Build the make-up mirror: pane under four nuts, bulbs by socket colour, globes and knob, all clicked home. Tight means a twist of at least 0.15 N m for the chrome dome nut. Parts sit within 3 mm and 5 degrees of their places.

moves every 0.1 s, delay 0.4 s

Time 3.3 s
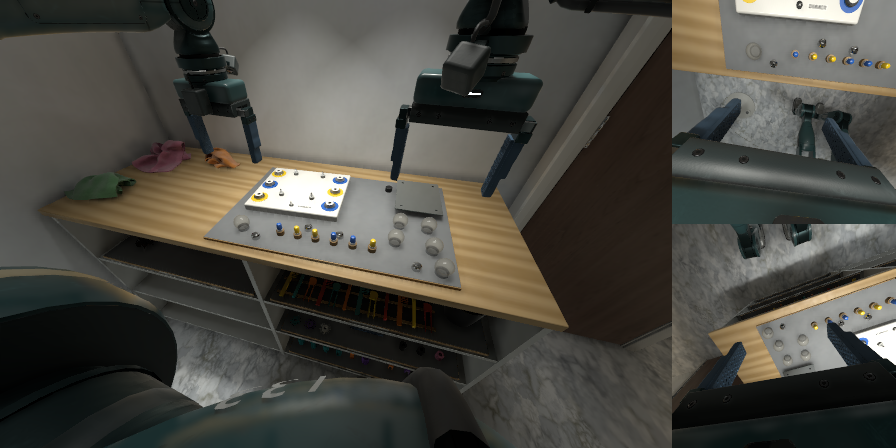C541 R536542318500600499406500535110e592499269 L449549357499600500593500464110e402497298

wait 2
L500501501501499499500
L499501503502498499500
L498502506503497498500
L498503508505495496500
L498503510506494495500
L498503512507493494500
L498504514508492493500e491505494
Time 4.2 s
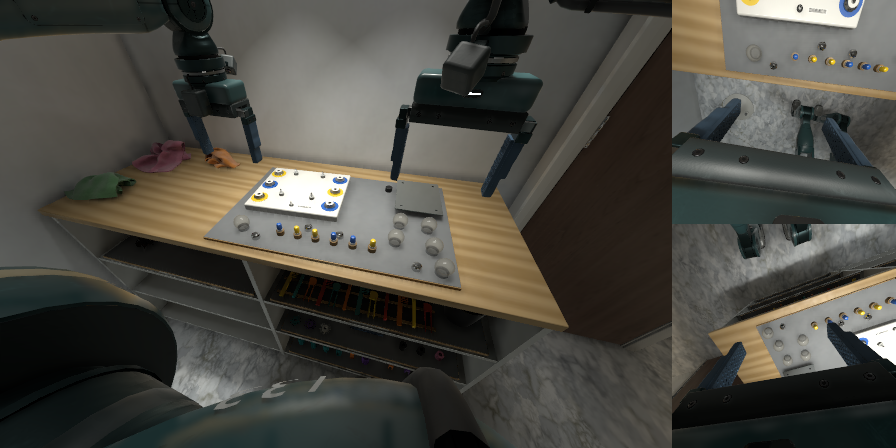C541 R536542318500600499406500535110e592499269 L449549358501600502594500466110e402498298

L498505516509490492500e490505492
L498503517510489490500e488509492
L498503519511489488500e485513492
L498502520512489487500e485514492
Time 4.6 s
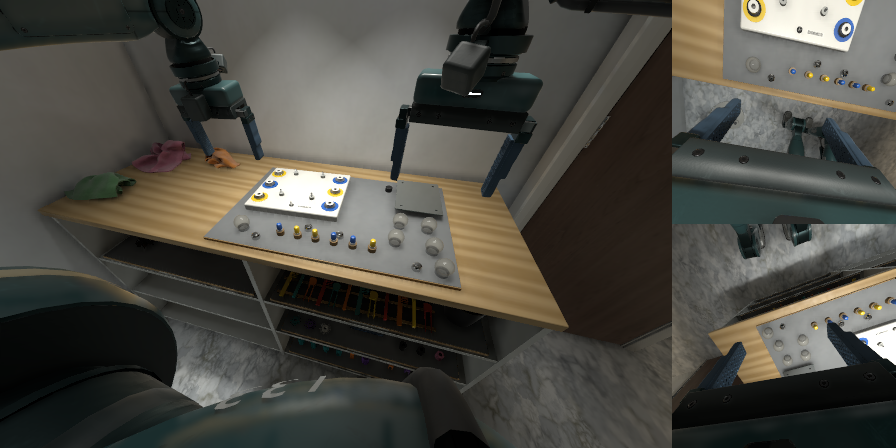C541 R536542318500600499406500535110e592499269 L448551363509599513597494476110e397501296

L500501521512488485500e485515492
L502499521513488483500e485518492
L503497521513488482500e485520492
L504495521513488480500e485523492
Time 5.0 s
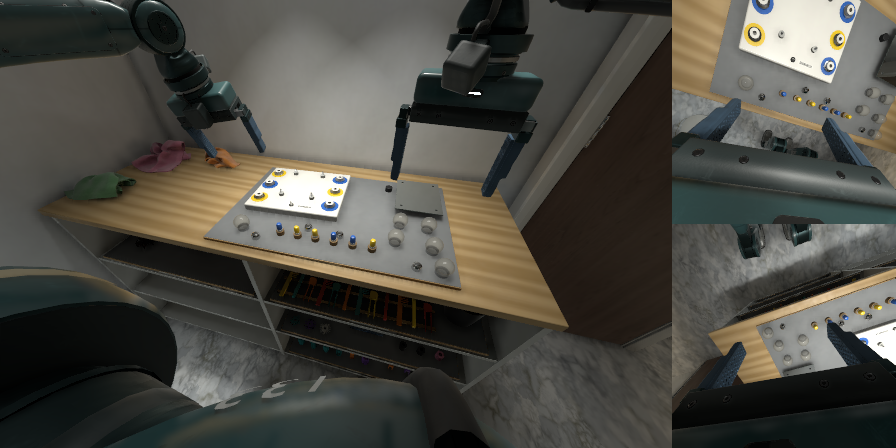C541 R536542318500600499406500535110e592499269 L447552370520594528598483489110e394504293

L506493520513489477500e486525493
L508491518514490475500e486527492
L508489516515491475500e487529492
L509488514515493475500e489532494
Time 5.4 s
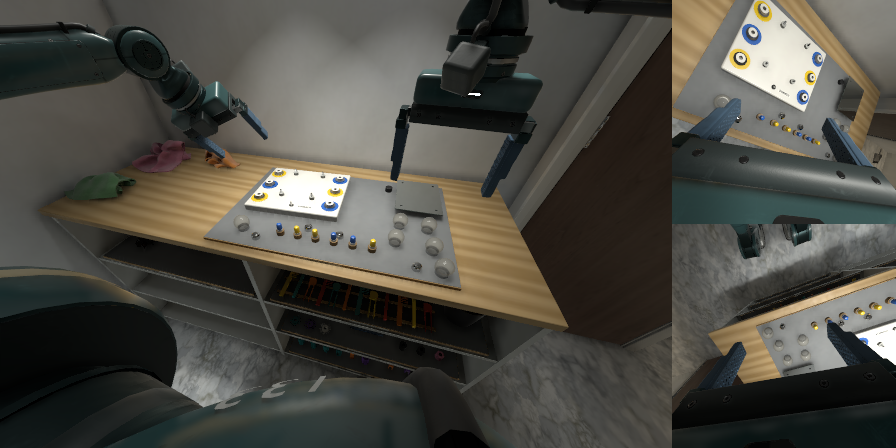C541 R536542318500600499406500535110e592499269 L448551380537577552590456502110e386514289

L510489512516496475500e491537496
L511492508518499480500e493539497
L512495504520502489500
L512497503520503498500e499530503
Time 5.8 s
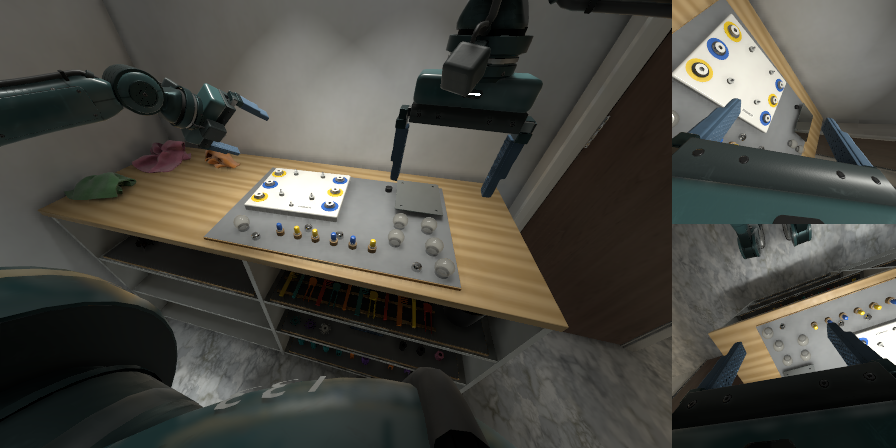C541 R536542318500600499406500535110e592499269 L451547388552547572567426500110e380526286

L512497502521504505500e502524506
L513494502522504509500e504521507
L516491500524504511500e506521509
L520490498525505512500
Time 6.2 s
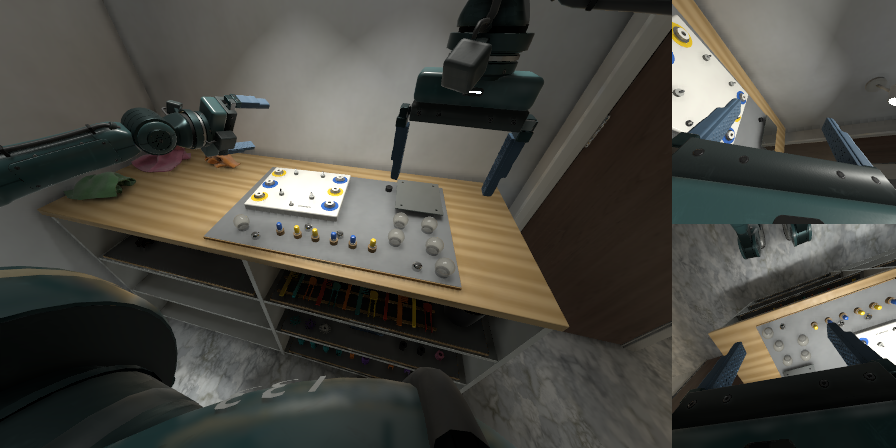C541 R536542318500600499406500535110e592499269 L456544390559515579552418477110e379540286

L525490494525507513500
L530489491526508513500
L535490487526509513500
L538492484526509514500e513515515
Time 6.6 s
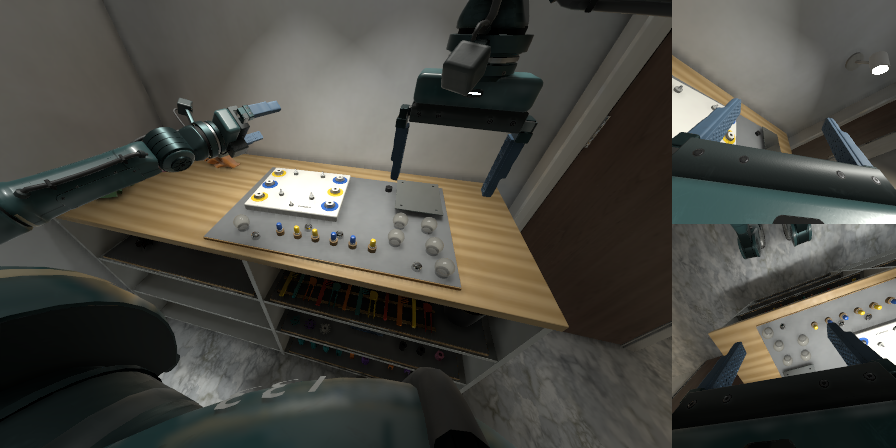C541 R536542318500600499406500535110e592499269 L463541390564497577560440448110e381549289

L541493480527511514500e514514516
L548496475530513516500e517513519
L550500473529514516500e517508520
L547504471528515517500e518504520
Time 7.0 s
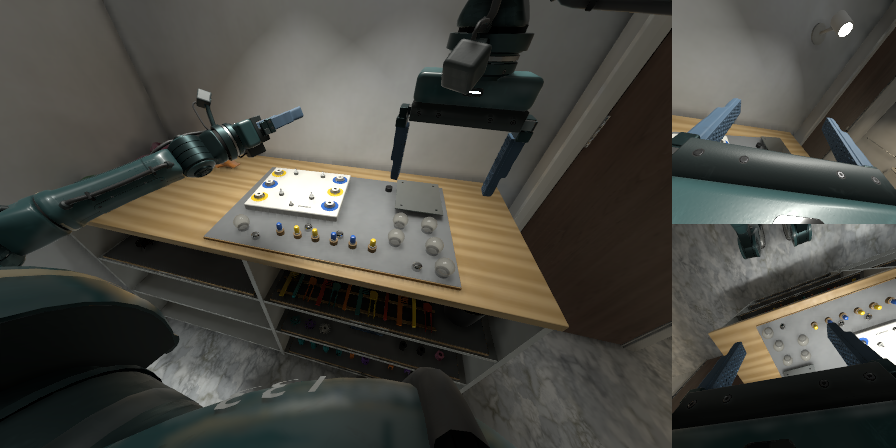C541 R536542318500600499406500535110e592499269 L476537386574484565561475425110e385555295

L547510469528516518500e518502520
L545517469527517519500e519500520
L543522469527517521500e520498520
L538527472526516522500
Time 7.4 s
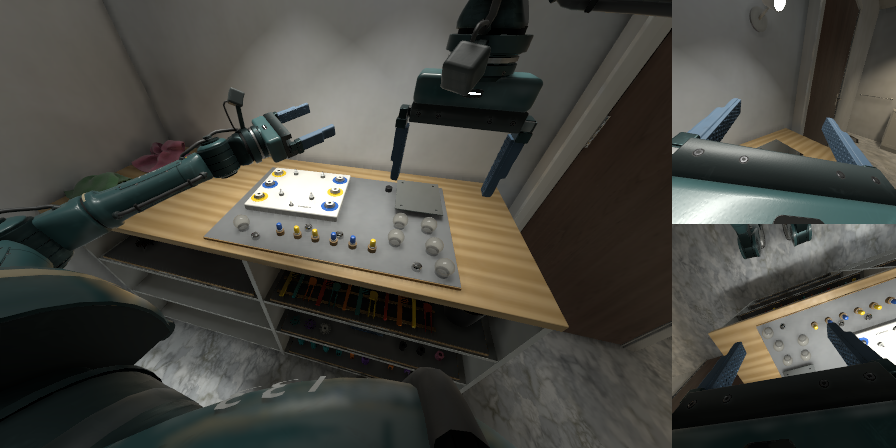C541 R536542318500600499406500535110e592499269 L494536376588480544547517413110e390558301

L534531475526515523500
L528534480525515524500
L522535485525513525500e520488517
L515536491524512525500
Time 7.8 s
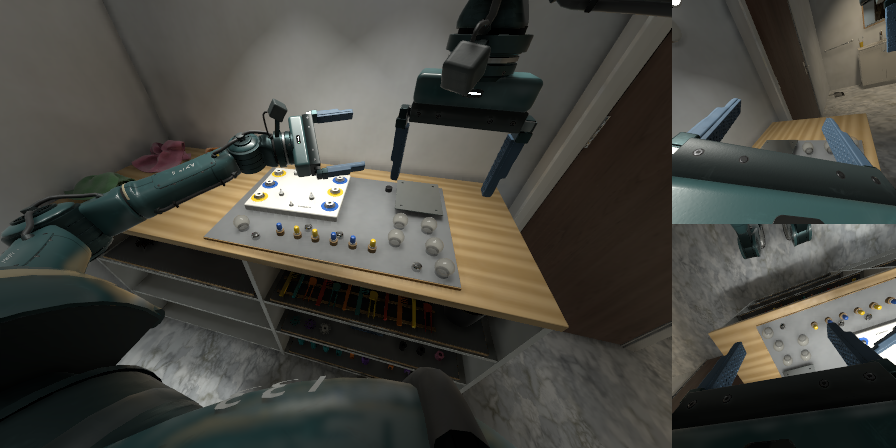C541 R536542318500600499406500535110e592499269 L514544363599496515514561422110e399559310

L510535498524510525500
L505531504523508524500
L501528510523507524500
L497524514522506524500
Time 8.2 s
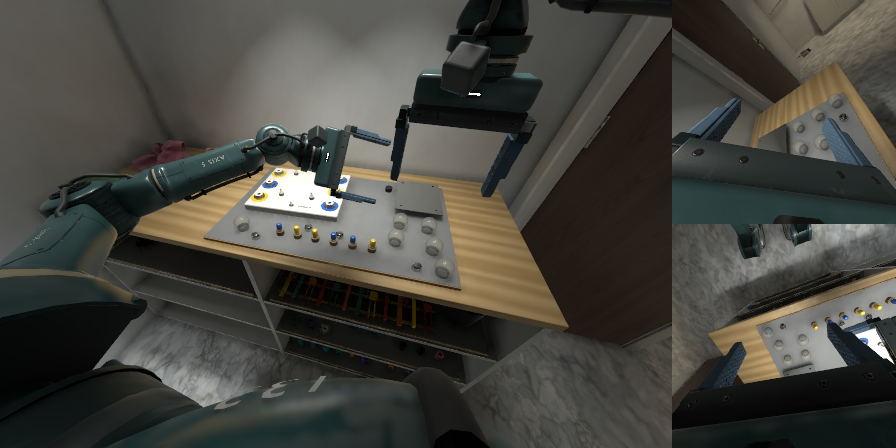C541 R536542318500600499406500535110e592499269 L526560355594534498469584455110e410553319

L494519518521504523500
L491513521520502521500
L489508523520502520500
L489504523519501519500
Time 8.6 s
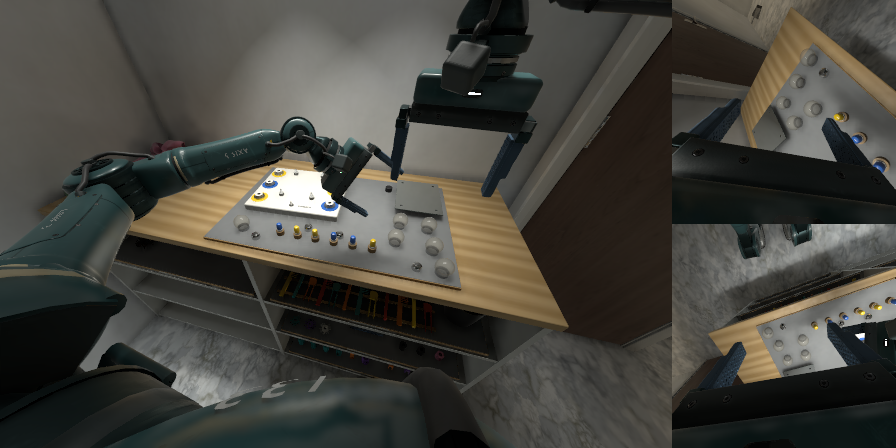C541 R536542318500600499406500535110e592499269 L527571357579561503440578484110e416548323

L489500523517500517500
L488497523516499515500e511483503
L489494521515499513500
L490492519513499512500
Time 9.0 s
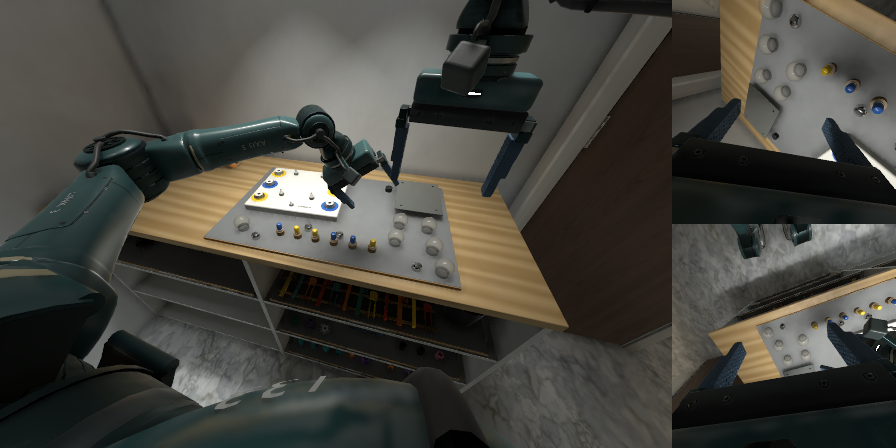C541 R536542318500600499406500535110e592499269 L523576366557579522418557507110e422541327

L491492517511499510500
L492492515510498509500
L493492512509498507500
L495493508507499505500
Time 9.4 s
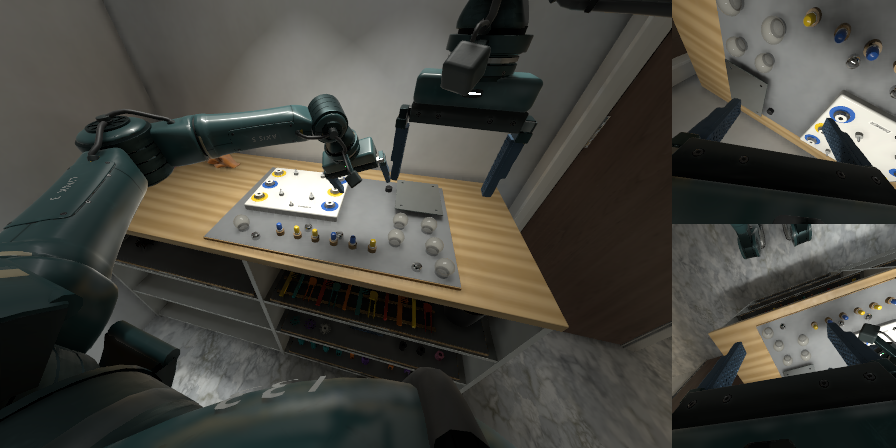C541 R536542318500600499406500535110e592499269 L518575375539583541408535517110e426534328

L497495505504500504500
L498498503502500502500
hold
hold
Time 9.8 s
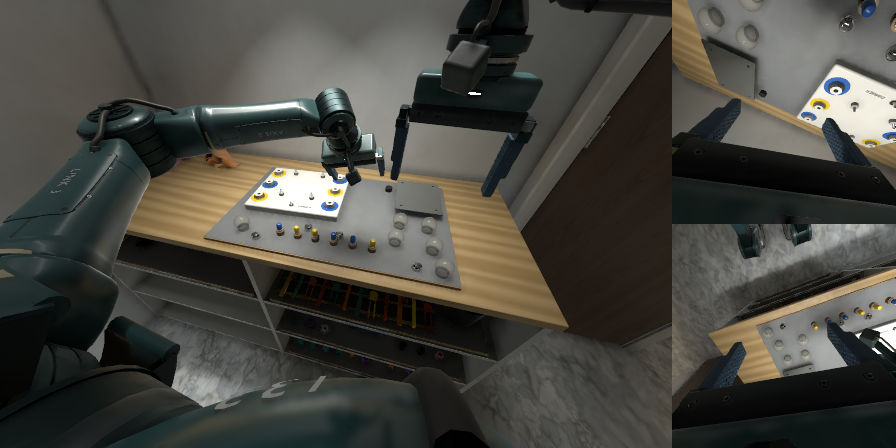C541 R536542318500600499406500535110e592499269 L515571382527580554404520519110e429531328

L500500500
hold
R501501501500501500460 L501500500500500500460
R504505506502508500460 L502503501500500500460
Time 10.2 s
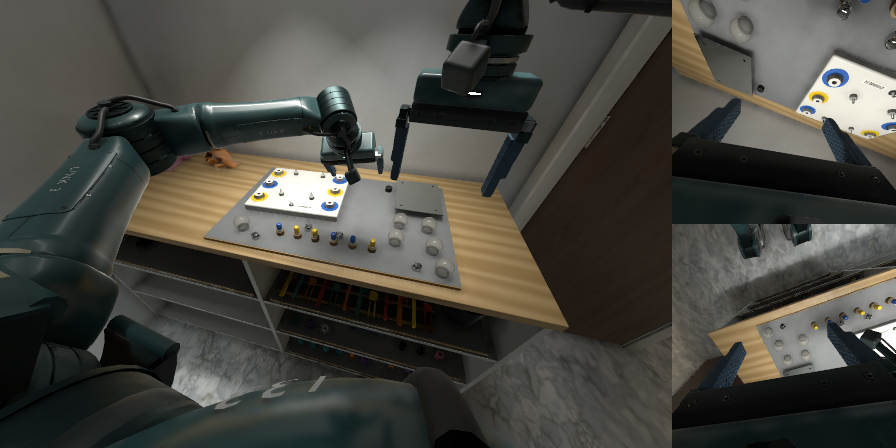C541 R536542318500600499406500535110e592499269 L514571382525579555403518519110e429530328

R508510513504516500460 L504506503500500500460
R512516520505525501460 L505507504500500500460
R514520525507532502460 L505507503500500500460
R516523528508536504460 L505508504500500500460
R518523529508537505460e506504499 L506509504500500500460e508500502
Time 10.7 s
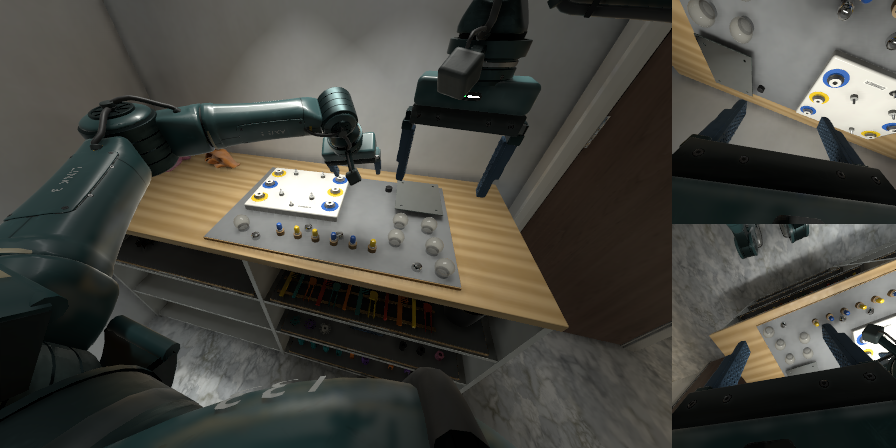C541 R538544321500600502411499546089e593500269 L515572383525579555403518519087e430531329

R519523530508538506460 L508511505500500500460
R518523530508538506460 L509511506500500500460
R517524529508538508460 L508513506500500500460
R517524530509537509465 L508513506500500500467
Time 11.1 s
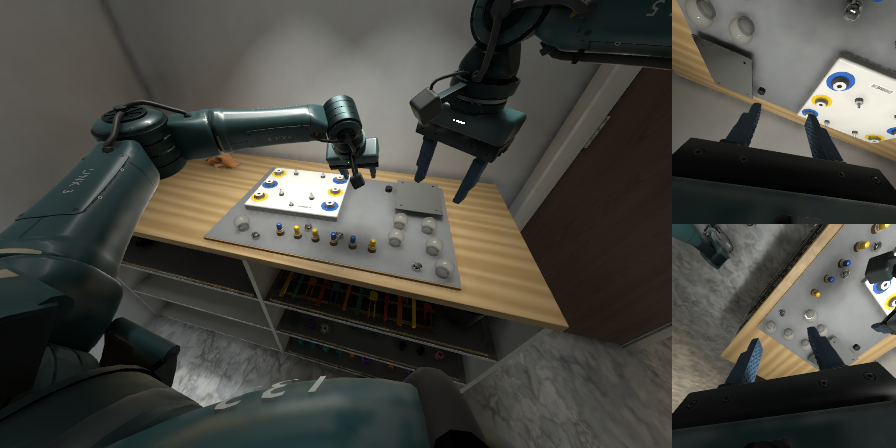C541 R544554332499599512445489583053e595502269 L517575385525580555403517519051e433532329

R518523530509537510500 L509512506
R518523529508537511500 L510513506
R518523529508537513500e501510505 L509513506
R518523529508536514500 L509513507
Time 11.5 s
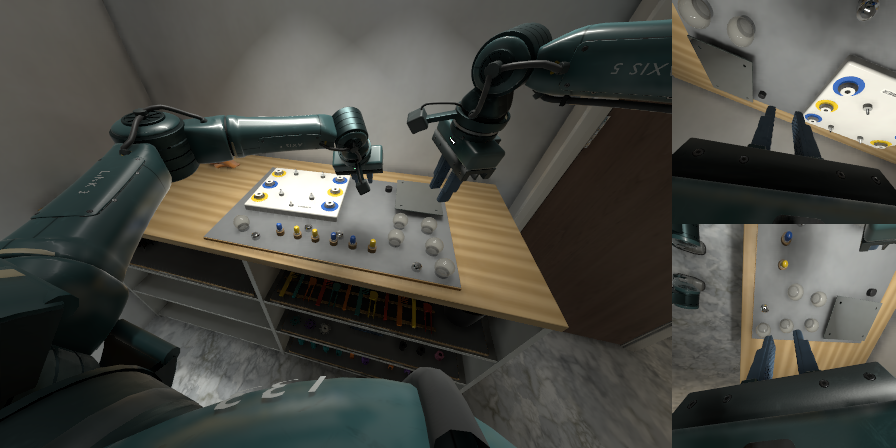C541 R552564345499597525499475597017e597506270 L521581387525580555403517519015e437534330

R518523529508535514500 L508512506
R517523530508535515500 L508511505
R517523530509535517500 L507510504
R518523529509534518500 L506510504
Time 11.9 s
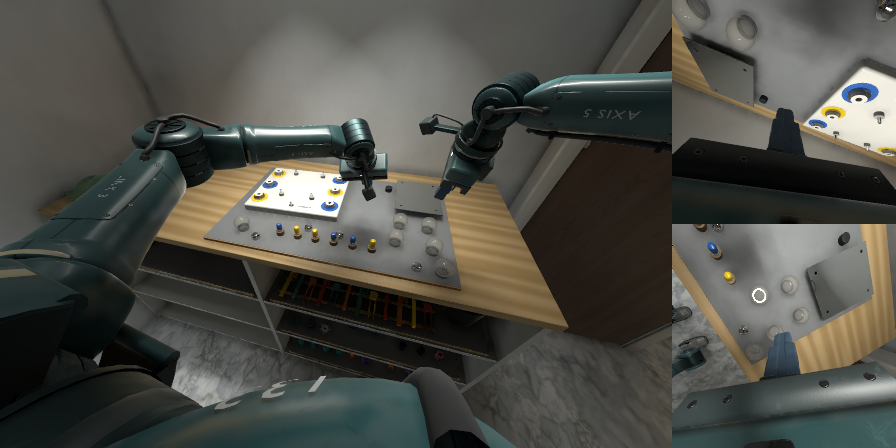C541 R558573356498594535548470583000e597510272 L524585390525580555403517519000e441536331

R519523529508533519500 L506509504
R517522529508533520500 L506508505
R515520526507529518500 L505507504
R514517521506524516500 L505507503
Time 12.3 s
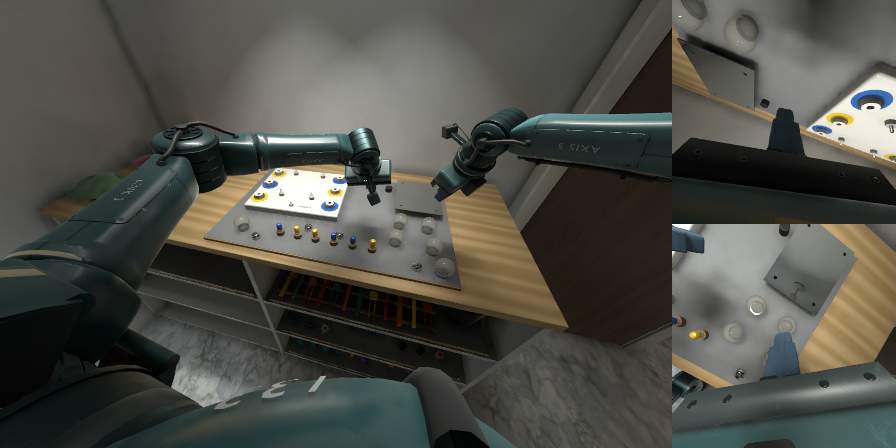C541 R566583369498588547587479544000e597517276 L528590392525580555403517519000e445539331

R511514518505519514500 L505507503
R509511515504516512500 L504506503
R505506509503509507500 L502503502
L501501500
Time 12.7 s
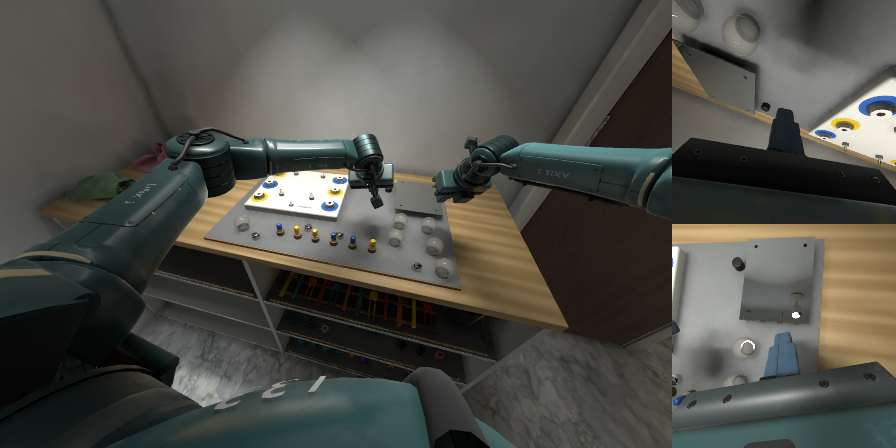C541 R573592381498583556600503499000e595527279 L530594394525580555403517519000e449541332

hold
hold
B501500500
B509500498
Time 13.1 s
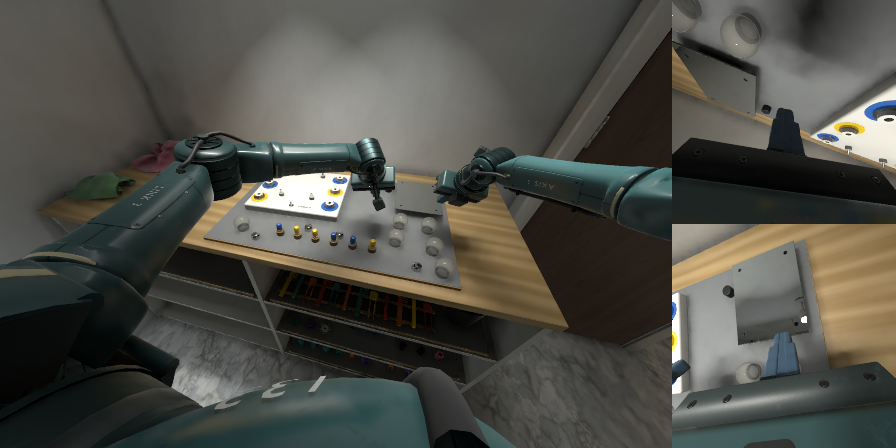C541 R576596386497579561597518481000e593533281 L531596395525580555403517519000e451542332

B524500495
B540500492
L501503503 B551500490
B553500489
B548500490
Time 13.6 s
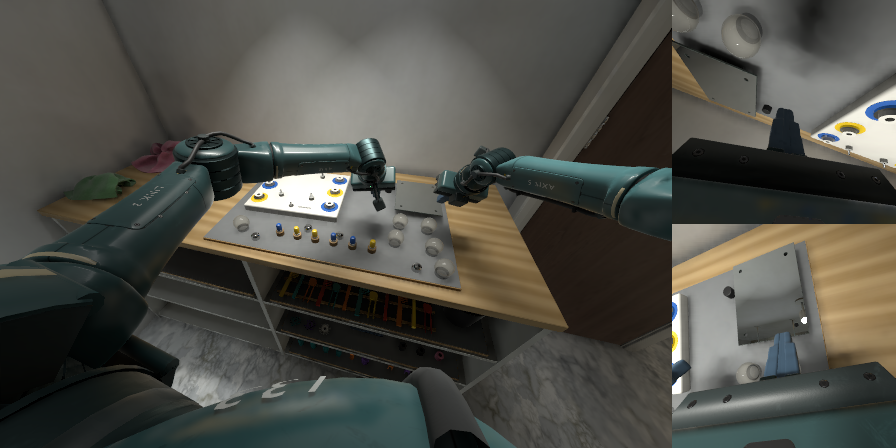C541 R576595386497579561597518482000e594533282 L532595395525579555403517519000e451542332

B537500492
B521500495
hold
hold
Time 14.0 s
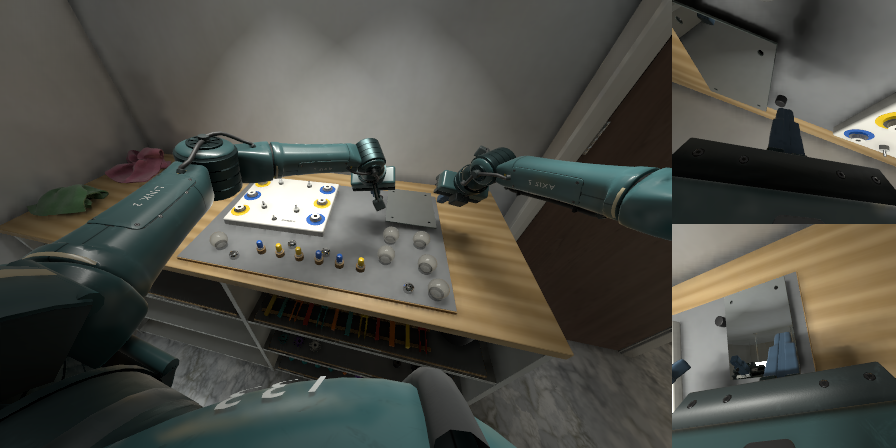C541 R576596386497579561597518482000e594533283 L531596395525580555403517519000e452542334

hold
hold
hold
hold
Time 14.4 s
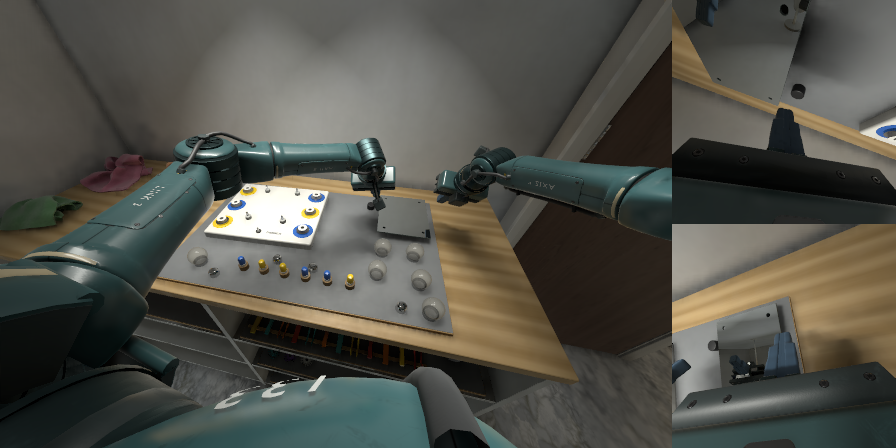C541 R576596386497579561597518482000e593533281 L531596395525580555403517519000e451542331

R499507500 L500506500
R499515500 L500514501
R498526501 L501525502
R498530501500501501500 L501530503
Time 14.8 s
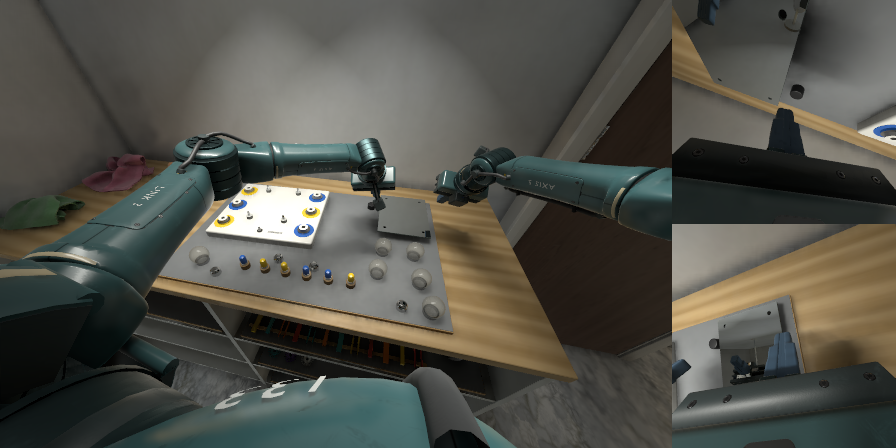C541 R576596386497579561597518482000e593533281 L531596395525580555403517519000e451542332

R498530500 L501529502500500499500
R499522501 L502522501
R498515501 L502514500
R498509500 L502509500
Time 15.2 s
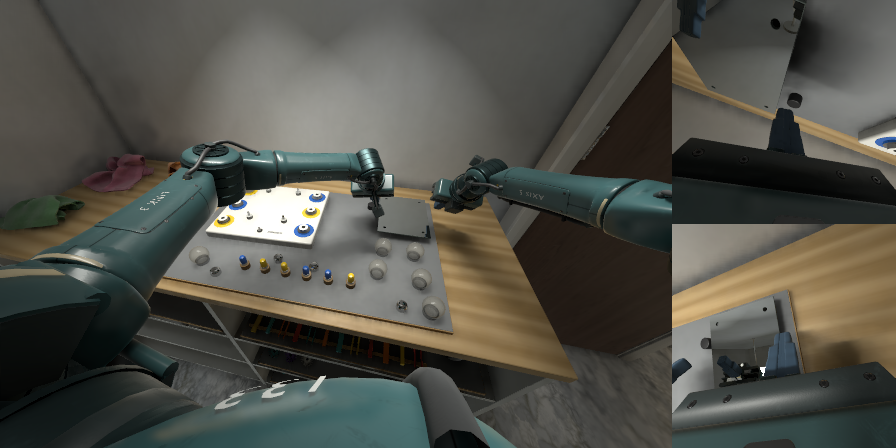C541 R575603386497579561597518481000e592536282 L532603395525580555403517519000e452545331

hold
R500501500
hold
hold
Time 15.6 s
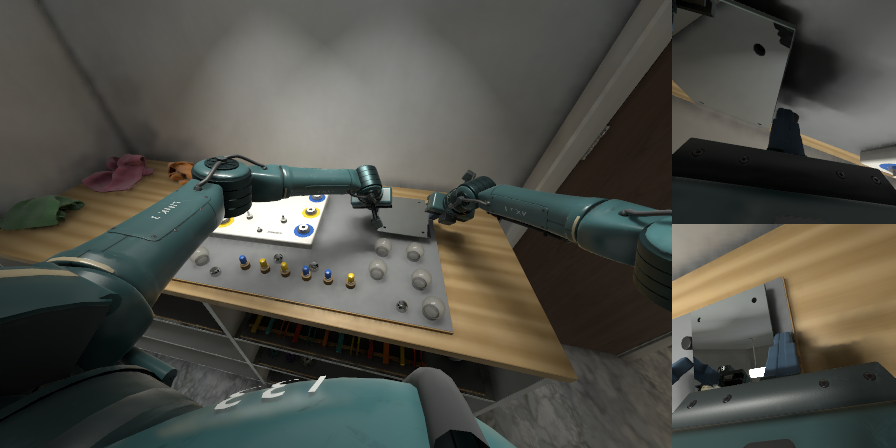C541 R574613386497579561596518481000e590543283 L532612396526579555403518519000e454551331

L500500500
R497500500 L502500499
R494500501 L505500498
R493500502 L507500498
R493500502 L507500499
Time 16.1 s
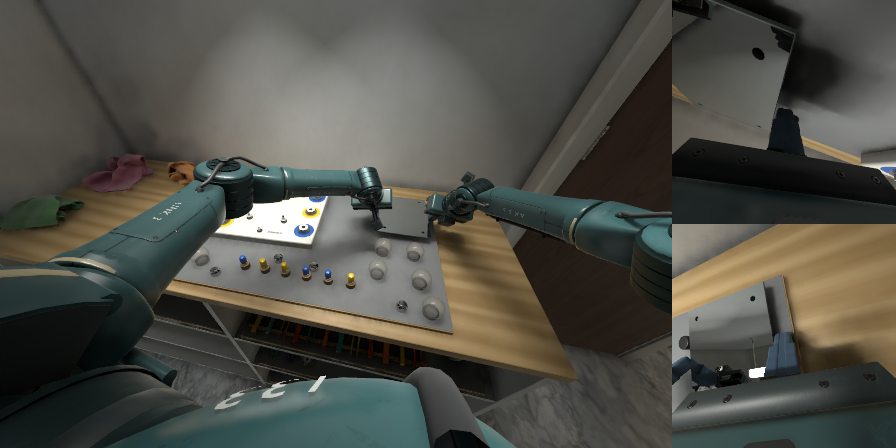C541 R574613386497579561596518481000e590543284 L532612396526579555404518519000e454551331

R492500502 L508500498
R490500502 L509500497
R490500502 L510501497
R489500502 L511501496
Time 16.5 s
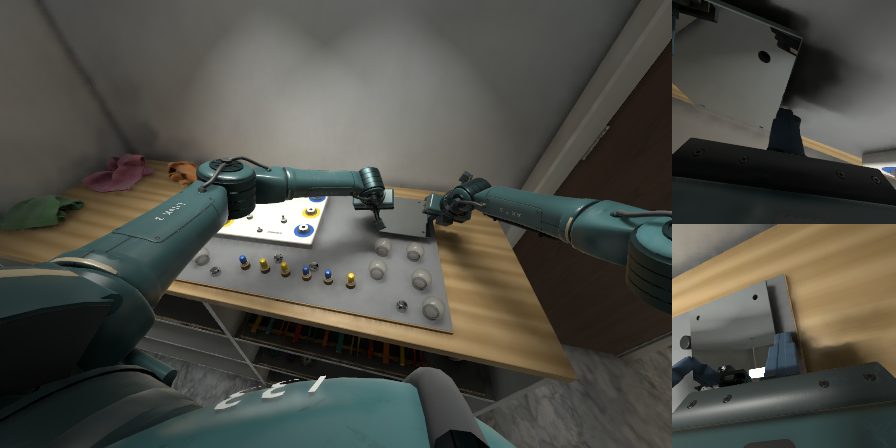C541 R573613387498580561596518480000e589543284 L534612396525579555403517518000e456551331

R488500502
L511501496
R487500502 L511501495
L512501495500502498500
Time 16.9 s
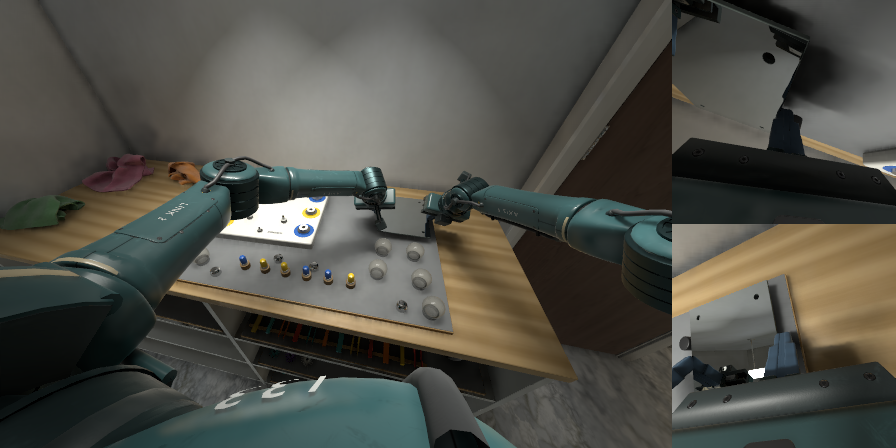C541 R573613387499580560596517479000e588543285 L534612396524580556403517518000e457551331

hold
hold
L511500495
R487499502 L512499495
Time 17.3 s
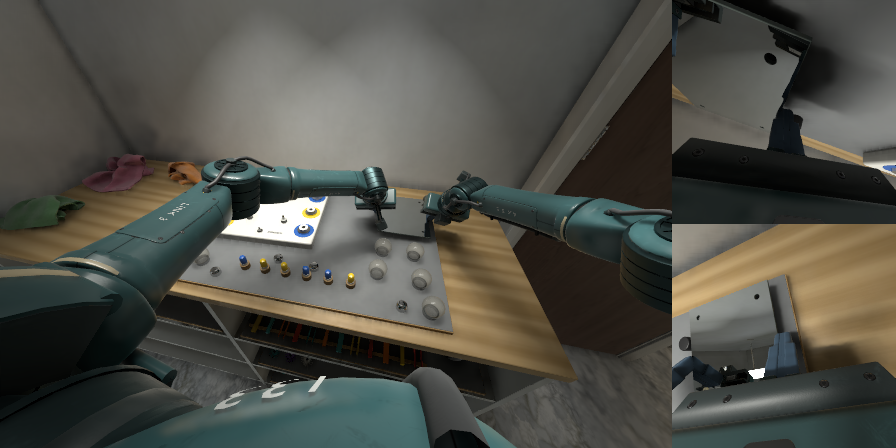C541 R573613387500580560596516479000e587543285 L534612396523579556403516517000e458551331

R486496502 L512496495
R486490502 L512490495
R486484501 L511483495
R485478501 L511476496499503497500
R483475501500500503500 L509474496499504497500
R480476500501503503500 L509475498500507497500
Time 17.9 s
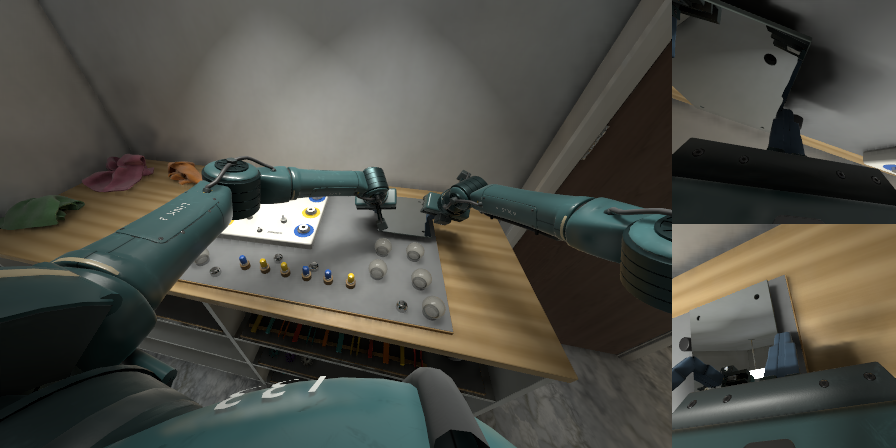C541 R572612387500580560596516479000e587543285 L534612396523580556403515517000e458551330

R478480498501506503500 L507479500500510497500
R477486495501510503500 L508485501499515497500
R475491494501513503500 L510490502499518497500
R475495494501513503500 L510494501500517497500
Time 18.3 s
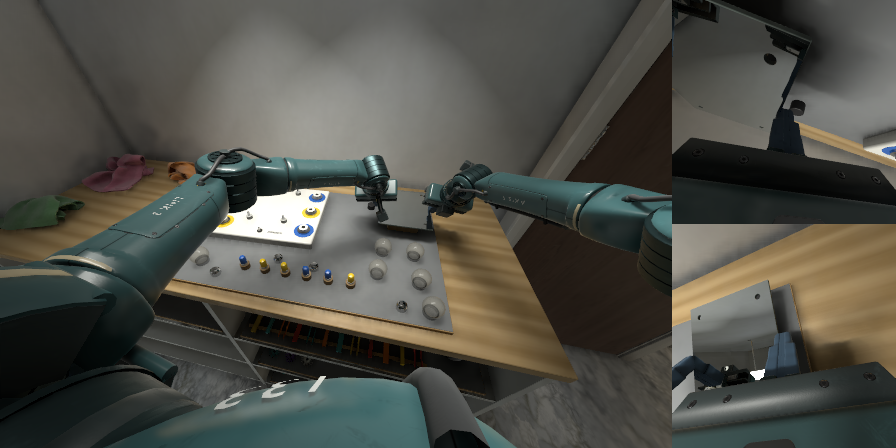C541 R572604387500580560596516478000e588538284 L534604396523580556403515518000e456547331

R477497495501511503500 L511495500500515496500
R480497497501507503500 L512496497499512496500
R483497500501503503500 L513497495499509496500
hold
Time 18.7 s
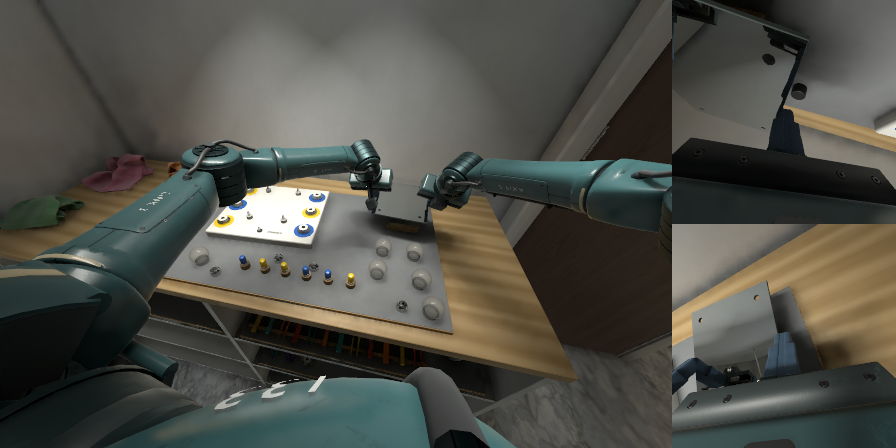C541 R568599385510580559591516463000e585529285 L532599399531580551407515534000e452546331

hold
hold
B499502502
B499506509
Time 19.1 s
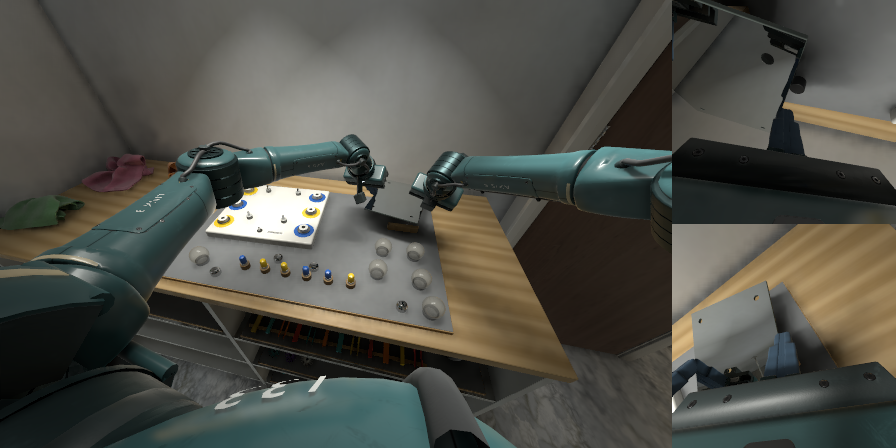C541 R565598382519580557585515450000e581526286 L531598402539580547413515546000e450547331

L513497491 B498513519
B497520528
B496526536
B495530543
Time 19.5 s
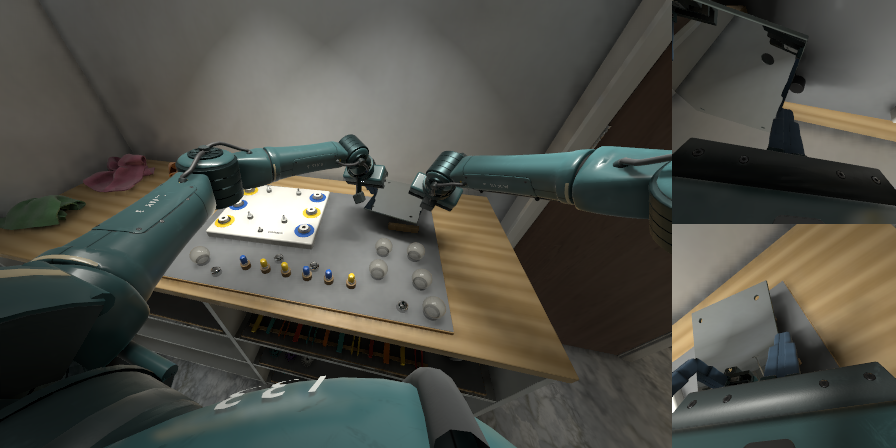C541 R565598382519580557585516450000e581526285 L531598402539579547413515547000e451547331

B495533547
L513498491 B495534549
B494534549
B494532547
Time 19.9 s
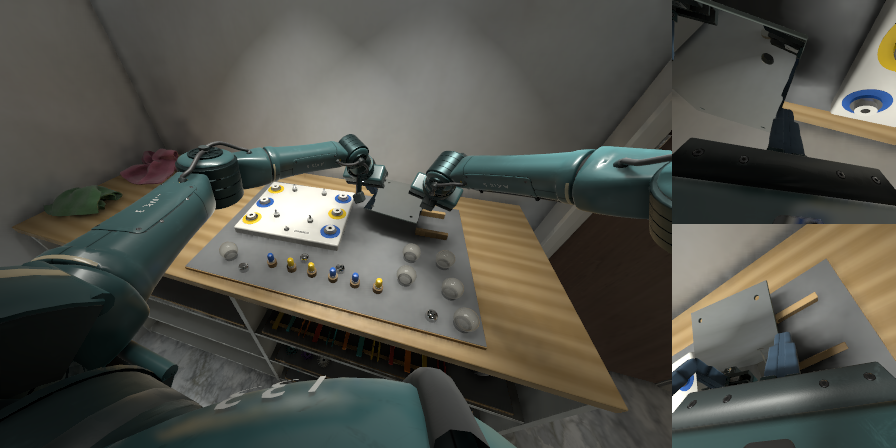C541 R565598382519580557585516450000e581526286 L531598402539579547413515547000e450547331

B495529542
B496525536
B497520528
B498514520
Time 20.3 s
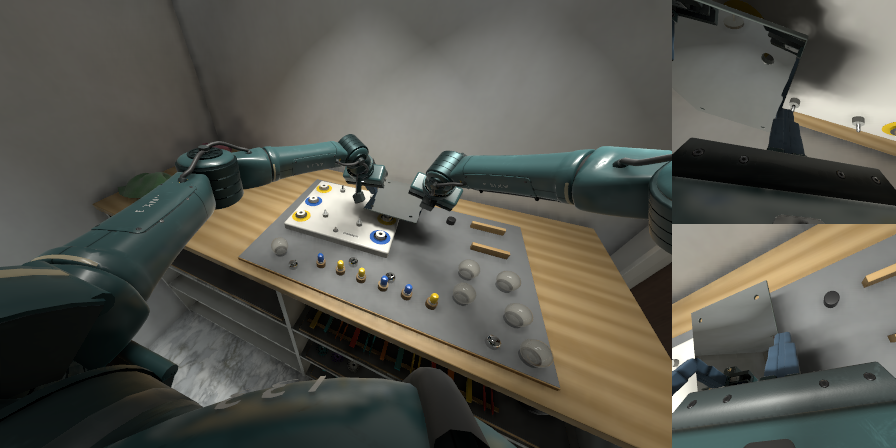C541 R565598382519580556585515450000e584526284 L531598402539579547413516547000e454547332

B499506510
hold
L515498491499503498500
hold
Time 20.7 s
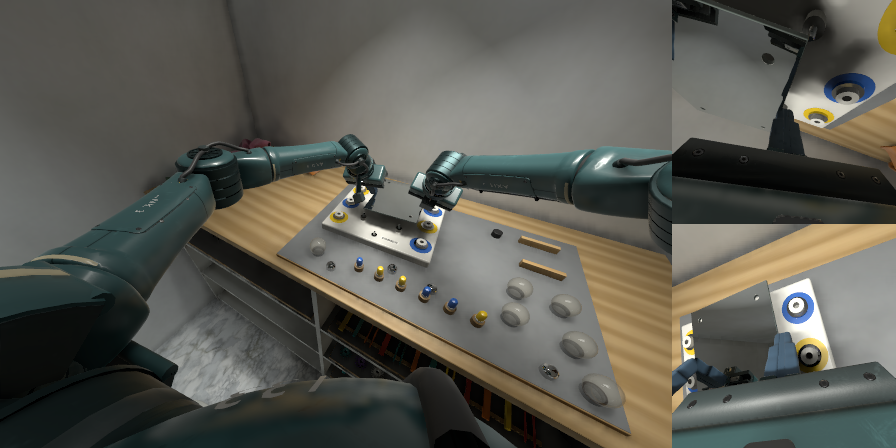C541 R565598382519580556585515450000e581526286 L531598402539579547413516547000e450547331

hold
hold
hold
hold
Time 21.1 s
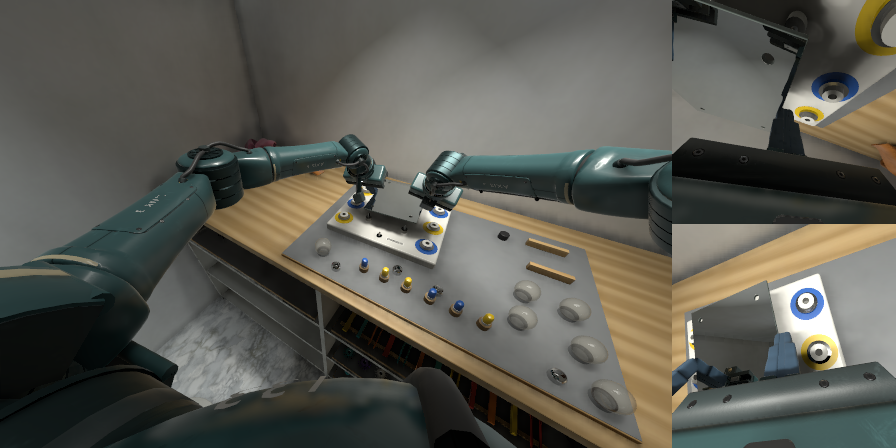C541 R565598382519580557585515450000e581526286 L531598402539579547413515547000e450547331

R486501503502499503500 L513500491
R485505504503499504500 L511502493500504498500
R483510504503499505500 L510506493500504499500
R484513504503499505500 L511509493500504499500
R486511504 L511510493
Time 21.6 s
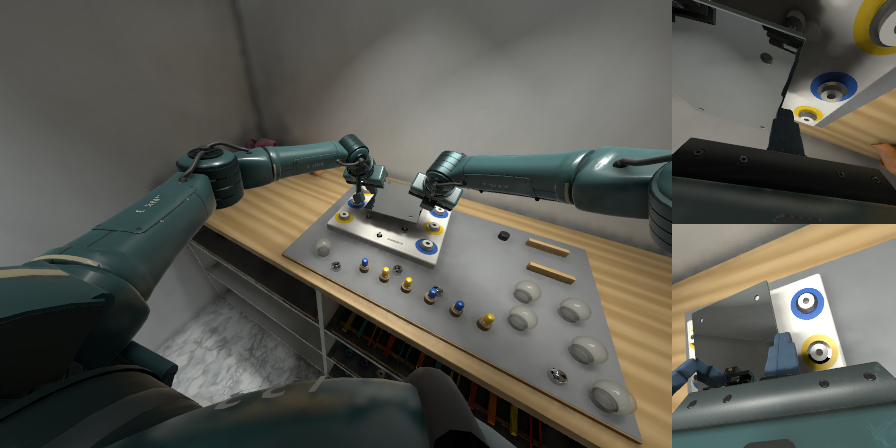C541 R565598382519580557585516449000e581527286 L531598402539579547413515547000e450547331

R487507504 L512507492
L513503491
R488499503
hold
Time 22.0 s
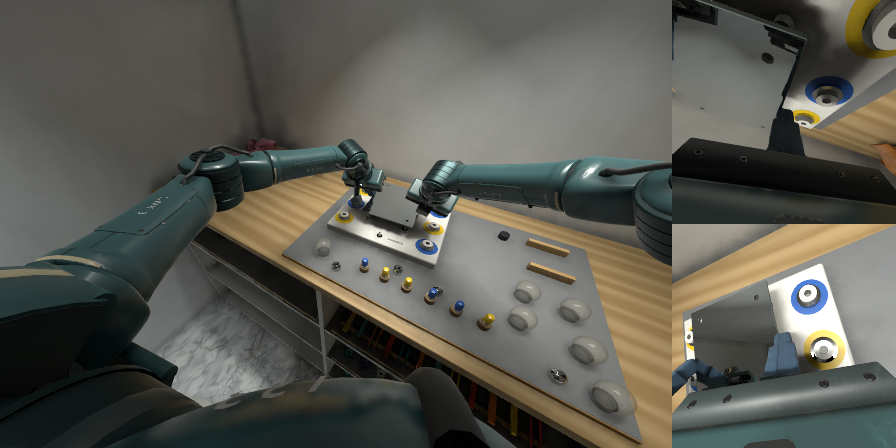C541 R564603382518580558584519448000e580530286 L530602403538579547413512549000e450548331

hold
hold
R488498504 L513498492499503498500
R488499504502498503500
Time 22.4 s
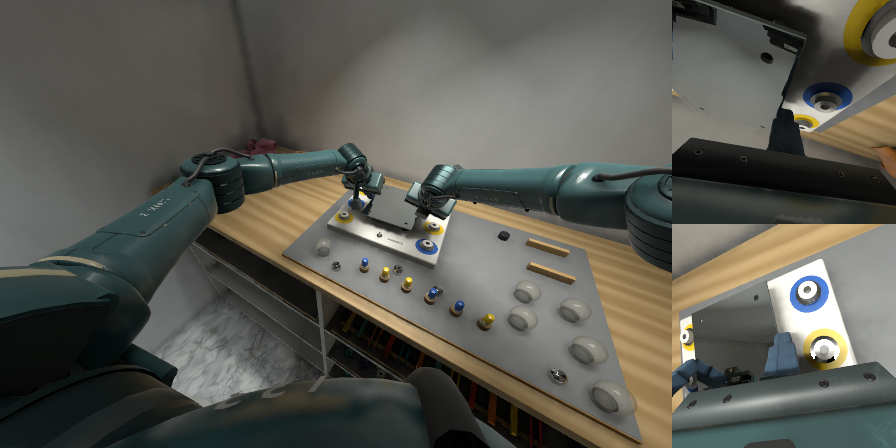C541 R564605382518580558583519448000e580530287 L530603403538579548413512549000e451549331

R488500504 L514500492
R488501504 L514502491
R489503503502498503500 L514503491499503497500
R488504503 L514504491
R488504503 L514504491
R488504504 L513505492
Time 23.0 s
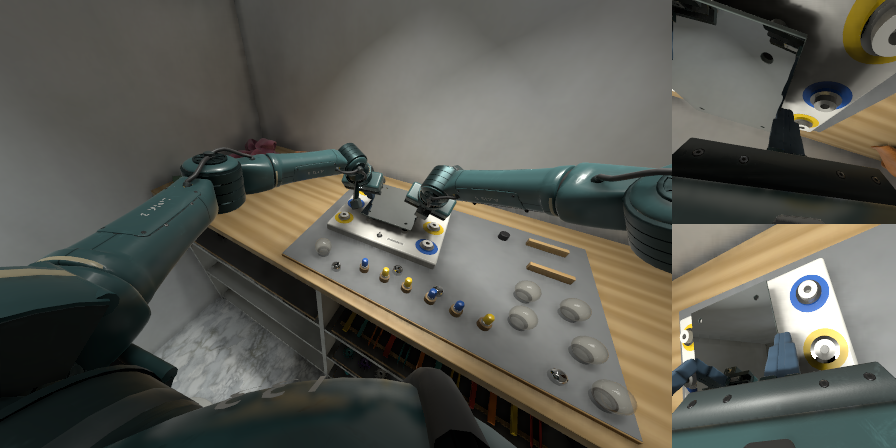C541 R564605382518580558583519448000e580531287 L530604403537580548413511549000e451549331

R487504504 L513504491
R488503503 L513503491
R488501503 L513502491
hold
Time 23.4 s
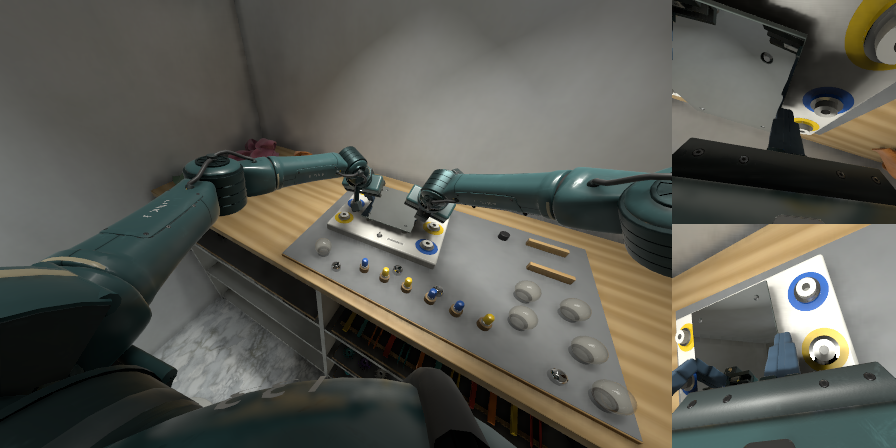C541 R564607382518580558583519448000e580532287 L530606403537579548413511549000e451550331

hold
R493500500e506503498 L508500495
R499500497e513505497 L502500498
R502500497e512504497 L499500500
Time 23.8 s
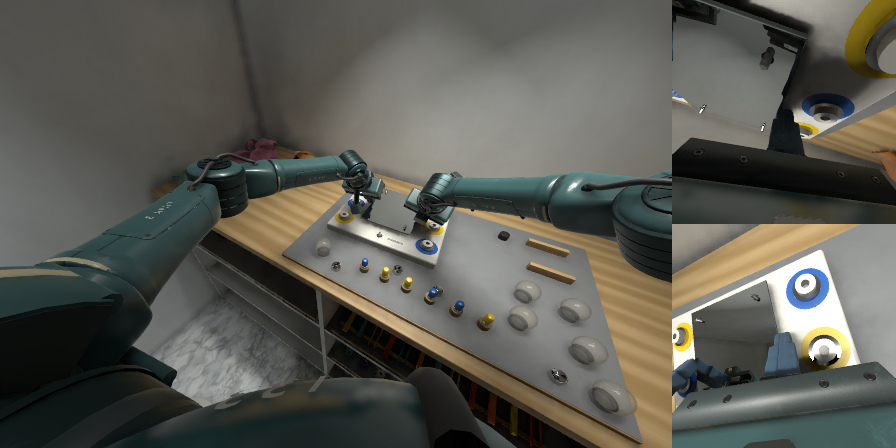C541 R564609382518579558583520448000e580533287 L530608403537579548413511549000e452551331

R503500497e510502496 L498500501
Re506502498
R502500499
hold
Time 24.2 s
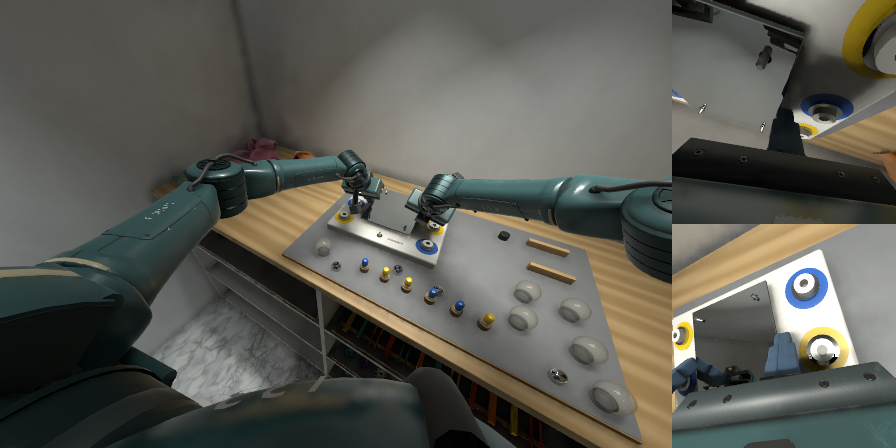C541 R565609382516579559584521449000e584534286 L529608403539579547414513550000e451551331

L499500500
R500499500 L499499500
R501493499 L499493501
R502485499 L498485501
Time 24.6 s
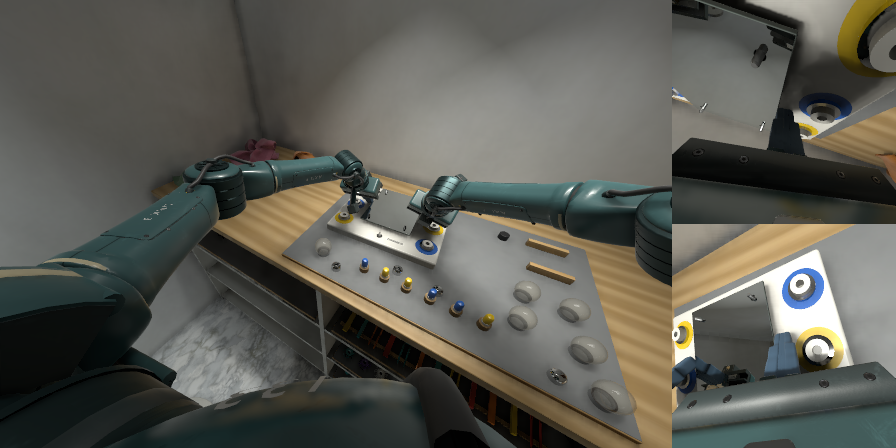C541 R565609381515579559584522450000e585535285 L529608404540579546415514551000e451552331

R503473499 L498474501
R503468497 L497468500
R504476491499499500500 L492475495498500502500
R508489484499499499540 L486489490496500503540
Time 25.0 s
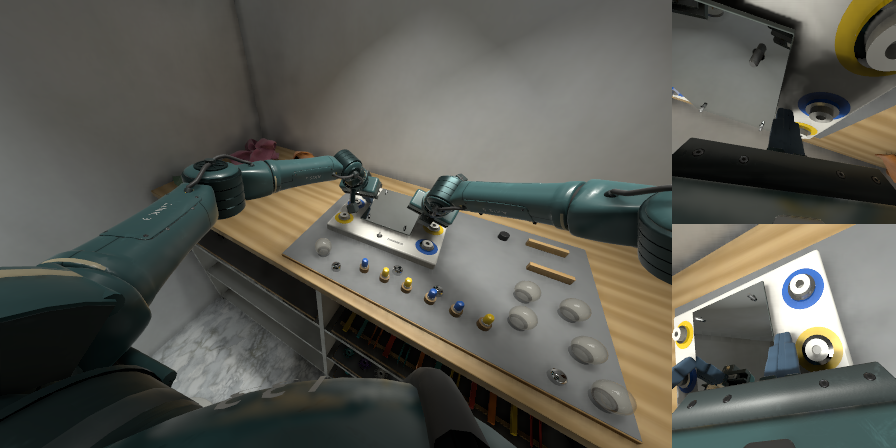C541 R565608381515579560584522450000e586534285 L529607404540579546415514551000e450551331

R512495475498498499540 L480496484494499504540
R515495468497497498540 L475496480493499504540
R516493463497497498534 L471494477492499505500
R517494462497497498500 L469494476492499506500
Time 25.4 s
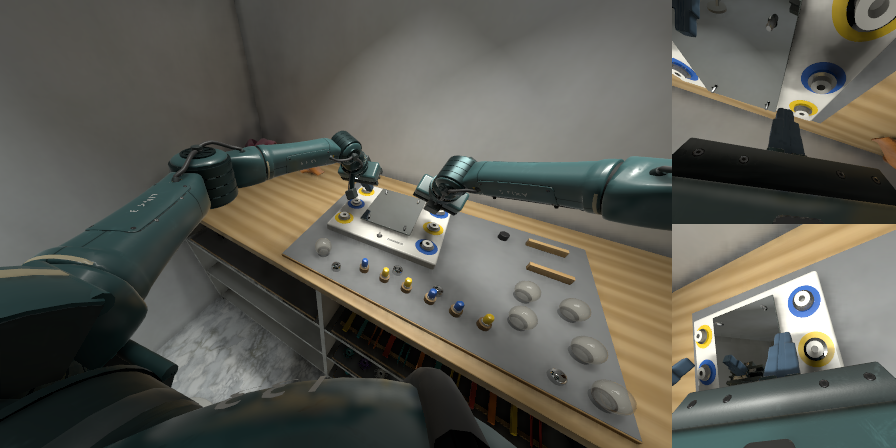C541 R567597379514579559584522450000e589527283 L527596403540580545415514551000e447546331

R518494461497497498500e531493472 L469494475491498506500
R518493461497497498500 L468495474491498506500
R518493462497497498500 L468494474491499507500
R517493462497497498500 L468494474491499507500
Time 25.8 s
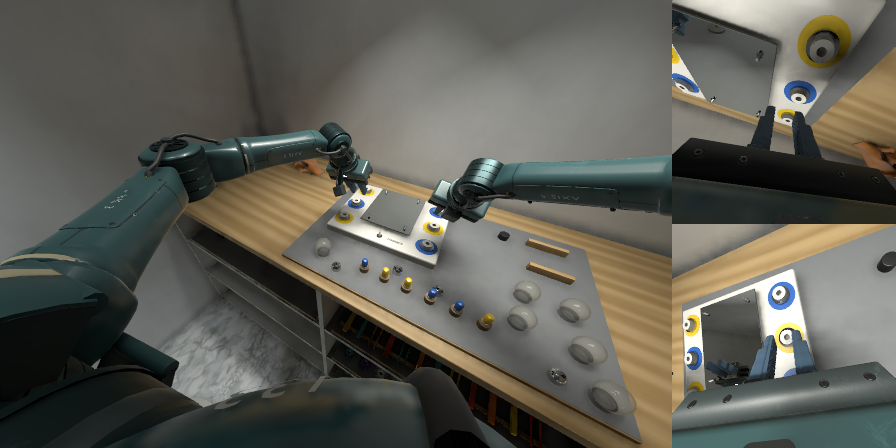C541 R573594366514581557586518453026e600520275 L517594395534586538414513548029e437543331

R517494461497497498500e525500467 L468494474491499507500
R518494461497497498500e525504465 L468493474491498506500
R518494461497497498500 L468494474491498506500
R518493461497497498500 L468494474491498507500
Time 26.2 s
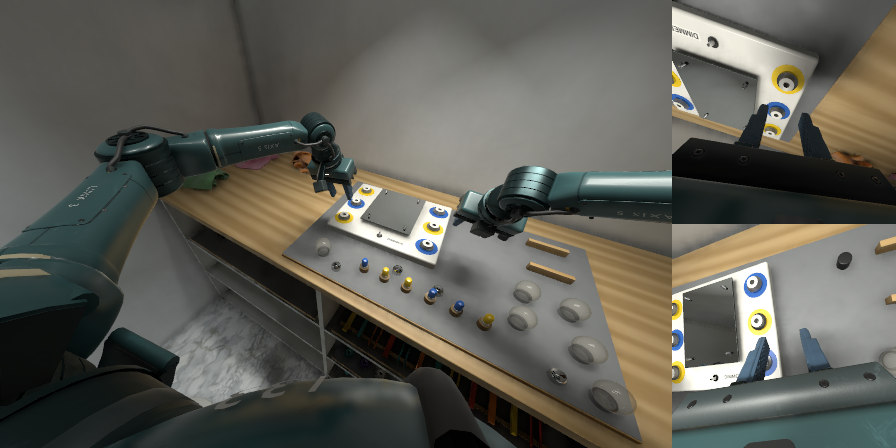C541 R580591350514582555589514456042e612516262 L503591384525593528411511545042e427539328

R518494461497497498500e519507459 L469493475492499507500
R517494462497497498500e517513460 L470493476492499506500
R516494467497497498500e513510463 L473494479493499506500
R513495472497498498500 L477495482494499505500
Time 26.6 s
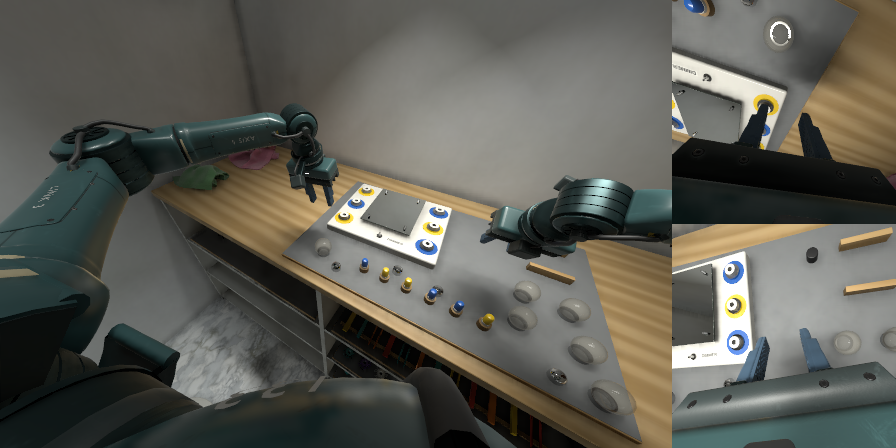C541 R588589333514584553591509460042e622516247 L490588373516597516410508542042e417537325

R511496476498498499500 L481496485495499504500e491495494
R509497480498499499500 L484497487495499504500e493495495
R506498488e503507487 L490498492
hold
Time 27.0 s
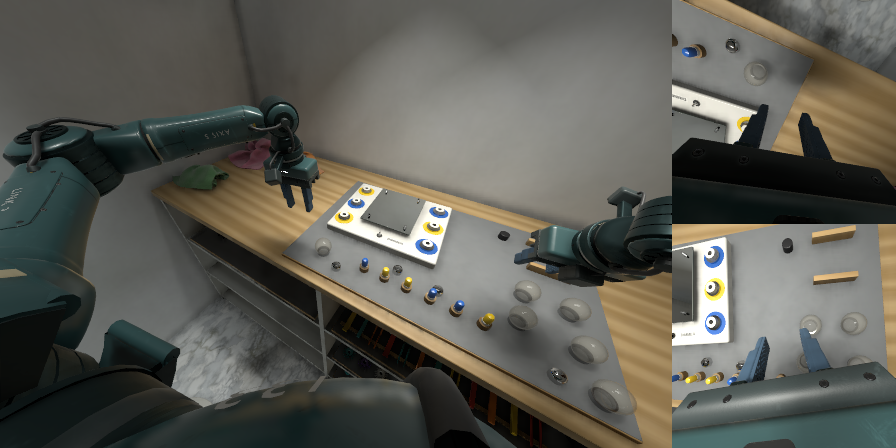C541 R595585317514585550593505464042e630520230 L477585363507600505408505540042e410535321

hold
hold
B500500499
B501499493
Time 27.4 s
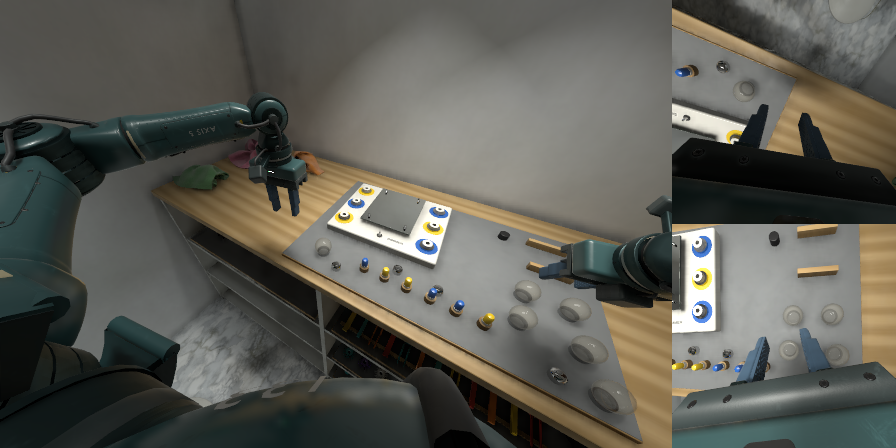C541 R599584309515586548594503466042e632522220 L471584357502600499408502538042e406534318

B503496481
B505494468
B507492455
B508490444
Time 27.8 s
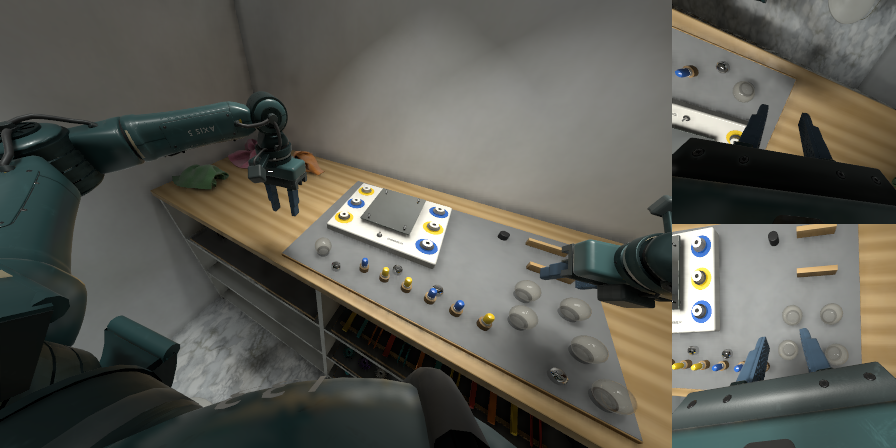C541 R599584309515586548594503466042e632523220 L471584357502600499408503538042e406534318

B509488435
B510487429
B511486425
B511486423
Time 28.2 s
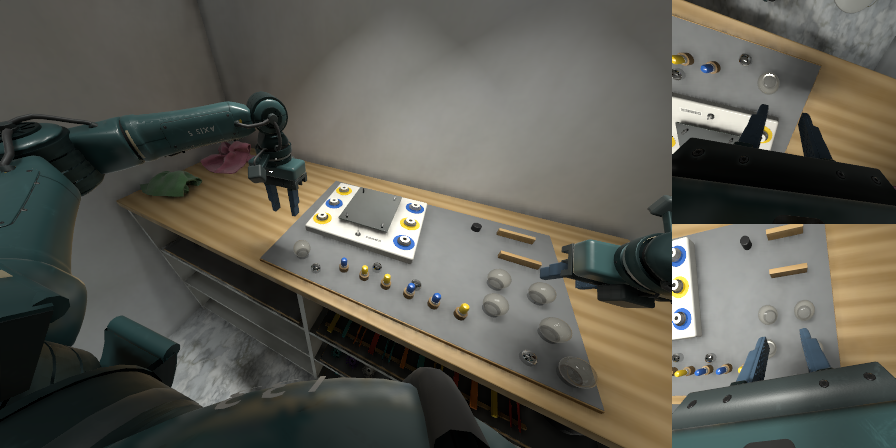C541 R599584309515586548594503466042e631523223 L471584357502600499408503538042e404534316

B511486425
B510487429
B509488436
B508490444
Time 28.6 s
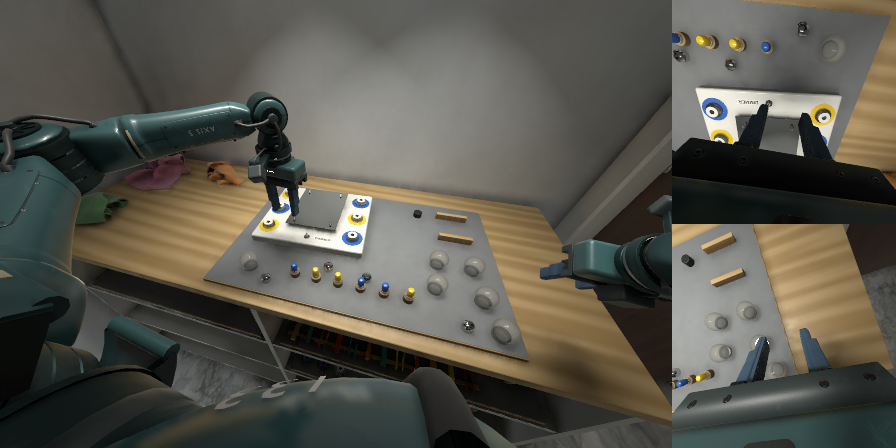C541 R599584309515586548594503466042e631523223 L471584357502600499408502538042e403534315

B507492454
B505494466
B503496480
hold
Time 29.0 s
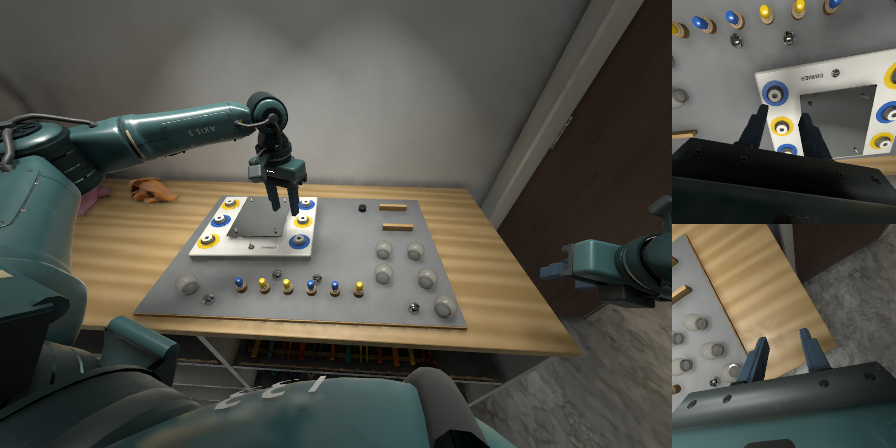C541 R599584309515586548594503466042e632523220 L470584357502600499408502538042e406534318

hold
hold
hold
hold
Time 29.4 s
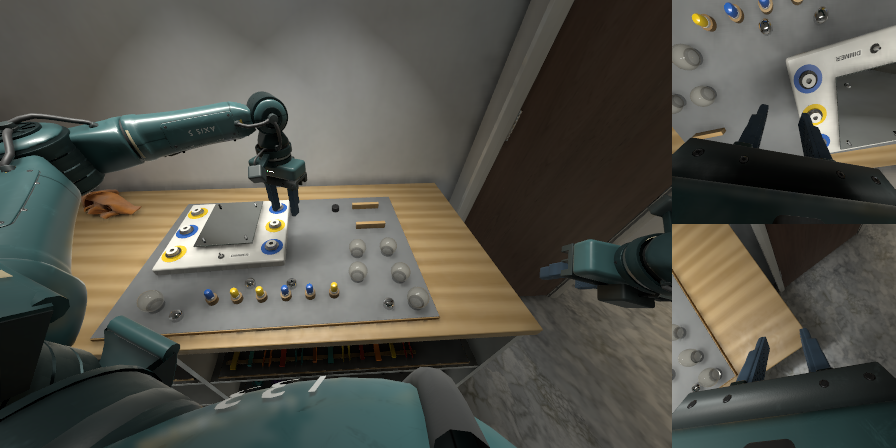C541 R599584309515586548594503466042e632523220 L470584357502600499408502538042e406534318

L508503494500501500500
L518507487500503500500
L531511479500506500500
L539514473500509500500
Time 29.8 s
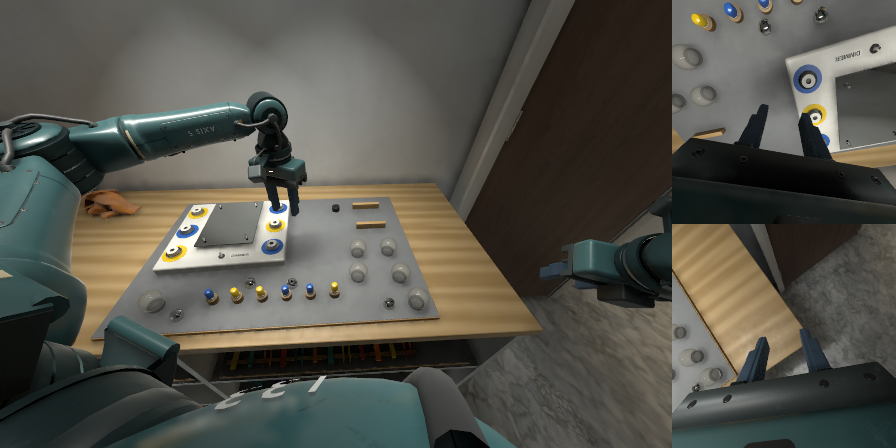C541 R599584309515586548594503466042e632523220 L471584357502600499408502538042e406534318

L543516469500510501500
L545516468501510500500
L545516468501511500500e533501514
L544516468500511500500
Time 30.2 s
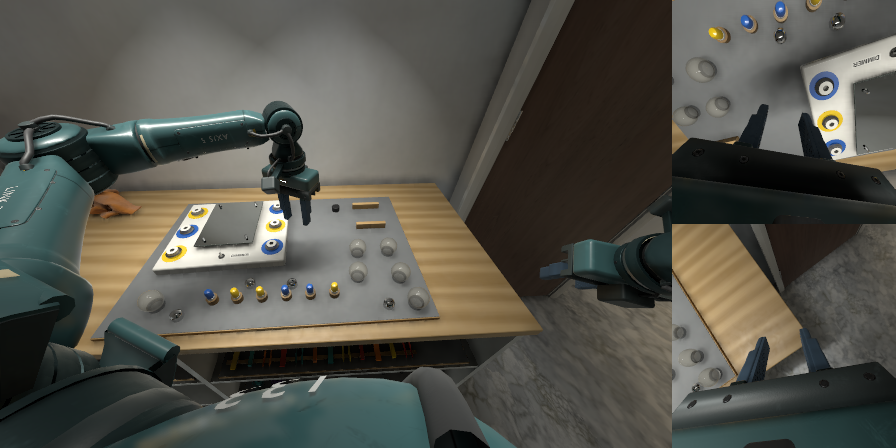C541 R599584309515586548594503466042e632523220 L480587351502600499410502544042e410534320

L544515469500510500500
L544516469500510500500
L544516469500510500500
L544517469500510500500
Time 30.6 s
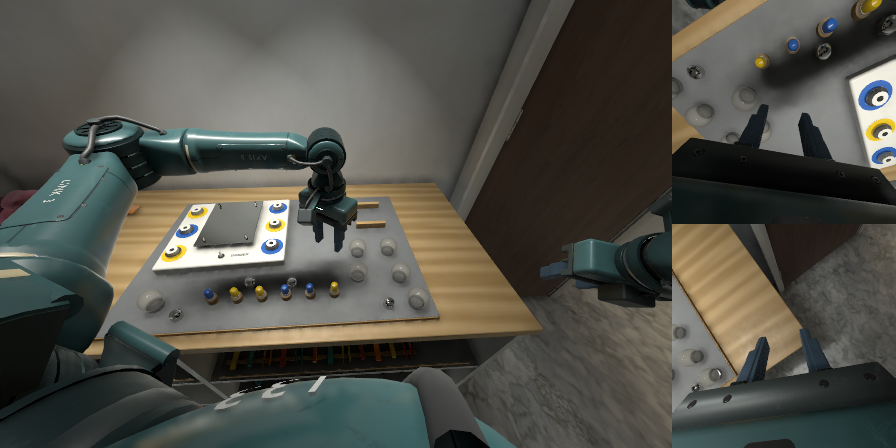C541 R599583309515586548594503466042e632522220 L502594335501600500419501559042e427535328

L540516472500510499500
L533516476500510499500
L521514485500509500500
L509512493500506500500
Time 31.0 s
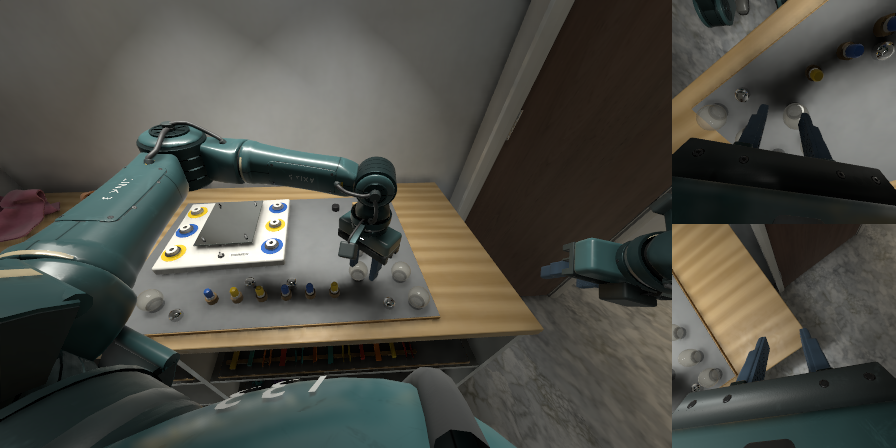C541 R599583309515586548594503466042e632522220 L521601322500600500429500571042e447539332

L502507499
L500503500
hold
hold
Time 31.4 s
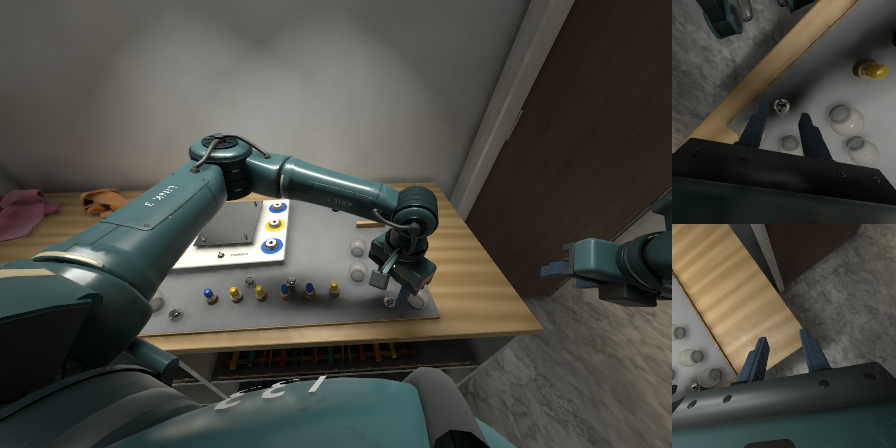C541 R599583309515586548594503466042e632522220 L530607315500600499438500579042e458542331

L500506500
L500512499
L501515499500501500500
L501514500
L500511500
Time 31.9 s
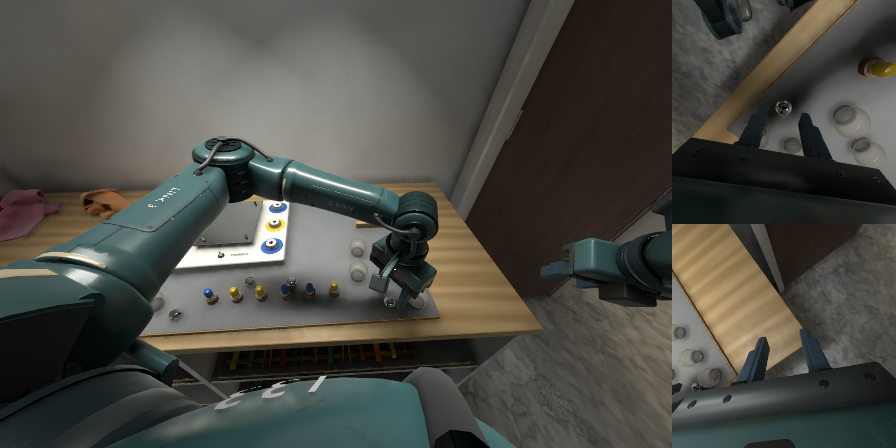C541 R599583309515586548594503466042e632522220 L530608315500600500439501579042e458543331

L499506500
L500502501
hold
hold
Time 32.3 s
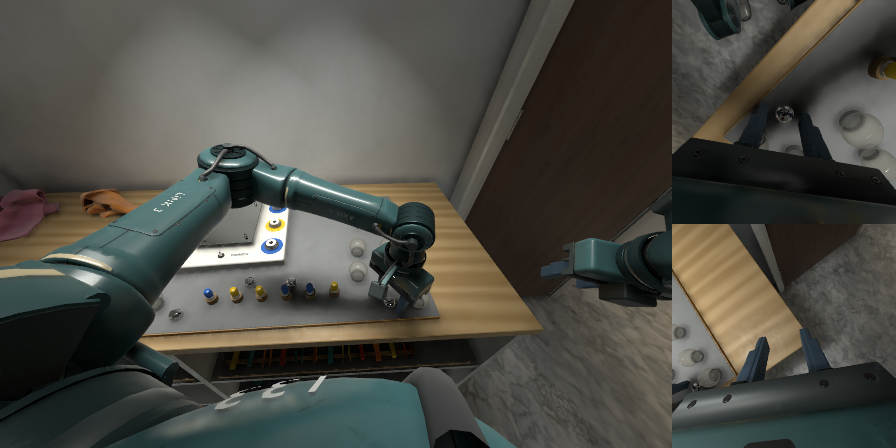C541 R599583309515586548594503466042e632522220 L531614315500600500439501580042e459546331

L500500500500500500473
hold
hold
hold
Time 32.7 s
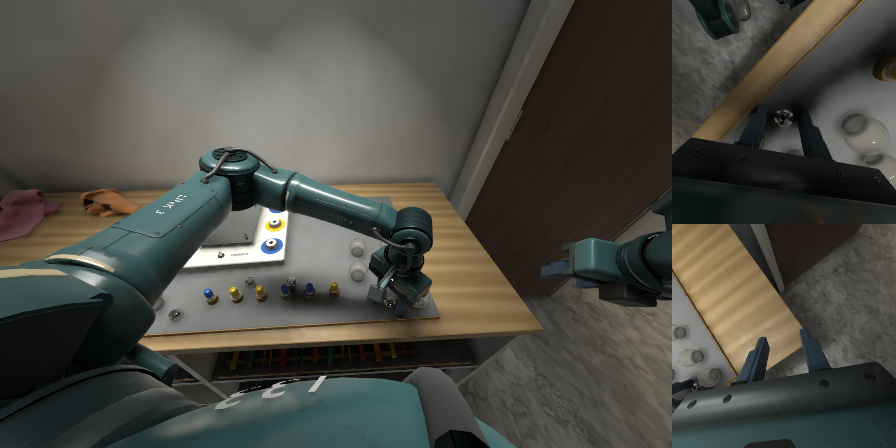C541 R599583309515586548594503466042e632522220 L530615315500600500439501579042e459547331

hold
hold
hold
hold
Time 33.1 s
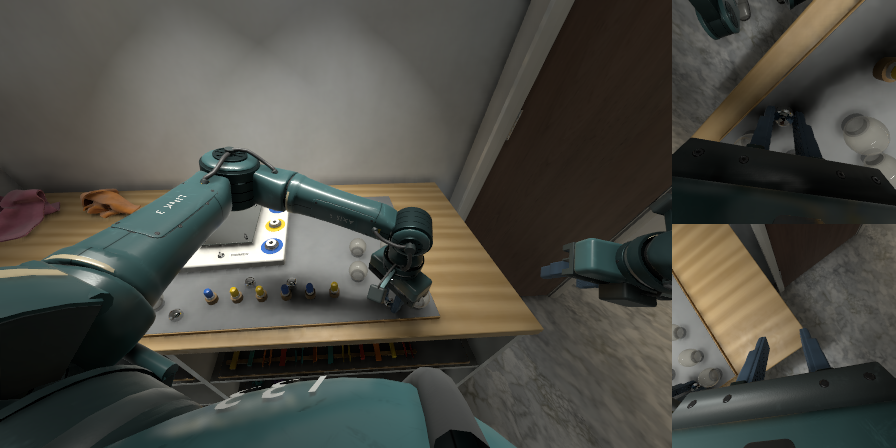C541 R599583309515586548594503466042e632522220 L530615315500600500439500580024e459547331

L500490500500498500500
L497479502500495500500
L488468510500490500500e486481502
L478465518500486500500e473478503
L469470527500485500500
L463481532500485500500
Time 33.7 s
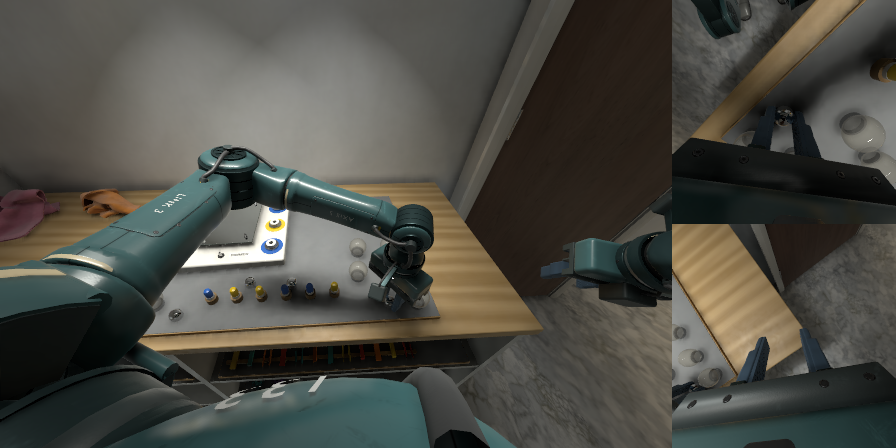C541 R599583309515586548594503466042e632522220 L530611315501600500437500577024e458545331

L459490535500484500500
L458496536500484501500
L458499537500484501500
L458500537500484500500
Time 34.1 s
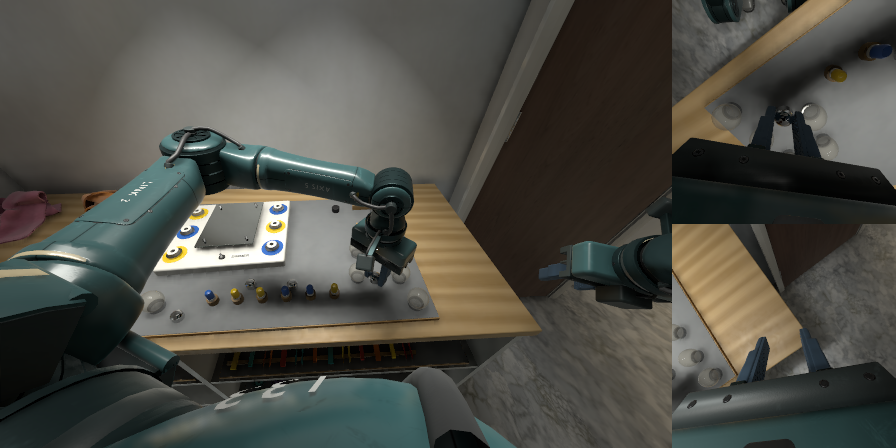C541 R599585309515586548594503466042e632523220 L520601324501600500424501564024e448540332

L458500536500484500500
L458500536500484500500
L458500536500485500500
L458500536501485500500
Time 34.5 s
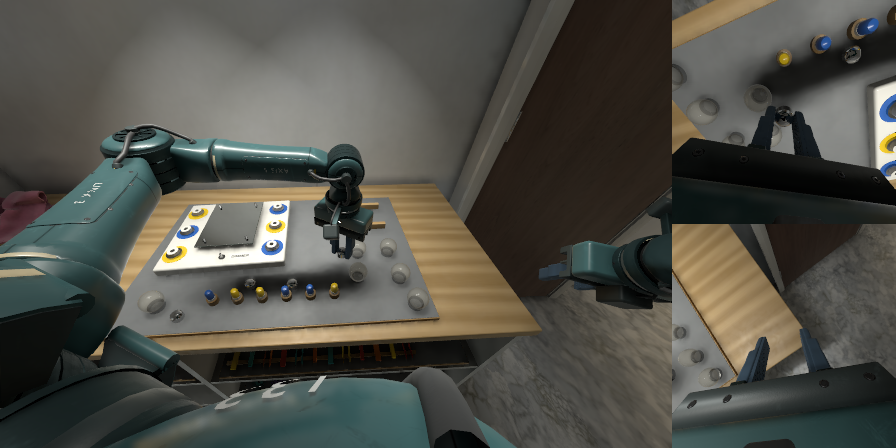C541 R599584309515586548594503466042e632523220 L500599341501600500409501542024e426539328

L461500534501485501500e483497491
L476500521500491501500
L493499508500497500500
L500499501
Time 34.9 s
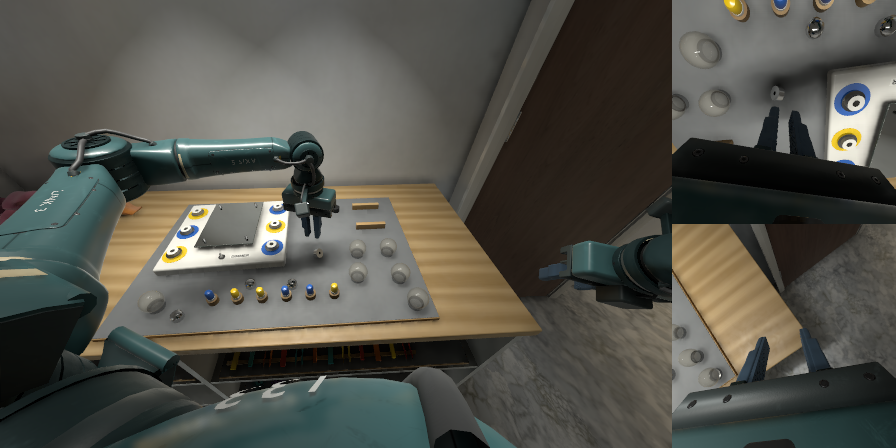C541 R599584309515586548594503466042e632523220 L484599355501600500403501523015e417539324

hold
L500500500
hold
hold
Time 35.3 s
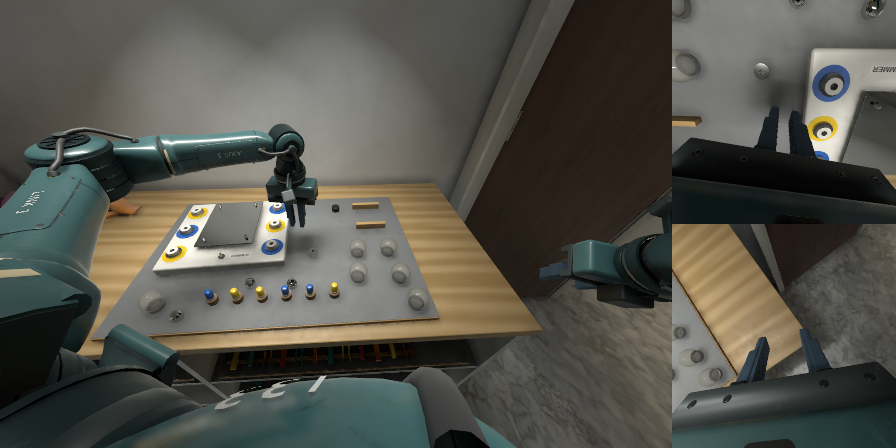C541 R599584309515586548594503466042e632523220 L475599362501600500401501511015e412538322

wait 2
L504500498495499499527
L508500495490497499500
L512500493484495499500
L514500492481495499500
L515500491479495500500
L514502490477494500500
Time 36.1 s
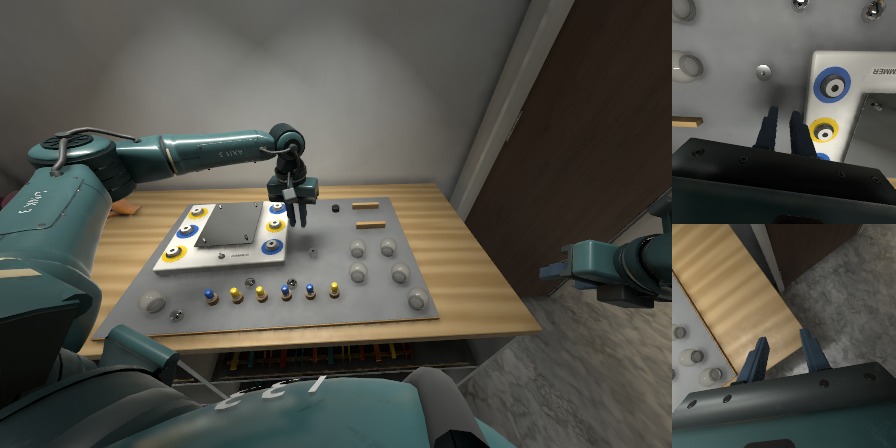C541 R599584309515586548594503466042e632523220 L476599362502600496401502510022e413538322

L510507491477494500500
L505511494478494500500
L503512495480495501500
L502511496482496501500
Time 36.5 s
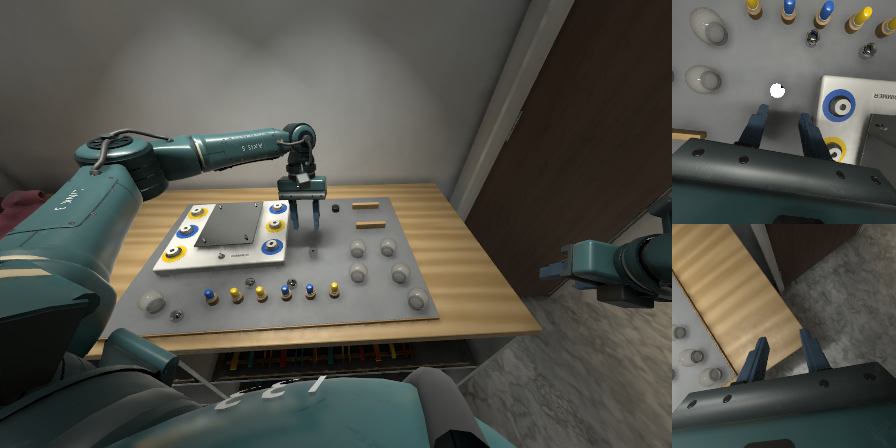C541 R599584309515586548594503466042e632523220 L483599358504593463400505500042e425542328

L502508496485497502500
L501506497489498501500
L501504498494499501500
hold
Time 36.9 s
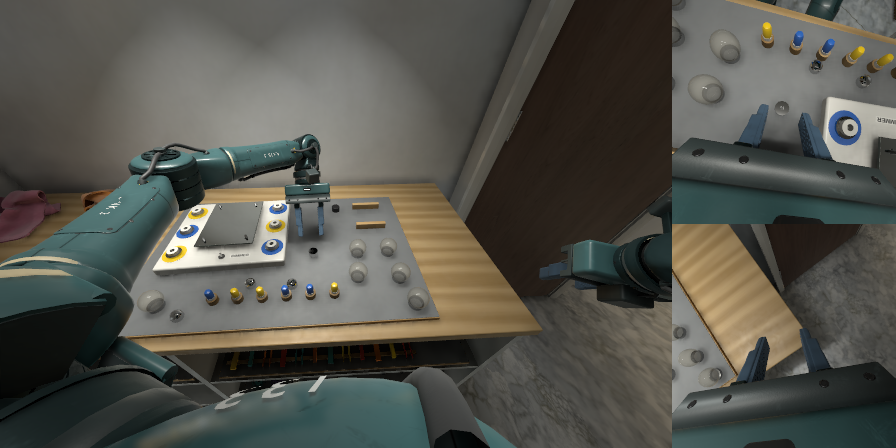C541 R599584309515586548594503466042e632523220 L485603355508578438400503491042e437548330

hold
hold
L500508498
L500515495
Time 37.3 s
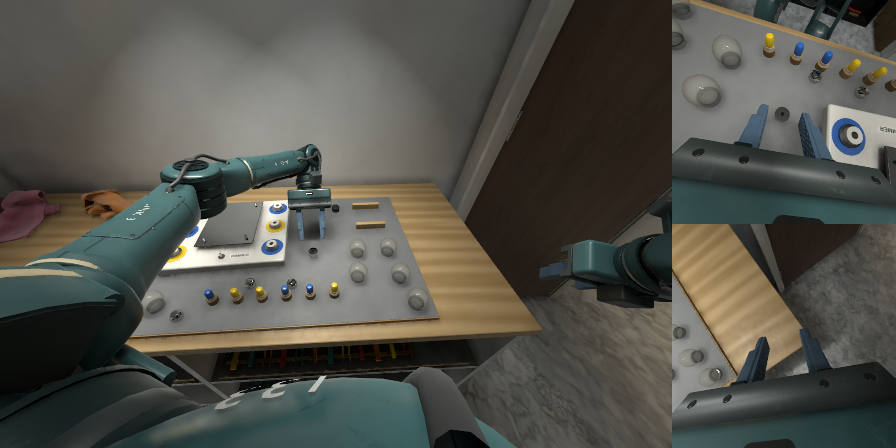C541 R599584309515586548594503466042e632523220 L485605354508571430401501489042e442552330

L500519493
L500517493
L500514494
L500509496
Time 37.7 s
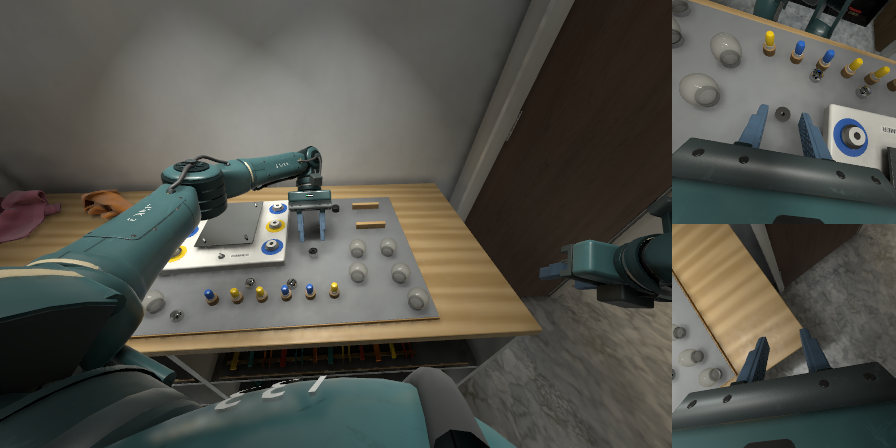C541 R599584309515586548594503466042e632523220 L485608353508571430401501489042e442553330

L501505498
L500503499
hold
hold
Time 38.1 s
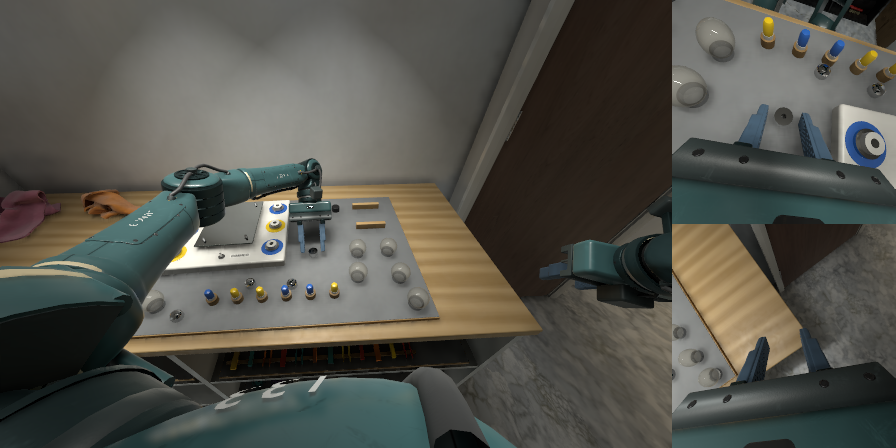C541 R599584309515586548594503466042e632523220 L485614351508571430401501489042e440556330

L500500500500500500473
hold
hold
hold
hold
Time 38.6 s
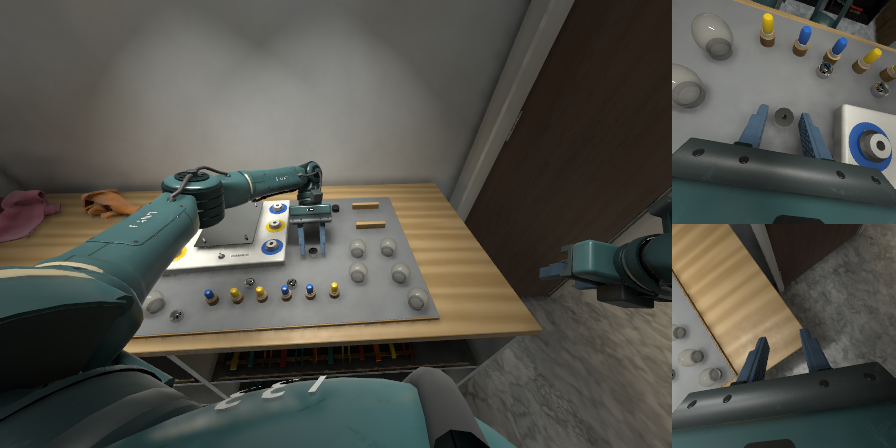C541 R599584309515586548594503466042e632523220 L485615351508571430401501489042e440556329

hold
hold
hold
L500493500
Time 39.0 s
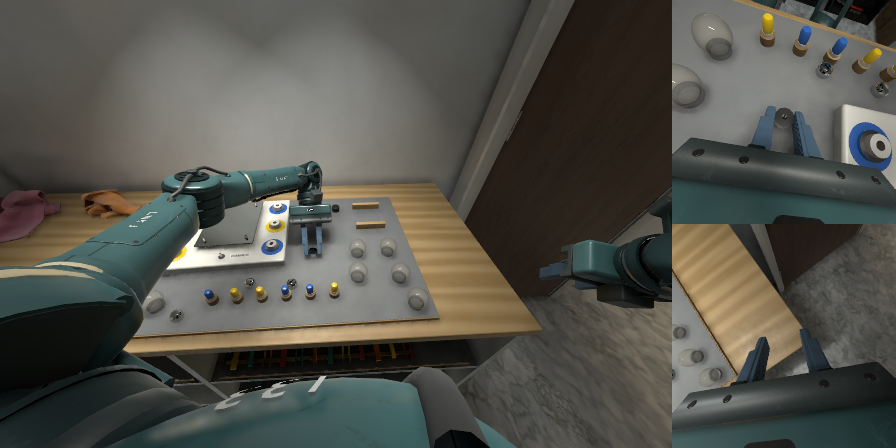C541 R599584309515586548594503466042e632523220 L485615351508571430401500489023e440556329

L500485500
L500479500
L500478500501500500500
L500486501511500501500
L500495500521500502500
L500500500525500502500
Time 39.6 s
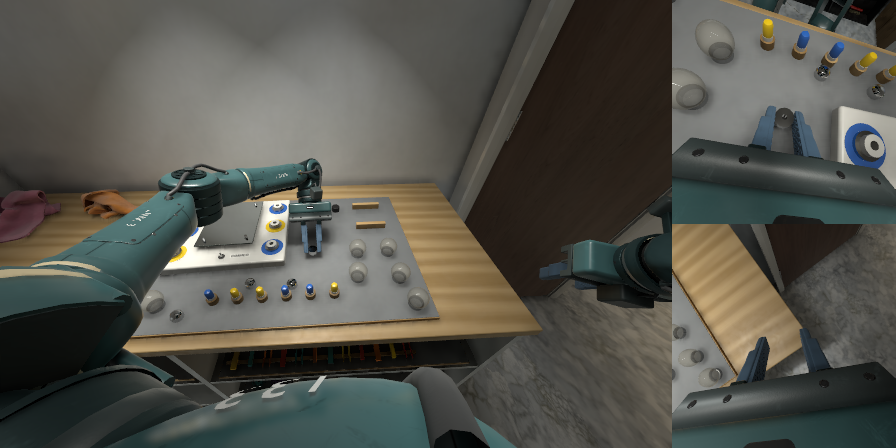C541 R599584309515586548594503466042e632523220 L485612351508571430401501489023e439555330

L500501501526500502500
L500501501526500503500
L500501501526500503500e479485493
L499501501526500503500
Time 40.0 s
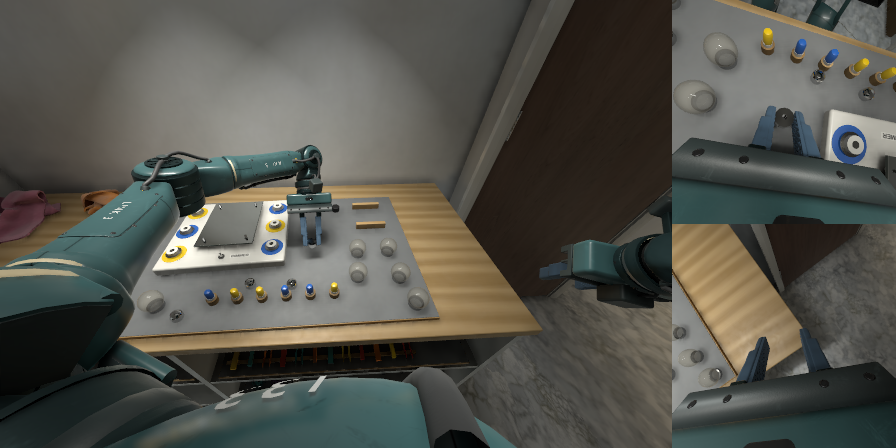C541 R599584309515586548594503466042e632523220 L485606351506584446401501489023e428547328

L499501501526500502500
L500500501526500502500
L500500500526500503500
L500500501526500503500
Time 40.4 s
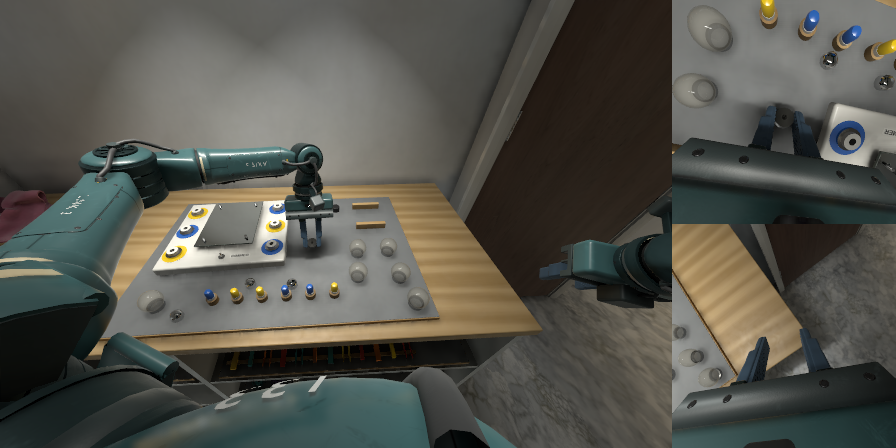C541 R599584309515586548594503466042e632523220 L485607351502598482401500489023e419541325

L500501501526501503500
L500500502526500503500
L500500502527500502500
L500500502527500502500
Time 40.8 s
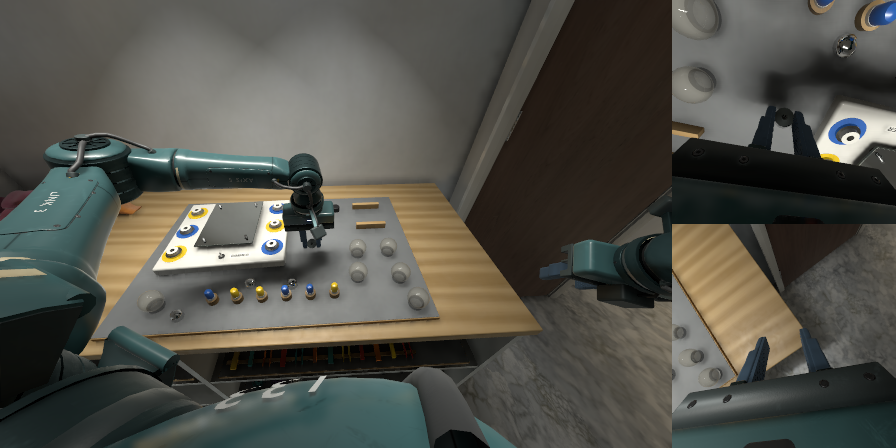C541 R599584309515586548594503466042e632523220 L485607351498598520401500489023e415540323

L501501501525500502500e514510506
L501509501516500501500
L501517501
L500517501
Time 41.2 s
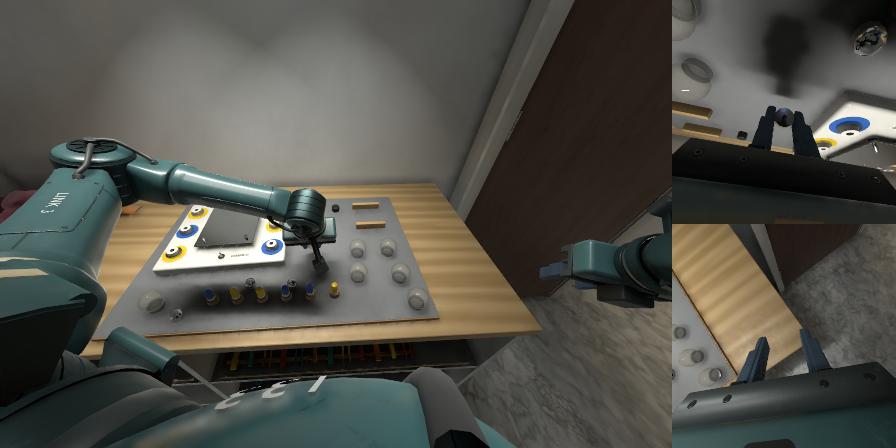C541 R599584309515586548594503466042e632523220 L485607352495585552401500490023e416541324

L500513500
L500508500
L500504500
L500501500
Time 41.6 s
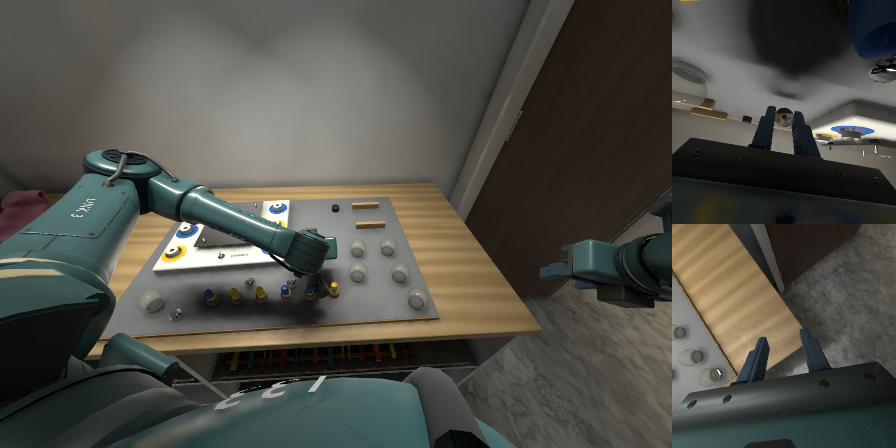C541 R599584309515586548594503466042e632523220 L485611352493571570401501489023e420546326

L500500500500500500515
hold
hold
hold
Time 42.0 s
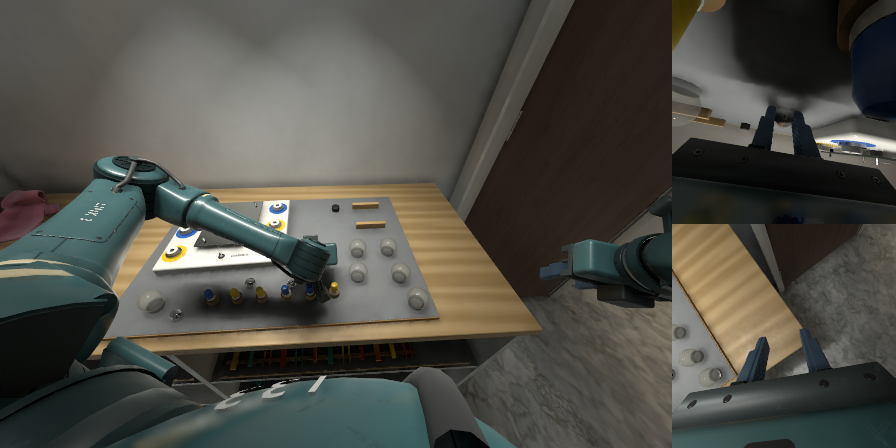C541 R599584309515586548594503466042e632523220 L485615352493571570401501490023e421548326

hold
L500497500
L500494500498500500500
L499493498489500499500e493486498
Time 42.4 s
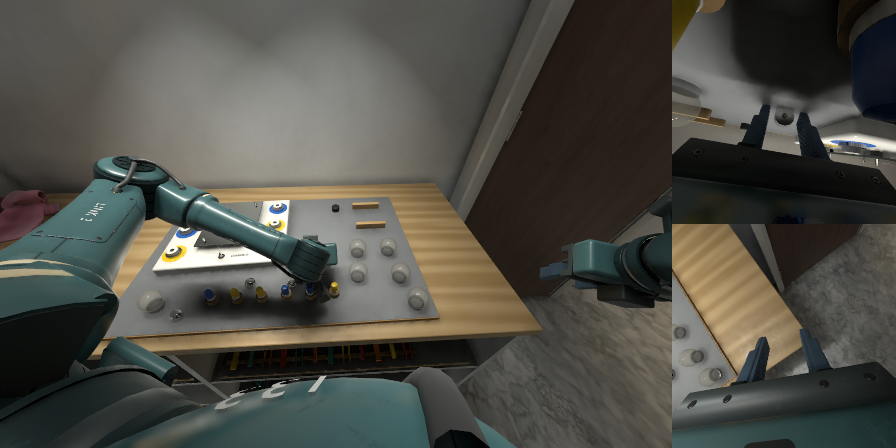C541 R599584309515586548594503466042e632523220 L485615352493571570401501490038e421548326

L499494496479500499500
L500496497475500498500
L500498498474500497500
L500499499473500497500
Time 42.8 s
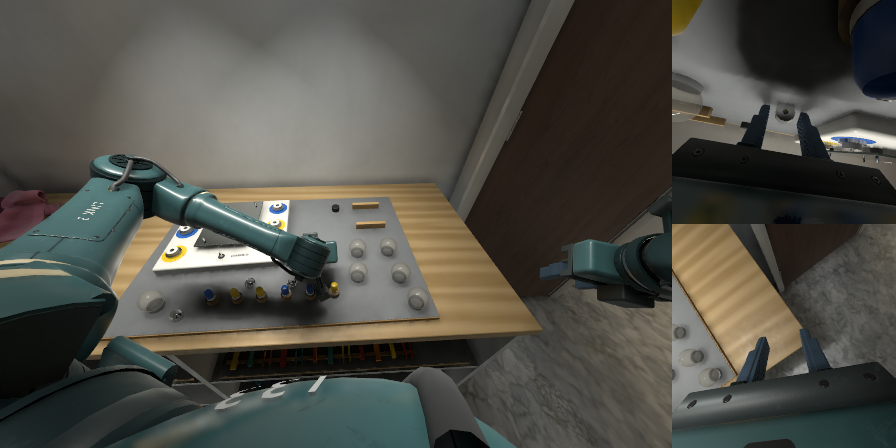C541 R599584309515586548594503466042e632523220 L485613352493573568401500490038e420547326

L500499499473500498500
L501499498473500498500
L501499498473500497500
L500499498473500497500
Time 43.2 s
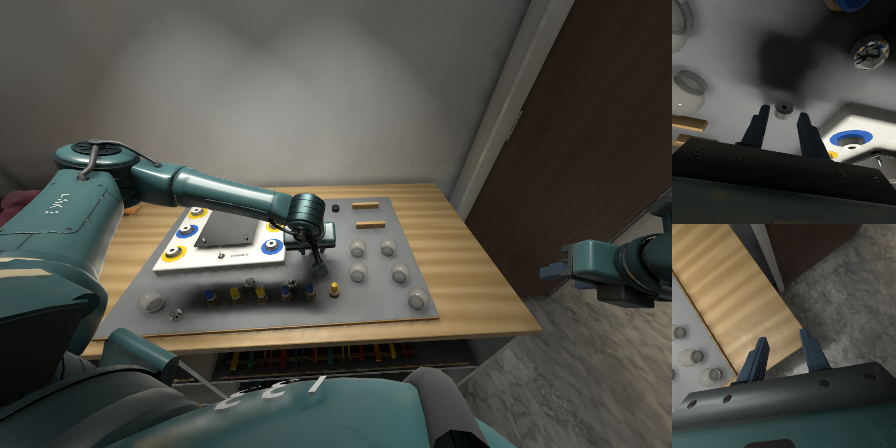C541 R599584309515586548594503466042e632523220 L485612351496592538401500490038e416541324

L500499498474500497500
L501499499474500498500
L500499499474500498500
L500498499473500497500
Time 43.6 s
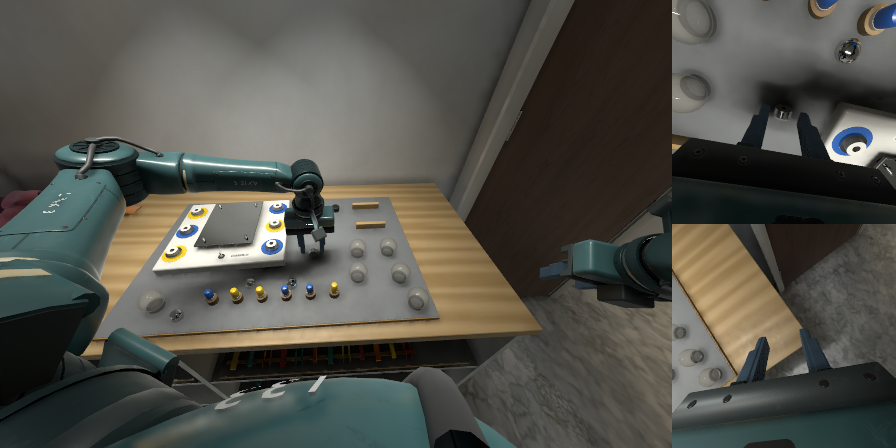C541 R599584309515586548594503466042e632523220 L485611351500600499401500489038e416541324

L500498500473500497500
L500499503474500498500
L500499506476500498500
L500499504485500499500
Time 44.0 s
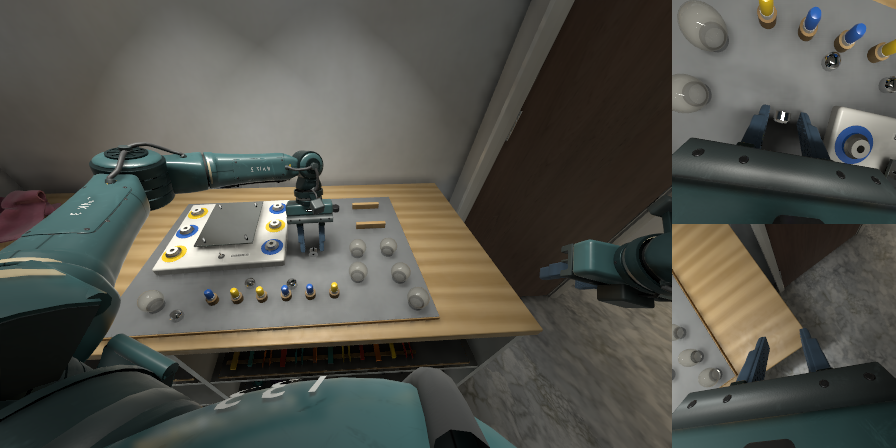C541 R599584309515586548594503466042e632523220 L485610350505590457401500489038e426546328

hold
L499500501500500500500
hold
hold
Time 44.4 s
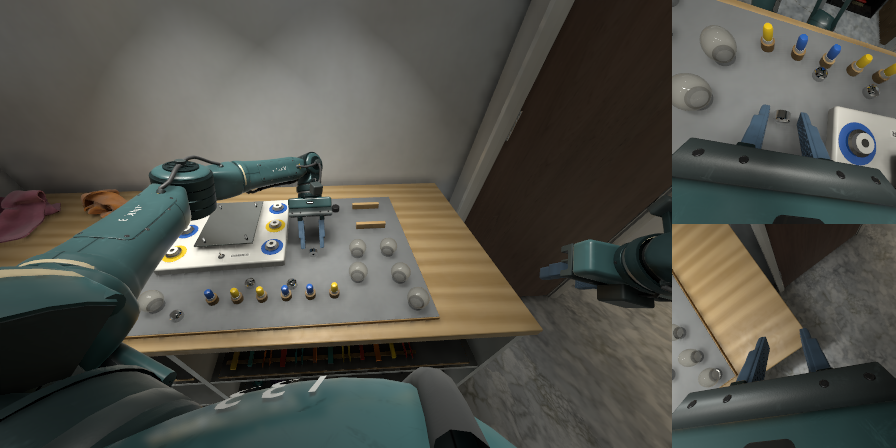C541 R599584309515586548594503466042e632523220 L485610352508572431401501490038e438552330

L500505498
L500508496500499500500
L500509496
L500506498
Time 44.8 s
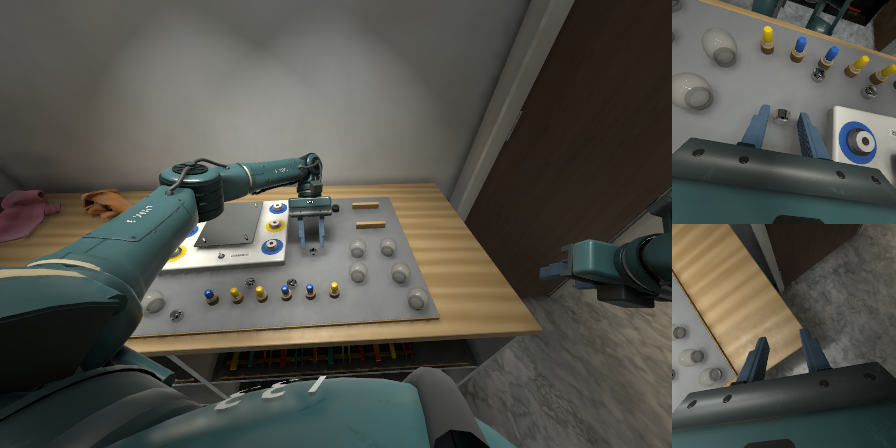C541 R599584309515586548594503466042e632523220 L485610352508571430401501490038e441553330

L500504499
hold
hold
L500500500501500500477
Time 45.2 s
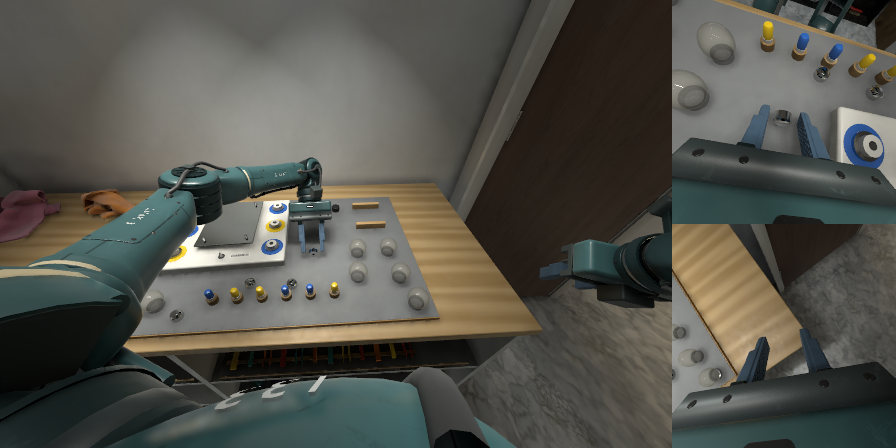C541 R599584309515586548594503466042e632523220 L485613350508571430401501489038e440554330

hold
L500500500500500500500
hold
hold
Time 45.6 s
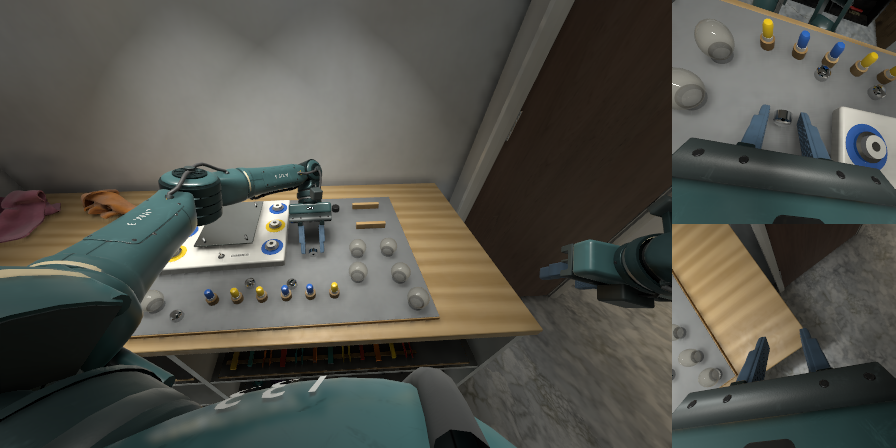C541 R599584309515586548594503466042e632523220 L485614350508571430401501489034e440554330

hold
hold
L500500500500500500490
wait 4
L500493500
L500486500
L500480500
L500480499502500500500
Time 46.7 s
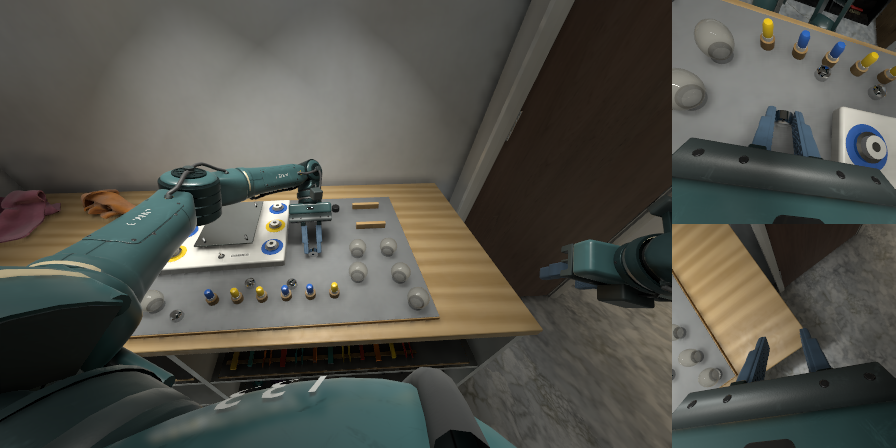C541 R599584309515586548594503466042e632523220 L485614350508571430401501489022e440554330

L500487500511500501500
L500496500520500502500e470479495
L499500500525500503500
L500501500526500503500
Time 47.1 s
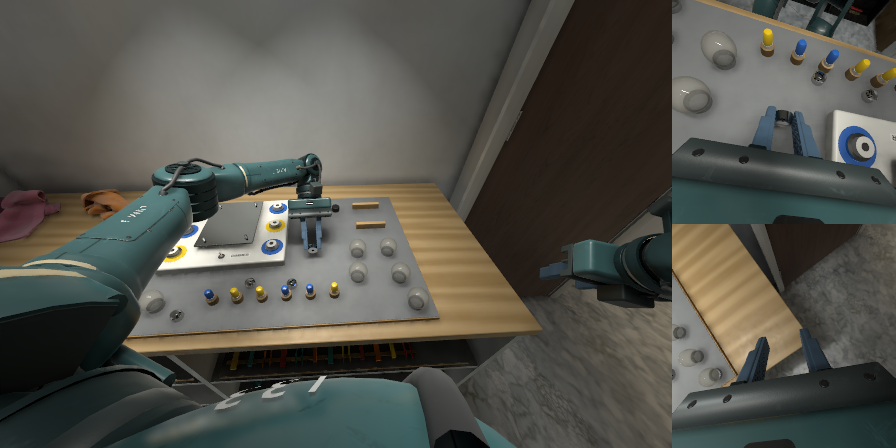C541 R599584309515586548594503466042e632523220 L485607350508571430401501489022e437551330

L500501500526500502500
L500502500526500502500
L500502500526500503500
L500501500526500503500
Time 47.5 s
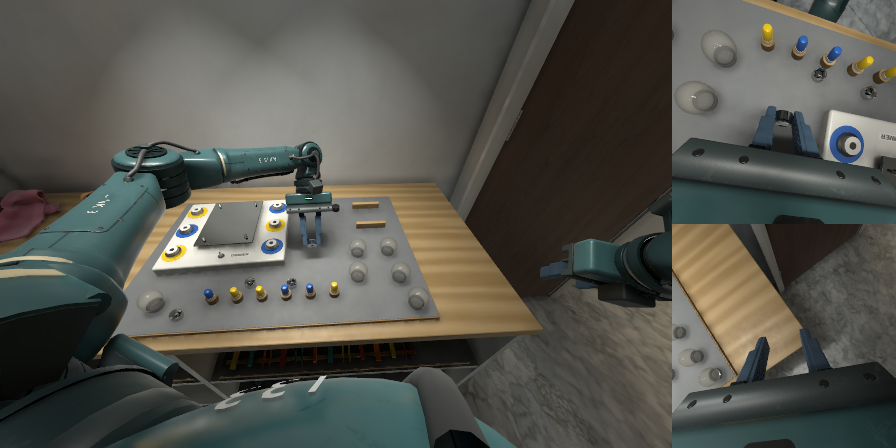C541 R599583309515586548594503466042e632523220 L485605350505589454401500489022e425542328

L500501501526500503500
L500501501526500502500
L500501501526500502500
L500501501526500503500
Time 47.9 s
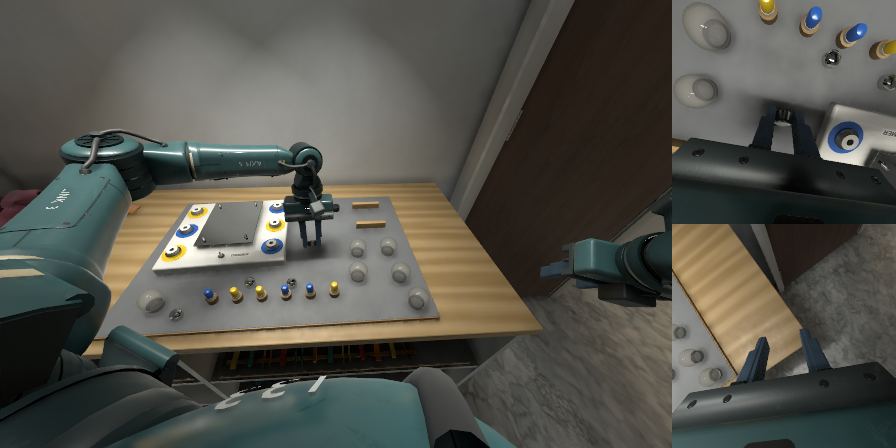C541 R599583309515586548594503466042e632523220 L485606350501600491401500489022e417538324

L500501502527500503500
L500501502527500503500
L500500502526500503500
Re500500501 L500502501524500502500e516509507
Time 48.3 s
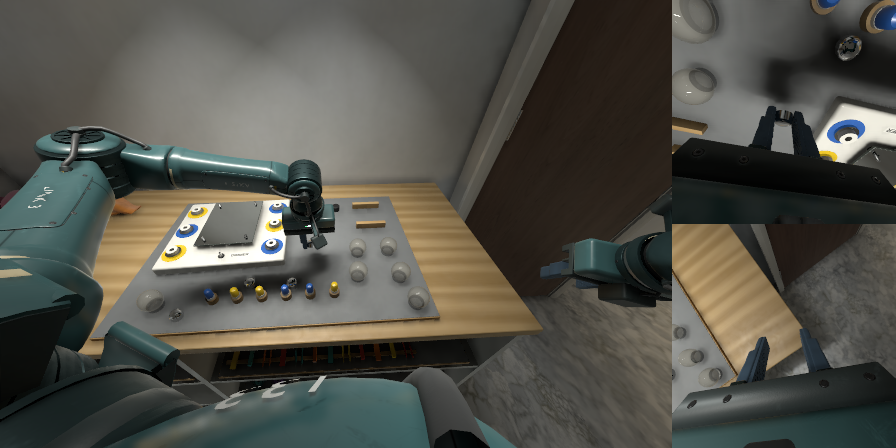C541 R599583309515586548594503466042e632523220 L485606350497595530401501489022e415537323

L501509501516500501500
L501517500
L500518501
L500513500
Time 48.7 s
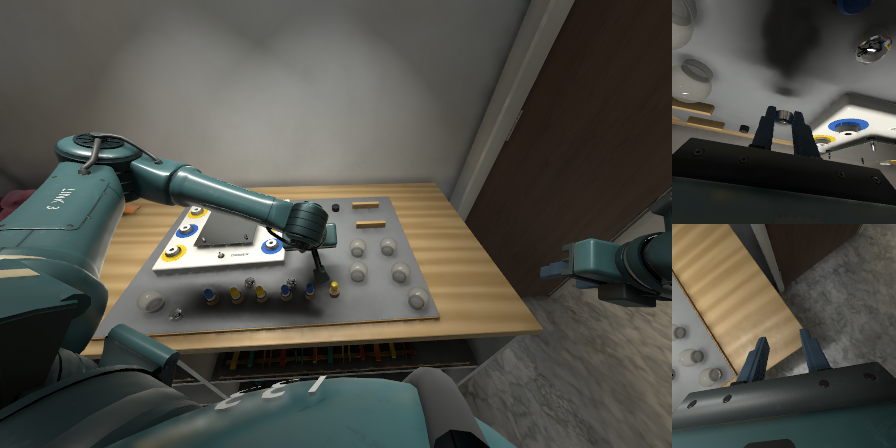C541 R599583309515586548594503466042e632523220 L485607351493577563401500489022e420541326

L500508500
L500504500
hold
L500501500500500500517
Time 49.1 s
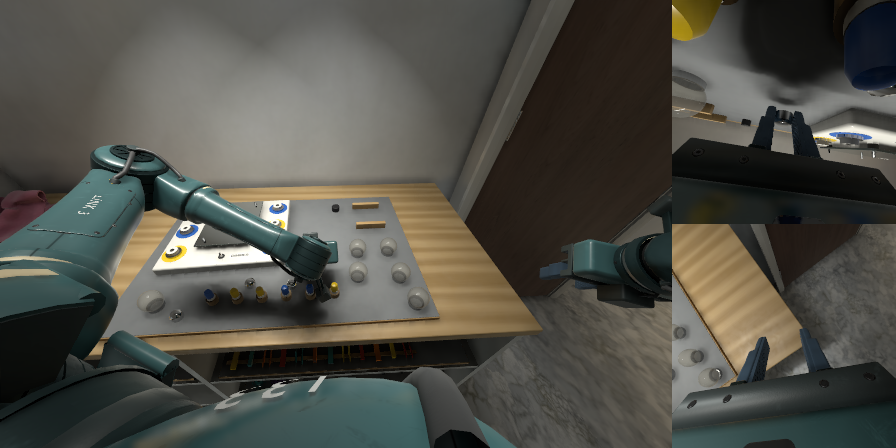C541 R599584309515586548594503466042e632523220 L485613351492571570401500489022e422545326

hold
hold
L499500500
L499499500
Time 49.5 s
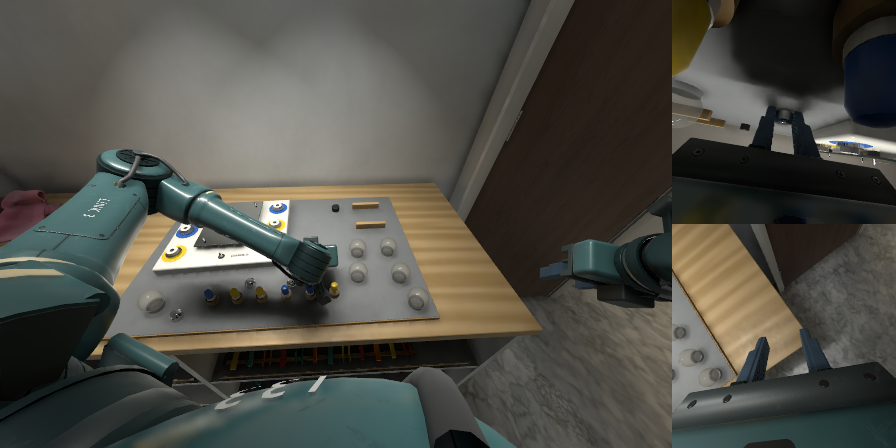C541 R599584309515586548594503466042e632523220 L485615351493571570401500489022e423546327

L500496500
L500493500498500500500
L499493502486500499500
L499493503472500498500
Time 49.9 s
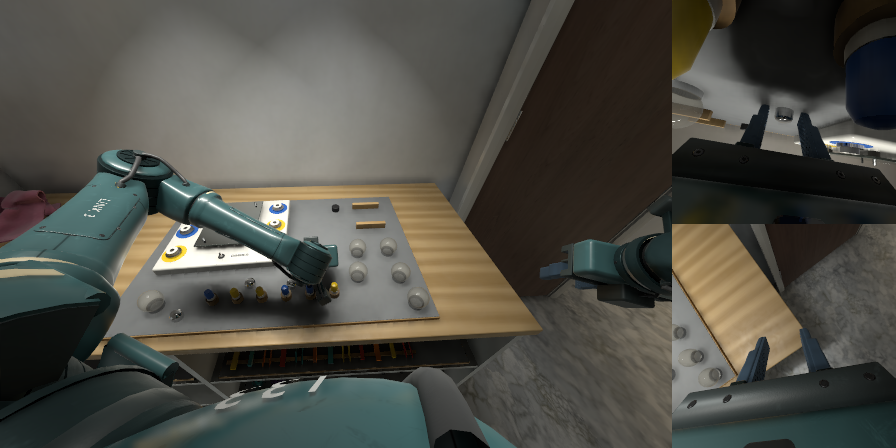C541 R599584309515586548594503466042e632523220 L485615351493571570401500489039e423546327

Re500499500 L499493502466500497500e484480493
L500494500465500496500
L501494499464500496500
L501494499466500496500
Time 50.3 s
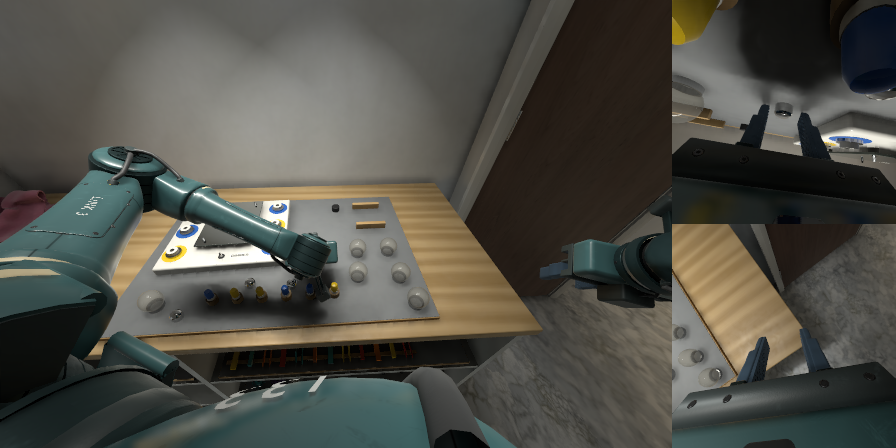C541 R599584309515586548594503466042e632523220 L485613351493580560401500489039e418542325

L501495499479500497500
L500498498492500499500
L500500498
hold
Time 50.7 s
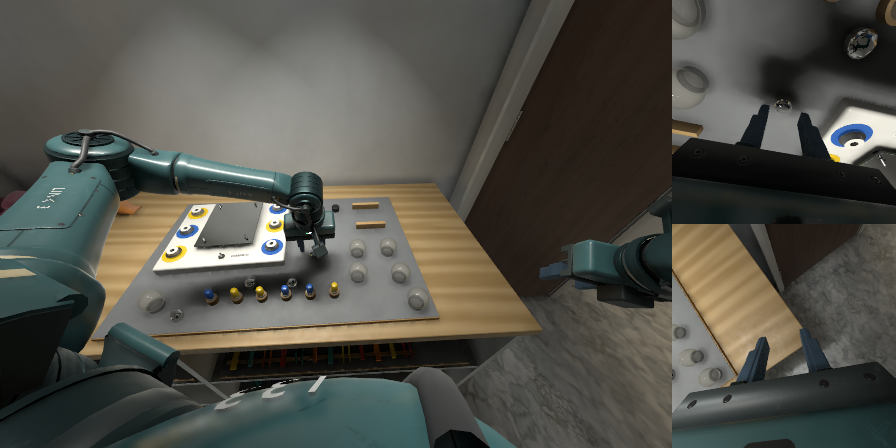C541 R599584309515586548594503466042e632523220 L485610352498598519401500489039e416538324

hold
hold
L501506499
L501512499
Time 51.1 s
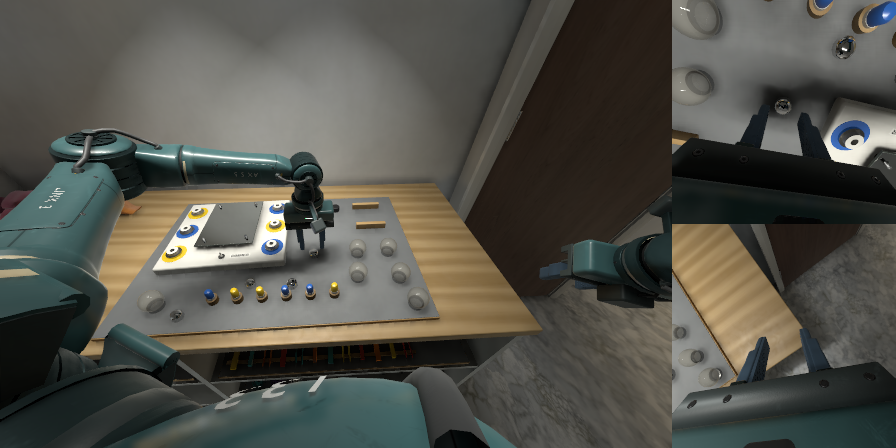C541 R599584309515586548594503466042e632523220 L485609352500600500401500489039e417538325

L501515500
L500515500
L500511500
L500506500
L500503500
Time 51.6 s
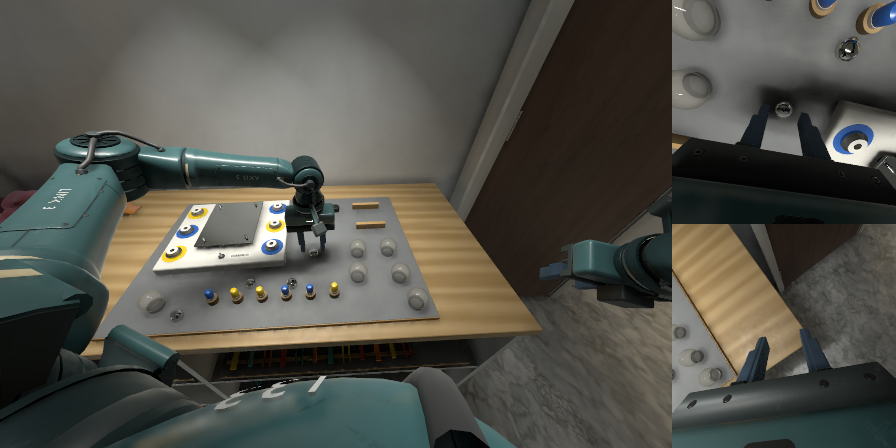C541 R599584309515586548594503466042e632523220 L486612351500600500401500489039e418540325

hold
hold
L500500500500500500475
hold
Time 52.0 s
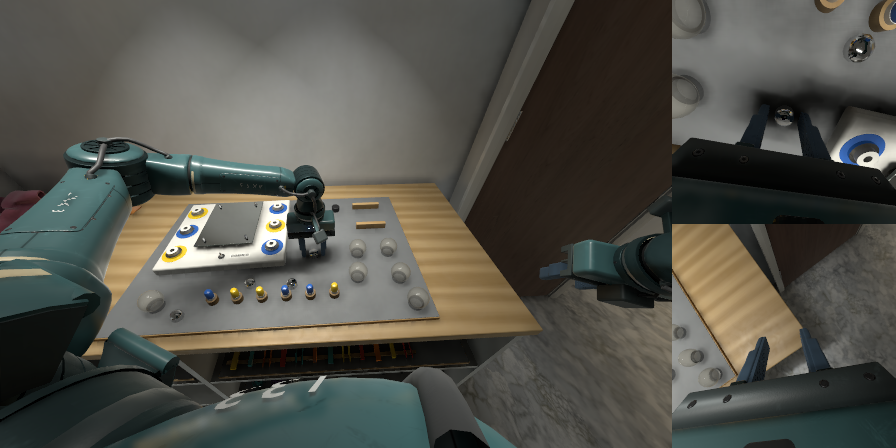C541 R599584309515586548594503466042e632523220 L486616351500600500401500489039e418542325

hold
hold
hold
hold
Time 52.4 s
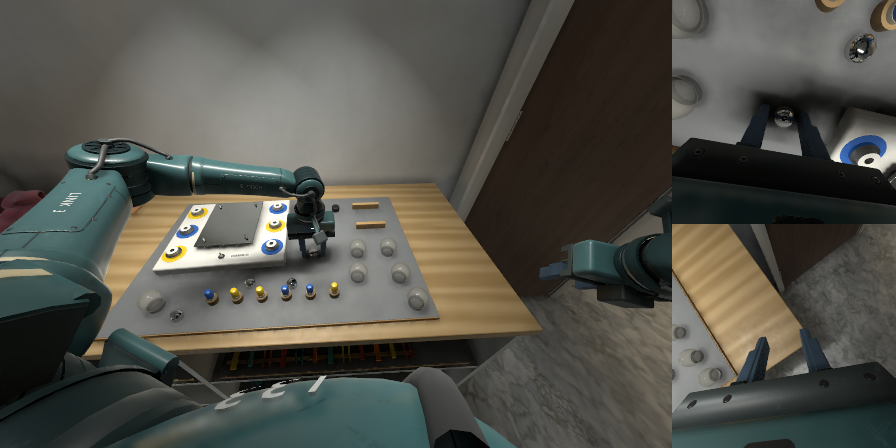C541 R599584309515586548594503466042e632523220 L486616351500600500401500489030e418542325

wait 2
L499492501
L495485505500498500500
L483481515500496500500
L471481525500494500500
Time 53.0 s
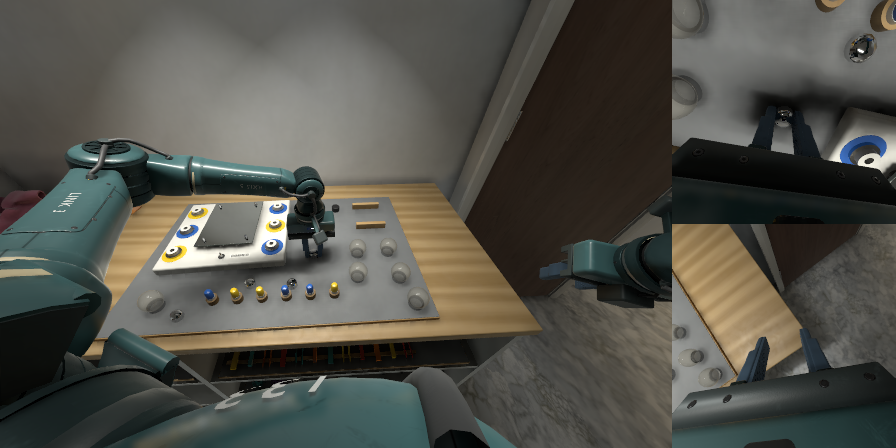C541 R599584309515586548594503466042e632523220 L486616351500600500401500489023e418542325

L464483532500493500500e483492491
L462487535500493500500e486493492
L461490536500493500500
L460491536500493500500
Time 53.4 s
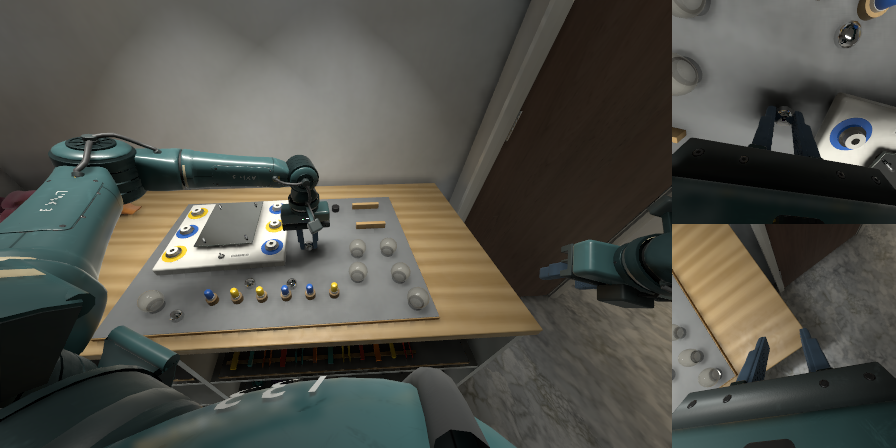C541 R599584309515586548594503466042e632523220 L479609357500600500401500484023e414539323

L460491536500493500500
L460492536500493500500
L460493536501493500500
L461493535501493501500
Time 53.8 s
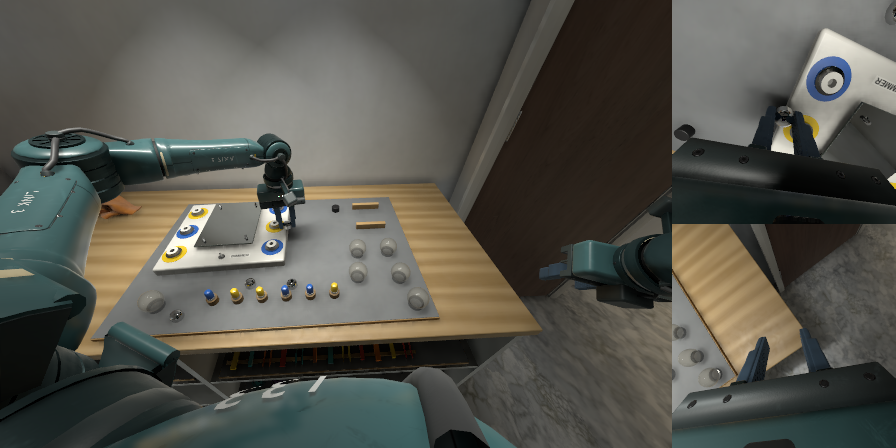C541 R599584309515586548594503466042e632523220 L462605372501600500404501473023e409538320

L465494532500493501500
L471497527500493500500
L481503517501495500500
L491508508501496501500
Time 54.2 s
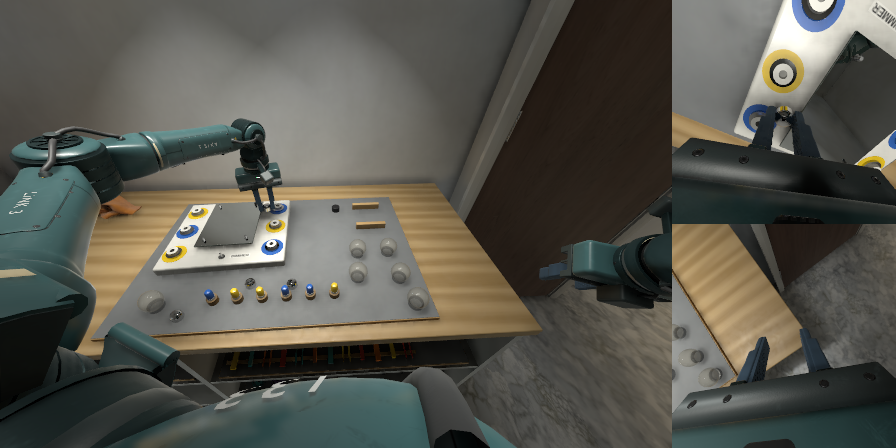C541 R599584309515586548594503466042e632523220 L447602386501600500406501465023e410538321

hold
hold
L501500500
L500500500
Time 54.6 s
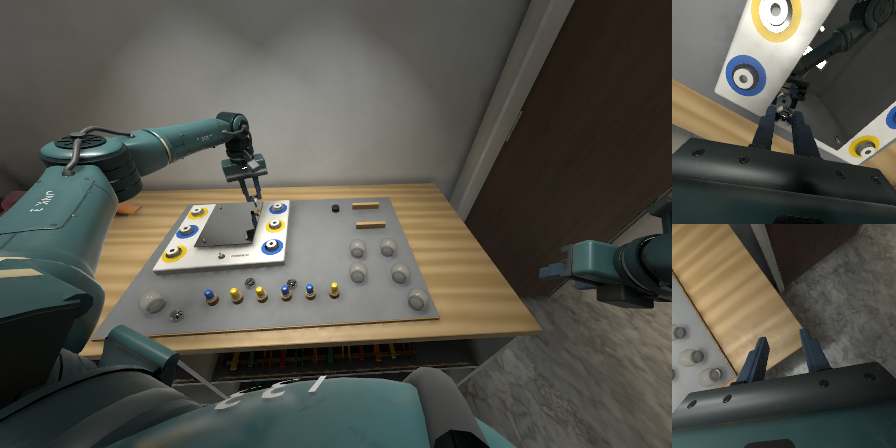C541 R599584309515586548594503466042e632523220 L436602396501600501410501456023e415539324

hold
L500501500
L500502500
L500504500
L501505500
L501505500
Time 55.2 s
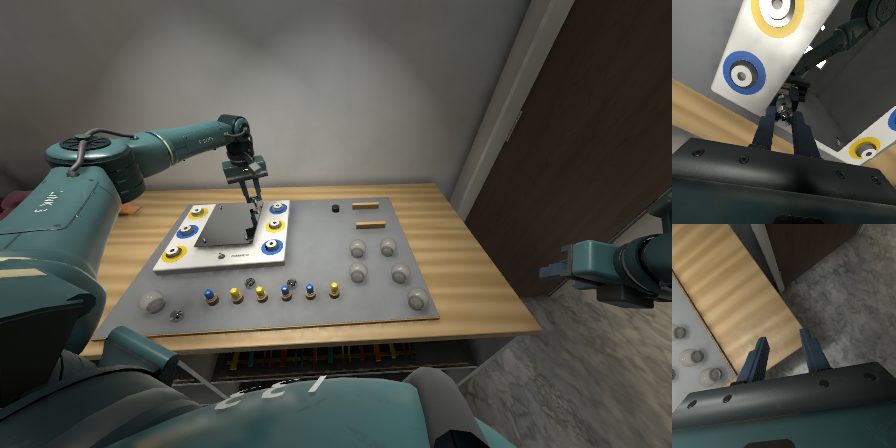C541 R599584309515586548594503466042e632523220 L436603396500600501410501455023e415540324

L500504500
L500505500
L500504500
L500503500
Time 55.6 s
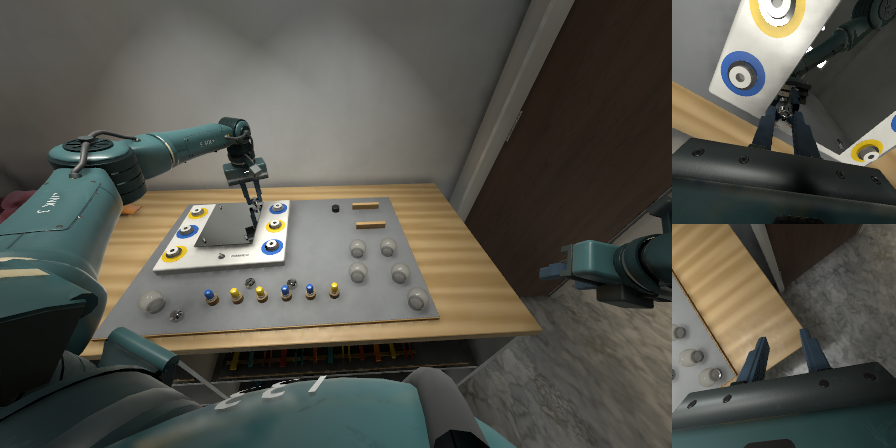C541 R599584309515586548594503466042e632523220 L436605396500600501410501455023e416540324

hold
hold
L500502500500508499500
L500502500500519500500
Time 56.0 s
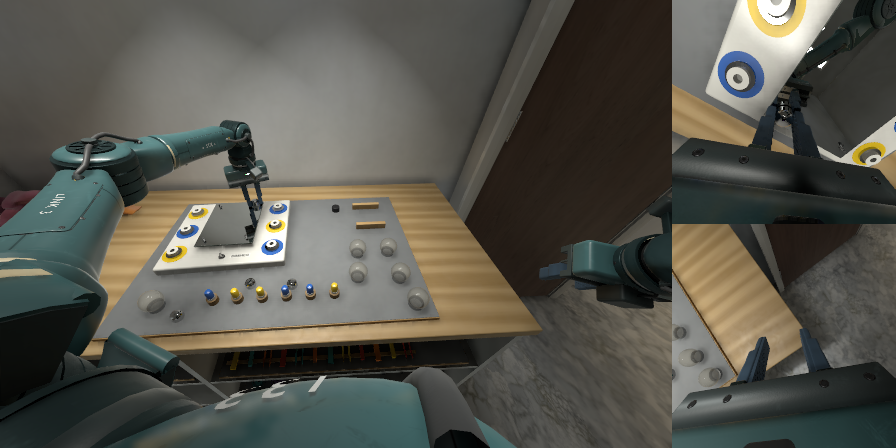C541 R599584309515586548594503466042e632523220 L436606396500600501410500455023e416541324

L500502500500535500500
L500502500500548500500
L500502500499554500500
L500502500499555500500e501498500
L500502500500556500500
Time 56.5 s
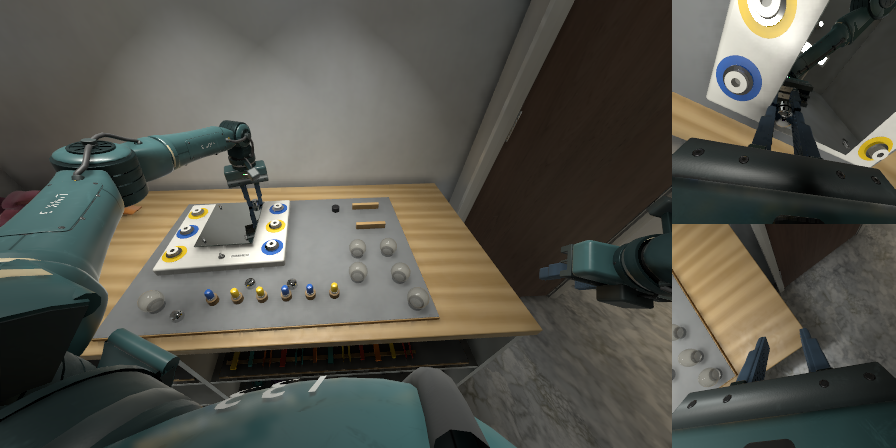C541 R599584309515586548594503466042e632523220 L436606396500600501404500473023e415541324

L500502500500556500500
L500502500500556500500
L500502500500555500500
L500502500500555500500
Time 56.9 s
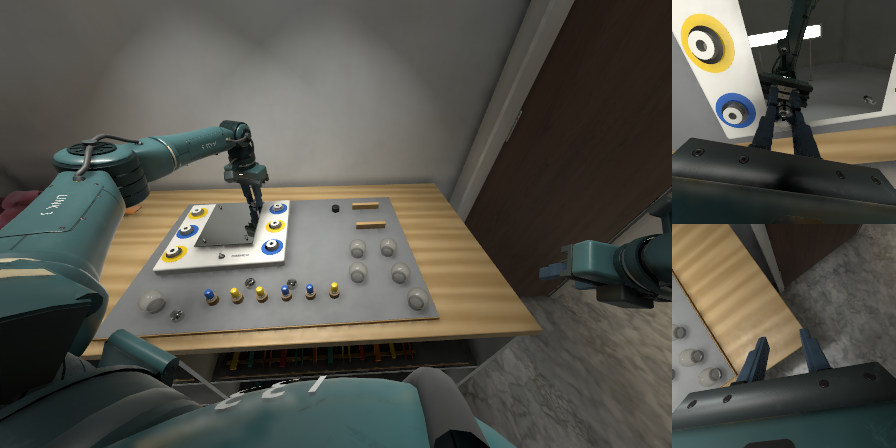C541 R599584309515586548594503466042e632523220 L436606396500600501412500548023e416541324

L500502500500556500500
L500502500500556500500
L500502500500556500500
L500502500500556500500
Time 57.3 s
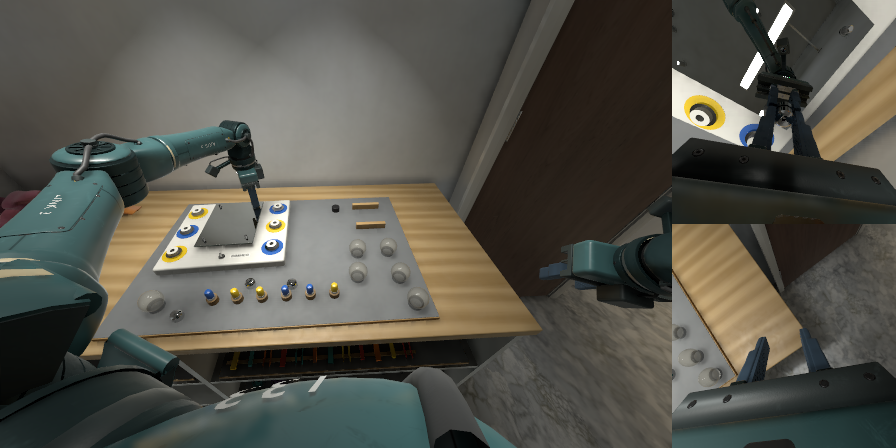C541 R599584309515586548594503466042e632523220 L436606396501600501474499597023e415542324

L500502501500556501500
L500502501500555501500
L500502501500555500500
L500502501500550500500e501498501
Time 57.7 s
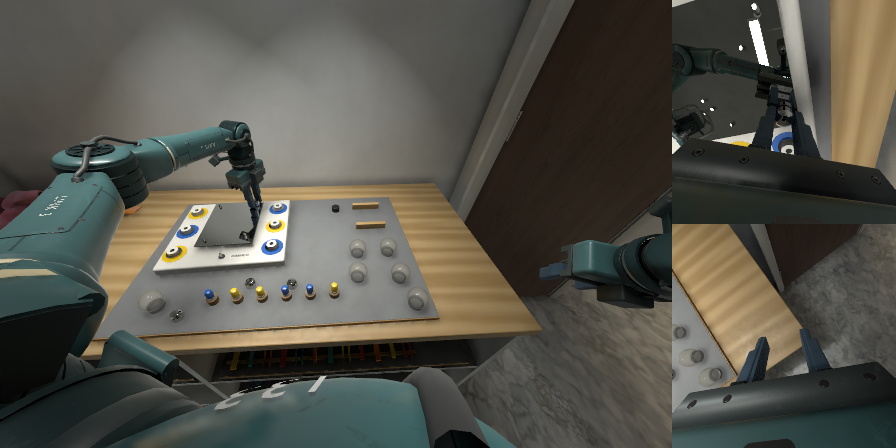C541 R599584309515586548594503466042e632523220 L436606396501600501553499585023e415542324

L500502501500542500510
L500502501500526500500
hold
hold
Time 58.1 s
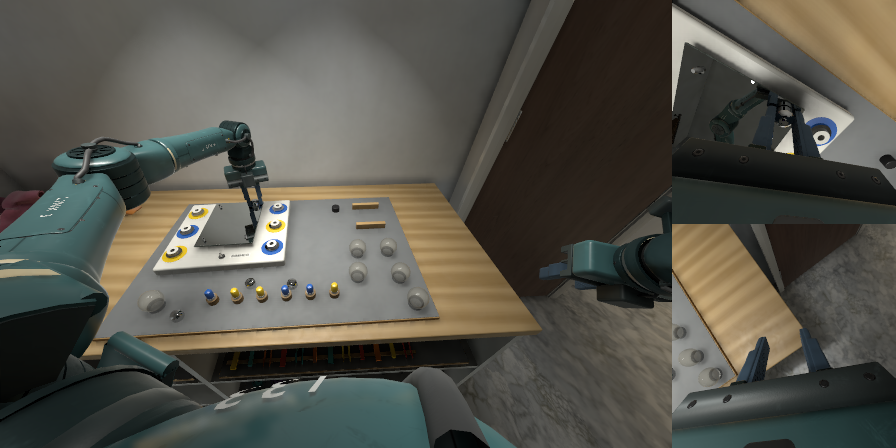C541 R599584309515586548594503466042e632523220 L436606396501600501595499530023e415543324

L500499499500498501500
L500500500500492501500
L500500500500482500500
L500500500500466500500
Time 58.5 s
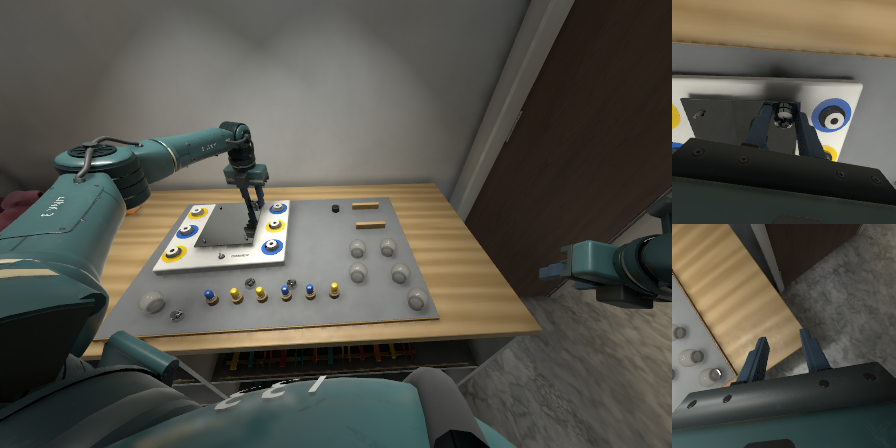C541 R599584309515586548594503466042e632523220 L436607396501600501600499490033e416543324

L500500500500452500500
L500500500500446500500
L500500500500445500500
L500500500500445500500
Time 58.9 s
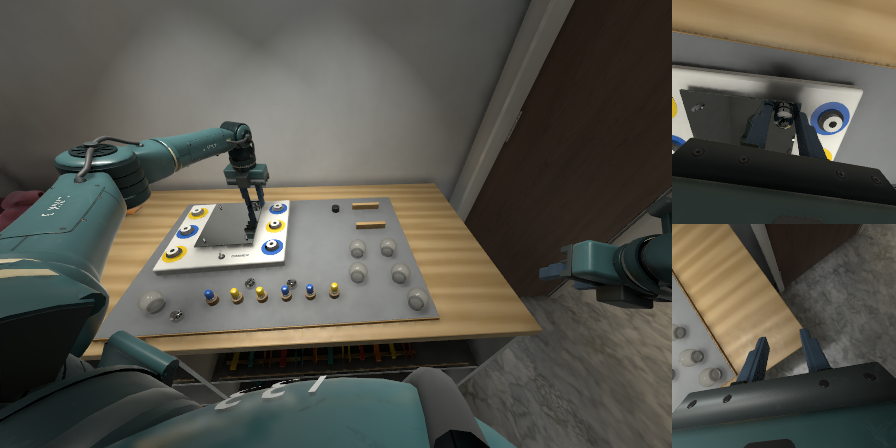C541 R599584309515586548594503466042e632523220 L436607396500600501600500510033e416542324

L500500500501445500500
L500500500501444500500
L499500500500444500500e500495500
L500500500500445499500
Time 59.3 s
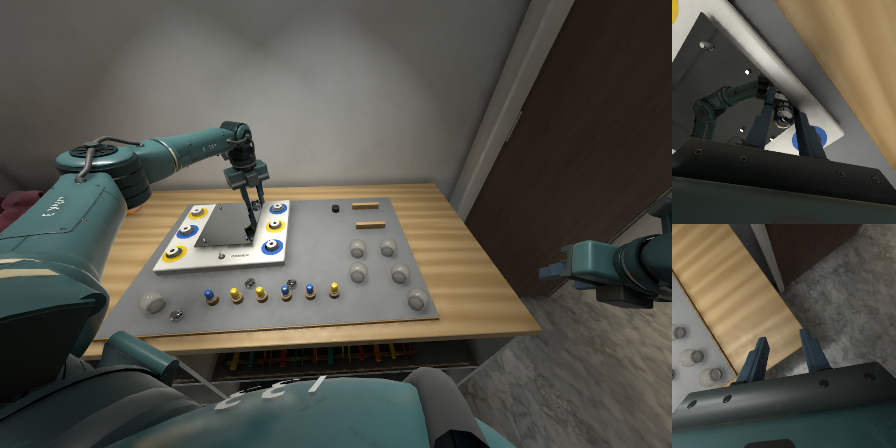C541 R599584309515586548594503466042e632523220 L436607396500600500571500571033e416543324

L500499500500445500500
L500500500500444500500
L500500500500444500500
L500501500501445500500
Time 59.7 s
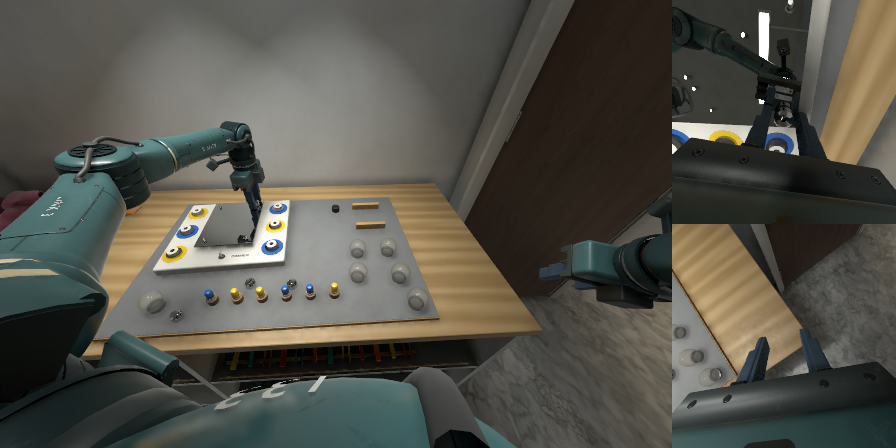C541 R599584309515586548594503466042e632523220 L436607396500600500497500600033e416542324

L500500500500445500500
L500500500500445500500
L501500500500445500500
L500500500500445500500
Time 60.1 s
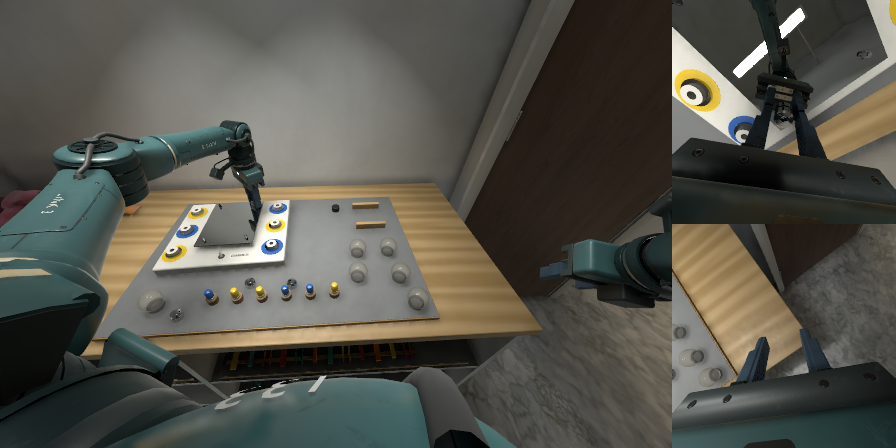C541 R599584309515586548594503466042e632523220 L436606396501600500425500566033e416541324

L500500500500444500500
L500500500500444500500
L500500500500445500500
L500500500500445500500e499496500
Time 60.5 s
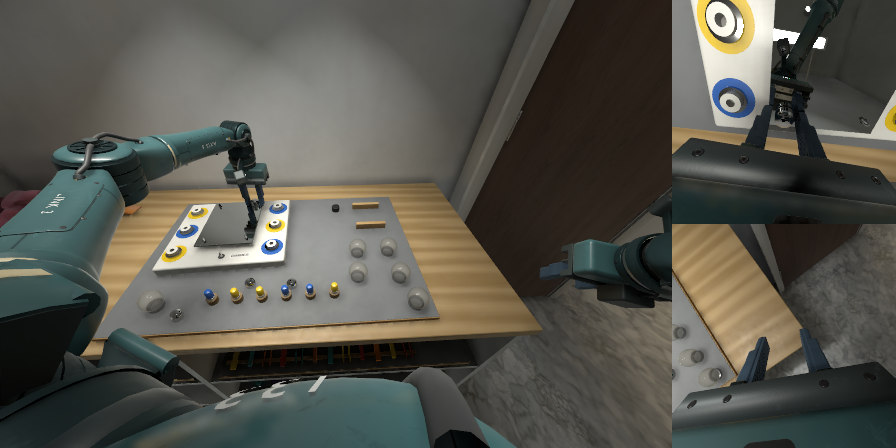C541 R599584309515586548594503466042e632523220 L436606396501600500400501492033e416541324

L500500500500444500500
L500500500500444500500
L500500500500445500500
L500500500500445500500
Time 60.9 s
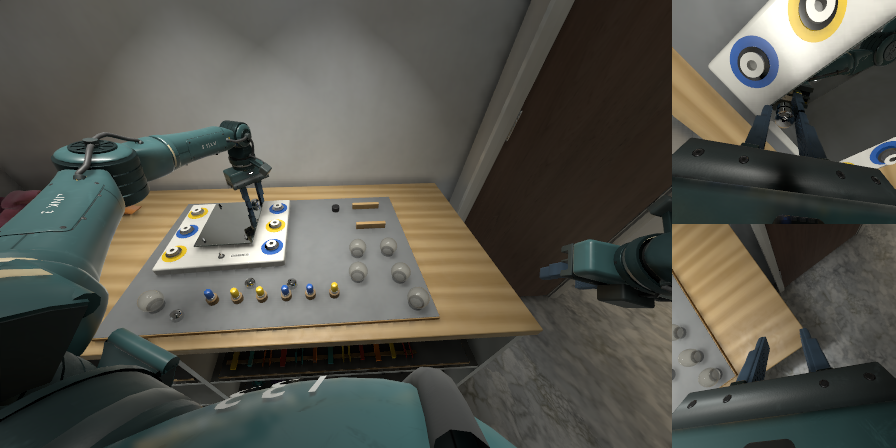C541 R599584309515586548594503466042e632523220 L436606396501600500446501416033e416541324

L500500500500445500500
L500500500500450500500
L500500500500458500500
L500500500500475500500
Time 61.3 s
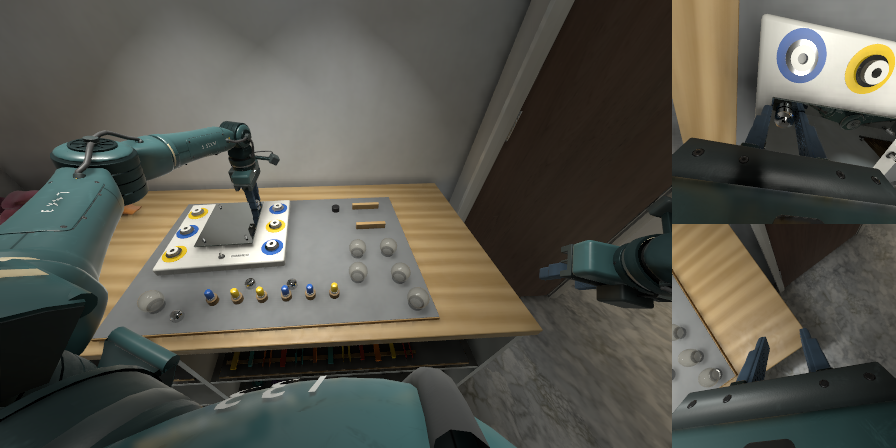C541 R599584309515586548594503466042e632523220 L436607396501600500515500401033e416540324

L500500500500491500500
hold
L500500500500500500482
hold
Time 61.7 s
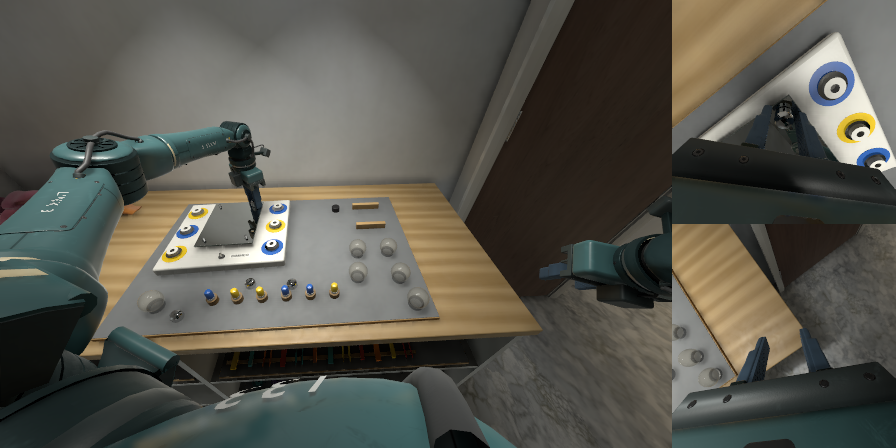C541 R599584309515586548594503466042e632523220 L436607396501600501580500440033e416540324

hold
hold
hold
hold
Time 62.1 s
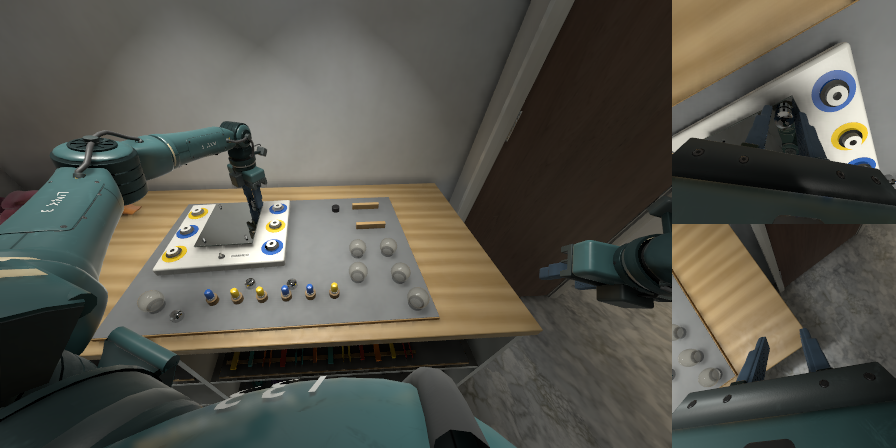C541 R599584309515586548594503466042e632523220 L436607396501600501582500442027e416540324

L500500500500509500500
L500500500500519500500
L500500500500534500500
L500500500500547500500e500498501
L500500500500554500500
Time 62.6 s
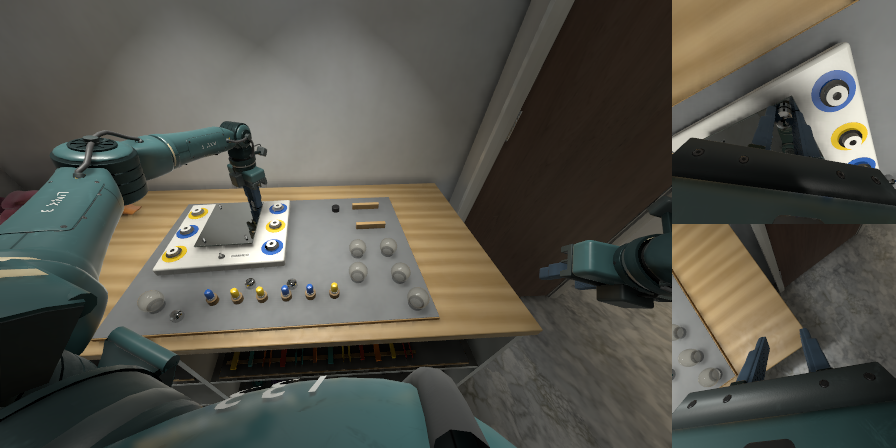C541 R599584309515586548594503466042e632523220 L436607396501600501582500442023e416540324

L500500500500556500500
L500500500500556500500
L500500500500555500500
L499500500500555500500
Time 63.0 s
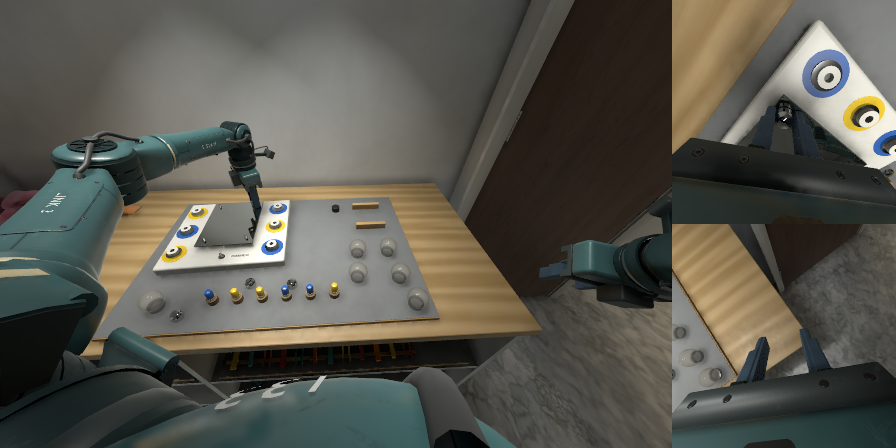C541 R599584309515586548594503466042e632523220 L436607396501600501538500407023e416541324

L500500501500555500500
L500500501500556500500
L500500501500556500500
L500500501500555500500
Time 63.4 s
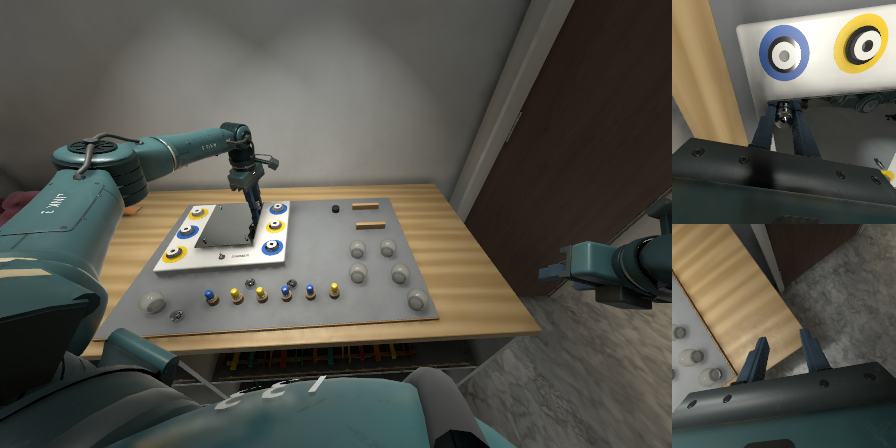C541 R599585309515586548594503466042e632523220 L436607396501600501458501409023e416541324

L500500501500555500500
L500500501500555500500
L500500501501556500500
L500500501501556500500
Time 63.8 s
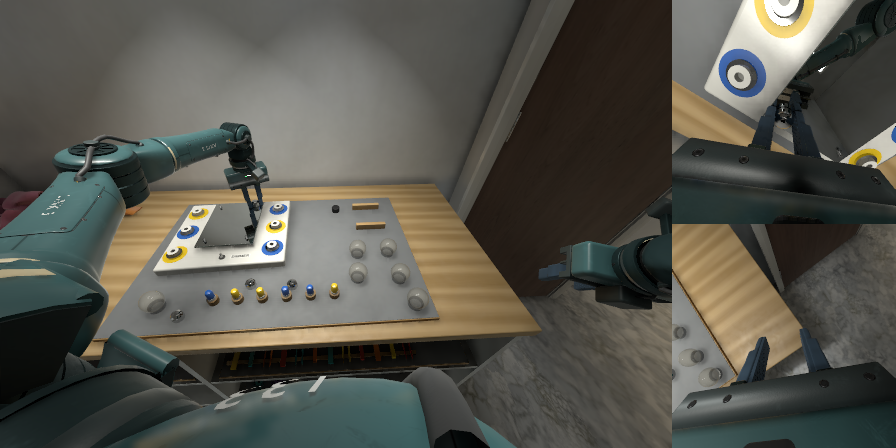C541 R599585309515586548594503466042e632523220 L436607396501600500405501468023e416542324

L500500501500556500500e501497501
L501500501500555500500
L501500501500555500500
L501500501500556500500
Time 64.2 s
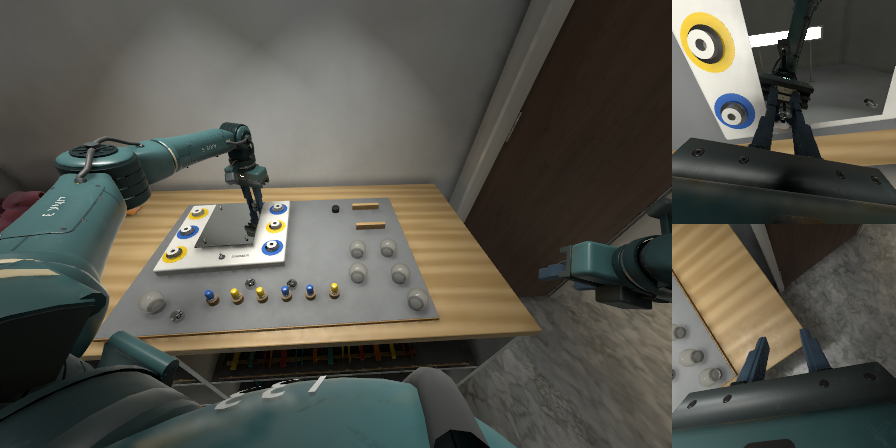C541 R599585309515586548594503466042e632523220 L436607396501600500412500547023e415543324

L501500501500556500500
L501500500500556500500
L501500500500555500500
L501500500500555500500
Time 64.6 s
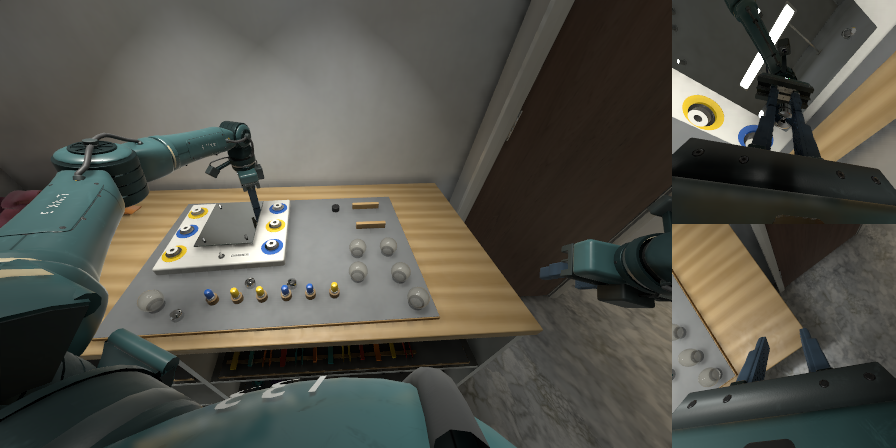C541 R599584309515586548594503466042e632523220 L436607396501600500473500596023e416542324

L501500500500556500500
L501500500500556500500
L501500500500555500500
L500500500500550500500
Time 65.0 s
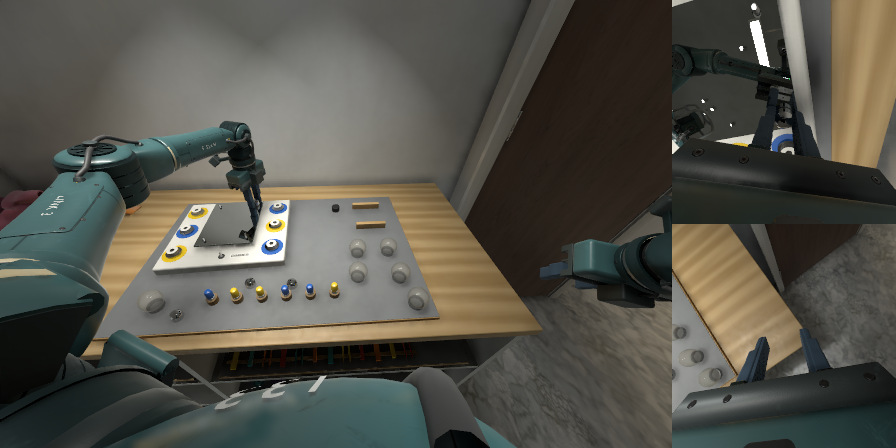C541 R599584309515586548594503466042e632523220 L436607396500600500552499585023e416542324

L500500500500542500510
L500500500500525500500
L500500500500509500500
hold
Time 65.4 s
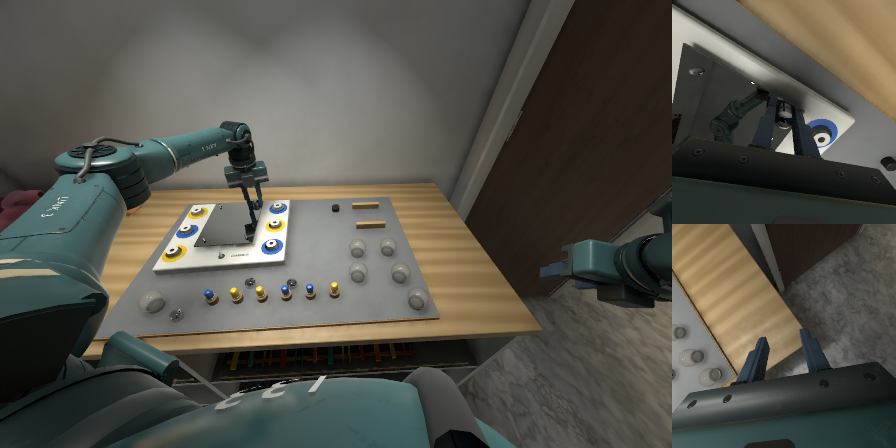C541 R599584309515586548594503466042e632523220 L436607396500600501595499531023e416543324

L500500500500498500500
L500500500500491500500
L500500500500482500500e500496500
L500500500500467500500
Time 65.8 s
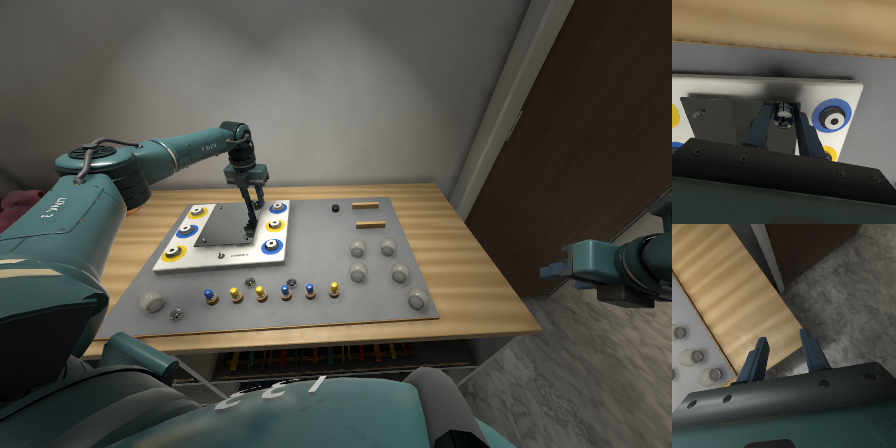C541 R599584309515586548594503466042e632523220 L436607396501600501600500491033e415543324

L500499500500454500500
L500500500500447500500
L500500500500446500500
L500500500500446500500
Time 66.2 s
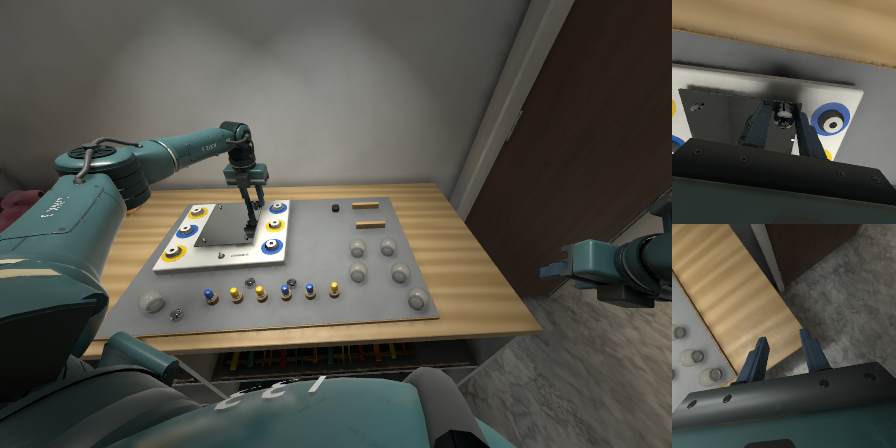C541 R599584309515586548594503466042e632523220 L436607396501600501600499504033e416542324

L500500500500446500500
L500500500500445500500
L500500500500446500500
L500500500500446500500
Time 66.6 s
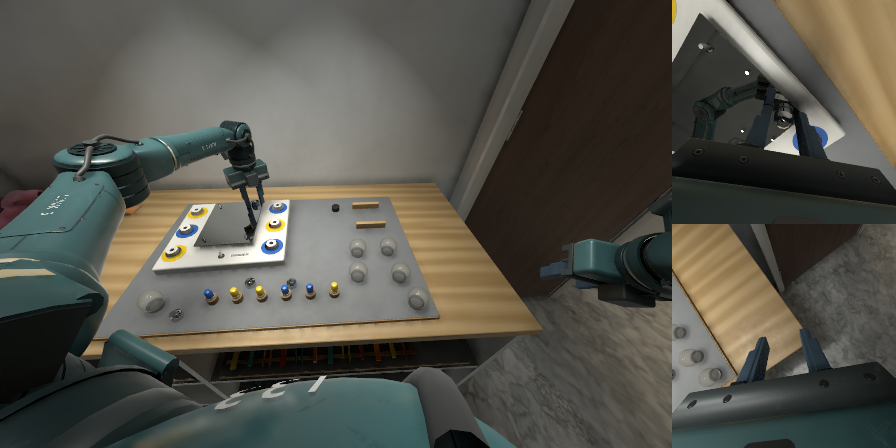C541 R599583309515586548594503466042e632523220 L436606396500600500565499576033e416542324

L500500500501446500500e498496499
L500500500501446500500
L500500500500445500500
L500500500500445500500
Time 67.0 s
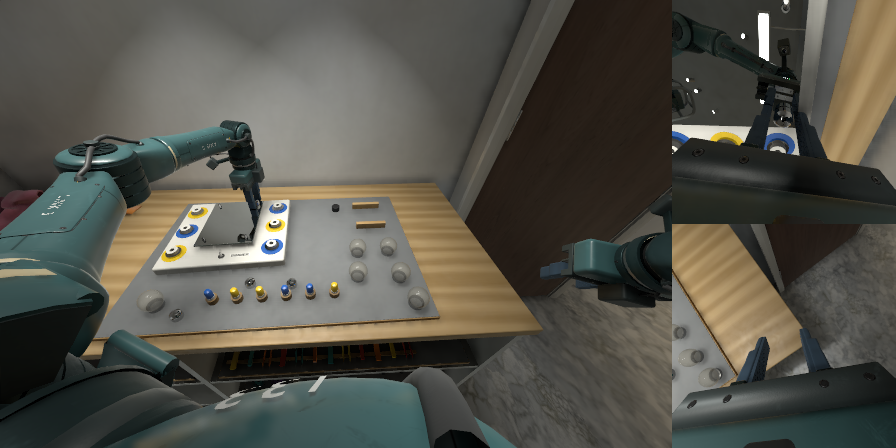C541 R599584309515586548594503466042e632523220 L436606396500600500500500600033e416542324

L500500500500446500500
L499500500500446500500
L500500500500446500500
L500500500500446500500
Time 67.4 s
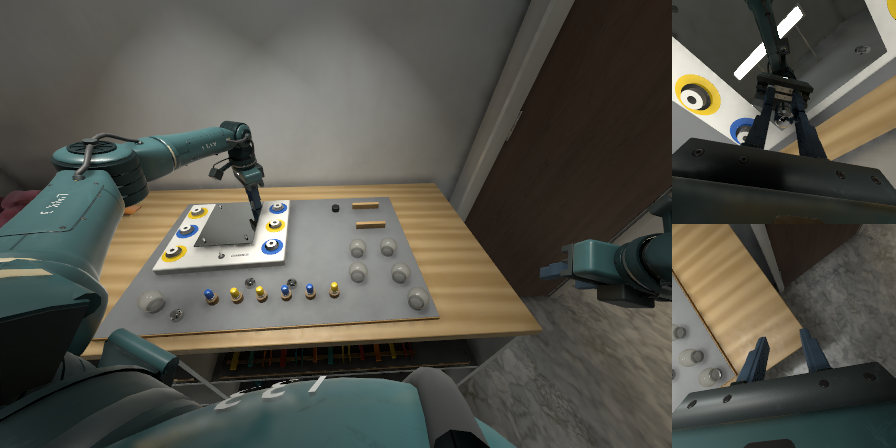C541 R599584309515586548594503466042e632523220 L436606396500600501428500570033e416541324

L500500500501446500500
Re500499500 L500500500501446500500e500496500
L500500500500446500500
L500500500500446500500
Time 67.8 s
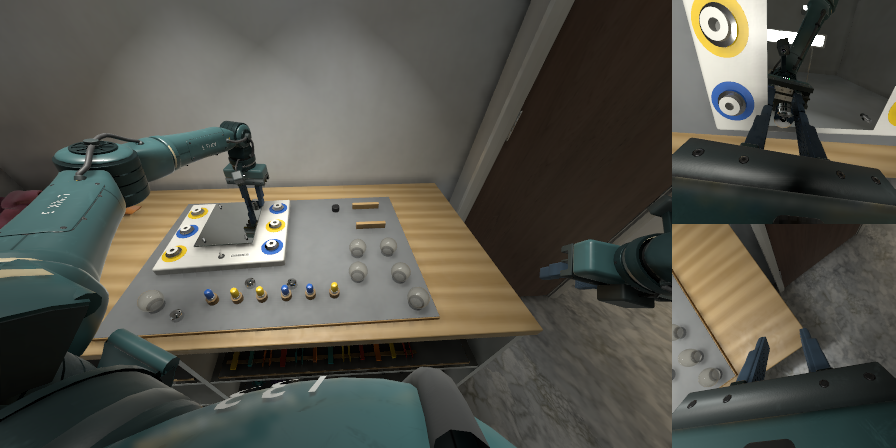C541 R599584309515586548594503466042e632523220 L436607396500600500400500498033e416541324

L500500500500445500500
L500500500500445500500
L500500500500447500500
L500500500500452500500
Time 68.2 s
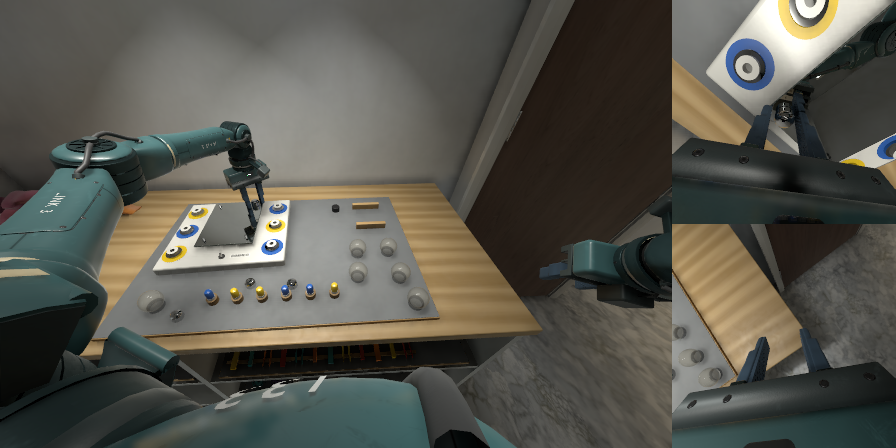C541 R599584309515586548594503466042e632523220 L436607396501600501439501421033e416541324

L500500500500459500500
L500500500500475500500
hold
hold
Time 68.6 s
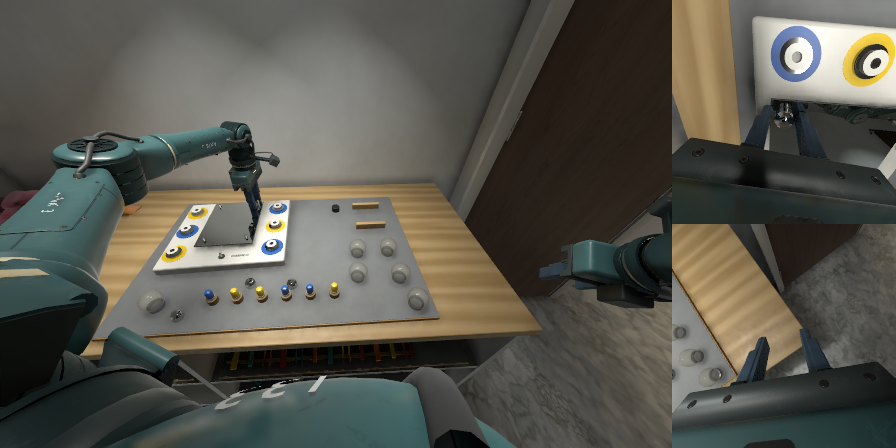C541 R599584309515586548594503466042e632523220 L436607396500600501513501401033e416541324

L500500500500500500482
hold
hold
hold
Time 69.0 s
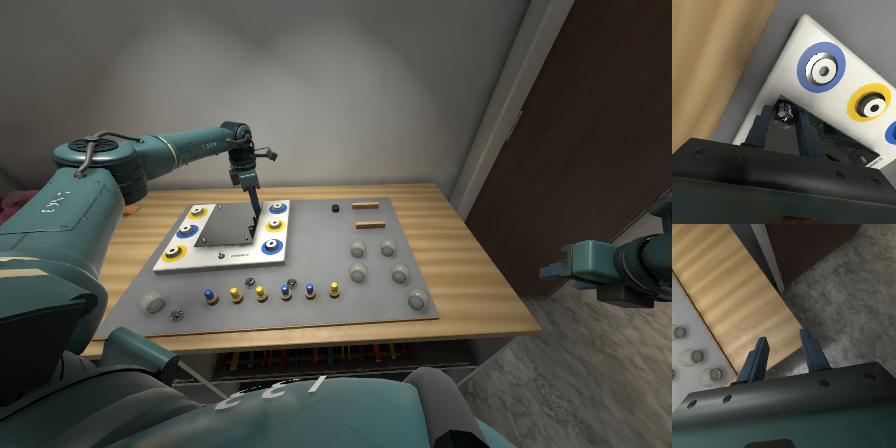C541 R599584309515586548594503466042e632523220 L436607396500600501542500409033e416541324

hold
hold
L500500500500508500500
L500500500500519500500
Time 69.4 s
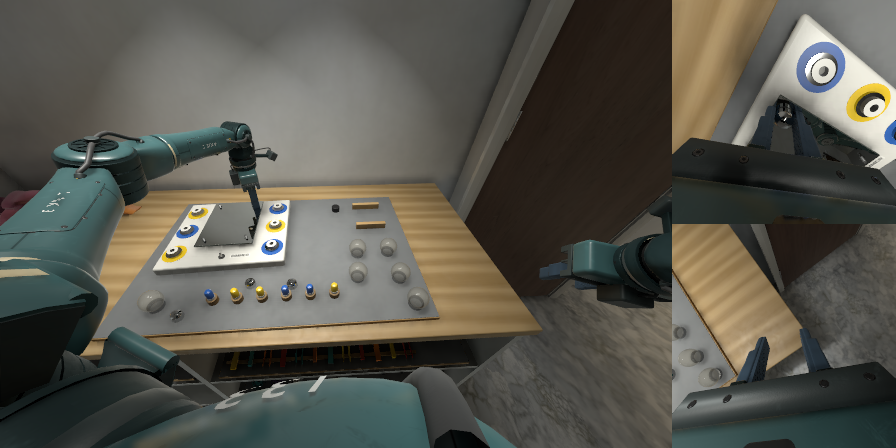C541 R599584309515586548594503466042e632523220 L436607396500600500542500409023e416541324

L500500500500534500500
L500500500500547500500
L500500500500553500500
L500500500500554500500
L500500500500554500500e500498501
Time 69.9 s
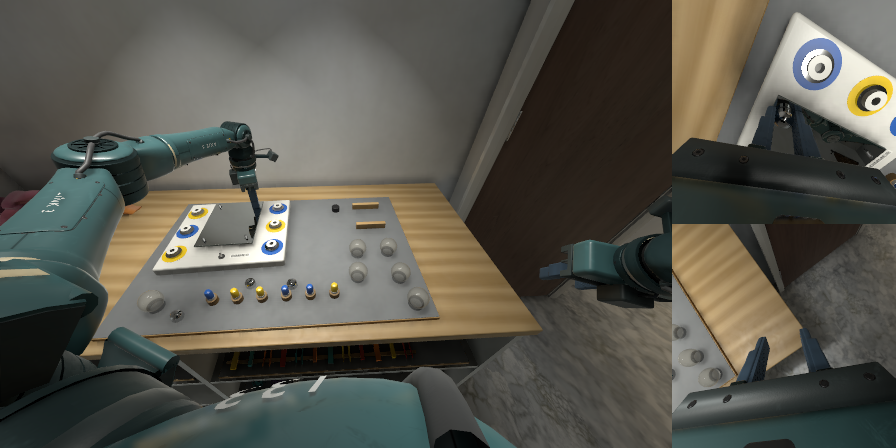C541 R599584309515586548594503466042e632523220 L436607396500600500530500405023e416541324

L500500501500554500500
L500500501500554500500
L500500501500555500500
L500500501500555500500
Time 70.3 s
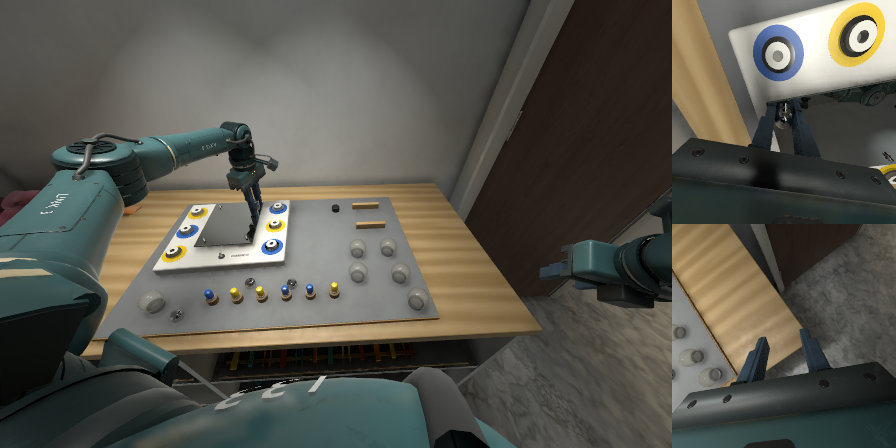C541 R599584309515586548594503466042e632523220 L436607396500600501459501409023e416541324

L500500501500554500500
L500500501500554500500
L500500501500554500500
L500500501500554500500
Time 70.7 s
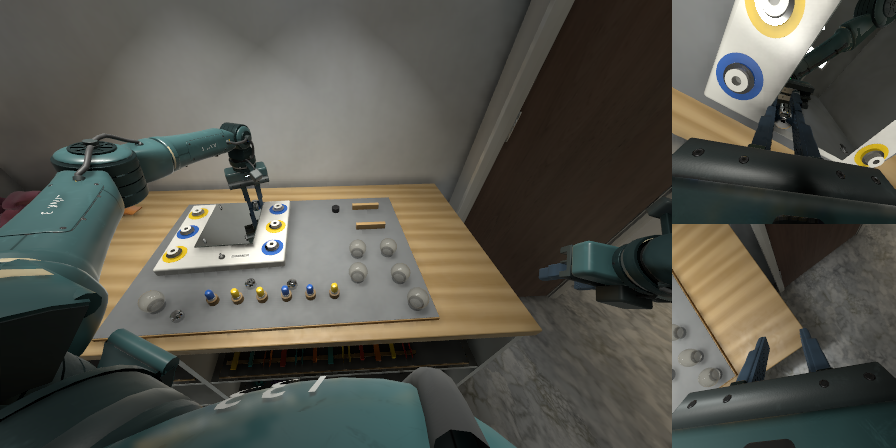C541 R599584309515586548594503466042e632523220 L436607396501600501406501466023e416542324

L500500501500554500500
L500500501500554500500
L501500501500554500500
L501500501500555500500
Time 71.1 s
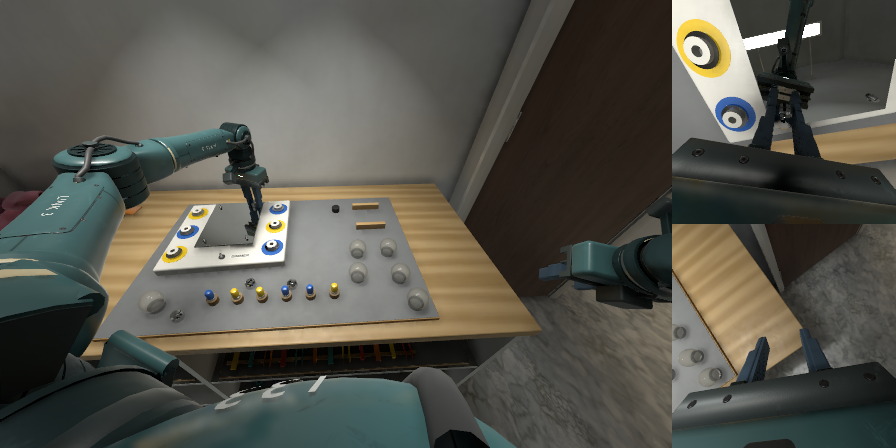C541 R599584309515586548594503466042e632523220 L436607396501600501415500552023e416542324

L501500501500555500500e501497500
L501500500500554500500
L501500500500554500500
L501500500500555500500
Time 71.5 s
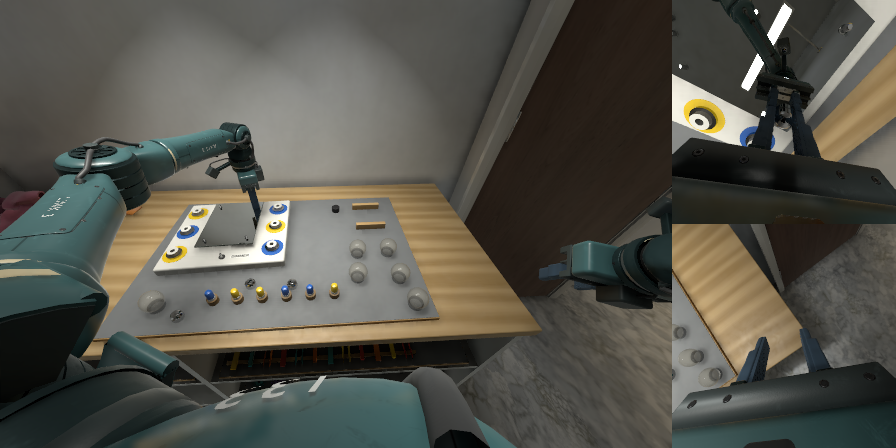C541 R599584309515586548594503466042e632523220 L436607396501600500468500595023e416543324

L501500500500555500500
L501500500500554500500
L501500500500553500500
L500500500500549500500
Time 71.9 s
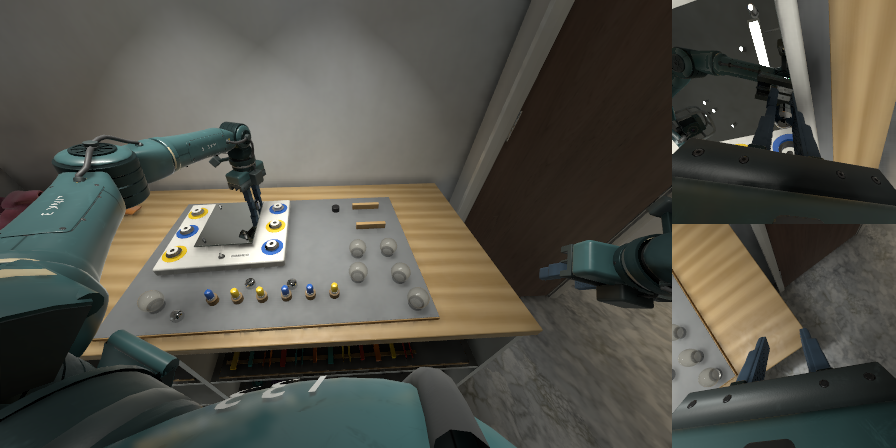C541 R599584309515586548594503466042e632523220 L436607396501600500554499584023e416542324

L500500500500541500510
L500500500500525500500
hold
hold
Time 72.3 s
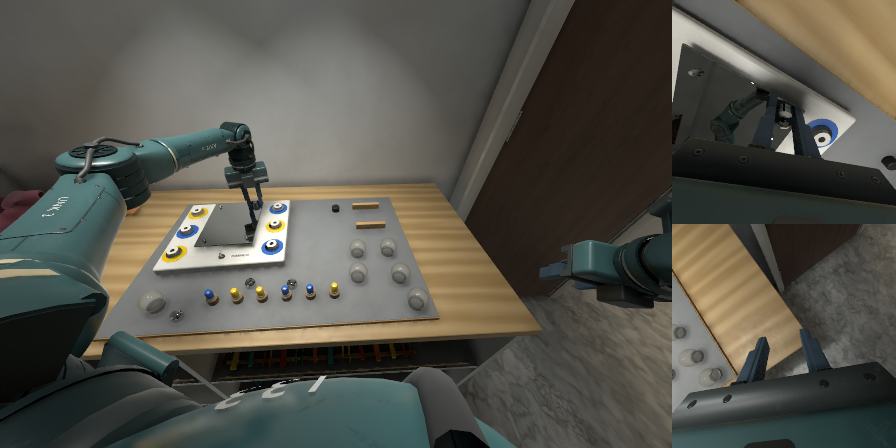C541 R599584309515586548594503466042e632523220 L436607396501600500595499530023e416543324

L500500500500498500500
L500500500500491500500
L500500500500482500500
L500500500500467500500
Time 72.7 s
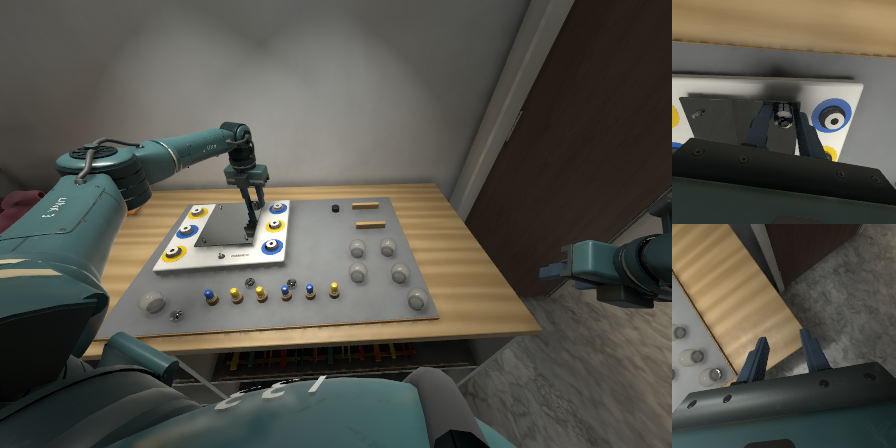C541 R599584309515586548594503466042e632523220 L436607396501600500600499491033e416543324

L500500500500453500500
L500500500500447500500e500496500
L500500500500446500500
L500500500500446500500
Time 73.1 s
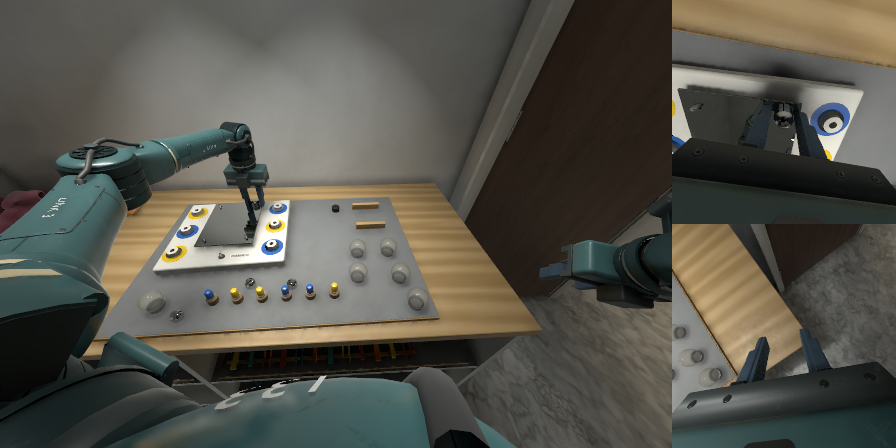C541 R599584309515586548594503466042e632523220 L436607396501600500600499504033e416543324

L500500500500446500500
L500500500500446500500
L500500500500446500500
L500500500500446500500
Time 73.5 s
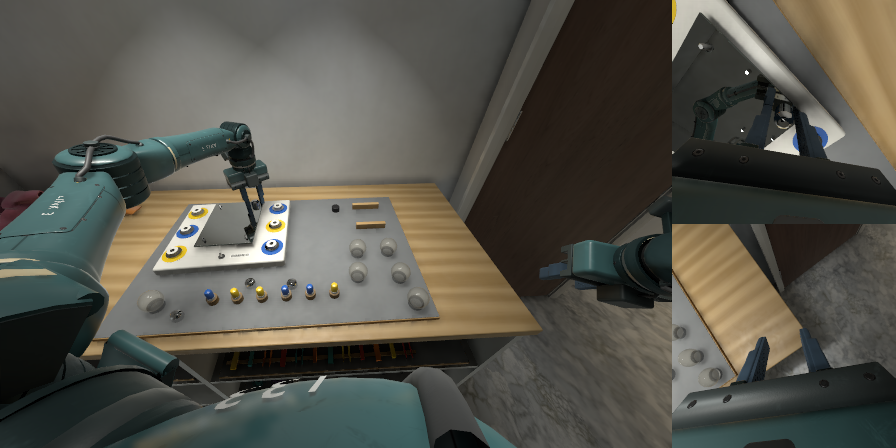C541 R599584309515586548594503466042e632523220 L436607396501600500572499570033e416542324

L500500500500446500500
L500500500500446500500
L500500500500446500500
L500500500500446500500
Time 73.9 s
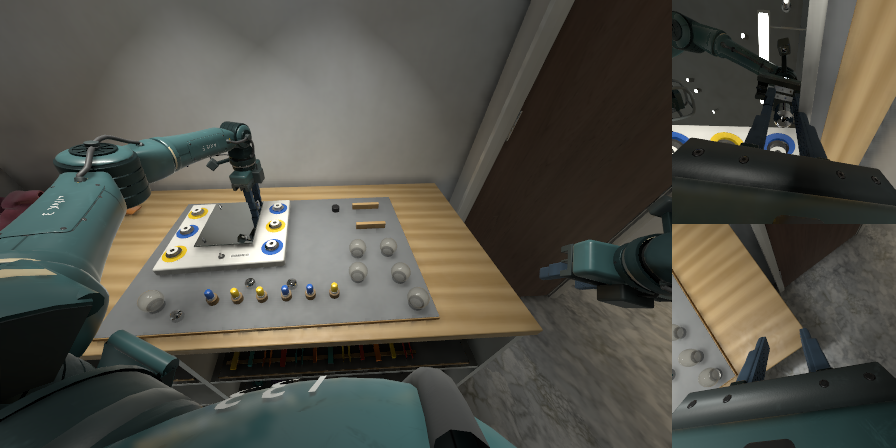C541 R599584309515586548594503466042e632523220 L436607396501600500490500600033e416542324

L500500500500445500500e499495499
L500500500500445500500
L500500500500446500500
L500501500500446500500
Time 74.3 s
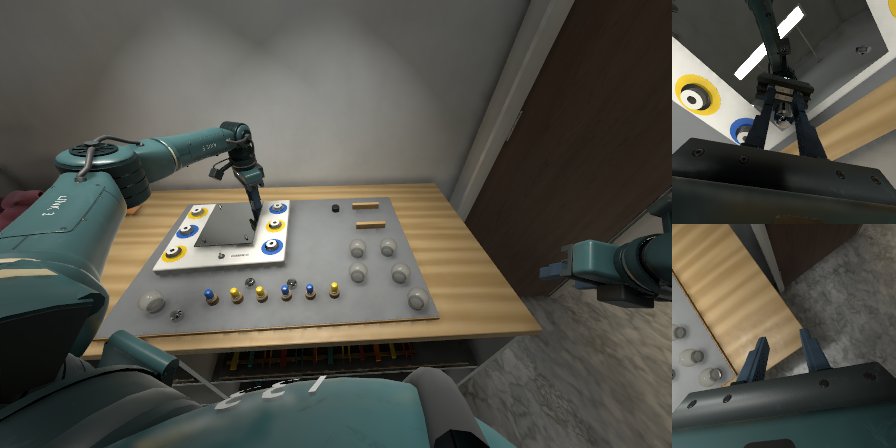C541 R599584309515586548594503466042e632523220 L436607396501600500422500563033e416542324

L499500500500446500500
L499500500500446500500
L500500500500446500500
L500500500500446500500
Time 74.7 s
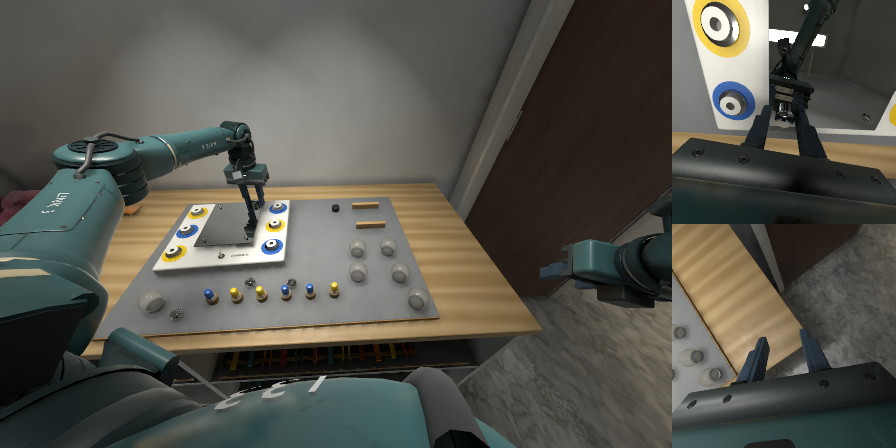C541 R599584309515586548594503466042e632523220 L436607396501600500401501488033e416541324

L500500500500446500500
L500500500500446500500
L500500500500446500500
L500500500500451500500
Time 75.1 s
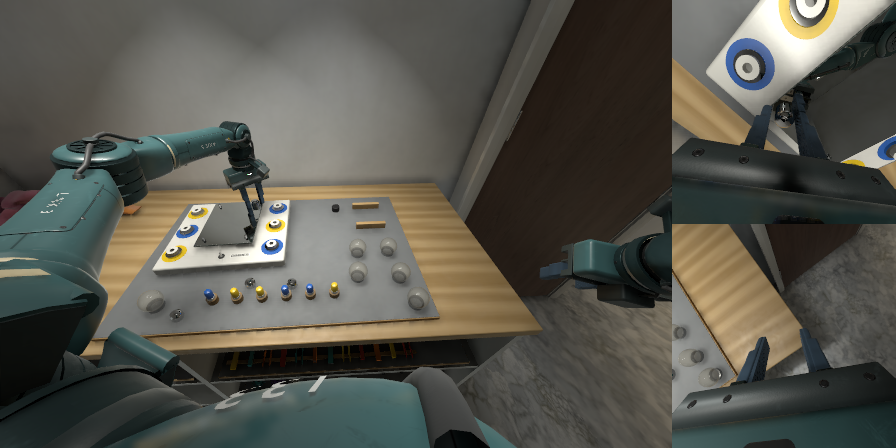C541 R599584309515586548594503466042e632523220 L436607396501600501432501427033e416541324

L500500500500459500500
L500500500500476500500e501497501
L500500500500491500500
hold
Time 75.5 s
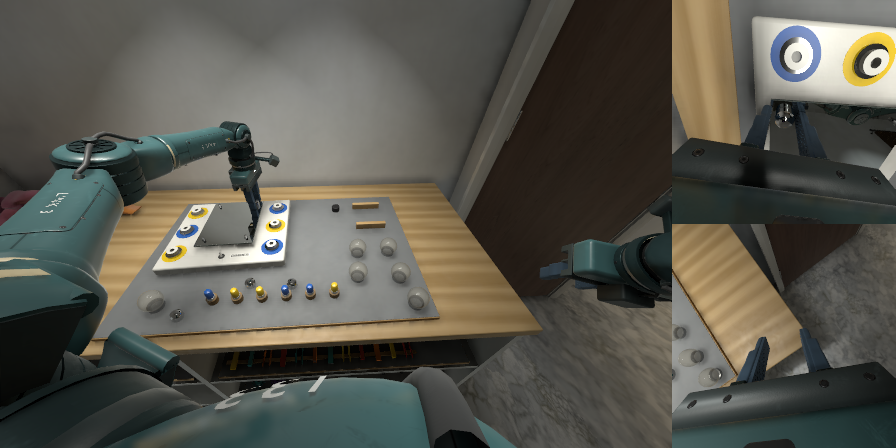C541 R599584309515586548594503466042e632523220 L436607396501600501514501401033e416541324

L500501500500500500481
L500500500
hold
hold
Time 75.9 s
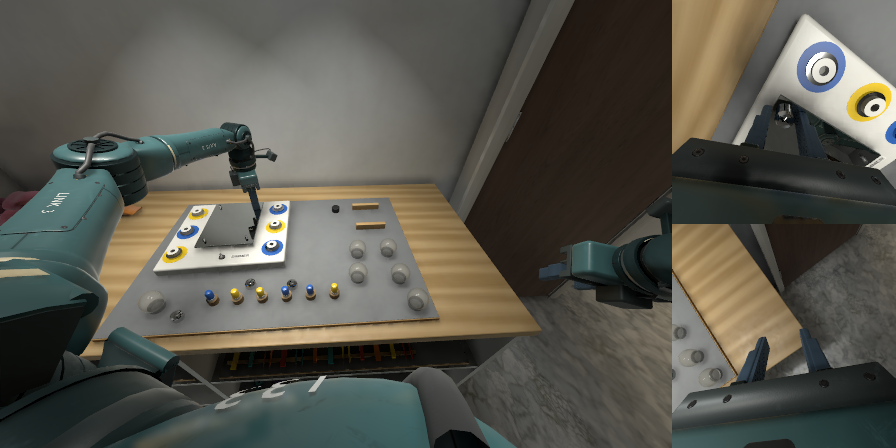C541 R599585309515586548594503466042e632523220 L436607396500600501542501409033e416541324

hold
hold
hold
L500500500500508500500
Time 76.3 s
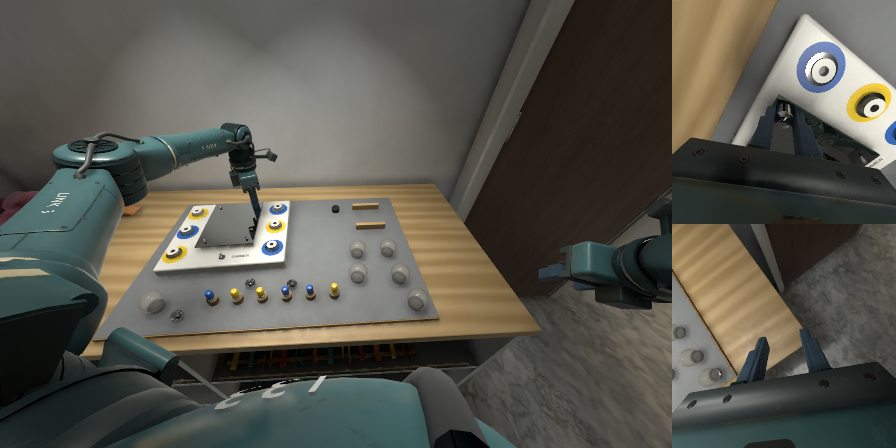C541 R599585309515586548594503466042e632523220 L436608396500600501542501409023e416541324

L500501500500519500500
L500501500500534500500
L500501500500546500500
L500501500500552500500
L500501500500554500500
L500501500500554500500
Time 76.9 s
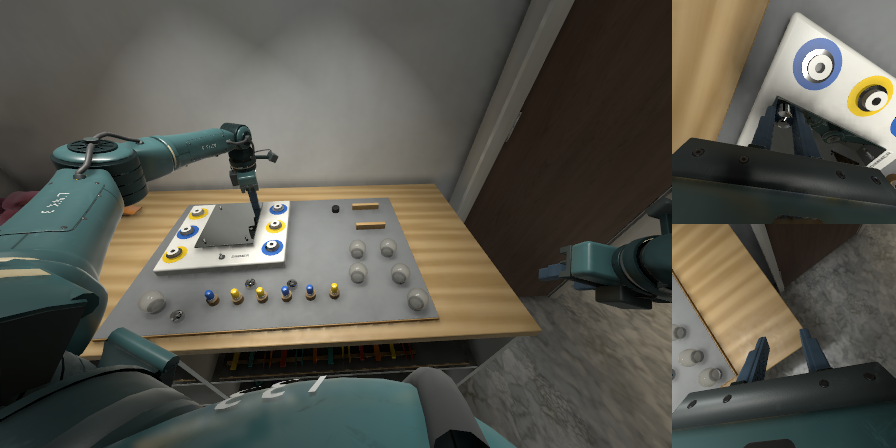C541 R599585309515586548594503466042e632523220 L436608396501600501524501403023e416541324

L500501500500554500500
L500501501500554501500
L500501501500554501500
L500501501500554500500
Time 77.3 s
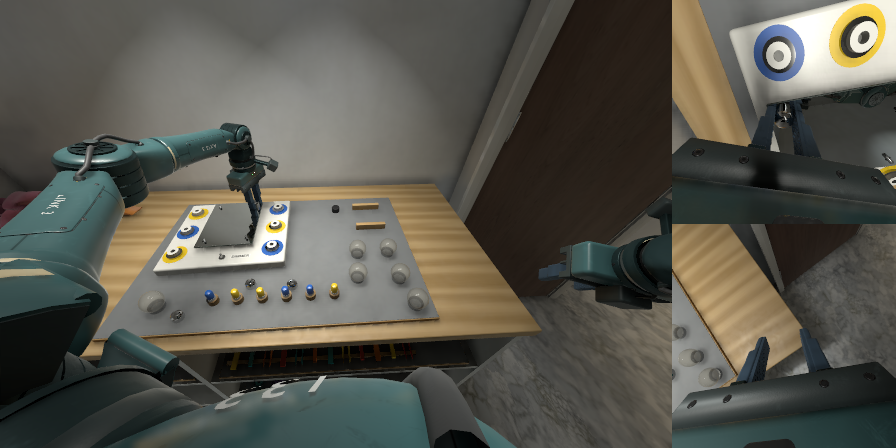C541 R599585309515586548594503466042e632523220 L436608396501600501460501409023e416542324

L500501501500554500500
L500501501500554500500
L500501501500554500500e501497501
L500501501500553500500
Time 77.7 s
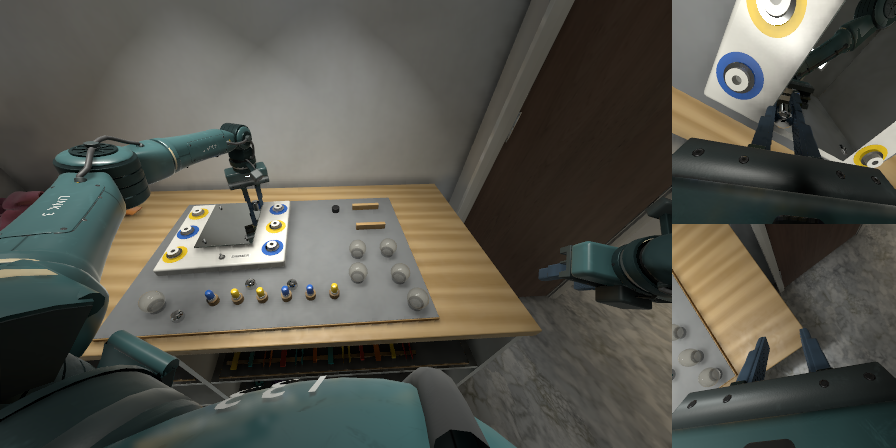C541 R599585309515586548594503466042e632523220 L436608396501600501403501474023e416543324

L500501501500554500500
L500501501500554500500
L500501500500554500500
L500501500500554500500
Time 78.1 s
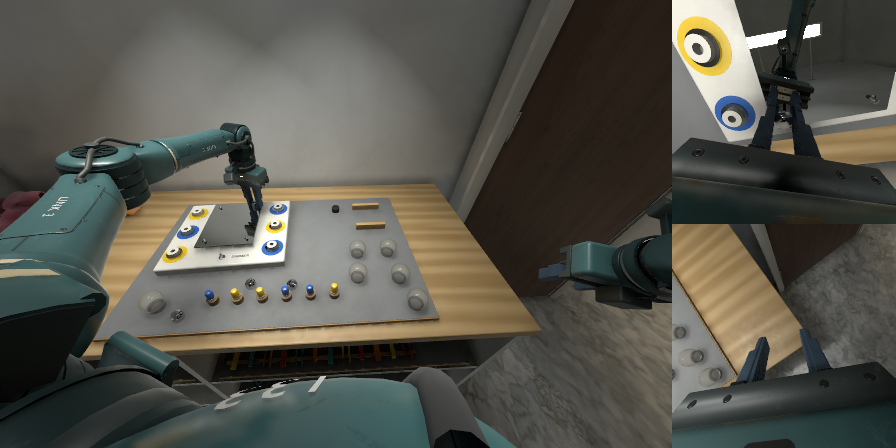C541 R599584309515586548594503466042e632523220 L436607396501600500414500550023e416542324

L500501500500554500500
L500501500500554500500
L500501500500553500500
L500501500500548500500
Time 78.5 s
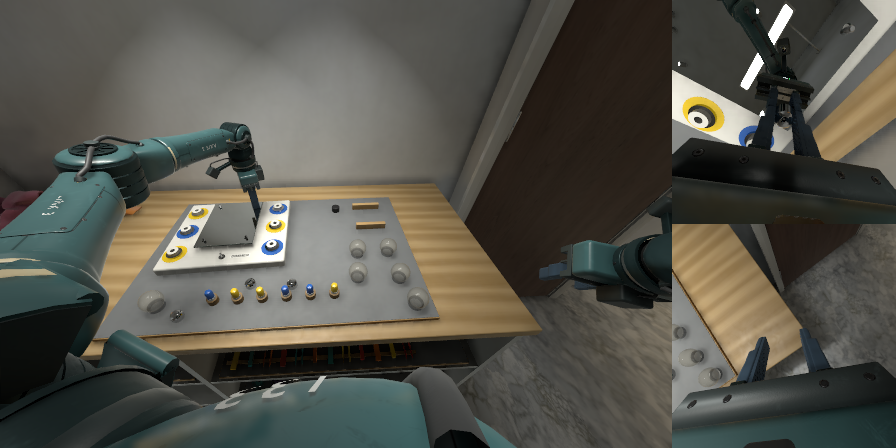C541 R599584309515586548594503466042e632523220 L436607396501600500475500597023e416542324

L500501500500542500500
L500501500500538500500
L500501500500533500500
L500501500500525500500
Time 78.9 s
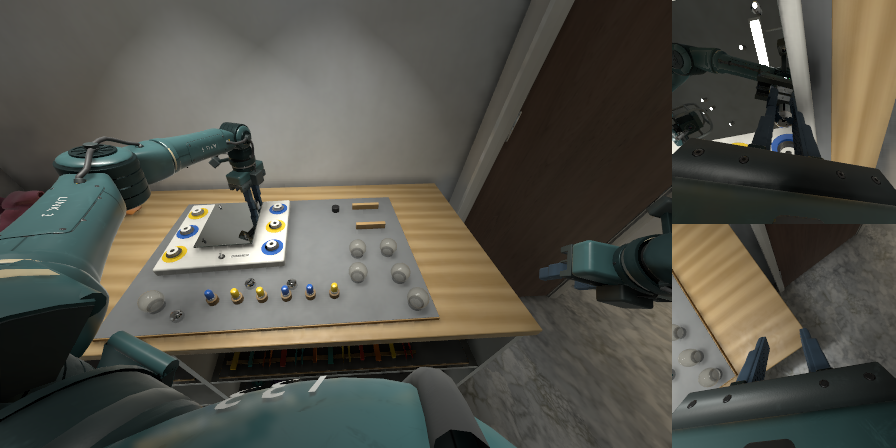C541 R599584309515586548594503466042e632523220 L436607396501600500542499591023e416543324

L500501500500517500500
L500501500500509500500
hold
hold
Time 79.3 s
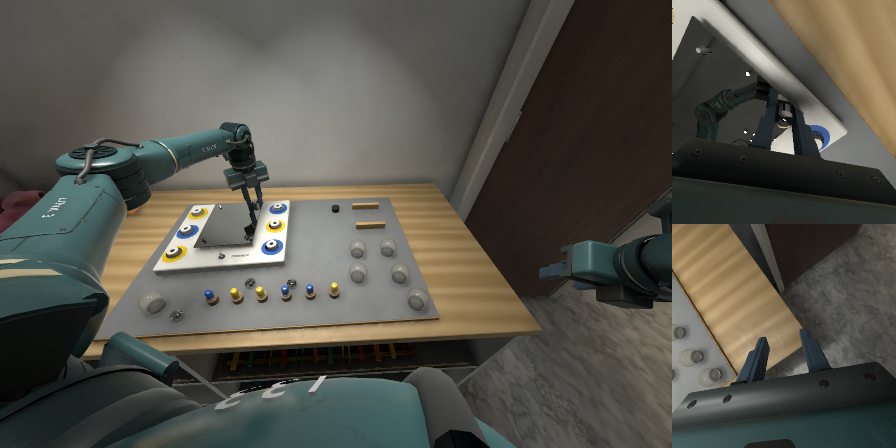C541 R599584309515586548594503466042e632523220 L436607396501600500586499551023e416543324

L500501500500501500511
hold
hold
L499501500
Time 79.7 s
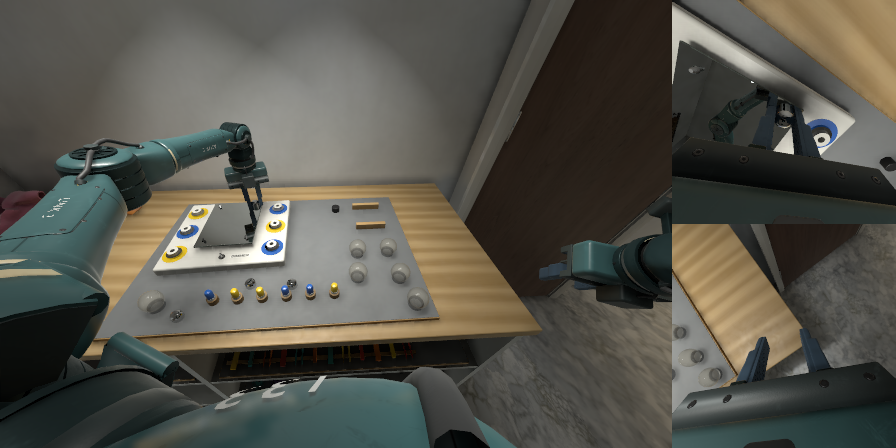C541 R599584309515586548594503466042e632523220 L436607396501600500591499541023e416543324

hold
hold
L500495498500494500500
L503490494500485500508
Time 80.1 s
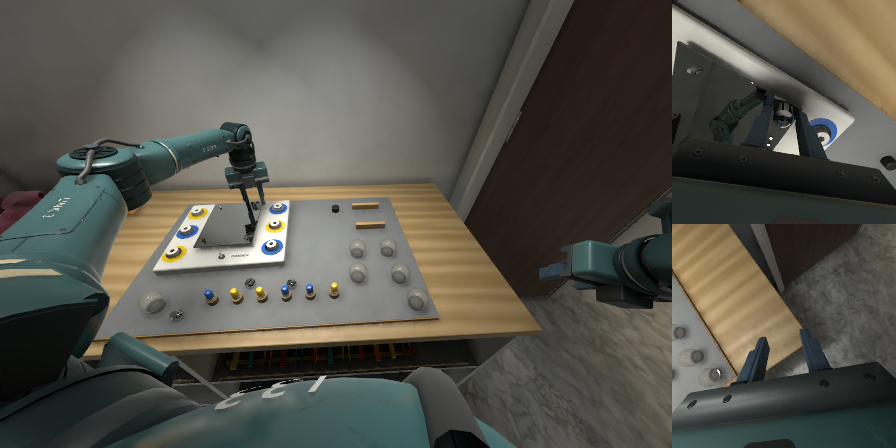C541 R599584309515586548594503466042e632523220 L436607396501600500592499540034e416543324

Re500501500 L512490481501472500500e482490491
L519494468500461500500
L523497459500455500500
L525499456500454500500
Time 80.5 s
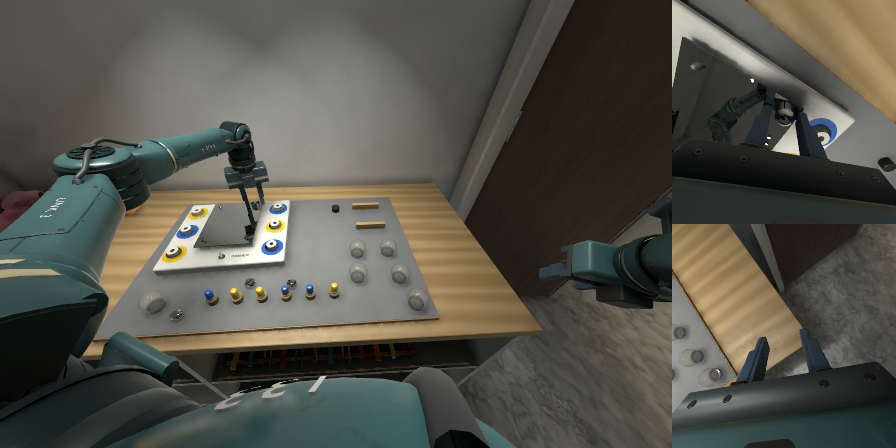C541 R599584309515586548594503466042e632523220 L436606395501600500589499545034e415543323

L526501454500453500500
L526502454500452499500
L527502454500451499500
L527502453499451499500e493497493
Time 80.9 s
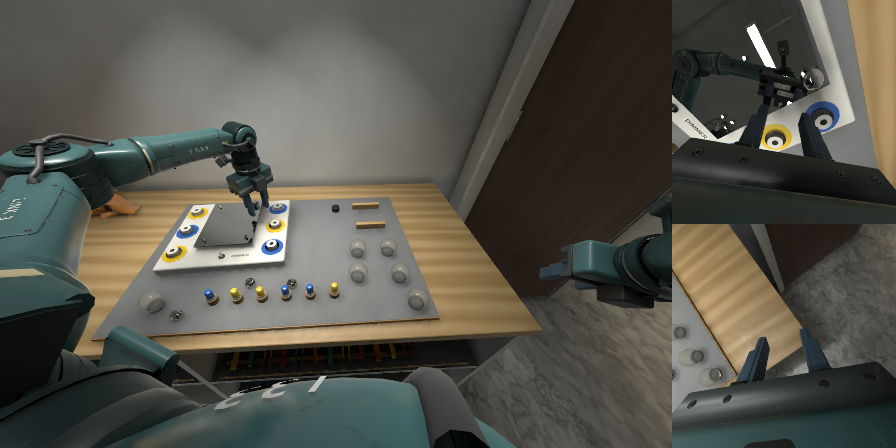C541 R599584309515586548594503466042e632523220 L444603381500600501551499586041e406540318

L527502453499451499500
L527502453500451500500
L527503453500451500500
L527503454500451499500
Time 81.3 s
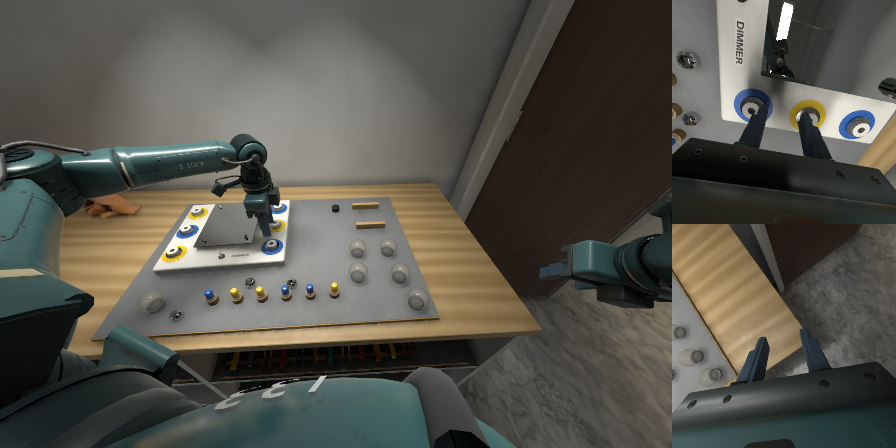C541 R599584309515586548594503466042e632523220 L456604361500600501483499599041e399540313

L524504458500451499500
L521505463499452499500e509501508
L514508476499459500500e508501508
L507510489499469500500e505502504
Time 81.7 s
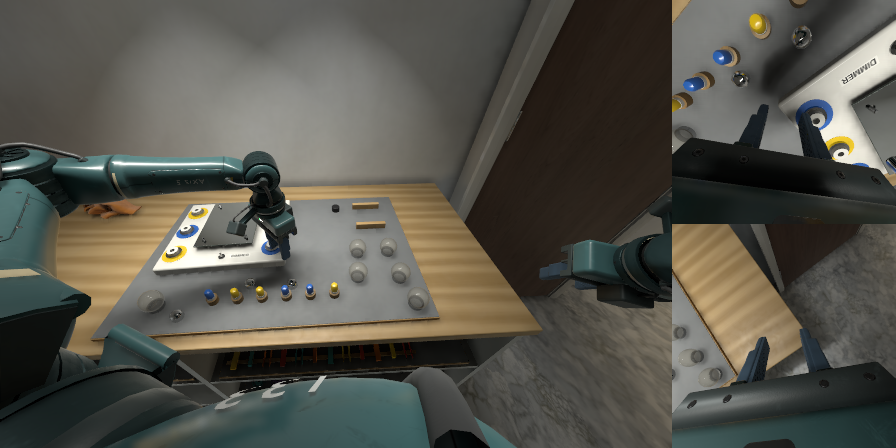C541 R599584309515586548594503466042e632523220 L469605339500600501417500556041e399540313

L502508497500482500500
L500502500500493500500
hold
L500500500
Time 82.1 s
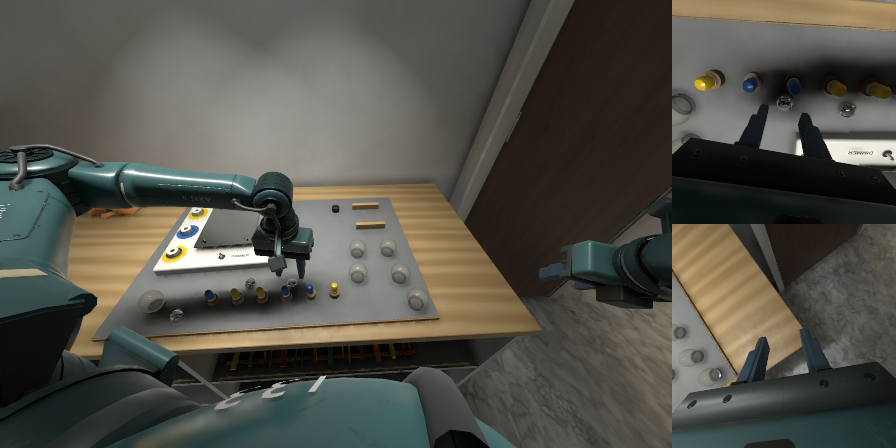C541 R599584309515586548594503466042e632523220 L475608328500600500400500501041e402541316

hold
L499505499
L497511499
L497515499
L499515500
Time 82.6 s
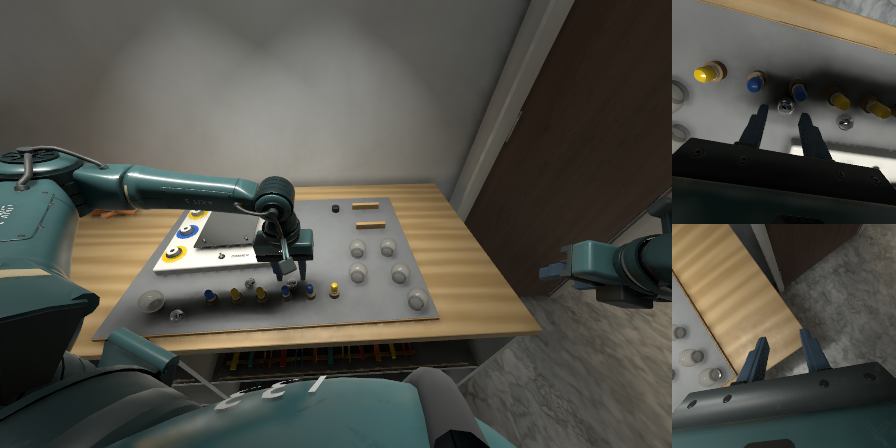C541 R599584309515586548594503466042e632523220 L475609328500600500400500494041e402541316

L500511500
L500507500
L500504500
hold
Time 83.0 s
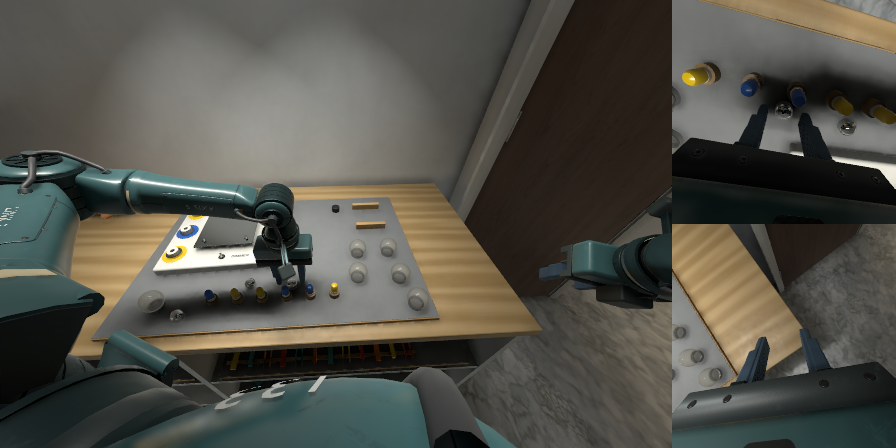C541 R599584309515586548594503466042e632523220 L474614327500600500400500494041e402543316

hold
L500500500500500500473
hold
hold
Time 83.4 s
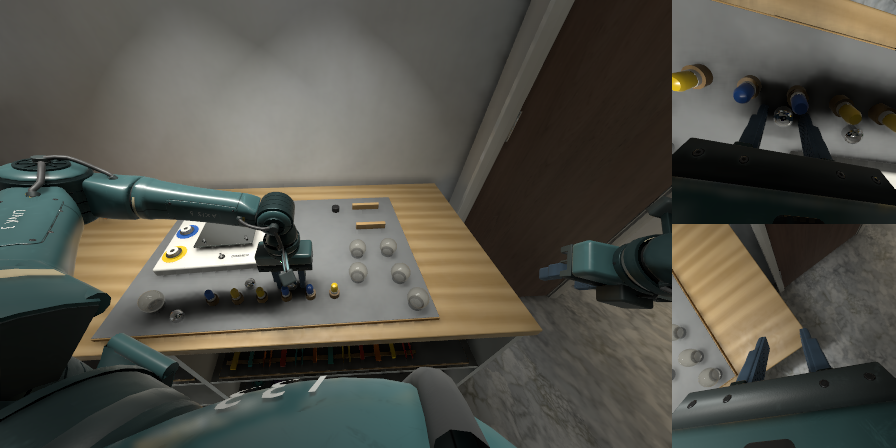C541 R599584309515586548594503466042e632523220 L474617327500600500400500494041e403544316

hold
hold
hold
hold
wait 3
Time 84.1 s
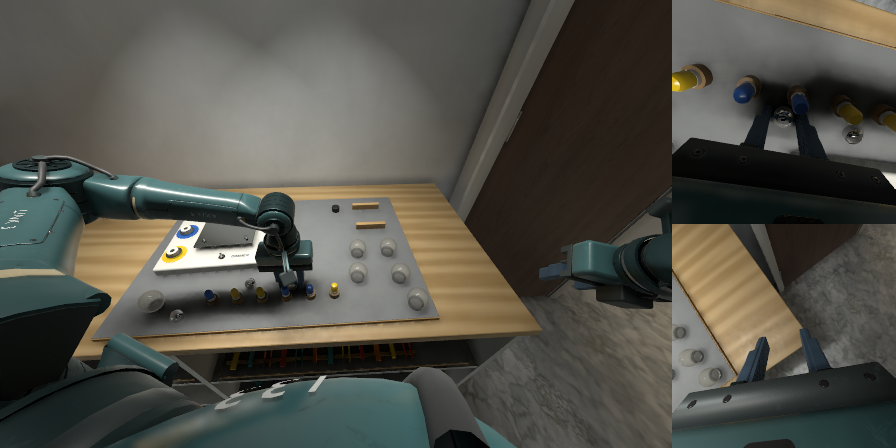C541 R599584309515586548594503466042e632523220 L474617327500600500400500494029e403544316

L499494501500498500500
L497488503500495500500
L487484511500490499500
L477484521500486500500
L469485528500484500500
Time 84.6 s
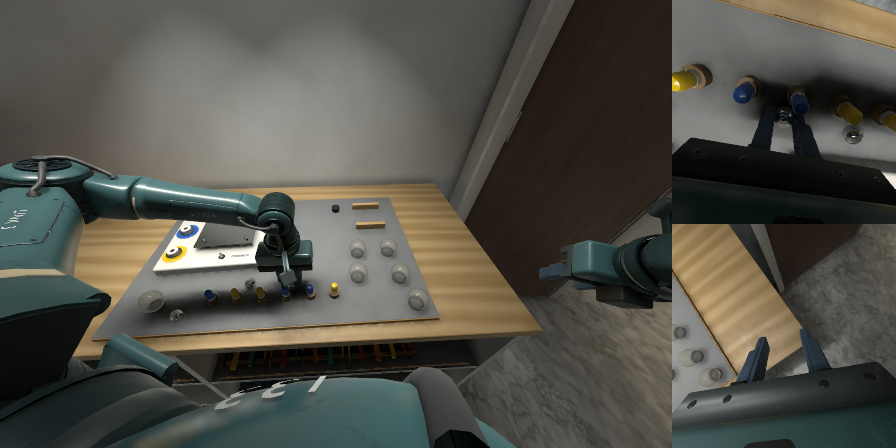C541 R599584309515586548594503466042e632523220 L474617327500600500400500494024e403544316

L467485530500484500500
L465486531500484500500
L465486532500484500500
L465488532500484501500
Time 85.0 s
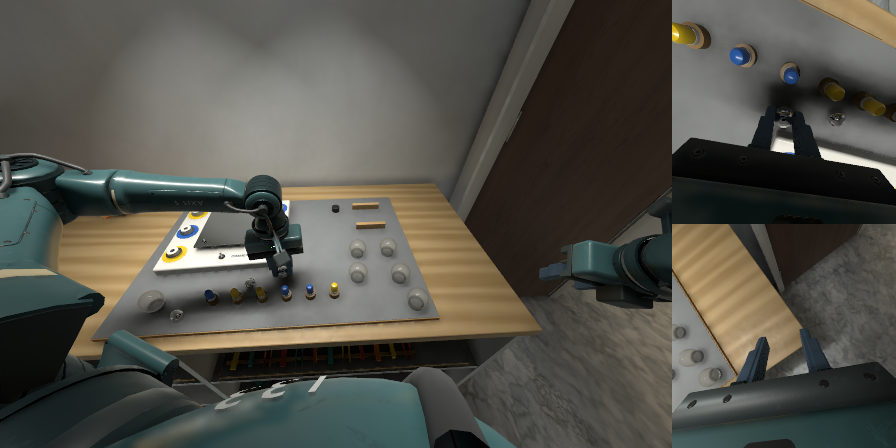C541 R599584309515586548594503466042e632523220 L466609335501600500403501475024e396542310

L465489531500484501500
L469491527501484500500
L475494522501485500500
Re500501500 L485501514500488500500e500497500
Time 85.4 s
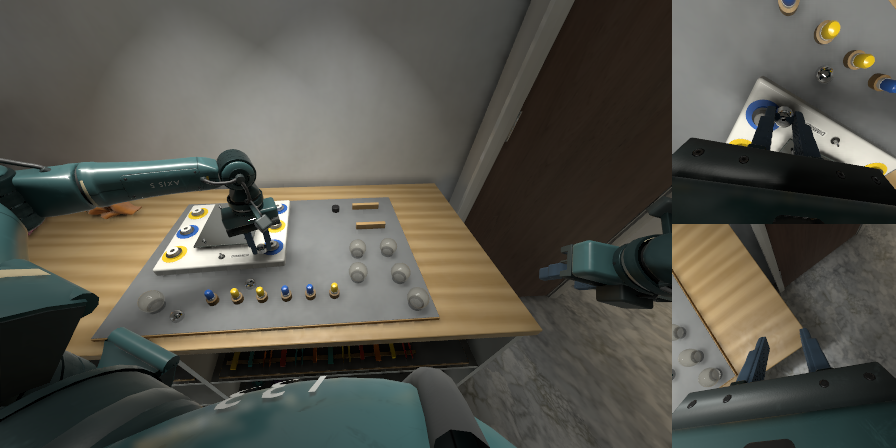C541 R599584309515586548594503466042e632523220 L453604347501600500410501455024e391541305

L495507506500491501500
L500506501500495501500
L500502500500498500500
hold
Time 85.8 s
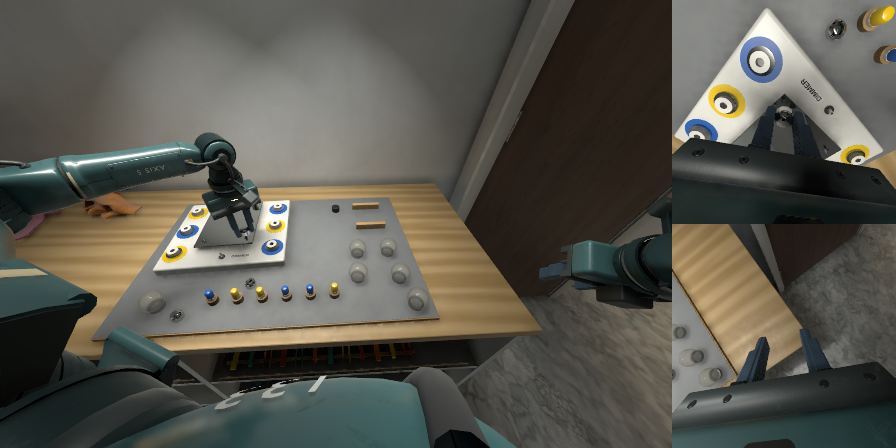C541 R599584309515586548594503466042e632523220 L440601358501600500424501435024e389540303

L500500500
hold
L500501500
L499502500
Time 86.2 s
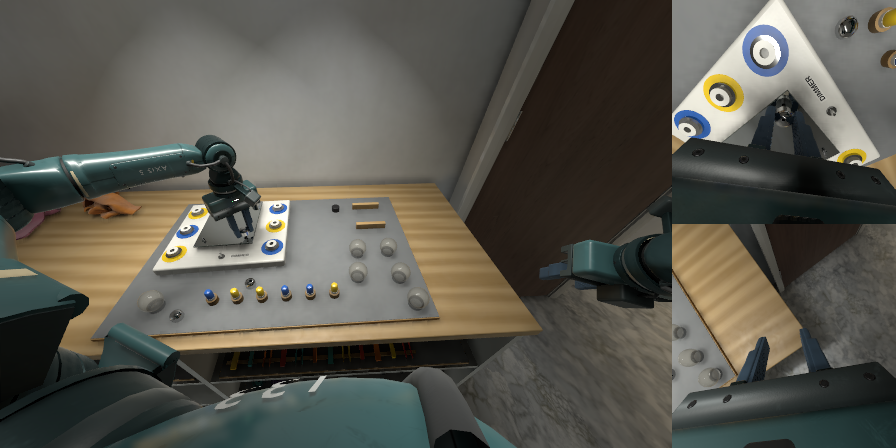C541 R599584309515586548594503466042e632523220 L440603359501600500427501431024e390540303

L500504500
L500504500
L500504500
L500504500
L500506500
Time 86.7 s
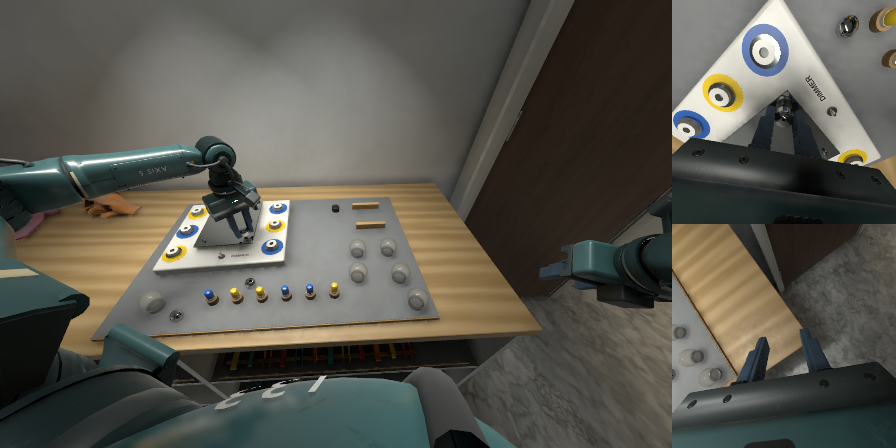C541 R599584309515586548594503466042e632523220 L440604358501600500427501431024e390540303

L500505500
hold
hold
hold
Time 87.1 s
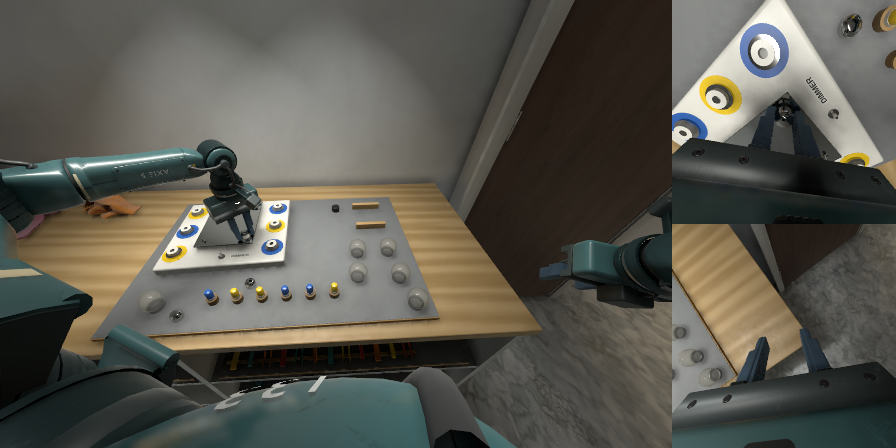C541 R599584309515586548594503466042e632523220 L440606358501600500427501432024e390540303

L499502501500508500500
L499502501500519500500
L499502501500534500500
L499502501500547500500
L499502501500553500500
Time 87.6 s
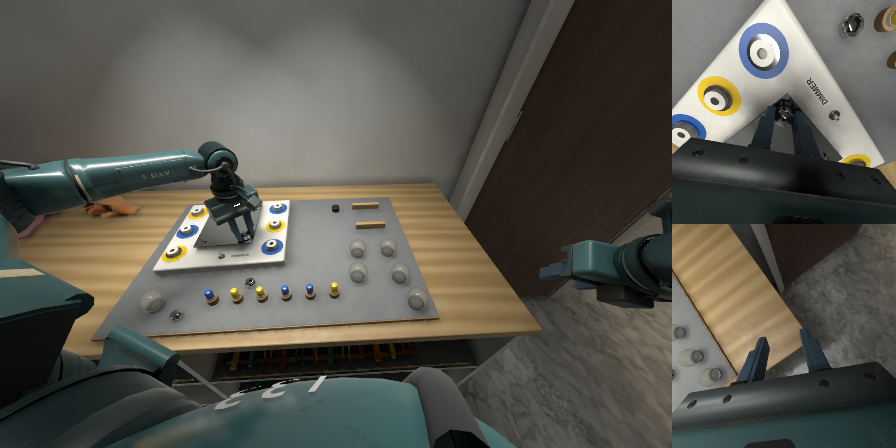C541 R599584309515586548594503466042e632523220 L440606358501600500426501432023e390540304

L499502501500555500500
L499502501500555500500e499498500
L499502501500555500500
L499502501500555500500
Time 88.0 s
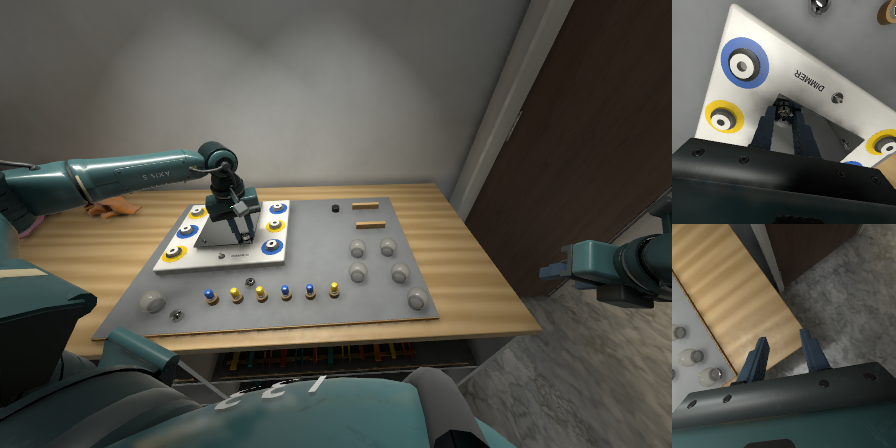C541 R599584309515586548594503466042e632523220 L440606359501600500404501471023e390541304

L499502501500555500500
L499502501500555500500
L499502501500555500500
Re500500499 L499502501500555500500e500497500
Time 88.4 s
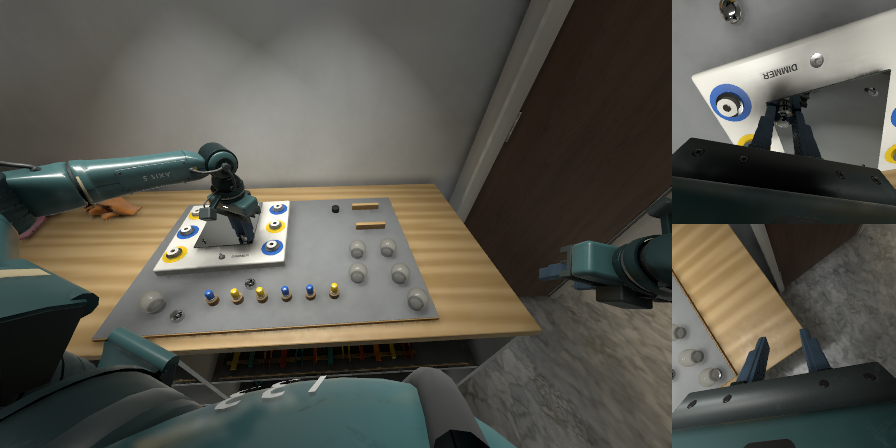C541 R599585309515586548594503466042e632523220 L440607359501600500412500548023e390541304

L499502501500555500500
L499502501500555500500
L499502501500555500500
L499502501500555501500
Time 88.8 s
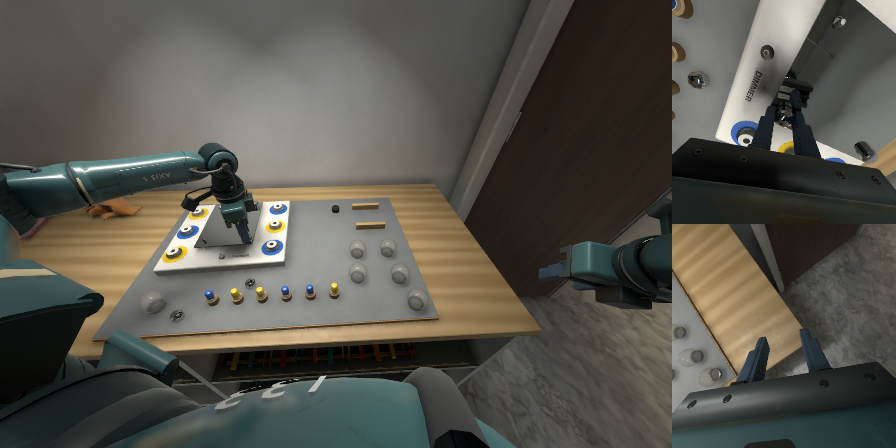C541 R599585309515586548594503466042e632523221 L440607358501600500473500596023e390541304

L499502501500555501500
L499502501500555500500
L499502501500555500500e500498501
L499502501500555501500
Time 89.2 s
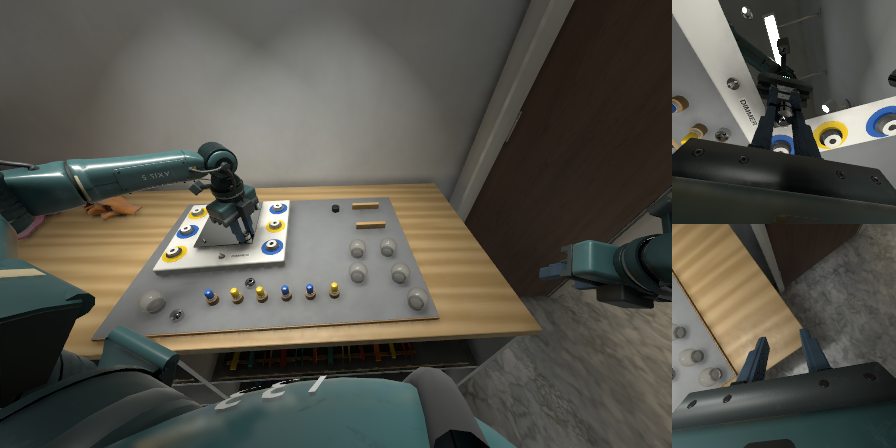C541 R599584309515586548594503466042e632523220 L440606358501600500551499586023e390540304

L499502501500554500500
L499502501500550500500
L499502501500542501510
L499502501500525500509
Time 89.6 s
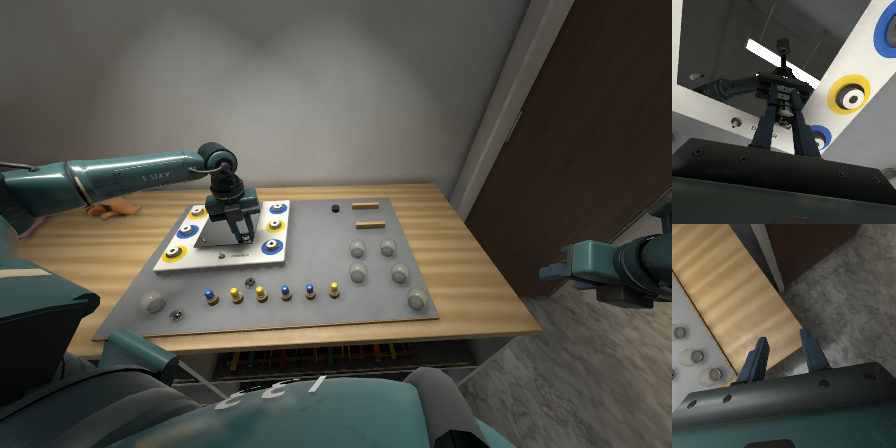C541 R599584309515586548594503466042e632523220 L440606358501600500597499524023e389541304

L500502501500510500500
hold
L500499500500499500500
L500500500500491500500
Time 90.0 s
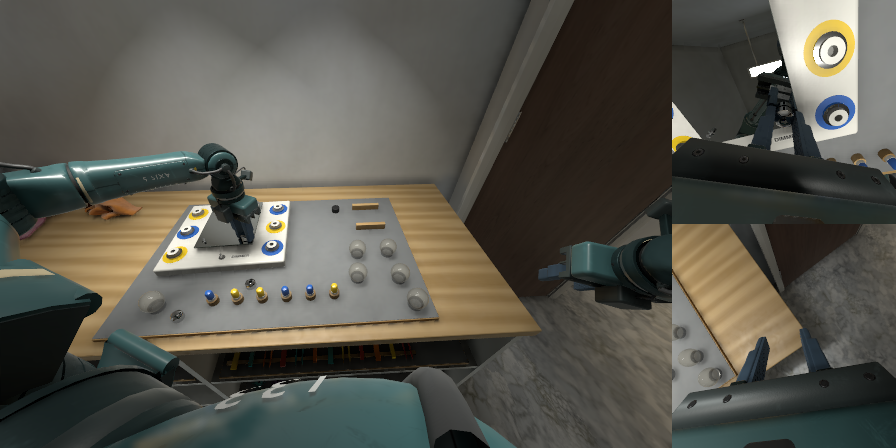C541 R599585309515586548594503466042e632523221 L440607358501600500589500455025e390541304

L500500500500481500500
L500500500500467500500
Re499500500 L500500500500454500500e500497500
L500500500500447500500
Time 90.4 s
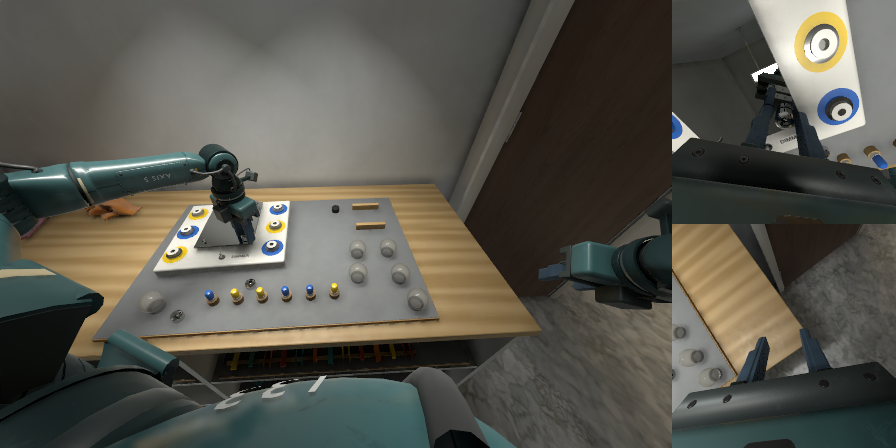C541 R599585309515586548594503466042e632523220 L440607359501600500585499448032e390541304

L500499500500446500500
L500500499500446500500
L500500500500446500500
L500500500500446500500
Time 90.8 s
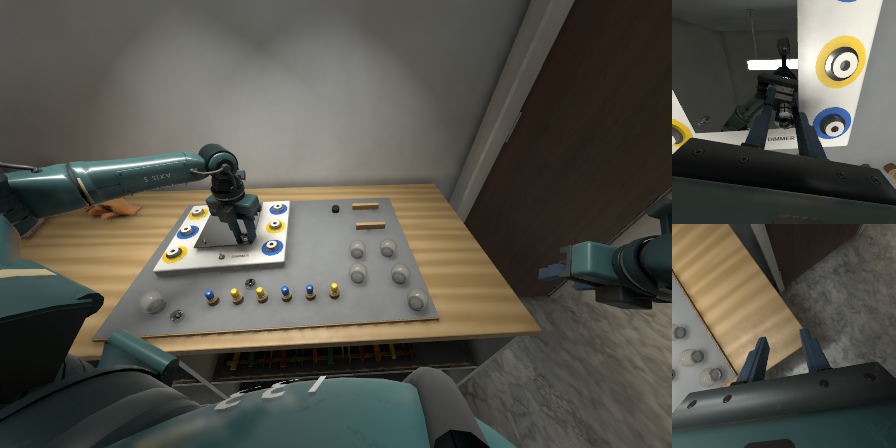C541 R599584309515586548594503466042e632522220 L440607359501600500600499491032e390541304

L500500500500445500500
L500500500500445500500e499498500
L500500500500446500500
L500500500501446500500
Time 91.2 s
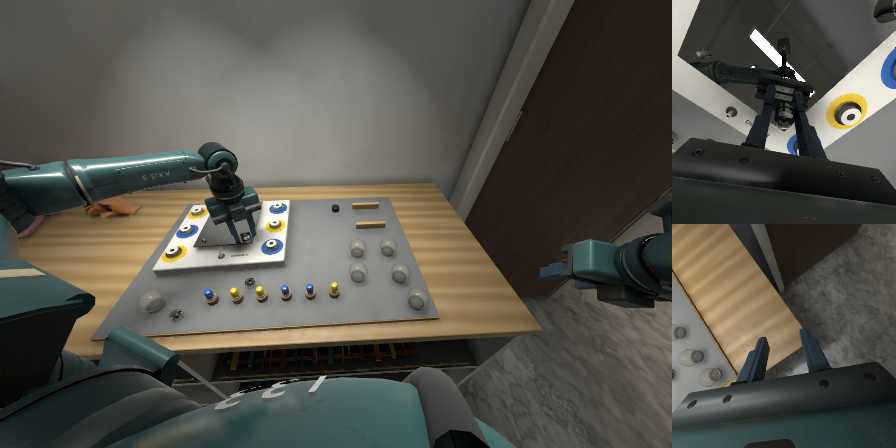C541 R599584309515586548594503466042e632522220 L440606358501600500570499572032e390541304

L500501500500446500500
L500500500500446500500
Re500500499 L500500500500446500500e500497500
L500500500500446500500
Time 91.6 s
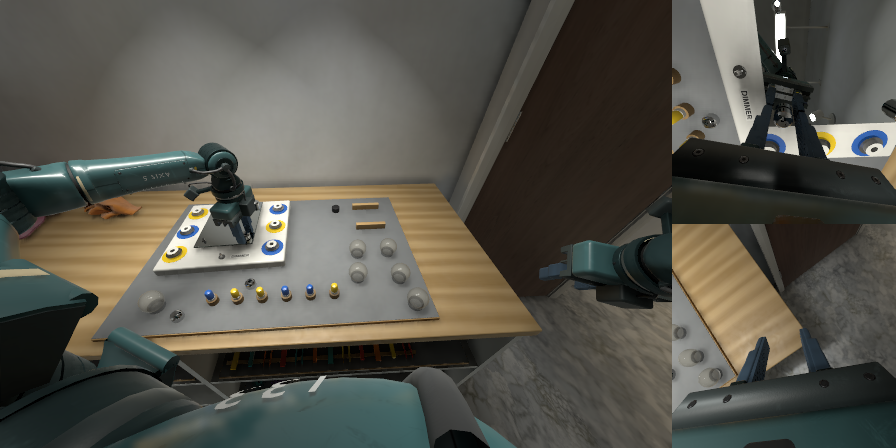C541 R599584309515586548594503466042e632522220 L440607359501600500507500600032e390541304

L500500500500446500500
L500500500500446500500
L500500500500446500500
L500500500500446500500
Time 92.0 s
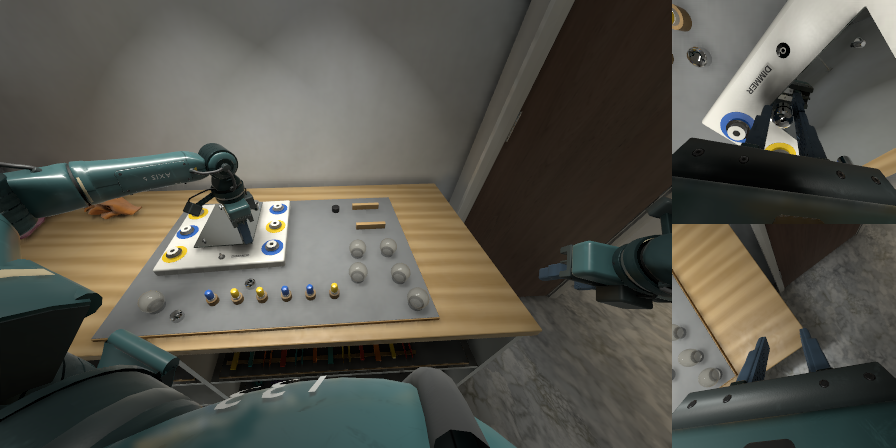C541 R599584309515586548594503466042e632522220 L440607358501600500426500568032e390540304

L500500500500445500500
L500500500500445500500e499498500
Re501504500 L500500500500446500500
L500500500500446500500
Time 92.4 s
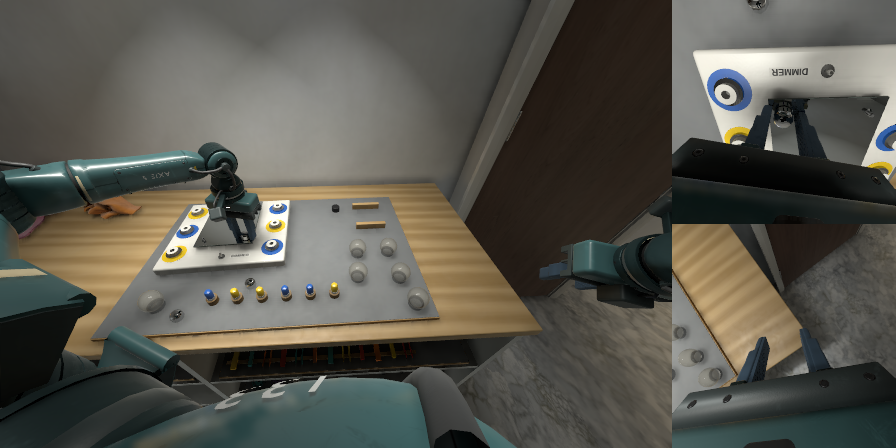C541 R599584309515586548594503466042e632522220 L440606358501600500400501495032e390541303

L500500500500447500500
L500500500500451500500
L500500500500459500500
Re500501500 L500500500500476500500e501497501
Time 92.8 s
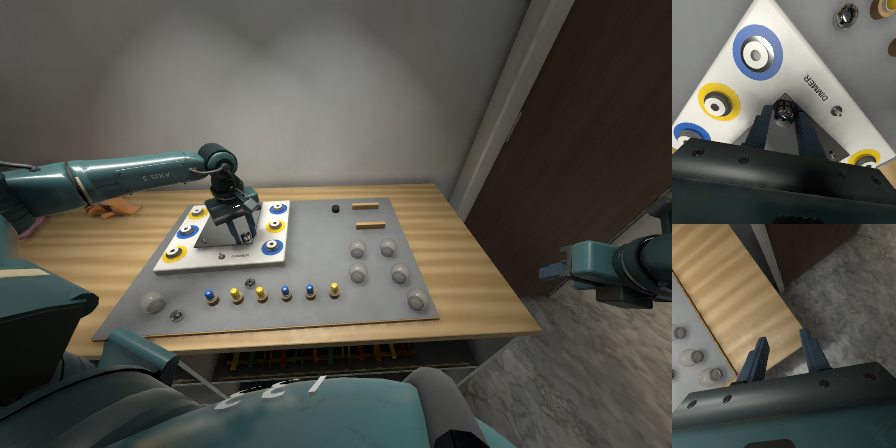C541 R599584309515586548594503466042e632523220 L440607358501600500434501425032e390541303

L500500500500491500500
hold
L500500500500500500482
hold
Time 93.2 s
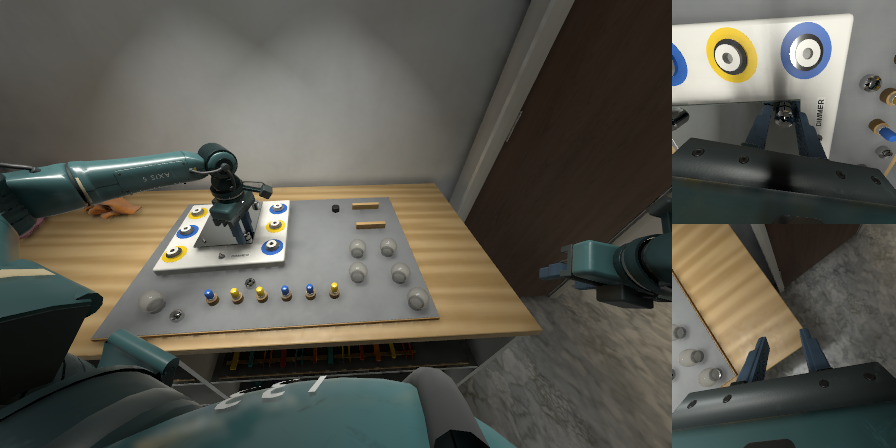C541 R599584309515586548594503466042e632523220 L440607358501600500489501401032e390541303

hold
hold
hold
hold
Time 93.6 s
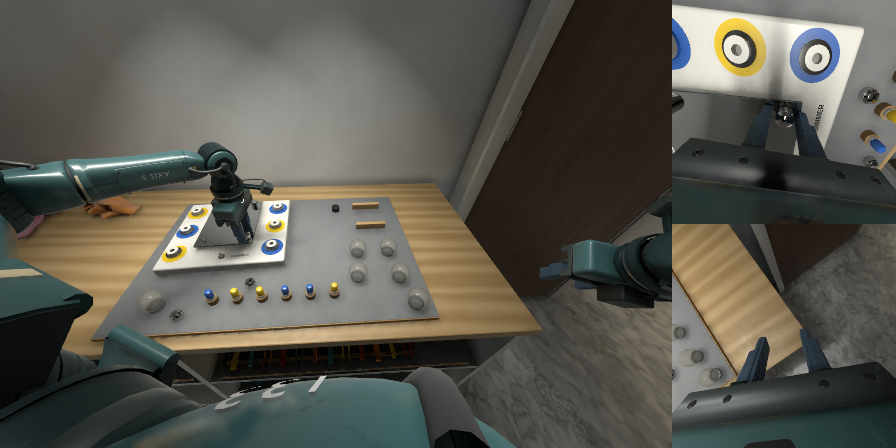C541 R599584309515586548594503466042e632523220 L440606358501600500497500400025e390540303

L500501501500509500500
L500501501500519500500
L500501501500534500500
L500501501500547500500
L500501501500553500500
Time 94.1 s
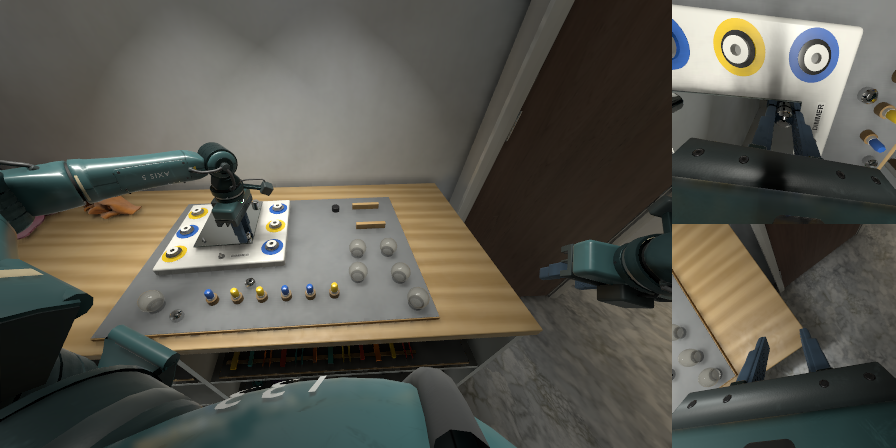C541 R599584309515586548594503466042e632523220 L440606358501600500496500400023e390540303

L500501500500554500500
L500501500500554500500
L500501500500555500500e500498501
L500501500500555500500
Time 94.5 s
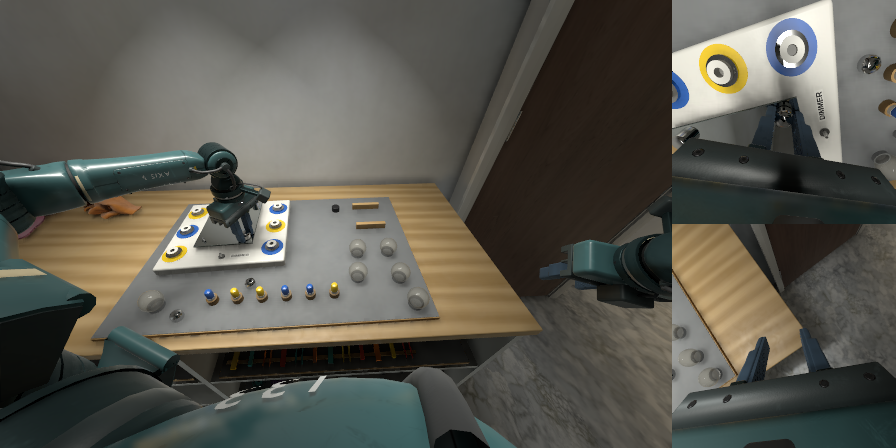C541 R599584309515586548594503466042e632523220 L440606358501600500453501412023e390541304

L499501500500554500500
L499501500500554500500
L499501500500554500500
L499501500500554500500
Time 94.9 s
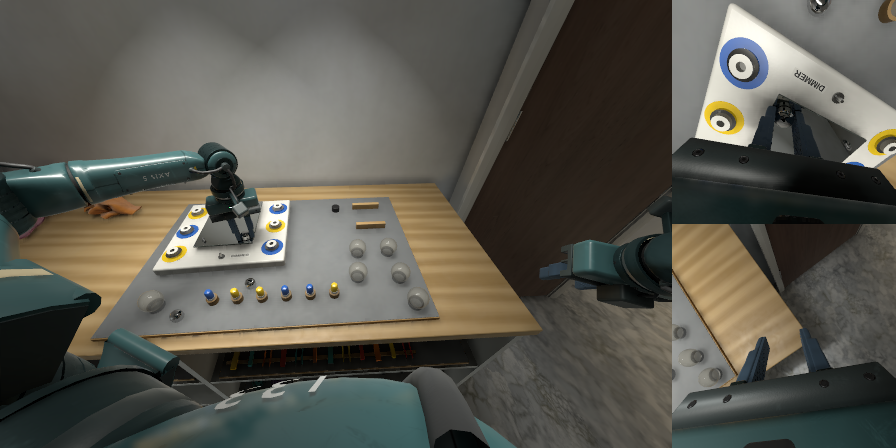C541 R599584309515586548594503466042e632523220 L440607358501600500402501482023e390541304

Re500500499 L499501500500554500500e500497500
L499501500500554500500
L499501500500554500500
L499501501500554500500
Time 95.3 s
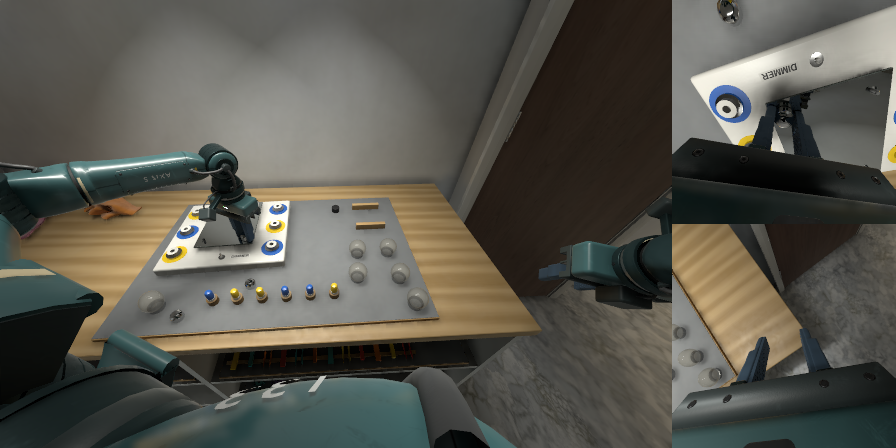C541 R599585309515586548594503466042e632523220 L440607358501600500413501549023e390541304

L499501501500554500500
L499501501500555500500
L499501501500555500500
L499501501500554500500e499498500
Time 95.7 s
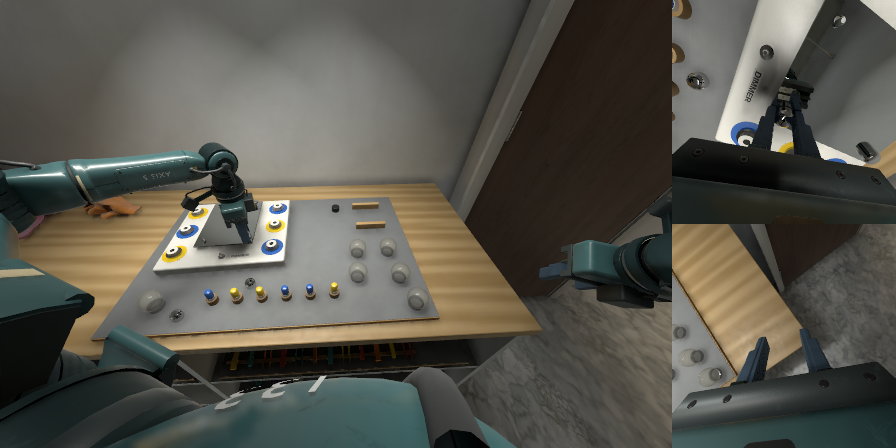C541 R599584309515586548594503466042e632523220 L440607358501600500484500599023e390541304

L499501501500554500500
L499501501500554500500
L499501501500554500500
L499501501500554500500
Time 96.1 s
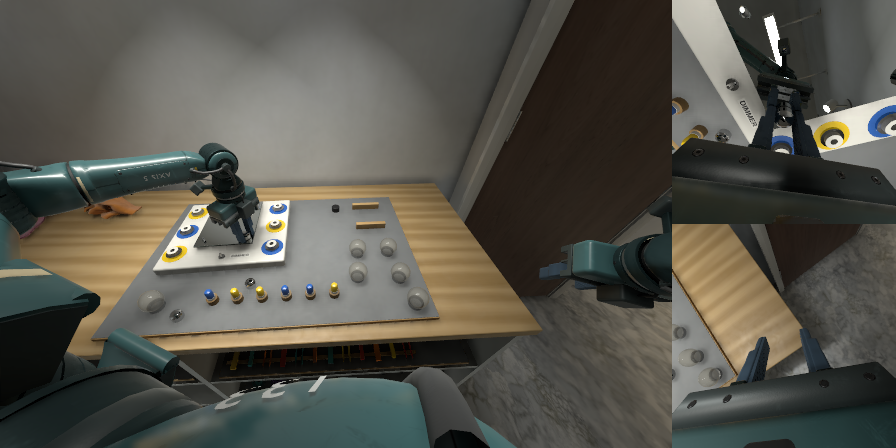C541 R599584309515586548594503466042e632523220 L440607358501600500560499580023e390541304

L499500501500553500500
Re500500499 L499500501500549500500e500497500
L499500501500541500510
L499500501500524500500
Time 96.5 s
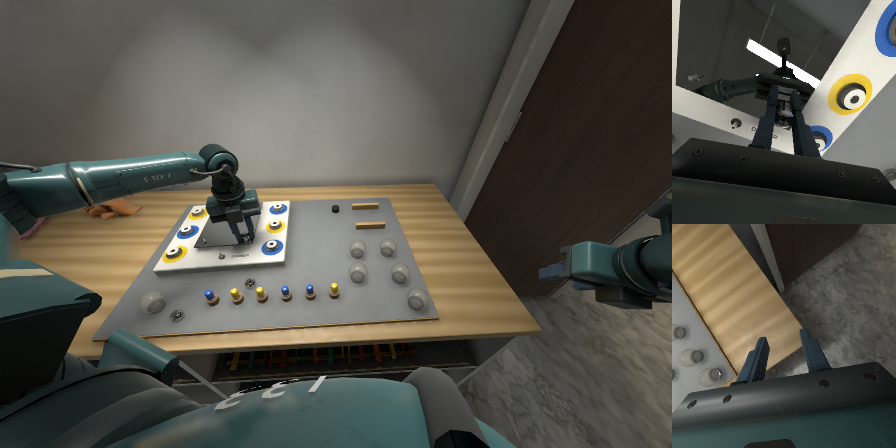C541 R599585309515586548594503466042e632523220 L440607358501600500599499513023e390541304

L500501501500509500500
hold
L500500500500499500500
L500500500500491500500
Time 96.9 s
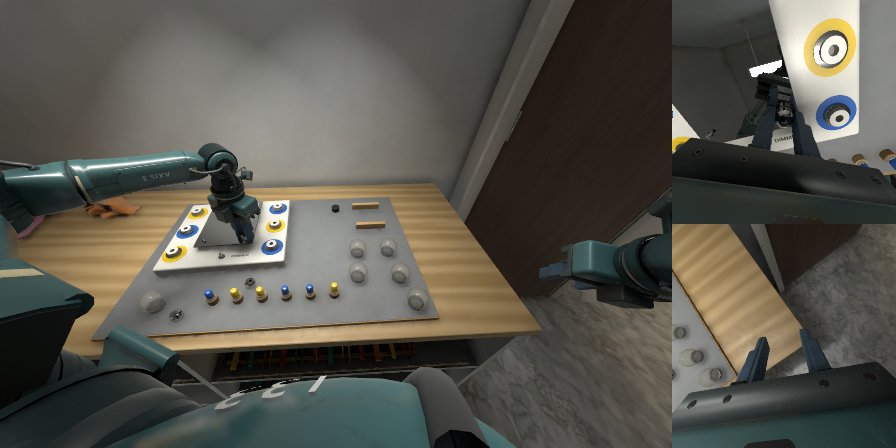C541 R599584309515586548594503466042e632522220 L440607358501600500587500450032e390540303

L500500500500481500500
L500500500500467500500
L500499500500454500500
L500499500500447500500
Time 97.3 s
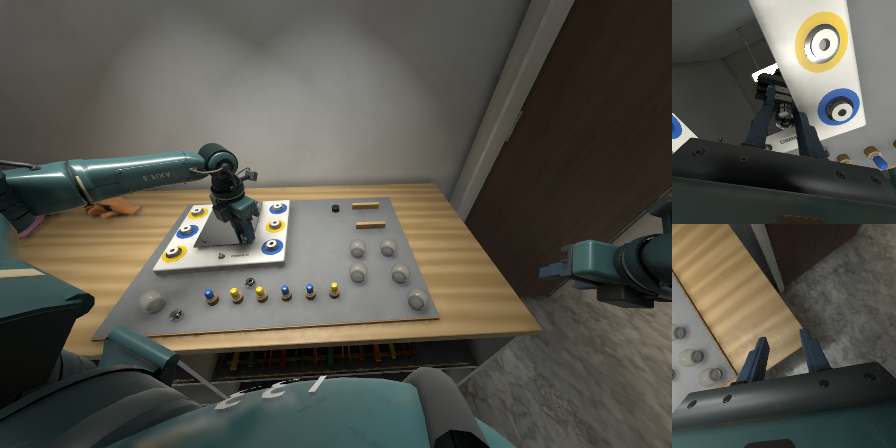C541 R599584309515586548594503466042e632522220 L440607359501600500586500449033e390540304

L500500500500446500500
L500501500500446500500e500498501
L500500500500446500500
L501499500501446500500
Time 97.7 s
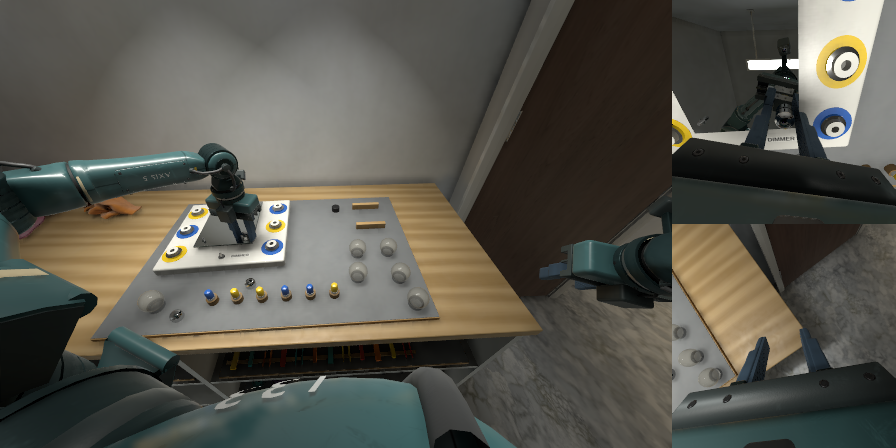C541 R599584309515586548594503466042e632522220 L440607359501600500600499501033e390541304

L500501500500446500500
L500500500500445500500
L500500500500445500500
Re499500500 L500500500501446500500e500497500
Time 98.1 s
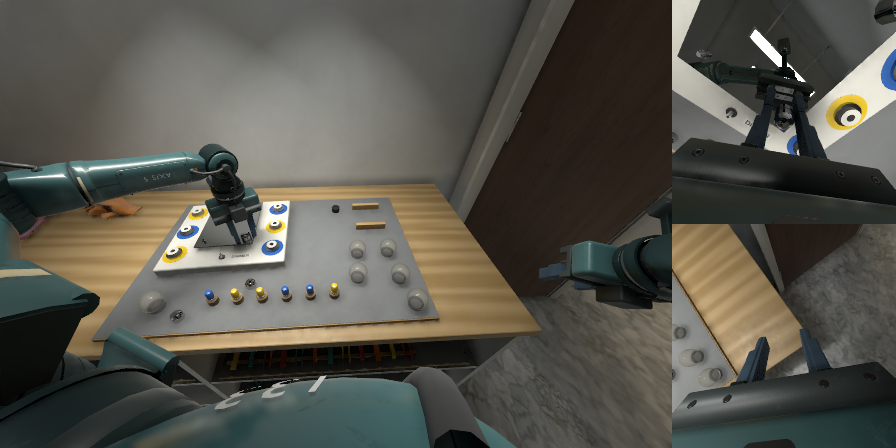C541 R599585309515586548594503466042e632523220 L440607359501600500569499572033e390541304

L500500500501446500500
L500499500500446500500
L500500500500446499500
L500501500500446500500
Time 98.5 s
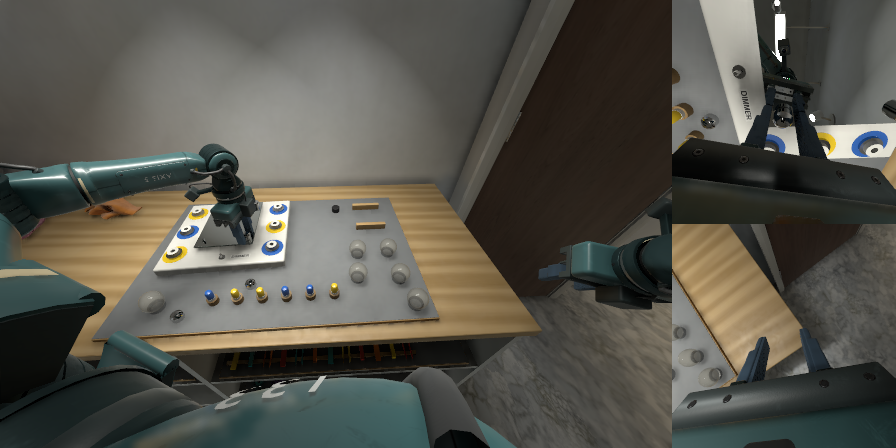C541 R599585309515586548594503466042e632523220 L440607359500600500506500600033e390542304

L500500500500446500500
L500499500500446500500
L500500500500446500500e499498500
Re501503500 L500501500500446500500
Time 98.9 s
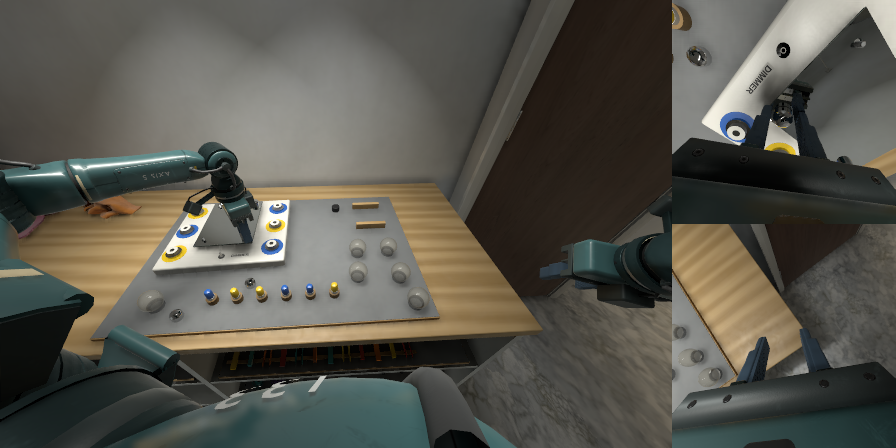C541 R599584309515586548594503466042e632522220 L440607359501600501426500567033e390541303

L500500500500446500500
L500500500500445500500
L500500500500445500500
L500500500500446500500e500498501
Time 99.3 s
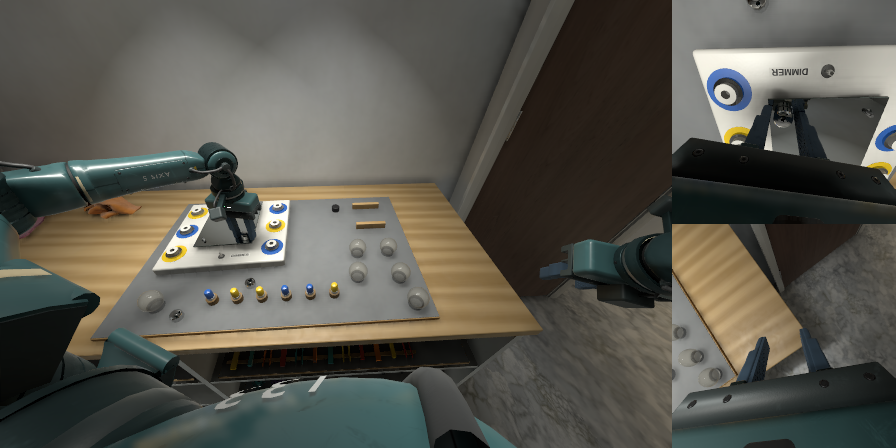C541 R599584309515586548594503466042e632523220 L440607359501600500400501494033e390541304

L500500500500447500500
L500500500501452500500
L500501500500459500500
L500499500500475500500
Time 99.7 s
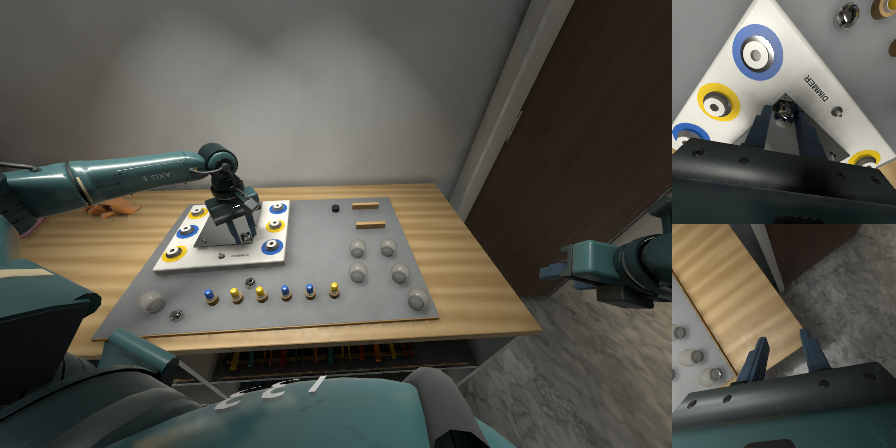C541 R599584309515586548594503466042e632523220 L440607358501600500428501431033e390541304

hold
L500500500
L500500500500500500482
hold
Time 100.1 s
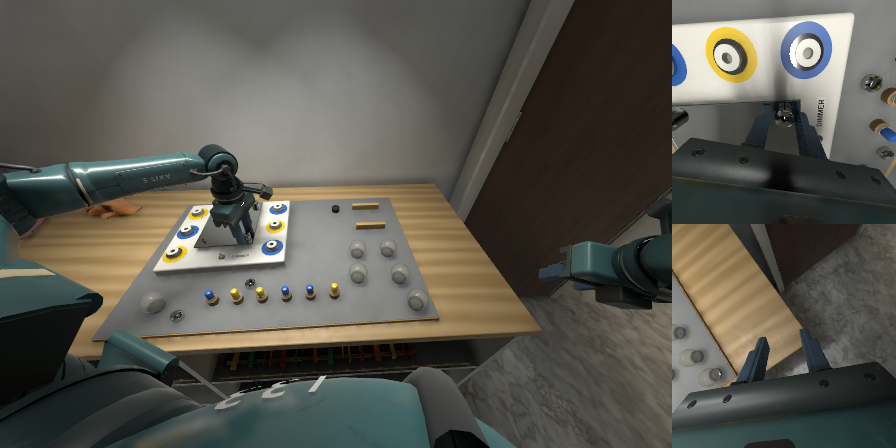C541 R599585309515586548594503466042e632523220 L440607359501600501494501400033e390541303

hold
hold
hold
hold
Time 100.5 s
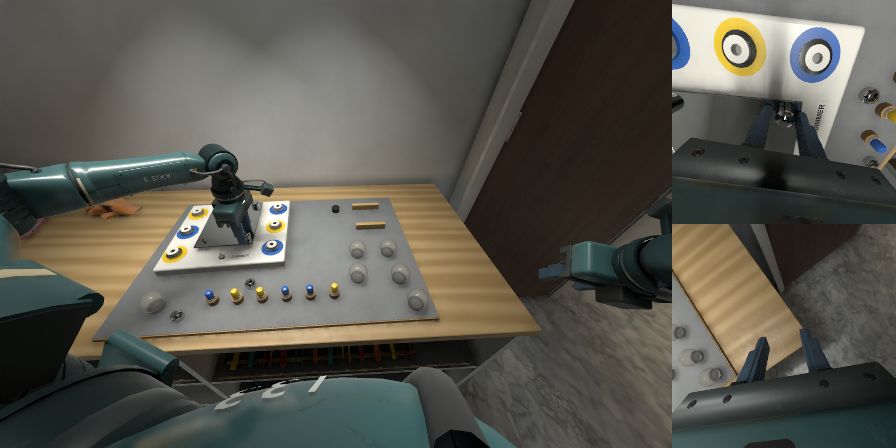C541 R599585309515586548594503466042e632523220 L440607359501600501497501400032e390541303

L500501501500508500500
L500501501500519500500
L500501501500534500500
Re500500499 L500501501500547500500e500497500
L500501500500553500500
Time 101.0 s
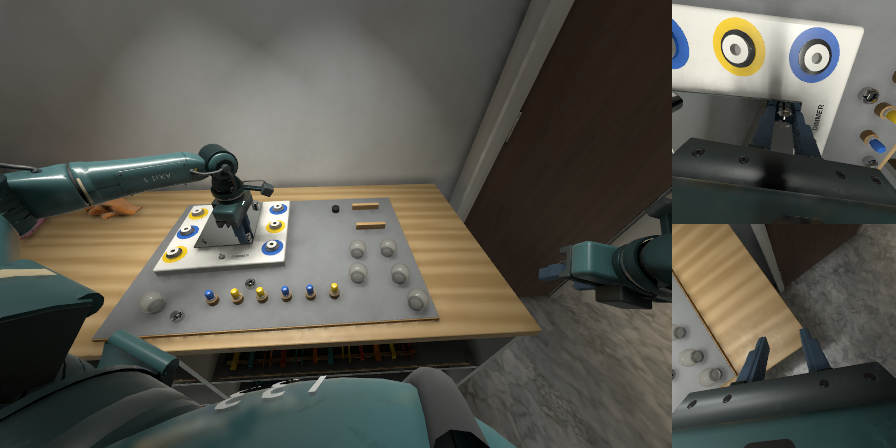C541 R599585309515586548594503466042e632523220 L440607358501600500497500400023e390541303

L500501500500555500500
L500501500500555500500
L500501500500554500500
L500501500500554500500
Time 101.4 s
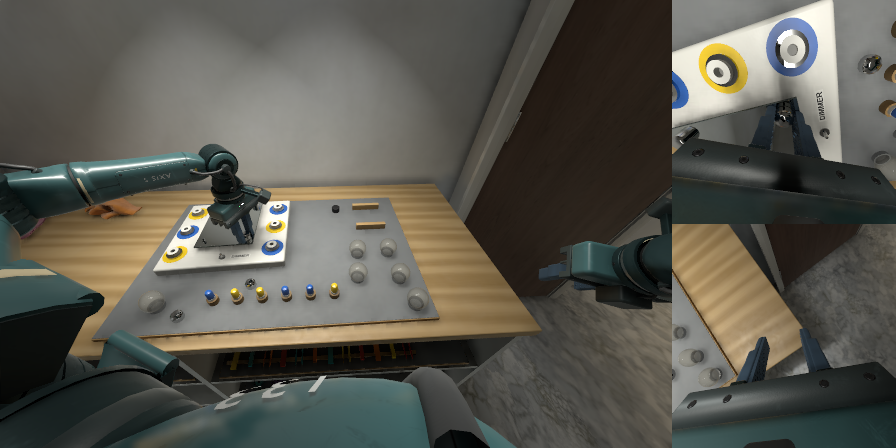C541 R599584309515586548594503466042e632523220 L440607359501600500445501417023e390540304

L499501500500555500500
L499501500500555500500e500498501
L499501500500554500500
L499501500500554501500
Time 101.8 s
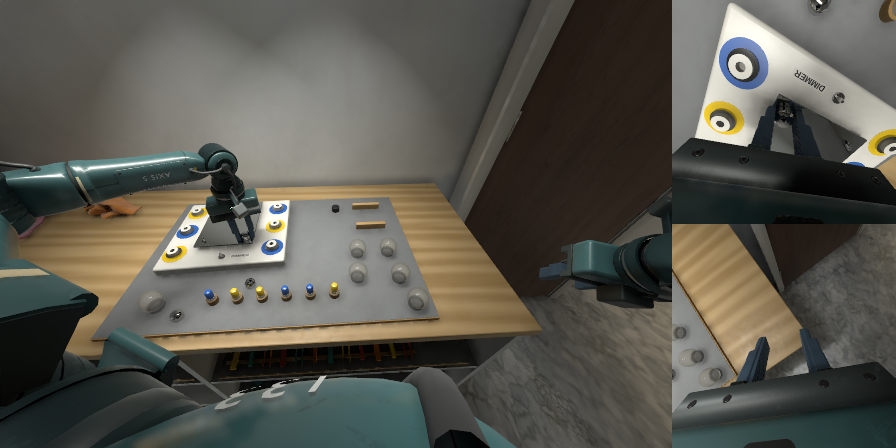C541 R599584309515586548594503466042e632523220 L440607358501600501404501472023e390541303

L499501500500554501500
L499501500500554500500
L499501500500554500500
Re499500500 L499501500500554500500e500497500
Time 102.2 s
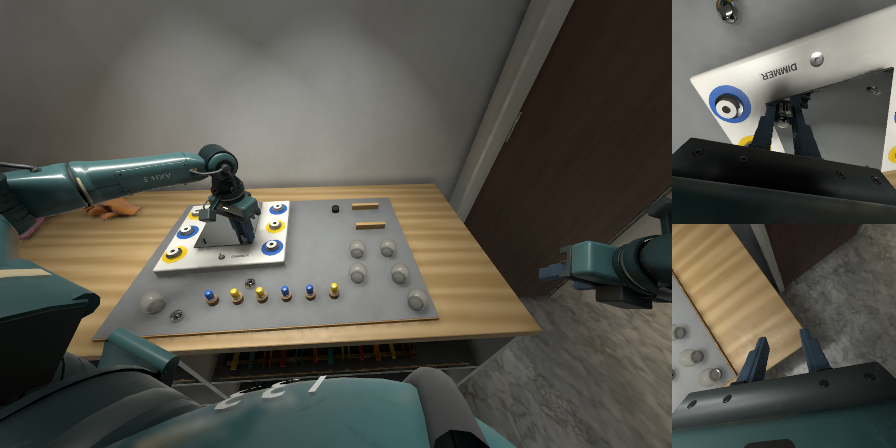C541 R599585309515586548594503466042e632523220 L440607358501600500418501558023e390541304

L499501501500554500500
L499501501500554501500
L499501501500554501500
L499501501500555500500
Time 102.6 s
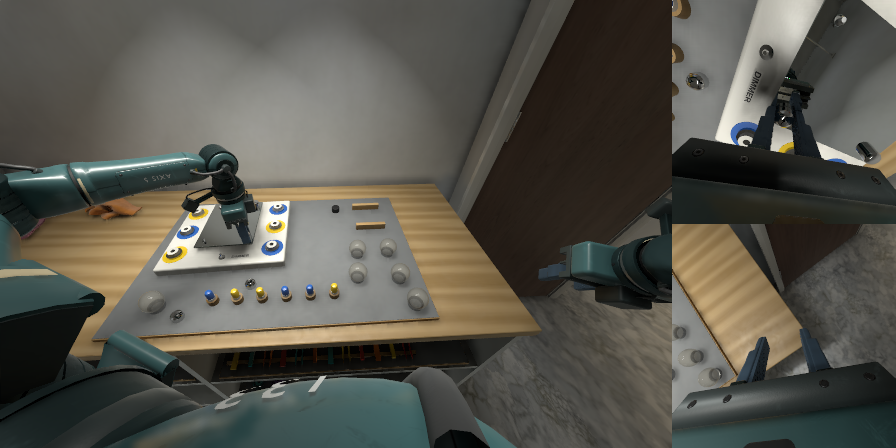C541 R599585309515586548594503466042e632523220 L440607358501600500484500599023e390541304

L499501501500555500500
L499501501500554500500
L499501501500554500500e499498500
Re501503500 L499500501500554500500
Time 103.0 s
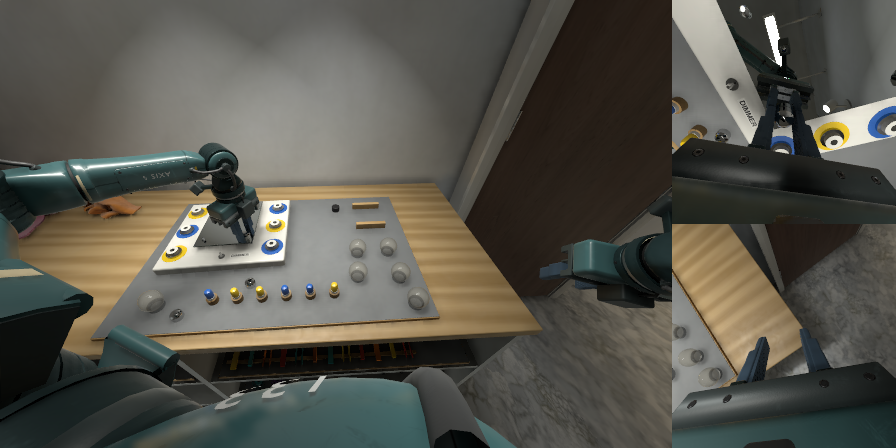C541 R599584309515586548594503466042e632522220 L440607358501600500560499580023e390540304

L499500501500553500500
L499500501500549500500
L499500501500541500510
L500500501500525500509
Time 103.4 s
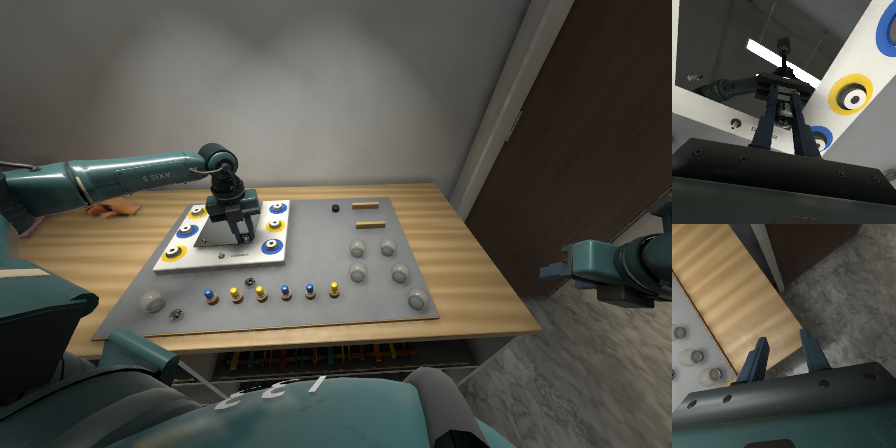C541 R599584309515586548594503466042e632522220 L440607358501600500597499523023e390541304

hold
hold
L500500500500498500500
L500500500500492500500
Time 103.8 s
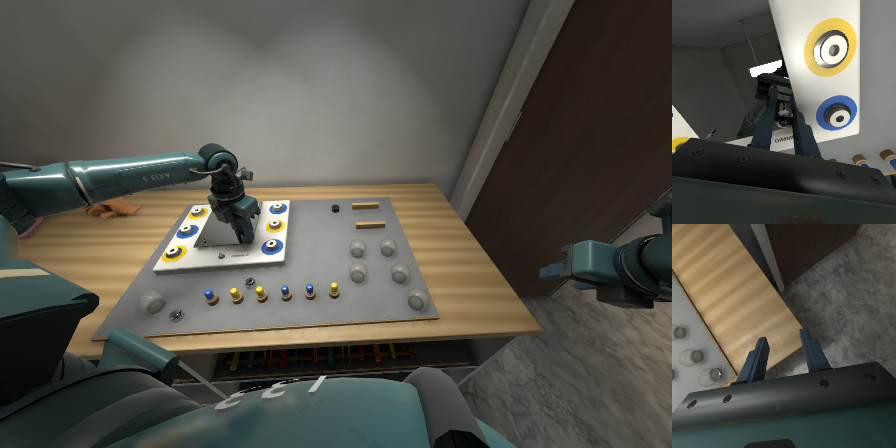C541 R599584309515586548594503466042e632523220 L439607358501600500587500450033e390541303

L500500500500482500500
Re500501500 L500500500500466500500e500497500
L500500501500453500500
L500500501501448500500
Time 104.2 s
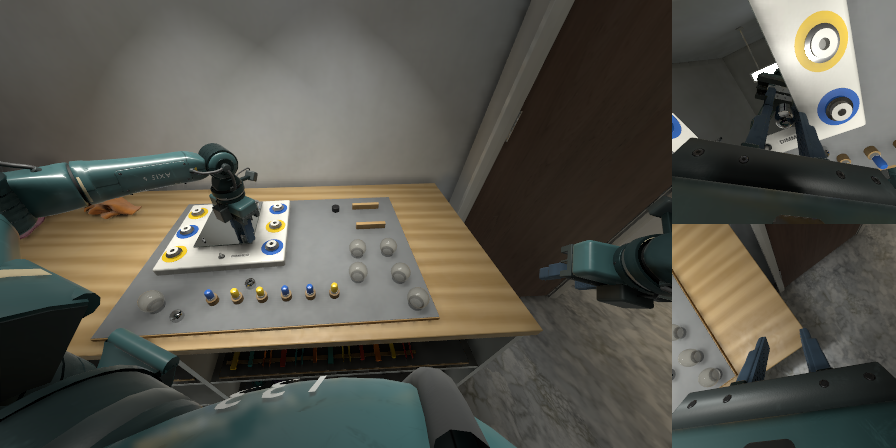C541 R599584309515586548594503466042e632523220 L440607358501600500586500449032e390541304

L500500500500446500500
L500500499500446500500
L500500500500446500500
L500500500500446500500e499499500
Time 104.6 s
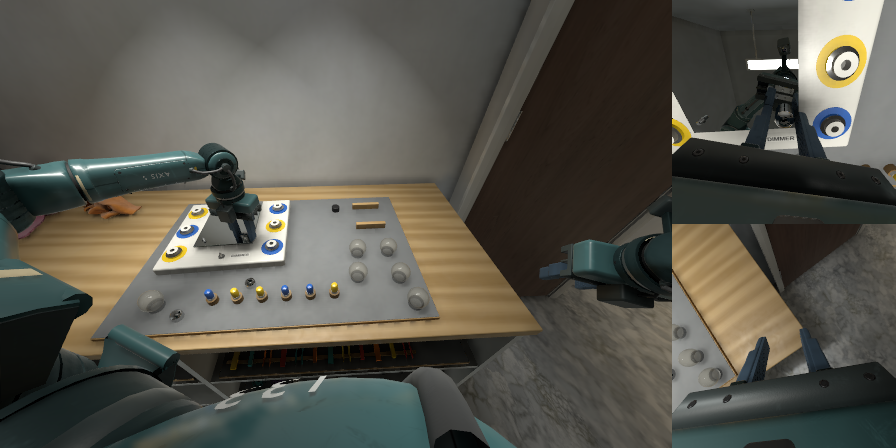C541 R599584309515586548594503466042e632523220 L440607359501600500600499491032e390540304

L500500500500445500500
L500500500501446500500
L500501500501446500500
L500500500500446500500e499498500
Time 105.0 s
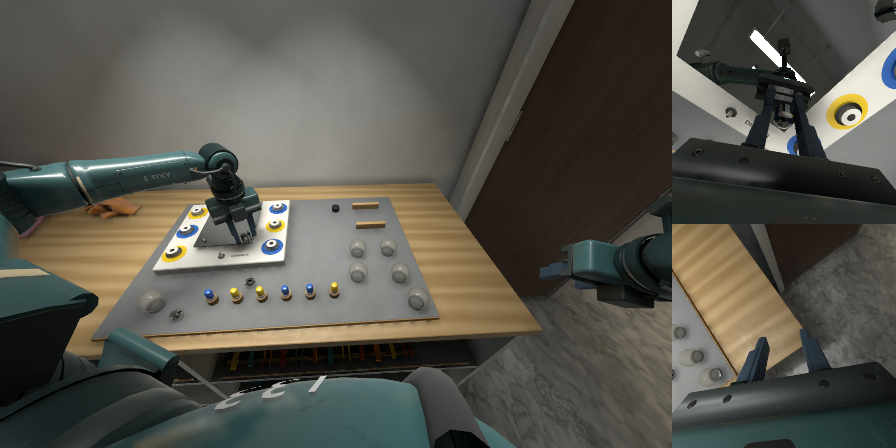C541 R599584309515586548594503466042e632523220 L440607358500600500570500572032e390541304

L500500500500446499500
L501500501500446500500
L500501500500445500500
L500500500500445500500
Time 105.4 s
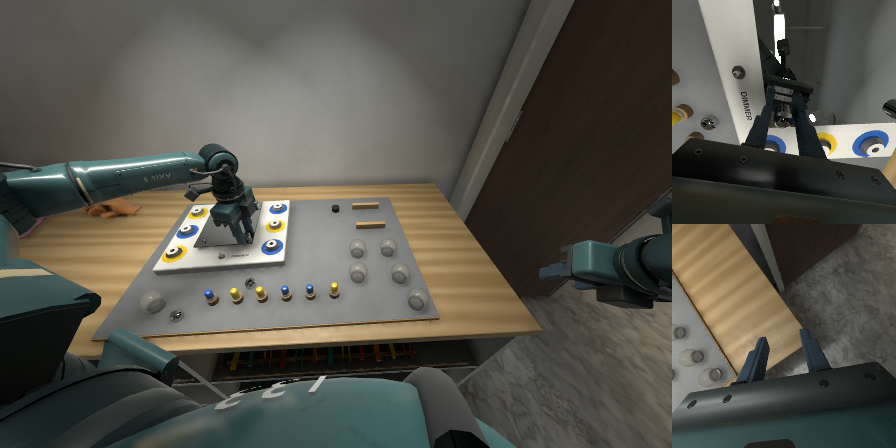C541 R599584309515586548594503466042e632523220 L439607358500600501497499600033e390541304

Re500500499 L500500500500446500500e500498500
L500500500500446500500
L500500500501446500500
L500500500500446500500
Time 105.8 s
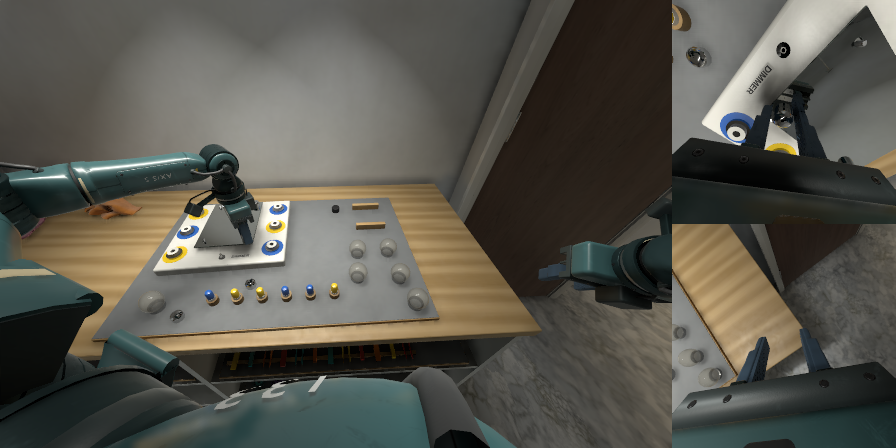C541 R599585309515586548594503466042e632523220 L440607359500600500433500575032e390541304

L500500500500446500500
L500501500500445500500
L500500500500445500500e500498501
L499500501500446500500
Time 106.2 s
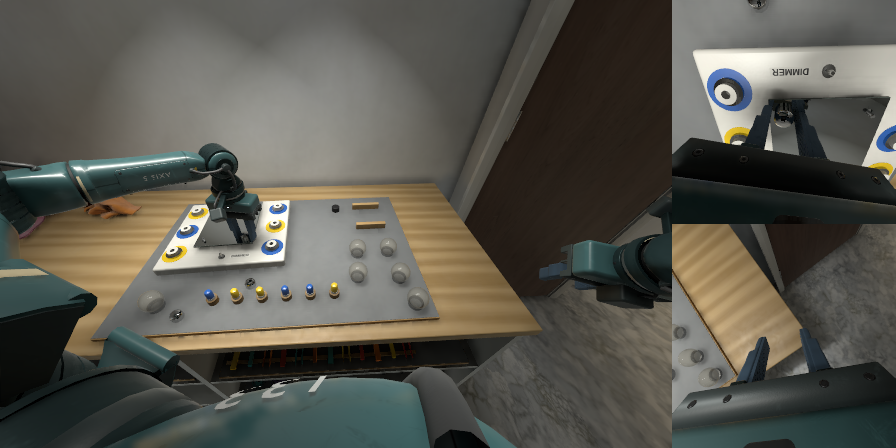C541 R599584309515586548594503466042e632523220 L440607358501600501400501495032e390541303

L500500500500447500500
L500501499500451500500
L501500500500459500500
L500500501500476500500
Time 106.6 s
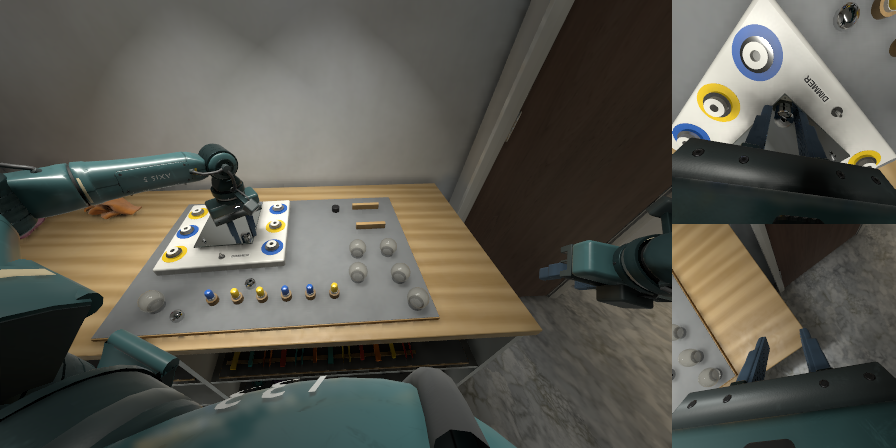C541 R599584309515586548594503466042e632523220 L440607359501600500434501424032e390541304

L500500500500491500500
hold
L500500500500500500482
hold
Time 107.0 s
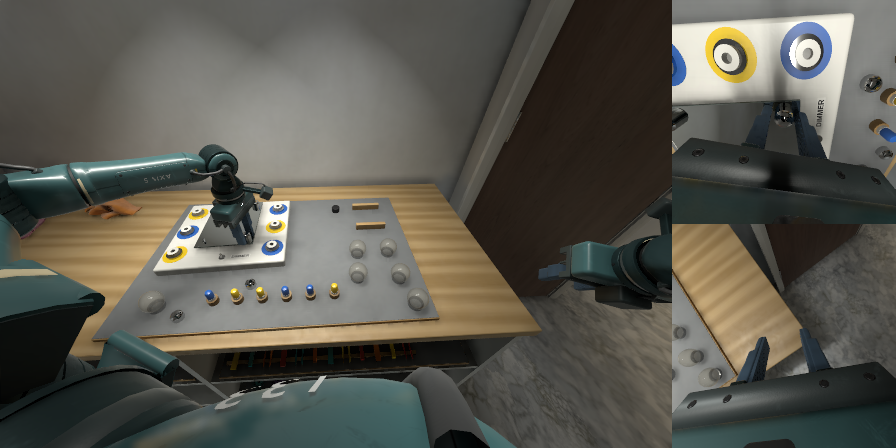C541 R599585309515586548594503466042e632523220 L440607359501600500494500400032e390542304

hold
hold
hold
hold
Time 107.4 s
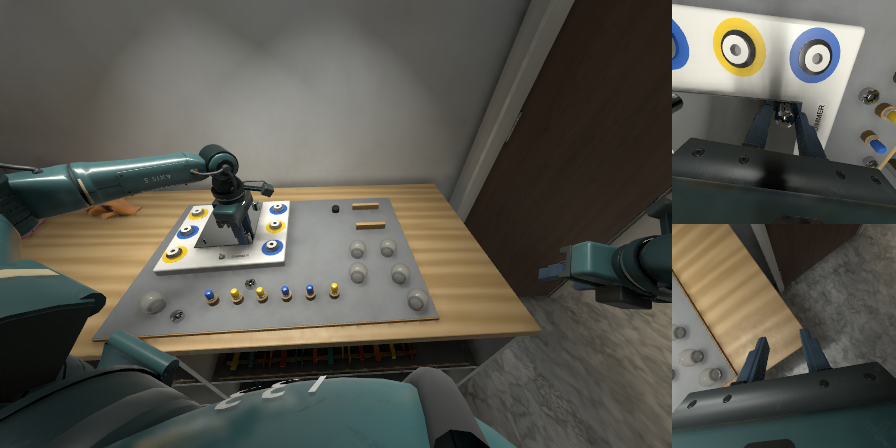C541 R599585309515586548594503466042e632523220 L440607358500600500497500400025e390542304

L500501501500509500500
L500501501500519500500
L500501501500535500500e499497501
L500501501500548500500
L500501501500555500500
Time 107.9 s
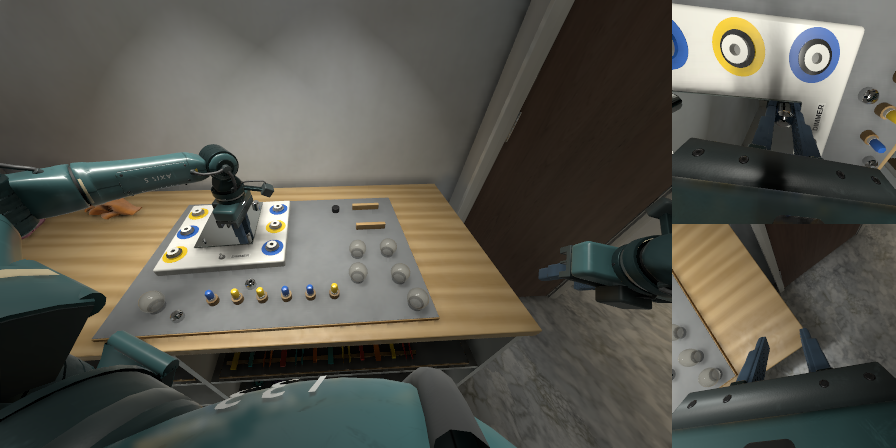C541 R599585309515586548594503466042e632523220 L440607358500600500493500400023e390542304

L500501500500556500500
L500501500500556500500
L500501500500557500500
L500501500500557500500
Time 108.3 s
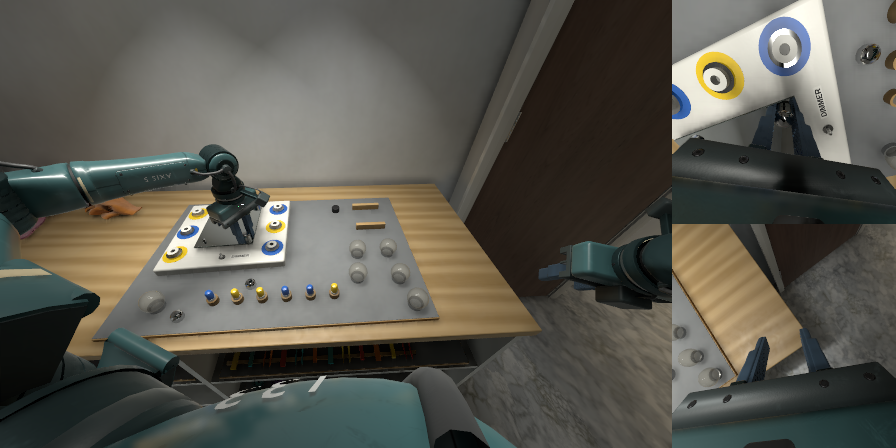C541 R599585309515586548594503466042e632523220 L440607359501600500444501417023e390541304

Re500500499 L499501500500556500500e500497500
L499501500500556500500
L499501500500556500500
L499501500500556500500
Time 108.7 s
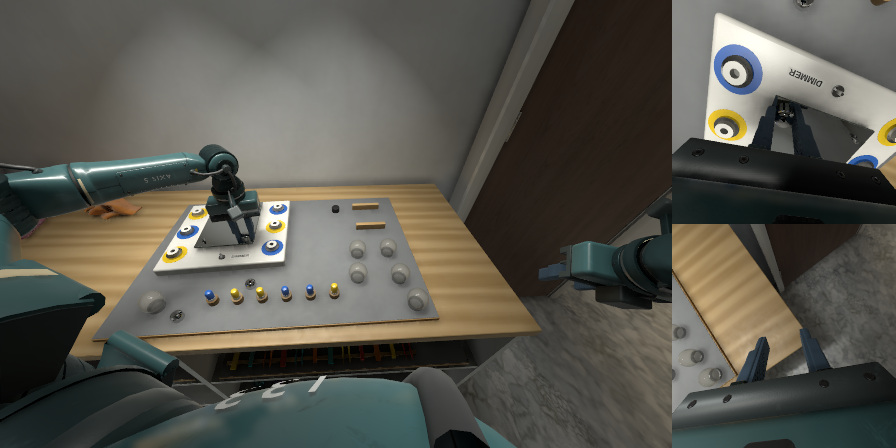C541 R599585309515586548594503466042e632523220 L440607359501600501401501486023e390542304

L499501500500555501500
L499501500500555501500
L499501500500556500500
L499501500500556500500e500498501
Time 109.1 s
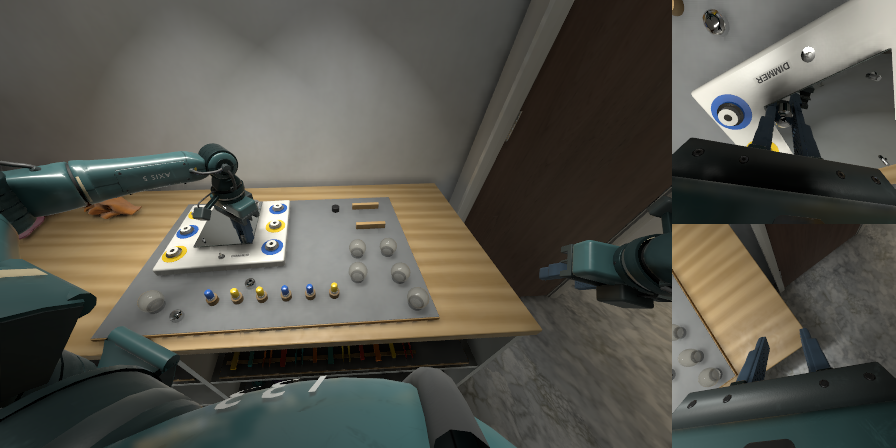C541 R599584309515586548594503466042e632522220 L440607358501600500422500563023e390541304

L499501501500556500500
L499501501500556500500
L499501501500555501500
L499501501500550500500
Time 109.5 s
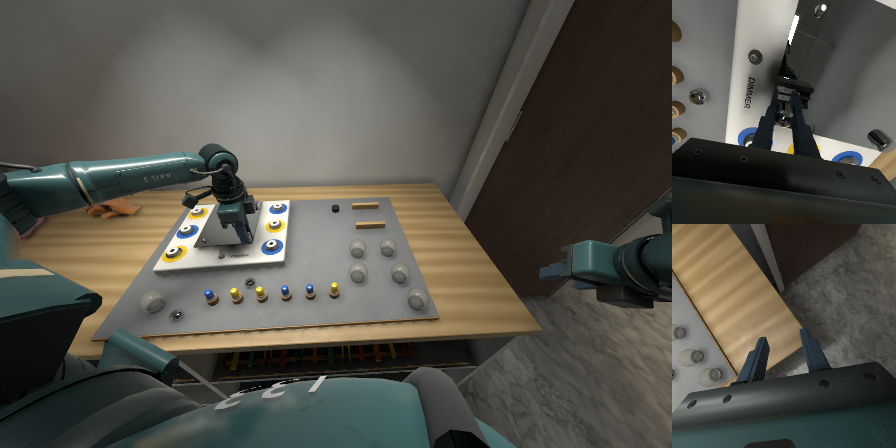C541 R599584309515586548594503466042e632523220 L440607358501600500503500600023e390541304

L499501501500545500500
L499501501500539500500
Re499500500 L499501501501533500500e500497500
L499501501501525500500
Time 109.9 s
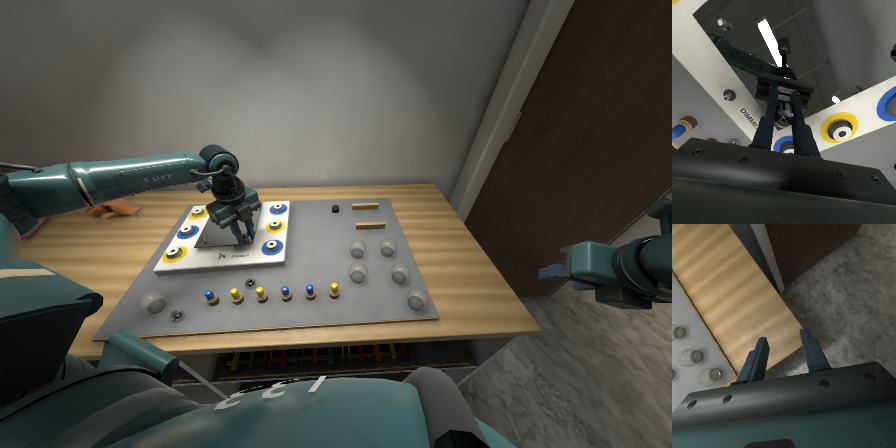C541 R599585309515586548594503466042e632523221 L440607358501600500567499574023e390541304

L499501501500517500500
L499501501500509500500
hold
hold
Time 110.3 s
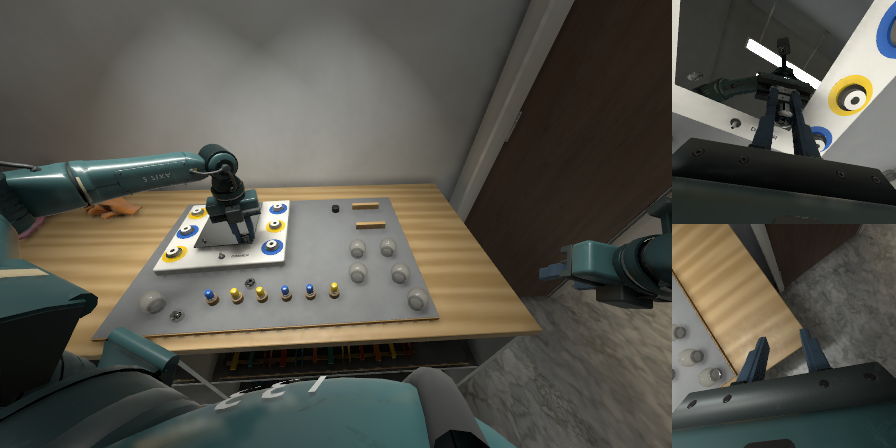C541 R599584309515586548594503466042e632522220 L440607358501600500596499529023e390540304

L499501501500501500511
hold
hold
hold
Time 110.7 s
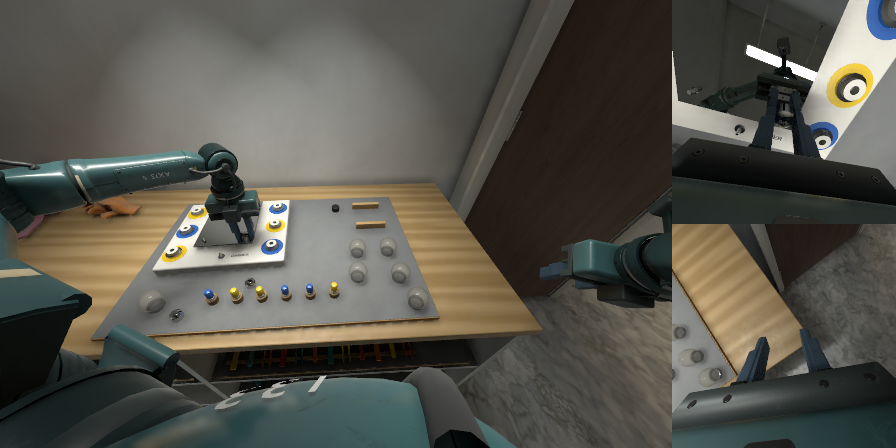C541 R599584309515586548594503466042e632522220 L440607358501600500598499519023e390540304

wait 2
L499498500500494500500
L499494500500486500508
L501489500501473500500
L501487499500461500500
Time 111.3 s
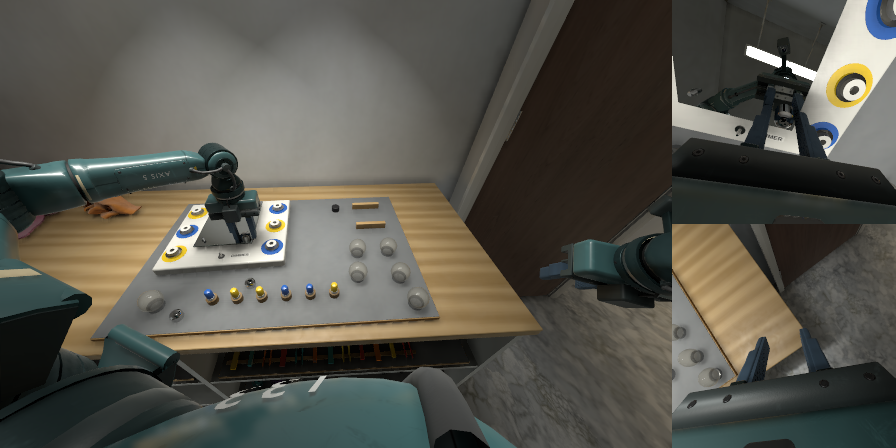C541 R599584309515586548594503466042e632522220 L440607359501600500598499518033e390540304

L502489496500455500500
L503493491500455500500
L505498483500455500500
L507501477500454500500
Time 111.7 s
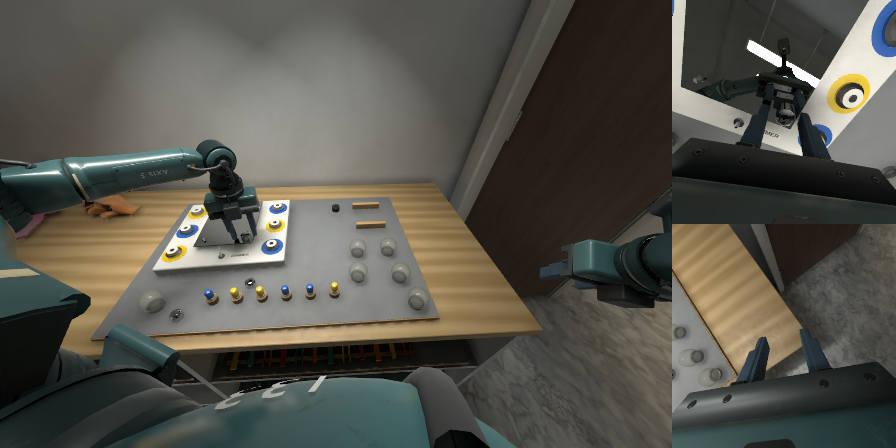C541 R599584309515586548594503466042e632522220 L440604358501600501589499545041e389540303

L509503474500454500500
L509504472500454499500e493499491
Re501503500 L509505472500454499500e494498491
L509505472500454500500
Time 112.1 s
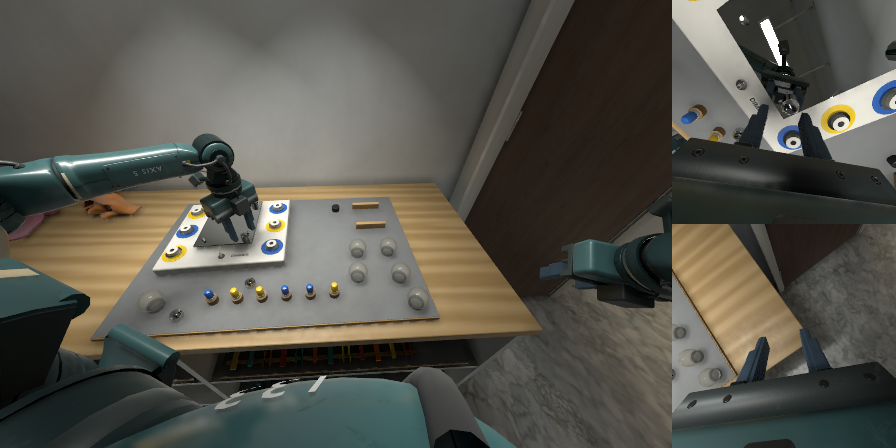C541 R599584309515586548594503466042e632522220 L441601354501600500550499587041e388540301

L509506473500454500500
L508506474500454500500
L507506477500454499500
L506506481500454499500
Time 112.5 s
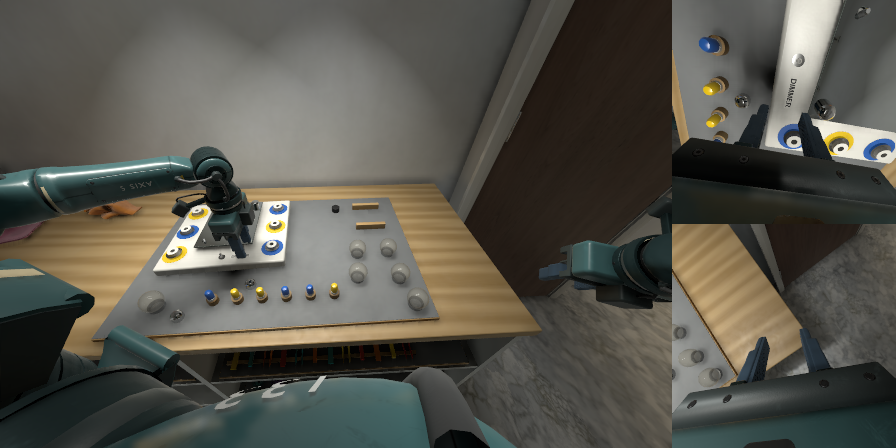C541 R599584309515586548594503466042e632523220 L445603343501600501485500599041e385540297

L504506487499454500500
L502507492499456500500
L501507496500464500500
L500506499500474500500
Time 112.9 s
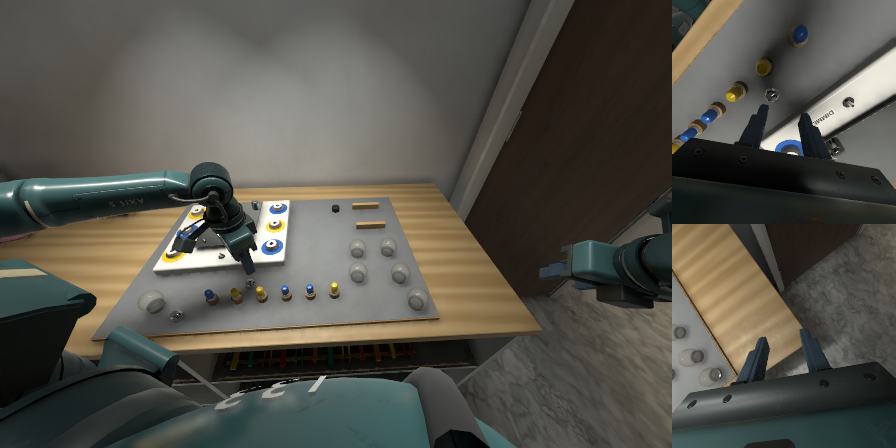C541 R599584309515586548594503466042e632523220 L449606331501600501421500561041e383541294

L500503500500486500500
L500501500500495500500
hold
hold
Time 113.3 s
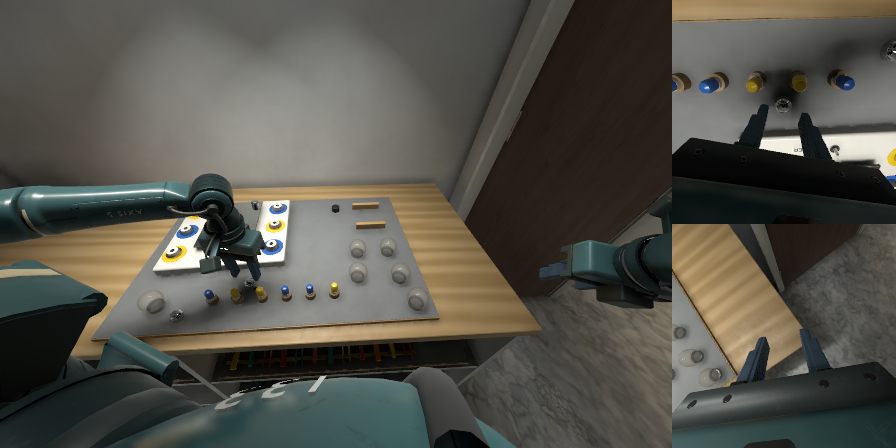C541 R599584309515586548594503466042e632523220 L449609328500600500400500508041e383542294

L500506500
L501512499
L501515499
L500514500
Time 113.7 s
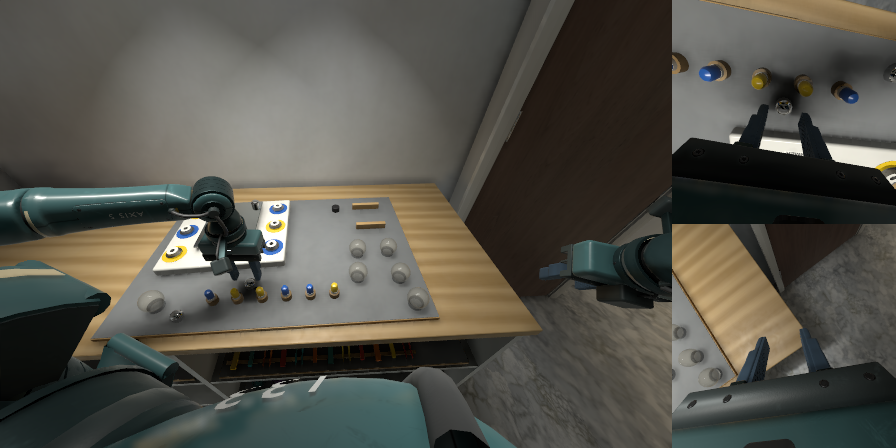C541 R599584309515586548594503466042e632523220 L449609328501600500400501500041e383542294

L500510500
L500506500
L500503500
hold
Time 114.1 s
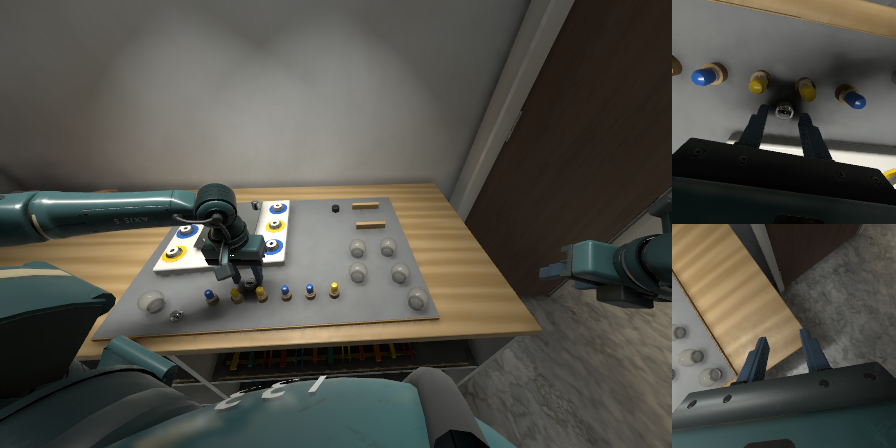C541 R599584309515586548594503466042e632523220 L450614328500600500400500500041e384543295

hold
L500500500500500500473
hold
hold
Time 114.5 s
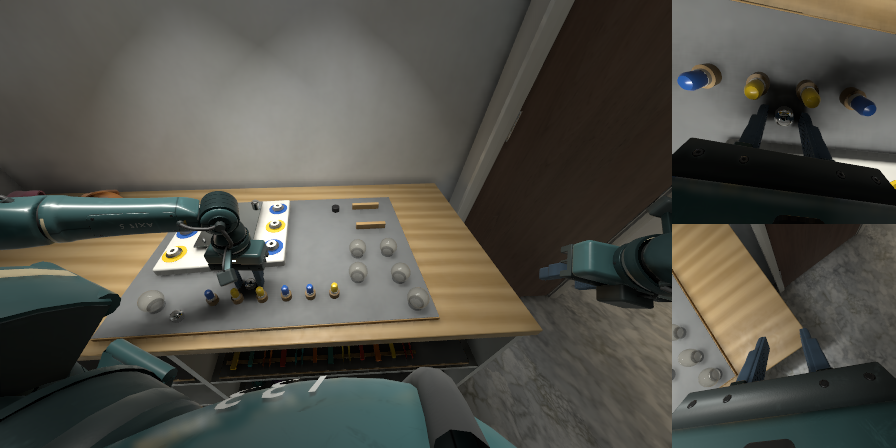C541 R599584309515586548594503466042e632523220 L450616328500600500400500500041e384543296

hold
hold
hold
hold
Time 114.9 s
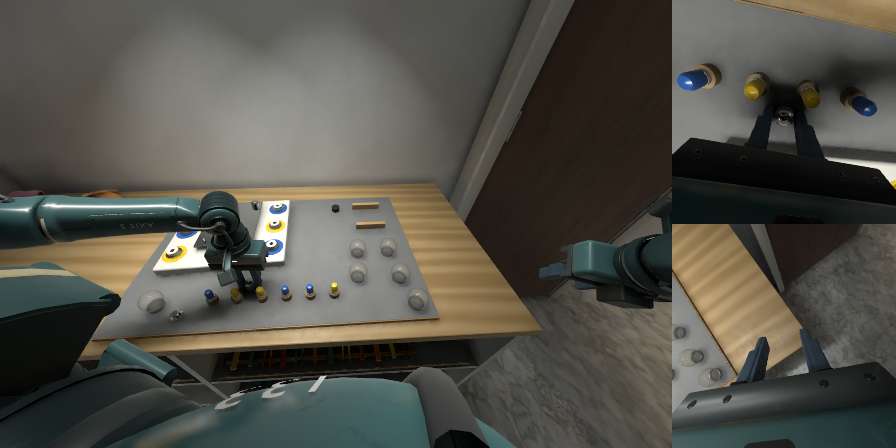C541 R599584309515586548594503466042e632523220 L450616328500600500400500500024e384543296

hold
L499490501500498500500
L497480504500495500500
L490472516500489500500
L483470528500484500500
L477475538500482500500
L473483544500482500500
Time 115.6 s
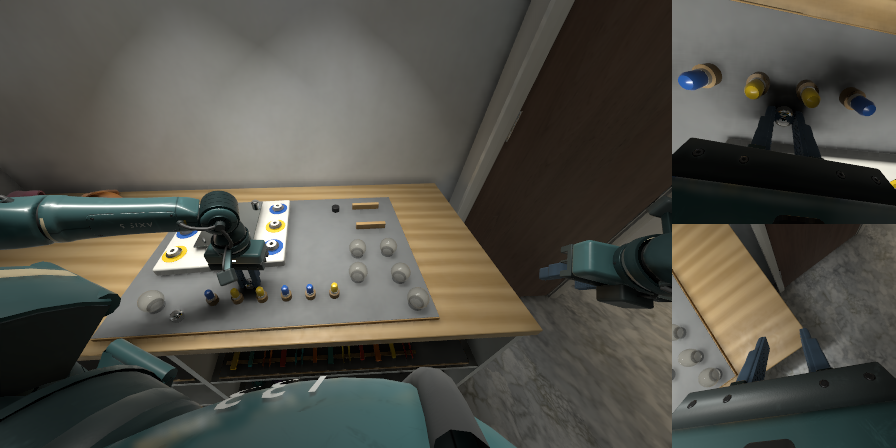C541 R599584309515586548594503466042e632523220 L450615328500600500400500499024e384543295

Re500501500 L471490547500482500500e505495508
L471493547500482500500
L471494547501482500500
L471496546501483501500
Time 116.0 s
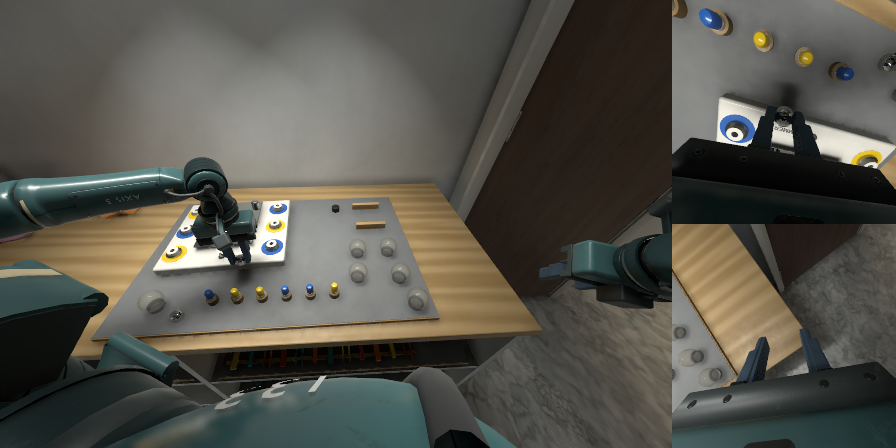C541 R599584309515586548594503466042e632523220 L443603338501600500402501478024e383541294

L471496547501483501500
L471496547500482500500
L471498547500482500500
L472500546501482501500
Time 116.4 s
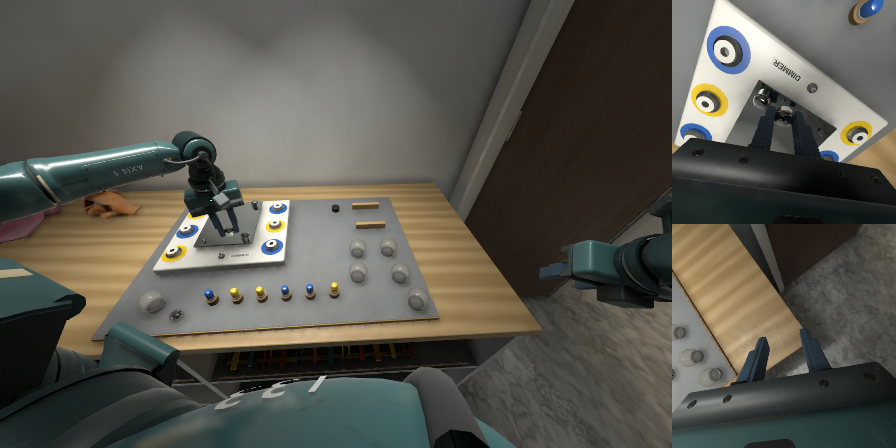C541 R599584309515586548594503466042e632523220 L429599361501600500413501450024e387540300

L474503542501482501500
L479506535500483501500
L487511521500486501500
L495513509501490501500
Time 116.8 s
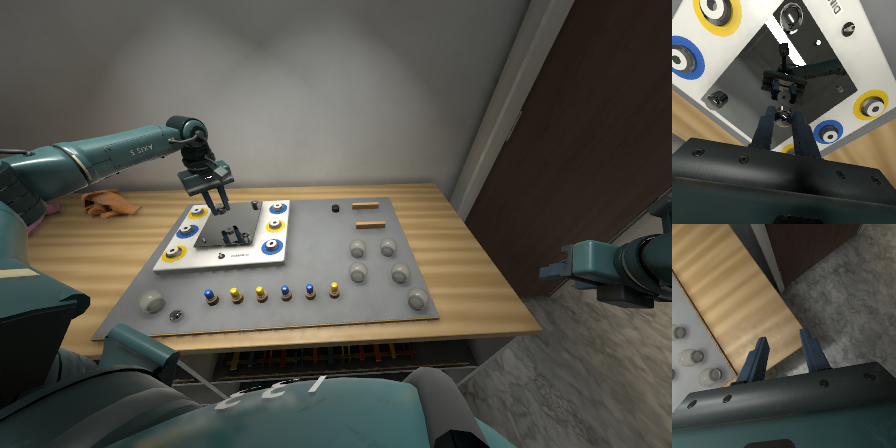C541 R599584309515586548594503466042e632523220 L416598381502600500429501429024e396539310

L498509502501494501500
hold
L501501500500500500500
hold
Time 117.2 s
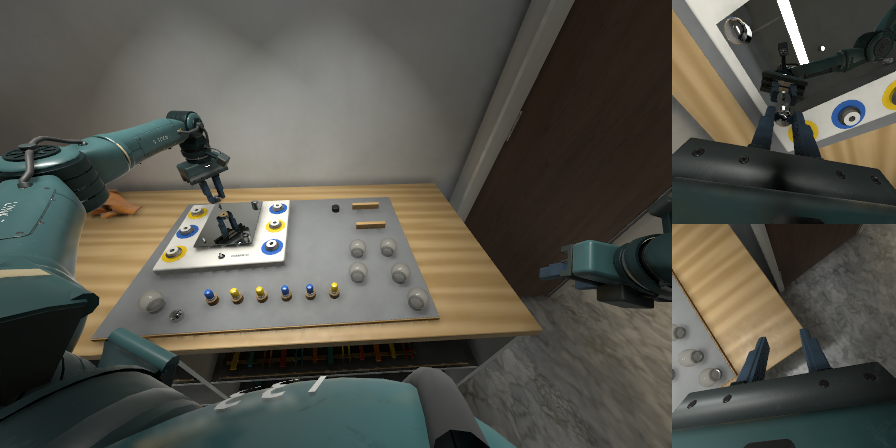C541 R599584309515586548594503466042e632523220 L408601393501600500447501415024e405541318

hold
hold
hold
L500502500
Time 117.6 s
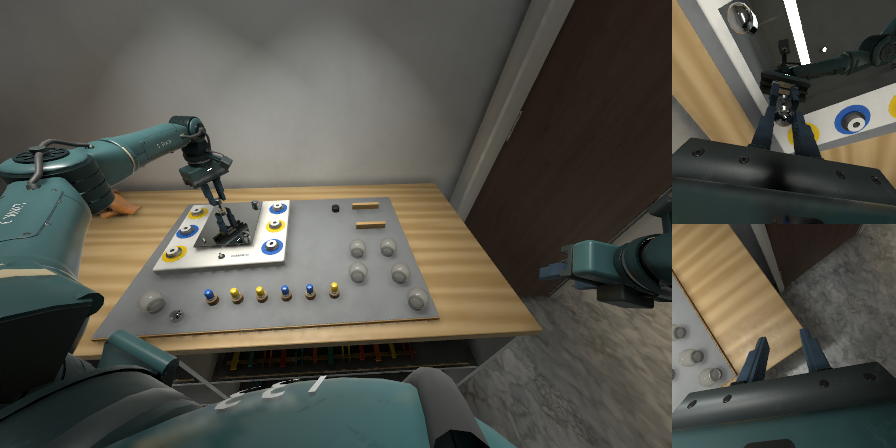C541 R599584309515586548594503466042e632523220 L408603393500600501450501413024e405542318

L500503500
L500504500
L500505500
L500505500
L500505500
L500505500
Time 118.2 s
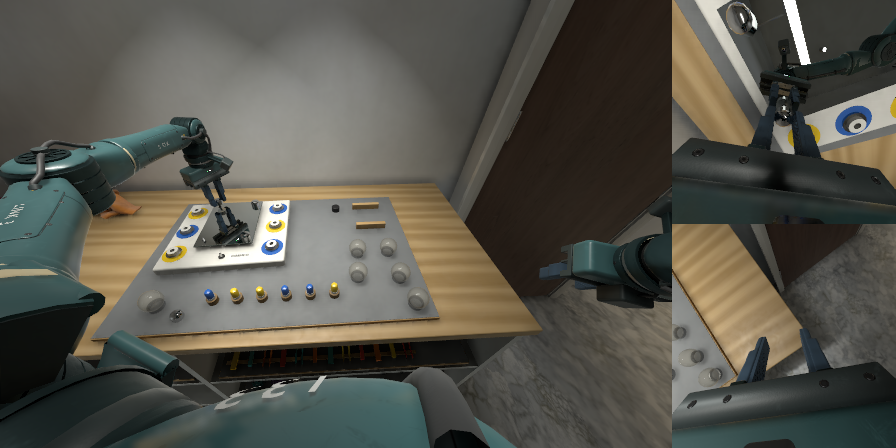C541 R599584309515586548594503466042e632523220 L408603393501600501450501413024e406542318

L500504500
hold
L500501500
hold
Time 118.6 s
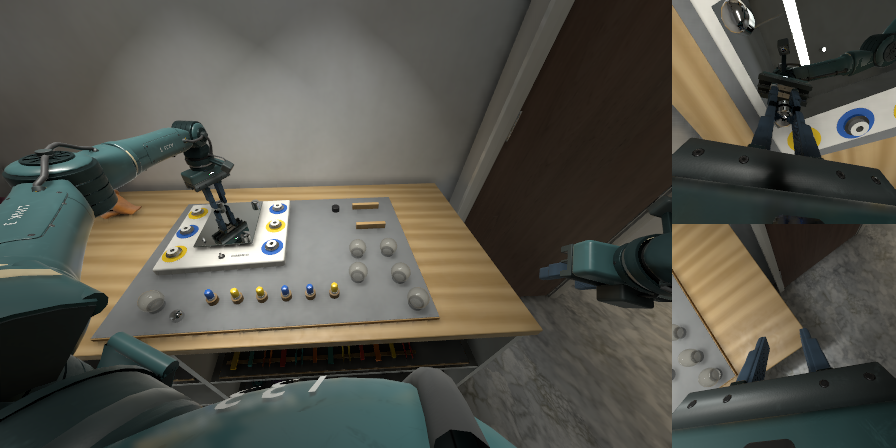C541 R599584309515586548594503466042e632523220 L408605393500600500450500413024e406543318

hold
hold
hold
hold
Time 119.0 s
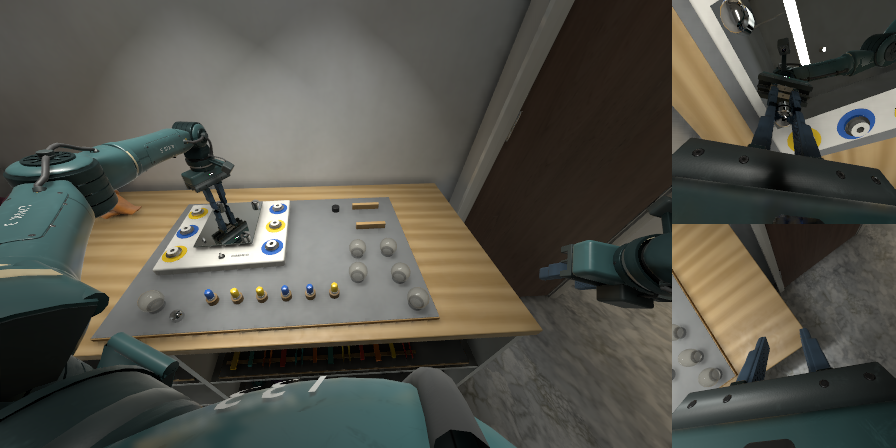C541 R599584309515586548594503466042e632523220 L408606393500600501450501413024e406543318

L500501500500501500500
L500501500500508500500
L500501500500518500500
L500501500500534500500
L500501500500547500500
L500501500500553500500
L500501500500554500500
L500501500500554500500
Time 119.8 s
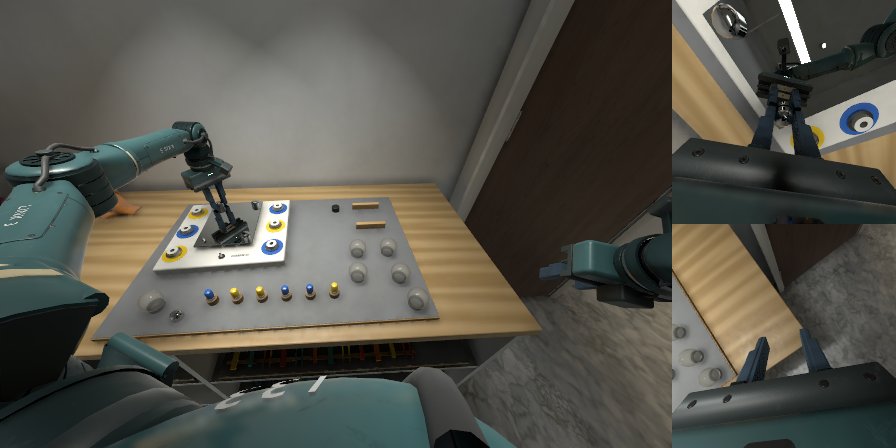C541 R599584309515586548594503466042e632523220 L408606393500600501435501424024e406543318

L500501500500554500500
L501501500500555500500
L501501500500555500500
L501501500500554500500
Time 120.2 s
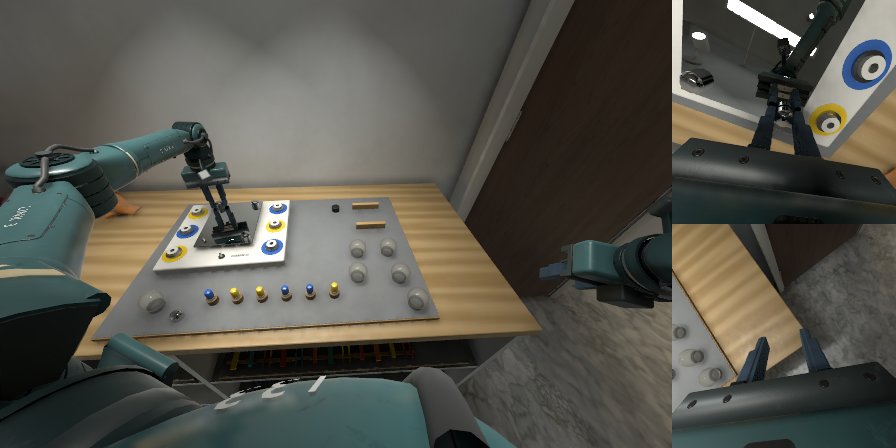C541 R599584309515586548594503466042e632523220 L408606393500600501400500491024e406543318

L500501500500554500500
L501501500500554500500
L501501500500554500500
L501501500500555500500
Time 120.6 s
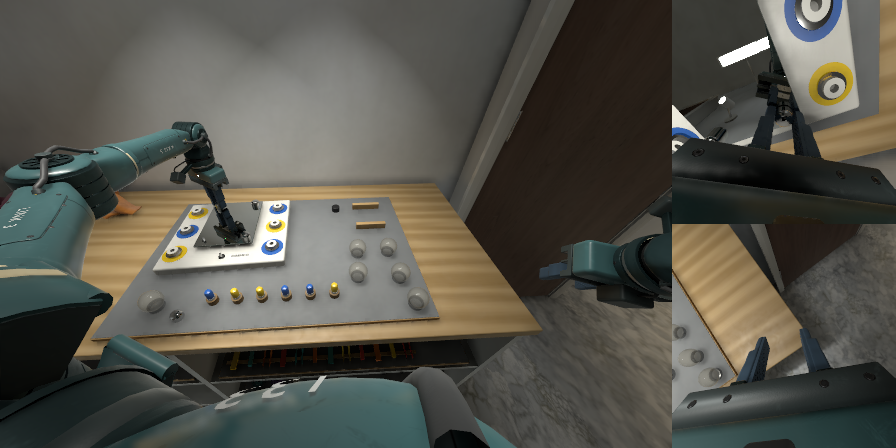C541 R599584309515586548594503466042e632523220 L408606393500600501424500565024e405544318

L501501500500555500500
L501501500500554500500
L501501500500554500500e501497502
L501501500500555500500
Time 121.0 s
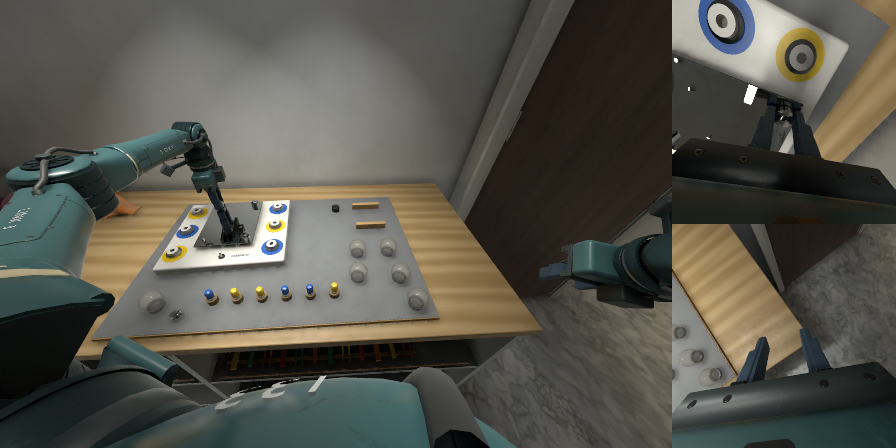C541 R599584309515586548594503466042e632523220 L408606393501600501484499599024e405544318

L501501500500554500500
L501501500500549500500
L501501500500541500510
L501501500500524500509
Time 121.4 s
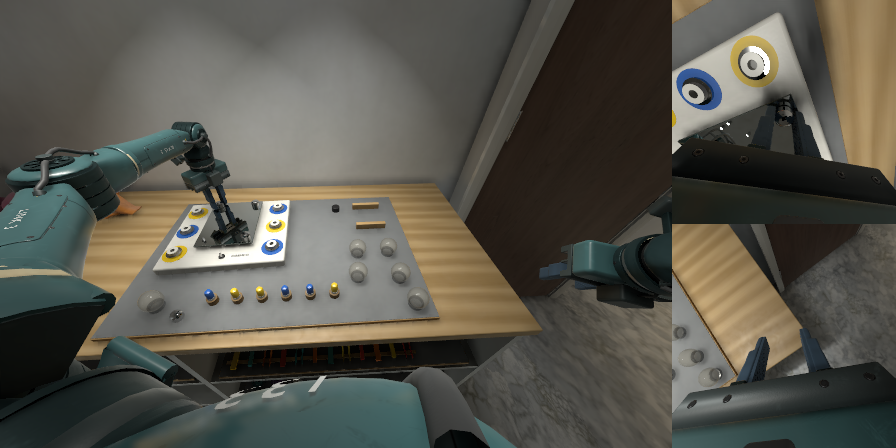C541 R599584309515586548594503466042e632523220 L408606393501600501559499580024e406544318

L500501500500509500500
hold
L499499500500498500500
L500499500500491500500
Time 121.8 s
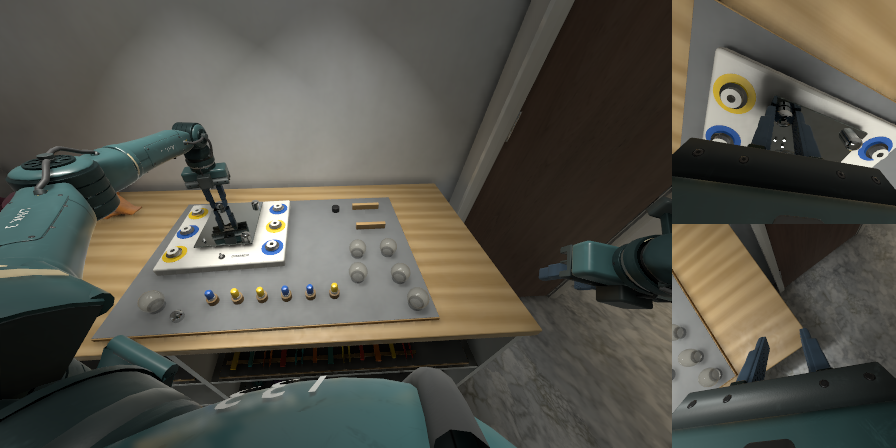C541 R599584309515586548594503466042e632523220 L409606393501600501598499518030e406544318

L500500500500482500500
L500500500500467500500
L500500500500453500500
L500500500500447500500
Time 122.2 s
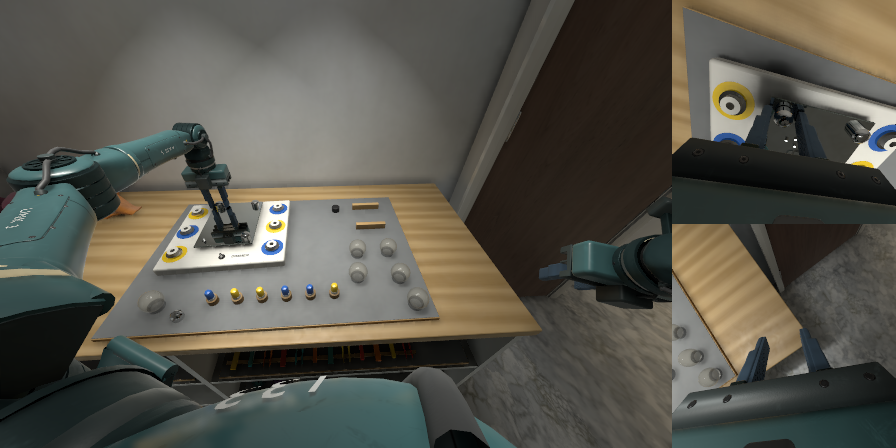C541 R599584309515586548594503466042e632523220 L408606393501600501599499517033e406544318

L500500500500446500500
L500500500500446500500
L500500500500446500500
L500500500500446500500
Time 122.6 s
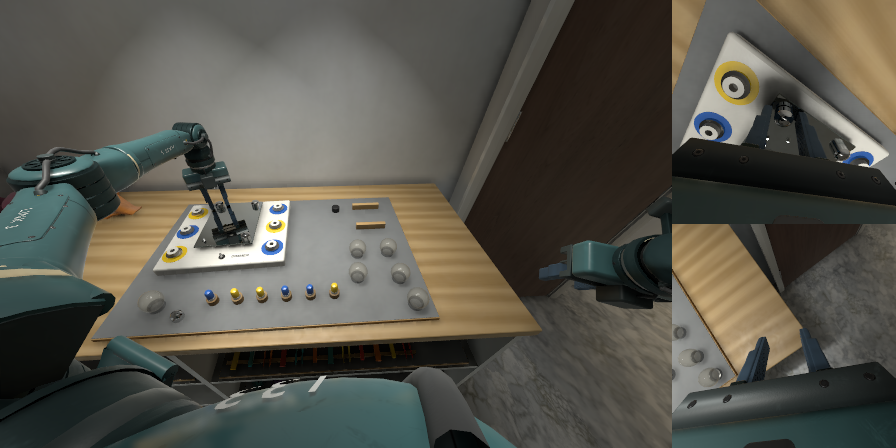C541 R599584309515586548594503466042e632523220 L408606393501600501582499557033e406544318

L500500500500446500500
L500500500500446500500e500496501
L500500500500446500500
L500500501500446500500
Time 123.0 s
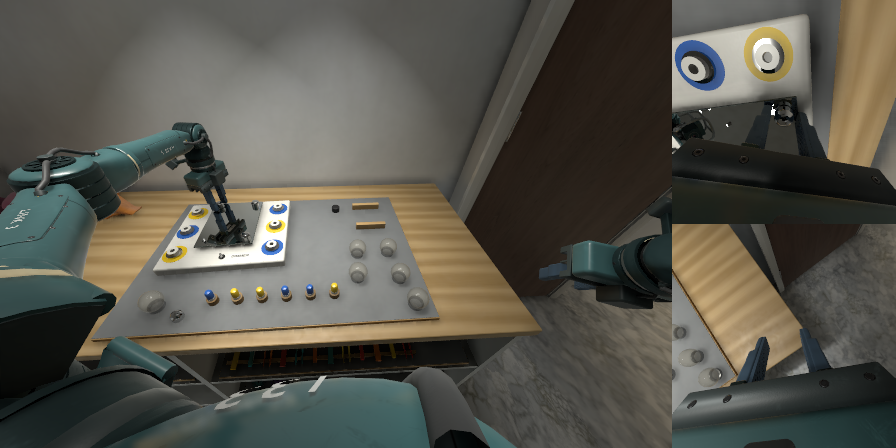C541 R599584309515586548594503466042e632523220 L408606393501600501507499600033e406545318

L500500500500445500500
L500500500500445500500
L500500500500446500500
L500500500500446500500
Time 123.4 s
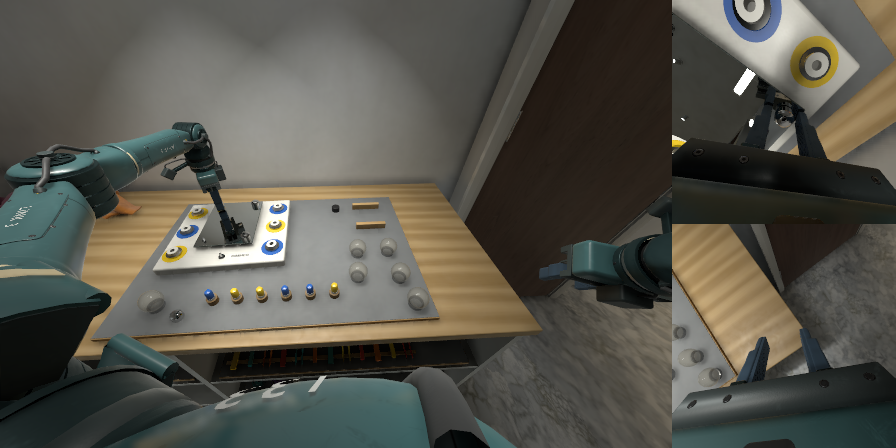C541 R599584309515586548594503466042e632523220 L408606393501600501433500575033e406543318

L500500500500446500500
L500500500500446500500
L500500500500446500500
L500500500500446500500
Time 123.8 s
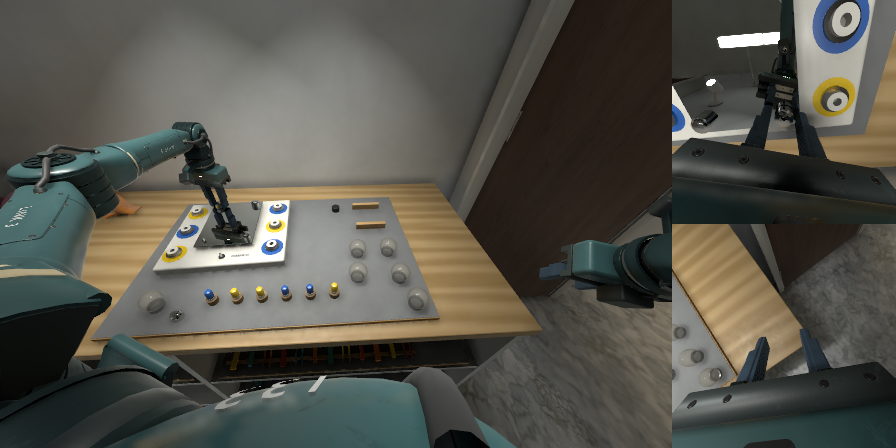C541 R599584309515586548594503466042e632523220 L408606393501600501401501514033e406544318

L500500500500446500500
L500500500500446500500
L500500500500445500500
L500500500500445500500e500496501
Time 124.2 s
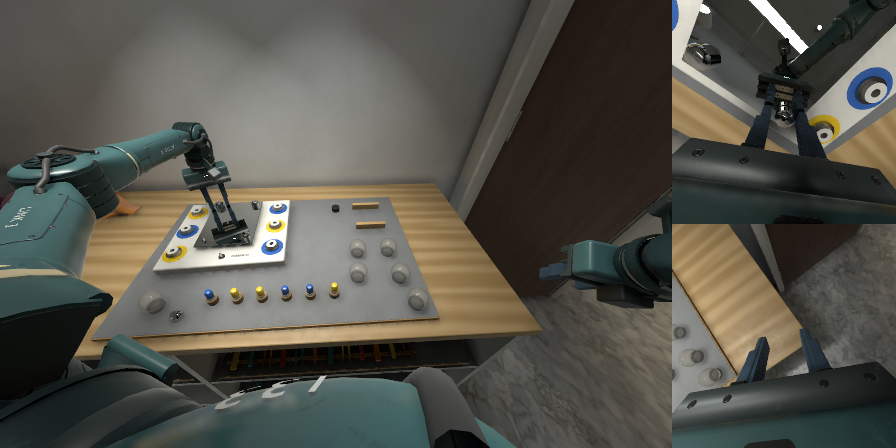C541 R599584309515586548594503466042e632523220 L408606393501600501421501439033e406544318

L500500500500447500500
L500499500500452500500
L500500500500459500500
L500500500500475500500
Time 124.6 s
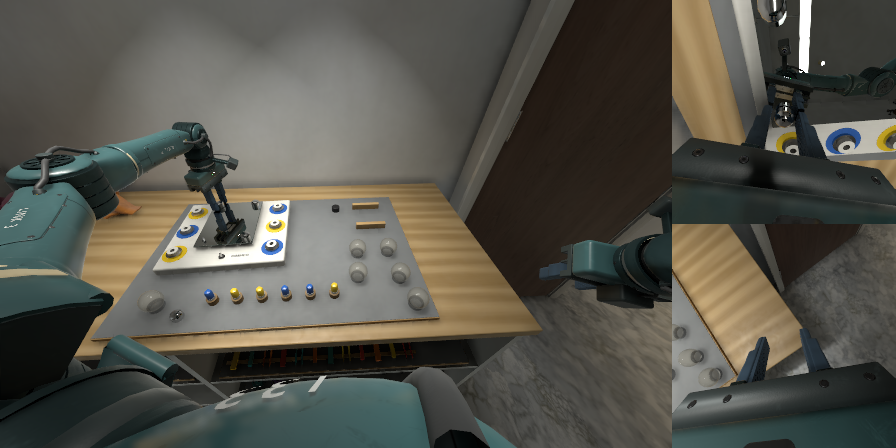C541 R599584309515586548594503466042e632523220 L408606393501600501499501400033e406543318

hold
hold
L500500500500500499482
hold
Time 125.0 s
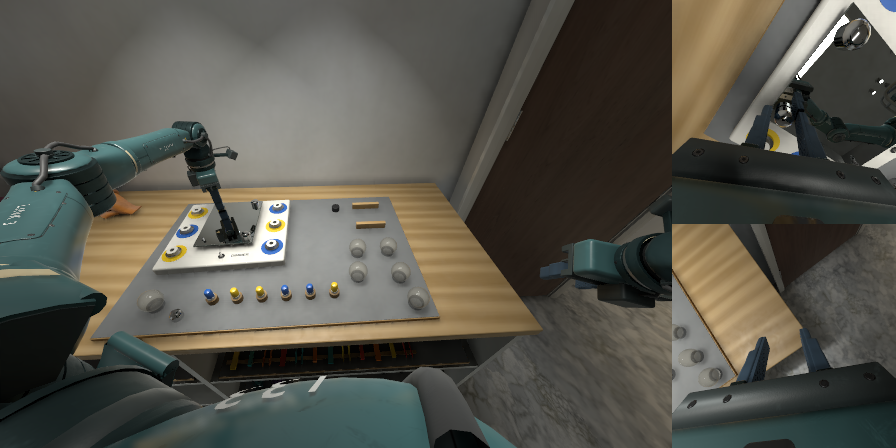C541 R599584309515586548594503466042e632523220 L408606393500600501560501420033e406542318

hold
hold
hold
hold
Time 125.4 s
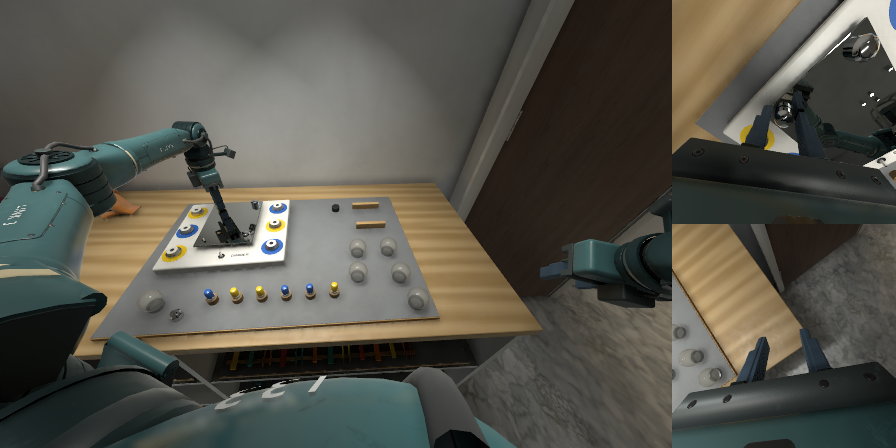C541 R599584309515586548594503466042e632523220 L408606393501600501562500422029e406542318

L500501500500508500500
L500501500500519500490
L500501500500534501500
L500501500500547501500
L500501500500553500500
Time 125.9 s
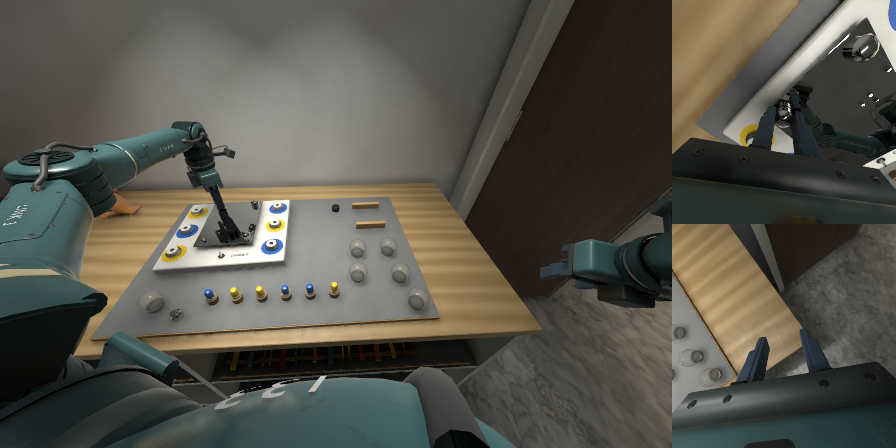C541 R599584309515586548594503466042e632523220 L408606393501600501559500419023e406543318

L500501500500554500500
L500501500500554500500
L500501500500554500500
L500501501500554500500
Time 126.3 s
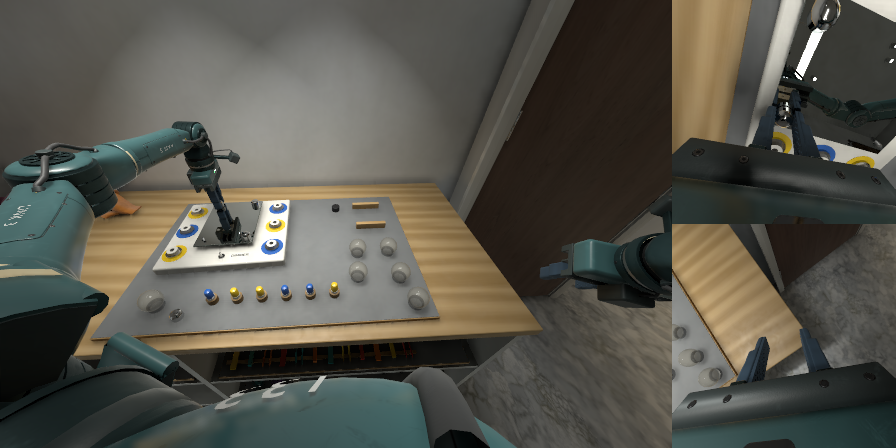C541 R599584309515586548594503466042e632523220 L408606393501600501501501400022e406543318

L500501501500554500500
L500501501501555500500
L500501501501555500500
L500501501500554500500
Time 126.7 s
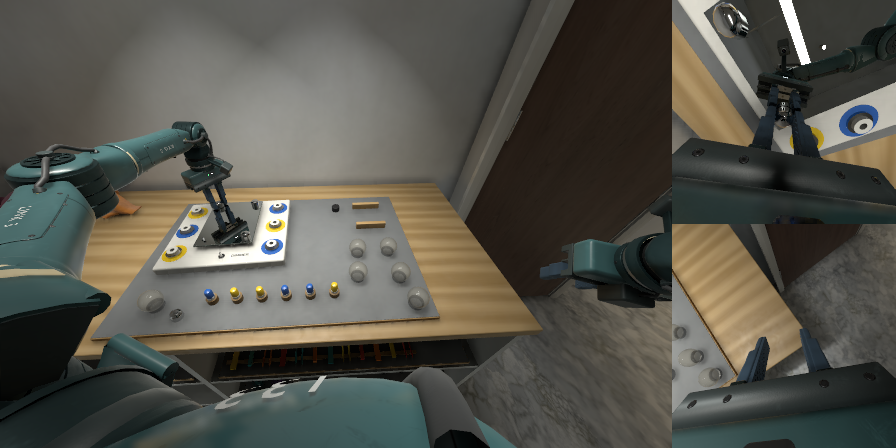C541 R599584309515586548594503466042e632523220 L408606393501600500429501429022e406543318

L500501501500554500500
L500501501500554500500e501497501
L501501501500555500500
L501501501500555500500
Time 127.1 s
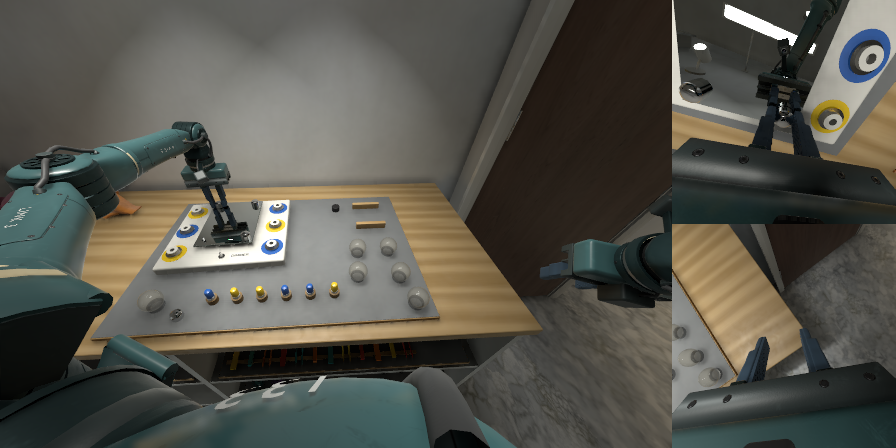C541 R599584309515586548594503466042e632523220 L408606393501600500400501501022e406544318

L501501501500554500500
L501501501500554499500
L501501501500555499500
L501501501500555500500
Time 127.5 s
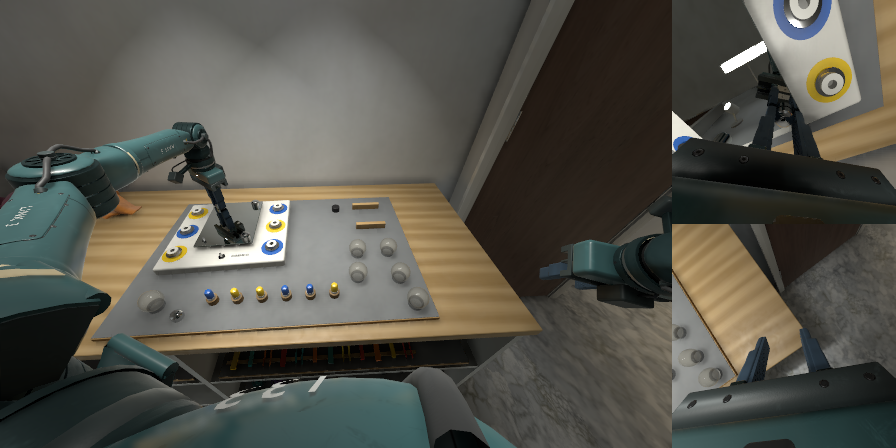C541 R599584309515586548594503466042e632523220 L408606393500600500431500573022e406543318

L501501500500554500500
L501500500500554500500
L501500500500554500500
L501500500500554500500
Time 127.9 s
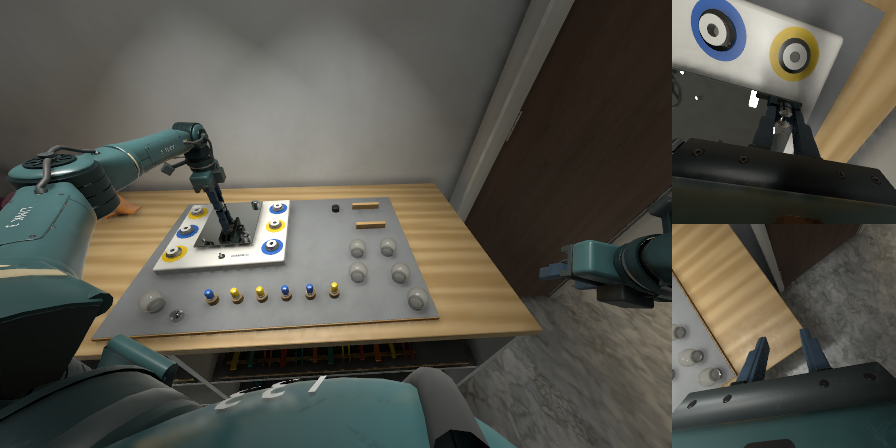C541 R599584309515586548594503466042e632523220 L408606393500600501494500600022e406544318

L501500500500554500500
L501500500500549500500
L501500500500541500510
L501500500500525500500
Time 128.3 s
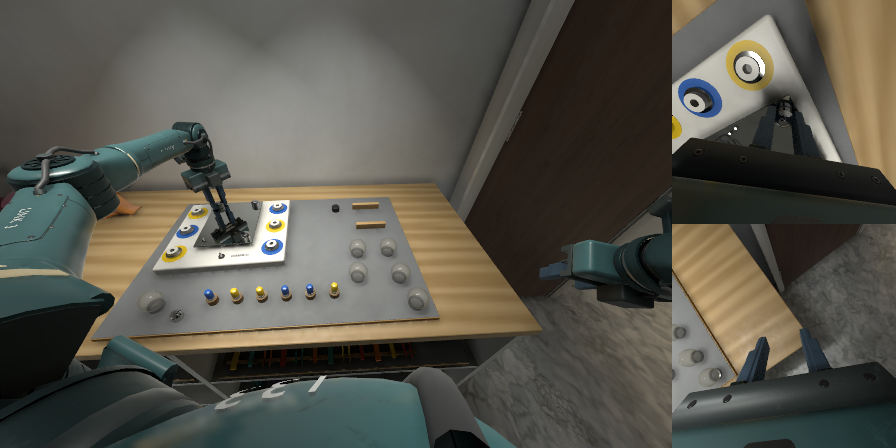C541 R599584309515586548594503466042e632523220 L408606393500600501574499567022e406544318

hold
hold
L499500500500498500500
L499500500500492500500
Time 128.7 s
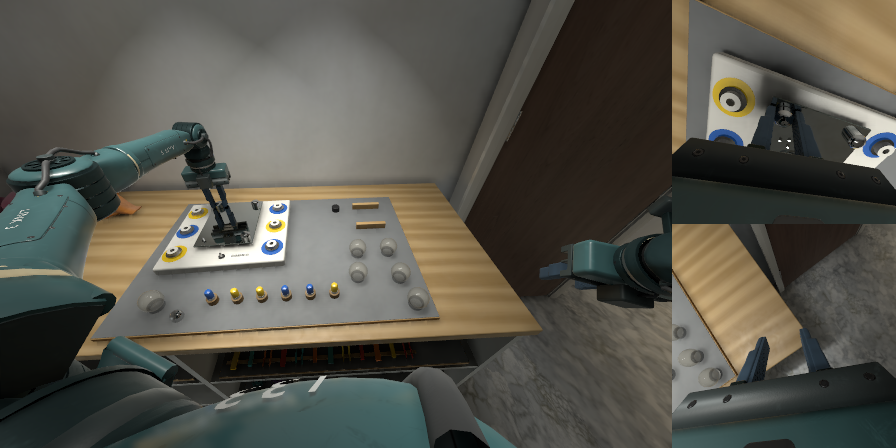C541 R599584309515586548594503466042e632523220 L409606393500600501599499516032e406544318

L500500500500482500500
L500500500500466500500
L500500500500453500500e500497500
L500500500500448500500
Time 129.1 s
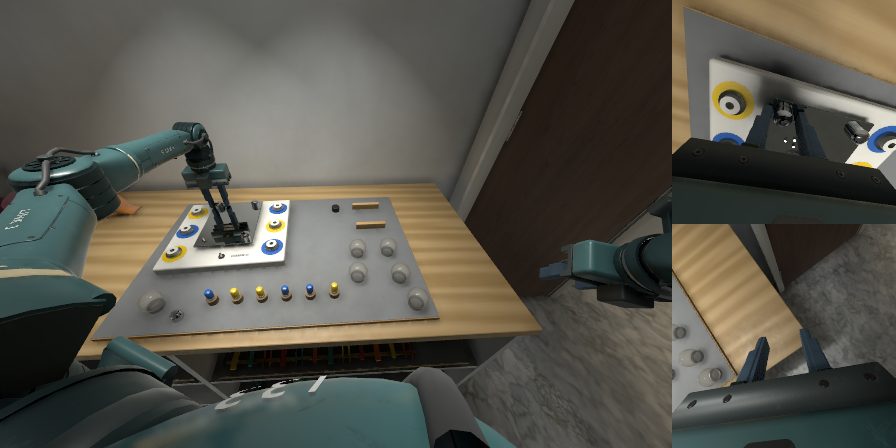C541 R599584309515586548594503466042e632523220 L408606393500600501598499519032e406544318

L500500500500446499500
L500500500500445499500
L500500500500446500500
L500500500500446500500
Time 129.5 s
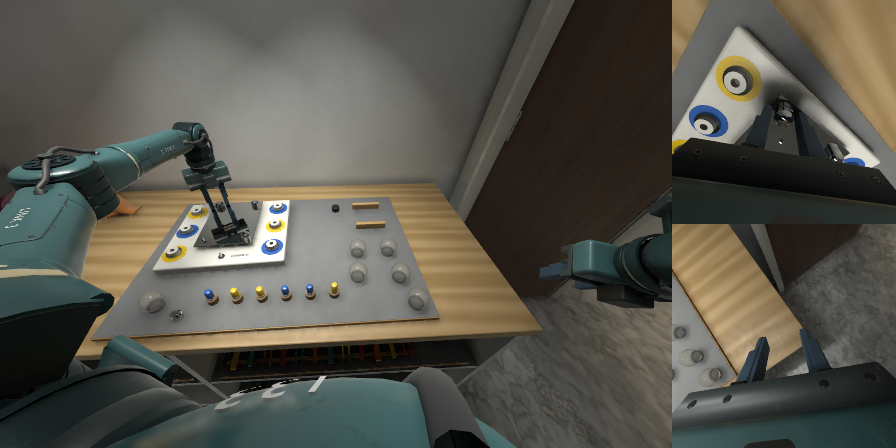C541 R599584309515586548594503466042e632523220 L408606393500600501576499565032e406544318

L500500500500446500500
L499500500500446500500
L500500500500446500500
L500500500500446500500
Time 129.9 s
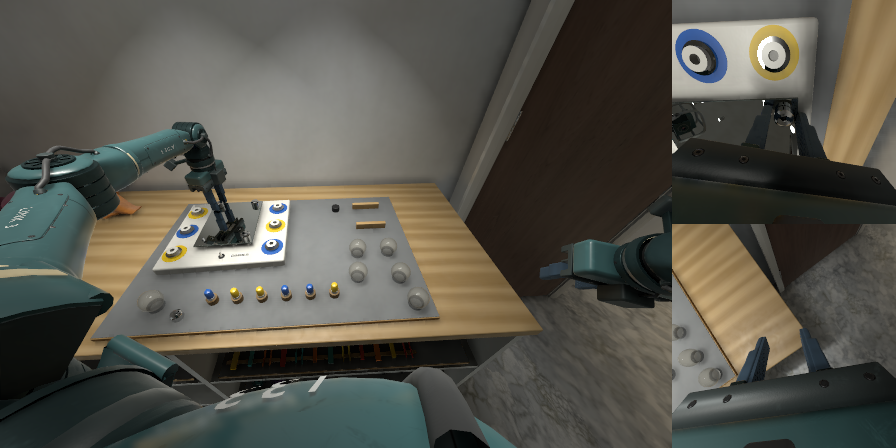C541 R599584309515586548594503466042e632523220 L409606393501600501497499600032e406544318

L500500500500446500500e500497500
L500500500500446500500
L500500500500445500500
L500500500500445500500
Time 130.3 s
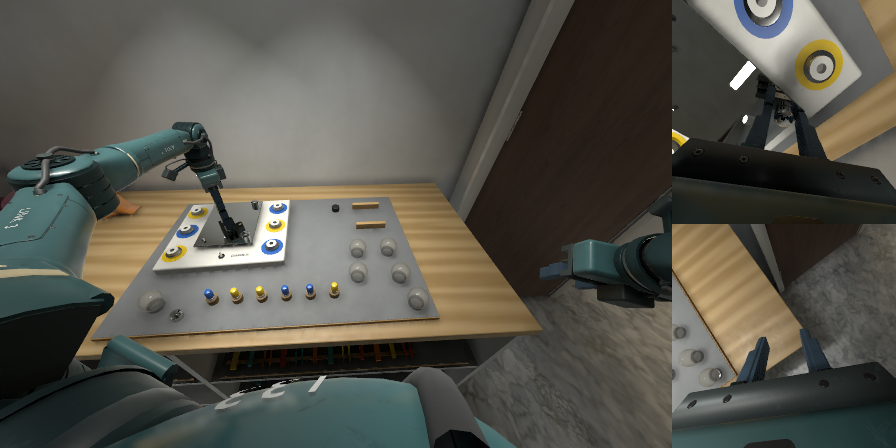C541 R599584309515586548594503466042e632523220 L408606393501600501426500567032e406544318

L500500500500446500500
L500500500500446500500
L500500500500446500500
L500500500500446500500
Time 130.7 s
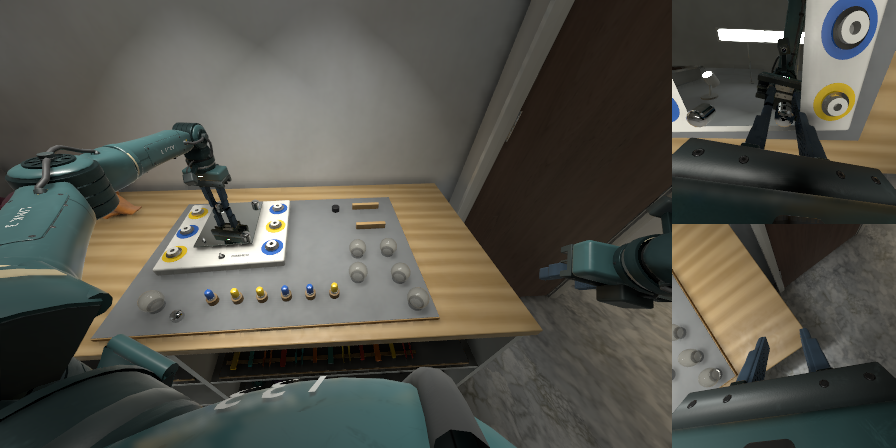C541 R599584309515586548594503466042e632523220 L408606393501600501400501493032e406544318

L500500500500446500500
L500500500500446500500
L500500500500446500500e500496500
L500500500500446500500
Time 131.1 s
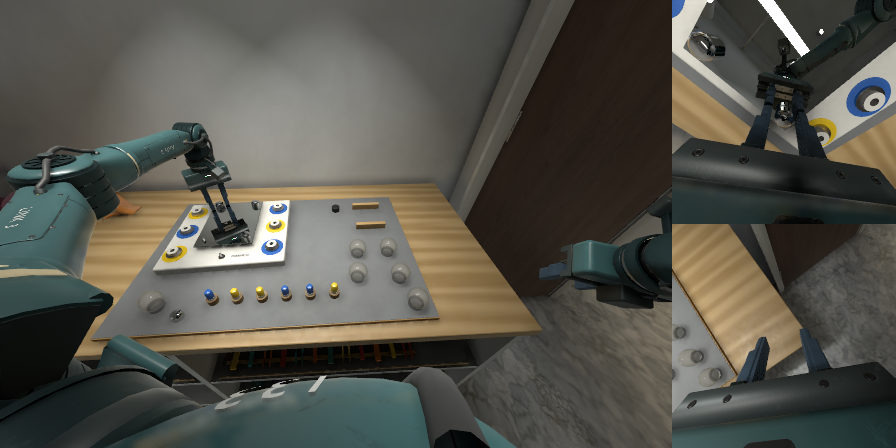C541 R599584309515586548594503466042e632523220 L408606393501600501435501424032e406544318

L500500500500446500500
L500500500500451500500
L500500500500459500500
L500500500500476500500
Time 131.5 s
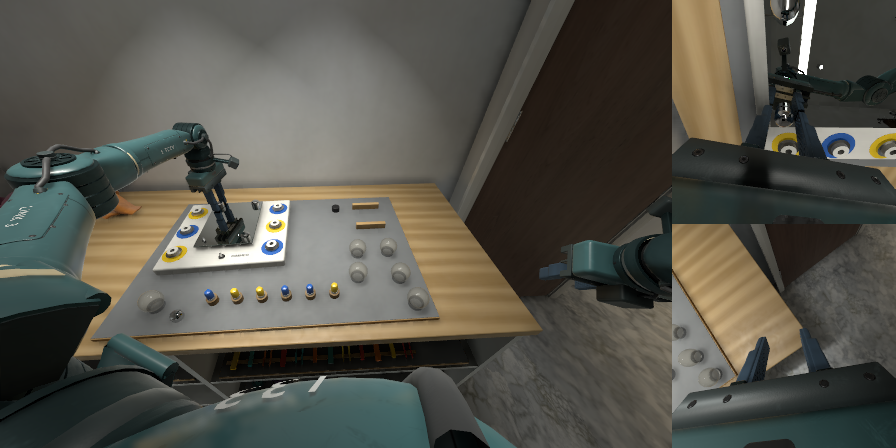C541 R599584309515586548594503466042e632523220 L408606393500600501508501400032e406543318

L500500500500491500500
hold
L500500500500500499482
hold
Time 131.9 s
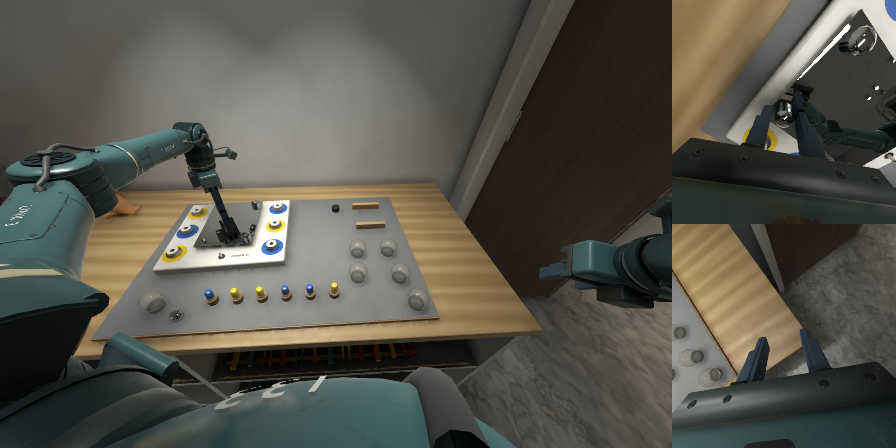C541 R599584309515586548594503466042e632523220 L408606393500600501561500421032e406543318

hold
hold
hold
hold
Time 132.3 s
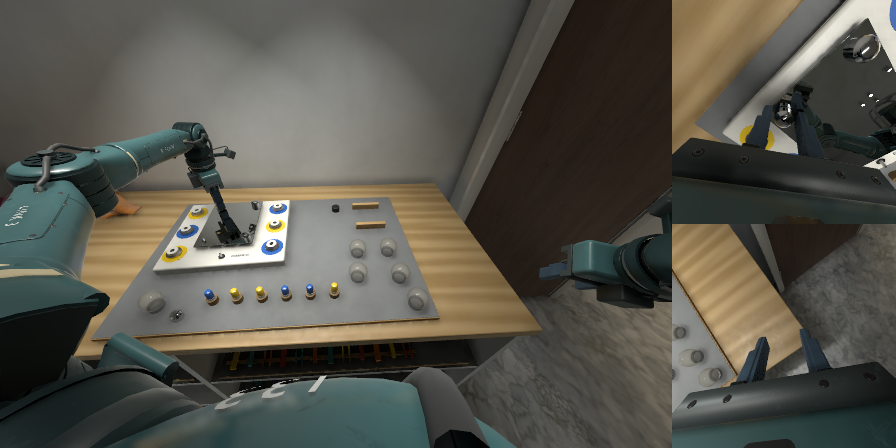C541 R599584309515586548594503466042e632523220 L408606393501600501563500422024e406543318

L500501500500509501500
L500501500500519501500
L500501500500534500500
L500501500500547500500
L500501500500553500500
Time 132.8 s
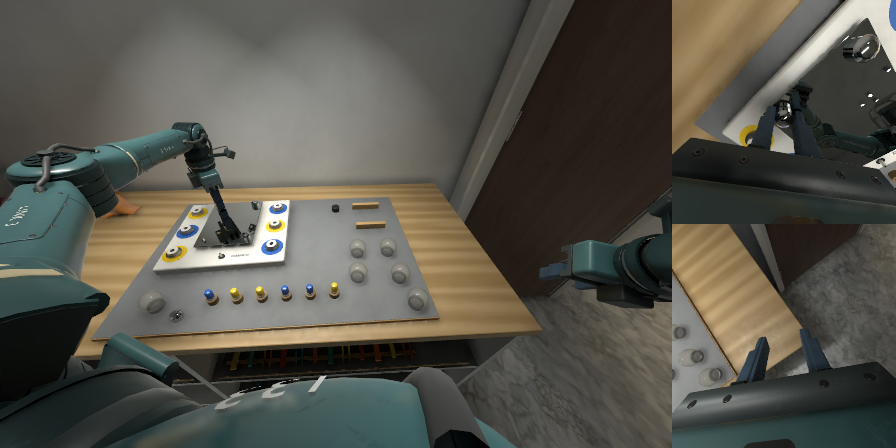C541 R599584309515586548594503466042e632523220 L408606393501600501559500419024e406543318

L500501500500554500500
L500501500500554500500
L500501500500554500500
L500501501500554500500
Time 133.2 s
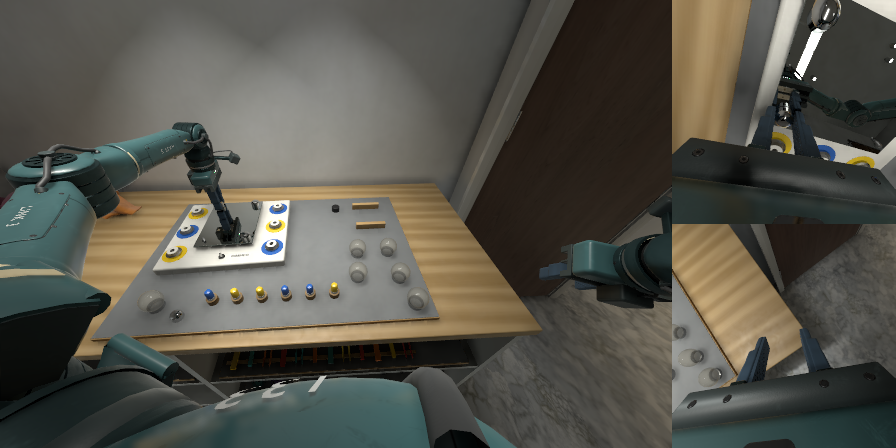C541 R599584309515586548594503466042e632523220 L408606393501600500501500400024e406543318

L500501501501554500500
L500501501501554500500
L500501501500554500500
L500501501500554500500
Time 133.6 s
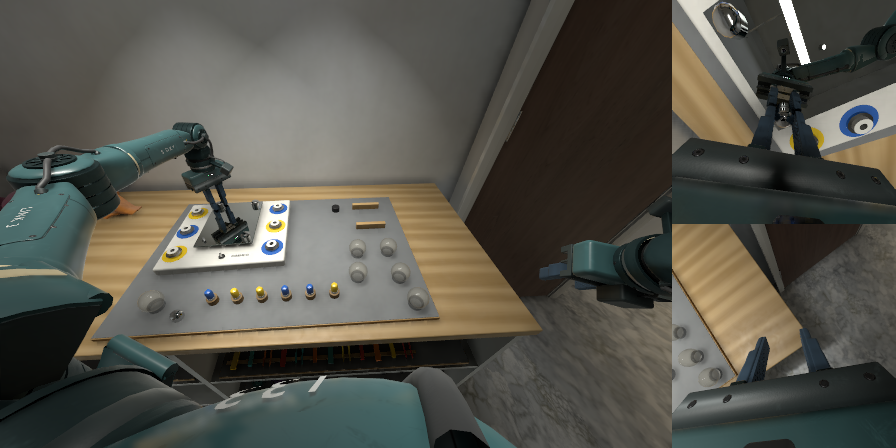C541 R599584309515586548594503466042e632523220 L408606393501600500437501423024e406544318

L500501501500555500500
L500501501500555500500e500497499
L501501501500554500500
L501501501500554500500
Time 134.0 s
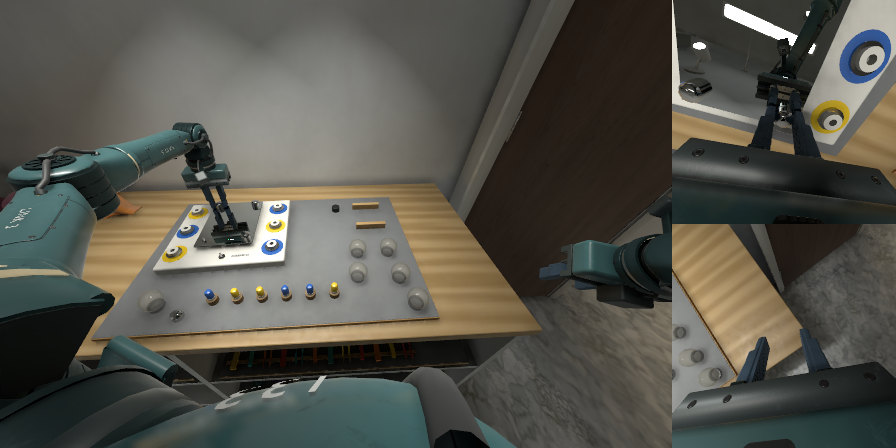C541 R599584309515586548594503466042e632523220 L408606393500600500400500501024e406544318

L501501501500554499500
L501501501500554499500
L501501501500555500500
L501501501500555500500
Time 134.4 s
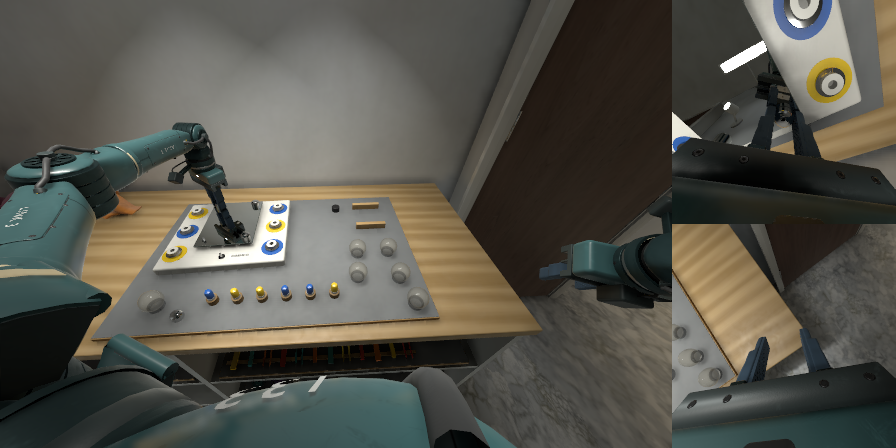C541 R599584309515586548594503466042e632523220 L408606393500600501424500565024e406543318

L501500500500554500500
L501500500500554500500
L501500500500554500500
L501500500500554500500
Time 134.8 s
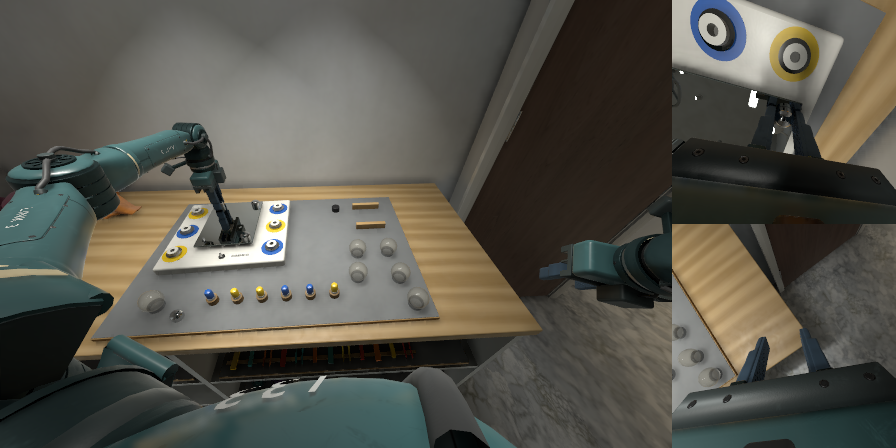C541 R599584309515586548594503466042e632523220 L408606393500600501504499600024e406544318

L501500500500554500500
L501500500500549500500
L501500500500541500510
L501500500500525500509
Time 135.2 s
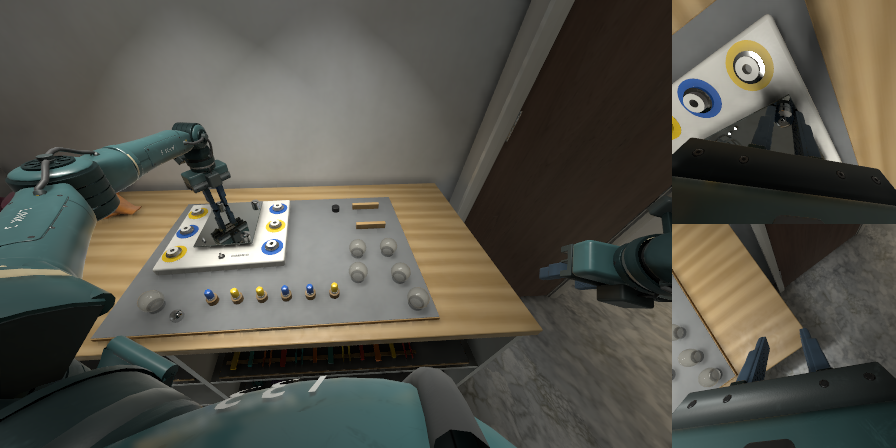C541 R599584309515586548594503466042e632523220 L408606393500600501567499575024e406544318

hold
hold
L499500500500498500500
L499500500500491500500
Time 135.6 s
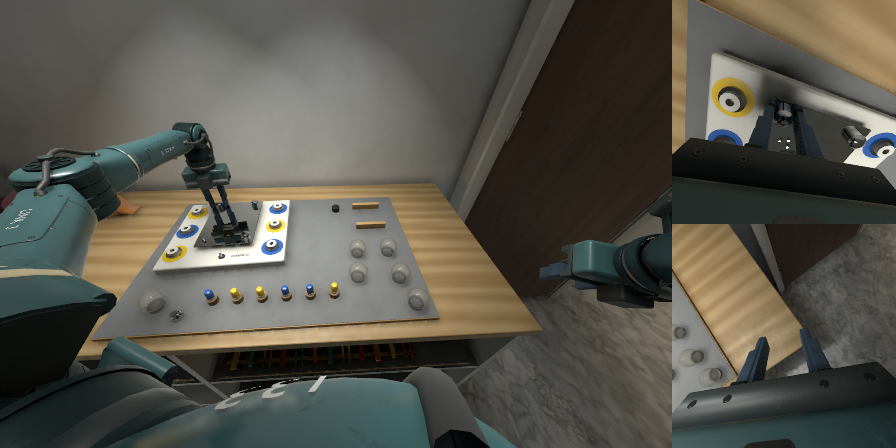C541 R599584309515586548594503466042e632523220 L409606393501600501599499516033e406545318

L500500500500482500500
L500500500500466500500
L500500500500452500500e500496500
L500500500500446500500
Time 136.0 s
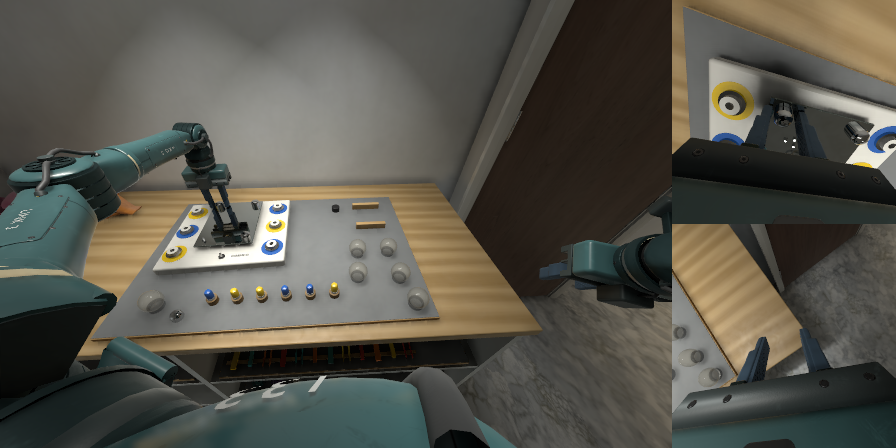C541 R599584309515586548594503466042e632523220 L408606393501600501598499520033e406545318

L500500500500445500500
L500500500500445500500
L500500500500445499500
L500500500500444499500
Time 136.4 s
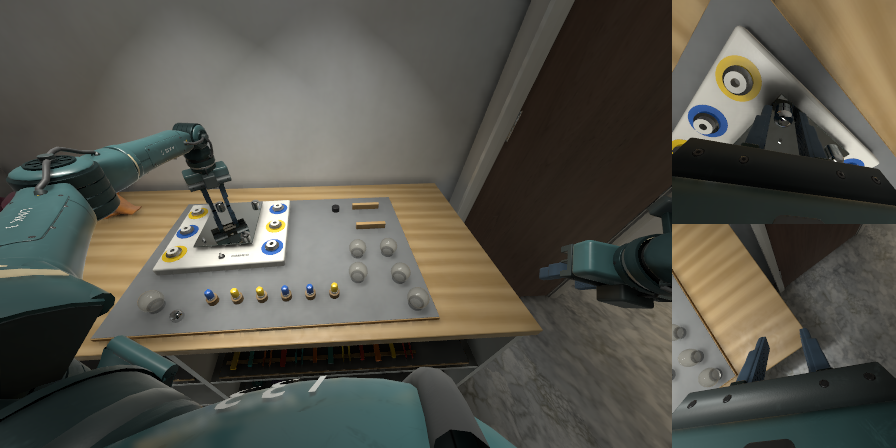C541 R599584309515586548594503466042e632523220 L408606393500600501568499573033e406544318

L500500500500444500500
L500500500500445500500
L500500500500445500500
L500500500500445500500
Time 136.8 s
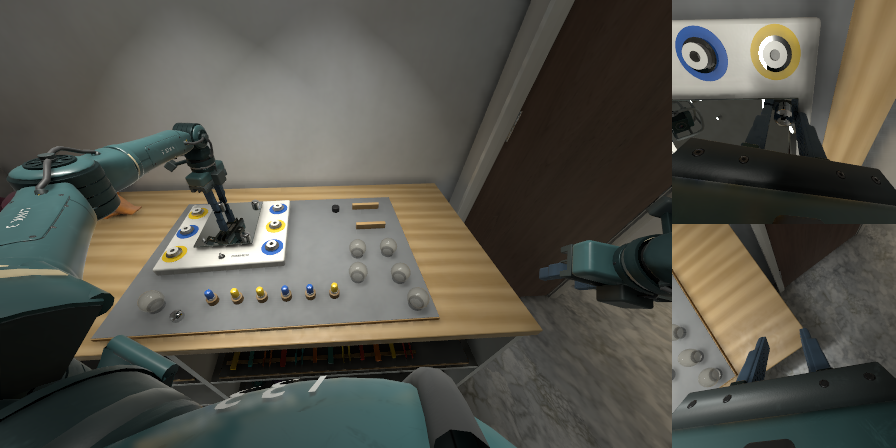C541 R599584309515586548594503466042e632523220 L408606393501600501493499600033e406544318

L500500500500445500500
L500500500500444500500
L500500500500444500500
L500500500500444500500e500496500
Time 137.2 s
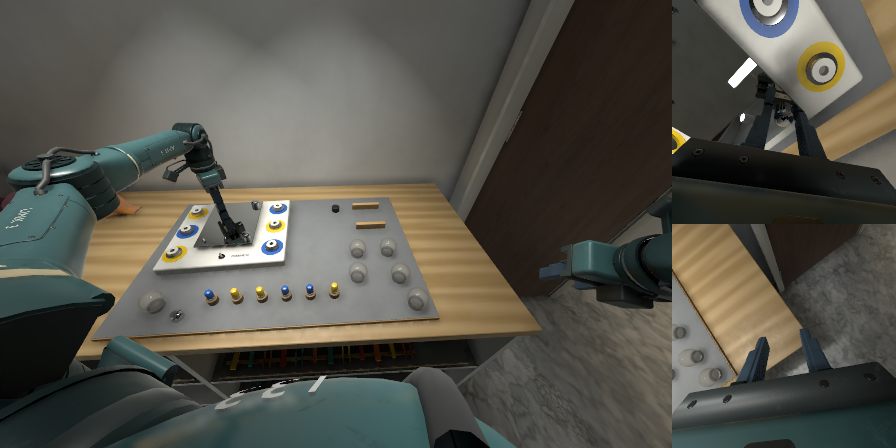C541 R599584309515586548594503466042e632523220 L408606393501600501423500564033e406544318

L500500500500445500500
L500500500500445500500
L500500500500445499500
L500500500500444500500
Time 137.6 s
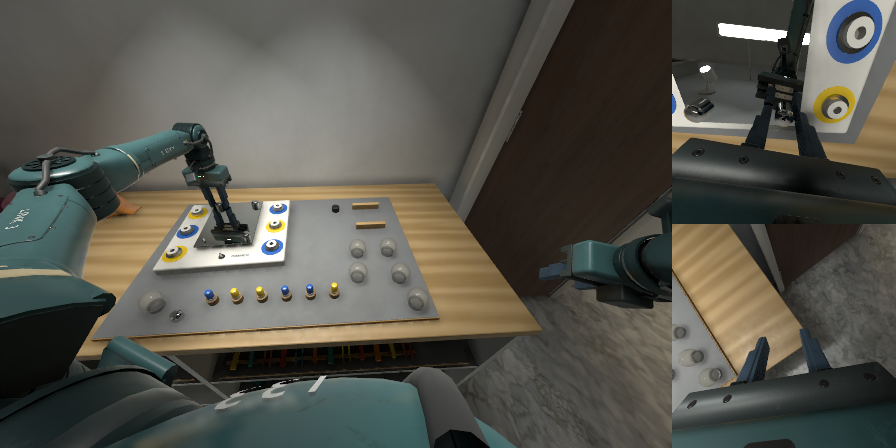C541 R599584309515586548594503466042e632523220 L408607393501600501401501487033e406544318

L500500500500444500500
L501500500500445500500
L500500500500445500500
L499500500500444500500
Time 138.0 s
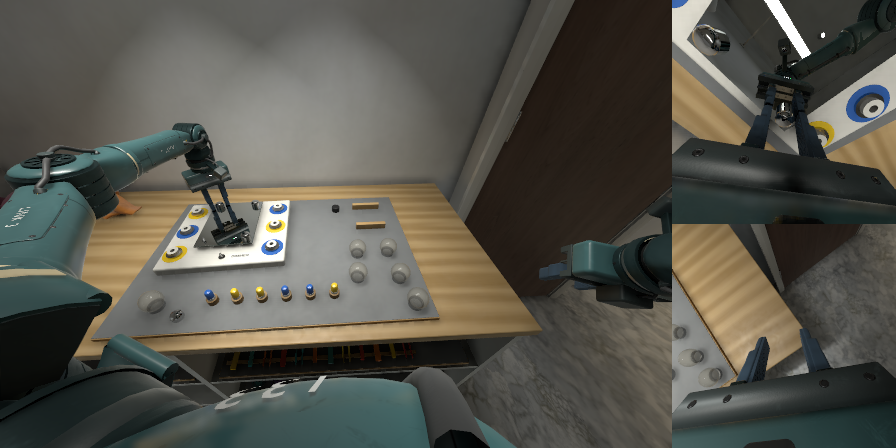C541 R599584309515586548594503466042e632523220 L408606393501600501441501419033e406544318

L500500500500444500500
L500500500500445499500
L500500500500446499500
L499500500500450500500e500496501
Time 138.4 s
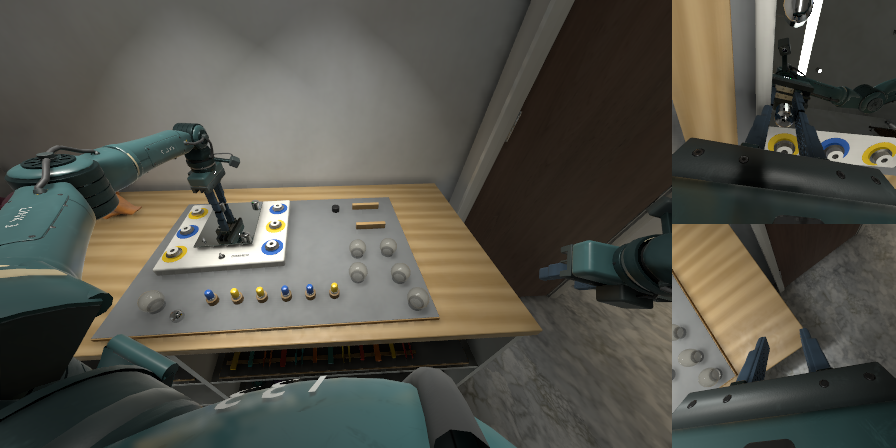C541 R599584309515586548594503466042e632523220 L408607393500600501509501400033e406544318

L500500500499458500500
L501499500500475500500
L500500500500491500500
hold
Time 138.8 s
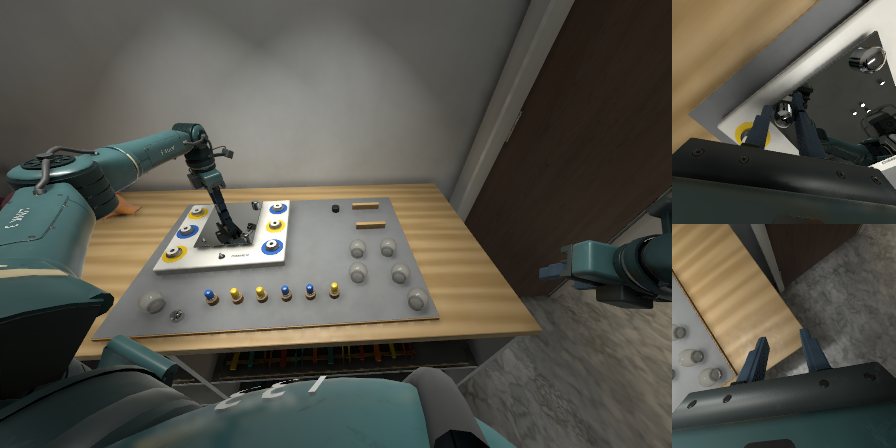C541 R599584309515586548594503466042e632523220 L408606393501600501583500444033e406543318

L500501499500500500482
hold
L500500500
hold
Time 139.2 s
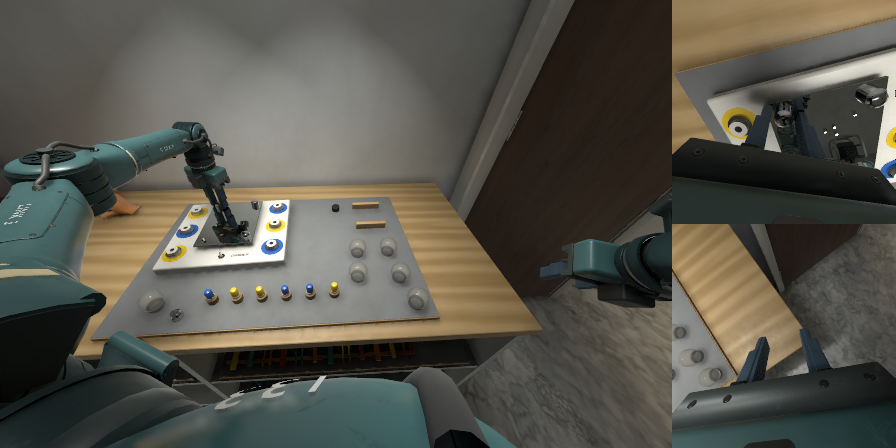C541 R599584309515586548594503466042e632523220 L408606393501600501593500464033e406542318

hold
hold
L500500500499509500500
L500500500499519500500
L500500500500534500500
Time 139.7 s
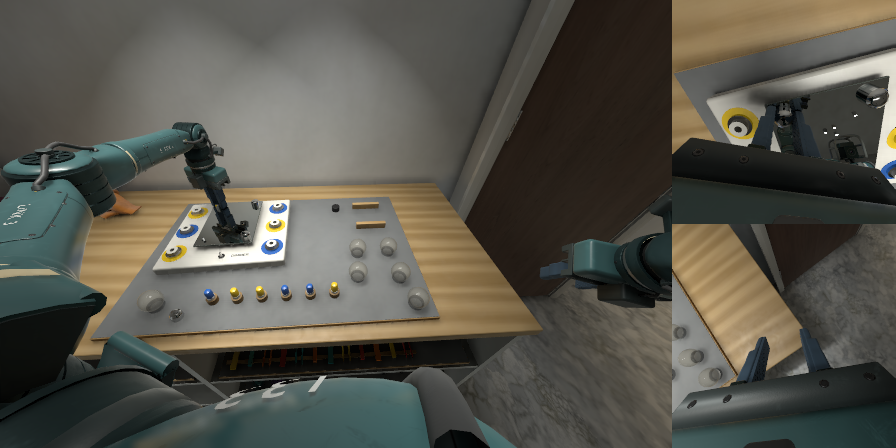C541 R599584309515586548594503466042e632523220 L408606393500600501593500464023e406542318

L500500500500548500500
L500500500500554500500
L500500500500556500500
L500500500500556500500
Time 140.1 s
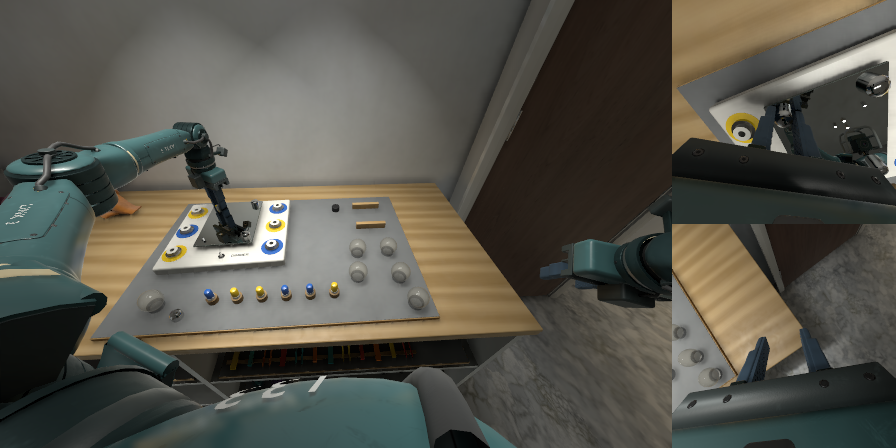C541 R599584309515586548594503466042e632523220 L408606393500600501585500447023e406543318

L500500500500556500500
L500500500500556500500
L500500500500556500500
L500500500500556500500
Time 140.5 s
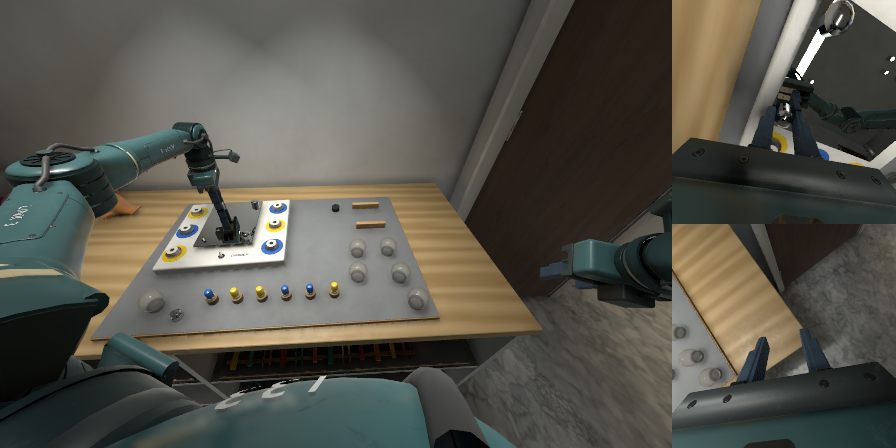C541 R599584309515586548594503466042e632523220 L408606393500600501511501401023e406543318

L500500501500556500500
L500500501500556500500
L500500501500556500500
L500500501500556500500
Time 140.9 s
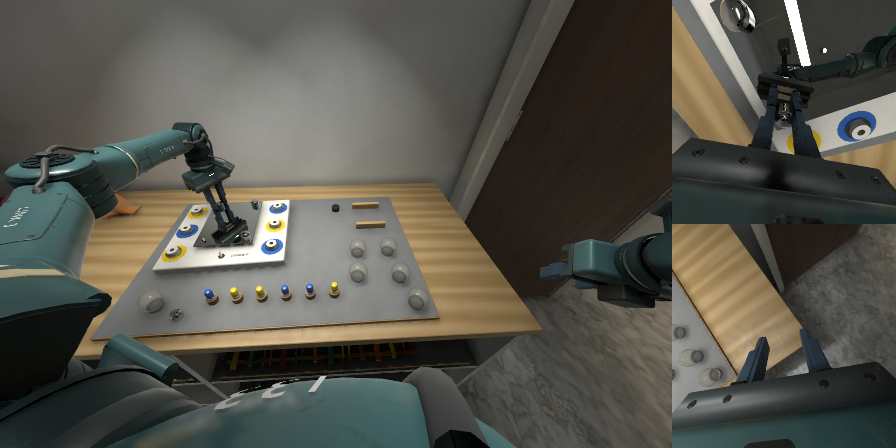C541 R599584309515586548594503466042e632523220 L408606393501600501435501424023e405544318

L500500501500556500500
L500500501500556500500e501497500
L501500501500556500500
L501500501500556500500
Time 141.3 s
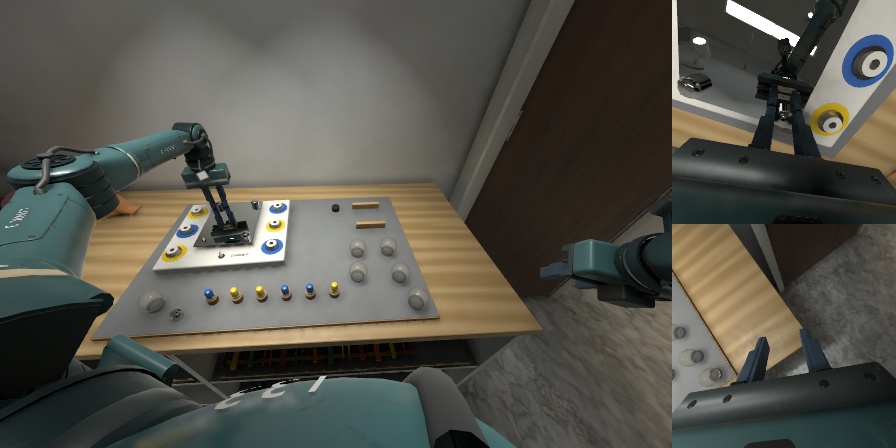C541 R599584309515586548594503466042e632523220 L408606393501600501400501496023e406544318

L501500501500556500500
L501500501500556500500
L501500501500555500500
L501500500500550500500
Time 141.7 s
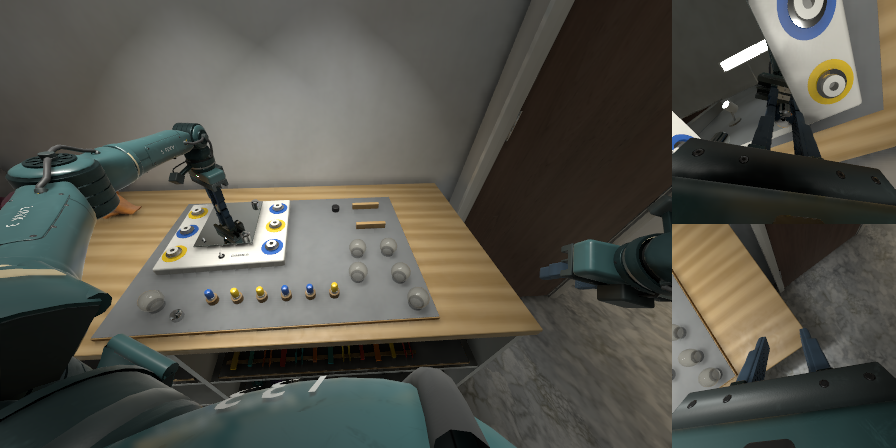C541 R599584309515586548594503466042e632523220 L408606393500600500429500571023e406544318

L501500500500545500500
L501500500500539500500
L501500500500533499500
L501500500500525499500
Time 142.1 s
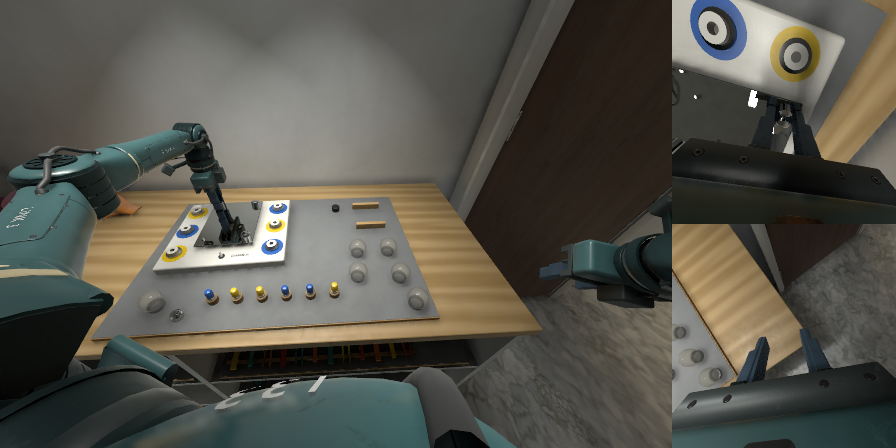C541 R599584309515586548594503466042e632523220 L408606393500600500492500600023e406544318

L501500500500518500500
L501500500500510500500
L500500501500504500500
hold
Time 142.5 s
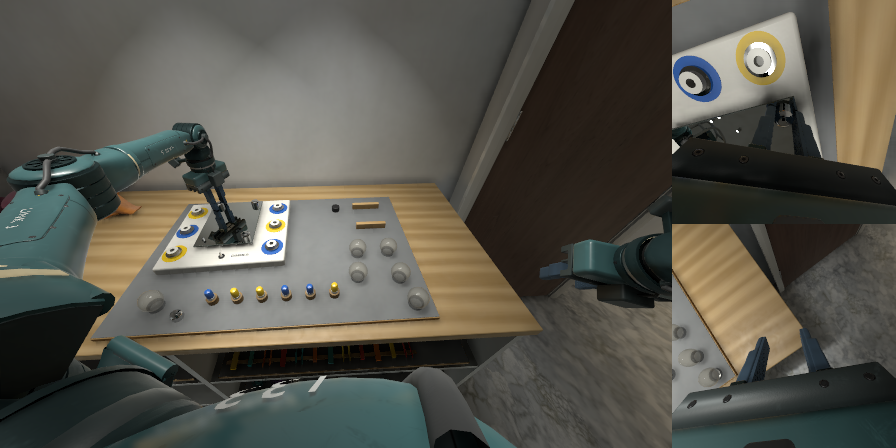C541 R599584309515586548594503466042e632523220 L408606393501600501543499590023e406544318

hold
L500500501501501500510
hold
hold
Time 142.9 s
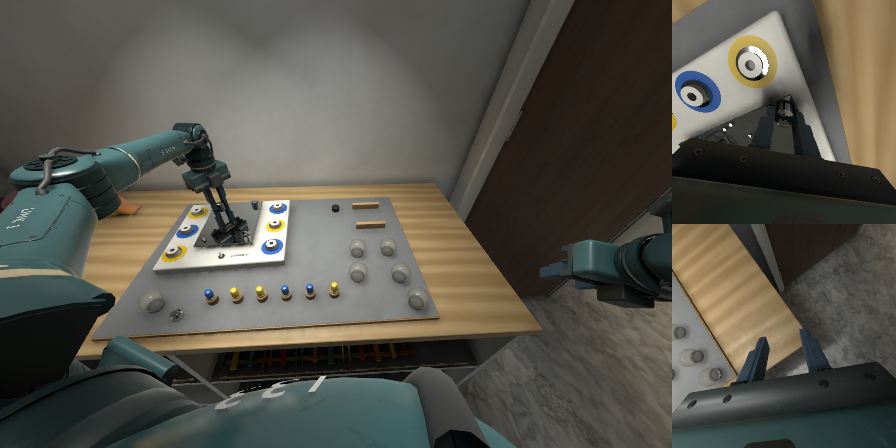C541 R599584309515586548594503466042e632523220 L408606393501600500553499585024e406544318

hold
hold
hold
L500491499500498500500
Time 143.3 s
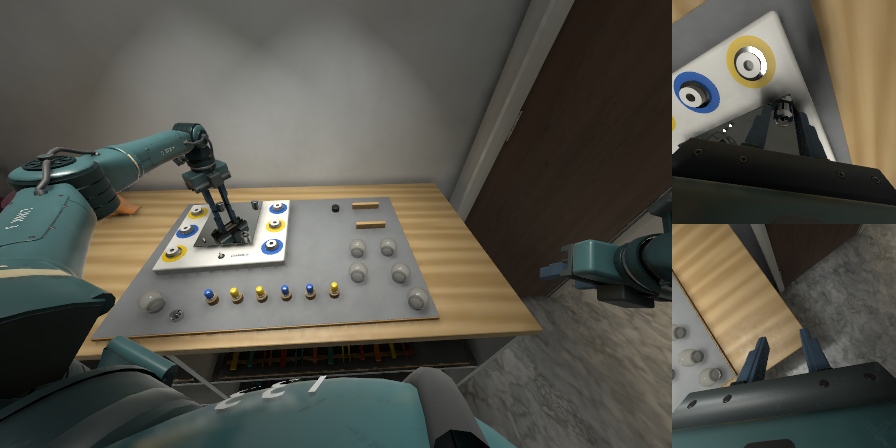C541 R599584309515586548594503466042e632523220 L409606393501600501554499584034e406544318

L500481498500495500508
L500478489500490500500
L502481477499486500500
L502490462499484500500
L504499451500484500500
L504504446500484500500
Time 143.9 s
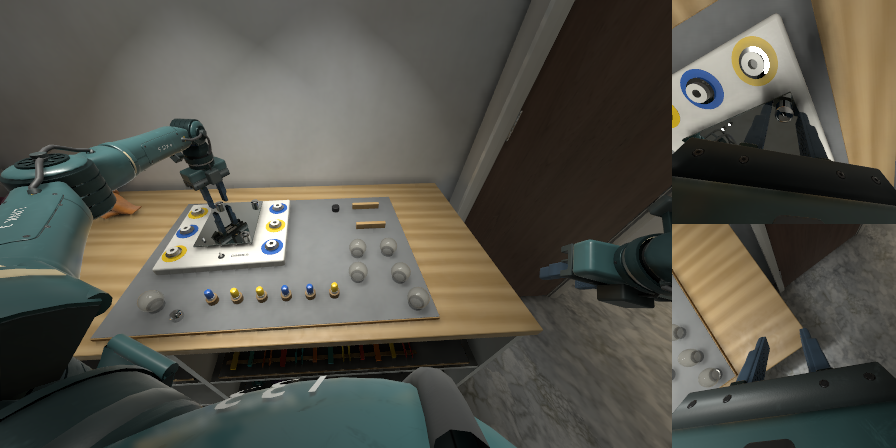C541 R599584309515586548594503466042e632523220 L409601392501600501550498587042e403542316

L504506445500484499500
L504507445499484499500
L505506445499484499500
L505506445499484500500
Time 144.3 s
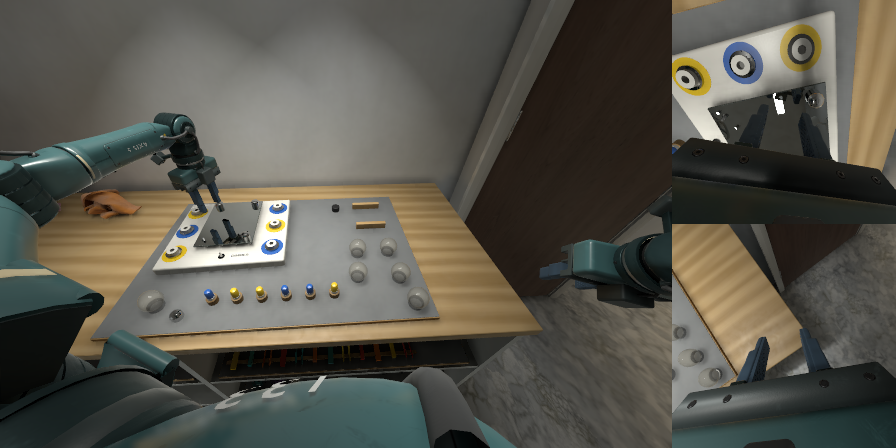C541 R599584309515586548594503466042e632523220 L410598375500600501529499596042e387541300

L504507445499484500500
Re500499500 L504507445499484499500e486500457
L505507445499484499500e489501456
L505507445499484500500e491500455
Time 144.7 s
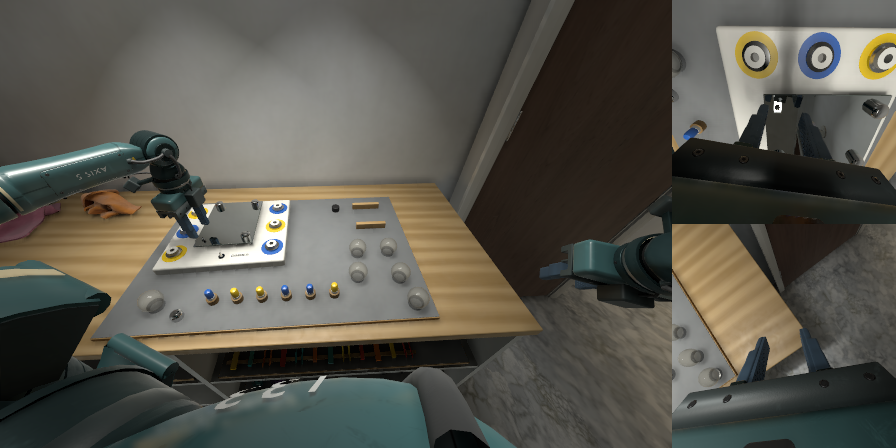C541 R599584309515586548594503466042e632523220 L412600355501600501508499600042e379541287

L504508446499484500500e494498455
L504508451500485499500e498498457
L504508459500485499500e500498463
L502509475499487500500
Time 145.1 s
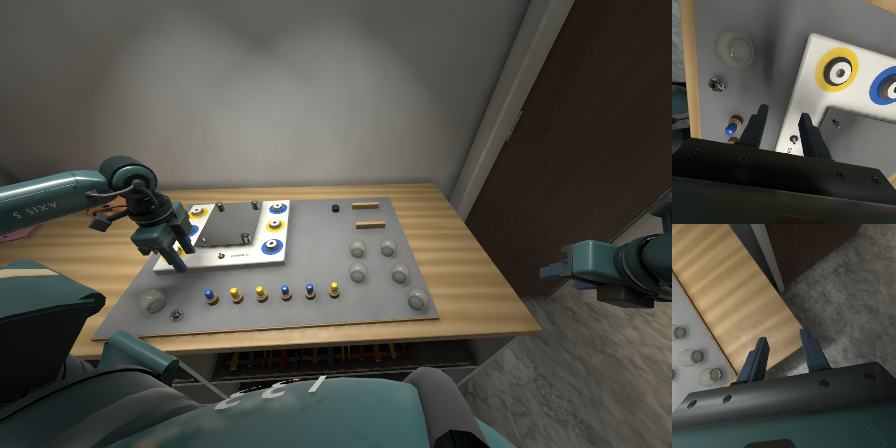C541 R599584309515586548594503466042e632523220 L414603329501600501482499598042e372540263

L501510489499491500500
L500508497
L500503499500499500500
hold
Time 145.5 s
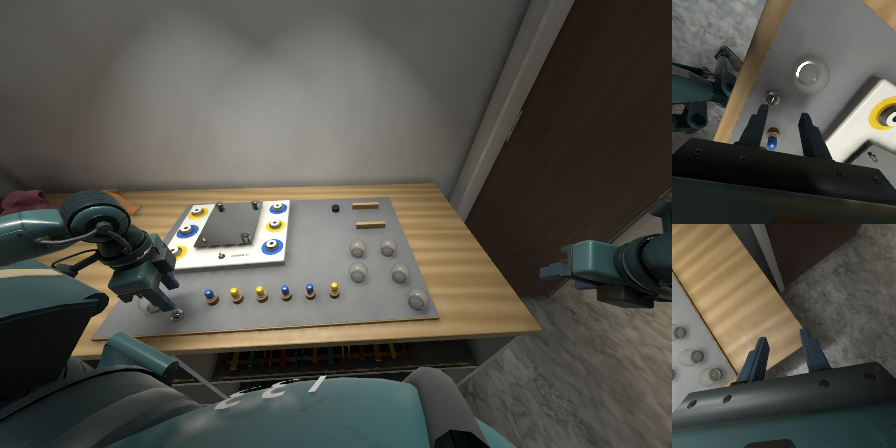C541 R599584309515586548594503466042e632523220 L416606311501600501462499593042e372540250

hold
L500505500
L501511500
L501514500
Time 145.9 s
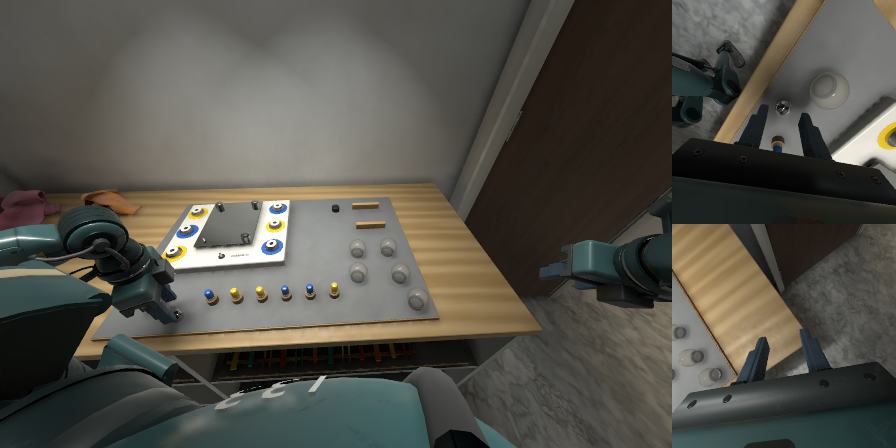C541 R599584309515586548594503466042e632523220 L416609308501600501455499589042e372539248

L500514500
L500510500
L500506500
hold
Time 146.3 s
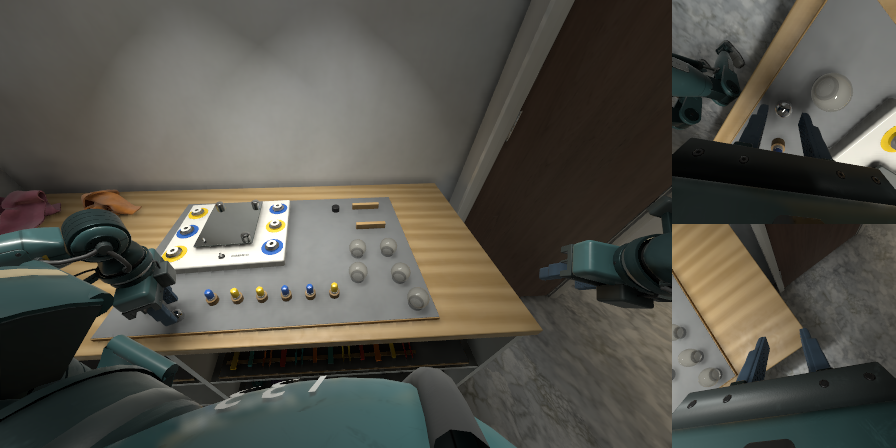C541 R599584309515586548594503466042e632523220 L416612308501600501455500589042e372539250

L500501500
L500500500500500500473
hold
L500500500
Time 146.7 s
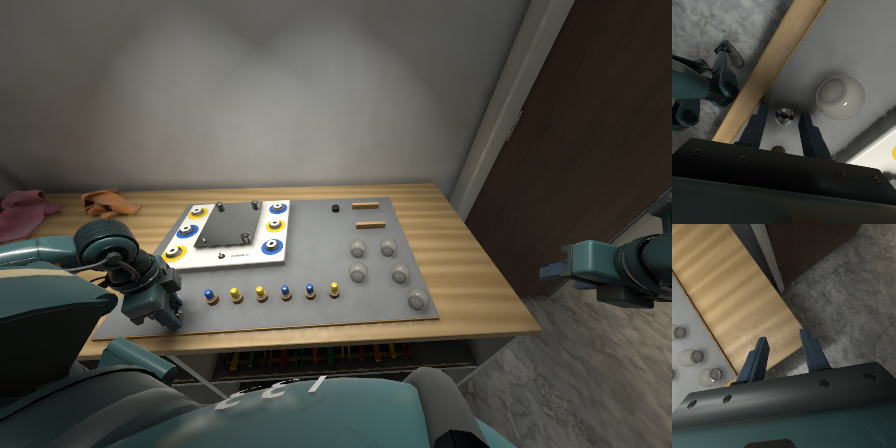C541 R599584309515586548594503466042e632523220 L416616308501600501455500589042e372539251

hold
hold
hold
hold
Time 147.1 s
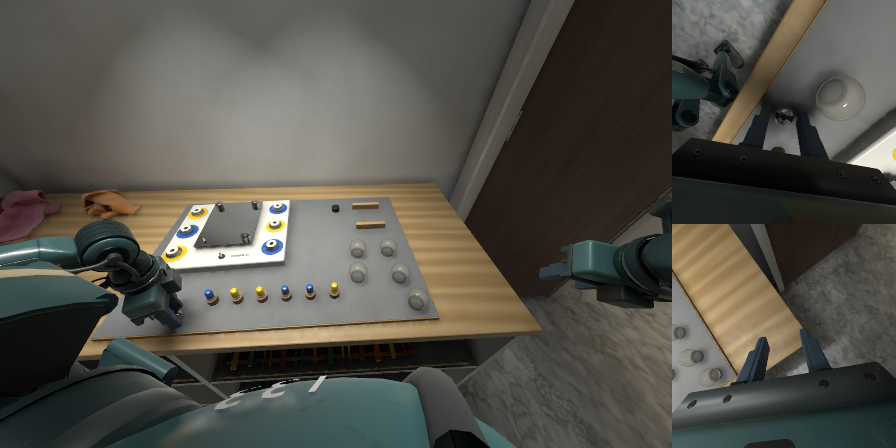C541 R599584309515586548594503466042e632523220 L416616308501600501455500589026e372539251

hold
L500495501500497500500
L500490503500495500500
L499487513500490500500
L498486525500485500500e499507518
L497486535500483500500e500508527
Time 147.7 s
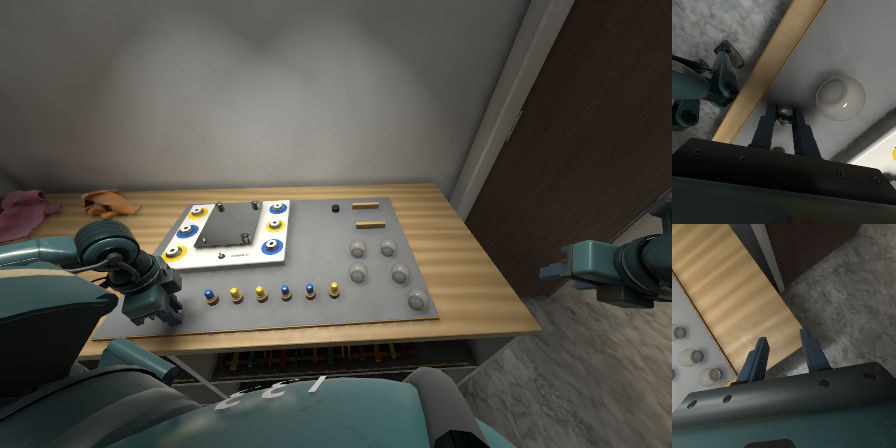C541 R599584309515586548594503466042e632523220 L416616308501600501454500589024e372539251

L497487540500483500500
L497487542500483500500
L497488542500483500500
L497489542500483500500
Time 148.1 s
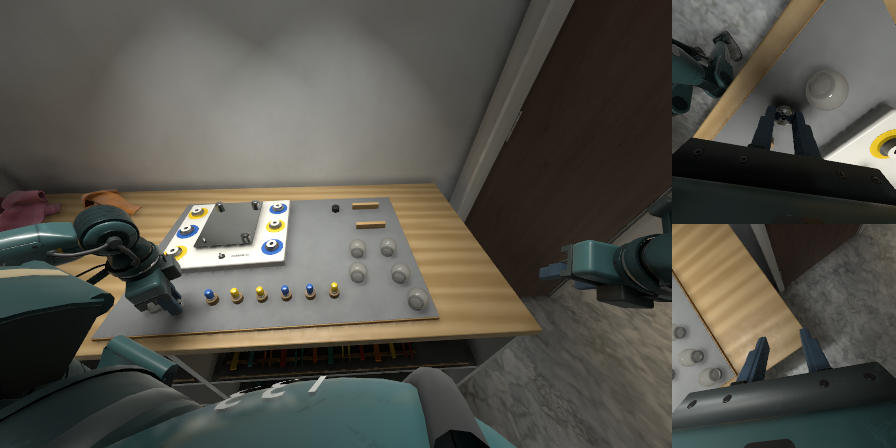C541 R599584309515586548594503466042e632523220 L416611313501600501442500582024e372540254

L497489542500483500500
L497489542501483501500
L497490540500483501500
L498493534500483500500
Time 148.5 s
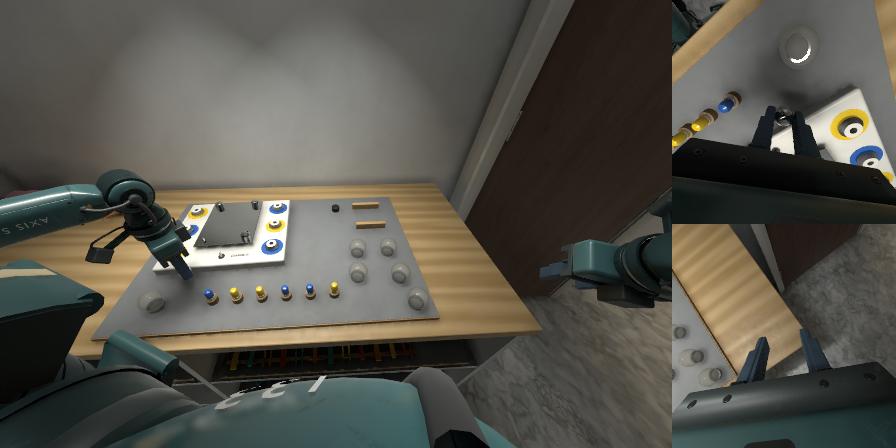C541 R599584309515586548594503466042e632523220 L414605331501600500424501565024e373541268

L498497527501484500500
L498503515501487500500
L499507505500490500500
L500506500
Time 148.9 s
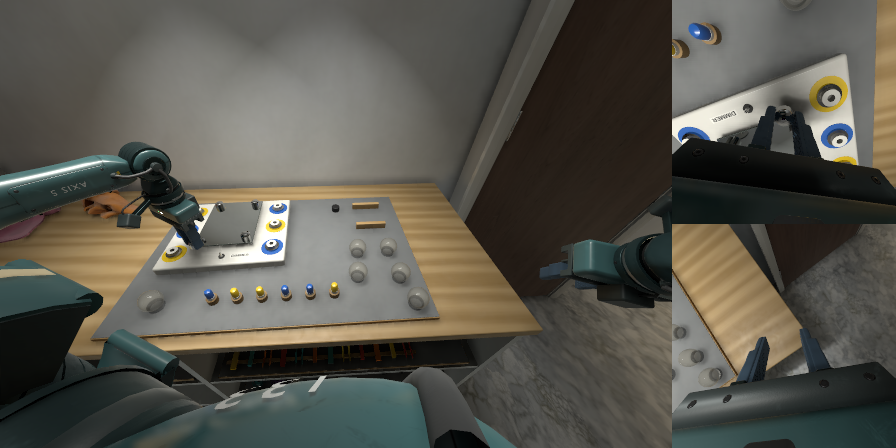C541 R599584309515586548594503466042e632523220 L413601348501600500410501543024e377541283

hold
hold
hold
hold
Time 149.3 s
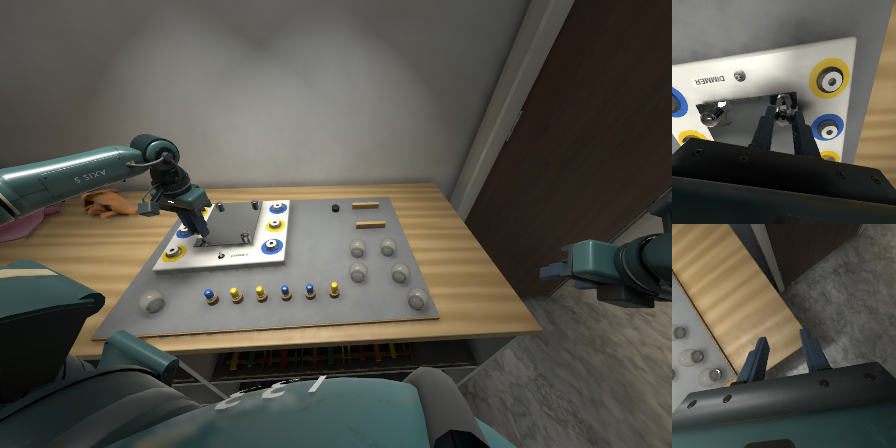C541 R599584309515586548594503466042e632523220 L412601356501600500403501524024e380541288

L500501500
L501503500
L501505499
L500505499
L499505500
L500505500
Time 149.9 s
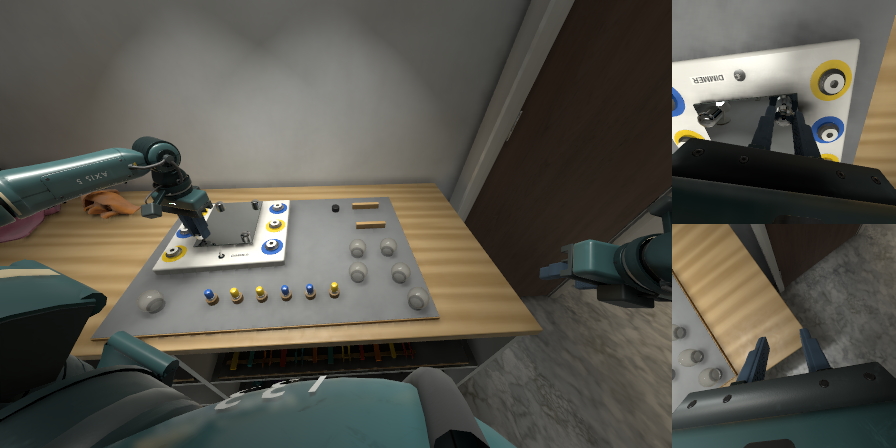C541 R599584309515586548594503466042e632523220 L412602356501600500403501523024e380541288

L500505500
L500504500
hold
L500500500
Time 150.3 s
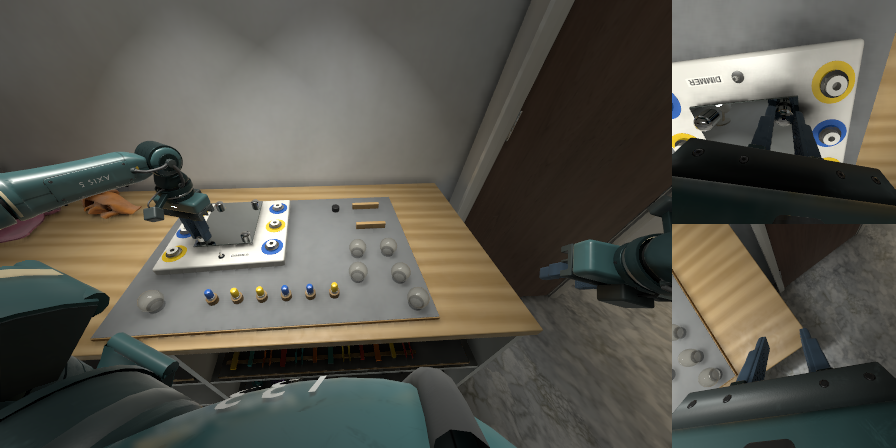C541 R599584309515586548594503466042e632523220 L412605355501600500403501523024e380541288

hold
hold
hold
hold
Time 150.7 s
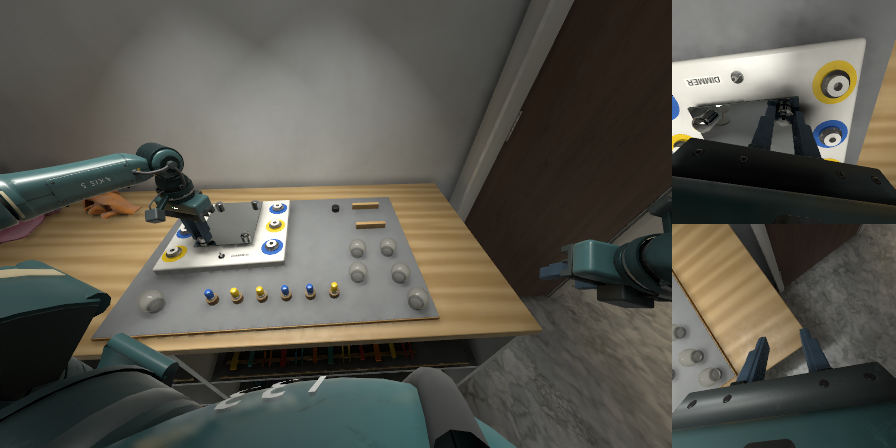C541 R599584309515586548594503466042e632523220 L412605356501600500403501523024e380541289

hold
L500501500500508500500
L500501500500518500500
L500501500500533500500
L500501500500546500500
L500501500500552500500
L500501500500553500500
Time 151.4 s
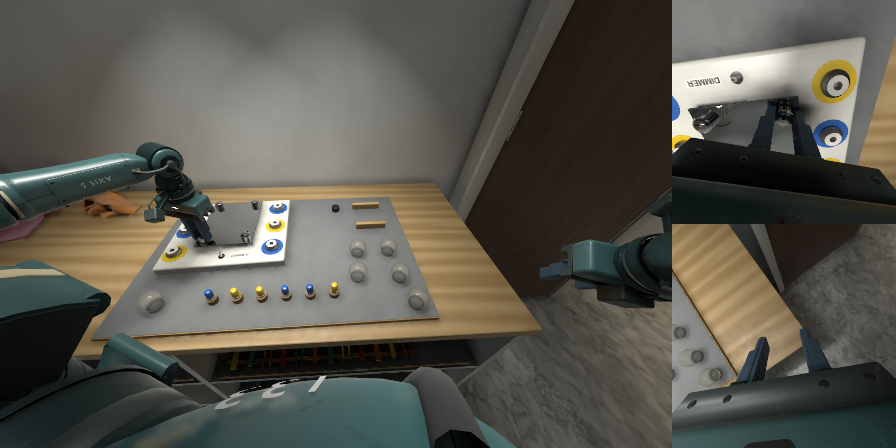C541 R599584309515586548594503466042e632523220 L412605356501600500404501527024e380541289

L500501500500553500500
L500501500500553500500
L500501500500553500500
L500501500500553499500
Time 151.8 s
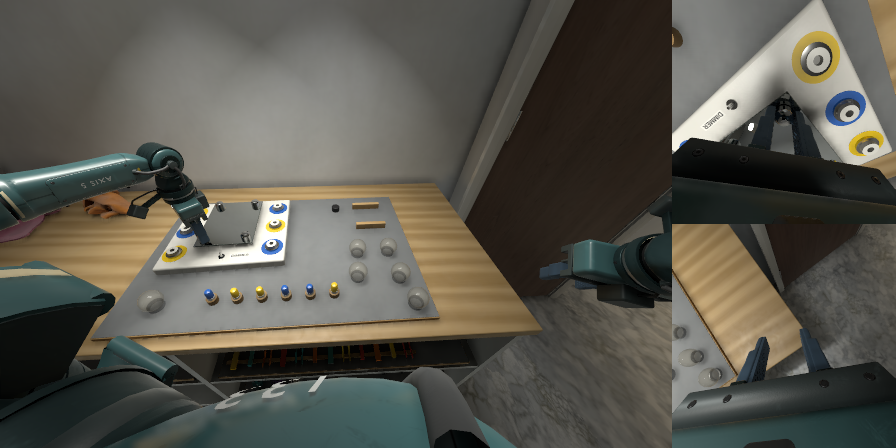C541 R599584309515586548594503466042e632523220 L412605356501600500444500583024e380541289

L500501500500553499500
L500501500500553500500
L500501500500553500500
L500501500500553500500
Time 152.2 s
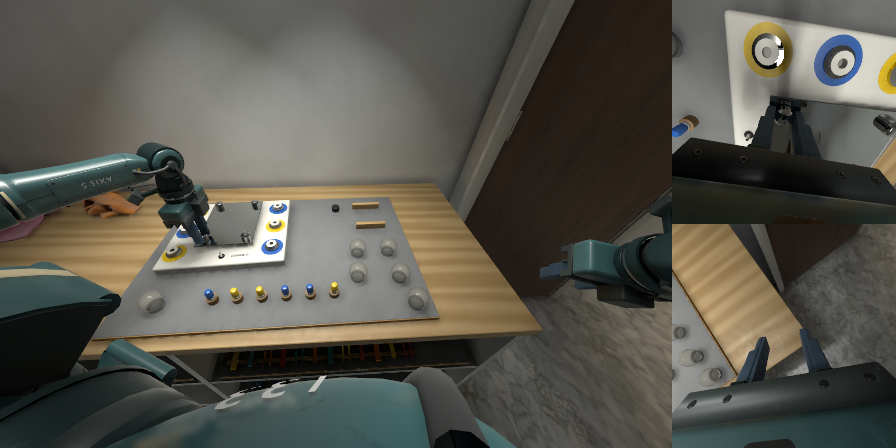C541 R599584309515586548594503466042e632523220 L412605356500600500509500600024e380541289

L500501500500553500500
L500500500500552500500
L500500500500547500500
L500501500500540500510
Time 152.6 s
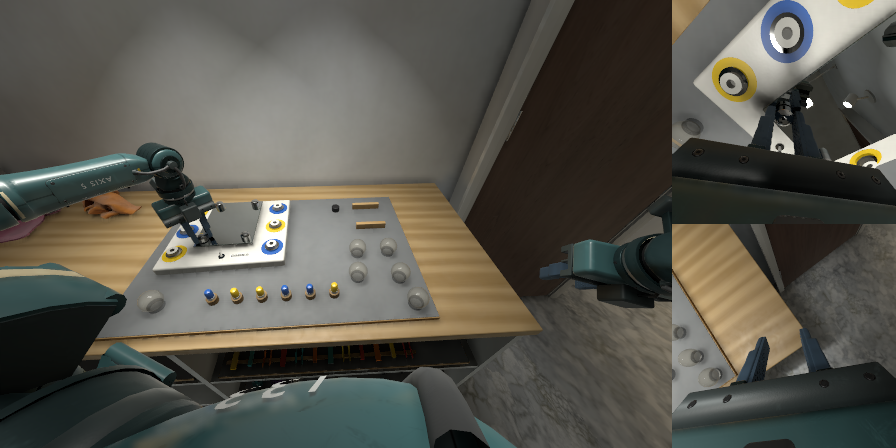C541 R599584309515586548594503466042e632523220 L412605356501600500582499557024e380541289

L500501500500524500509
hold
hold
L500499500500499500500
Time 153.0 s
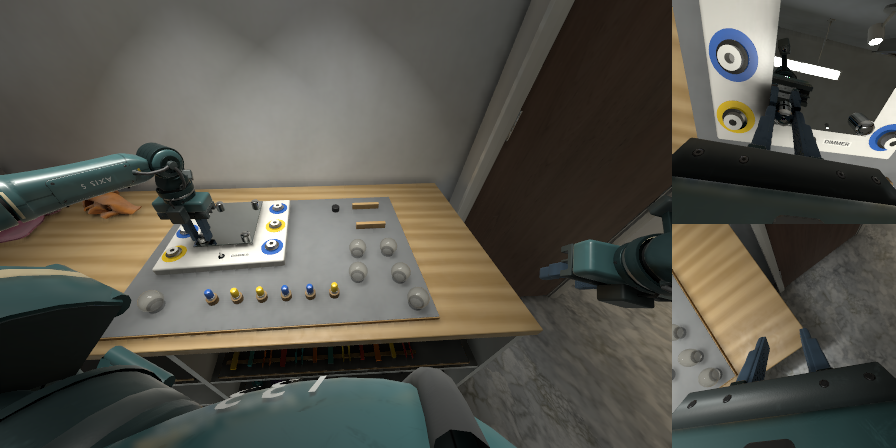C541 R599584309515586548594503466042e632523220 L412605355500600500599500489024e380542288

L500499500500492500500
L500500500500482500500
L500501500500466500500
L500500500500452500500
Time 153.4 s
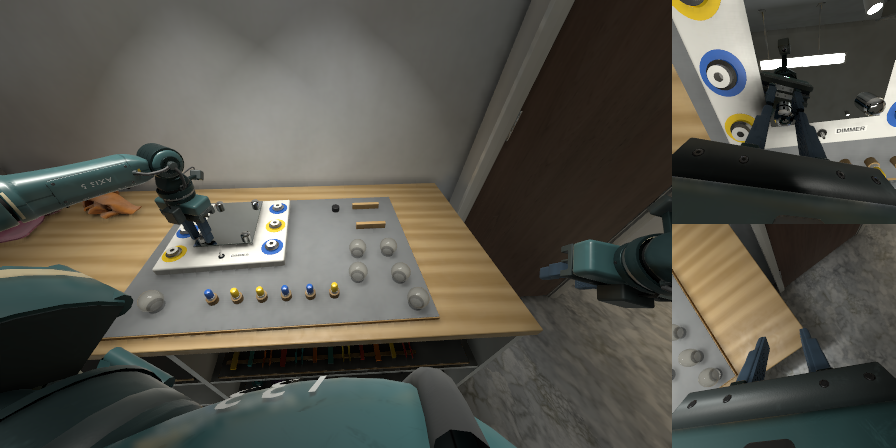C541 R599584309515586548594503466042e632523220 L412605355500600500597500475033e380542288

L500499501500446500500
L500500500500445500500
L500501500500444500500
L500500500500444500500
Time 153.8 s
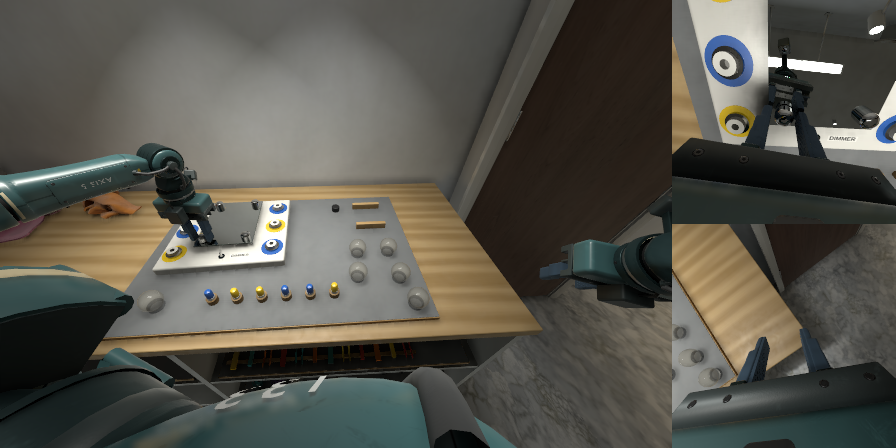C541 R599584309515586548594503466042e632523220 L412605355500600500599500511033e380542288

L500499500501444500500
L500500500500445500500
L500500500500445500500
L501500500500445500500
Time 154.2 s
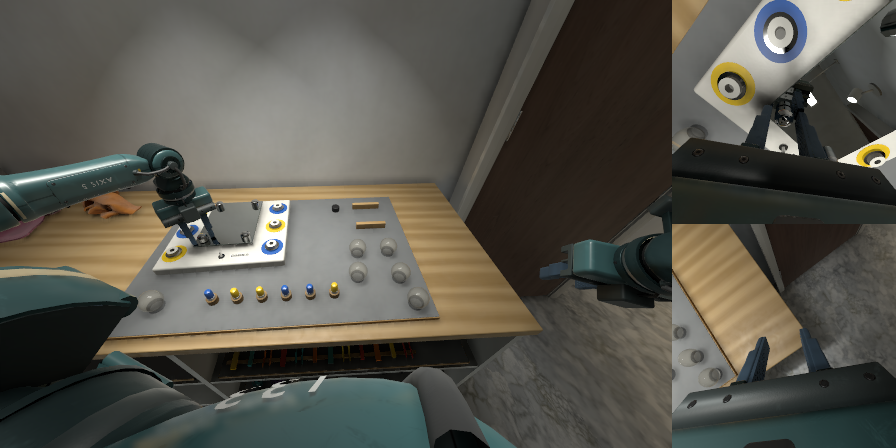C541 R599584309515586548594503466042e632523220 L412605356500600500560500580033e380542289

L500500500500445500500
L500500500500444500500
L500500500500444500500
L500500500500445500500
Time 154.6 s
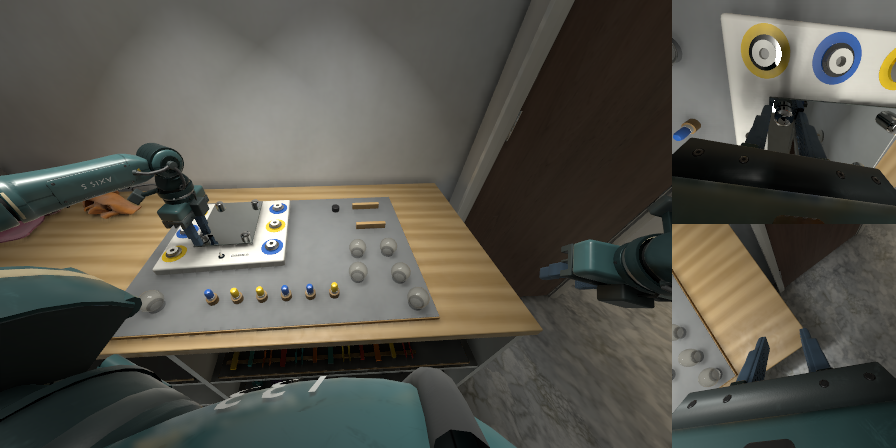C541 R599584309515586548594503466042e632523220 L412605356501600500493500600033e380542288

L500500500500445500500
L500500500500444500500
L500500500500444500500
L500500500500445500500
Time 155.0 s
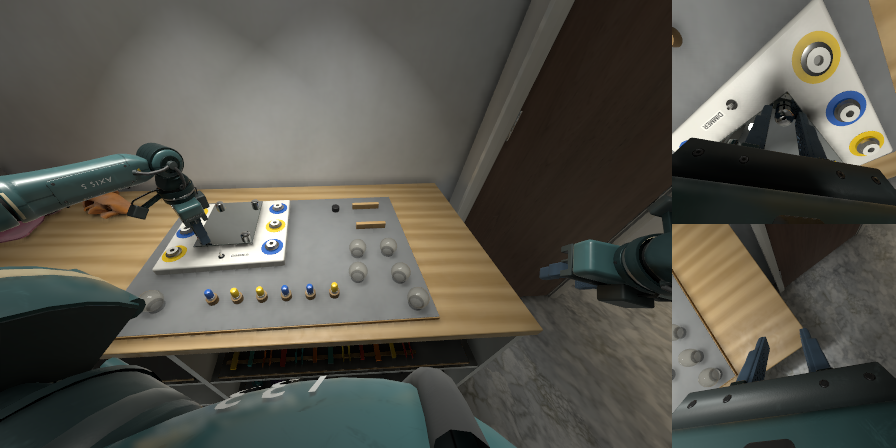C541 R599584309515586548594503466042e632523220 L412605356501600500417500555033e380542288

L500500500500445500500
L500500500500445500500
L500500500500445500500
L500500500499444500500
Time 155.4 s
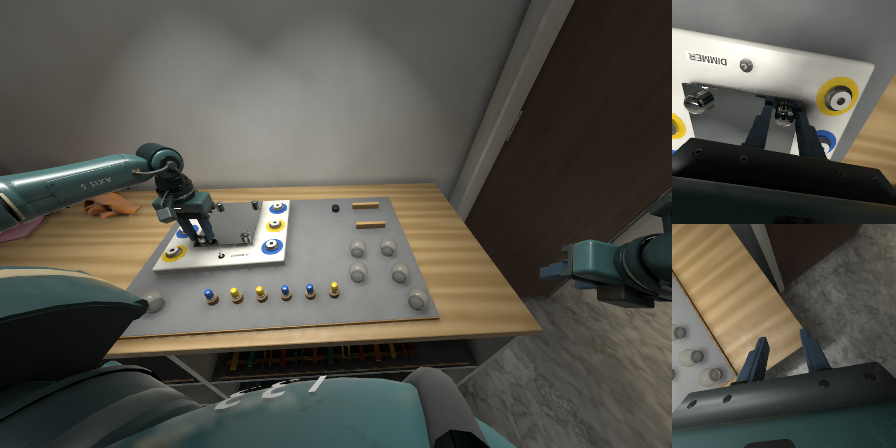C541 R599584309515586548594503466042e632523220 L412605356501600501401501487033e380542288

L500500500499444500500
L500500500500445500500
L500500500500445500500
L500500500500446500500e500499500
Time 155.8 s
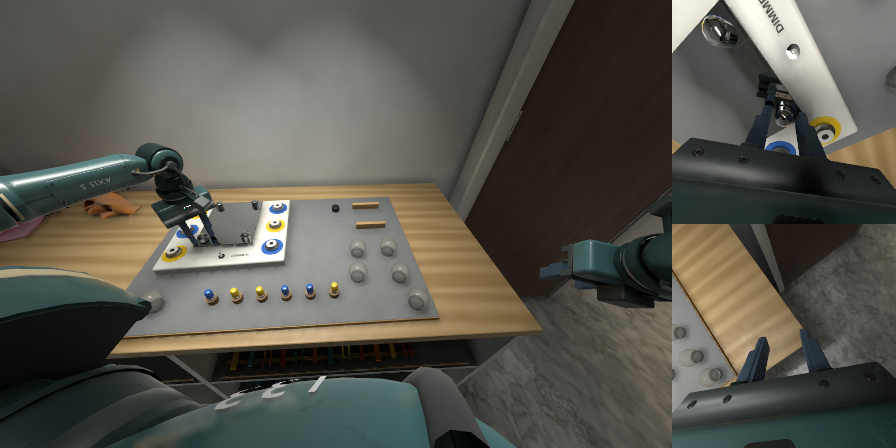C541 R599584309515586548594503466042e632523220 L412605356501600501450501413033e380542288

L500501500500450500500
L500501500500458500500
L500500500500475500500
L500499500500491500500
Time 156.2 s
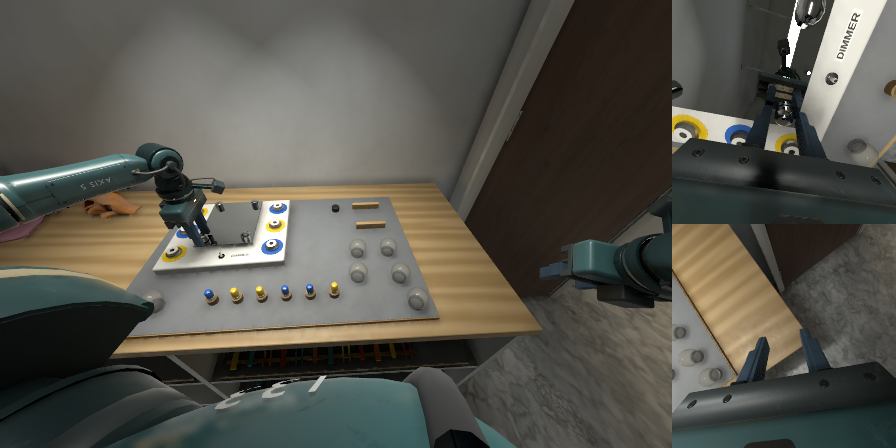C541 R599584309515586548594503466042e632523220 L412605356501600501529500404033e380542288

hold
L500500500500500500482
hold
hold
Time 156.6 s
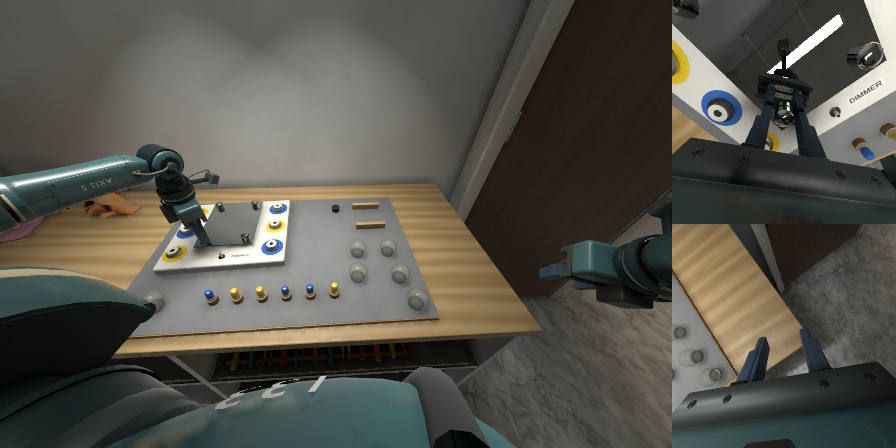C541 R599584309515586548594503466042e632523220 L412605356501600501571500429033e380542288

hold
hold
hold
hold
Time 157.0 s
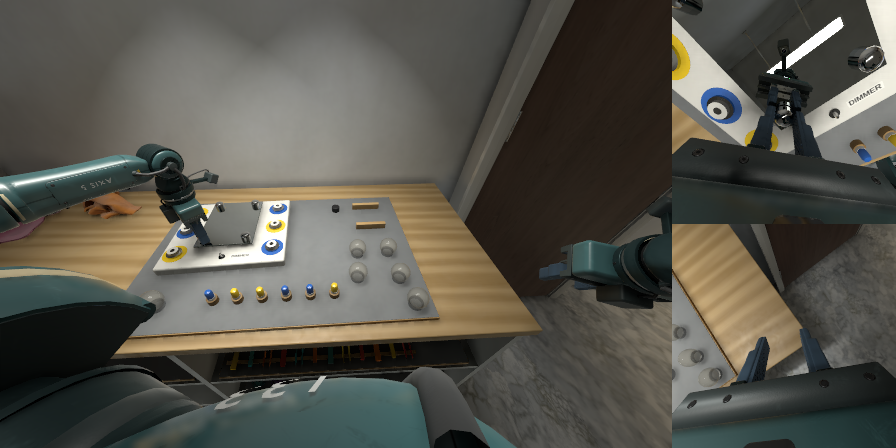C541 R599584309515586548594503466042e632523220 L412605356501600501571500430024e380542288

hold
hold
L501501500
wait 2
L501501500500508500500
L500502500500519500500
L500502500500535500500
L501502500500548500500
L501502500500555500500
L501502500500556500500
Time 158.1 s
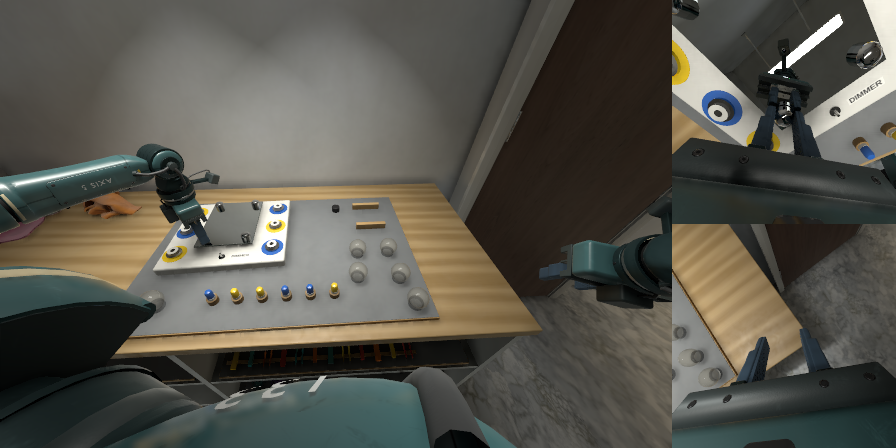C541 R599584309515586548594503466042e632523220 L412605356500600501565500424023e380542288

L501502500500556500500
L501502500500556500500
L501501500500556500500
L501501500500557500500
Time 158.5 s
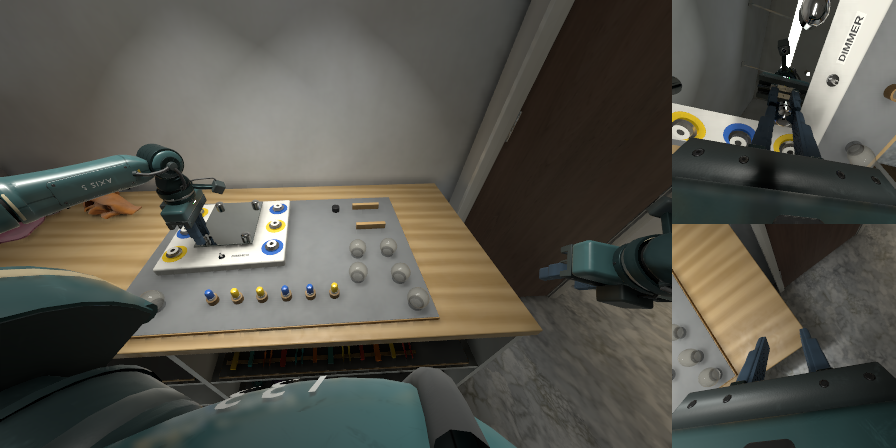C541 R599584309515586548594503466042e632523220 L412605356501600501502501400023e380542288

L501501500500557500500
L501501500500556500500
L501501500500556500500
L501501500500557500500
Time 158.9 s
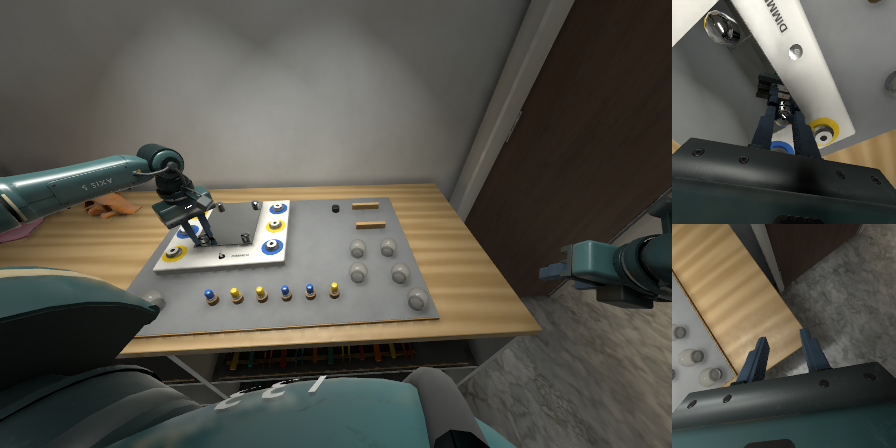C541 R599584309515586548594503466042e632523220 L412605356501600500422501438023e380542288

L501501500500556500500
L501501500500556500500
L501501500500556500500
L501501500500557500500
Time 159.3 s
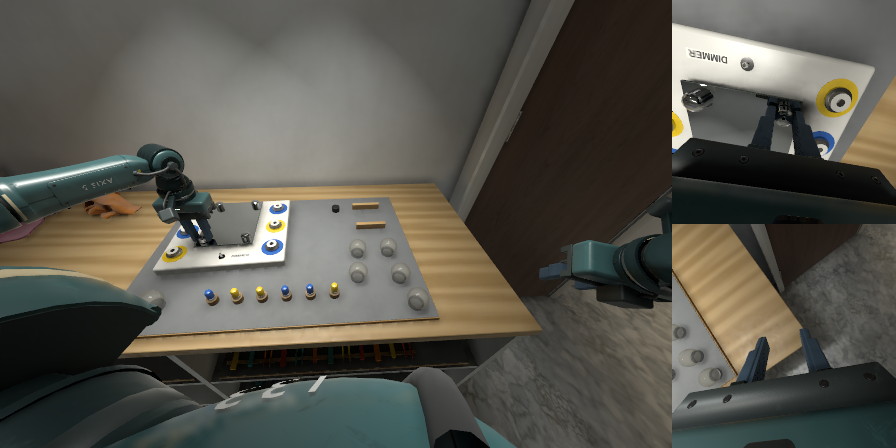C541 R599584309515586548594503466042e632523220 L412605356500600500400500504023e380542288

L501501500500557500500
L501501500500557500500
L501501500500556500500
L501501500500556500500
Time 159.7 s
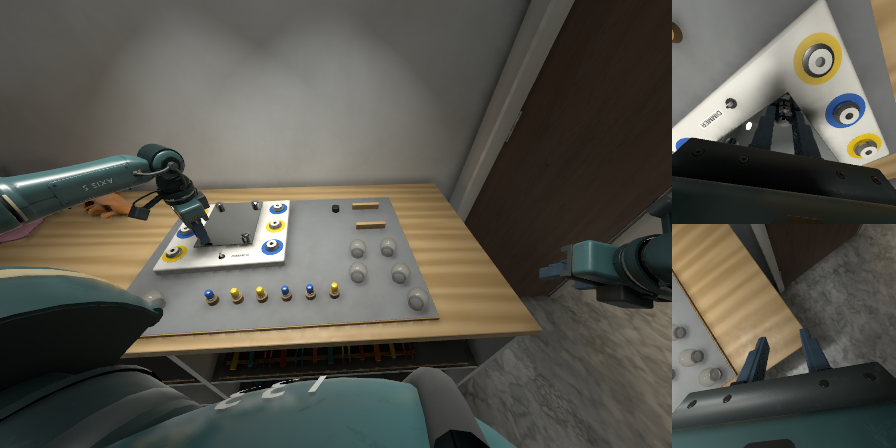C541 R599584309515586548594503466042e632523220 L412606356500600500442500582023e380543289

L501501500500556500500
L501501500500557499500
L501501500500557500500
L501501500500556500500
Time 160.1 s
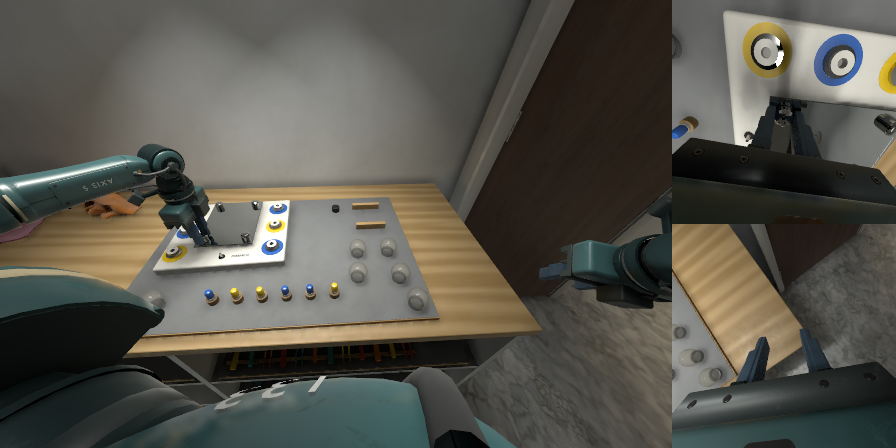C541 R599584309515586548594503466042e632523220 L412606356500600501510499599023e380543288

L501501500500556500500
L501501500500555500500
L501501500500551500500
L501501500500543500510
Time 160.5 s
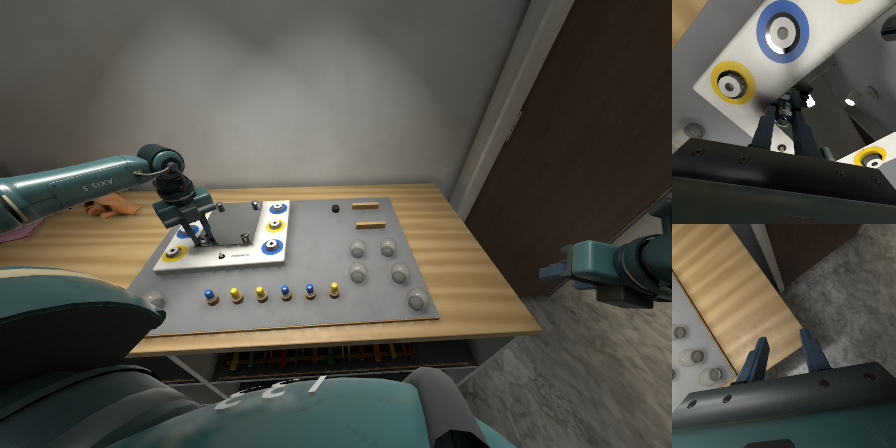C541 R599584309515586548594503466042e632523220 L412606356500600501580499560023e380543288

L501501500500526500509
L500501500500510500500
hold
L499500500500499500500
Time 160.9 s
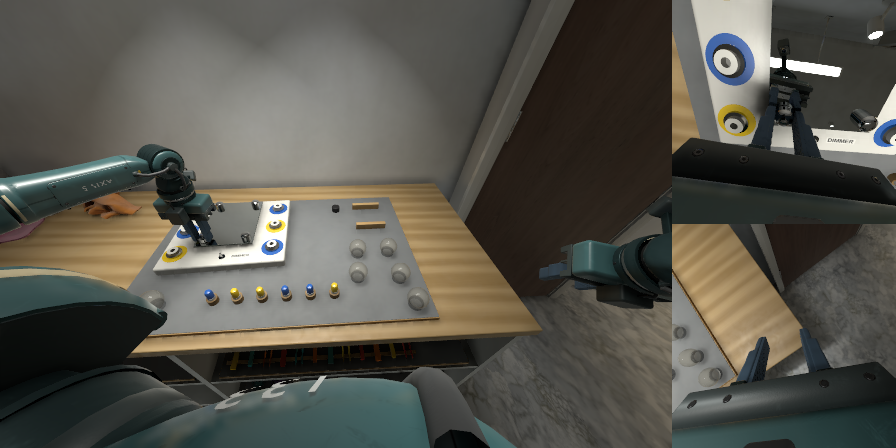C541 R599584309515586548594503466042e632523220 L412606356500600501599500489023e380543288

L500500500500492500500
L500500500500482500500
L500500500500466500500
L500500500500452500500
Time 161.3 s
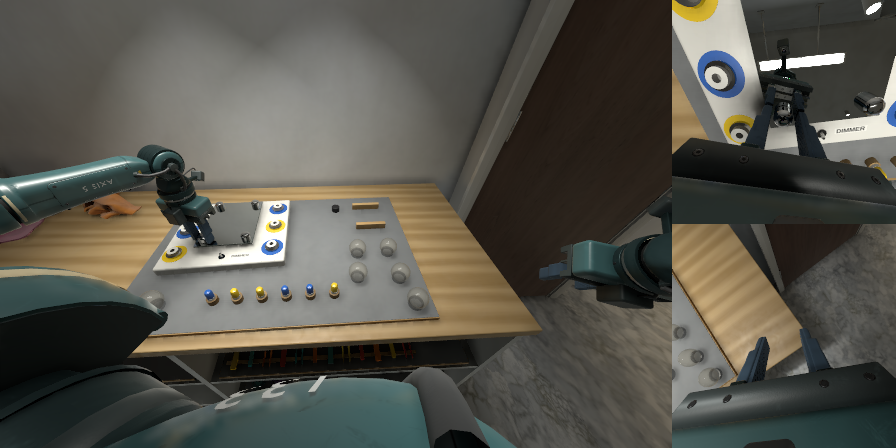C541 R599584309515586548594503466042e632523220 L413606356501600501597500474032e380543288

L500499500500446500500
L500499500500445500500
L500500500500445500500
L500501500500444500500
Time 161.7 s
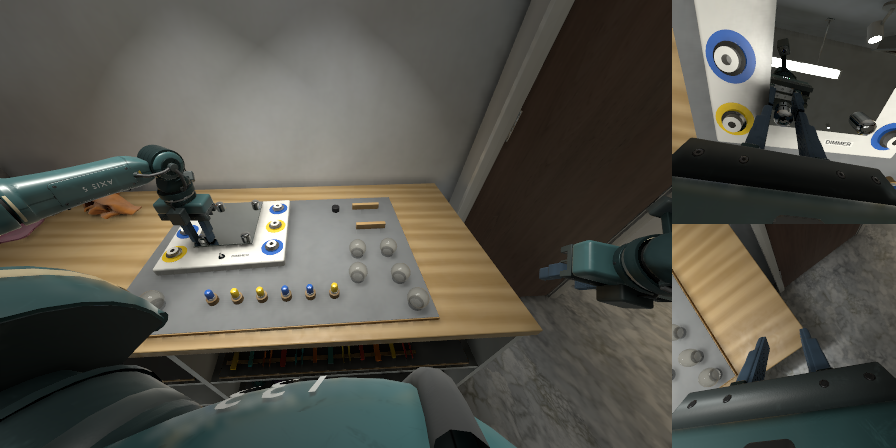C541 R599584309515586548594503466042e632523220 L412606356500600501598499520032e380543288

L500500500500444500500
L500500500500445500500
L500500500500445500500
L500500500500445500500
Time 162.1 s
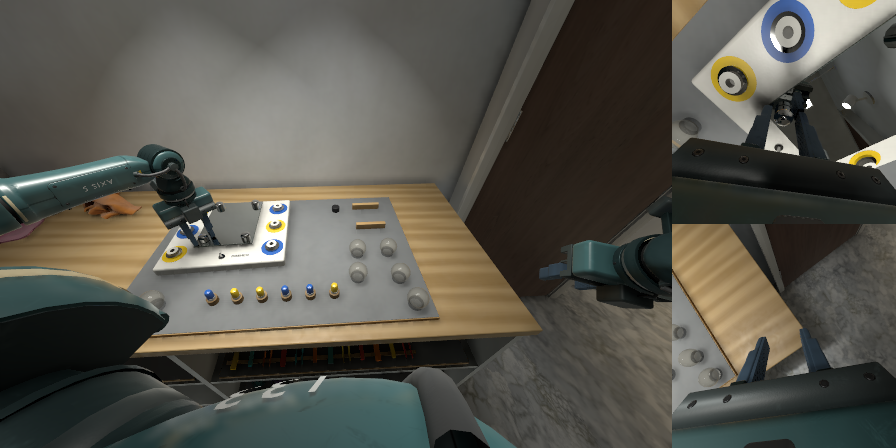C541 R599584309515586548594503466042e632523220 L413606356500600501561499579032e380543288

L500500500500445500500
L500500500500444500500
L500500500500444500500
L500500500500445500500
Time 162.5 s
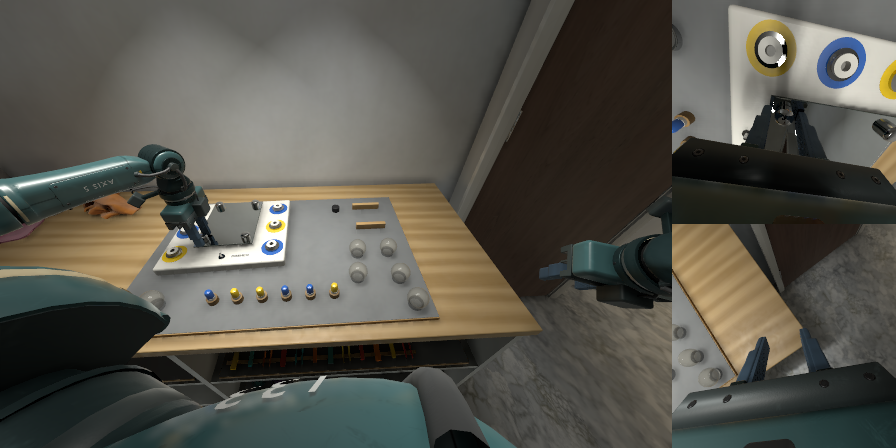C541 R599584309515586548594503466042e632523220 L413606356500600500484500599032e380543288

L500500500500445500500
L500500500500444500500
L500500500500444500500
L499500500500445500500
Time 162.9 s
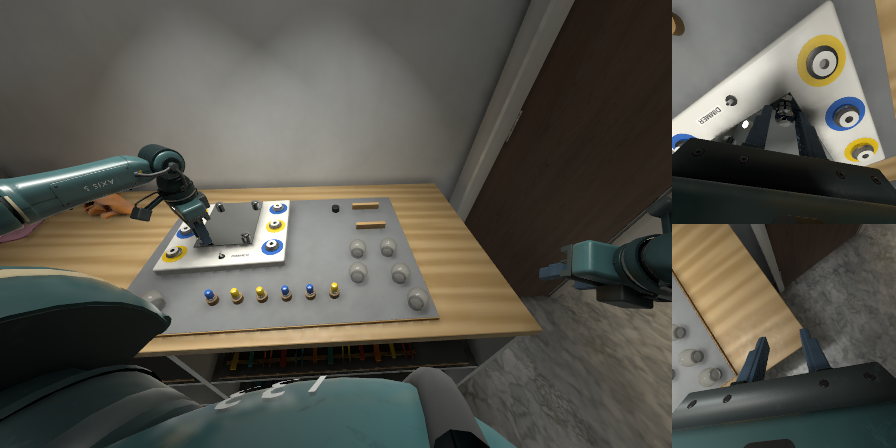C541 R599584309515586548594503466042e632523220 L413606356500600500412500547032e380543289

L499500500500445500500
L500500500500445500500
L500500500500444500500
L500500500500444500500
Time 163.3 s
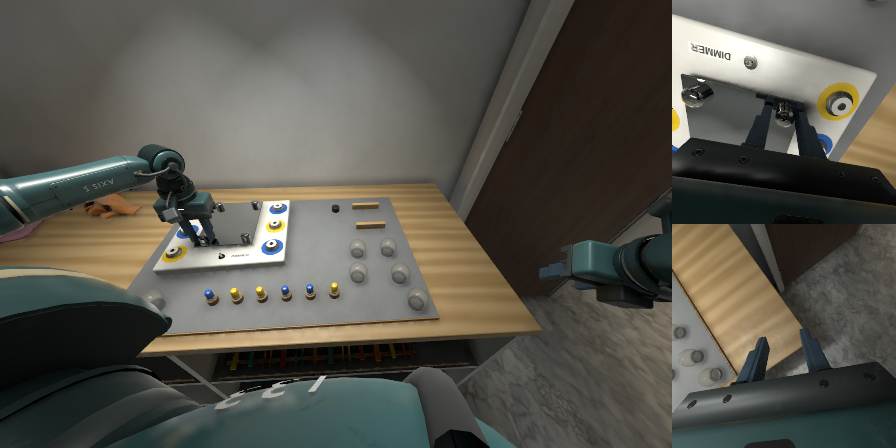C541 R599584309515586548594503466042e632523220 L412606356501600500405501468032e380543288

L500500500500445500500e500498500
L500500500500445500500
L500500500500445500500
L500500500499446500500
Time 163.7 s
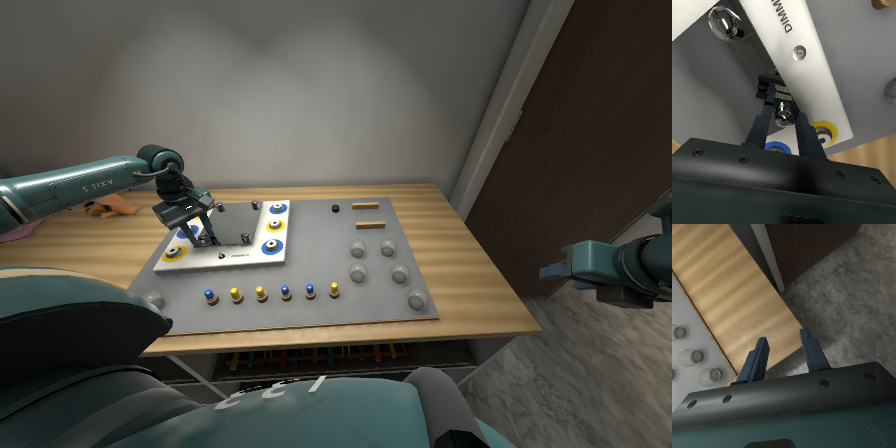C541 R599584309515586548594503466042e632523220 L412606356501600501459501409032e380543288

L500500500499450500500
L501500500500458500500
L500500500500475500500
L500500500500491500500
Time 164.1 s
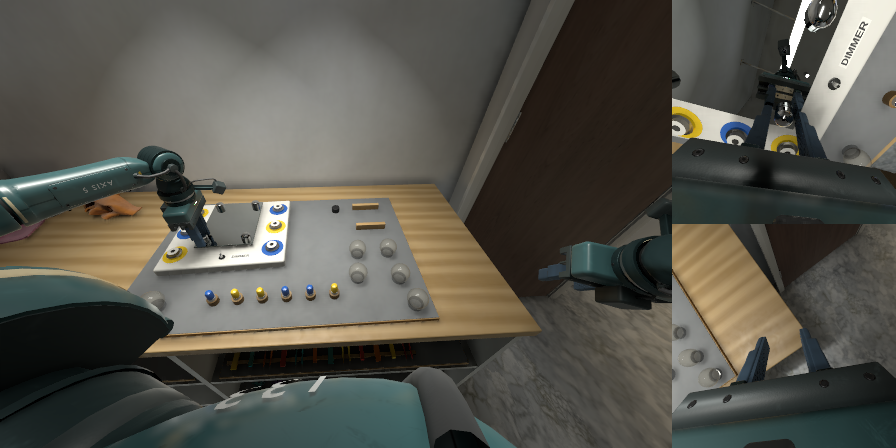C541 R599585309515586548594503466042e632523220 L412606356501600501537500407032e380543288

L500500500500498500500
L500500500500500500482
hold
hold
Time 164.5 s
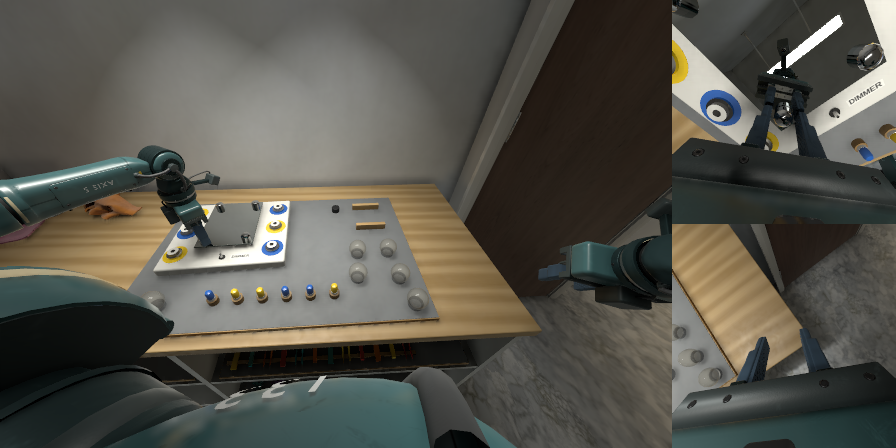C541 R599585309515586548594503466042e632523220 L412606356501600501570500429032e380543288

hold
hold
hold
L500501500500508500500
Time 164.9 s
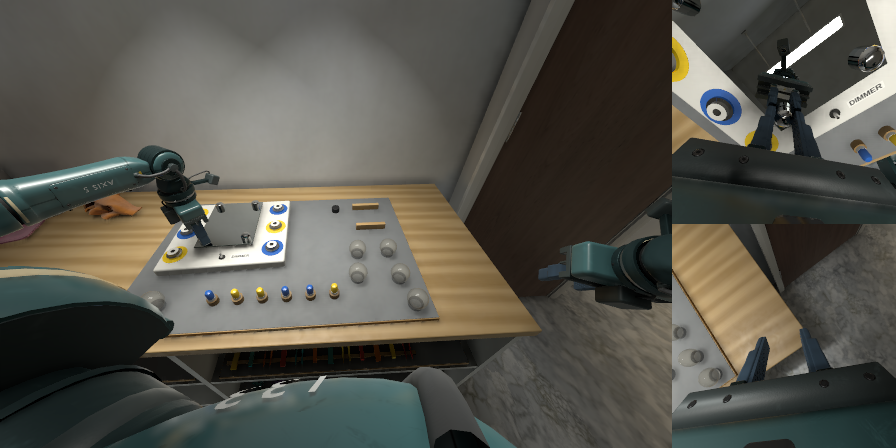C541 R599585309515586548594503466042e632523220 L412606356501600501570500429023e380543288

L500501500500519500500
L500501500500535500500
L500501500500548500500
L500501500500554500500
L500501500500555500500
L500501500500555500500
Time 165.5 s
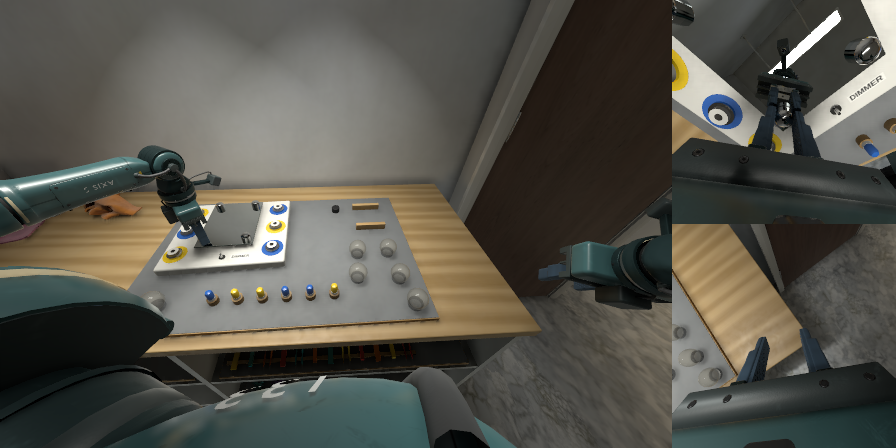C541 R599585309515586548594503466042e632523220 L412606356501600501561500421023e380543288

L500501500500555500500
L500501500500556500500
L500501500500556500500
L500501500500555500500
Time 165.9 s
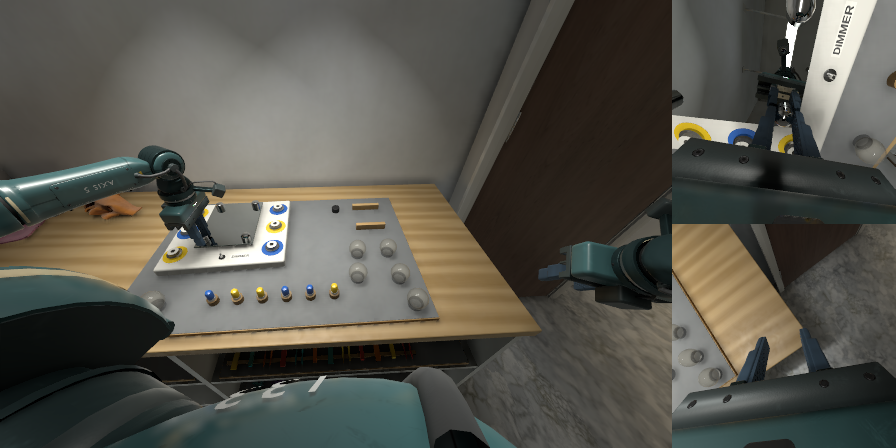C541 R599585309515586548594503466042e632523220 L412606356500600500490500400023e380544288

L500501500500555500500
L500501500500556500500
L500501500500556500500
L501501500500555500500
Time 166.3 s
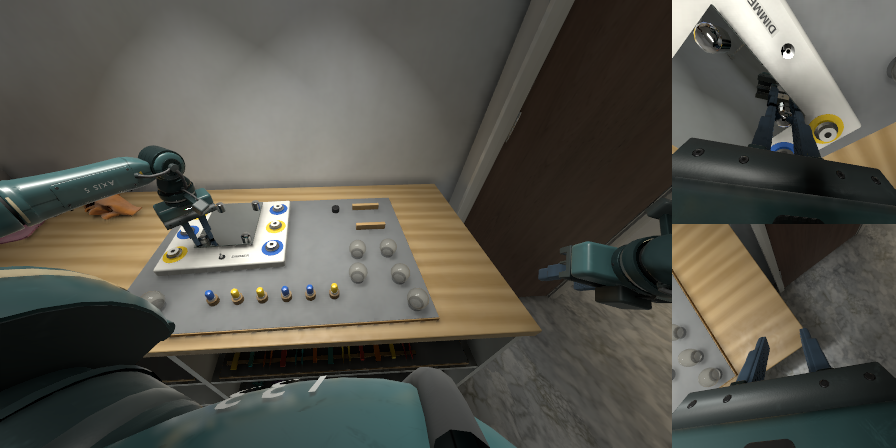C541 R599585309515586548594503466042e632523220 L412606356500600500415500447023e380544288

L501501500500555500500
L501501500500556500500
L501501500500556499500
L501501500500555499500
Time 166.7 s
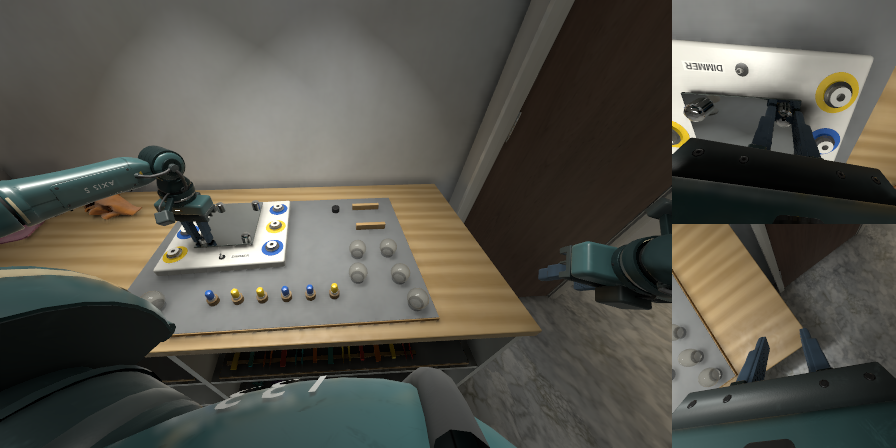C541 R599585309515586548594503466042e632523220 L412606356500600500401500516023e380544288

L501500500500555500500
L501500500500556500500
L501500500500556500500
L501500500500555500500
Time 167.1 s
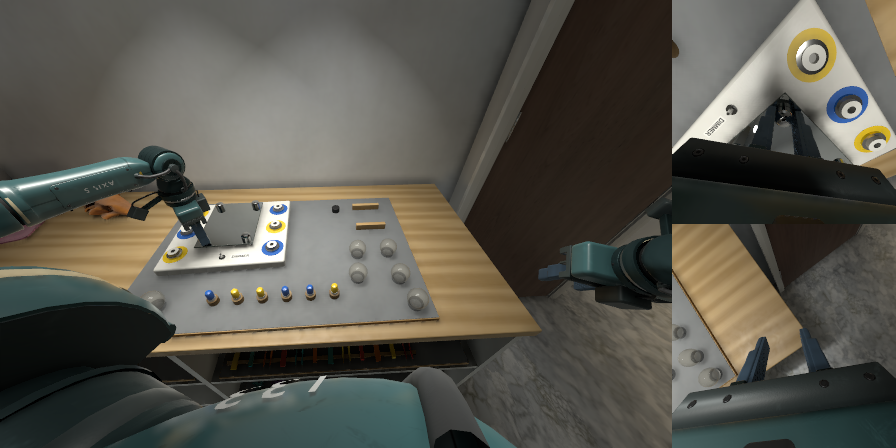C541 R599585309515586548594503466042e632523220 L412606356500600501452499588023e380544288

L501500500500556500500
L501500500500556500500
L501500500499555500500
L501500500499555500500
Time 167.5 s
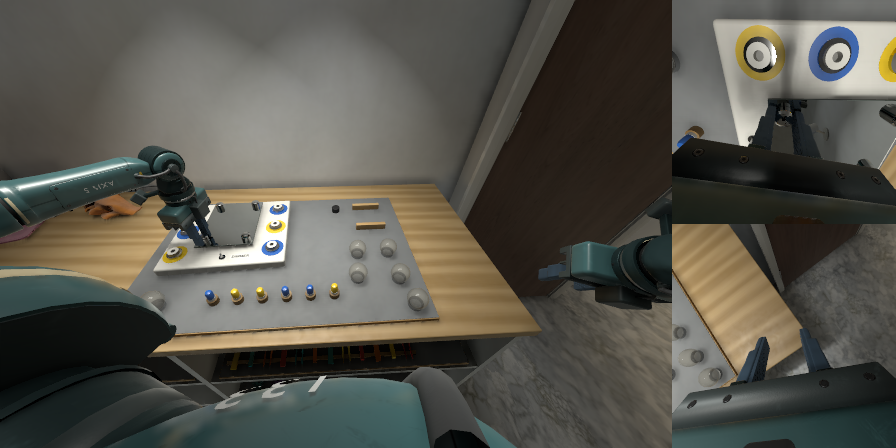C541 R599585309515586548594503466042e632523220 L412606356500600501531499595023e380544288

L501500500500555500500
L501500499500550500500
L501500499500542500510
L501500499500525500500
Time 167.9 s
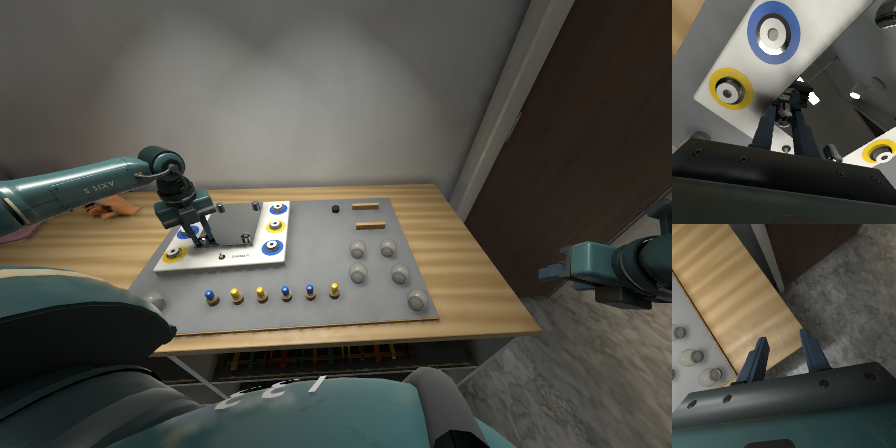C541 R599585309515586548594503466042e632523220 L412606356500600501590500543023e380544288

L500500500500509500500
L499500501
L499500501500499500500
L500500500500492500500
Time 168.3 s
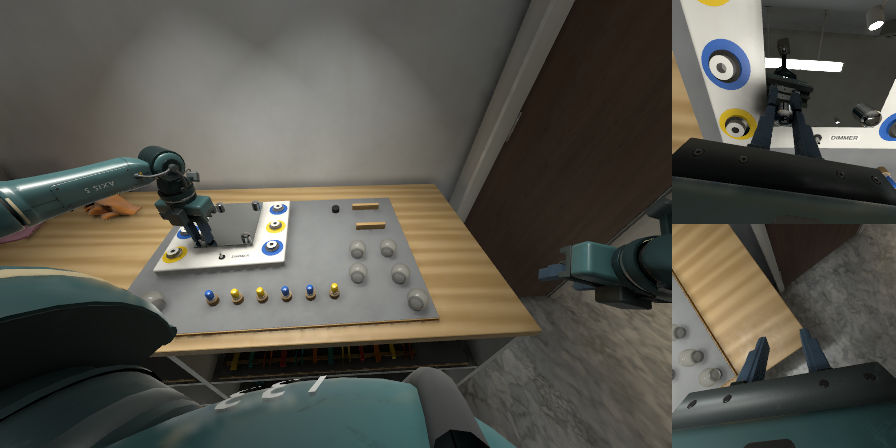C541 R599585309515586548594503466042e632523220 L413607356500600501598500482029e380544288

L500500500500482500500
L500500500500466500500
L500500500500453500500
L500500500500447500500
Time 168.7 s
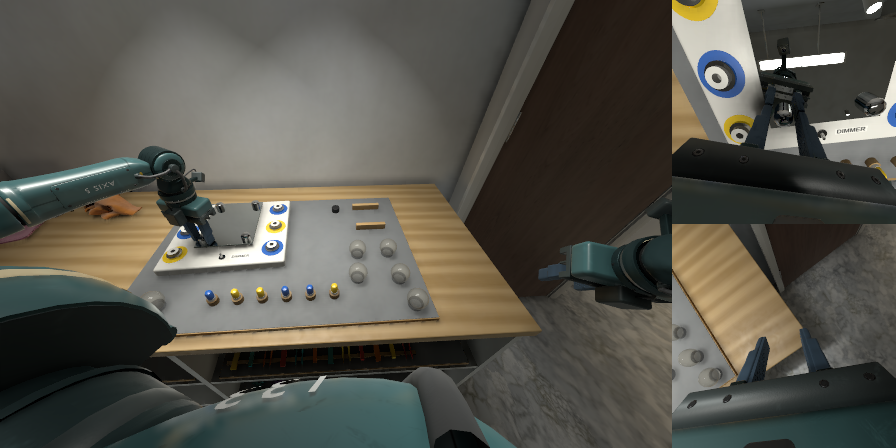C541 R599585309515586548594503466042e632523220 L412607356500600501597500474033e380544288

L500500500500446500500
L500500500500446500500
L500500500500446500500
L500500500500446500500
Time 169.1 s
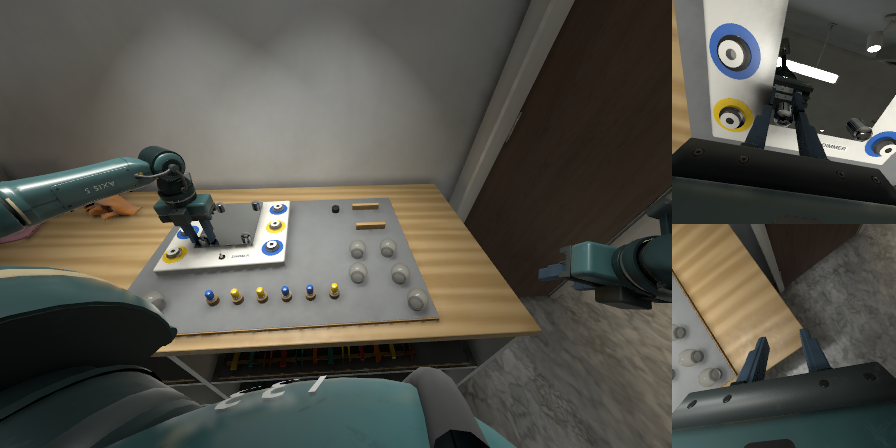C541 R599585309515586548594503466042e632523220 L413607356500600501596500529033e380544288

L500500500500446500500
L500500500500446500500
L500500500500446500500
L500500500500446500500
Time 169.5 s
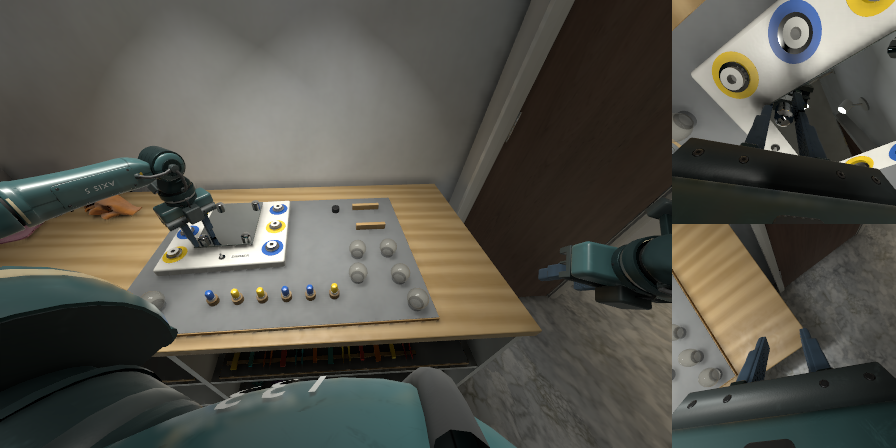C541 R599585309515586548594503466042e632523220 L412607356500600501555499584033e380544288

L500500500500445500500
L500500500500445500500
L500500500500446500500
L500500500500446500500
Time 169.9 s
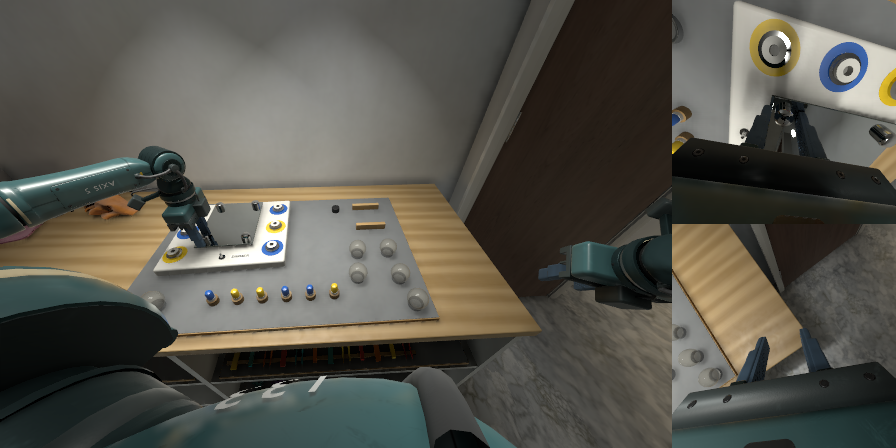C541 R599585309515586548594503466042e632523220 L412606356500600501478500598033e380544288

L500500500500446500500
L500500500500446500500
L500500500500446500500
L500500500500446500500
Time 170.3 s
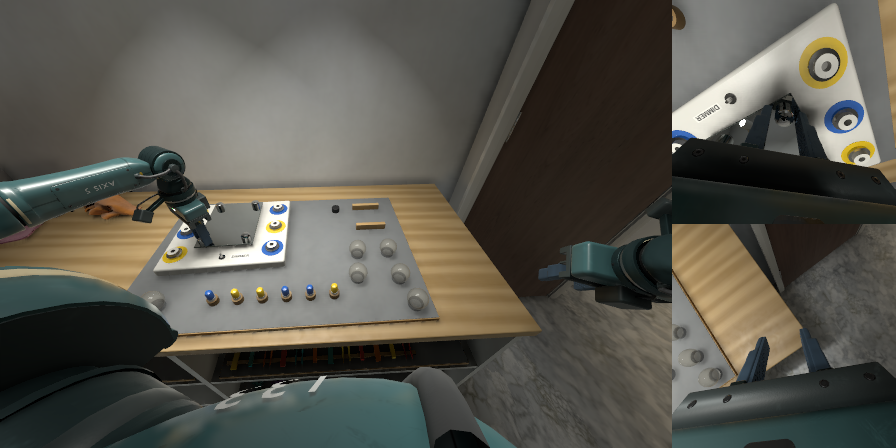C541 R599585309515586548594503466042e632523220 L412606356500600500415500552033e380544288

L500500500500446500500
L500500500500446500500
L500500500500445500500
L500500500500445500500
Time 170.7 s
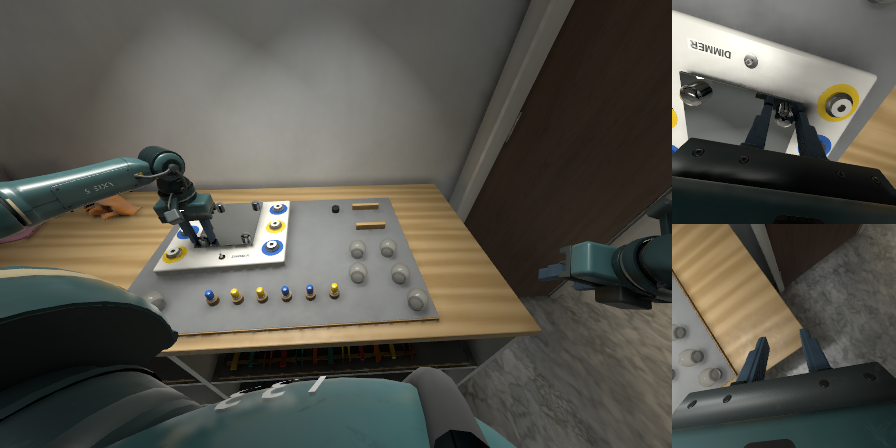C541 R599585309515586548594503466042e632523220 L412607356501600501406501466033e380544288

L500500500500447500500
L500500500500452500500
L500500500499459500500
L500500500499475500500
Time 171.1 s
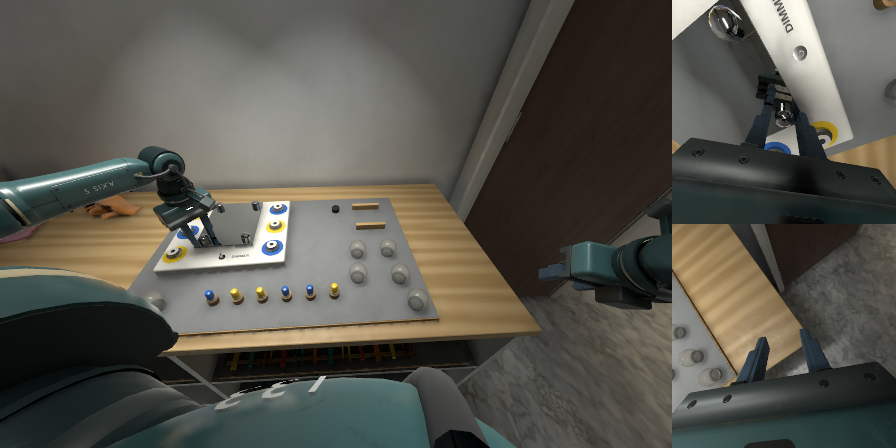C541 R599585309515586548594503466042e632523220 L412607356500600501459501409033e380544288

L500500500500491500500
hold
L500500500500500500482
hold
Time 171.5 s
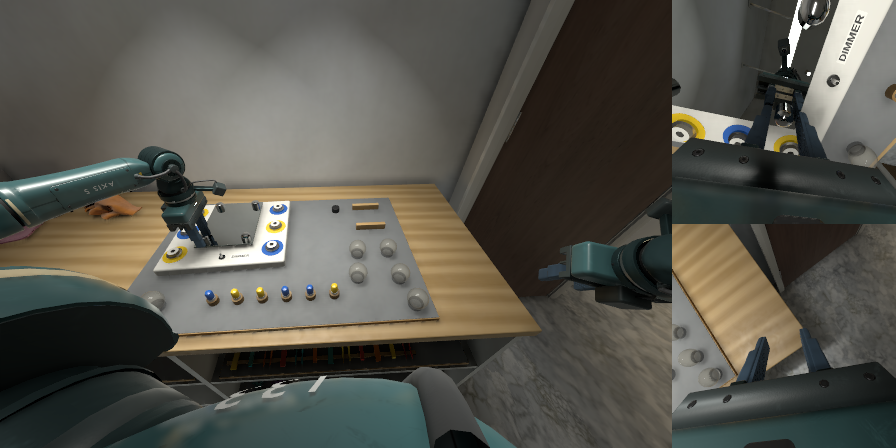C541 R599585309515586548594503466042e632523220 L412607356500600500523500403033e380545288

hold
hold
hold
hold
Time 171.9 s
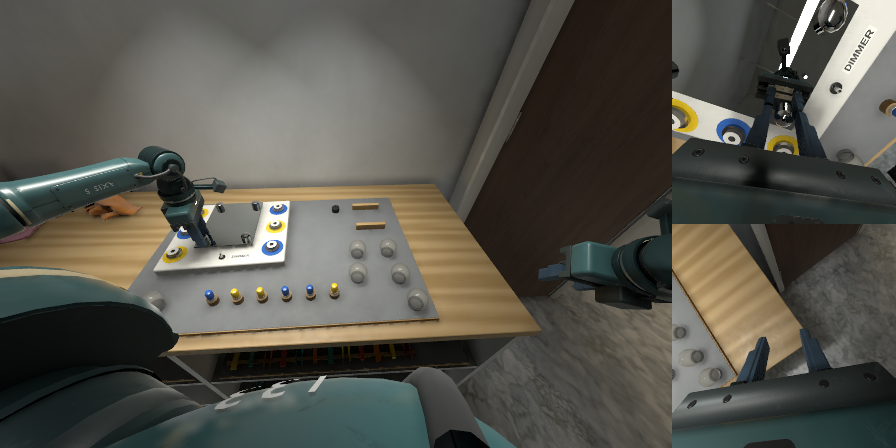C541 R599585309515586548594503466042e632523220 L412607356500600501526500403025e380544288

hold
hold
L500499500
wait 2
L500499500500509500500
L500500500500519500500
L500500500500534500500
L500500500500546500500
L500500500500552500500
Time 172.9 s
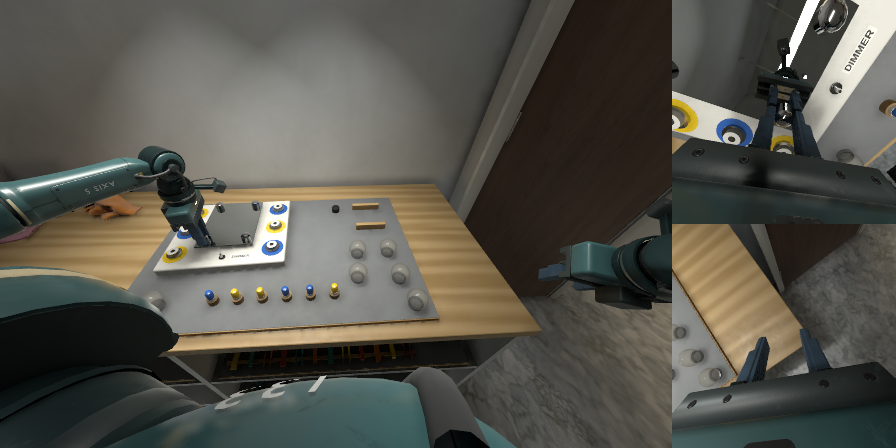C541 R599585309515586548594503466042e632523220 L412607356500600501521500402023e380544288

L500500500500553500500
L500500500500554500500
L500500500500554500500
L500500500500553500500
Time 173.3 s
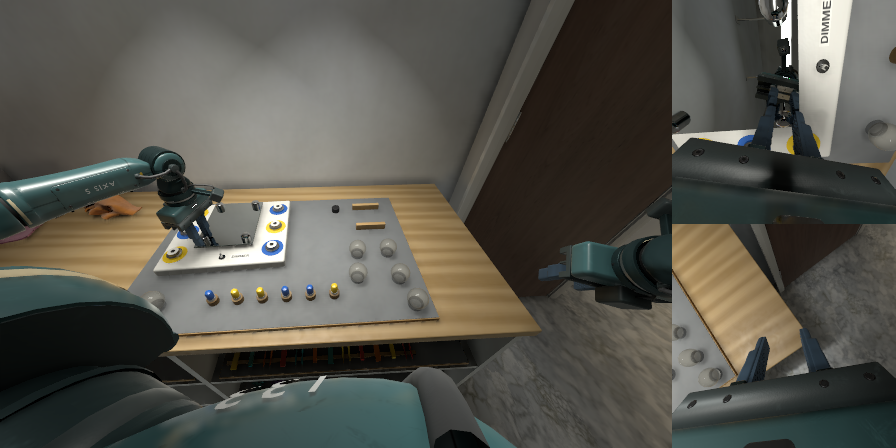C541 R599585309515586548594503466042e632523220 L412607356500600500461501408023e380544288

L500500500500553500500
L500500500500554500500
L500500500500554500500
L500500500500554500500
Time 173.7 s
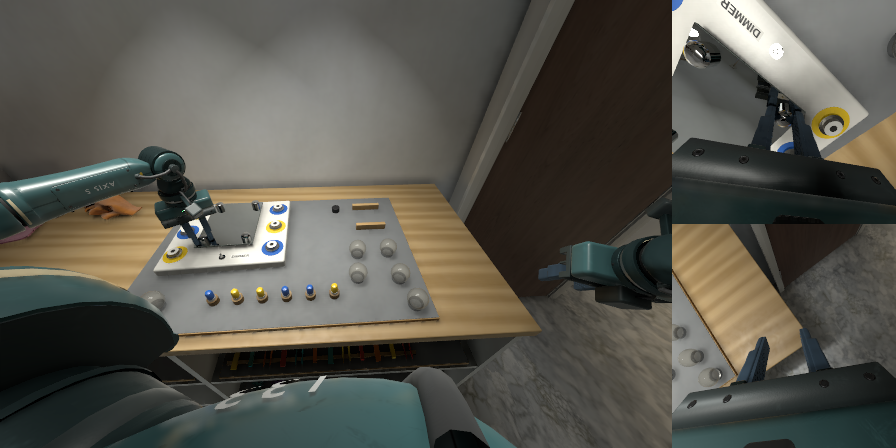C541 R599585309515586548594503466042e632523220 L412607356500600501407500462023e380544288

L500500500500554500500
L500500500500554500500
L500499500500554500500
L500499500500553500500
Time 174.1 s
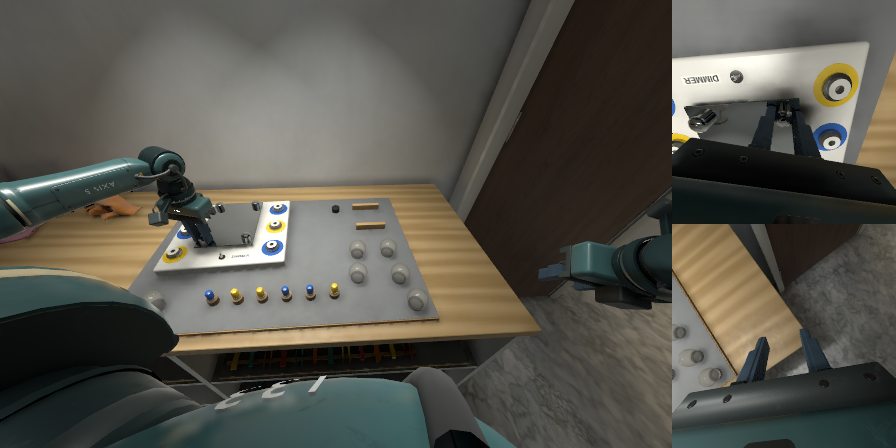C541 R599585309515586548594503466042e632523220 L412607356500600501405500530023e380544288

L501499500500553500500
L501499500500554500500
L501499500500554500500
L500499500500554500500
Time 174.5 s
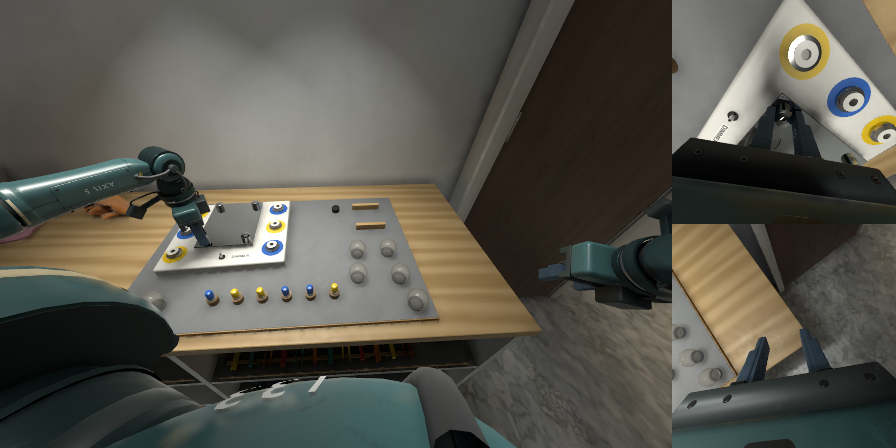C541 R599585309515586548594503466042e632523220 L412607356500600501463499593023e380544288

L500499500500553500500
L500499500500548500500
L501499500500542500500
L500499500500537500500
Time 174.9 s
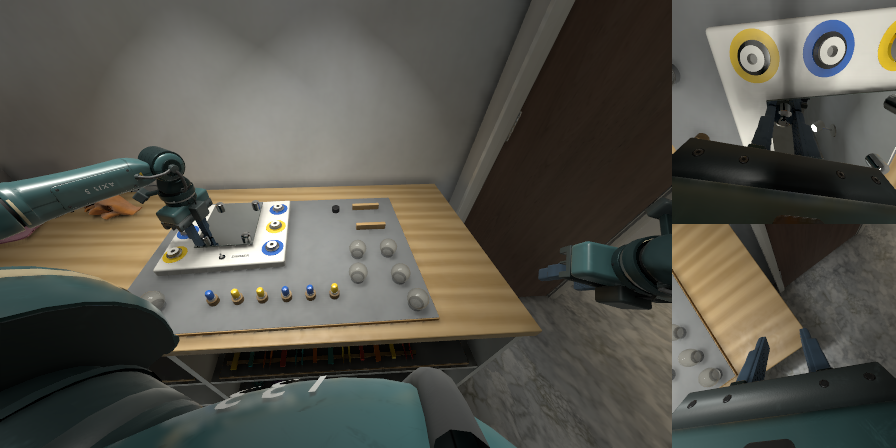C541 R599585309515586548594503466042e632523220 L412607356500600501531499595023e380544288

L500499500500533500500
L500499500500525500500
L500499500500517500500
L500499500500509500500
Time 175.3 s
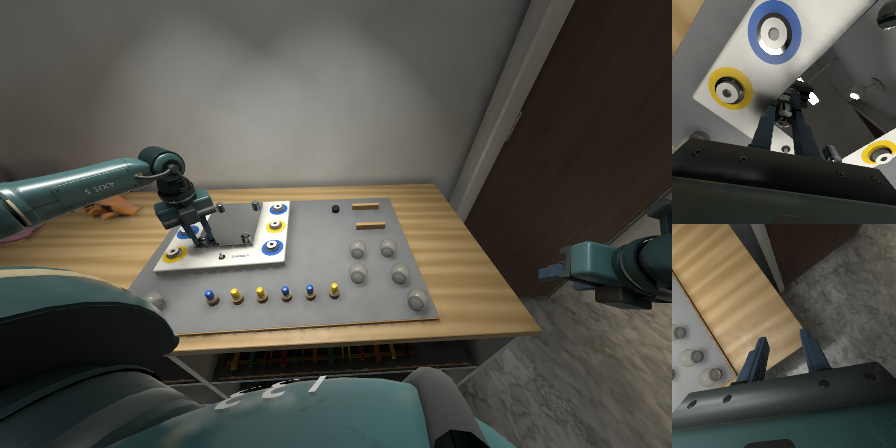C541 R599585309515586548594503466042e632523220 L412607356500600501587499550023e380544288

L500499500500504500500
hold
hold
hold
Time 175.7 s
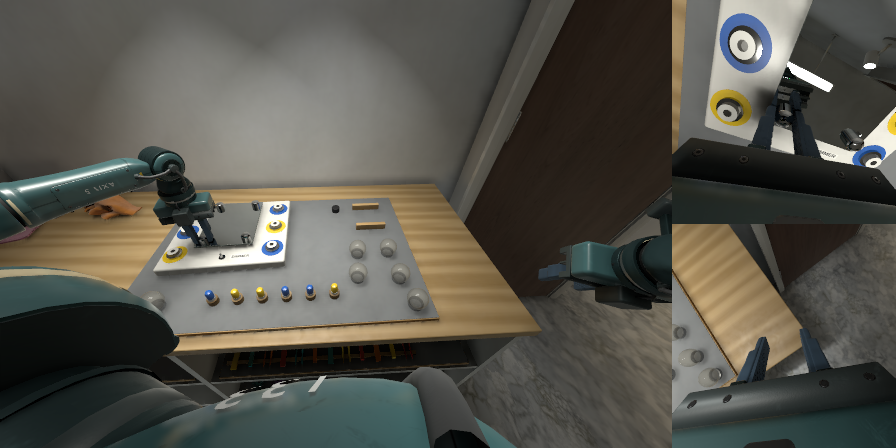C541 R599585309515586548594503466042e632523220 L412607356500600501597499525023e380545288

L500499499500500500490
L500499499500503500500
L500499499500507500500
L500499500500510500500
L500499500500510500500
L500499500500508500500
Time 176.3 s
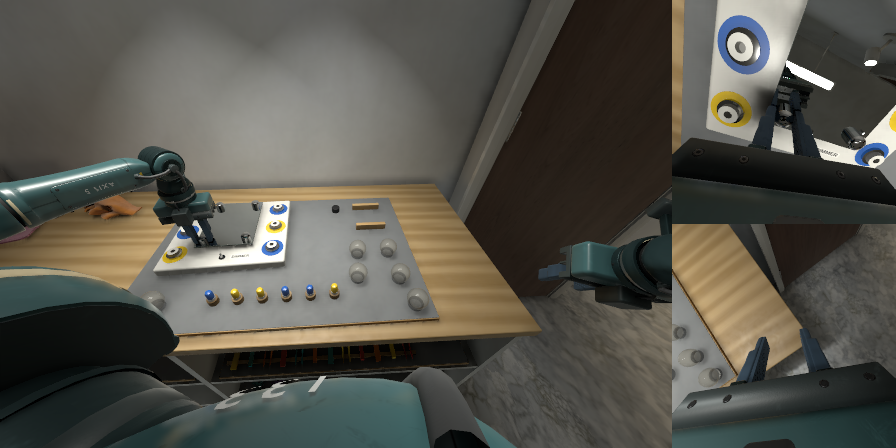C541 R599585309515586548594503466042e632523220 L412607356500600501597499524023e380544288

hold
hold
hold
hold
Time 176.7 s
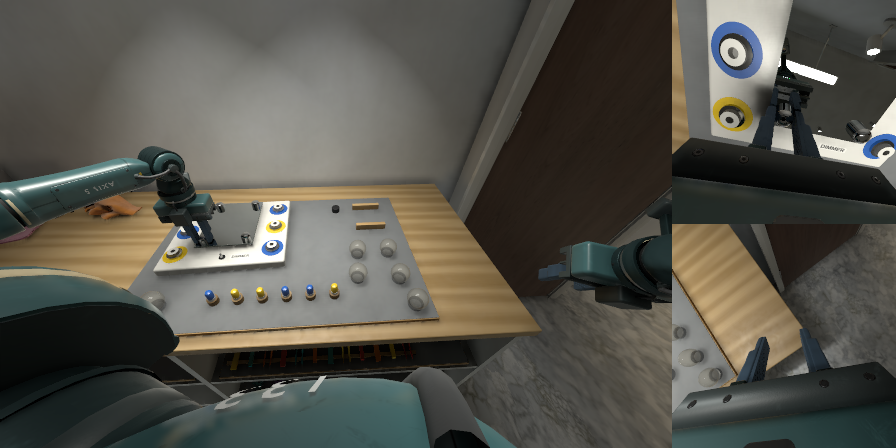C541 R599585309515586548594503466042e632523220 L412607356500600501599499511023e380544288

hold
hold
hold
L500498500500501500511
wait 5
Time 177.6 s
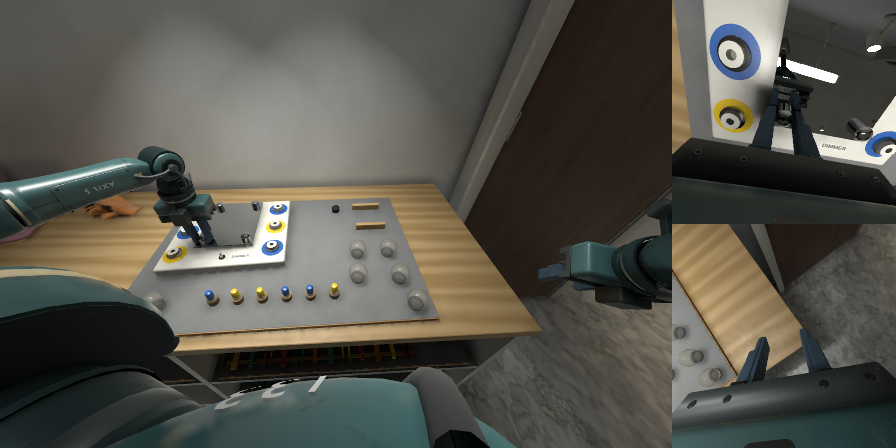C541 R599585309515586548594503466042e632523220 L412606356501600501600499510025e380544288

hold
hold
L500502500
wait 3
L500493500500498500500
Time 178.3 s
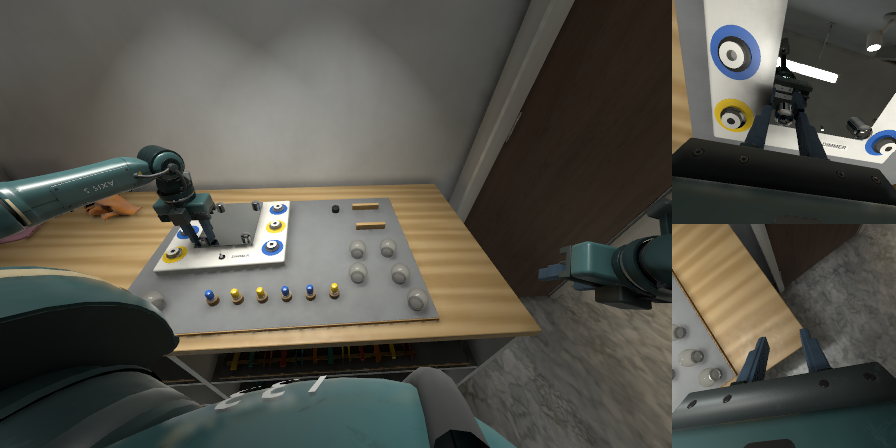C541 R599585309515586548594503466042e632523220 L412606356501600501600499509033e380544288

L501487499500495500500
L505485494500489500500
L510487488500485500500
L518491479500483500500
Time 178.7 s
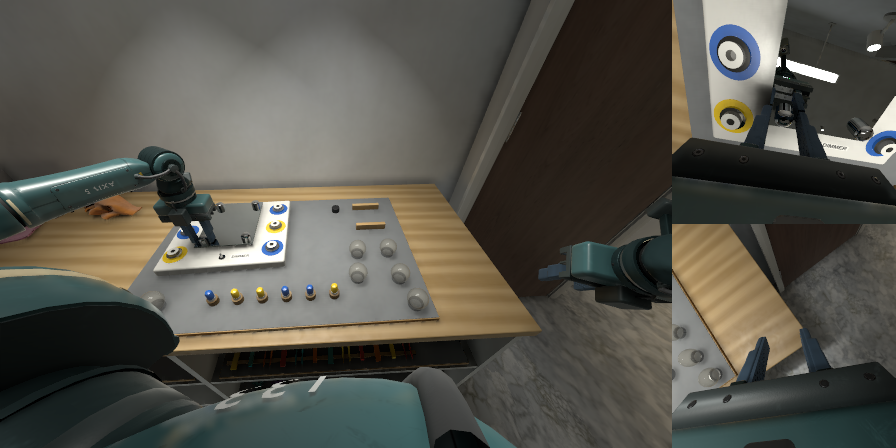C541 R599585309515586548594503466042e632523220 L412606356501600501599499510033e380544288

L526496470500483500500
L530499465500483500500
L531501464500483500500
L531502465500483500500
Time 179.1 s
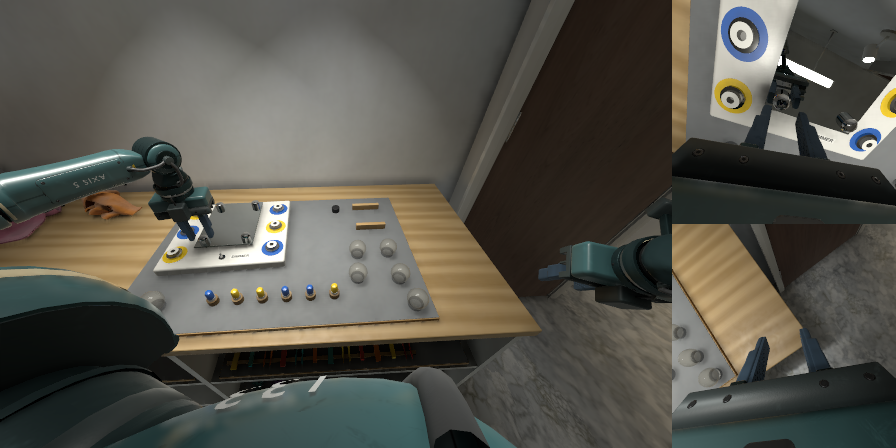C541 R599585309515586548594503466042e632523220 L417600351500600501596499529033e379540286

L531502465500482500500
L530502465500482499500
L529502466500483499500
L525503471500483500500
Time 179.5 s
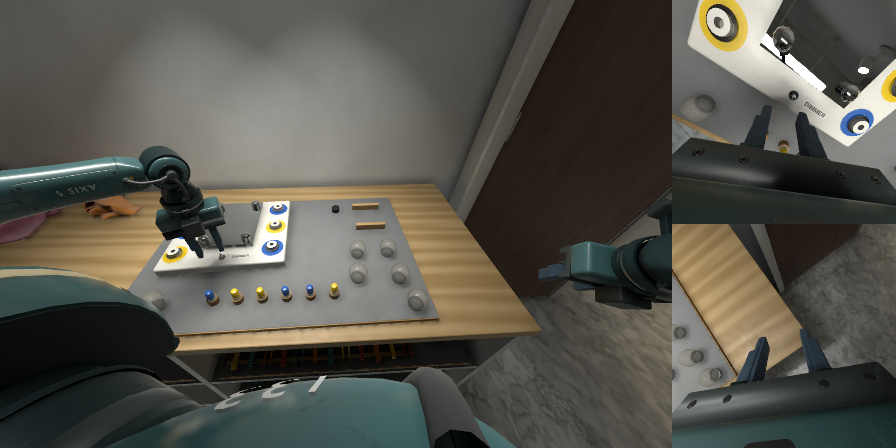C541 R599585309515586548594503466042e632523220 L430601336500600501585500552033e377535283

L520505478500483500500
L512508487499486499500
L505509495499490499500
L501506499500494500500
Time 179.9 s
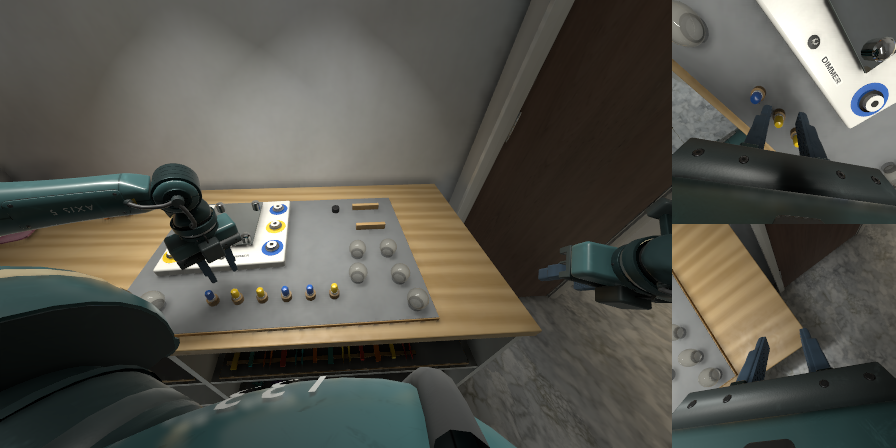C541 R599585309515586548594503466042e632523220 L442602322499600502569499572033e378537284

hold
hold
hold
hold
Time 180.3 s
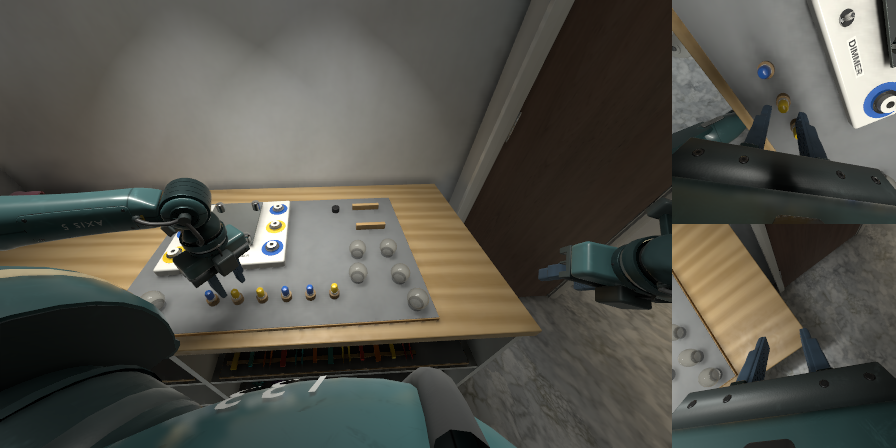C541 R599585309515586548594503466042e632523220 L445605318500600501557499582033e378540285

hold
L499500501
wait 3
L500506500
L499513499
L499517499
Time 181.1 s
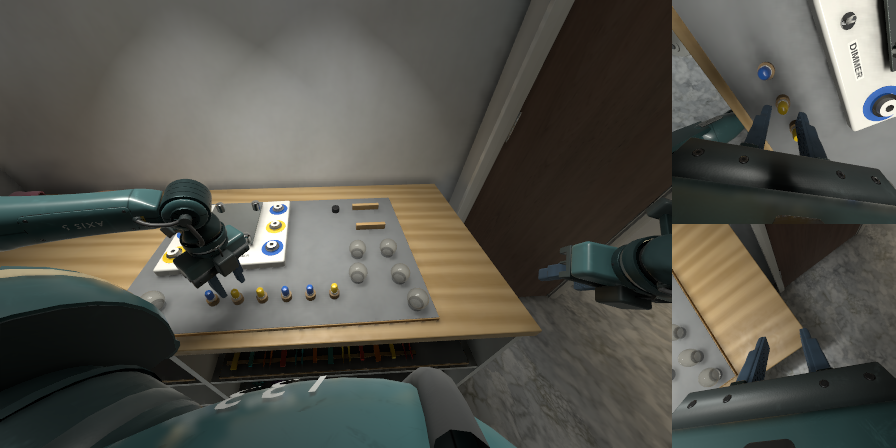C541 R599585309515586548594503466042e632523220 L445605318500600501557499582033e378540285

L500516500
L500512500
L500507500
L500503500
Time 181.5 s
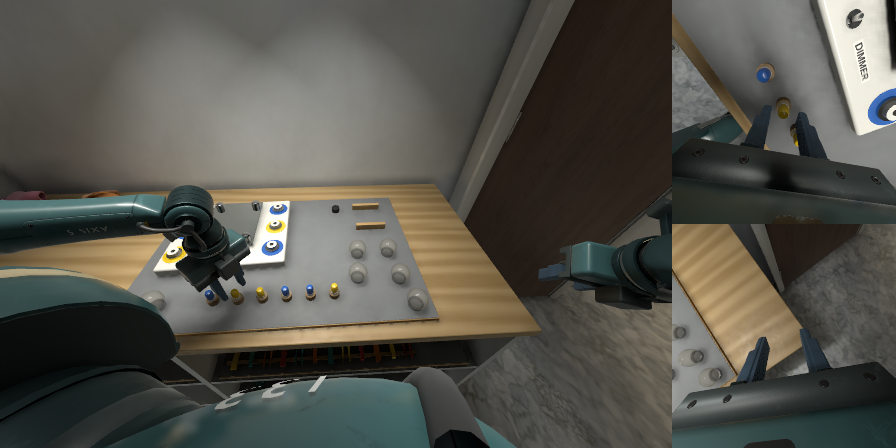C541 R599585309515586548594503466042e632523220 L445609318500600501557499582033e379541286

hold
hold
L500500500500500500466
hold
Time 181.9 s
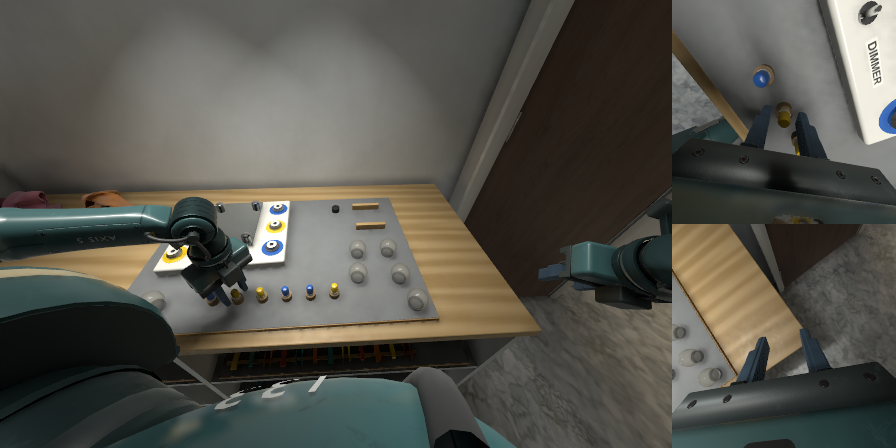C541 R599585309515586548594503466042e632523220 L445613318500600501557499582033e379542286

hold
hold
hold
hold
hold
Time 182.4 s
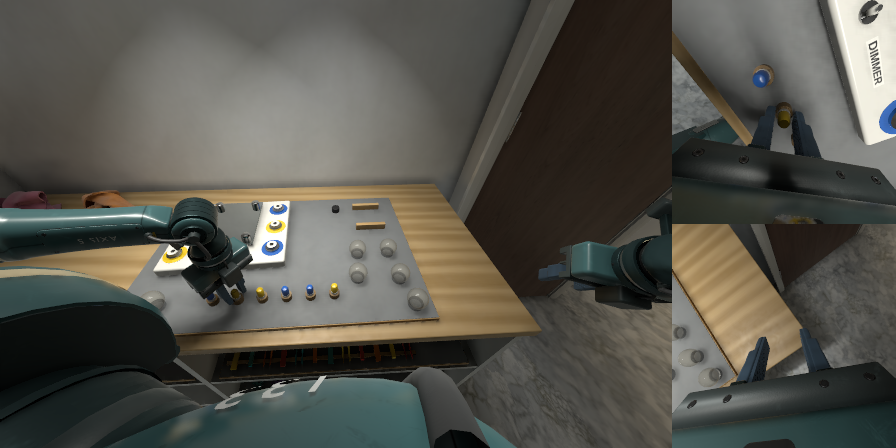C541 R599585309515586548594503466042e632523220 L445613318500600501557499582019e379542286

hold
L500492500
L499484501
L493481504
L486484508
L473487516e495477484
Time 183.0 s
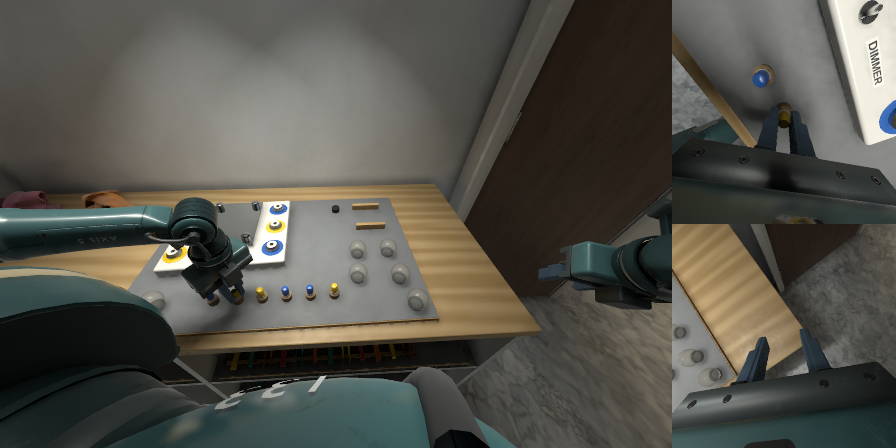C541 R599585309515586548594503466042e632523220 L445612318500600501557499582015e379542286

L462490523e495475480
L457493526
L456494526
L455494526
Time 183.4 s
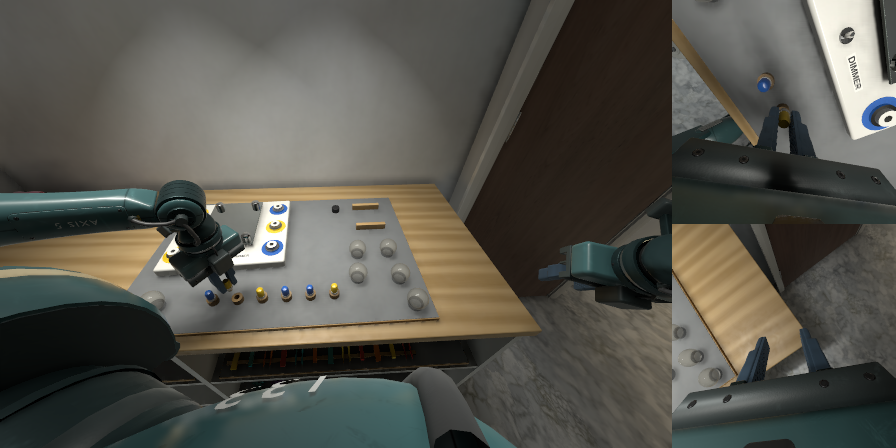C541 R599585309515586548594503466042e632523220 L441605321500600501557499582015e378537283

L455495526
L455495527
L456496526
L460498523
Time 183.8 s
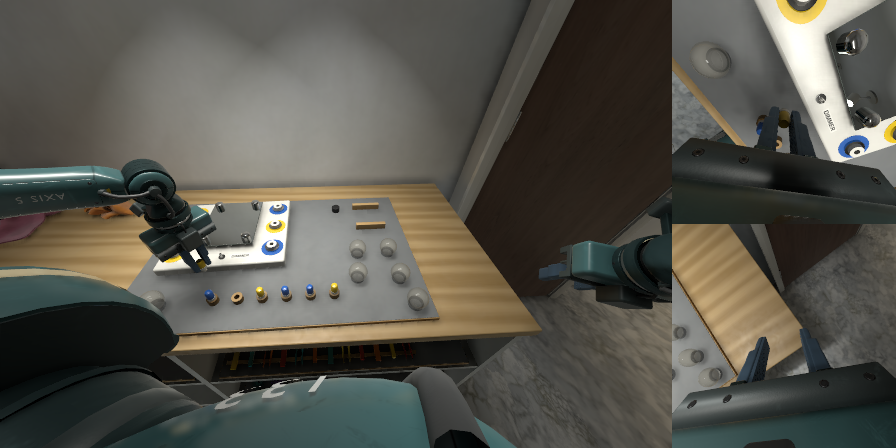C541 R599584309515586548594503466042e632523220 L420601333500600501557499582015e376525275

L467500519499500500500
L480504512
L492508505
L499506501
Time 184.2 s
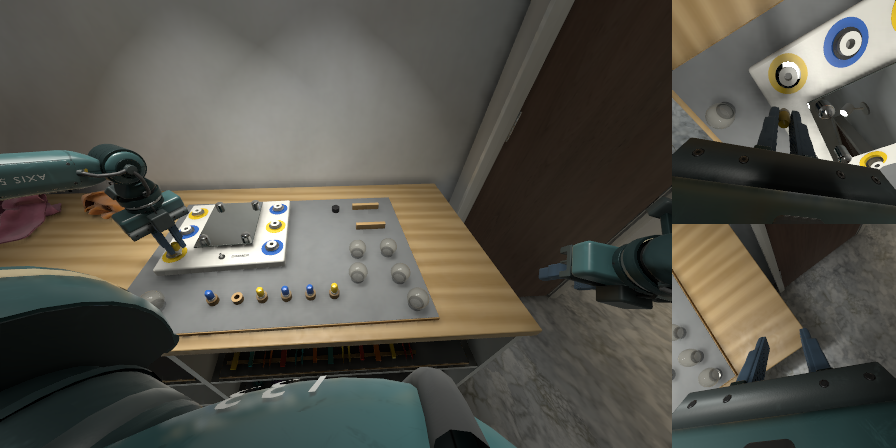C541 R599584309515586548594503466042e632523220 L403600343500600502557499582015e376525275

hold
L500501500
hold
hold
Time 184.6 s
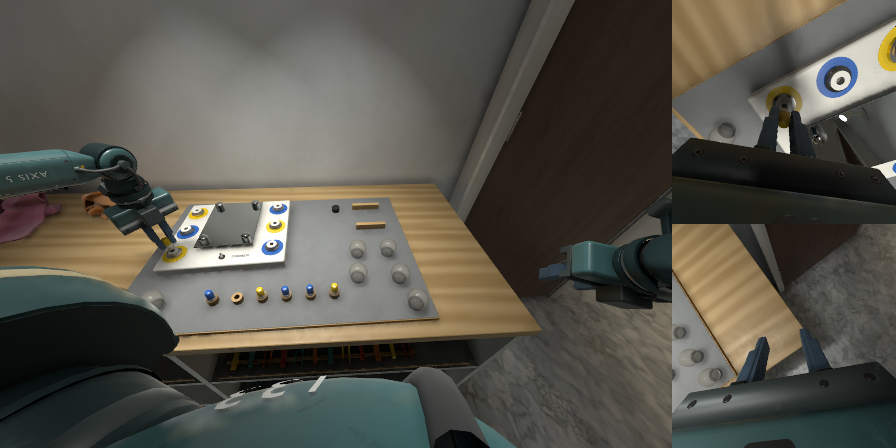C541 R599584309515586548594503466042e632523220 L396602347500600501557499582015e376528277

L500502500
L500505500
L500509500
L500511500
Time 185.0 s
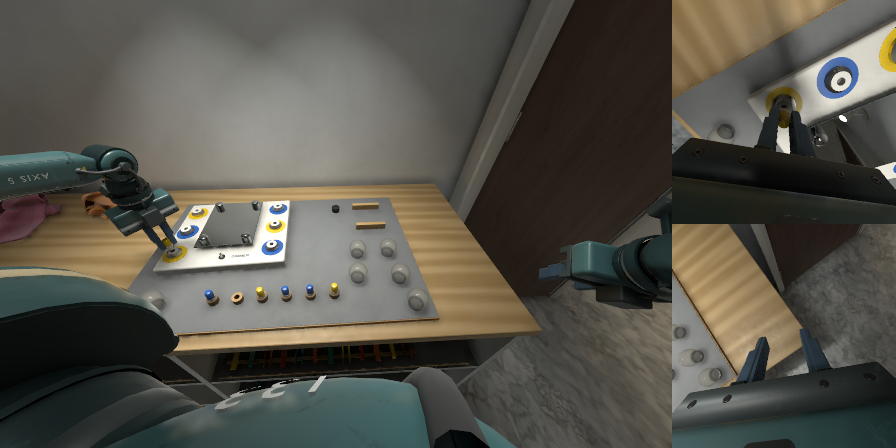C541 R599584309515586548594503466042e632523220 L396602347500600501557499582015e376528277

L501513500
L500513500
L500516499
L500519499
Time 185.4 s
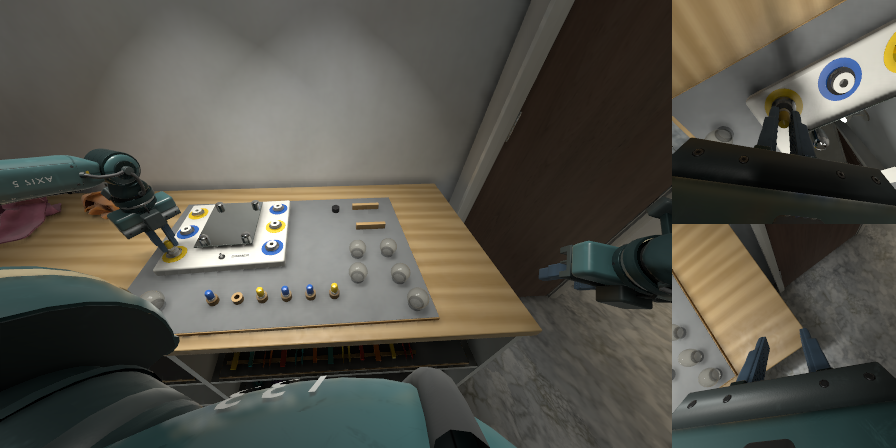C541 R599584309515586548594503466042e632523220 L396605347500600501557499582015e376529278

L500520499
hold
hold
L501512500
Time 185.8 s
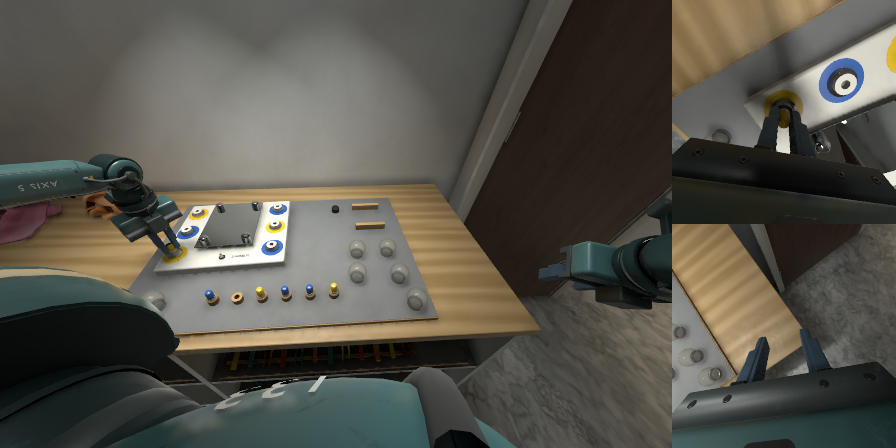C541 R599585309515586548594503466042e631523221 L395606348500600502557498582015e376529279

L501505500
L501501500
L501498500
L501497500
hold
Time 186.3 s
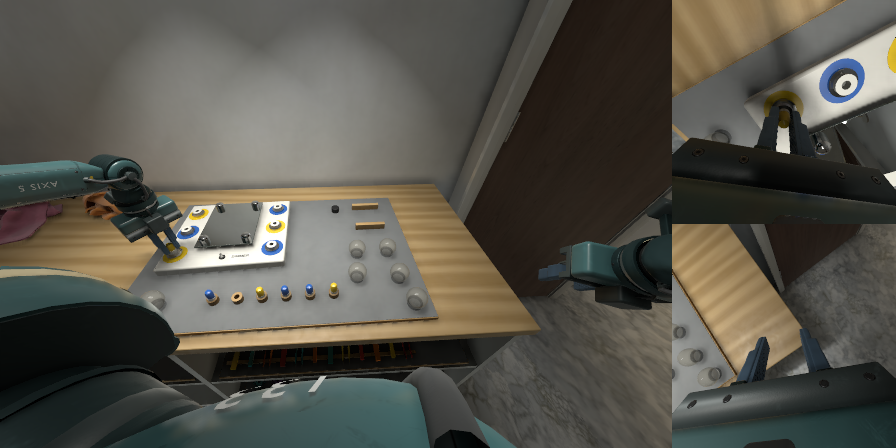C541 R599585309515586548594503466042e631523221 L395606348500600502557499582015e376529279

hold
L500499500500500500500
hold
hold
hold
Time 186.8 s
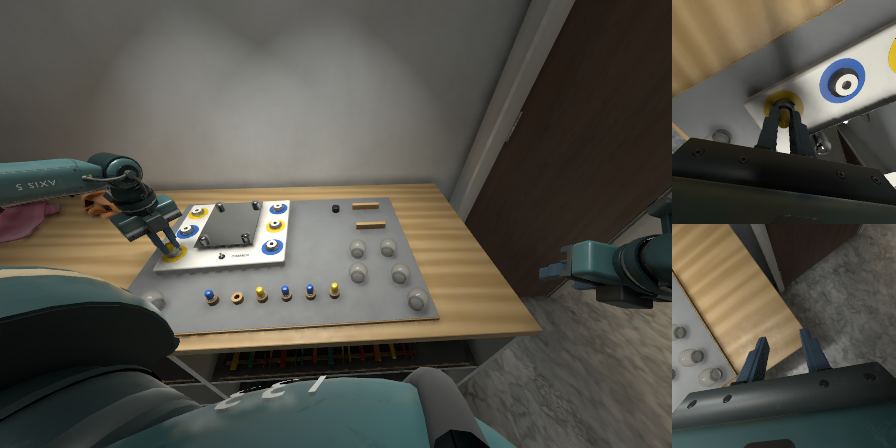C541 R599584309515586548594503466042e632523220 L396606347500600501557499582015e377529278

L500500500
hold
hold
hold
L500500500500500500512
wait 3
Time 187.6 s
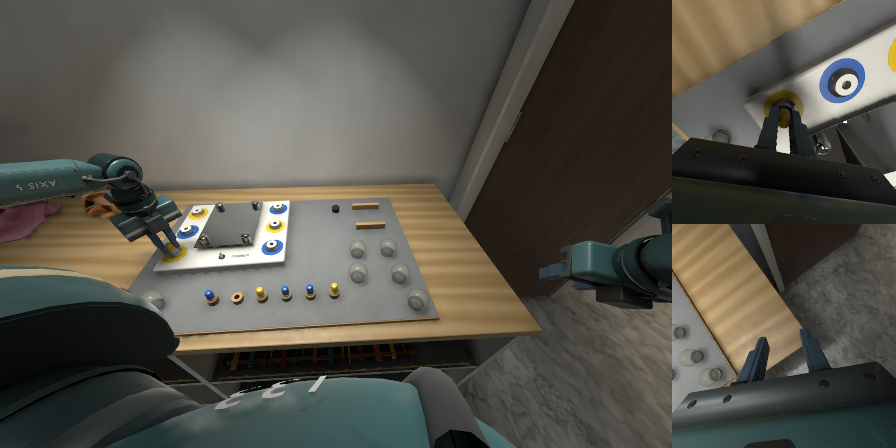C541 R599584309515586548594503466042e632523220 L396606347500600501557499582015e377529278

hold
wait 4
L501500499
hold
hold
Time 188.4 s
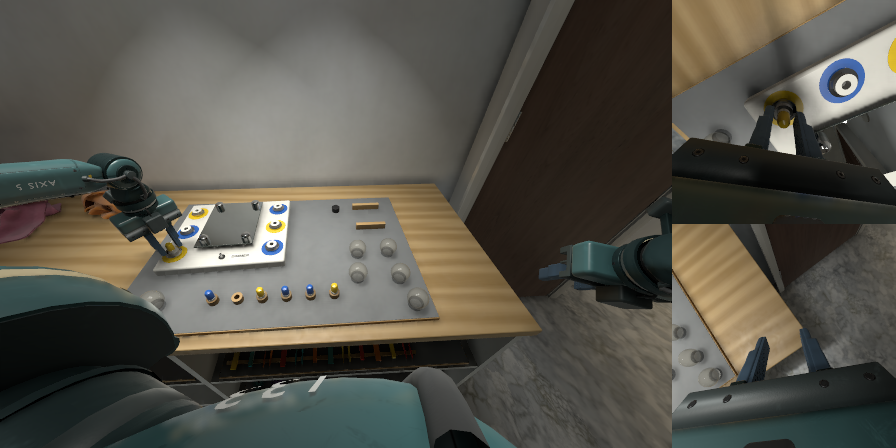C541 R599584309515586548594503466042e632523220 L395606347500600501557499582027e376528278

L500499500
L502493498
L507486494499500500507
L519487484
L532492473500501500500
L539496466
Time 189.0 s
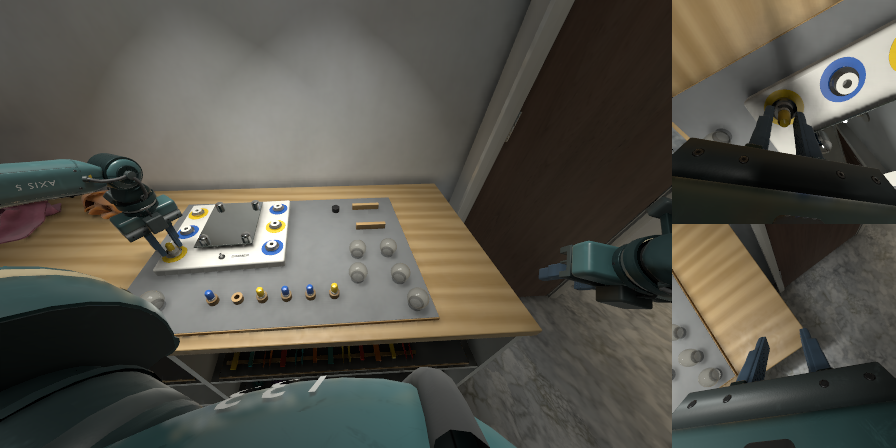C541 R599584309515586548594503466042e632523220 L396606347500600501557499582027e376528277

L542498464
L543500464
L542501465
L539502468
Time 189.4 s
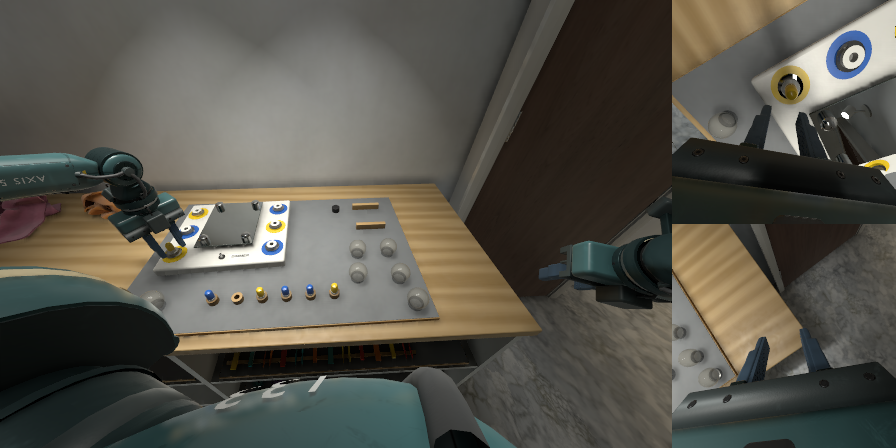C541 R599584309515586548594503466042e632523220 L404601340500600501557499582034e376523274

L533503472
L521507482
L509509492
L503507498
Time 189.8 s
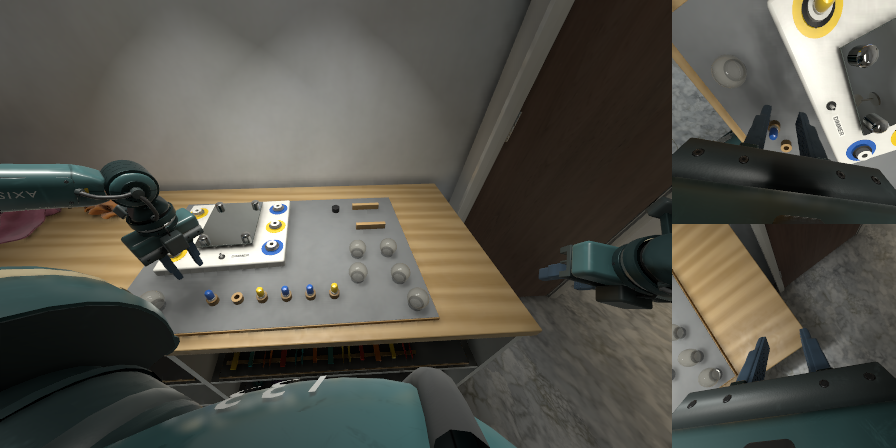C541 R599584309515586548594503466042e632523220 L422601325500600501557499582034e377519271

hold
hold
hold
hold
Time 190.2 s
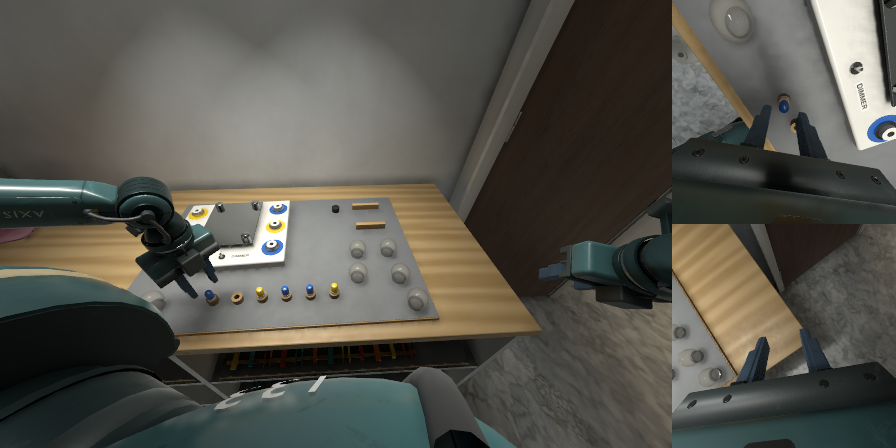C541 R599584309515586548594503466042e632523220 L431603317500600501557500582034e377521273

hold
L499500501
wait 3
L499507500
L499514500
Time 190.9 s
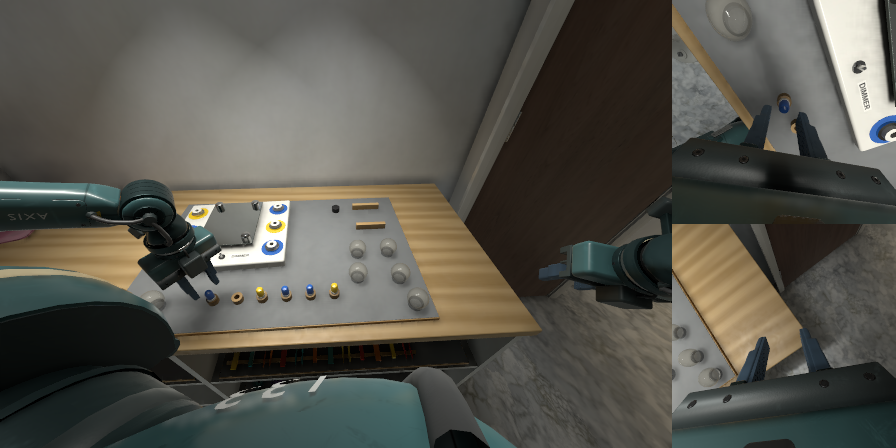C541 R599584309515586548594503466042e632523220 L431604317500600501557500582034e377522274

L500517500
L500516500
L500512500
L500507500
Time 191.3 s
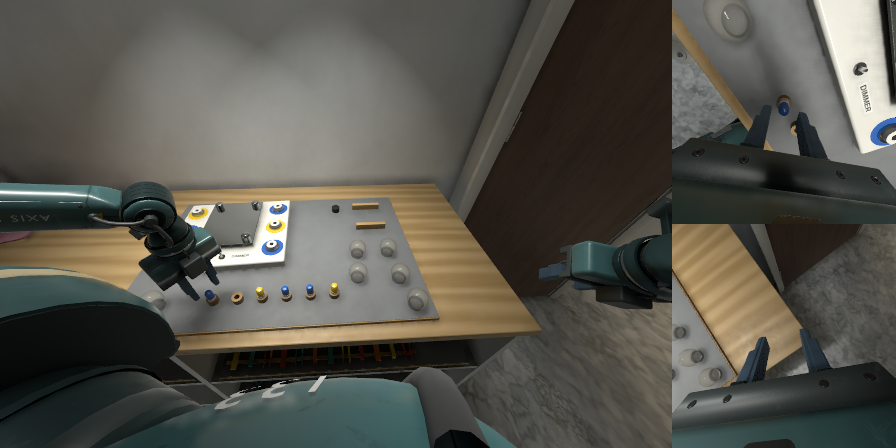C541 R599584309515586548594503466042e632523220 L431607317500600500557500582034e377523275

L500503500
hold
hold
L500500500500499500466
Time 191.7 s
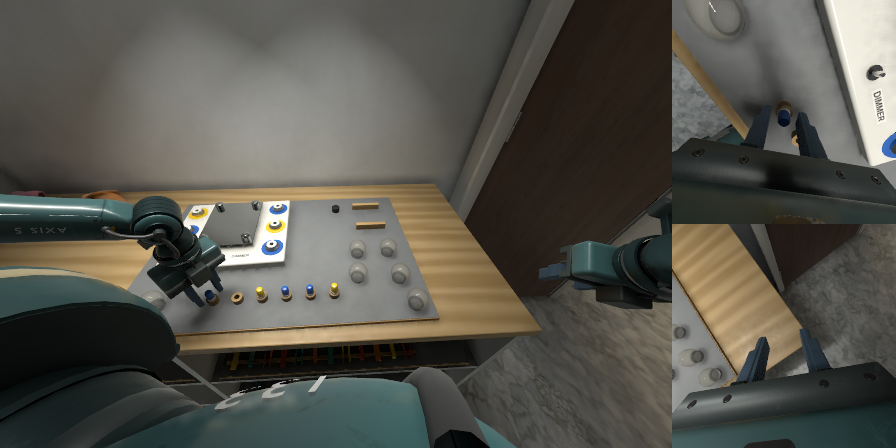C541 R599584309515586548594503466042e632523220 L431612317500600501557500582034e377525277

hold
L500500500500500500500
hold
hold
hold
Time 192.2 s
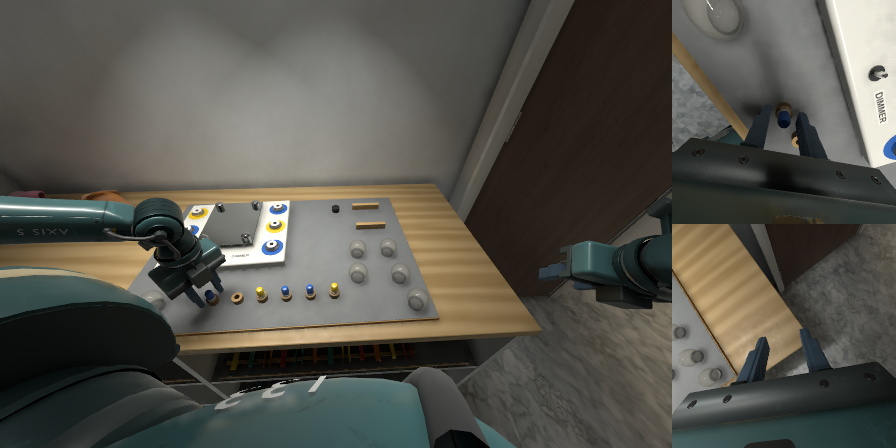C541 R599584309515586548594503466042e632523220 L431612317500600501557500582027e377525277

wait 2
L500492500
L499483501
L494480508
L487483518
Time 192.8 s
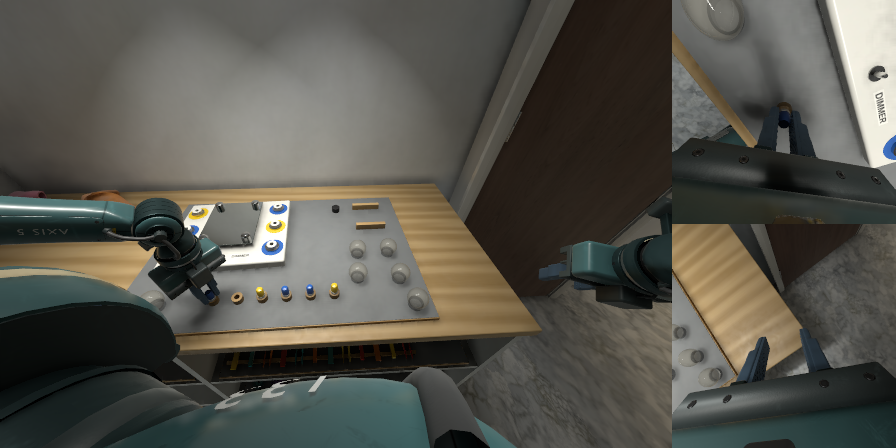C541 R599584309515586548594503466042e632523220 L431612317500600501557500582015e377525277

L478488531
L471491540
L467493544
L467494545
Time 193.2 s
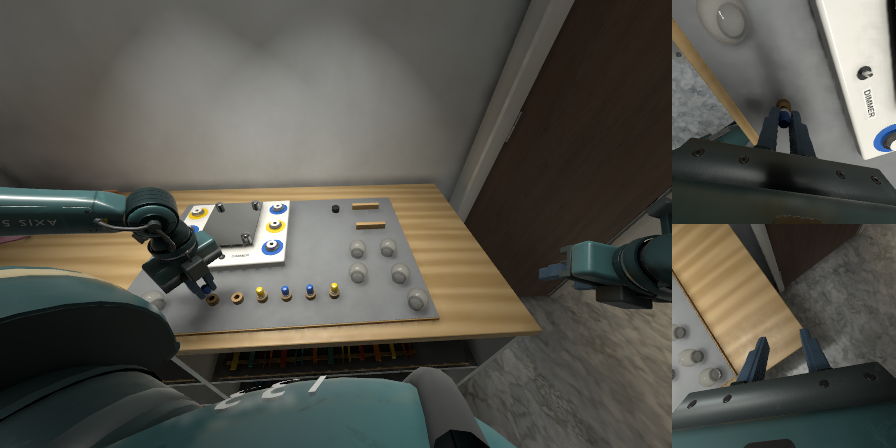C541 R599584309515586548594503466042e632523220 L429606320500600501557499582015e377522274

L467495545
L467495545
L467495546
L467496546
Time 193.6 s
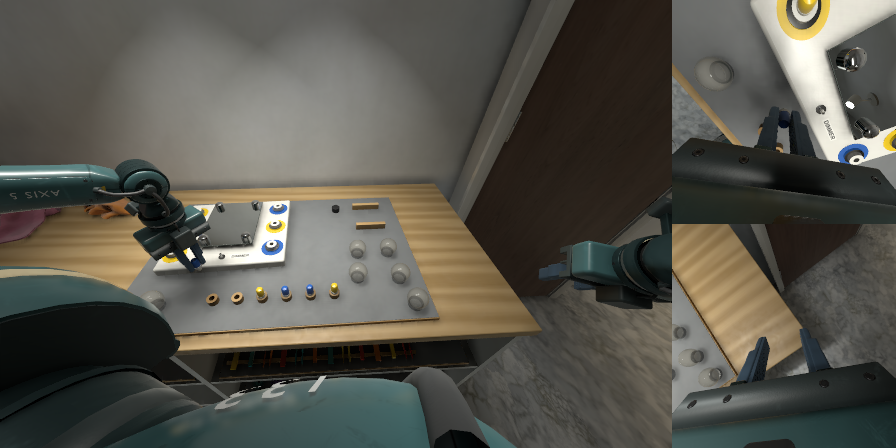C541 R599584309515586548594503466042e632523220 L419602334500600500557500582015e377525276

L470498541
L474500534
L484504522
L493508511
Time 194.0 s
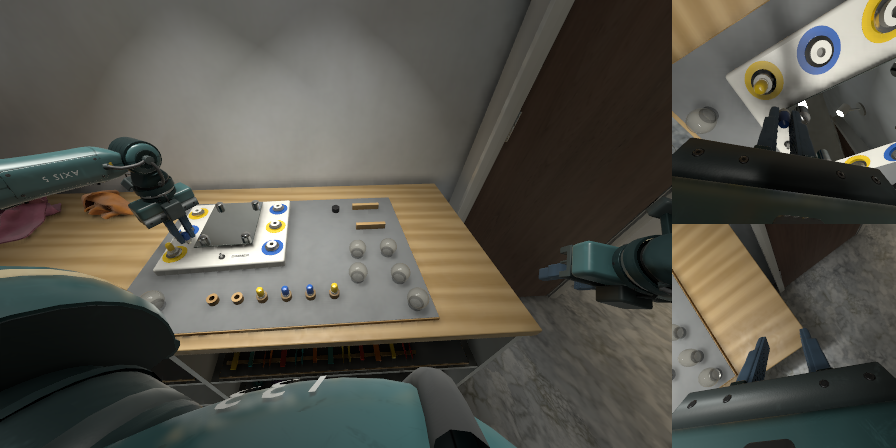C541 R599584309515586548594503466042e632523220 L404600353501600500557499582015e378536284

L498507504
L499503501
hold
hold
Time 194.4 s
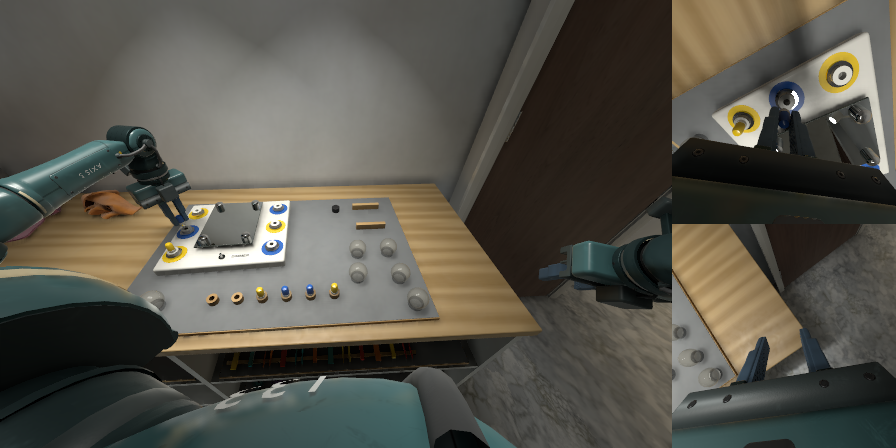C541 R599584309515586548594503466042e632523220 L394601368501600500557499582015e383551293

hold
hold
L500502500
L501506500
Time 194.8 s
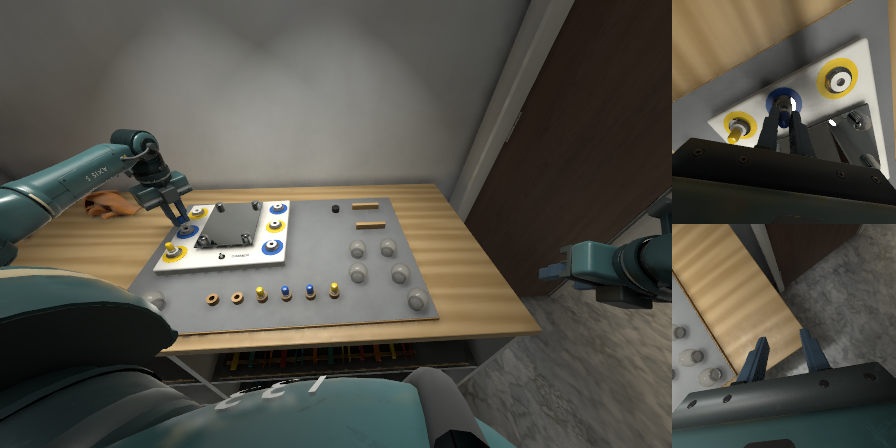C541 R599584309515586548594503466042e632523220 L393602368500600501557499582015e384551294

L501510500
L500512500
L500513500
L500514500
L500517500
L500521500
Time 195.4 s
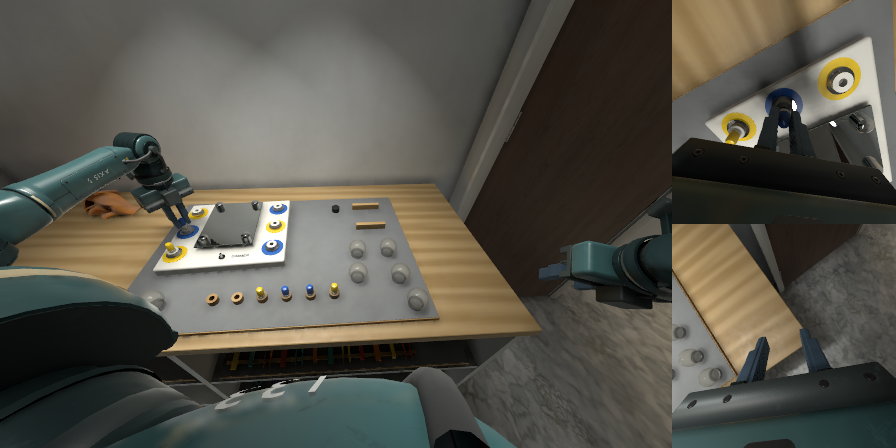C541 R599584309515586548594503466042e632523220 L393604368500600501557499582015e384552293

hold
hold
hold
L500513499
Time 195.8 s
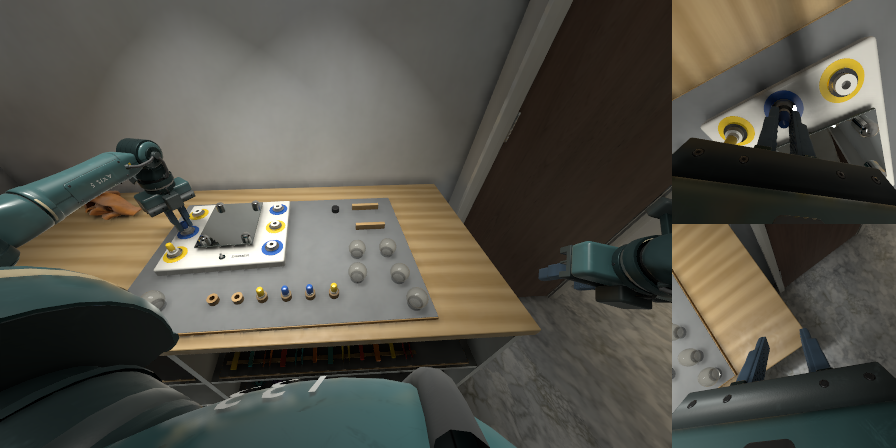C541 R599585309515586548594503466042e631523221 L393606369500600502557498582015e383552294

L500505499
L500501499
L500497500
L500496500
hold
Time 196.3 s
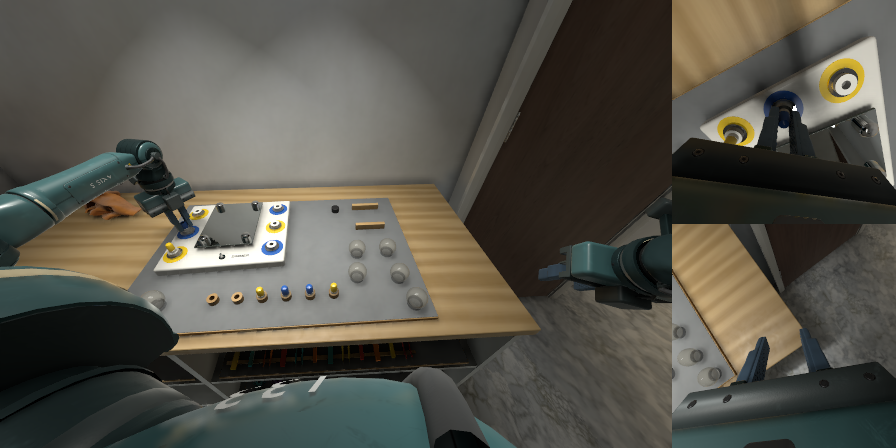C541 R599585309515586548594503466042e632523221 L393606369500600502557498582015e383552294

hold
L500499500
hold
hold
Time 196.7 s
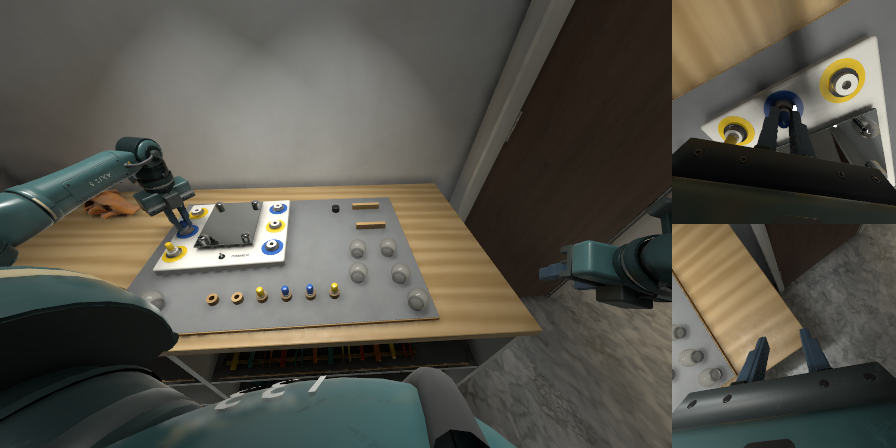C541 R599584309515586548594503466042e632523220 L393606368500600501557499582015e384552293

hold
L500500500500500500500
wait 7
L500500500500500500512
hold
hold
hold
hold
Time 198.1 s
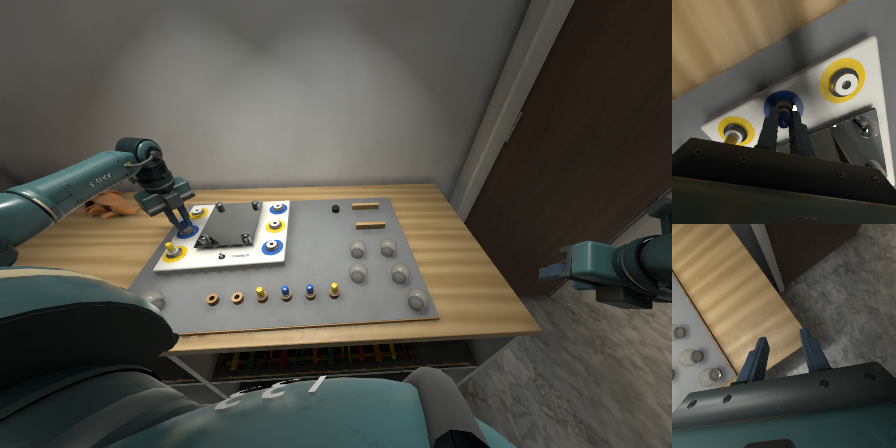C541 R599584309515586548594503466042e632523220 L393606368500600501557499582015e383552293

hold
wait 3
L501500499
hold
hold
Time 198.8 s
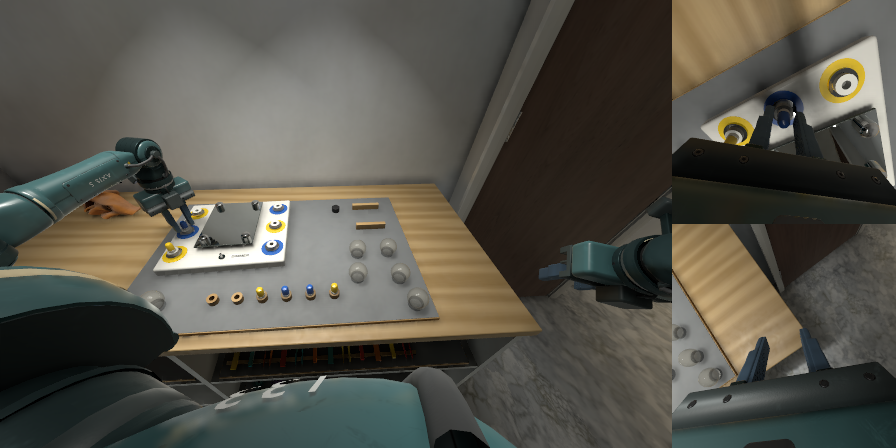C541 R599584309515586548594503466042e632523220 L393606368500600501557499582027e383552293

hold
L502493498
L507486494499500500507
L520485485
L533490475
L541494468
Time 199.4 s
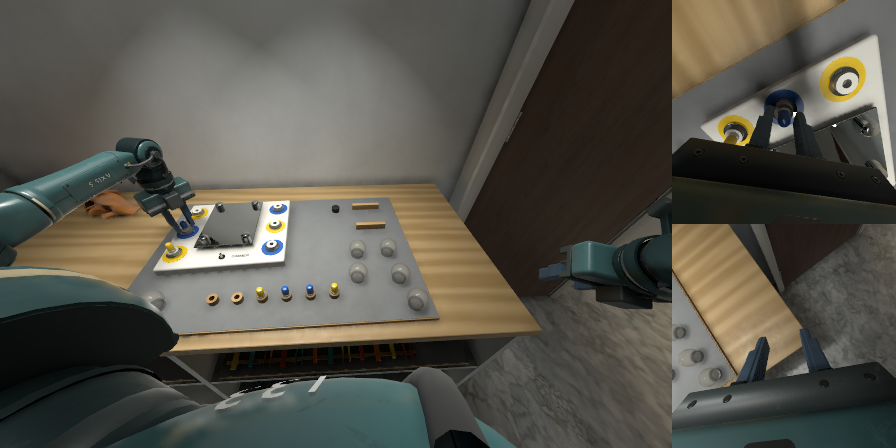C541 R599584309515586548594503466042e632523220 L394606368500600501557499582027e383551293

L544496466500500500500
L545498466
L545499466
L545498466
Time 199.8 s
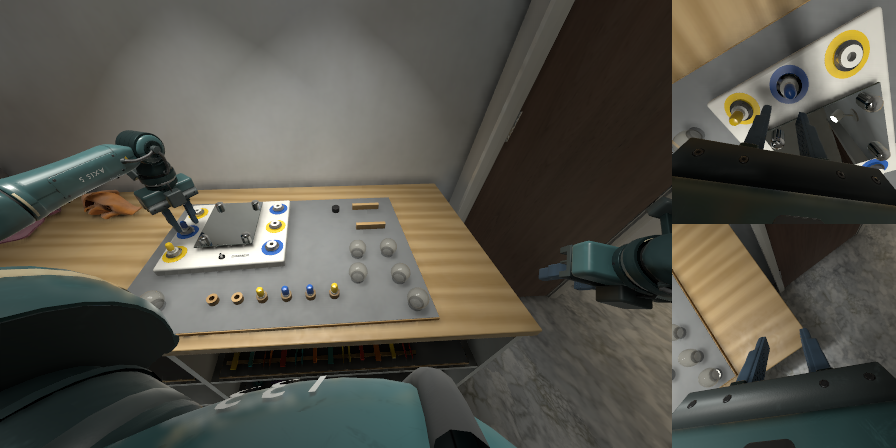C541 R599584309515586548594503466042e632523220 L404600360500600501557499582034e380544288

L546498465
L546498466
L545499466
L544500466
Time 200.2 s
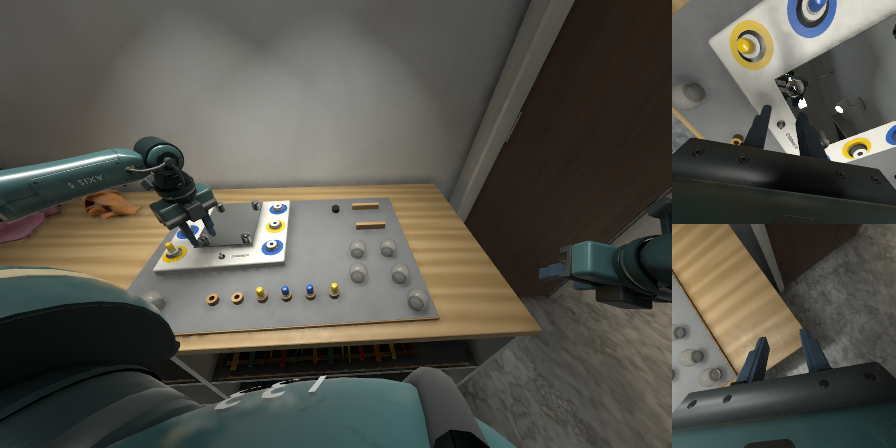C541 R599584309515586548594503466042e632523220 L423600346500600501557499582034e378540285

L544501467
L540504471
L533508476
L520511485
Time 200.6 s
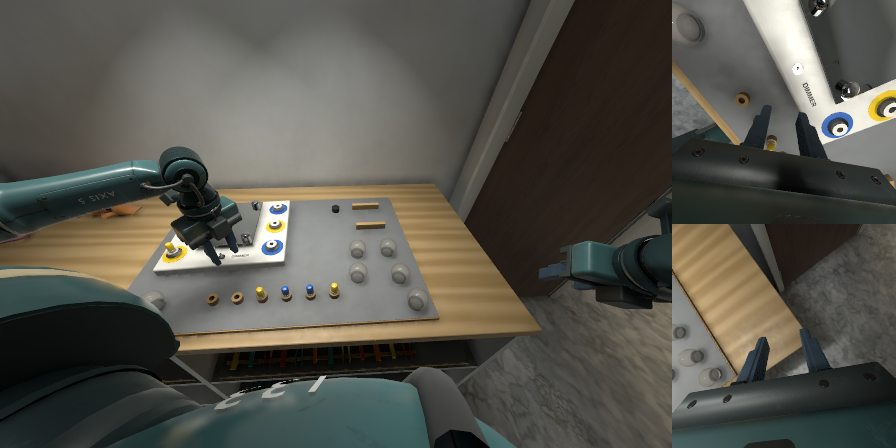C541 R599584309515586548594503466042e632523220 L442599331500600501557500582034e381547290

L508512494
L502509498
hold
hold
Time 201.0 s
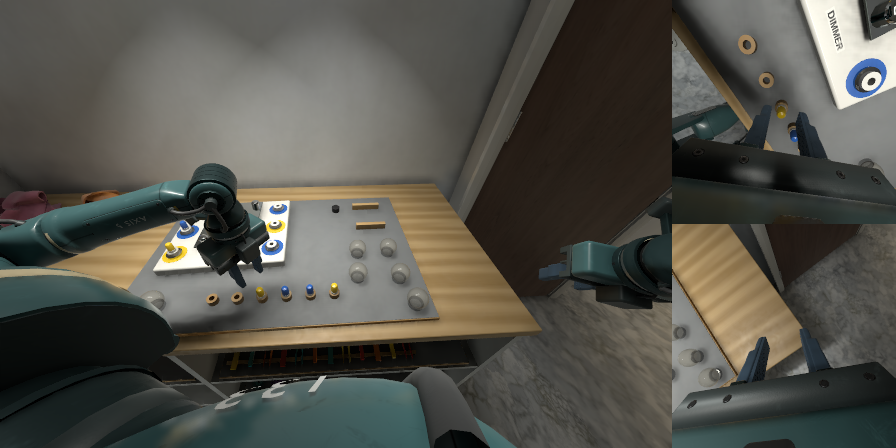C541 R599584309515586548594503466042e632523220 L458601319500600500557500582034e388561297

hold
L499507500
L499514500
L500517500
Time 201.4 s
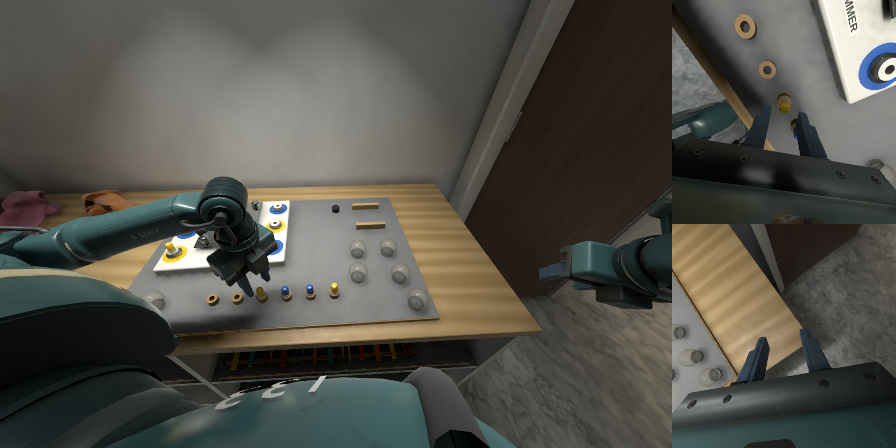C541 R599584309515586548594503466042e632523220 L459604319500600500557500582034e388562297

L500516501
L500513500
L500508500
L500503500
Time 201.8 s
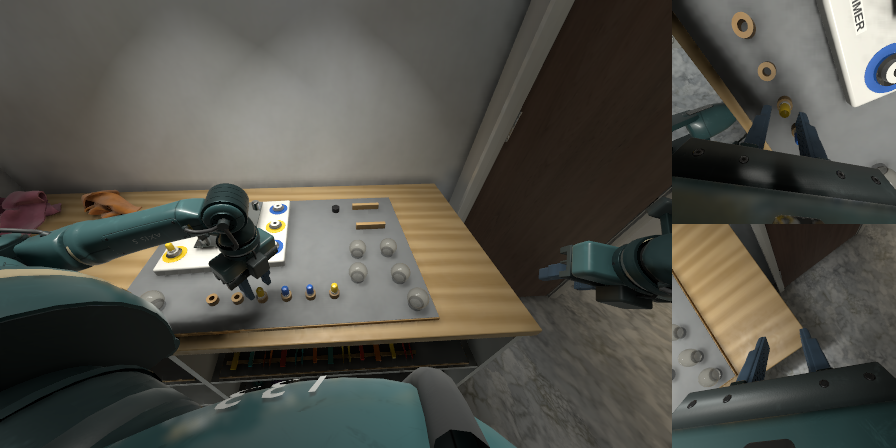C541 R599584309515586548594503466042e632523220 L459609319500600500557500582034e388562296

hold
L500500500
L500500500500500500466
hold
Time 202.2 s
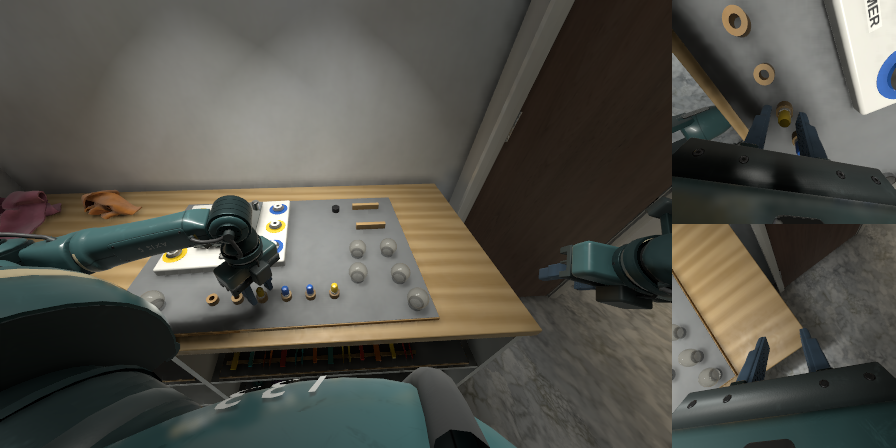C541 R599584309515586548594503466042e632523220 L459613319500600500557500582034e388563295

hold
hold
hold
hold
hold
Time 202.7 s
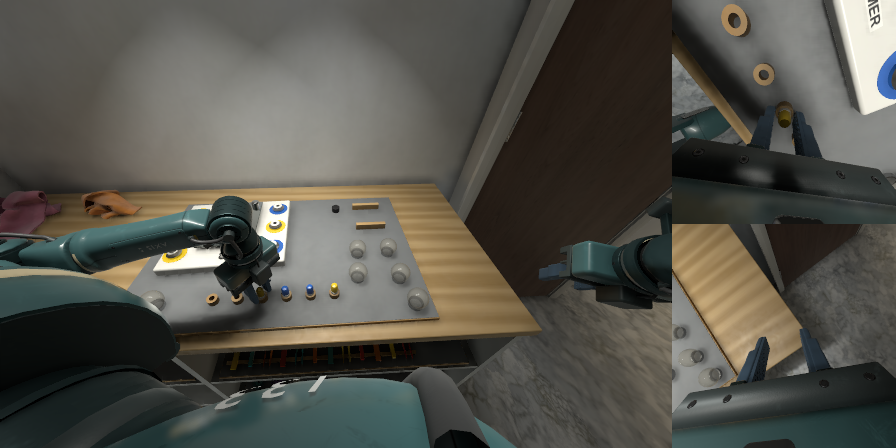C541 R599584309515586548594503466042e632523220 L459613319500600500557500582021e388563295

hold
L500491500
L499483501
L493481508
L485484516
L475488527
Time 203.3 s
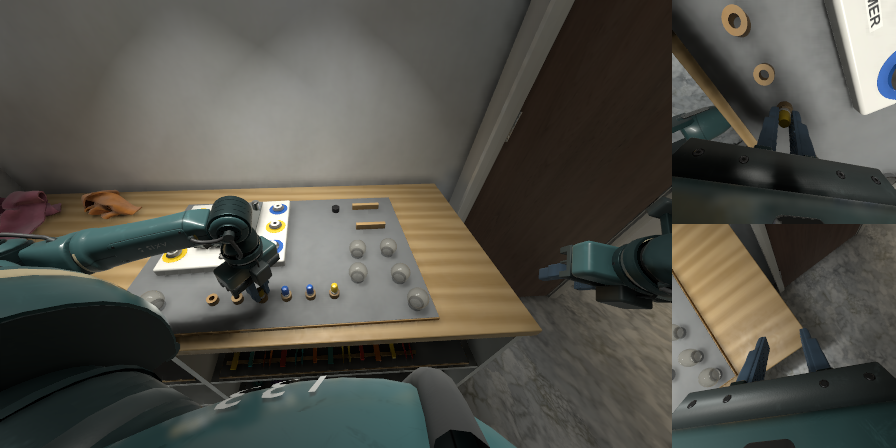C541 R599584309515586548594503466042e632523220 L459613319500600500557500582015e388563295

L466491535
L462493539
L462494540
L462495540
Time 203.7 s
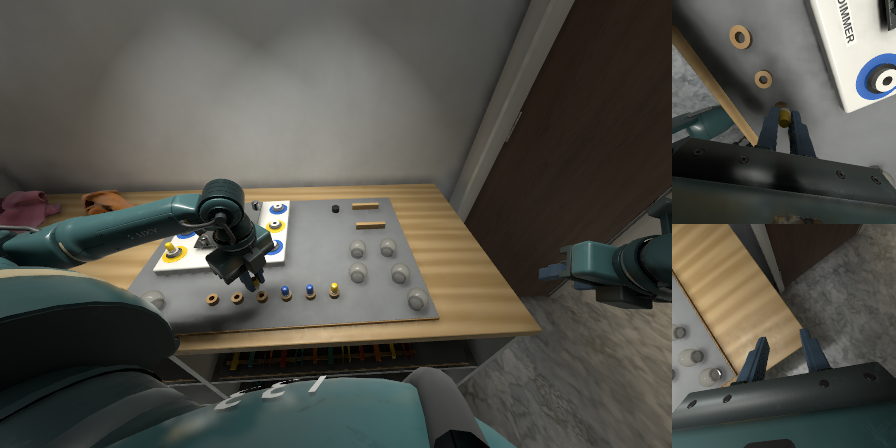C541 R599584309515586548594503466042e632523220 L454605323500600500557500582015e385556294

L462495540
L462495541
L462495541
L462496540
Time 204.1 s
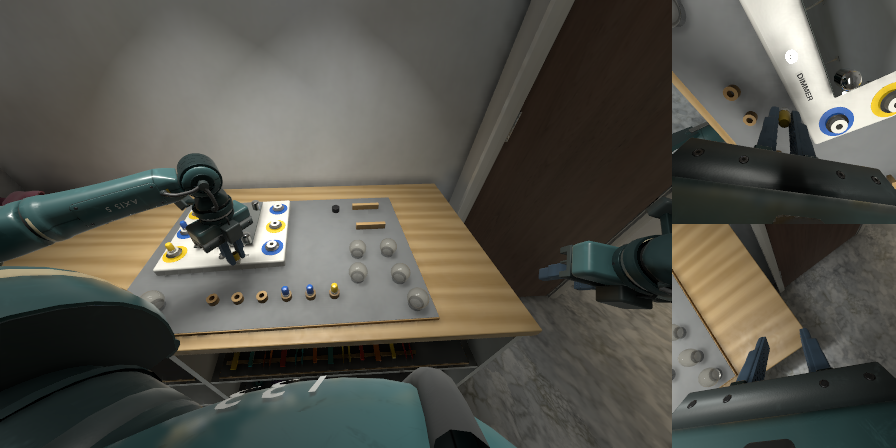C541 R599584309515586548594503466042e632523220 L440602338500600500557500582015e382550291

L462496540
L462495540501500501500
L462496541
L463497541
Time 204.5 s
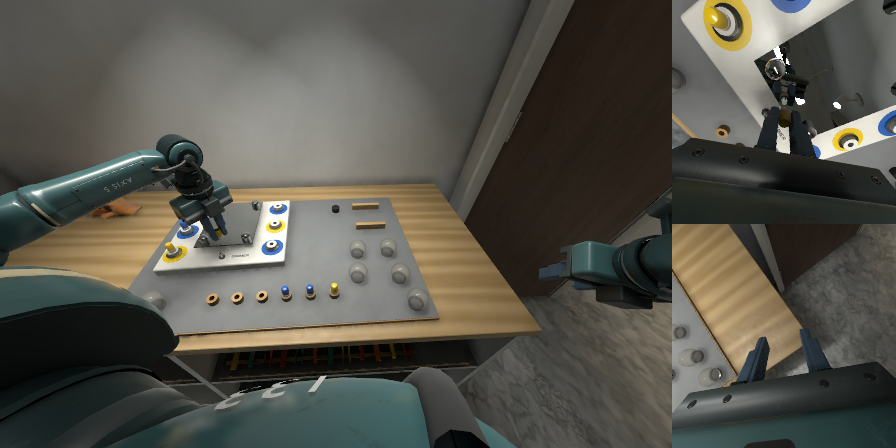C541 R599584309515586548594503466042e632523220 L422600357501600500557499582015e384553294

L464499540
L467502536
L473505530
L484509518
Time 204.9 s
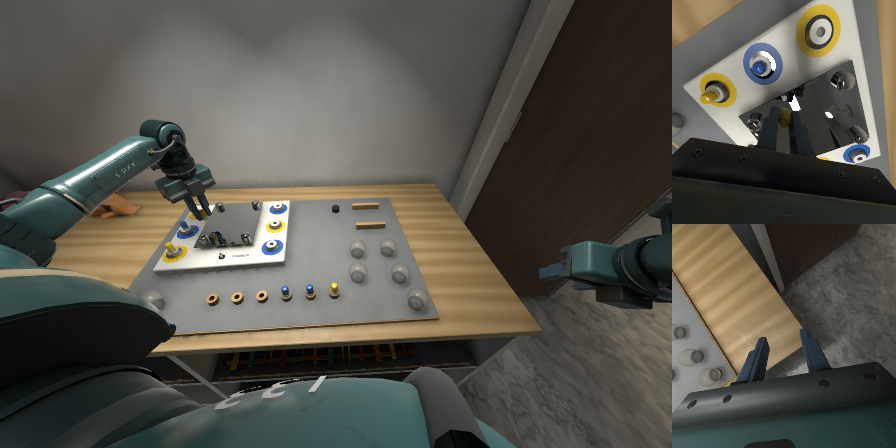C541 R599584309515586548594503466042e632523220 L405598374501600501557499582015e392557303

L494511508
L498508503
hold
hold
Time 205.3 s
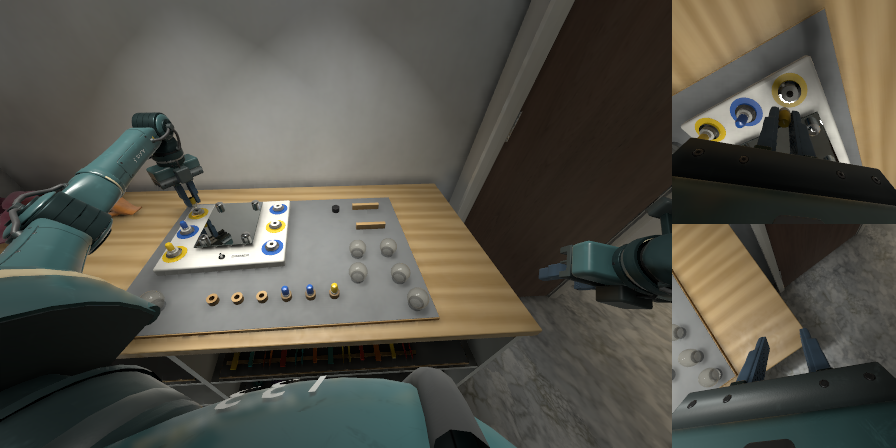C541 R599584309515586548594503466042e632523220 L392599388501600501557499582015e403555314

L501500500
hold
hold
L501503500
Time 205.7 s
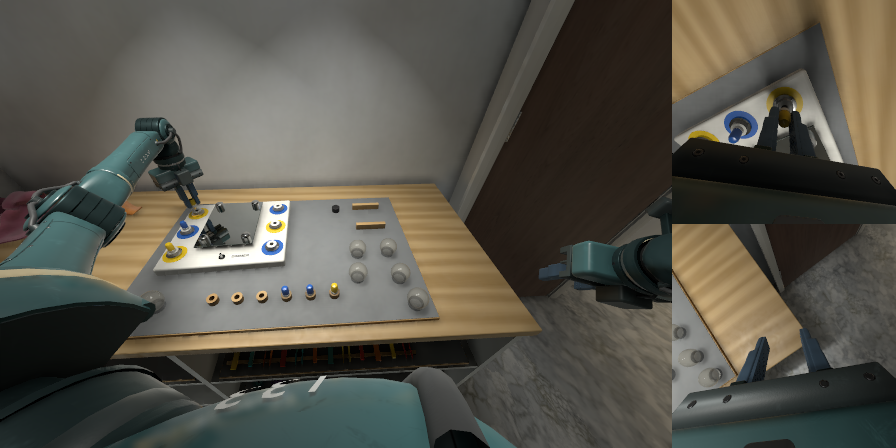C541 R599584309515586548594503466042e632523220 L391602389500600501557499582015e404555315

L501506500
L501510500
L500512500
L500515500
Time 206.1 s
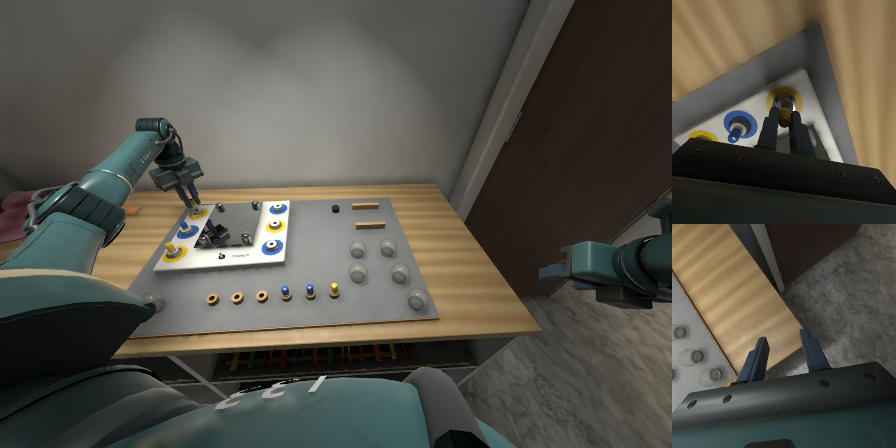C541 R599584309515586548594503466042e632523220 L391602389500600501557499582015e403556315

L500515500
L500518500
L500522500
hold
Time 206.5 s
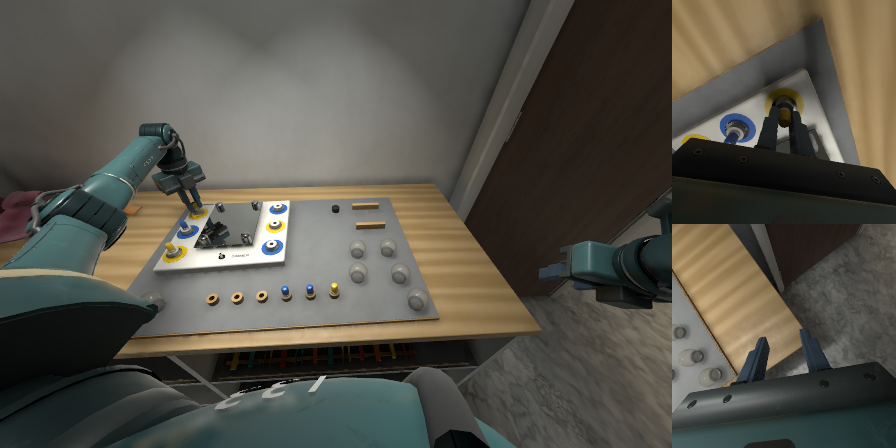C541 R599584309515586548594503466042e632523220 L391606389500600501557499582015e404557315

hold
L500522499
hold
hold
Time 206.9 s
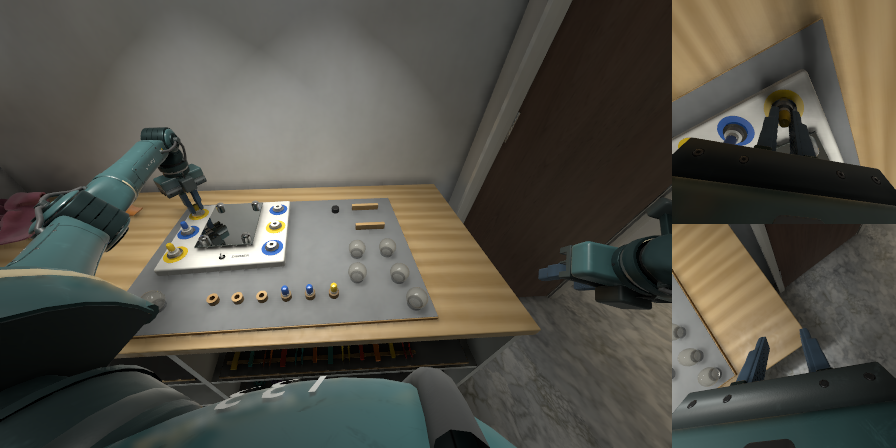C541 R599585309515586548594503466042e631523222 L390607390500600503557498582015e403557316

L500514499
L500506499
L500501499
L500497499
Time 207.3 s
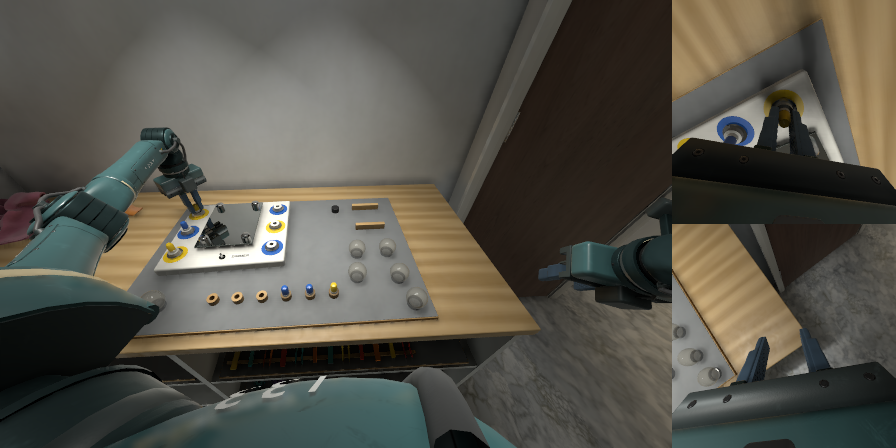C541 R599585309515586548594503466042e631523221 L391607390500600503557498582015e403557315

L500496499
hold
hold
L500499499500500500500
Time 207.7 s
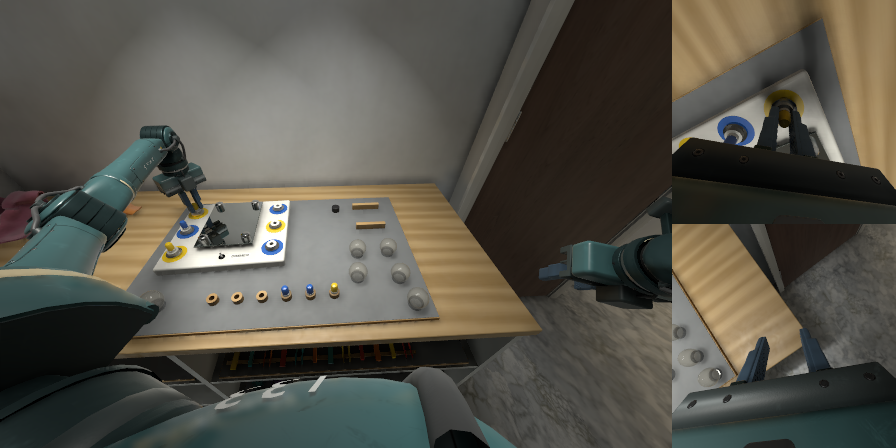C541 R599584309515586548594503466042e632523220 L391606389500600502557499582015e403557314

hold
hold
hold
L500500500500500500500
hold
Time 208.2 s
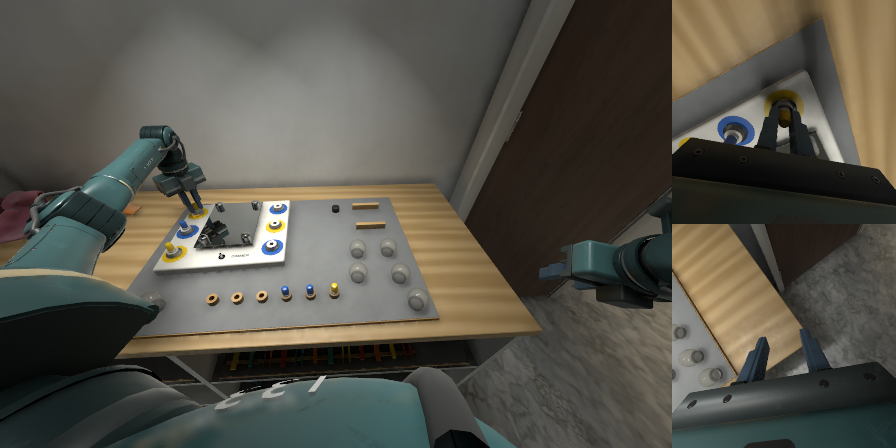C541 R599584309515586548594503466042e632523220 L391607389500600502557498582015e403557314

hold
hold
L500500500500500500512
hold
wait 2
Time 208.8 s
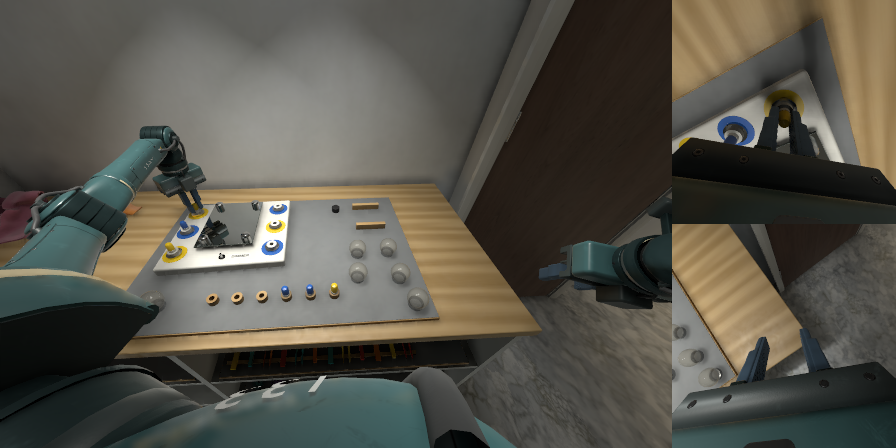C541 R599584309515586548594503466042e632523220 L391607389500600502557498582015e403557314

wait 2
L503492497499500500500
L507486494499500500507
L518487485
L530493474
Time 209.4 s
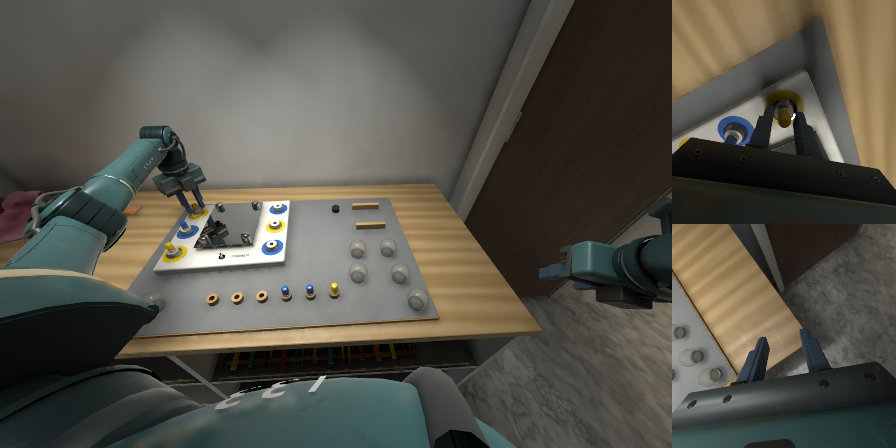C541 R599584309515586548594503466042e632523220 L391607389500600502557498582027e403557314

L537496467
L541497464
L543499462
L544500462
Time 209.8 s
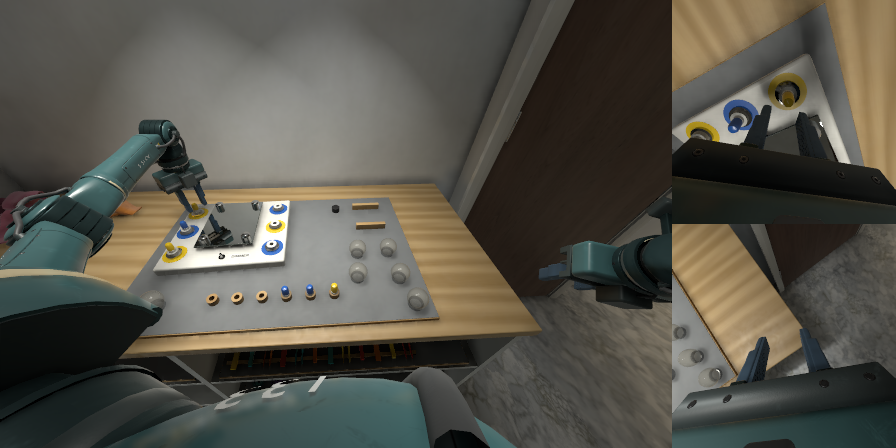C541 R599584309515586548594503466042e632523220 L399602383500600501557499582034e397558308

L544500463
L543500463
L543501463
L543500463
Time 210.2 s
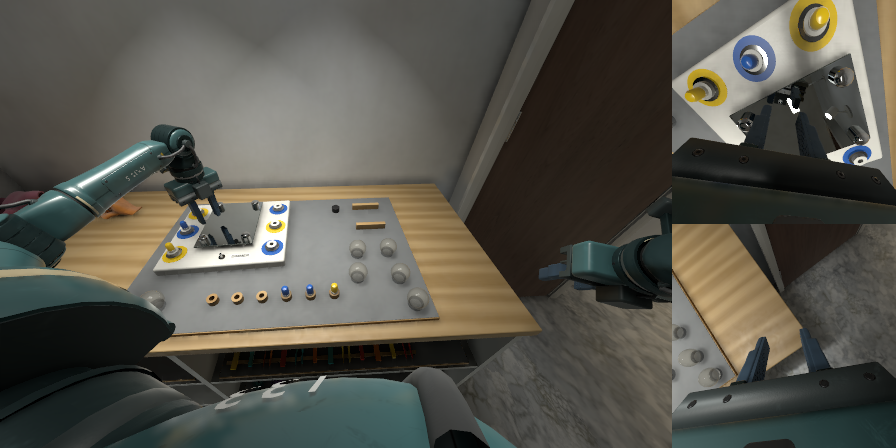C541 R599584309515586548594503466042e632523220 L414601369499600501557499582034e389557300

L544500463
L544500463
L543501464
L543500464
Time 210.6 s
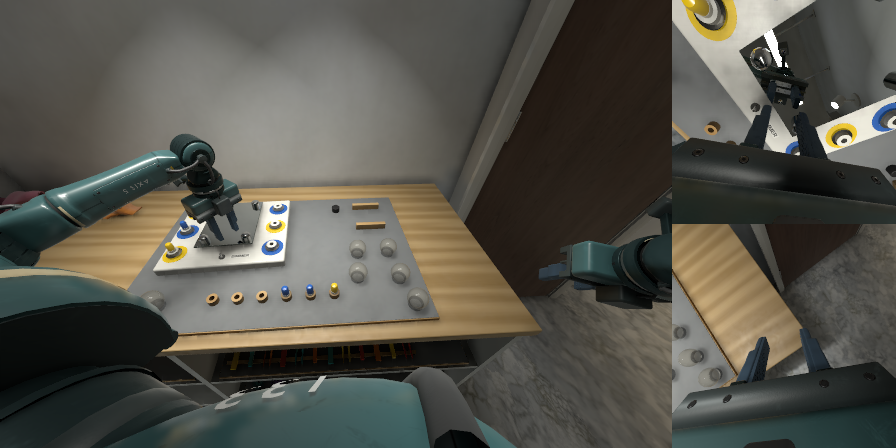C541 R599584309515586548594503466042e632523220 L435601352500600501557499582034e386555296

L543500464
L542500464e521512519
L539502467e519504520
L534503471e520501520
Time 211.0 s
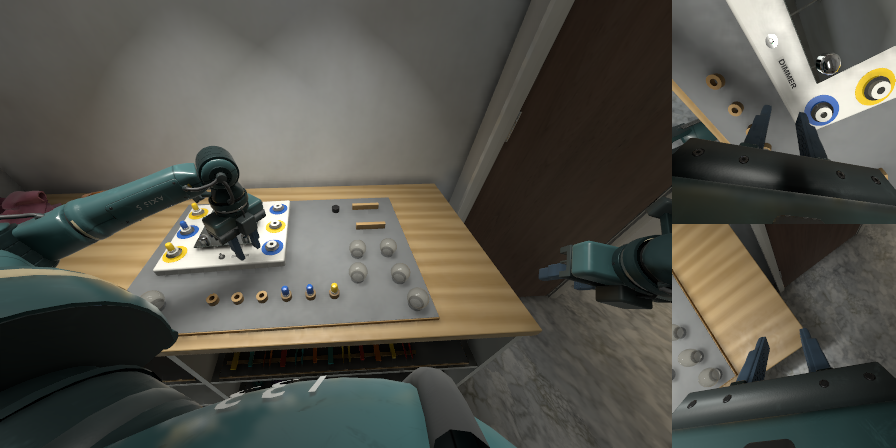C541 R599584309515586548594503466042e632523220 L453601336500600501557499582034e390561299

L522507481e514503512
L510509491
L503507498
L501503500
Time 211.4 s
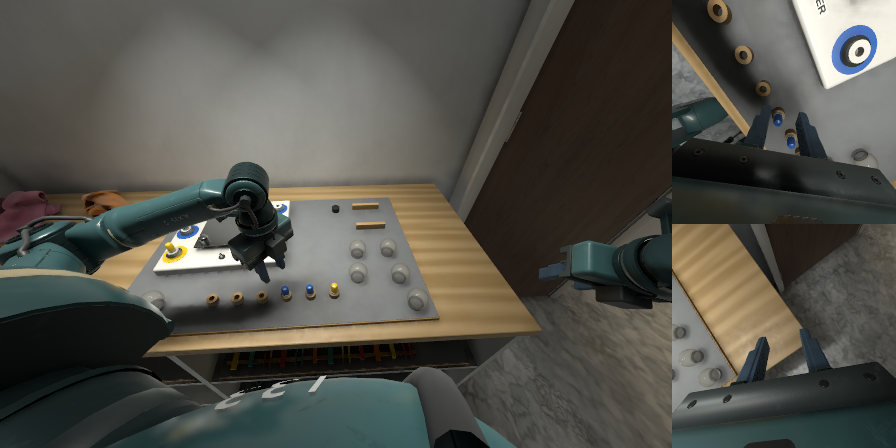C541 R599584309515586548594503466042e632523220 L470602322500600501557500582034e399564308

L500501500
hold
hold
L500506500
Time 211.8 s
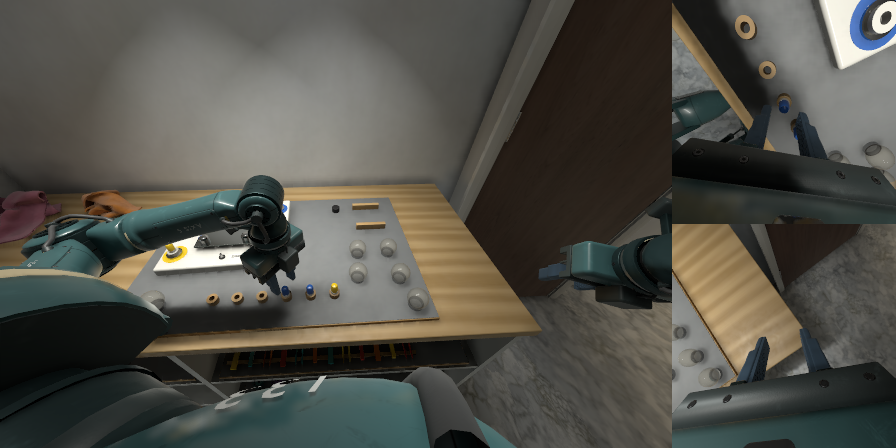C541 R599585309515586548594503466042e632523220 L473604320500600500557500582034e400566309

L499513500
L499517500
L500517500
L500512501
L500508500
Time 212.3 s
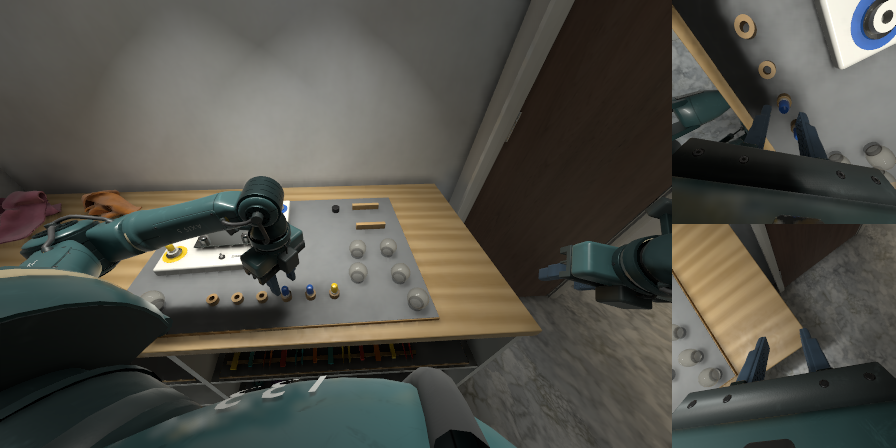C541 R599585309515586548594503466042e632523220 L473606319500600500557500582034e400567308

hold
hold
L500500500500500500466
hold
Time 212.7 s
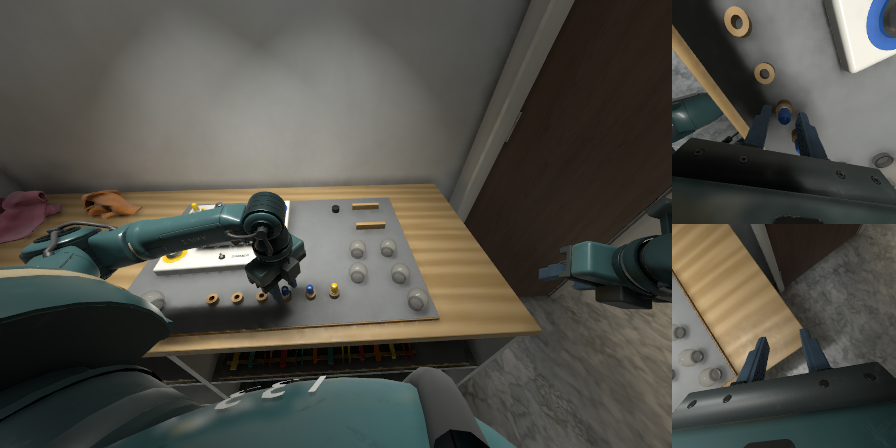C541 R599585309515586548594503466042e632523220 L472612320500600500557500582034e399568307

hold
hold
hold
hold
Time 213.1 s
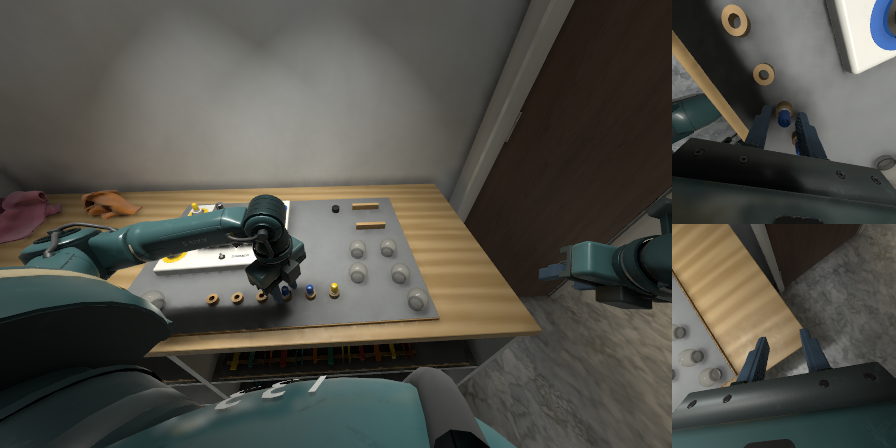C541 R599585309515586548594503466042e632523220 L472613320500600500557500582029e399568306

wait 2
L500491500
L499483502
L497480508
L493482517
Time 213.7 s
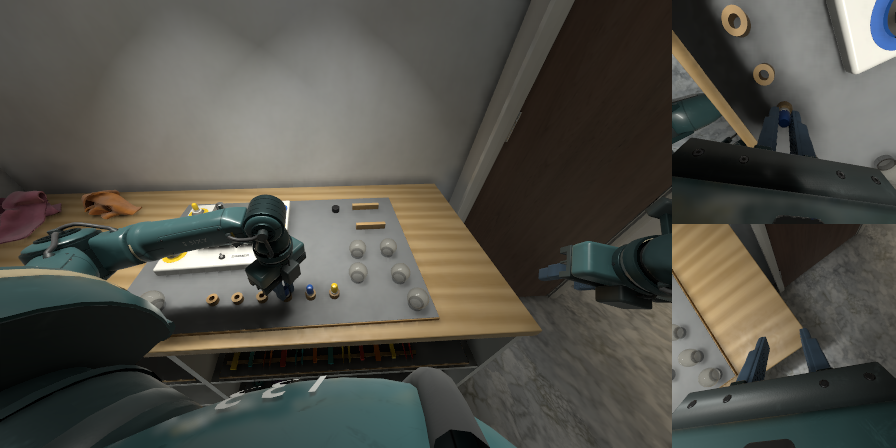C541 R599585309515586548594503466042e632523220 L472613320500600500557500582015e399568306

L487485531
L482488543
L479491548
L479492548
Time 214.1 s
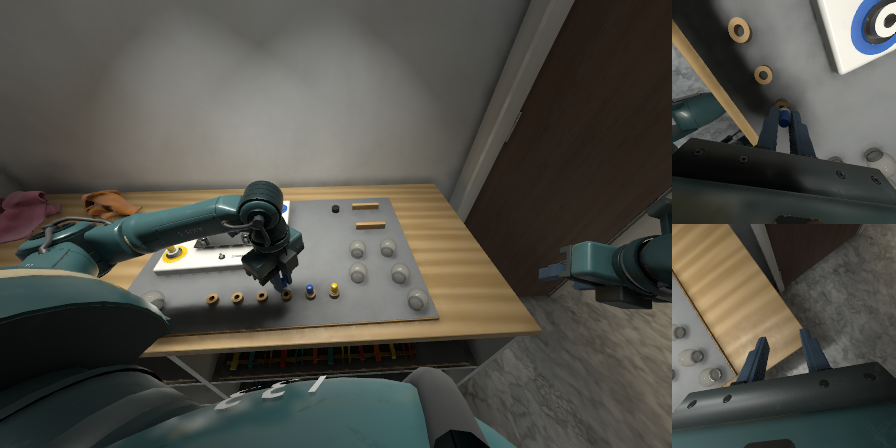C541 R599585309515586548594503466042e632523220 L471605323500600500557500582015e399565308

L481494544
L484497537
L490504523
L496508510
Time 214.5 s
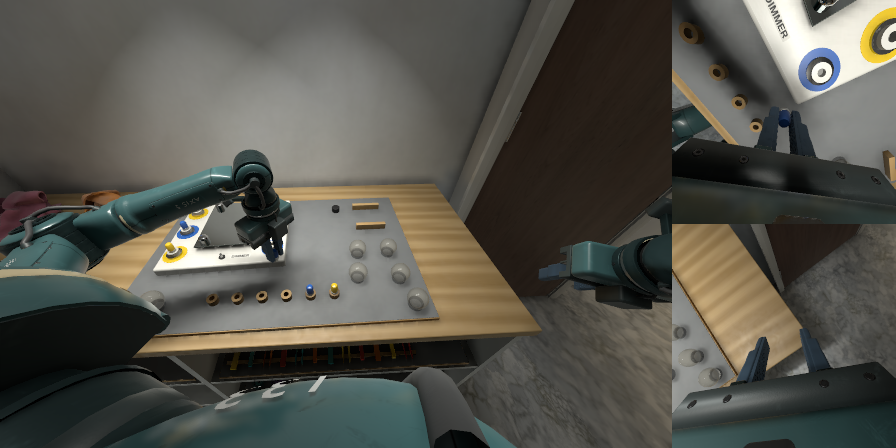C541 R599585309515586548594503466042e632523220 L464601340501600500557500582015e398562308

L499507502
hold
hold
hold
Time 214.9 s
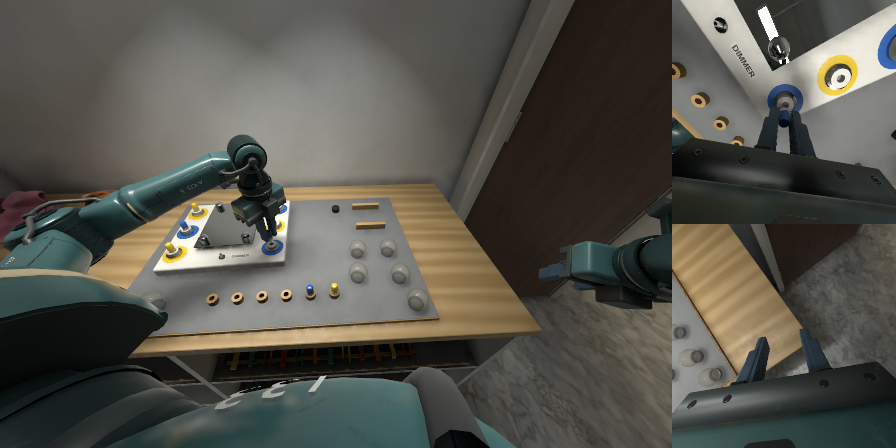C541 R599585309515586548594503466042e632523220 L458601353501600500557500582015e399561309

L500502500
L500505500
L500509500
L500511500
L500512500
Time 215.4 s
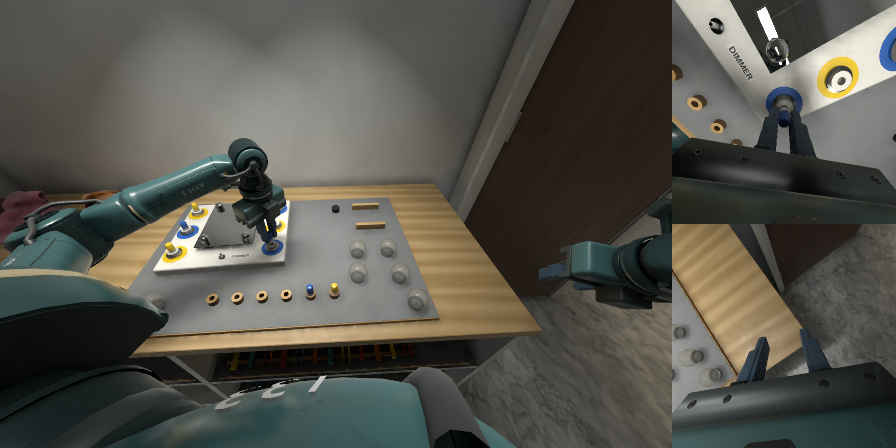C541 R599585309515586548594503466042e632523220 L458603353500600500557499582015e399561309

L500512500
L500514500
L500517500
hold
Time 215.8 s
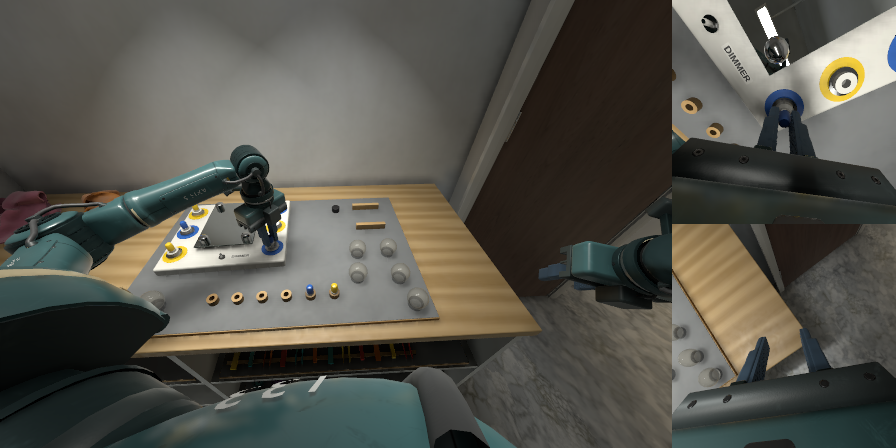C541 R599585309515586548594503466042e632523220 L458606353501600500557499582015e399562308

L499517500
hold
hold
L499510500
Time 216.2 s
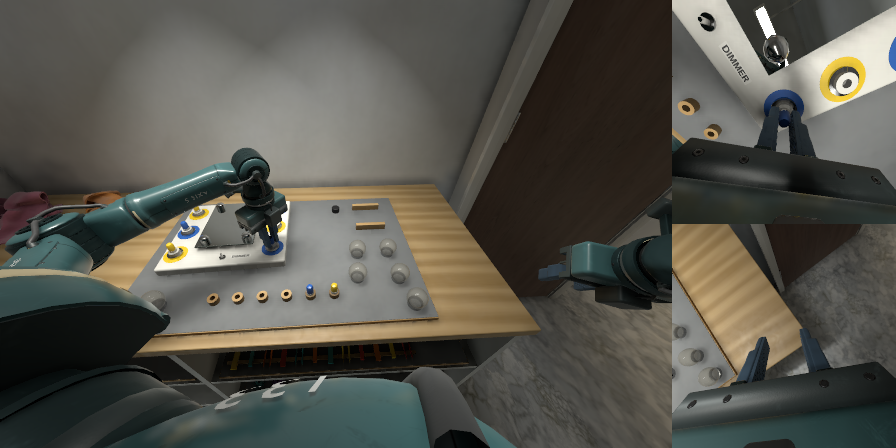C541 R599585309515586548594503466042e632523221 L458607354501600501557498582015e398563309

L499505500
L499501500
L499498500
hold
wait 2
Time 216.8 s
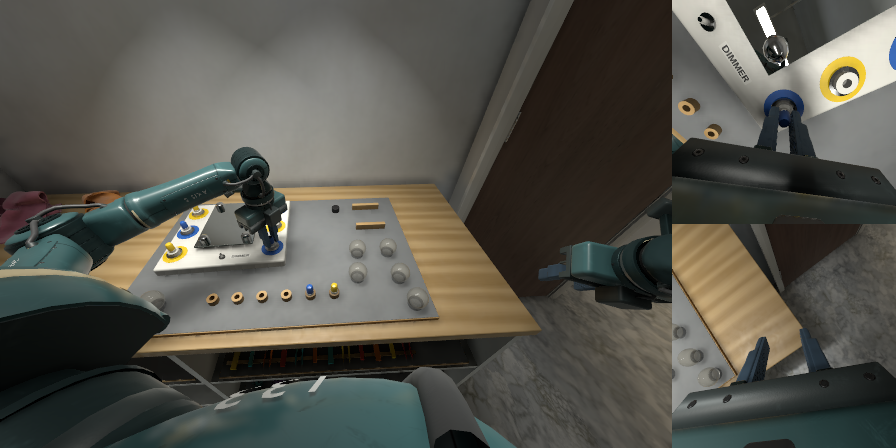C541 R599585309515586548594503466042e632523221 L458606353501600501557499582015e398562308

L500500500500500500500
hold
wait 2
L500500500500500500512
hold
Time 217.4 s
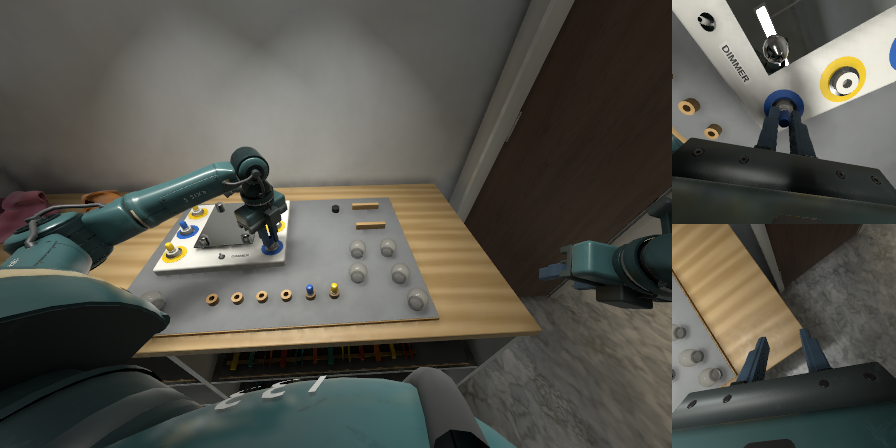C541 R599584309515586548594503466042e632523220 L458607353501600501557499582015e398562308

hold
hold
hold
hold
L501493498
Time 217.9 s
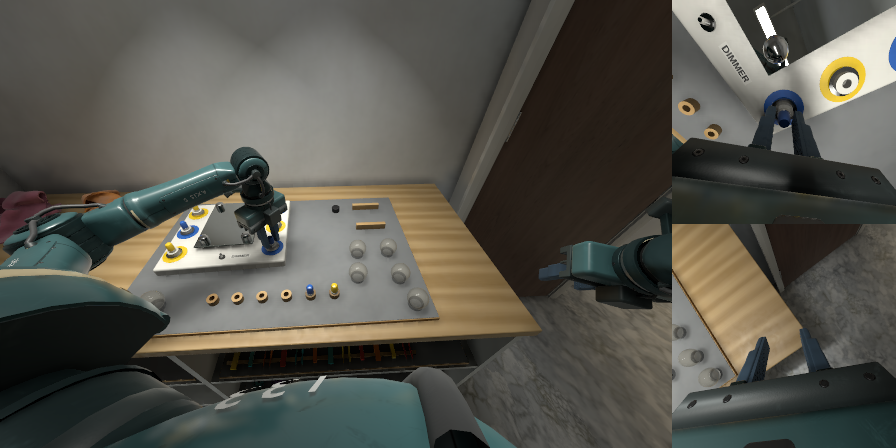C541 R599584309515586548594503466042e632523220 L458607353501600501557499582027e398562308

L505487496499500500507
L517487487
L530492478
L538496472e518505513
L541497470e521501516
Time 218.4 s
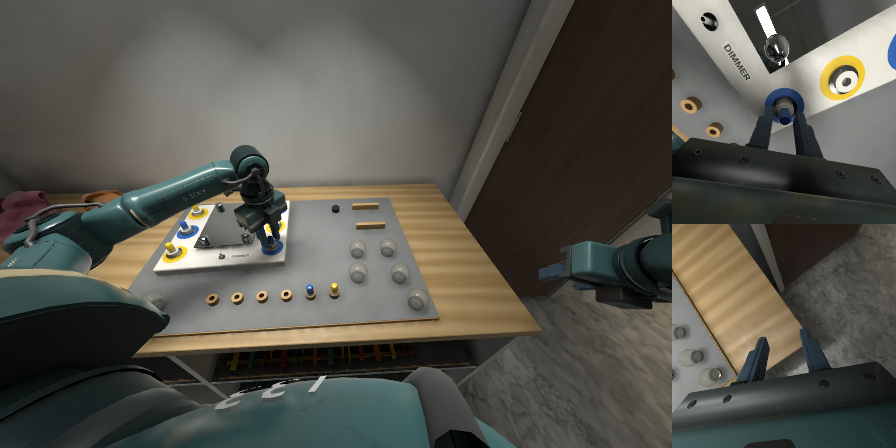C541 R599584309515586548594503466042e632523220 L459604352501600501557499582027e399562309

L541499468e523497517
L541499468500500500500e525494518
L541500468e530497518
L541501470e533497518
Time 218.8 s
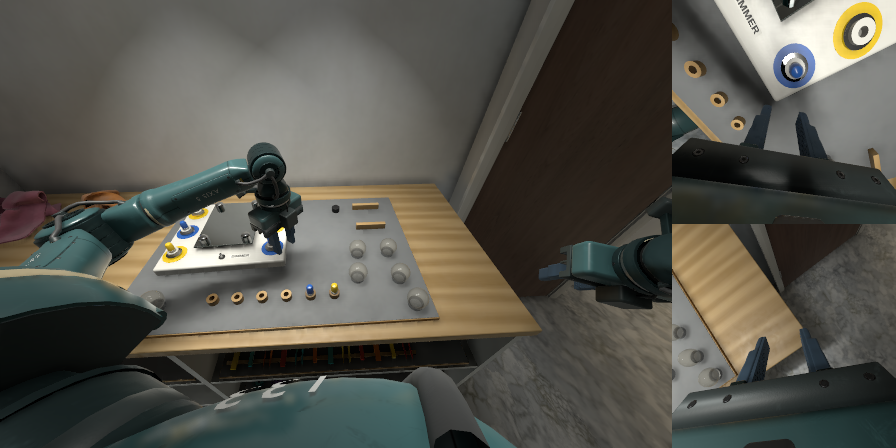C541 R599584309515586548594503466042e632523220 L471601343501600500557500582034e403563312

L536502473e532495516
L530503477
L518506486
L507509494
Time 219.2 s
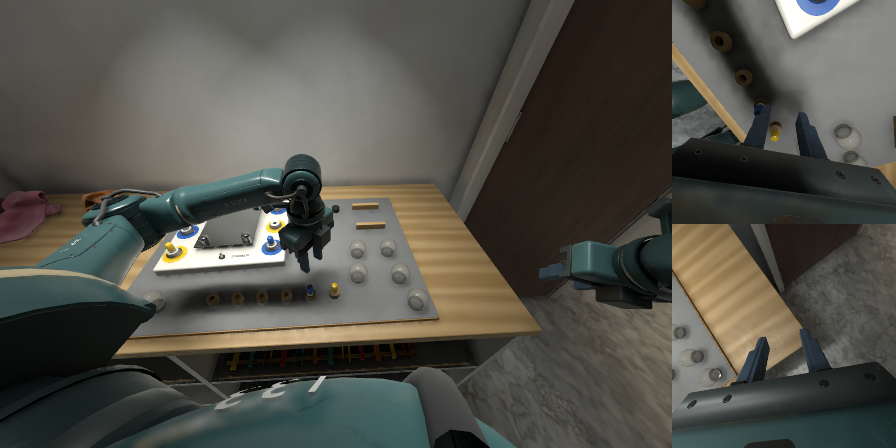C541 R599584309515586548594503466042e632523220 L489601330500600500557500582034e415562320

L501507499
hold
hold
hold
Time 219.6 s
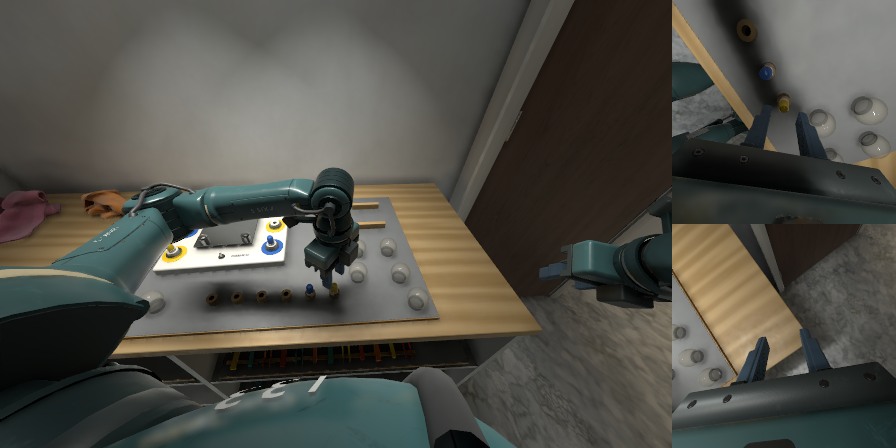C541 R599584309515586548594503466042e632523220 L500603322500600500557500582034e426561325

hold
L500507500
L500514501
L500517501
L500516500
L500512500
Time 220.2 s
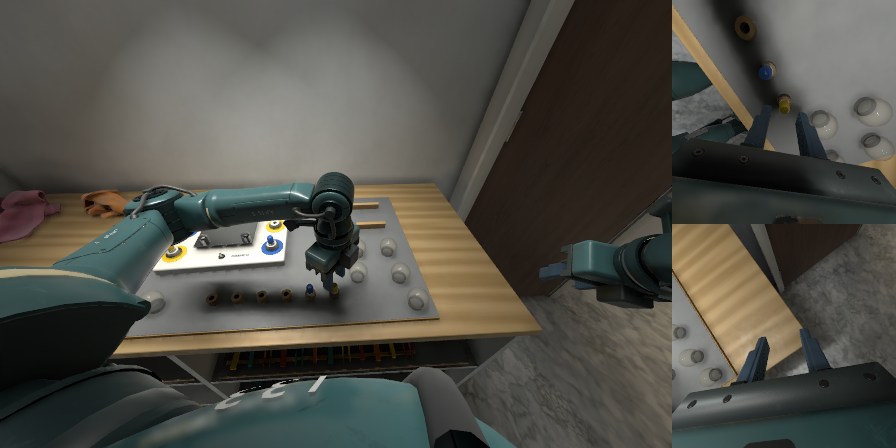C541 R599584309515586548594503466042e632523220 L500604322501600500557500582034e426563325

L500508500
hold
hold
L500500500500500500466
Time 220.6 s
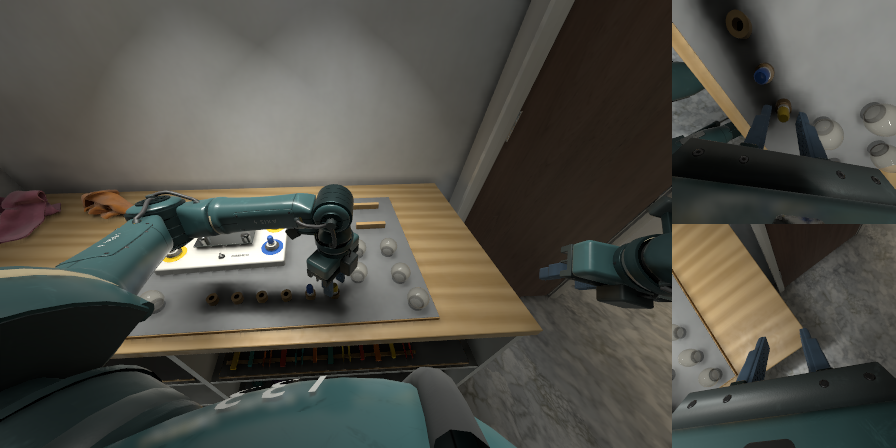C541 R599584309515586548594503466042e632523220 L500610322501600500557500582034e426565324

hold
hold
hold
hold
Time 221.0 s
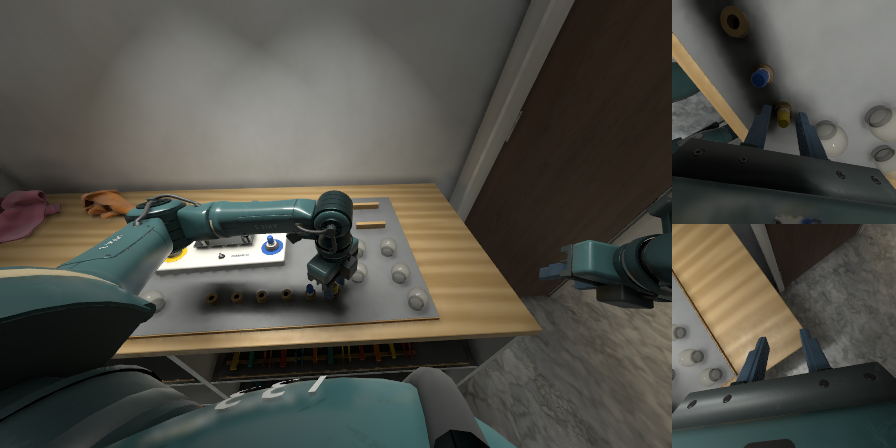C541 R599584309515586548594503466042e632523220 L500612322501600500557500582034e425566323

hold
hold
hold
L500492500
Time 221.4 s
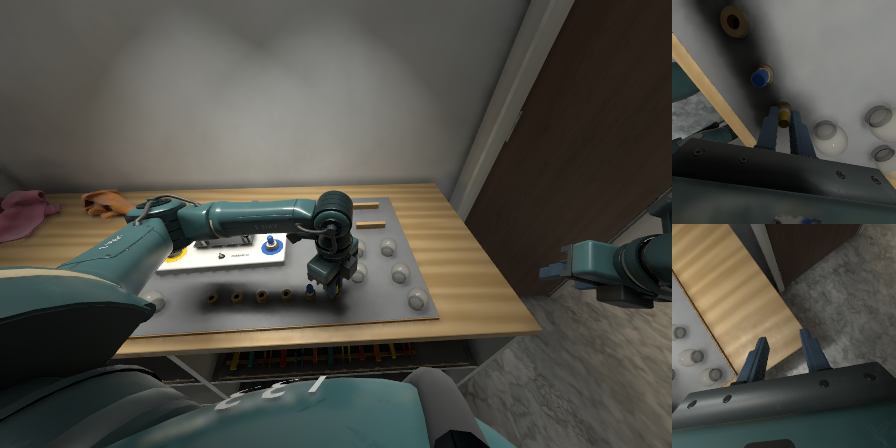C541 R599584309515586548594503466042e632523220 L500612322501600500557500582015e425566323

L499484501
L495481506
L489484513
L479488525
L471492534
L467493539
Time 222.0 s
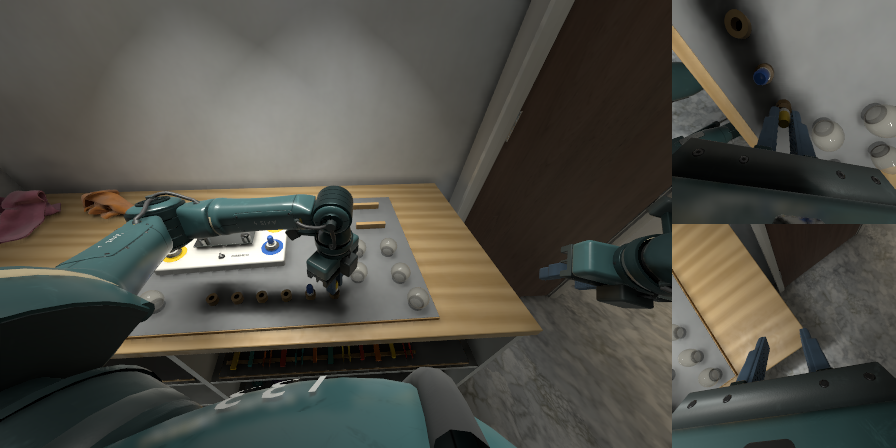C541 R599584309515586548594503466042e632523220 L500609322501600500557500582015e425564324

L467494540
L467495541
L467496540
L466496540
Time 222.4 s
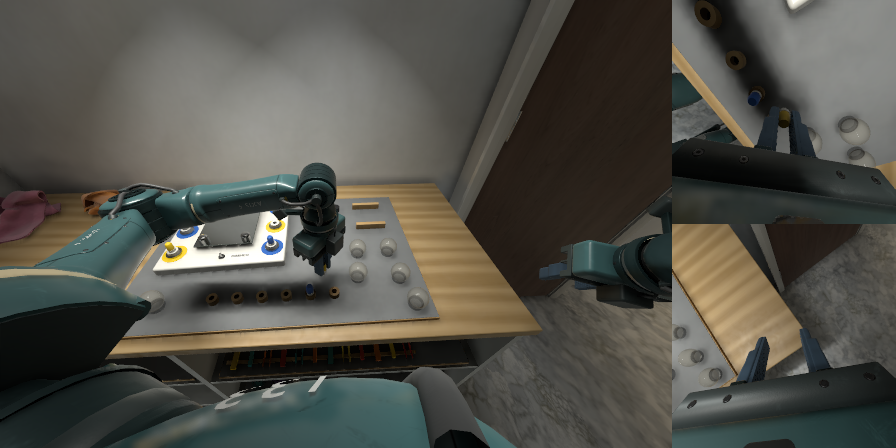C541 R599584309515586548594503466042e632523220 L492604332501600500557500582015e418560322

L467495540
L467496540
L467497539
L470498536
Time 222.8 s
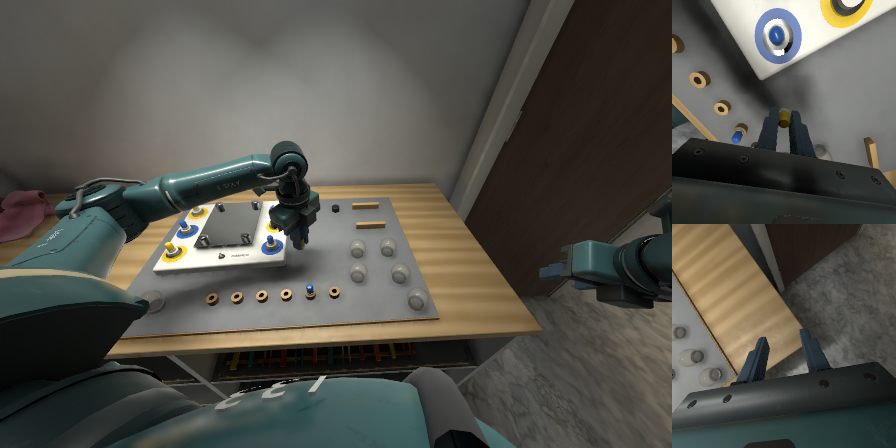C541 R599584309515586548594503466042e632523220 L477601349501600500557500582015e409556318

L476500530
L486505518
L494508507
L498507501
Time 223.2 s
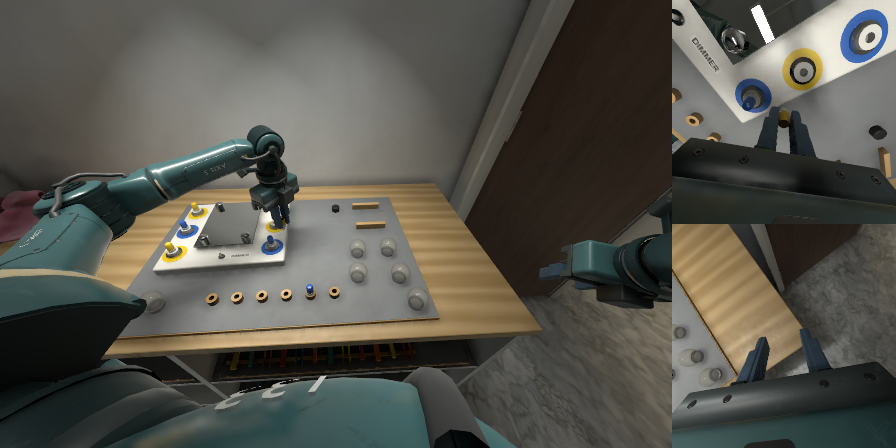C541 R599584309515586548594503466042e632523220 L463600366501600500557500582015e406554317

hold
hold
hold
L500503500
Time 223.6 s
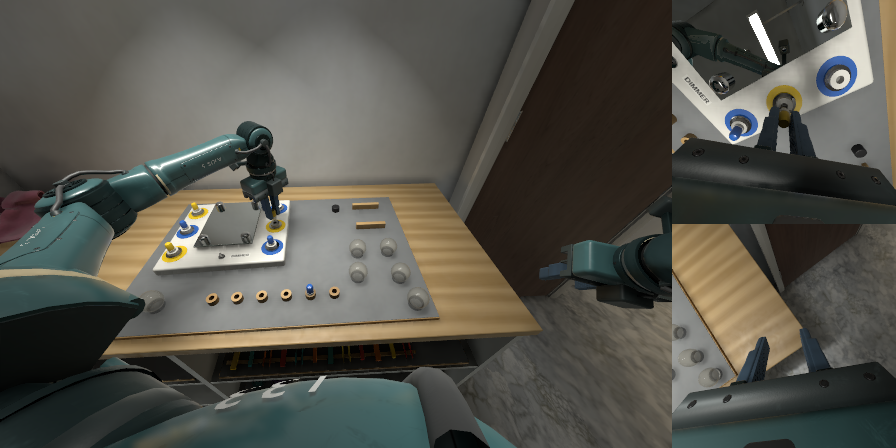C541 R599584309515586548594503466042e632523220 L456602374501600500557499582015e407554318

L500506500
L500509500
L500511500
L500513500
L500513500
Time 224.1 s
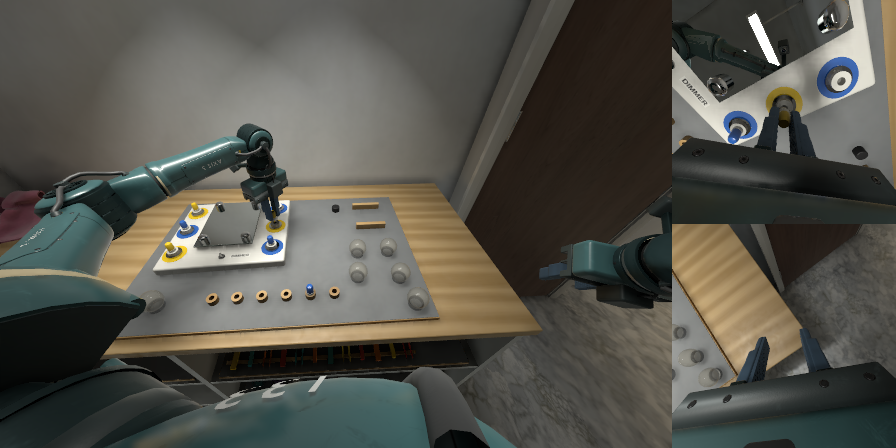C541 R599584309515586548594503466042e632523220 L455602374501600500557499582015e407554317

L500516500
L500520499
L500520499
hold
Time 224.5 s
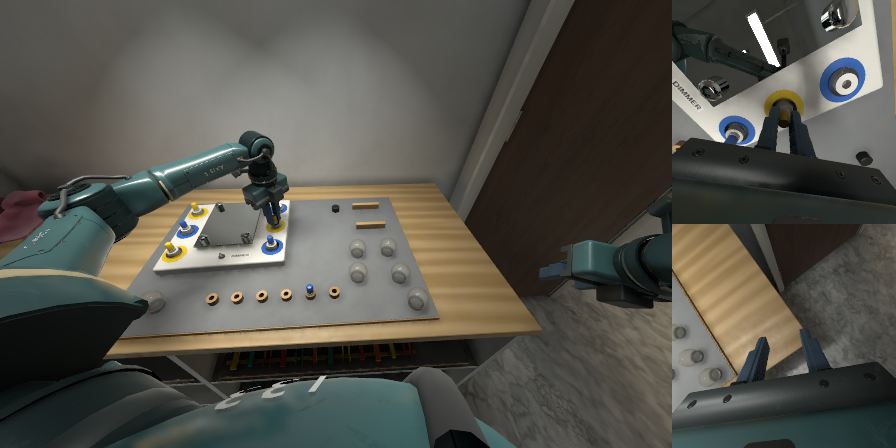C541 R599584309515586548594503466042e632523221 L455606375501600501557499582015e407555318

hold
L499512499
L499505499
L500501499
L500498499
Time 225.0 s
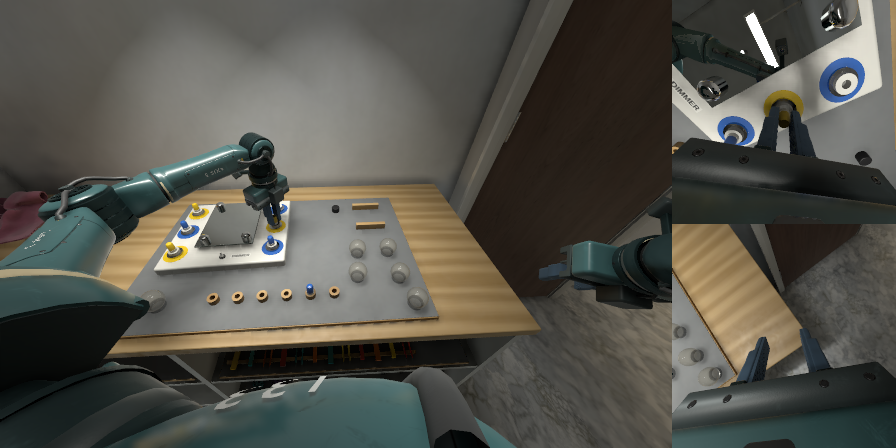C541 R599584309515586548594503466042e632523221 L455606375501600502557498582015e407555318

L500497500
hold
hold
L500500500500500500500
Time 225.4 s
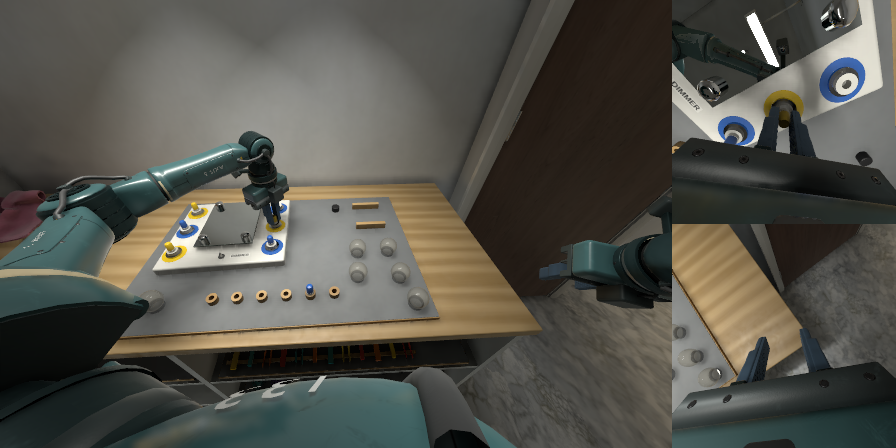C541 R599584309515586548594503466042e632523220 L456606374501600501557499582015e407555317

hold
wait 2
L500500500500500500512
hold
L500500499
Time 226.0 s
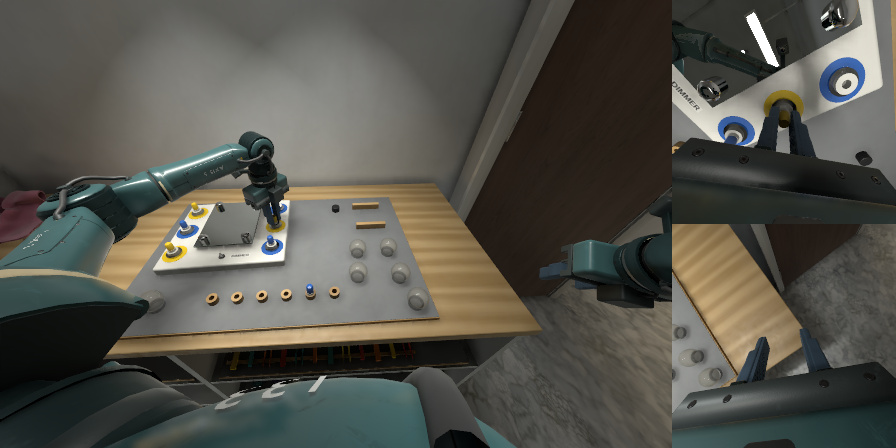C541 R599584309515586548594503466042e632523220 L456606374501600501557499582015e407555317

hold
hold
hold
L500490500499500501500
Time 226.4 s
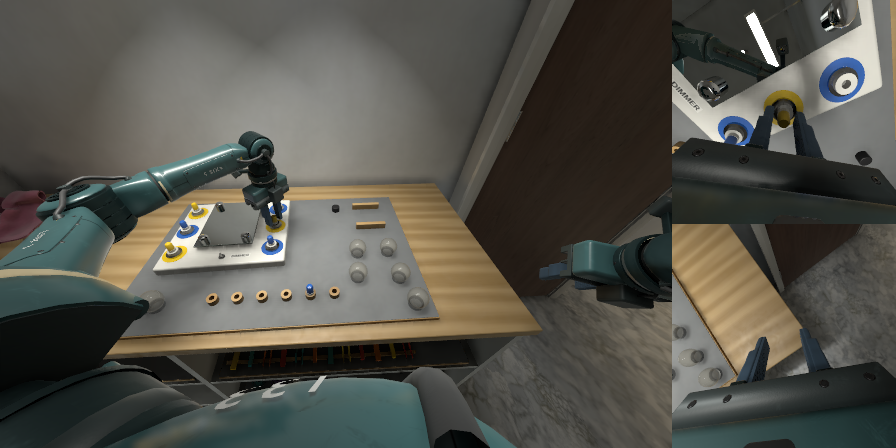C541 R599584309515586548594503466042e632523220 L456606374501600501557498582027e407555317

L500479499499500501507
L505476491500500500500
L511480480
L519489467
L525497458
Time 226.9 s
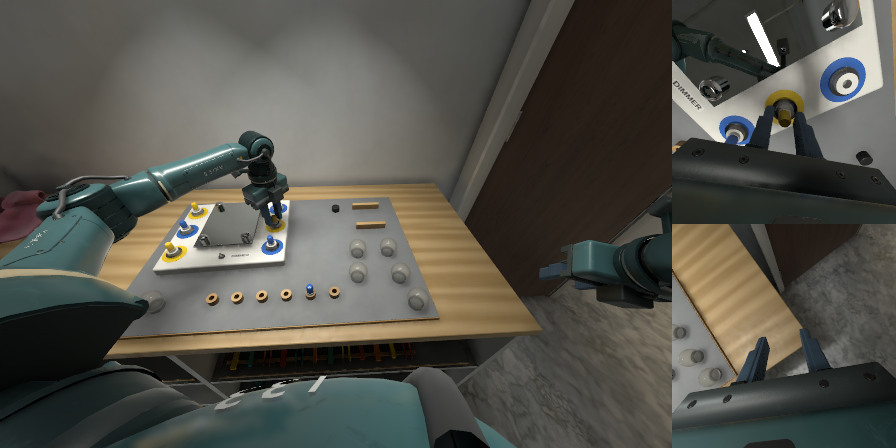C541 R599584309515586548594503466042e632523220 L456603374500600500557500582027e407554318

L526503453
L527505452
L527505452
L527505453
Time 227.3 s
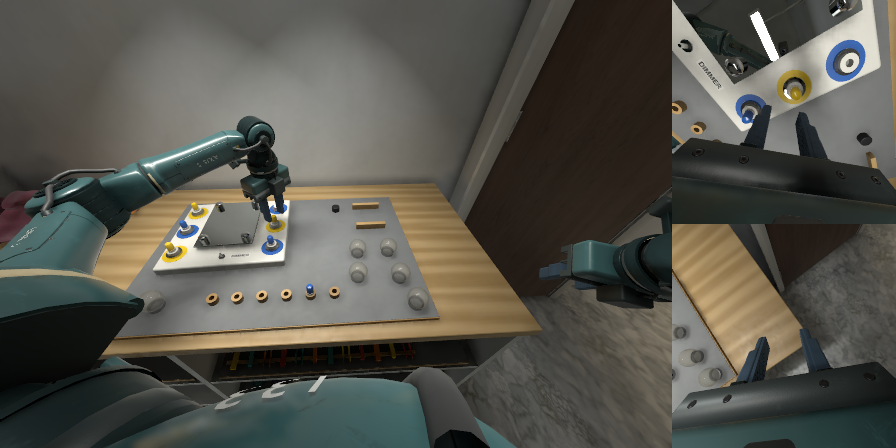C541 R599584309515586548594503466042e632523220 L462596364501600501557499582034e404553316

L527506453
L527506453
L524506458
L520507465
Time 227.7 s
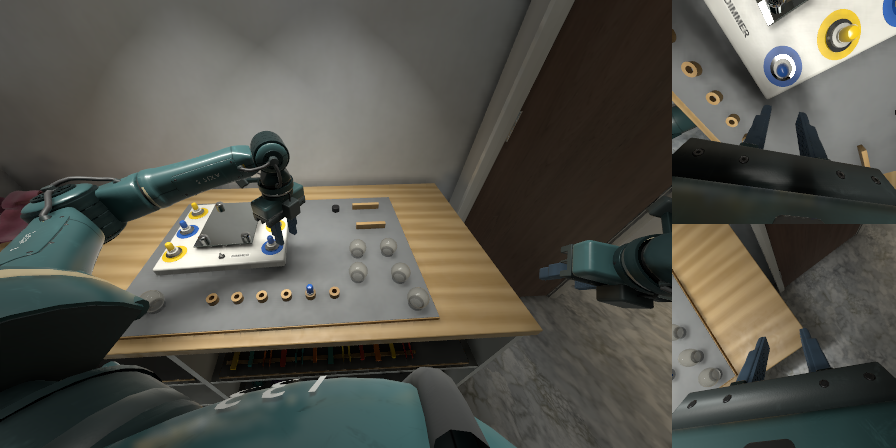C541 R599584309515586548594503466042e632523220 L473598344500600501557499582034e405555316

L512510478
L505510490
L501507497
hold
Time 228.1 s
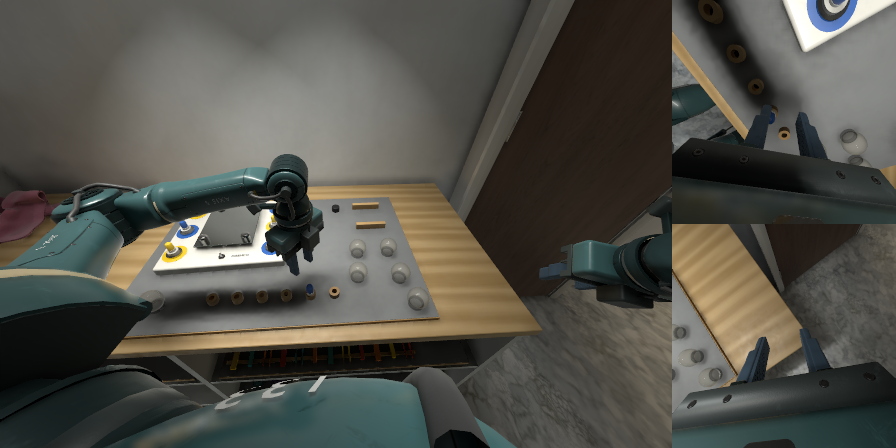C541 R599584309515586548594503466042e632523220 L484601325500600500557500582034e411559319

hold
hold
hold
hold
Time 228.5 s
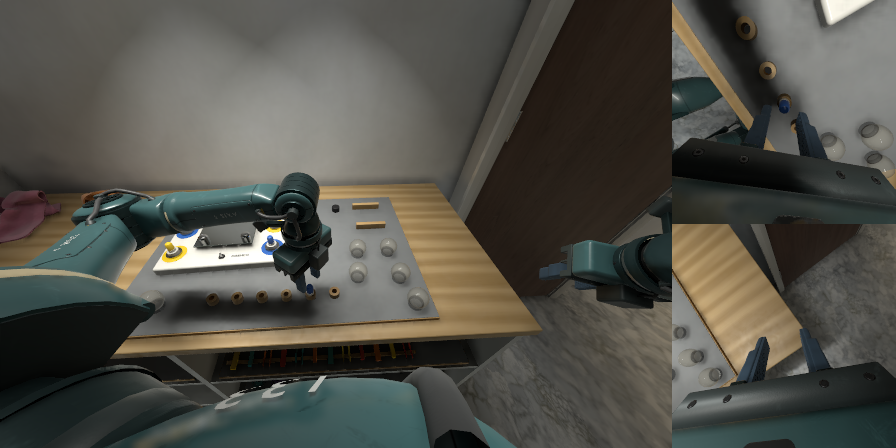C541 R599584309515586548594503466042e632523220 L486604320500600500557500582034e412561319

L500500501
hold
L500500501
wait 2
L500507500
L500514500
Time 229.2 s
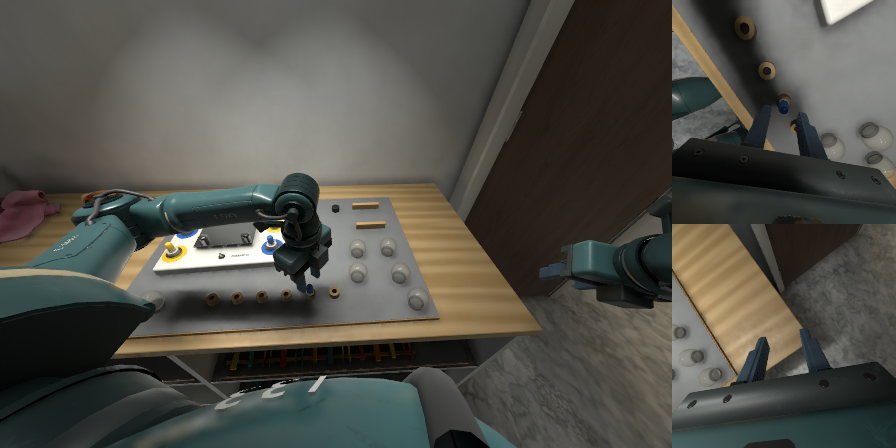C541 R599584309515586548594503466042e632523220 L486604321500600500557500582034e412561319

L499517500
L499516500
L500512500
L501507500
L501503500
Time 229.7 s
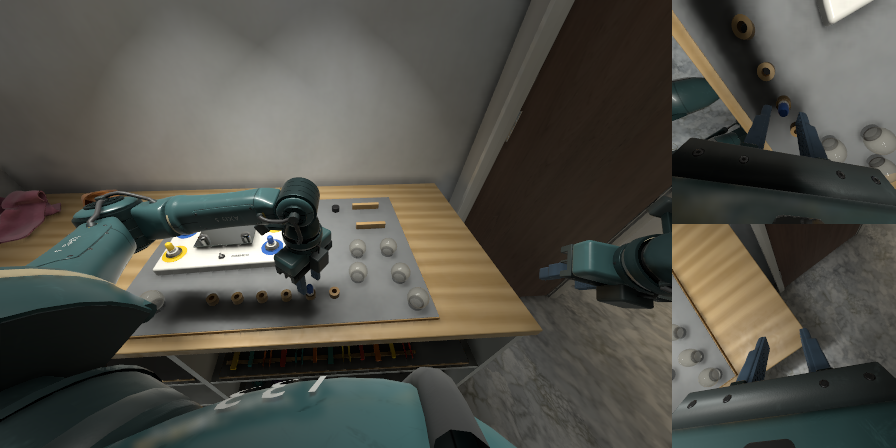C541 R599584309515586548594503466042e632523220 L486608321500600500557500582034e412563318

L500501500
hold
L500500500500500500466
hold
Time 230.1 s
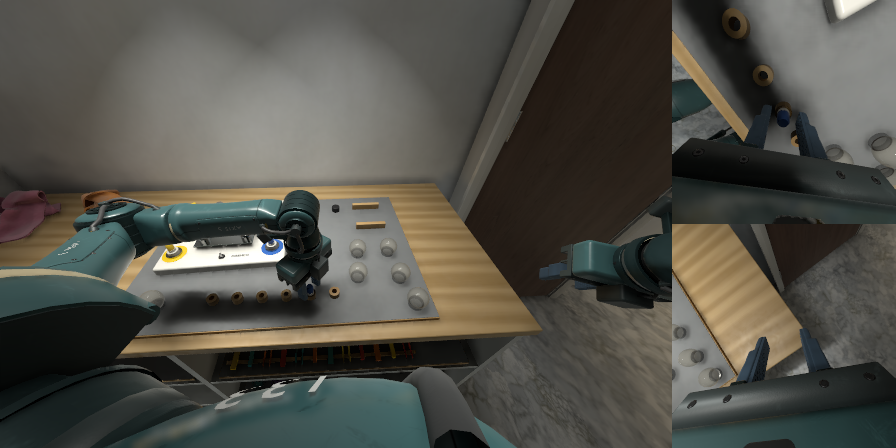C541 R599584309515586548594503466042e632523220 L486612321500600500557500582034e412564318

hold
hold
hold
hold
hold
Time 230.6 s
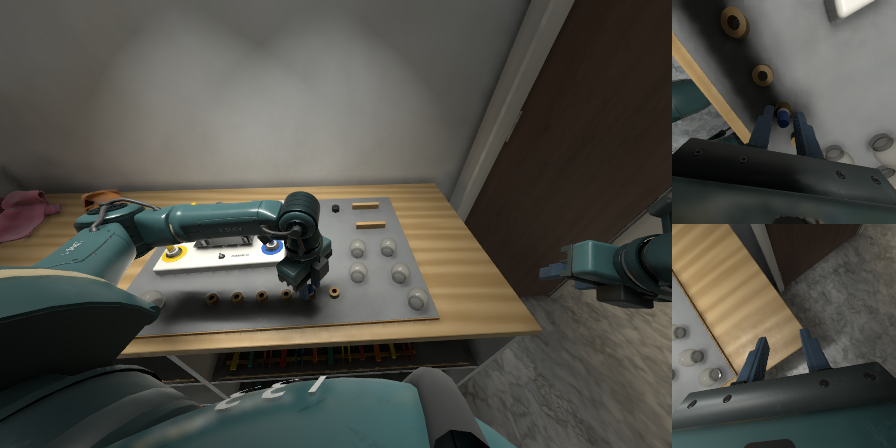C541 R599584309515586548594503466042e632523220 L486612321500600500557500582019e412564318

hold
L500492500
L499484501
L496481508
L492483517
L487487531
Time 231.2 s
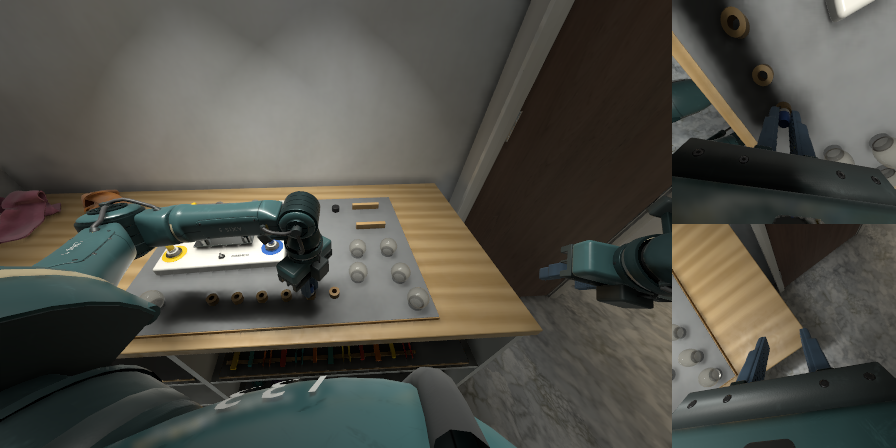C541 R599584309515586548594503466042e632523220 L486612321500600500557500582015e412564318

L482491543
L479493548
L478494549
L479494549
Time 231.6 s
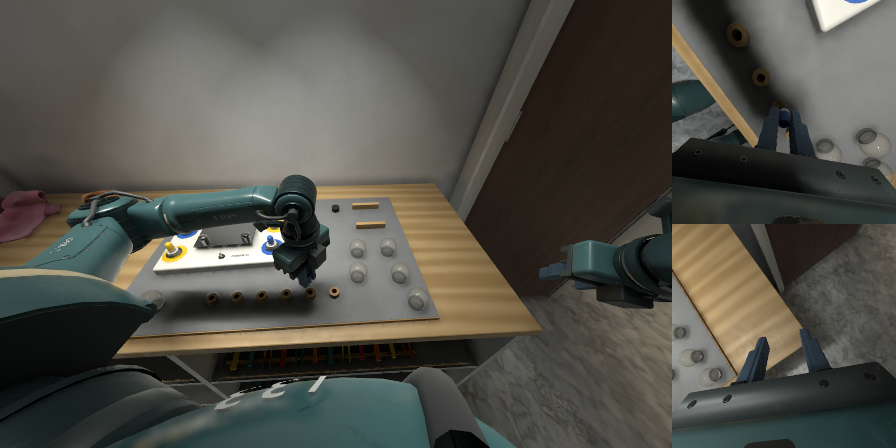C541 R599584309515586548594503466042e632523220 L485605324501600500557500582015e410561318

L479494549
L479494549
L479494549
L479495549
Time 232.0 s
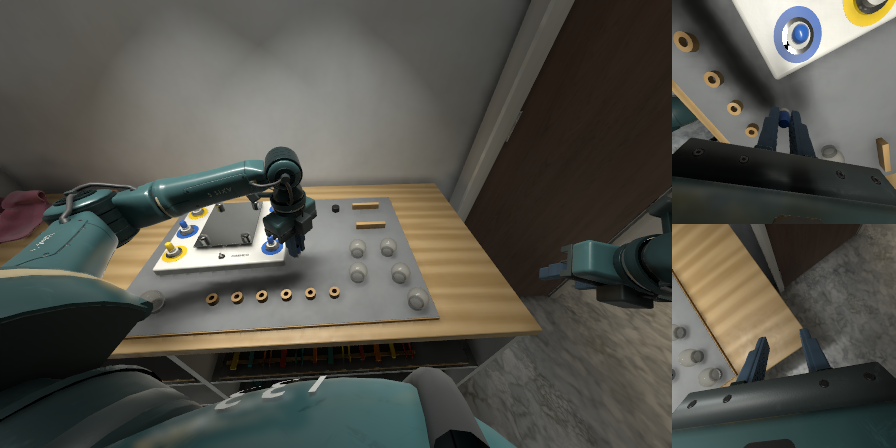C541 R599584309515586548594503466042e632523220 L476602344501600499557500582015e407557317

L479496549
L480497549
L480498549
L482501543
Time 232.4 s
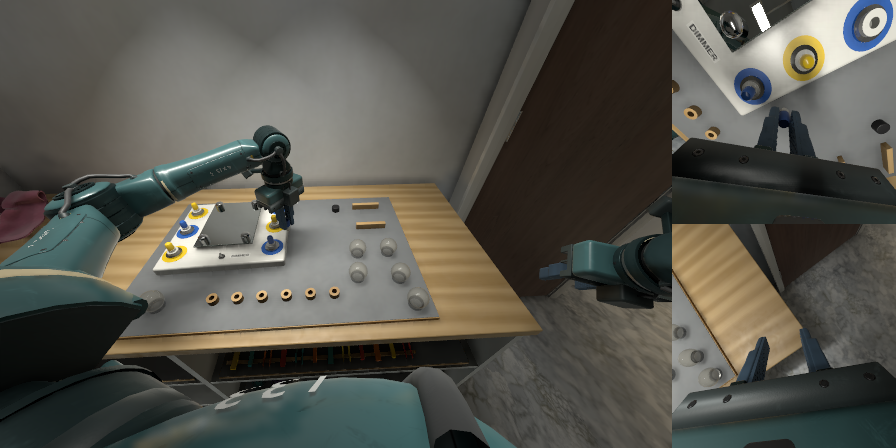C541 R599584309515586548594503466042e632523220 L467599365501600499557500582015e409555319

L486505535
L492509522
L497511509
L500509502
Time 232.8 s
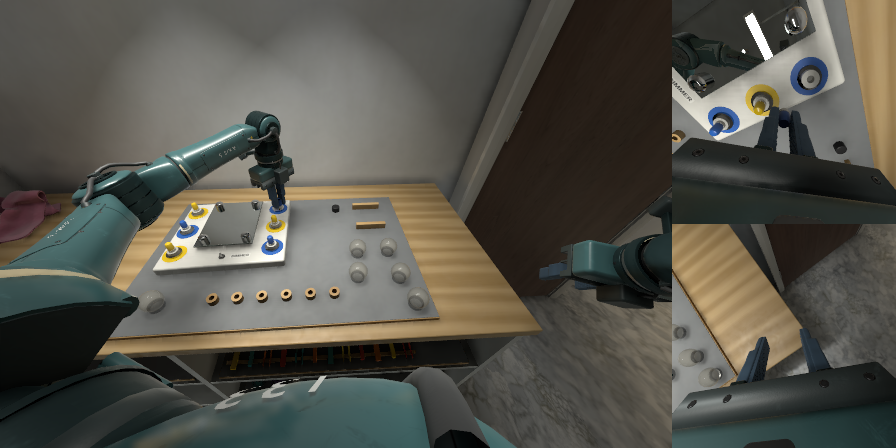C541 R599584309515586548594503466042e632523220 L458598386501600499557500582015e417552324

hold
hold
hold
hold
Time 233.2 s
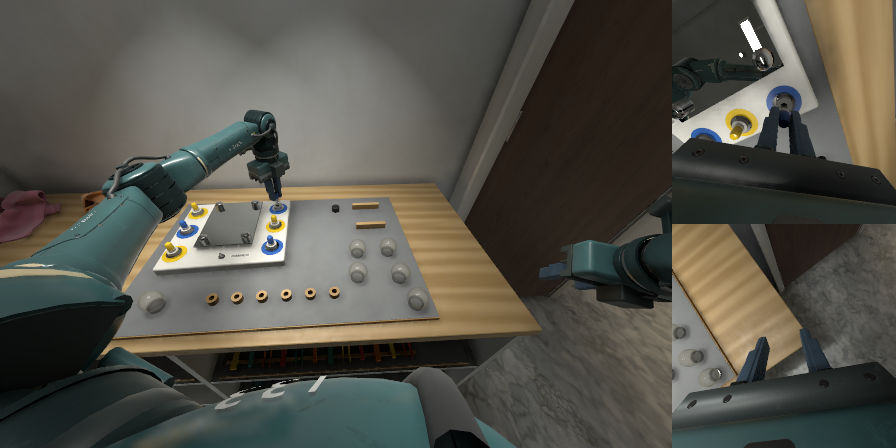C541 R599584309515586548594503466042e632523220 L453601396501600500557499582015e424551327

L500502500
L500506500
L500510500
L500512500
L500513500
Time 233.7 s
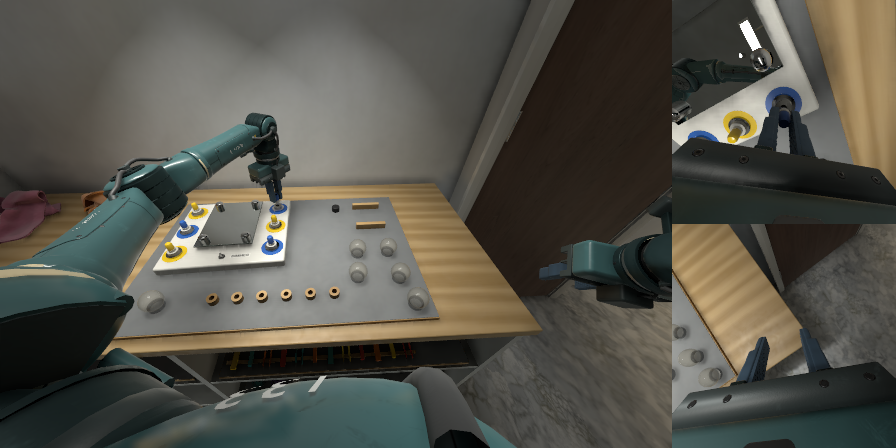C541 R599584309515586548594503466042e632523220 L453602396500600500557499582015e424552327

L500514500
L500517500
L500520500
L500521500
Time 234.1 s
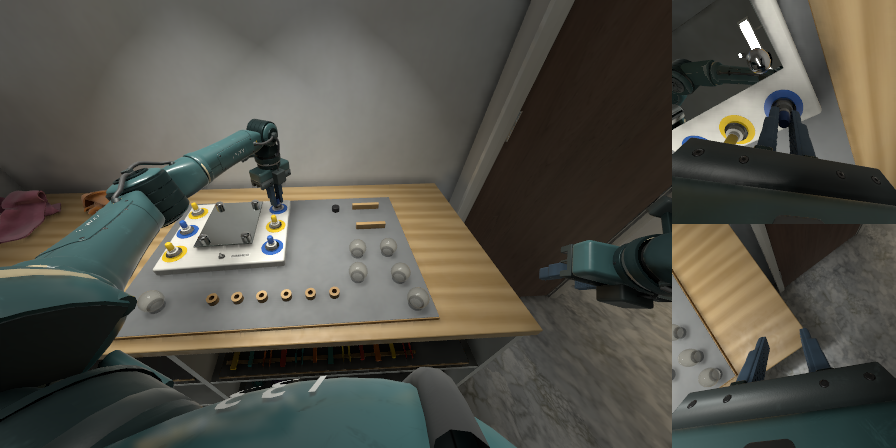C541 R599584309515586548594503466042e632523220 L453606396501600501557499582015e425554327

hold
hold
L500513500
L500505500
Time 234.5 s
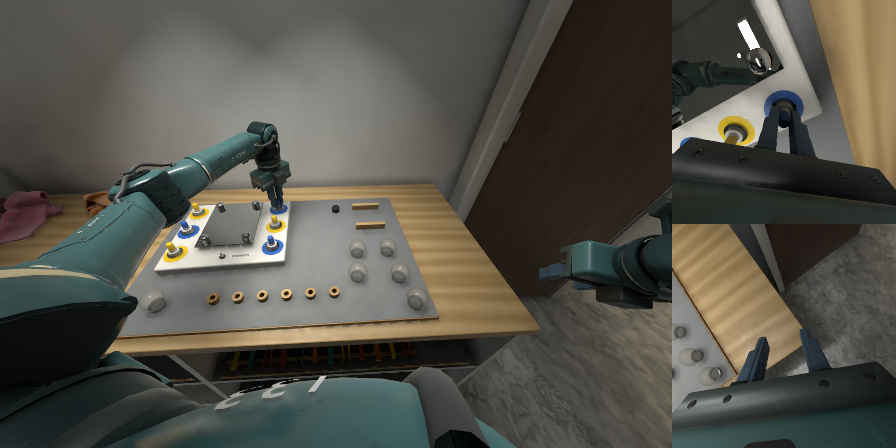C541 R599584309515586548594503466042e632523221 L453606397501600501557498582015e425554327

L500500500
L500497500
L501496500
hold
hold
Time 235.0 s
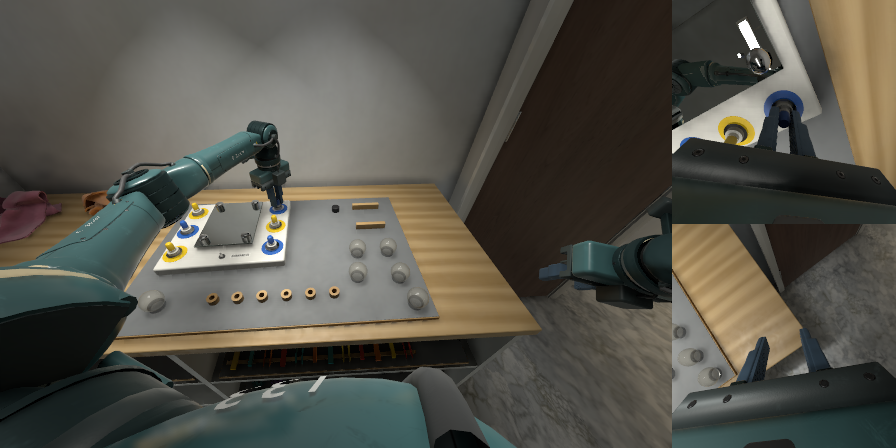C541 R599584309515586548594503466042e632523220 L453606396501600501557499582015e424554326

L500499500500500500500
hold
hold
hold
L500500500500500500500
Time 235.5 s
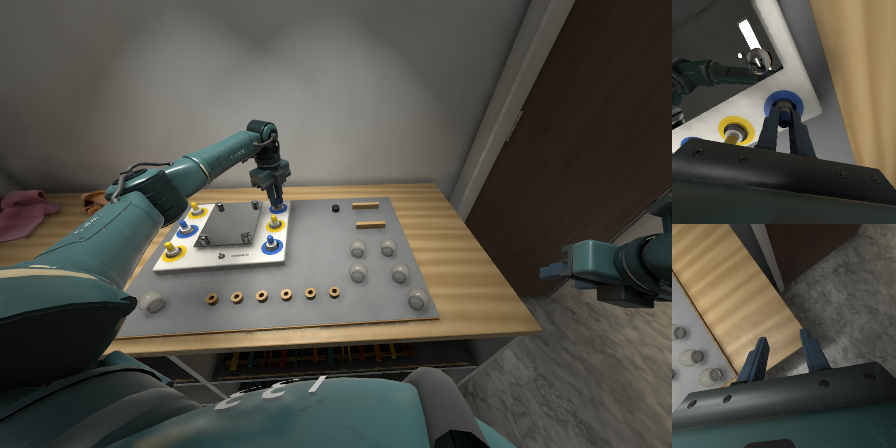C541 R599584309515586548594503466042e632523220 L453606395501600501557499582015e424553326

hold
hold
hold
L500500500500500500512
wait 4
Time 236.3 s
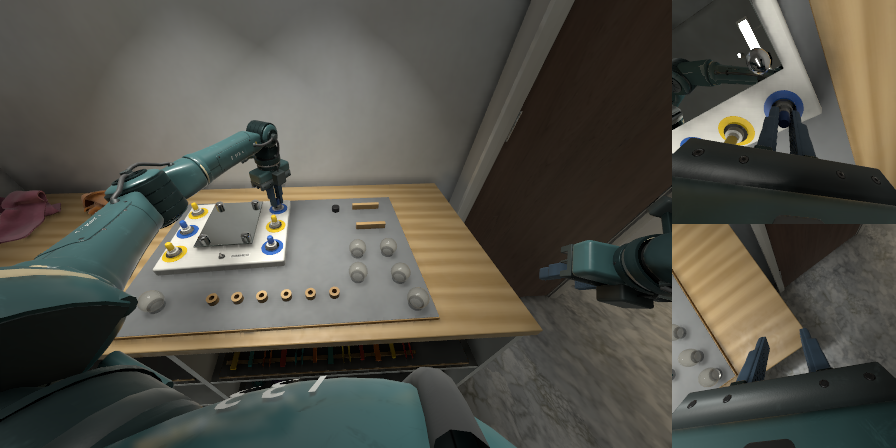C541 R599584309515586548594503466042e632523220 L453606396501600501557499582018e424554326

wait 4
L500500499
hold
hold
hold
L503493499
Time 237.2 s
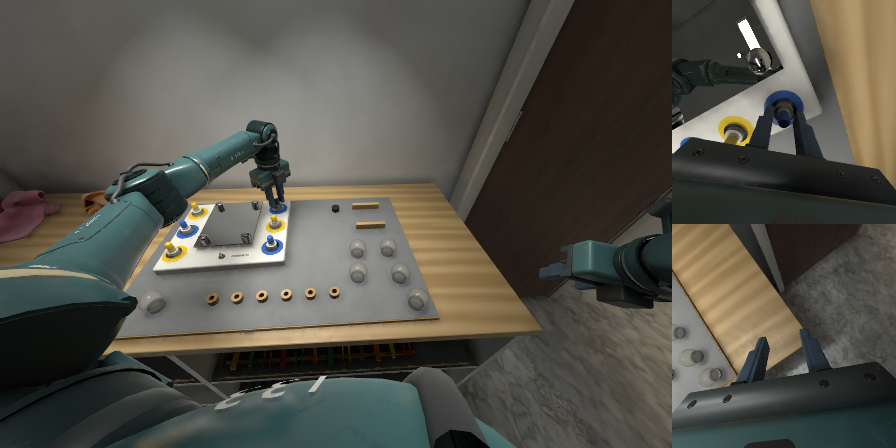C541 R599584309515586548594503466042e632523220 L453606396501600501557499582027e424554326

L508486496499500500535
L522486489
L537491482
L545495477
L548497475
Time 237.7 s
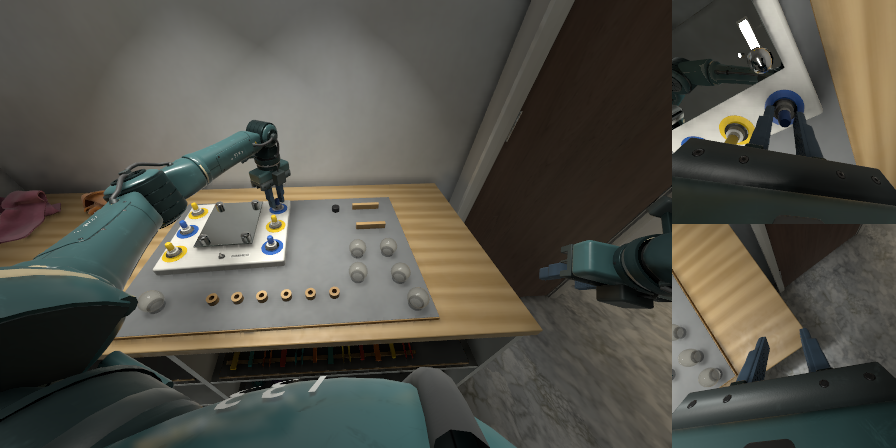C541 R599584309515586548594503466042e632523220 L454605395501600501557499582027e424553326

L548499475
L549499475
L549499476500500500500
L549499476
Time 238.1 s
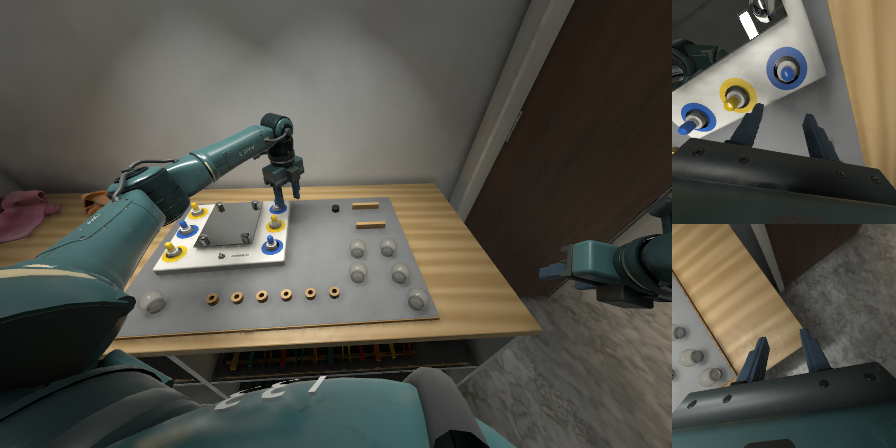C541 R599584309515586548594503466042e632523220 L470600387501600500557499582062e427553327

L549499475
L549499475
L549499475
L548499475
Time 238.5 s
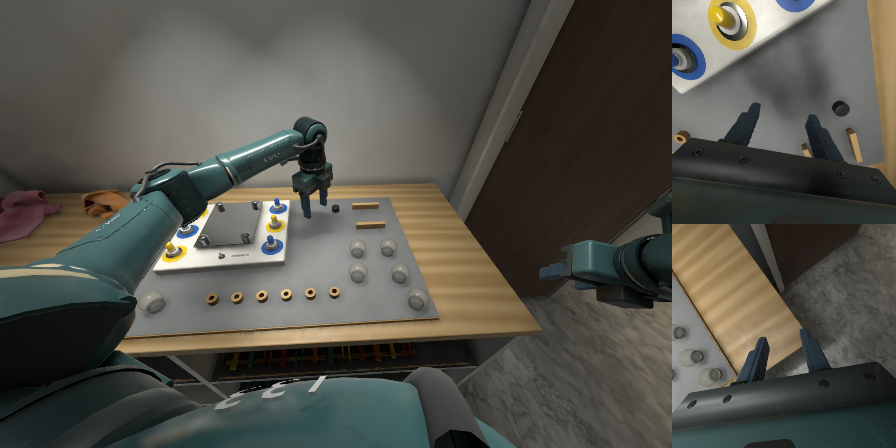C541 R599584309515586548594503466042e632523220 L491600377501600500557500582062e436555329

L548499476
L548499476
L544501478
L537503481
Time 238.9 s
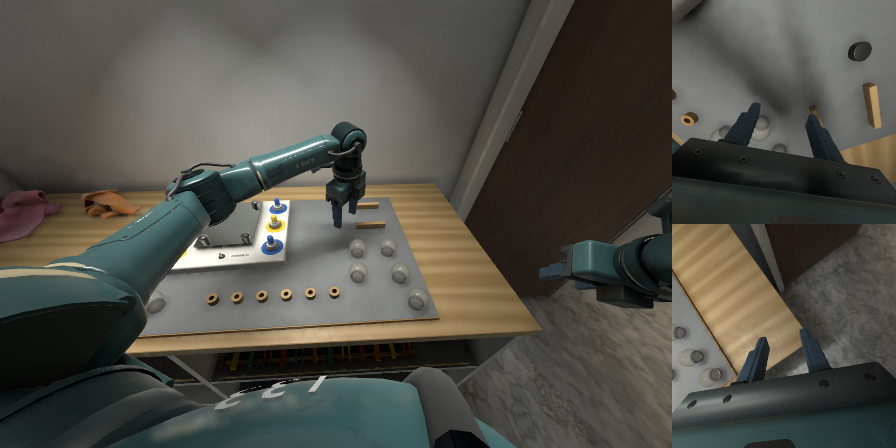C541 R599584309515586548594503466042e632523220 L509600367500600500557500582062e445556330

L523506489
L510509495
hold
hold
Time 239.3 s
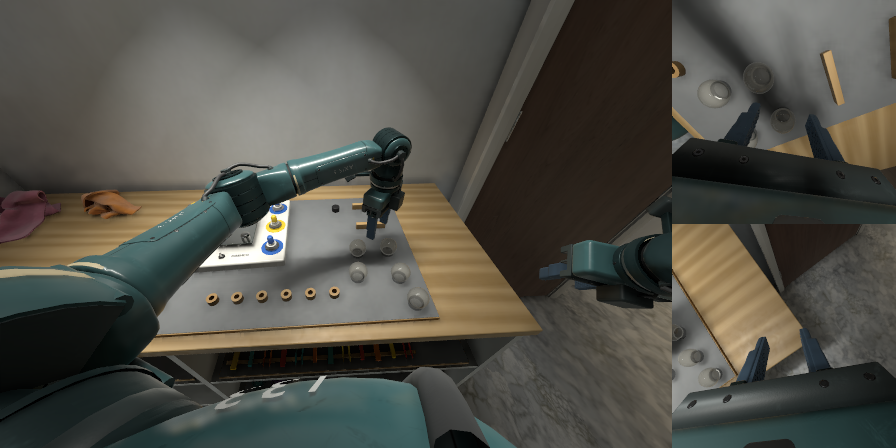C541 R599584309515586548594503466042e632523220 L530599357500600500557500582062e461555329

L500500500
hold
L500502500
L500509501
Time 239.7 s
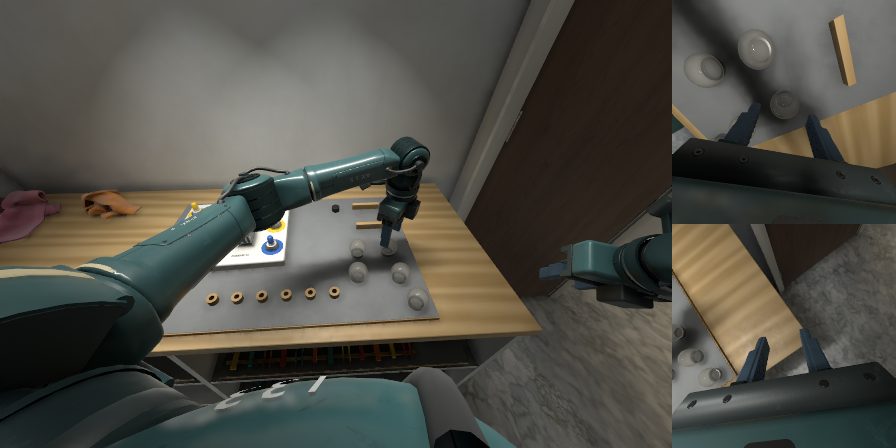C541 R599584309515586548594503466042e632523220 L536602354501600500557500582062e466556328

L500518501
L501523500
L501522500e501514496
L500516500
L500511500
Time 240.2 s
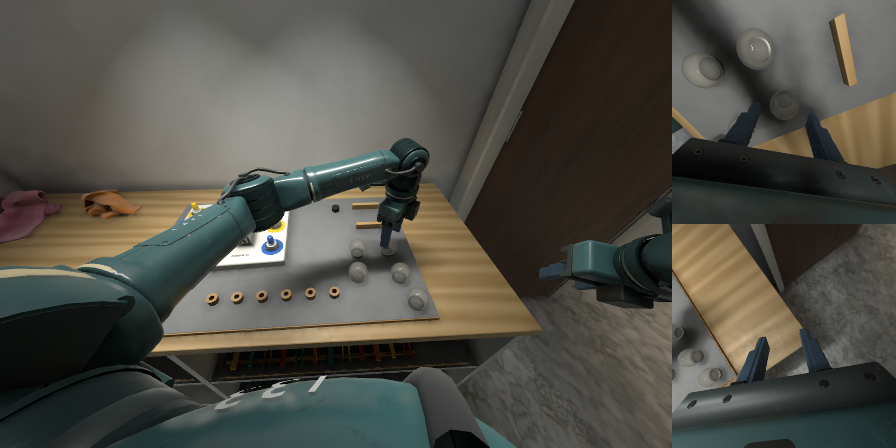C541 R599584309515586548594503466042e632523220 L536605354501600500557500582062e466558328

hold
hold
hold
L500500500500500500471
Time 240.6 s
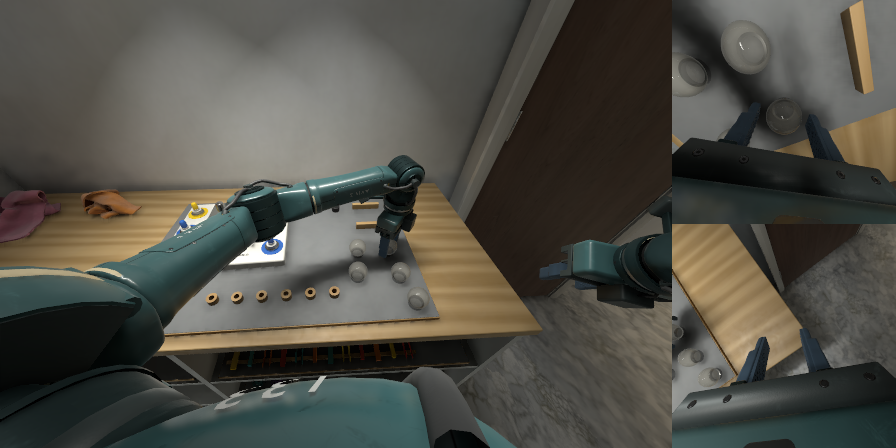C541 R599584309515586548594503466042e632523220 L536613354501600500557500582062e466562327

hold
hold
hold
hold
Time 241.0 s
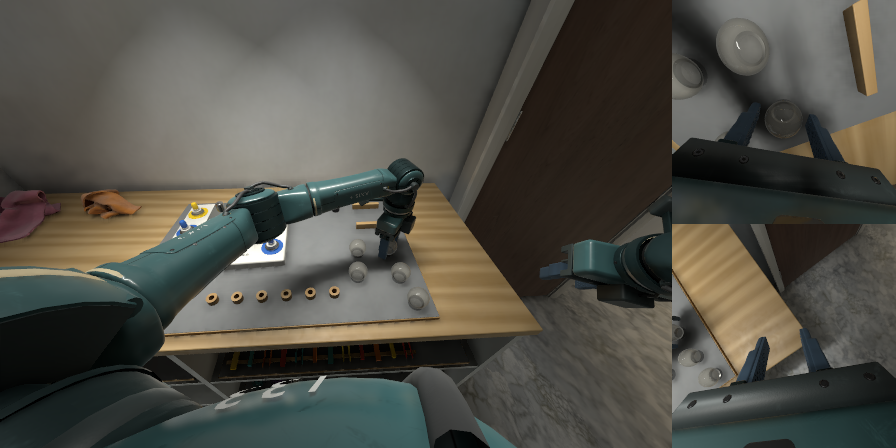C541 R599584309515586548594503466042e632523220 L536614354501600500557500582062e467562327

hold
hold
hold
L499490500
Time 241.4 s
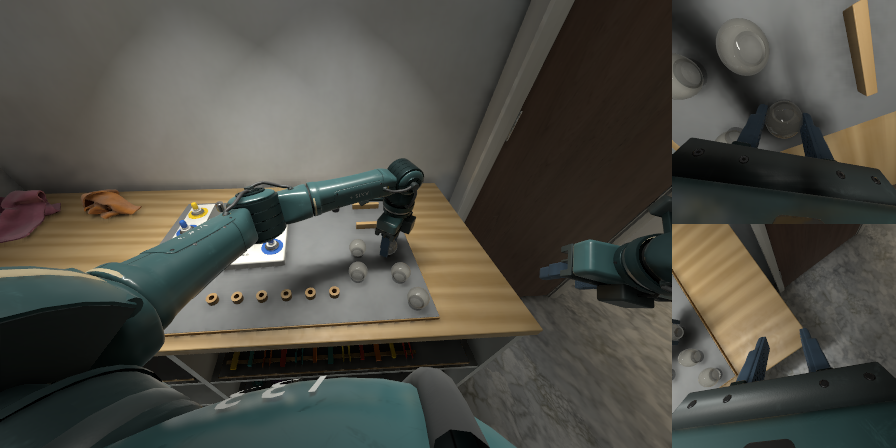C541 R599584309515586548594503466042e632523220 L536614354501600500557500582044e467562327

L496479501
L485468504
L473463507
L460469510
L452480511
L447490513
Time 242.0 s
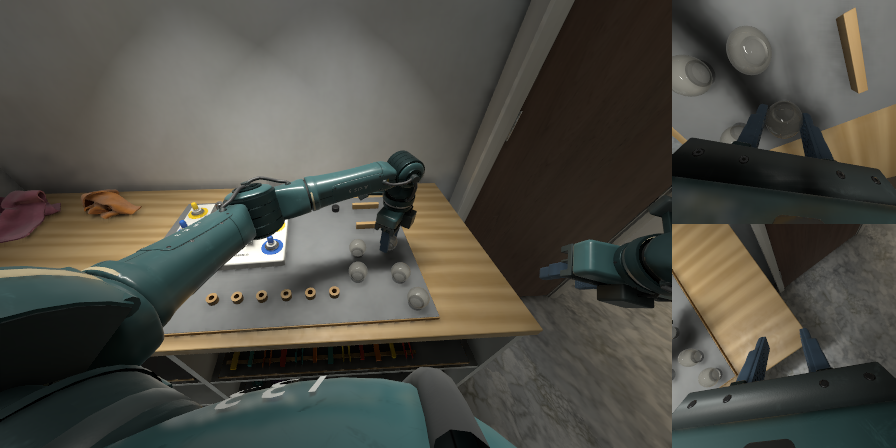C541 R599584309515586548594503466042e632523220 L533606355501600500557500582044e464559328

L446494513
L446497513
L446499513
L446499514
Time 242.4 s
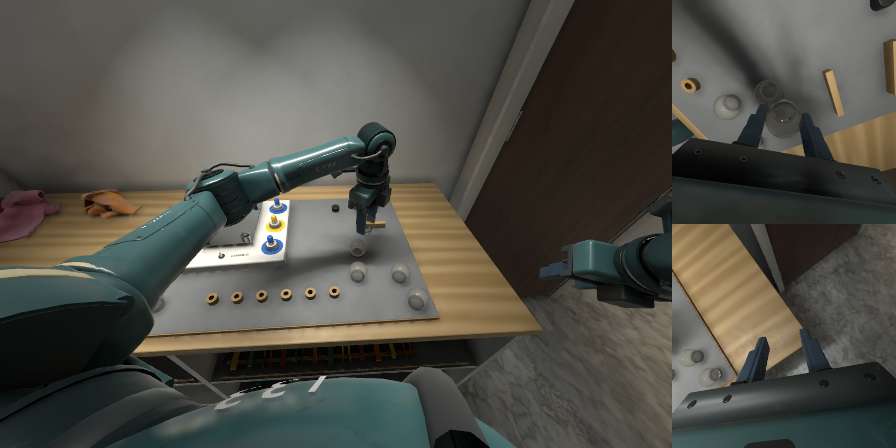C541 R599584309515586548594503466042e632523220 L517596359501600500557499582044e452556330

L446499514
L446499513
L446499513
L446498513
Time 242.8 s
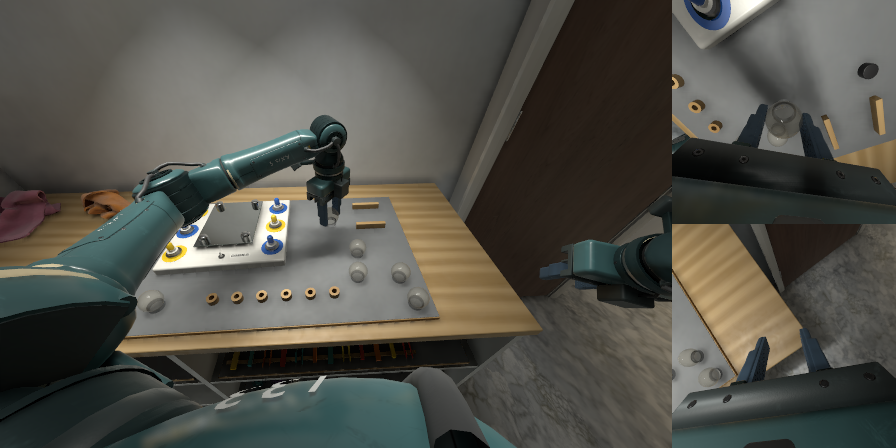C541 R599584309515586548594503466042e632523220 L491595365501600500557499582044e428554327

L446498513
L446499513
L446499514
L446499514
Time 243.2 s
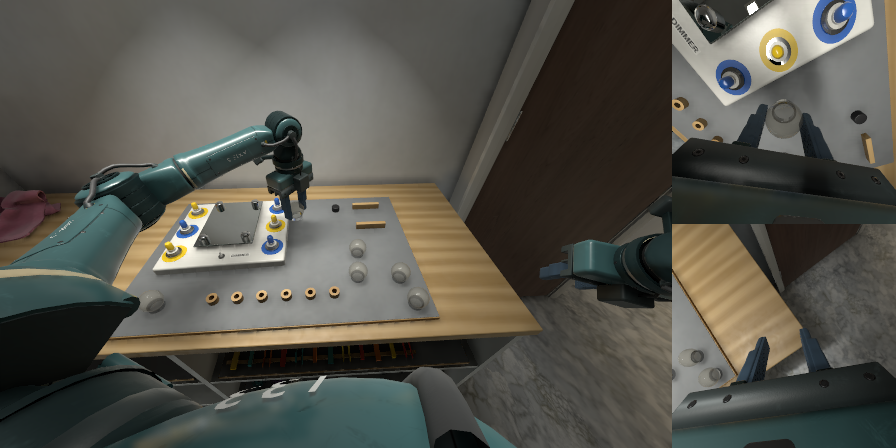C541 R599584309515586548594503466042e632523220 L471594370501600500557499582044e416553323

L446498513
L446498513
L446498514
L446499514
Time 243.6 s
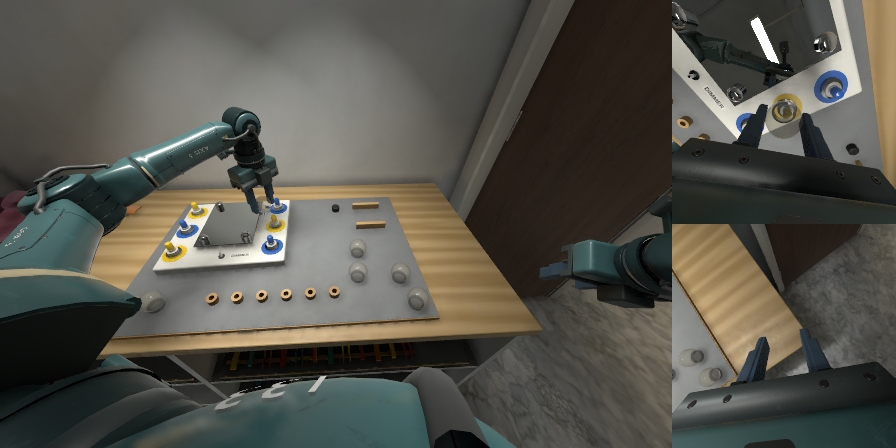C541 R599584309515586548594503466042e632523220 L447594376501600500557499582044e405551316

L446499513
L446499513
L447499513
L451501512
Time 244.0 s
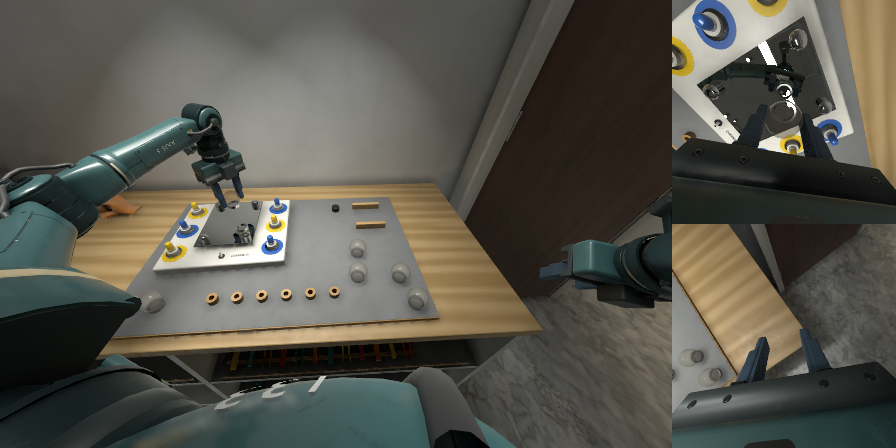C541 R599584309515586548594503466042e632523220 L424593381501600500557499582044e399549312

L459503511
L475506507
L489509503
L497507501
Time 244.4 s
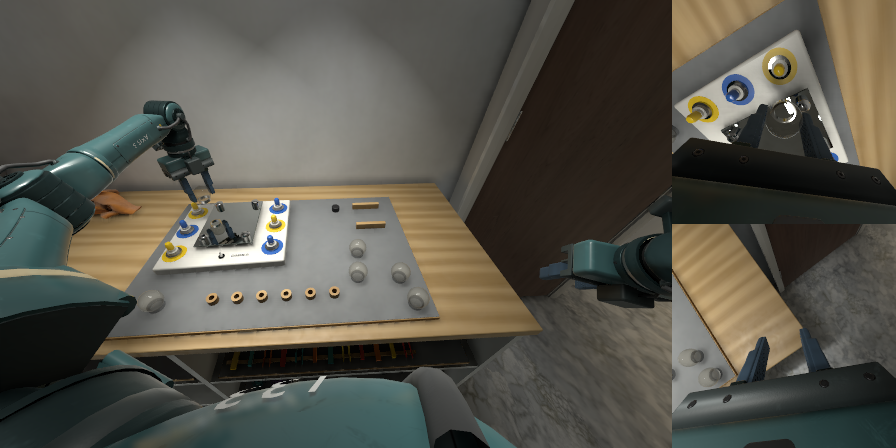C541 R599584309515586548594503466042e632523220 L398593387501600500557499582044e399547313

hold
hold
hold
L501505500
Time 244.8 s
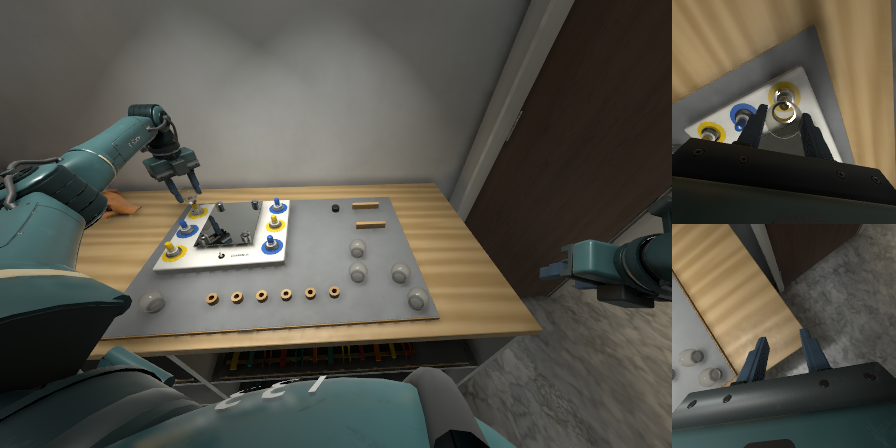C541 R599584309515586548594503466042e632523220 L391596389500600501557499582044e401547315

L501511500
L501515500
L500516501
L500514500
L500510500
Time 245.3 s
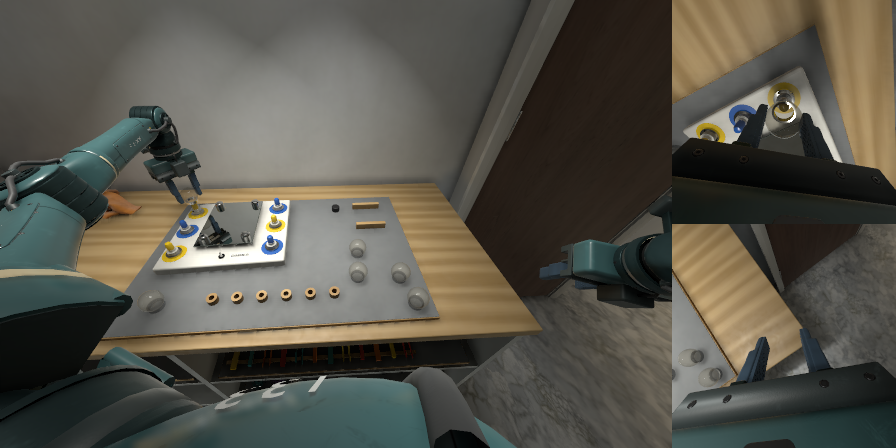C541 R599584309515586548594503466042e632523220 L391597389500600501557499582044e401547315

L500505500
L500503500
hold
L500504500
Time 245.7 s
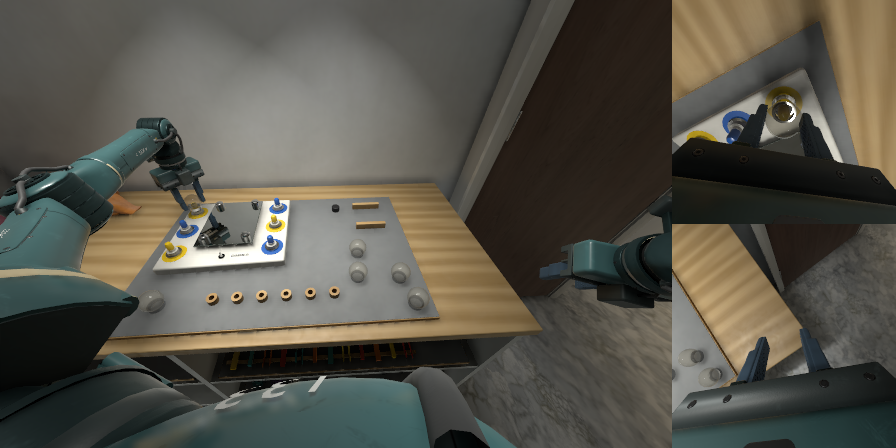C541 R599584309515586548594503466042e632523220 L391603389500600501557499582044e402550314

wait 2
L500500500
L500498500
L500497500
L500498500
L500502500
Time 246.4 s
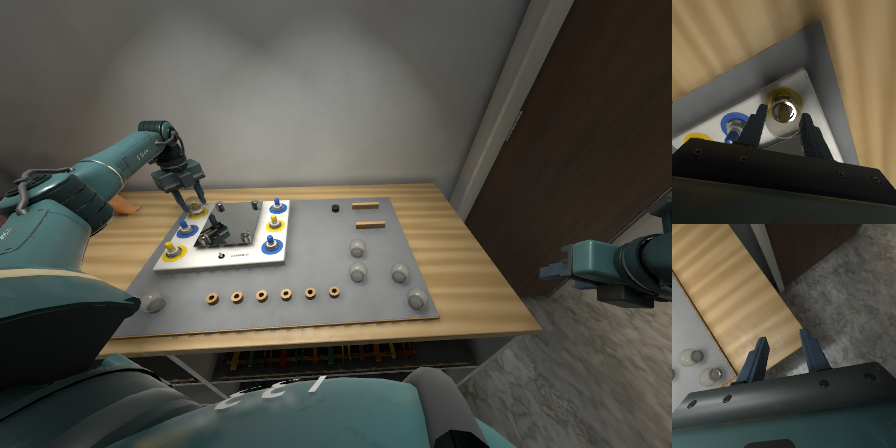C541 R599584309515586548594503466042e632523220 L391604389500600501557499582044e402550315

L500506500
hold
hold
hold
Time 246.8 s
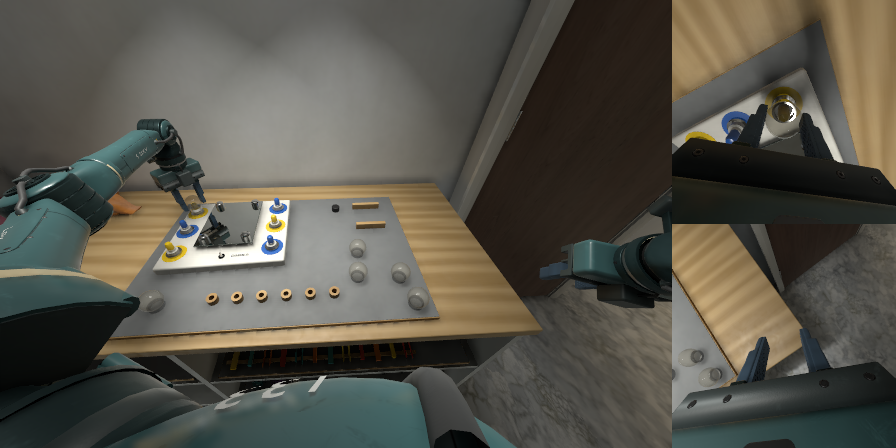C541 R599584309515586548594503466042e632523220 L391603389500600501557499582044e402549315

L500501500
L500499500
hold
L501499499
L501502499
L500504500
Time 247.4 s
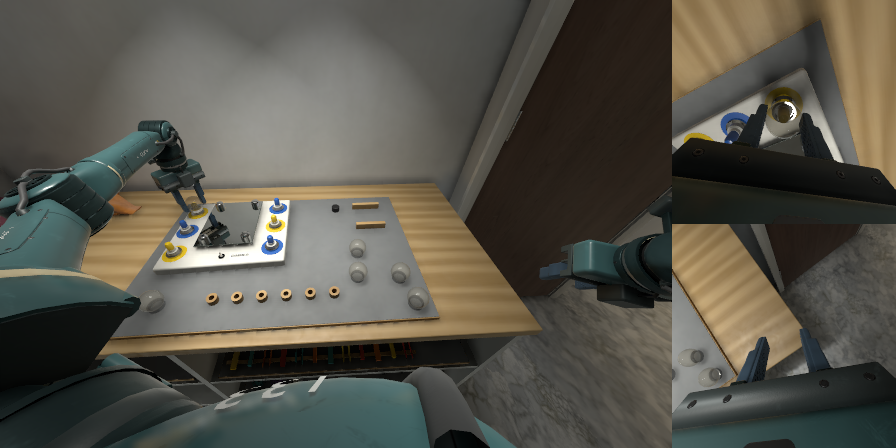C541 R599584309515586548594503466042e632523220 L391604389500600501557499582044e402550314

hold
hold
hold
L499504500
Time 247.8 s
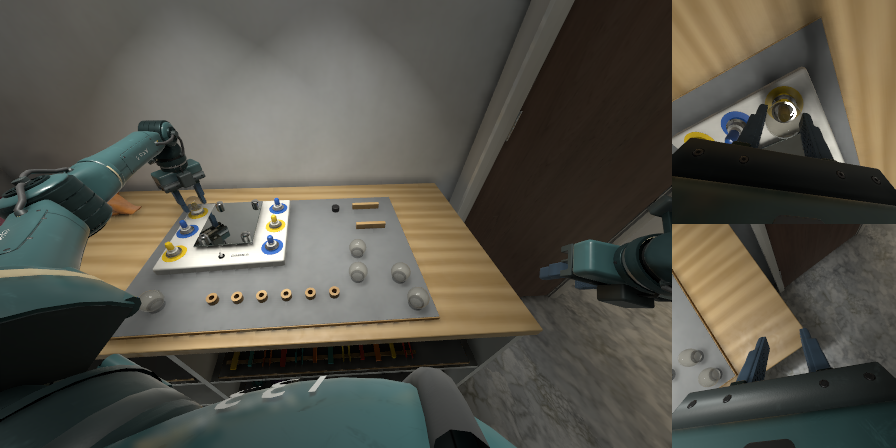C541 R599584309515586548594503466042e632523220 L392604389500600501557499582044e401550314

hold
L500504501
hold
L500504499
L499504500
L498504501
L498504501
hold
L499504502
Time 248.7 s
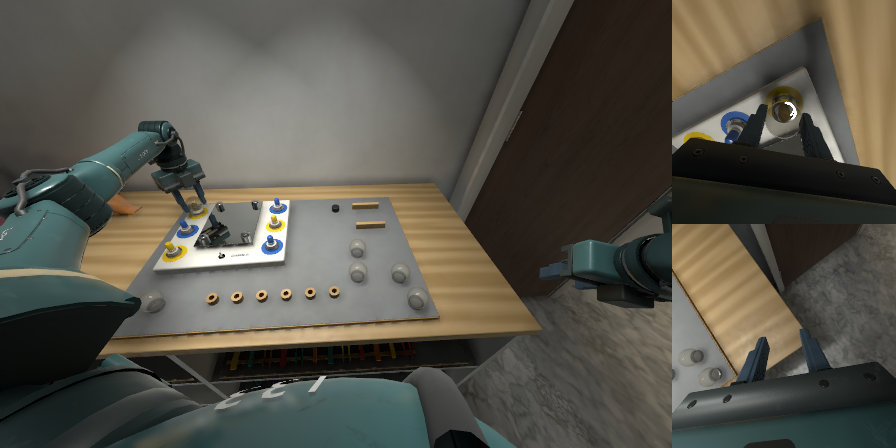C541 R599584309515586548594503466042e632523220 L392604389500600501557499582044e401550314

hold
hold
L501505501
L502504500
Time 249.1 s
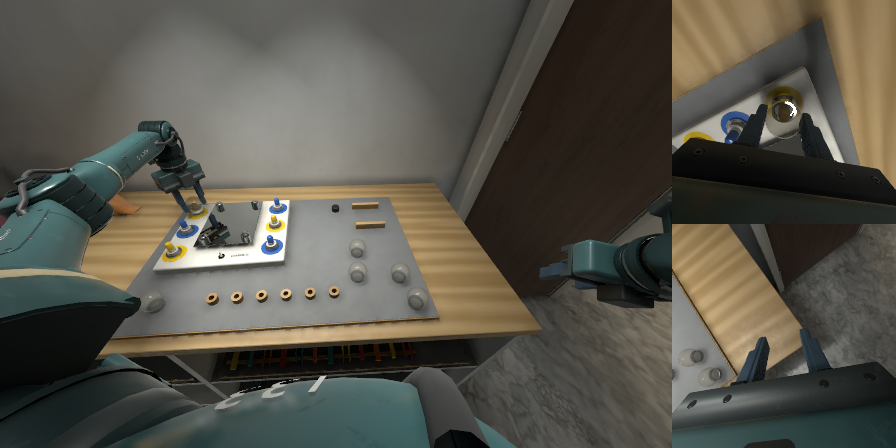C541 R599584309515586548594503466042e632523220 L391604389500600501557499582044e402550315

L502504499
L500504501
hold
hold
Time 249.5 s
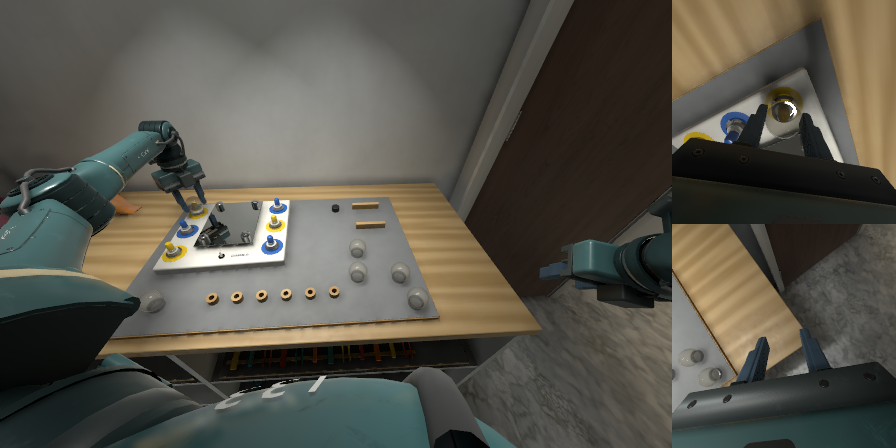C541 R599584309515586548594503466042e632523221 L391604389500600501557500582044e402550315

hold
L499504501
L500504500
L500504500500499500500
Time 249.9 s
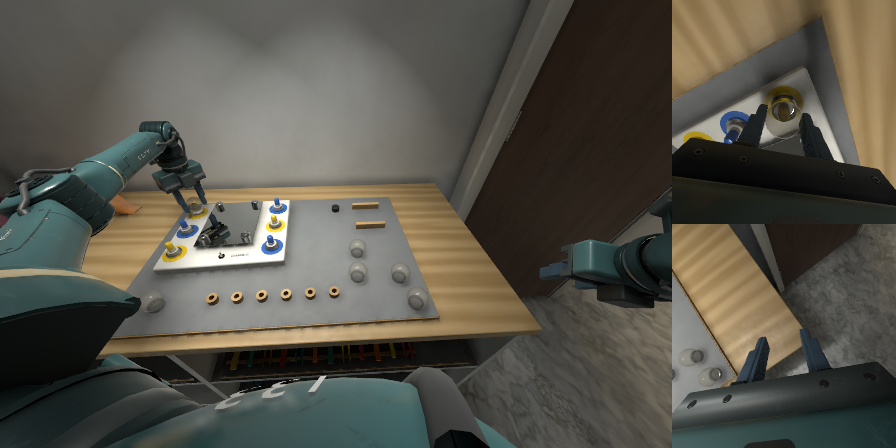C541 R599584309515586548594503466042e632523220 L392604389500600500557500582044e402550315

hold
hold
hold
L499504499
L499504498
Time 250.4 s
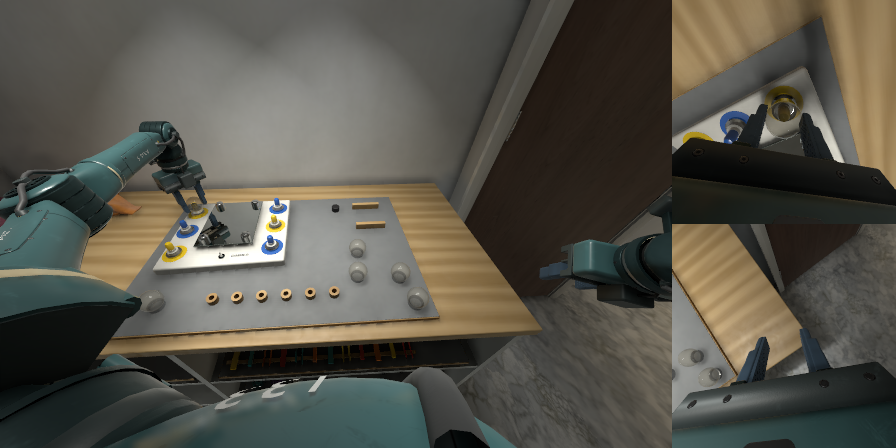C541 R599584309515586548594503466042e632523220 L392604389500600501556500583044e401550315

L498504498
L497504498
L496504498
L496502499
hold
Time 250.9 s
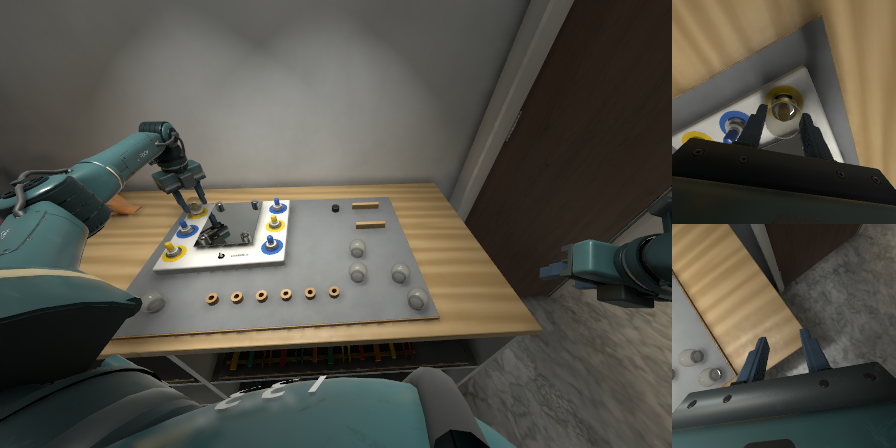C541 R599584309515586548594503466042e632523220 L392604389500600501556499583044e401550314

L497503499500499500500
L498504500
L499504500500500500500
hold
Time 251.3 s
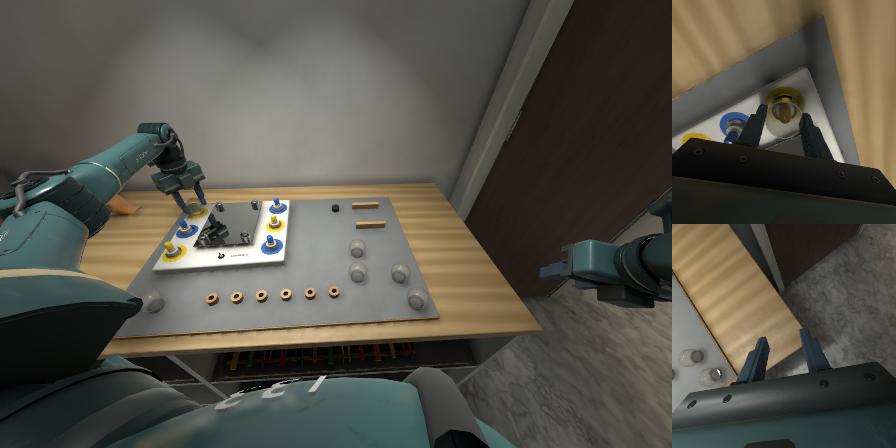C541 R599584309515586548594503466042e632523220 L391605388501600501556499583044e401550314

L500505499500500499500
hold
L500505500
hold
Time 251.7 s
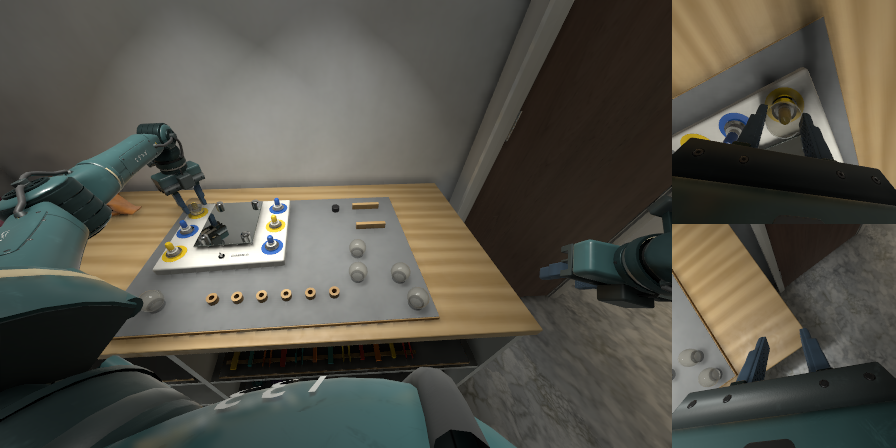C541 R599584309515586548594503466042e632523220 L391605389502600502556497583044e401550314

hold
L500501501500500500500
hold
hold
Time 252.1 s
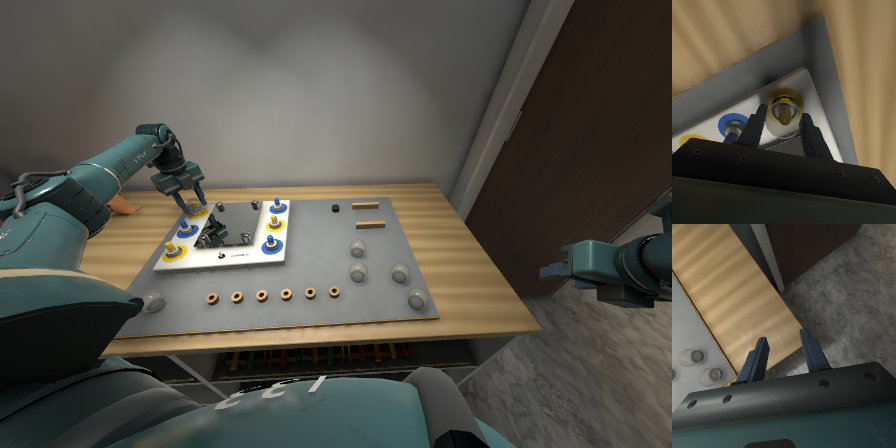C541 R599584309515586548594503466042e632523220 L391605389503600502556497583044e401550314

L500502500
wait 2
L500506500
L500509500
L500512500
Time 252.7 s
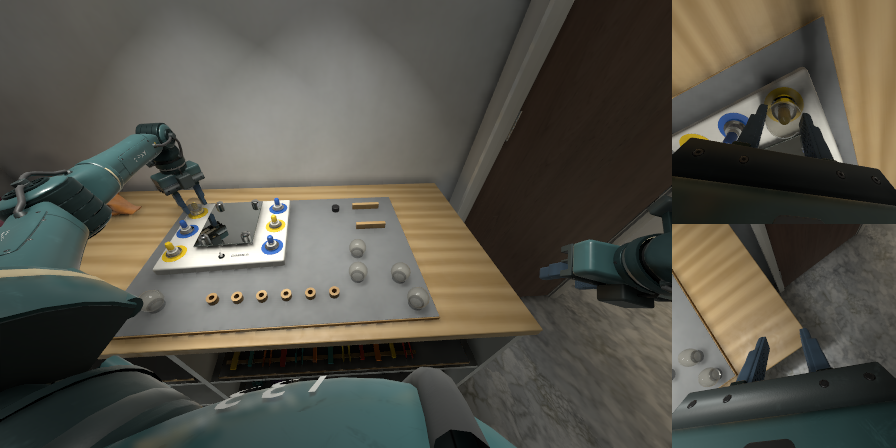C541 R599584309515586548594503466042e632523220 L392605389503600502556497583044e401550314

L500517500
L500520500
L501521499
L501521499
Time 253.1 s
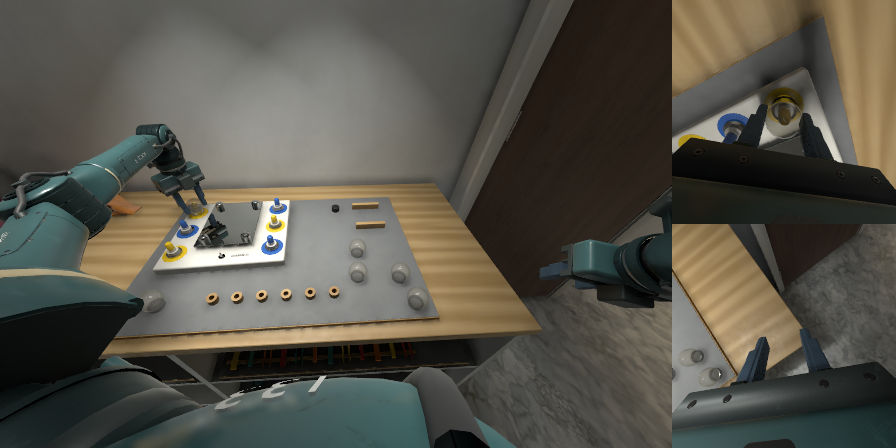C541 R599584309515586548594503466042e632523221 L391605389503600503556496583044e401551314

hold
hold
hold
L501511499
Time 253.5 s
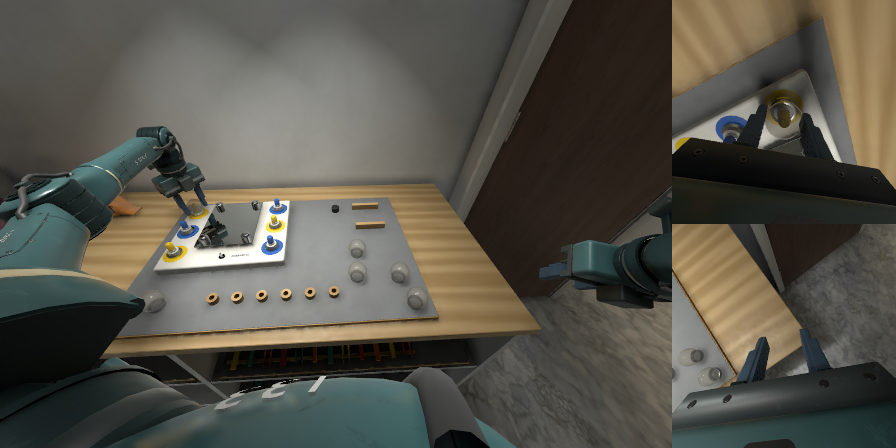C541 R599584309515586548594503466042e631523221 L391606390503600504556495583044e400551315

L501505499
L501501499
L500498499
L501497499
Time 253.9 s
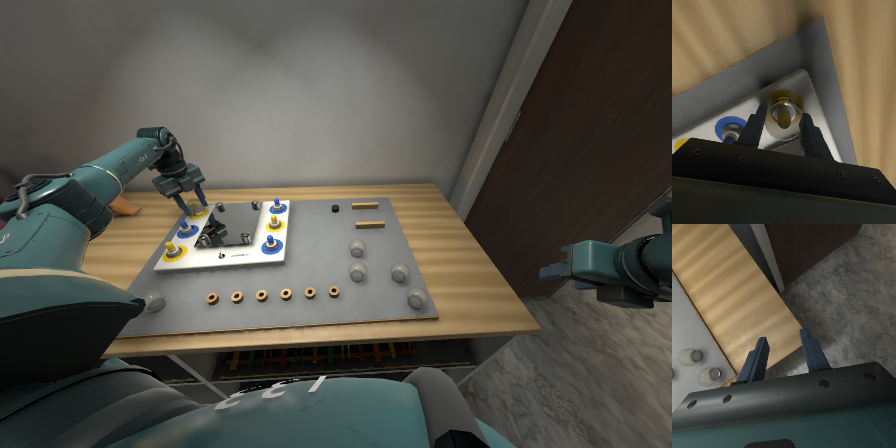C541 R599584309515586548594503466042e632523221 L391607390503600504556495583044e401551314

hold
hold
L500499500500500500500
hold
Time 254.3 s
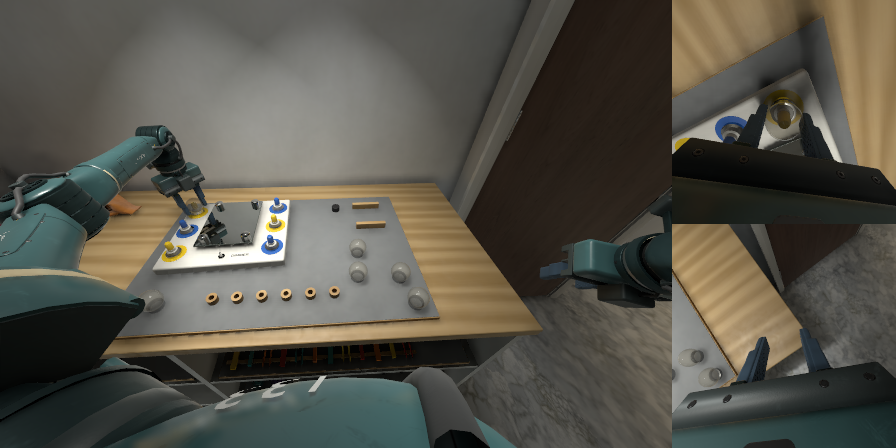C541 R599584309515586548594503466042e632523220 L391606389504600503556495583044e400551313

hold
hold
L500500500
hold
hold
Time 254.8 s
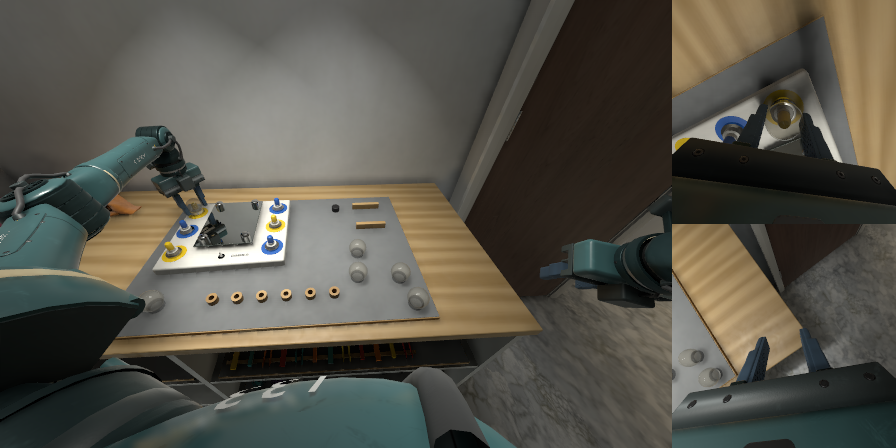C541 R599584309515586548594503466042e632523220 L391607389504600503556495583044e400551313

hold
L500500500500500500512
hold
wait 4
L502492498499500501500
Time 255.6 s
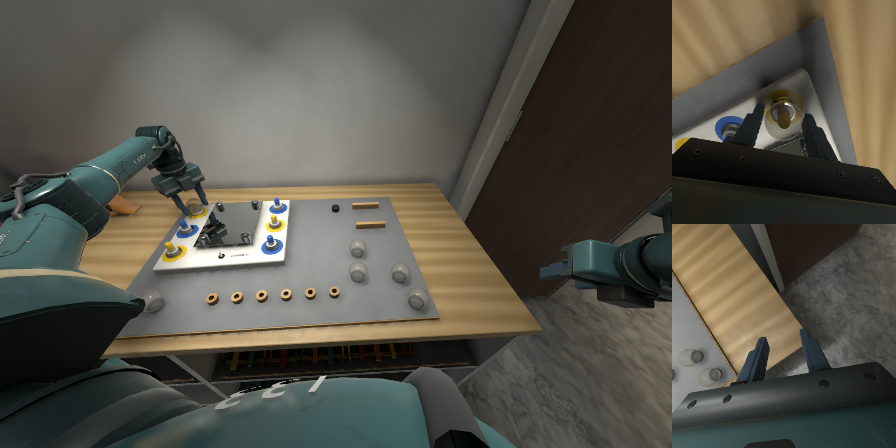C541 R599584309515586548594503466042e632523220 L391606389504600503556495583056e400551313

L506484496498500501506
L519482491
L533487485
L542492479
L547495477500500500500
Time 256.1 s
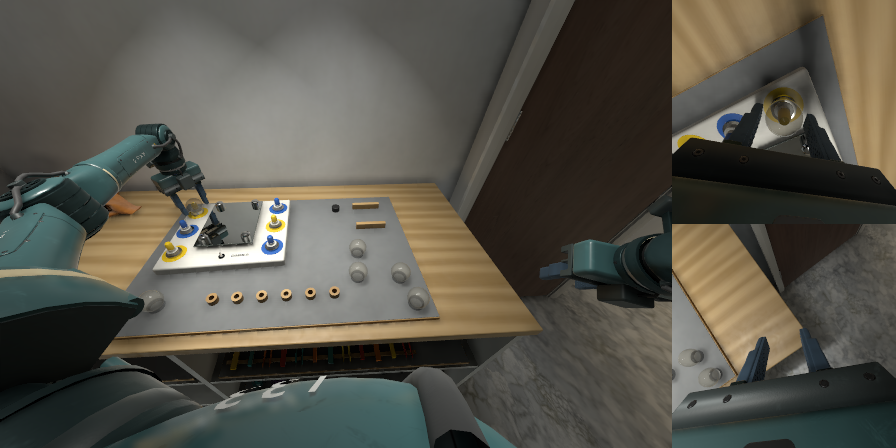C541 R599584309515586548594503466042e632523220 L392603388503600502556497583062e400550313

L549498477
L549500477
L549500477
L549500478499500500500
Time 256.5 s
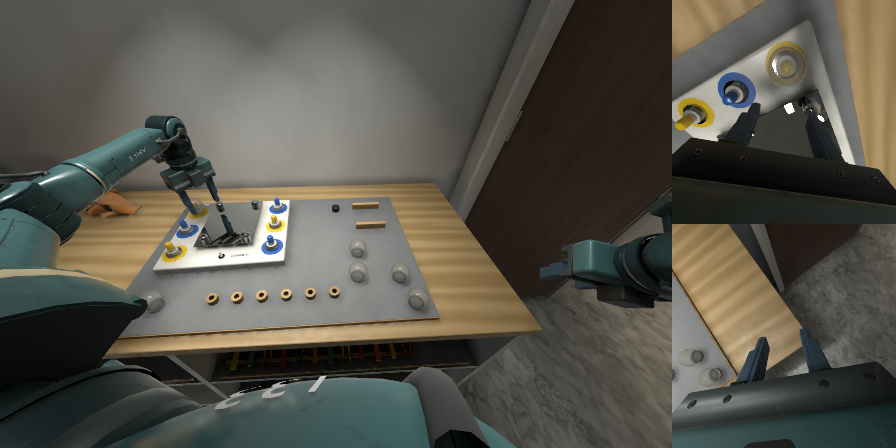C541 R599584309515586548594503466042e632523220 L409599381502600502556497583062e393549307

L550500478
L549501478
L549501477
L549500477
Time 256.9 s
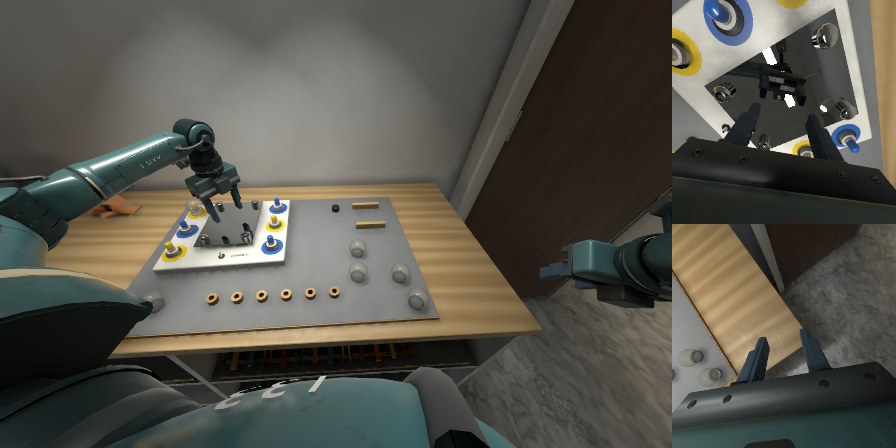C541 R599584309515586548594503466042e632523220 L430599371502600502556498583062e392550306

L549500478
L549500478
L548500478
L548500478e526505518
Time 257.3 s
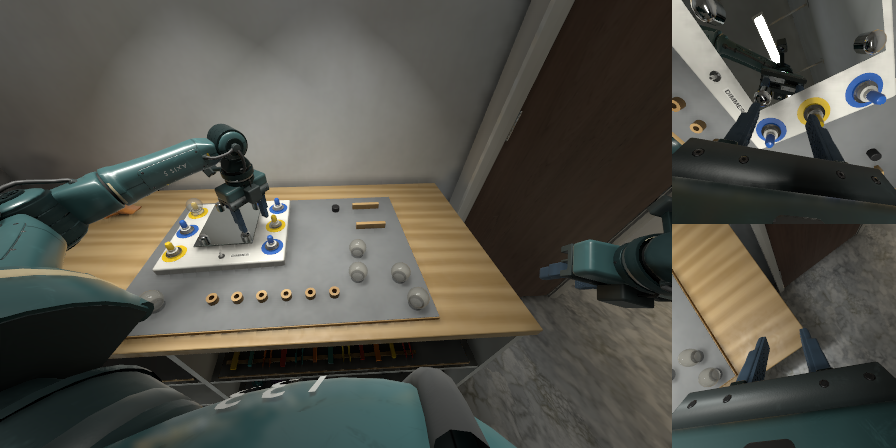C541 R599584309515586548594503466042e632523220 L451599362502600501556498583062e397553310

L548500478500500501500
L549500478
L549500478
L548500478
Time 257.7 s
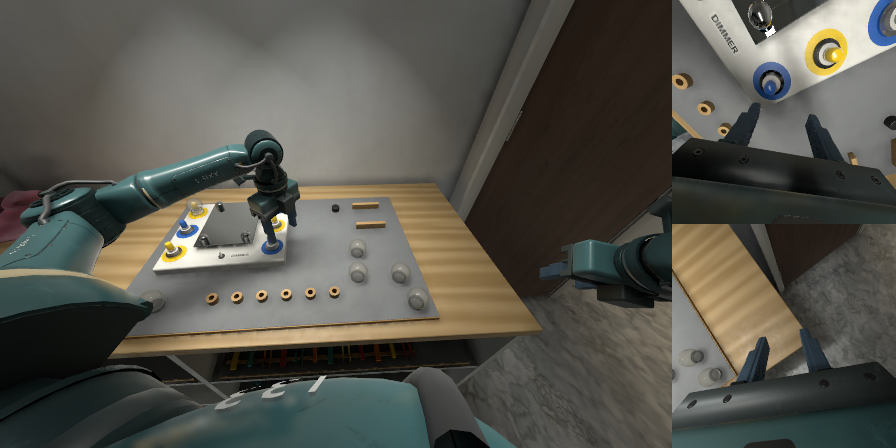C541 R599584309515586548594503466042e632523220 L472599352502600501556498583062e406556317

L548501478499500500500
L548501478e541495514
L543502480e536492511
L535503484
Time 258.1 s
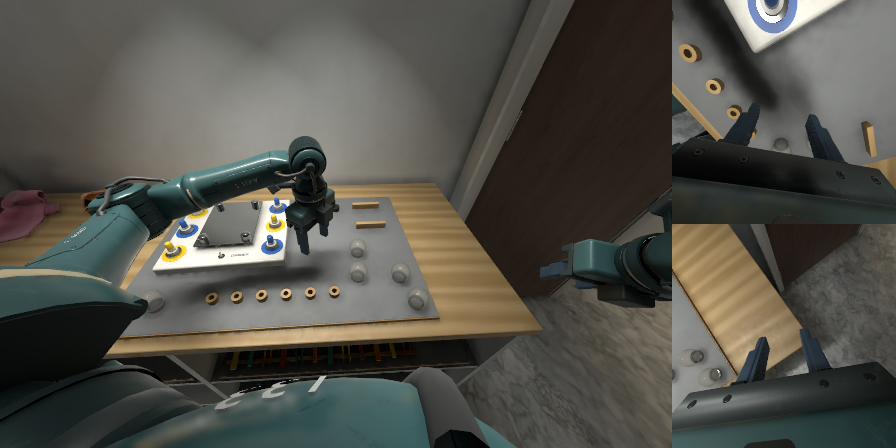C541 R599584309515586548594503466042e632523220 L493599343501600501556499583062e422559324

L522507490
L510509496
L502507499
hold
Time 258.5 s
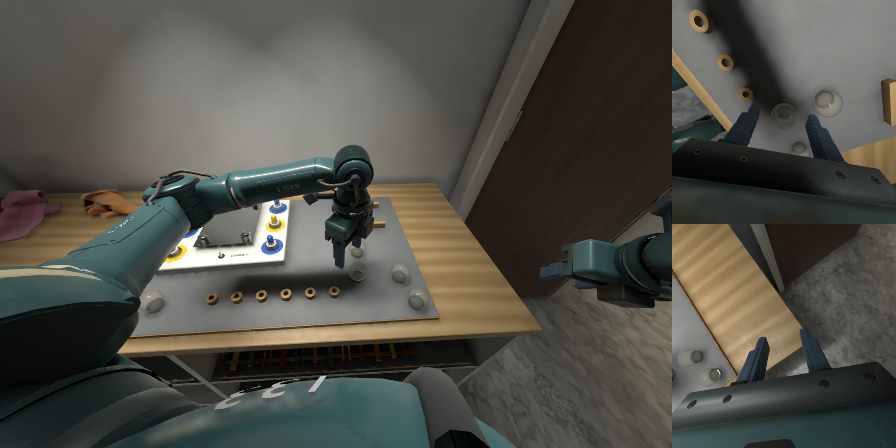C541 R599584309515586548594503466042e632523220 L511600334501600500556500583062e438558329

hold
L500500500
L500502500
L500509500
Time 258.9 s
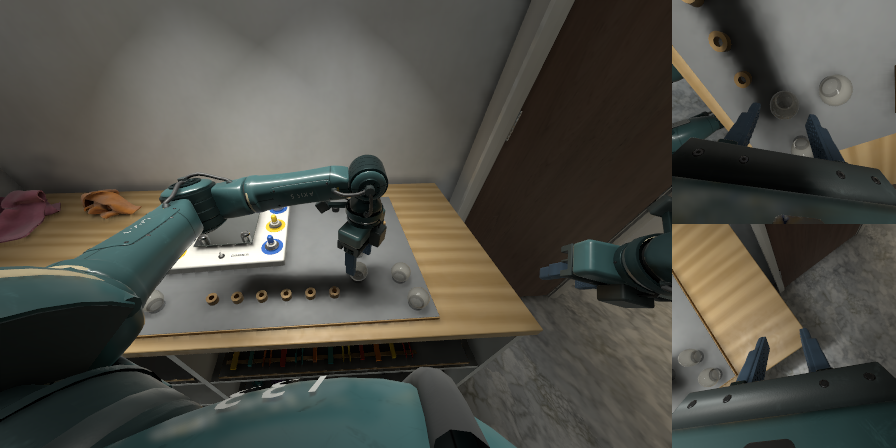C541 R599584309515586548594503466042e632523220 L514602333501600500556500583062e440559329

L501517500
L501522501
L501522500
L500516500
L500509500
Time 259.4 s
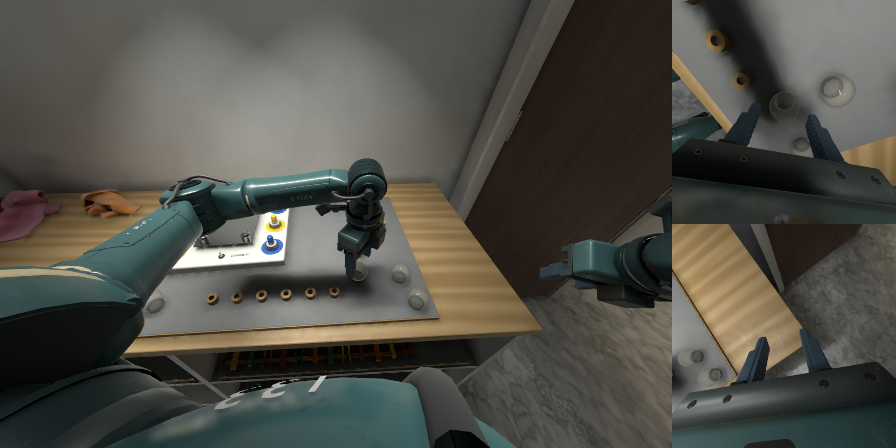C541 R599584309515586548594503466042e632523220 L514606333501600499556500583062e440561328

L500504500
hold
hold
L500500500500500500471
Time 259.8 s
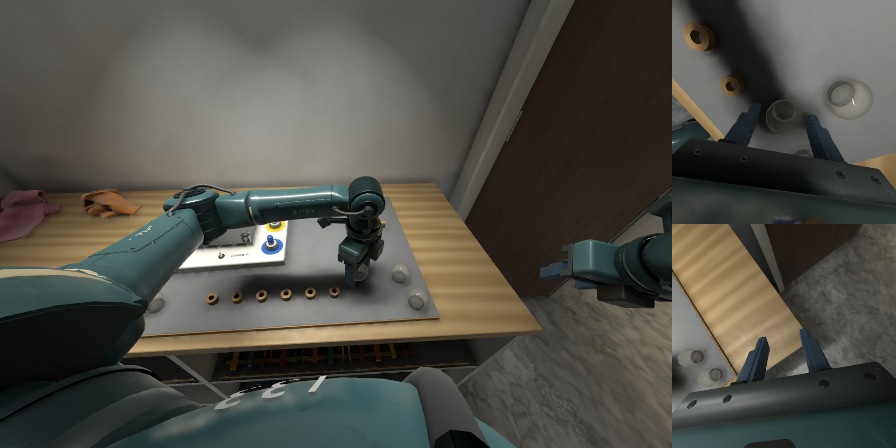C541 R599584309515586548594503466042e632523220 L514613333501600499556500583062e439564327

hold
hold
hold
hold
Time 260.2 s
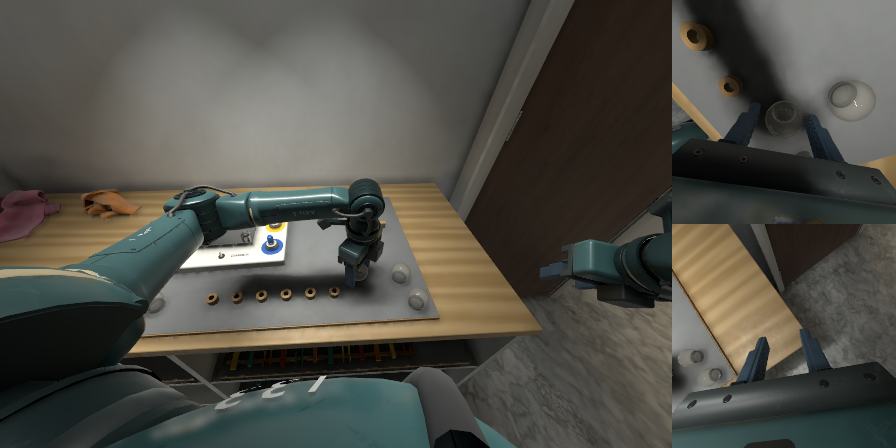C541 R599584309515586548594503466042e632523220 L514613333501600500556500583057e439564327

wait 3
L498494501
L494488502
L482484506
L469484511
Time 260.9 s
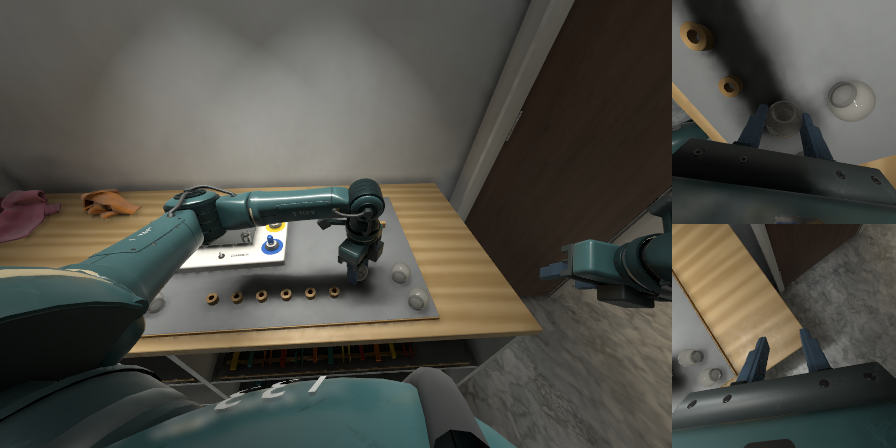C541 R599584309515586548594503466042e632523220 L514613333501600499556500583043e439564327

L460484515
L456484516
L454485516
L453486516
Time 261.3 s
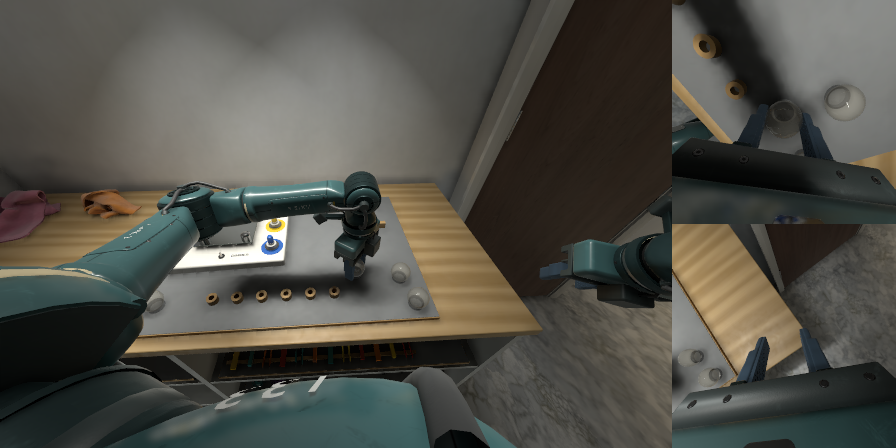C541 R599584309515586548594503466042e632523220 L509608335501600500556500583043e432561327

L453486517
L454487517
L454487517
L455488516
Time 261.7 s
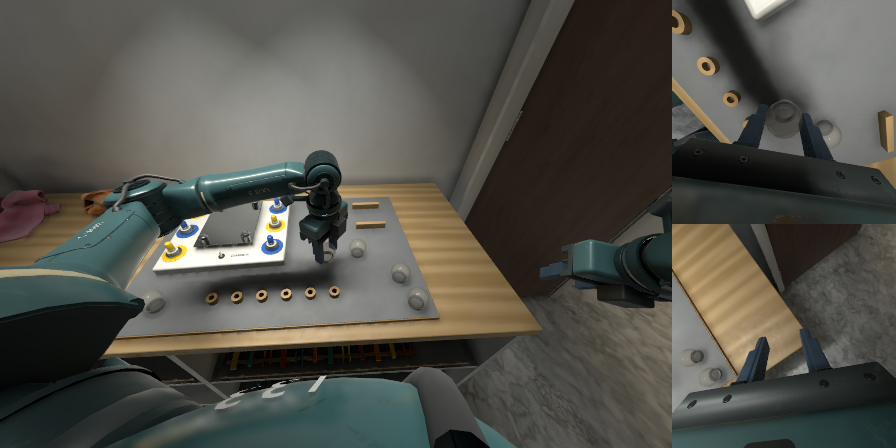C541 R599584309515586548594503466042e632523220 L490602342501600500556499583043e416556322

L459490514
L466494512
L480501508
L492507503
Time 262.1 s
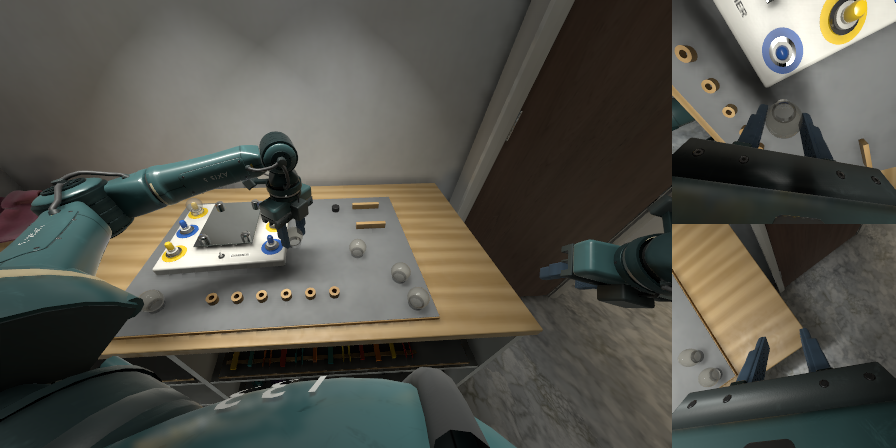C541 R599584309515586548594503466042e632523220 L470596349501600500556499583043e402551314

L498506501
L500502500
hold
hold
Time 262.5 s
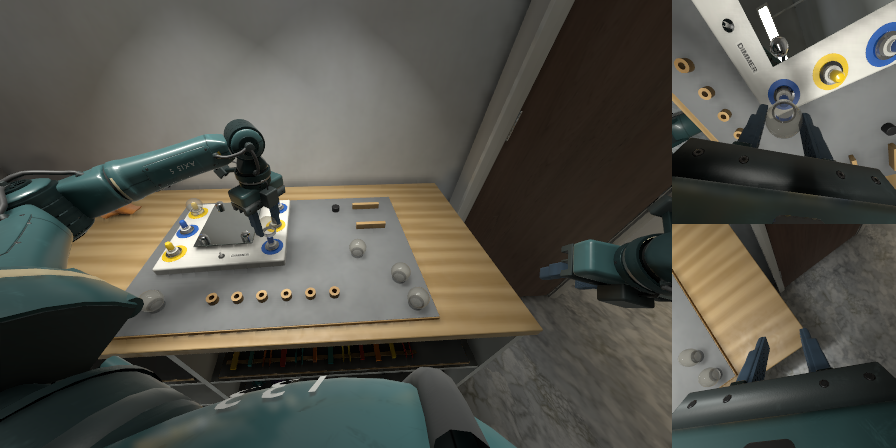C541 R599584309515586548594503466042e632523220 L458594353501600500556499583043e397549311

L500500500
L500501500
L500505500
L501510499
L501514500
L501516500
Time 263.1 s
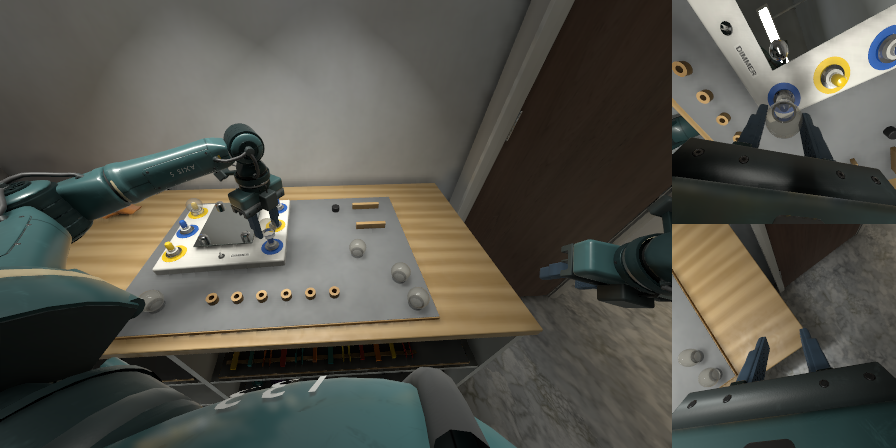C541 R599584309515586548594503466042e632523220 L458596353501600500556499583043e397550310

L500514500
L500509500
L499505500
L500503500
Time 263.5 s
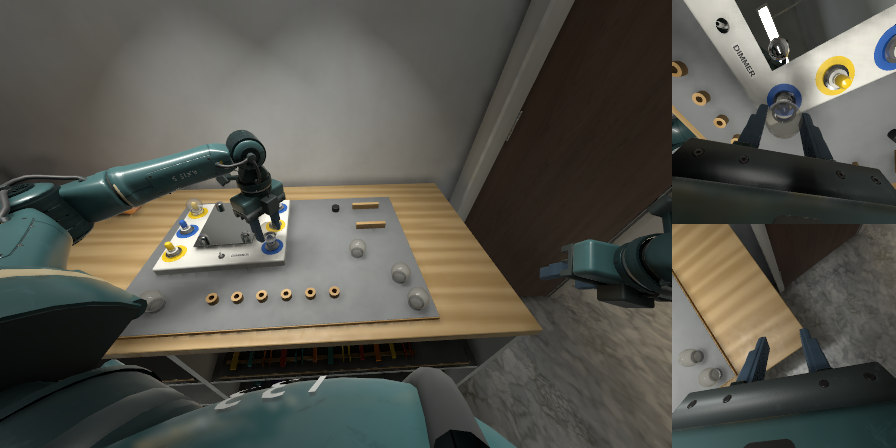C541 R599584309515586548594503466042e632523220 L458600353501600500556500583043e397551310

hold
hold
L500500500
hold
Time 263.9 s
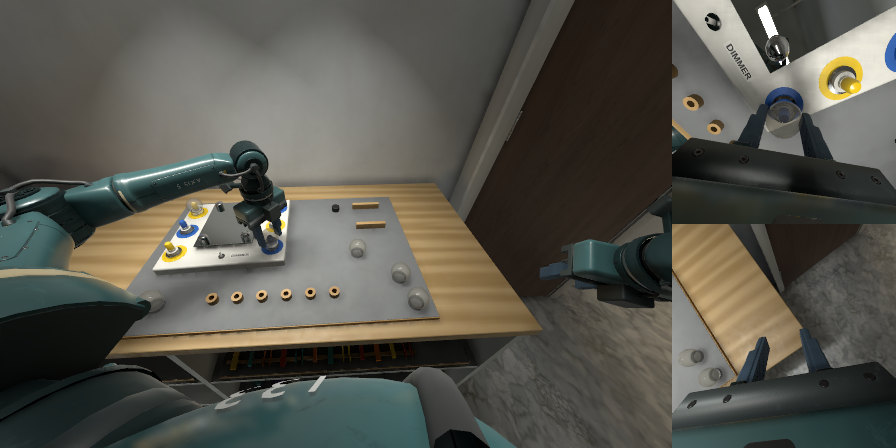C541 R599584309515586548594503466042e632523220 L458604353501600500556500583043e397552310

hold
L500503500
L500506500
L500508500
L500510500
L500512500
L500515500
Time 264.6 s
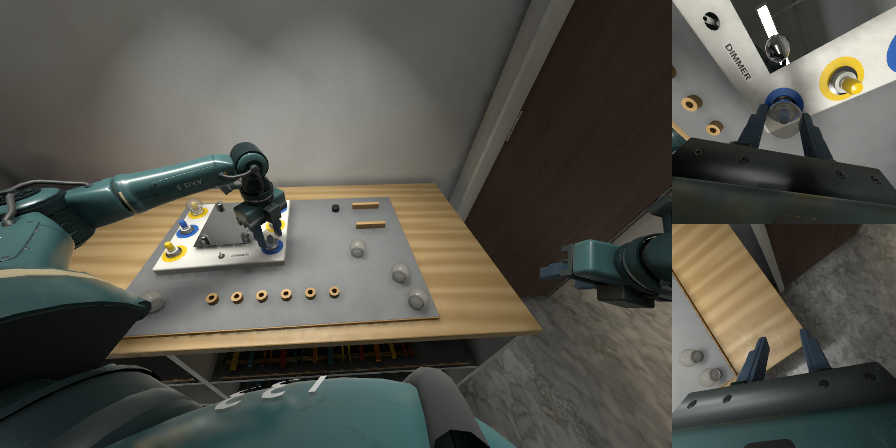C541 R599584309515586548594503466042e632523220 L458605353501600500556499583043e397552310

hold
hold
hold
L500509499
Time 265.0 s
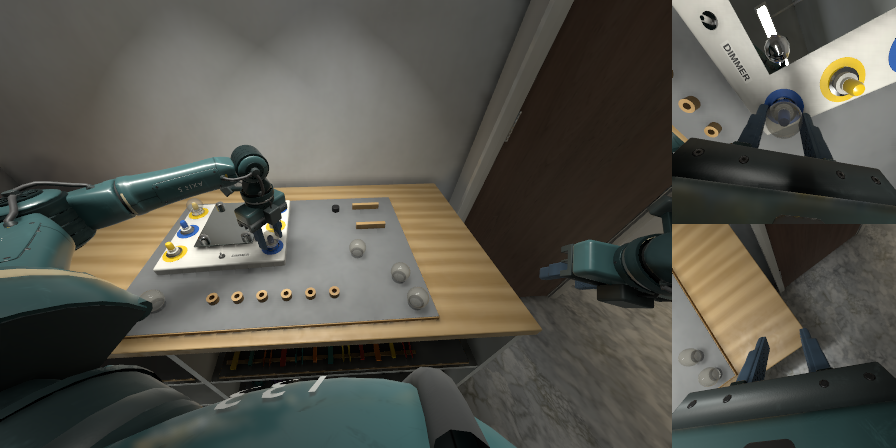C541 R599584309515586548594503466042e632523221 L458606354501600500556499583043e397553310

L500504499
L500501499
L501498500
hold
hold
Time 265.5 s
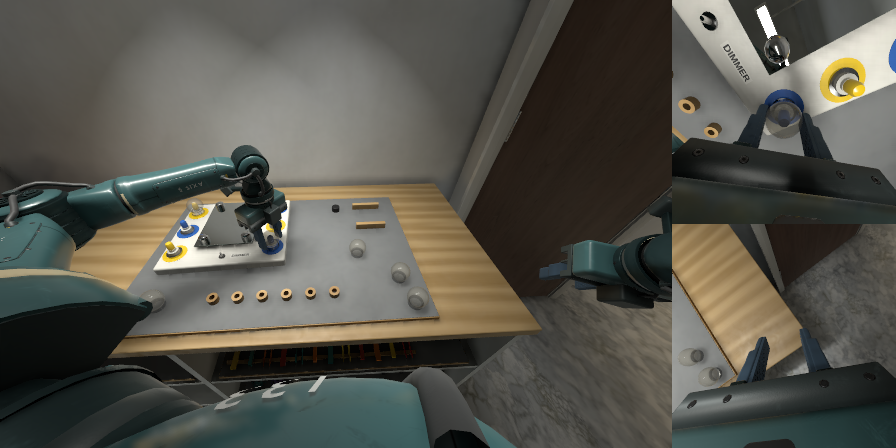C541 R599584309515586548594503466042e632523221 L458606353501600501556499583043e397553310

hold
L500500500500500500500
hold
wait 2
L500500500500500500513
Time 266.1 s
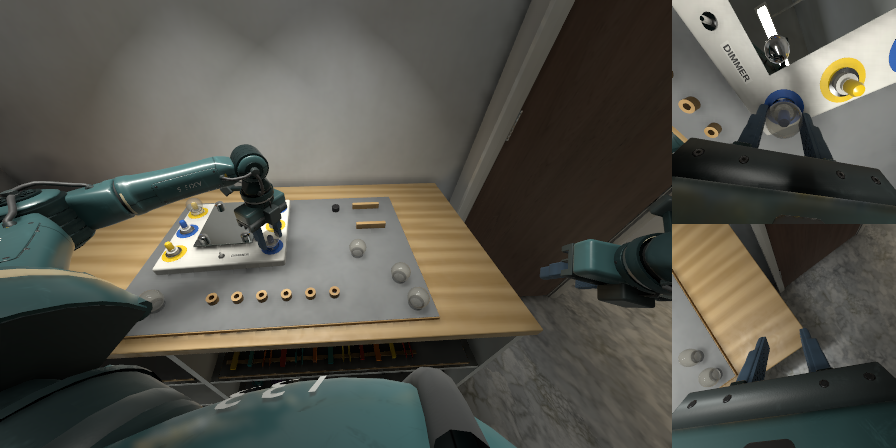C541 R599584309515586548594503466042e632523220 L458606353501600501556499583043e397553310

hold
hold
hold
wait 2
L500489500
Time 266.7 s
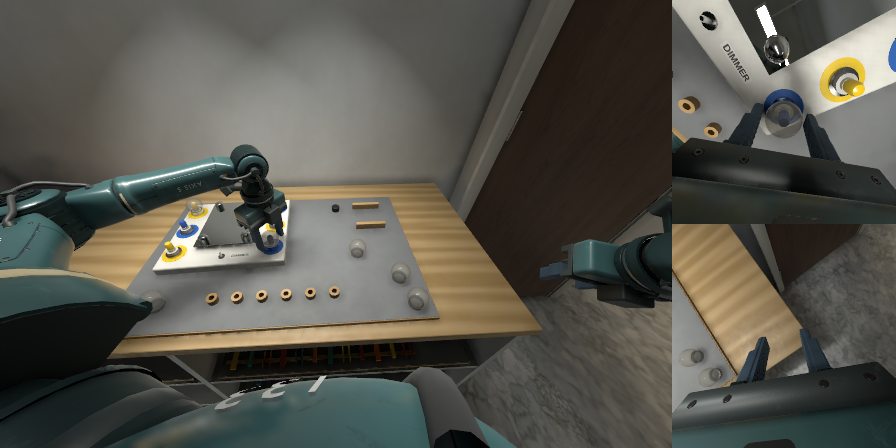C541 R599584309515586548594503466042e632523220 L458605353501600501556499583056e397553310

L501479499499500500506
L504473498
L510475496
L525482490
L540490483
L549497479
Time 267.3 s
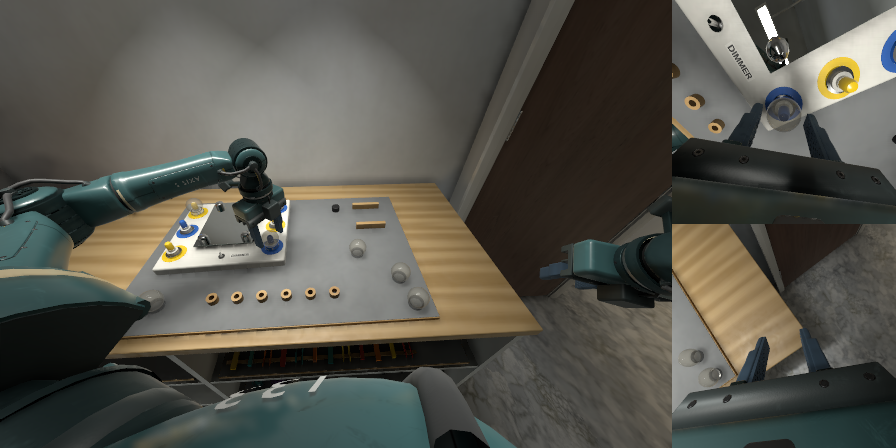C541 R599584309515586548594503466042e632523220 L458600353501600500556500583062e397551310

L551501478
L551503478
L551503478
L551504478
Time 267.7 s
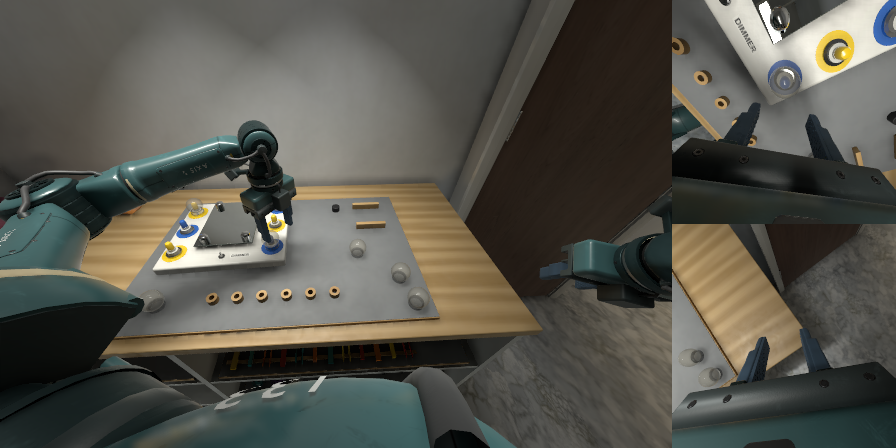C541 R599584309515586548594503466042e632523220 L471593348501600500556500583062e406552317

L551504478e544498516
L551504478e545492514
L551504478e548494511
L551504478e551502506
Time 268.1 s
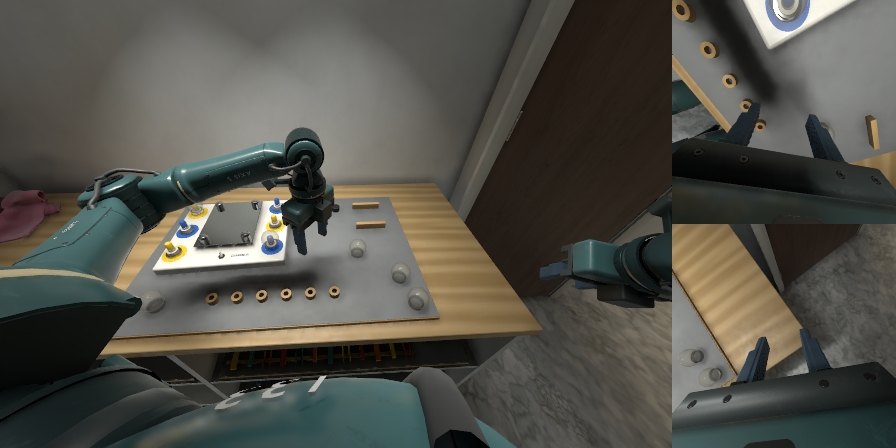C541 R599584309515586548594503466042e632523220 L493594338501600499556500583062e423556325

L551504478e552504502
L551504478
L550506478
L546506480
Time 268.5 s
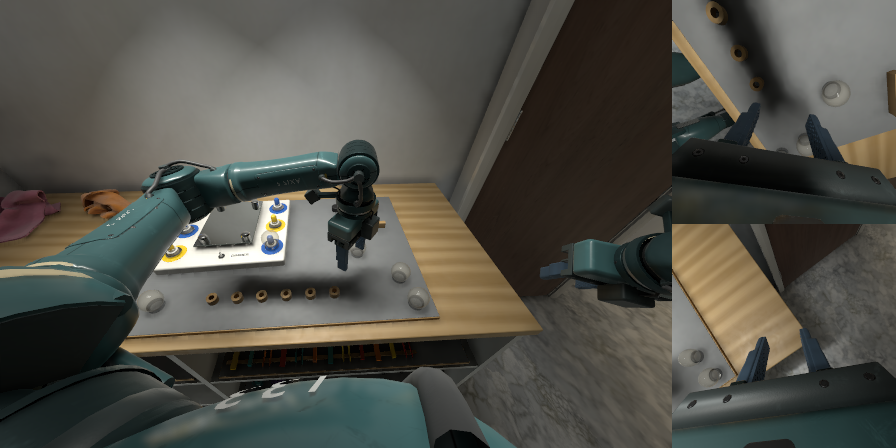C541 R599584309515586548594503466042e632523220 L512595330501600499556500583062e438553330

L539506483
L524508490
L510510496
L503508499
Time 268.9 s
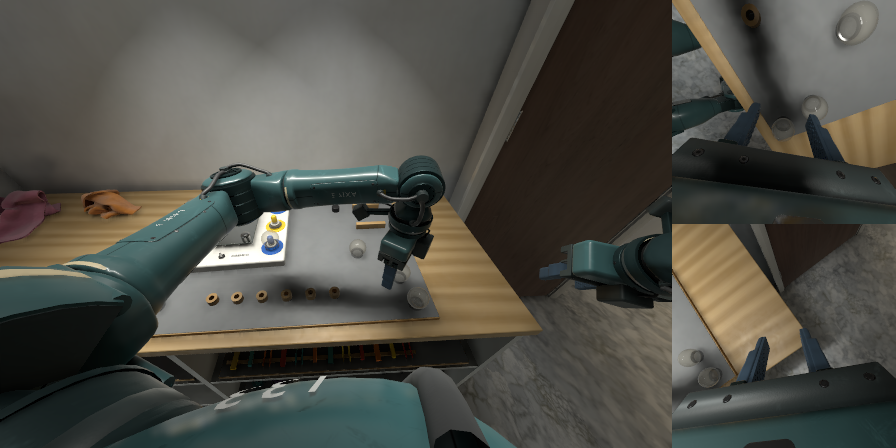C541 R599584309515586548594503466042e632523220 L537598320500600499556501583062e465555329

hold
L500500500
hold
hold
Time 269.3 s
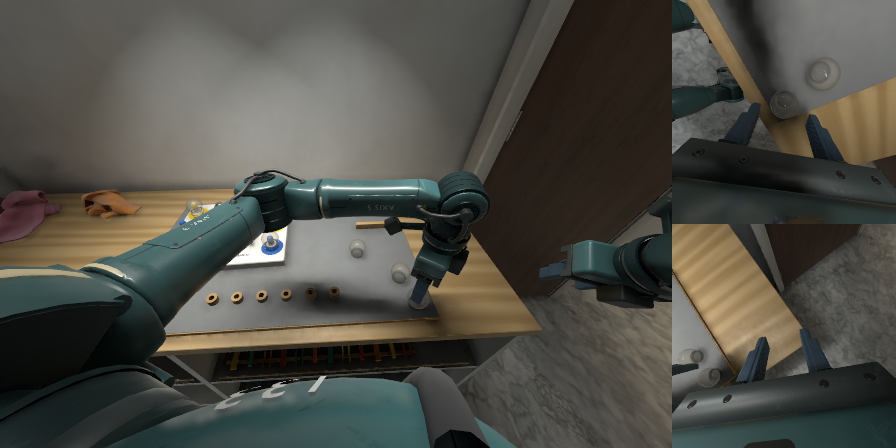C541 R599584309515586548594503466042e632523220 L545601316501600499556501583062e471556327

hold
L500509500
L500519500
L500524500
L501522500
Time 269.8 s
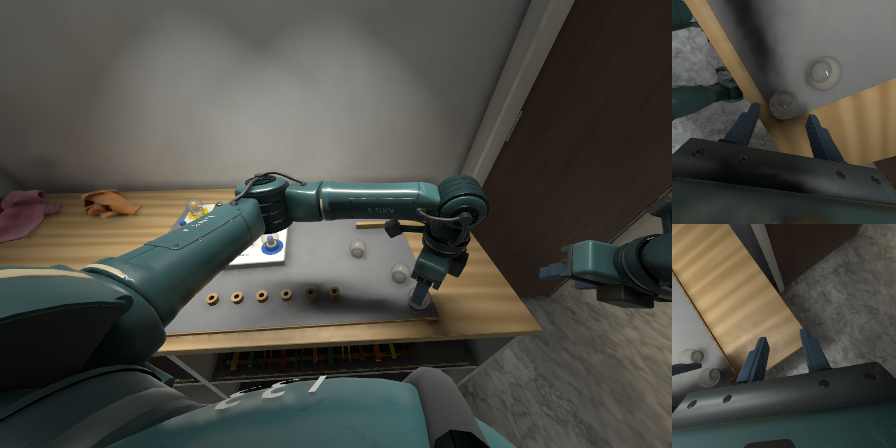C541 R599584309515586548594503466042e632523220 L546602316501600499556500583062e472556327

L500516500
L500510500
L500505501
hold
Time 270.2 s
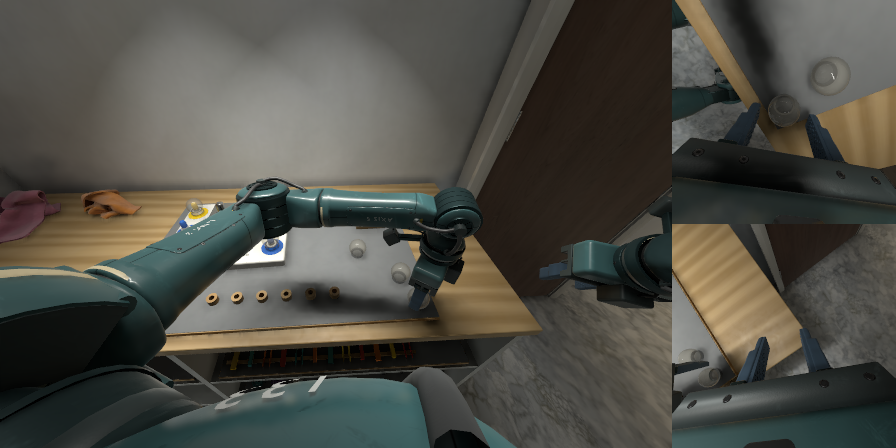C541 R599584309515586548594503466042e632523220 L546609316501600499556500583062e471559326

hold
L500500499500500500471
hold
hold
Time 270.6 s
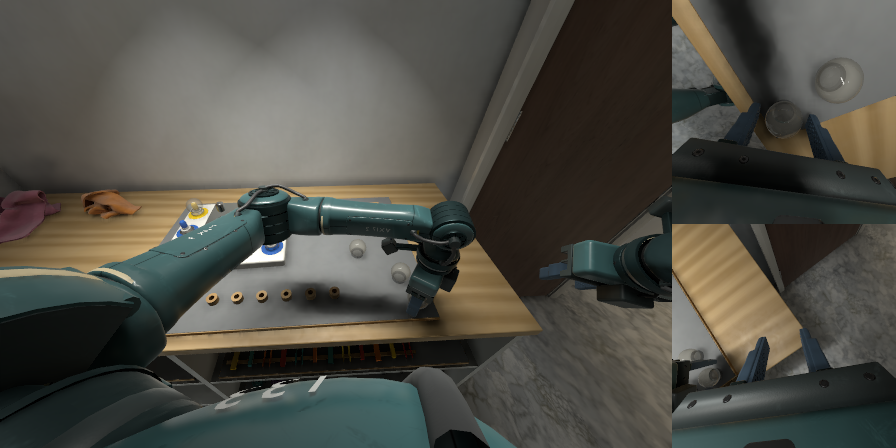C541 R599584309515586548594503466042e632523220 L546614316501600499556500583062e471562325

hold
hold
hold
hold
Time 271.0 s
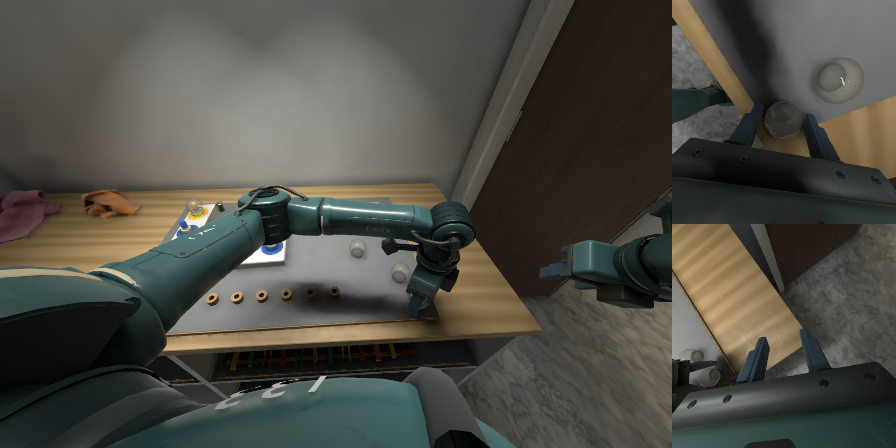C541 R599584309515586548594503466042e632523220 L546614316501600499556500583046e471562325

hold
L499490501
L495479501
L481472504
L466471507
L454477510
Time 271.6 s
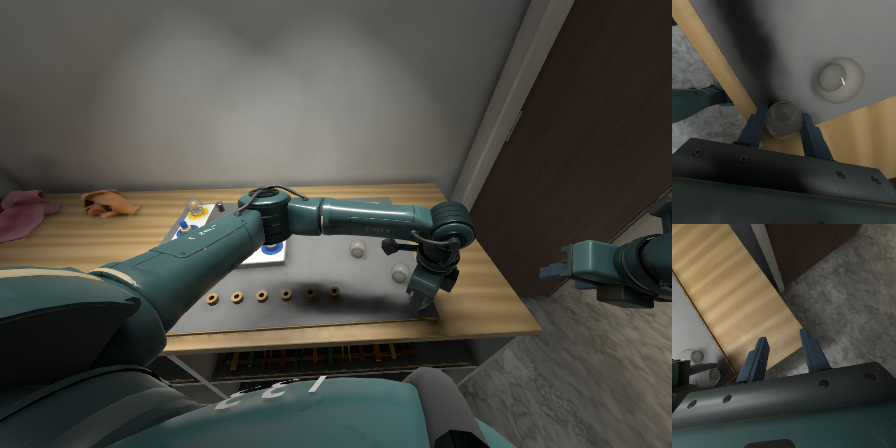C541 R599584309515586548594503466042e632523220 L546613316501600499556501583043e471561326

L448485511
L445492512
L444496512500500501500
L444498511
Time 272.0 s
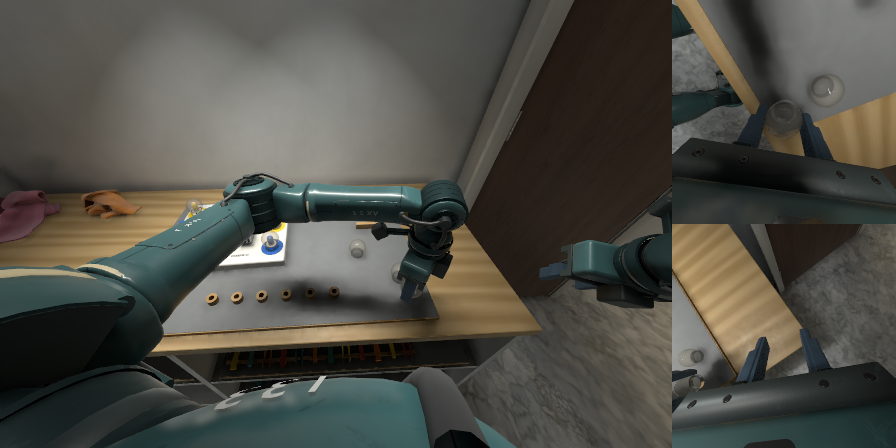C541 R599584309515586548594503466042e632523220 L538603317501600499556500583043e464557328

L445497511
L445497512
L445498512
L445498511
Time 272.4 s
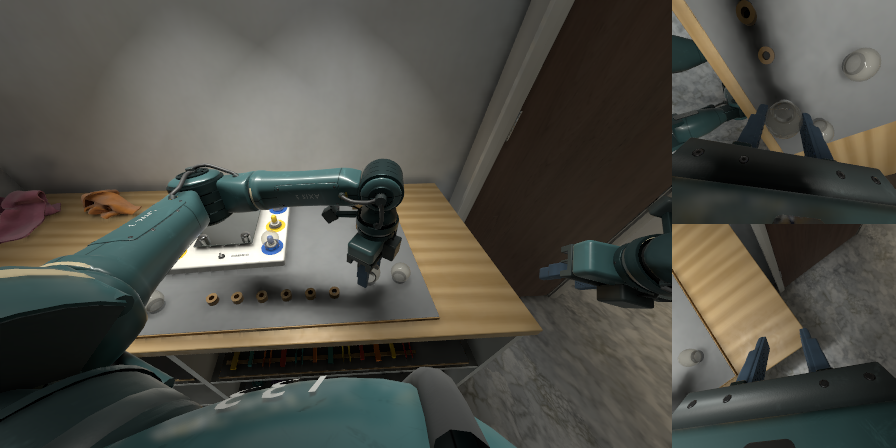C541 R599584309515586548594503466042e632523220 L512598323501600500556500583043e435555329

L445497512
L445497512
L445498511
L445498512
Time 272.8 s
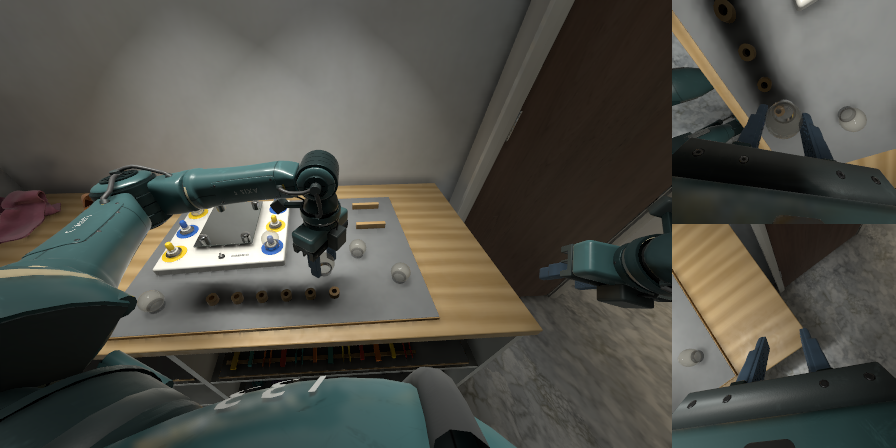C541 R599584309515586548594503466042e632523220 L491597327501600500556500583043e417553323

L445497512
L445497512
L445497512
L445497511
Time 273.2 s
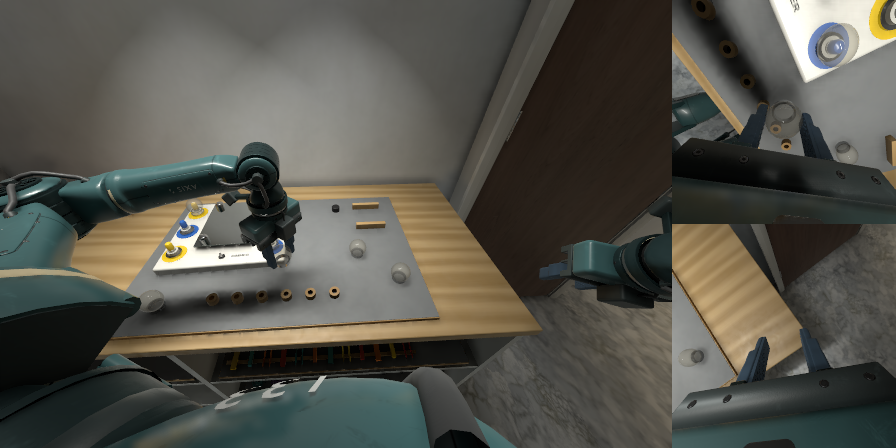C541 R599584309515586548594503466042e632523220 L465596332501600500556500583043e392547306

L445497512
L445497512
L445497512
L445498511
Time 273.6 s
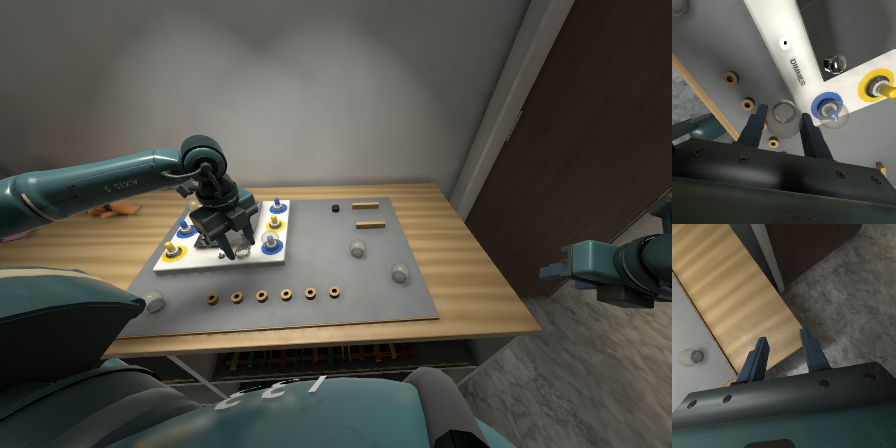C541 R599584309515586548594503466042e632523220 L441595338501600500556499583043e381542290

L446499511e494497484
L450500511
L457501509
L473505505
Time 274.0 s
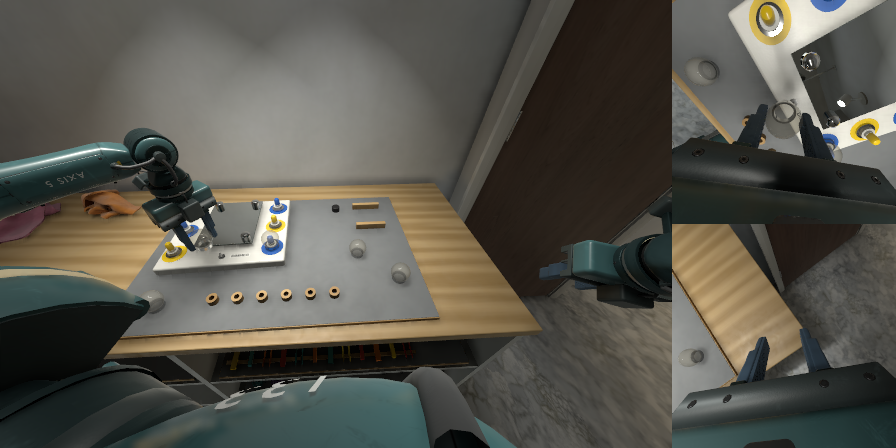C541 R599584309515586548594503466042e632523220 L417593342501600500556499583043e376537278

L488509502
L497507501
hold
hold
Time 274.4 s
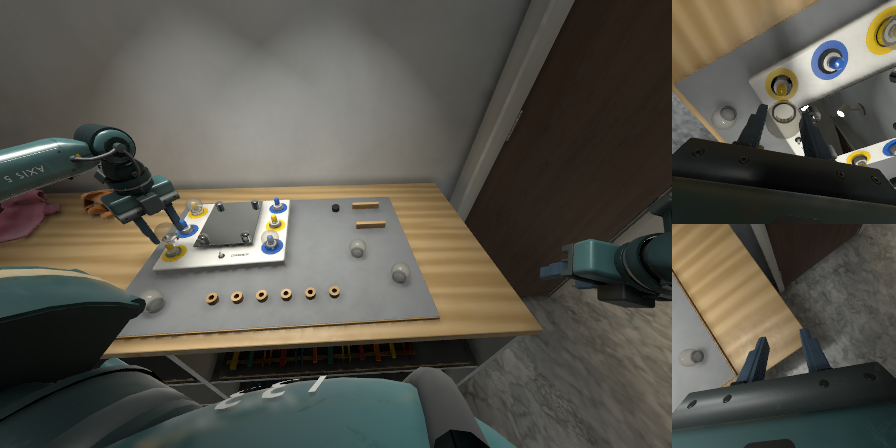C541 R599584309515586548594503466042e632523220 L397593346501600500556499583043e375536275

hold
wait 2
L501500501
hold
hold
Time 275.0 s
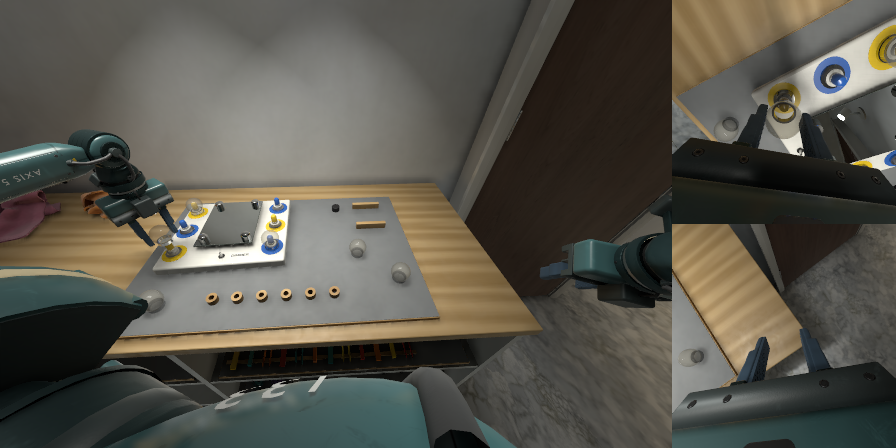C541 R599584309515586548594503466042e632523220 L396595347500600500556499583043e375536275

hold
L500504500
L500510500
L499515500
L499516500
L500513500
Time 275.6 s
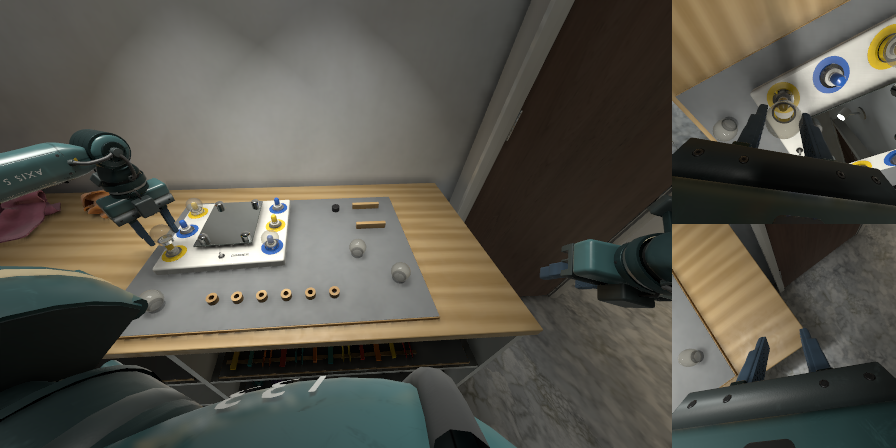C541 R599584309515586548594503466042e632523220 L396596347500600501556499583043e375536275

L501509500
L500506500
L500504499
hold
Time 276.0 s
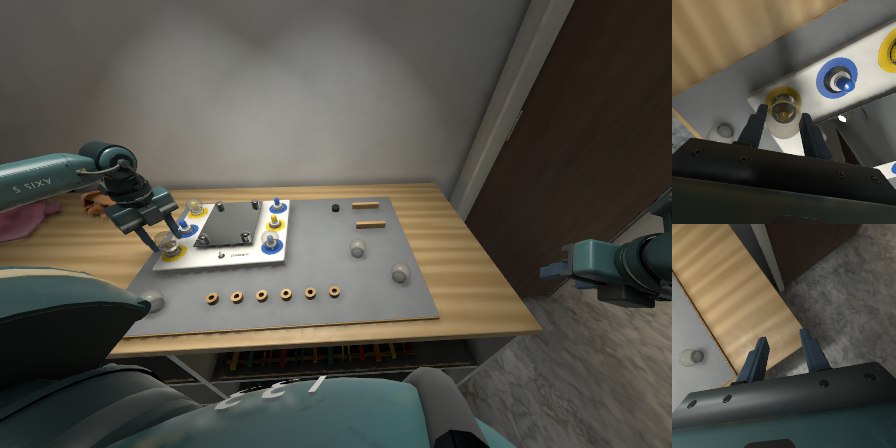C541 R599584309515586548594503466042e632523220 L396602347500600500556499583043e375537276

hold
L500500499
L499499499
L499498499
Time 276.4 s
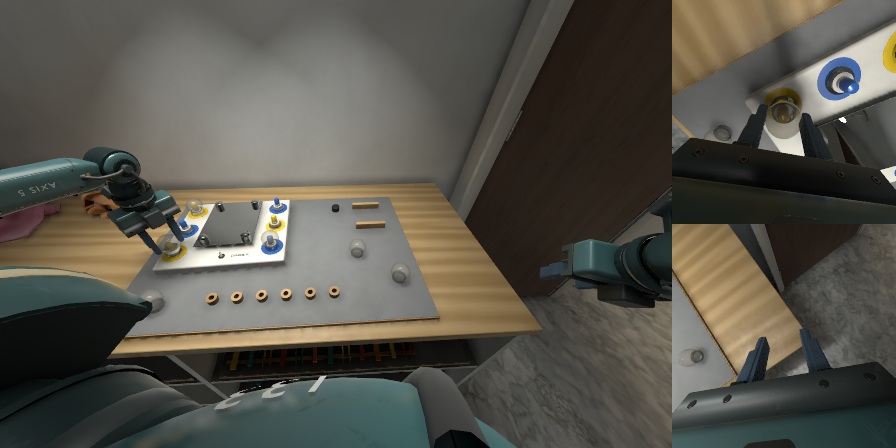C541 R599584309515586548594503466042e632523220 L396603347500600501556499583043e375537276

hold
L500501499
L500504500
hold
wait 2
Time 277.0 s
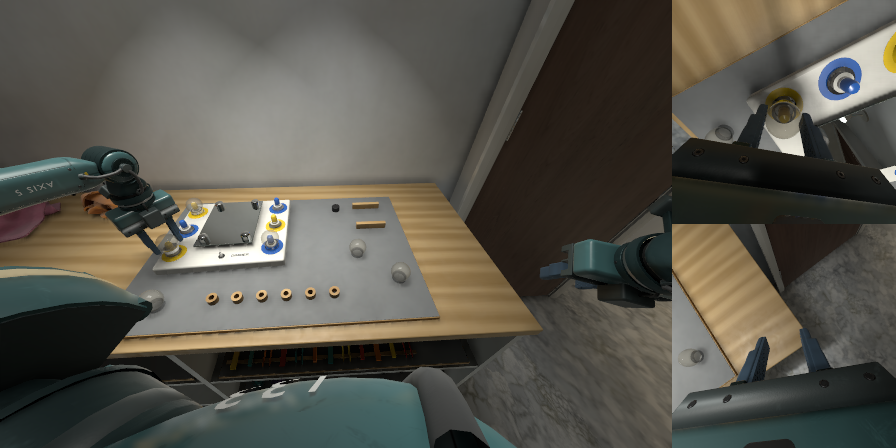C541 R599584309515586548594503466042e632523220 L396603347500600501556499583043e375536276

L500501501
L500499501
hold
L501499501
L501501501
L500503501
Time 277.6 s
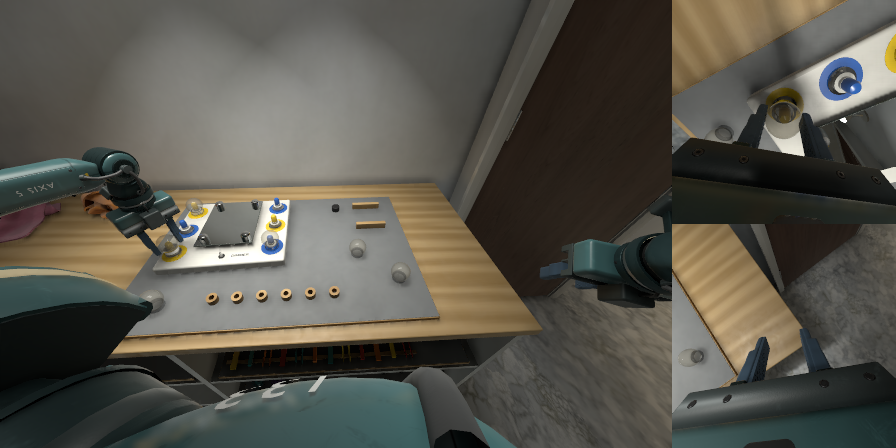C541 R599584309515586548594503466042e632523220 L396603347500600500556499583043e375536276

hold
hold
L500503500
hold
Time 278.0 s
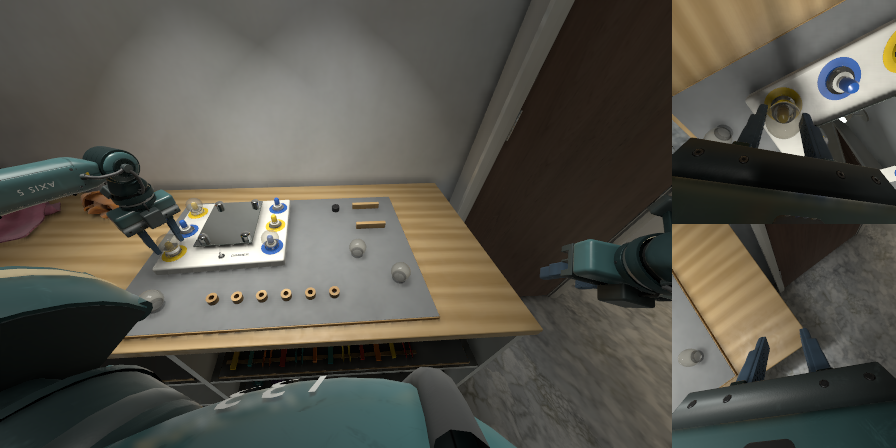C541 R599584309515586548594503466042e632523220 L396603347500600501556499583043e375537276

L500504500
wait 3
L501504500
L500504499
hold
L499504499
hold
hold
L498504500
L498504501
L499504501
L500504501
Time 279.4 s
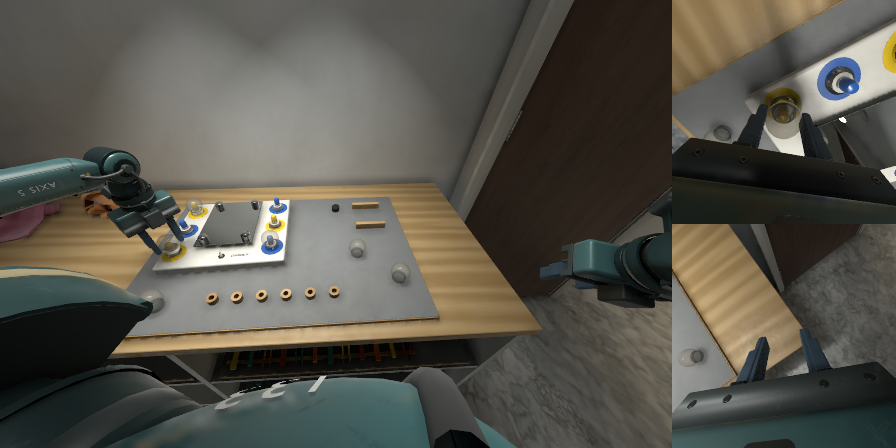C541 R599584309515586548594503466042e632523220 L396603347500600501556499583043e375537276

L500503502
L501504501
hold
L502503500
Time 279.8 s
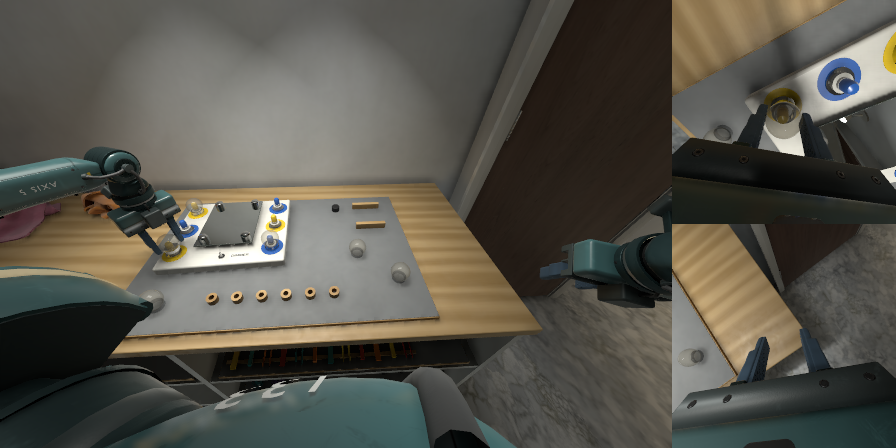C541 R599584309515586548594503466042e632523220 L396603347500600500556500583043e375537277

L503504499
L503504498
L502503497
L500503497
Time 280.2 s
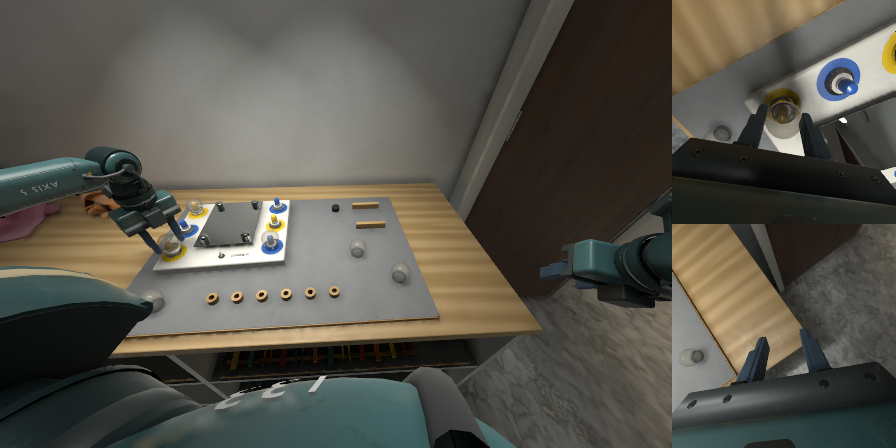C541 R599584309515586548594503466042e632523220 L396603348500600500556500583043e375537277

L499504497
L498504497
L497504498
L496504499
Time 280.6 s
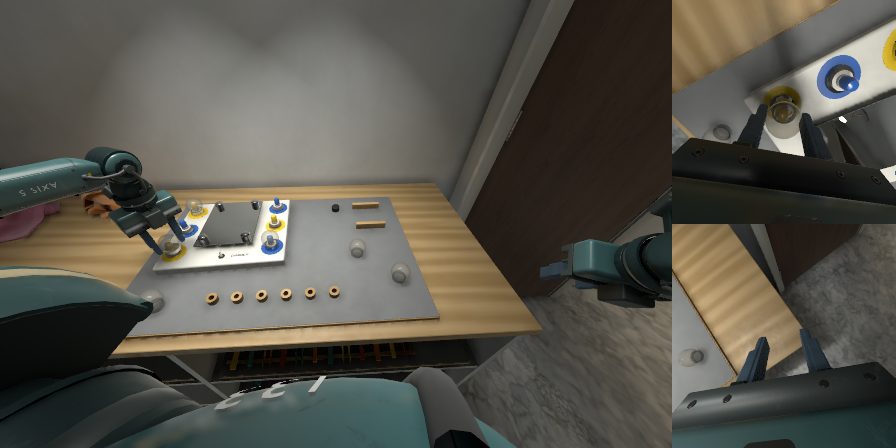C541 R599584309515586548594503466042e632523220 L396603347500600501556499583043e375536276

L495504499
L495504500
L496504502
L498504503
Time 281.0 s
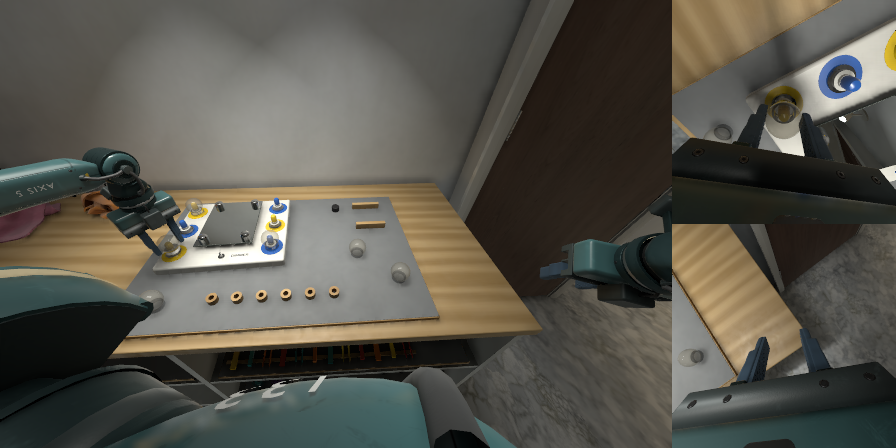C541 R599584309515586548594503466042e632523220 L396603347501600501556499583043e375536276

L499504503
L500504503
L501503503
L502504503
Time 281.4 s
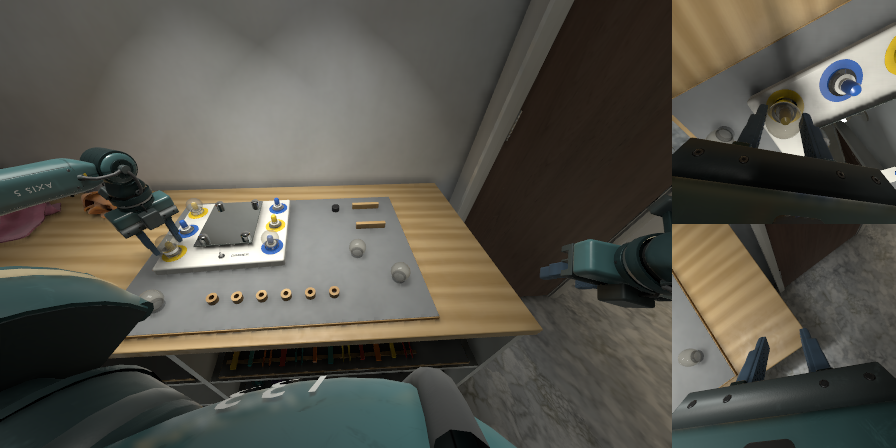C541 R599584309515586548594503466042e632523220 L395603347501600501556499583043e375536276

hold
L501504501
L501504500
L500503500
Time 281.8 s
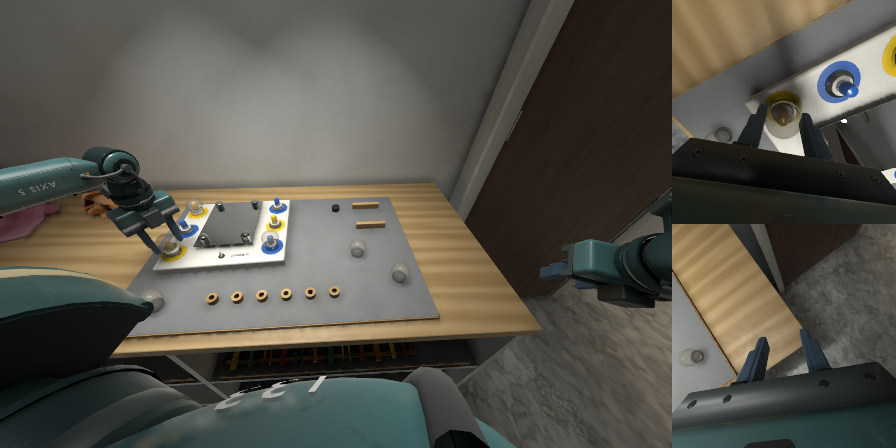C541 R599584309515586548594503466042e632523220 L395603348500600500556500583043e375537276

hold
L500504500500501500500
L502504500
L503504501
L504504502
L506504501
L507503502
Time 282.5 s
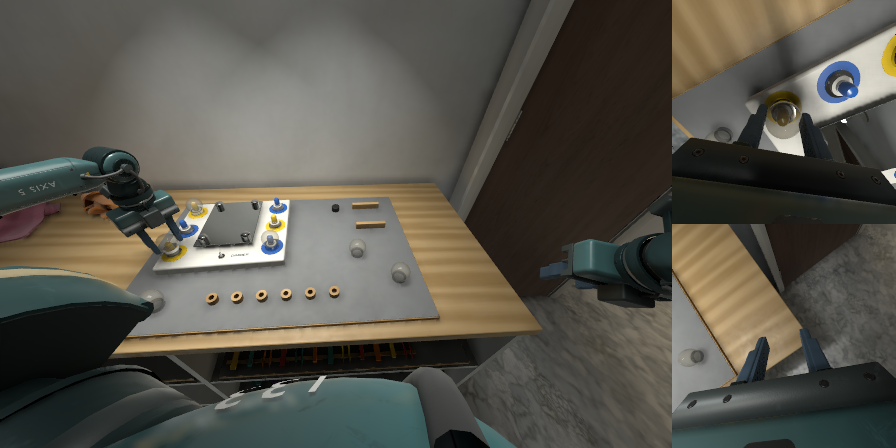C541 R599584309515586548594503466042e632523220 L395603348500600501556499583043e375537276

L507503502
L503503502
L501502501
hold
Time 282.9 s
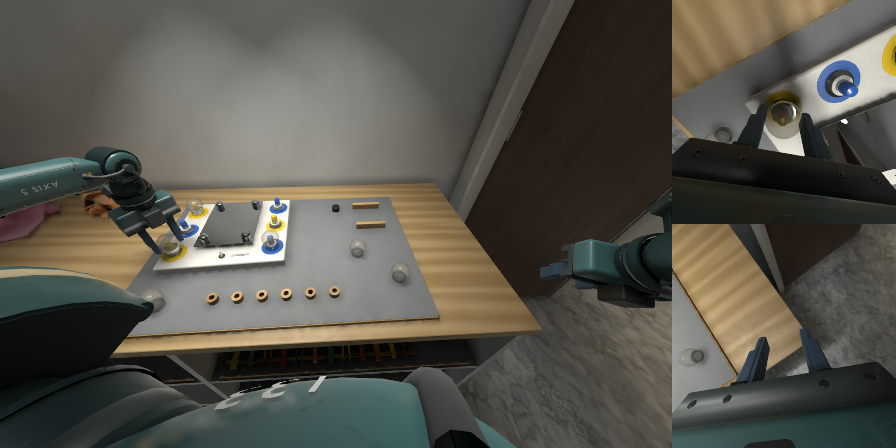C541 R599584309515586548594503466042e632523220 L395603348499600500556500583043e375537277

L501502501
L501503501500500500500
hold
L500502501
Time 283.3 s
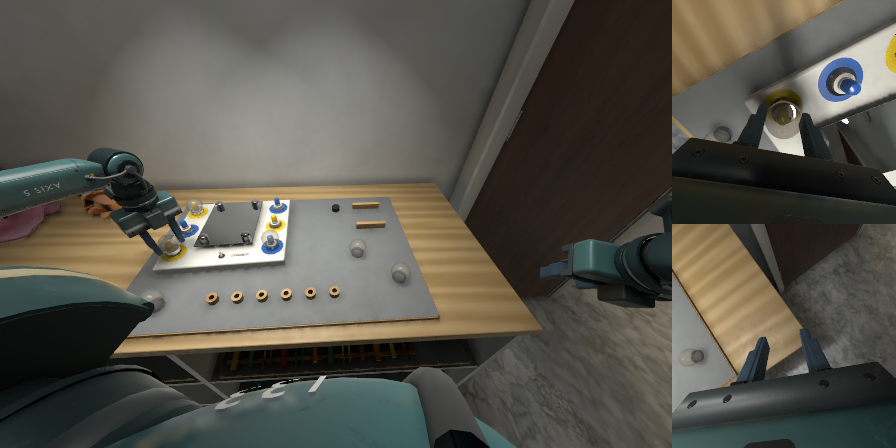C541 R599584309515586548594503466042e632523220 L396604347500600500556500583043e375537277

L500502500500501500500
L500503500
hold
L500504500
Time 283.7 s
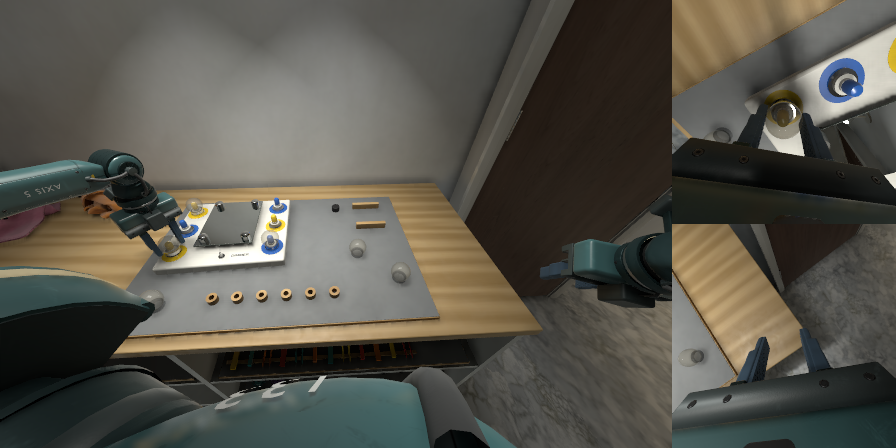C541 R599584309515586548594503466042e632523220 L396605347499600499556501583043e375537277

hold
L500505500500500500500
hold
L500504500500500500500
hold
L500501501
hold
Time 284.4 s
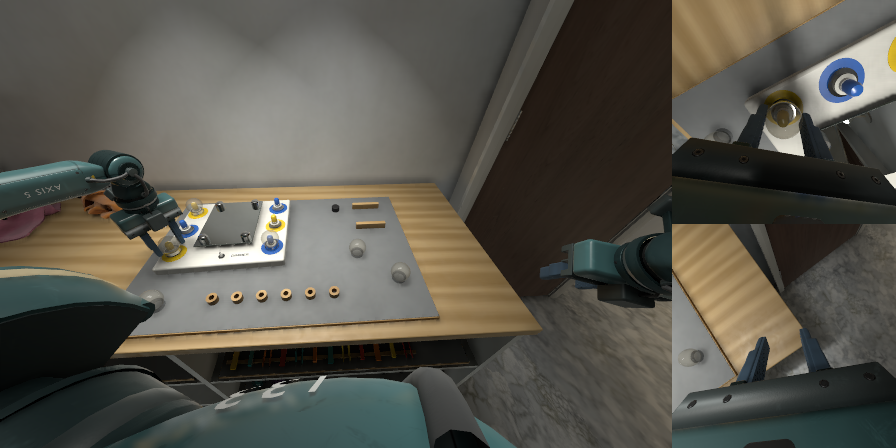C541 R599584309515586548594503466042e632523220 L395605347499600500557500582043e375537277

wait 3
L500504500
L500507500
L500510500
L500512500
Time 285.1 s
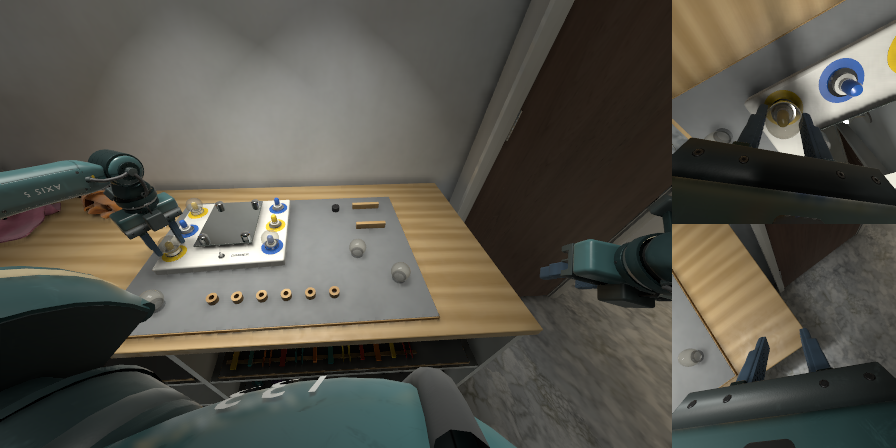C541 R599584309515586548594503466042e632523220 L395605347499600500557501582043e375537277

L500515501
L500516501
L500517501
hold
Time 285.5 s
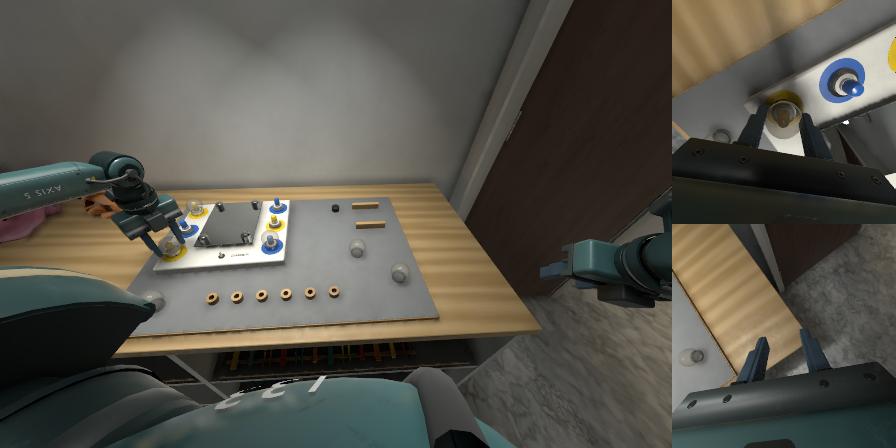C541 R599584309515586548594503466042e632523221 L395606348499600501557500582043e375537277

hold
L500511501
L500505501
L500501501
L500499501
L500498502
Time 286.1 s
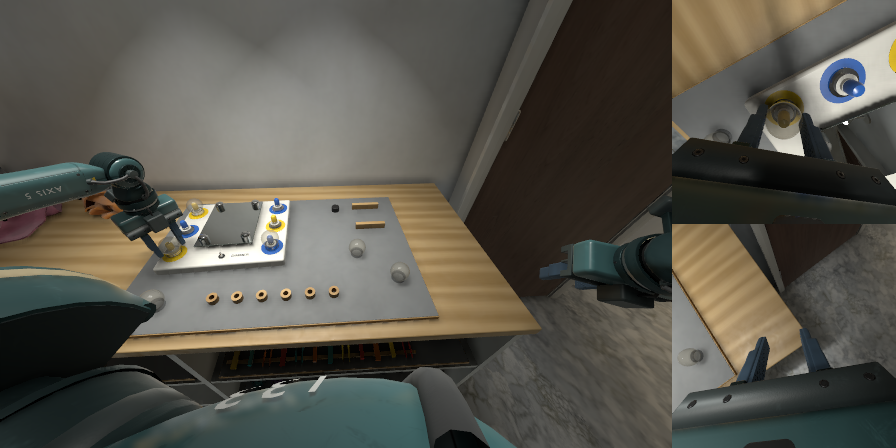C541 R599584309515586548594503466042e631523221 L395606348499600501556500583043e375537278

hold
hold
L500500500
hold
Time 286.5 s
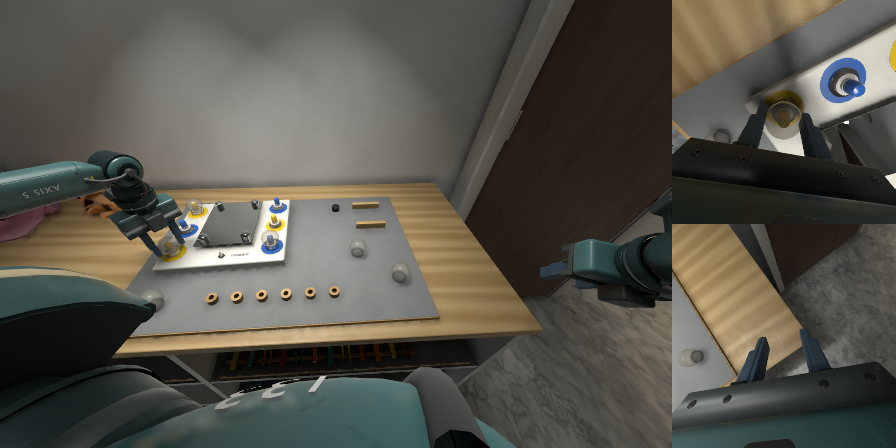C541 R599583309515586548594503466042e632523220 L396605347499600500557500582043e375536276

hold
hold
L500500500500500500512
hold
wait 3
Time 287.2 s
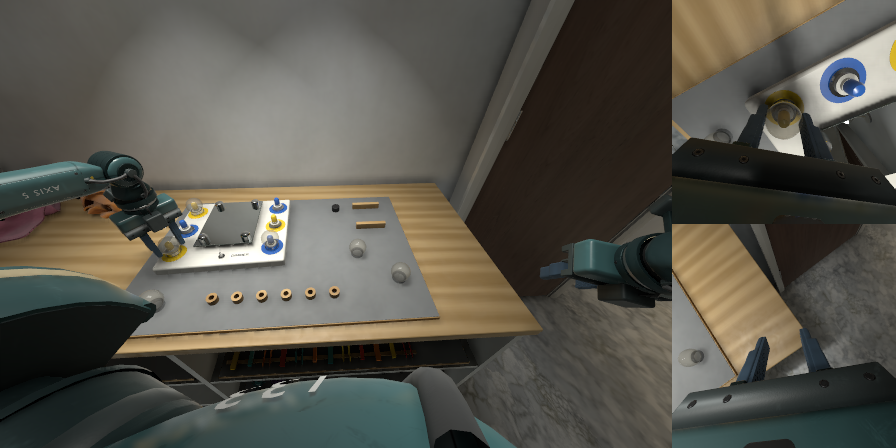C541 R599584309515586548594503466042e632523220 L396605347499600500557500582043e375536276

hold
L500489501
L500477501500500500507
L500470497
L501472490
L504484475
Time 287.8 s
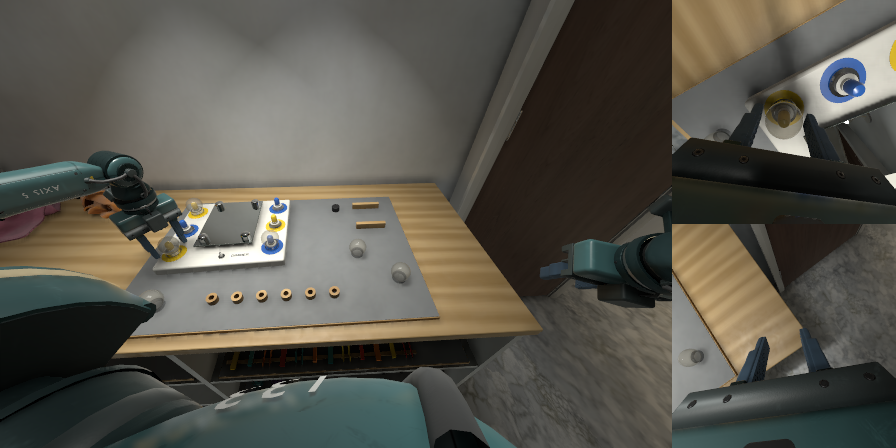C541 R599584309515586548594503466042e632523220 L396605347499600500557500582055e375536276

L506499459
L507509449500500499500e495484455
L508512448e498485455
L508512452e501487460
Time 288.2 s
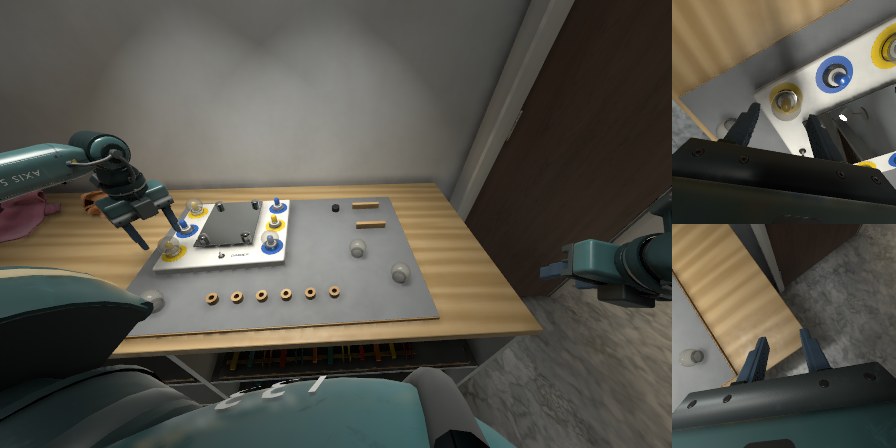C541 R599584309515586548594503466042e632523220 L396594345499600500557500582062e375535274

L507512459e502490465
L505512474
L502512488500500499500
L500508497
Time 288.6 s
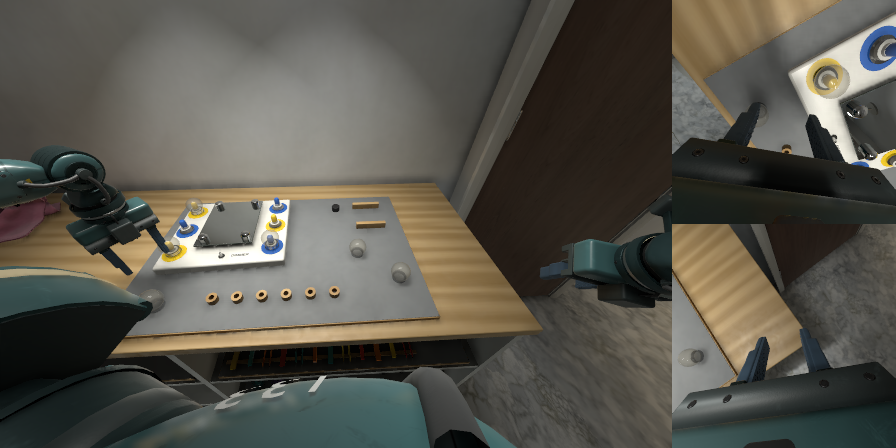C541 R599584309515586548594503466042e632523220 L399596326500600501557499582062e373528257

hold
hold
hold
hold
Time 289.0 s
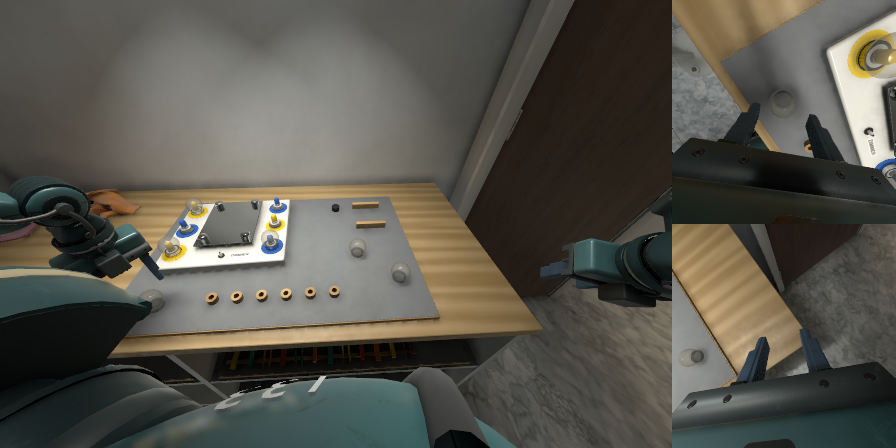C541 R599583309515586548594503466042e632523220 L401602313500600501557499582062e374525247

hold
L499500501
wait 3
L501509499
L501518499
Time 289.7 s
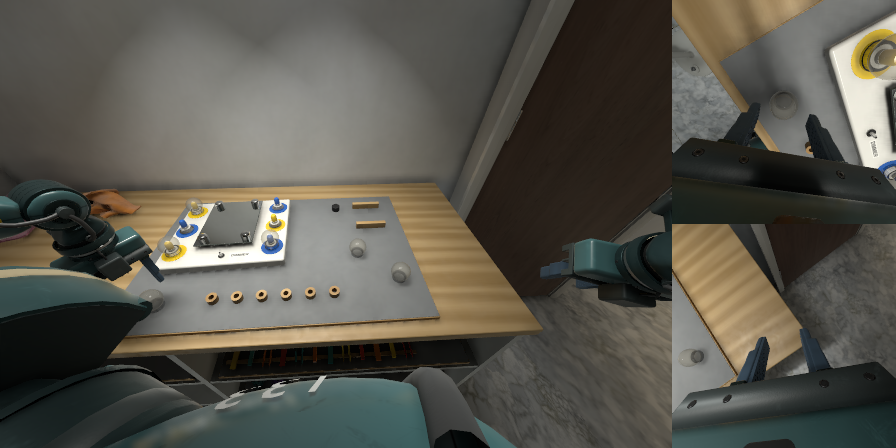C541 R599583309515586548594503466042e632523220 L401602314501600501557499582062e374525247

L501523499
L500522500
L500516500
L500509500
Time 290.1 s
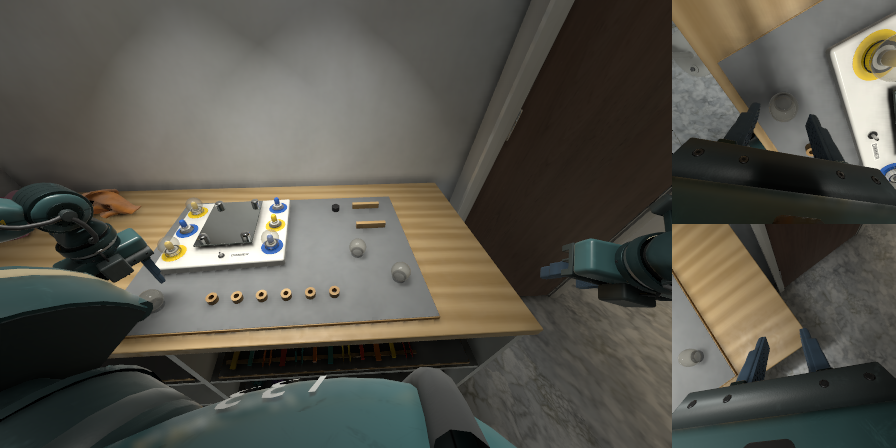C541 R599583309515586548594503466042e632523220 L401605314501600501557499582062e373525248

L500504500
hold
hold
L500500500500500500471
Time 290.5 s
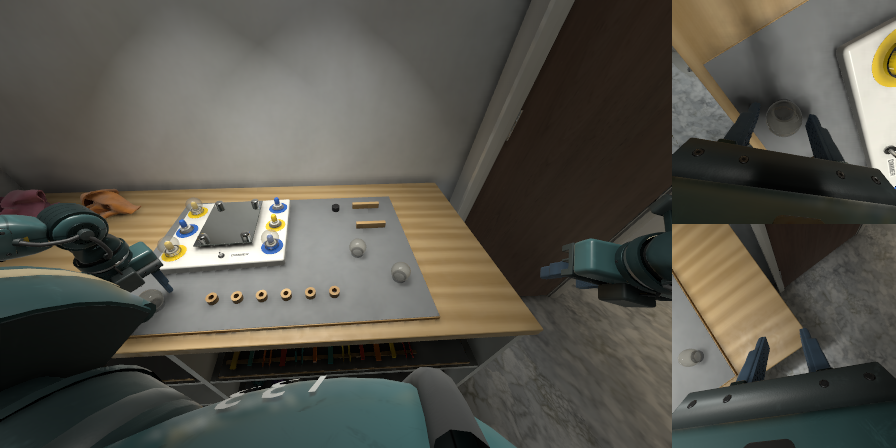C541 R599583309515586548594503466042e632523220 L401612314501600501557499582062e373526251

hold
hold
hold
hold
hold
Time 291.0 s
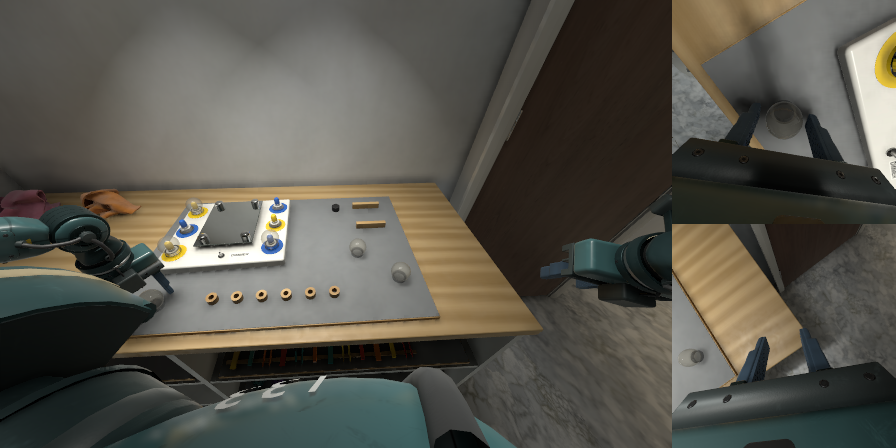C541 R599583309515586548594503466042e632523220 L401613314501600501557499582056e373526251

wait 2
L500491501
L500481502
L499468508e500502494
L498460516
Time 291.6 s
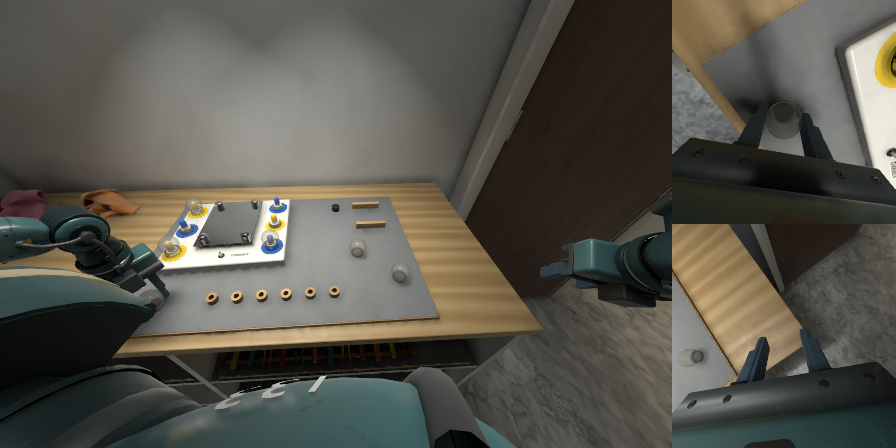C541 R599583309515586548594503466042e632523220 L401613314501600501557499582043e373526251

L496462529
L495470539
L494480547
L494488550
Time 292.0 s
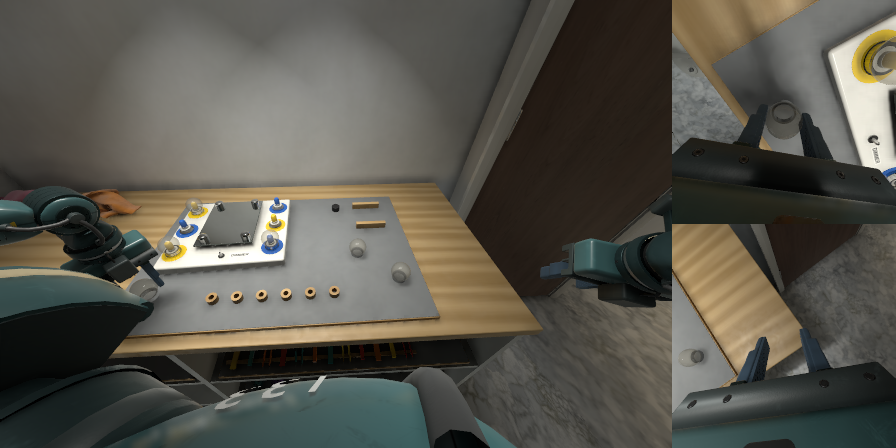C541 R599583309515586548594503466042e632523220 L400600317501600501557499582043e373526250

L493494552
L493497552
L493500552
L493503551
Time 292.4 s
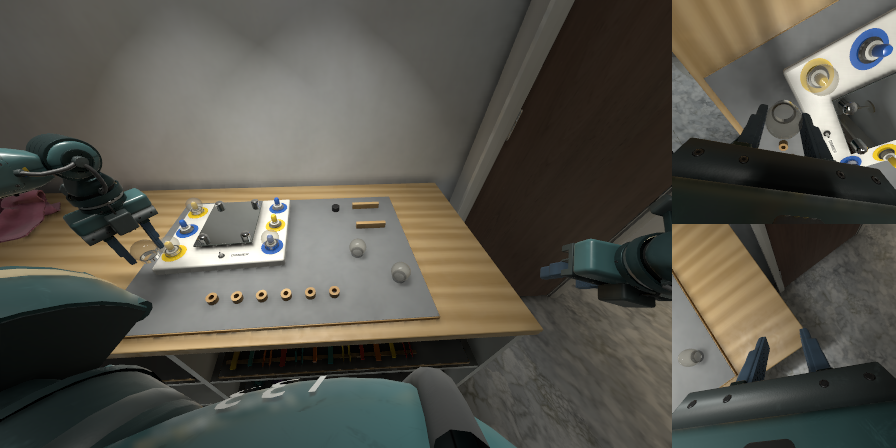C541 R599583309515586548594503466042e632523220 L398591336501600500557499582043e373531265

L494506545
L495509536
L497511521
L498512508
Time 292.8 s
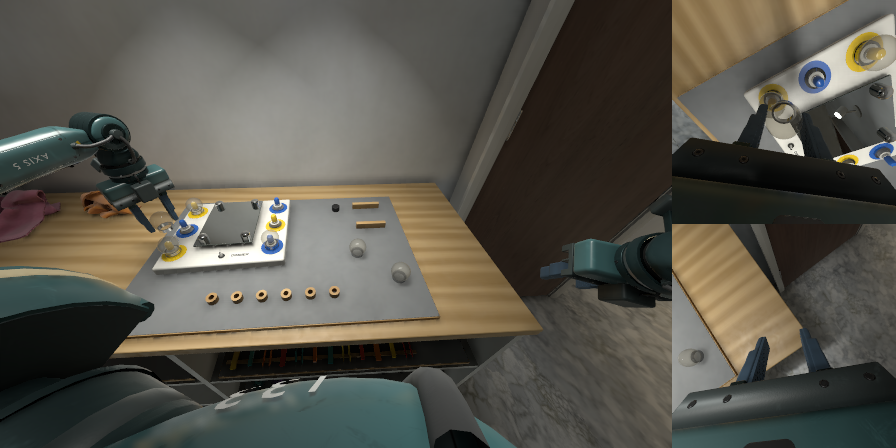C541 R599583309515586548594503466042e632523220 L395590358501600500557499582043e378539285

L498508502
L499503500500500501500
hold
hold
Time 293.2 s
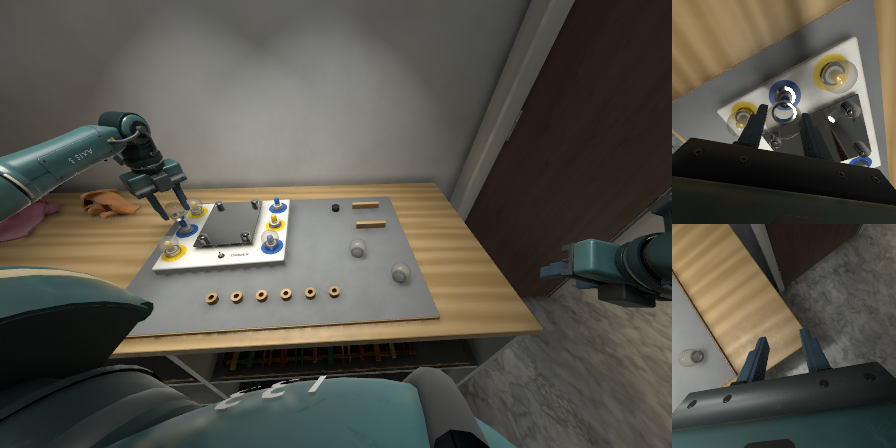C541 R599584309515586548594503466042e632523220 L394594368501600500557499582043e383544293

L500505500
L500510501
L500515501
L501516500
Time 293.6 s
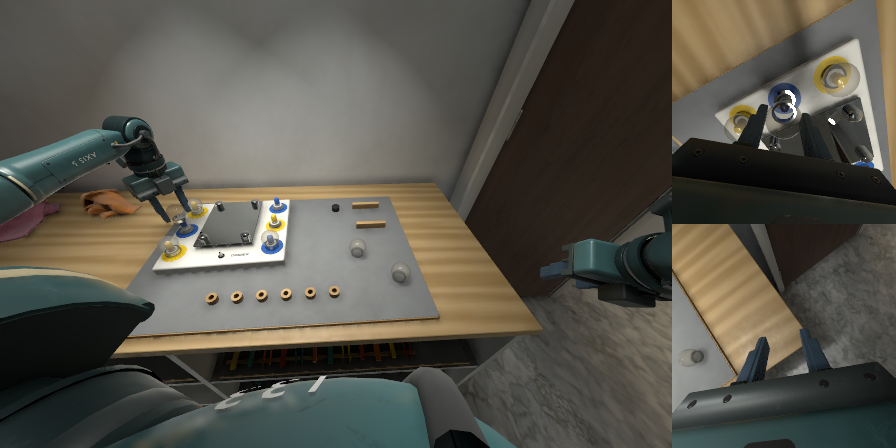C541 R599583309515586548594503466042e632523220 L393595368500600501557500582043e383544294

L500513500
L500509500
L500506500
hold
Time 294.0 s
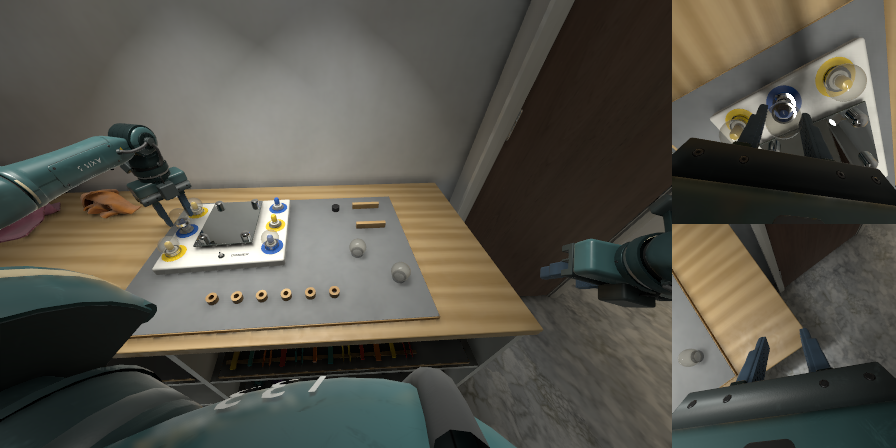C541 R599583309515586548594503466042e632523220 L393601368500600501557500582043e383545294

L500501500
hold
hold
L500503500
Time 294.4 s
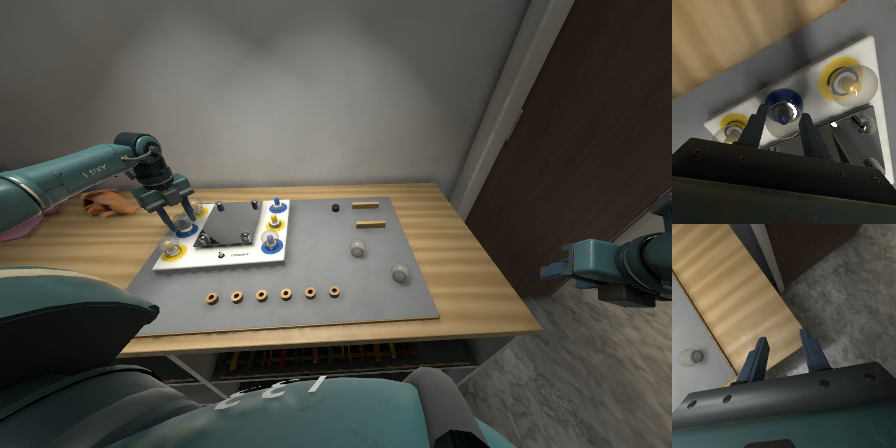C541 R599583309515586548594503466042e632523220 L393604368500600501557500582043e383545294

L500507500
L500510500
L500512500
L500516500
L500518500
L500519500
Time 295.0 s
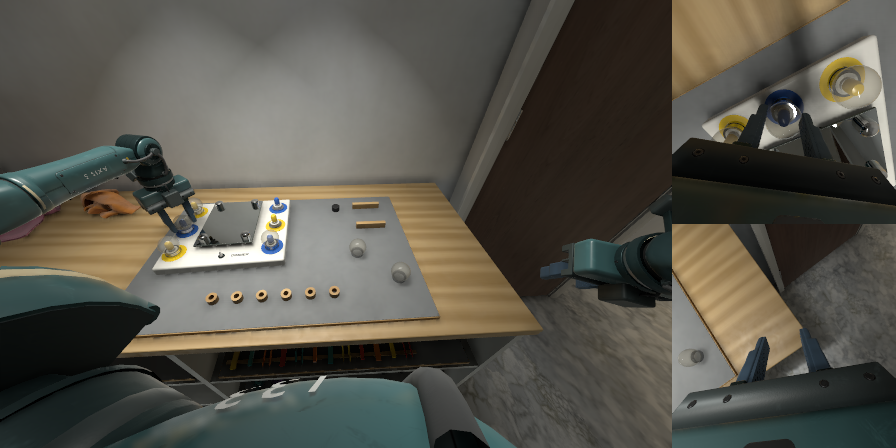C541 R599583309515586548594503466042e632523220 L393605368500600501557499582043e383545294

hold
hold
L501511499
L501504499
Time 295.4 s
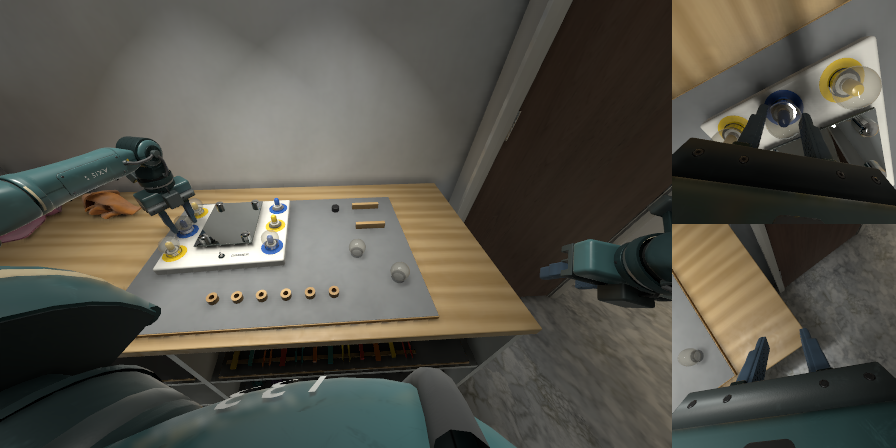C541 R599584309515586548594503466042e631523221 L393605369500600502556498583043e382546295

L501500499
L501497499
hold
L501496500
hold
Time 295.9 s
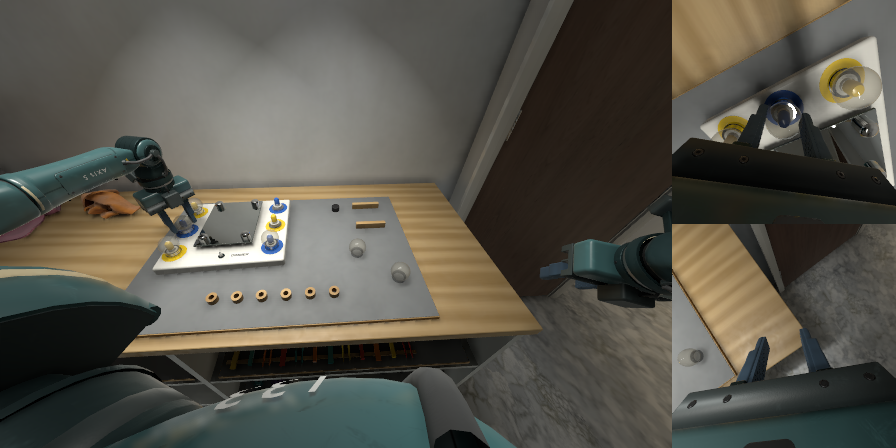C541 R599584309515586548594503466042e632523220 L393605368500600502556498583043e383545294

hold
L500499500500500500500
hold
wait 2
L500500500
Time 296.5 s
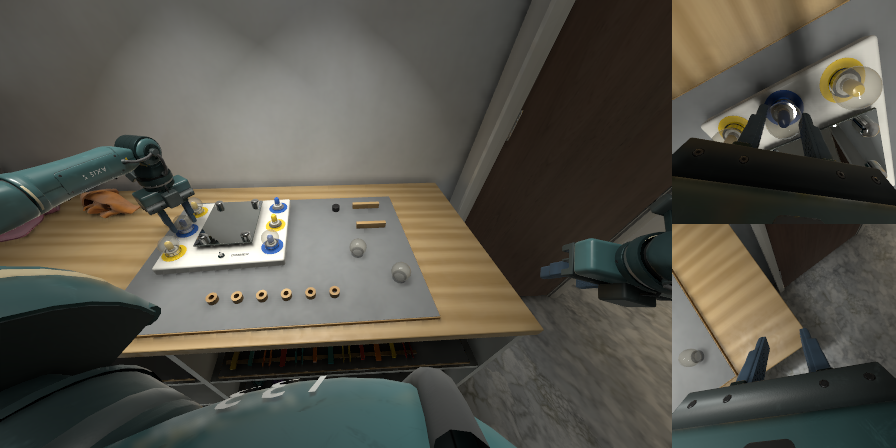C541 R599583309515586548594503466042e632523220 L394605368500600501557499582043e383545293

hold
hold
hold
L500500500500500500513
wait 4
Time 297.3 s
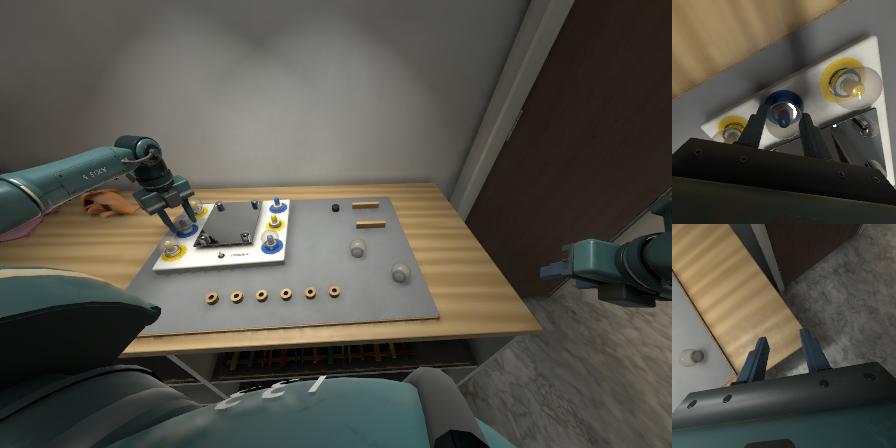C541 R599583309515586548594503466042e632523220 L393605368501600501557499582048e383545293

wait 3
L500500499
hold
L500500499499500500500
hold
hold
L500498500
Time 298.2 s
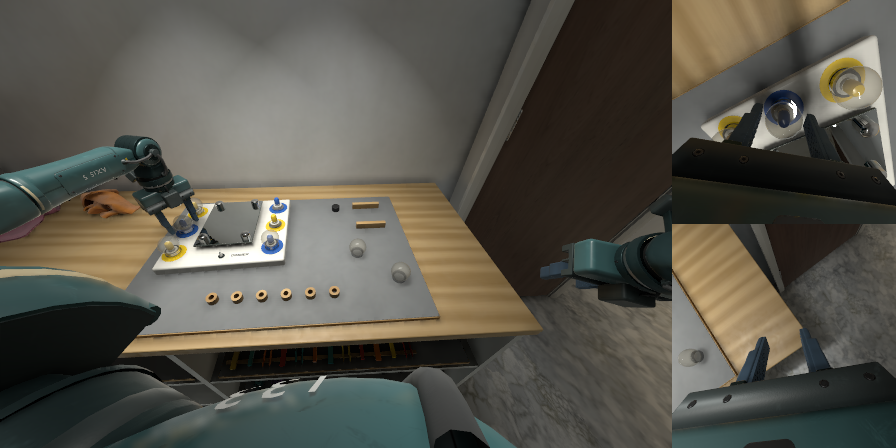C541 R599583309515586548594503466042e632523220 L393605368501600501557499582056e383545293

L500489500
L501479500500500500506
L504474499
L509475498
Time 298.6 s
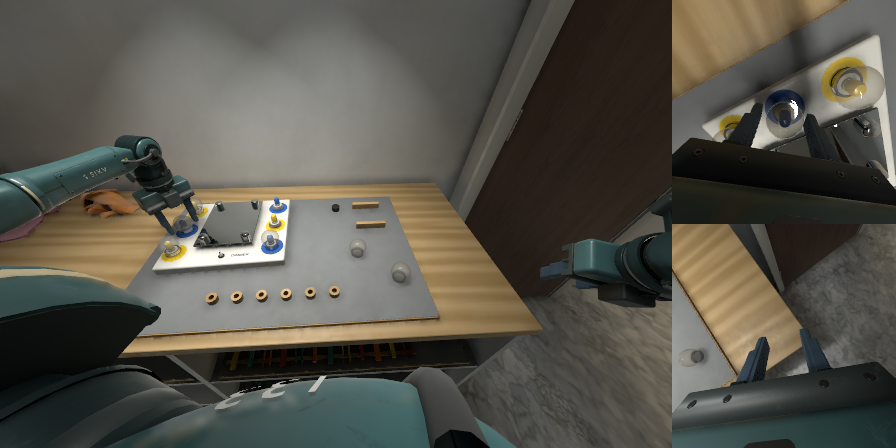C541 R599583309515586548594503466042e632523220 L393605368501600500557499582056e383545294

L525481495
L541488491
L550495488
L552499487500500500500
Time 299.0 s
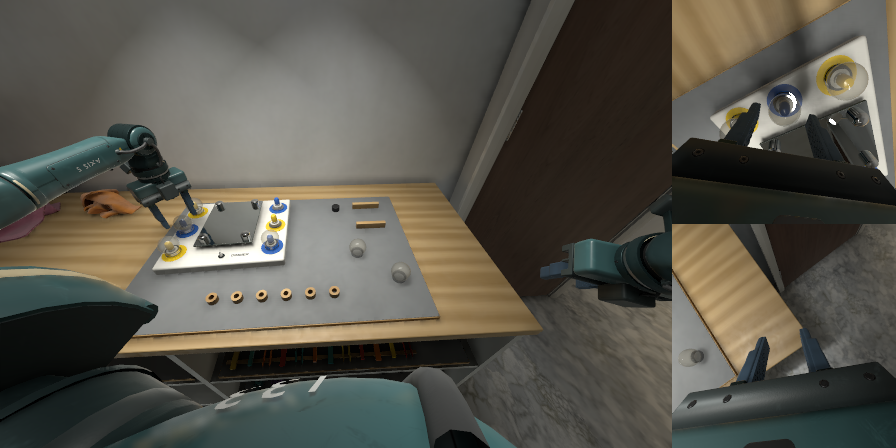C541 R599583309515586548594503466042e632523220 L394596367501600500557499582062e383544293

L553502487
L553502487
L553503487
L552503487
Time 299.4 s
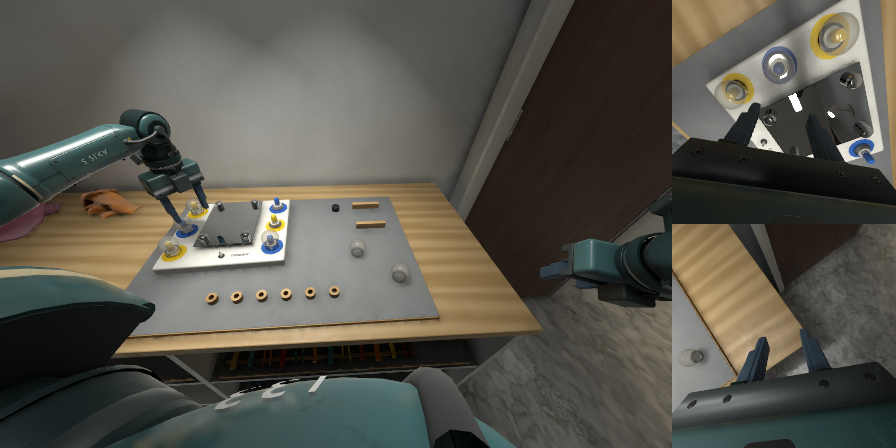C541 R599584309515586548594503466042e632523220 L409592364500600501557499582062e383544294

L552502487
L553502487e520507522
L553503487
L553503488
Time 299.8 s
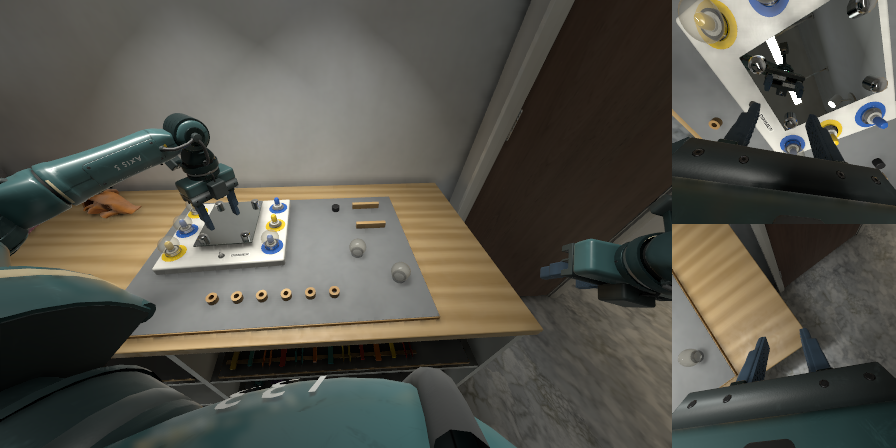C541 R599583309515586548594503466042e632523220 L432593359500600500557499582062e387547299

L553503488
L553502487
L553503487
L552503487
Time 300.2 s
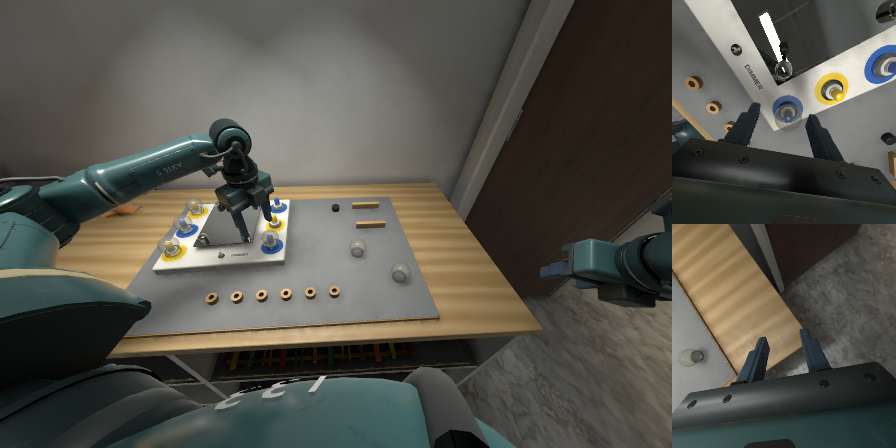C541 R599583309515586548594503466042e632523220 L457594352500600500557500582062e398552311

L552503487e540502520
L553502487e542495519
L553502487
L552503487
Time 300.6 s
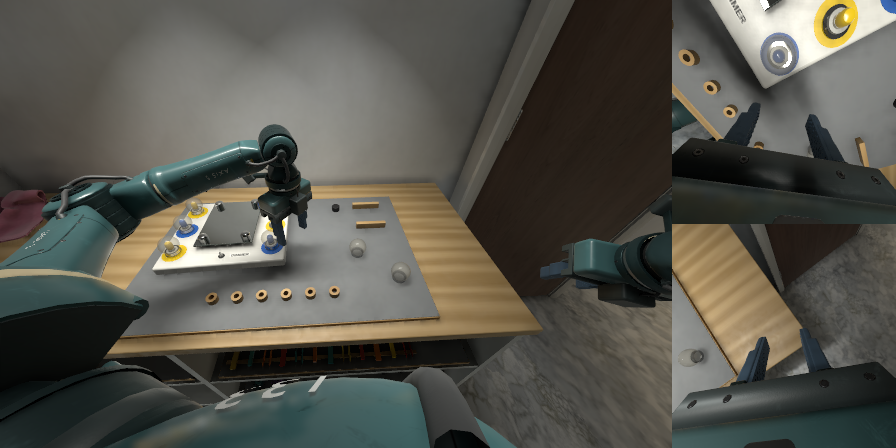C541 R599583309515586548594503466042e632523220 L480595347500600500557500582062e414557321

L552503487
L553502487
L553503487
L551504488
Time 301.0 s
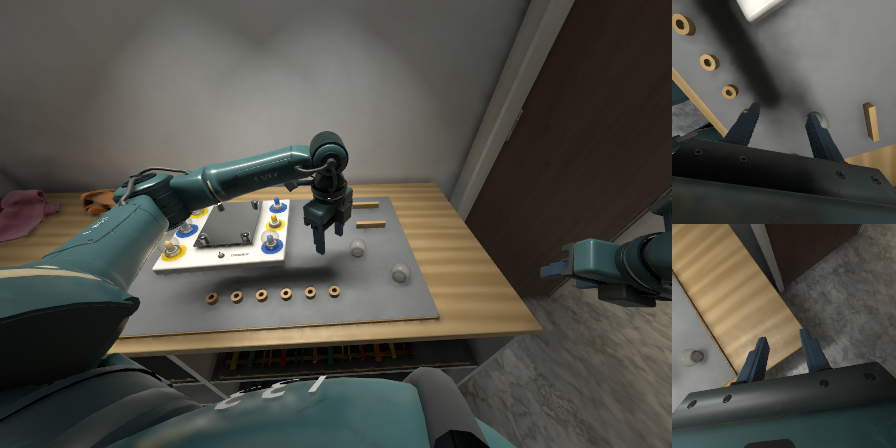C541 R599583309515586548594503466042e632523220 L503596342500600499557500582062e433556328

L547504489
L539505490
L524508494
L510510498
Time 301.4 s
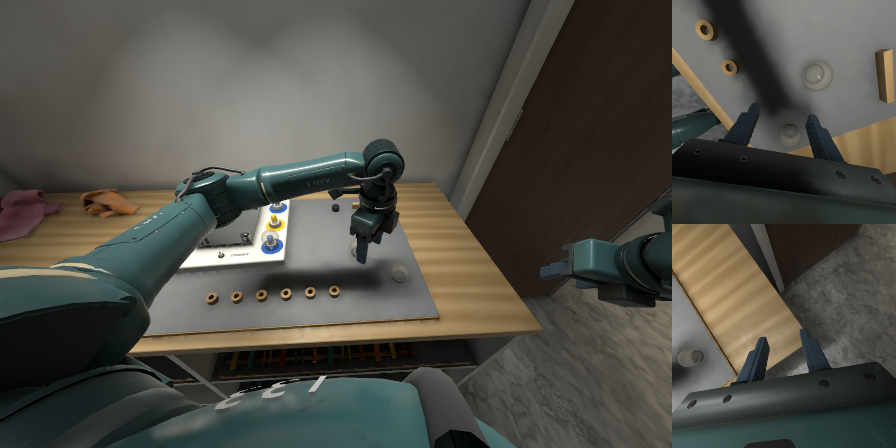C541 R599583309515586548594503466042e632523220 L523597337500600499557500582062e449557330

L503507499
hold
L500500500
hold
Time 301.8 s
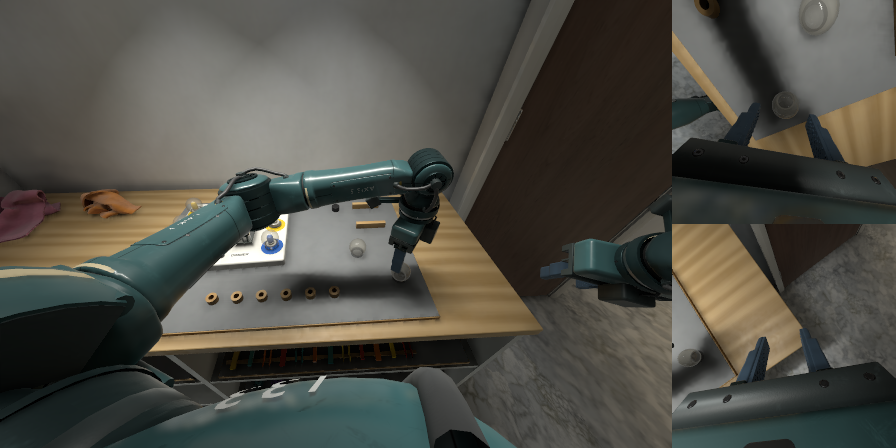C541 R599583309515586548594503466042e632523220 L539601333500600499557500582062e465557328

L499502501
L500510501
L500518501
L500522501
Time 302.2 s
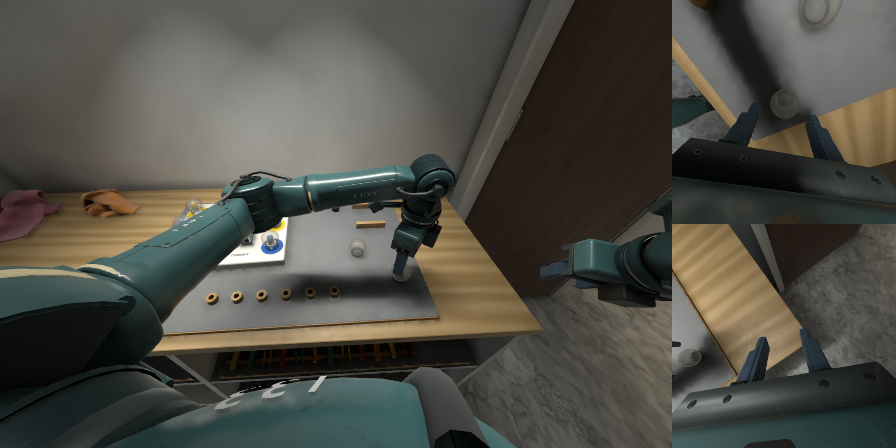C541 R599583309515586548594503466042e632523220 L540602333501600499557500582062e466557328

L500522501
L500517500
L500510500
L500504500
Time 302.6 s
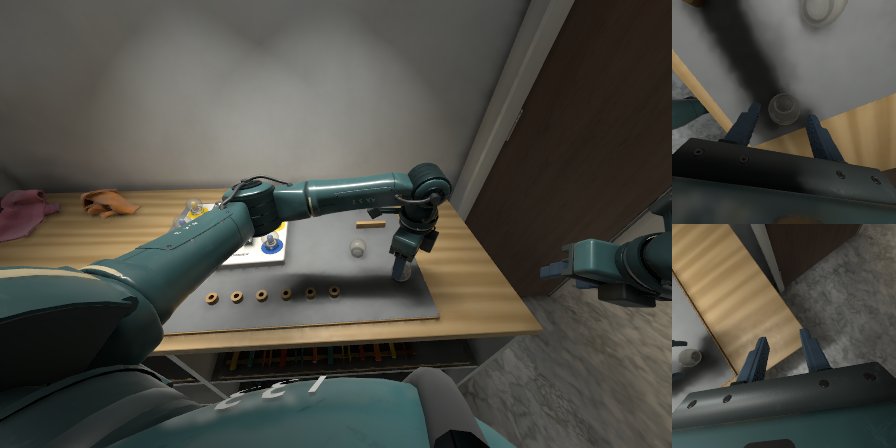C541 R599583309515586548594503466042e632523220 L540608333501600499557500582062e465560327

hold
hold
L500500500500500500471
hold
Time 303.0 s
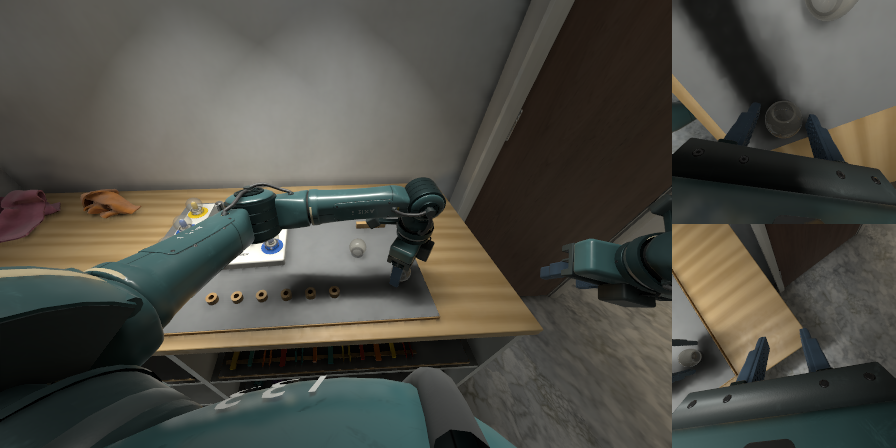C541 R599583309515586548594503466042e632523220 L540613333501600499557500582062e465563327

hold
hold
hold
hold
hold
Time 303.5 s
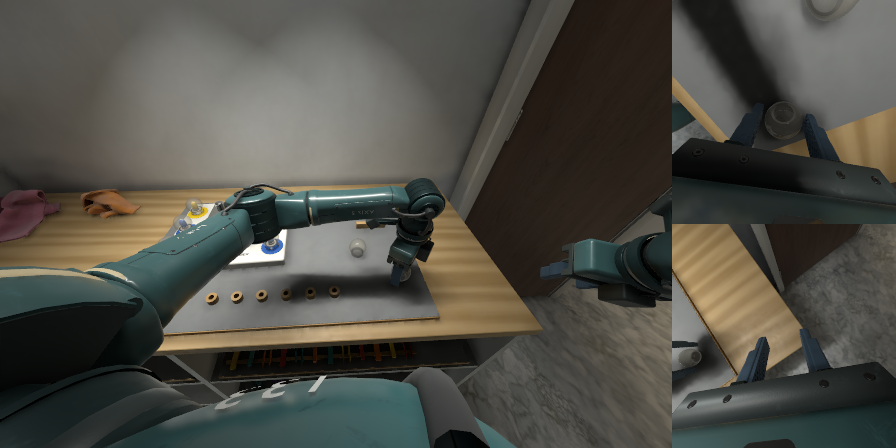C541 R599583309515586548594503466042e632523220 L540613333501600499557500582046e465563327

hold
L499490500
L495479502
L482471509
L468469516
L457476521
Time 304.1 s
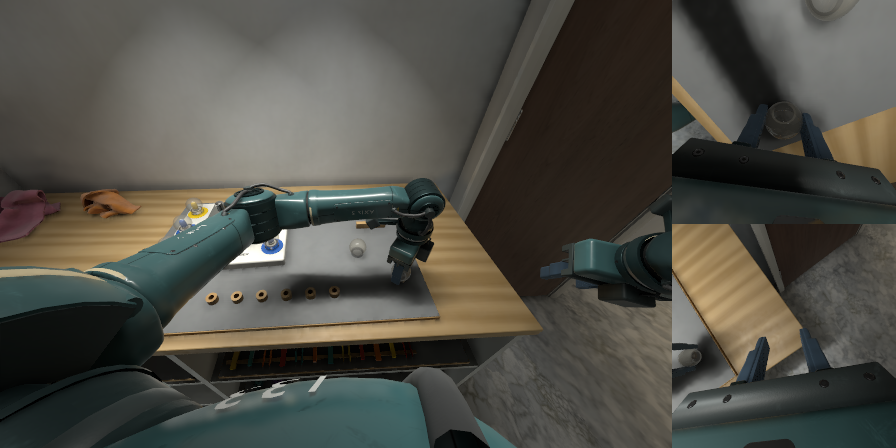C541 R599583309515586548594503466042e632523220 L540613333501600499557500582044e465562327

L453484524
L450490525
L449493525
L449495525
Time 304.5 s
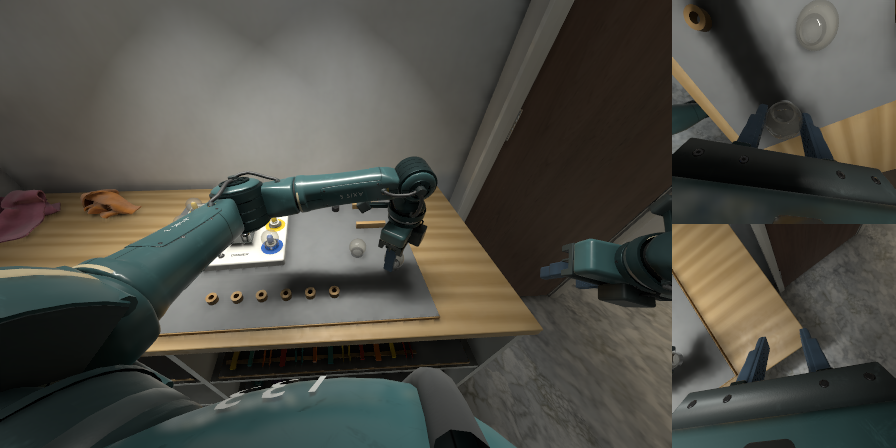C541 R599583309515586548594503466042e632523220 L530601338501600500557499582044e454556330

L449495525
L449495525
L449496526
L449496526
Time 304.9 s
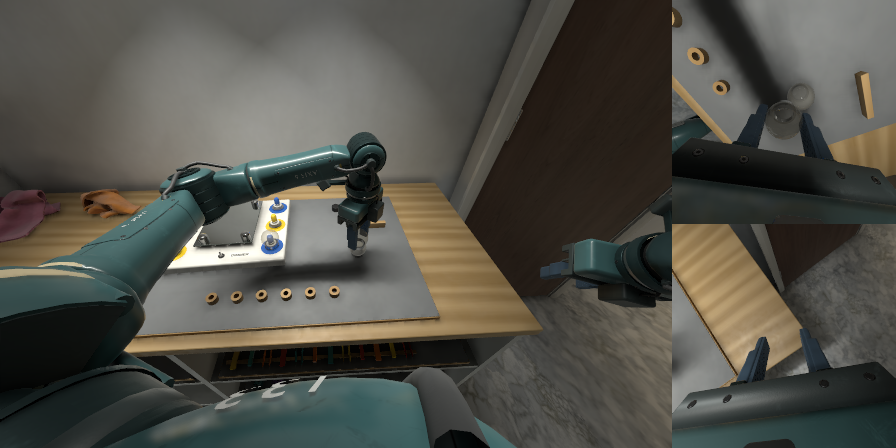C541 R599583309515586548594503466042e632523220 L511597347501600500557500582044e439554330

L449495525
L449495525
L450496525
L454498523
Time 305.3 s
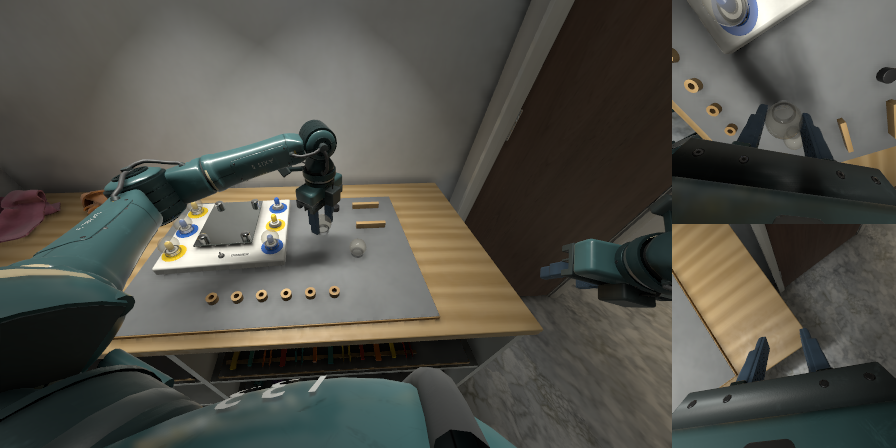C541 R599583309515586548594503466042e632523220 L487595359501600500557500582044e419552324

L460500520
L474505513
L488508506
L497507502
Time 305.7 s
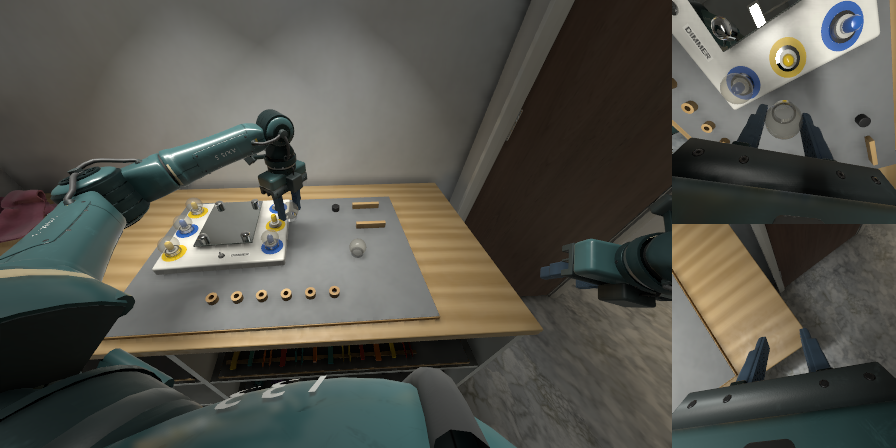C541 R599583309515586548594503466042e632523220 L465593370501600500557500582044e409549320

hold
hold
hold
hold
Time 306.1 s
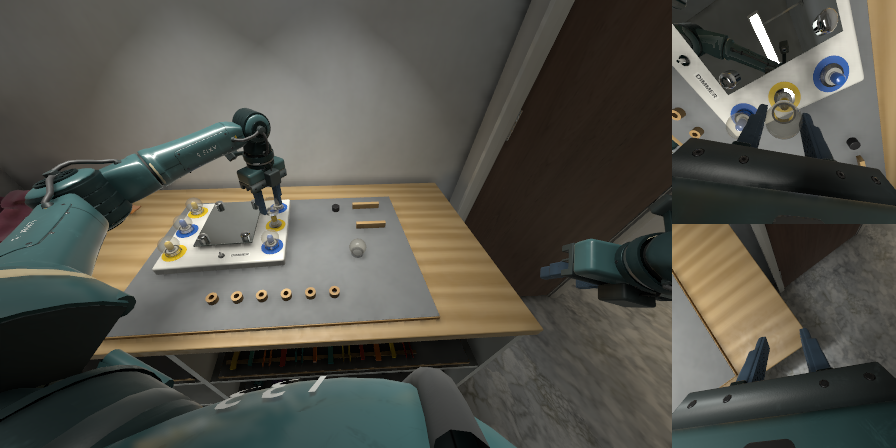C541 R599583309515586548594503466042e632523220 L455595374501600500557499582044e407550318

L501505499
L501510499
L500515500
L500516500
L500514500
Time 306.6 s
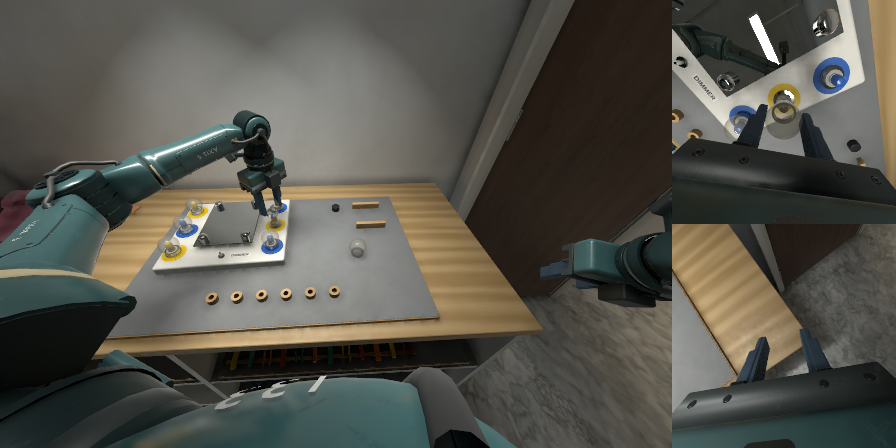C541 R599583309515586548594503466042e632523220 L456596374501600500557499582044e407550318

L500509500
L500505500
L500504500
L500502500
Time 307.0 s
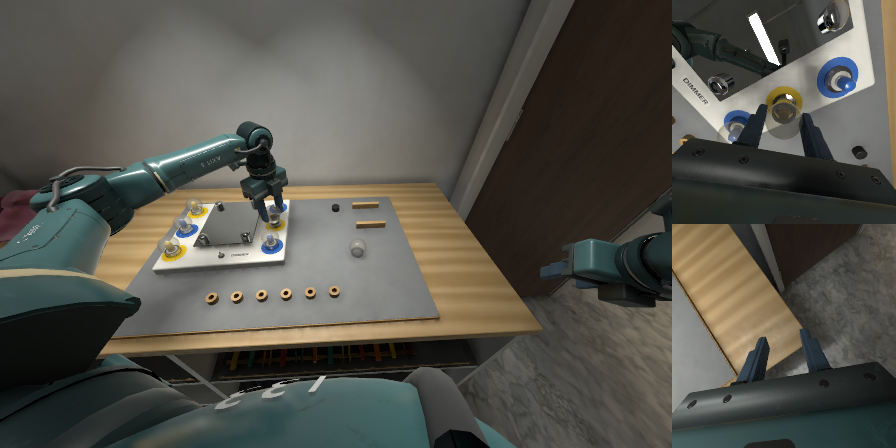C541 R599583309515586548594503466042e632523220 L456602374501600500557500582044e407552318

hold
hold
L500503500
L500506500
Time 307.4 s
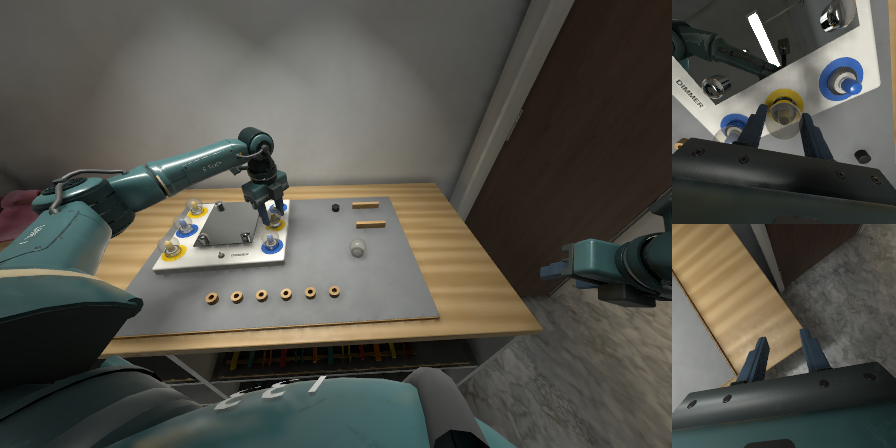C541 R599583309515586548594503466042e632523220 L456604374501600500557499582044e407553318

L500509500
L500511500
L500514500
L500516500
hold
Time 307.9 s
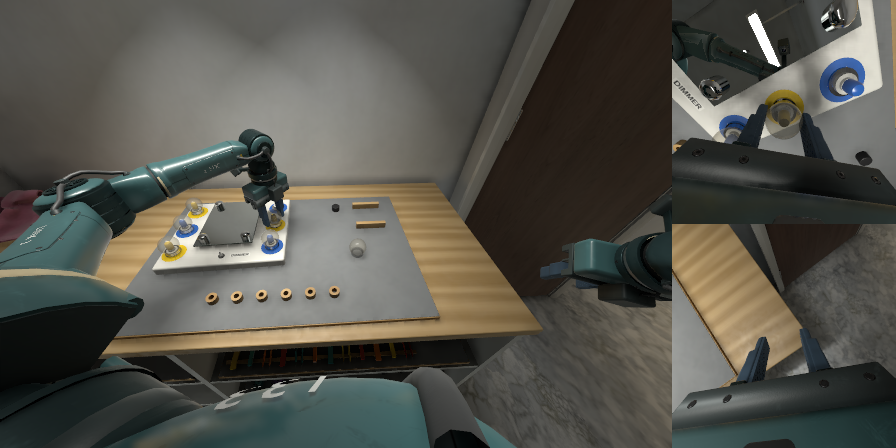C541 R599583309515586548594503466042e632523220 L456605375501600500557499582044e407553318

hold
hold
L500509499
L500504499
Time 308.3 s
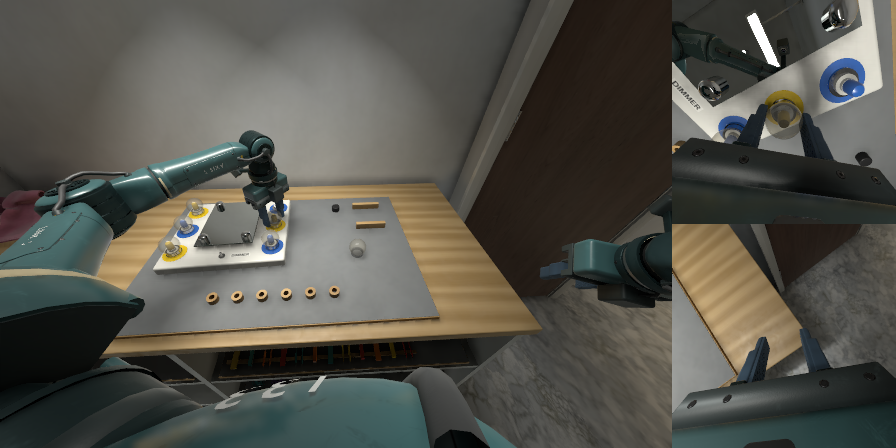C541 R599584309515586548594503466042e632523221 L455605375501600501557499582044e407553318

L500500499
L500497499
hold
hold
hold
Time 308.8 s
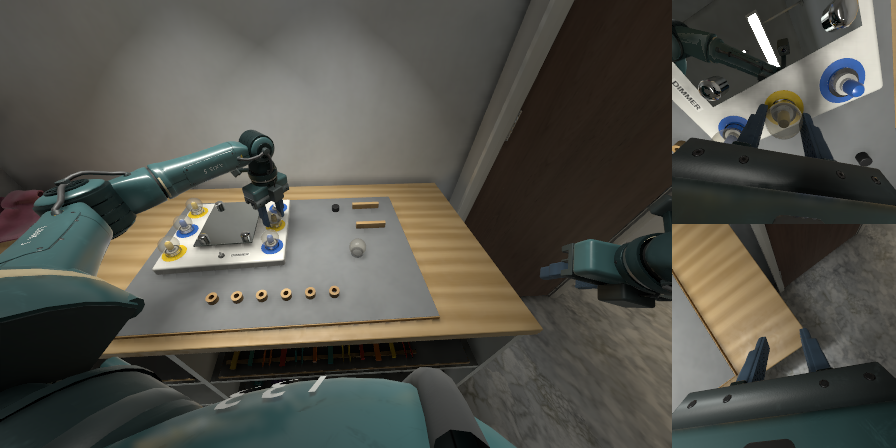C541 R599583309515586548594503466042e632523220 L455605374501600501557499582044e407553317

L500499499500500500500
hold
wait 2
L500500500
hold
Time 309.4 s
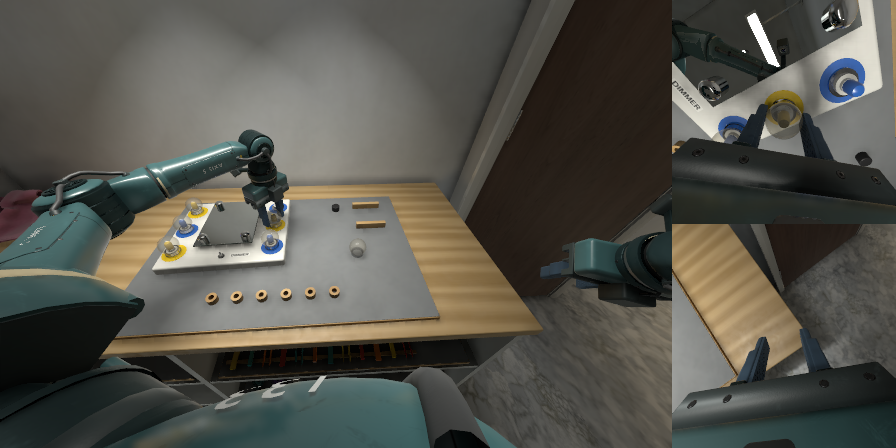C541 R599583309515586548594503466042e632523220 L456605374501600501557499582044e406553317

hold
hold
L500500500500500500512
hold
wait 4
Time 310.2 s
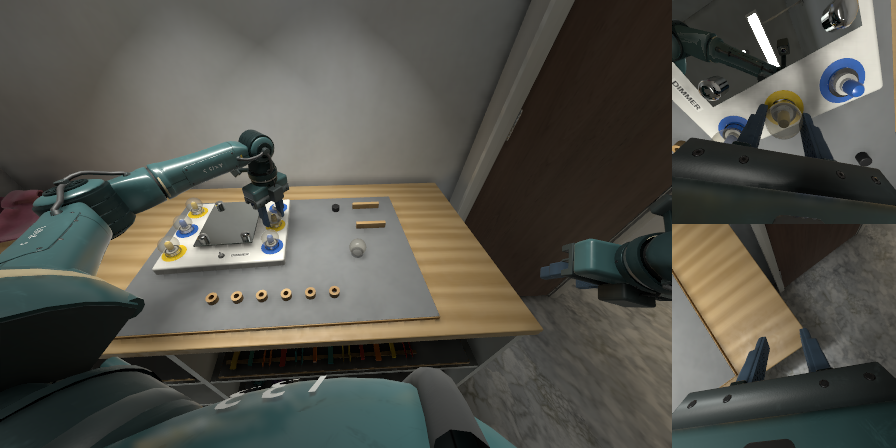C541 R599583309515586548594503466042e632523220 L456605374501600501557499582044e407553317

L500490499
L501479499500500500506
L502474499
L507475498
L520482493
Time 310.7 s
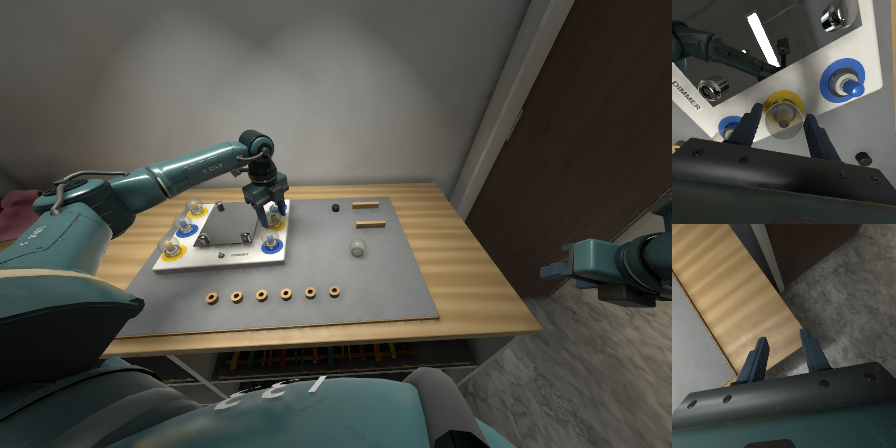C541 R599583309515586548594503466042e632523220 L455605374501600501557499582056e406553317

L535490487
L544497484
L547501483
L548504482
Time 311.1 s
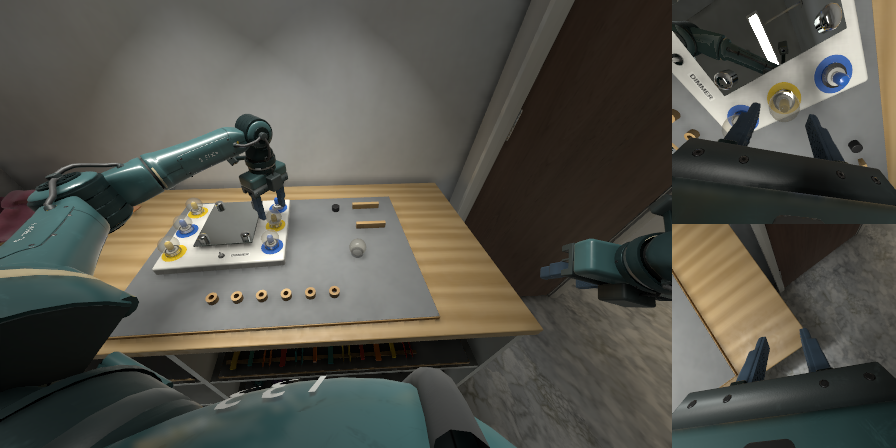C541 R599583309515586548594503466042e632523220 L458594374501600501556499583062e408550319

L549505482
L549506483
L548506483
L548507482
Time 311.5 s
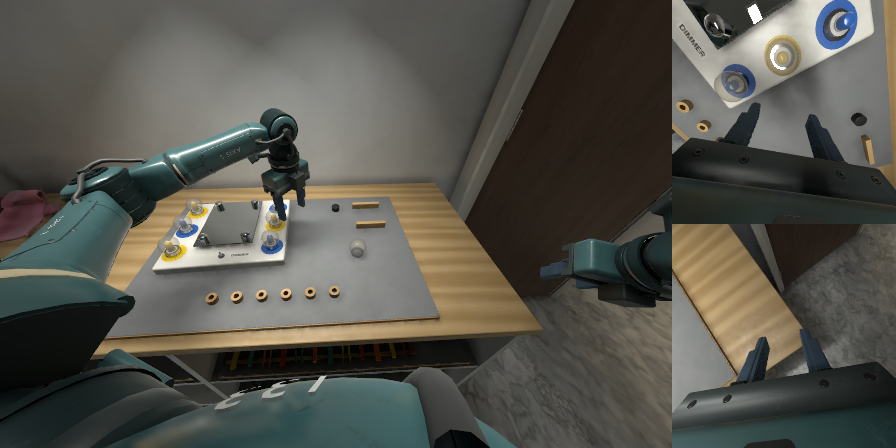C541 R599583309515586548594503466042e632523220 L477593367501600500557499582062e418551324

L547507483
L542507485
L534508487
L521510492
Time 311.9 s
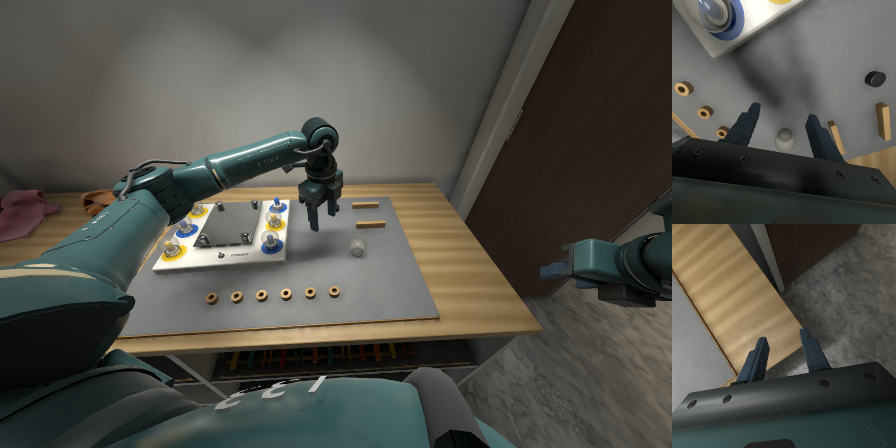C541 R599583309515586548594503466042e632523220 L495596360501600500557499582062e429553328

L509510497
L501507500
hold
L500500500
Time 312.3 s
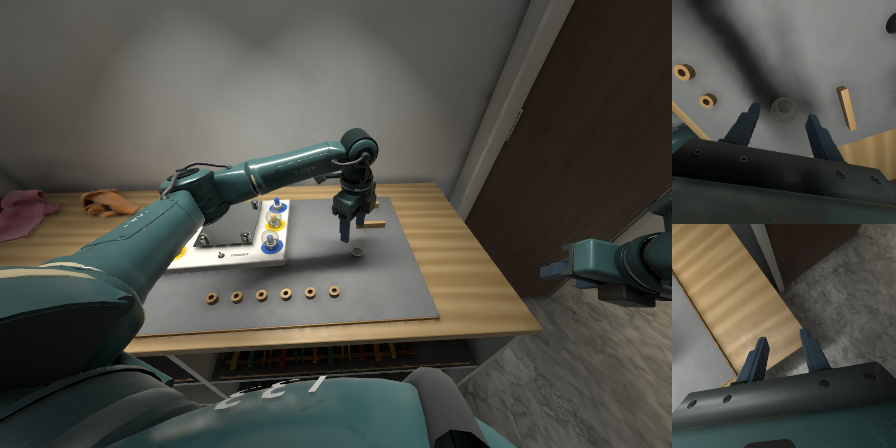C541 R599583309515586548594503466042e632523220 L513599354500600500557500582062e443555330

hold
hold
hold
L500509500
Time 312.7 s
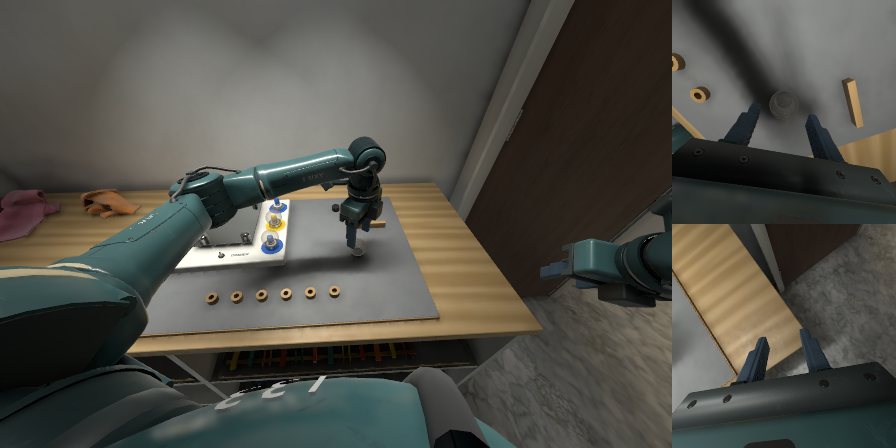C541 R599583309515586548594503466042e632523220 L515602353501600500557499582062e444557330

L501519500
L500524500
L500522500
L500516500
L500510500
L500505500
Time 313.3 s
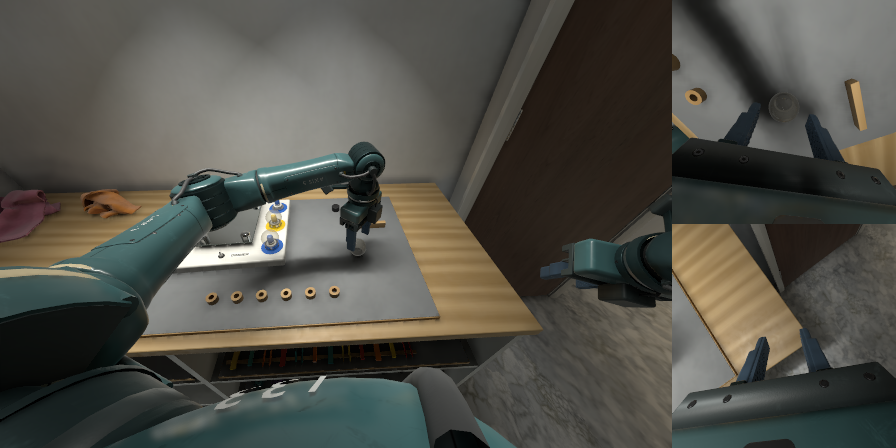C541 R599583309515586548594503466042e632523220 L515607353501600500557500582062e444559329

hold
hold
L500500500500500500471
hold
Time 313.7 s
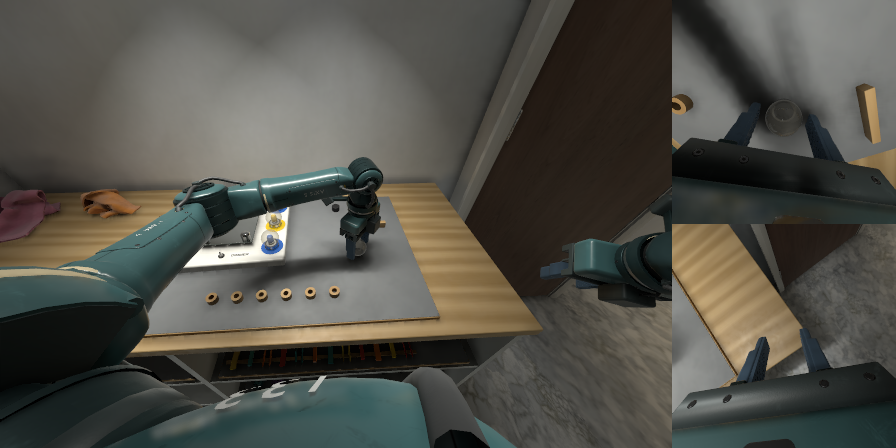C541 R599583309515586548594503466042e632523220 L515613353501600500557500582062e444561329

hold
hold
hold
hold
hold
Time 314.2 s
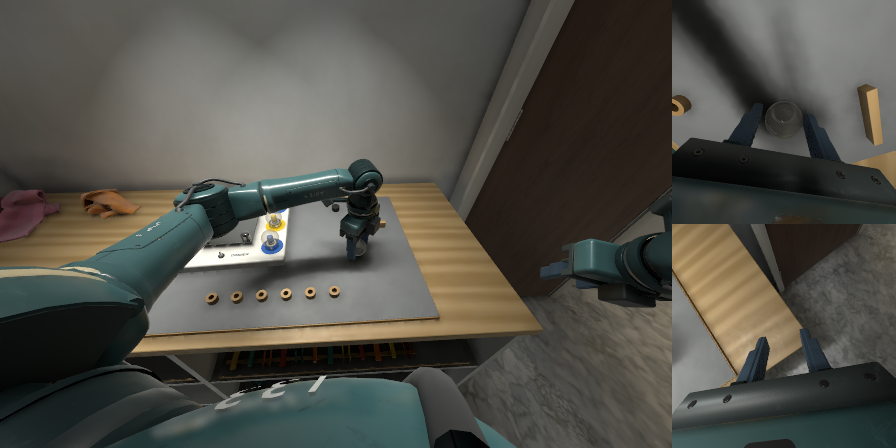C541 R599583309515586548594503466042e632523220 L515613353501600500557499582047e444561329

hold
L498494501
L494488504
L483484512
L471485521
L462485527
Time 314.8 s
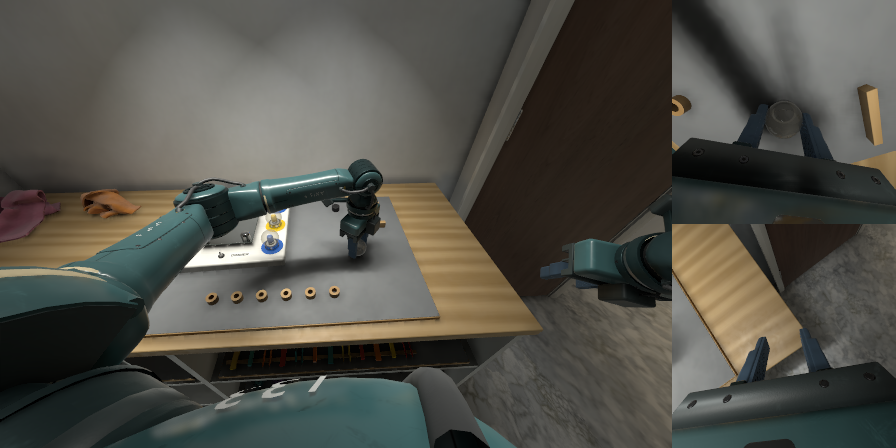C541 R599583309515586548594503466042e632523220 L515612353501600500557500582043e444561329

L458486529
L457488529
L458488529
L458488530
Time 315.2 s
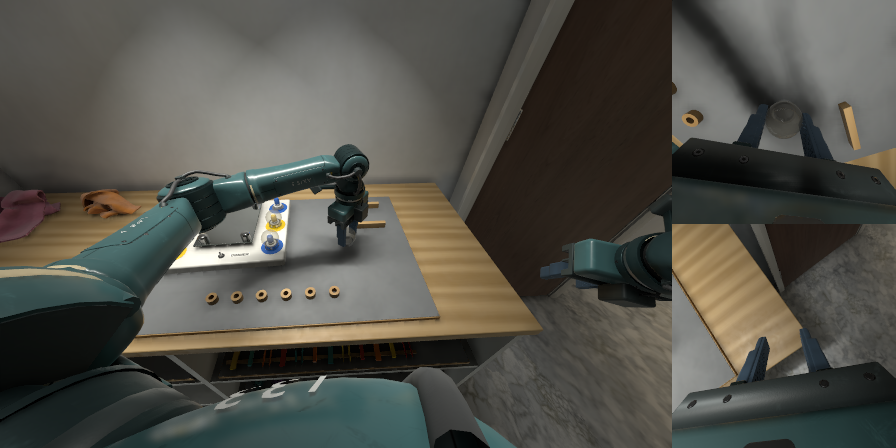C541 R599583309515586548594503466042e632523220 L504606361501600500557499582043e436557329

L458488530
L457489529
L457489529
L457489529
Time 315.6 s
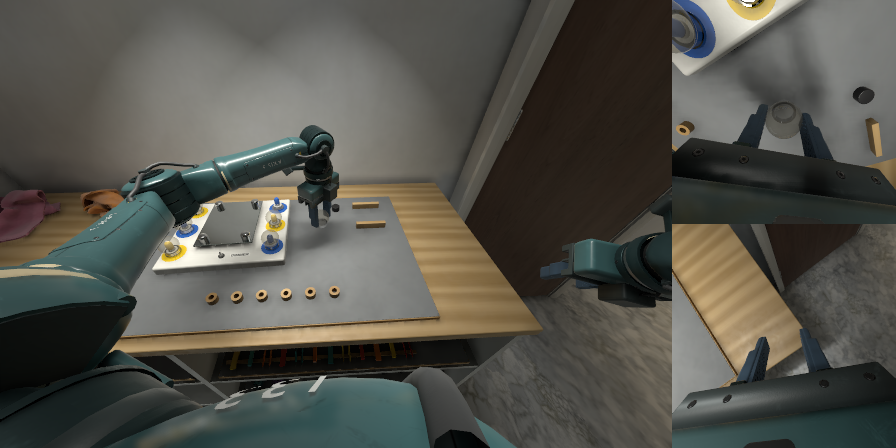C541 R599583309515586548594503466042e632523220 L486600373501600500557499582043e427553327

L459489529
L462492527
L468495522
L481501514
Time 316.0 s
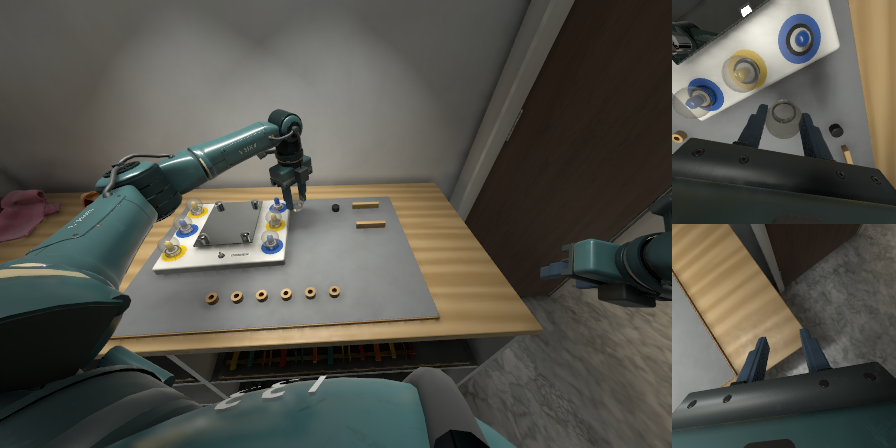C541 R599583309515586548594503466042e632523220 L467596386501600500557499582043e422549326

L492507506
hold
hold
L500500500
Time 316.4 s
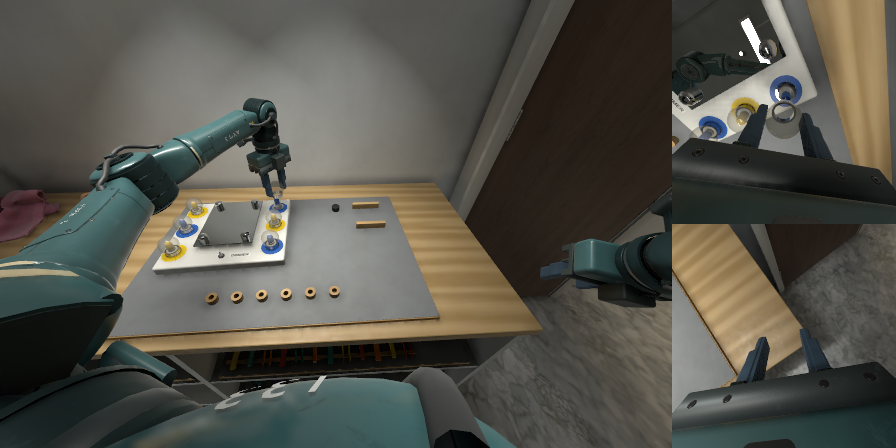C541 R599583309515586548594503466042e632523220 L454593395501600500557499582043e423547327

hold
L500501500
L501505500
L501510500
L501515500
L500517500
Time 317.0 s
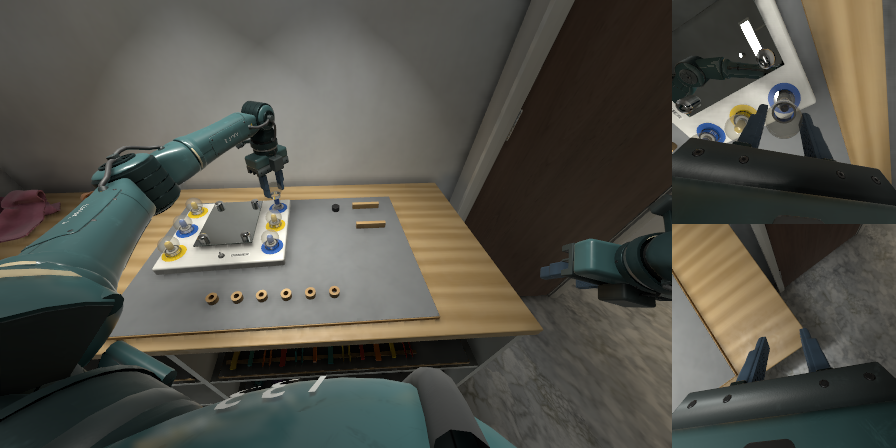C541 R599583309515586548594503466042e632523220 L453595395501600501557499582043e423547327

L500514500
L500510500
L500506500
L500503500
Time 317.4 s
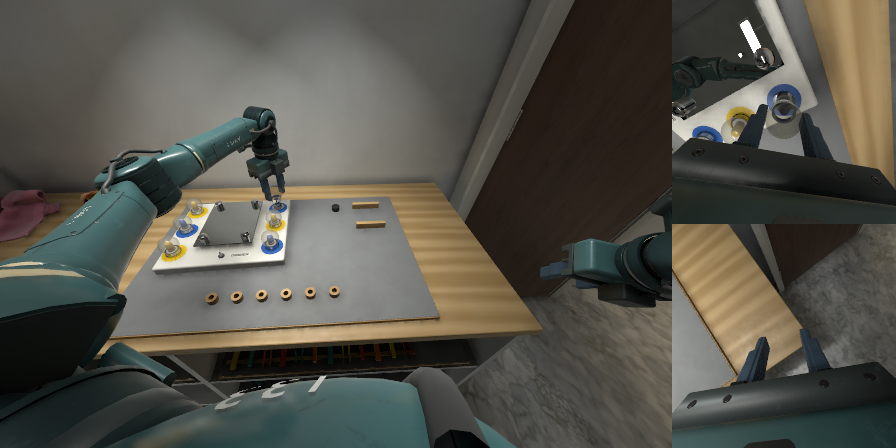C541 R599583309515586548594503466042e632523220 L454600395501600501557499582043e423550327

L500501500
hold
hold
L500503500
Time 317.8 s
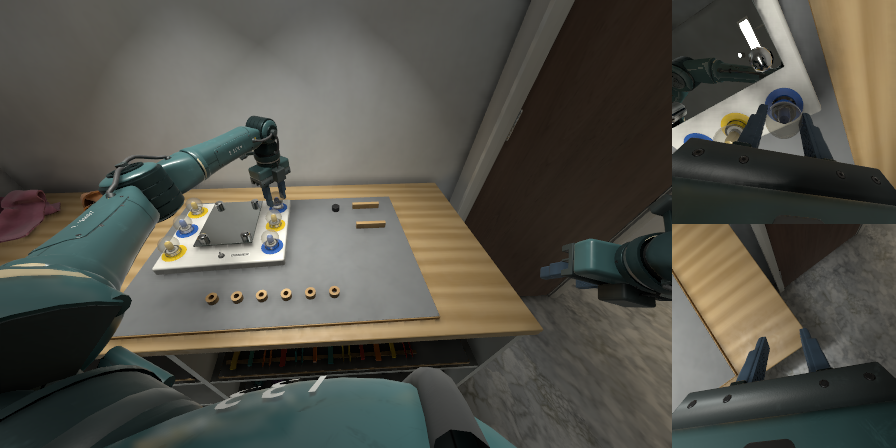C541 R599583309515586548594503466042e632523220 L453604395501600501557499582043e423551326

L500507500
L500510500
L500512500
L500515500
L500518500
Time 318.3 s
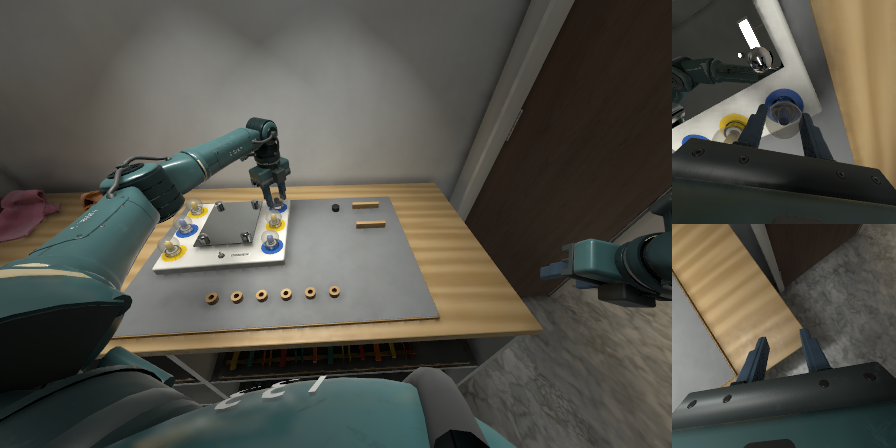C541 R599583309515586548594503466042e632523220 L453605396501600501557499582043e424551326

hold
hold
hold
L500520499
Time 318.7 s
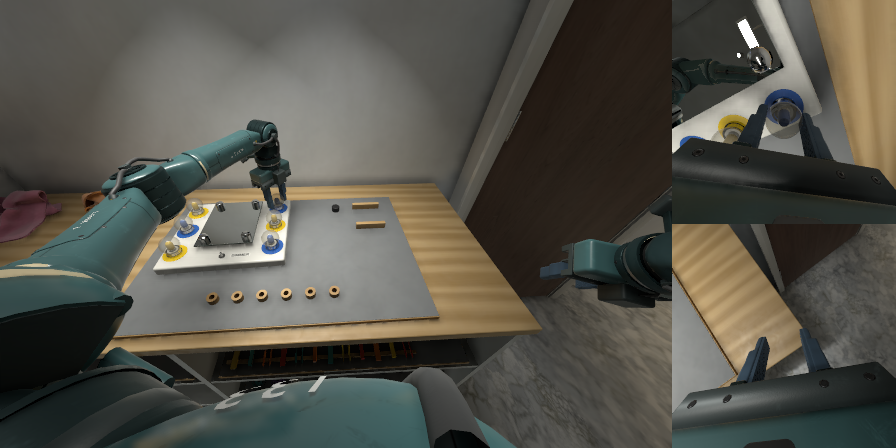C541 R599584309515586548594503466042e632523221 L453605396501600502556498583043e424552327

L500522499
L499523499
hold
L500523499
hold
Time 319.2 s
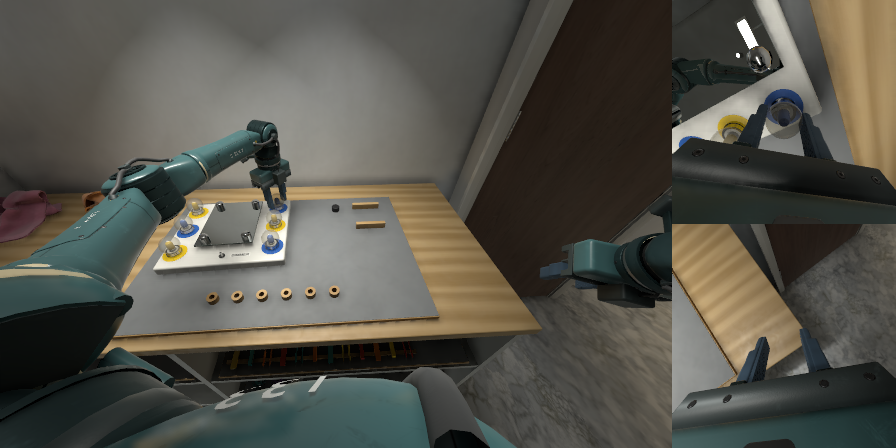C541 R599583309515586548594503466042e632523221 L453606397501600502556498583043e423552327

L500522499
hold
L500520499
L500513499
L500506499
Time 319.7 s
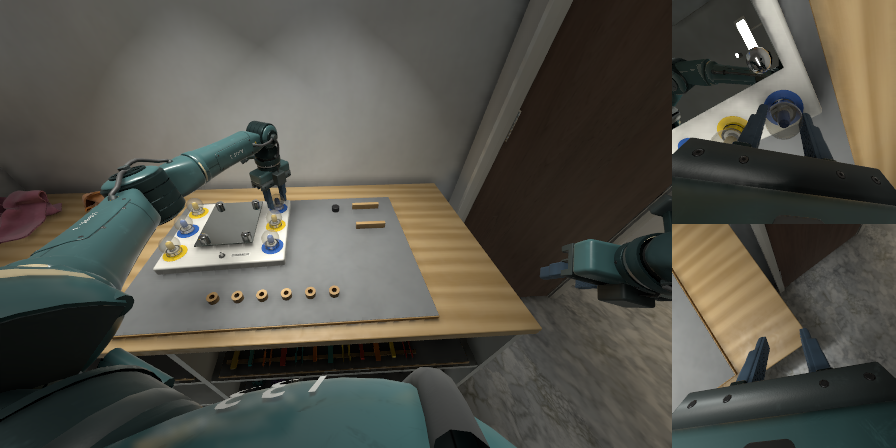C541 R599583309515586548594503466042e632523221 L453606397501600502557497582043e423552327

L500501499
L500497499
hold
hold
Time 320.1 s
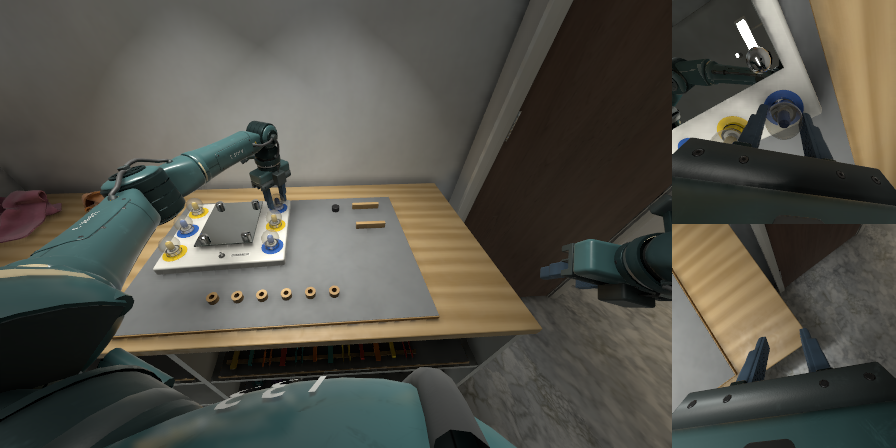C541 R599583309515586548594503466042e632523221 L453606396501600502557498582043e423552327

hold
L500499500500500500500
hold
hold
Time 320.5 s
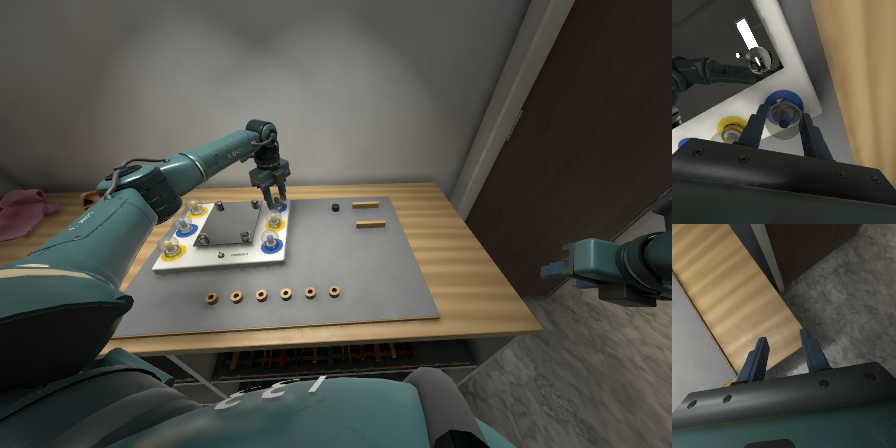C541 R599583309515586548594503466042e632523220 L453606395501600502557498582043e423552326

hold
L500500500
hold
hold
hold
L500500500500500500513
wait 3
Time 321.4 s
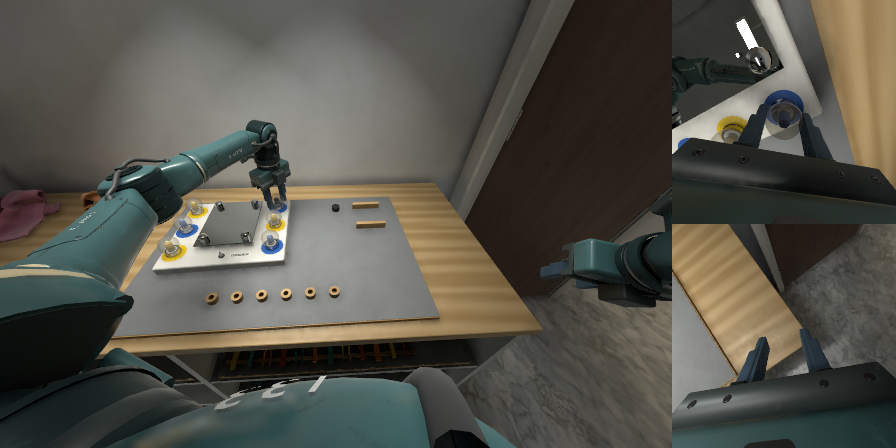C541 R599583309515586548594503466042e632523220 L453606396501600502557498582043e423552326

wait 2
L500491499498500501500
L500481499
L500471500
L500468500
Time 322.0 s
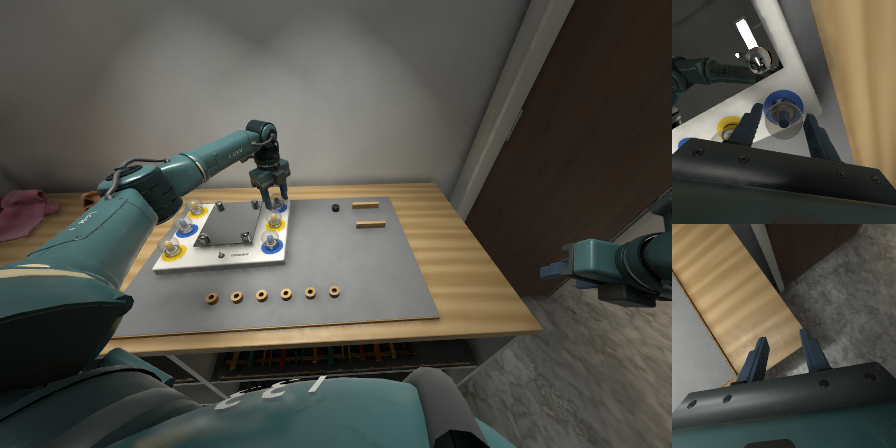C541 R599583309515586548594503466042e632523220 L453606396501600502557497582056e423552326

L500474500
L500483500
L500492500
hold
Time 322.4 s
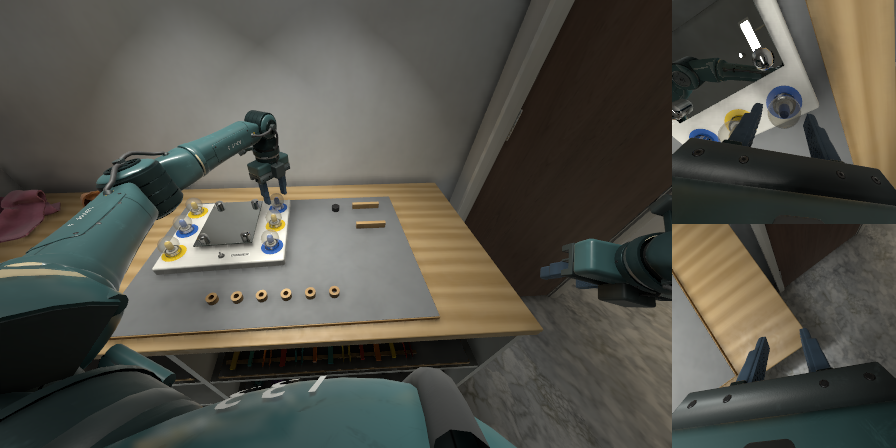C541 R599583309515586548594503466042e632523220 L453597396501600501557499582056e423547327

hold
B500499499
B502496489
B505489471
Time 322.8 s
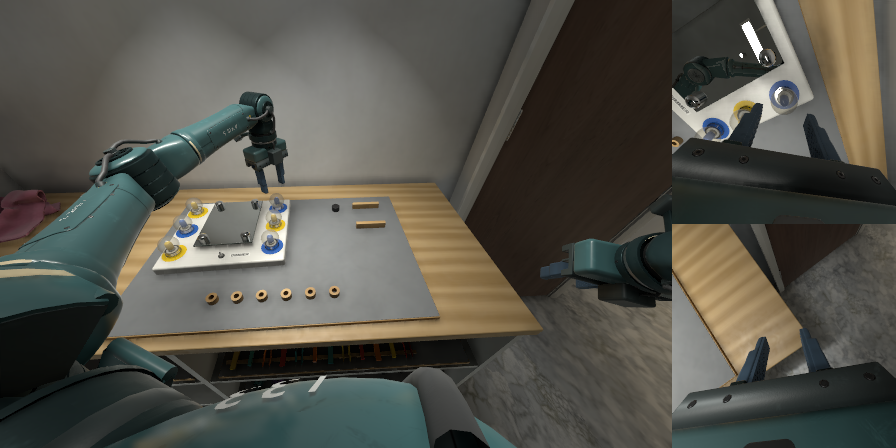C541 R599583309515586548594503466042e632523220 L453590395501600500557499582056e424545327

B509483454
B510479447
B509480450
B507485463
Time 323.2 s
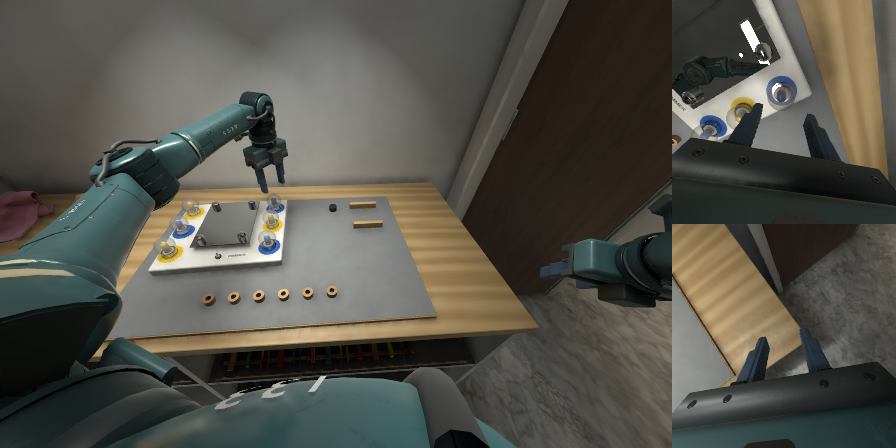C541 R600583309515586548594503466042e632523222 L454590395501600500557499582056e423545326

B503494482
hold
hold
hold
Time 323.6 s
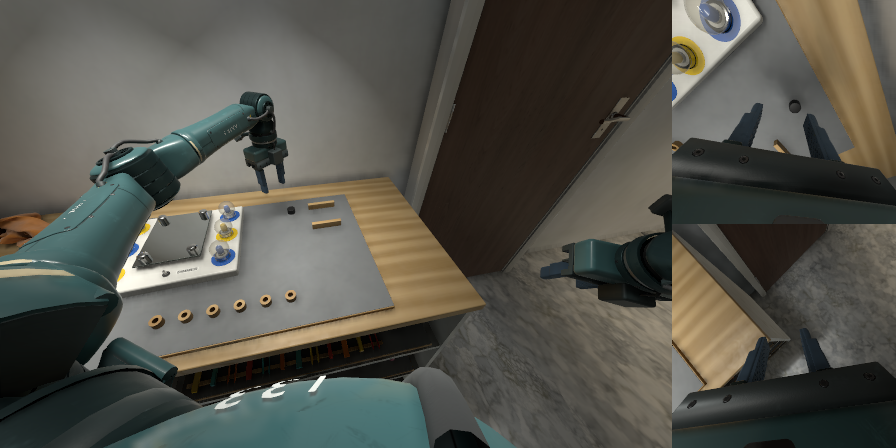C541 R599584309515586548594503466042e631523222 L453590395500600500557500582056e421545326

hold
hold
hold
hold
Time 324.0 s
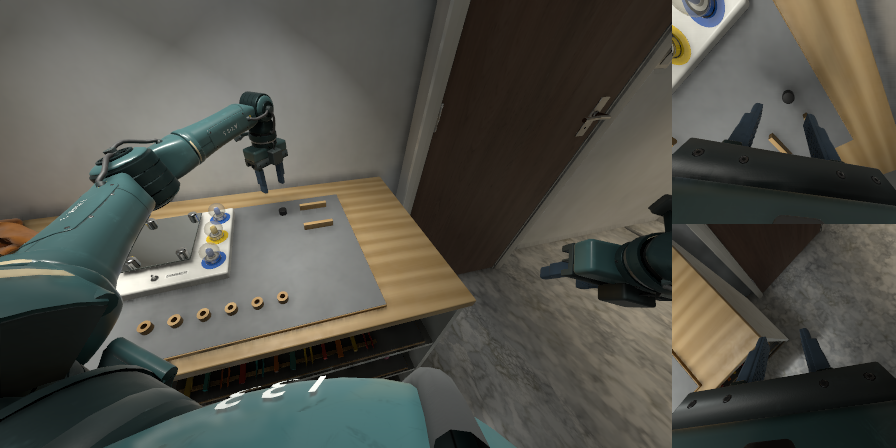C541 R599583309515586548594503466042e632523220 L453590395500600500557499582056e424545327

L501496500
L501496501500500500488
L503512502
L505531502
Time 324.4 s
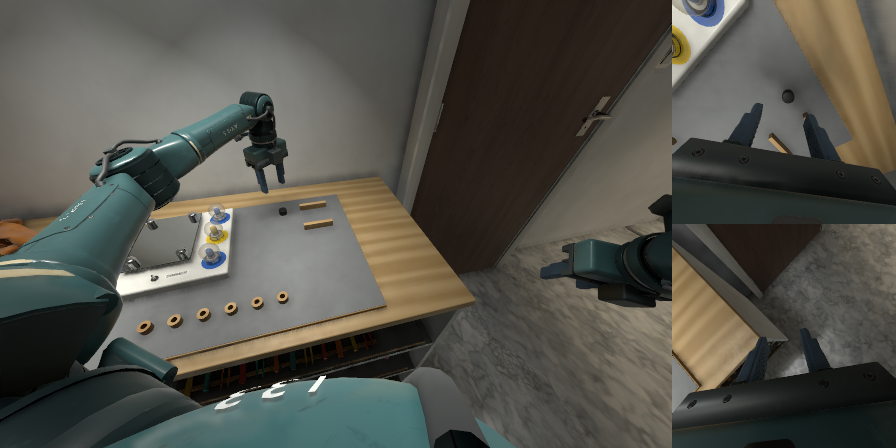C541 R599583309515586548594503466042e632523220 L453590395501600500557499582056e424545327

L506540502
L505538502
L503529502
L502518501
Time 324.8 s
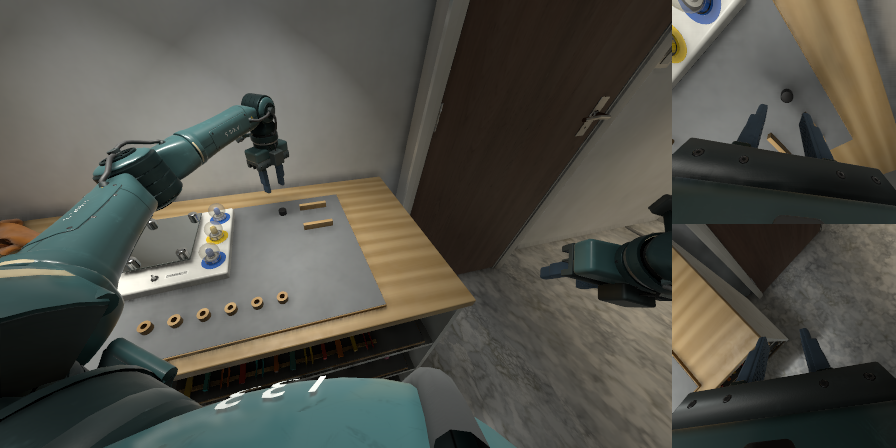C541 R599583309515586548594503466042e632523220 L455595396500600500557499582044e425547327

L500508500
hold
hold
hold
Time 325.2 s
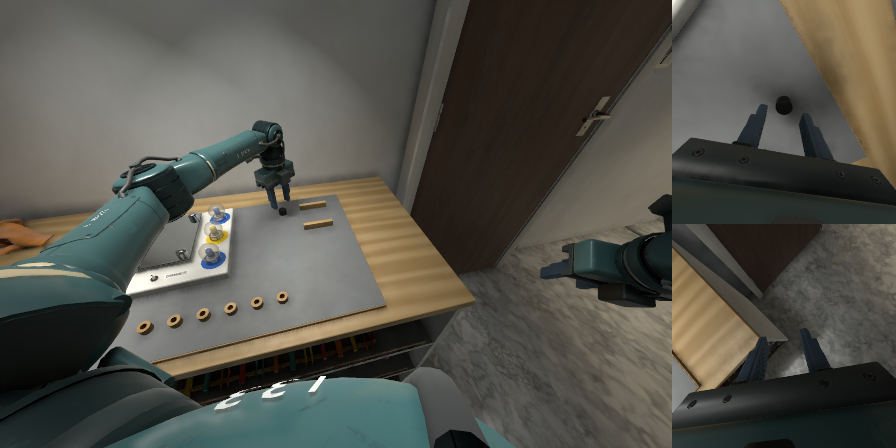C541 R599583309515586548594503466042e632523220 L456608397500600500557500582044e427552327

hold
hold
hold
L500499501
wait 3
L500506499
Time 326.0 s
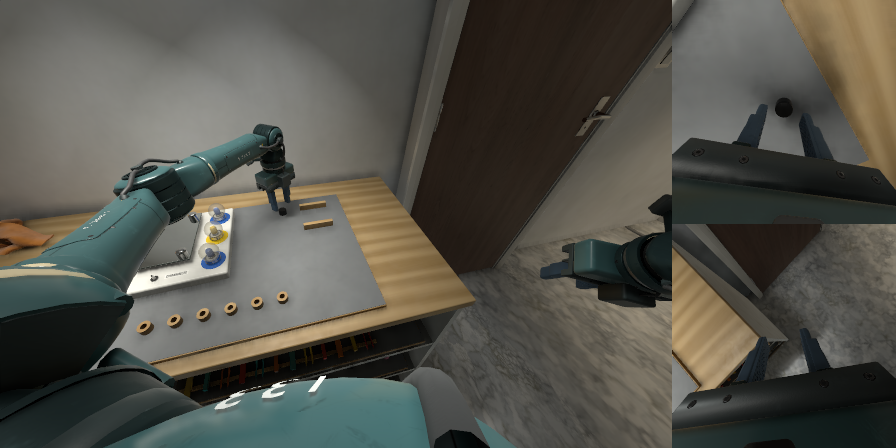C541 R599583309515586548594503466042e632523220 L456609397500600500557499582044e427552327

L500512499
L499515499
L500514500
L500510500
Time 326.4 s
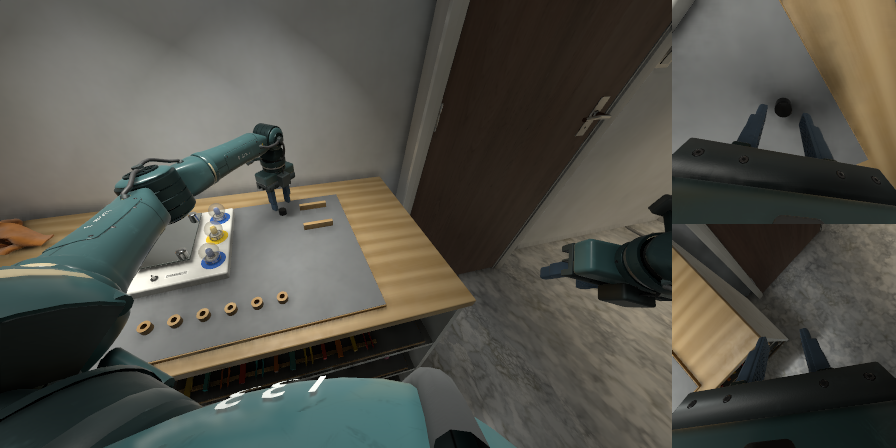C541 R599583309515586548594503466042e632523220 L456609397500600500557499582044e427553327

L500506500
hold
hold
L500500500500500500470
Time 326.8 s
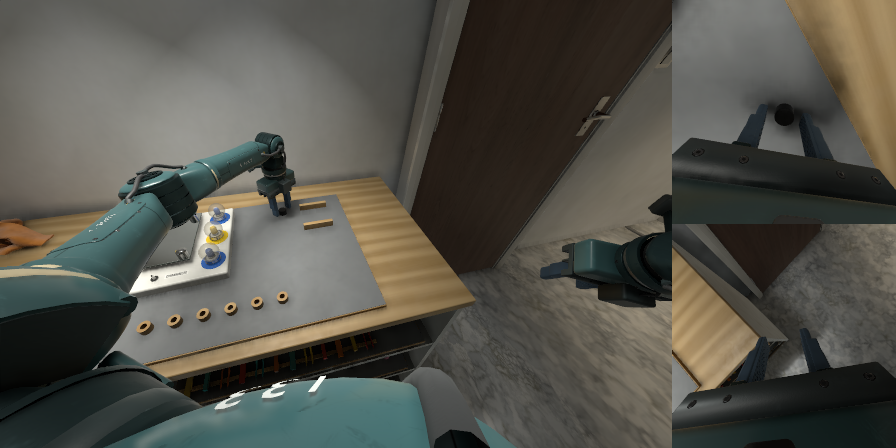C541 R599583309515586548594503466042e632523220 L456615397500600500557500582044e428555327

hold
hold
hold
hold
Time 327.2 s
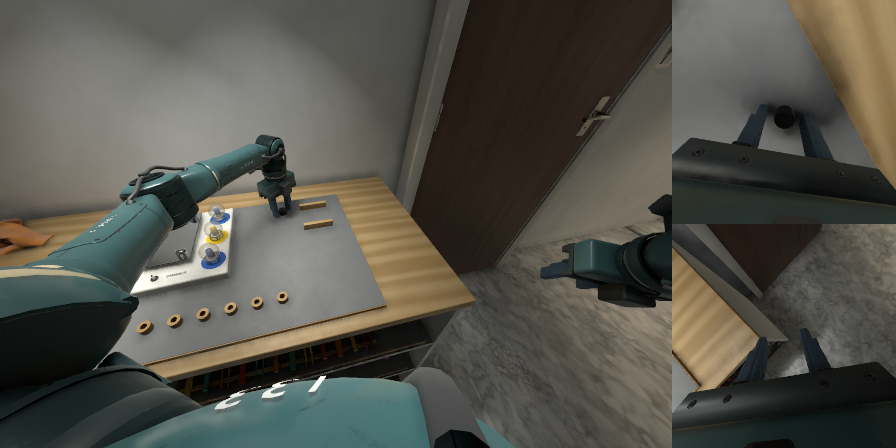C541 R599583309515586548594503466042e632523220 L456615397500600500557499582040e428555327

hold
hold
hold
L500491500
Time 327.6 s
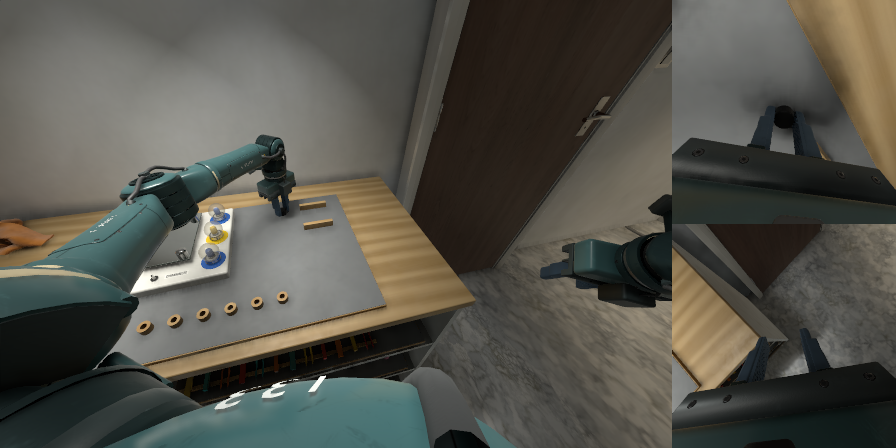C541 R599583309515586548594503466042e632523220 L456615397500600500557499582024e428555327

L499479499
L494465493
L487458485
L478461476
L471471468
L467482463
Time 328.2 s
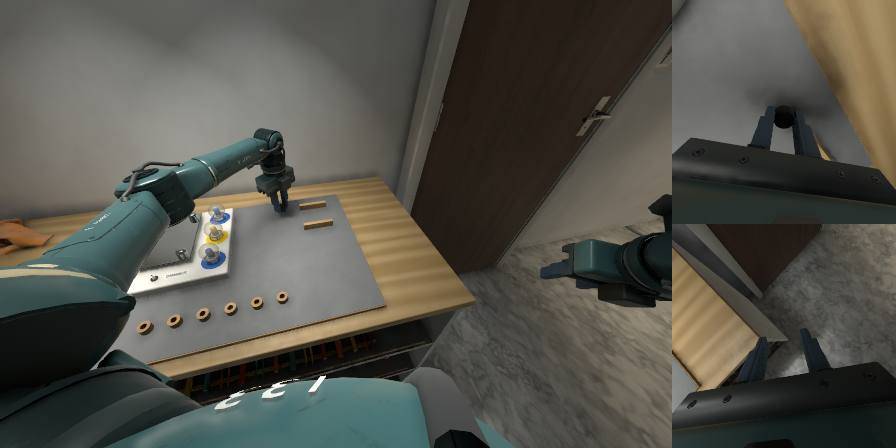C541 R599584309515586548594503466042e632523220 L455607395500600501557499582024e424552326

L465490460
L464496458
L463499458
L463499458
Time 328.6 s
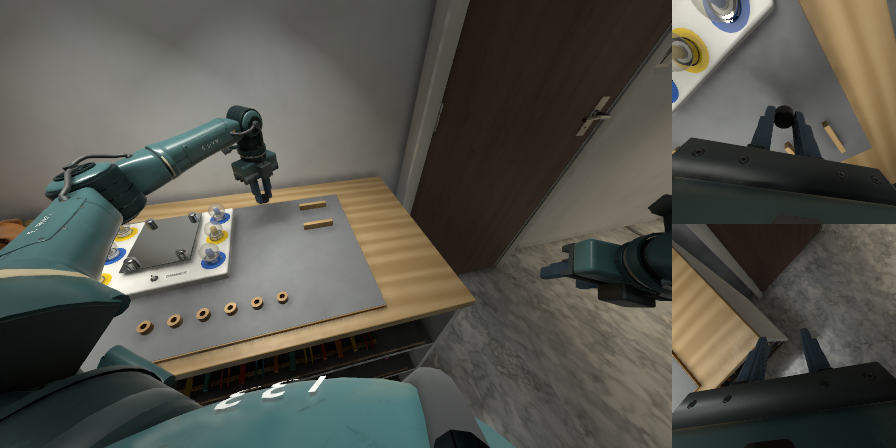C541 R599583309515586548594503466042e632523220 L444594383500600501557499582024e406548318

L463499458
L464500458
L464500459
L464500459
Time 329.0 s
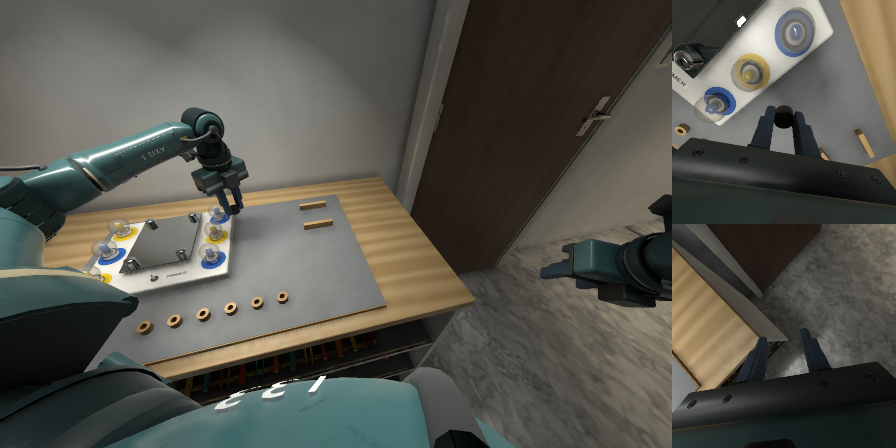C541 R599583309515586548594503466042e632523220 L428592365500600501557499582024e388545302

L463501459
L464504459e486483448
L465509460
L470517467
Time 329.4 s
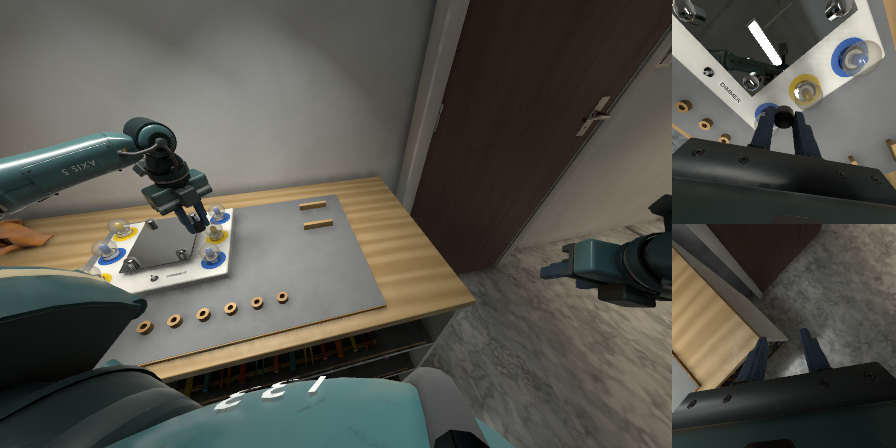C541 R599583309515586548594503466042e632523220 L415592350500600501557499582024e379540287

L477524474
L487524485
L495518495
L499510500
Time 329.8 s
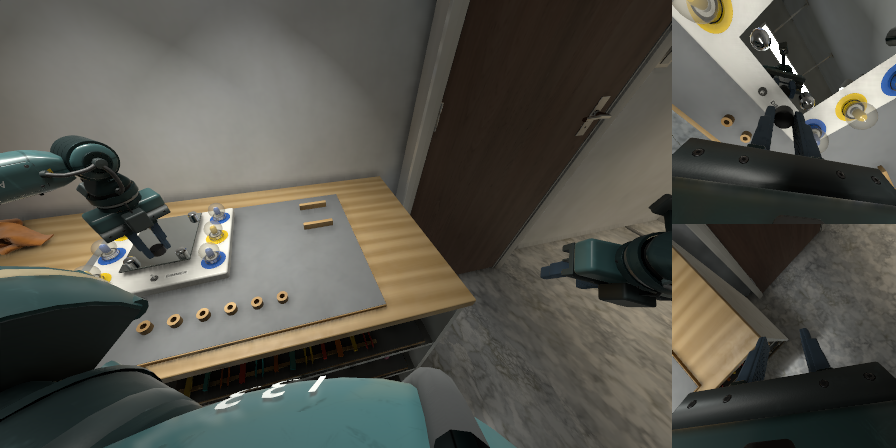C541 R599583309515586548594503466042e632523220 L399596331500600501557499582024e373531261

hold
L500500500
hold
hold
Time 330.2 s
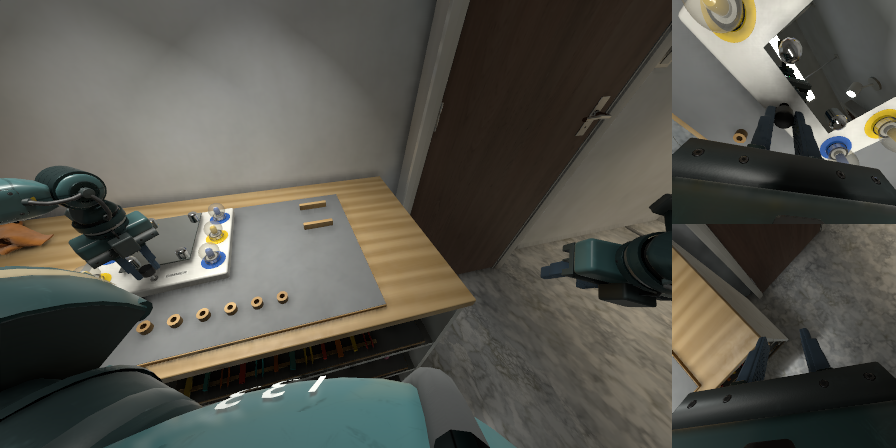C541 R599583309515586548594503466042e632523220 L395604327500600501557499582024e373529258

L500502500
L501505499
L501508499
L500510500
L500511500
L500512499
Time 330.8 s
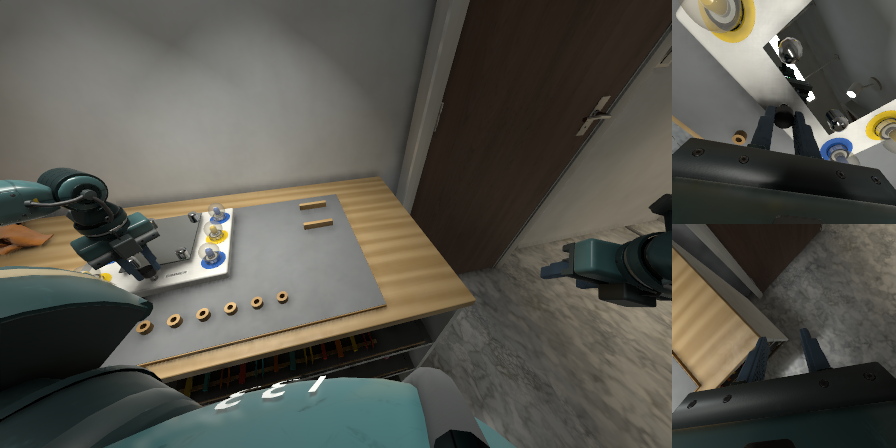C541 R599583309515586548594503466042e632523220 L395604327500600501557499582024e373529258

L500512499
L500515499
L500516499
hold
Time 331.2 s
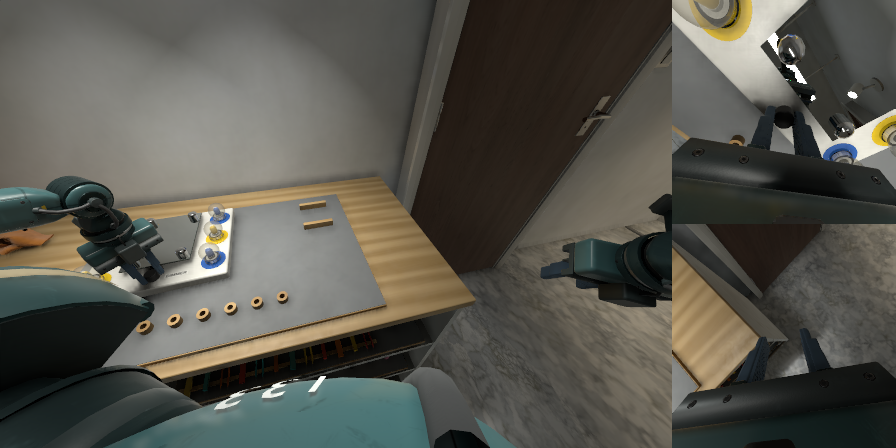C541 R599583309515586548594503466042e632523220 L395608327500600501557499582024e373529259

hold
hold
L500508499e499506500
L500503499e499503498
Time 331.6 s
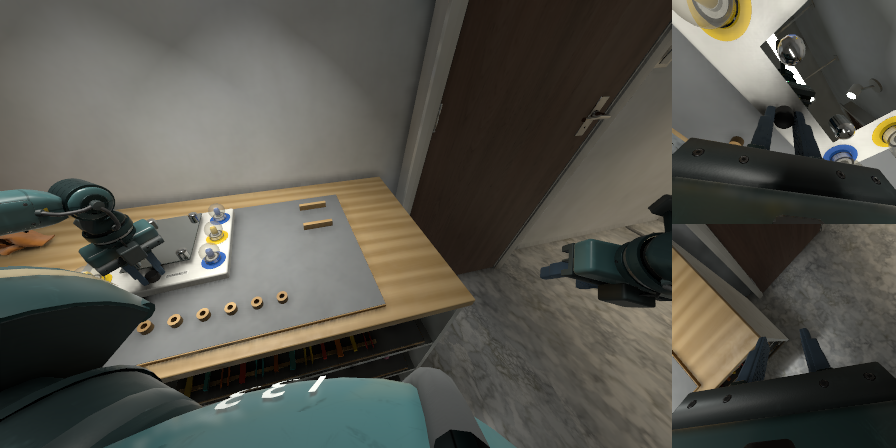C541 R599584309515586548594503466042e631523221 L395608328500600502556499583024e372529260

L500499499
L500497499
L500496499
hold
hold
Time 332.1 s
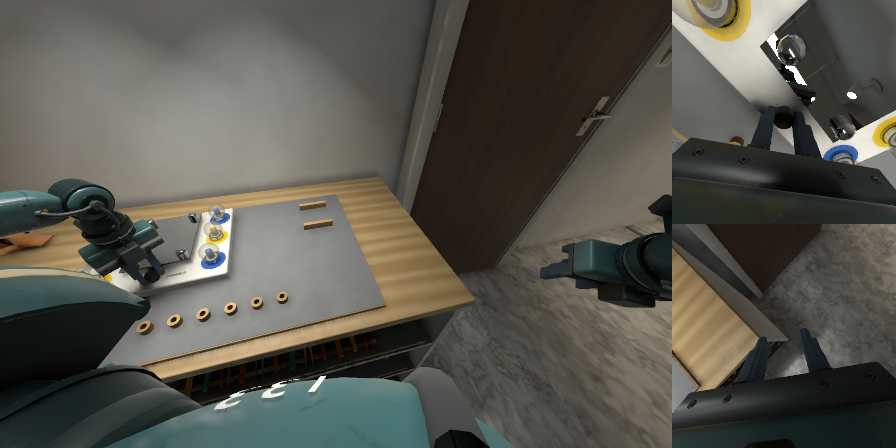C541 R599583309515586548594503466042e632523220 L395608327500600501557499582024e373530259

L500499499500500500500
hold
hold
hold
L500500500
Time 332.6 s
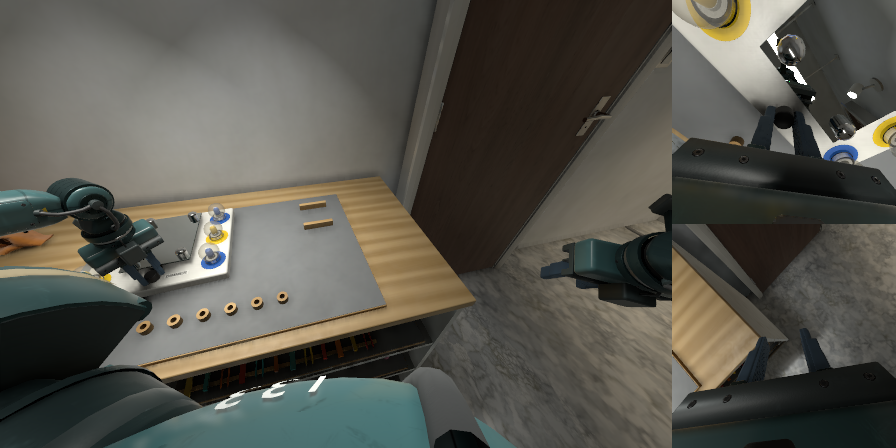C541 R599583309515586548594503466042e632523220 L395608327500600501557499582024e373530259

hold
hold
hold
L500500500500500500513
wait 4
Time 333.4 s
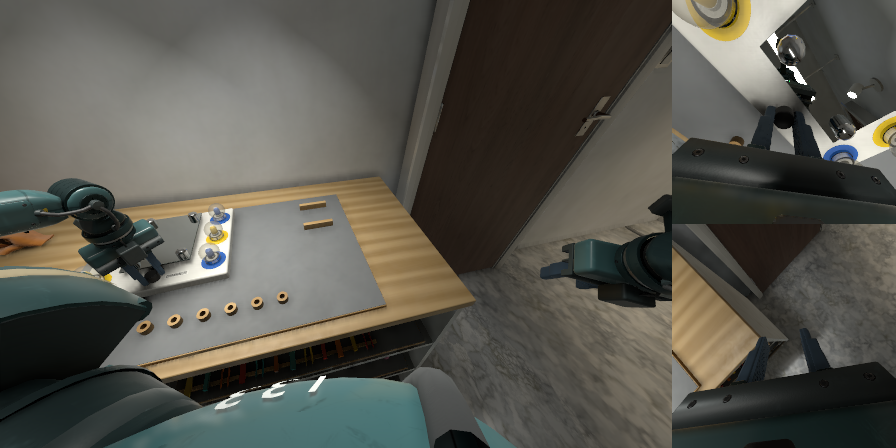C541 R599583309515586548594503466042e632523220 L395608327500600501557499582026e373530259

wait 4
L501500499499500500500
hold
hold
L500499500
L500488500
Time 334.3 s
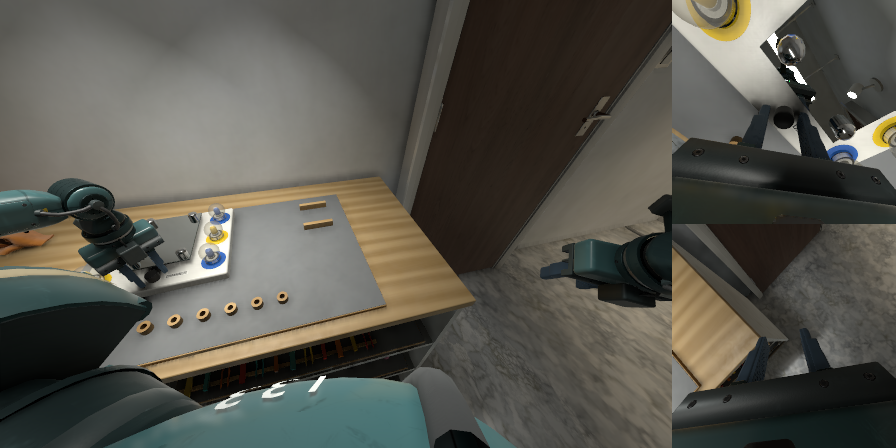C541 R599583309515586548594503466042e632523220 L395608327500600501557499582037e373530259

L500476500
L504468500
L511466501
L526468503
L539473504
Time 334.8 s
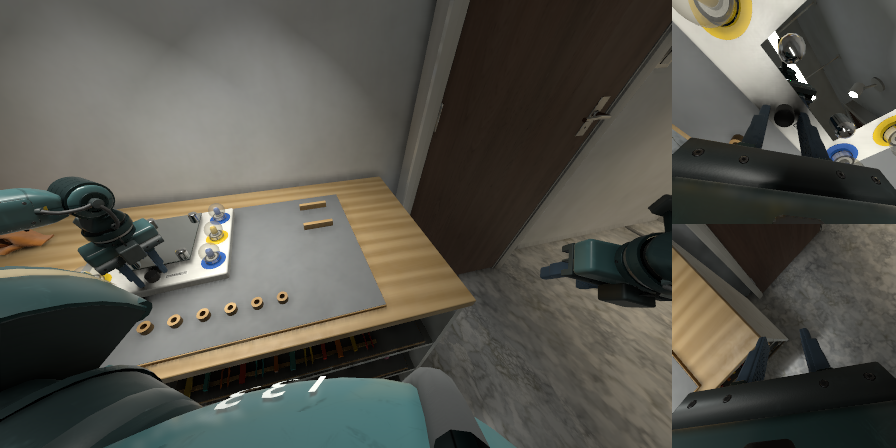C541 R599583309515586548594503466042e632523220 L395605327500600500557500582037e373530258

L548479504
L551484505
L552489505
L551491504
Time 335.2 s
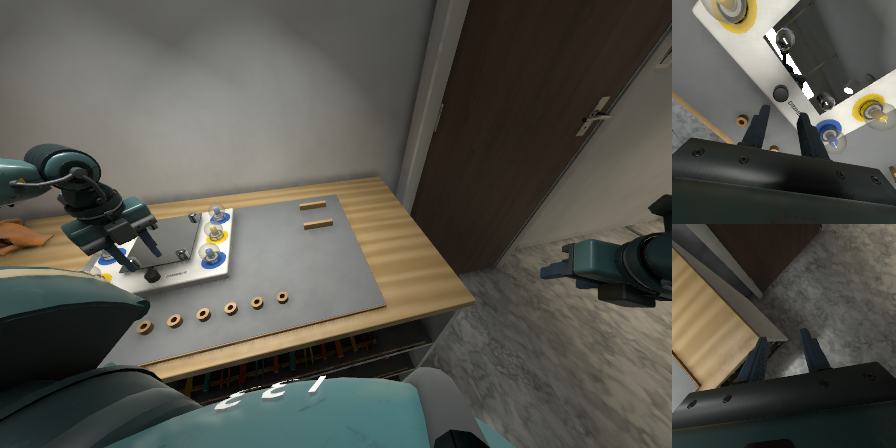C541 R599583309515586548594503466042e632523220 L403591327500600500557499582037e373530260

L546494504
L540495504
L531497503
L523498502
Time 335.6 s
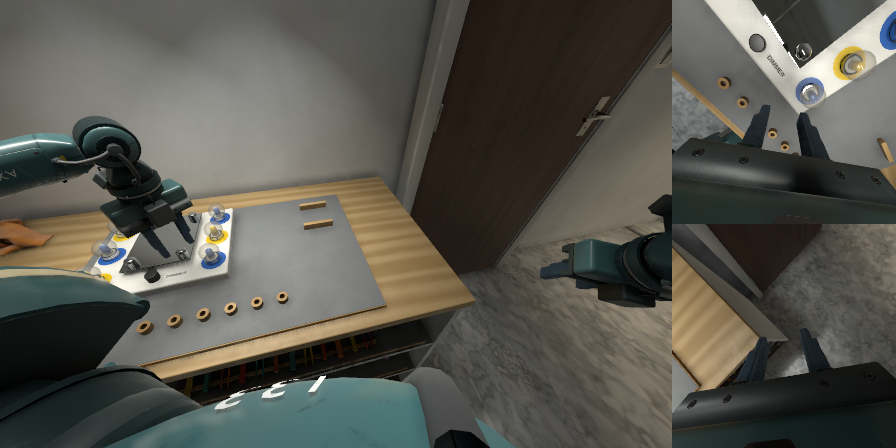C541 R599583309515586548594503466042e632523220 L422585329500600500557500582037e374534272

L513499501
hold
hold
hold
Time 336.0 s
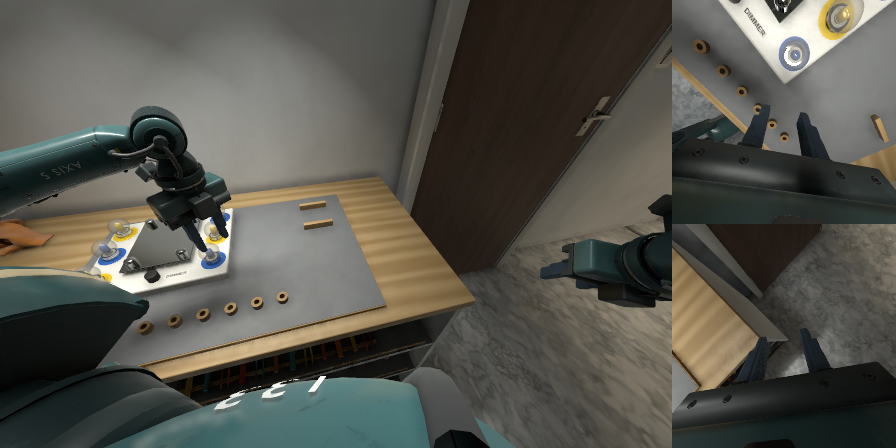C541 R599583309515586548594503466042e632523220 L440583331500600500557500582037e380541289

L500500500
hold
hold
hold
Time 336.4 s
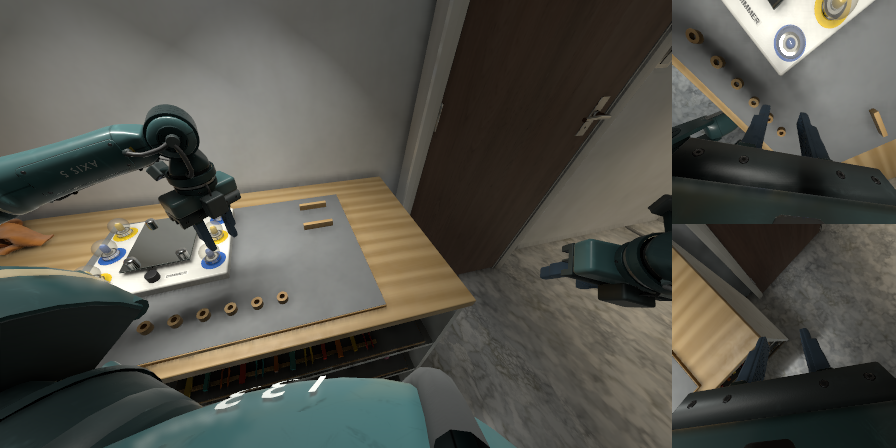C541 R599583309515586548594503466042e632523220 L443583331500600500557500582037e381541291

hold
hold
hold
hold
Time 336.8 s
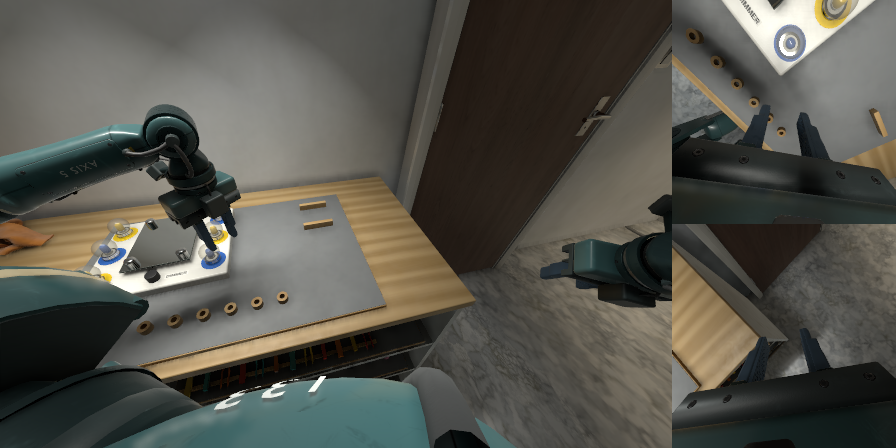C541 R599583309515586548594503466042e632523220 L443583331500600500557500582037e381541291

hold
hold
hold
hold
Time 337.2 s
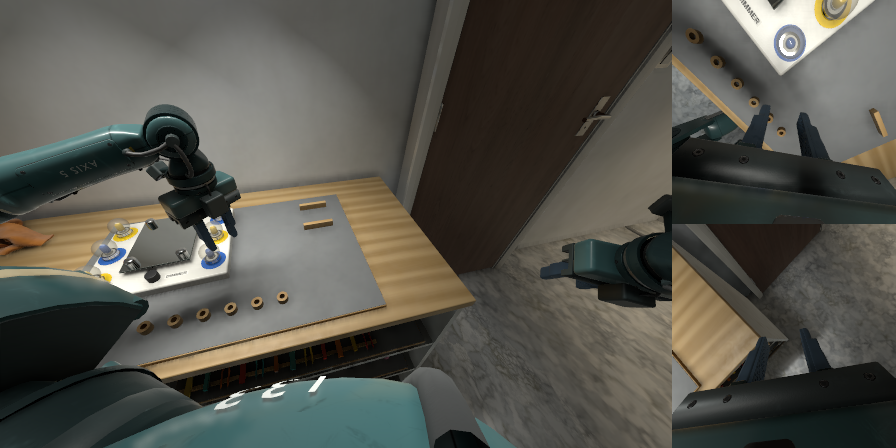C541 R599583309515586548594503466042e632523220 L443583331500600500557500582037e381541291

done
